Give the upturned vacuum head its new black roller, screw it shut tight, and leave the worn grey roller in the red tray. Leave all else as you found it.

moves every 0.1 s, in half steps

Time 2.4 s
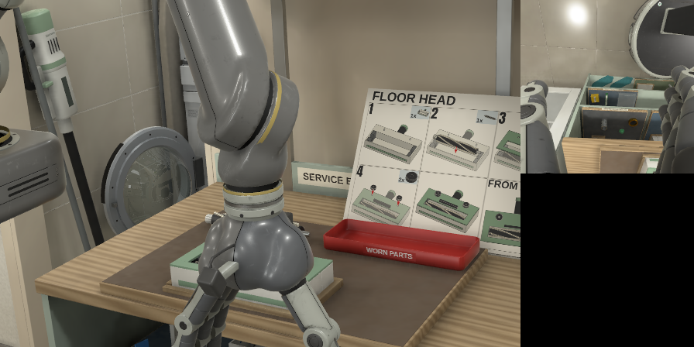C517 R496615454500600500413500550152t500408676i530590678m500590678r470590678e459468502

hold
Ri500503499r500503499
Ri500513494r500513494
Ri500520490r500520490
Ri500528483r500528483
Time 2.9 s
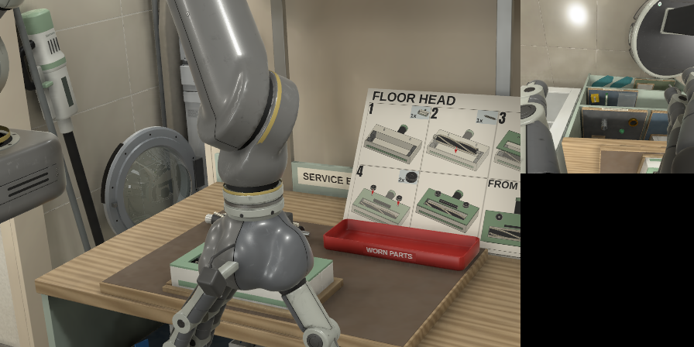C517 R496615454500600500413500550152t500408676i530606671m500590678r470606671e459468502

Ri500521485r500521485
Ri500511491r500511491
Ri500505496r500505496
Ri500503497r500503497
Rt500501500i500507494m500499500r500507494
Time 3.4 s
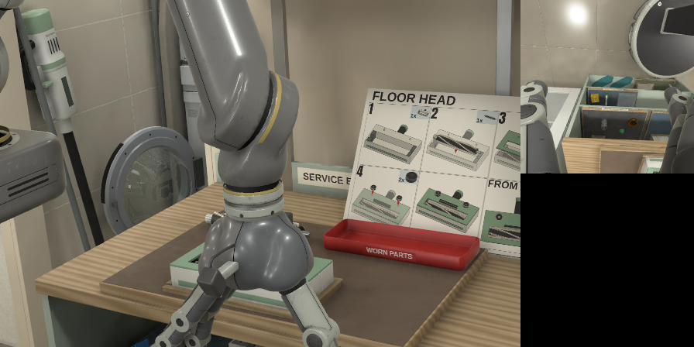C517 R496615454500600500413500550152t500407676i530619662m500590678r470619662e459468502

R501500510500498500500t500509500m500491500
R503502524500494500500t500512500m500488500
R503504540500490500500t500511499m500489499
R503504556500488500500t500509499m500490499
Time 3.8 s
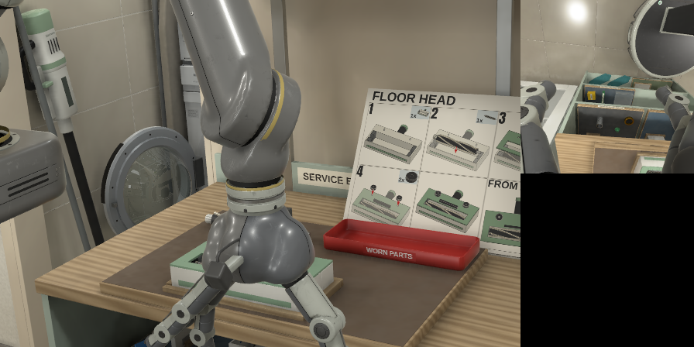C517 R496616461500600500411500545133t500420676i530625657m500577678r470625657e459467505

R505506567500486500500t500507500m500489500
R506506574500482500500t500507500m500488500
R506506580500480500500t500507500m500488500
R506506580500482500500t500507500m500488500e495492531
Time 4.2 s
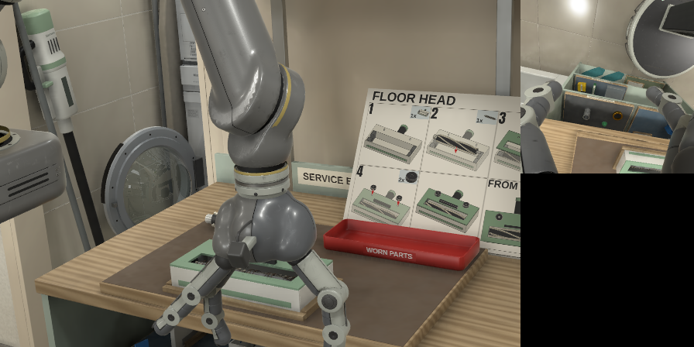C517 R498617478500600500405500532111t500428676i530625657m500562678r470625657e458465512

R506508580500482500500t500508500m500488500e495494531
R506508580500482500500t500508499m500488500e496496532
R506506580500482500500t500509500m500488500
R506506580501482502500t500509500m500488500
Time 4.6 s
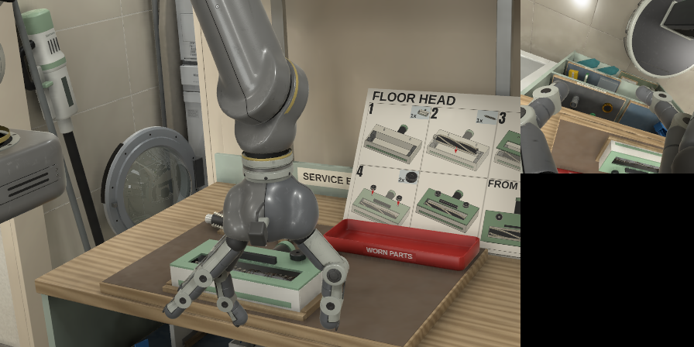C517 R499619496500600500402500519087t500437676i530625657m500548678r470625657e457464520

R506508580501482502500t500510500m500488500
R506508580500482500500t500510500m500488500
R504506578502482499500t500510500m500488500
R504506578502480499500t500510500m500490500
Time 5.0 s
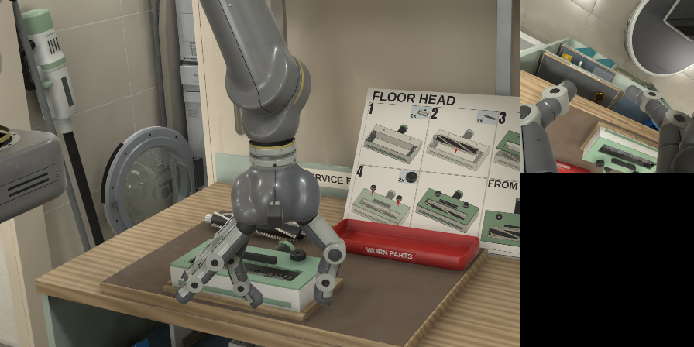C517 R501621514500600500400500504062t500448676i530625657m500533678r470625657e457464529

R507508578500480500500t500511500m500495500
R507508578500482500500t500512500m500497500e502506536
R506506580500482500500t500512500e499506533
R506506580500482500500t500512500e497508539
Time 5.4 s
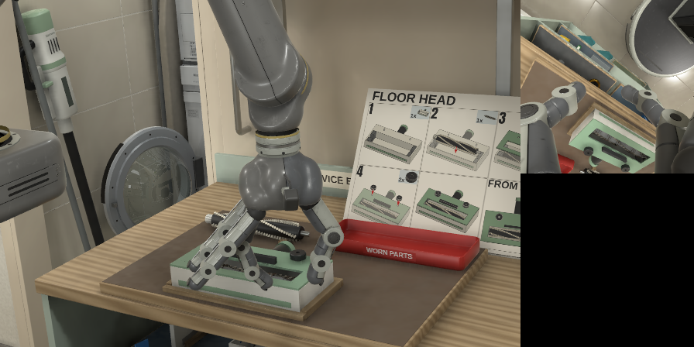C517 R502622531500600499401500490045t500461676i530625657m500529678r470625657e457465538

R506506580500482500500t500503499i500499500m500495499r500499500e496510551
R506508580502482499500t500511497i500497503m500481494r500497503e496512551
R507508578503482500500t500503499i500500499m500497499r500500499
R506506577501482502500t500512498i500497503m500489497r500497503
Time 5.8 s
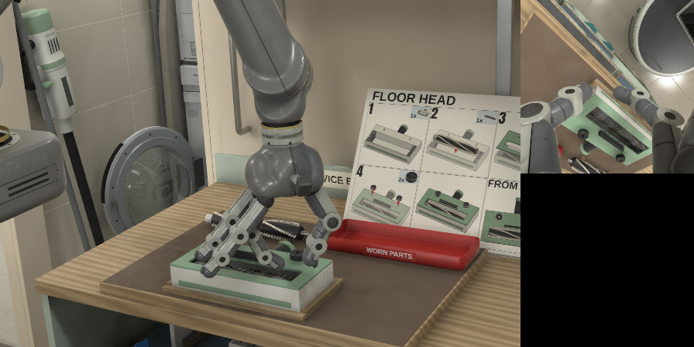C517 R504624549500600500403500476027t500469675i530623659m500519675r470623659e457468549

R506506580500480500500t500501501i500501499m500511503r500501499
R506508580502480499500i500505496r500505496
R506506580502482499500i500504496r500504496e491516548
R506506577500482500500
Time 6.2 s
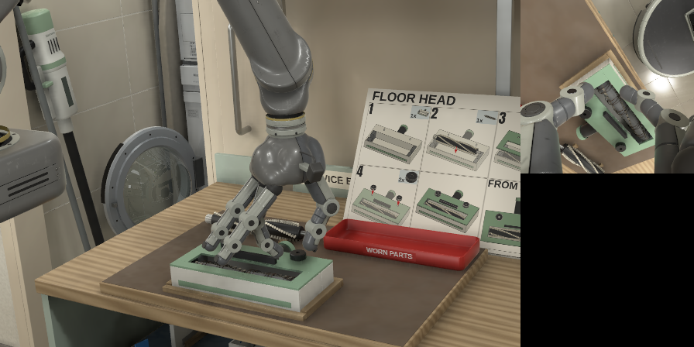C517 R505626567500600500408500461034t500470675i530624657m500528678r470624657e455471559

R506508580500482500500
R506508577500482500500
R505506570502484499500
R503504561502486499500
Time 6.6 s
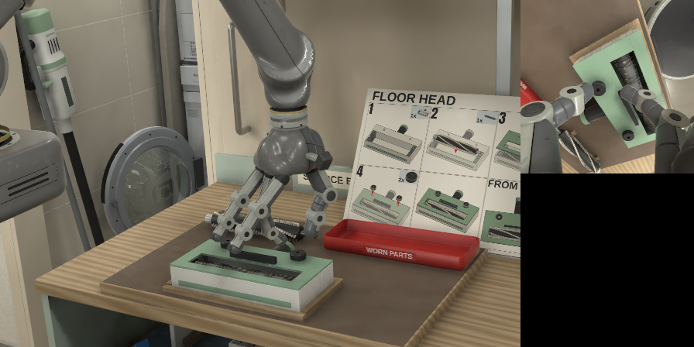C517 R506627582500600500413500451035t500470675i530625657m500528678r470625657e454476569

R504504547500488500500
R503504534500492500500
R503502519
hold
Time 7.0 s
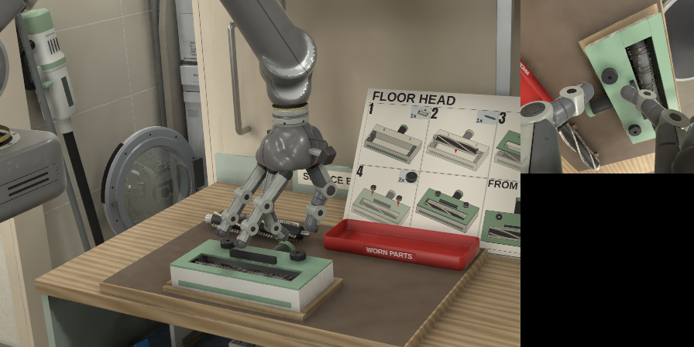C517 R507628590500600499416500446035t500470675i530625657m500528678r470625657e453478573

hold
hold
R500502500
R500516494500498500500
R501532492
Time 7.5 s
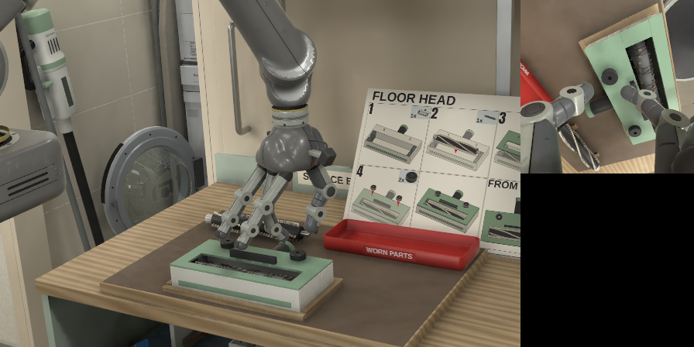C517 R507629590500600500416500445035t500470675i530625657m500528678r470625657e454479573

R502540493
R502538496
R499522498
hold
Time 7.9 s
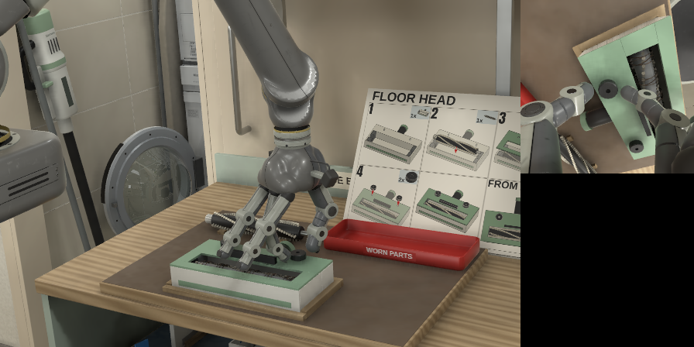C517 R507637589500600499416499445035t500470675i530625657m500528678r470625657e458483574

R499500498
hold
Rt500507500i500502499m500492501r500502499
Rm500493502
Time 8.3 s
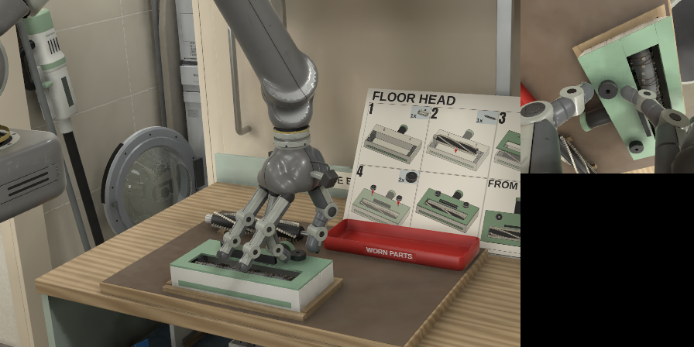C517 R507637588500600500417500445033t500471676i530626656m500527678r470626656e458483574

Rm500492501
Rm500490499
Ri500502498m500490499r500502498
Rt500502501m500489499
Rt500504500m500489498
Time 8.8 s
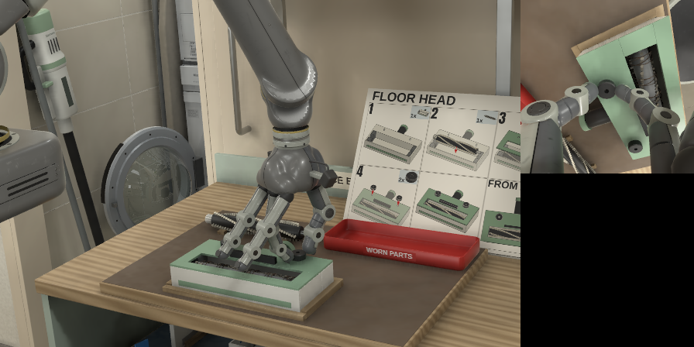C517 R507637588500600500417500445021t500476676i530625656m500521681r470625656e458483574

Rt500505500
Rt500506499
Rt500507498
Rt500507498
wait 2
R501502502500468500500e514498480
R501502502500432500500
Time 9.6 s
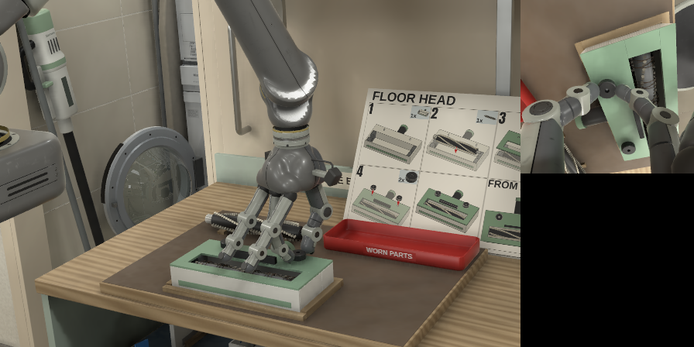C517 R507637588500600499428499431020t500477676i530625656m500521681r470625656e459483572

R503502500501408502500
R501502502501394502500
R501502502502388499500
R500502500502386499500
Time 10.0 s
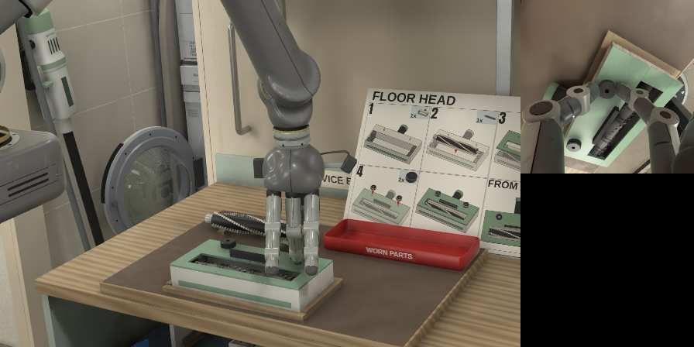C517 R507636588500600500501500400020t500477676i530625656m500521681r470625656e463482565

R500502500500386500500e529502457
R500502500500386500500
R500502500501386502500
R500502500501386502500
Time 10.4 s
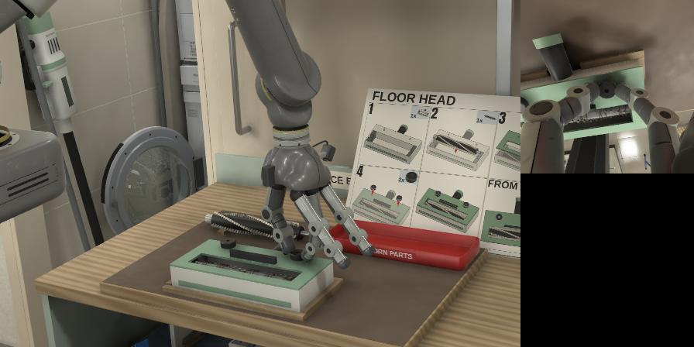C517 R507636588500600500578500437020t500477677i530625656m500521681r470625656e469482556

R500502500500386500500
R500502500500386500500
R500502500500386500500e526512456
R502502499500388500500
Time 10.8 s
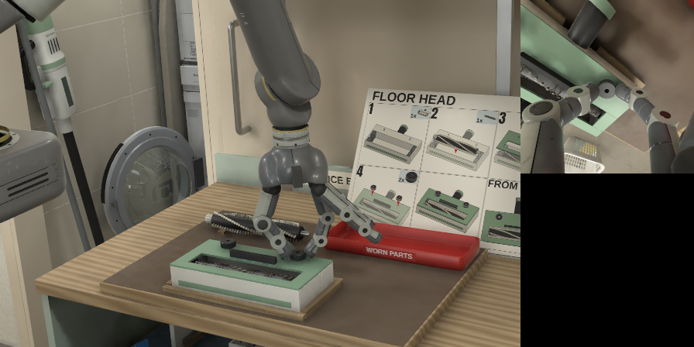C517 R507636589500600500598500520020t500477677i530625656m500521681r470625656e473484547

R502502499498390501500
R502502499498390501500
R502502499500392500500
R502502499500392500500e521518463
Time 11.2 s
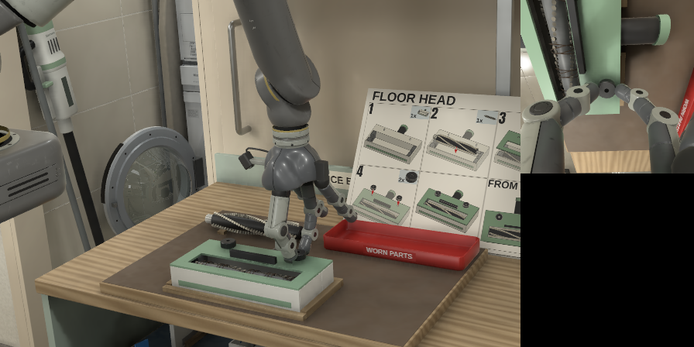C517 R507636589500600500549500587020t500477677i530625656m500521681r470625656e477486540

R502502499500394500500
R502504499500396500500e521522458
R502502499500398500500
R503502497500400500500t500500499
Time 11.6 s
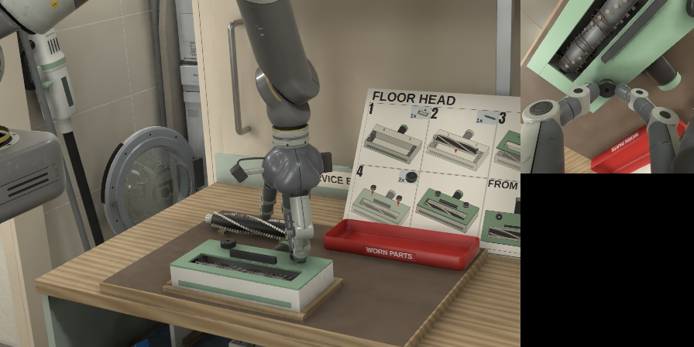C517 R507636589500600500472500596020t500478676i530625656m500521681r470625656e482491531

R502504499500400500500
R502502499500400500500t500499498
R503502497500404500500t500501498e513518478
R503502497500414500500t500503498
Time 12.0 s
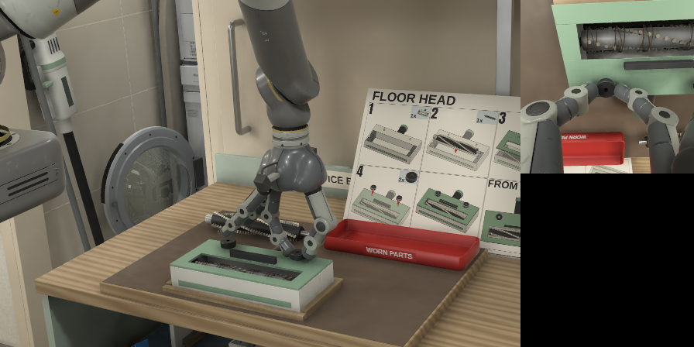C517 R507636589500600500414500551020t500476675i530625656m500519681r470625656e484494527

R505502496500428500500t500504499
R505502496499456498500
hold
R503502497
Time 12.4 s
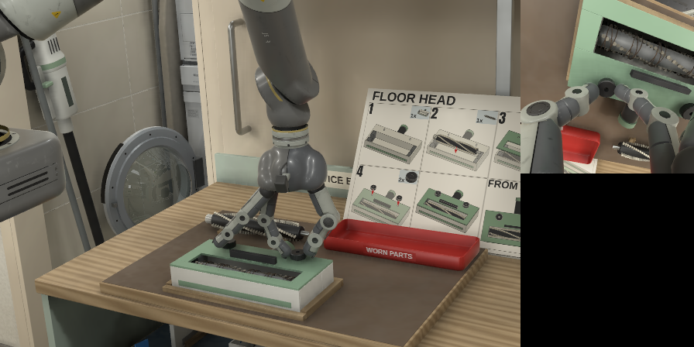C517 R507636589500600500403500526019t500477675i530625656m500520681r470625656e485495525

hold
Rt500500501i500501499m500493498r500501499
Rm500498499
R505502496500506500500t500499500i500501500m500501500r500501500
R503498497500532500500t500498499m500502500
R502492499500562500500t500496500m500502500
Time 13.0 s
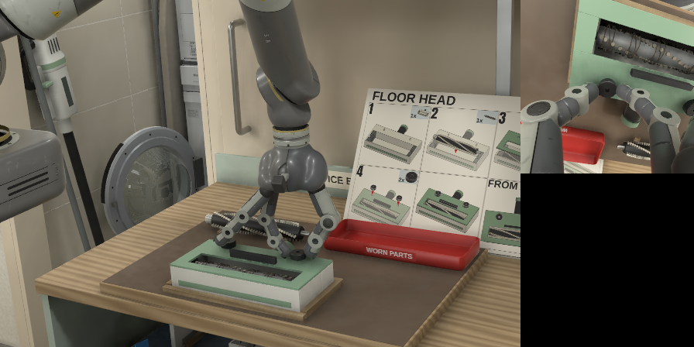C517 R507636589500600500407500537023t500476675i530625656m500523681r470625656e484494526

R499490498498586501500t500495500m500503500e474464544
R499492498498600501500t500491501m500510498e459452572
R501494502500606500500t500494500i500499501m500507497r500499501e466462561
R501496502500608500500t500498501m500504498
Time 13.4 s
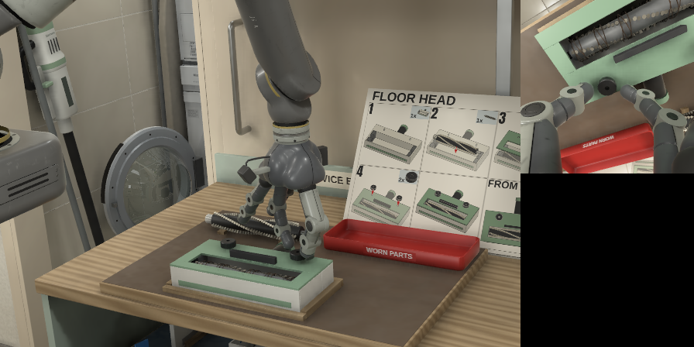C517 R507635589500600500457500590037t500469676i530626656m500530679r470626656e478486537

R503498497500608500500t500501500m500500499
R500500500500610500500t500501500
R498500501499612498500m500499500e481490533
R499500498499612498500
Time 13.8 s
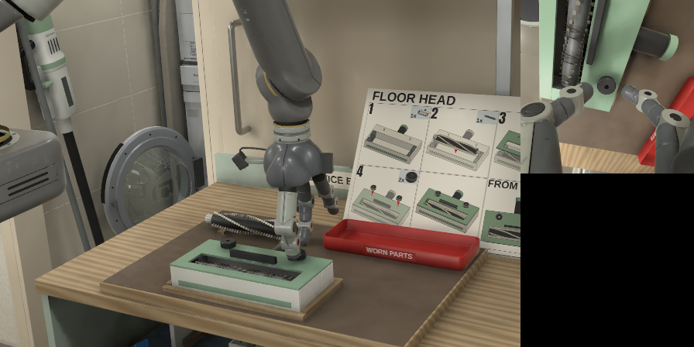C517 R507634589500600500541500591037t500469676i530625657m500530679r470625657e473483545

R499500498500612500500
R500498500500612500500
R498500501500610500500
R498500501500610500500
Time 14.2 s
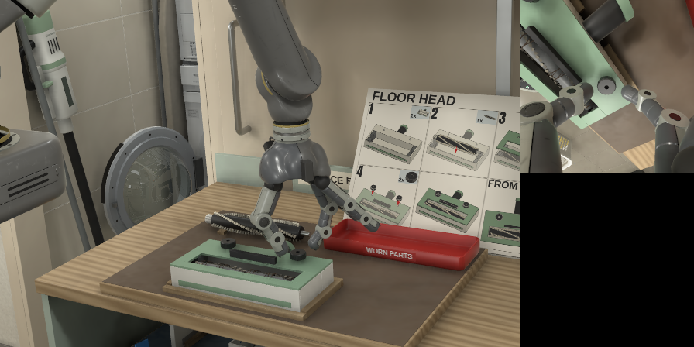C517 R507634588500600500596500526037t500469676i530625657m500529679r470625657e469481554

R500500500500612500500
R500500500500612500500
R500500500500610500500
R500500500499610498500
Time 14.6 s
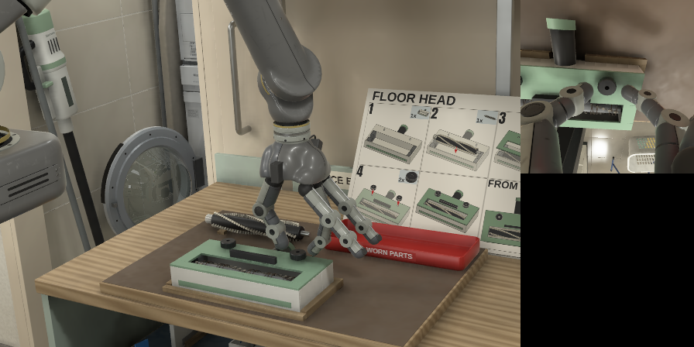C517 R507634588499600500581501442037t500469676i530625657m500529679r470625657e463481562

R500500500499612498500e476500537
R498500501500612500500
R500500500500610500500
R500500500499610498500
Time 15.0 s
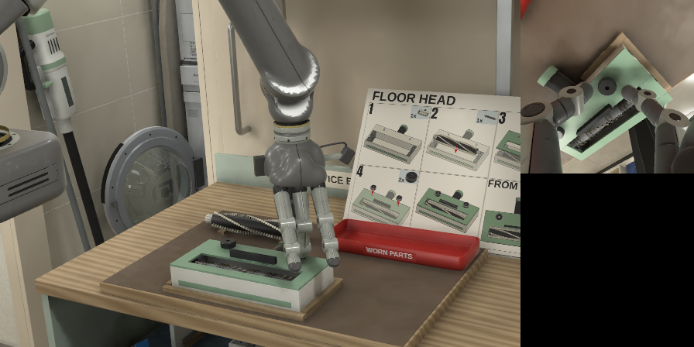C517 R507634588499600500507500400037t500469676i530625657m500529679r470625657e458481571

R500504500499612498500
R500506500500610500500
R500508500500596500500
R500512500499578498500e484516530
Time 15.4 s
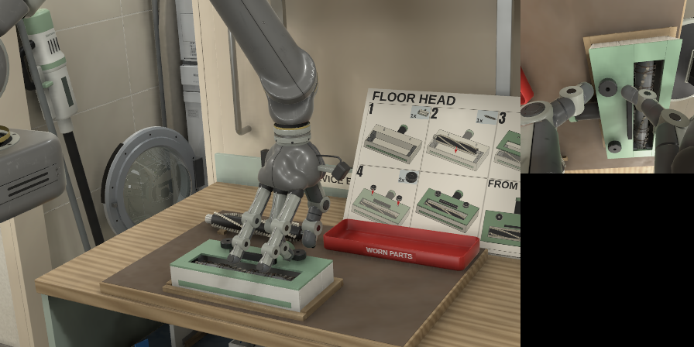C517 R507636588499600500431500428037t500469676i530625657m500529679r470625657e452485581

R500508500499548498500
hold
hold
R500500500500498500500t500506500i500501498m500493499r500501498
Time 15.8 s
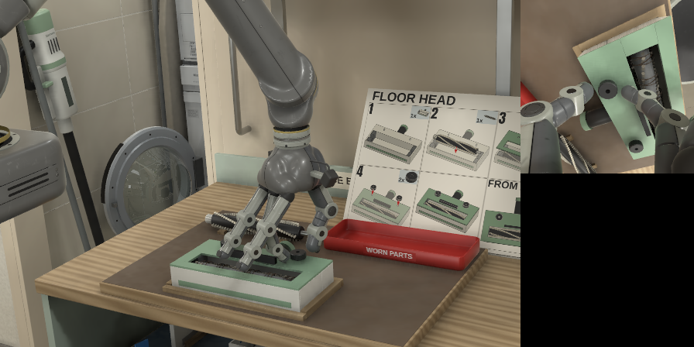C517 R507637588500600500417500445037t500469676i530625657m500529679r470625657e451486583

Rt500508500m500492501
Ri500502498m500492501r500502498
Rm500491500
Rm500490499
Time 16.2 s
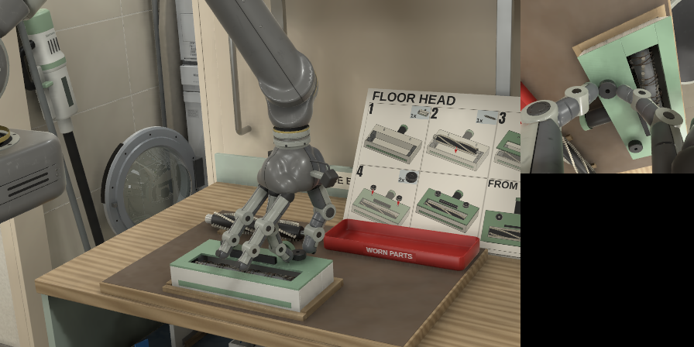C517 R507637588500600500417500444022t500476676i530627655m500522680r470627655e451486583

Rt500502500m500490499
Rt500503500m500489499
Rt500504500m500490498
Rt500505500
Rt500506498
Rt500507497
hold
R501502502500496500500
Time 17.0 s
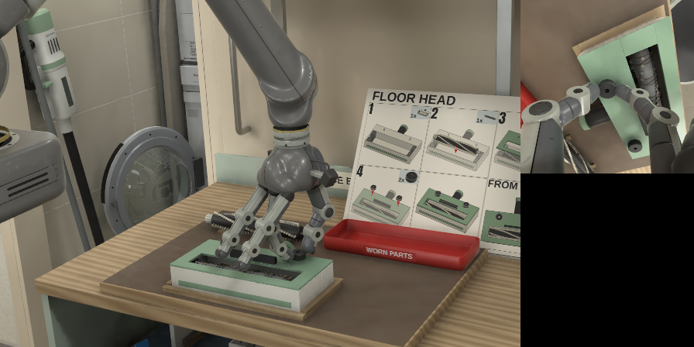C517 R507636588500600500417500444020t500478676i530627655m500521681r470627655e451486583

R501502502500470500500
R503502500500438500500
R503502500500410500500
R500502500502392499500
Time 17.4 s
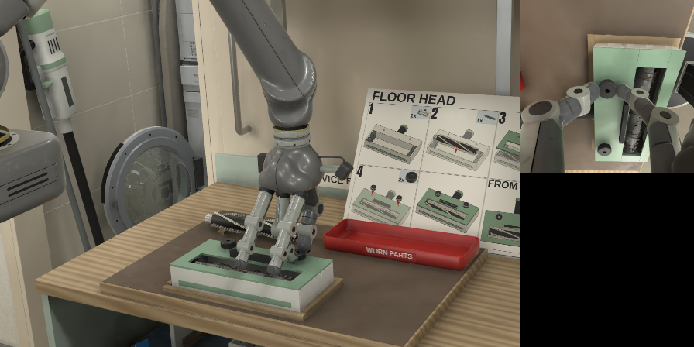C517 R507636588500600499458499409020t500478676i530627655m500521681r470627655e454485579

R500502500502386499500
R503502500500386500500
R503502500500386503500e534494454
R500502500501386502500
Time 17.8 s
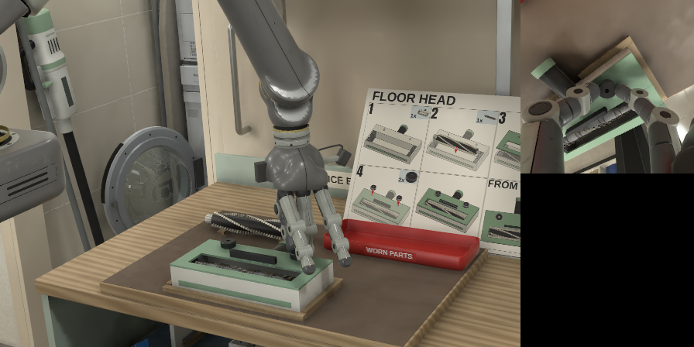C517 R507636588500600500544500410020t500478676i530627655m500521681r470627655e460482569

R500502500500388500500
R500502500500388500500
R500502500501386502500t500499500
R500502500501386502500
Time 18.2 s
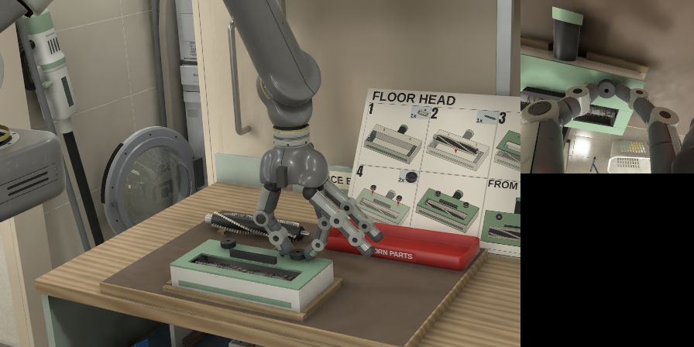C517 R507636588500600500597500476020t500476676i530627655m500520681r470627655e466482561

R500502500500386500500e527506455
R497502500500386500500t500502500
R499502498501386502500t500504500
R499502498500386503500t500506500
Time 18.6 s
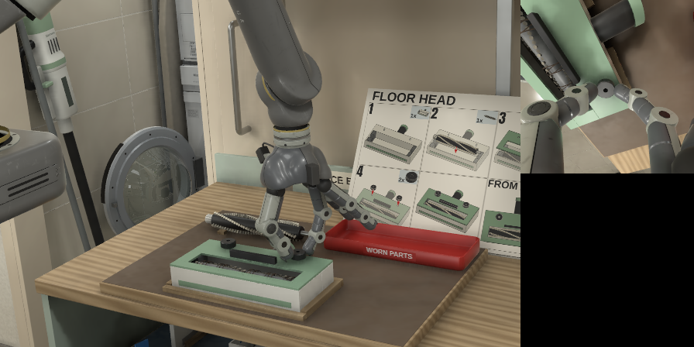C517 R507636589500600500580500560020t500475676i530627655m500519681r470627655e471483551

R499502498498386501500
R499504498500388500500t500503499
R500504497500388500500t500504497
R500504497500386500500t500505496
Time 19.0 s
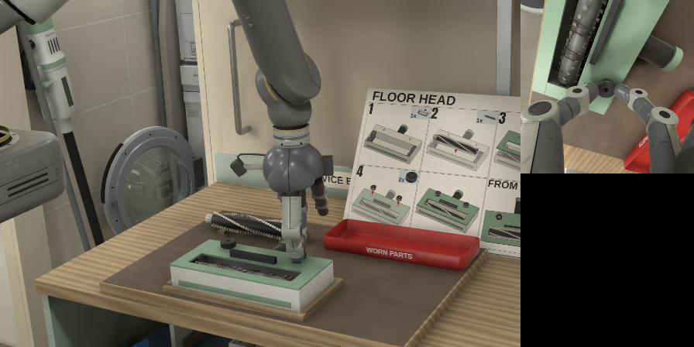C517 R507636589500600500505500600020t500476676i530627655m500520681r470627655e475485544

R500504497500388500500
R502502496500392500500t500506497
R502502496500394500500t500506498e523522456
R502502496500396500500
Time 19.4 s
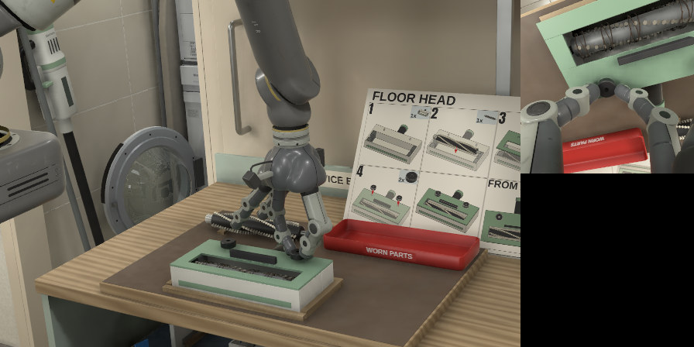C517 R507636589500600500429500570019t500478674i530627655m500520681r470627655e480488535

R502502496500406500500
R502502499498420501500e514516477
R502502499497448500500
R503504497500480500500
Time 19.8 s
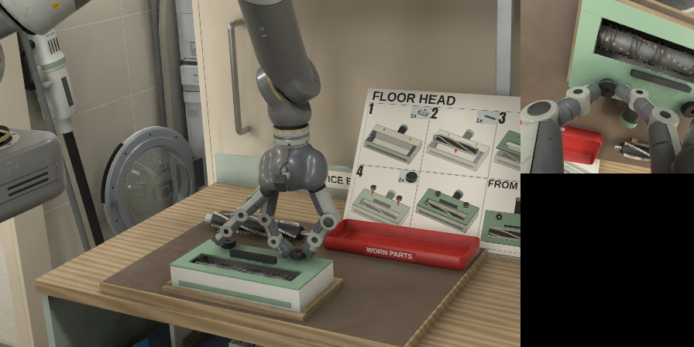C517 R507636589500600500404500528019t500479674i530627655m500521681r470627655e482491530

hold
hold
R503502497499500498500t500499501m500494498
R503502497499504498500m500498499
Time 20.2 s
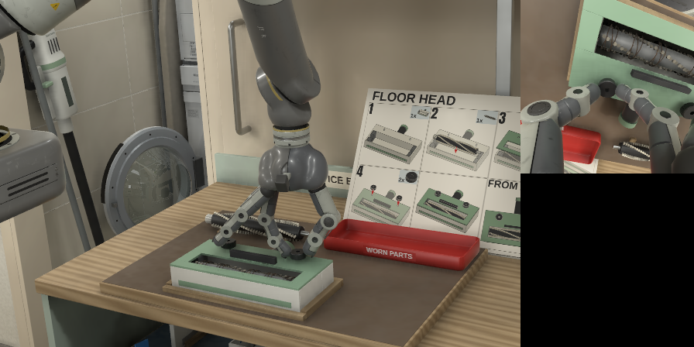C517 R507636589500600500404500527020t500478674i530627655m500521681r470627655e482491530

R503498497500532500500t500499500m500501500
R503492497500562500500t500498500m500502500
R502490499500586500500t500497500m500503500e478474532
R500492500500602500500t500494500m500505499e474472541
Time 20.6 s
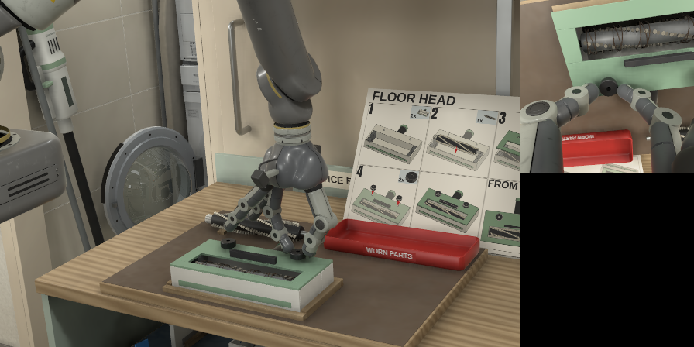C517 R508635588500600500431500572025t500476675i530627655m500524681r470627655e480488534

R498494501500606500500t500491501i500499501m500509498r500499501e479478537
R500498500500606500500t500493501m500505498
R500500500500608500500t500497501i500499501m500502498
R497500500500612500500i500499501m500499499r500499501
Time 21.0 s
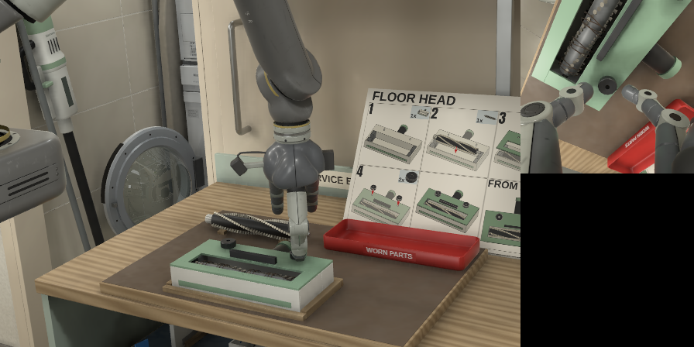C517 R507634589500600500509500600037t500469676i530626656m500530679r470626656e475484542

R500498500500612500500m500499499
R500500500500610500500
R500500500500610500500m500499500e481494533
R499500498500612500500
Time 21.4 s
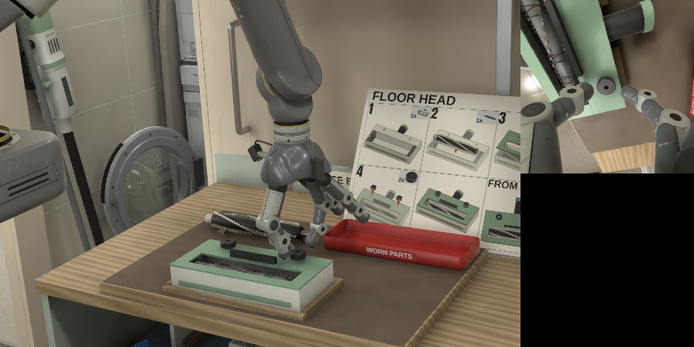C517 R507634588500600500583500556036t500470676i530625656m500529678r470625656e470482551

R499500498500612500500
R498500501500610500500
R498500501500612500500
R500500500500612500500
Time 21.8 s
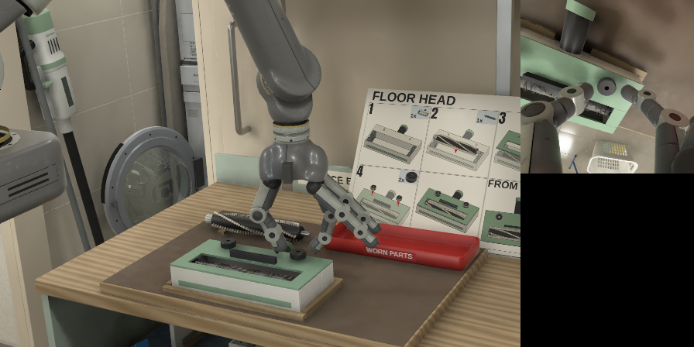C517 R507634588500600500596500471036t500470676i530625656m500529678r470625656e465481559

R500500500500610500500e479500534
R500500500500610500500
R500500500500612500500
R500500500499612498500
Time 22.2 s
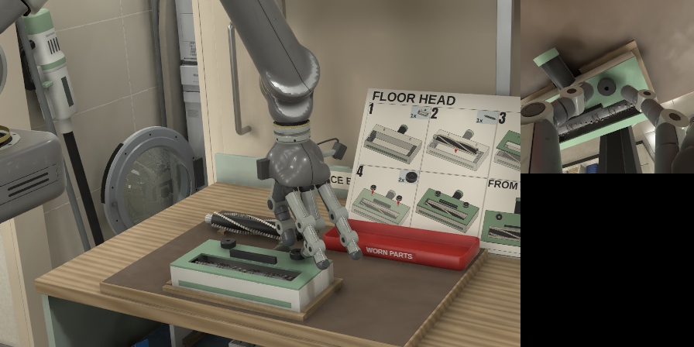C517 R507634588500600500539501408036t500470676i530625656m500529678r470625656e460481567

R500500500499610498500
R498500501500610500500e475508538
R500502500500612500500
R502506499500610500500
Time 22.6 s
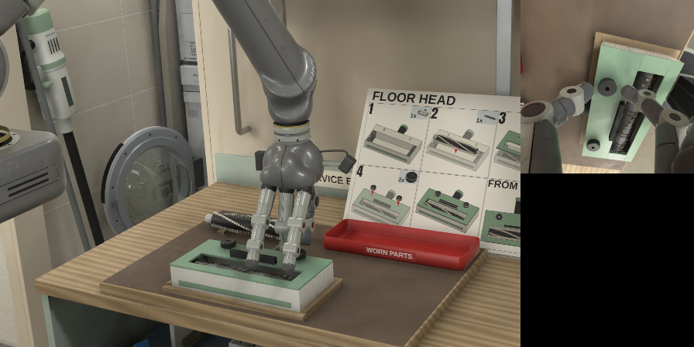C517 R507635588500600500453500412036t500470676i530625656m500529678r470625656e454483577

R500510500500596500500
R498512501498578501500e485520532
R500506500499548498500
R502502499499516498500
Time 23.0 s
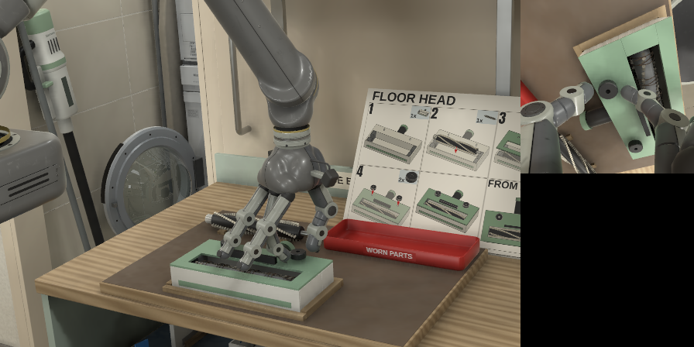C517 R507636588500600500416500445036t500470676i530625656m500529678r470625656e450487584

R500500500
hold
Rt500506500i500501499m500494500r500501499
Rt500508500m500492501
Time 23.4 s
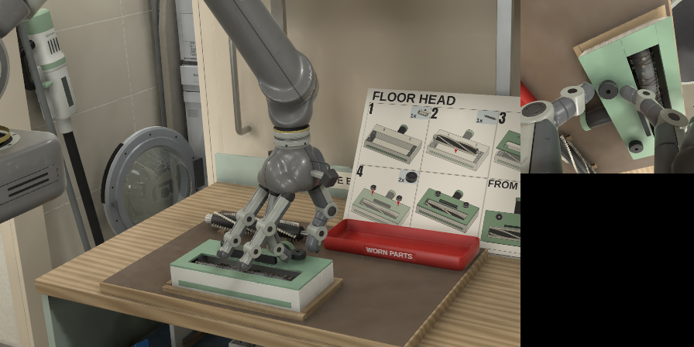C517 R507637588500600500417500444031t500472676i530625656m500526679r470625656e450487584

Rm500492501
Rm500491500
Rm500490499
Rt500502500m500489499
Rt500503500m500489498
Rt500504500
Rt500505499
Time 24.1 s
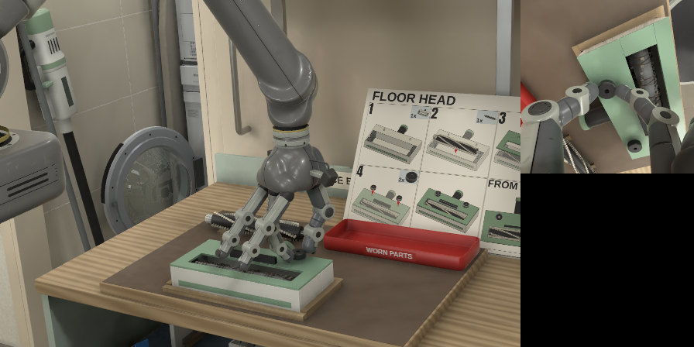C517 R507636588500600500417500444021t500477676i530626656m500521681r470626656e450487584

Rt500506498
Rt500507497
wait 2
R501502502500470500500
R501502502500434500500
R500502500500410500500
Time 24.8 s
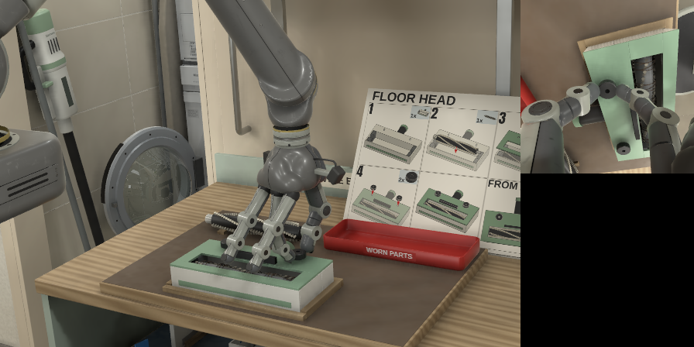C517 R507636588500600499433500426020t500478676i530626656m500521681r470626656e452486582

R500502500501394502500
R500502500501386502500
R500502500500386500500e535488451
R500502500500386500500
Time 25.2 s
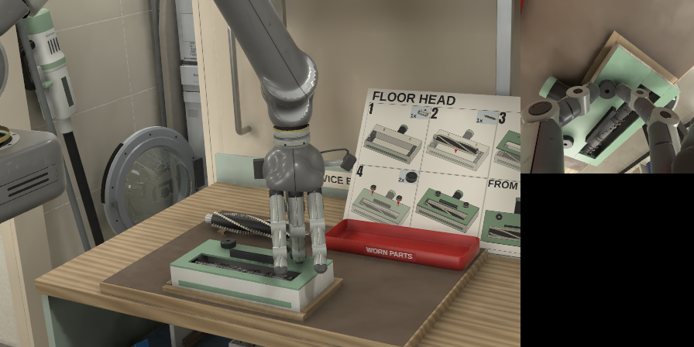C517 R507636588500600499512499401020t500477676i530626656m500521681r470626656e458483572

R500502500501386502500
R500502500501388502500t500499500
R500502500501388502500
R500502500500386500500t500501500
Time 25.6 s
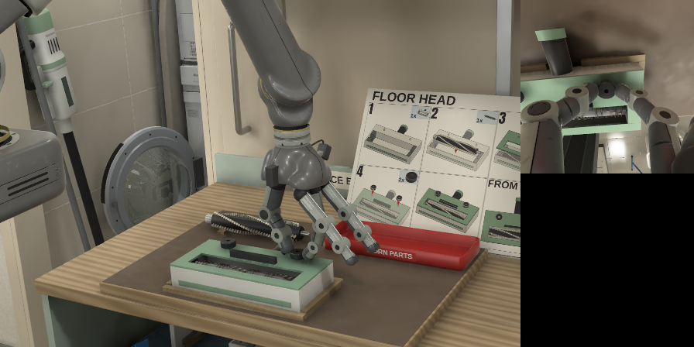C517 R507636588500600500584500446021t500475676i530626656m500520681r470626656e464482563

R500502500500386500500t500503500
R497502500501388502500t500506499
R497502500501388502500t500508498
R499502498500386500500
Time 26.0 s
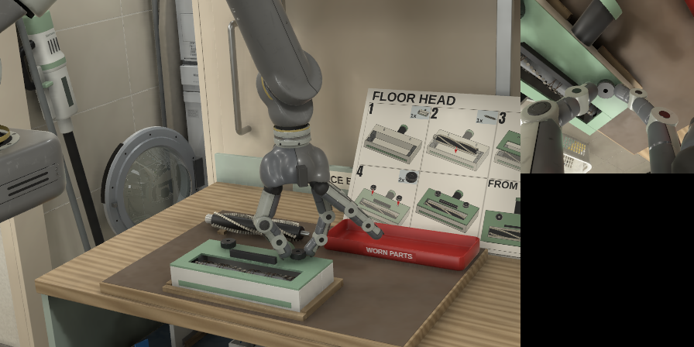C517 R508636589500600500598500520021t500475677i530626656m500519681r470626656e469482555

R499502498500388500500
R500502497498388501500e526512456
R500504497498388501500
R500504497500386500500
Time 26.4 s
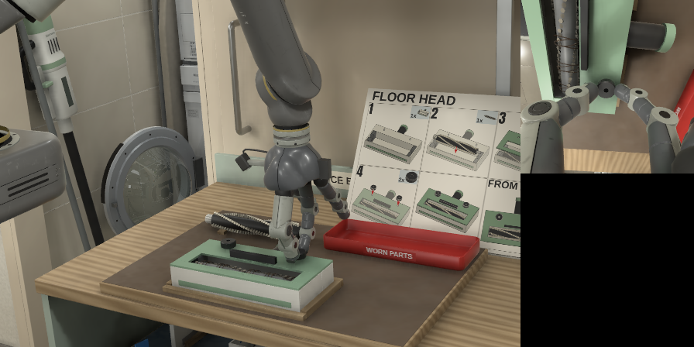C517 R507636589500600500537500593020t500476676i530626655m500520681r470626656e474484546

R500502497500388500500
R503502497500390500500
R503504497500392500500
R502504499500394500500
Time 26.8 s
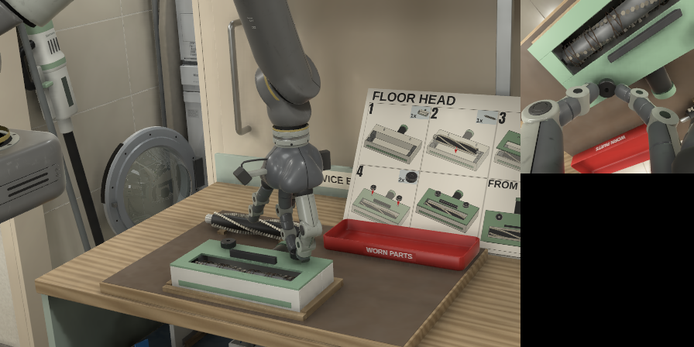C517 R507636589500600500453500588020t500477676i530626655m500521681r470626656e478487539

R502502499500396500500e524524458
R502502499498406501500
R503504497500420500500
R502504499500448500500
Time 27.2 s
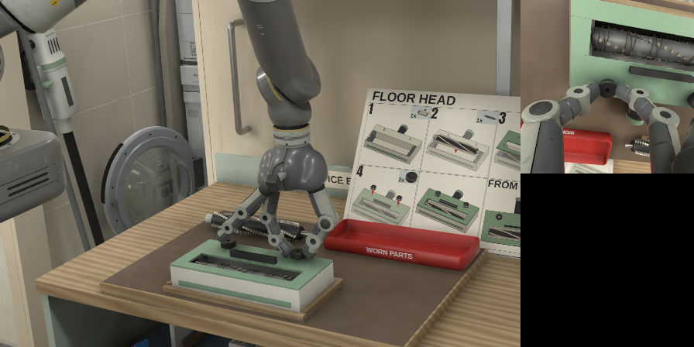C517 R507636589500600500406500535020t500478676i530626655m500521681r470626656e482490531

R502502499500480500500
hold
hold
Rt500499500m500493498
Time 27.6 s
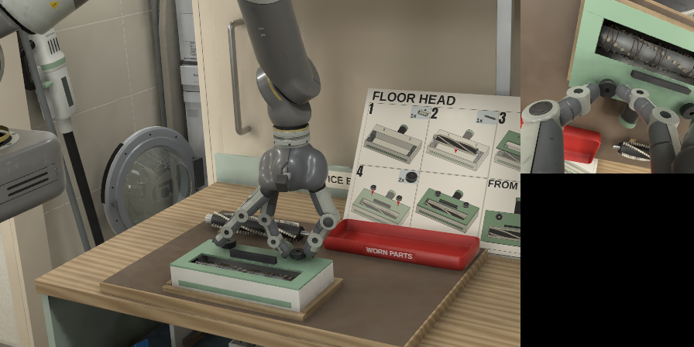C517 R507636588500600500403500526020t500478676i530626655m500521681r470626656e482491531

R502502499500506500500t500499500m500498500
R502498499500532500500m500501500
R502494499500564500500t500498500m500502500
R500492500500588500500t500497500m500503499e478476535
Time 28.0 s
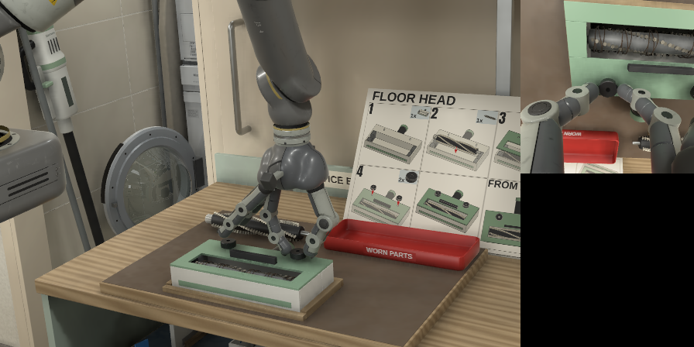C517 R507635588500600500413500550024t500477676i530626655m500524682r470626656e481489532

R500492500500600500500t500494500m500505499
R500494500498606501500t500491500i500499501m500509498r500499501
R499498498498608501500t500495500m500505498
R500500500500608500500m500501498
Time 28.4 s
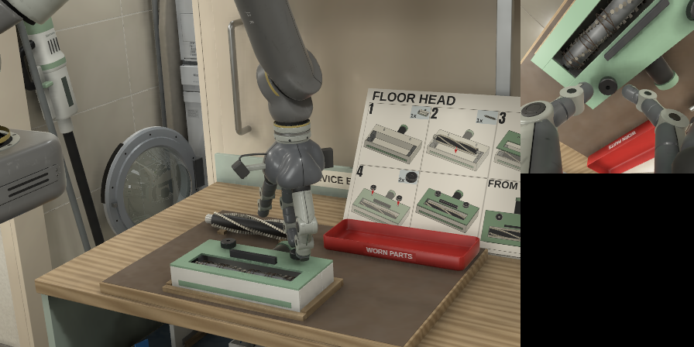C517 R507634588500600500487500599038t500469676i530625656m500530679r470625656e476485541

R498498501500610500500
R498498501500612500500
R500500500500612500500
R500500500500612500500m500499500
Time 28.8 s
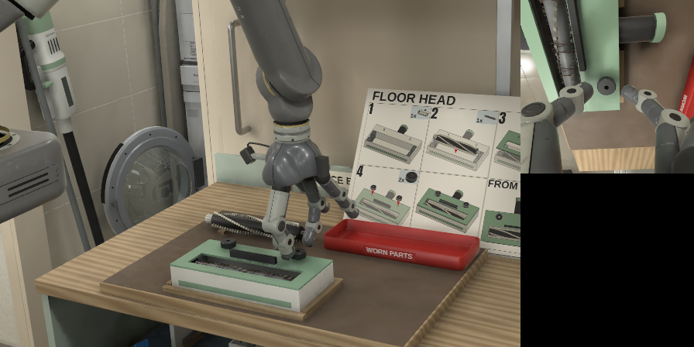C517 R507634588500600500569500573037t500469676i530625656m500529679r470625656e471482549

R499500498500612500500
R499500498500610500500e480496535
R500500500500610500500
R501500502500612500500
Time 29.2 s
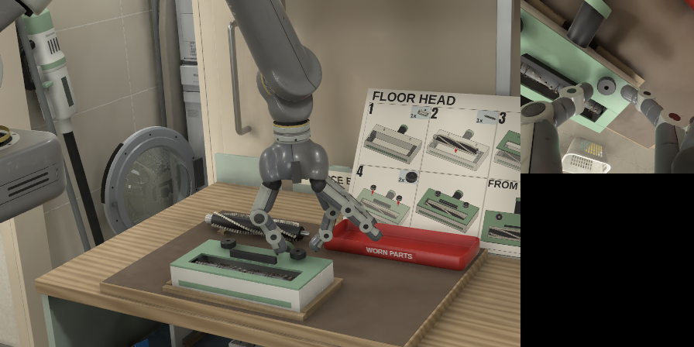C517 R507634588500600500600500493036t500469676i530625656m500529678r470625656e466480558

R500500500500612500500
R500500500499610498500e476500537
R500500500499612498500
R500500500500612500500
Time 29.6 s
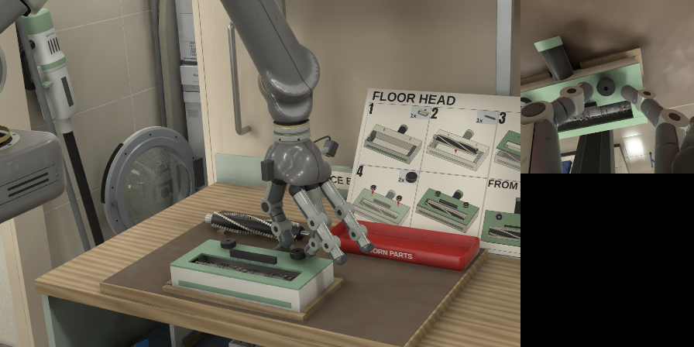C517 R507634588500600500558500418036t500469676i530625656m500529678r470625656e461481566

R498500501500610500500
R498500501500610500500
R500500500500612500500
R500504500500612500500e474514541
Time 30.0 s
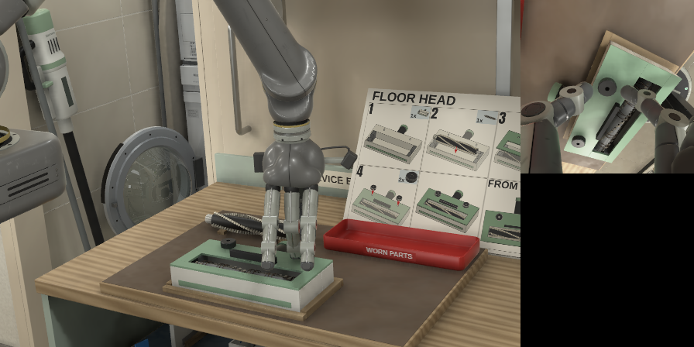C517 R507634588500600500474500404036t500469676i530625656m500529678r470625656e455482576

R500506500500610500500
R500508500497596500500
R500510500497578500500
R500508500500548500500
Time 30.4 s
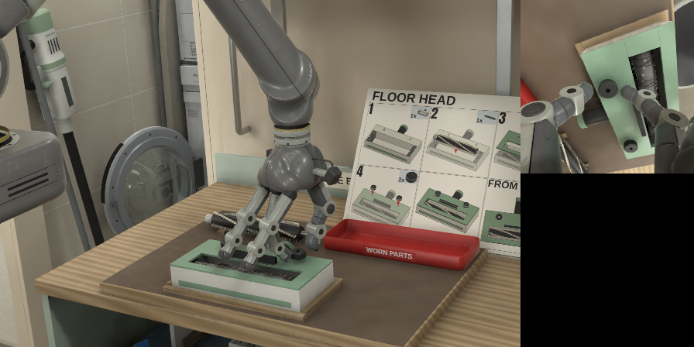C517 R507636589500600500418499442036t500469676i530625656m500529678r470625656e449487585

R502504499502516499500
R500500497
hold
Rt500506500i500501499m500494500r500501499
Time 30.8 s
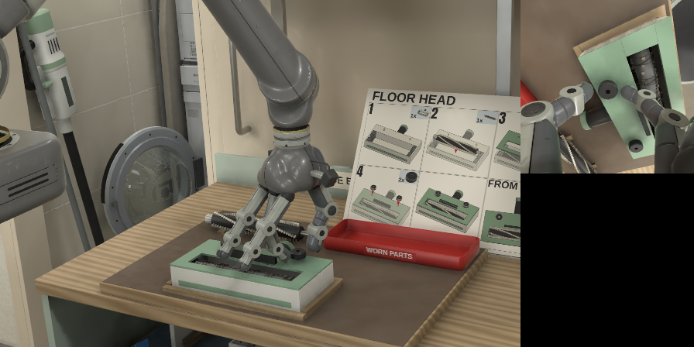C517 R507636588500600500417500445036t500469676i530625656m500528678r470625656e449487585

Rt500508500m500492501
Rm500491501
Rm500491500
Rm500490499
Rt500503499m500488498
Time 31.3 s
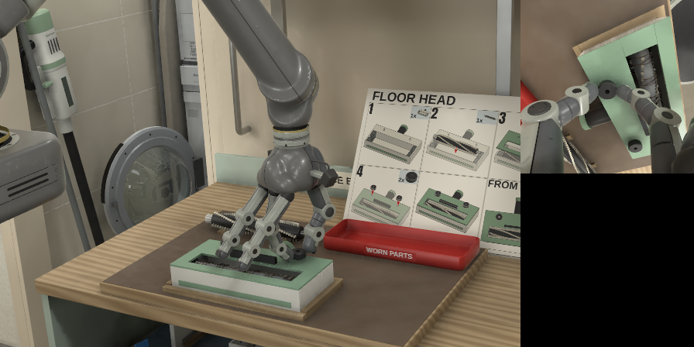C517 R507636588500600500417500444023t500476676i530626656m500522680r470626656e449487585

Rt500504499
Rt500506498
Rt500507497
Rt500508497
Rt500509497
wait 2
R501502502500468500500e514494485
R501502502500434500500
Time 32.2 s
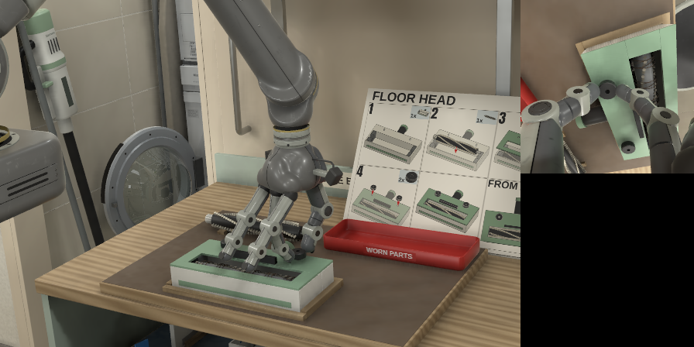C517 R507636588500600500428500431020t500478676i530626655m500522681r470626656e450487584

R500502500500410500500
R500502500500394500500
R500502500500386500500t500499500e533486453
R500502500500386500500
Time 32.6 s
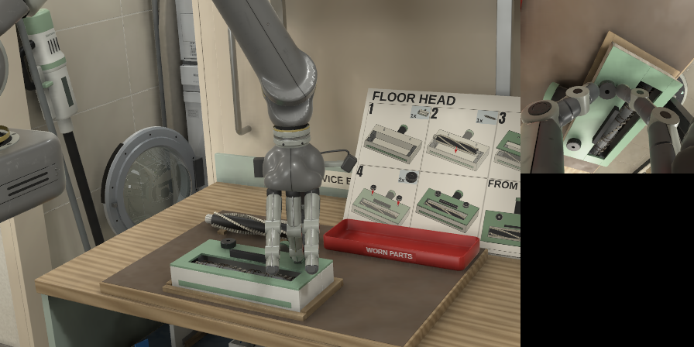C517 R507636588500600500501500400021t500476676i530626655m500521681r470626655e456483576

R500502500500386500500t500499501
R498502501501386502500t500502500
R498502501501386502500t500505500
R498502501500388500500t500507499
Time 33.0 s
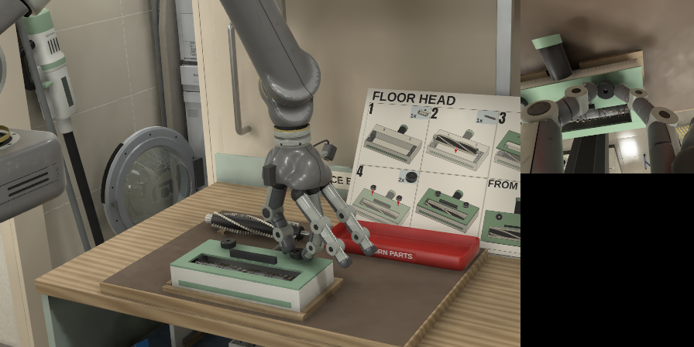C517 R508636588500600500578500437021t500475677i530626655m500519681r470626655e462482567

R497502500500386500500
R497502500498386501500
R499504498498388501500e530506455
R499504498501388502500
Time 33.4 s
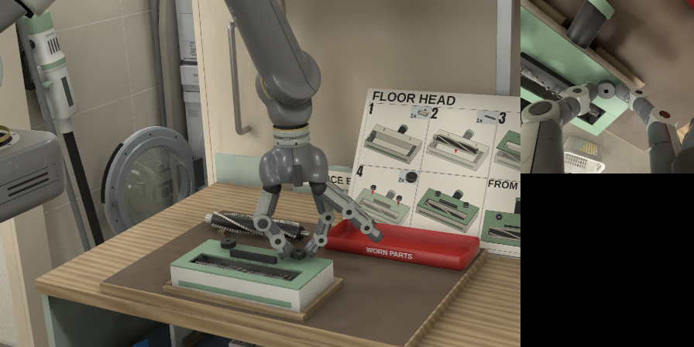C517 R507636589500600500598500520021t500476677i530626655m500520681r470626655e467482558

R500502497501386502500t500502499
R500504497500386500500t500503498
R500504497500388500500t500505497
R500502497498388501500t500507496
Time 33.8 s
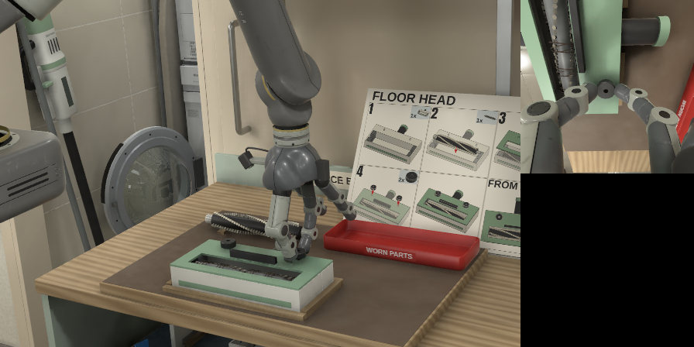C517 R507636589500600500547500588021t500476676i530626655m500520681r470626655e472483549

R500502497498386501500t500509496
R500502497500386500500t500509496
R500502497500388500500
R500502497500392500500
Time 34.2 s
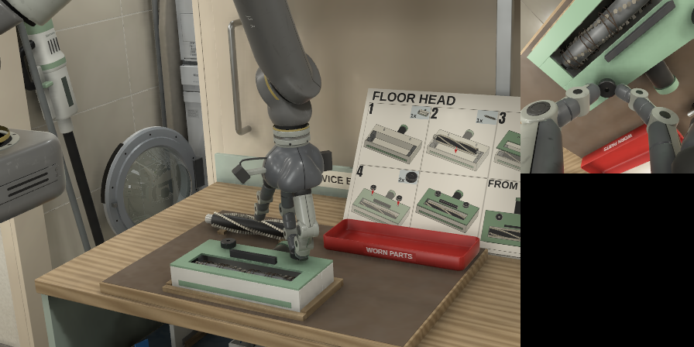C517 R507636589500600500462500592019t500479674i530626655m500521681r470626655e477486541

R500502497500396500500
R500502497500398500500e521520460
R500504497500406500500
R502504499500420500500
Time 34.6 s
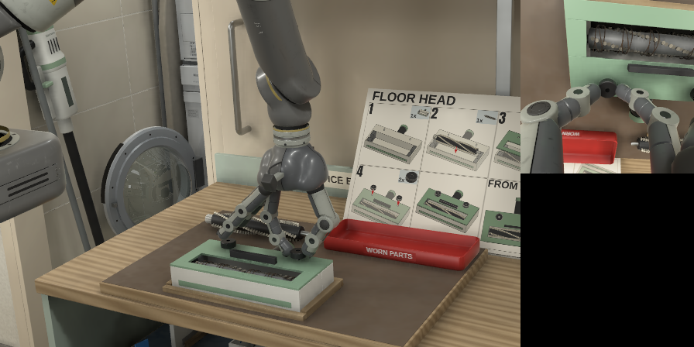C517 R507636589500600501412500548019t500479674i530626655m500521681r470626655e481489533

R502502499500448500500
R502502499500480500500
hold
hold
Rt500498502m500493498
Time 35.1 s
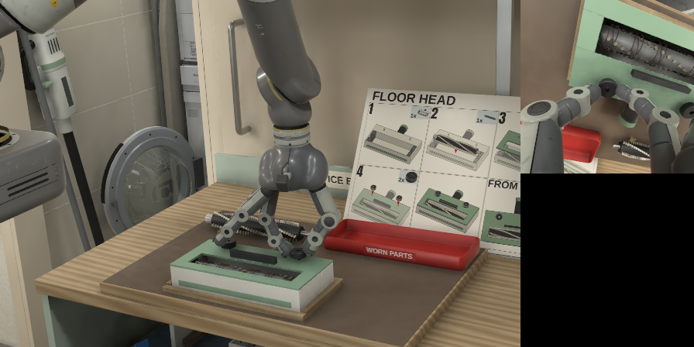C517 R507636589500600501403500526018t500480673i530626655m500521681r470626655e481490531

R500502497499506498500t500500501m500498500
R500498497497532500500t500499500m500501500e497496505
R502494499498562501500t500498499m500502500
R502492499500588500500t500497499m500503499e478476535
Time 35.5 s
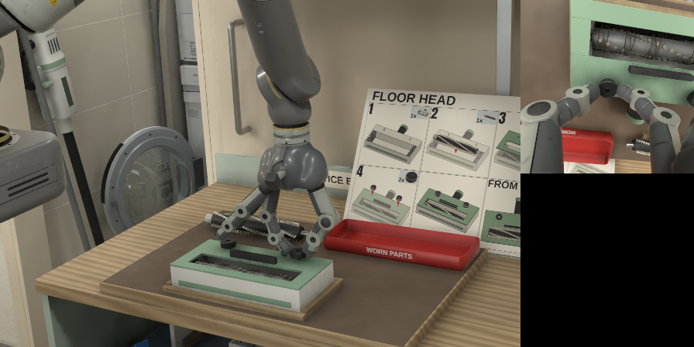C517 R507635588500600500413500549022t500478674i530626655m500524682r470626655e481489533

R500490500500602500500t500494500m500505499e473470545
R498494501500606500500t500491501i500499501m500510497r500499501
R500498500500606500500t500493502m500506498
R502500499500608500500t500497501m500501498
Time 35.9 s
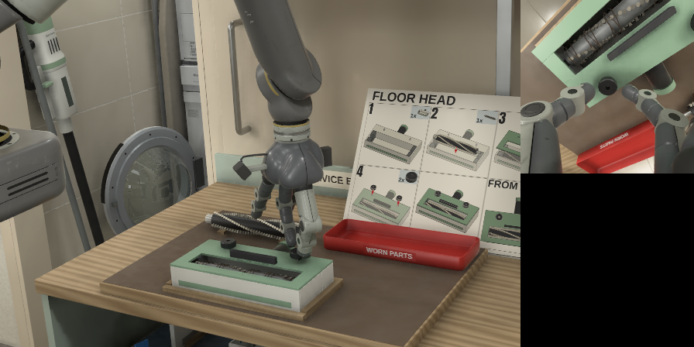C517 R507634588500600500477500597037t500471675i530626656m500531679r470626656e475484542

R500500500500610500500t500499501
R497500500500612500500m500498499
R499500498500612500500
R500498500500612500500m500499500
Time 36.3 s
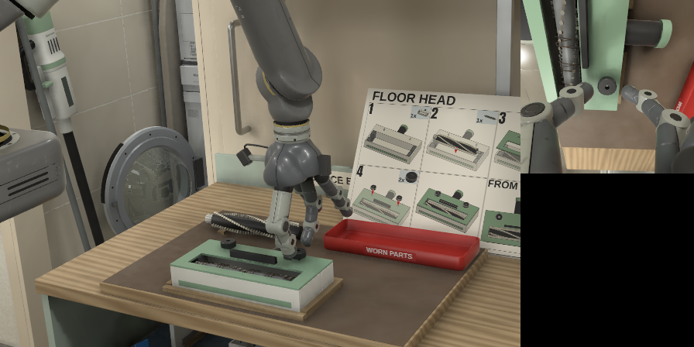C517 R507634588500600500560500580037t500470675i530625656m500529678r470625656e471481550

R498500501500612500500
R498500501500610500500
R500500500500610500500e479498534
R500500500500612500500
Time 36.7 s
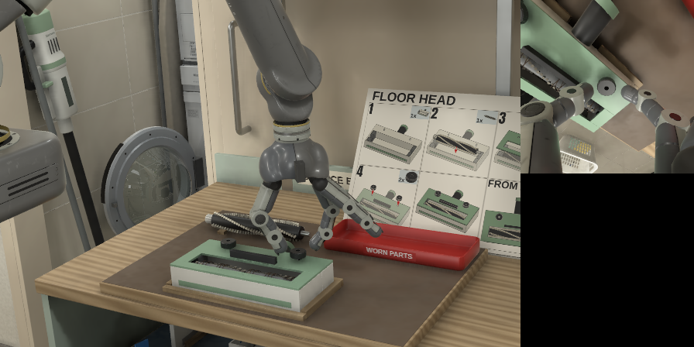C517 R507634588500600500600500504036t500469676i530625656m500529678r470625656e466480559

R500500500500612500500
R500500500499610498500
R500500500499610498500e476502537
R498500501500612500500
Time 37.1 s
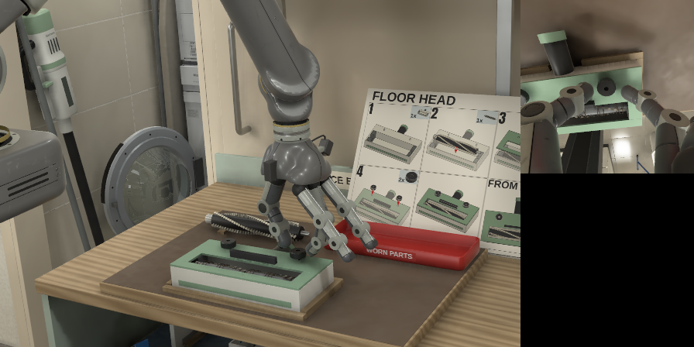C517 R507634588500600500567500426036t500470676i530625656m500529678r470625656e460481567

R500500500500612500500
R500500500500610500500
R498500501500610500500
R499502498500612500500
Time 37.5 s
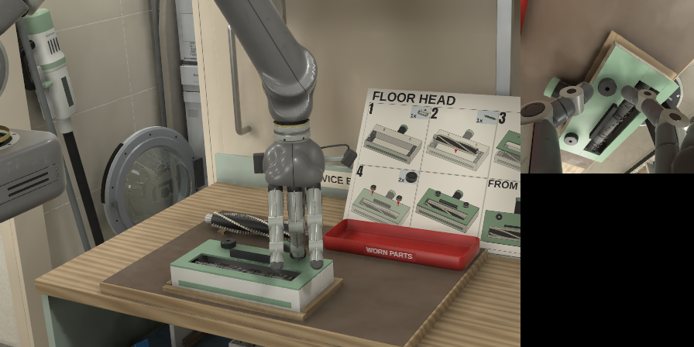C517 R507634588500600500485500401036t500470676i530625656m500529678r470625656e454482576

R500506500499610498500
R500510500497596500500e479522540
R501512502500578500500e485520529
R502508499500548500500e490514519
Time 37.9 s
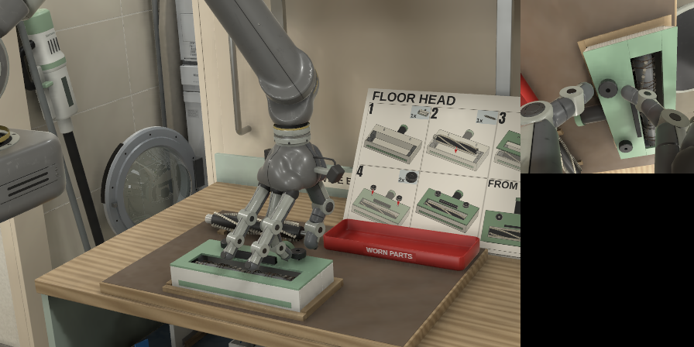C517 R507636589500600500421500439036t500470676i530625656m500529678r470625656e449487585

R499502498500516500500
hold
hold
Rt500506501i500501499m500494500r500501499
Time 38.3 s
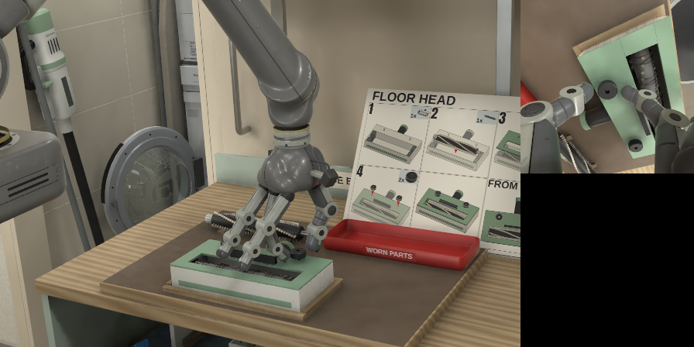C517 R507636588500600500417500445036t500470676i530625656m500529678r470625656e449487586

Rt500508500m500492501
Rm500492501
Rm500491500
Rm500490499
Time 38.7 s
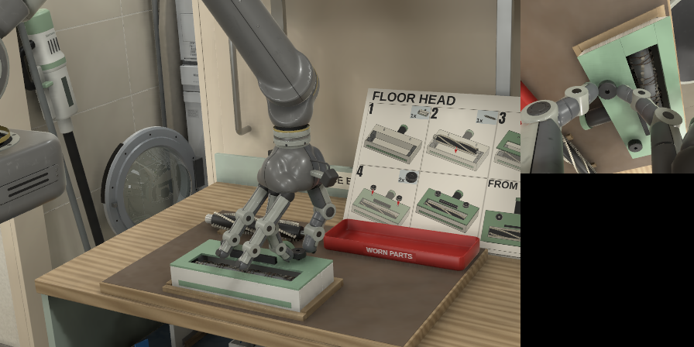C517 R507636588500600500417500444023t500476676i530626655m500522680r470626656e449487586

Rt500503500m500489499
Rt500505500m500489498
Rt500507500
Rt500508498
Rt500509497
R501502502t500509496
hold
R500502500500496500500
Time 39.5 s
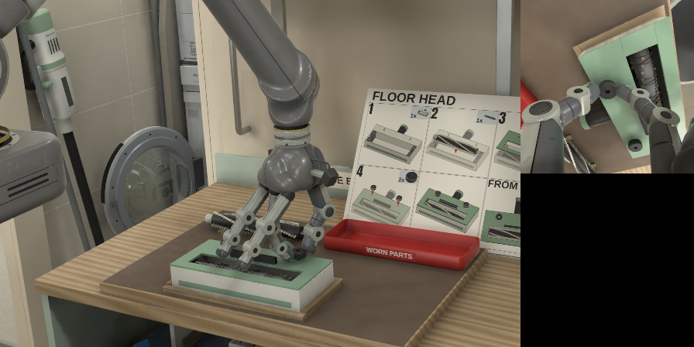C517 R507636588500600500417500444021t500478676i530626655m500522681r470626656e449487586

R500502500500470500500
R500502500500440500500
R500502500500416500500
R500502500500402500500
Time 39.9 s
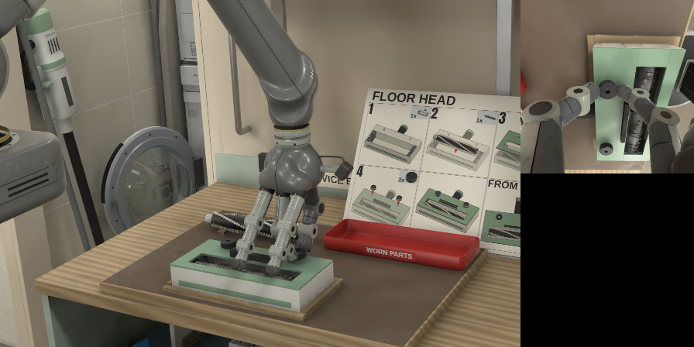C517 R507636588500600500455500410021t500478676i530626655m500522681r470626655e452486582

R500502500500394500500
R500502500500394500500
R502502499500394500500
R502502499501394502500e533490453
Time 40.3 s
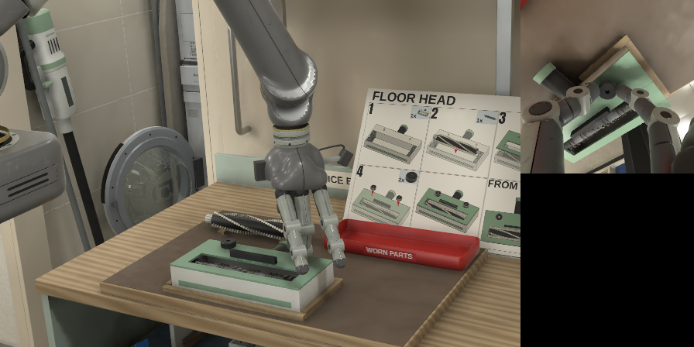C517 R507636589500600499536499407021t500477676i530626655m500522681r470626655e457483574

R502502499501394502500
R502502499501394502500
R502502499500394500500
R502502499500394500500
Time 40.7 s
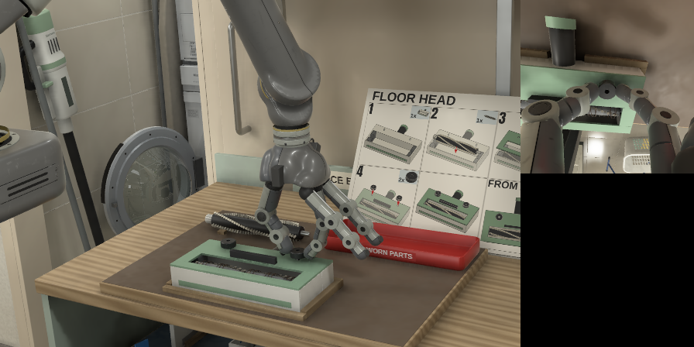C517 R507636589500600499593500463021t500477676i530626655m500521681r470626655e463482565

R502502499501394502500
R502502499501394502500
R502502499500394500500
R502502499500394500500e526506456
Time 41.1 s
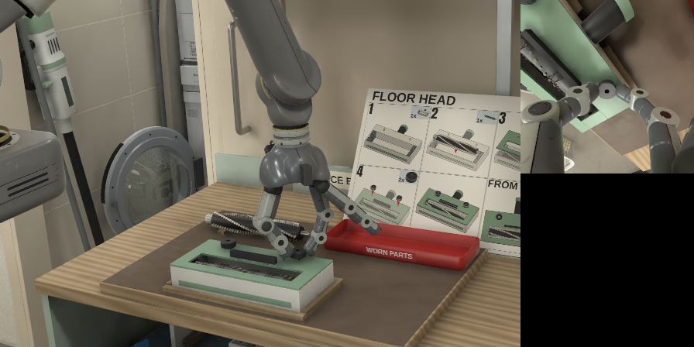C517 R507636589500600500590500544021t500477676i530626655m500521681r470626655e468482557

R502502499500394500500
R502502499501398502500
R502502499500410500500
R502502499500428500500
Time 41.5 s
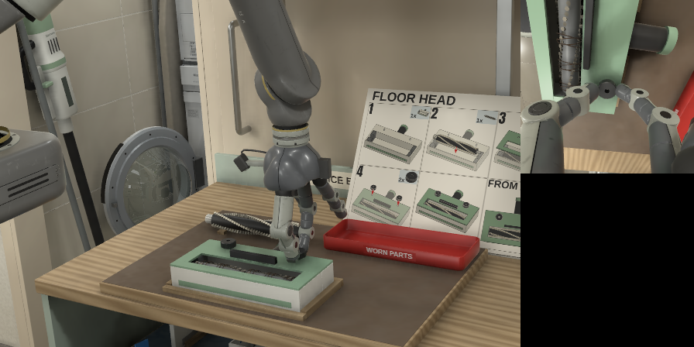C517 R507636589500600500537500593021t500477676i530626655m500521681r470626655e472483548

R502502499500460500500
hold
hold
Rt500501500m500492498
Rt500501500m500497499
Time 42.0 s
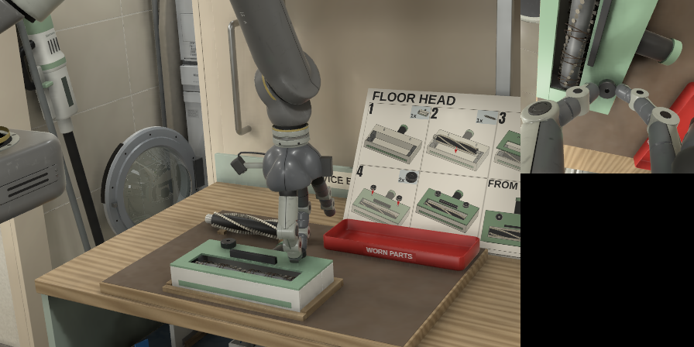C517 R507636589500600500526500597022t500476676i530626655m500521681r470626655e473484547

Rt500499500m500501500
Rt500499500m500502500
Rt500497500m500503500
Rt500496500m500504500
Rt500490499i500499501m500510498r500499501
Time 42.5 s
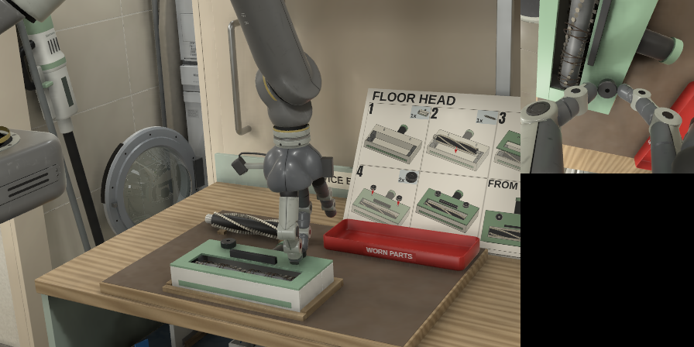C517 R507636588500600500526500596028t500474676i530626655m500525681r470626655e473484547

Rt500494500m500506498
Rt500498500m500503498
Rt500505500i500499501m500491499r500499501
R498502501t500511500m500492499
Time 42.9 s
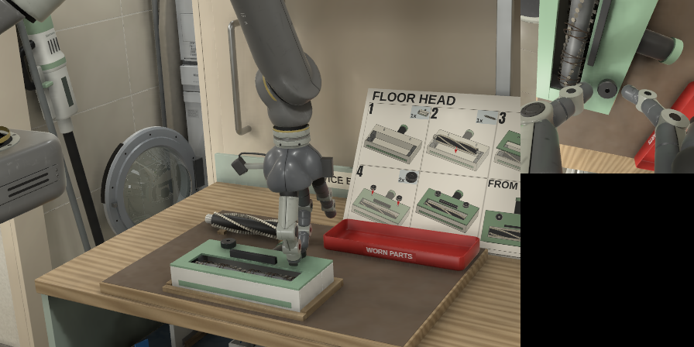C517 R507636588500600500526500596036t500469676i530625656m500528679r470625656e473484547

R500506503t500506500m500493499
Rt500506500m500494500
Rt500502499m500497499
Rt500505498i500495504m500493497r500495504
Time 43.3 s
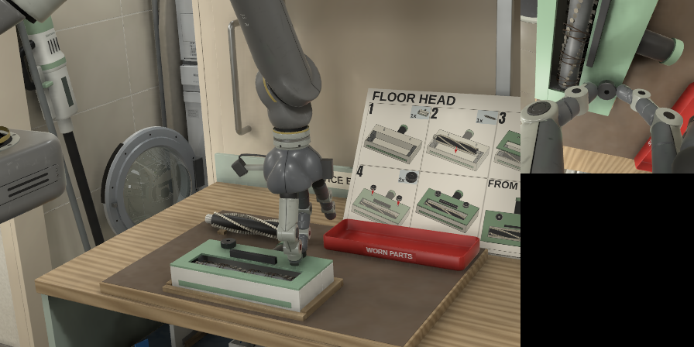C517 R507637589500600500526500596023t500475676i530625657m500522678r470625657e474484547

Ri500493506m500493497r500493506
Rt500506498i500493506m500492498r500493506
Ri500492506r500492506
Ri500492506r500492506
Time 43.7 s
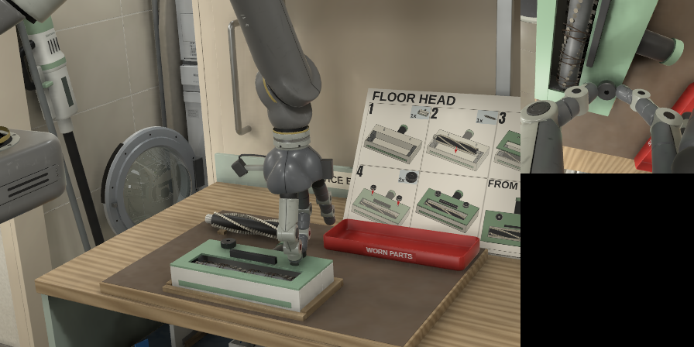C517 R507637589500600500526500596022t500475676i530617664m500521678r470617664e474484547

R498500501500496500500i500492506r500492506
R498500501500476500500i500492505r500492505
R500500500500454500500
R500500500500434500500i500496503r500496502
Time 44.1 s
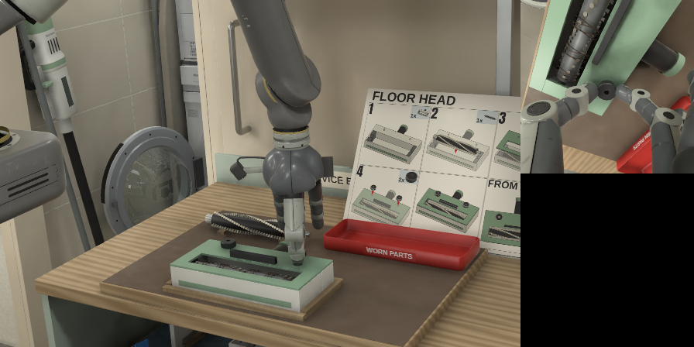C517 R507637589500600500501500600022t500475676i530606671m500521678r470606671e475485546

R498500501500422500500i500495503r500495503
R499500498500418500500
R499500498498418501500i500499500r500495502
R500500500500428500500i500499500
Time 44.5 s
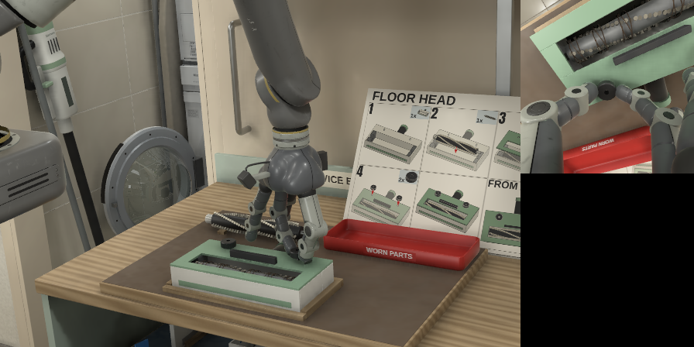C517 R507637589500600500442500581022t500476676i530603673m500521678r470600673e478487540

R500500500500446500500
R500498500500470500500i500497501
R500496500
R500496500
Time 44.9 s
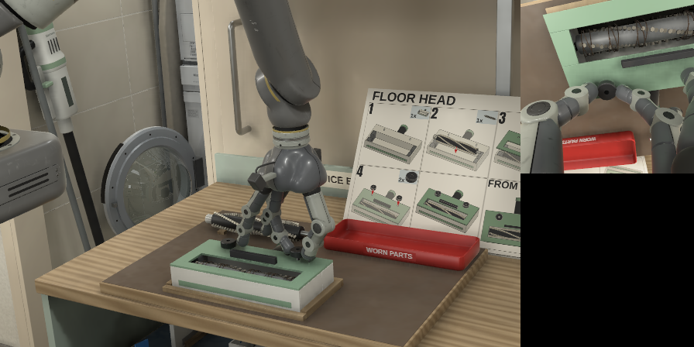C517 R507636589500600500427500568022t500476676i530600674m500521678r470600673e479488538

R500494500
R500490500
R500488500
R500482500
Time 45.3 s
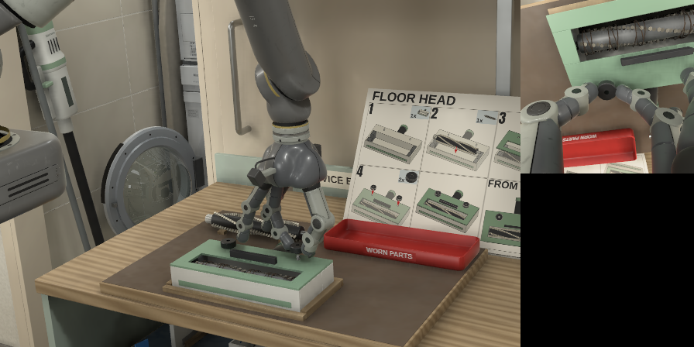C517 R507634589500600500427500569022t500476676i530600674m500521678r470600673e478486537

R499478498
R499474498
R500470500
R500474500
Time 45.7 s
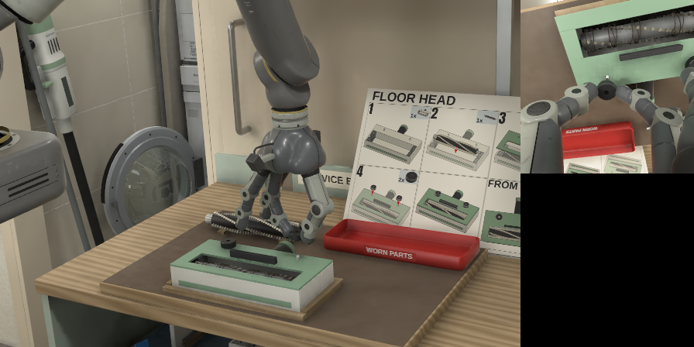C517 R507628589500600500427500569022t500476676i530600674m500521678r470600673e475482535

R498480501
hold
R500496500
hold
hold
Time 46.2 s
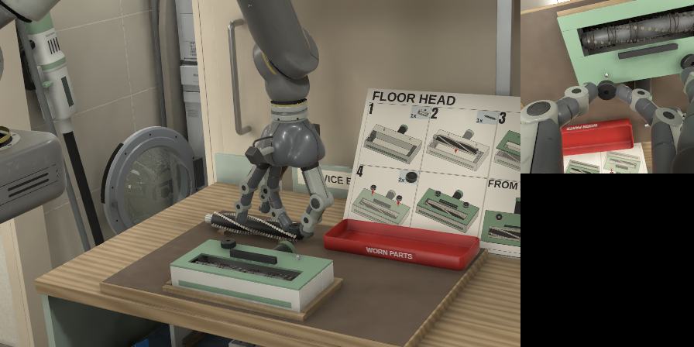C517 R507626589500600500427500569022t500476676i530600674m500521678r470600673e474481534

R483500514e501502504
R467500532
R451498550
R437498562
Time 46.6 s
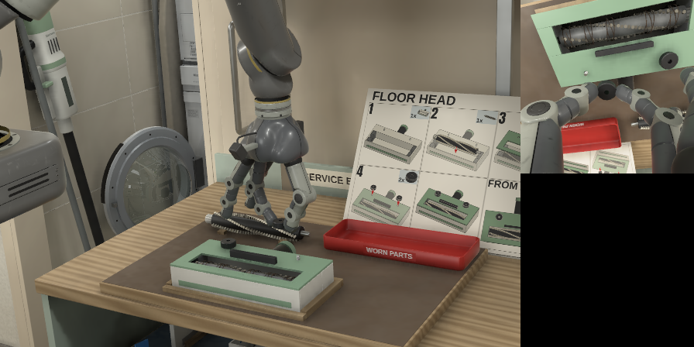C517 R499626597500600500427500569022t500476676i530600674m500521678r470600673e473480539

R429498567
R427498571
R425498573
R425498573
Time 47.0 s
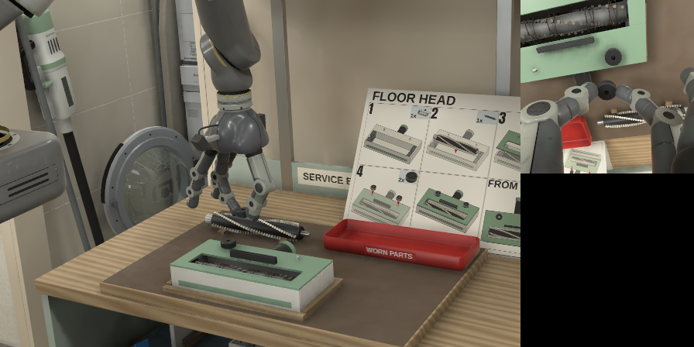C517 R482626613500600500428500569022t500476676i530600674m500521678r470600673e468479551

R427498571
R427498571
R427498571e478510551
R428504570e481516551
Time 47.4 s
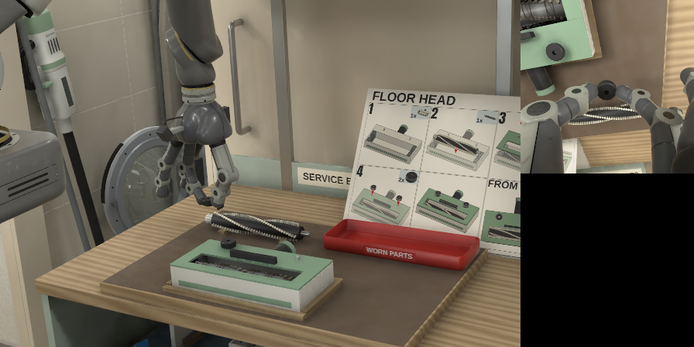C517 R468625627500600500427500569022t500476676i530600674m500521678r470600673e462480564

R436530561
R451558548
R473578526501498502500
R491582508
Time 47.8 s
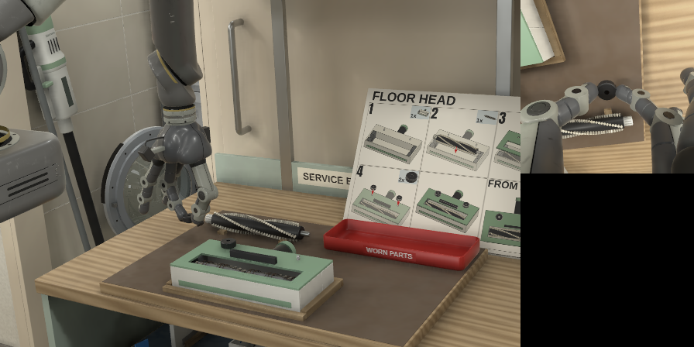C517 R457639638500600499427500568022t500476676i530600674m500521678r470600673e460490577

R500566500
R502546499
R502532499
R500522497
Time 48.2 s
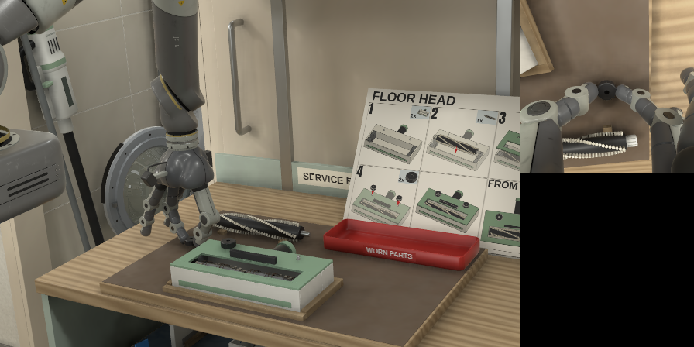C517 R457649638499600500427500568022t500476676i530600674m500521678r470600673e462498583

R502510499
hold
R500502500
hold
Rt500504499m500494498
Rt500501500m500498499
Rt500499500m500501500
Rt500498500m500502500
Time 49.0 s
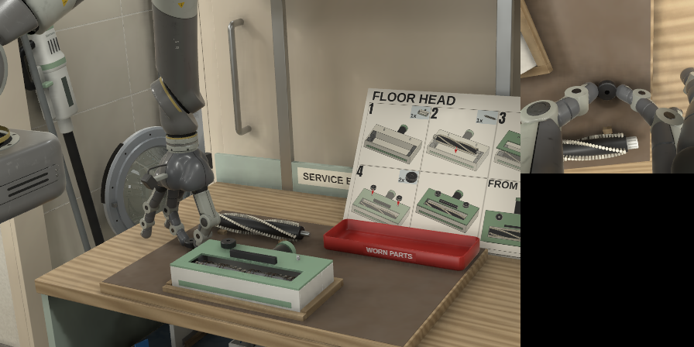C517 R457650638500600500427500568023t500475676i530600674m500522678r470600673e461498583

Rt500496500m500503500
Rt500495500m500504500
Rt500491500i500512493m500509500r500512493
Rt500490500i500518489m500509500r500518489
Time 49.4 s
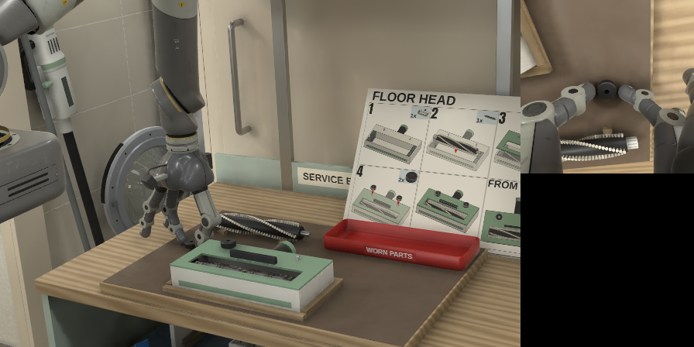C517 R457650638500600500427500568034t500470675i530606670m500527678r470606670e461498583

Rt500491500i500519488m500508500r500518488
Ri500512491m500506500r500513491
R500498500t500499501i500508493m500502500r500509493
R500480500t500507499i500502498m500489498r500502498
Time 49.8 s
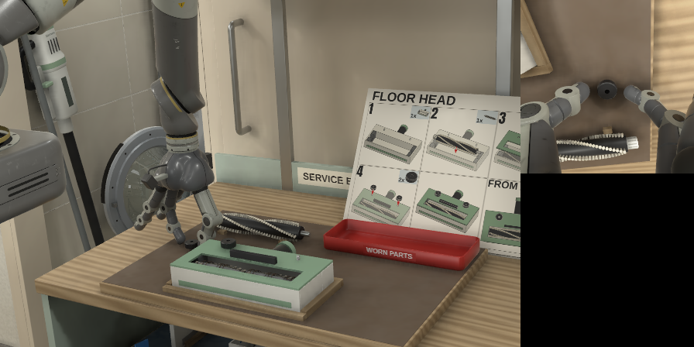C517 R457649638500600500427500568045t500464676i530619662m500533678r470624658e461498583

R500458500t500518496i500501499m500473492r500497503
R500434500t500526491i500497502m500461484r500494505
R500420500t500497501i500505496m500508502r500505496
R500428500i500506495m500522508r500506494
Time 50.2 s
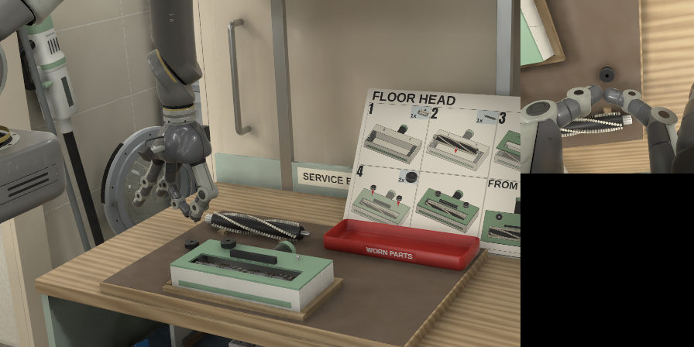C517 R457636638500600501427500568000t500482671i530615665m500505669r470619662e460489577

R500446500i500506495m500525509
R500470500i500505496r500503497
Ri500505496
hold
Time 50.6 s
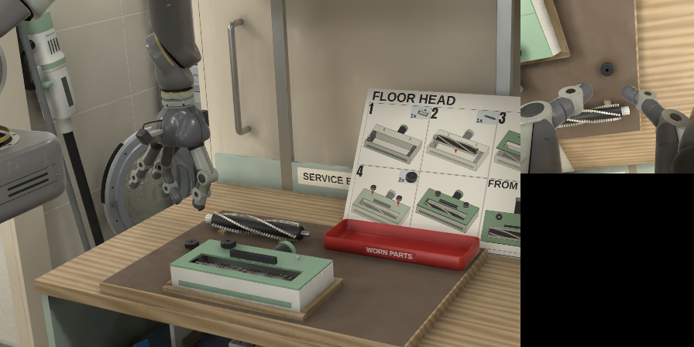C517 R457629638500600500427500568038t500468675i530623659m500529678r470625656e458484574

hold
R503500495499522498500m500499500e500498500
R506500489499548498500t500503499i500501499m500494498r500498502
R510500484500570500500t500499500i500502498m500499500r500500501
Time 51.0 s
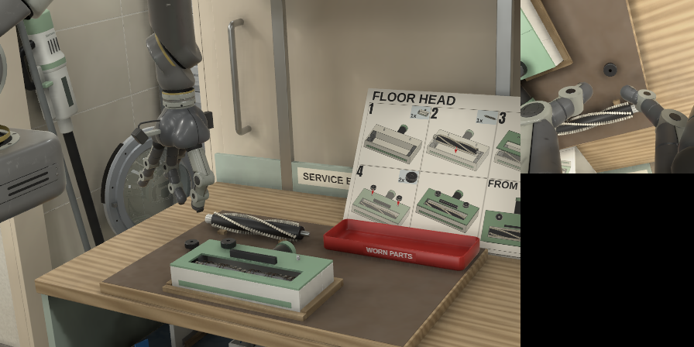C517 R458629636500600500447500585034t500469675i530622659m500527677r470624657e458484574

R514498480500588500500t500504499i500501499m500494498r500498502
R514498477500598500500t500500501i500503497m500502501r500500499
R516500476500602500500
R516500476500602500500r500505496
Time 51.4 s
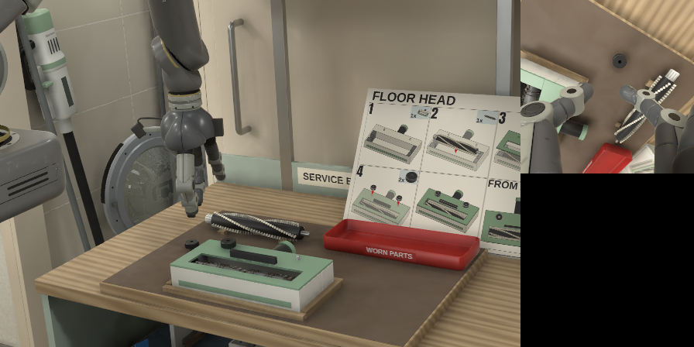C517 R461629631500600500521500598035t500469676i530622660m500527678r470620661e453480575

R516498476500602500500i500504496r500505496
R516498476500604500500
R515500474500602500500r500502498
R516500476500602500500
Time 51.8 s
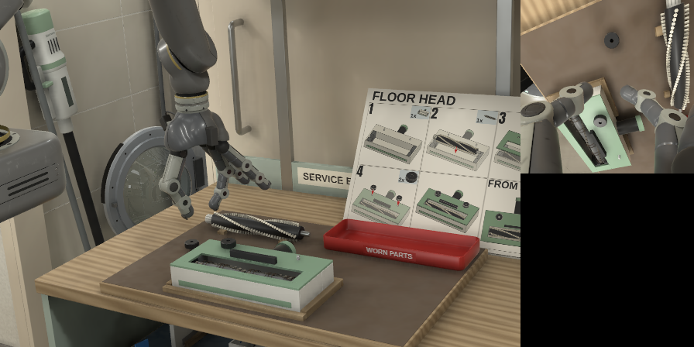C517 R465628626500600500585500552036t500469676i530622659m500528678r470624657e447476576

R516500476500602500500e480492504
R516500476499602498500e480492504
R515498474499602498500e478492508
R514498477500602500500e477492510
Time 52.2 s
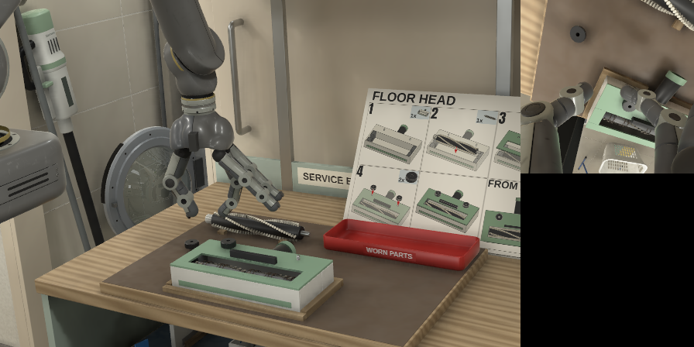C517 R468628620500600500597500474036t500469676i530622659m500528678r470625657e443474577

R514500477500602500500e478496511
R516500476500602500500
R516500476500602500500
R516500476499602498500
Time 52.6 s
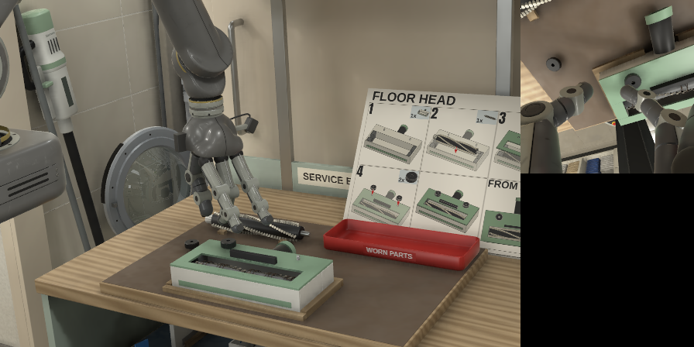C517 R472628615499600500548500412036t500469676i530622659m500528678r470625657e438473580

R516500476499602498500
R516498476500602500500
R516498476500600500500
R514500477499594498500e481504514
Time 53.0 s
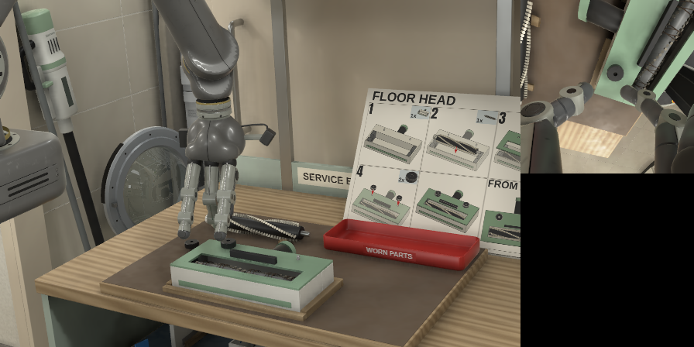C517 R475628609500600500470500404036t500469676i530622659m500528678r470625657e433474583

R513500481499584498500
R510500484500566500500
R506500489500544500500
R503500495499520498500
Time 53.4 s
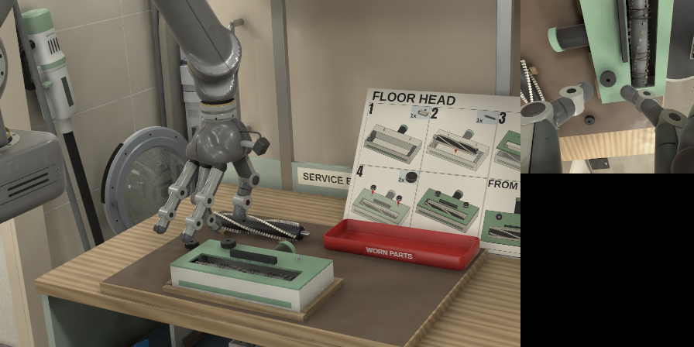C517 R477628606500600500432500427036t500469676i530622659m500528678r470625657e430474585

R499500498499504498500
hold
R502500499
hold
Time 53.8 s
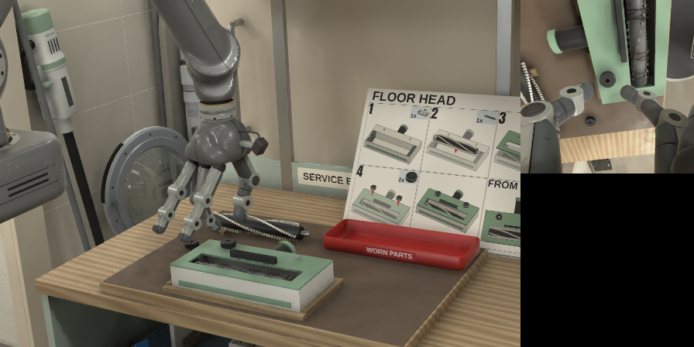C517 R477628606500600500431500427036t500469676i530622659m500528678r470625657e429475586

hold
R500516500
R500534500
R500540500
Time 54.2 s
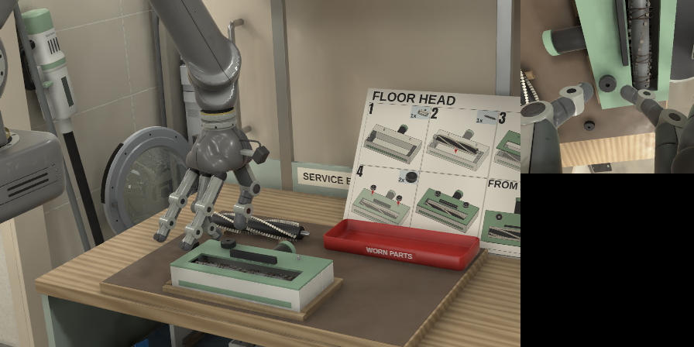C517 R477633606500600500431500427036t500469676i530622659m500528678r470625657e431477587

R500536500
R500520500
hold
hold
hold
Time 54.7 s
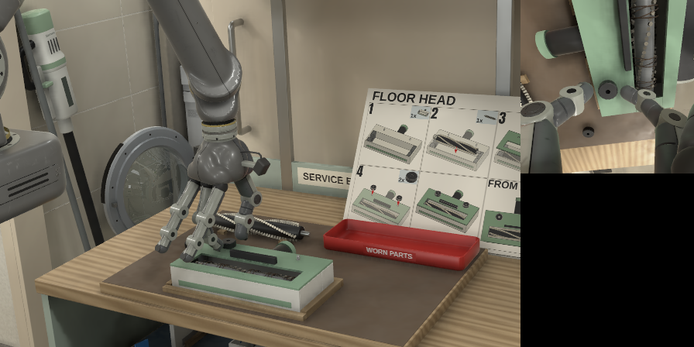C517 R477637606500600500432500427036t500469676i530622659m500528678r470625657e434480589

Rt500508500i500506495m500491501r500502498
Rm500492502
Ri500504496m500491501
Ri500501499m500489499
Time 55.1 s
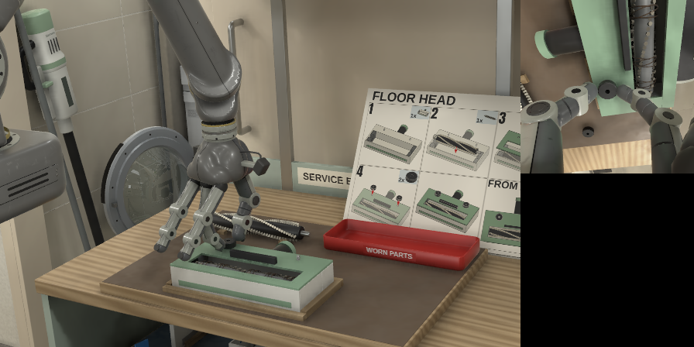C517 R477637606500600500431500427023t500476676i530627655m500522680r470626655e434480589

Rm500488498
hold
Rt500503499m500489497
Rt500504499
R503502503t500506498
Rt500507498
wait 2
R503502503500470500500
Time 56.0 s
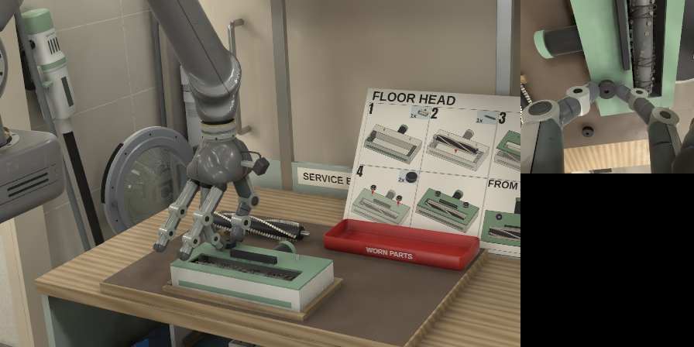C517 R477637606500600500431500427020t500477676i530627655m500520681r470627655e434480589

R501502502500436500500
R501502502501412502500
R501502502501396502500e542492466
R501502502500390500500
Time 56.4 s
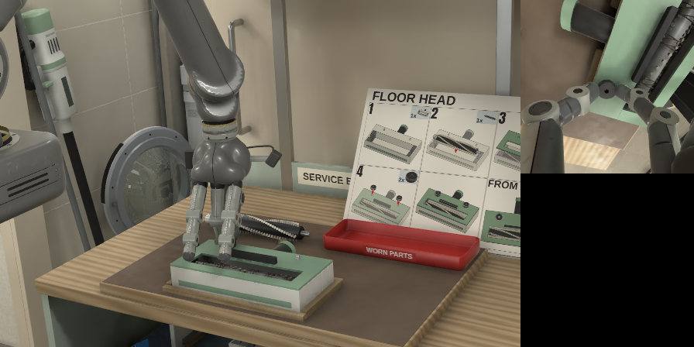C517 R477637606500600500488500401020t500477676i530627655m500520681r470627655e440479584

R500502503500390500500
R498502501500390500500t500500499
R500502500501388502500
R500502500501388502500e539500466
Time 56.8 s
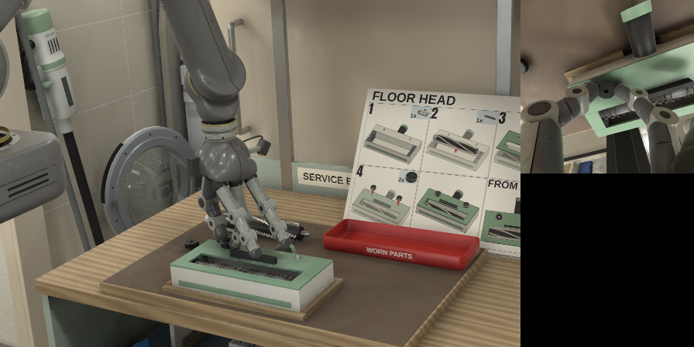C517 R477637606500600500567500426020t500476676i530627655m500519680r470627655e447478578

R498502501500390500500t500502500
R497500500500390500500t500505500
R497502500498390501500t500507499
R497502500498392501500
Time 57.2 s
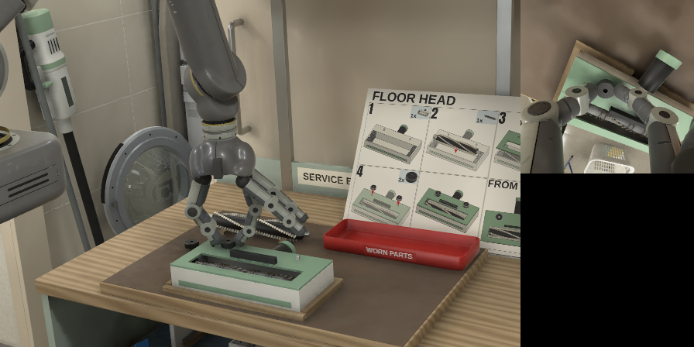C517 R477636606501600500600499503020t500476676i530627655m500519680r470627655e453478572

R499502498501392502500e539506466
R499502496501390502500t500502499
R500502497498390501500t500503498
R500504497498390501500t500504498
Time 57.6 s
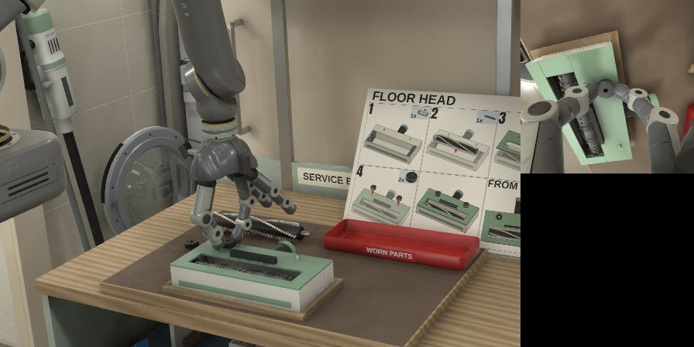C517 R477636607500600500563500578020t500476676i530627655m500519680r470627655e460479565

R499502496500392500500t500506498
R502502496500392500500t500508498
R502502496500392500500t500509498e534516466
R503502497500394500500
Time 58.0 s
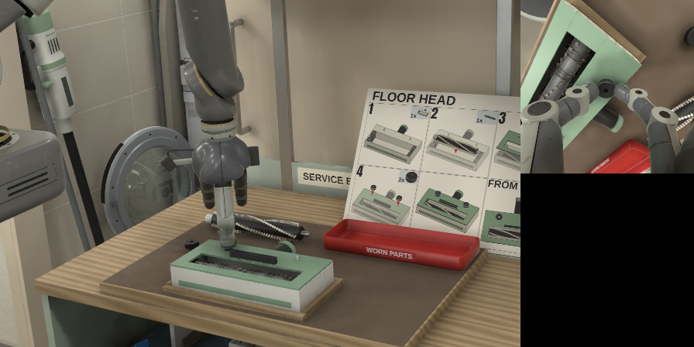C517 R477636606500600500483500599019t500477676i530627655m500520681r470627655e467481558

R503502497500396500500t500501500
R504502499500396500500
R504504499500396500500
R504502499499408498500t500501500
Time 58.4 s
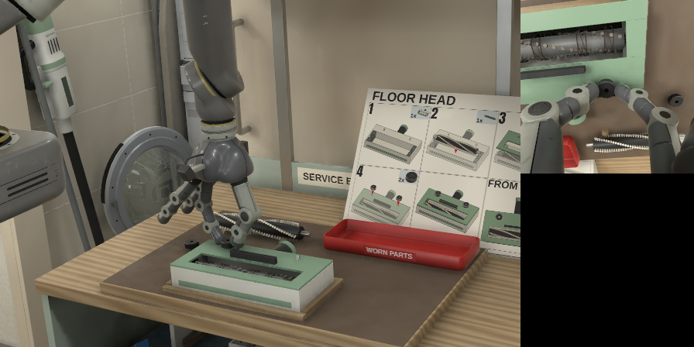C517 R477636606500600500416499555020t500476676i530627655m500520681r470627655e472484552

R504502499499424498500
R504504499500452500500t500502500
hold
hold
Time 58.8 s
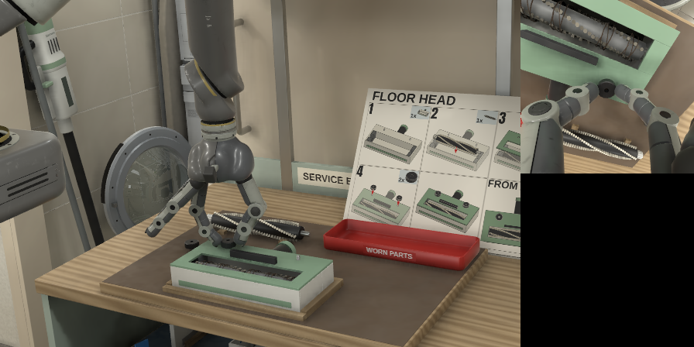C517 R477636606500600500402500520020t500477676i530627655m500520681r470627655e474486550

Rt500501499m500491497
R504502499500506500500t500501500m500496499
R504498499500530500500t500499500m500501500e498498501
R504494499499560498500t500498500m500502500
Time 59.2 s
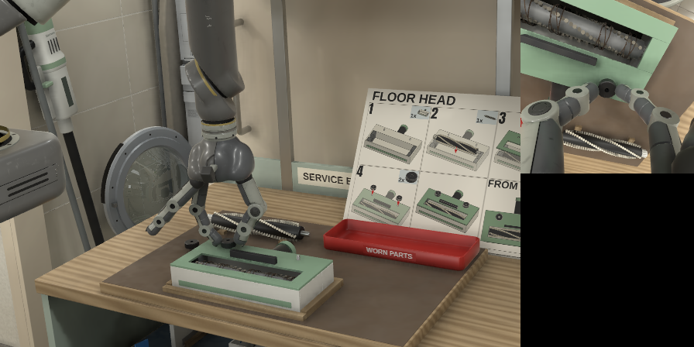C517 R477636606500600500404500529022t500476676i530627655m500522681r470627655e474485550

R503492500499586498500t500496500m500502499
R500490500500600500500t500495500m500502499
R500494500500602500500t500490500i500499501m500510498r500499501
R499498498500604500500t500494500m500507499e480488520
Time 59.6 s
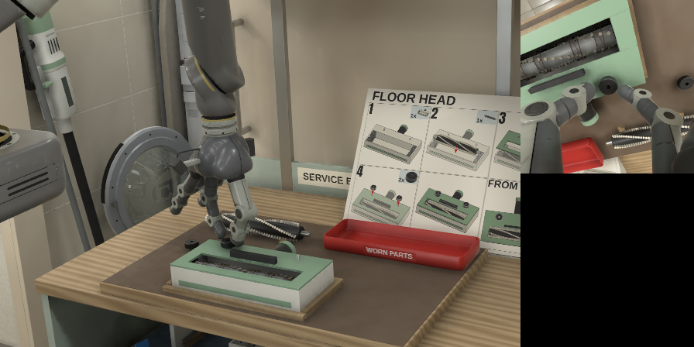C517 R477634606500600500448500586032t500471676i530627655m500526680r470627655e468481555

R500500500500606500500t500498500m500504499
R500500500500606500500i500499501m500500499r500499501
R500500500500608500500i500499501m500499499
R500500500500608500500m500499499
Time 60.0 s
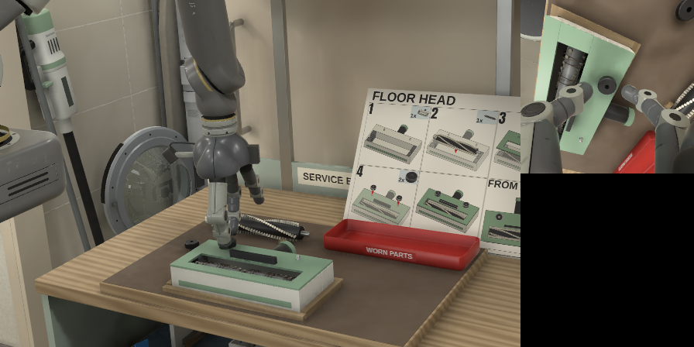C517 R477634606500600500530500596037t500469676i530625656m500529679r470625656e463479560

R500500500500608500500
R500500500500608500500
R499500498500608500500
R498498501502608499500
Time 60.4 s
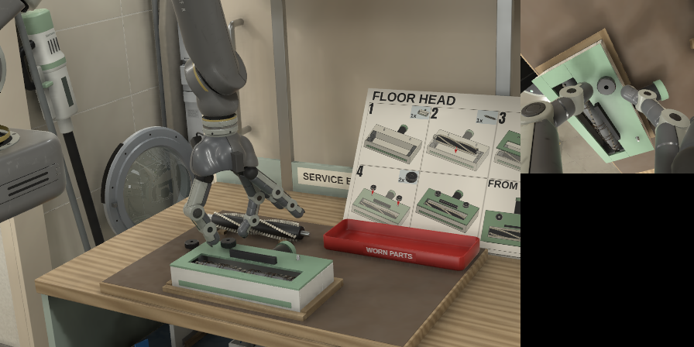C517 R477635606500600500592500540037t500469676i530625657m500529678r470625656e457477567

R498498501500608500500
R500500500500608500500e474498522
R500502500500606500500
R499500498500606500500
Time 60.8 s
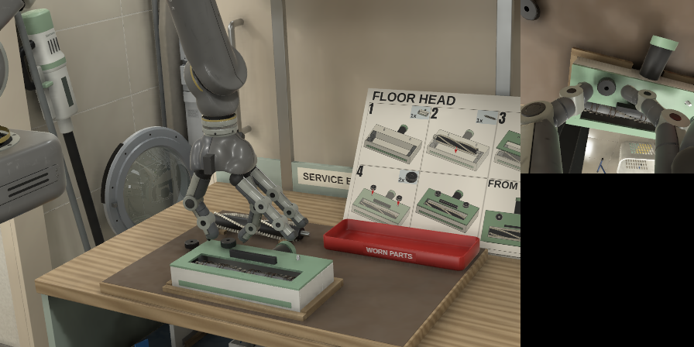C517 R477635606500600500591500457037t500469676i530625657m500529678r470625656e450476573

R500498500499608498500
R500500500499608498500
R500500500500606500500
R500500500500606500500e474504525
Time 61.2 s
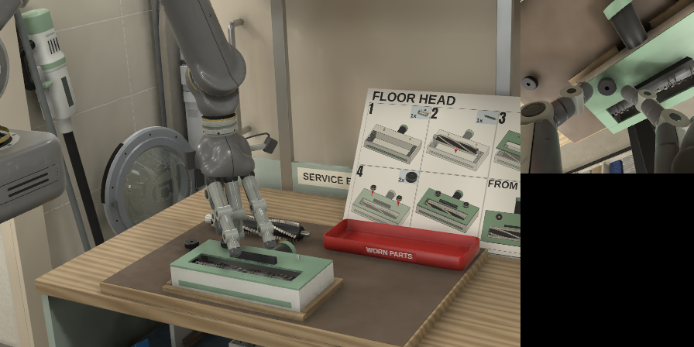C517 R477634606500600500527500404037t500469676i530625657m500529678r470625656e443476579

R500504500499608498500
R500508500499606498500
R498510501500594500500
R500510500500576500500
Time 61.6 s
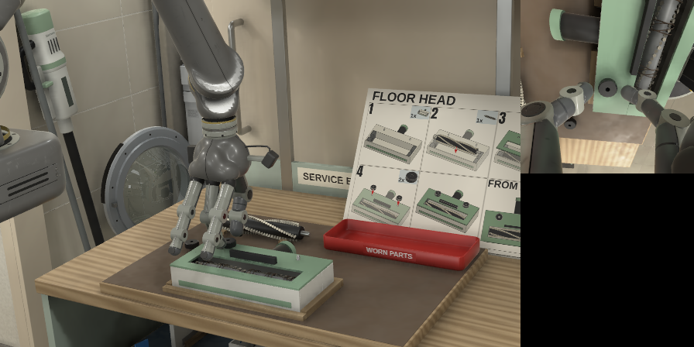C517 R477636606500600500449500414037t500469676i530625657m500529678r470625656e437479586

R502506499500546500500
R500502500
hold
hold
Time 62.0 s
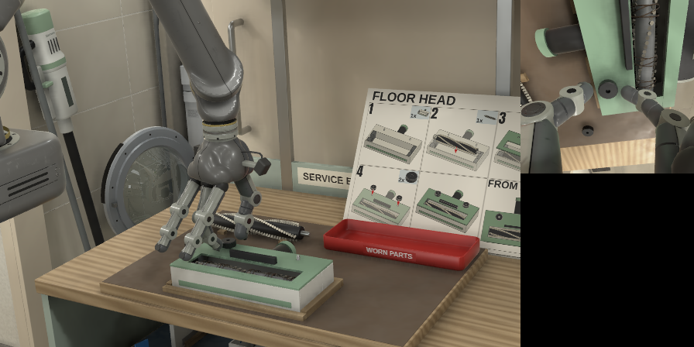C517 R477637606499600500432500426037t500469676i530625657m500529678r470625656e435480589

Rt500506499i500501499m500494500r500501499
Rt500508500m500493502
Rm500493502
Rt500505500m500491500
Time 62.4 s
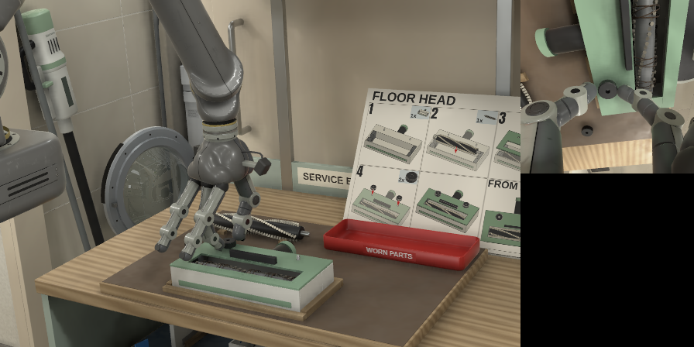C517 R477637606500600500433500426025t500475676i530626656m500523680r470626656e435480588

Rm500489499
Rm500488498
Rt500503499
Rt500504499
Rt500505498
Rt500506498
Rt500507497
Rt500508497
R501500502500496497500
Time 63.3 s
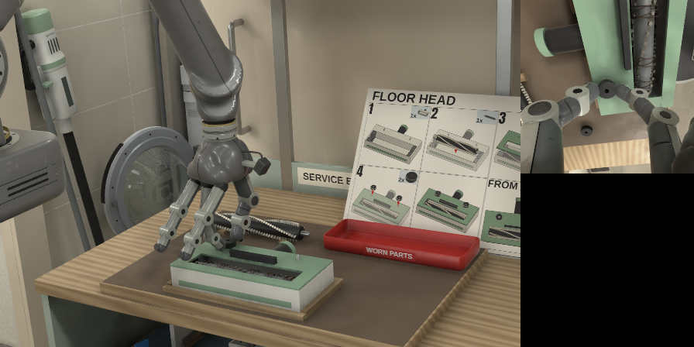C517 R477636606499600500433499426020t500477676i530626656m500521681r470626656e435480588

R501502502502470499500e514496488
R501502502500440500500
R503500500500414500500
R501502502500396500500t500499501e539492469
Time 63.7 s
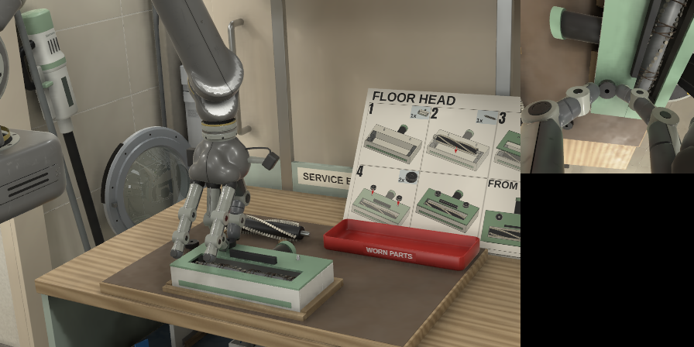C517 R477636606500600500469500405020t500478675i530626656m500521681r470626656e438479585

R501502502500390500500
R501502502500390500500
R501502502500392500500t500500501
R500502503501392502500t500502500
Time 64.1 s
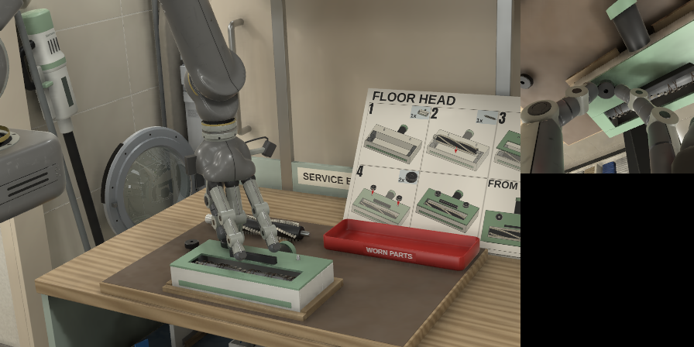C517 R477636606501600500551499414021t500475677i530626656m500520681r470626656e446478579

R498502501501390502500t500504499
R498502501500390500500
R498502501500392500500e533504471
R497502500498392501500
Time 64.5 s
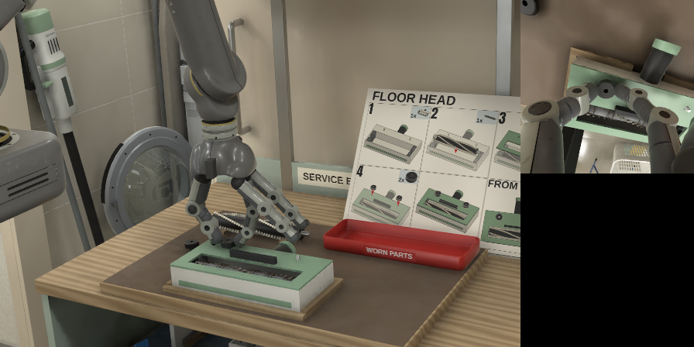C517 R477636606500600500598500482020t500476677i530626656m500520681r470626656e453478572

R499502498498390501500
R499504498500392500500
R499502498500392500500
R500502497498392501500t500503498e536510466
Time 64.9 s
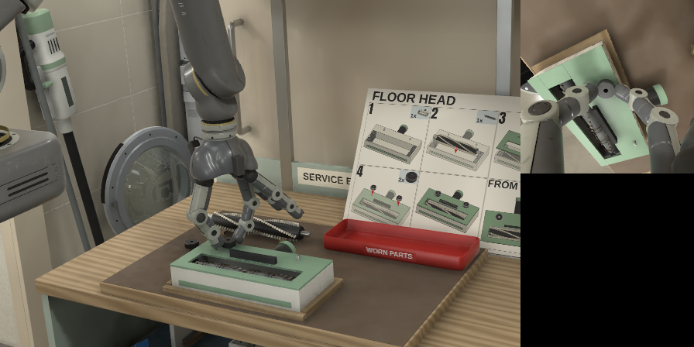C517 R477636607501600500578499563020t500476677i530626656m500520681r470626656e459478566

R500504497498392501500t500504498
R500504497500392500500t500505497
R500502497500392500500t500507497
R502502496498392501500t500508497
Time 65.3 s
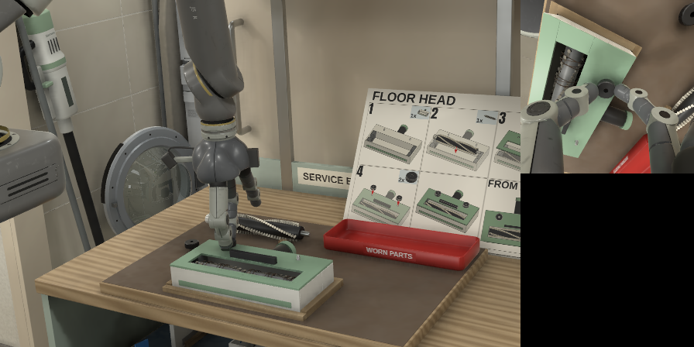C517 R477636607500600500504500600020t500476675i530626656m500520681r470626656e465481559

R502502496498394501500t500509498
R503502497500396500500
R503502497500396500500
R502502499500398500500e526518472
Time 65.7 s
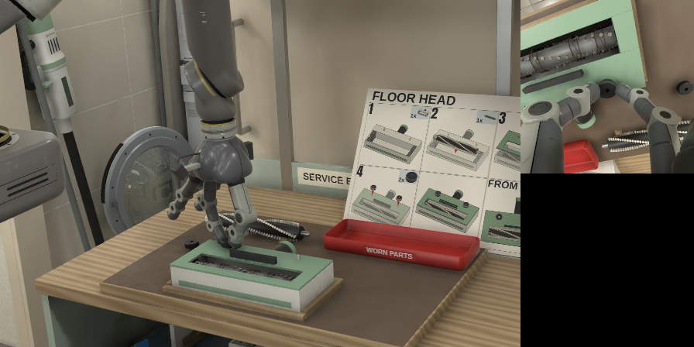C517 R477636606500600500429500570020t500478675i530626656m500521681r470626656e471484553

R503502500500410500500
R503502500500424500500
R501502502500454500500
R503502500500484500500
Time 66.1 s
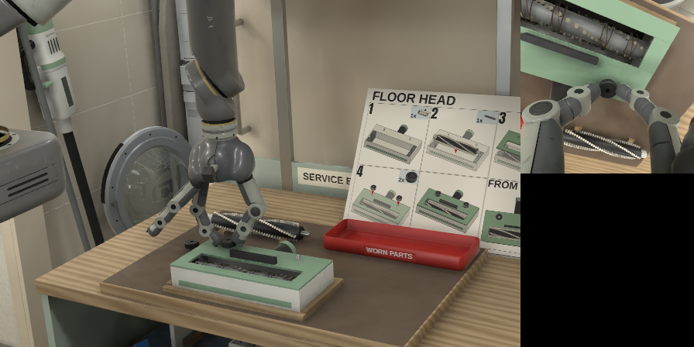C517 R477636606500600500402500522019t500479675i530626656m500522681r470626656e475486549

hold
hold
Rt500499500m500493498
R500502500499506498500t500499500m500499500
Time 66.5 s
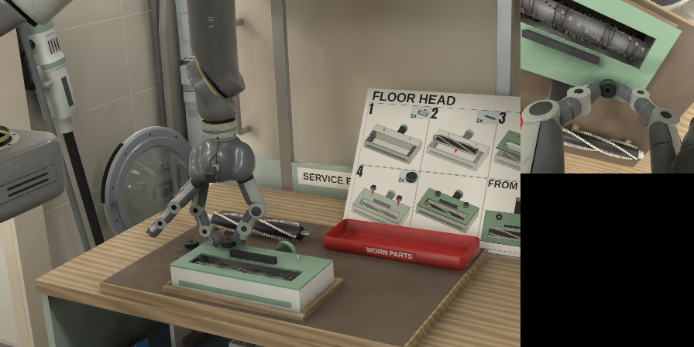C517 R477636606500600500402500521021t500478675i530626656m500522681r470626656e475486549

R500498500499532498500t500499500m500501500
R503492500500562500500t500498500m500503500
R500490500500584500500t500497500m500503500
R499492498500598500500t500494500m500507499e481484514
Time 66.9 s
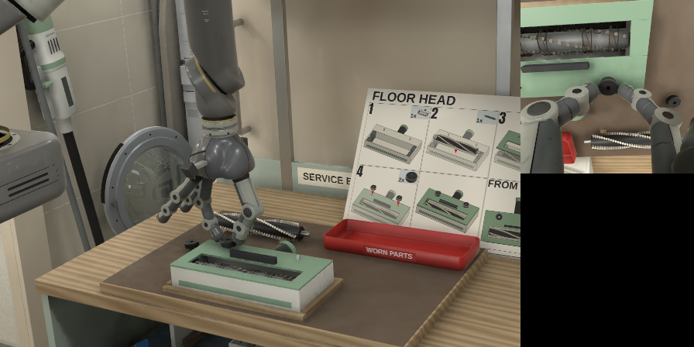C517 R477635606500600500425500567026t500476676i530626656m500526682r470626656e471483552

R500496500500602500500t500491500i500499501m500508497r500499501
R499498498500604500500t500495500m500504497
R500500500500606500500t500497500m500500498
R498500501500608500500
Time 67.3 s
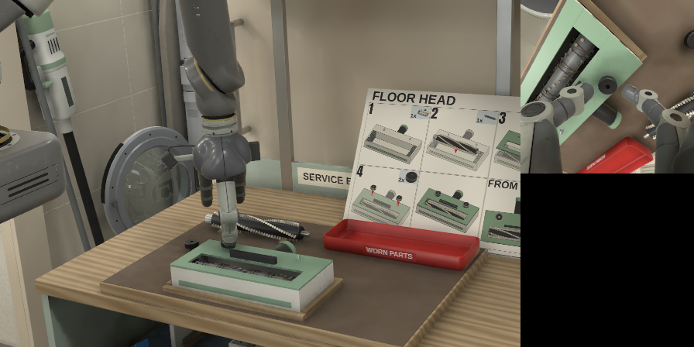C517 R477634606500600500488500599037t500470676i530625656m500530679r470625656e466480557

R500500500500608500500
R500500500500608500500
R499500498500606500500m500499499
R499500498500606500500e477492522
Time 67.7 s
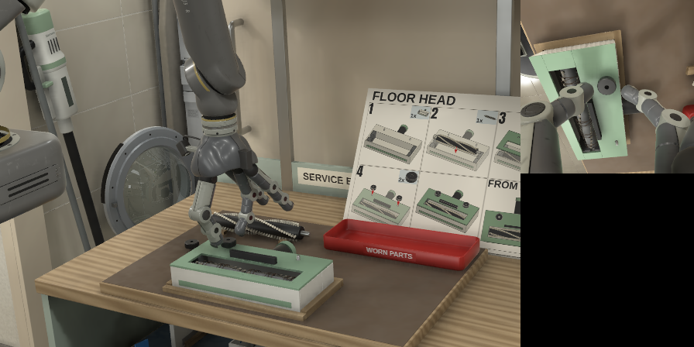C517 R477634606500600500574500567036t500470676i530625657m500529678r470625656e460478564

R500498500500608500500m500499500
R500498500500608500500
R498500501502608499500
R498502501500608500500
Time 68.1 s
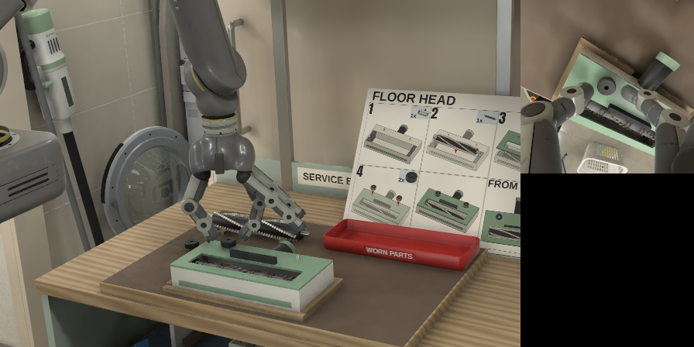C517 R477634606500600500599500488036t500470676i530625657m500529678r470625656e454476569

R500500500500608500500
R502500499499606498500
R500500500499606498500e471498525
R498500501500606500500
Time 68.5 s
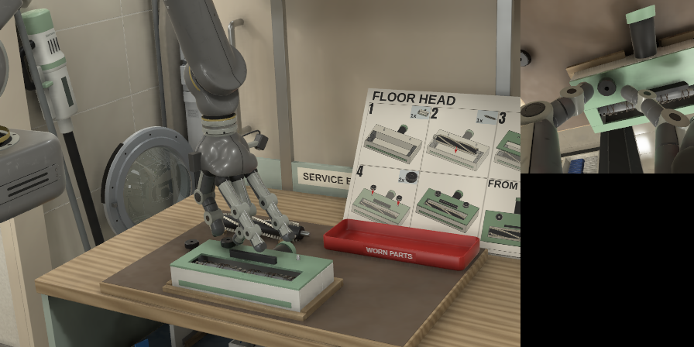C517 R477634606500600500556500417036t500470676i530625657m500529678r470625656e447476576

R500500500500608500500
R500500500500608500500
R500502500499608498500
R500506500499606498500
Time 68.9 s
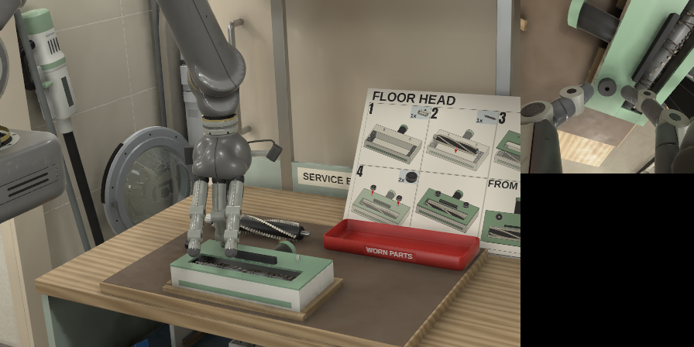C517 R477635606500600500474500403036t500470676i530625657m500529678r470625656e440477582

R500510500500594500500
R500510500500576500500e484512522
R502508499499544498500e491508514
R500504500499514498500
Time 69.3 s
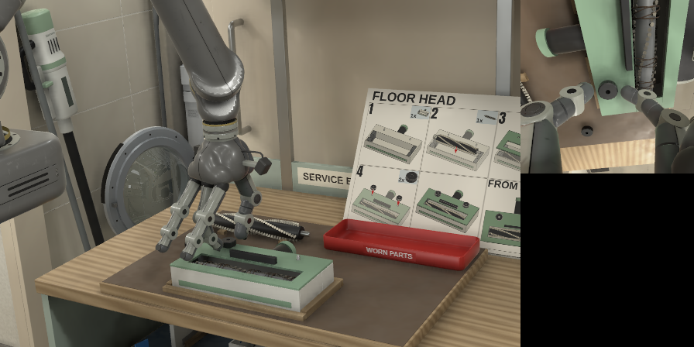C517 R477637606500600500432500426036t500470676i530625657m500529678r470625656e436480587

R500500500
hold
Rt500506500i500501499m500494500r500501499
Rt500508500m500492501
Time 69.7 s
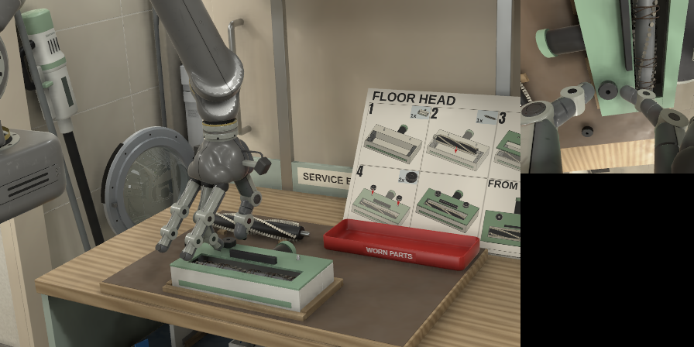C517 R477637606500600500433500426031t500472676i530625656m500526678r470626656e436480587

Rm500492501
Rm500491500
Rm500491500
Rm500490499
Rt500502500m500489498
Rt500504500m500490498
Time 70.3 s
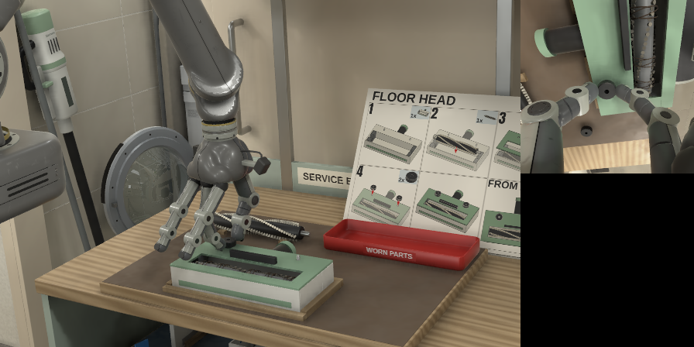C517 R477636606500600499433499426021t500476676i530626656m500521681r470626656e436480587

Rt500505500
Rt500506499
Rt500506498
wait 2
R501502502502470499500
R501502502500436500500
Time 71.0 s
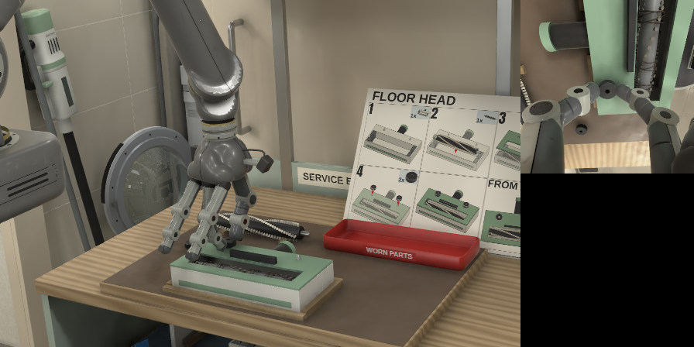C517 R477636606500600500446500416021t500478676i530626656m500522681r470626656e437479587

R501502502500412500500
R501502502501398502500
R500502500501390502500
R500502500500390500500
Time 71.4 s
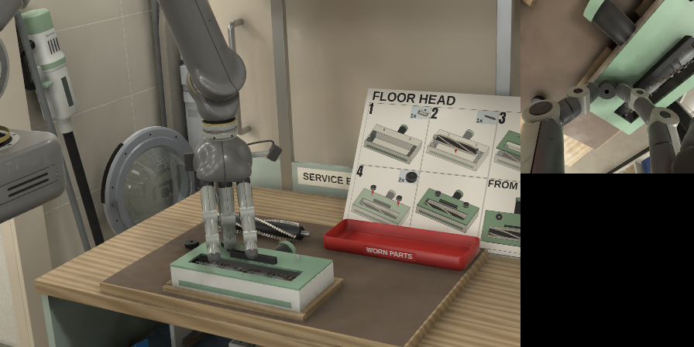C517 R477636606500600500521500402021t500477676i530626656m500521681r470626655e443478581

R500502500500390500500e536498469
R500502500500390500500t500500499
R500502500501390502500t500501499
R500502500501390502500t500502498
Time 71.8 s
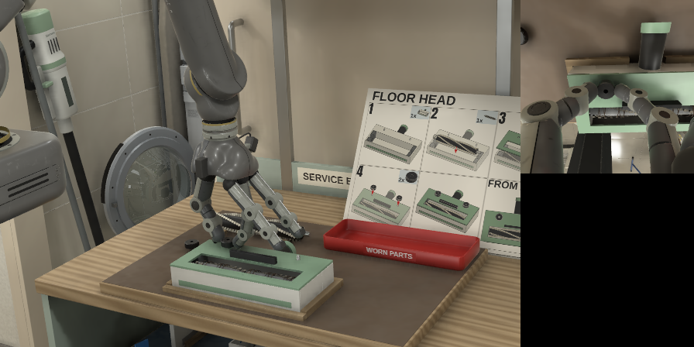C517 R477636606500600500588500452021t500475676i530626656m500520681r470626655e450477575

R498502501500390500500t500504498
R497502500500392500500t500507497
R499502498498392501500t500509497
R499502498498392501500e538508467
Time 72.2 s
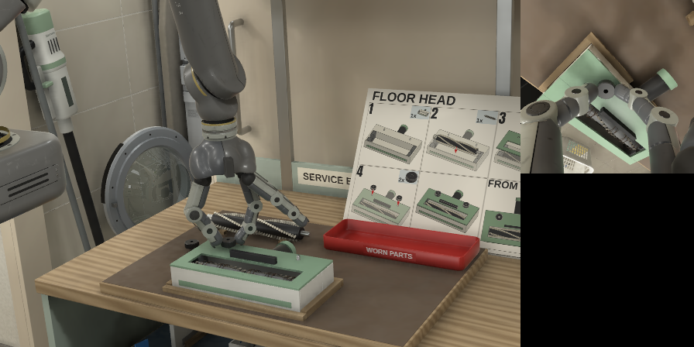C517 R477636606500600500593500536020t500476675i530626656m500520681r470626655e456478569

R499502498500394500500
R500502497501394502500
R500502497498392501500t500501501
R503502497498392501500t500502501
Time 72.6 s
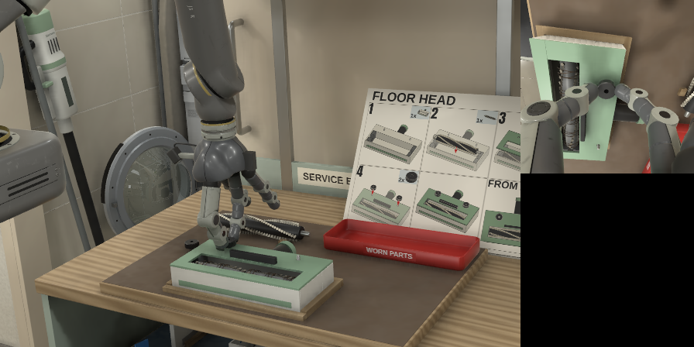C517 R477636607500600500535500594021t500476676i530626656m500520681r470626655e463480562

R503502497498392501500
R503502497500394500500t500505500
R503502497500396500500t500507499
R503502497500396500500t500508498
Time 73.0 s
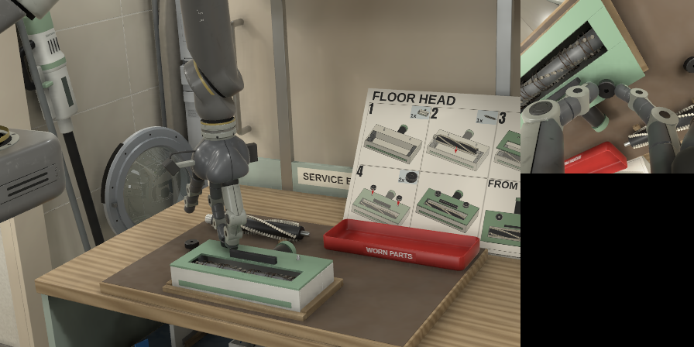C517 R477636606500600500454500589020t500477677i530626656m500520681r470626655e469482556

R504504499500400500500e528518471
R504504499500402500500
R504502499500410500500
R503504500500424500500
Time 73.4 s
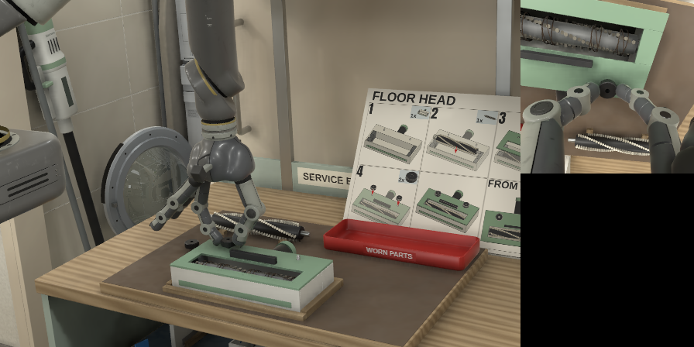C517 R477636606500600500406500535020t500478677i530626656m500522681r470626655e474486550

R503504500500452500500
R503502500500482500500
hold
hold
Rt500499499m500493498
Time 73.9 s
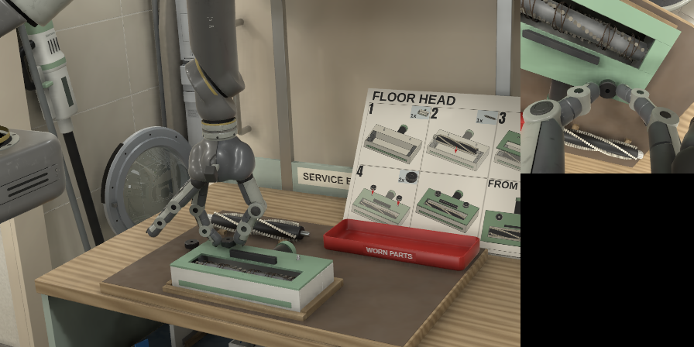C517 R477636606500600500402500520020t500478677i530626656m500522682r470626655e475486549

R501502502500508500500t500499500m500498500
R501498502500532500500m500501500
R503494500499562498500t500499500m500503500
R503490500500586500500t500497500m500504499e484484512
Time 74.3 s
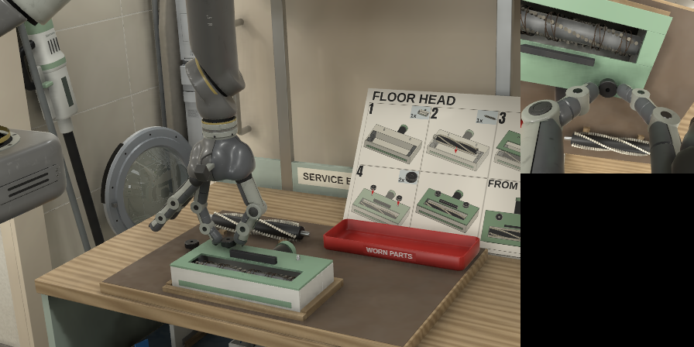C517 R477635606500600500410500543024t500477676i530626656m500524682r470626655e473485550

R500490500500600500500t500495500m500505499e482484513
R499494498500604500500t500490500i500499501m500508498r500499501
R500500500500604500500t500494500m500505498
R500500500500604500500t500497500m500501498
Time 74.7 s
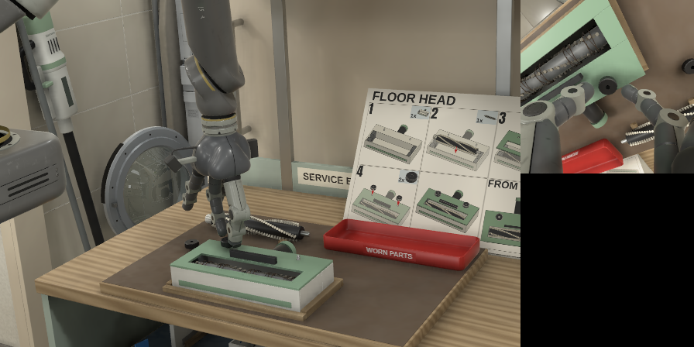C517 R477634606500600500468500595038t500469677i530626656m500531680r470626656e468481554

R500500500500606500500t500500499
R499500498500608500500
R500500500500608500500m500499499
R500500500500608500500e477492522
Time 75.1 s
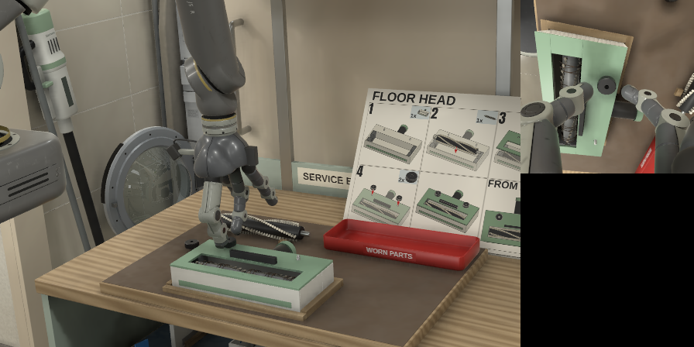C517 R477634606500600500540500592037t500469676i530625657m500530679r470625656e462478561

R500500500500608500500
R499498498500608500500
R498498501500608500500
R498500501500606500500
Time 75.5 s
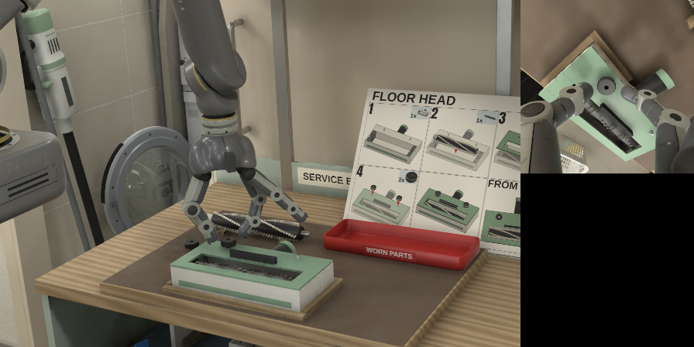C517 R477634606500600500595500530036t500469676i530625657m500529678r470625656e456477567

R500500500500608500500
R502500499500608500500
R500500500499606498500
R500500500499608498500e473498526
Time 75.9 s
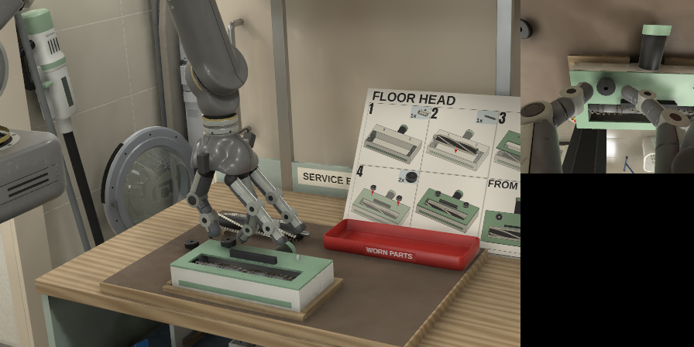C517 R477634606500600500579500439036t500469676i530625657m500529678r470625656e449476574

R498500501502608499500
R500500500500608500500
R500500500500606500500
R500504500499606498500
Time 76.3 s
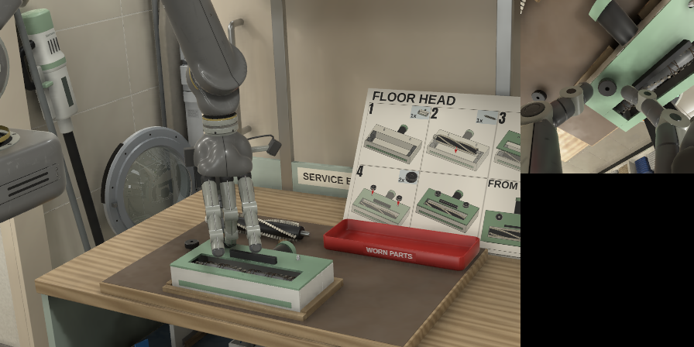C517 R477634606500600500506500400036t500469676i530625657m500529678r470625656e443476579

R499508498499606498500
R500510500500594500500
R500510500500576500500e486512520
R502506499500546500500
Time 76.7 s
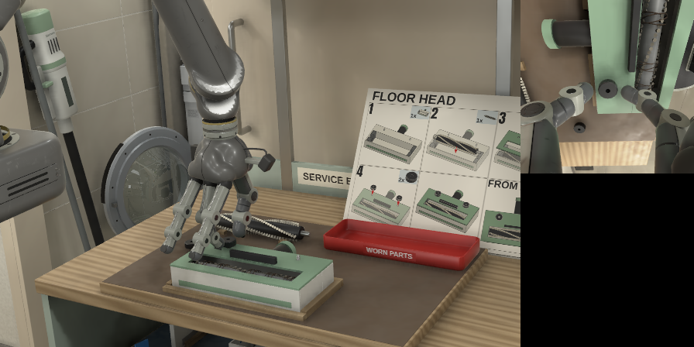C517 R477636606500600500438500422036t500469676i530625657m500529678r470625656e437479586

hold
R500500500
hold
Rt500506500i500501499m500494500r500501499
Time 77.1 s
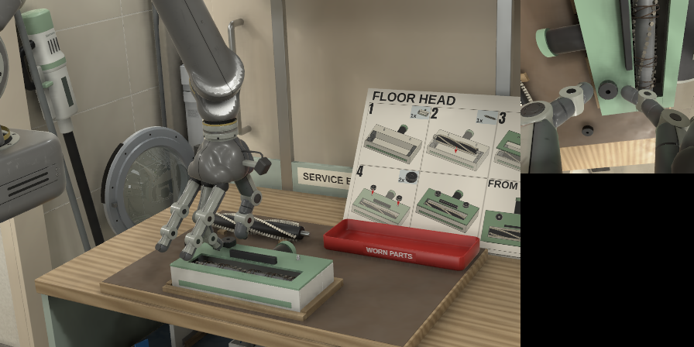C517 R477636606500600500433500426036t500469676i530625657m500529678r470625656e437479586

R500500500499500498500t500508500m500493502
Rm500493501
R500500500500500500500m500491500
Rm500490499
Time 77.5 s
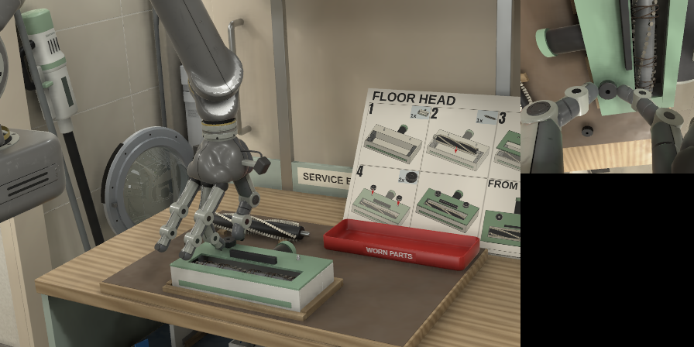C517 R477636606500600500433500426023t500476676i530626656m500523679r470626656e437479587

hold
Rt500503500m500489499
Rt500504500
Rt500505500
Rt500506499
Rt500506498
hold
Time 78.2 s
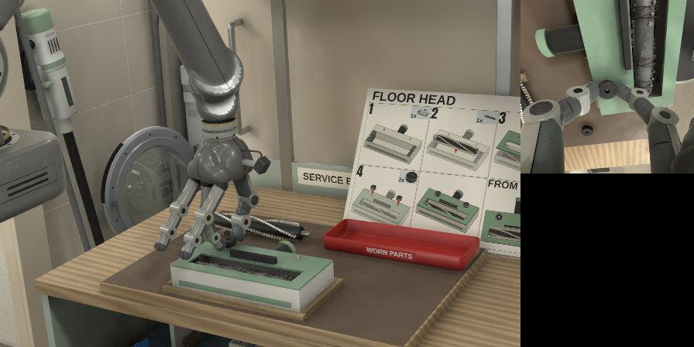C517 R477636606500600500433500426021t500477677i530626656m500521681r470626655e437479587

hold
R501502502500470500500
R501502502500436500500
R501502502500412500500
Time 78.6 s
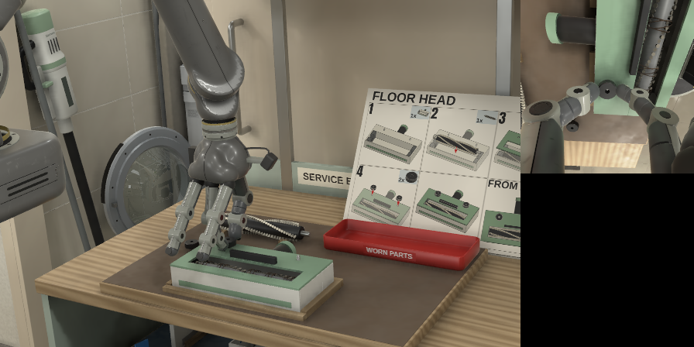C517 R477636606500600499460499408021t500477676i530626656m500521682r470626655e438479585

R501502502500396500500
R501502502501390502500
R500502500501390502500e541496465
R500502500501390502500
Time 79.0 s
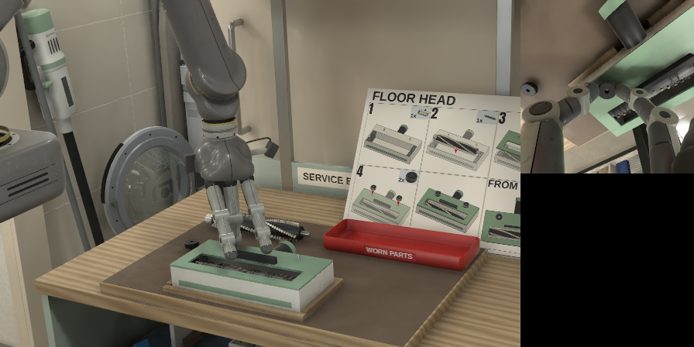C517 R477636606500600499542500409021t500477676i530626656m500521681r470626655e445478579

R500502500501390502500
R500502500500390500500
R500502500500390500500
R500502500501390502500t500501499
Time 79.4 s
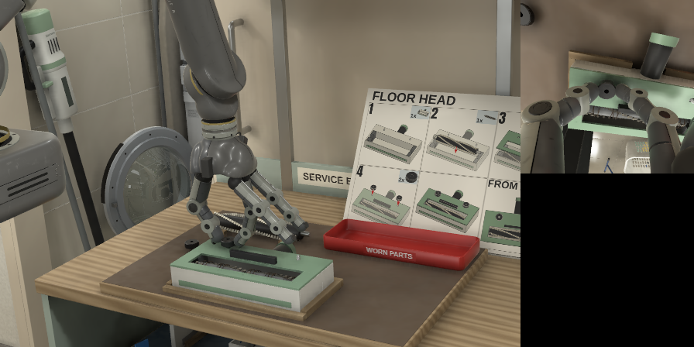C517 R477636606500600500596500472021t500476676i530626656m500521681r470626655e452477573

R500502500501390502500e539506466
R499502498500390500500t500503498
R499502498500390500500t500506497
R499502498498390501500t500508497
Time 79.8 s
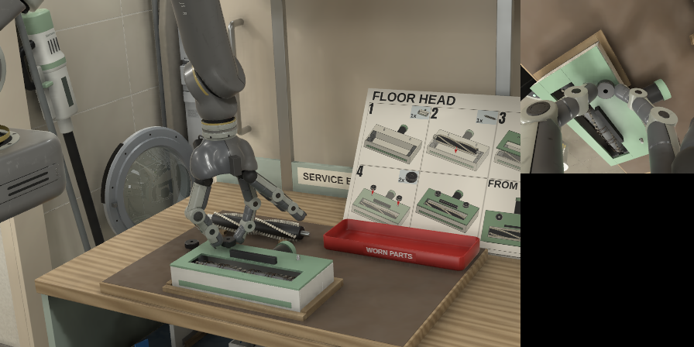C517 R477636607501600500584500554021t500475676i530626656m500519681r470626655e458478567

R500502497498392501500t500510497
R500502497500392500500
R500502497500392500500e535514464
R503502497498392501500
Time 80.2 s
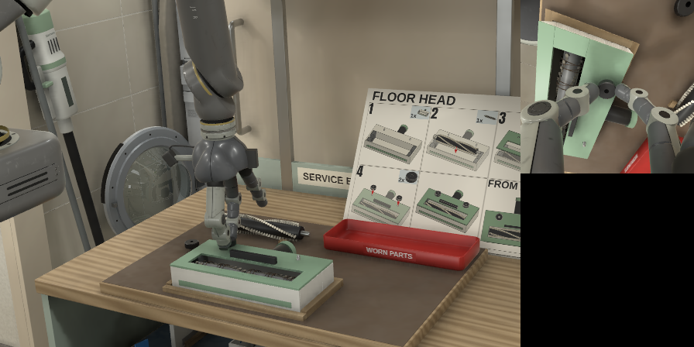C517 R477636606500600500515500599020t500477675i530626656m500521681r470626655e465480560

R504502499498392501500
R503502500500394500500
R503502500500396500500
R503502500500400500500
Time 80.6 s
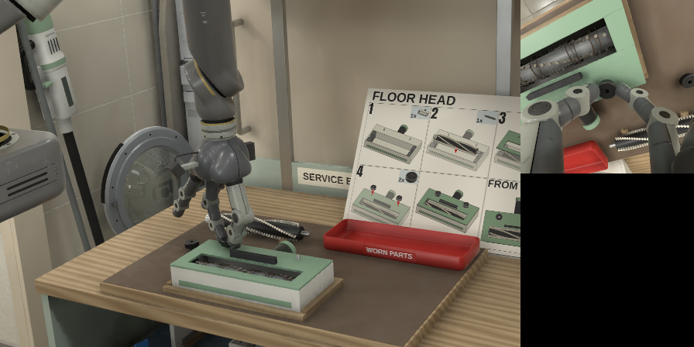C517 R477636606500600500437500577020t500477675i530626656m500521682r470626655e471484553

R503502500500402500500e526520472
R503502500500410500500
R503502500500422500500e520518480
R504502502500450500500
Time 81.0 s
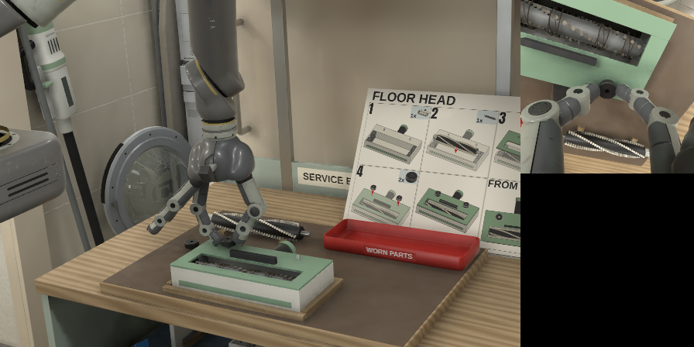C517 R477636606500600500403500524020t500478675i530626656m500522682r470626655e476487548

hold
hold
Rt500499501m500490498
R501502502499506498500t500499500m500496499
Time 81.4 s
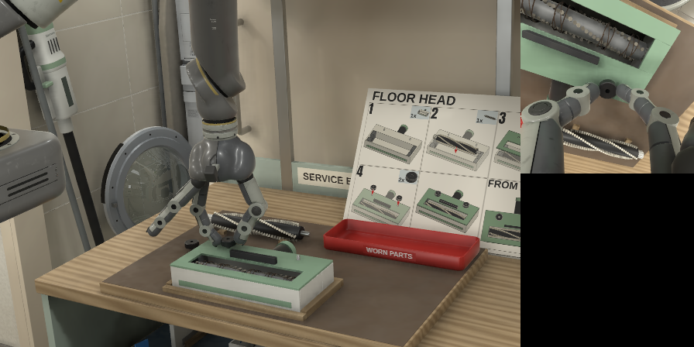C517 R477636606499600500402499521021t500477676i530626656m500522682r470626655e476488547

R501498502499532498500m500501500
R503494500500562500500t500499499m500502500
R503490500500584500500t500498500m500503500e470472526
R500490500500598500500t500496500m500503499e462470533
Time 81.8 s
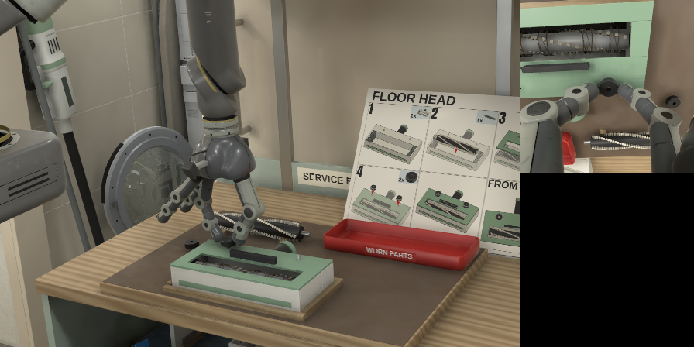C517 R477634606500600500425500566026t500476675i530626656m500525682r470626655e473484550

R498494501500604500500t500491500m500510497e470478526
R500498500500604500500i500499501m500507497r500499501
R502500499499604498500t500496500m500503498
R500500500499606498500m500499499
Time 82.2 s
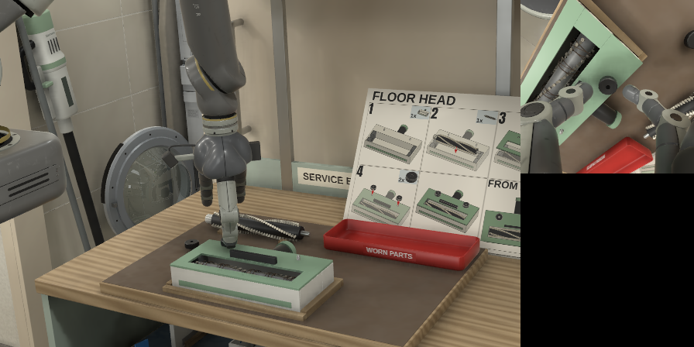C517 R477634606500600500498500600039t500469676i530625656m500531679r470625656e466480557

R498500501500608500500m500498499r500499501e477490522
R500498500500608500500m500498499
R499500498500608500500
R498500501500608500500
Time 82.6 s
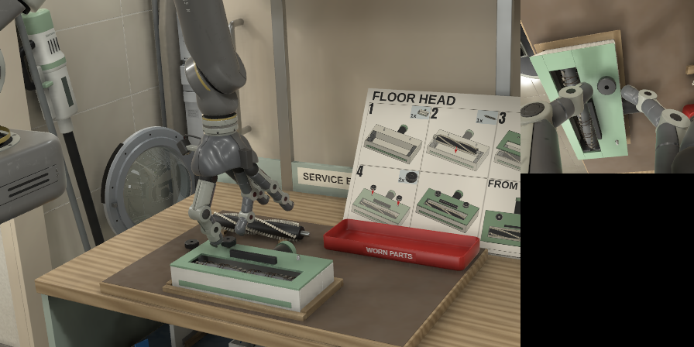C517 R477634606500600500575500567037t500469676i530625657m500529678r470625657e460478563

R498500501500606500500
R502500499502608499500
R502500499502608499500
R498500501500606500500e474496525
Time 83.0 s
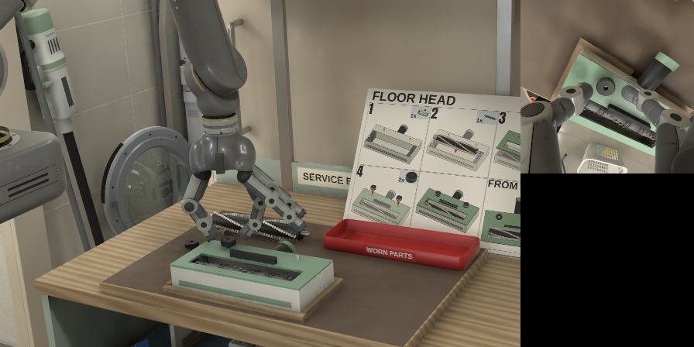C517 R477634606500600500599500488037t500469676i530625657m500529678r470625657e453476570

R498500501500608500500
R500500500500608500500
R499500498500606500500
R500500500499606498500e470500526
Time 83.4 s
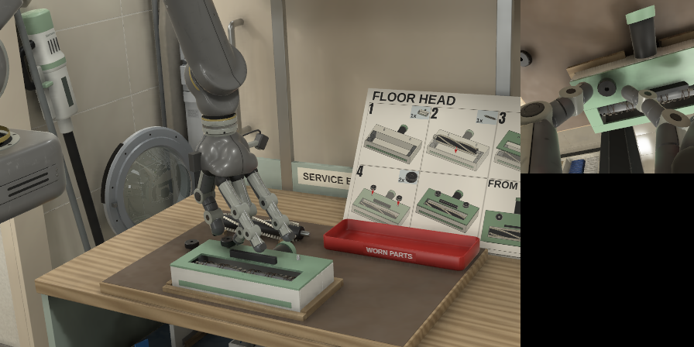C517 R477634606500600500556500417037t500469676i530625657m500529678r470625657e447476576

R500500500499608498500
R500500500500608500500
R500502500500606500500
R500506500500604500500
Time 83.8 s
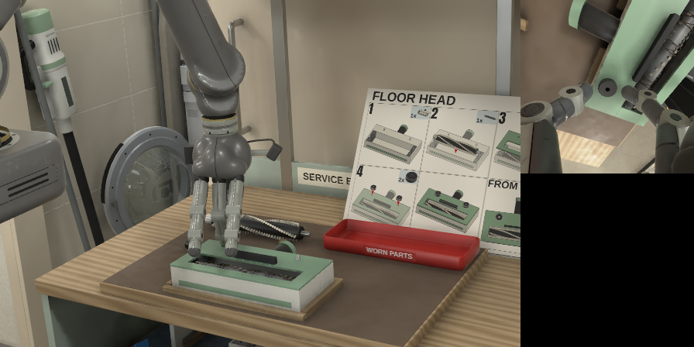C517 R477634606500600500475500403037t500469676i530625657m500529678r470625657e440477582

R500510500500594500500
R500510500499576498500
R500506500499546498500
hold
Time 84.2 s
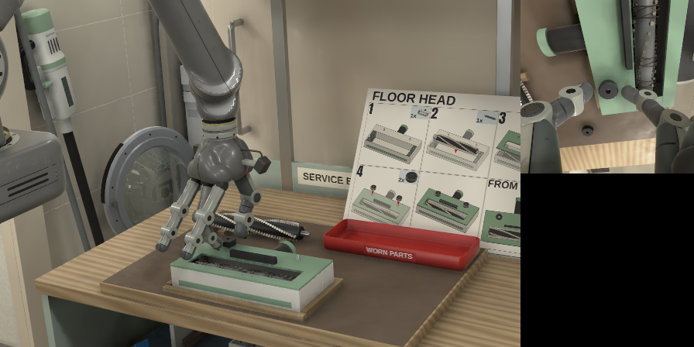C517 R477636606500600500432500427037t500469676i530625657m500529678r470625657e435480588

hold
R502500499t500504500i500501499m500493500r500502498
Rt500508501m500493502
Rt500508500m500493501r500501499
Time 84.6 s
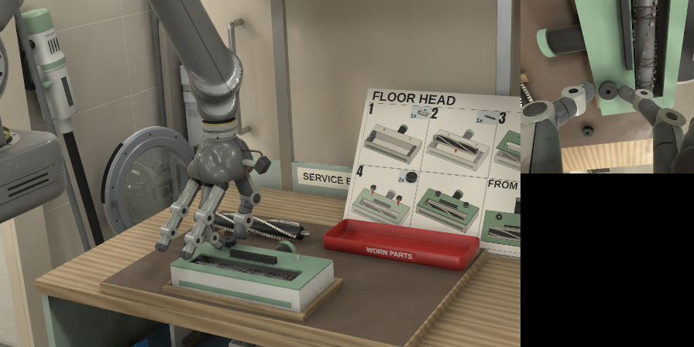C517 R477636606500600500433500426028t500473676i530626656m500524679r470626655e435480588

Rm500491500
Rm500490500
Rm500490500
Rt500502500m500489498
Rt500503500m500489497
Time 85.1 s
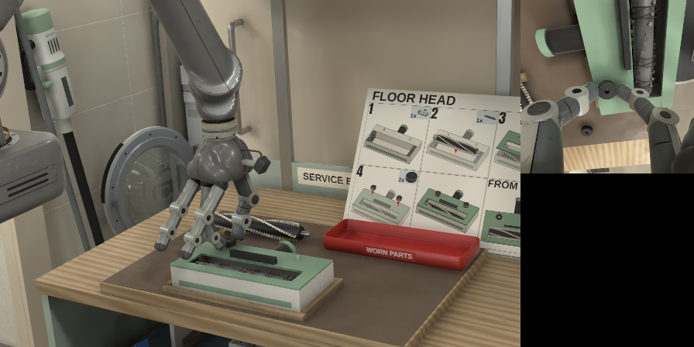C517 R477636606500600499433500426021t500476676i530626656m500521681r470626655e435480588

Rt500505499
Rt500506499
Rt500507498
Rt500507498
R501502502500496500500
R501502502500472500500e519496486
R501502502500442500500
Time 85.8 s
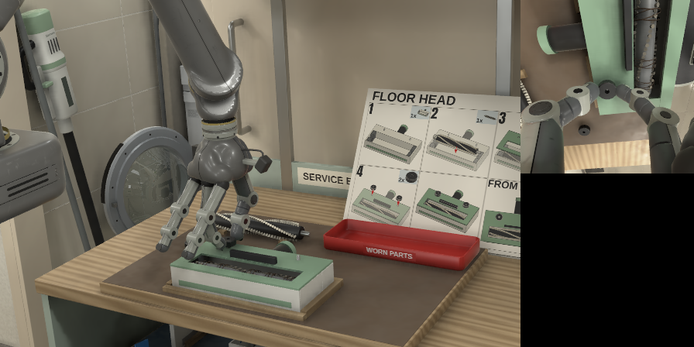C517 R477636606500600499440499420021t500477676i530626656m500521681r470626655e436479587

R501502502501418502500
R501502502501402502500
R501502502500396500500
R500502500500394500500
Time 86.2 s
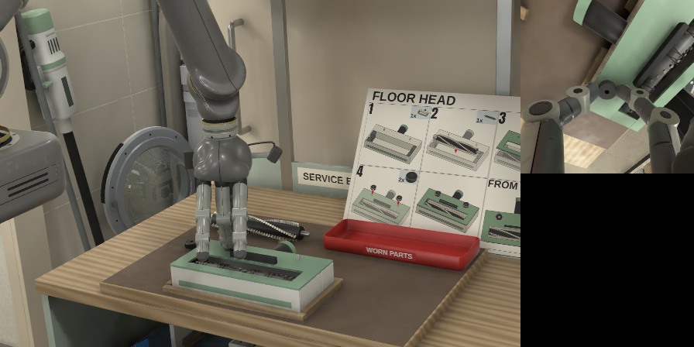C517 R477636606500600499506499400021t500477676i530626656m500521681r470626655e442478582

R500502500501394502500t500500499
R500502500501396502500
R500502500500396500500
R498502501500396500500t500504498
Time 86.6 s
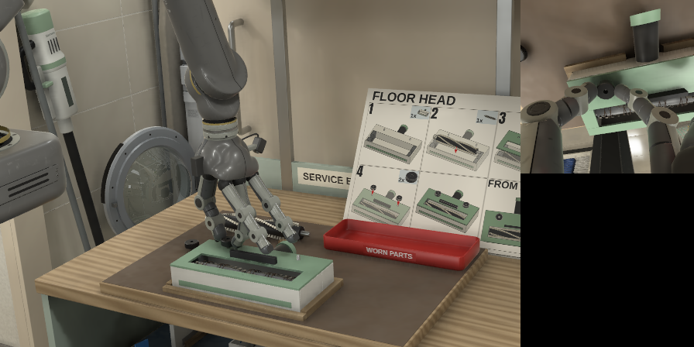C517 R478636606500600499577499436021t500475676i530626656m500519681r470626655e448477576

R498502501501398502500t500506498e536502469
R497502500501398502500t500508498
R499502498500396500500
R499502498500396500500
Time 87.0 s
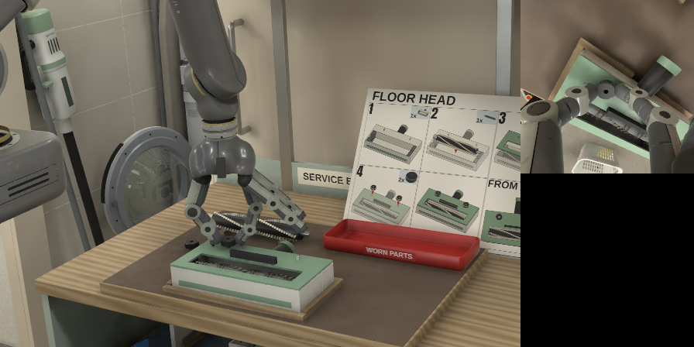C517 R477636606501600500599499513021t500476676i530626656m500520681r470626655e455478570

R499502498498398501500t500502500e535508467
R500502497498398501500t500503500
R500502497500398500500t500504500
R500502497500398500500t500506499
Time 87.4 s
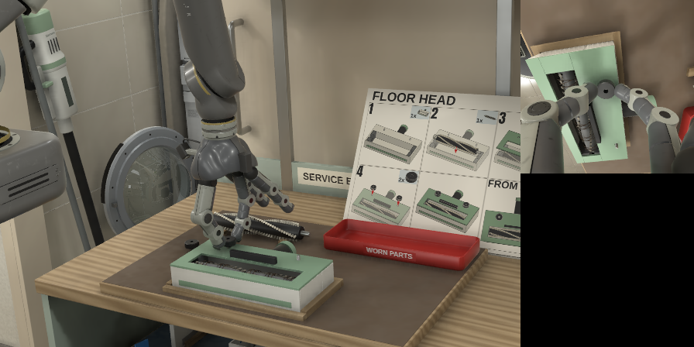C517 R477636607500600500567500574021t500475676i530626656m500520681r470626655e461479563

R502502496498398501500t500508498
R503504497498400501500t500510497
R503504497500398500500
R503502497500400500500
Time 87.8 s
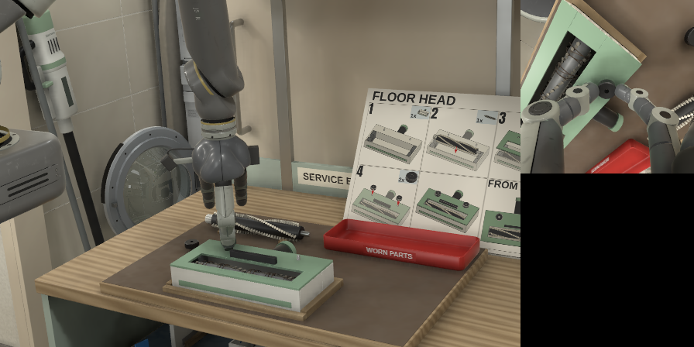C517 R477636606500600500483500598020t500477676i530626656m500521681r470626655e467481557

R503502500500414500500t500501499
R503502500500432500500
R503502500500462500500t500501498e515510487
Rt500503498
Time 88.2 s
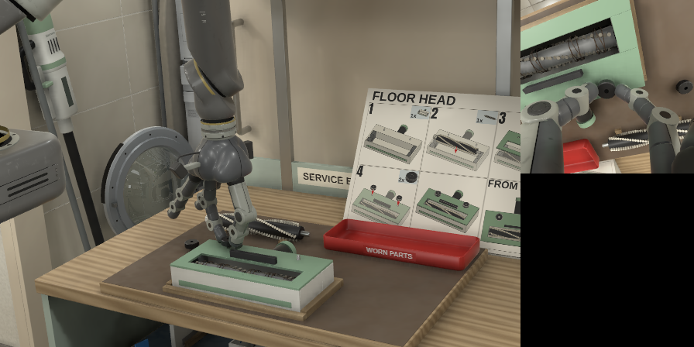C517 R477636606500600500436500577021t500476676i530626656m500520681r470626655e471484553

Rt500505498
Rt500506498
Rt500501500m500493498
Rm500498499
Rt500499500m500501500
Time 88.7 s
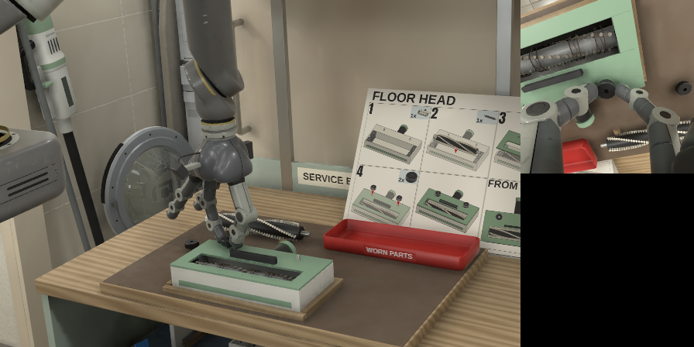C517 R477636606500600500436500577022t500475676i530626656m500520681r470626655e471484553

Rt500498500m500502500
Rt500496500m500503500
Rt500495500m500504500
Rt500492500i500499501m500511498r500499501
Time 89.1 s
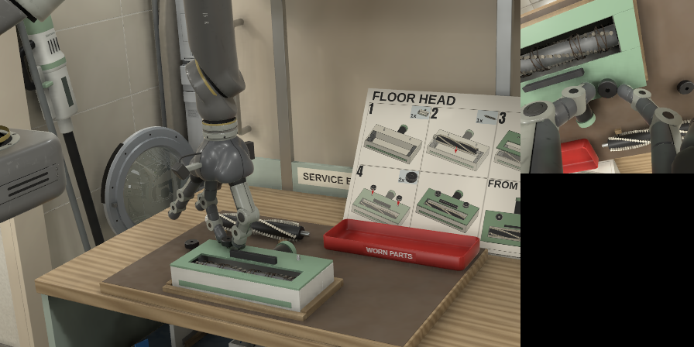C517 R477636606500600500436500577030t500471676i530626656m500525681r470626655e471484553

Rt500495500m500507498
Rt500499500m500503498
Rt500505500m500492499r500499501
R499504498t500512500m500493499
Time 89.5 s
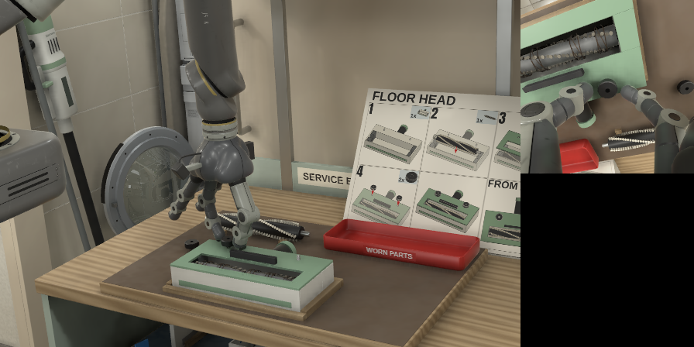C517 R477636606500600500436500577033t500470676i530625656m500527679r470625657e471484553

R497506500m500493499
R498504501t500505500m500494500
Rm500499500
Rt500503498i500498502m500495498r500498502
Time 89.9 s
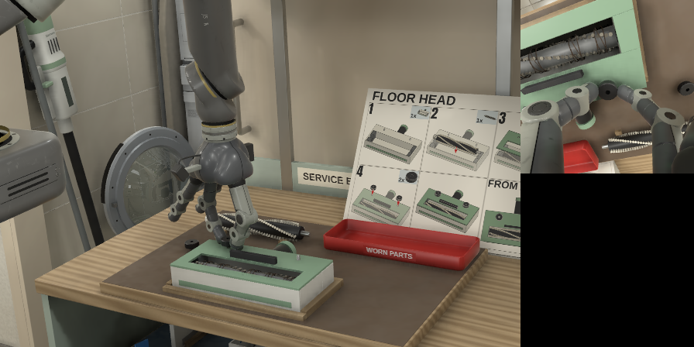C517 R477637606500600500436500577024t500476676i530625657m500523679r470625657e471484554

Rt500505498i500494505m500493497r500493506
Ri500492506
Rt500505499i500493506m500493498r500492506
Ri500492506r500492506
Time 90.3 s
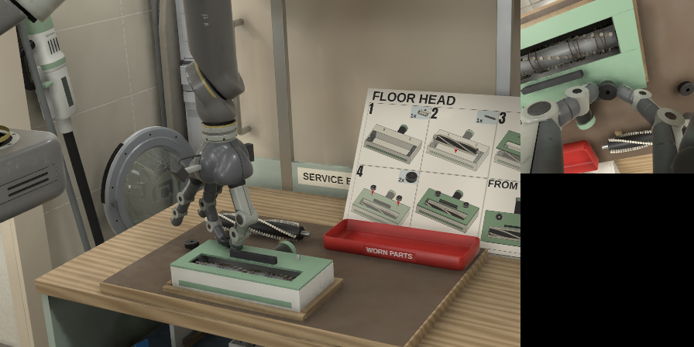C517 R477637606500600500436500577022t500477676i530618663m500522678r470616664e471484554

R500500500500496500500i500492506r500492506
R500500500500474500500i500493505r500492505
R500500500500450500500i500493504r500493504
R499500498500432500500
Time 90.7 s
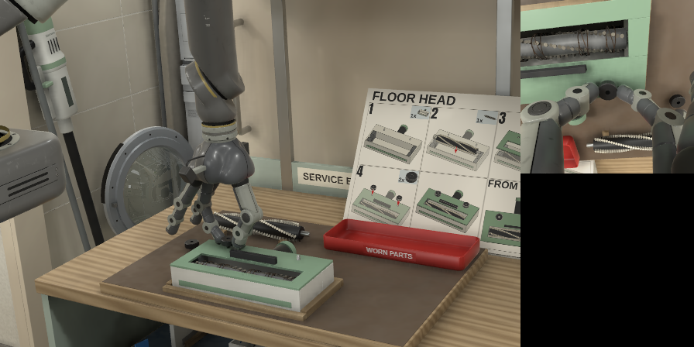C517 R477637606500600500418500557022t500477676i530608670m500522678r470606670e472485552

R499500498500418500500i500495503r500494503
R500500500500414500500i500494503r500494503
R500500500500416500500
R500500500500426500500e514512483
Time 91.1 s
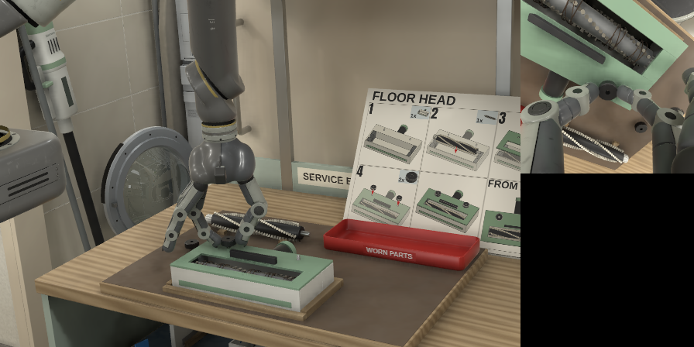C517 R477637606500600500400500495022t500477676i530601673m500522678r470601673e475487549

R499500498500442500500
R500498497500468500500
R500496500
R500494500
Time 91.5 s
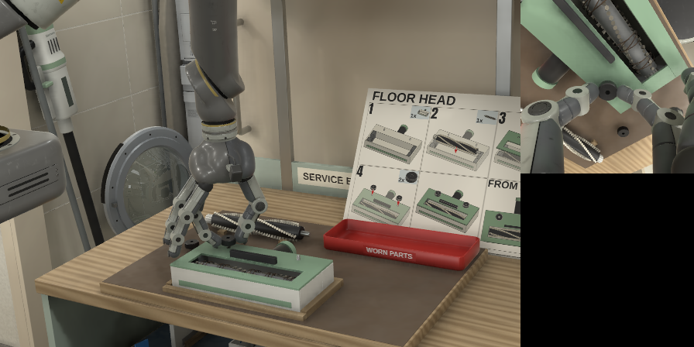C517 R477636606500600500403500475022t500477676i530601673m500522678r470600673e477488547

R500494500500500500500
R500492500
R500488500
R499482498
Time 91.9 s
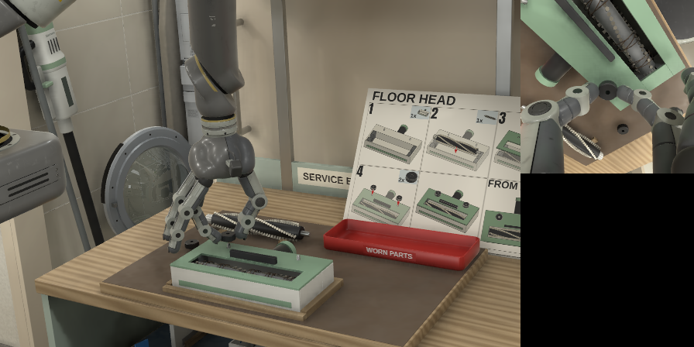C517 R477634606500600500403500474022t500477676i530601673m500522678r470600673e476487546

R499478498
R500472500
R500470500
R500474500
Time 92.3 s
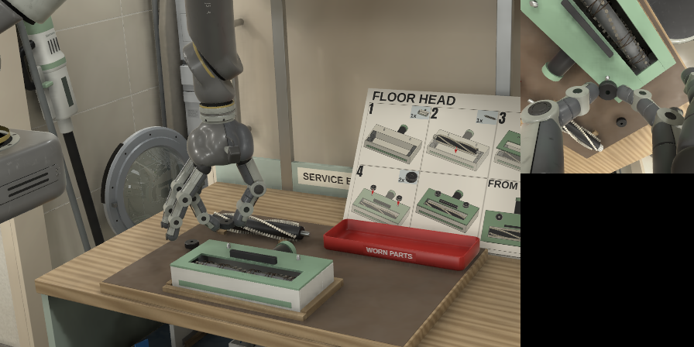C517 R477628606500600500403500475022t500477676i530601673m500522678r470600673e474483543

R500480500
R500490500
hold
hold
hold
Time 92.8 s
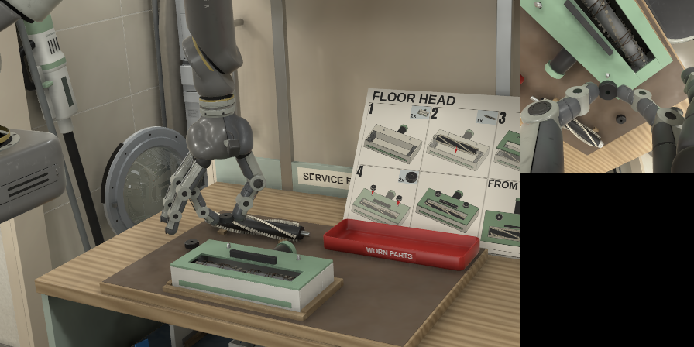C517 R477626606500600500403500474022t500477676i530601673m500522678r470600673e473481542

R480498507
R458498515
R436498524e485494532
R420498530e482494540
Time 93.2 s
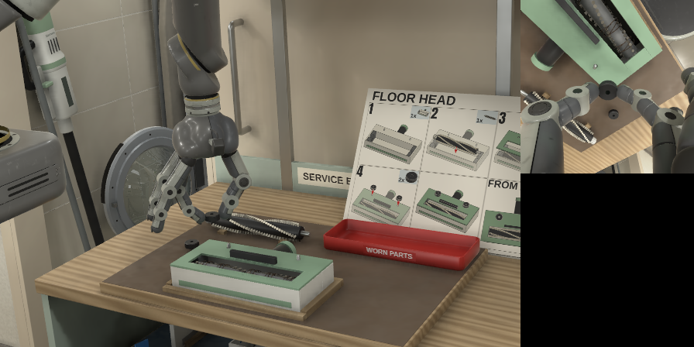C517 R468626609500600500403500475022t500477676i530601673m500522678r470600673e471480546

R411498532e475492548
R408504532e472498553
R421530528e483516563
R439560521e494538569
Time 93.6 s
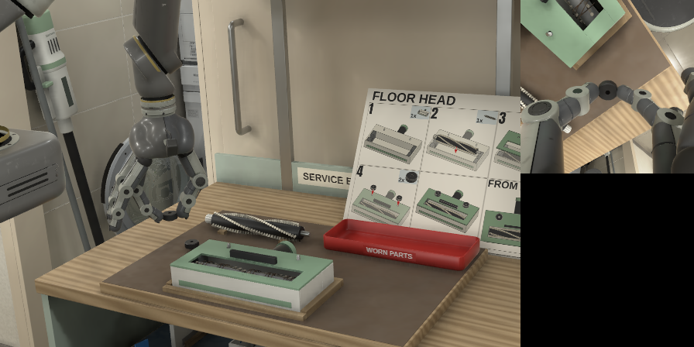C517 R449628616500600500403500475022t500477676i530601673m500522678r470600673e466481559

R468576512
R490580504
R499564498
R502544499500500500500
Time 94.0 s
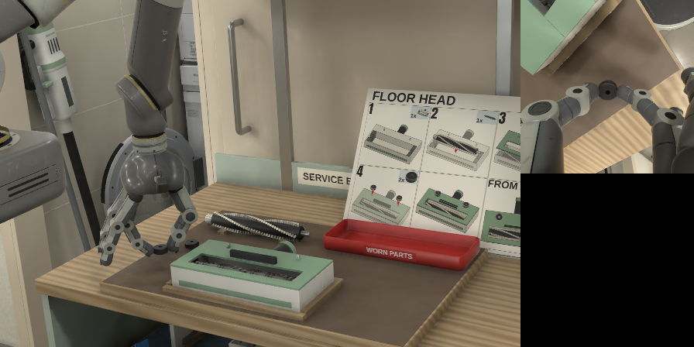C517 R445645618500600500403500475022t500477676i530601673m500522678r470600673e467492571

R500528500
R500520500
R500510500
hold
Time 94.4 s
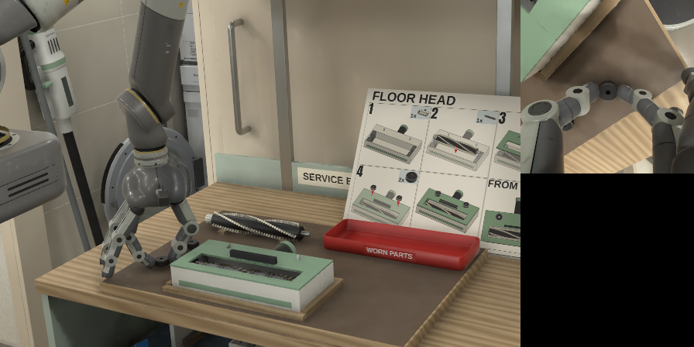C517 R445650618500600500403500475022t500477676i530601673m500523678r470600673e467495574

R500502500
hold
R500500500
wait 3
Rm500494498
Rt500502499m500498499
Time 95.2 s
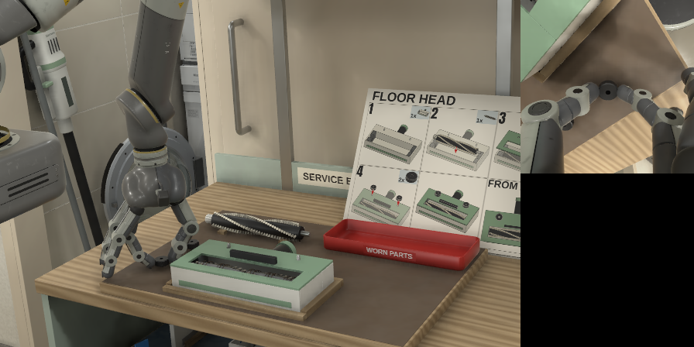C517 R445650618500600500403500475022t500477676i530601673m500523678r470600673e467495574

Rt500499500m500501500
Rt500498500m500502500
Rt500496500m500502500
Rt500495500m500503500
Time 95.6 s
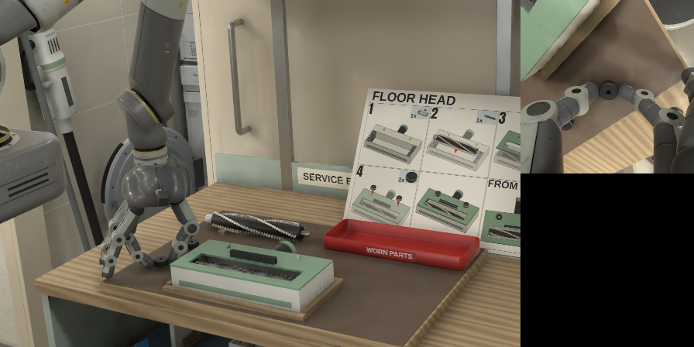C517 R445650618500600500403500475027t500475676i530601673m500525678r470600673e467495574

Rt500491500i500510494m500505500r500510494
Rt500491500i500515491m500504500r500515491
Rt500494500i500516490r500515490
Rt500498500i500513491r500512491
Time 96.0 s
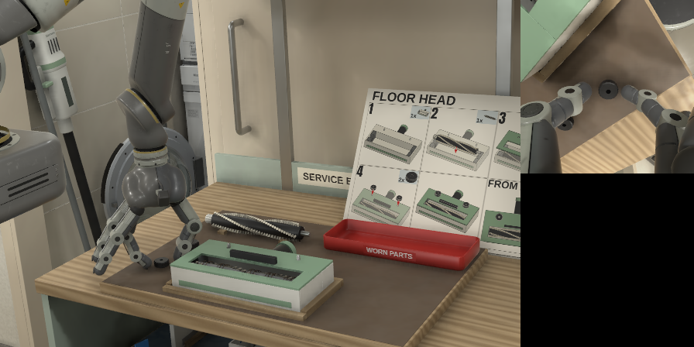C517 R445650618500600500403500475039t500467676i530616664m500529678r470615664e467495574

R500498500t500501500i500509493r500510493
R500484500i500506495
R500464500i500503497r500504497
R500440500
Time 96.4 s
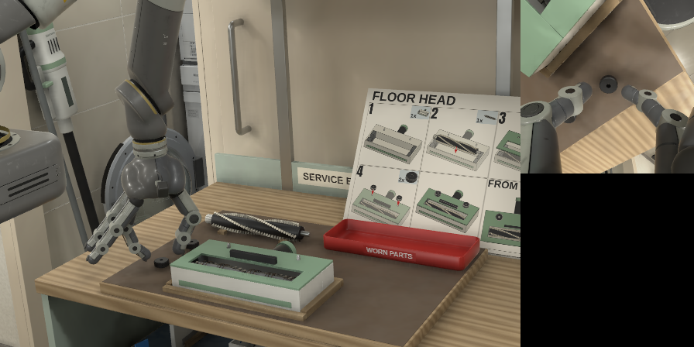C517 R445644618500600500403500475038t500468676i530623659m500530678r470623658e466492572

R500424500i500502498
R500426497i500504497r500501499
R499440498
R500466500i500502498
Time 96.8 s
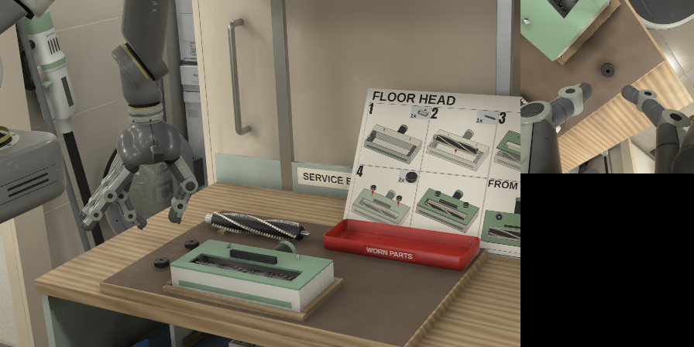C517 R445630618500600500403500475038t500468676i530624657m500530678r470624658e463481563

hold
Rr500502498
R500500500
hold
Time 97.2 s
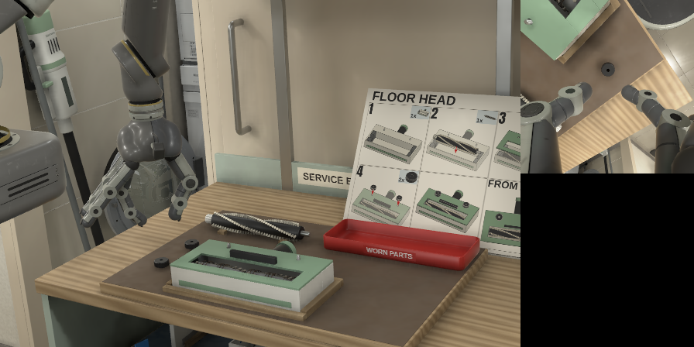C517 R445629618500600500403500475038t500468676i530625657m500530678r470623659e463480562

Rt500494503i500497503m500506502r500499501
Rt500476506i500487510m500524505r500491507
Rt500458505i500476517m500539504r500477515
Rt500448498i500471517m500550498r500477515
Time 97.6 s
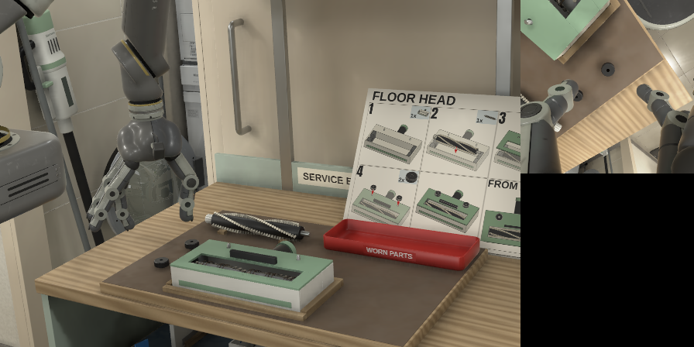C517 R445629618500600500403500475081t500448682i530613666m500552683r470613666e463480562

Rt500460495i500478512m500535496r500478512
Rt500477494m500522495
Rt500489496i500495502m500509497r500492503
hold
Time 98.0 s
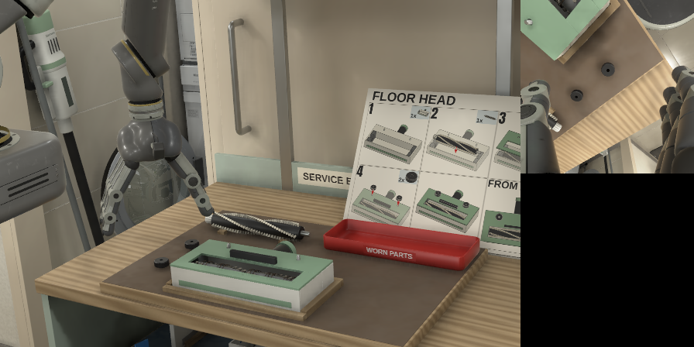C517 R445629618500600500403500475152t500409677i530591678m500589678r470591678e463480562

Rt500500499i500497500m500499500r500497500
R504500499500508500500t500510500i500489500m500490500r500489500
R510500494500518500500t500511500i500488500m500488500r500489500
R518498490500526500500t500510499i500489499m500490499r500489499
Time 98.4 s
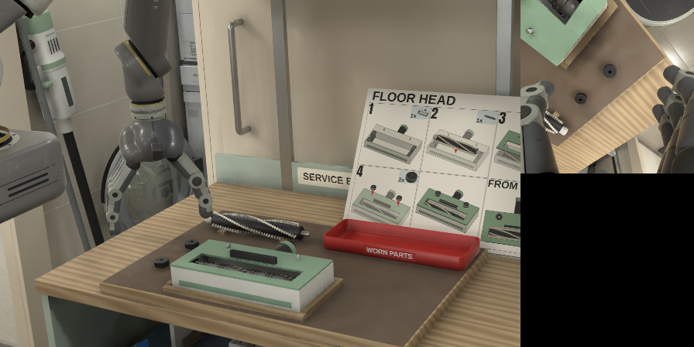C517 R447629617500600500401500484137t500418677i530579679m500579679r470579679e463480561

R522498486500534500500t500508499i500490499m500490499r500490499e505496485
R528498484500542500500t500507500i500489500m500489500r500489500e506496482
R531498481500548500500t500506499i500488500m500488500r500488500e501492483
R534498478500552500500t500507499i500488500m500488500r500488500e501490483
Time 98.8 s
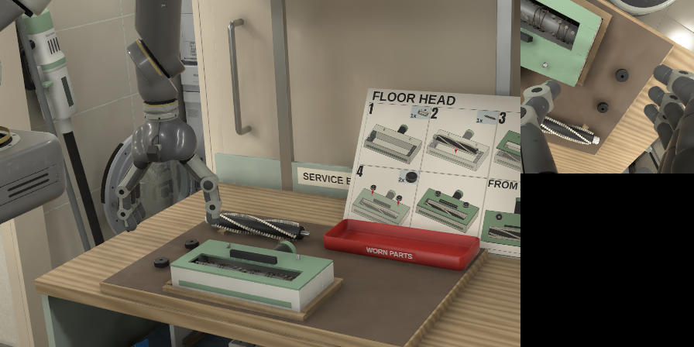C517 R453628613500600500402500518116t500426676i530565678m500565678r470565678e464478558

R536498477500556500500t500507499i500488500m500488500r500488500e501490483
R537498479500556500500t500508500i500488500m500488500r500488500e500490484
R538498477500556500500t500509500i500488500m500488500r500488500e500492484
R537498479500556500500t500510500i500488500m500488500r500488500e498492486
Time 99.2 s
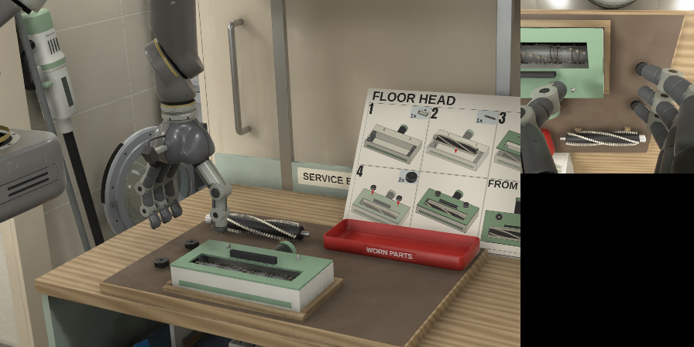C517 R461628608500600500419500559092t500435676i530550678m500551678r470551678e464476554

R537498479500556500500t500511500i500488500m500488500r500488500e498492486
R537498479500556500500t500511500i500488500m500488500r500488500e498494486
R537498476499556498500t500511500i500488500m500488500r500488500e499494487
R536498477499556498500t500510500i500488500m500488500r500488500e498494489
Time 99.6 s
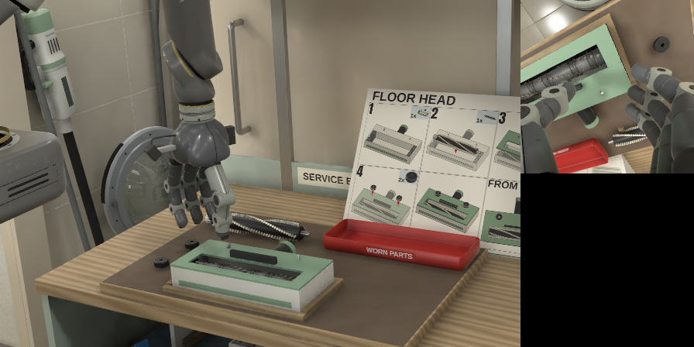C517 R470627603500600500453500588066t500447676i530536678m500536678r470536678e464475551

R537498479500556500500t500512500i500489500m500489500r500488500e499494490
R537498479500556500500t500512500i500495500m500495500r500495500e499494490
R537498476500556500500t500512500i500496500m500496500r500496500
R536498477500556500500t500512500r500498500
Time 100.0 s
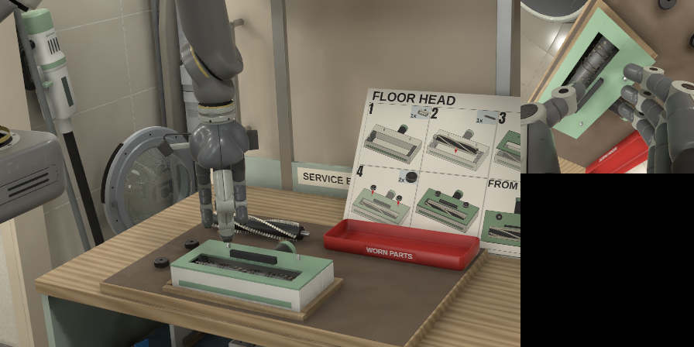C517 R478627597500600500496500600045t500460676i530528678m500528678r470528678e463474548

R537498479500556500500t500512500m500498500
R534498481500552500500t500502500i500498500m500498500r500498500
R530498482500546500500t500502500i500499500m500499500r500499500
R527498482500540500500t500503500m500499500r500499500
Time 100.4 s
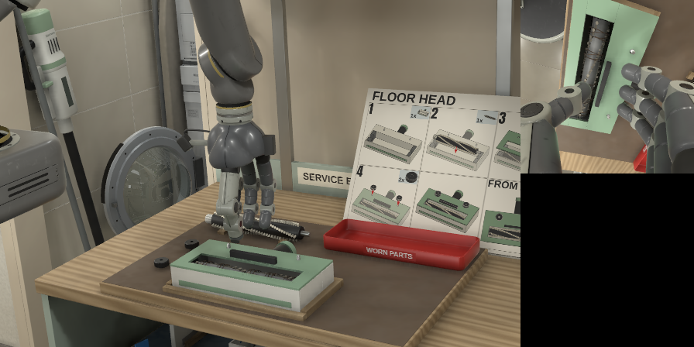C517 R485627593500600500534500594037t500466676i530526678m500526678r470526678e463473547

R522498486500534500500t500509498i500497499m500497499r500497499
R518498490499524498500t500504500i500501500m500501500r500501500
R510498494499516498500i500501500m500501500r500501500
R505500496500510500500
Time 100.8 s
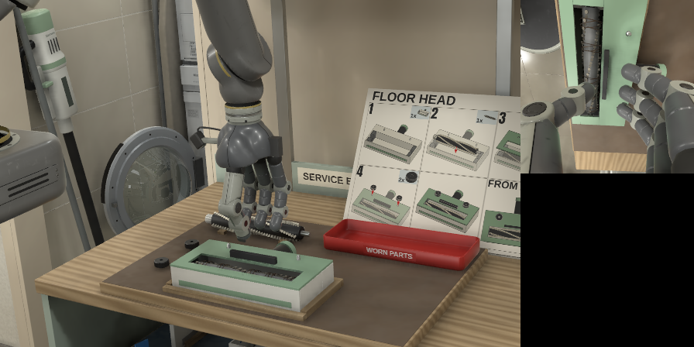C517 R489626591500600500550500587032t500471676i530526678m500526678r470526678e463473547

R502500499
hold
hold
R498522501
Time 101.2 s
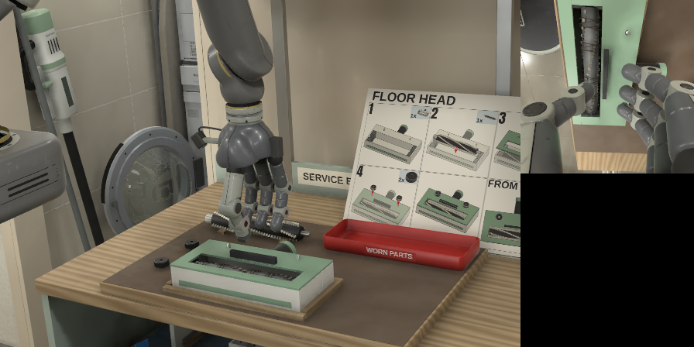C517 R489627591500600500551500586032t500471676i530526678m500526678r470526678e463473546

R499544498
R500552500
R500546500
R497528500
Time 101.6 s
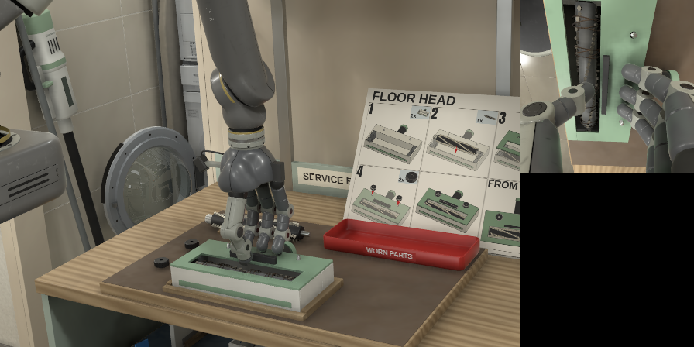C517 R489637591499600500551501586032t500471676i530526678m500526678r470526678e468479552

R499508498
hold
hold
Rt500505500i500496501m500496501r500496501
hold
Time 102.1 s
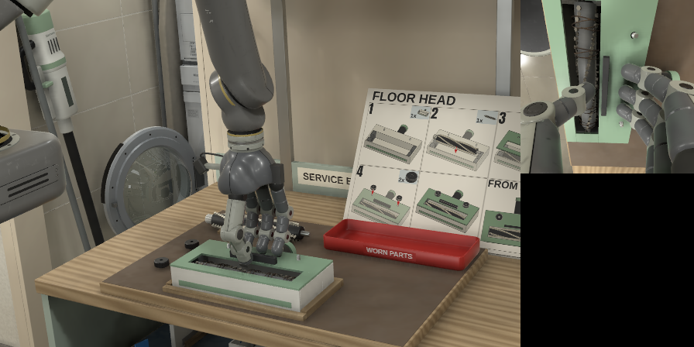C517 R489637591500600500550500586028t500473676i530525678m500525678r470525678e468480552

Rt500505500i500495500m500495500r500496500
Rt500505500i500494500m500494500r500494500
Rt500505500i500494500m500494500r500494500
Rt500505500i500495500m500495500r500495500
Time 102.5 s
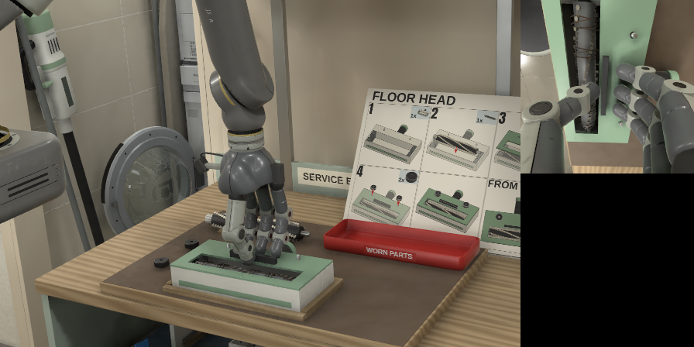C517 R489637591500600500550500586016t500479676i530519678m500518678r470519678e468480552

Rt500505500i500494500m500494500r500494500
Rt500505500i500494500m500494500r500495500
Rt500501500i500495500m500495500r500495500
Ri500494500m500495500r500495500
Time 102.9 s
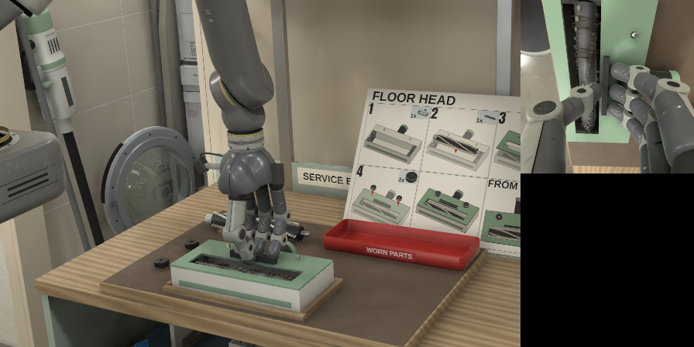C517 R489637591500600500550500586008t500482676i530513678m500513678r470513678e468480552

Rt500499500i500495500m500495500r500495500
Ri500495500m500495500r500495500
Rt500505498i500499499m500499499r500499499
Rt500511496i500497498m500498498r500498498
Rt500516494i500495497m500495497r500496497
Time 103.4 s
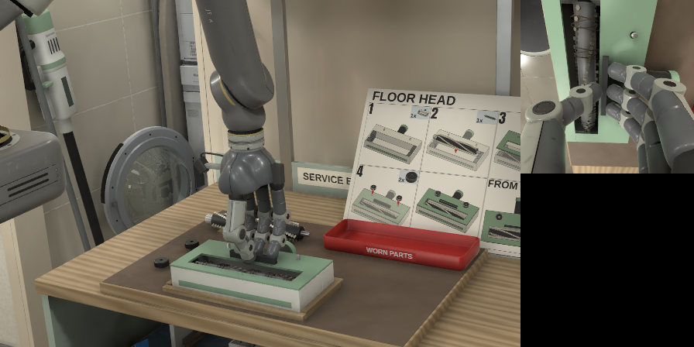C517 R489637591500600500551500586004t500482676i530510678m500510678r470510678e468480552

Rt500515494i500494497m500494497r500494497
Ri500493497m500493497
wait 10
R500498500
R500494500
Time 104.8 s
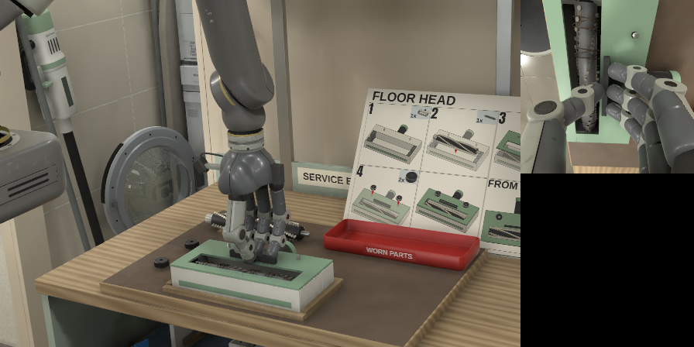C517 R489637591500600500551500586003t500484675i530510678m500510677r470510677e468480552

R500492500
R500490500
R500488500
R500484500
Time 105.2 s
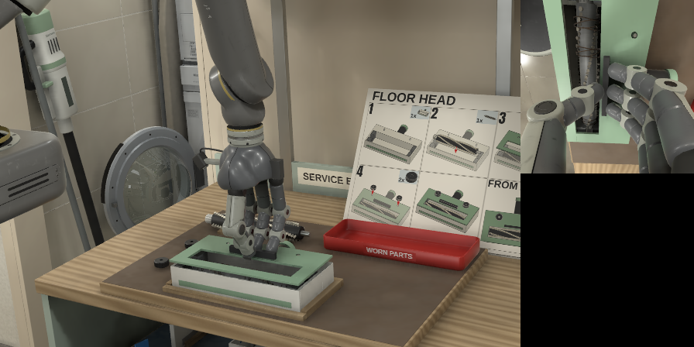C517 R488635591500600500551500586003t500484675i530510678m500510677r470510677e467478551

R500480500
R500476500e494488484
R500476500e496488483
R500484500
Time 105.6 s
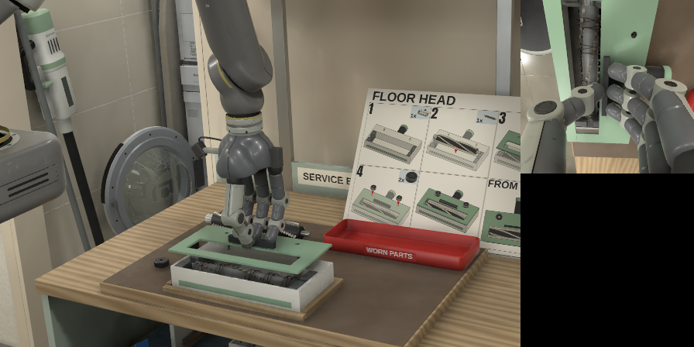C517 R488631591500600500550500586003t500484675i530510678m500510677r470510677e465475548

R500492500
hold
hold
hold
R520500493500516500500
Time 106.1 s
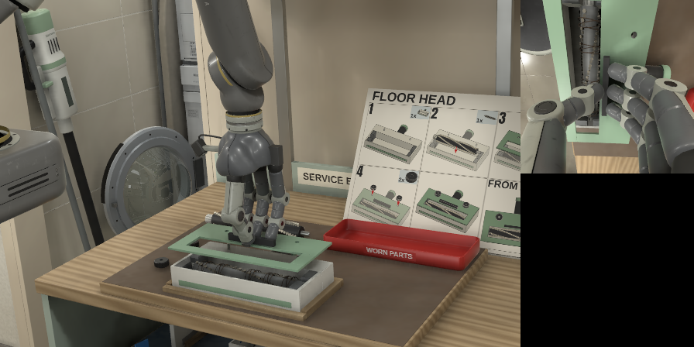C517 R488630591500600500551500586003t500484675i530510678m500510677r470510677e465475548

R544500486500534500500
R563500477500546500500
R574500473500556500500
R576498474500560500500
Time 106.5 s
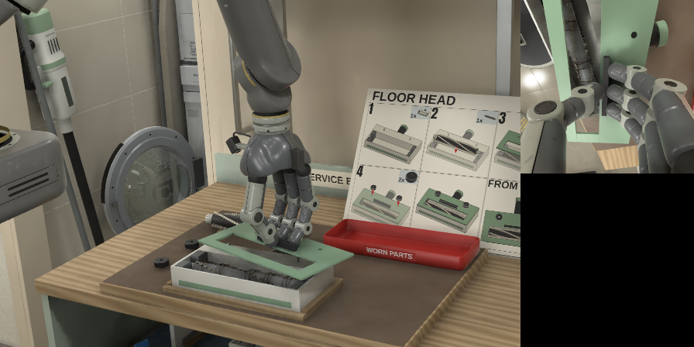C517 R501630586500600500577500564003t500484675i530510678m500510677r470510677e468477545

R577498473500562500500
R579500472500562497500
R577500473500560497500
R577498473500560500500e522524492
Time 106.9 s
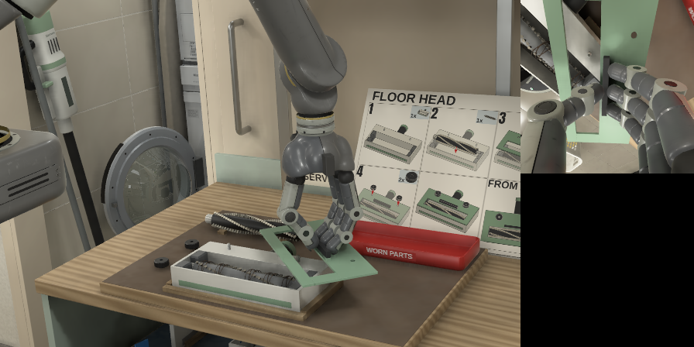C517 R519630580500600500598500521003t500484675i530509678m500510677r470510677e472481544

R577498473500560500500e523526490
R579500472500560497500
R577502473500560497500
R571510475500558500500
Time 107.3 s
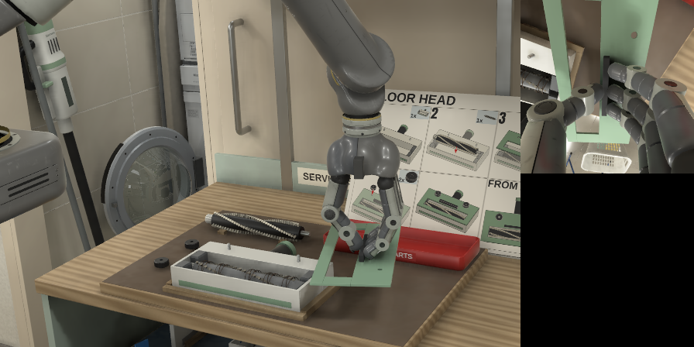C517 R536630574500600500596500474003t500484675i530510678m500510677r470510677e477488543

R564524476500550500500
R541550486500530497500
R515568495500512497500
R500562500
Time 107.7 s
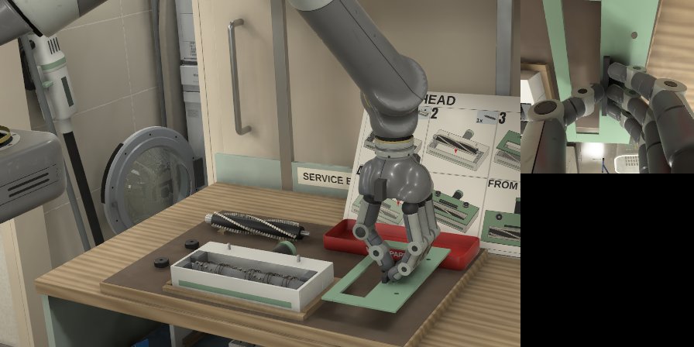C517 R546640570499600500586500450003t500484675i530509678m500510677r470510677e484499545

R500546500
R499532498
R498522501
R498510501
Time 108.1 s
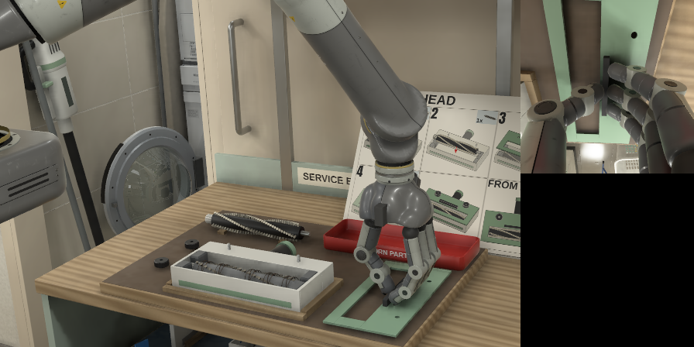C517 R546648570500600500587500450003t500484675i530509678m500510677r470510677e486504546

hold
hold
Rt500510496i500495498m500495498r500495498
Rt500503499i500498500m500498500r500498500
Rt500499500i500501500m500501500r500501500
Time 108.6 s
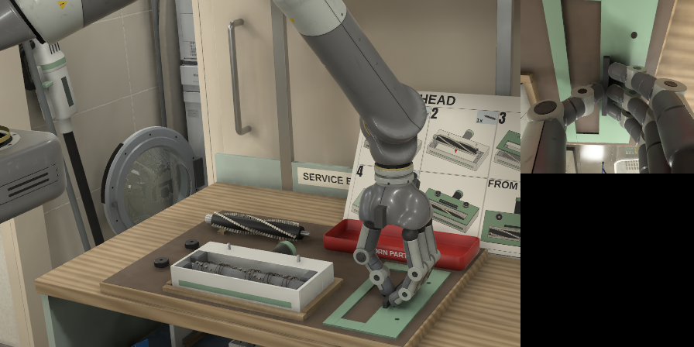C517 R546649570500600500587500450005t500482676i530510678m500510678r470511678e486504546

Rt500498500i500502500m500502500r500502500
Rt500497500i500503500m500503500r500503500
Rt500496500i500504500m500504500r500504500
R500500500t500490500i500512500m500512500r500511500
Rt500494500r500510500
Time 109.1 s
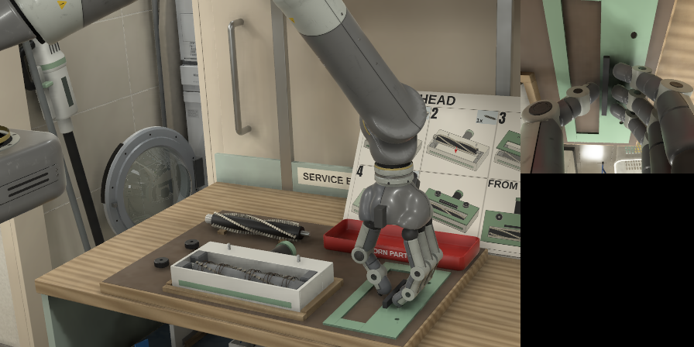C517 R546649570500600500587500450019t500476676i530518678m500518678r470518678e486504546

Rr500508500
hold
R500498500
R500484500i500501500
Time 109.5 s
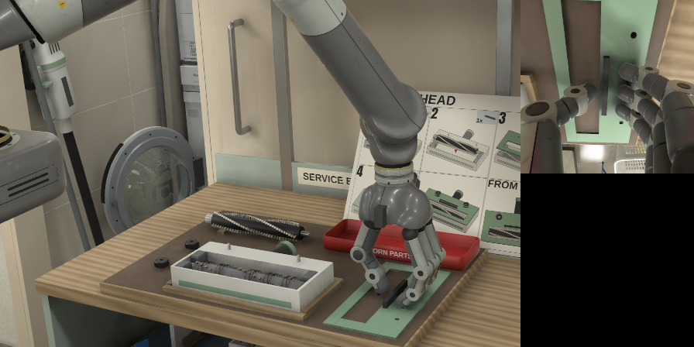C517 R546648570500600500587500450026t500474676i530524678m500524678r470524678e486504546

R500464500
R500444500
R497432500e481456487
R500424500e478454484
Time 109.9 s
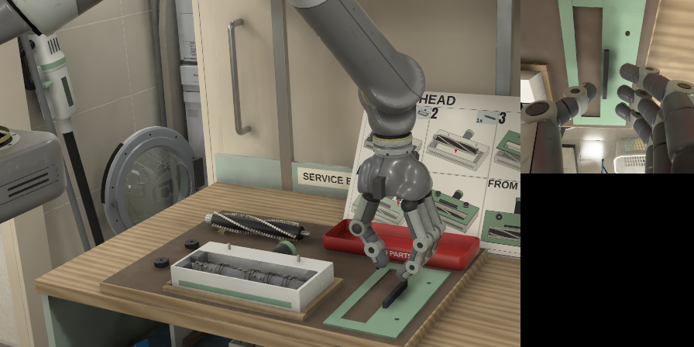C517 R546635570501600500587499450026t500474676i530524678m500524678r470524678e482496544

R500426500
R500438500
R500454500
R500478500
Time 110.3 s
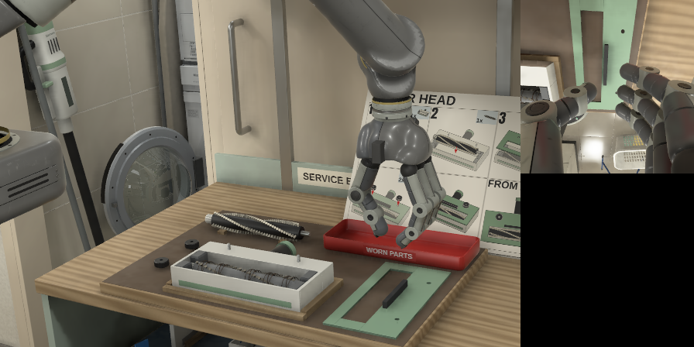C517 R546623570501600500587499450026t500474676i530524678m500524678r470524678e477488543

R500494500
hold
hold
Rt500504501i500499501m500500501r500500501
Rt500520502i500496505m500496505r500493503
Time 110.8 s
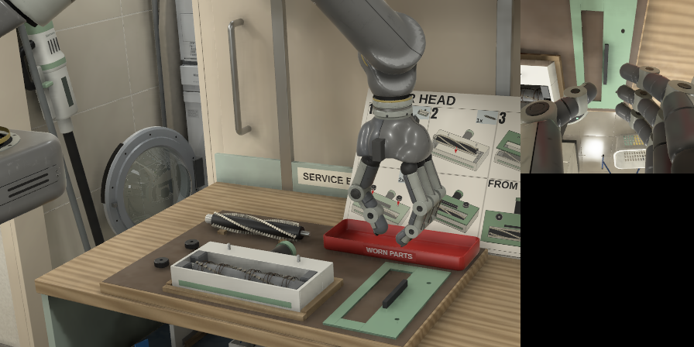C517 R546622570500600500587500450026t500475676i530524678m500524678r470524678e477487543

Rt500545497i500491509m500492509r500498510
Rt500563485i500492509m500492509r500490509
Rt500557479i500491505m500491505r500490506
Rt500539481i500493501m500490501
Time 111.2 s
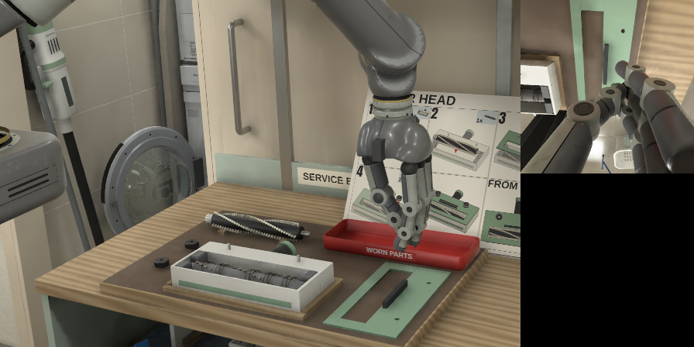C517 R546622570500600500587500450000t500518676i530518689m500533691r470518689e477487543

Rt500526482i500494500m500484499r500495500
Rt500520485i500496500m500483499r500497500
Rt500518486
Rt500492501m500510500
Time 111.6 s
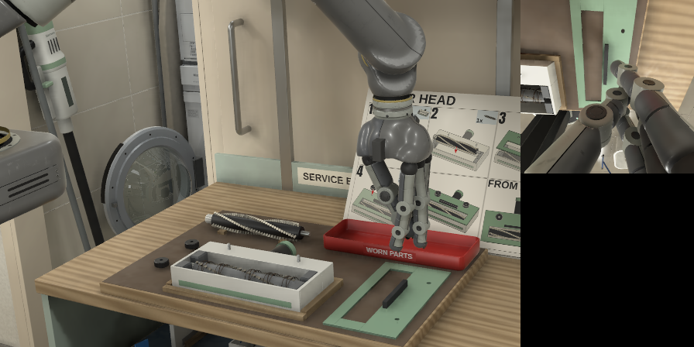C517 R546622570500600500587500450000t500524674i530512689m500540692r470512689e477487543

Rt500484505
Rm500510499
Rt500485505m500510499
Rt500485504m500511499
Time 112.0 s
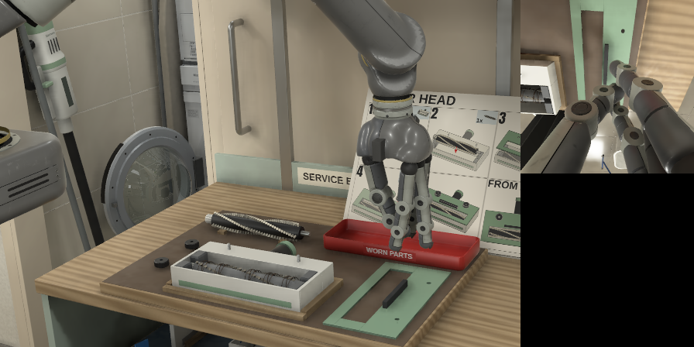C517 R546622570500600500587500450018t500510678i530511689m500551691r470512689e477487543

Rt500485504m500511498
Rt500485503m500508498
Rt500485502m500509498
Rt500485502m500509498
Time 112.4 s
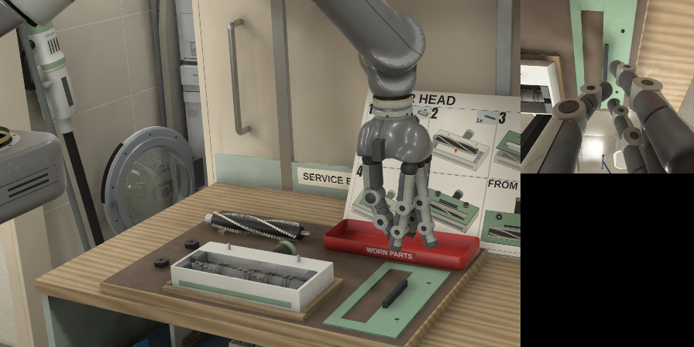C517 R546622570500600500587500450041t500493682i530511689m500557690r470512689e477487542

Rt500489501
Rt500496499m500509498
Rt500501498
Rt500503497m500509498
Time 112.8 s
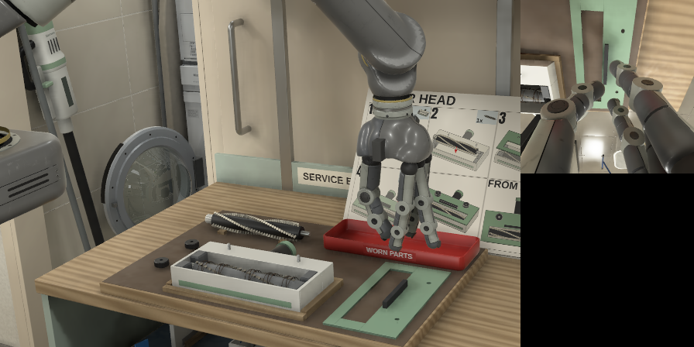C517 R546622570500600500587500450054t500485682i530511689m500562689r470512689e477487542

R489500502500492500500t500504497m500509498
R468502509500476500500t500505497m500509498
R442502516500458500500t500505497m500508498
R419504523498440501500t500505496m500508497
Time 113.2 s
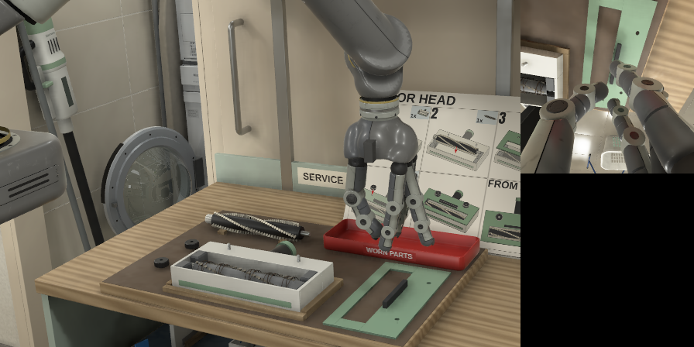C517 R539623572500600500594500467057t500490678i530511689m500571687r470512689e475484542

R406504526498430501500t500505496m500508497
R399506527500424500500t500505496m500508497
R396506527500422500500t500505496
R399506527498424501500t500505496e480476496
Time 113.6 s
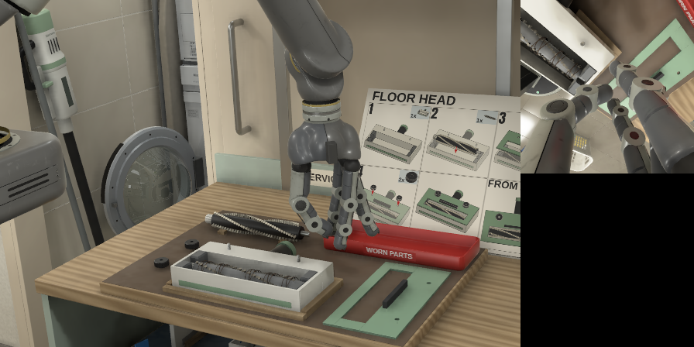C517 R517624579501600500597499524053t500496674i530511689m500573687r470512689e468476542

R400506528500424503500t500504496m500508497e482480497
R399506527500424503500t500504496m500508497e478482506
R403514526498428501500t500504495m500508497e483488514
R415524524500436500500t500504495m500508497
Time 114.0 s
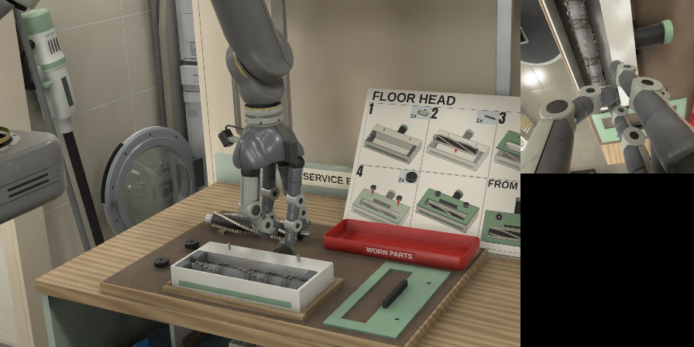C517 R494626585501600500567500574049t500501669i530511689m500574686r470512689e464472544

R438532517501454502500t500504495m500508497
R471536506500480503500t500504495m500508497
R494528500t500502497m500508497
R501514502t500502497m500508497
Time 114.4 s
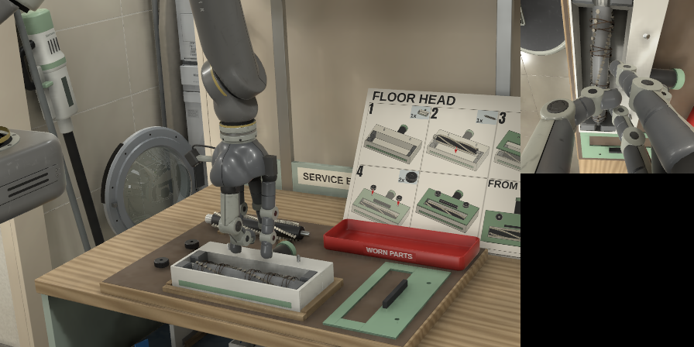C517 R486633587500600500550500587047t500506662i530511689m500576686r470512689e465475549

Rt500502496m500508497
Rm500508497
Rt500501496m500508497
Rt500501497m500508497
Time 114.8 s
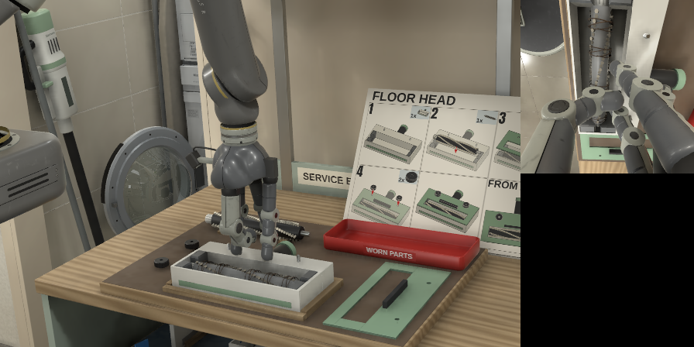C517 R486634587500600500550500586049t500508658i530511689m500581684r470512689e466476549

Rm500508497
R500508500m500508496
R500522500m500508496
R500530500t500500501m500508496
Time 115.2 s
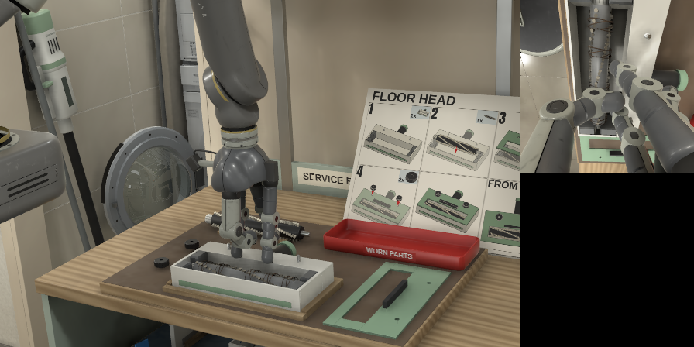C517 R486636587500600500551500586054t500509656i530511689m500586682r470512689e467477550

R498530501
R497522497t500499502m500508496
R495514491497500500500t500500501m500508496
R491510484496500501500t500500498m500508496
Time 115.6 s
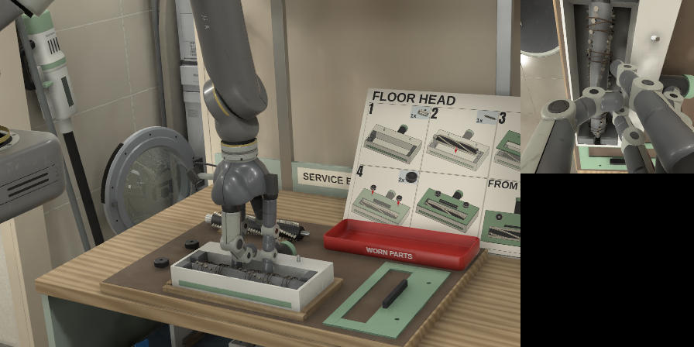C517 R486640587500600500550500586060t500508658i530513689m500591680r470513690e468480553

R489514478493500504500t500501497m500508496
R485514473491502505500i500495499m500508496
R481514469491502505500m500508496r500492498
R484514472i500490498m500507495r500489498
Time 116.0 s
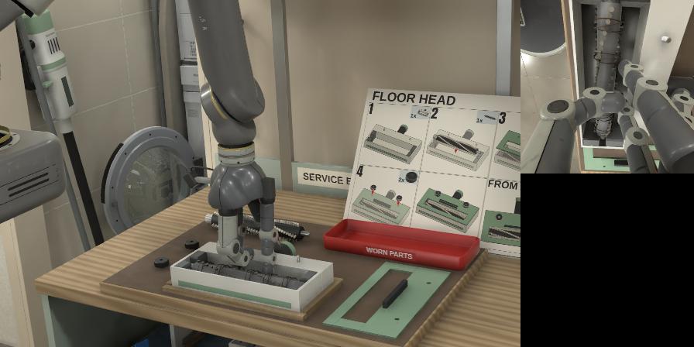C517 R484641584500600499550501586069t500509655i530525691m500601674r470525691e468480553

R486512475t500500501m500507495r500487498
R487510479491502505500
hold
Rt500494508m500508495
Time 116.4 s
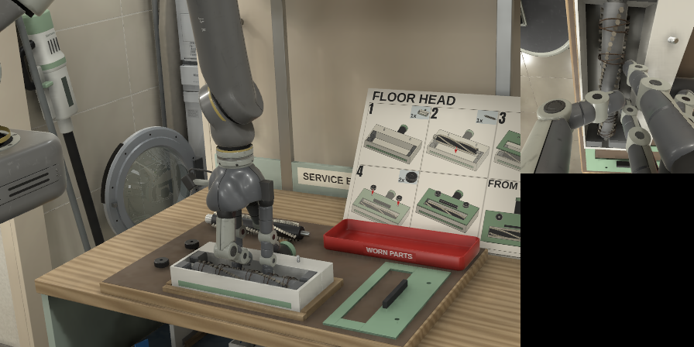C517 R484642583499600498550502586072t500509658i530529692m500605672r470529692e468480553

Rt500489512m500513491
Rm500514490
Rt500488510m500511491
Rt500484511m500501499
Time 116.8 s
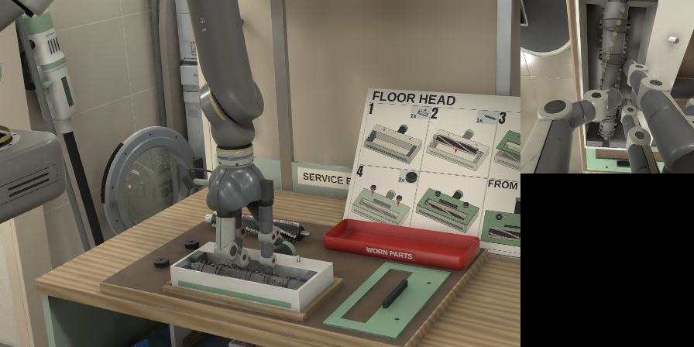C517 R484642583499600497550503586088t500506663i530530692m500617663r470530692e468480554

Rt500480512m500497502
Rt500477512m500498502
hold
hold
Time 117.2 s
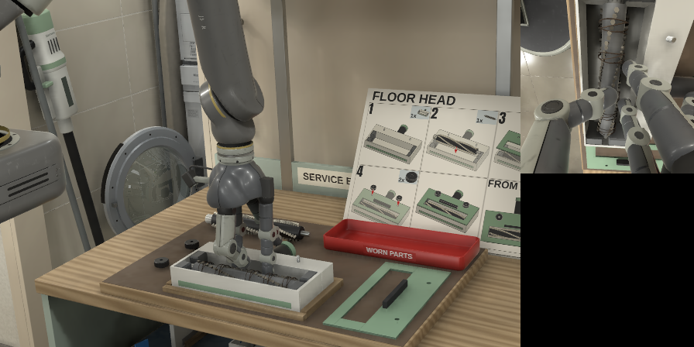C517 R484641583499600497550503586089t500500666i530528692m500613667r470528692e467480553

hold
R489518481
hold
hold
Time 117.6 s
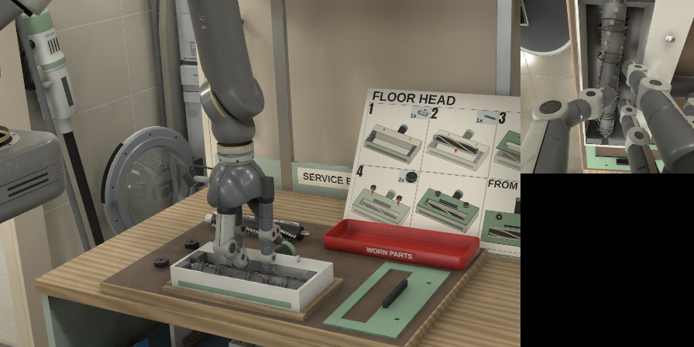C517 R484641583499600497550503586092t500499667i530528692m500614666r470528692e467480553

R491516487
R496510493
R496504495495500504500
R497498497
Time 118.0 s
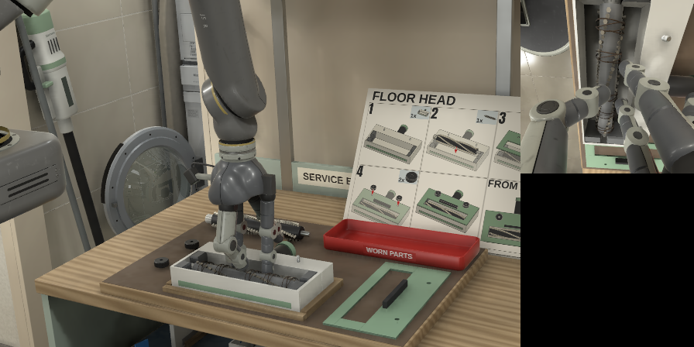C517 R484640584498600497550504586098t500492671i530524691m500614666r470524691e468480552

R496492495t500508499m500499501
R496488495t500511497
Ri500492499r500492499
Ri500496499r500496499
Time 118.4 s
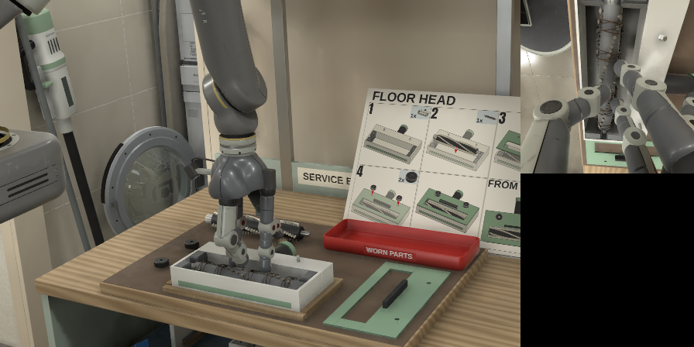C517 R484638584498600496550505586095t500494672i530518690m500613667r470517690e467479551

Rr500497499
Rm500501499
R498502494t500504497m500507495
hold
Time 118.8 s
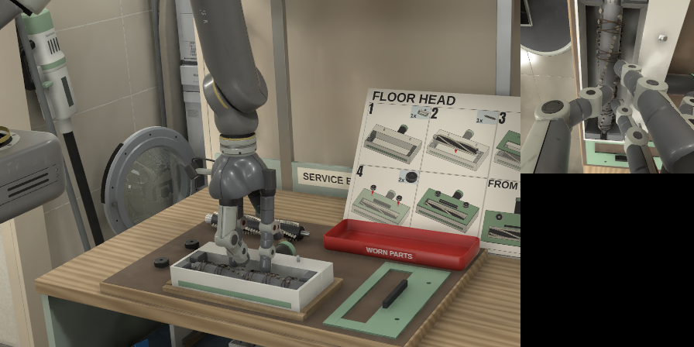C517 R485638584498600496550505586093t500496671i530518690m500612668r470518690e467479551

Rr500496499
Rt500502499m500507494
hold
hold
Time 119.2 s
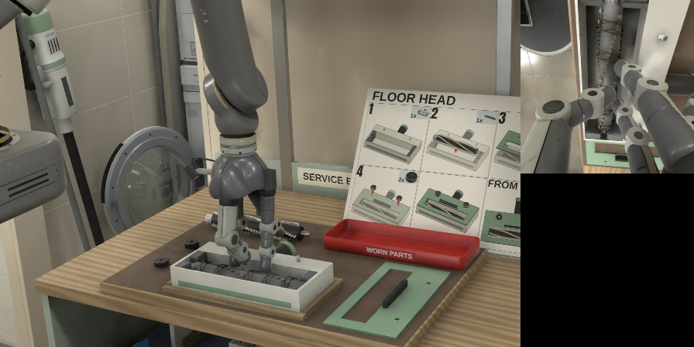C517 R485638584497600496550505586095t500499669i530518690m500617663r470518690e467479551

hold
hold
hold
hold
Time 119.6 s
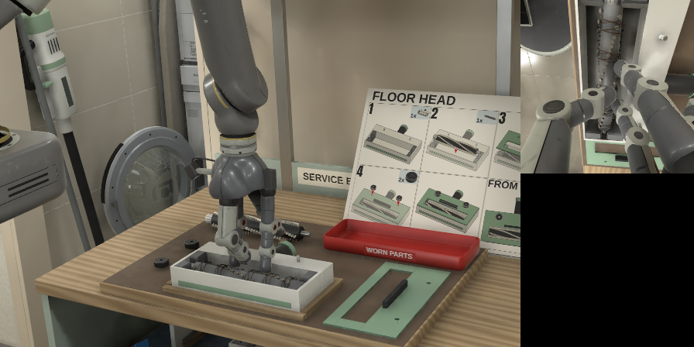C517 R485638584497600496550505586095t500500669i530517690m500618663r470518690e467479551

R501510504
R504518507
R496520493
R486518475
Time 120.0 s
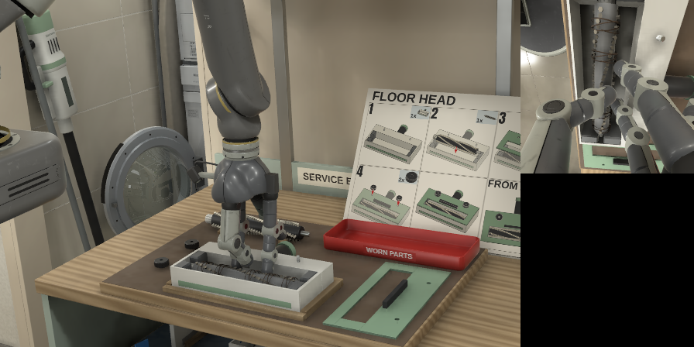C517 R485640585497600496550505586095t500500669i530519690m500618663r470518690e468481553

R477516462
R473518457t500498502
R476520460t500494505
R480522467t500488508
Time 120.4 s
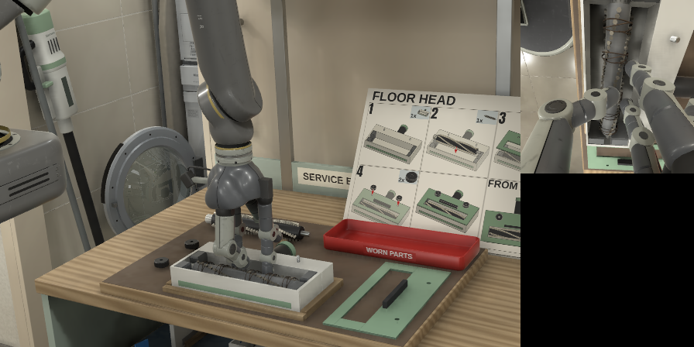C517 R483641582499600499550502587091t500504667i530534692m500618663r470533692e467479553

R482522473t500485508
Rt500482509
R490522485
R495524494
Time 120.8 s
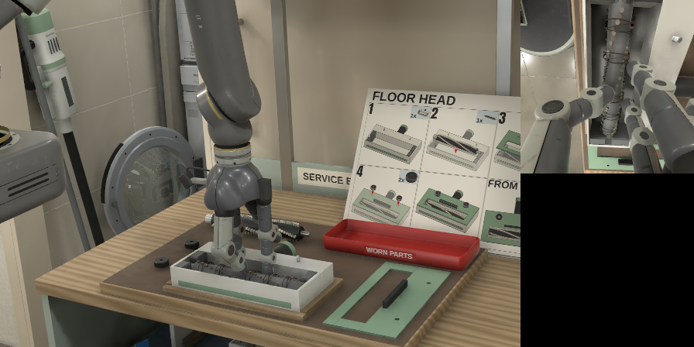C517 R483641582499600499550502587101t500493673i530534692m500618663r470534692e467479553

R495518494t500508496
Rt500516491
hold
hold
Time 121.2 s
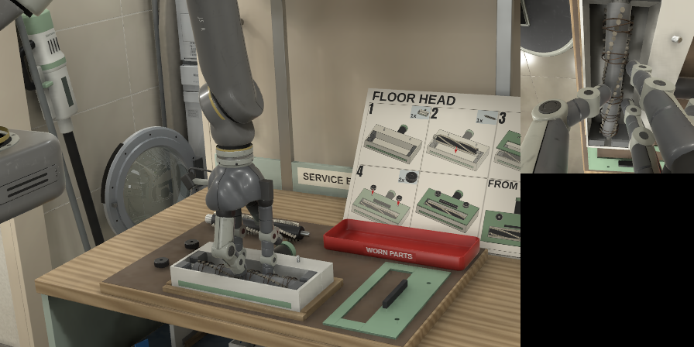C517 R483641582499600497550503586101t500493671i530534692m500618663r470534692e468480553

R493514492t500514493
R493512492
R493510492
hold
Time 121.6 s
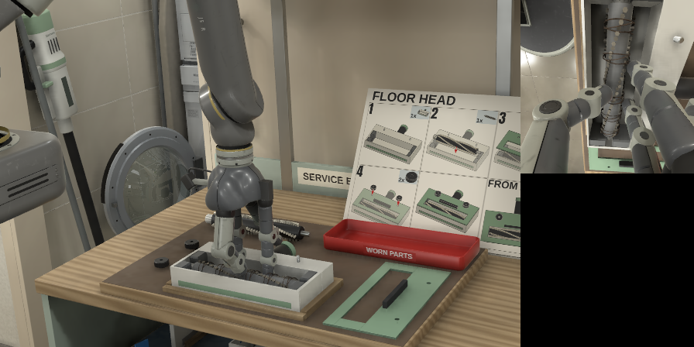C517 R483641582498600497550504586100t500495671i530536692m500618663r470535692e468480553

R495506494
R495504494
R495500494
R495496494
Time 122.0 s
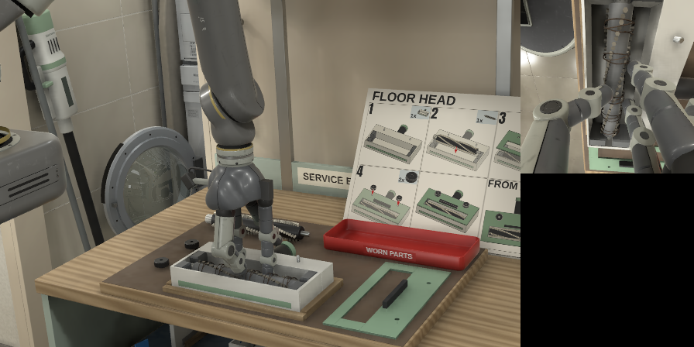C517 R483641582498600496550504586099t500495671i530536692m500618663r470535692e468480553

R495492494
R495492491
Rt500506496
R492502488i500485498r500485498
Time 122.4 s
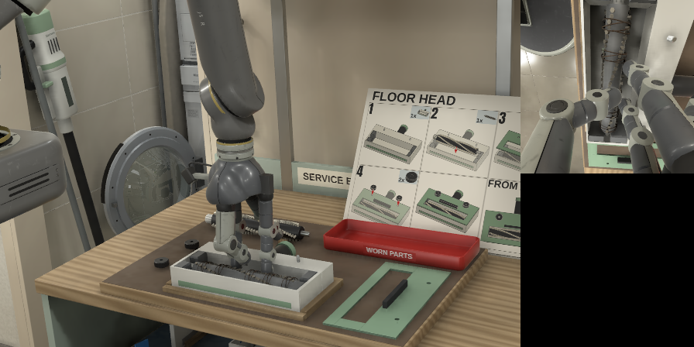C517 R484639583498600497550504586088t500507665i530529691m500618663r470529691e467478552

Rr500486498
Ri500486498
Rt500496503
hold
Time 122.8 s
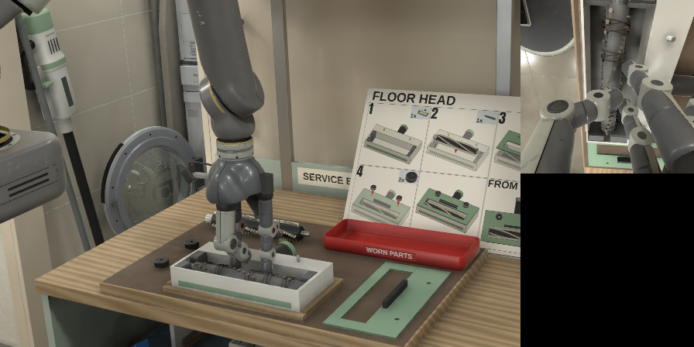C517 R484639583498600497550504586087t500507664i530528691m500618663r470528691e467478552

hold
hold
hold
hold
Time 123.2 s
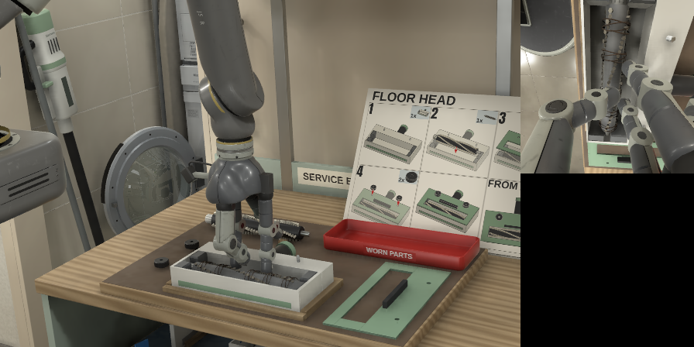C517 R484639583498600497550503586090t500504666i530528691m500618663r470528691e467478552

hold
hold
hold
hold
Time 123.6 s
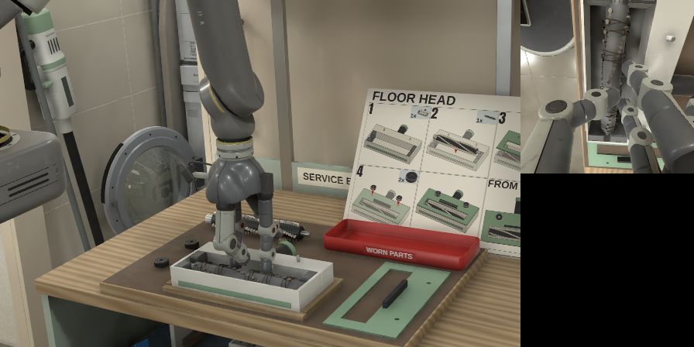C517 R484639583498600497550503586090t500504666i530528691m500618663r470528691e467478552

R494512490
R495516491
R495518491
R494520490
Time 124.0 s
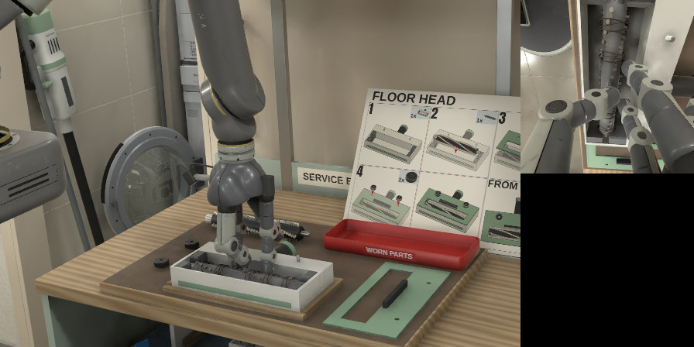C517 R484640583498600497550503586090t500504666i530528691m500618663r470527691e467479553

R492518488
R491514487t500498501
R491514487t500496502
Rt500493505
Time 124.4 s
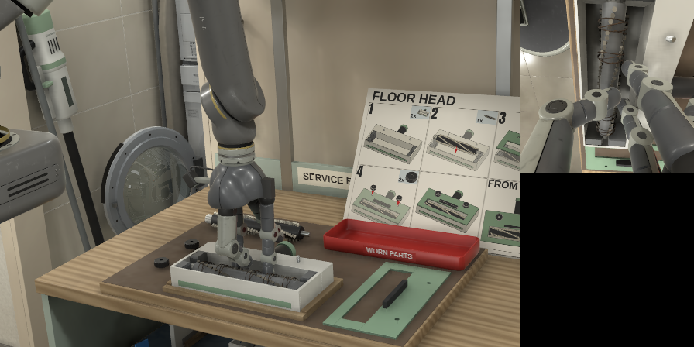C517 R484641583499600498550503586090t500505665i530528691m500618663r470527691e468480553

Rt500489507
Rt500488508
Rt500481511i500501500r500501500
R491514487t500474513i500501500r500501500
Rt500468514
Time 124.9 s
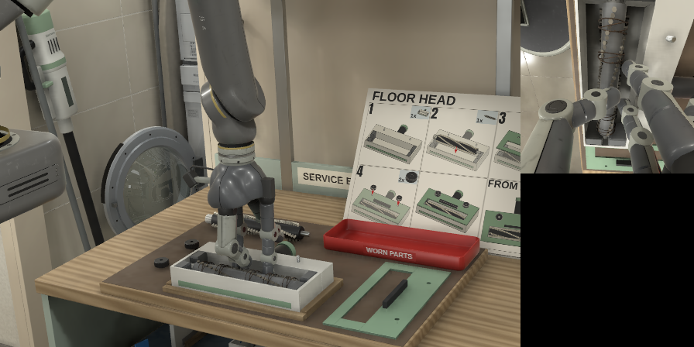C517 R484641583499600497550503586090t500504666i530529691m500618663r470528691e468480553

Rt500466514i500499500r500499500
Rt500466514
Rt500466512
hold
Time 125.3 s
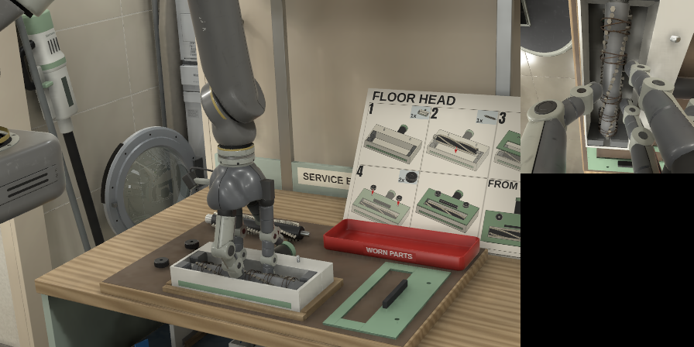C517 R484641583498600497550504586114t500481677i530531692m500618663r470531692e468480553

Rt500524489
hold
hold
Rt500511494i500491499r500490499
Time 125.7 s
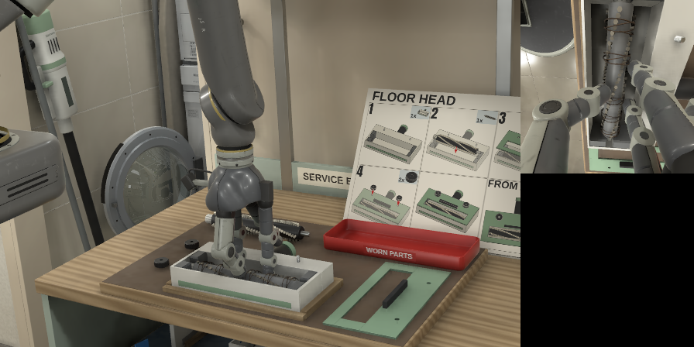C517 R483642582498600496551504586101t500494672i530537692m500618663r470537692e468480553

Rt500506497i500489499r500489499
Rt500505498i500490499
hold
R501502504
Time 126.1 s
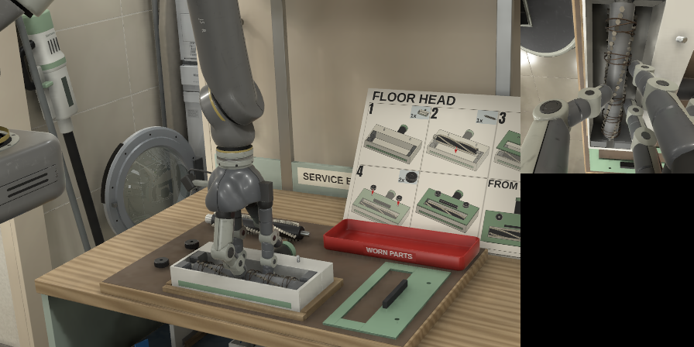C517 R483642582498600496551504586100t500495671i530537692m500618663r470538692e468481554

R504496507
R504490510
R506484513
R505482512
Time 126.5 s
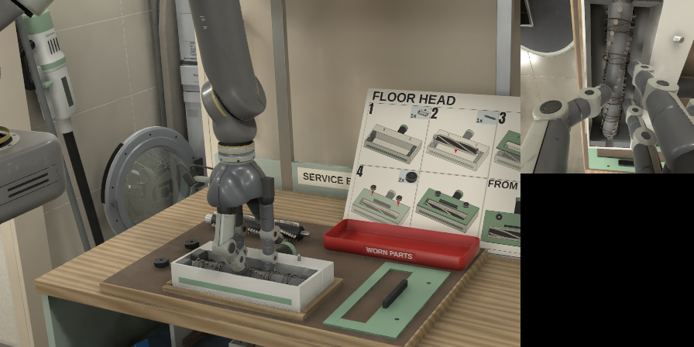C517 R484640583497600495550505586101t500494672i530534691m500618663r470534692e468480553

R502482506t500509495i500496500r500494500e499492487
Rt500505497i500498500r500497500e502496490
hold
hold
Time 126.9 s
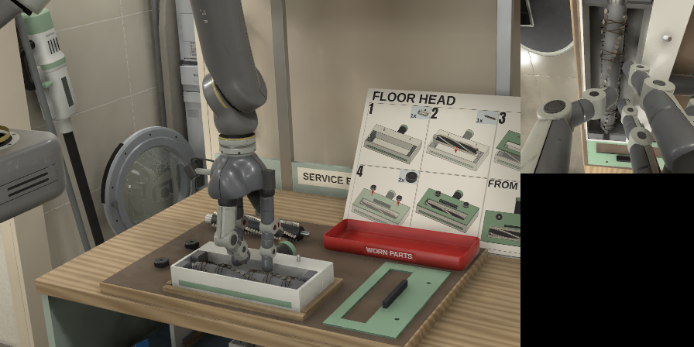C517 R484638584497600495550506586093t500502667i530529691m500618663r470527691e467479551

hold
Rt500501500
Rt500498502
hold
hold
hold
hold
Rt500499500
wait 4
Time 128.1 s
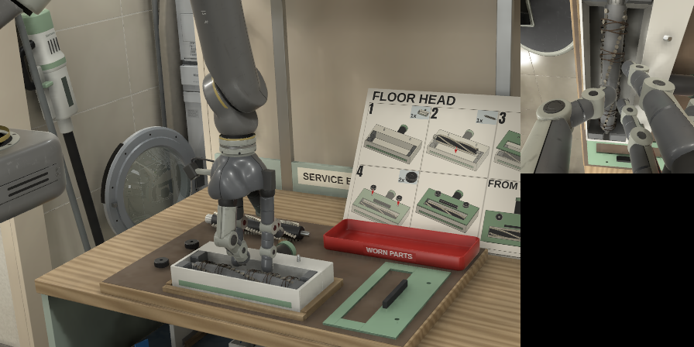C517 R484638584497600495550506586095t500500669i530528691m500618663r470527691e467479551

R500508500
R499516498
R495518491
R487516479
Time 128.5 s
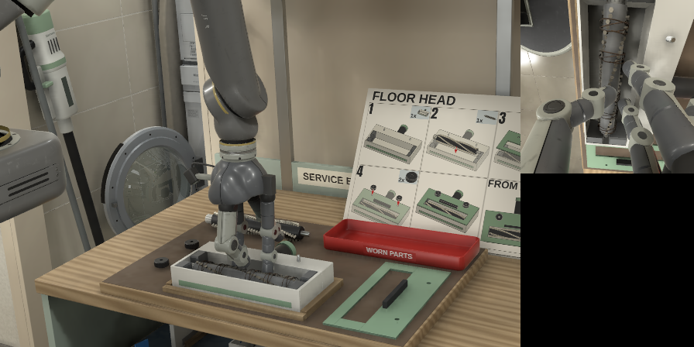C517 R484640584497600495550505586094t500501668i530530691m500618663r470530691e468480552

R482516470r500496499
R481518466t500496503
R484518472t500493506r500490499
R487516479t500492506
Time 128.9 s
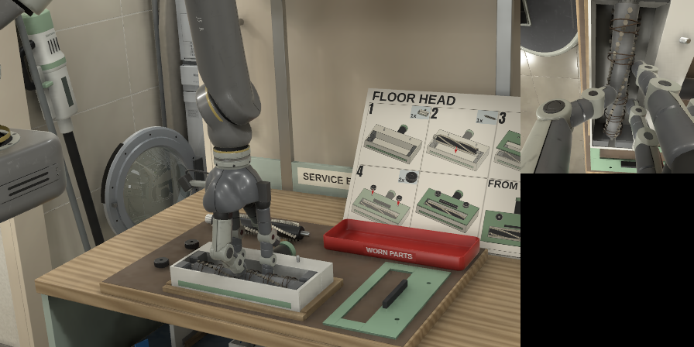C517 R482642581499600497550503587096t500499670i530542692m500618663r470542691e468480553

Rt500496503
hold
R495510494t500506495
R500510503t500508492
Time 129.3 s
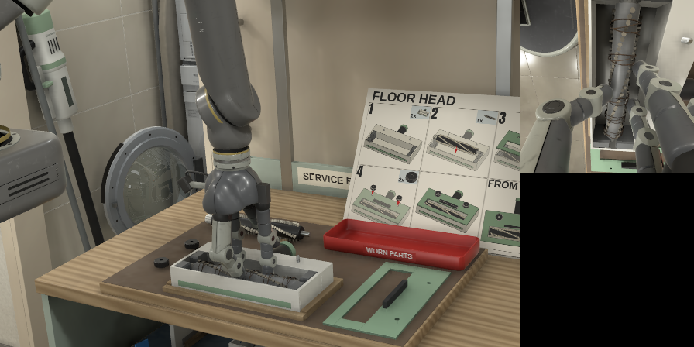C517 R482642580499600498550503587099t500496673i530543692m500618663r470542691e468480553

R500508503t500510491
Rt500511492
R499506498t500511494
Rt500512497
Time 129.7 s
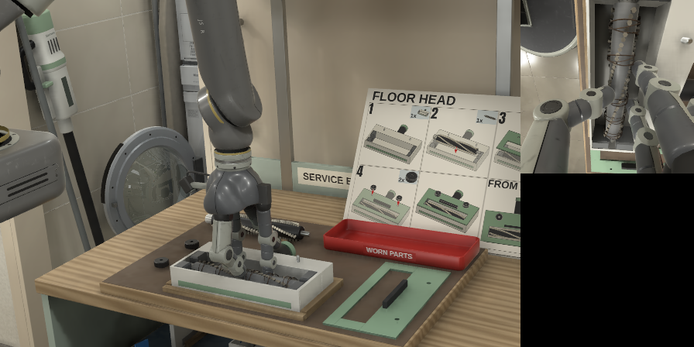C517 R482643581498600497550504586097t500498668i530542692m500618662r470541692e468481554

hold
R500504500
Rt500502499
R500504500t500501500
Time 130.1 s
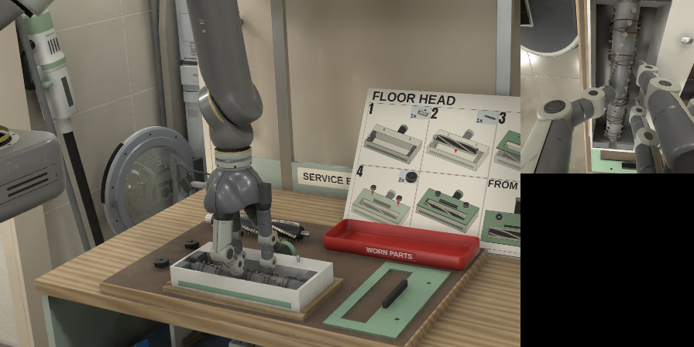C517 R482642581498600496550505586096t500499670i530543692m500619662r470542691e468481553

R500502500t500499500
R500500500
R499496498t500501500
R499494498t500504500
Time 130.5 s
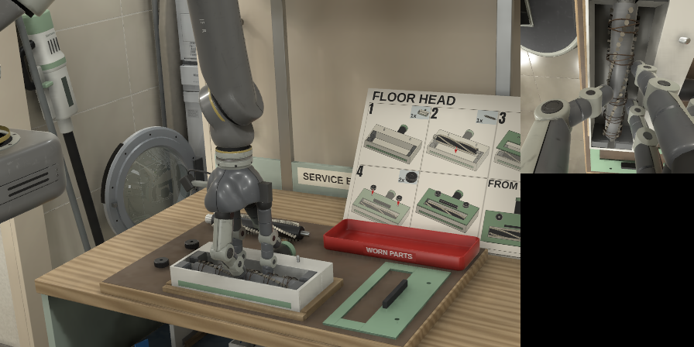C517 R483642581497600496550505586100t500495671i530540692m500619662r470540692e468480553

R497490497
R497488497t500508495
R497488497t500510493
Rt500507493
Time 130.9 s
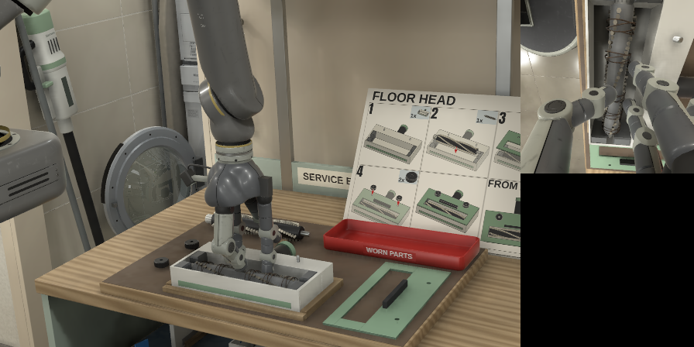C517 R483640582498600496550505586094t500501669i530536692m500619662r470536691e467479552

Rt500500499
Rt500497502r500492499
Rt500496503
R498500494
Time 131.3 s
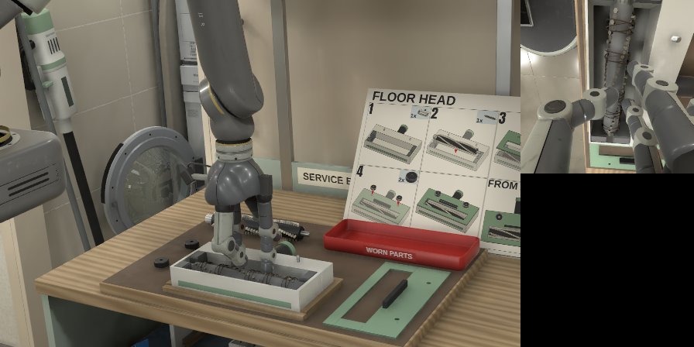C517 R483639582498600496550505586094t500502668i530535692m500619662r470535691e467478552

R501496502
R506492510
R505494509t500499501
R501498504
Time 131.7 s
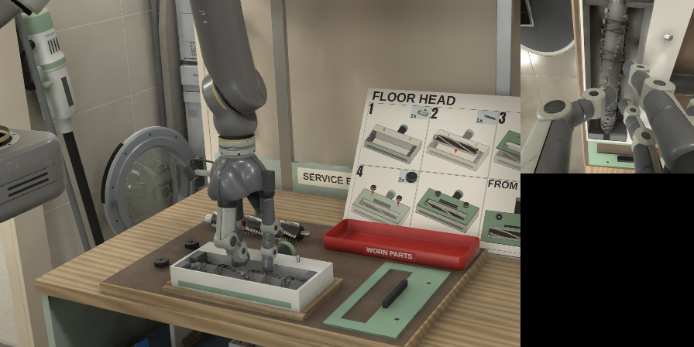C517 R484638583497600495550505586095t500501669i530529691m500619662r470528690e467478551

hold
hold
hold
hold
Rt500498501
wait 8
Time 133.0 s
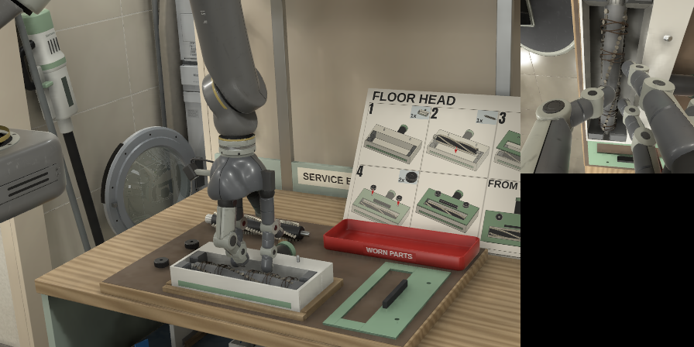C517 R484638583497600495550506586097t500498670i530528691m500619662r470528690e467478551

R501508502
R501516502
R495516494
R490514482
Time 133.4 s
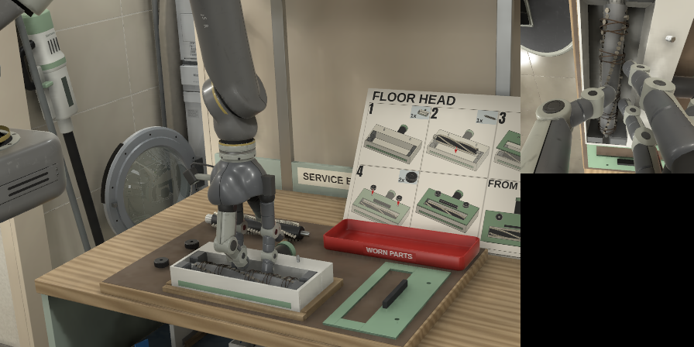C517 R484640583498600496550505586096t500499669i530530691m500619662r470530691e468480553

R485518473t500498501
R481520469t500495503
R482520473t500493504
R487516479t500497502
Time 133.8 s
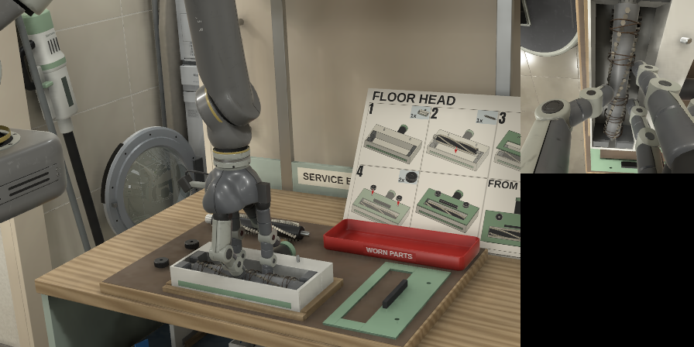C517 R482642580499600497550503586100t500496671i530543692m500619662r470542691e467479554

Rt500498502
R491506487
R496506495
R501506504
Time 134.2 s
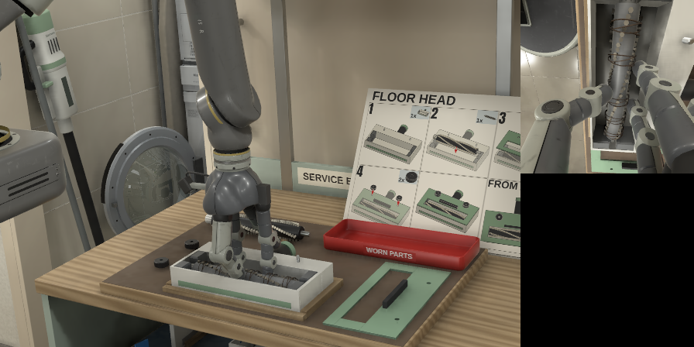C517 R482643581498600497550504586101t500494673i530542692m500619662r470541691e468480554

R501506504t500505497
Rt500509494
Rt500512493
Rt500513492
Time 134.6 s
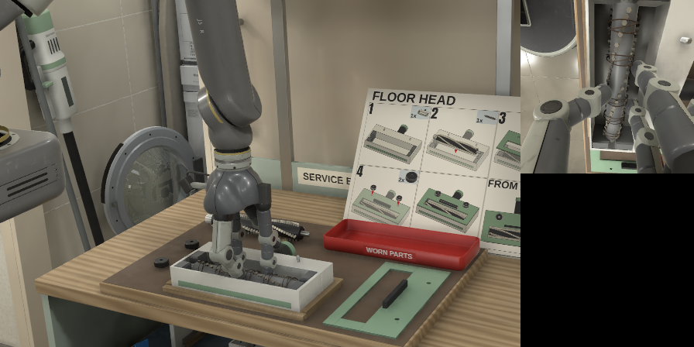C517 R482643581498600497551504586101t500494672i530541692m500619662r470540691e468480554

R500506500t500515492
R500504500t500516492
R500502500
hold
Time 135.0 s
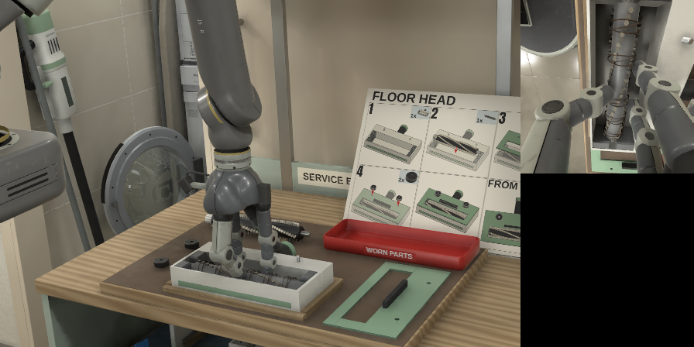C517 R482643581498600496551504586099t500497671i530542692m500619662r470542691e468480554

R501500502
R501496502
R501494504
R501492502
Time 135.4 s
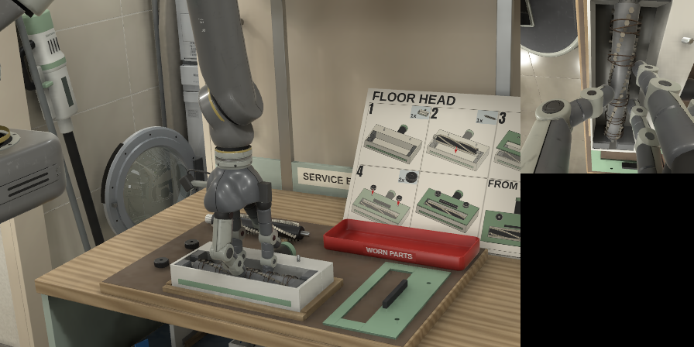C517 R482642581497600495551505586099t500497671i530542692m500619662r470542691e468480554

R501490502t500501499
R501488502
R500488503t500501500
R499492498t500504499
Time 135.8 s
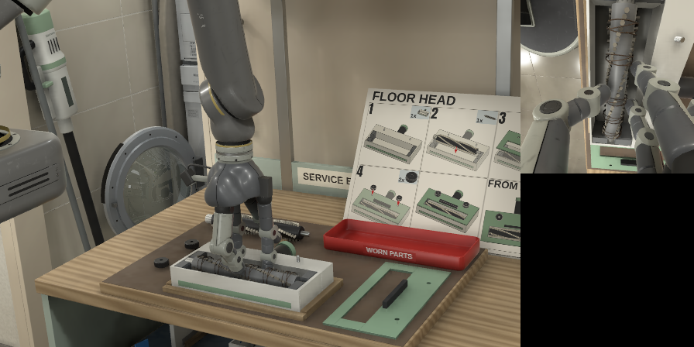C517 R483640581497600495550505586103t500492673i530540692m500619662r470540691e467479552

Rt500508498
Rt500512496
hold
R499496498t500507496
R499478498t500509493
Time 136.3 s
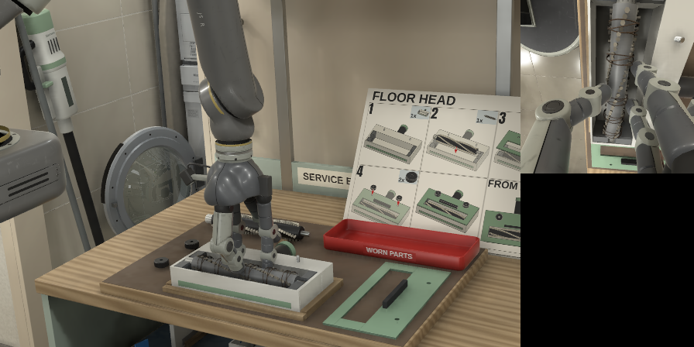C517 R483639581497600495550506586102t500494674i530541692m500619662r470540691e467478552

R499456498t500511491
R500430500t500513490
R507416505t500514490
R529420515t500514492
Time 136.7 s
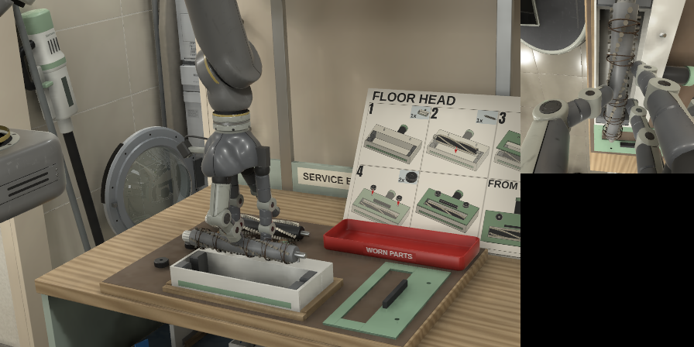C517 R483625581498600495550505586100t500496669i530541692m500619662r470541691e460469544

R553436528
R575466538
R586490544e541536504
R589502545e546544510
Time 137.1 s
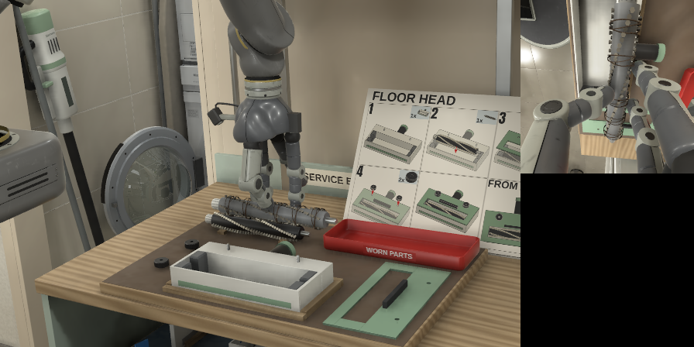C517 R498616589497600495550506586099t500497669i530542692m500619662r470542691e463471542

R589502545e541546517
R587500546e538548520
R587500546
R588502543502502499500
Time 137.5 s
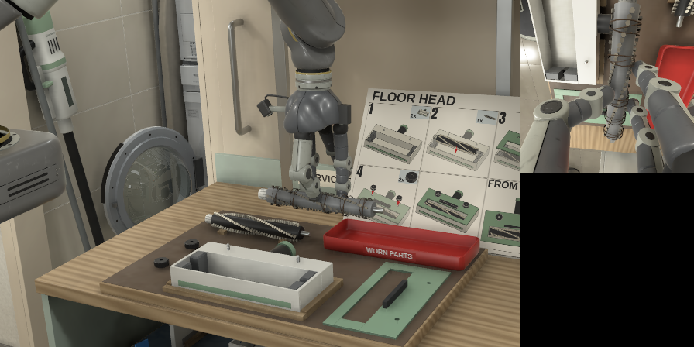C517 R518617599496600495550506586098t500497669i530542692m500619662r470542691e472482546

R588502543
R589502545
R587502546
R583508544500500497500
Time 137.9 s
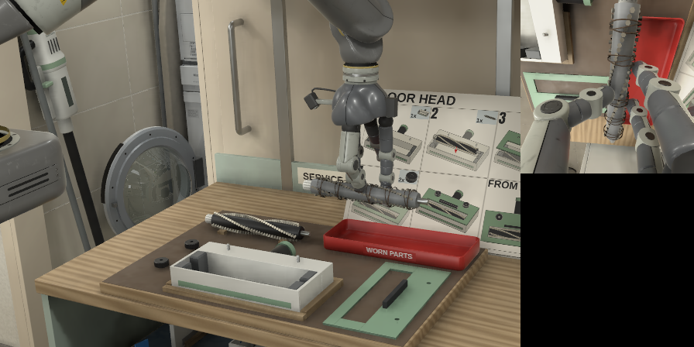C517 R538617609496600495551506586098t500497669i530542692m500619662r470542691e480497553

R578516541
R559538531
R537560518
R517560507
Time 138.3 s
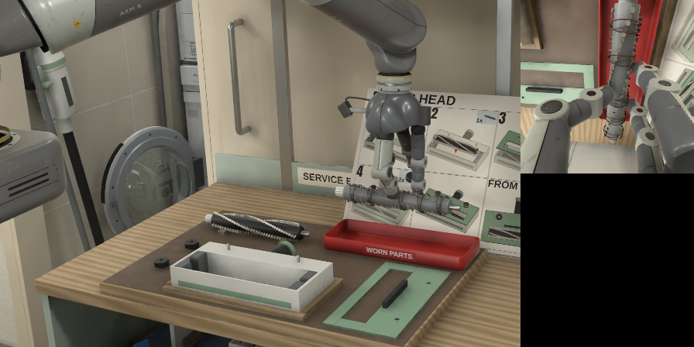C517 R551626615496600495551507586098t500497669i530542692m500619662r470542691e484516562

R504542502
R500520500
hold
R500500500
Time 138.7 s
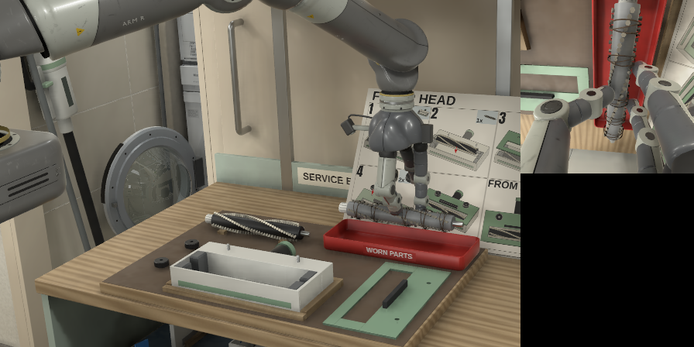C517 R552632616497600495551506586098t500497669i530542692m500619662r470542691e485520562

hold
hold
R500514500
R501530502500498500500
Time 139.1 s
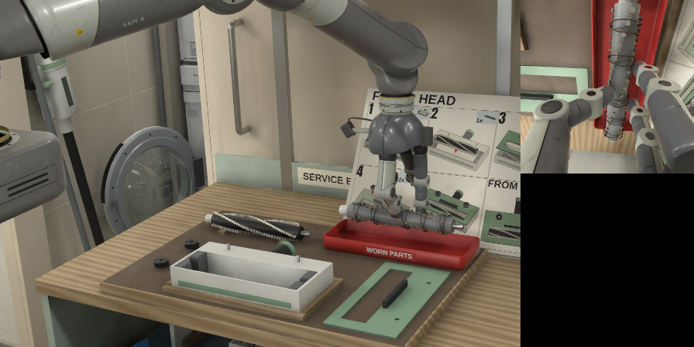C517 R552634616497600495551506586099t500497669i530542692m500619662r470542691e485521563

R501538502
R501538502
R500534500
R500528500
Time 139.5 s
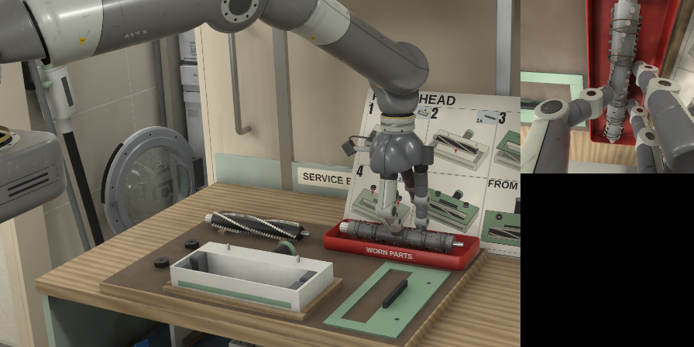C517 R552642616497600495551506586099t500497669i530542692m500619662r470542691e486527564

R500516500
hold
R500498500
hold
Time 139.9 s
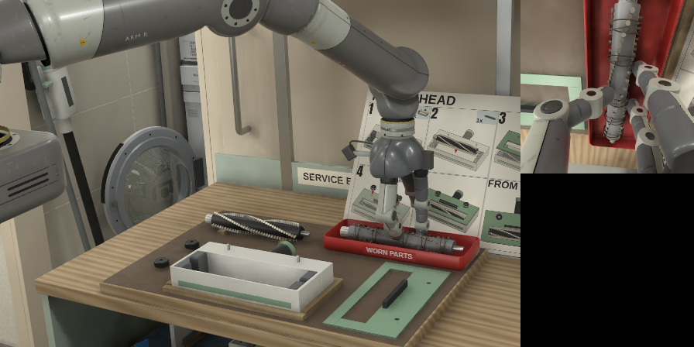C517 R552644616497600495551506586099t500497669i530542692m500619662r470542691e486529564

Rt500490503i500499500r500499500
Rt500482505i500499500r500499500
Rt500477506i500499500r500499500
Rt500481504r500501500
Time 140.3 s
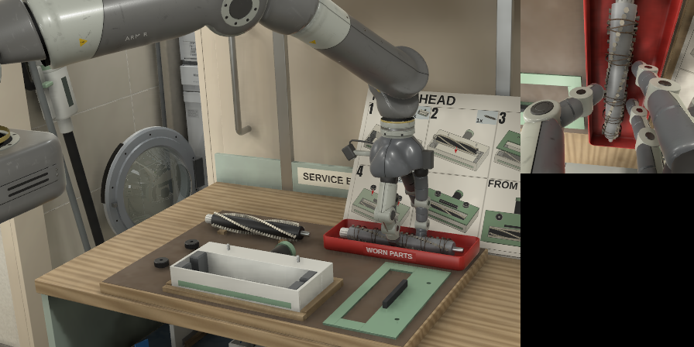C517 R552643616497600495551506586113t500483673i530542692m500619662r470541691e486529564

Rt500499500i500501500
Rt500509498
Rt500516496
Rt500509498
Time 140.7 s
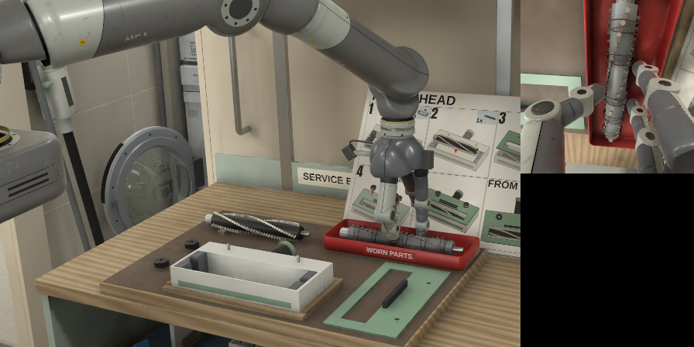C517 R552643616497600495551506586109t500487672i530542692m500619662r470542691e486529564

Rt500502501
Rt500496503
Rt500496503
Rt500497502
hold
R500498500t500499501
R500482500e503490492
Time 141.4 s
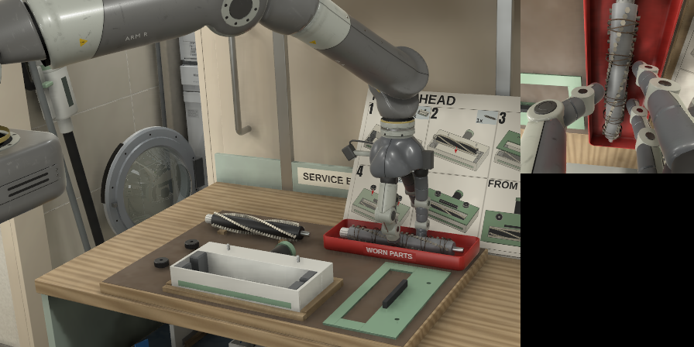C517 R552643616497600495551506586112t500484675i530542692m500619662r470542691e486529564

R500462500
R500440500
R499430498
R499436498
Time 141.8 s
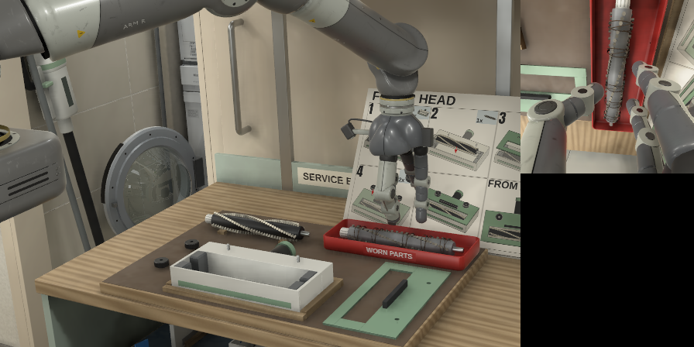C517 R552632616497600495550505586112t500484676i530542692m500619662r470542691e486520562

R500452500
R500474500
hold
hold
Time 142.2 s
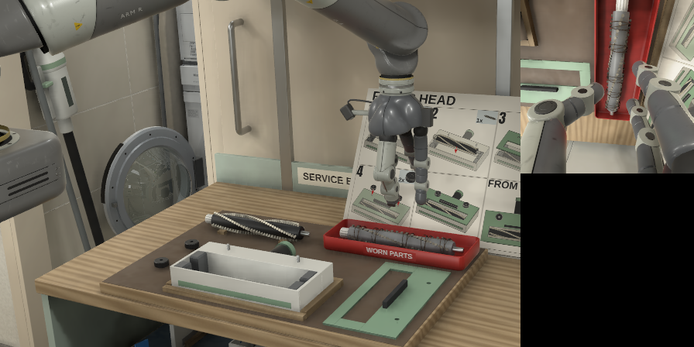C517 R552625616497600495550506586113t500484676i530542692m500619662r470542691e485516561

hold
Rt500499500m500502498
Rt500489504i500508499m500498501r500507499
Rt500467508i500523496m500488508r500524496
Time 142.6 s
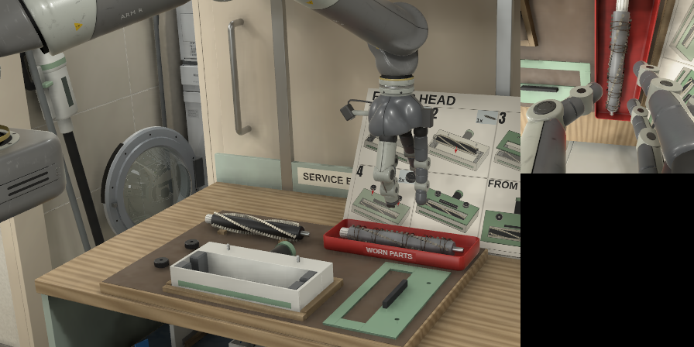C517 R552625616497600495550506586114t500478678i530546691m500615665r470546691e485516561

Rt500440505i500533493m500485510r500532494
Rt500439498i500533491m500481510r500533491
Rt500452492i500522492m500490504r500524492
Rt500472492i500518492r500519492
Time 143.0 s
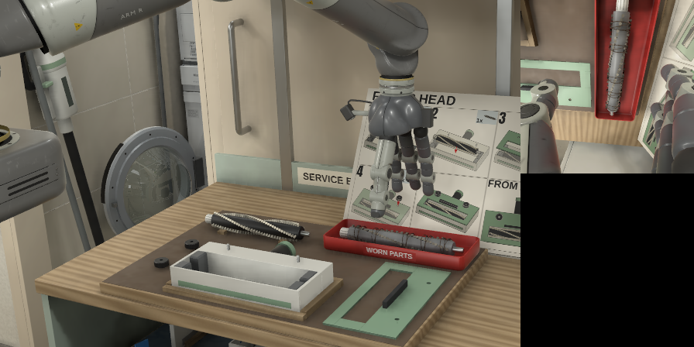C517 R552625616497600495551506586152t500416679i530581682m500592679r470582682e485516561

Rt500487495
Rm500498500
R497500503t500503499i500498499m500493501r500498499
R479500513t500511500i500488500m500485501r500488500
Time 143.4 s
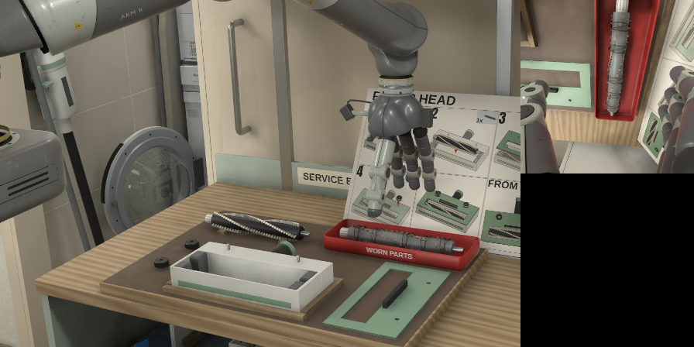C517 R551625616497600495551506586152t500411676i530587678m500588679r470587678e485516561

R457502524t500511500i500488500r500488500
R432504535502498499500t500510499i500489499m500490499r500489499
R415504545t500507499i500489499m500490499r500489499
R406504550502500499500t500506500i500488500m500489500r500489500
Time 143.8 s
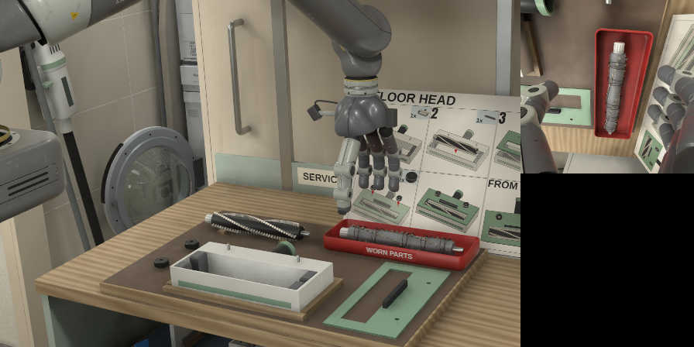C517 R535626625498600496550505586125t500423676i530570678m500572678r470571678e481508564

R404506551t500506500i500487500m500488500r500488500e473466515
R403506553503500500500t500507499i500487500m500488500r500487500
R404506551503500500500t500508499i500488500m500488500r500488500
R403506553503500500500t500509499i500487500m500488500r500488500
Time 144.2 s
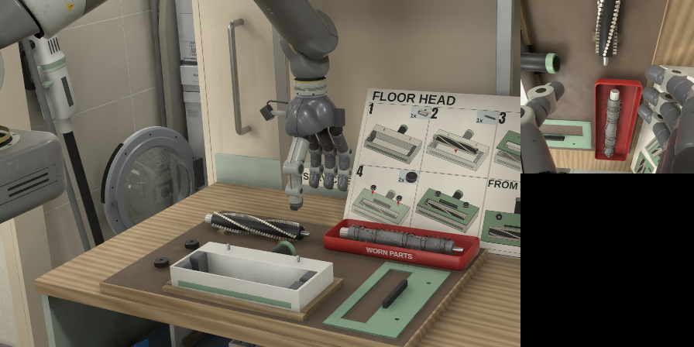C517 R514628637499600498550503586103t500431676i530555678m500557678r470556678e474501569

R401508551502500499500t500510500i500488500m500488500r500488500
R404506551502500499500t500510500i500488500m500488500r500488500
R404506551503500500500t500511500i500488500m500488500r500488500
R409506547t500511500i500488500m500488500r500488500
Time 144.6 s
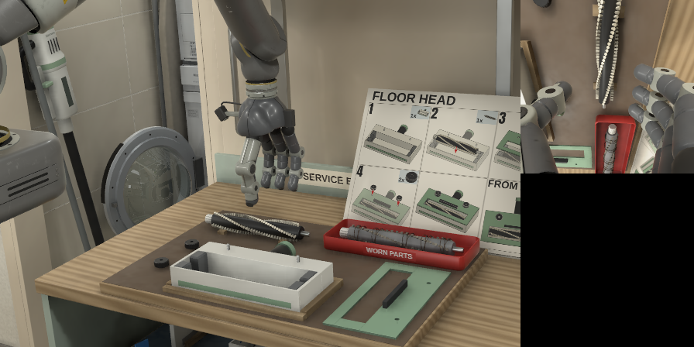C517 R492629649500600499551501586077t500442676i530540678m500543678r470542678e466497577

R419504544t500511500i500495500m500488500r500489500e471496528
R437504534502500499500t500512500i500495500m500495500r500495500e479498521
R459504523t500512500m500495500r500496500
R479500510t500512500i500497500
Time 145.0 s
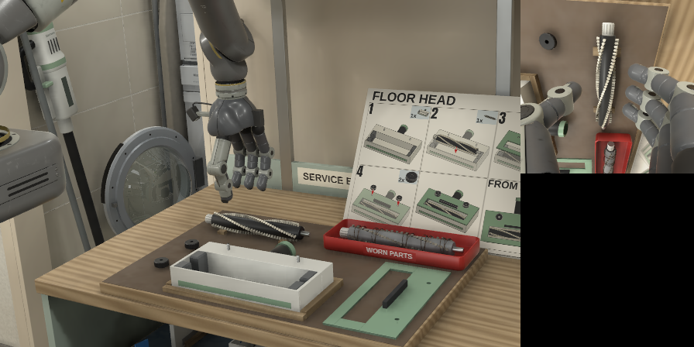C517 R480630655501600500551500586056t500455676i530534678m500534678r470534678e460496583

R494500502501500502500t500507500i500500501m500499500r500500501
Rt500503500i500497500m500497500r500497500
Rt500503500i500499500m500499500r500499500
Rt500504499i500498499m500498499r500498499
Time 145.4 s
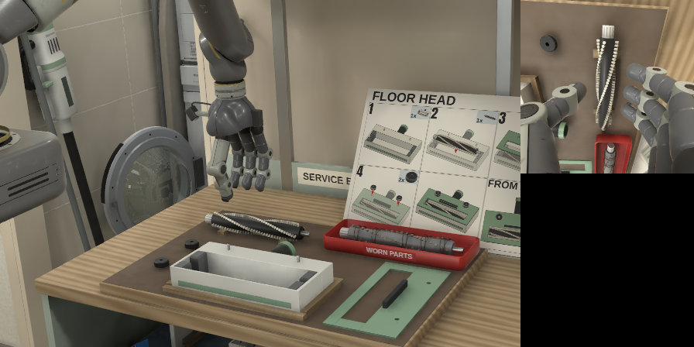C517 R480630656500600500551500586048t500461676i530532678m500532678r470532678e460496583

Rt500509498i500496499m500496499r500496499
R502502499t500501500i500501500m500501500r500501500
R510510494t500505500i500498500m500499500r500499500
R521520487t500499501i500502501m500503501r500503501
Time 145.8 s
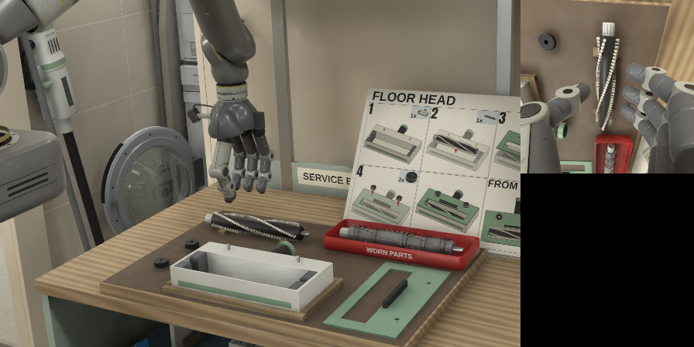C517 R481632655500600500551500586042t500466675i530531678m500531677r470531678e461497583

R528528484r500502500
R532532482i500502500
R527538485
R519542489
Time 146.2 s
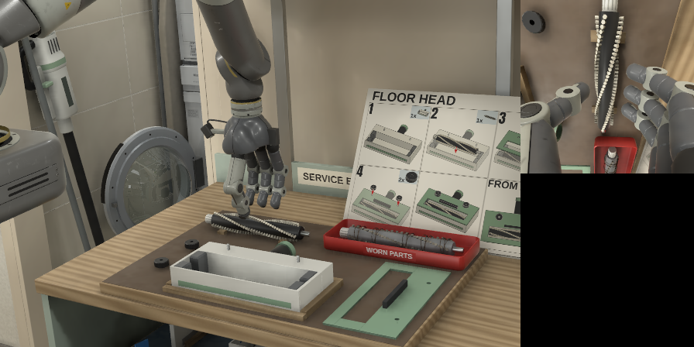C517 R487639651500600500551500586044t500465676i530533678m500533678r470533678e465502582

R510544494
R503538497
R500522500
hold
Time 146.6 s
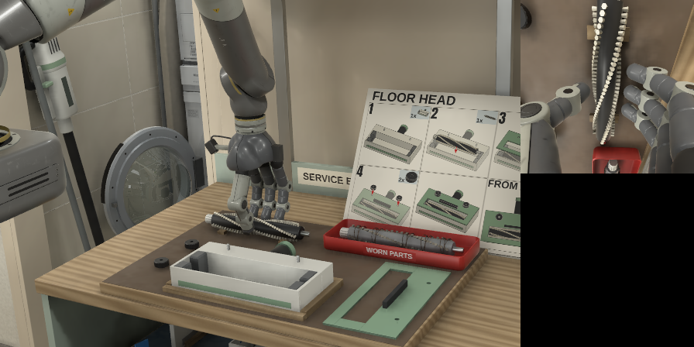C517 R489646651500600500551500586044t500465676i530533678m500533678r470533678e466507584

hold
R499500498500498500500
hold
hold
Rt500504500i500496500m500495500r500496500
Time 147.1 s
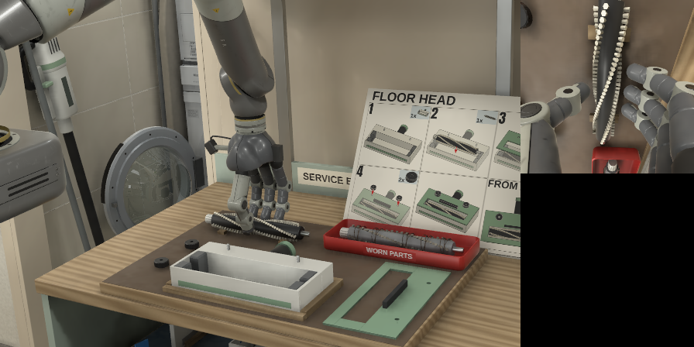C517 R488646650500600500550500587044t500465676i530533678m500533678r470533678e466507584

Rt500505500i500495500
Rm500495500r500496500
Rt500505500i500495500m500495500r500496500
Rt500505500i500495500m500495500r500496500
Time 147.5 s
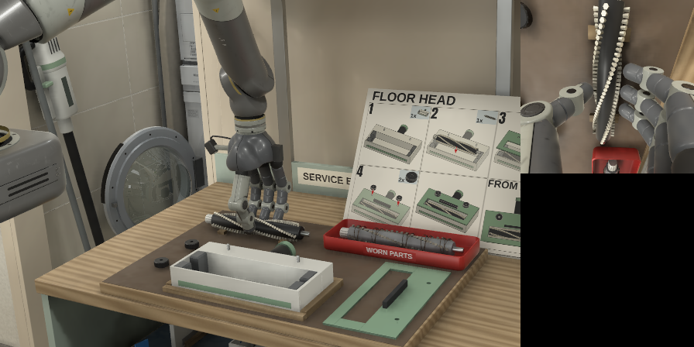C517 R488646650500600500550500587034t500470676i530528678m500527678r470528678e466507584

Ri500495500m500495500r500496500
Rt500499500i500495500m500499500r500496500
Ri500501500r500496501
R500500500i500501500r500496501
Rt500504499i500498499m500497499r500500499
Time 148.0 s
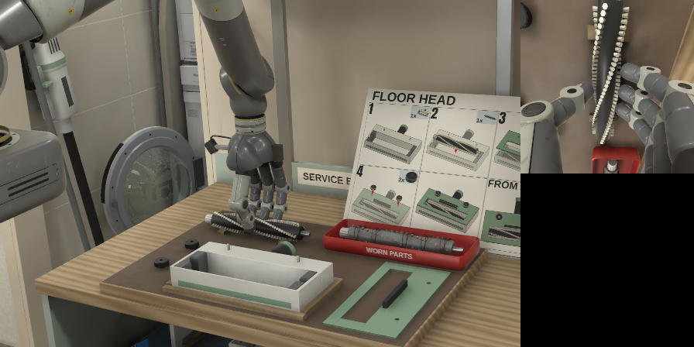C517 R488646651500600500550500587032t500469676i530526678m500525679r470524679e466507584

Rt500510497i500494498m500494498r500497498
Rt500515496i500491498m500492498r500494498
Rt500515496m500492498r500493498
Ri500492498
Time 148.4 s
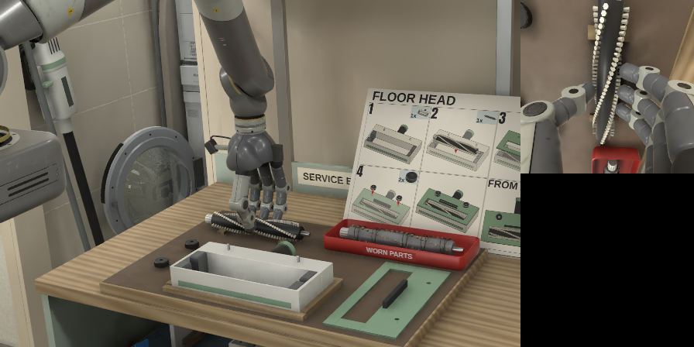C517 R488646650500600500550500587028t500472676i530524678m500524678r470524678e466507584

Rm500492498r500493498
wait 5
R500496500
R500476500
R500452500
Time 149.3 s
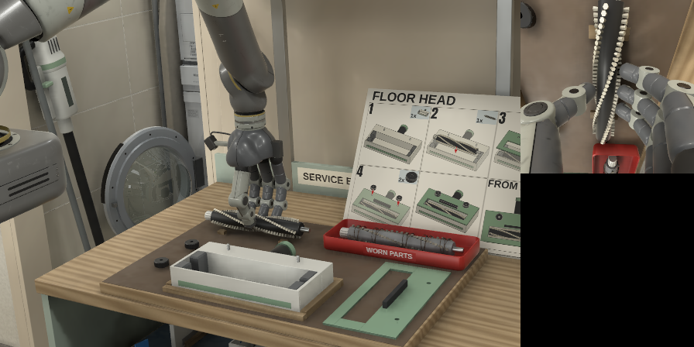C517 R488643651500600500550500587028t500472676i530524678m500524678r470524678e466506583

R500424497
R499410487
R499418459
R497438426e497430439
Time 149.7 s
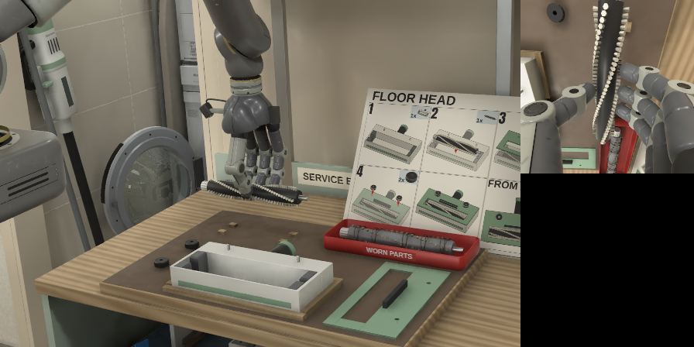C517 R488625644500600500550499587028t500472676i530524678m500524678r470524678e463492576

R495466406e502440435
R496488395e500450439
R495498393e499456440
R495498393498502501500e497460442
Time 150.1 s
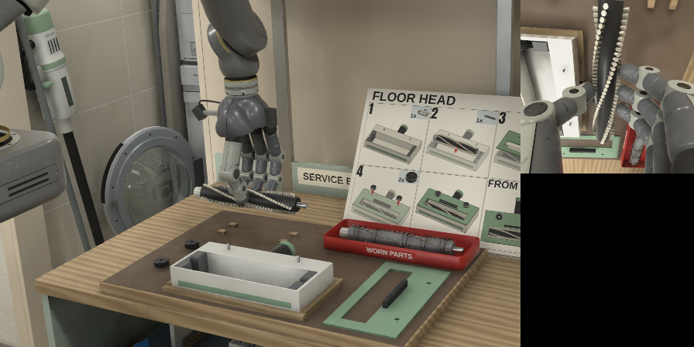C517 R487622621500600501550499587028t500472676i530524678m500524678r470524678e463479562

R495500390
R495500390
R495502393
R495506396
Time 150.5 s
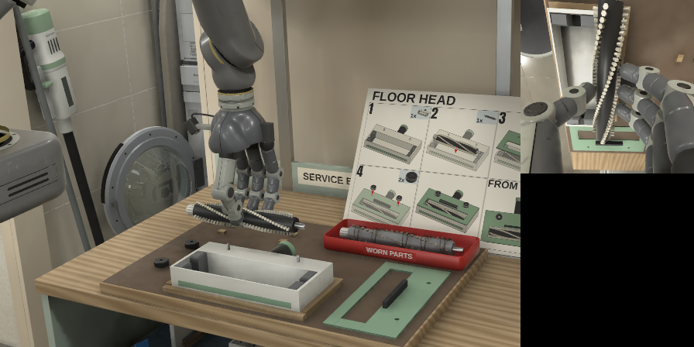C517 R485623597500600501551499586028t500472676i530524678m500524678r470524678e461471550

R495526412
R498544433
R500548466
R499538490
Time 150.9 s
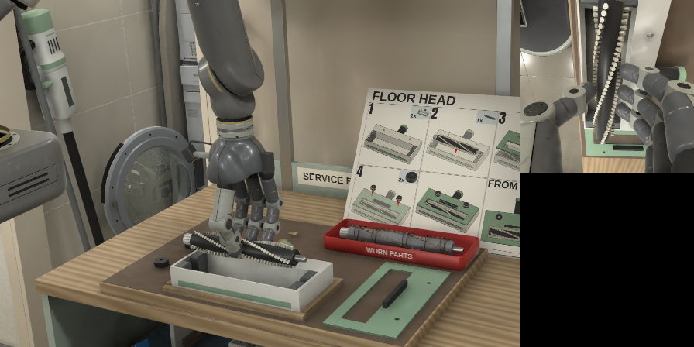C517 R485630585500600501550500586028t500472676i530524678m500524678r470524678e463473546

R499522498
hold
hold
hold
hold
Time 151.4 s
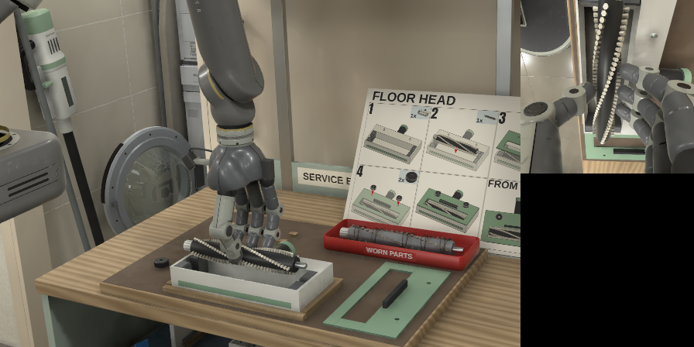C517 R485633585500600500551500586028t500472676i530524678m500524678r470524678e465474548

R500502500
R500506500
R500510500
R500510500
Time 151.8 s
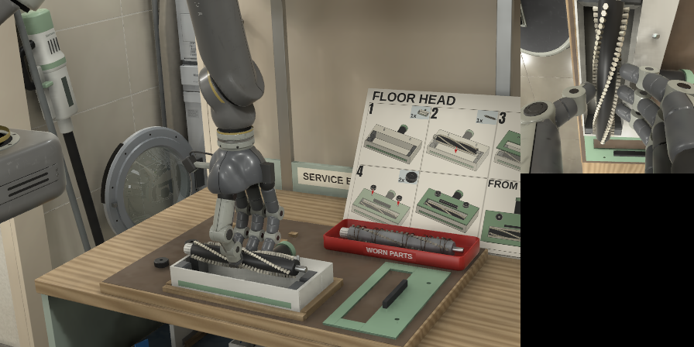C517 R485635585500600500551500586028t500472676i530524678m500524678r470524678e465475549

R500510500
R500510500
R500510500
R500510500
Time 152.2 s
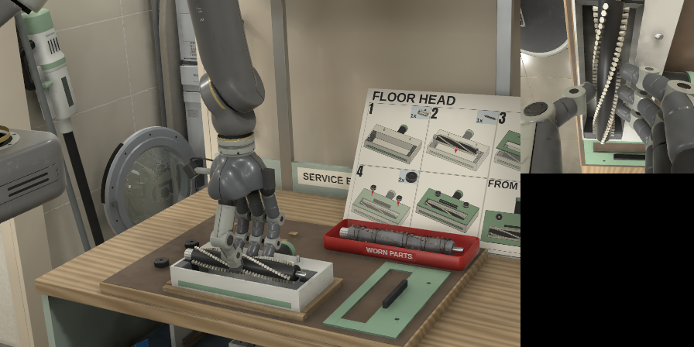C517 R485637585500600500551500586028t500472676i530524678m500524678r470524678e466477551

R500510500
R500510500
R500510500
R500510500
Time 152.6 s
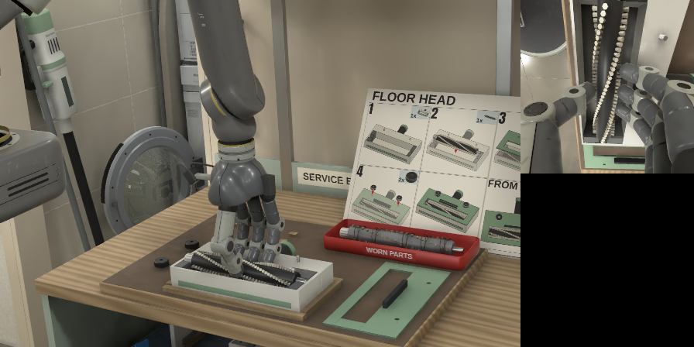C517 R485640584500600500551500586028t500472676i530524678m500524678r470523678e467479552

R501508502
R501504502
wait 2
Rt500512496i500493498m500494498r500494498
Rt500509497i500495498m500495498r500496498
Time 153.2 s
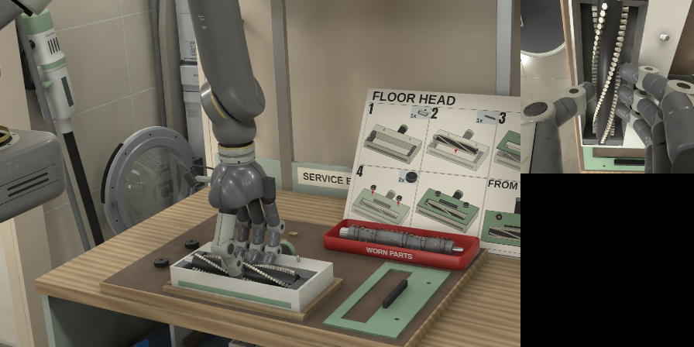C517 R485641584500600500551500586028t500472676i530523678m500523678r470523678e468480553

Rt500506498i500496499m500496499r500497499
Rt500503499i500498499m500498499r500499499
Rt500501500i500500501m500501500r500501500
hold
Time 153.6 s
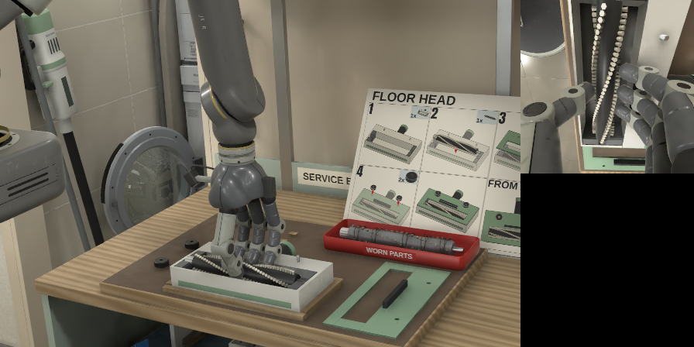C517 R485641585500600500551500586028t500471676i530523678m500523678r470523677e468480553

hold
hold
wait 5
R500502500t500501500
Rt500499500
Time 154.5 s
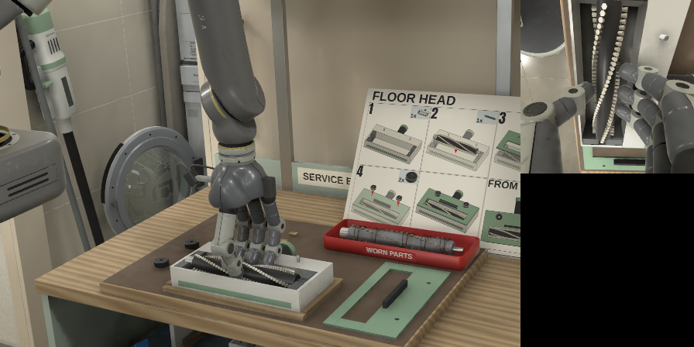C517 R485641585500600500551500586029t500471676i530523679m500523678r470524677e468480553

R500494500t500499500
R499478498t500499500
R497462497t500501500i500503500m500501500
R497452497t500502500i500502500e483468465
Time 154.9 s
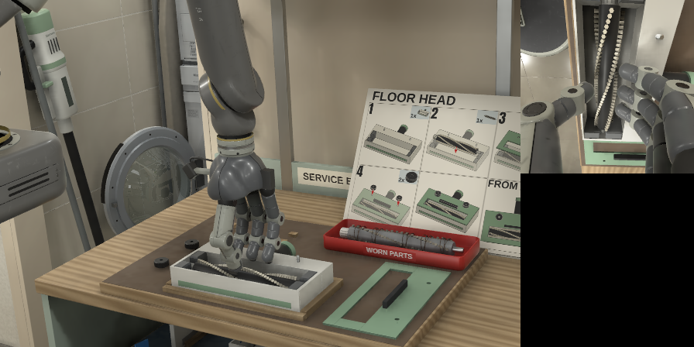C517 R485636584500600500551500586030t500470676i530524679m500524678r470524677e465476550

R497454497m500501500r500501501e484470466
R500464497i500500499e486478475
R500478500t500501500
hold
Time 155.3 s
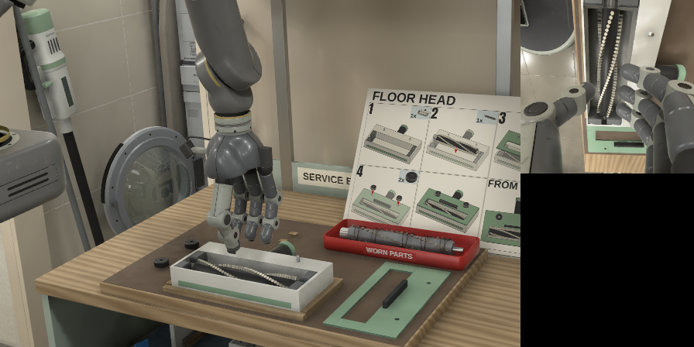C517 R484628584500600500551500586029t500472676i530525678m500525678r470525678e462471544

hold
hold
R520502496500514500500t500499500i500502500m500502500r500502500
R545506490500532500500
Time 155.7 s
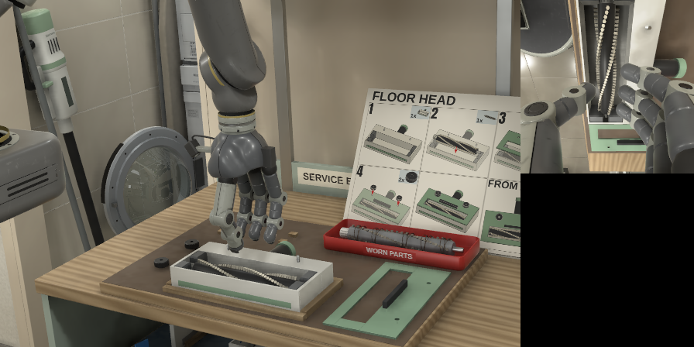C517 R487628583500600500557500582030t500472676i530525678m500525678r470526678e463471544

R568512486500548500500
R582514482500560500500
R592514481500568500500
R596514480500570500500
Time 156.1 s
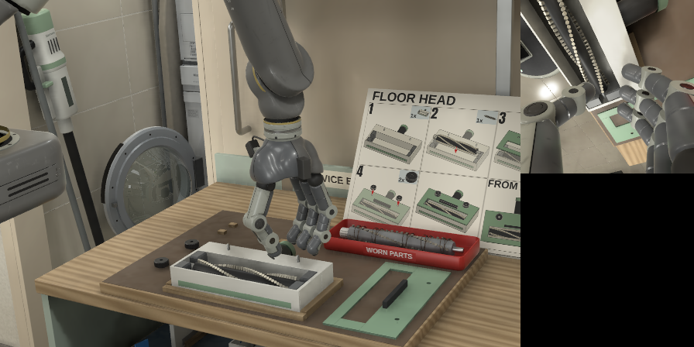C517 R506631579499600500589501546031t500472676i530527678m500526678r470527678e469477543

R598516479502572499500
R598516479500572497500e533538498
R598514479499570498500
R596514480499570498500
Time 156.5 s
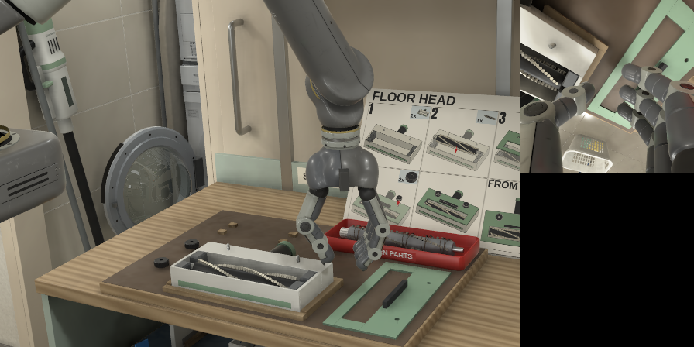C517 R528635574499600500600501491031t500472676i530527678m500526678r470527678e477486543

R591514479500566497500
R581512483500558497500
R560510487500544497500
R539506493500528497500
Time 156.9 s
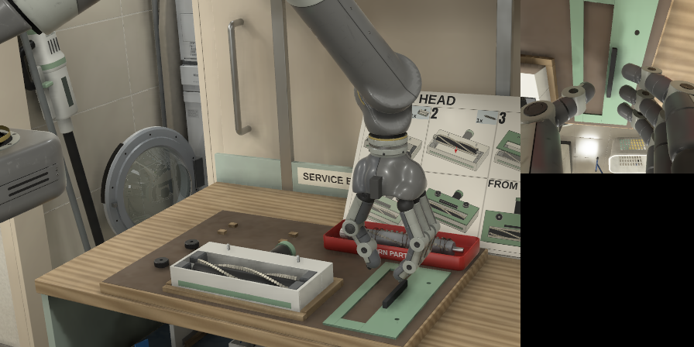C517 R544637571499600500588501453032t500472676i530527678m500526678r470527678e482495545

R519502497502514499500
hold
hold
hold
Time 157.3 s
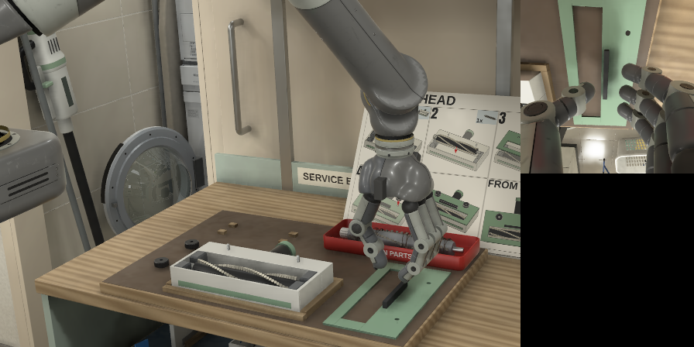C517 R546637570500600501586501449032t500472676i530527678m500526678r470527678e483497545

R500522500
R501544502499498498500
R501552502
R500546503
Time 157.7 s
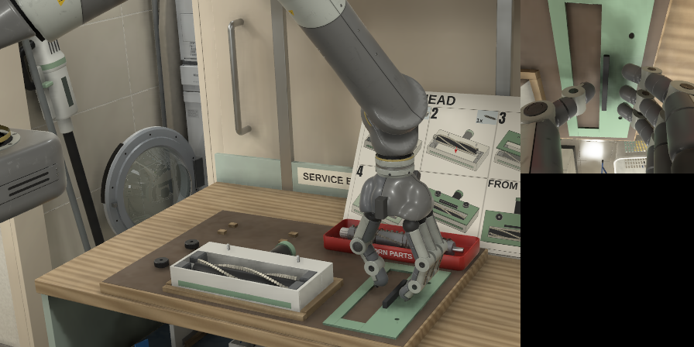C517 R546647571500600500587500450032t500472676i530527678m500526678r470527678e485502546

R498528501
hold
hold
Rt500505500i500496500m500496500r500496500
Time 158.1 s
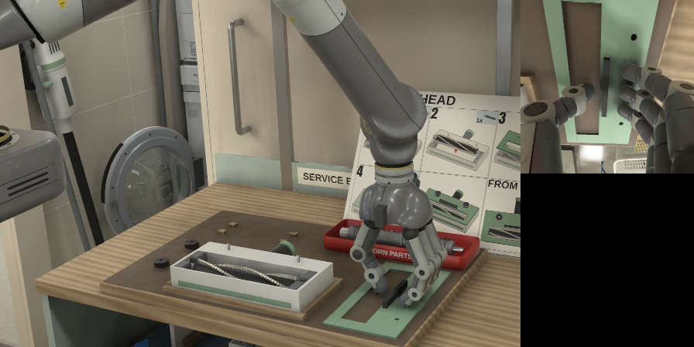C517 R546649571500600500587499450031t500472676i530526678m500526678r470527678e486505547

Rt500506500m500495500r500495500
Ri500496500r500495500
R500502500501500502500t500506500i500496500m500495500r500495500
Rt500506500i500496500m500495500r500495500
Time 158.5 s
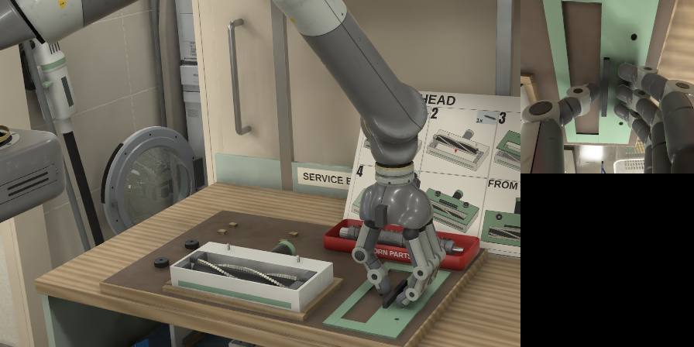C517 R546649571500600500587500450019t500478676i530521678m500520678r470521678e486505547

Rt500506500i500496500m500495500r500495500
Rt500506500i500496500m500495500r500495500
Rt500501499i500496500m500495500r500495500
Ri500496500m500495500r500495500
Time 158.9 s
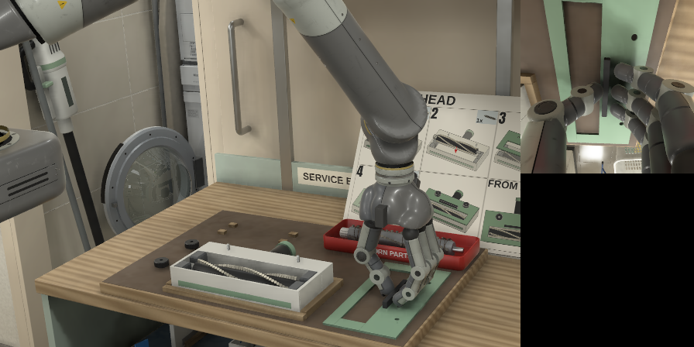C517 R546649571500600500587500450009t500482676i530517678m500515678r470515678e486505546

Ri500496500m500495500r500495500
Ri500496500m500495500r500495500
Ri500496500m500495500r500495500
Ri500495500m500495500r500495500
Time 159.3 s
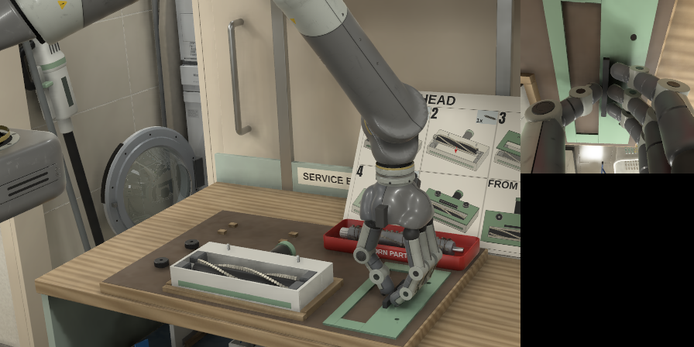C517 R546649571500600500587500450005t500481676i530512678m500510678r470510678e486505546

Rt500499500i500495500m500501500r500501500
Ri500495500r500501500
Rt500505498i500499499m500497499r500497499
Rt500510496i500497498m500493498r500494498
Rt500514495i500494497m500491497r500491497
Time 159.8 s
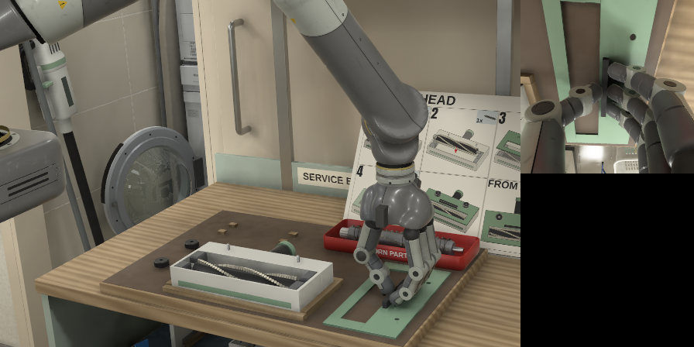C517 R546649571500600500587500450003t500482675i530509678m500509678r470509678e486505546

Rt500513495i500494497
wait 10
R498498501
R498496501
R500494500
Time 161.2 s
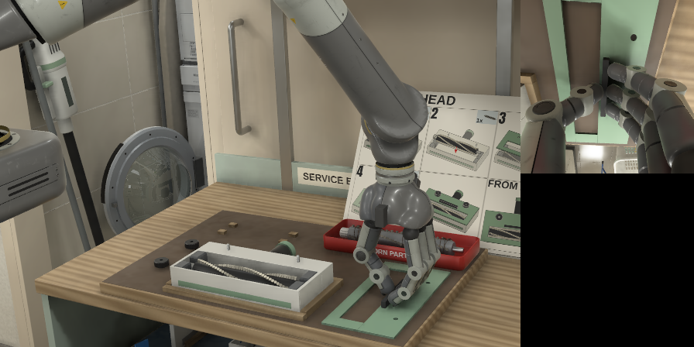C517 R546649571500600500587500450002t500483675i530509677m500509678r470508678e486505546

R502490499
R502486499
R500484500
R500482500
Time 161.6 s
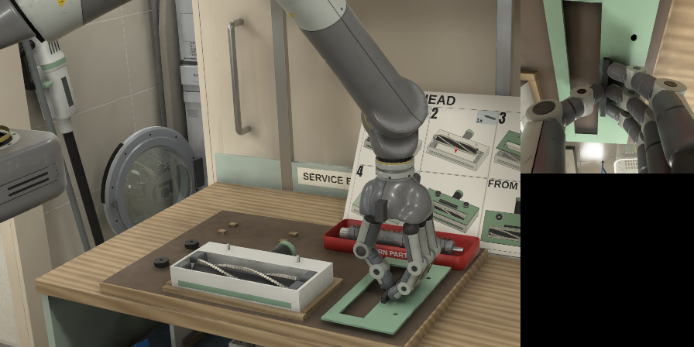C517 R546646571500600500587500450002t500483675i530509677m500509678r470508678e485503546

R500480500
R500480500
R500480500
hold
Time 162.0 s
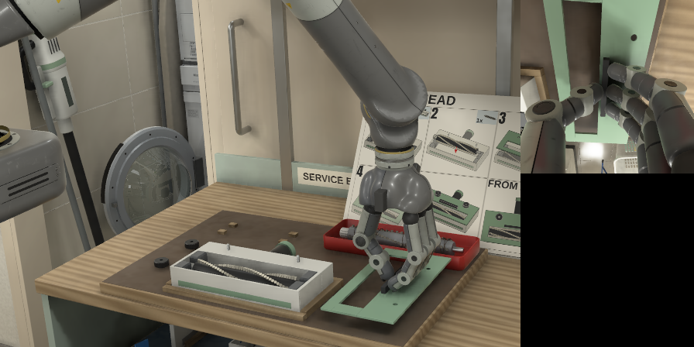C517 R546642571500600500587500450002t500483675i530509677m500509678r470508678e484500546

R500496500
hold
hold
R498476501e495486491
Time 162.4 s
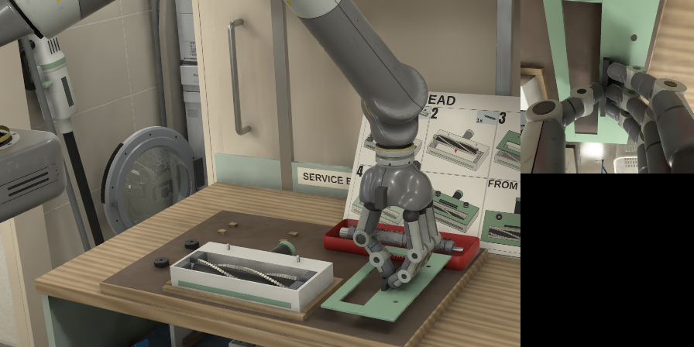C517 R546641571500600500587500450002t500483675i530509677m500509678r470508678e484499546

R497450500
R493432501500494500500
R480428507500484500500
R453452517500464500500i500495498m500492496
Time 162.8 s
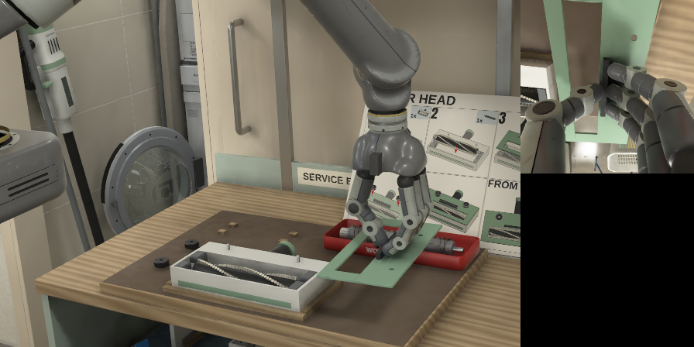C517 R543626572501600500591500459002t500483675i530509677m500509678r470508678e479490543

R429480525498446501500
R420496527498438501500
R419500528500436500500
R416500528501436502500
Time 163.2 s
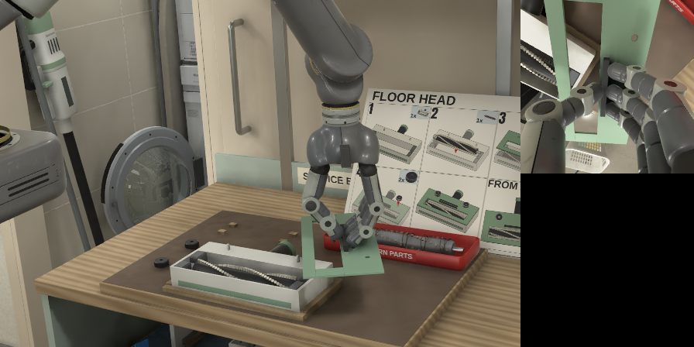C517 R525626578501600500600499506002t500483675i530509677m500508678r470508678e472481543

R416500528500436503500
R417500527498436501500e483480499
R419502528500436500500
R419500528500436500500
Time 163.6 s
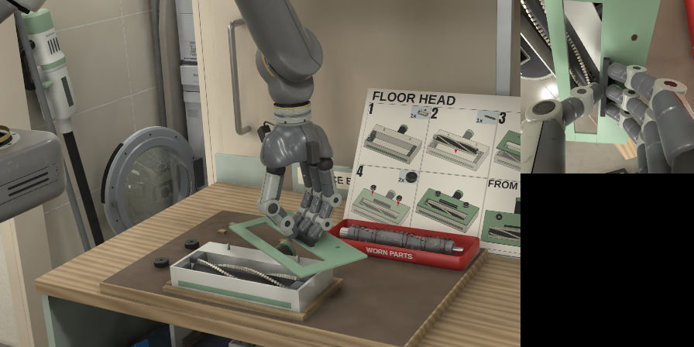C517 R506626585501600500584499554002t500483675i530509677m500508678r470508678e468476543

R416502528500438503500
R419506528500440503500
R427512523500444500500
R455522515500464500500
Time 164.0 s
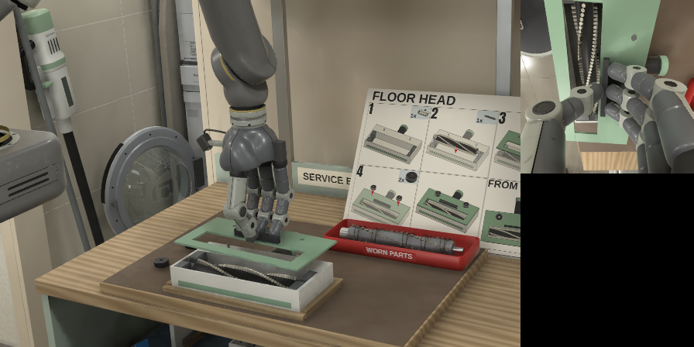C517 R489628591500600500553500585002t500483675i530509677m500508678r470508678e464473547

R481530506500488503500
R496522501500498503500
hold
hold
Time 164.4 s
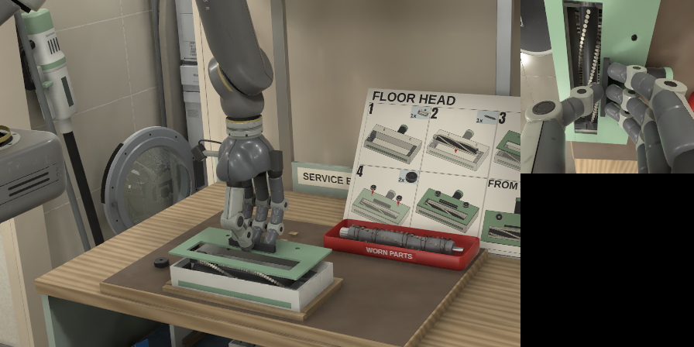C517 R488632591499600500550500586002t500483675i530509677m500508678r470508678e466476549

hold
hold
hold
Rr500492496
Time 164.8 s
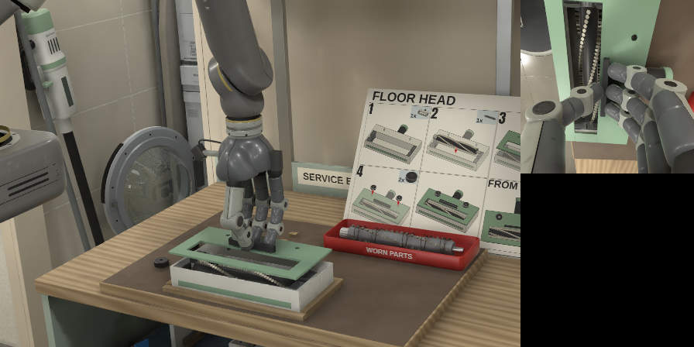C517 R488632591499600500551500586002t500483675i530509677m500508678r470508678e466476549

R500502500500498500500
R501508502500496500500
R501510502500496500500
R500510500
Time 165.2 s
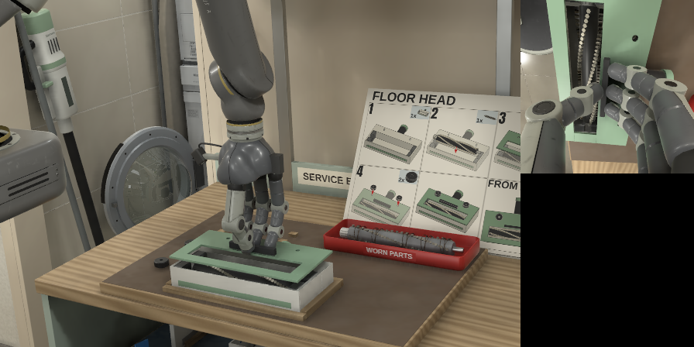C517 R488633591499600500549500587002t500483675i530509677m500508677r470507677e466477550

R500508500
R500506500
R500506500
R500508500
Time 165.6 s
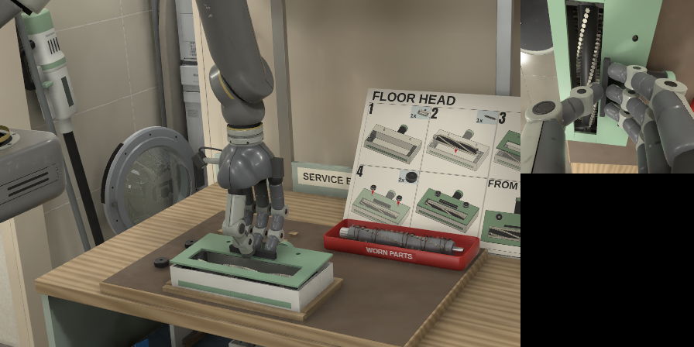C517 R488635591499600500548500587002t500482675i530509677m500508677r470507677e467478551

R500508500
R499506498
R499506498
R500506500
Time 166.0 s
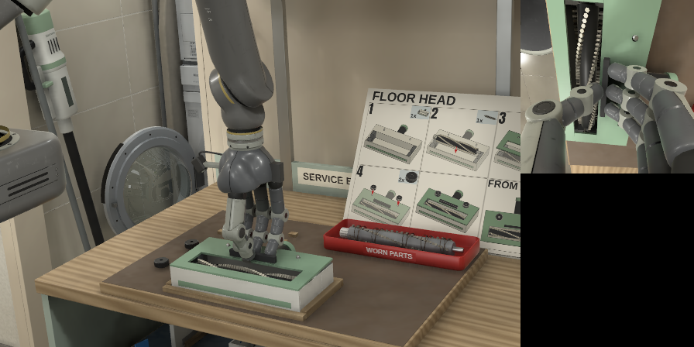C517 R488637591499600500548500588002t500483675i530509677m500508677r470507677e468479552

R500504500
hold
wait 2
Rt500506498i500498500m500496499r500496499
R500500500t500499500i500499500m500499500r500499500
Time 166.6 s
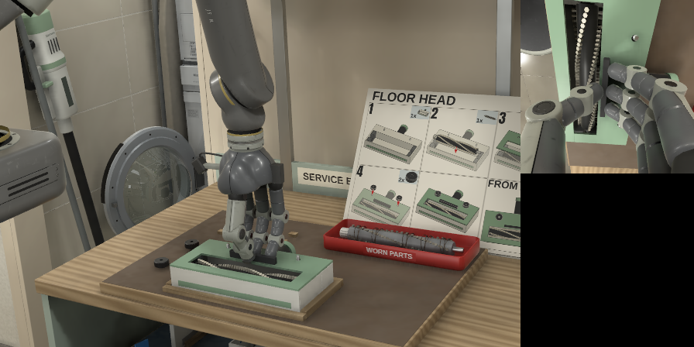C517 R488637591499600500548500588003t500482675i530510678m500509678r470508677e468480552

Rt500498500i500501500m500501500r500501500
Rt500497500i500503500m500503500r500503500
Rt500497500i500504500m500504500r500504500
Rt500492500i500511500m500512500r500512500
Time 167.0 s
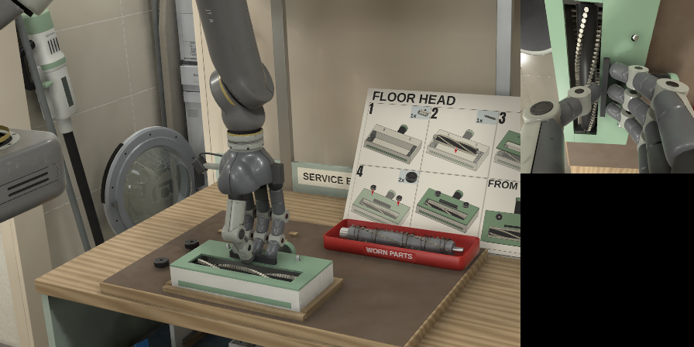C517 R488637591499600500548500587009t500479675i530512678m500511678r470511678e468480552

Rt500492500i500511500m500512500r500513500
Rt500496500i500509500m500510500
hold
hold
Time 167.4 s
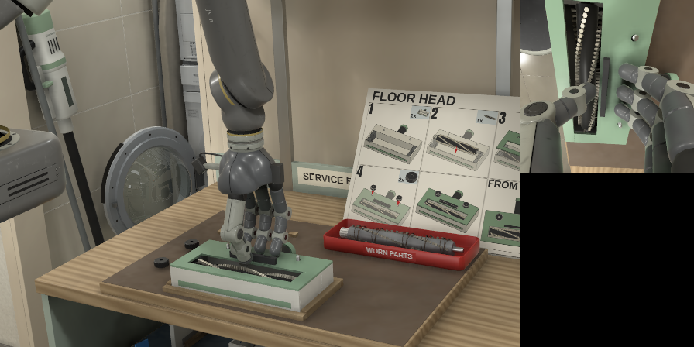C517 R488637591499600500548500587027t500473676i530523678m500523678r470523678e468480552

R500492500r500501500
R500480500r500501500
R500466500
R500456500
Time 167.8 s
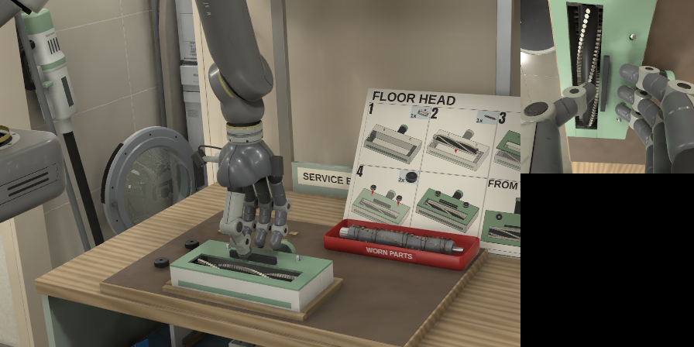C517 R488633591500600500549500587027t500473676i530524678m500524678r470524678e466477550

R500458500
R500468500500500500500
R500480500e494488484
R500490500
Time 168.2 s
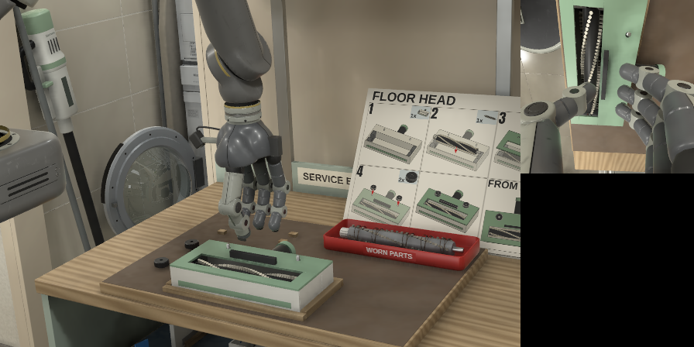C517 R488626591500600500548500588027t500473676i530524678m500524678r470524678e463472546

hold
hold
Ri500501500m500501500r500501500
Rt500491504i500514503m500510503r500514503
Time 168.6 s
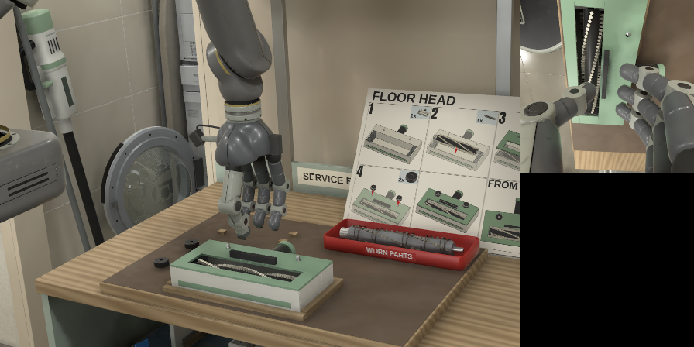C517 R488625591500600500548500588028t500473676i530524678m500525678r470525678e463472546

Rt500469507i500547505m500531506r500547505
Rt500448504i500576493m500552503r500575493
Rt500444497i500580478m500551497r500580478
Rt500461494i500555475m500537494r500555475
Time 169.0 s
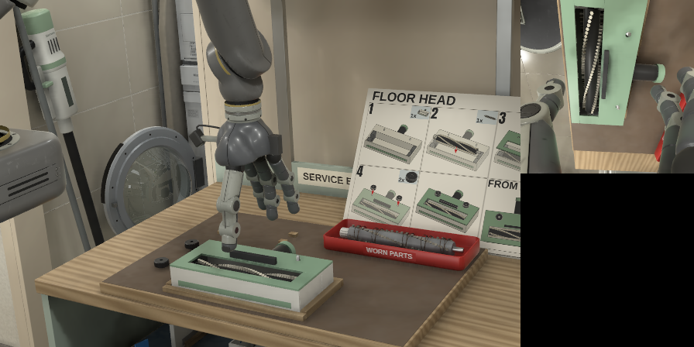C517 R488625591500600500548500588133t500421681i530608670m500578682r470608670e463472546

Rt500479494
Rt500491496i500510491
Rt500495498r500505496
R498500501500498500500t500501499m500496500r500506495
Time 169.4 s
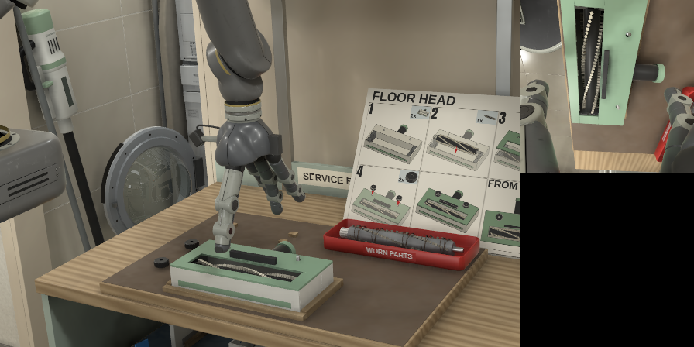C517 R488625591500600500548500588152t500408676i530624657m500590679r470620661e463472546

R495500507500494500500t500511499m500488499
R491500514500490500500m500489499
R487500519500486500500t500510499m500490499
R486500523500482500500t500508500m500489500
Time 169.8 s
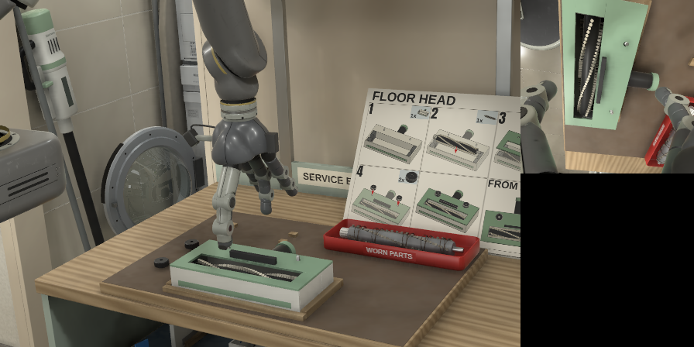C517 R486625594500600500540500592131t500421676i530624657m500576678r470625657e463472547

R482500529500476500500t500507500m500488500
R478500532500472500500t500507500m500488500
R473500536500470500500t500507500m500488500
R472498541500470500500t500507500m500488500
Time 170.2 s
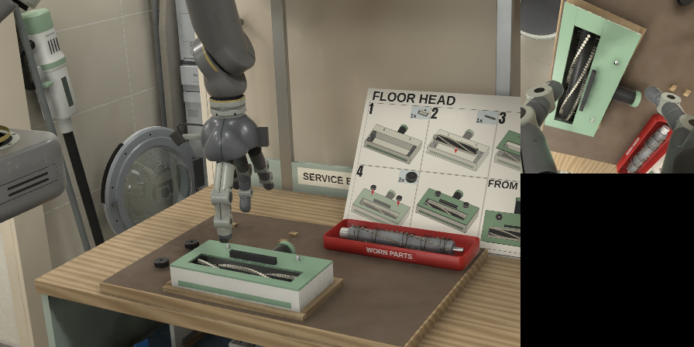C517 R481625602499600500519500598108t500429676i530624657m500560678r470625657e463473551

R473500542502468499500t500508499m500488500
R473500542502466499500t500508499m500488500
R470500542500466500500t500509500m500488500
R472500541500468500500t500509500m500488500
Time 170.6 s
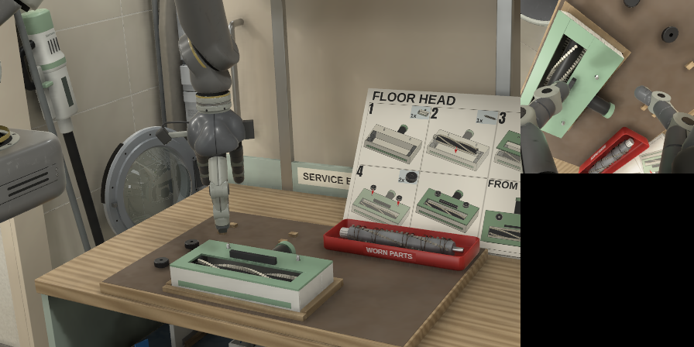C517 R474625612500600500493500600084t500438676i530624657m500546678r470625657e462475556

R473500542500468500500t500510500m500488500
R472500541500468500500t500510500m500488500
R472500541500468500500t500510500m500488500
R473498542500466500500t500512500m500495500e504514517
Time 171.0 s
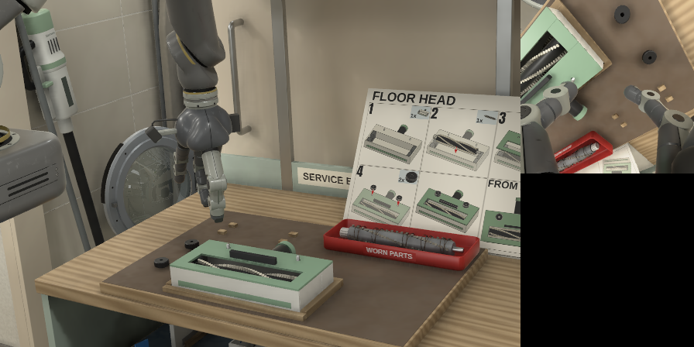C517 R468625621500600500468500595059t500449676i530624657m500532678r470625657e462477561

R472500541500466500500t500512500m500495500e504516517
R473500539500468500500t500512500
R473500542500468500500t500512500m500498500
R470502542500468500500t500504500m500499500
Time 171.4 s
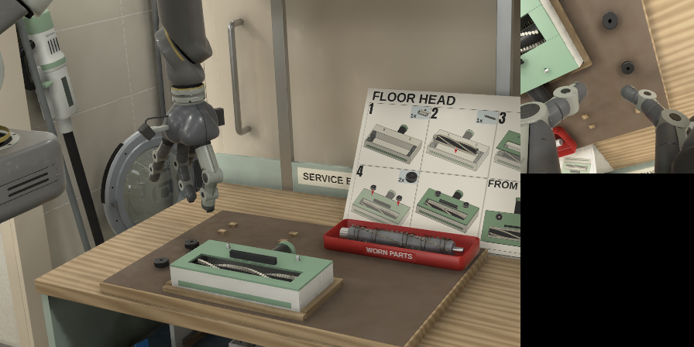C517 R462625630500600500444500583043t500463676i530624657m500529678r470625657e462481565

R473510539500468500500t500506498i500499501m500489497r500498501
R476518537503470500500t500504500i500501500m500499500r500499500
R480528528503478500500t500505500m500502500r500501499
R486534520500486500500
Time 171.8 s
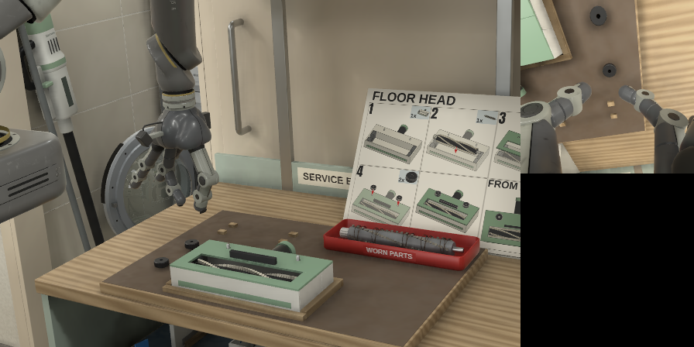C517 R457630638500600500429500570036t500467676i530626656m500527677r470625657e462486572

R495538510500494500500i500499501
R500536503
R502528499t500501500
R499524498
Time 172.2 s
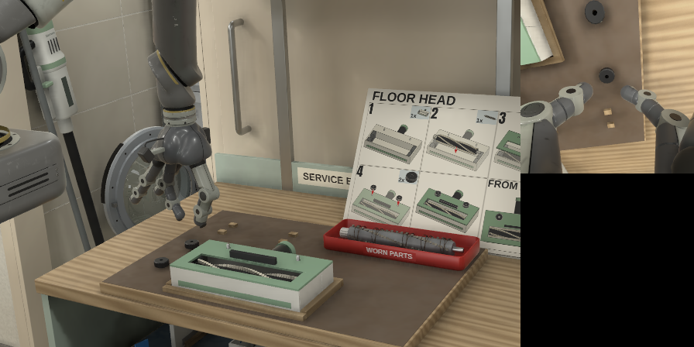C517 R457638638500600500428500569036t500469676i530625657m500528678r470625656e463492576

R500518500
R500512500
R499506498
hold
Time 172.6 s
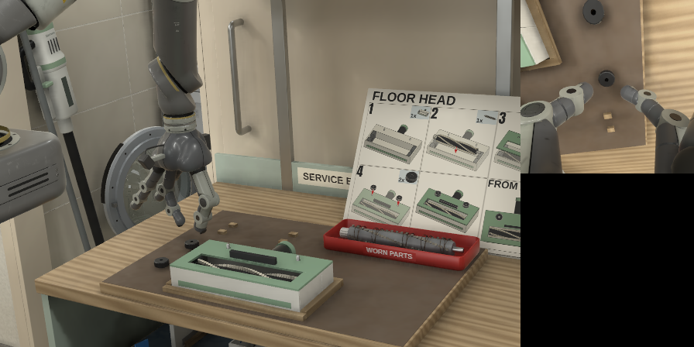C517 R457640638500600500428500569036t500469676i530625657m500528678r470625656e463493577

hold
hold
R502518499
R502536499
R500542500
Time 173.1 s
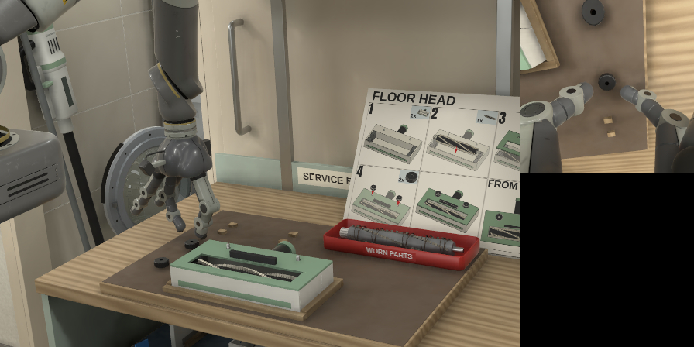C517 R457644638500600500428500569036t500469676i530625657m500528678r470625656e464496579

R500538500e509530513
R500522500
hold
hold
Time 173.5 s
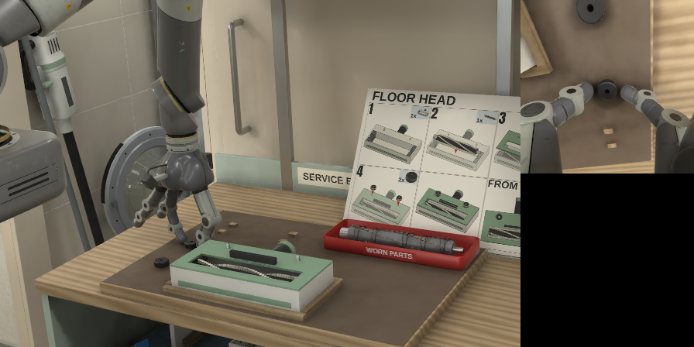C517 R457650638500600500428500569036t500469676i530625657m500528678r470625657e465500581

hold
Rt500504500m500497500
Rt500507500m500494500
Rt500503499i500498501m500496499r500497502
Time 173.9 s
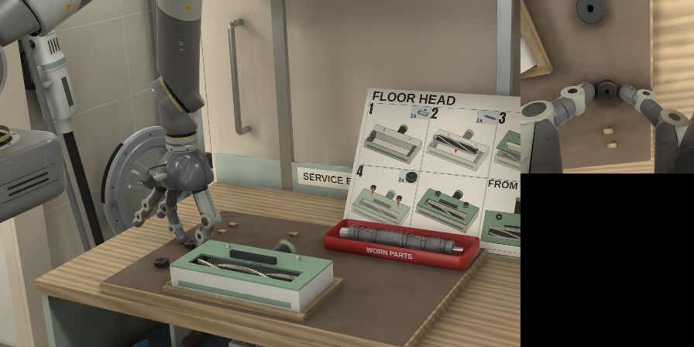C517 R457649638500600500428500569030t500472676i530625657m500526678r470625657e465500581

R500500500t500502500i500499500m500498500r500499500
Rt500504501i500501499m500497501r500501500
Rt500503501
Rt500504500m500496500
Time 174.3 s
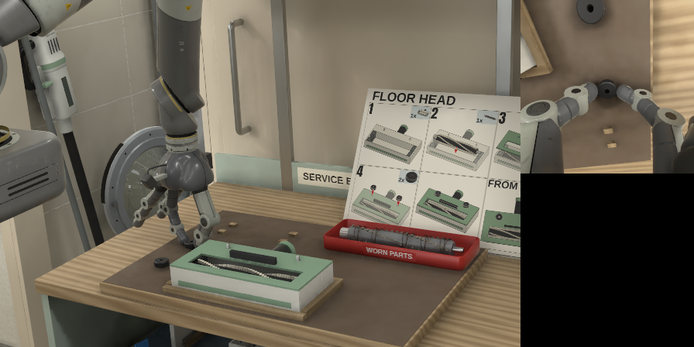C517 R457649638500600500428500569024t500475676i530625656m500523678r470625657e465500581

Rt500502499i500499501m500498499
Rt500504498i500495505m500493497r500495505
Ri500493506r500493506
Rt500505499i500493506m500492498r500493506
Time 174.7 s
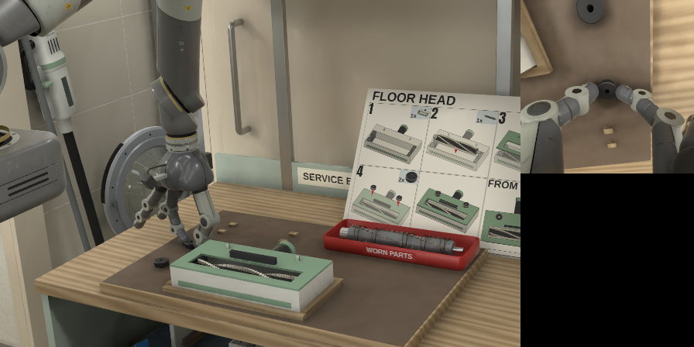C517 R457650638500600500428500569022t500476676i530621660m500521678r470621660e465500581

Ri500492506m500493498r500492506
Ri500492506r500492506
Rt500505498i500492506r500492506
Ri500492505r500492505
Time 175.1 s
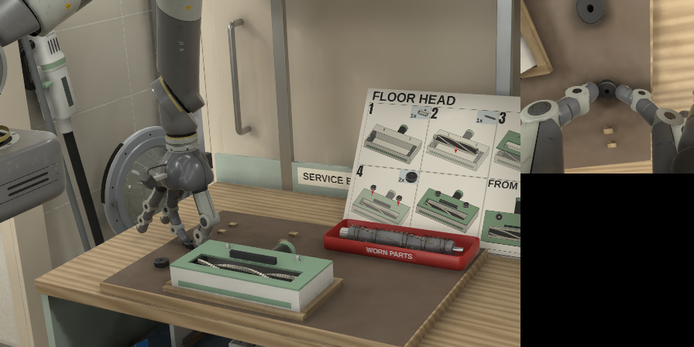C517 R457649638500600500428500569021t500476676i530612667m500521678r470612667e465500581

hold
Ri500496502r500495503
Ri500495503r500495503
R500496500
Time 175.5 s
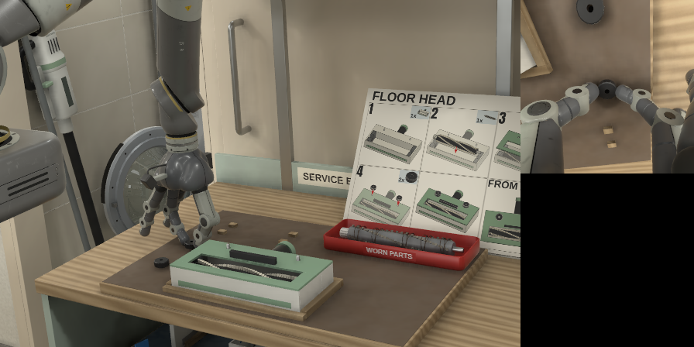C517 R457649638500600500428500569021t500476676i530604672m500521678r470604672e465500581

R500478500
R500456500
R500434500
R503420497
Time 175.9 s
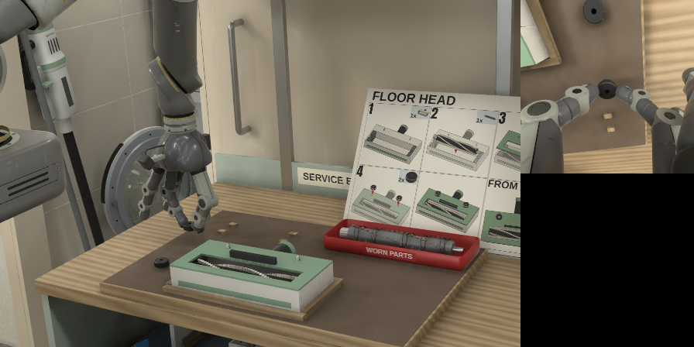C517 R457638638500600500428500569021t500476676i530602673m500521678r470602673e464494577

R515422484
R531434468
R549462452
R562488441
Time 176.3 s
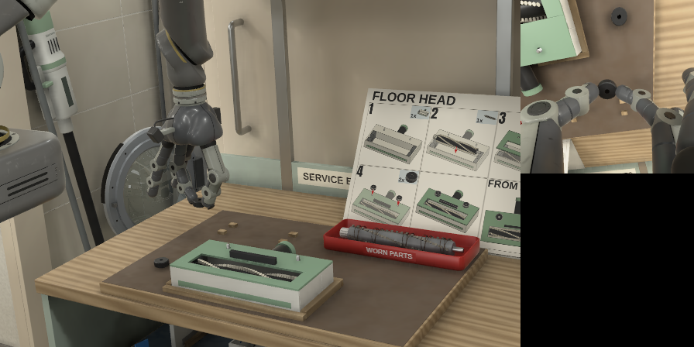C517 R465626630500600501428500569021t500476676i530602673m500521678r470602673e464483566

R567502437
R567504437e528498447
R564504436e527500445
R564502436e524500448
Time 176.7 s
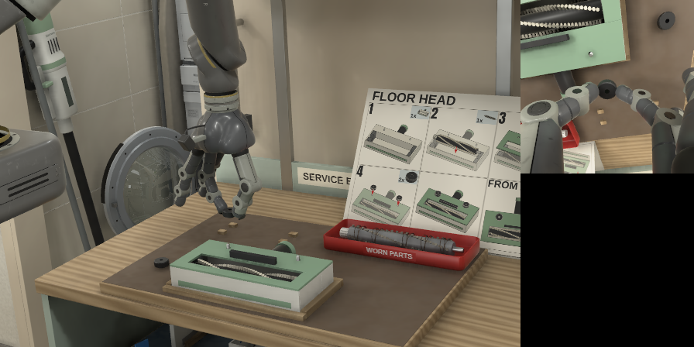C517 R480627615500600500428500569021t500476676i530602673m500521678r470602673e469482554

R564502436
R564504436
R566504435
R564502436
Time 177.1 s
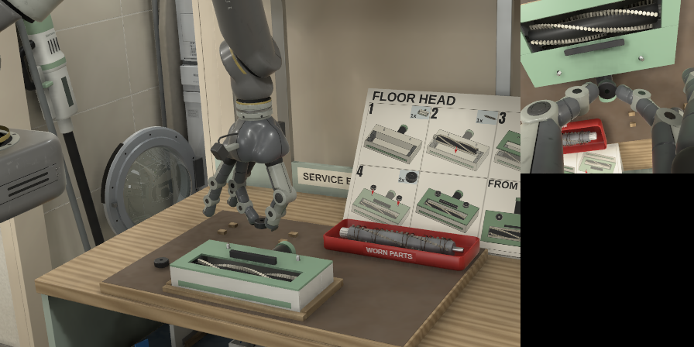C517 R494628601500600500428500569021t500476676i530602673m500521678r470602673e474482542

R563502438
R559502443
R546502455
R529502469
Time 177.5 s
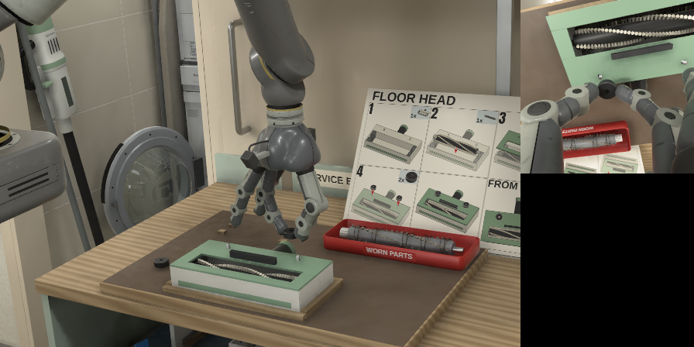C517 R506628589500600500428499569021t500476676i530602673m500521678r470602673e476483533

R515500487499500498500
hold
hold
hold
hold
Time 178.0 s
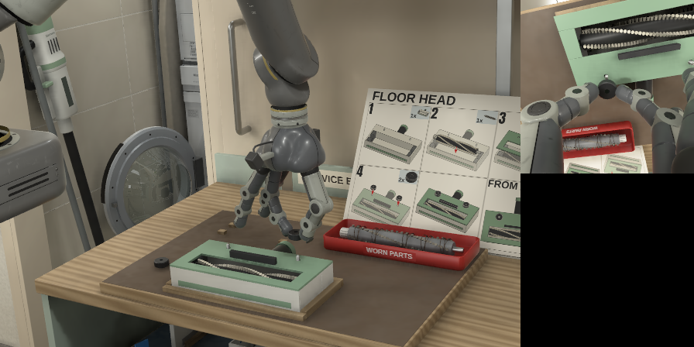C517 R507628588500600500428500569021t500476676i530602673m500521678r470602673e477484532

R500508500
R502518499
R502522499
R500522500
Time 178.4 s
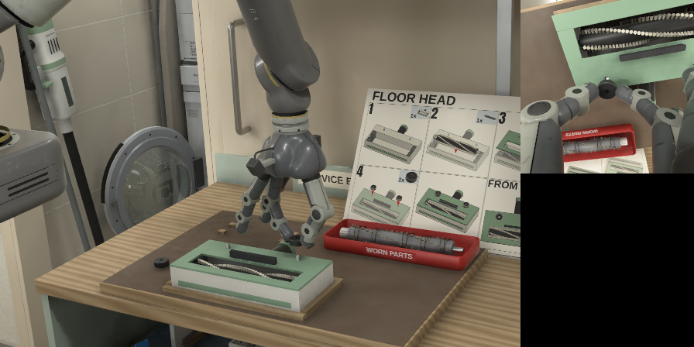C517 R507631588500600500428500569021t500476676i530602673m500521678r470602673e478485533

R498520501
R500514500
R500510500
R500508500
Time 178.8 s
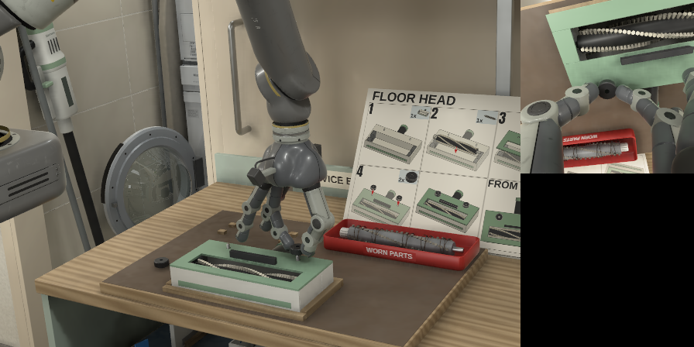C517 R507635588500600500428500569021t500476676i530602673m500521678r470602673e479488534

R500506500e506508492
R500504500e506506492
R500504500e502502499
R500504500e501502502
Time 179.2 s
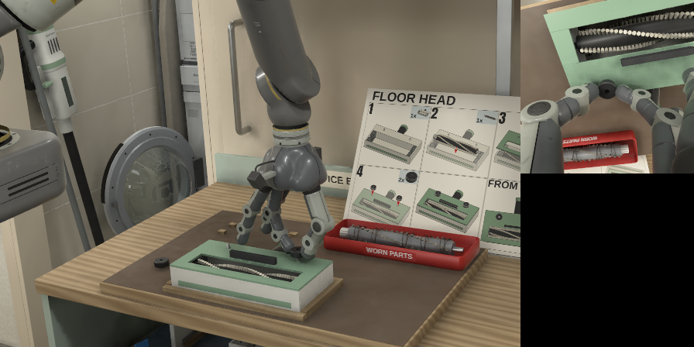C517 R507636588500600500428500569021t500476676i530602673m500521678r470602673e480489534

Re500502500
R500500500
hold
hold
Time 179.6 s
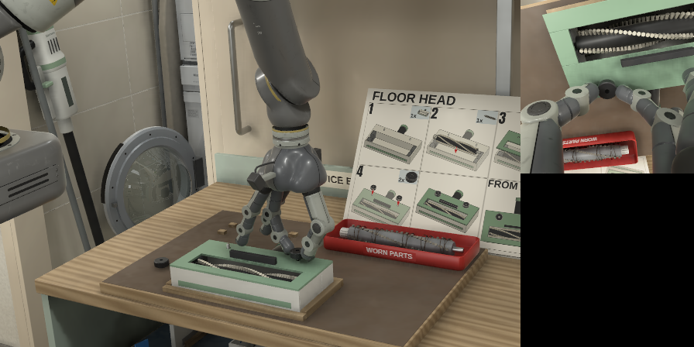C517 R507636588500600500428500569021t500477675i530602673m500521678r470602673e480489534

R500500500500522500500
R500500500500548500500
R501500502500568500500
R501500502500578500500
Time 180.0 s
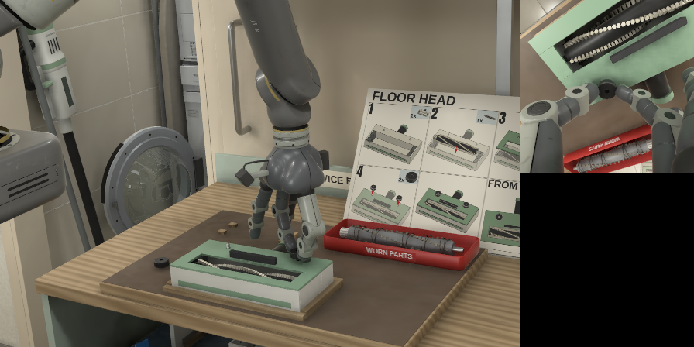C517 R507636588500600500461500592022t500476676i530602673m500521678r470602673e479488537

R500500500500582500500
R500500500500582500500
R501500502500570500500
R501500502500554500500
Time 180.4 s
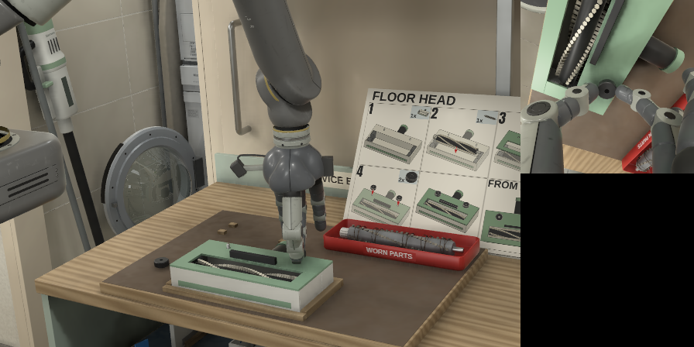C517 R507636588500600500518500598022t500476676i530602673m500521678r470602673e476486542

R501500502502530499500
hold
R500500500500500500500
hold
R500500500500500500500t500504499i500499500m500496499r500499500
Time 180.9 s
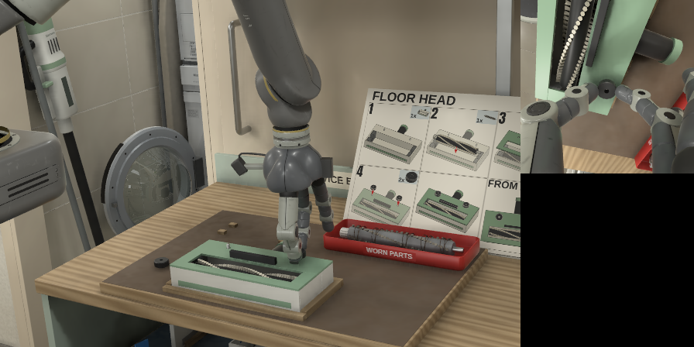C517 R507636588500600500527500596022t500476676i530601673m500521678r470602673e475485543

Rt500501500i500499500m500498500
R499498498t500499500i500501500m500501500r500501500
Rt500498500i500501500m500502500r500501500
Rt500496500m500503500
Rt500495500m500504500
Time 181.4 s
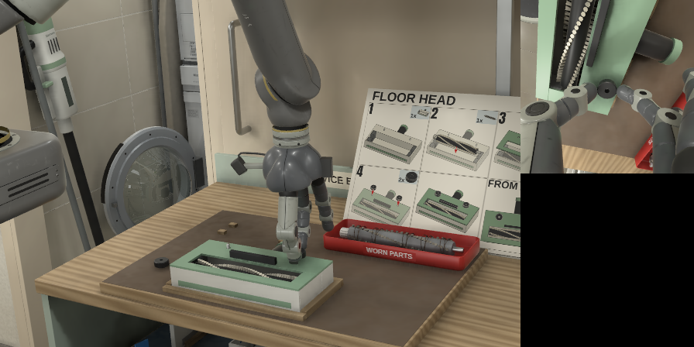C517 R507636588500600500527500596026t500474676i530602673m500523678r470603673e475485543

Ri500511493m500505500r500511493
Ri500514491r500514491
Rt500506500i500506496m500491501r500506496
Rt500507500i500512491m500492501r500511491
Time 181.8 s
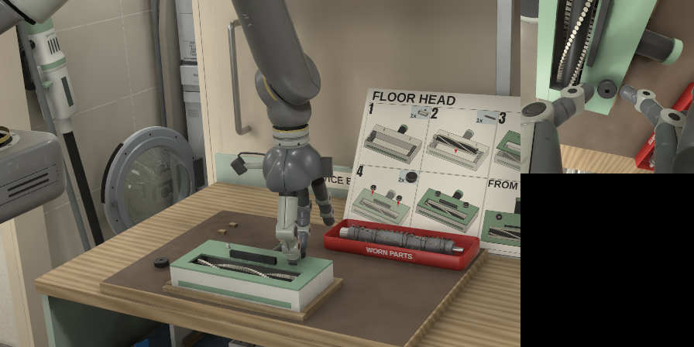C517 R507636588500600500527500596032t500471676i530613667m500526679r470613666e475485543

Ri500511491m500491501r500511491
Ri500512490m500489499r500513490
Rt500503500m500489498
Rt500505499m500488497
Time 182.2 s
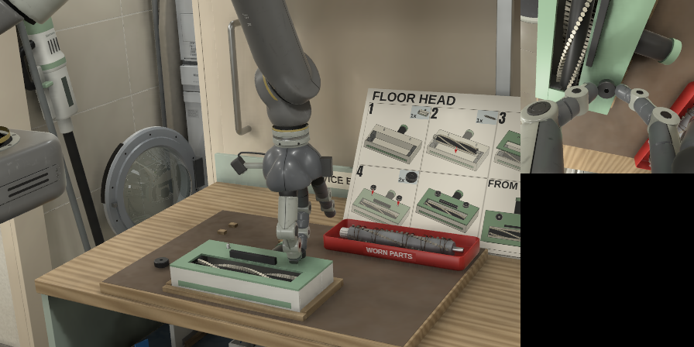C517 R507636588500600500527500596022t500475676i530625657m500520680r470626656e475485543

Rt500507498r500501499
R500502497t500509498i500501499
Rt500510497
Rt500510497
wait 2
R500502500500530500500
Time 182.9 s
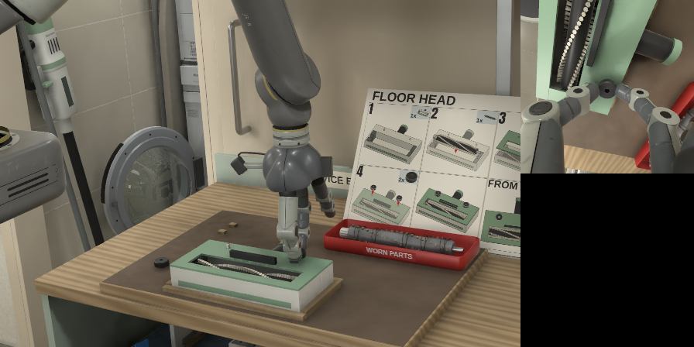C517 R507636588500600500530500595020t500477676i530626656m500521681r470626656e475485543

R500502500500562500500
R500502500500586500500
R500502500500600500500e487494527
R500502500500606500500
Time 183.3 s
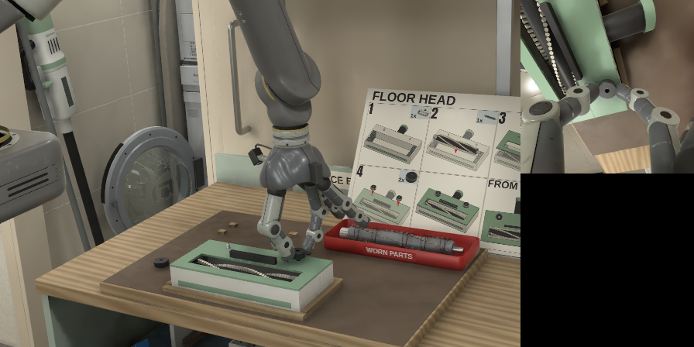C517 R507636588500600500584500555020t500477676i530626655m500521681r470626656e472483549

R500502500500608500500
R500502500500606500500
R500502500500606500500
R500502500500606500500
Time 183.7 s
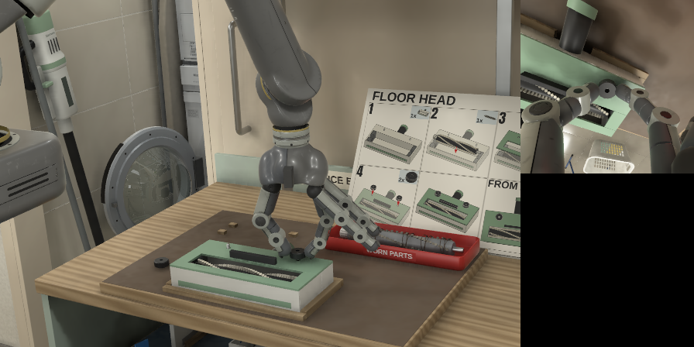C517 R507636588500600500597500475020t500477676i530626655m500521681r470626656e468482556

R500502500500606500500
R500502500500606500500
R501502502500606500500
R501502502500608500500e479502537
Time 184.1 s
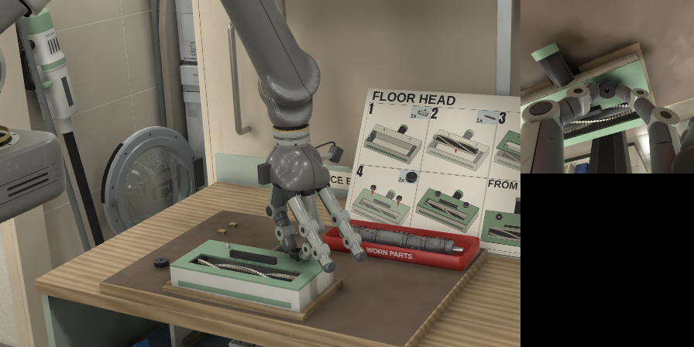C517 R507636588500600501547501412020t500477676i530626655m500521681r470626656e463482565

R500502500499606498500
R500502500499606498500
R501502502500606500500e476508537
R501502502500606500500
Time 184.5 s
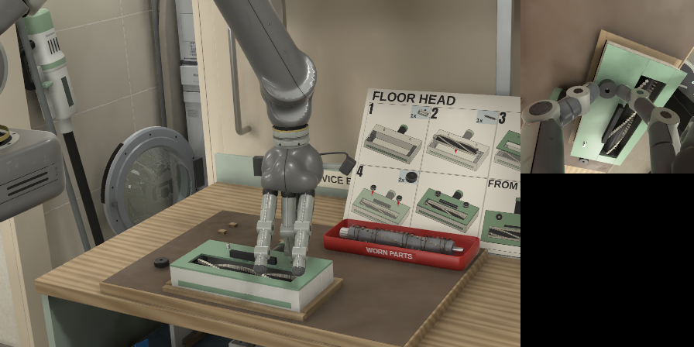C517 R507636588500600500466500406020t500477676i530626655m500521681r470626656e458483573

R500502500500602500500
R500502500500588500500
R500502500500570500500e483510526
R503502500499540498500
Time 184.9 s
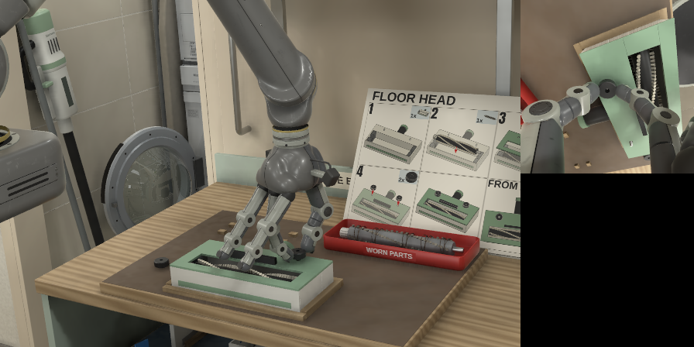C517 R507636588500600501418500443020t500478676i530626655m500521681r470626656e452485581

hold
R500500500500500500500
hold
Rt500499500m500491498
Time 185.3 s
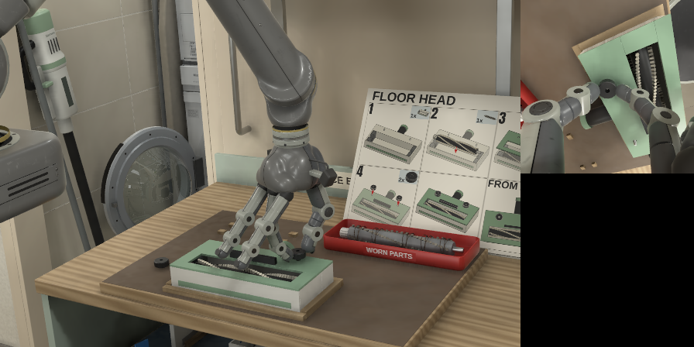C517 R507636588500600500417500445020t500478676i530626655m500521681r470626656e452485581

Rt500499500m500497499r500501500
R500500500500496500500m500501500r500501500
R503496500500470500500t500499500m500503500r500500501
R503492500500442500500t500498500m500504500
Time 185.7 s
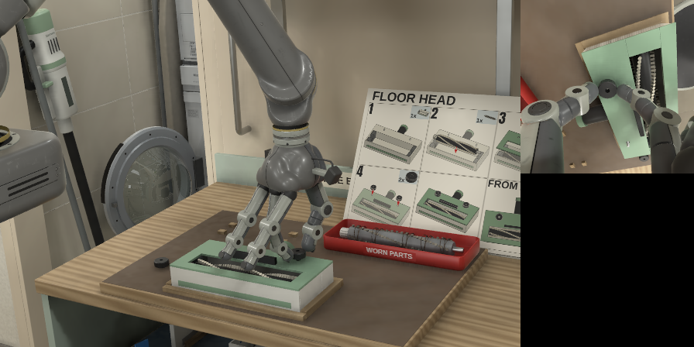C517 R507635588500600500427500432025t500476676i530626655m500524681r470625657e452484580

R500490500500418500500t500496500m500504500r500501499e520482465
R499492498500402500500t500491499i500499501m500509498r500501499e523482459
R500496500500398500500t500495500m500505498e523488459
R498498501500398500500t500497500m500502498
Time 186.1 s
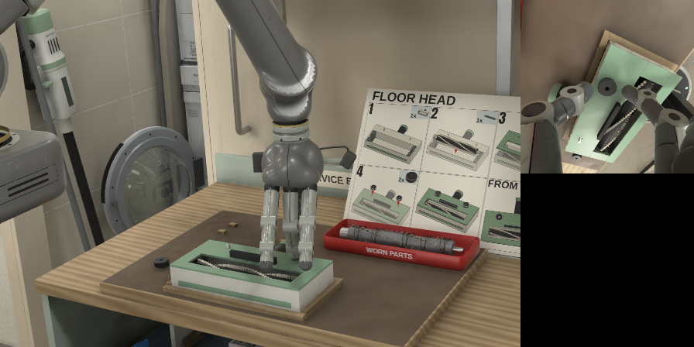C517 R507634588500600500494500400038t500469676i530626656m500530679r470625656e457481572

R500498500500398500500r500499500
R500500500500398500500m500499499
R500500500500398500500
R500500500501396502500r500501500
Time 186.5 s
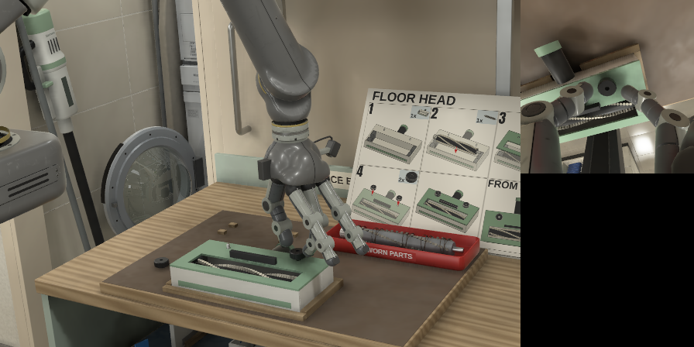C517 R507634588500600500568500427036t500469676i530625656m500529678r470624657e462480565

R500500500501396502500e527500458
R499500498500398500500
R499500498500398500500
R500500500500398500500
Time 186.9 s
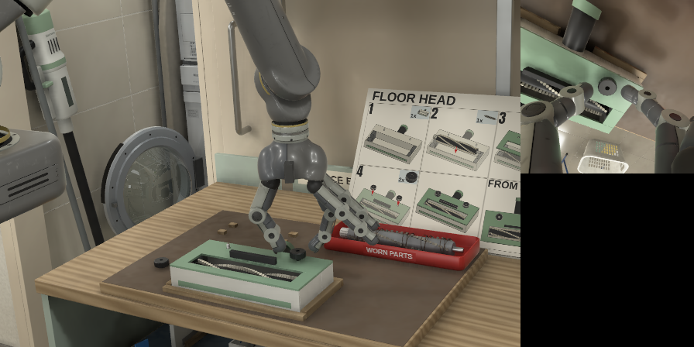C517 R507634588500600500599500490036t500469676i530625656m500529678r470625657e467480556

R500500500500398500500e524506461
R500500500500398500500
R500500500498398501500
R500500500498398501500
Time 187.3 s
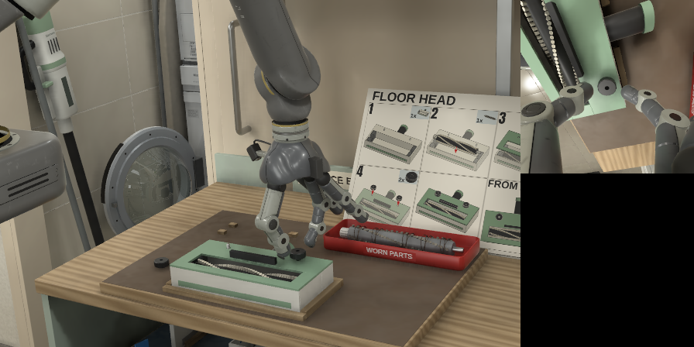C517 R507634588500600500569500573036t500469676i530625656m500529678r470625657e471482548

R500500500500398500500
R499500498500398500500
R499504498500398500500
R500508500500400500500e524520463
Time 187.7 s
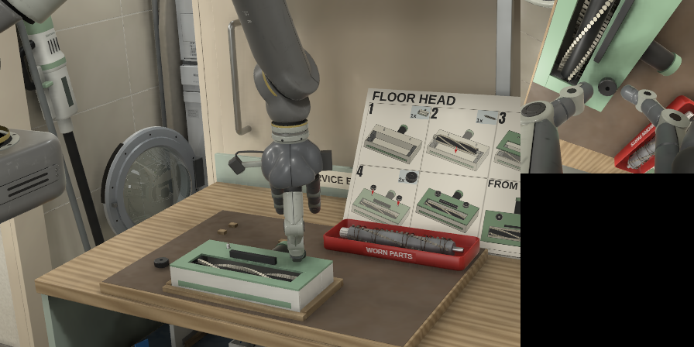C517 R507635588500600500495500600036t500469676i530625656m500529678r470625657e475484541

R501510502500412500500e523522469
R502510499500432500500e517518483
R500506500500462500500
hold
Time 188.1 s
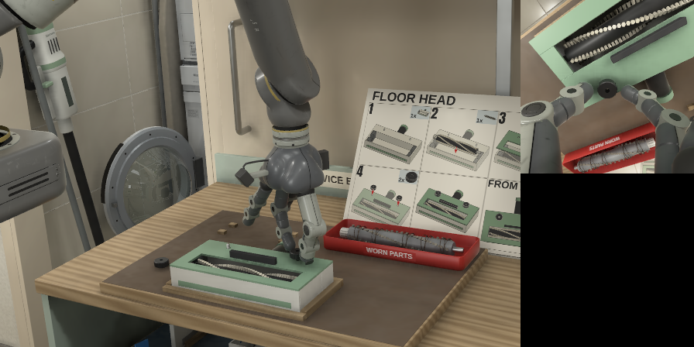C517 R507636588500600500454500589036t500469676i530625656m500529678r470625657e479488536

hold
Rt500508500i500501499m500490500r500502498
Rm500492501
Rm500492501
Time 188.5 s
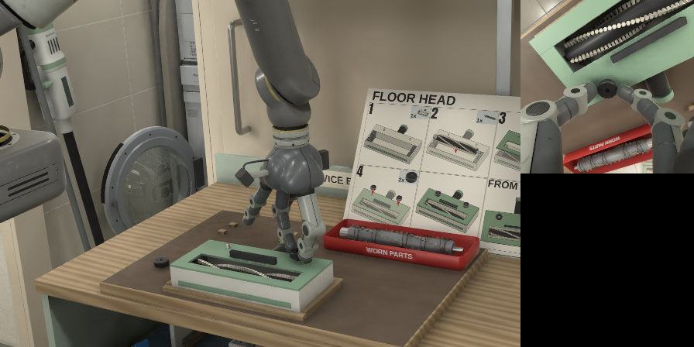C517 R507636588500600500454500589024t500475676i530626656m500523679r470625657e479487536

Rm500491500r500502498
Rt500503499m500491500
Rt500504498m500490499
Rt500506498m500489498
Rt500507497
Rt500508497
Rt500509497
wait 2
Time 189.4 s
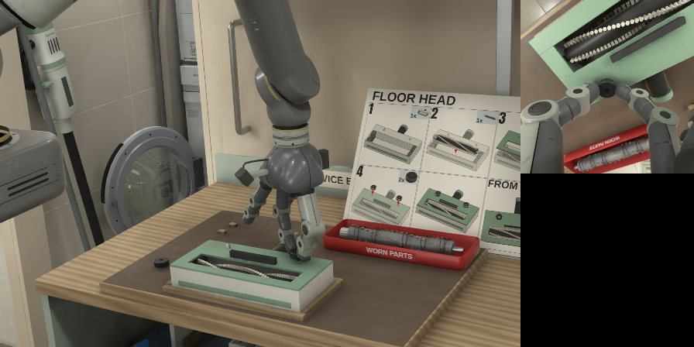C517 R507636588500600500455500589020t500478676i530626655m500521681r470625657e479487536

R500502500498528501500
R502502499498562501500
R500504500500584500500
R499502498500598500500
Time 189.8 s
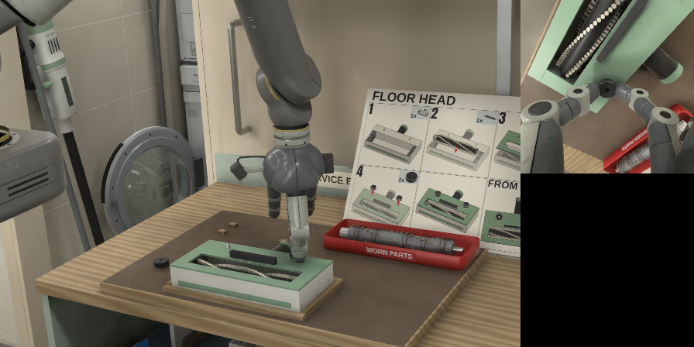C517 R507636588500600500503500600020t500478675i530626655m500521681r470625657e477486540

R499502498500604500500t500499500
R500504500500606500500t500499501
R500502500500606500500t500499501
R499502498500604500500t500501501
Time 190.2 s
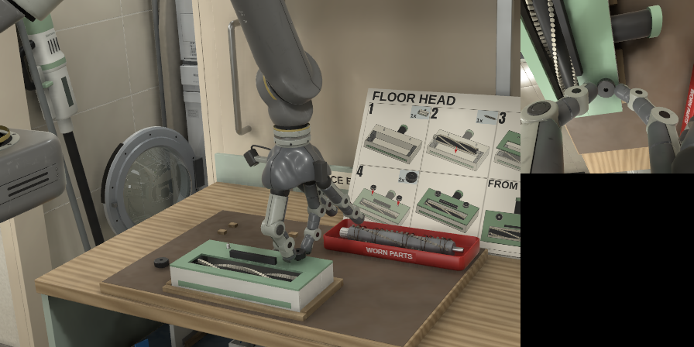C517 R507636588500600500575500566021t500475677i530626655m500520681r470625657e473483547

R497504500500604500500t500503500e483496533
R497504500498606501500t500506499
R497504500498606501500
R497504500500604500500
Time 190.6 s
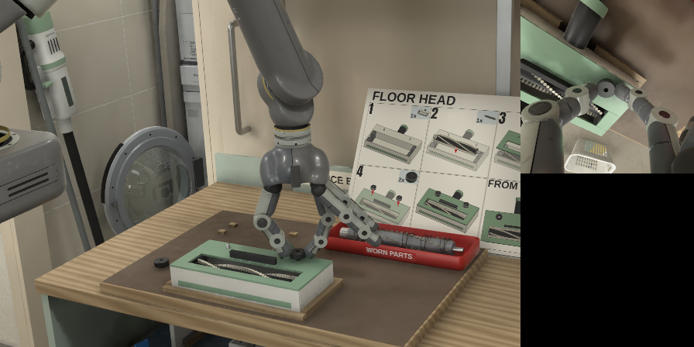C517 R507636588499600500600500491021t500476677i530626655m500520681r470625657e469482555

R498502501500604500500
R498504501500604500500
R497504503499604498500
R500502503499604498500t500502498e479502537
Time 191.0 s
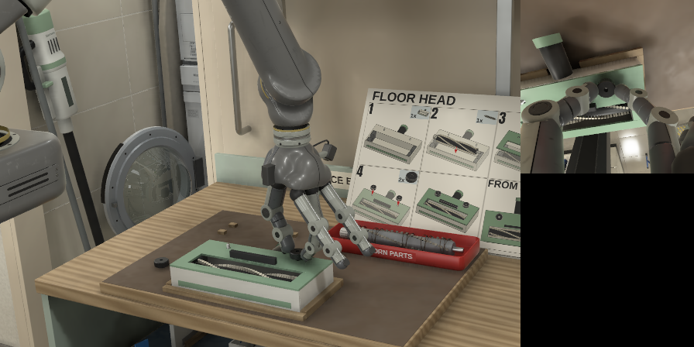C517 R507636588500600500562500422021t500476677i530626655m500520681r470625657e464481563

R500504503500606500500t500503498
R500504503500606500500t500505497
R501502504499604498500t500507496
R501502504499604498500t500509496
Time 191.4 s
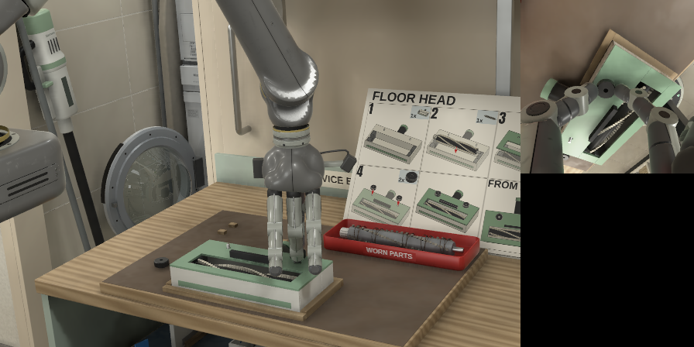C517 R507636588500600500485500401020t500476675i530626655m500520681r470625657e459482571

R501502504500604500500t500510497
R503502503500602500500e476510537
R501502502499590498500
R501502502499570498500
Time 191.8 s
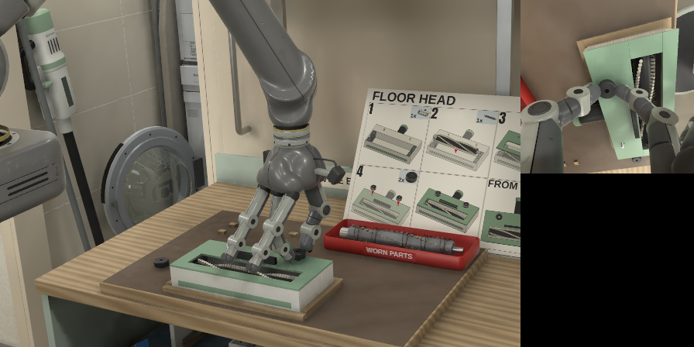C517 R507636588500600500423500436018t500479674i530626655m500521681r470625657e453484579

R501502502500540500500
hold
R501504502
hold
Rt500498501m500492498
Rt500499500m500497499r500501499
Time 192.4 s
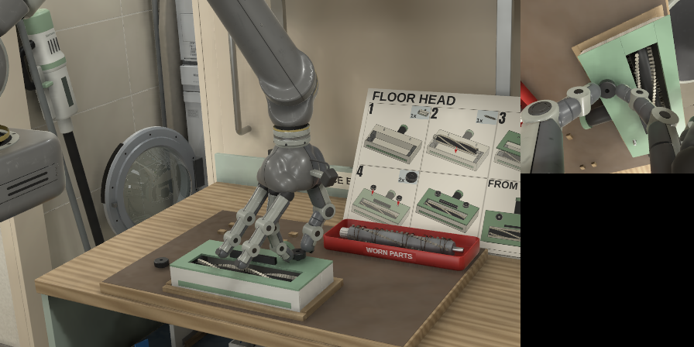C517 R507636588499600500417500445019t500479675i530626655m500521682r470625657e452485581

R501502502499494498500m500501500r500501500
R501498502499470498500t500499500m500502500r500501500
R501492502500442500500t500497500m500503500
R500490500501420502500t500496500m500504499
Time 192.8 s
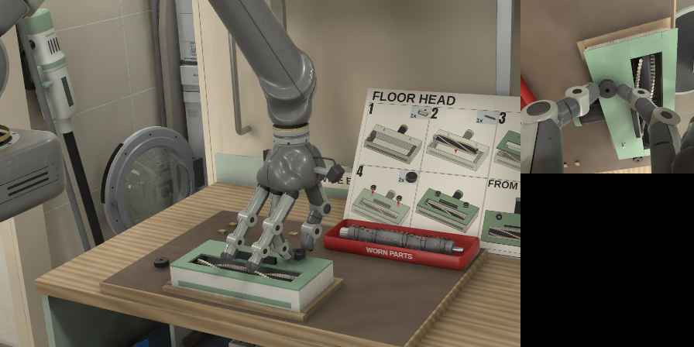C517 R507635588500600500432500427023t500477675i530626655m500524682r470626656e453484579

R500492500500404500500t500490501i500499501m500510498r500499501e524482455
R498496501500398500500t500492501m500507498e527486455
R500498500501398502500t500496501m500503498
R500500500501396502500i500499501m500499498
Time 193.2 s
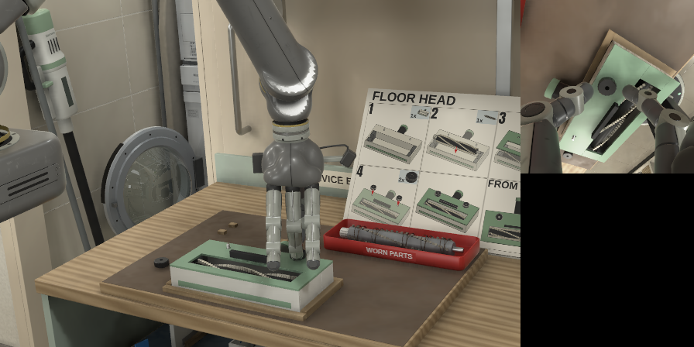C517 R507634588500600500503500400038t500469676i530626656m500531679r470625657e458481570

R500500500500396500500m500498499
R500498500500398500500
R498500501501400502500
R500500500501398502500
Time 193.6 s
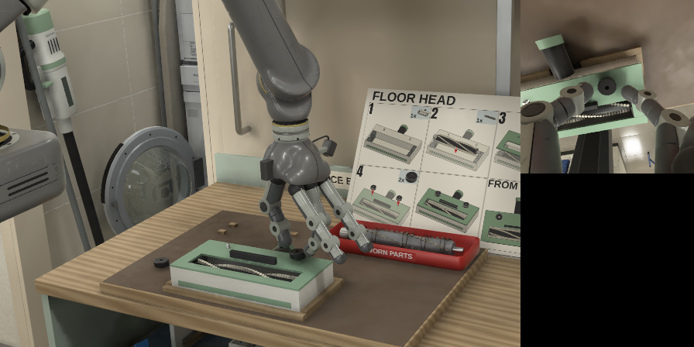C517 R507634588500600500575500433036t500469676i530625657m500529678r470625657e463480563

R502500499500398500500
R500500500500398500500e523502459
R498500501501398502500
R502500499501398502500
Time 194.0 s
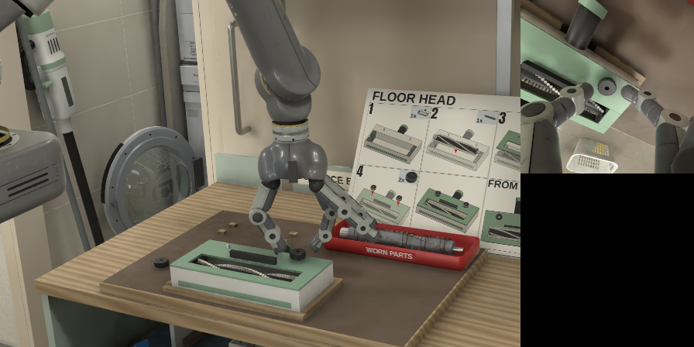C517 R507634588500600500600500509036t500469676i530625657m500529678r470625657e468481554

R502500499500398500500
R497500500500398500500
R497500500500398500500
R500500500500398500500
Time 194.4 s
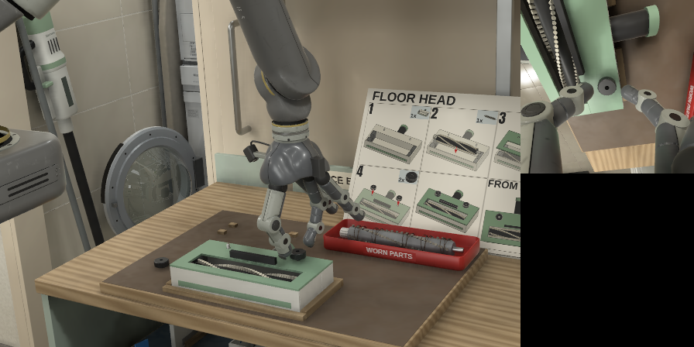C517 R507634588500600500563500578036t500469676i530625657m500529678r470625657e472482546

R502502499500398500500
R500504500500398500500
R500506500498400501500e524520466
R500510500500414500500
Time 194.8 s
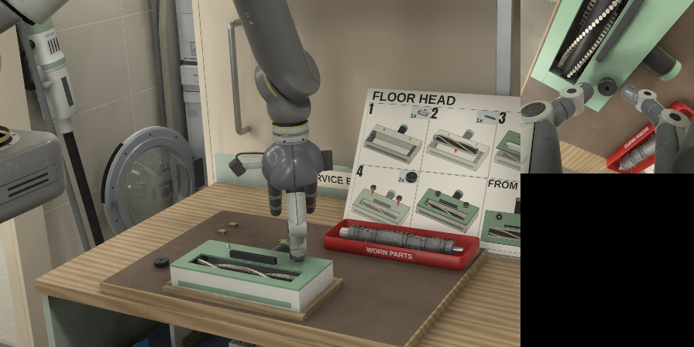C517 R507635588500600500487500599036t500469676i530625657m500529678r470625657e477485539

R502512499500432500500
R500506500500462500500
hold
hold
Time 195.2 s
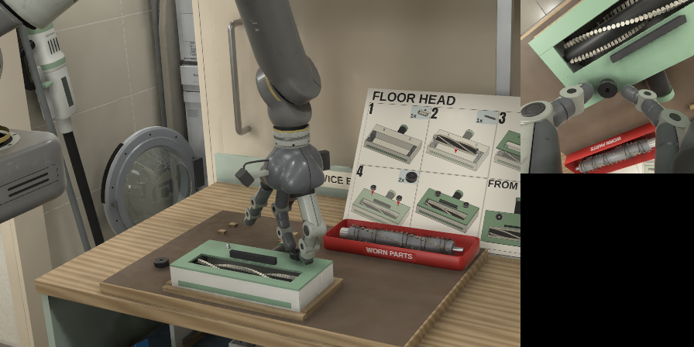C517 R507636588500600500456500590036t500469676i530625657m500529678r470625657e479488537

hold
Rt500508500i500501498m500492501r500501499
hold
Ri500502498m500491501
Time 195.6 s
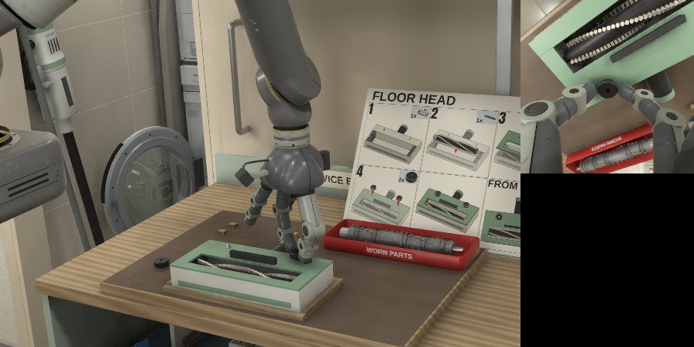C517 R507636588500600500457500590026t500474676i530625656m500524679r470625657e479487537

Rm500489499r500502498
Rm500489498
Rt500502500m500488498
Rt500503499m500489497
Rt500505499
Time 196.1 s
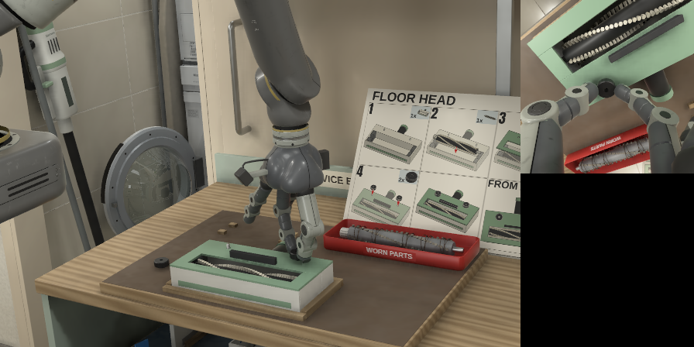C517 R507636588500600500457500590020t500477676i530627655m500520681r470625656e479487537

Rt500506498
Rt500507498
Rt500508497
hold
R500502497500504500500
R500502497500528500500
R499502498500558500500
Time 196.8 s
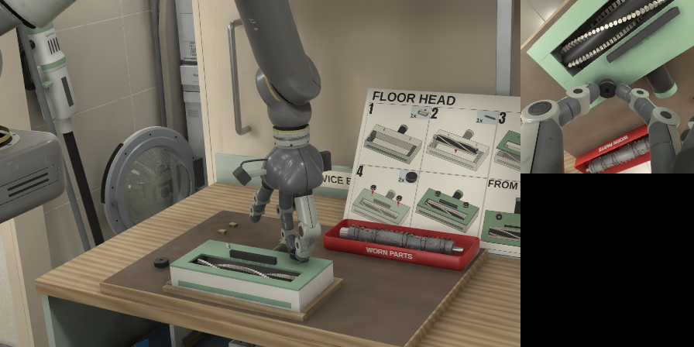C517 R507636588500600501471500596020t500478675i530627655m500521681r470625656e478487537

R500502500500582500500
R500502500498598501500
R499502498498604501500
R499500498500604500500e484490530
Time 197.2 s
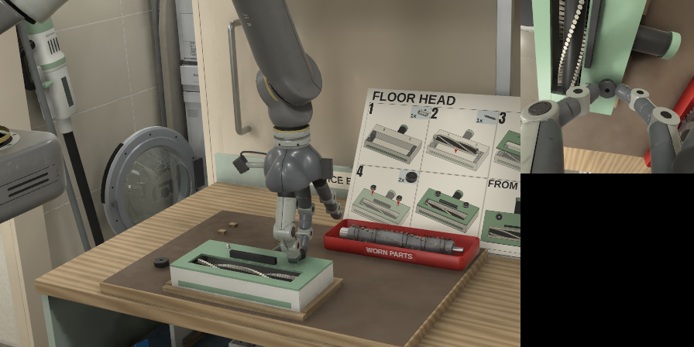C517 R507636588500600500545500589020t500478675i530627655m500521681r470625656e475485544

R499500498500602500500t500499501
R500502500500602500500
R498502501500602500500t500499501
R497502500500602500500t500501500
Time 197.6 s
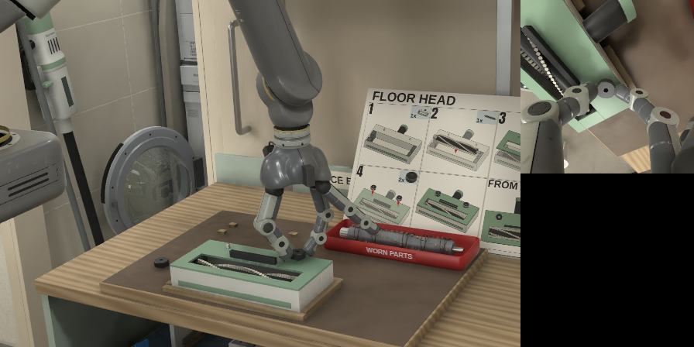C517 R507636588500600501596500529021t500475677i530627655m500520680r470625656e471483551

R497502500498602501500t500503499
R497502500498604501500t500505498e482498534
R496502501500604500500
R497502503500602500500
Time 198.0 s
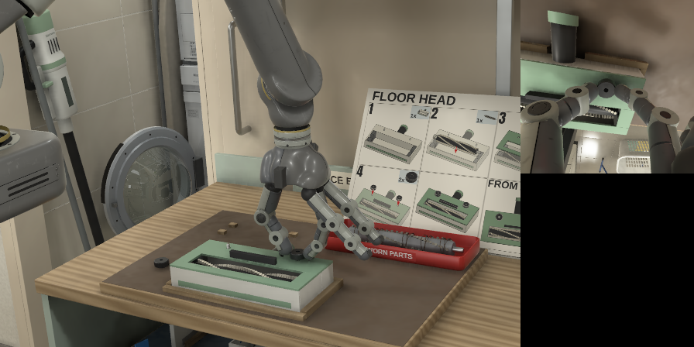C517 R507636588500600500591501459020t500476676i530627655m500520680r470625656e467482559

R498502501499602498500
R498502501499602498500
R500500503500602500500t500502500e479502534
R500502503500602500500t500503499
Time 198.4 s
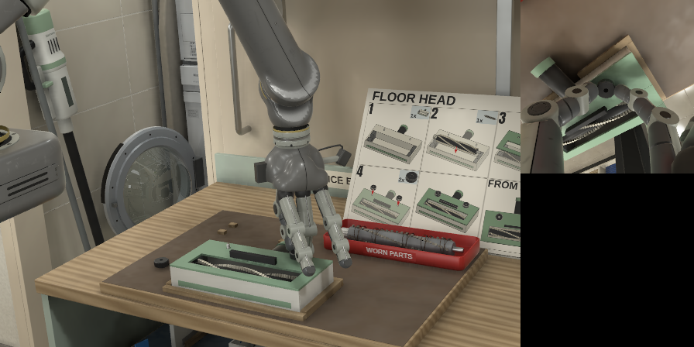C517 R507636588500600500534500406020t500476676i530627655m500519680r470625656e462482567

R500502503500602500500t500505499
R500500503499602498500t500506498
R500502503499602498500t500508498e475510538
R503502503500600500500t500509498
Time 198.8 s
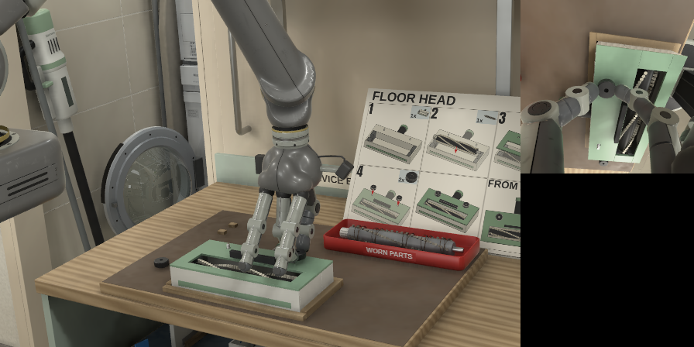C517 R507636588500600500447500415020t500477676i530627655m500520680r470625656e456483576

R501502502500588500500
R501502502500568500500
R501502502500538500500
hold
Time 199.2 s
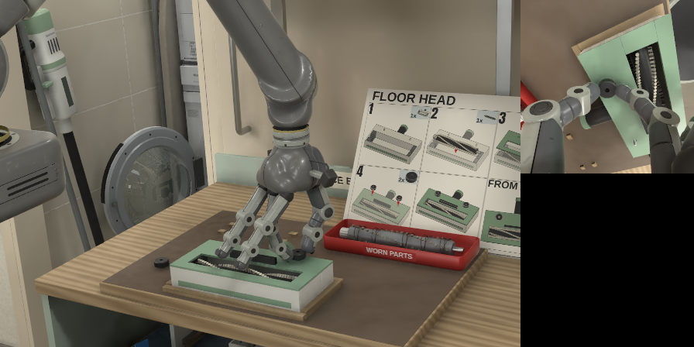C517 R507636588500600501416500446020t500478676i530627655m500521681r470625656e452485581

hold
Rt500499500m500491498
R500500500499494498500t500499500m500497499r500501500
R502496499499470498500m500501500
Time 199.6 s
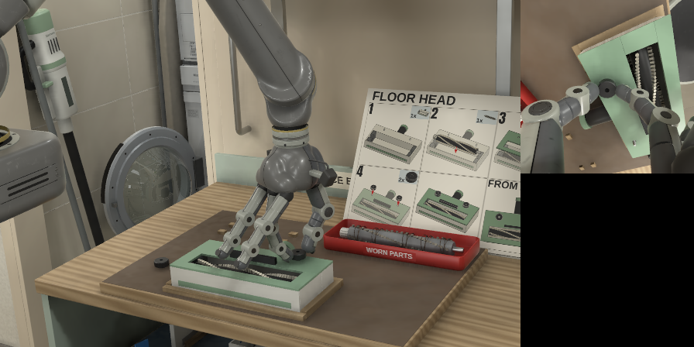C517 R507636588500600500417500444021t500477676i530627655m500521681r470625657e452485582

R502492499500440500500t500499500m500502500
R502490499500418500500t500497500m500503500r500502498
R500492500500404500500t500496500m500504500e524484458
R498496501500398500500t500491499i500499501m500509498
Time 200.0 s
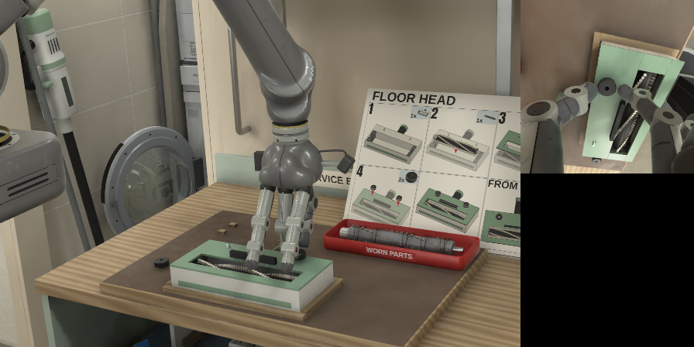C517 R507634588500600500472500404028t500474676i530627655m500525681r470623659e455482575

R500498500500398500500t500495500m500506498r500502498
R497500500500398503500t500497500i500499501m500503498r500503497
R498500501500398503500t500499500i500499501m500500499
R500500500500398500500m500499499
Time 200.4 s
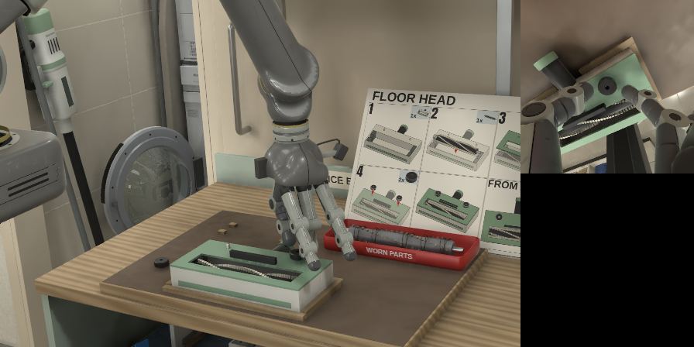C517 R507634588500600500551500414037t500469676i530625656m500529678r470622659e461481567

R500500500500398500500
R500500500501398502500e527500458
R500500500501400502500
R502500499500400500500
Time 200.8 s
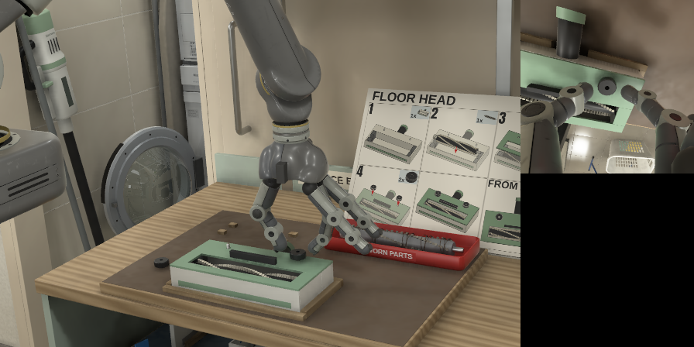C517 R507634588500600500594500467036t500469676i530625656m500529678r470622659e466480559

R500500500500398500500
R498500501501398502500
R499500498501400502500e524506458
R500500497500400500500
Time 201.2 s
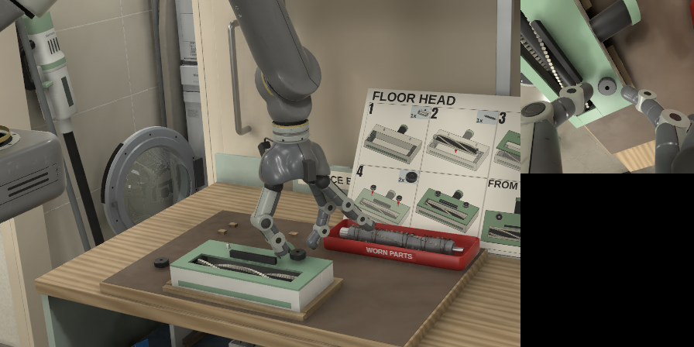C517 R507634588500600500589500545036t500469676i530625656m500529678r470622659e470481550

R500500500500398500500
R498500501500398500500
R502500499500400500500
R502502499500398500500
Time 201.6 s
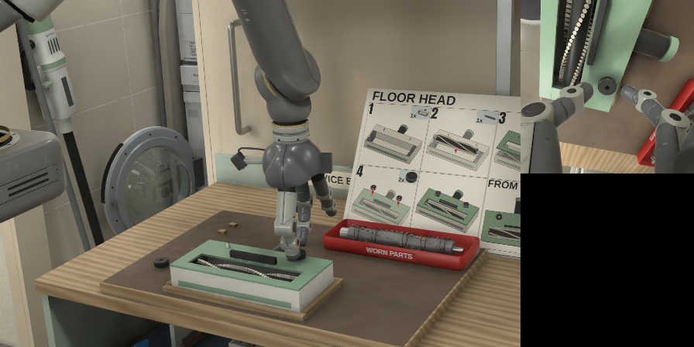C517 R507634588500600500520500598036t500469676i530625656m500529678r470622659e474483543

R500506500500400500500e522518465
R500510500500414500500
R500512500500434500500
R500508500500464500500
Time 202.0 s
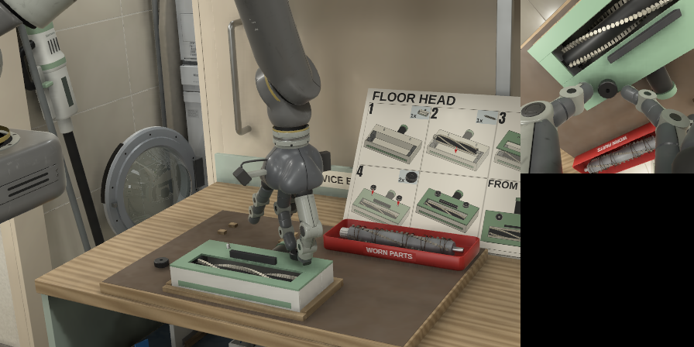C517 R507636588500600500460500592036t500469676i530625656m500529678r470622659e478487537

R500502500500490500500
hold
hold
Rt500508500i500501499m500491500r500506495
R500500500500500500500m500493502
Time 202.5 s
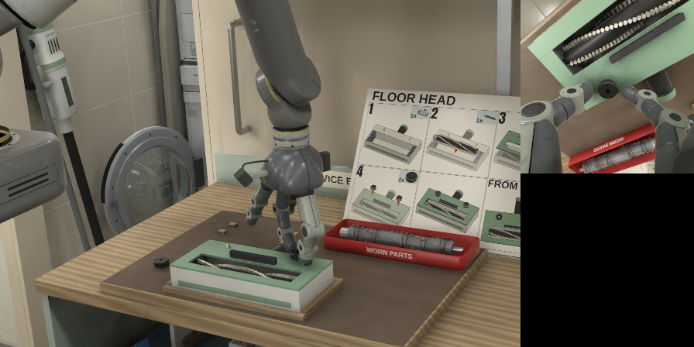C517 R507636588500600500459500591034t500470676i530625656m500527678r470623658e479487537

Rm500492501r500504496
Rm500491500r500501499
R500500500t500502500m500490500
Rt500503499m500490499
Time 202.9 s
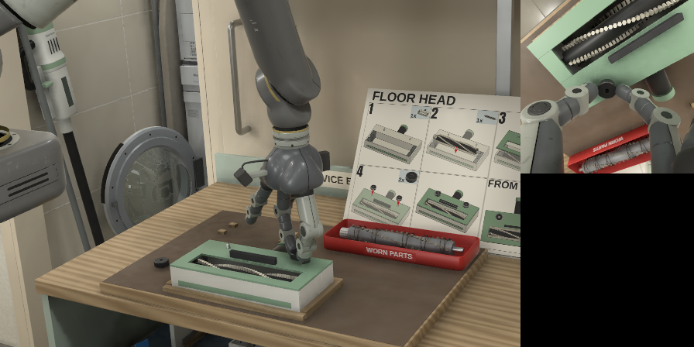C517 R507636588500600500459500591022t500475676i530626656m500521681r470627655e479487537

Rt500505499m500489498
Rt500506498
Rt500508497
Rt500509497
Rt500509496
hold
R500502500500504500500
R500502500500530500500
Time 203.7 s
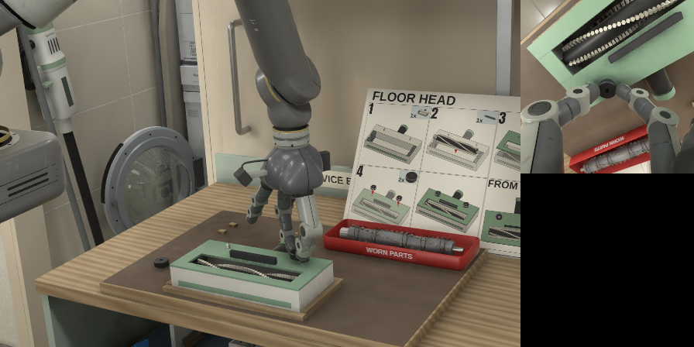C517 R507636588500600501463499593020t500478675i530626656m500521681r470627655e479487537

R502502499500558500500
R500502500498580501500
R500502500498596501500
R500502500499604498500
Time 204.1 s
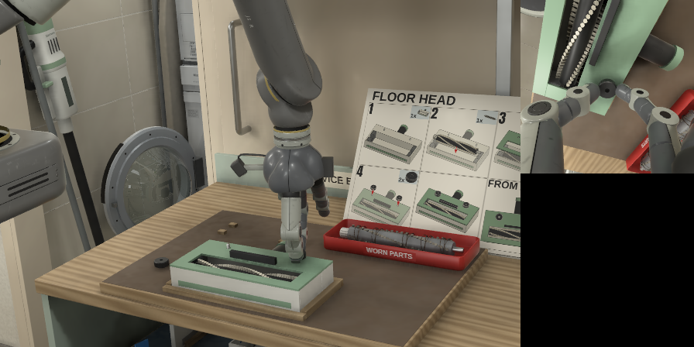C517 R507636588499600500517500598020t500478675i530626656m500521681r470627655e476485542

R500502500499604498500e483490533
R500502500500604500500
R500502500500604500500
R500502500500604500500
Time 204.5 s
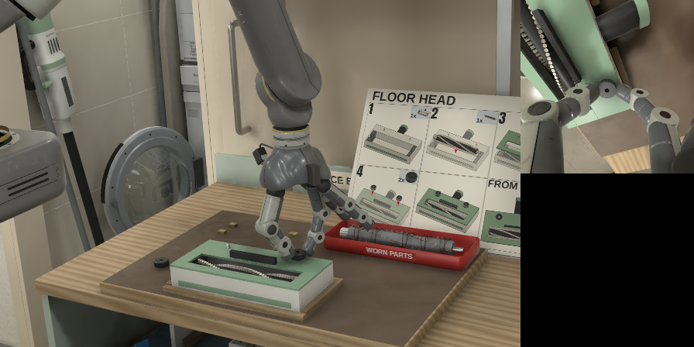C517 R507636588500600500588500547020t500478675i530626656m500521681r470627655e472483550

R500502500500604500500
R500502500500604500500
R500502500500604500500
R500502500500604500500
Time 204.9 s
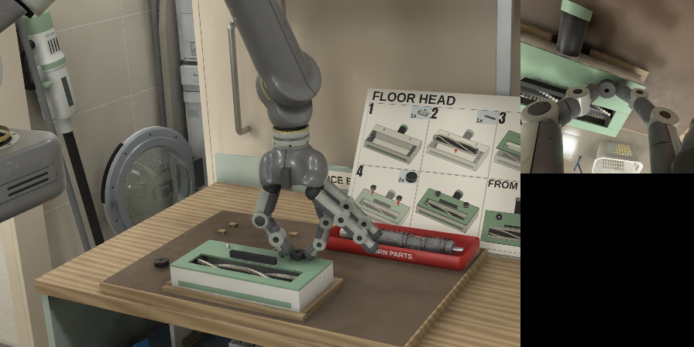C517 R507636588500600500595500468020t500478675i530626656m500521681r470627655e467482558

R500502500500604500500
R500502500500602500500e481502533
R500502500498604501500
R500502500498604501500t500499501
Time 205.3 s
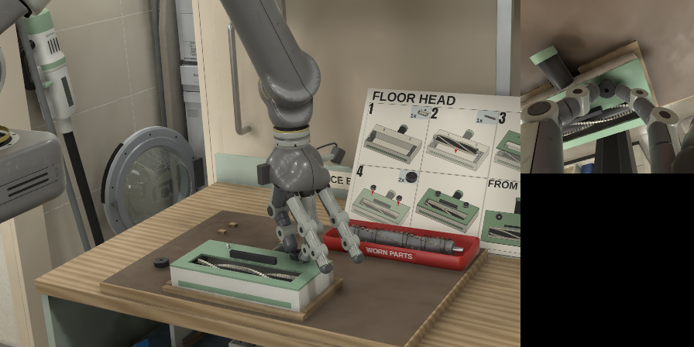C517 R507636588499600500543500410020t500477675i530626656m500521681r470627655e463482565

R500502500499604498500t500499502
R498502501499602498500t500499503
R500502503500602500500t500502502e478508535
R501502504500604500500t500505500
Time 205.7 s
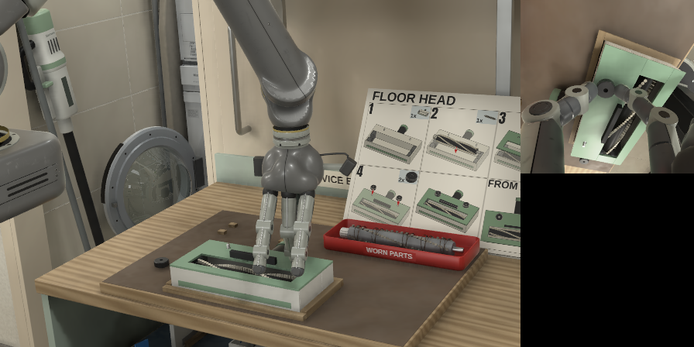C517 R507636588499600500465500406021t500475678i530626656m500520681r470627655e457483573

R501504504500602500500t500507498
R501504502499588498500
R501504502499568498500e483510526
R501502502500540500500
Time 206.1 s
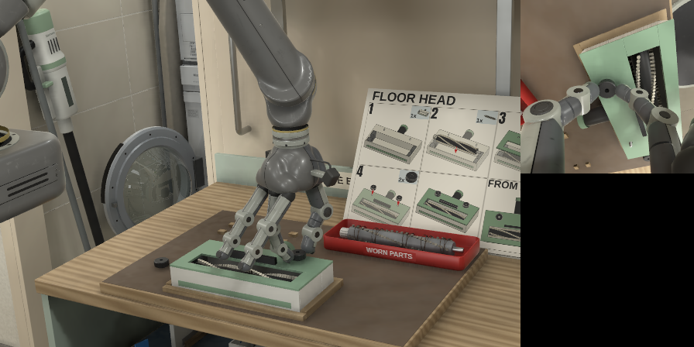C517 R507636588500600500418500443021t500477677i530626656m500521681r470627655e452485581

hold
hold
Rt500500499m500492498
R501502502500494500500m500497500
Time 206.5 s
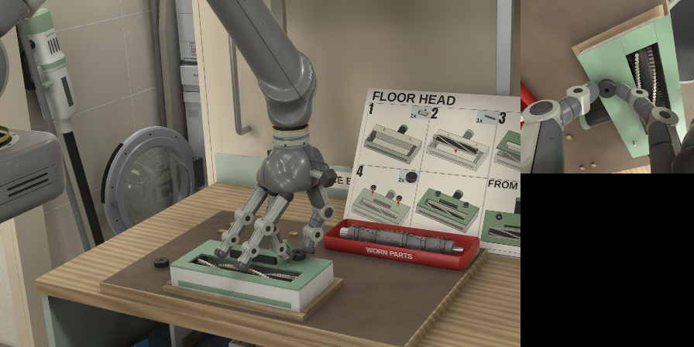C517 R507636588500600500417500444021t500476677i530626656m500521682r470627655e452485581

R501498502500468500500t500499500m500501500
R501492502500438500500t500498500m500502499
R500490500500412500500t500497500m500503499
R500492500500396500500t500495500m500504499
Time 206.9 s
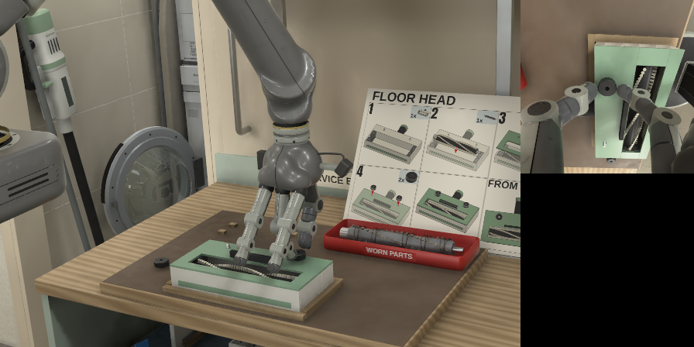C517 R507635588500600500458500409026t500474677i530626656m500524681r470627655e454483576

R500496500500390500500t500490499i500499501m500510498r500499501
R500498500500390500500t500494499m500507498e529490457
R500500500500390500500t500498499m500503498
R500500500501390502500r500499501
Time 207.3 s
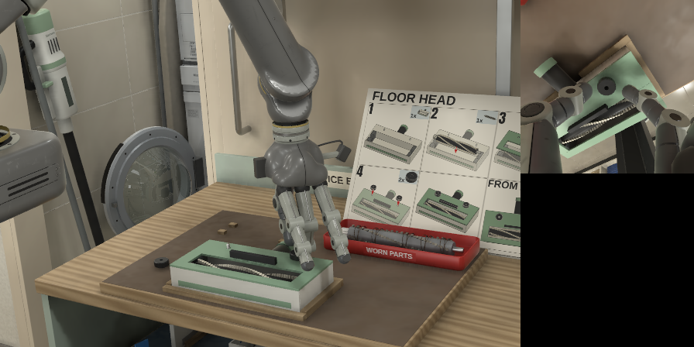C517 R507634588500600500543500410039t500468676i530625656m500530679r470626656e460481568

R500500500501390502500m500498499
R500498500500390500500
R500498500500390500500
R500500500500390500500
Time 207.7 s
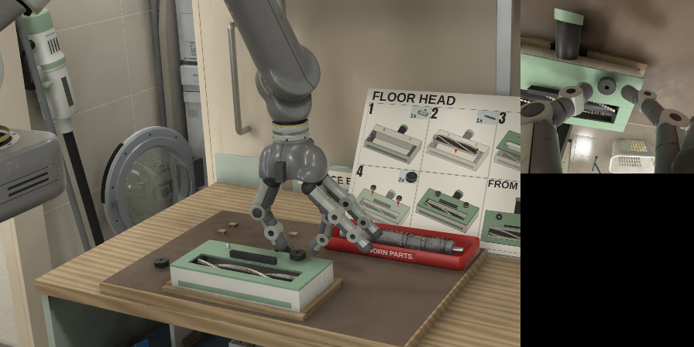C517 R507634588500600500597500475037t500469676i530625656m500529678r470625657e465480559

R500502500501390502500e529504454
R499500498501388502500
R500500497500390500500
R499500498500390500500
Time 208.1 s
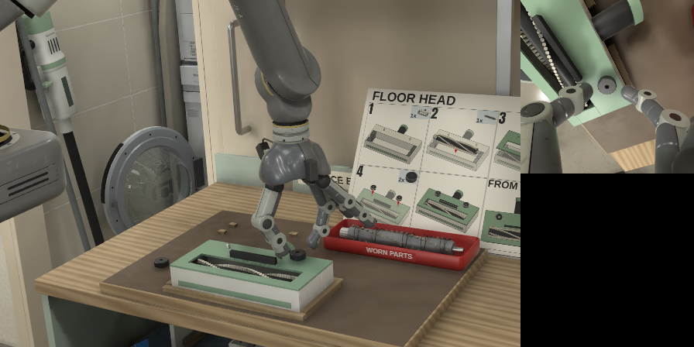C517 R507634588500600500581500558037t500469676i530625656m500529678r470625657e470481550

R498500501500390500500
R500500500500390500500
R500504500498390501500e524518461
R500506500500392500500
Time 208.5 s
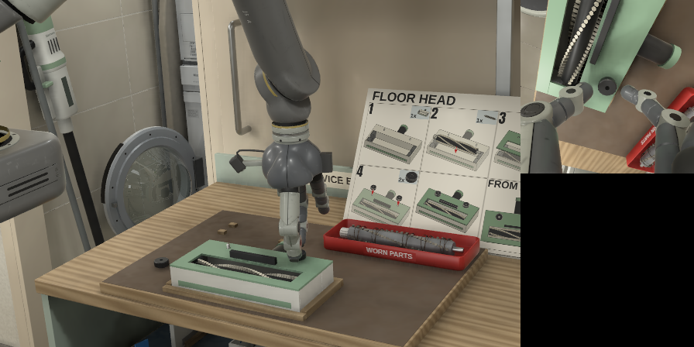C517 R507635588500600500507500600037t500469676i530625656m500529678r470625657e475484542

R502510499500408500500
R500510500500428500500
R498508501500460500500
R500502500500488500500
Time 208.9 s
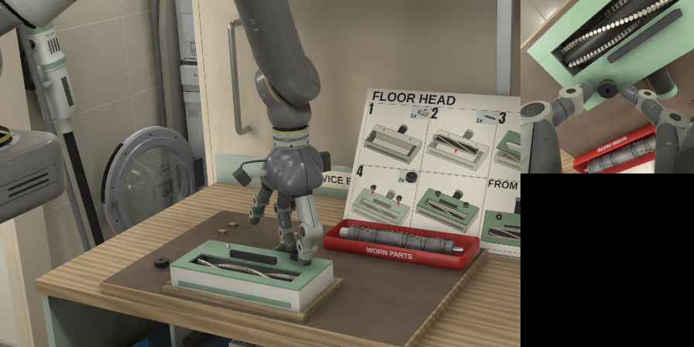C517 R507636588500600500463500593037t500469676i530625656m500529678r470625657e478487538

R500500500
hold
Rt500509500i500501499m500491500r500501499
Rm500493501
Rt500507500m500492501
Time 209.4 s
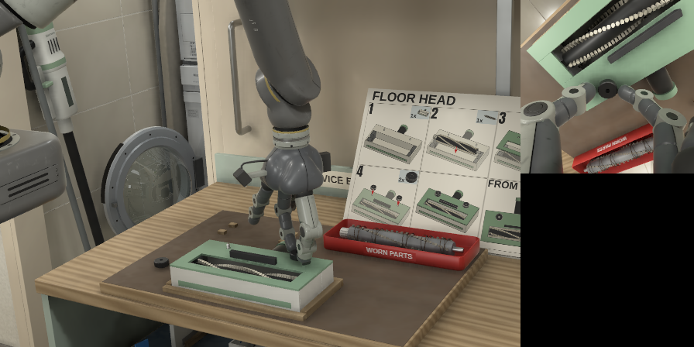C517 R507637588500600500463500593026t500474676i530626656m500523678r470626656e478487538

Rm500491500
Rm500491500
Rt500502500m500491500
Rt500503500m500490499
Rt500505499
Rt500506499
Rt500507498
Rt500507498
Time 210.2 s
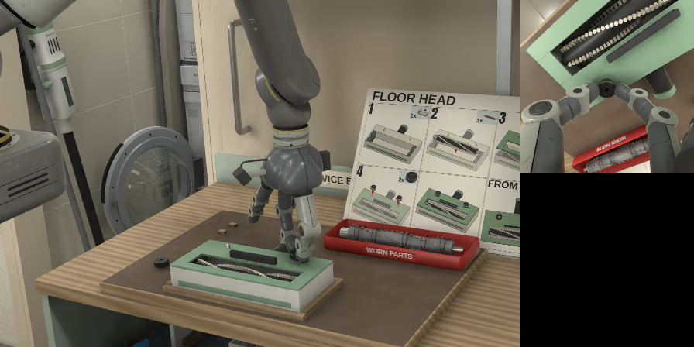C517 R507636588500600500463500593020t500477676i530626656m500520681r470626656e478487537

hold
hold
R502502499500532500500
R502504499500566500500
R502504499498590501500
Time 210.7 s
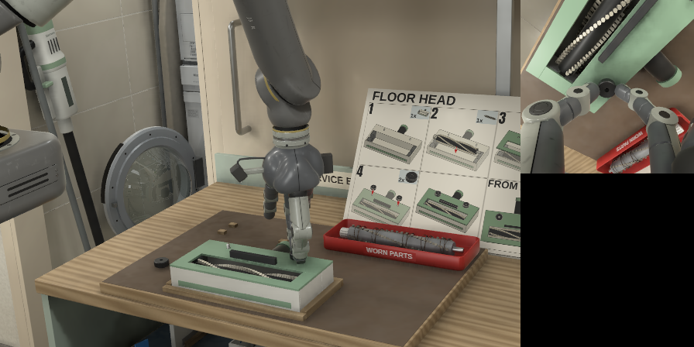C517 R507636588500600501487499599020t500477676i530626656m500520681r470626656e477486540

R500502497498606501500
R500502497500612500500e483490533
R499502498500614500500
R499504498500614500500
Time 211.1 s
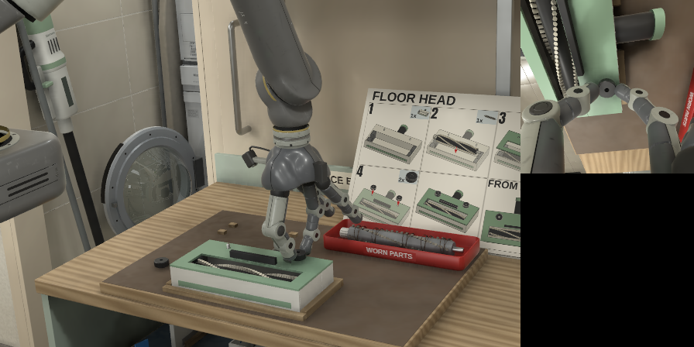C517 R507636588500600501574500568020t500477676i530626655m500520681r470626656e473484547

R500504500498612501500
R500502500498612501500
R499502498500612500500t500500499
R499502498499612498500e479498537
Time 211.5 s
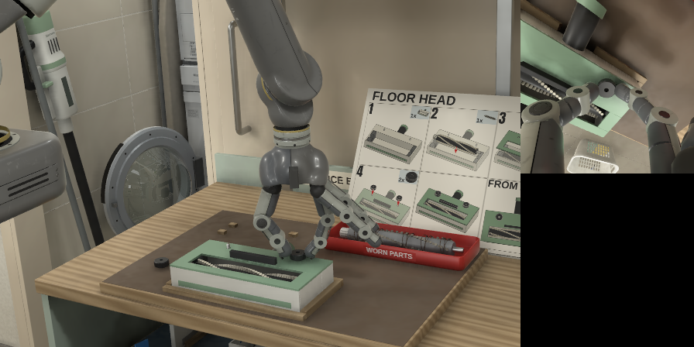C517 R507636588500600500599500487020t500476676i530626655m500520681r470626656e468482556

R498504501500612500500t500500498
R498504501500612500500t500502498
R496502501498612501500t500504498
R497502503500612500500t500506499
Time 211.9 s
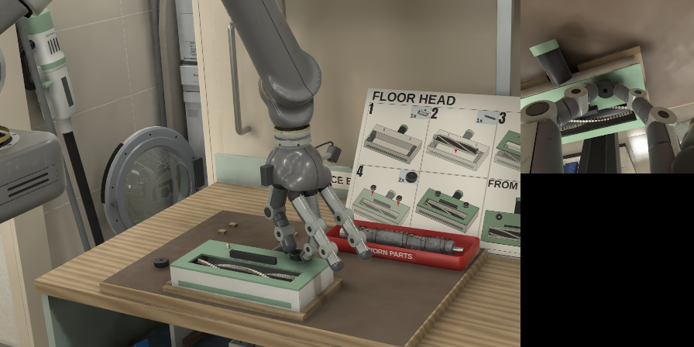C517 R507636588500600500553500415019t500476675i530626655m500519681r470626656e463482564

R497502503500612500500
R497502503500612500500
R497504503500612500500e476508539
R500502503500610500500
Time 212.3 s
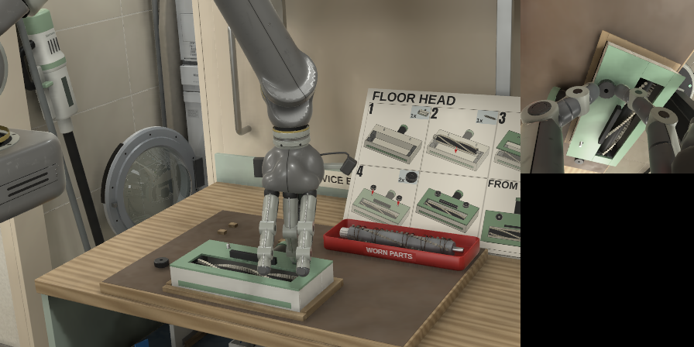C517 R507636588500600500470500405019t500477675i530626655m500520681r470626656e458483573

R500502503500608500500
R500504503500596500500
R500504503500574500500
R501502504500542500500
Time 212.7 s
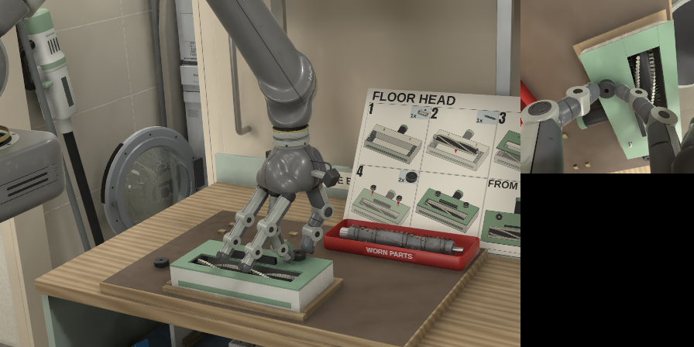C517 R507636588500600500418500443019t500478675i530626655m500520682r470626656e452485581

hold
hold
Rt500499500m500493498
R501502502500494500500t500499500m500498499e506500495
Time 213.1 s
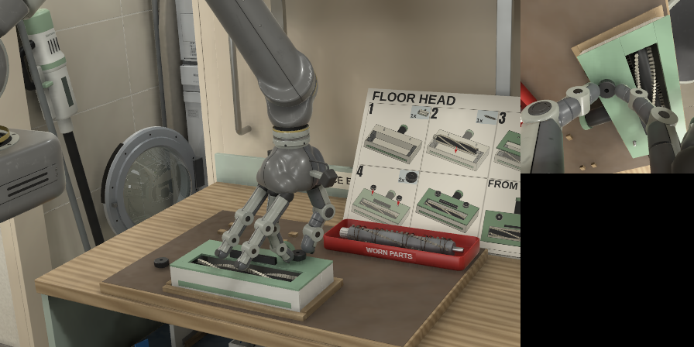C517 R507636588500600500417500444019t500477675i530626655m500520682r470626656e451486582

R501498502500468500500m500501500e510492484
R501492502500438500500t500498500m500502500
R501490502500414500500t500497500m500503500
R500492500500398500500t500495500m500504499
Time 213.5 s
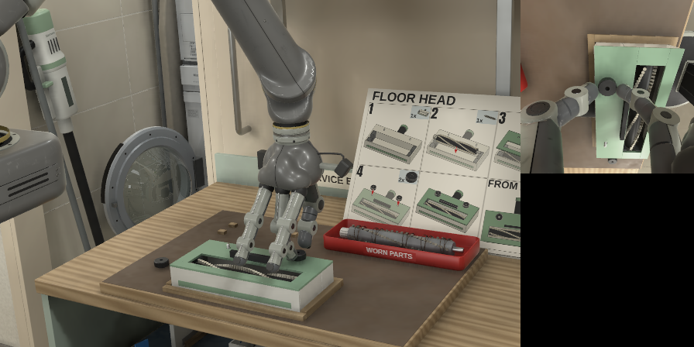C517 R507635588500600500457500410025t500475675i530626655m500523682r470626656e454483577

R500496500500392500500t500489500i500499501m500511498r500499501e529486454
R500498500500392500500t500493500m500507497
R500500500501390502500t500497500m500504498
R497500500501392502500t500501500m500499498
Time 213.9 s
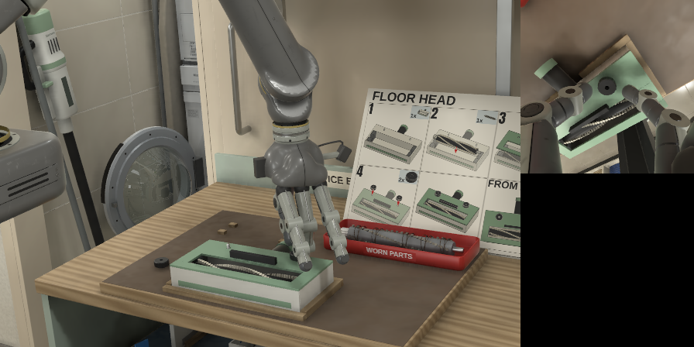C517 R507634588500600500531500405039t500468676i530625656m500530679r470625656e460481568

R500500500500392500500
R500500500500392500500
R500500500501392502500
R500500500501392502500
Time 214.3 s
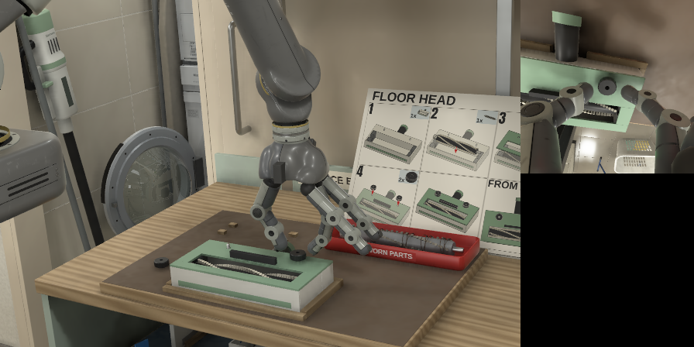C517 R507634588500600500592500461036t500469675i530625656m500529678r470625656e465480560

R502500499500392500500e526504456
R500500500500392500500
R499500498500392500500
R499500498500392500500
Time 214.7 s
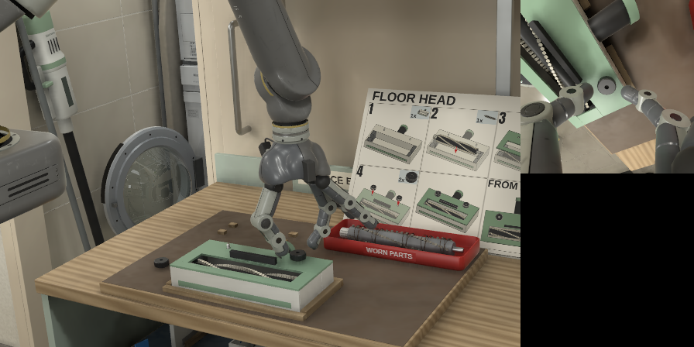C517 R507634588501600500585500553036t500469675i530625656m500529678r470625656e470481551

R500500500500392500500
R500500500498392501500
R500504500498392501500
R500506500500394500500
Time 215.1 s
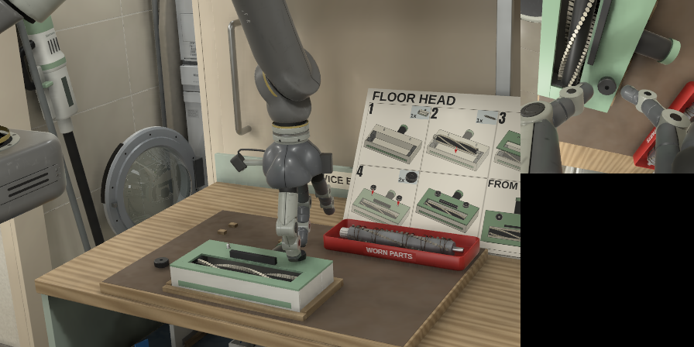C517 R507635588500600500515500599036t500469675i530625656m500529678r470625656e474484543

R500510500500410500500
R500512500500430500500e520520474
R500508500500460500500e516514481
Re505504496
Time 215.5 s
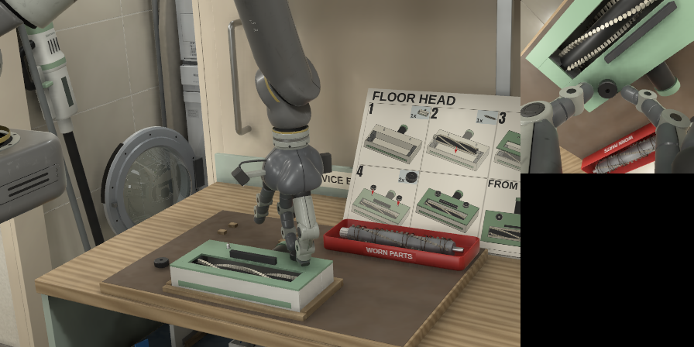C517 R507637588500600500471500596036t500469675i530625656m500529678r470625656e478487538

R500498500500500500500
R500500500
hold
hold
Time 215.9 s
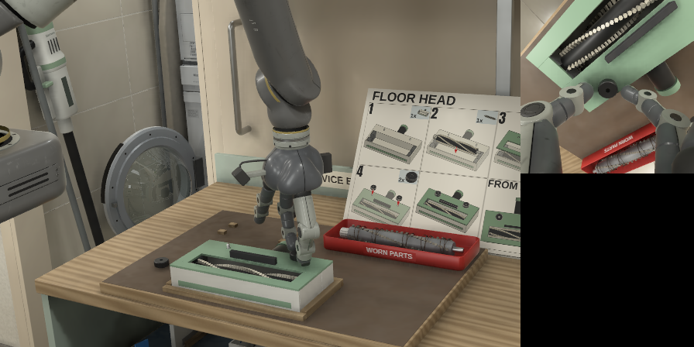C517 R507637588500600500471500596036t500469675i530625656m500529678r470625656e478487538

hold
Rt500508501i500501499m500493502r500501499
hold
Rt500507500m500492501
Rm500489499
Rm500488498
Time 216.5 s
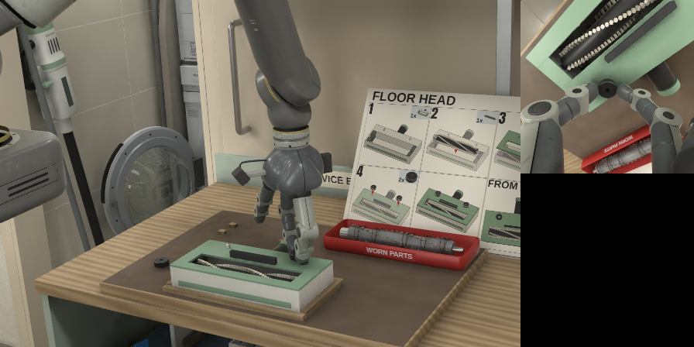C517 R507637588500600500471500596022t500476676i530626656m500522680r470626656e478487538

Rt500503499m500488498
Rt500504499
Rt500505498
Rt500507498
Rt500508497
Rt500509497
hold
R499500498500504500500
R500500500500530500500
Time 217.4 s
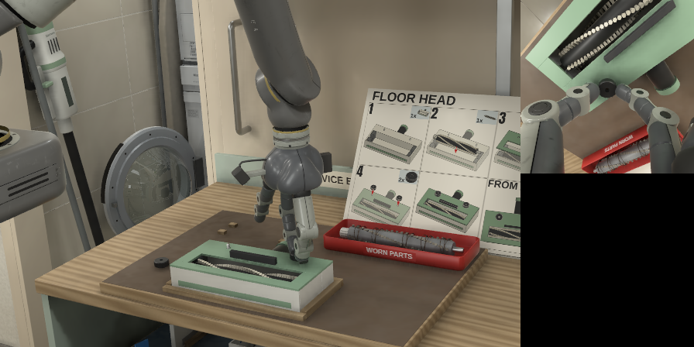C517 R507636588500600500473500596020t500478676i530626655m500521681r470626656e478487538

R500500500500560500500
R500500500500584500500
R500502500500600500500
R500502500500606500500
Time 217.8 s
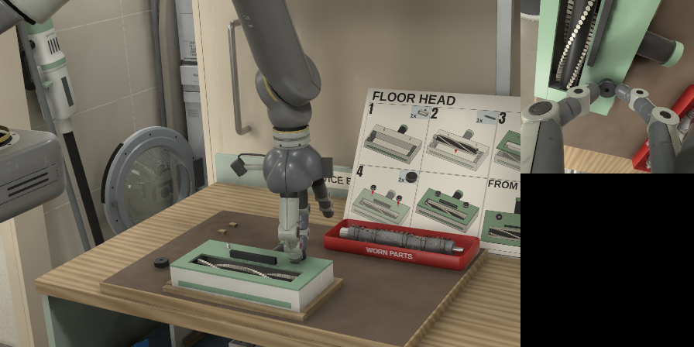C517 R507637588500600500534500594020t500478675i530626655m500521681r470626656e475485544

R500500500500606500500t500499501
R500502500500606500500t500498501
R500502500500608500500t500498501
R499502498500608500500
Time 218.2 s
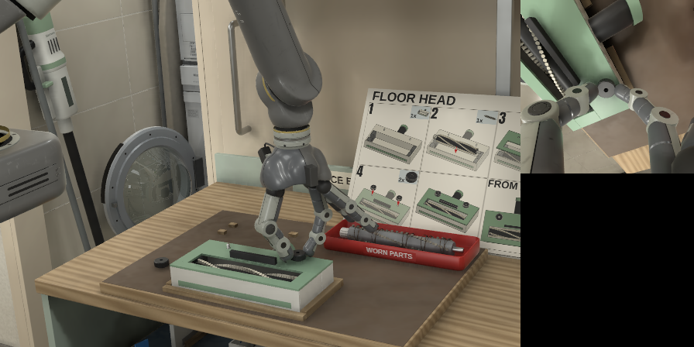C517 R507636588500600500593500537021t500476677i530626655m500520681r470626656e471483552

R497502500500606500500t500501499
R497502500500606500500t500503499e482498531
R497502500500606500500
R496500501500606500500
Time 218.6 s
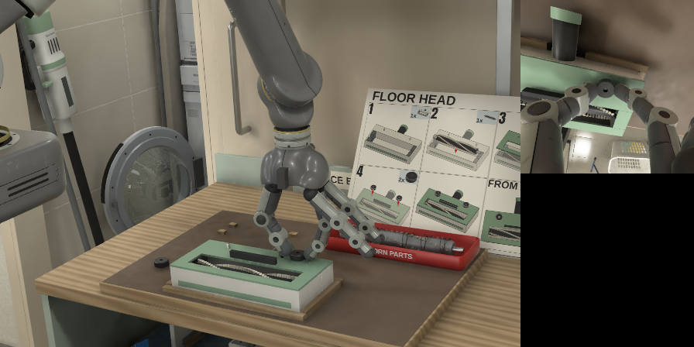C517 R507636588500600500590500456020t500475676i530626655m500519681r470626656e466482560

R497502503500606500500
R497502503500606500500
R497500503500606500500
R497502503500606500500e477506538
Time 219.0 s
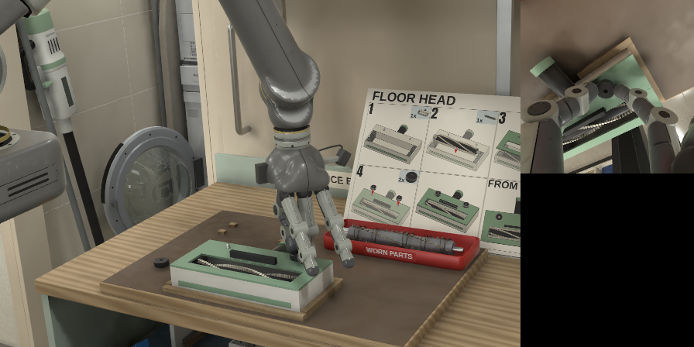C517 R507636588500600500527500404020t500476676i530626655m500519681r470626656e461482568

R497502503498606501500
R497502503498606501500
R498502504500604500500
R495502504500590500500e478510532
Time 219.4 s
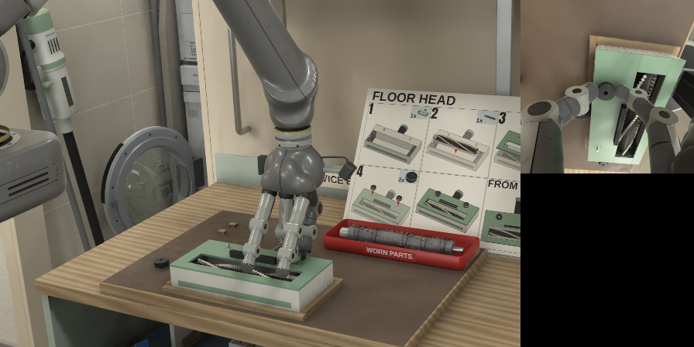C517 R508636587500600500447500415020t500476676i530626655m500519681r470626656e455484577

R494502505500570500500
R497502505500540500500
Rt500503499
Rt500504499
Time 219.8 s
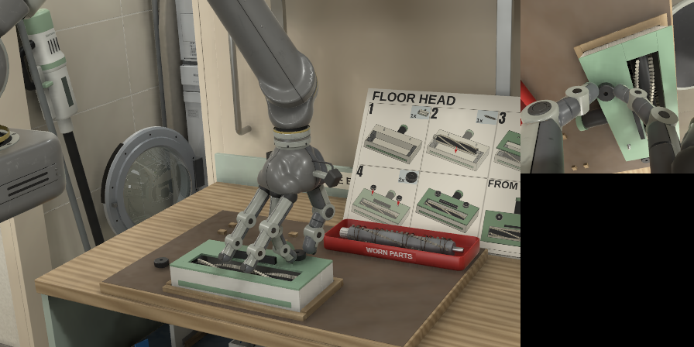C517 R507636587500600500421500439019t500476676i530626655m500519681r470626656e453485581

hold
Rm500494498
Rt500501500m500498500
R497498505t500499500m500501500
R495480507t500497500m500502500
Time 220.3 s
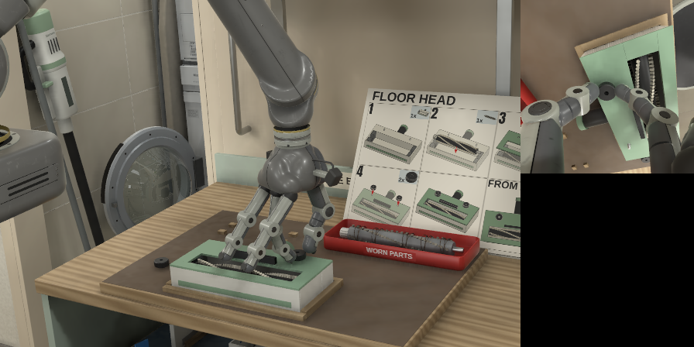C517 R507636588500600500421500438021t500477676i530626655m500521681r470626656e452485581

R492462507500490500500t500495500m500502499
R482460507500454500500t500493500m500507499
R469470511498420501500t500491500i500499501m500510498r500499501
R466482516498404501500t500495500m500507498e497470466
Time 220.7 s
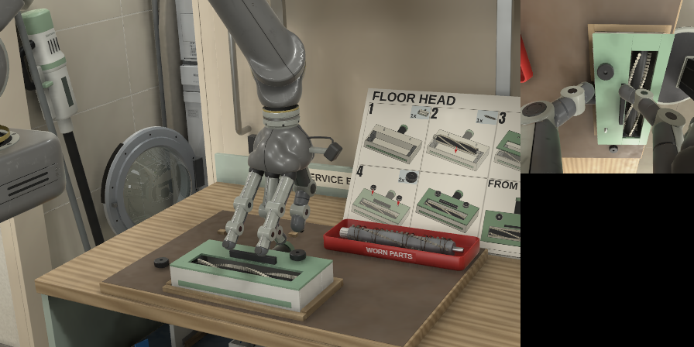C517 R503628590500600500455500411035t500469676i530626656m500528679r470626656e448478577

R462492520500398500500t500499500
R460496518500396500500
R459498517498398501500m500499500
R460500518500398503500m500499500
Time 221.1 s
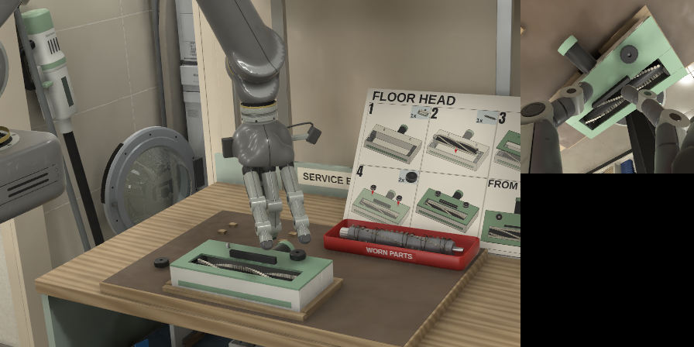C517 R494627594500600500533499406037t500469676i530625656m500529678r470625656e449474571

R463500519501398502500
R465500517501398502500
R461500516500398500500
R460500518500398500500e510494481
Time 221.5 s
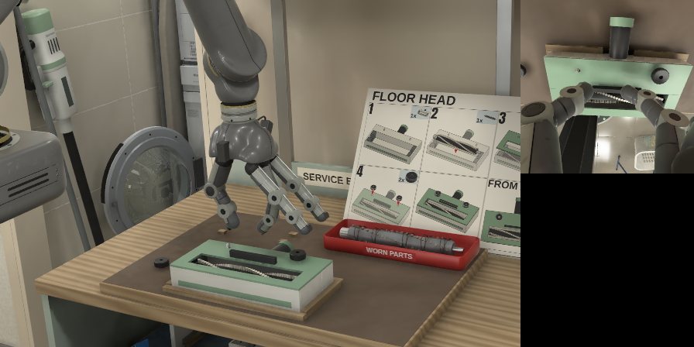C517 R485627599501600500592499460036t500469676i530625656m500529678r470625656e450472567

R460500518500400500500
R463500516500400500500
R463500519500398503500
R460500518500398503500
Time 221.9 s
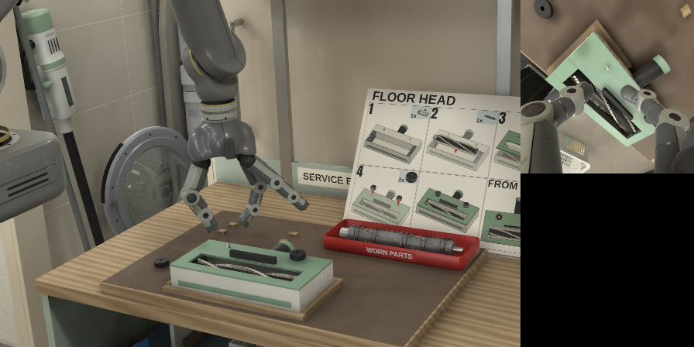C517 R477627603500600500592500538036t500469676i530625656m500529678r470625656e452471564

R462500517500400500500
R462500517500400500500
R462500517500398500500
R462500517500398500500e516506488
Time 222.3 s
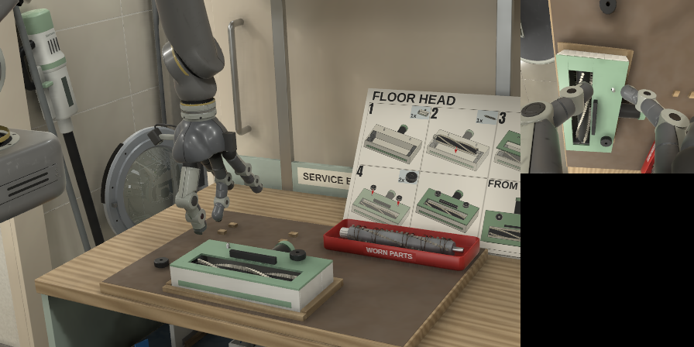C517 R468627607500600500536500593036t500469676i530625656m500529678r470625656e453471562

R462500517498398501500e518508490
R462500517498400501500e515508495
R460500518500398500500
R462500517500398500500
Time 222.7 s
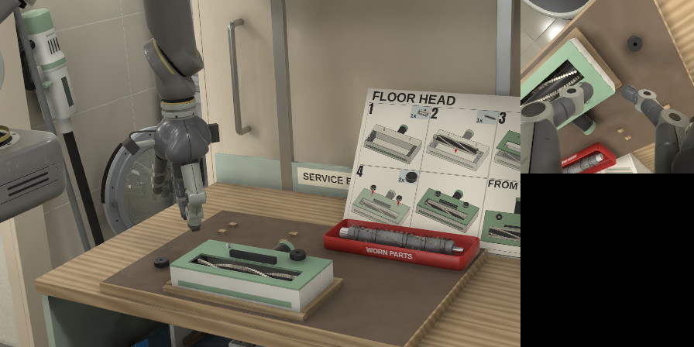C517 R459627611500600500458500591036t500469676i530625656m500529678r470625656e456473561

R462500517500398500500
R463502519501398502500
R462504517500398500500
R462506517500400500500
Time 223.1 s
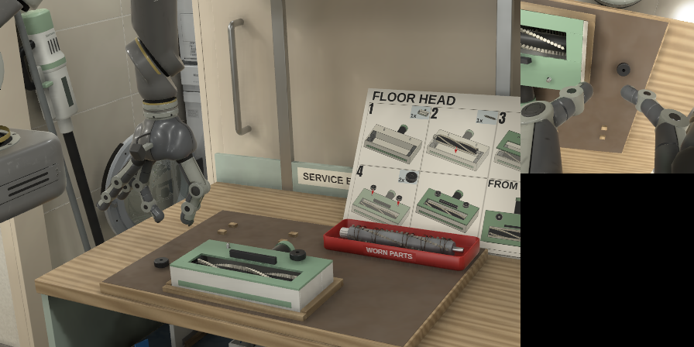C517 R452628614500600500409500541036t500469676i530625656m500529678r470625656e458475561

R462514520500402500500
R469534516500418500500e519536525
R478552511500440500500
R488552505500468500500
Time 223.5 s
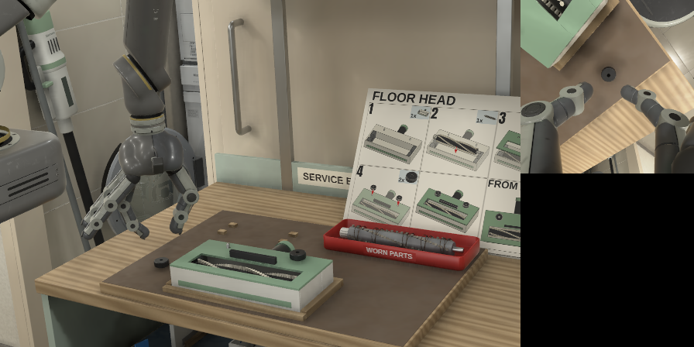C517 R445635618500600500402500479036t500469676i530625656m500529678r470625656e462483567

R496538501500490500500
R500520500
hold
hold
hold
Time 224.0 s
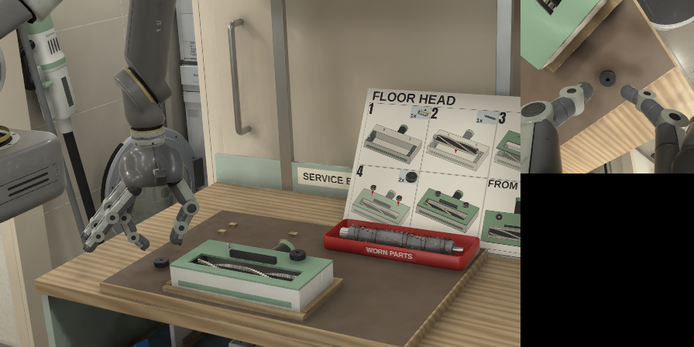C517 R445640618500600500403500475036t500469676i530625656m500529678r470625656e463486571

hold
R500518497
R500536497
R500542500
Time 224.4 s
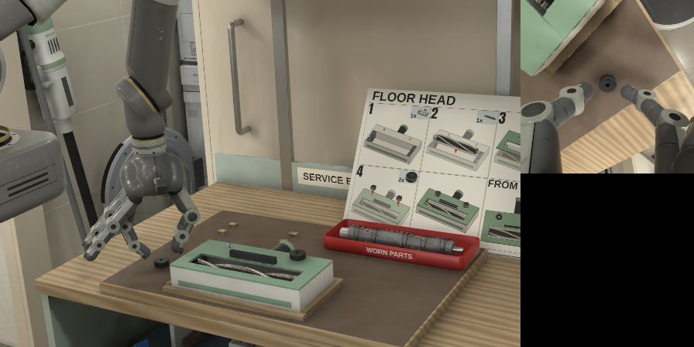C517 R445646618500600500403500475036t500469676i530625656m500529678r470625656e463489573

R498538501
R499522498
R500506500
hold
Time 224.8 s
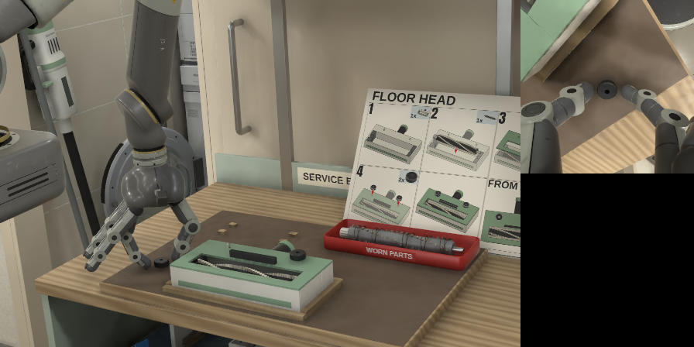C517 R445650618500600500403500475036t500469676i530625656m500529678r470625656e463492577

hold
Rt500505500m500494500
hold
Rt500506500
Rt500505500m500494500
Rt500505500m500494500
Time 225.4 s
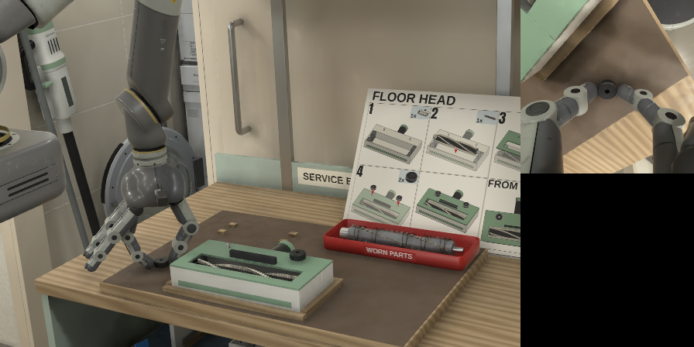C517 R445650618500600500403500475025t500475676i530625656m500523678r470625656e463492577

Rt500503499i500498501m500496498r500498501
Rt500505498i500493506m500492497r500495505
Ri500493506r500493506
Rt500506498i500492506m500492498r500492506
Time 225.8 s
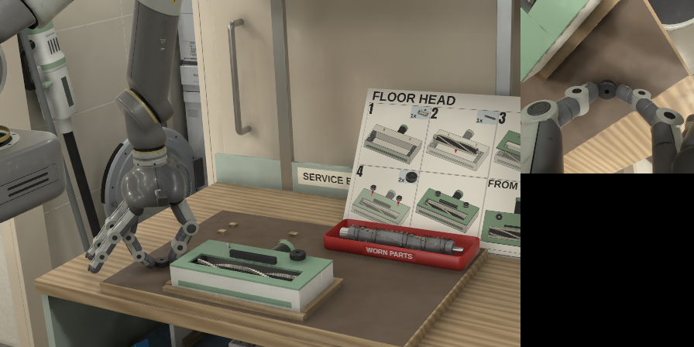C517 R445650618500600500403500475022t500476676i530621660m500521678r470622659e463492577

Ri500492506r500492506
Ri500492506r500492506
Ri500492505r500492505
Ri500492505r500492505
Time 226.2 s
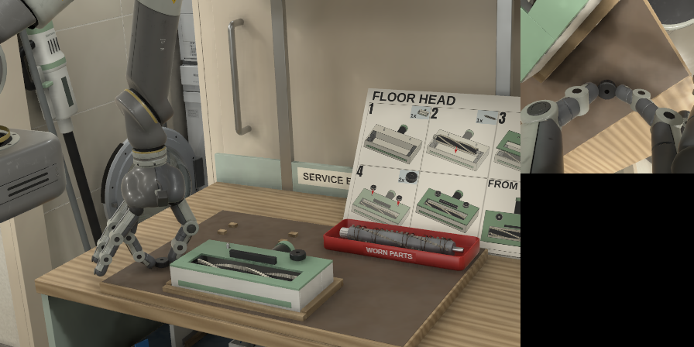C517 R445650618500600500403500475022t500476676i530612667m500521678r470612667e463492577

Ri500492505r500492505
Ri500493504r500492504
hold
R500488500
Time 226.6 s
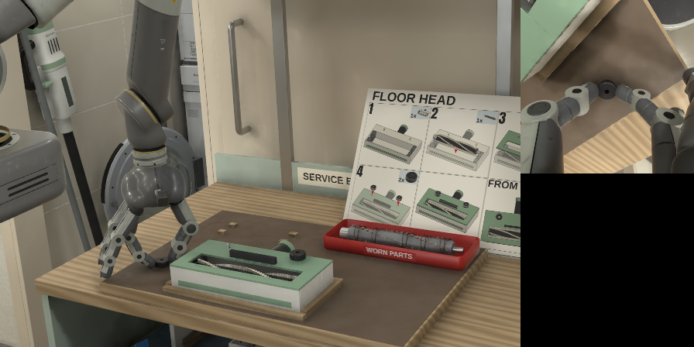C517 R445650618500600500403500475022t500476676i530602673m500521678r470601673e463492577

R500464500
R502438499
R500418497
R516418494e502450435
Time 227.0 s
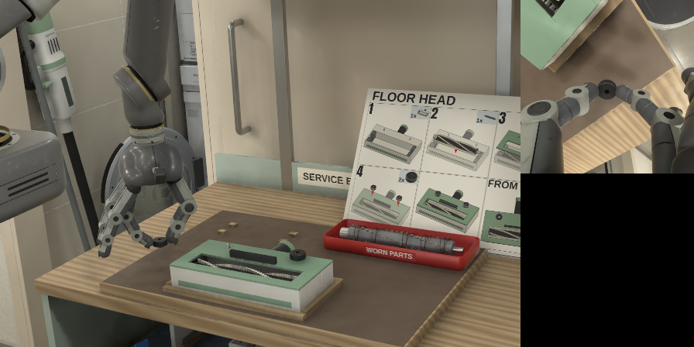C517 R445639618500600500403500475022t500476676i530601673m500521678r470600673e461483569

R542432485
R568458475
R584486469
R589502468
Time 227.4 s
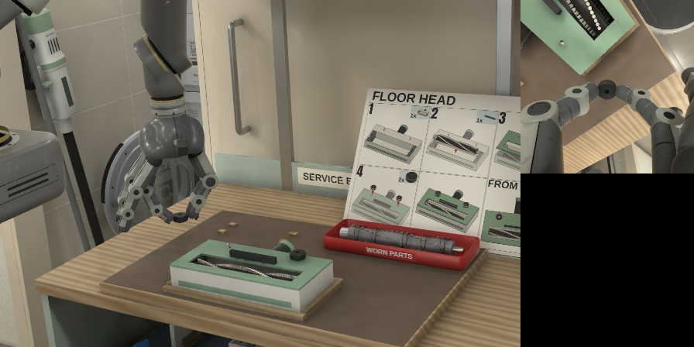C517 R458627613500600500403500475021t500476676i530601673m500521678r470600673e465478555

R589506468
R577504473
R557504480
R532504488
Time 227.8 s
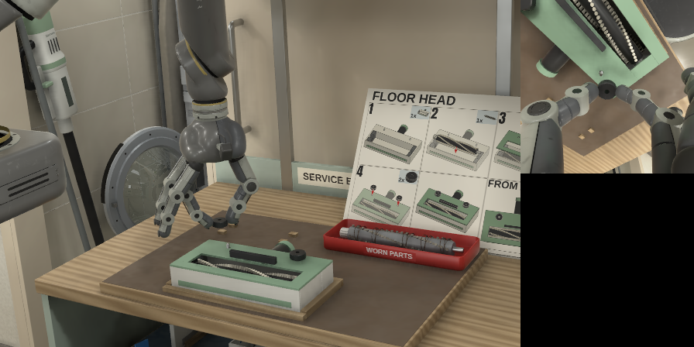C517 R475628606500600500403500475021t500476676i530601673m500521678r470600673e471480546

R512502495
hold
R500498500
hold
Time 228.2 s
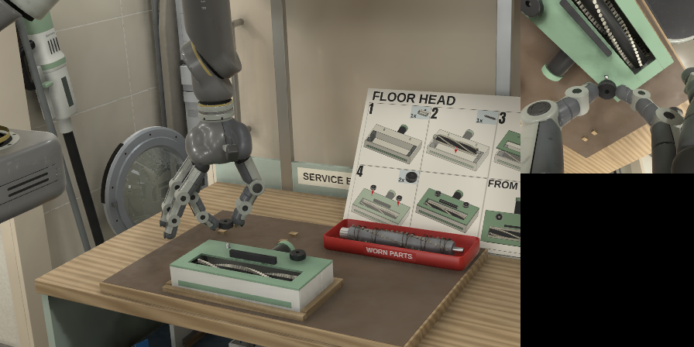C517 R476628606500600500403500475021t500476676i530601673m500521678r470600673e471481546

hold
hold
R501508502
R501518502
R501524502
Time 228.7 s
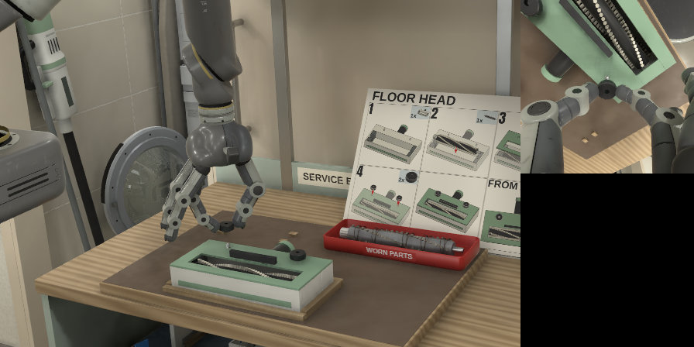C517 R477630606500600500403500475021t500476676i530601673m500521678r470600673e472482547

R498522501e512518505
R497518500e511514504
R500514500e505508506
R500510500
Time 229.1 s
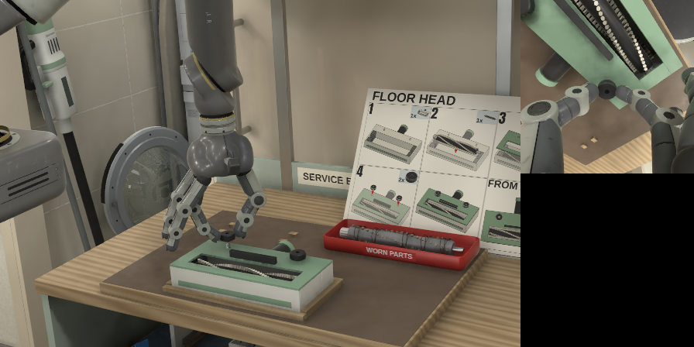C517 R477634606500600500403500475021t500476676i530601673m500521678r470600673e474485548

R500508500
R500506500
R500506500
R500504500
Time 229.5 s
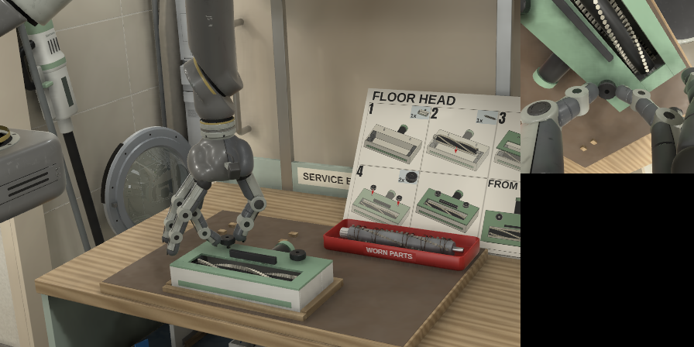C517 R476636606500600500403500475021t500476676i530601673m500521678r470600673e475486549

R500504500
hold
hold
R500500500500526500500
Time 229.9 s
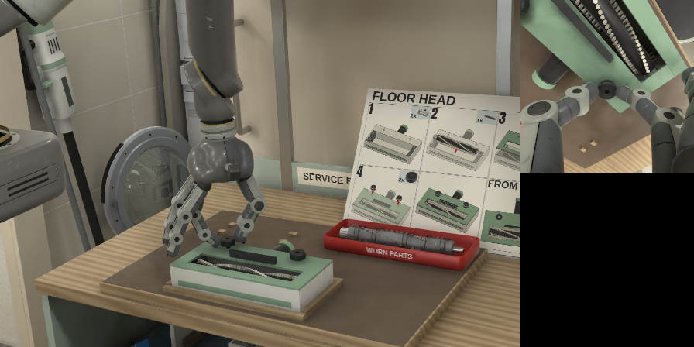C517 R477636606500600500403500475021t500476676i530601673m500521678r470600673e475486549

R500500500500552500500
R500500500500570500500
R500500500500582500500
R501500502500586500500
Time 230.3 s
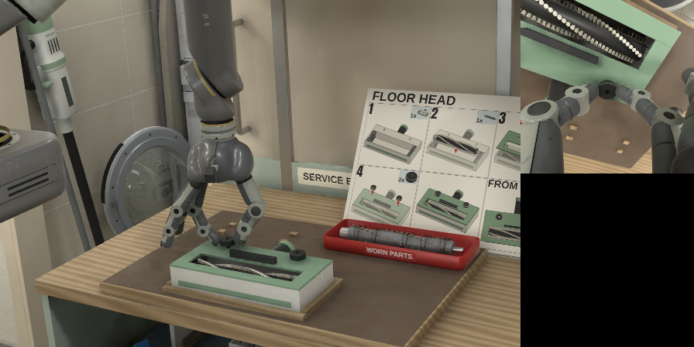C517 R477636606500600500403500526021t500476676i530601673m500521678r470600673e472484553

R501500502500584500500
R501500502500574500500
R501500502500558500500
R501500502500532500500
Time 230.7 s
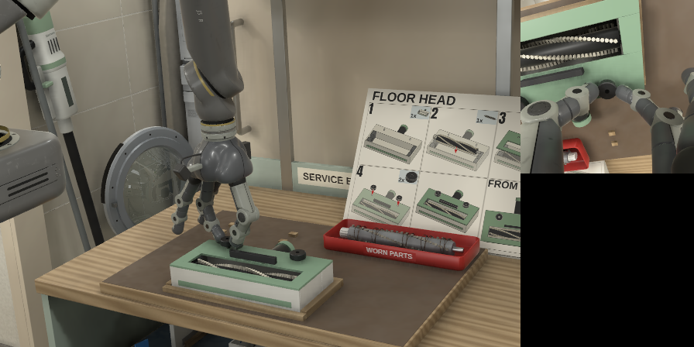C517 R477636606500600500433500574021t500476676i530601673m500521678r470600673e468482557

hold
hold
R502500499500500500500t500504499m500494498
R502498499t500501500m500498500
Rt500499500m500501500
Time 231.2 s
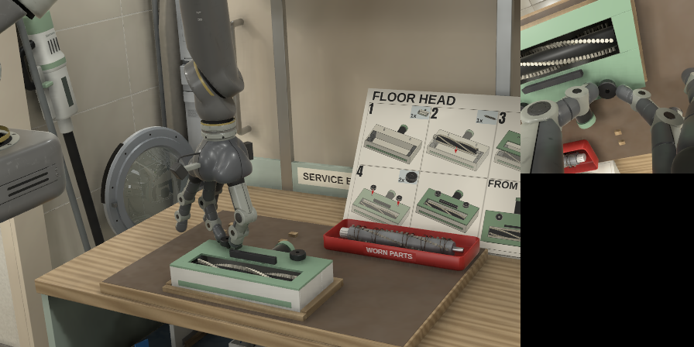C517 R477636606500600500437500577023t500476676i530601673m500523679r470600673e468482557

Rt500498500m500502500
Rt500496500m500503500
Rt500495500m500504500
Rt500495500i500511493m500505500r500512493
Ri500516490r500518489
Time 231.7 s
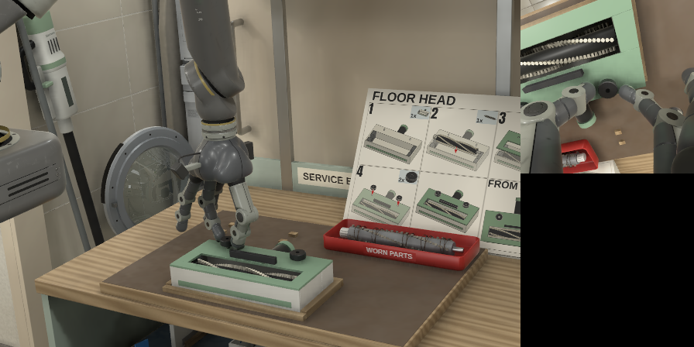C517 R477636606500600500436500577032t500471676i530603672m500527679r470602672e468482557

Ri500515490m500502499r500518489
Rt500507500i500505497m500490500r500504497
Ri500510492m500492501r500510492
Ri500509493m500492501
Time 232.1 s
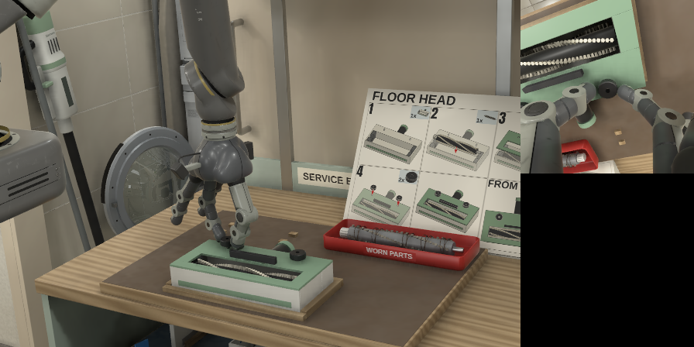C517 R477636606500600500436500577025t500474676i530618663m500523679r470618663e468482557

Ri500509493m500490500
Rt500502500m500489499
Rt500503499m500488498
Rt500505499i500501499r500502498
Rt500507498
Rt500508497
Rt500509497
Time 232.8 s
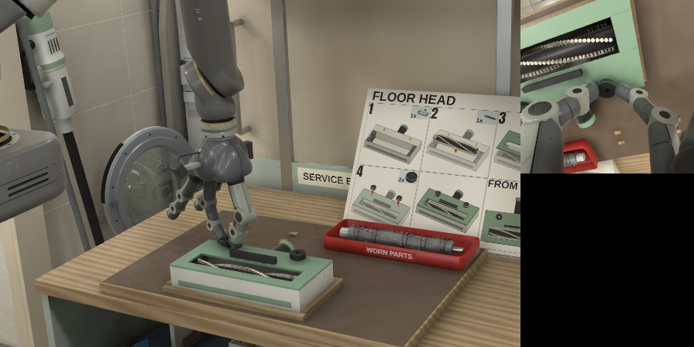C517 R477636606500600500436500577020t500477676i530626656m500521681r470626656e468482557

hold
hold
R500502497500530500500
R500502497500560500500e489496512
R499502498500582500500
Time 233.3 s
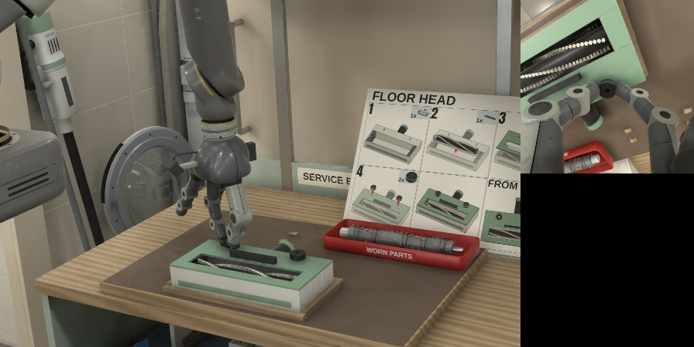C517 R477636606500600500455500589020t500477676i530626656m500521681r470626656e466481558

R499502498500598500500
R499502498500604500500
R500502500500604500500
R500502500498602501500
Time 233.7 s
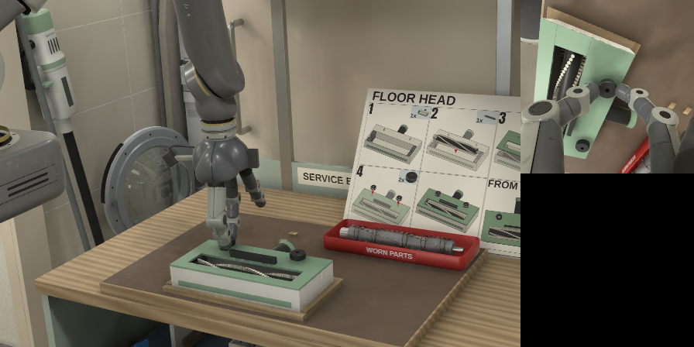C517 R477636606500600501532499595020t500477676i530626656m500521681r470626656e460479564

R500502500498602501500
R500502500500604500500t500499500
R498502501500604500500
R498502501500604500500t500501500e474498525
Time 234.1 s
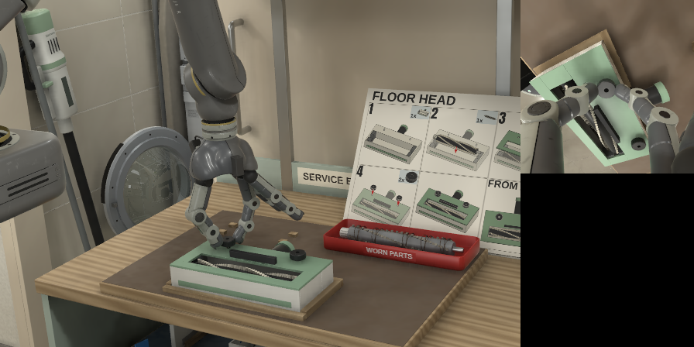C517 R477636606500600500586500551021t500476676i530626656m500520681r470626656e454478570

R497502500500604500500t500504499
R497502500500602500500t500506498
R497502500498602501500t500509497
R497502503498602501500
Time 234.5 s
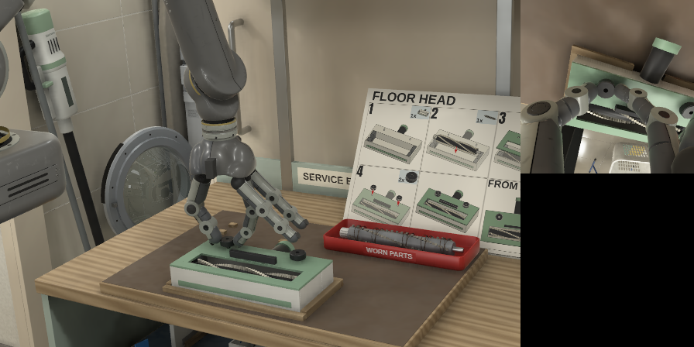C517 R477636606500600500593500463020t500475676i530626656m500519681r470626656e448477576

R497502503500602500500
R500500503499602498500e473502526
R500502503499602498500
R500502503500602500500
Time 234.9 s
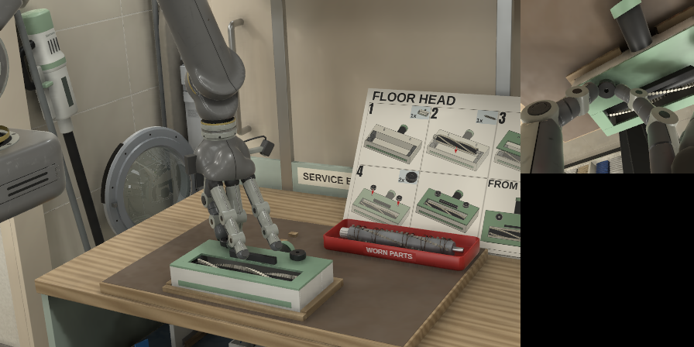C517 R477636606500600500538500407020t500476676i530626656m500520681r470626656e442478582

R501500502502602499500t500501500
R501502502502604499500t500502500
R501502502500600500500
R503502503500586500500t500504500
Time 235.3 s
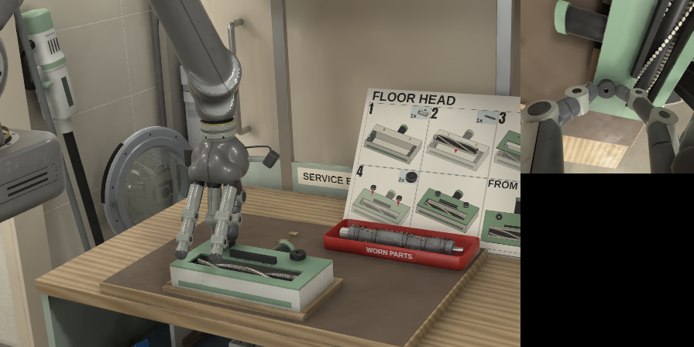C517 R476636606500600500460500408021t500476676i530626656m500520681r470626656e435479588

R503502503499568498500t500506499
R503502503499538498500t500507498
R503502500500512500500
R503502500
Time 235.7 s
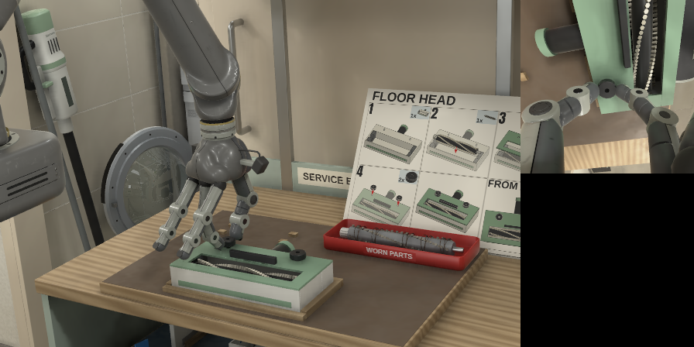C517 R477636606500600500432500427020t500477676i530626656m500521681r470626656e430481591

hold
Rt500500499m500492498r500501499
Rt500500499i500501500m500497499
R503502500500492500500t500499500m500501500r500501500
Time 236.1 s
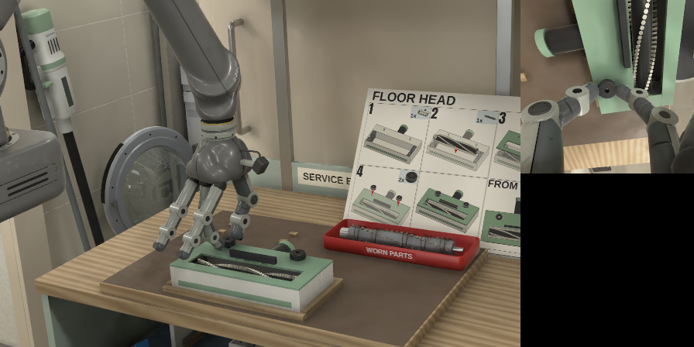C517 R477636606500600500432500427021t500476676i530626656m500521682r470625656e430481591

R503498500500468500500t500498500m500502500
R500492500500440500500t500497500m500503499e522486476
R500490500500416500500t500495500m500504499e528482468
R500490500500400500500t500490500i500499501m500510498r500500501e531484468
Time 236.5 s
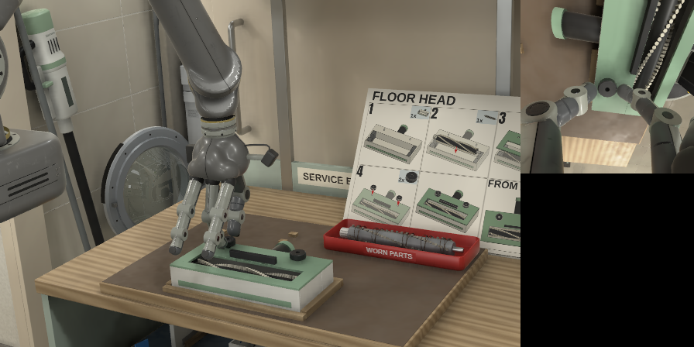C517 R477635606500600500468500405028t500474676i530626656m500524681r470626656e434478587

R500494500500394500500t500494500m500507498
R500498500500394500500t500498500m500503498
R500500500500396500500m500499499
R500500500501396502500m500498499
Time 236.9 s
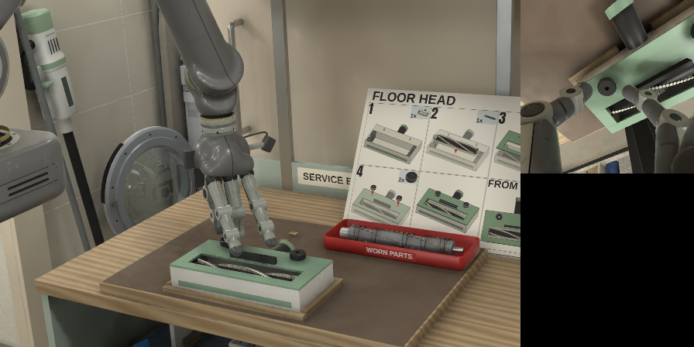C517 R477634606500600500549500413039t500468676i530625657m500530679r470624657e441476581

R500500500501394502500
R500500500500394500500
R499500498500396500500
R499500498500396500500e533500468
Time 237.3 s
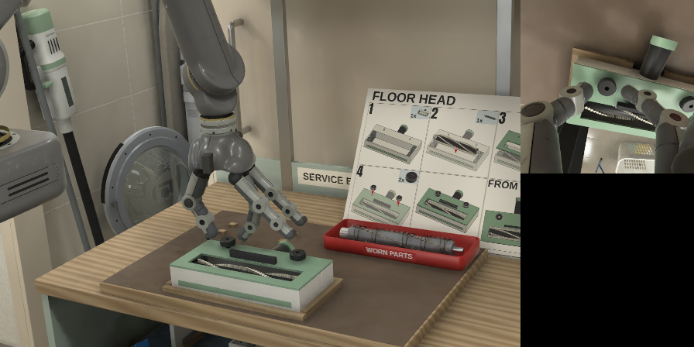C517 R477634606500600500598500478037t500469676i530625657m500529678r470624658e448476575

R502500499500396500500
R502500499498396501500
R500500500498396501500
R500500500500396500500
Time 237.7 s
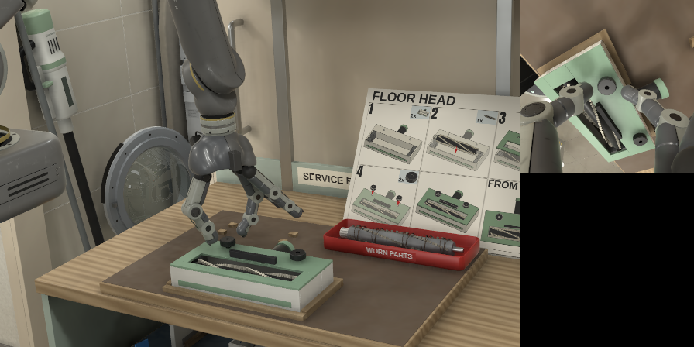C517 R477634606500600500582500557037t500469676i530625657m500529678r470624658e455476568

R500500500501396502500
R499500498501394502500
R500500500500394500500
R500500500500396500500
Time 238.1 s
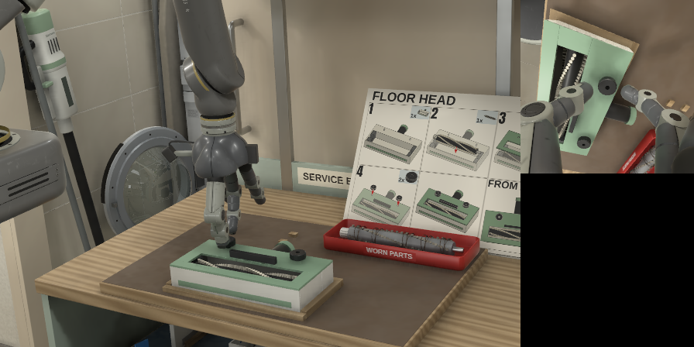C517 R477634606500600500513500599037t500469676i530625657m500529678r470624658e461478562

R500500500500396500500
R500500500500396500500e532514470
R500500500500396500500
R500502500500396500500
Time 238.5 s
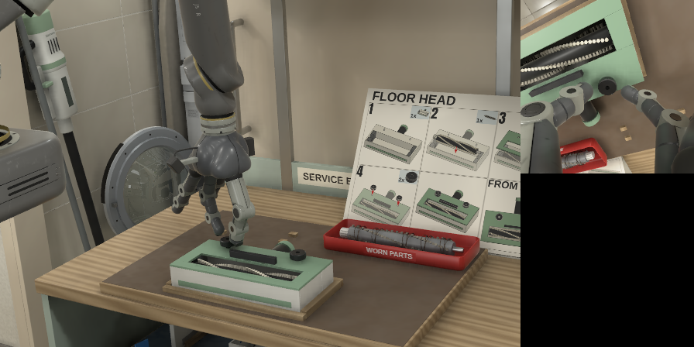C517 R477634606500600500436500577037t500469676i530625657m500529678r470624658e468480555

R500506500500394500500
R500508500500398500500
R500508500500412500500
R501508502500430500500
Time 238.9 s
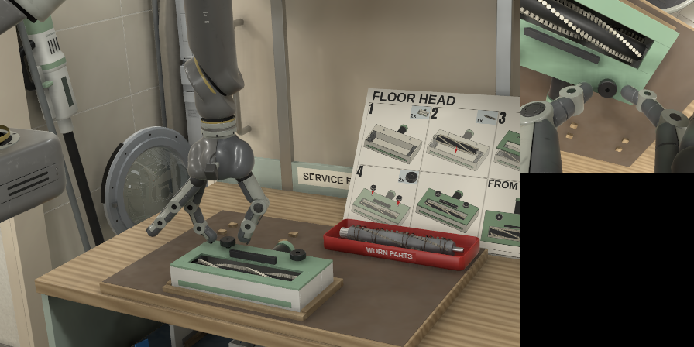C517 R477635606500600500400500510037t500469676i530625657m500529678r470624658e473484551

R500506500500460500500
hold
R500500500
hold
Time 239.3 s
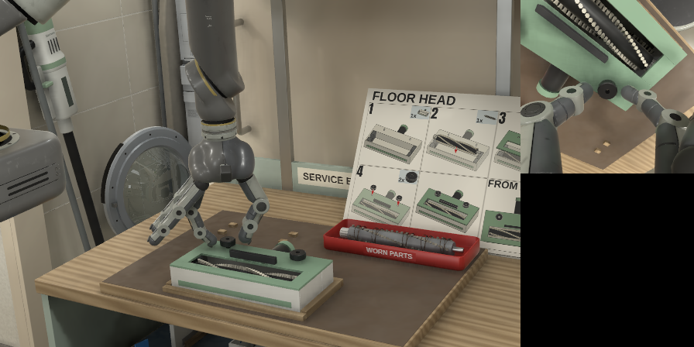C517 R477636606500600500400500492037t500469676i530625657m500529678r470624658e474486550

Rt500508500i500501499m500490500r500503497
Rm500493502
Rt500507500i500501498m500492501
Ri500502498m500491500r500503497
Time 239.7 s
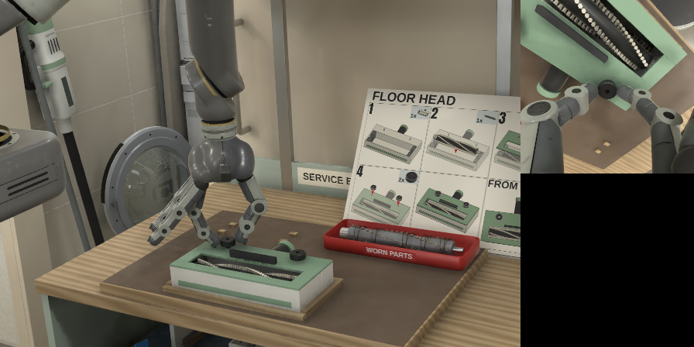C517 R477636606500600500400500492024t500476676i530624658m500523680r470625657e474486550

Rt500502500i500503497m500490500
Rt500504499m500489499
Rt500505498
Rt500507498
Rt500508497
Rt500509497
Rt500509496
hold
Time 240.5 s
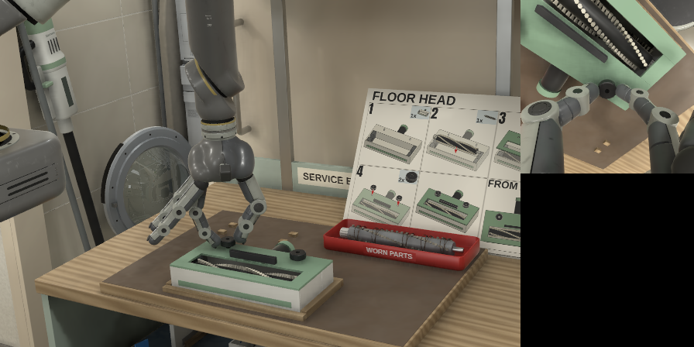C517 R477636606499600500400499492021t500477676i530625657m500522682r470625657e474485550

hold
R501502502500530500500
R503502500500562500500e491494511
R503502500499584498500
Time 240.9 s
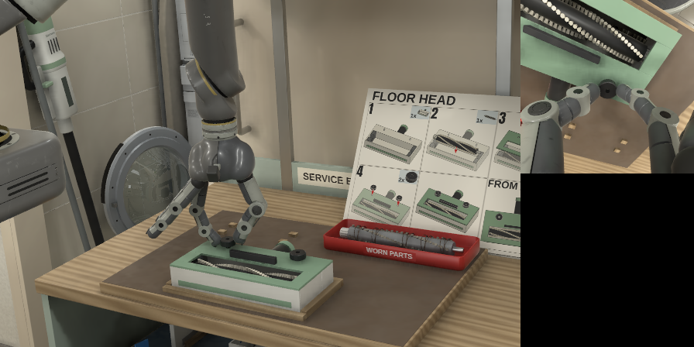C517 R477636606499600500403499523020t500478675i530625657m500522682r470625657e473485551

R503502500499598498500
R501502502500604500500
R501502502500606500500e478490524
R503502500499606498500
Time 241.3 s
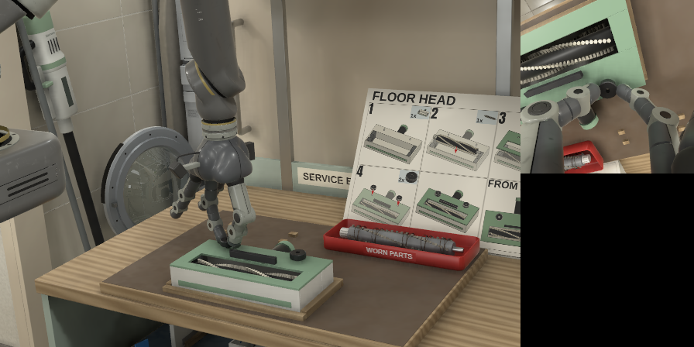C517 R477636606499600500449500586020t500479675i530625657m500522682r470625657e468482557

R501502502499608498500
R501502502500608500500
R503502500502606499500
R502502499502608499500t500498502
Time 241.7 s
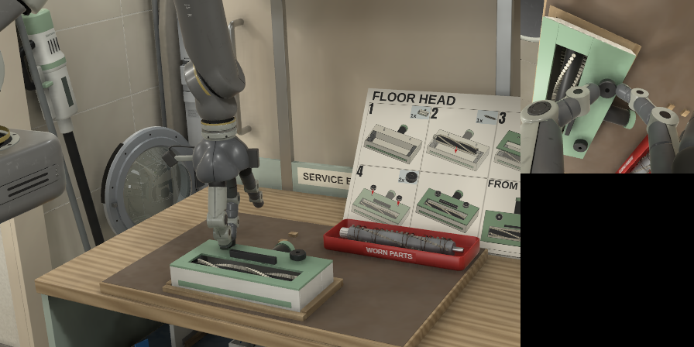C517 R477636606500600500519500598020t500478675i530625657m500522682r470625657e462479563

R502502499500608500500t500497503e477494525
R502502499498608501500t500497503
R502504499498608501500t500500502
R499504498499606498500t500503500
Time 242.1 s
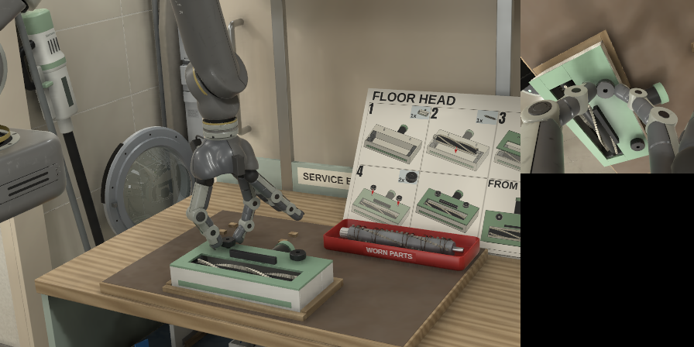C517 R477636606499600500591500542022t500474678i530625657m500519681r470625657e456478569

R497502497499608498500t500506498
R499502498500608500500
R499504498500606500500
R499502498500608500500
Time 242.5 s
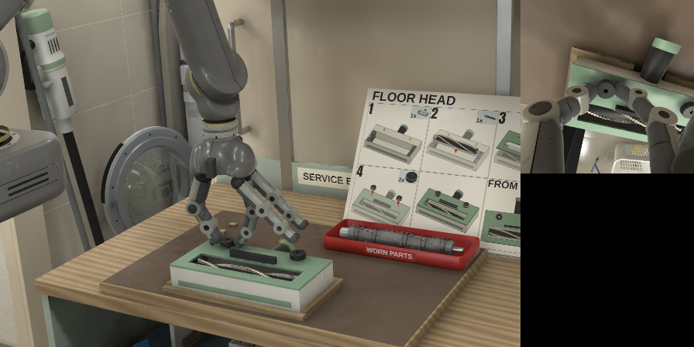C517 R477636606499600500592500462022t500475677i530625656m500520681r470625656e449477576

R500502500500608500500e473502524
R498502501499606498500
R498502501499606498500
R498502501500608500500
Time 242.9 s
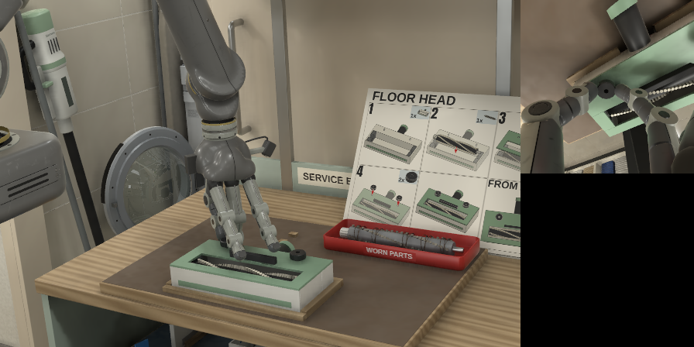C517 R477636606500600500533500406022t500475677i530625656m500520682r470625656e442478582

R501502502500606500500e473506526
R501502502499606498500t500503498
R501502502499606498500t500505496
R500502503500592500500t500506496
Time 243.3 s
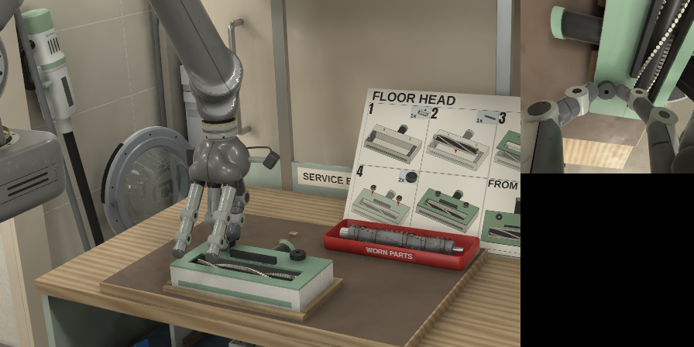C517 R477636606500600500454499411021t500476675i530625656m500521682r470625656e435480588

R500502503502574499500t500507496
R500502503502542499500t500507497
R500502503500514500500t500505499
hold
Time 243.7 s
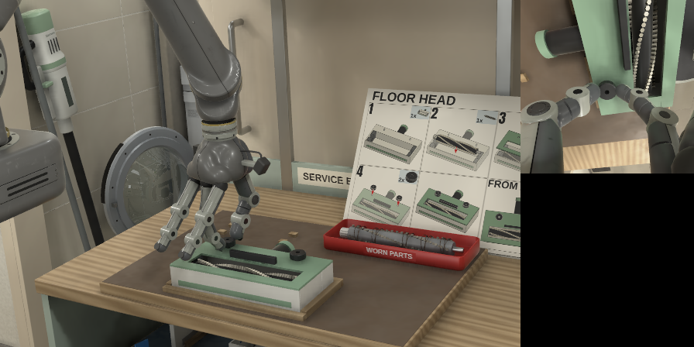C517 R477636606500600500432500427019t500479674i530625656m500521682r470625656e431481591

hold
Rt500499501i500502498m500492498r500502498
R500500503500494500500i500501499m500497499r500501499
R500498503500470500500t500500499i500501500m500501500r500501500e512492487
R500494503500440500500t500499499m500502500
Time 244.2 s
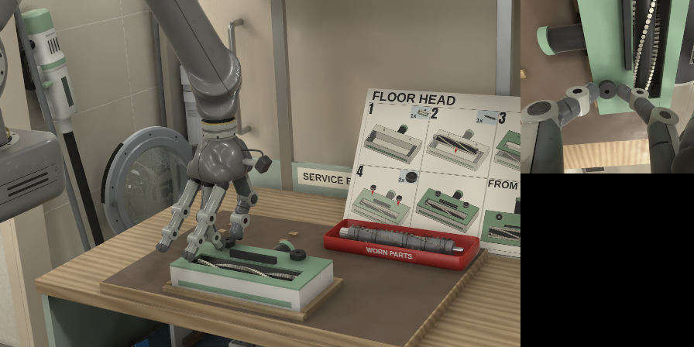C517 R477636606500600500440500420022t500477675i530625657m500523682r470625657e432480590

R501490502500416500500t500497499m500503499
R500490500500400500500t500495500m500503499r500501499
R499494498500396500500t500489501m500510498
R500498500501396502500t500492501i500500501m500507498r500501499
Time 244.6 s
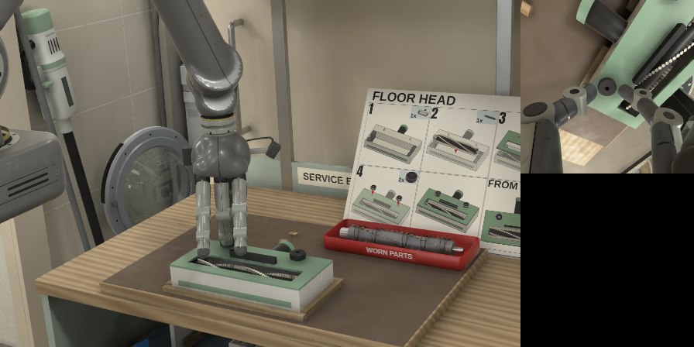C517 R477634606500600500509500400031t500473674i530625656m500527681r470624658e437477584

R500500500501396502500t500496501m500503498r500501499e541494467
R500500500500396500500t500500501r500501499
R500500500500396500500m500498499
R500500500500396500500
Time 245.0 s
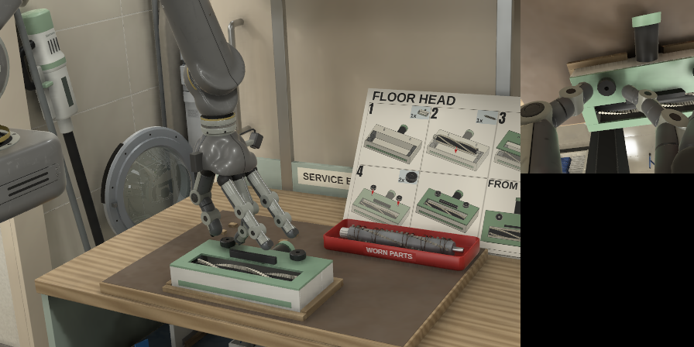C517 R477634606500600500580500439037t500469676i530624657m500530679r470623658e445476578

R500500500500396500500
R500500500500396500500r500502498
R500500500501396502500e536502466
R500500497498396501500
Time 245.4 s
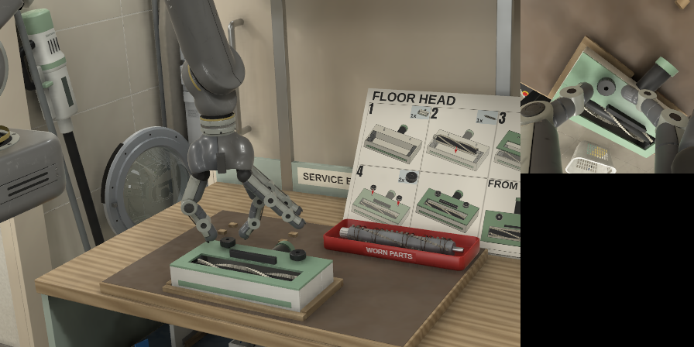C517 R477634606500600500598500518036t500469676i530624658m500529678r470623659e451476571

R502500499498396501500
R500500500500396500500
R500500500500396500500
R499500498500396500500e536508466
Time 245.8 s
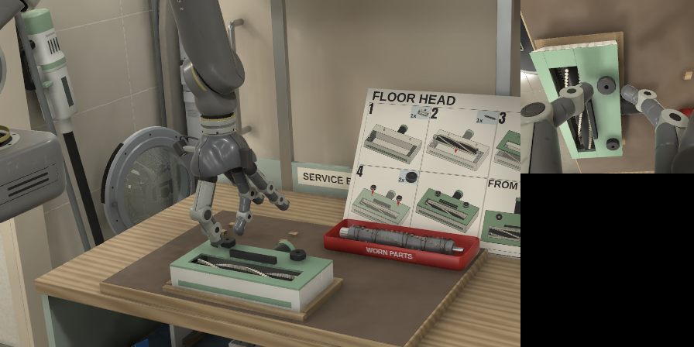C517 R477634606500600500554500584036t500469676i530624658m500529678r470623659e457477566

R500500500500396500500
R502500499500396500500
R500500500498396501500
R500500500498396501500
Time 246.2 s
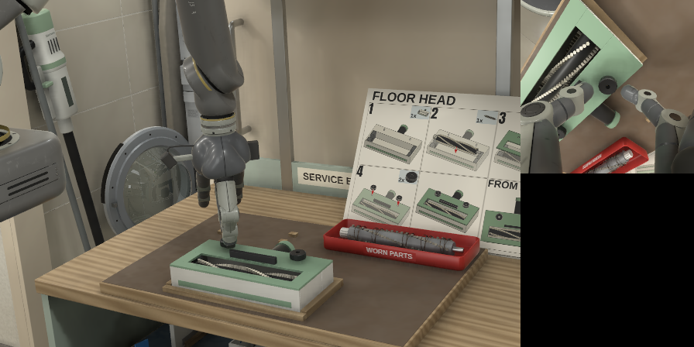C517 R477634606500600500474500597036t500469676i530624658m500529678r470623659e465479558

R500500500500396500500
R500502500500396500500
R500504500500396500500
R501508502500398500500
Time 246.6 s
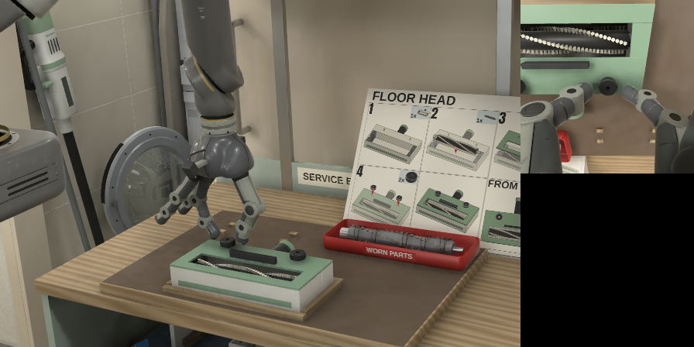C517 R477634606500600500417500555036t500469676i530624658m500529678r470623659e470482553

R500510500500412500500
R500510500500430500500
R500506500500462500500
R500502500500490500500
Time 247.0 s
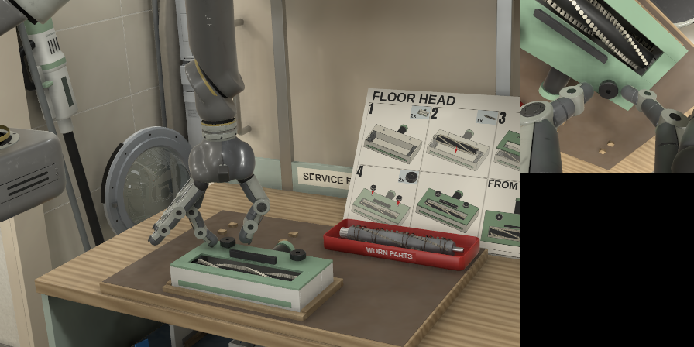C517 R477636606500600500400500495036t500469676i530624658m500529678r470623659e474485551

hold
hold
Rt500508500i500503497m500492501r500505495
hold
Rm500491501
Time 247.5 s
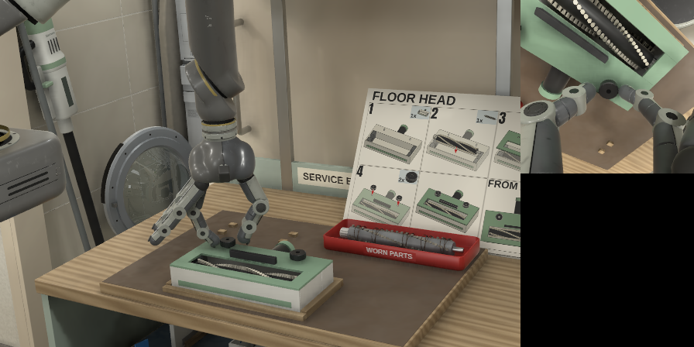C517 R477636606500600500400500495027t500474676i530625657m500525679r470623658e474485551

Rm500490499
Rm500489499
Rm500488498
Rt500503500
Rt500504500
Rt500505499
Rt500506498
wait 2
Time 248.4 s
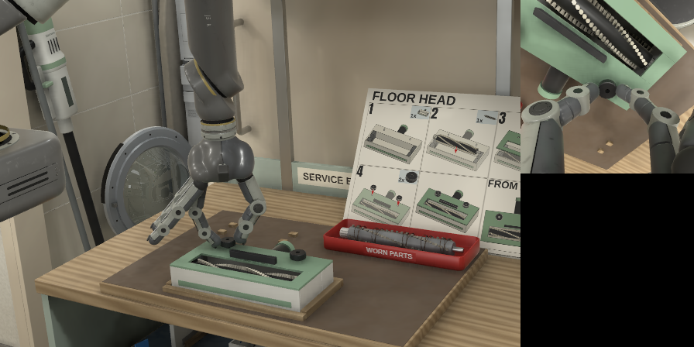C517 R477636606500600500400500495021t500477676i530625657m500522681r470624658e473485551

R503502500500530500500
R503502500500562500500e492496507
R503502500500582500500
R503502500500596500500
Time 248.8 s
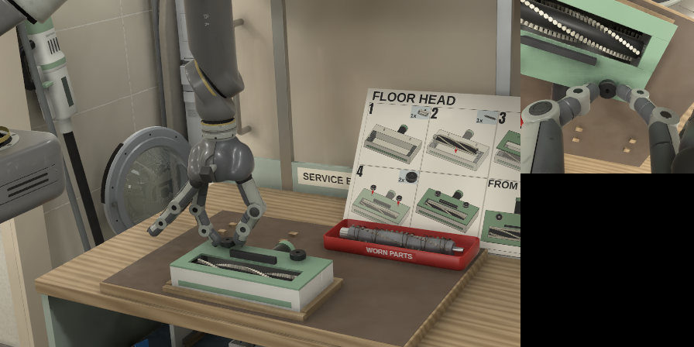C517 R477636606500600500406500535021t500477676i530625657m500522681r470624658e472484552

R503502500500604500500
R503502500500606500500
R503502500500606500500
R503500500499606498500
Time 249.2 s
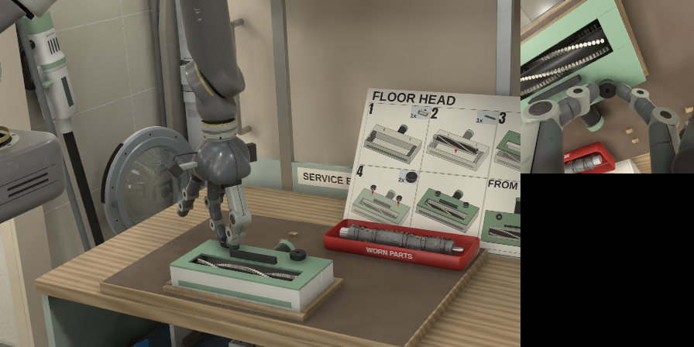C517 R477636606499600500461500592021t500477676i530625657m500522681r470624658e466481558

R503502500499608498500
R502502499500608500500
R502500499500606500500t500500499e477492522
R502502499500606500500t500501499
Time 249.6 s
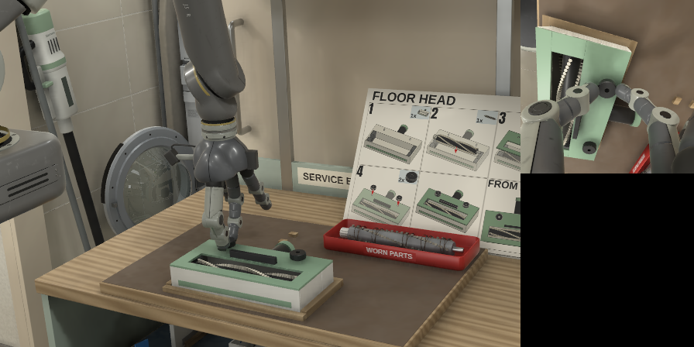C517 R477636606500600500542500591021t500476676i530625657m500521681r470624658e460479565

R502502499500606500500
R500502497500606500500t500504499
R500502497500606500500t500507498
R499500498500604500500t500509498
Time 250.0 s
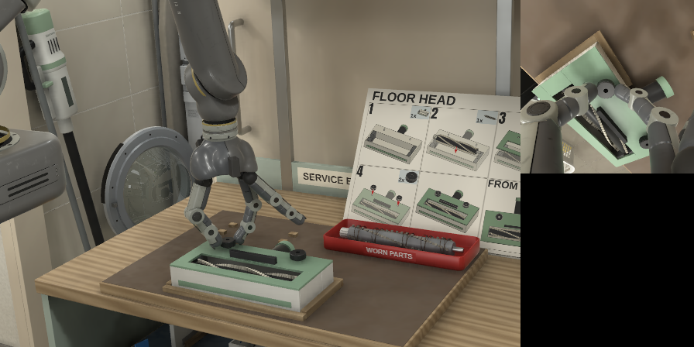C517 R477636606500600500595500530021t500475676i530625657m500520681r470624658e454478571

R499500498499604498500
R500502500499604498500
R500502500500604500500t500502499e476502524
R500502500500606500500
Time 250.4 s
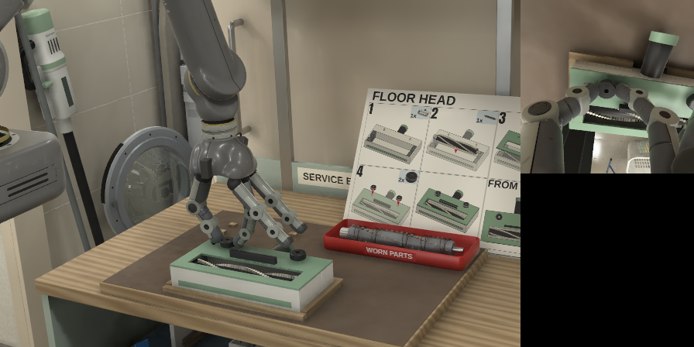C517 R477636606500600500592500460021t500476676i530625657m500520681r470624658e448477577

R500502500500606500500t500503499
R500502503500604500500t500506498
R500500503500604500500t500508498
R500500503499604498500t500510498e468506528
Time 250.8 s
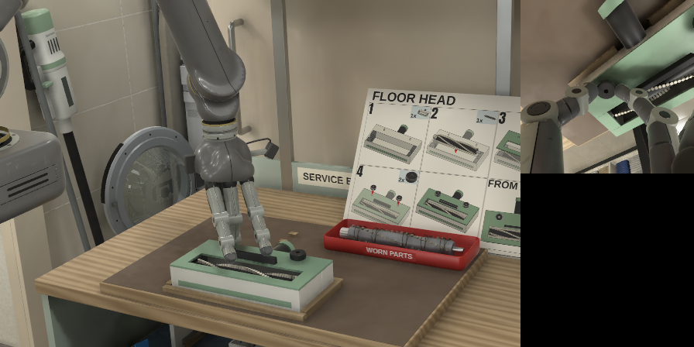C517 R477636606499600500522500402021t500476676i530625657m500520681r470624658e441478583

R500502503499604498500
R501502502500602500500
R500502500500590500500
R500502500500572500500
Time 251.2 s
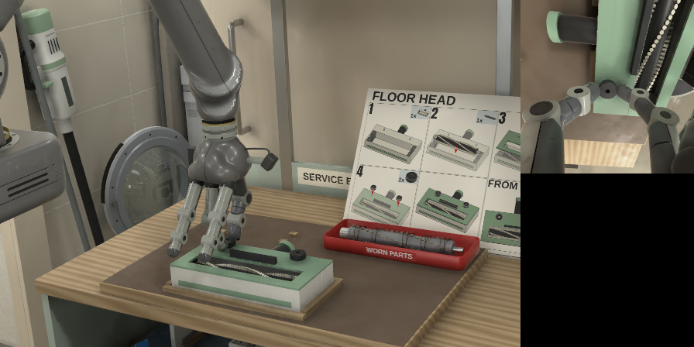C517 R477636606500600500447500415020t500478676i530625657m500522681r470624658e434480589

R503502500499540498500
R503502500499512498500
R500502500
hold
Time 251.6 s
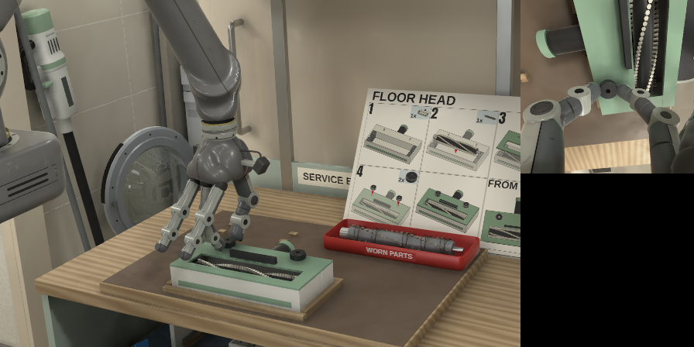C517 R477636606500600500432500427020t500479676i530625657m500523682r470624658e431481591

Rt500499500m500491498r500503497
Ri500501499m500496499r500501499
R502500499500496500500i500501500m500501500r500501500
R503498500500472500500t500499500m500502500
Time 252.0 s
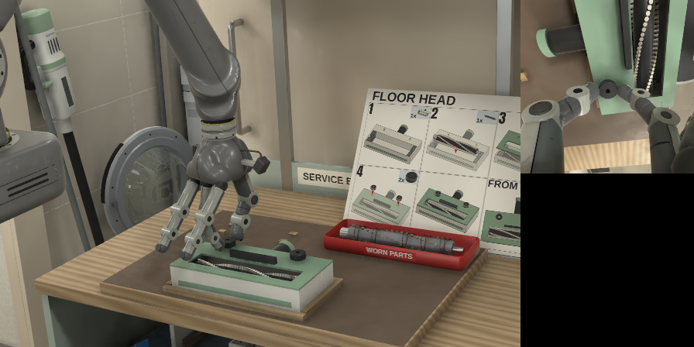C517 R477636606500600500433500426023t500477676i530625657m500523682r470624658e431481591

R500494500500444500500t500498500m500503500r500501499
R500490500500418500500t500496500m500504500r500499501
R500490500500402500500t500490500m500509498r500501500
R499494498498396501500t500493499m500506497
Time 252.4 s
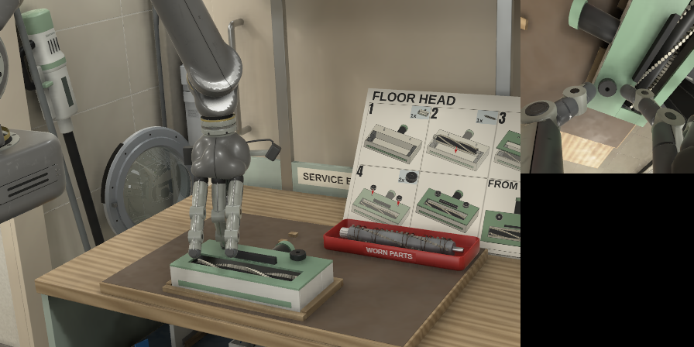C517 R477634606500600500496500400035t500471676i530625656m500530681r470625657e436478586

R500498500500396500500t500496499m500502497
R500500500501398502500m500499498e541492465
R499500498500396503500m500498499
R500498500500396500500
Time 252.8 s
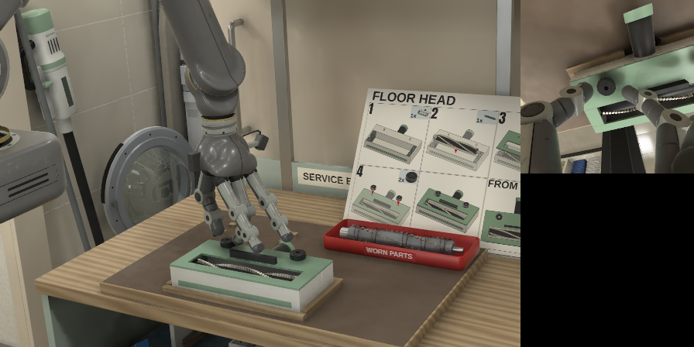C517 R477634606500600500571500429037t500469676i530625656m500530678r470624658e444476579

R500500500500398500500
R500500500500398500500
R500500500501396502500
R500500500498396501500
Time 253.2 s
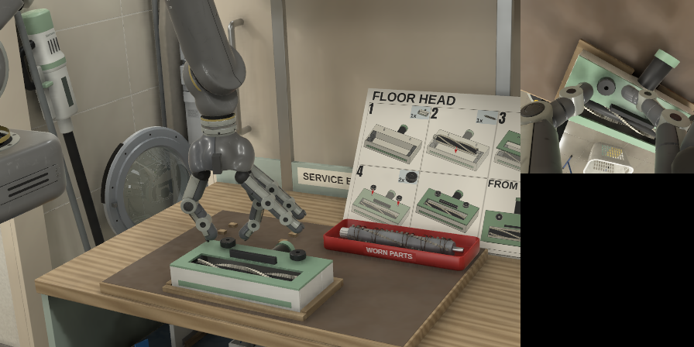C517 R477634606500600500600500504037t500469675i530625656m500529678r470624658e450476573

R500500500500398500500
R500500500500398500500e535504467
R500500497500396500500
R502500499500396500500
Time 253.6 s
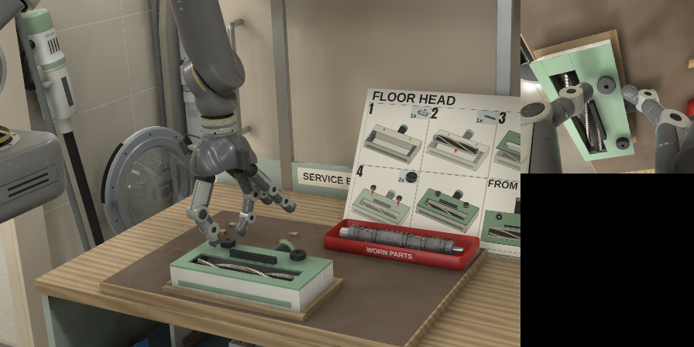C517 R477634606501600500573499569037t500469675i530625656m500529678r470624658e456477566

R500500500498398501500
R498500501498398501500
R500500500500396500500
R502500499500396500500
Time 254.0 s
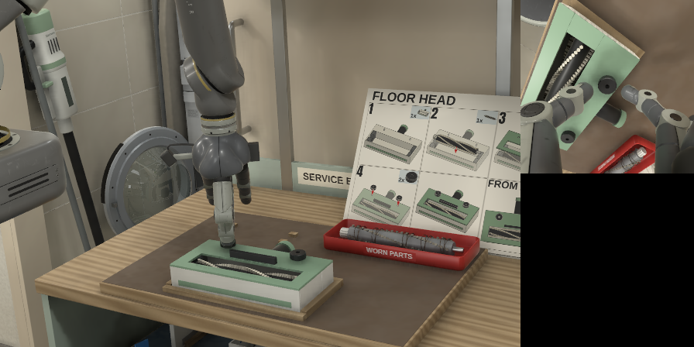C517 R477634606500600500489500599037t500469675i530625656m500529678r470624658e462478561

R500500500500398500500
R500500500500398500500
R500500500500396500500
R500504500500396500500
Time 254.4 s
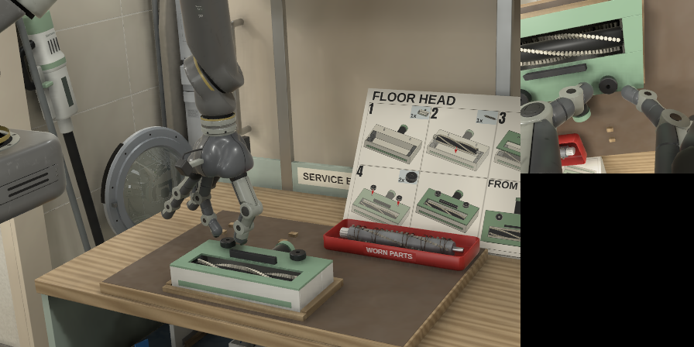C517 R477634606500600500427500568037t500469675i530625656m500529678r470624658e468481555

R500508500498398501500
R500510500500410500500e527524482
R500510500500428500500
R500506500500460500500
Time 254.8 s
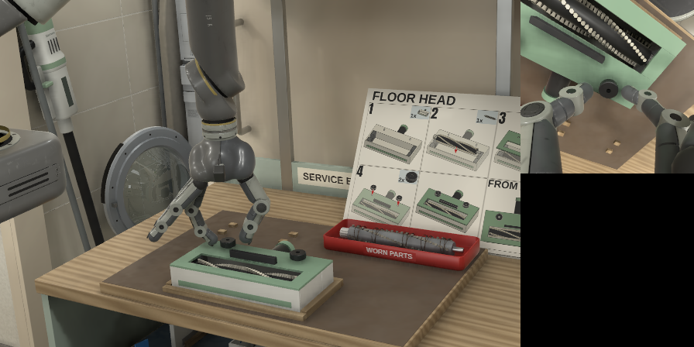C517 R477636606500600500400500501037t500469675i530625656m500529678r470624658e474485550

R500502500500488500500
R500500500
hold
Rt500506500i500501499m500491500r500503497
Rt500508500m500493501
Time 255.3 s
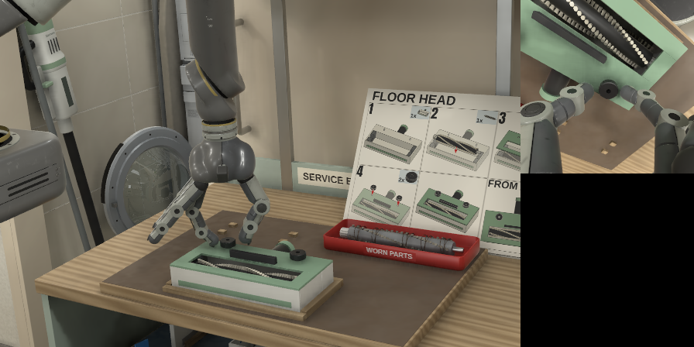C517 R477636606500600500400500499030t500471675i530626656m500525678r470624658e474486550

Rm500492501r500503497
Rm500492501r500504497
Rm500492501
Rm500491500r500501499
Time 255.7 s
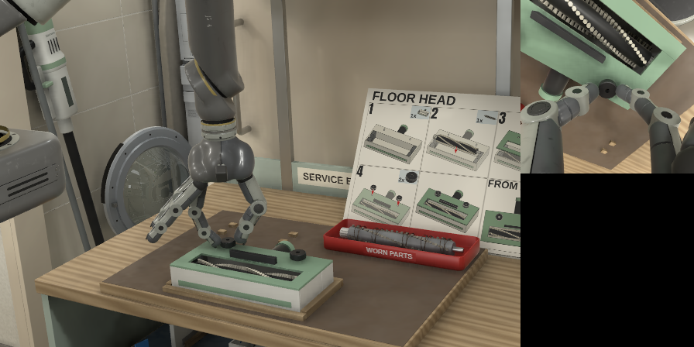C517 R477636606500600500400500499022t500477676i530626656m500522681r470626655e474486550

Rm500490499
Rt500502501
hold
Rt500503501
Rt500504500
Rt500504499
Rt500504497
R503504500500504500500
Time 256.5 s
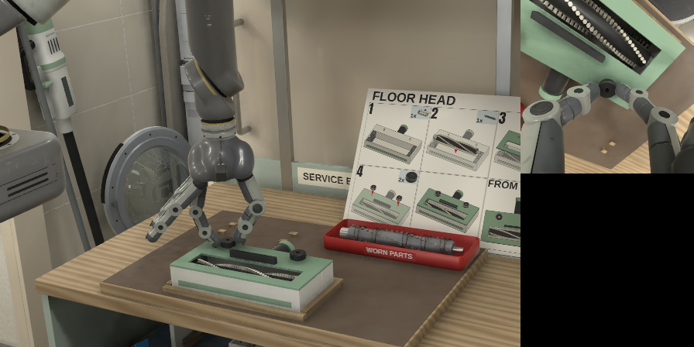C517 R477636606500600500400500500020t500478676i530626656m500521682r470626656e474486550

R503504500500526500500
R503504500500556500500
R503502500500582500500
R504502499499598498500
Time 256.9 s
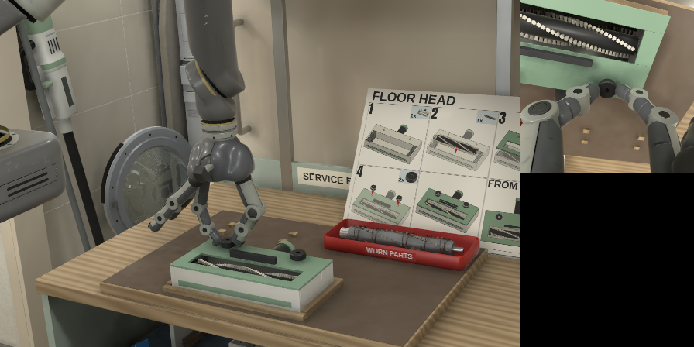C517 R477636606499600500407499538020t500478675i530626656m500521682r470626656e472484552

R503502500499604498500
R503502500500606500500t500499501e478488524
R504502499500606500500
R503502497499608498500t500498502
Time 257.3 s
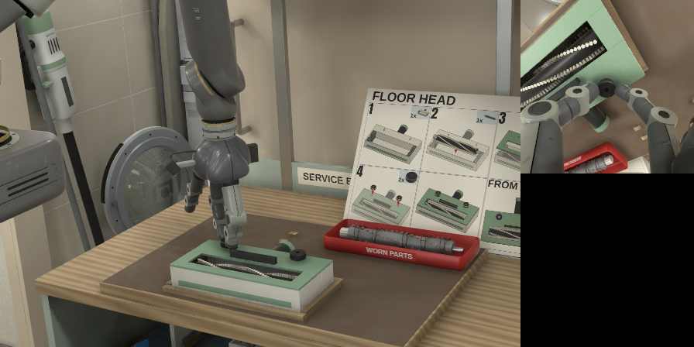C517 R477636606499600500473500596020t500476676i530626655m500520682r470626656e466481558

R503504497499608498500t500499501
R503504497500606500500t500501501
R502504496500606500500t500503500e478494524
R502504496500606500500
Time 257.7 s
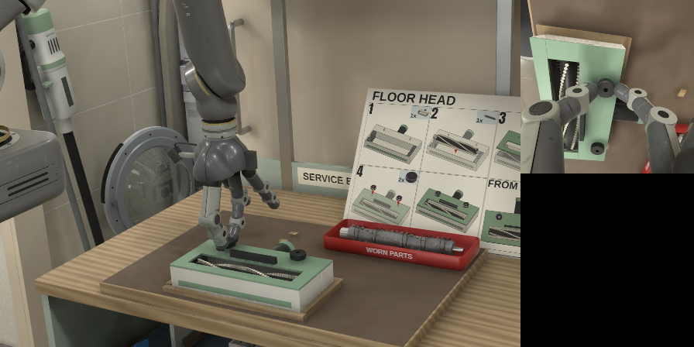C517 R477636607500600500553500585020t500476677i530626655m500519682r470626656e460479565

R500504497500606500500
R500504497500606500500
R500504497500606500500
R500504497498606501500
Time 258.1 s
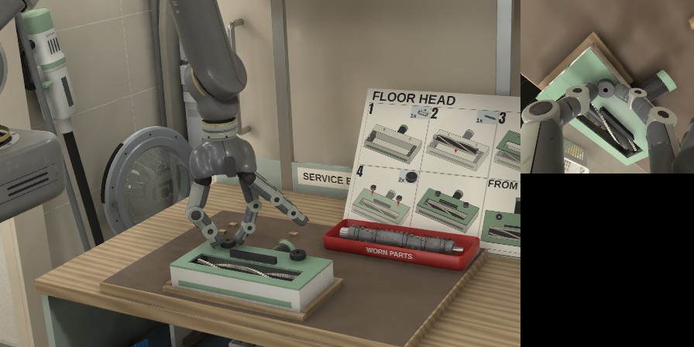C517 R477636606500600500598500519020t500476677i530626655m500519682r470626656e454478571

R499504498498606501500t500502498
R499504498499606498500t500504496
R499504498499606498500t500505495
R498502501500606500500t500506495
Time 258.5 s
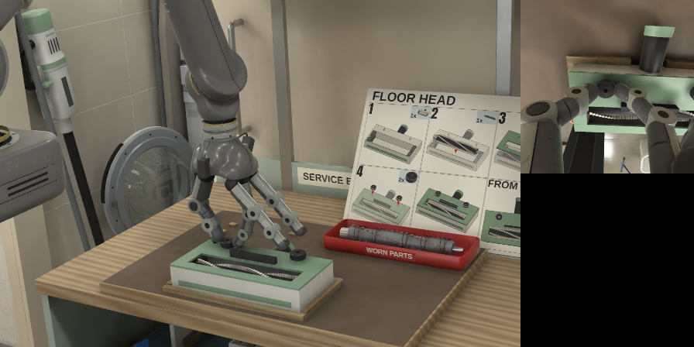C517 R477636606500600500581500441019t500477674i530626655m500519682r470626656e448477577

R498502501500606500500t500507497e474502522
R497502500500606500500t500506500
R497502500500606500500
R498504501499606498500
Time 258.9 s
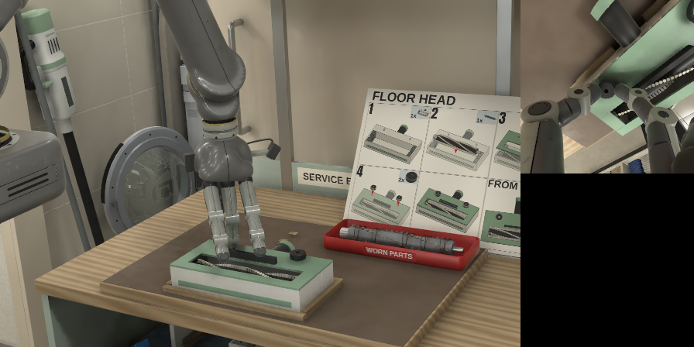C517 R477636606500600500512500401017t500480674i530626655m500520682r470626656e442478582

R498504501499606498500t500496503
R498504501500604500500t500493504
R500504503500590500500t500491505e474512525
R500504503500572500500t500492504
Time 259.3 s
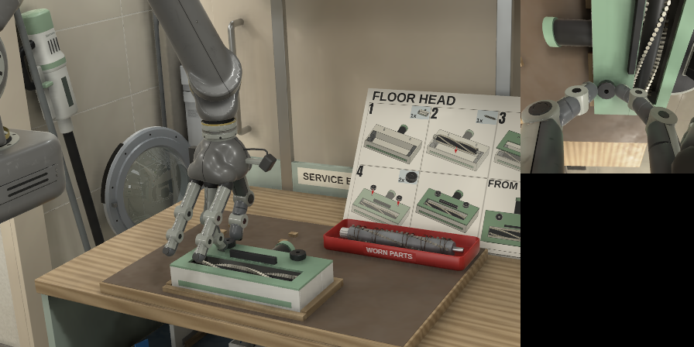C517 R477636606500600500442500418023t500473678i530626655m500520682r470626656e434480589

R501504504500544500500t500496502
R501502504t500503498
Rt500505497
Rt500505497
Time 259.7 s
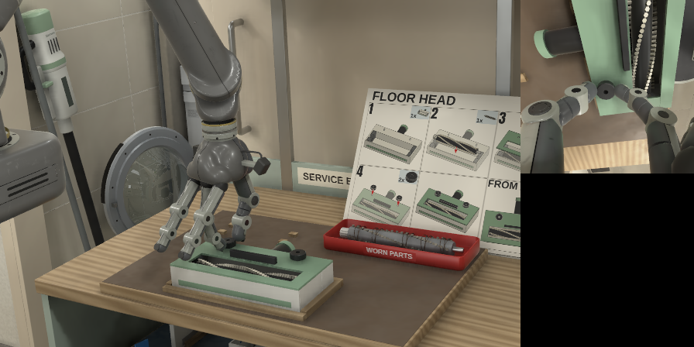C517 R477636606500600500433500426021t500475677i530626655m500520682r470626656e432481590

Rt500505497
R500500500500500500500t500507496
Rt500508496
Rt500508496
Rt500507497
Rt500506499
Rt500498502
Rt500499501m500496499
Rt500500499m500501500
Rt500499499m500502500
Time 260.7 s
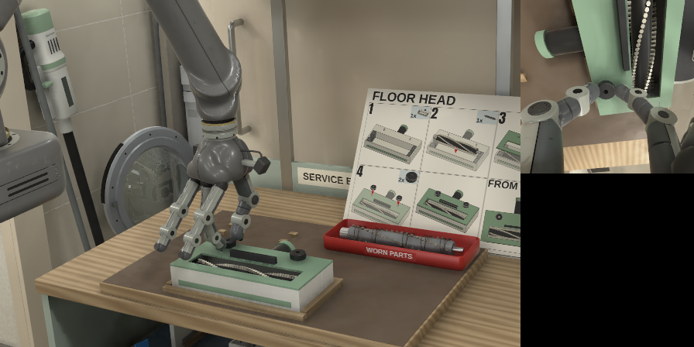C517 R477636606500600500433500426019t500478675i530626655m500520682r470626656e432480590

Rt500498499m500503500
Rt500496500m500504500
Rt500489501m500510498
Rt500485501i500499501m500509497r500499501
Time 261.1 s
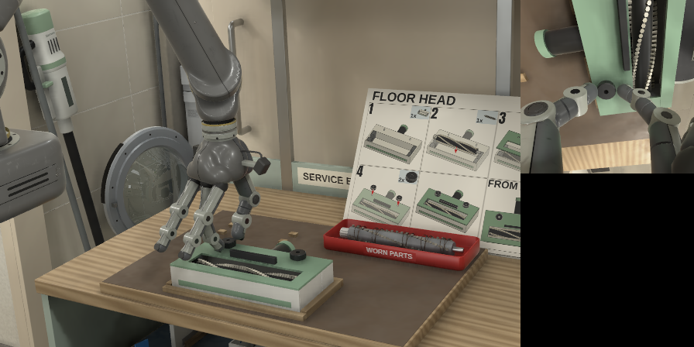C517 R477636606500600500433500426028t500474675i530626655m500525681r470626656e432481590

Rt500490501m500505497
Rt500497501m500501498
R500494500500490500500t500503500m500499499
R500484500500476500500t500505500
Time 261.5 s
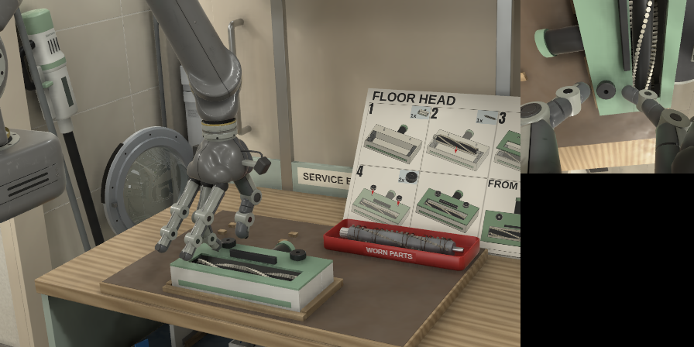C517 R477636606500600500434500425042t500465676i530625656m500530678r470625657e432480590

R500482500500452500500t500504500m500499500
R500488500500426500500
R502494499500408500500
R501496502500400500500
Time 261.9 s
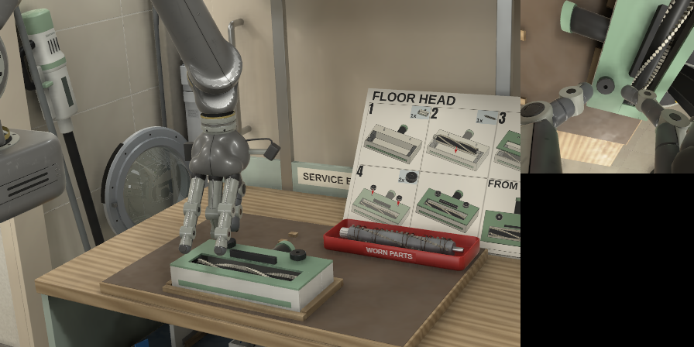C517 R477633606500600500483500401036t500469676i530625656m500529678r470625657e435477585

R500496500500400500500
R500496500500400500500
R500496500501400502500e536492466
R500498500500400503500
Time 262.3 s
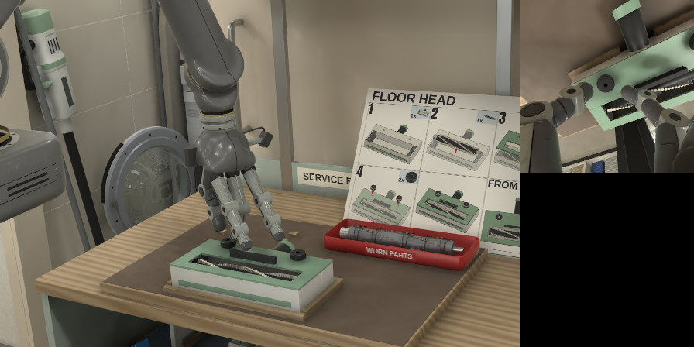C517 R477632606500600500559500419036t500469676i530625656m500529678r470625657e442475578

R500498500500398500500
R498498501500398500500
R499498498500400500500
R500498500500400500500e533500468
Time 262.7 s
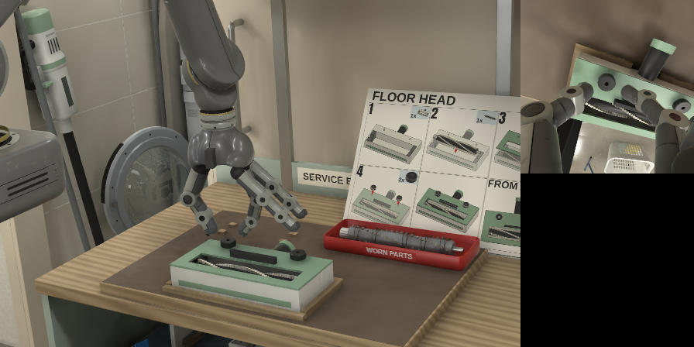C517 R477632606501600500599499486036t500469676i530625656m500529678r470625657e448474573

R500498500501400502500
R502500499500400503500
R500500500498400501500
R498498501500400500500
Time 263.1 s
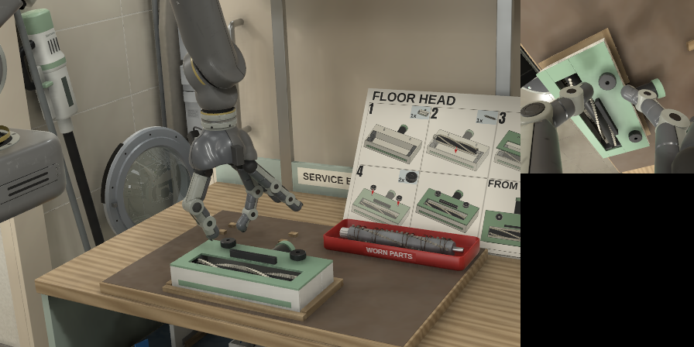C517 R477632606500600500579500561036t500469676i530625656m500529678r470625657e455475566

R500498500500398500500
R502498499500398500500
R500500500500400500500
R500500500500400500500
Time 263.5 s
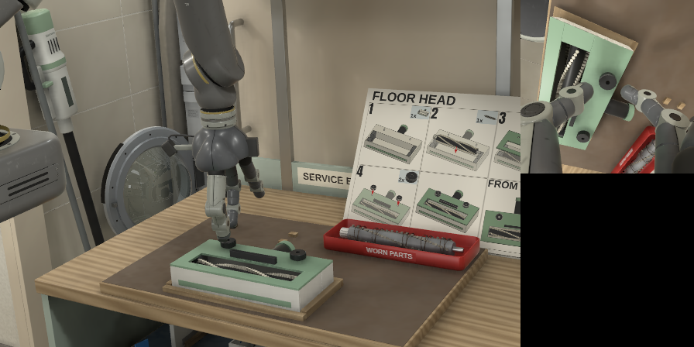C517 R477631606500600500511500599036t500469676i530625656m500529678r470625657e461476560

R500498500500398500500
R500498500500398500500
R500500500498400501500
R500500500498400501500e529516469
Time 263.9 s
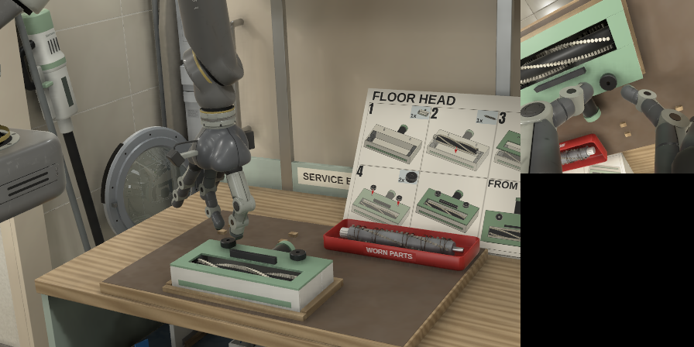C517 R477631606500600500436500577036t500469676i530625656m500529678r470625657e466479554

R500498500500400500500
R500498500500398500500
R498500501500402500500
R501500502501410502500
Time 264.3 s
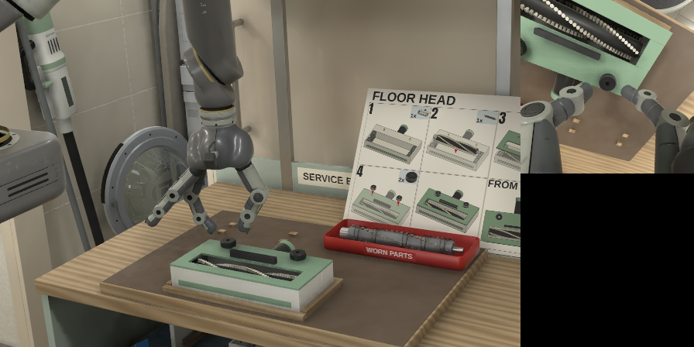C517 R477631606500600500400500509036t500469676i530625656m500529678r470625657e471482548

R500498500500428500500
R500498500500450500500
R498500501500472500500
R500500500500490500500
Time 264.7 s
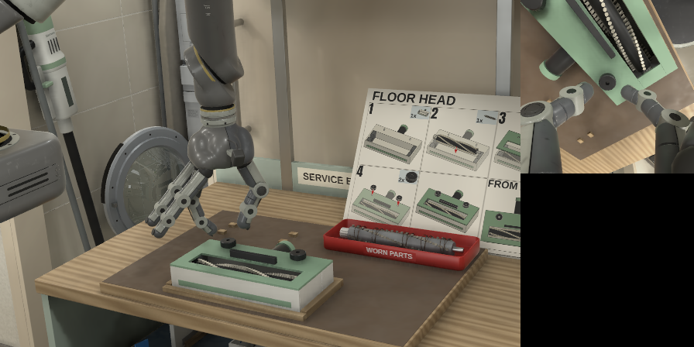C517 R477631606500600500405500467036t500469676i530625656m500529678r470625657e473483546

hold
R500500500
hold
hold
R500502500
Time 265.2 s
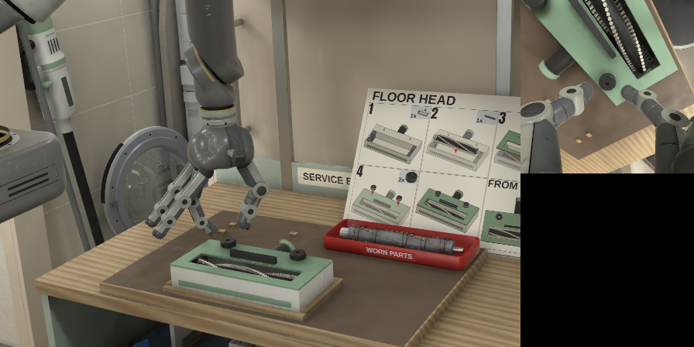C517 R477631606500600500406500467036t500469676i530625656m500529678r470625657e473483546

R502512499
R502522499
R500526500e511518506
R500524500502500499500e511518506
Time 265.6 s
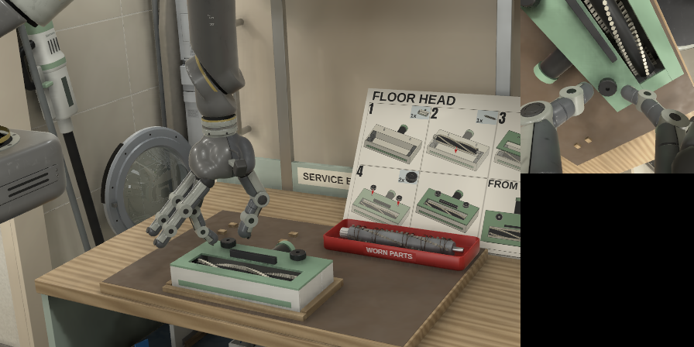C517 R477635606500600500406500467036t500469676i530625656m500529678r470625657e475486547

R501514502e505508506
R500504500
hold
hold
Rt500508500i500501499m500490500r500501499
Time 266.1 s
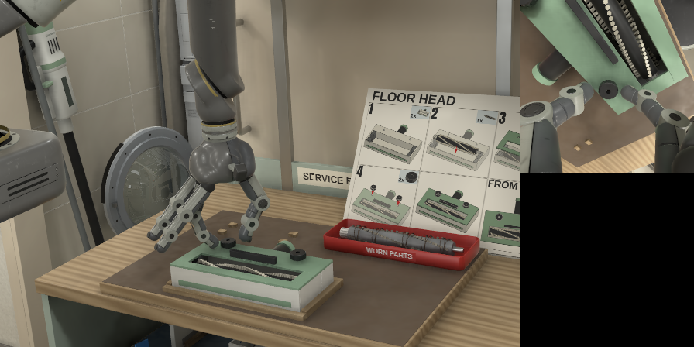C517 R477637606500600500406500467036t500469676i530625656m500529678r470625657e476487548

Rm500492501
Rm500492501
Rm500491500
Rm500491500
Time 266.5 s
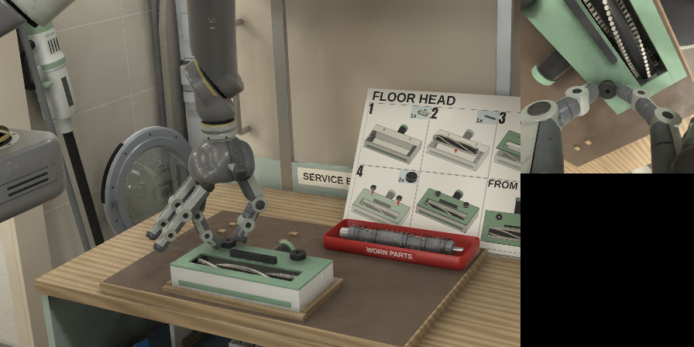C517 R477636606500600500406500467021t500476676i530626656m500521681r470626656e476487548

Rm500490499
Rt500502500m500490498
Rm500490498
Rt500504500
hold
Rt500505500
Rt500505499
R504502502500504500500
R504502502500530500500
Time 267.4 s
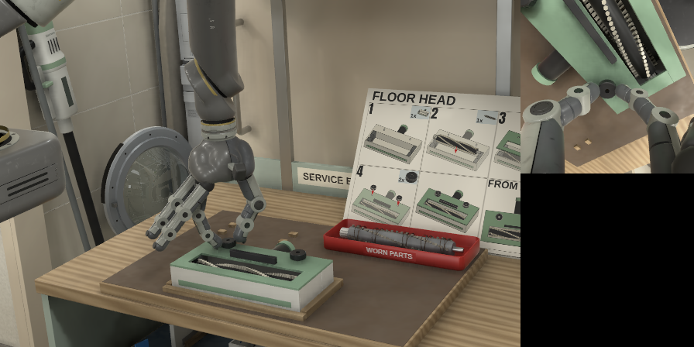C517 R477636606500600500405500468020t500478677i530626656m500521681r470626656e476487548

R504504502500560500500
R501504502500584500500e472480535
R504502502500600500500
R504502502500606500500t500499498
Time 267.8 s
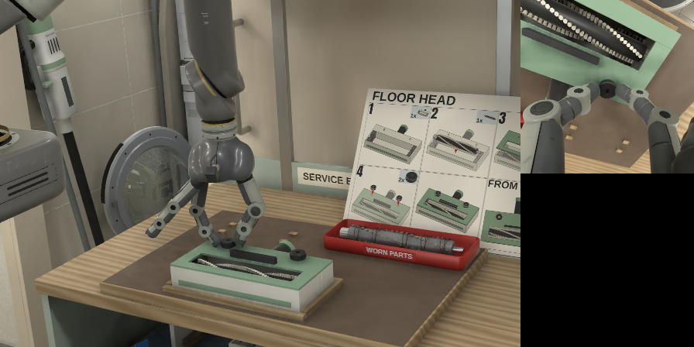C517 R477636606500600500404500527020t500478677i530626655m500521682r470626656e471484554

R504502502500606500500t500498498
R504504502499608498500
R504502499499610498500
R506502498500610500500
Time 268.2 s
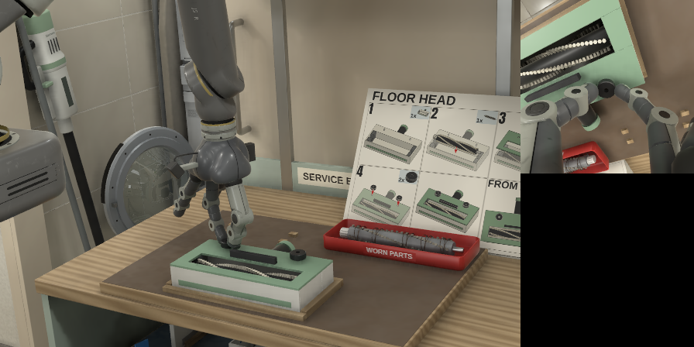C517 R477636607500600500456500590021t500476675i530626655m500520681r470626656e465481560

R505502496500610500500t500502501
R505502496499612498500
R502502496499612498500t500504502
R502502496500612500500t500505502
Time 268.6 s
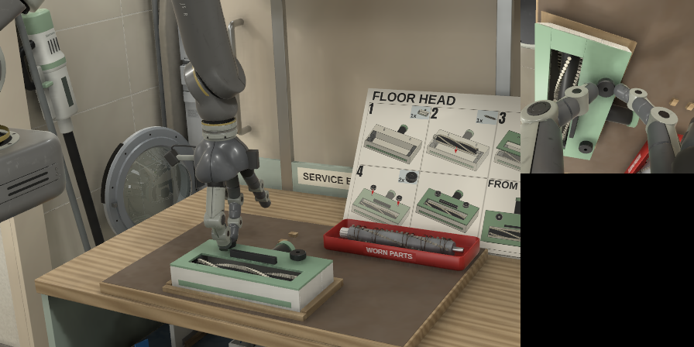C517 R477636607500600500539500592020t500476676i530626655m500519681r470626656e458478567

R502502496500610500500t500506501
R500502497500610500500t500507499
R500504497500610500500t500507497
R502504499500612500500
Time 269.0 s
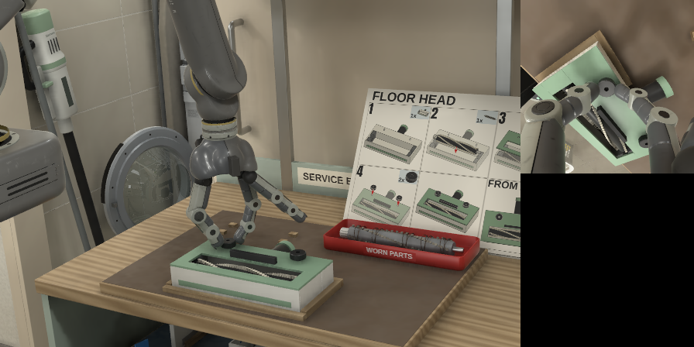C517 R477636606500600500595500531019t500478678i530626655m500520681r470626656e452477573

R502504499500612500500
R500504500500610500500
R501504502499610498500e473504526
R501504502499610498500
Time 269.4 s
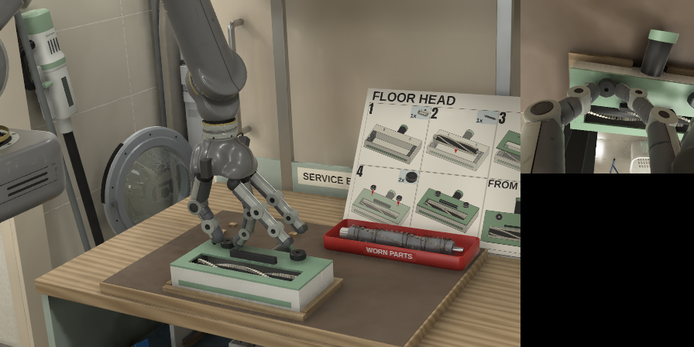C517 R477636606500600500585500448019t500478677i530626655m500520681r470626656e445478579

R501502502500610500500
R501502502500612500500
R503504500499612498500
R500504500499610498500
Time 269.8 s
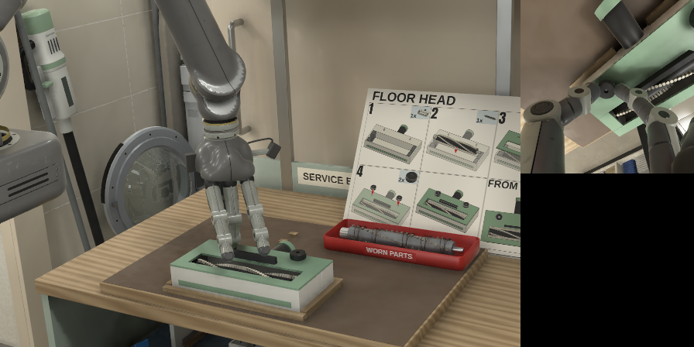C517 R477636606499600500527500404018t500479676i530626655m500520681r470626656e438479586

R500504500499610498500
R497504500500598500500t500498500
R496504501500580500500t500495500
R494504505500550500500t500493499
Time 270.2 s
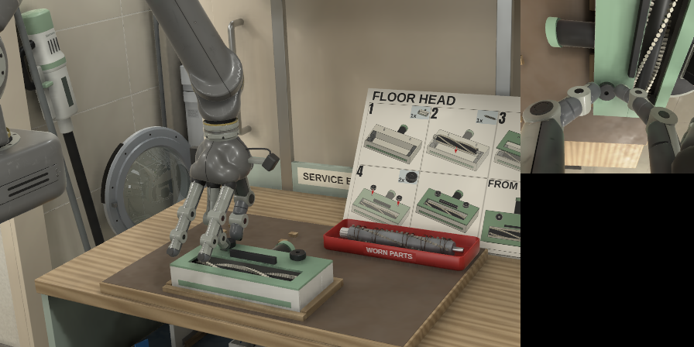C517 R478636605500600500446500416018t500478676i530626655m500519681r470626656e430481592

Rt500494499
Rt500498500
Rt500502501
Rt500504501
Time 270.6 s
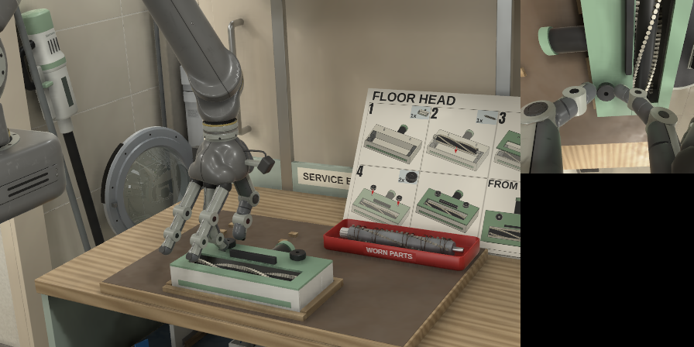C517 R478636605500600500439500420022t500474676i530626655m500519681r470626656e429482593

hold
Rt500502500
R500500500500500500500
Rt500502499
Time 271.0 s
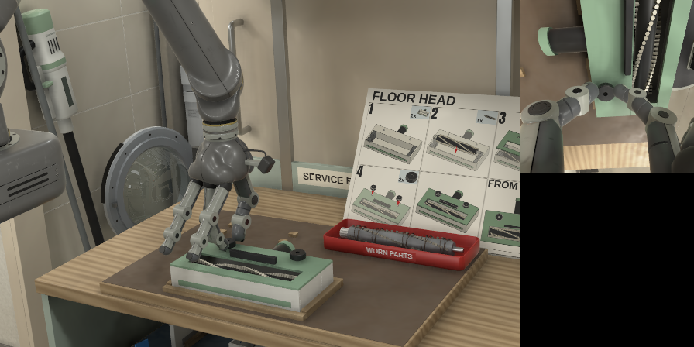C517 R478636605500600499440500420018t500476676i530626655m500518681r470626656e429482593

Rt500503499
Rt500504498
Rt500505498
Rt500504499m500495499
Rt500501500m500498499
Rt500498501m500501500
R498502504501500502500t500497501m500502500
Rt500495500m500503499
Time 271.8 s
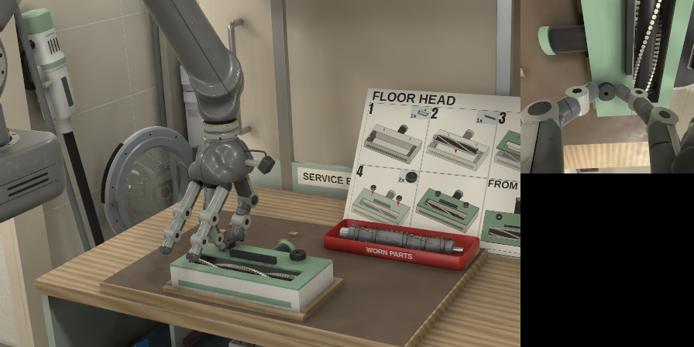C517 R478636605500600500440500420021t500476676i530626655m500521681r470626656e429482593

Rt500494500m500504499
R500500500t500489500i500499501m500513498r500499501
Rt500493500m500510498
Rt500498499m500505498
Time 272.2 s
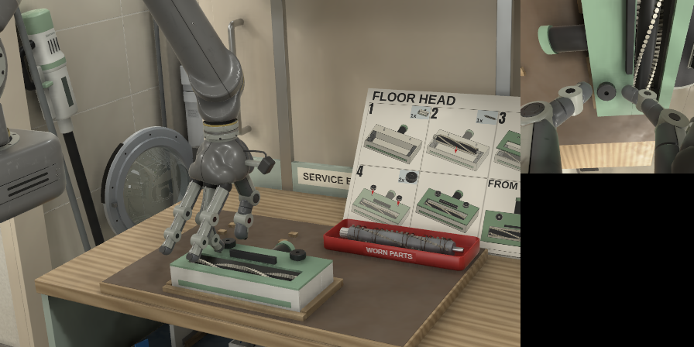C517 R478637606500600500440500420040t500467676i530625656m500531679r470625656e429482593

R500496500500498500500t500502500m500499499
R500484500500490500500t500502500
R498474501500478500500
R498476504500458500500
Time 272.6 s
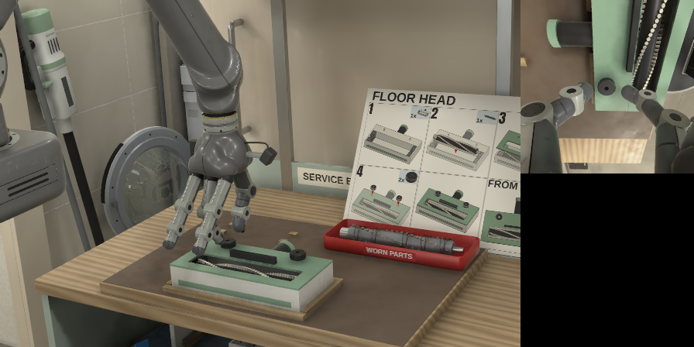C517 R477633606500600500451500413037t500469676i530625656m500529678r470625657e429480591

R498484507500442500500
R500490506500448500500
R500494503500464500500
R498496501500482500500
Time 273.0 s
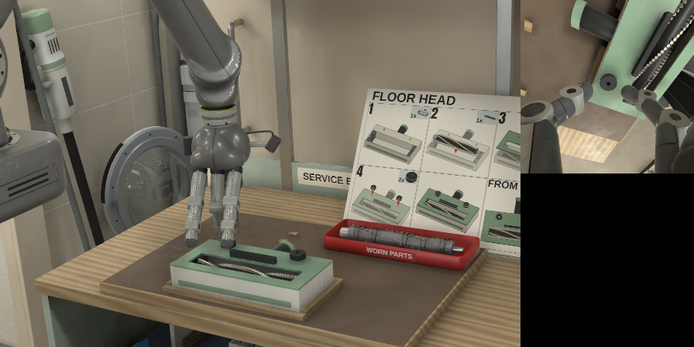C517 R477631607500600500483500401037t500469676i530625656m500529678r470625657e430477588

hold
R500500500500500500500
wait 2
R499512498
R499524498
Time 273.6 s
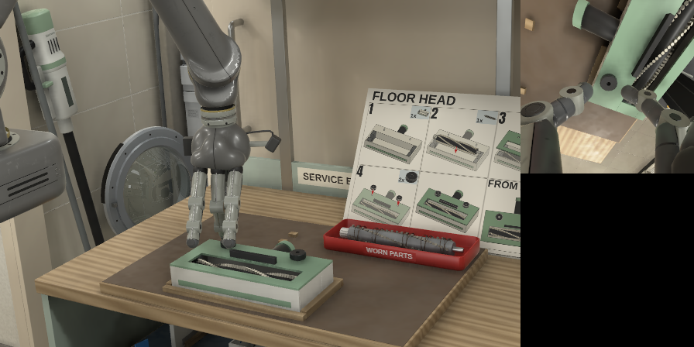C517 R477631607500600500484500401037t500469676i530625656m500529678r470625657e431477588

R499530498
R500526500
R500514497
R500504500
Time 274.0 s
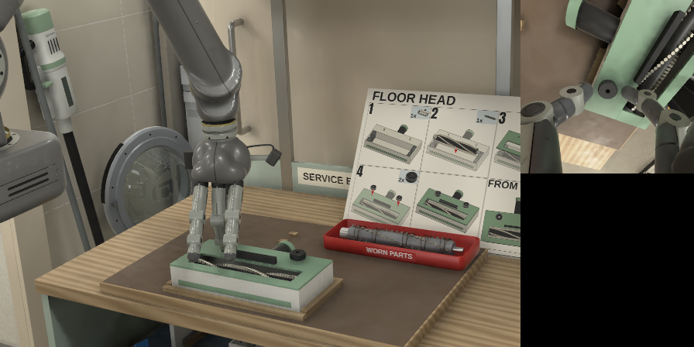C517 R477637606500600500484500401037t500469676i530625656m500529678r470625657e434480590

hold
hold
Rt500508500i500501499m500490500r500501499
Rm500492502
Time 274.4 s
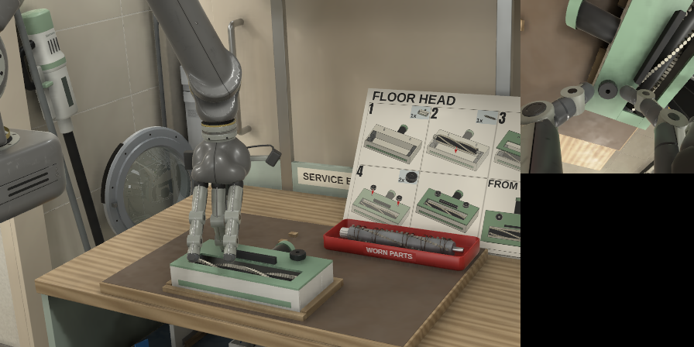C517 R477637607500600500484500401029t500472676i530626656m500525678r470625656e434480590

Rm500492501
Rm500491500
Rm500489499
Rt500503499
Rt500504499m500490498
Rt500506499
Rt500507498
Rt500508498
Rt500508497
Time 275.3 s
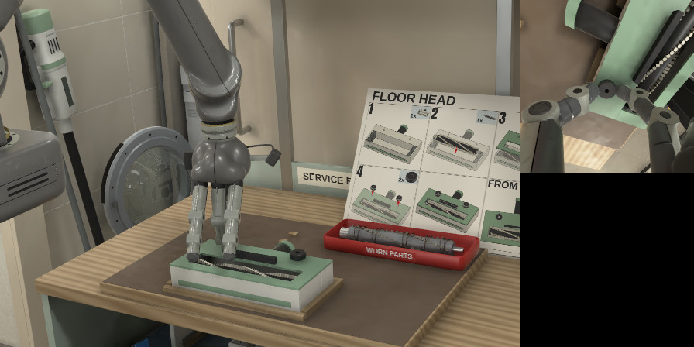C517 R477637606500600500484500401021t500477676i530626655m500521681r470626656e433480590

hold
R501502502500502500500
R501502502500518500500
R500502500500536500500
R500502500502550499500
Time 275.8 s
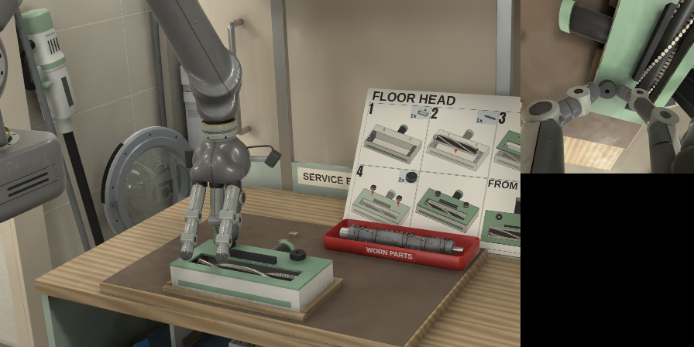C517 R477636606500600500470500405019t500479675i530626655m500521681r470626656e432481591

R498502501500560500500
R498502501500556500500
R500502503500544500500e489506509
R500502503500526500500
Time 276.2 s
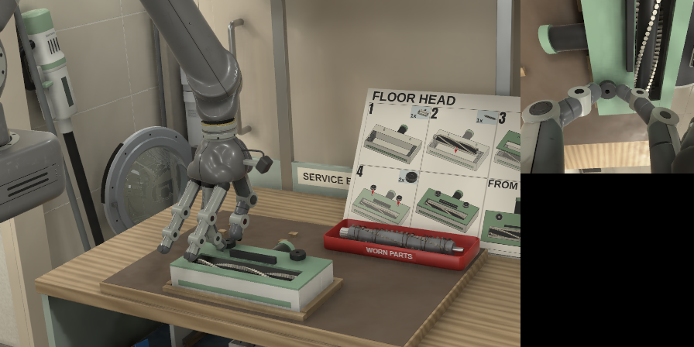C517 R477636606500600500435500424018t500480675i530626655m500521681r470626656e428482594

hold
hold
Rt500497501m500492498
Rt500499500m500497499
Rm500501500
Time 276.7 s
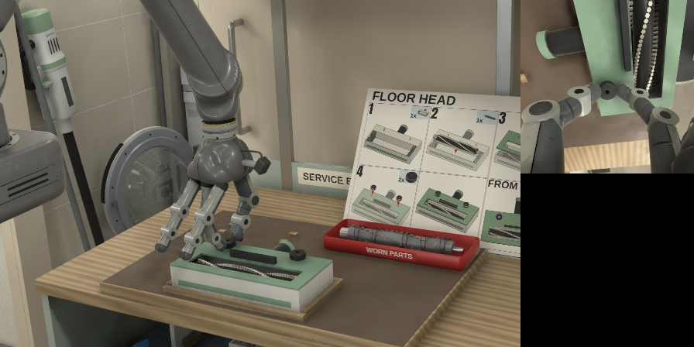C517 R477636606500600500433500426019t500479675i530626655m500522681r470626656e428483594

Rt500499500m500502500
Rt500497500m500503500
Rt500495500m500504499
Rt500485500i500499501m500512497r500499501
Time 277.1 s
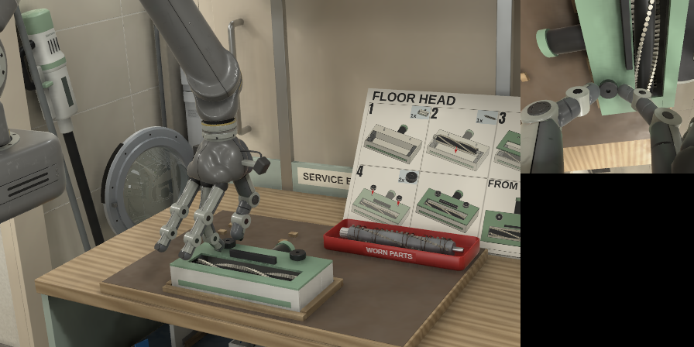C517 R477637607500600500432500426025t500477675i530626655m500525681r470626656e427483594

Rt500479501m500520496
Rt500473501m500521497
Rt500472501m500522499
Rt500471500m500522500
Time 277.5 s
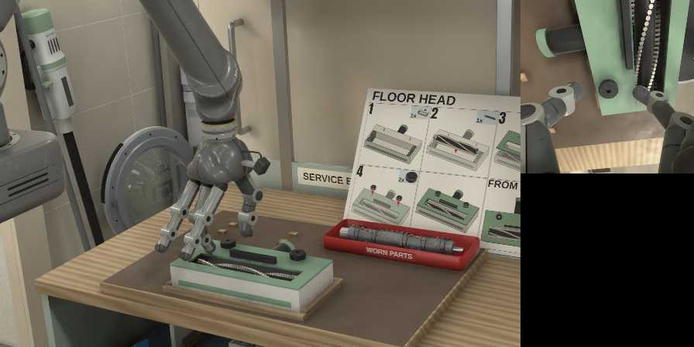C517 R477637607500600500432500426073t500451676i530625656m500548678r470625657e428483594

Rt500478500m500519500
Rt500488500
hold
hold
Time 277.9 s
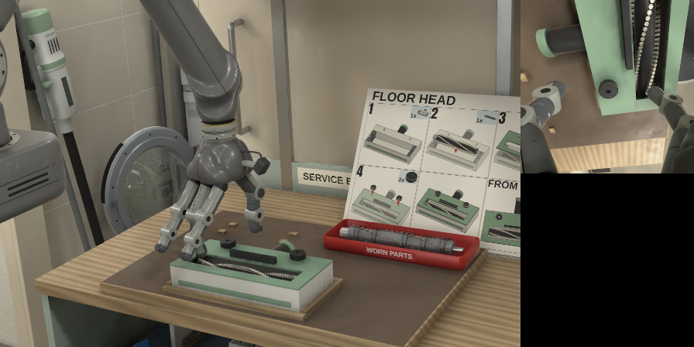C517 R477637607500600500432500426111t500432676i530625656m500566678r470625657e428483594

hold
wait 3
R499498498
R499492498
R500476500
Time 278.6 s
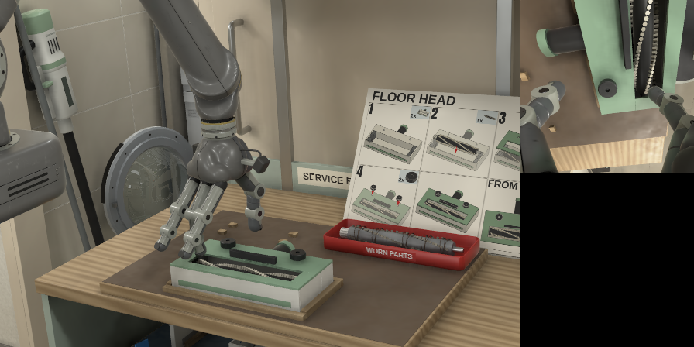C517 R477635606500600500432500426112t500431676i530625656m500567678r470625657e427482594

R500456500
R498434494500498500500
R494418490500494500500
R489410481500490500500
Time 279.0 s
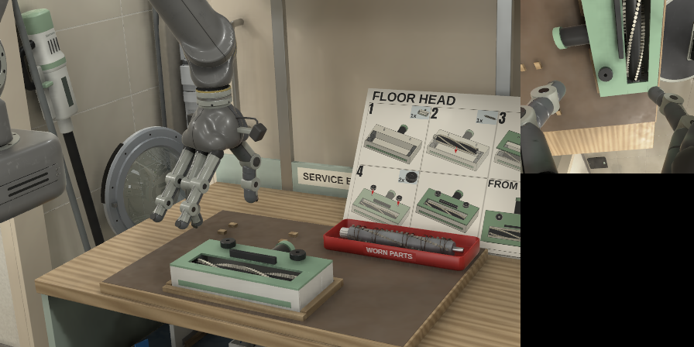C517 R476619605501600501435501424112t500431676i530625656m500567678r470625657e420473588

R485408471498486501500
R484416469498484501500
R485428471498484501500
R487446476498488501500
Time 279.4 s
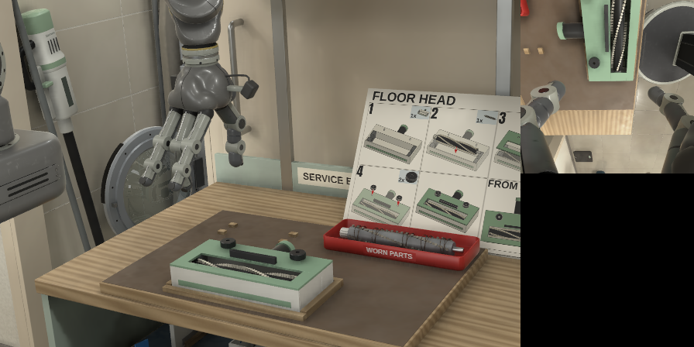C517 R473602598501600501444501417112t500431676i530625656m500567678r470625657e412460573

R491464484498492501500
R498482491
hold
hold
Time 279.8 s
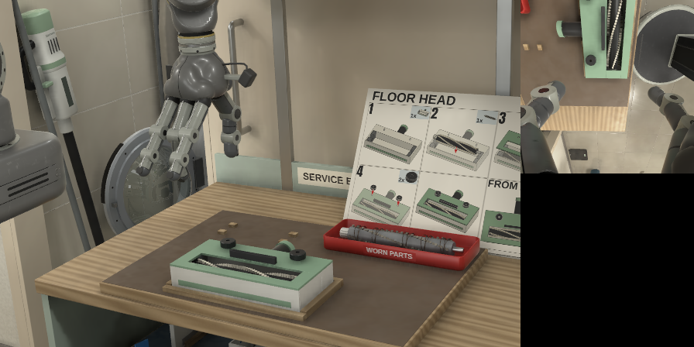C517 R472598597500600501446500416112t500431676i530625656m500567678r470625657e410457569

R500500500
hold
hold
hold
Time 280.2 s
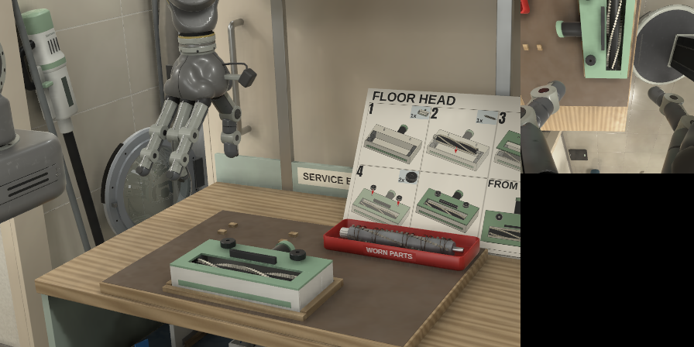C517 R472598597500600500446500416112t500431676i530625656m500567678r470625657e410457569

hold
hold
hold
hold
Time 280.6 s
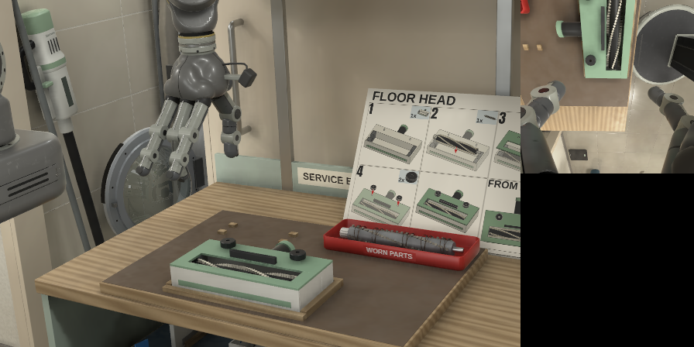C517 R472598597500600500446500416112t500431676i530625656m500567678r470625657e410457569

done
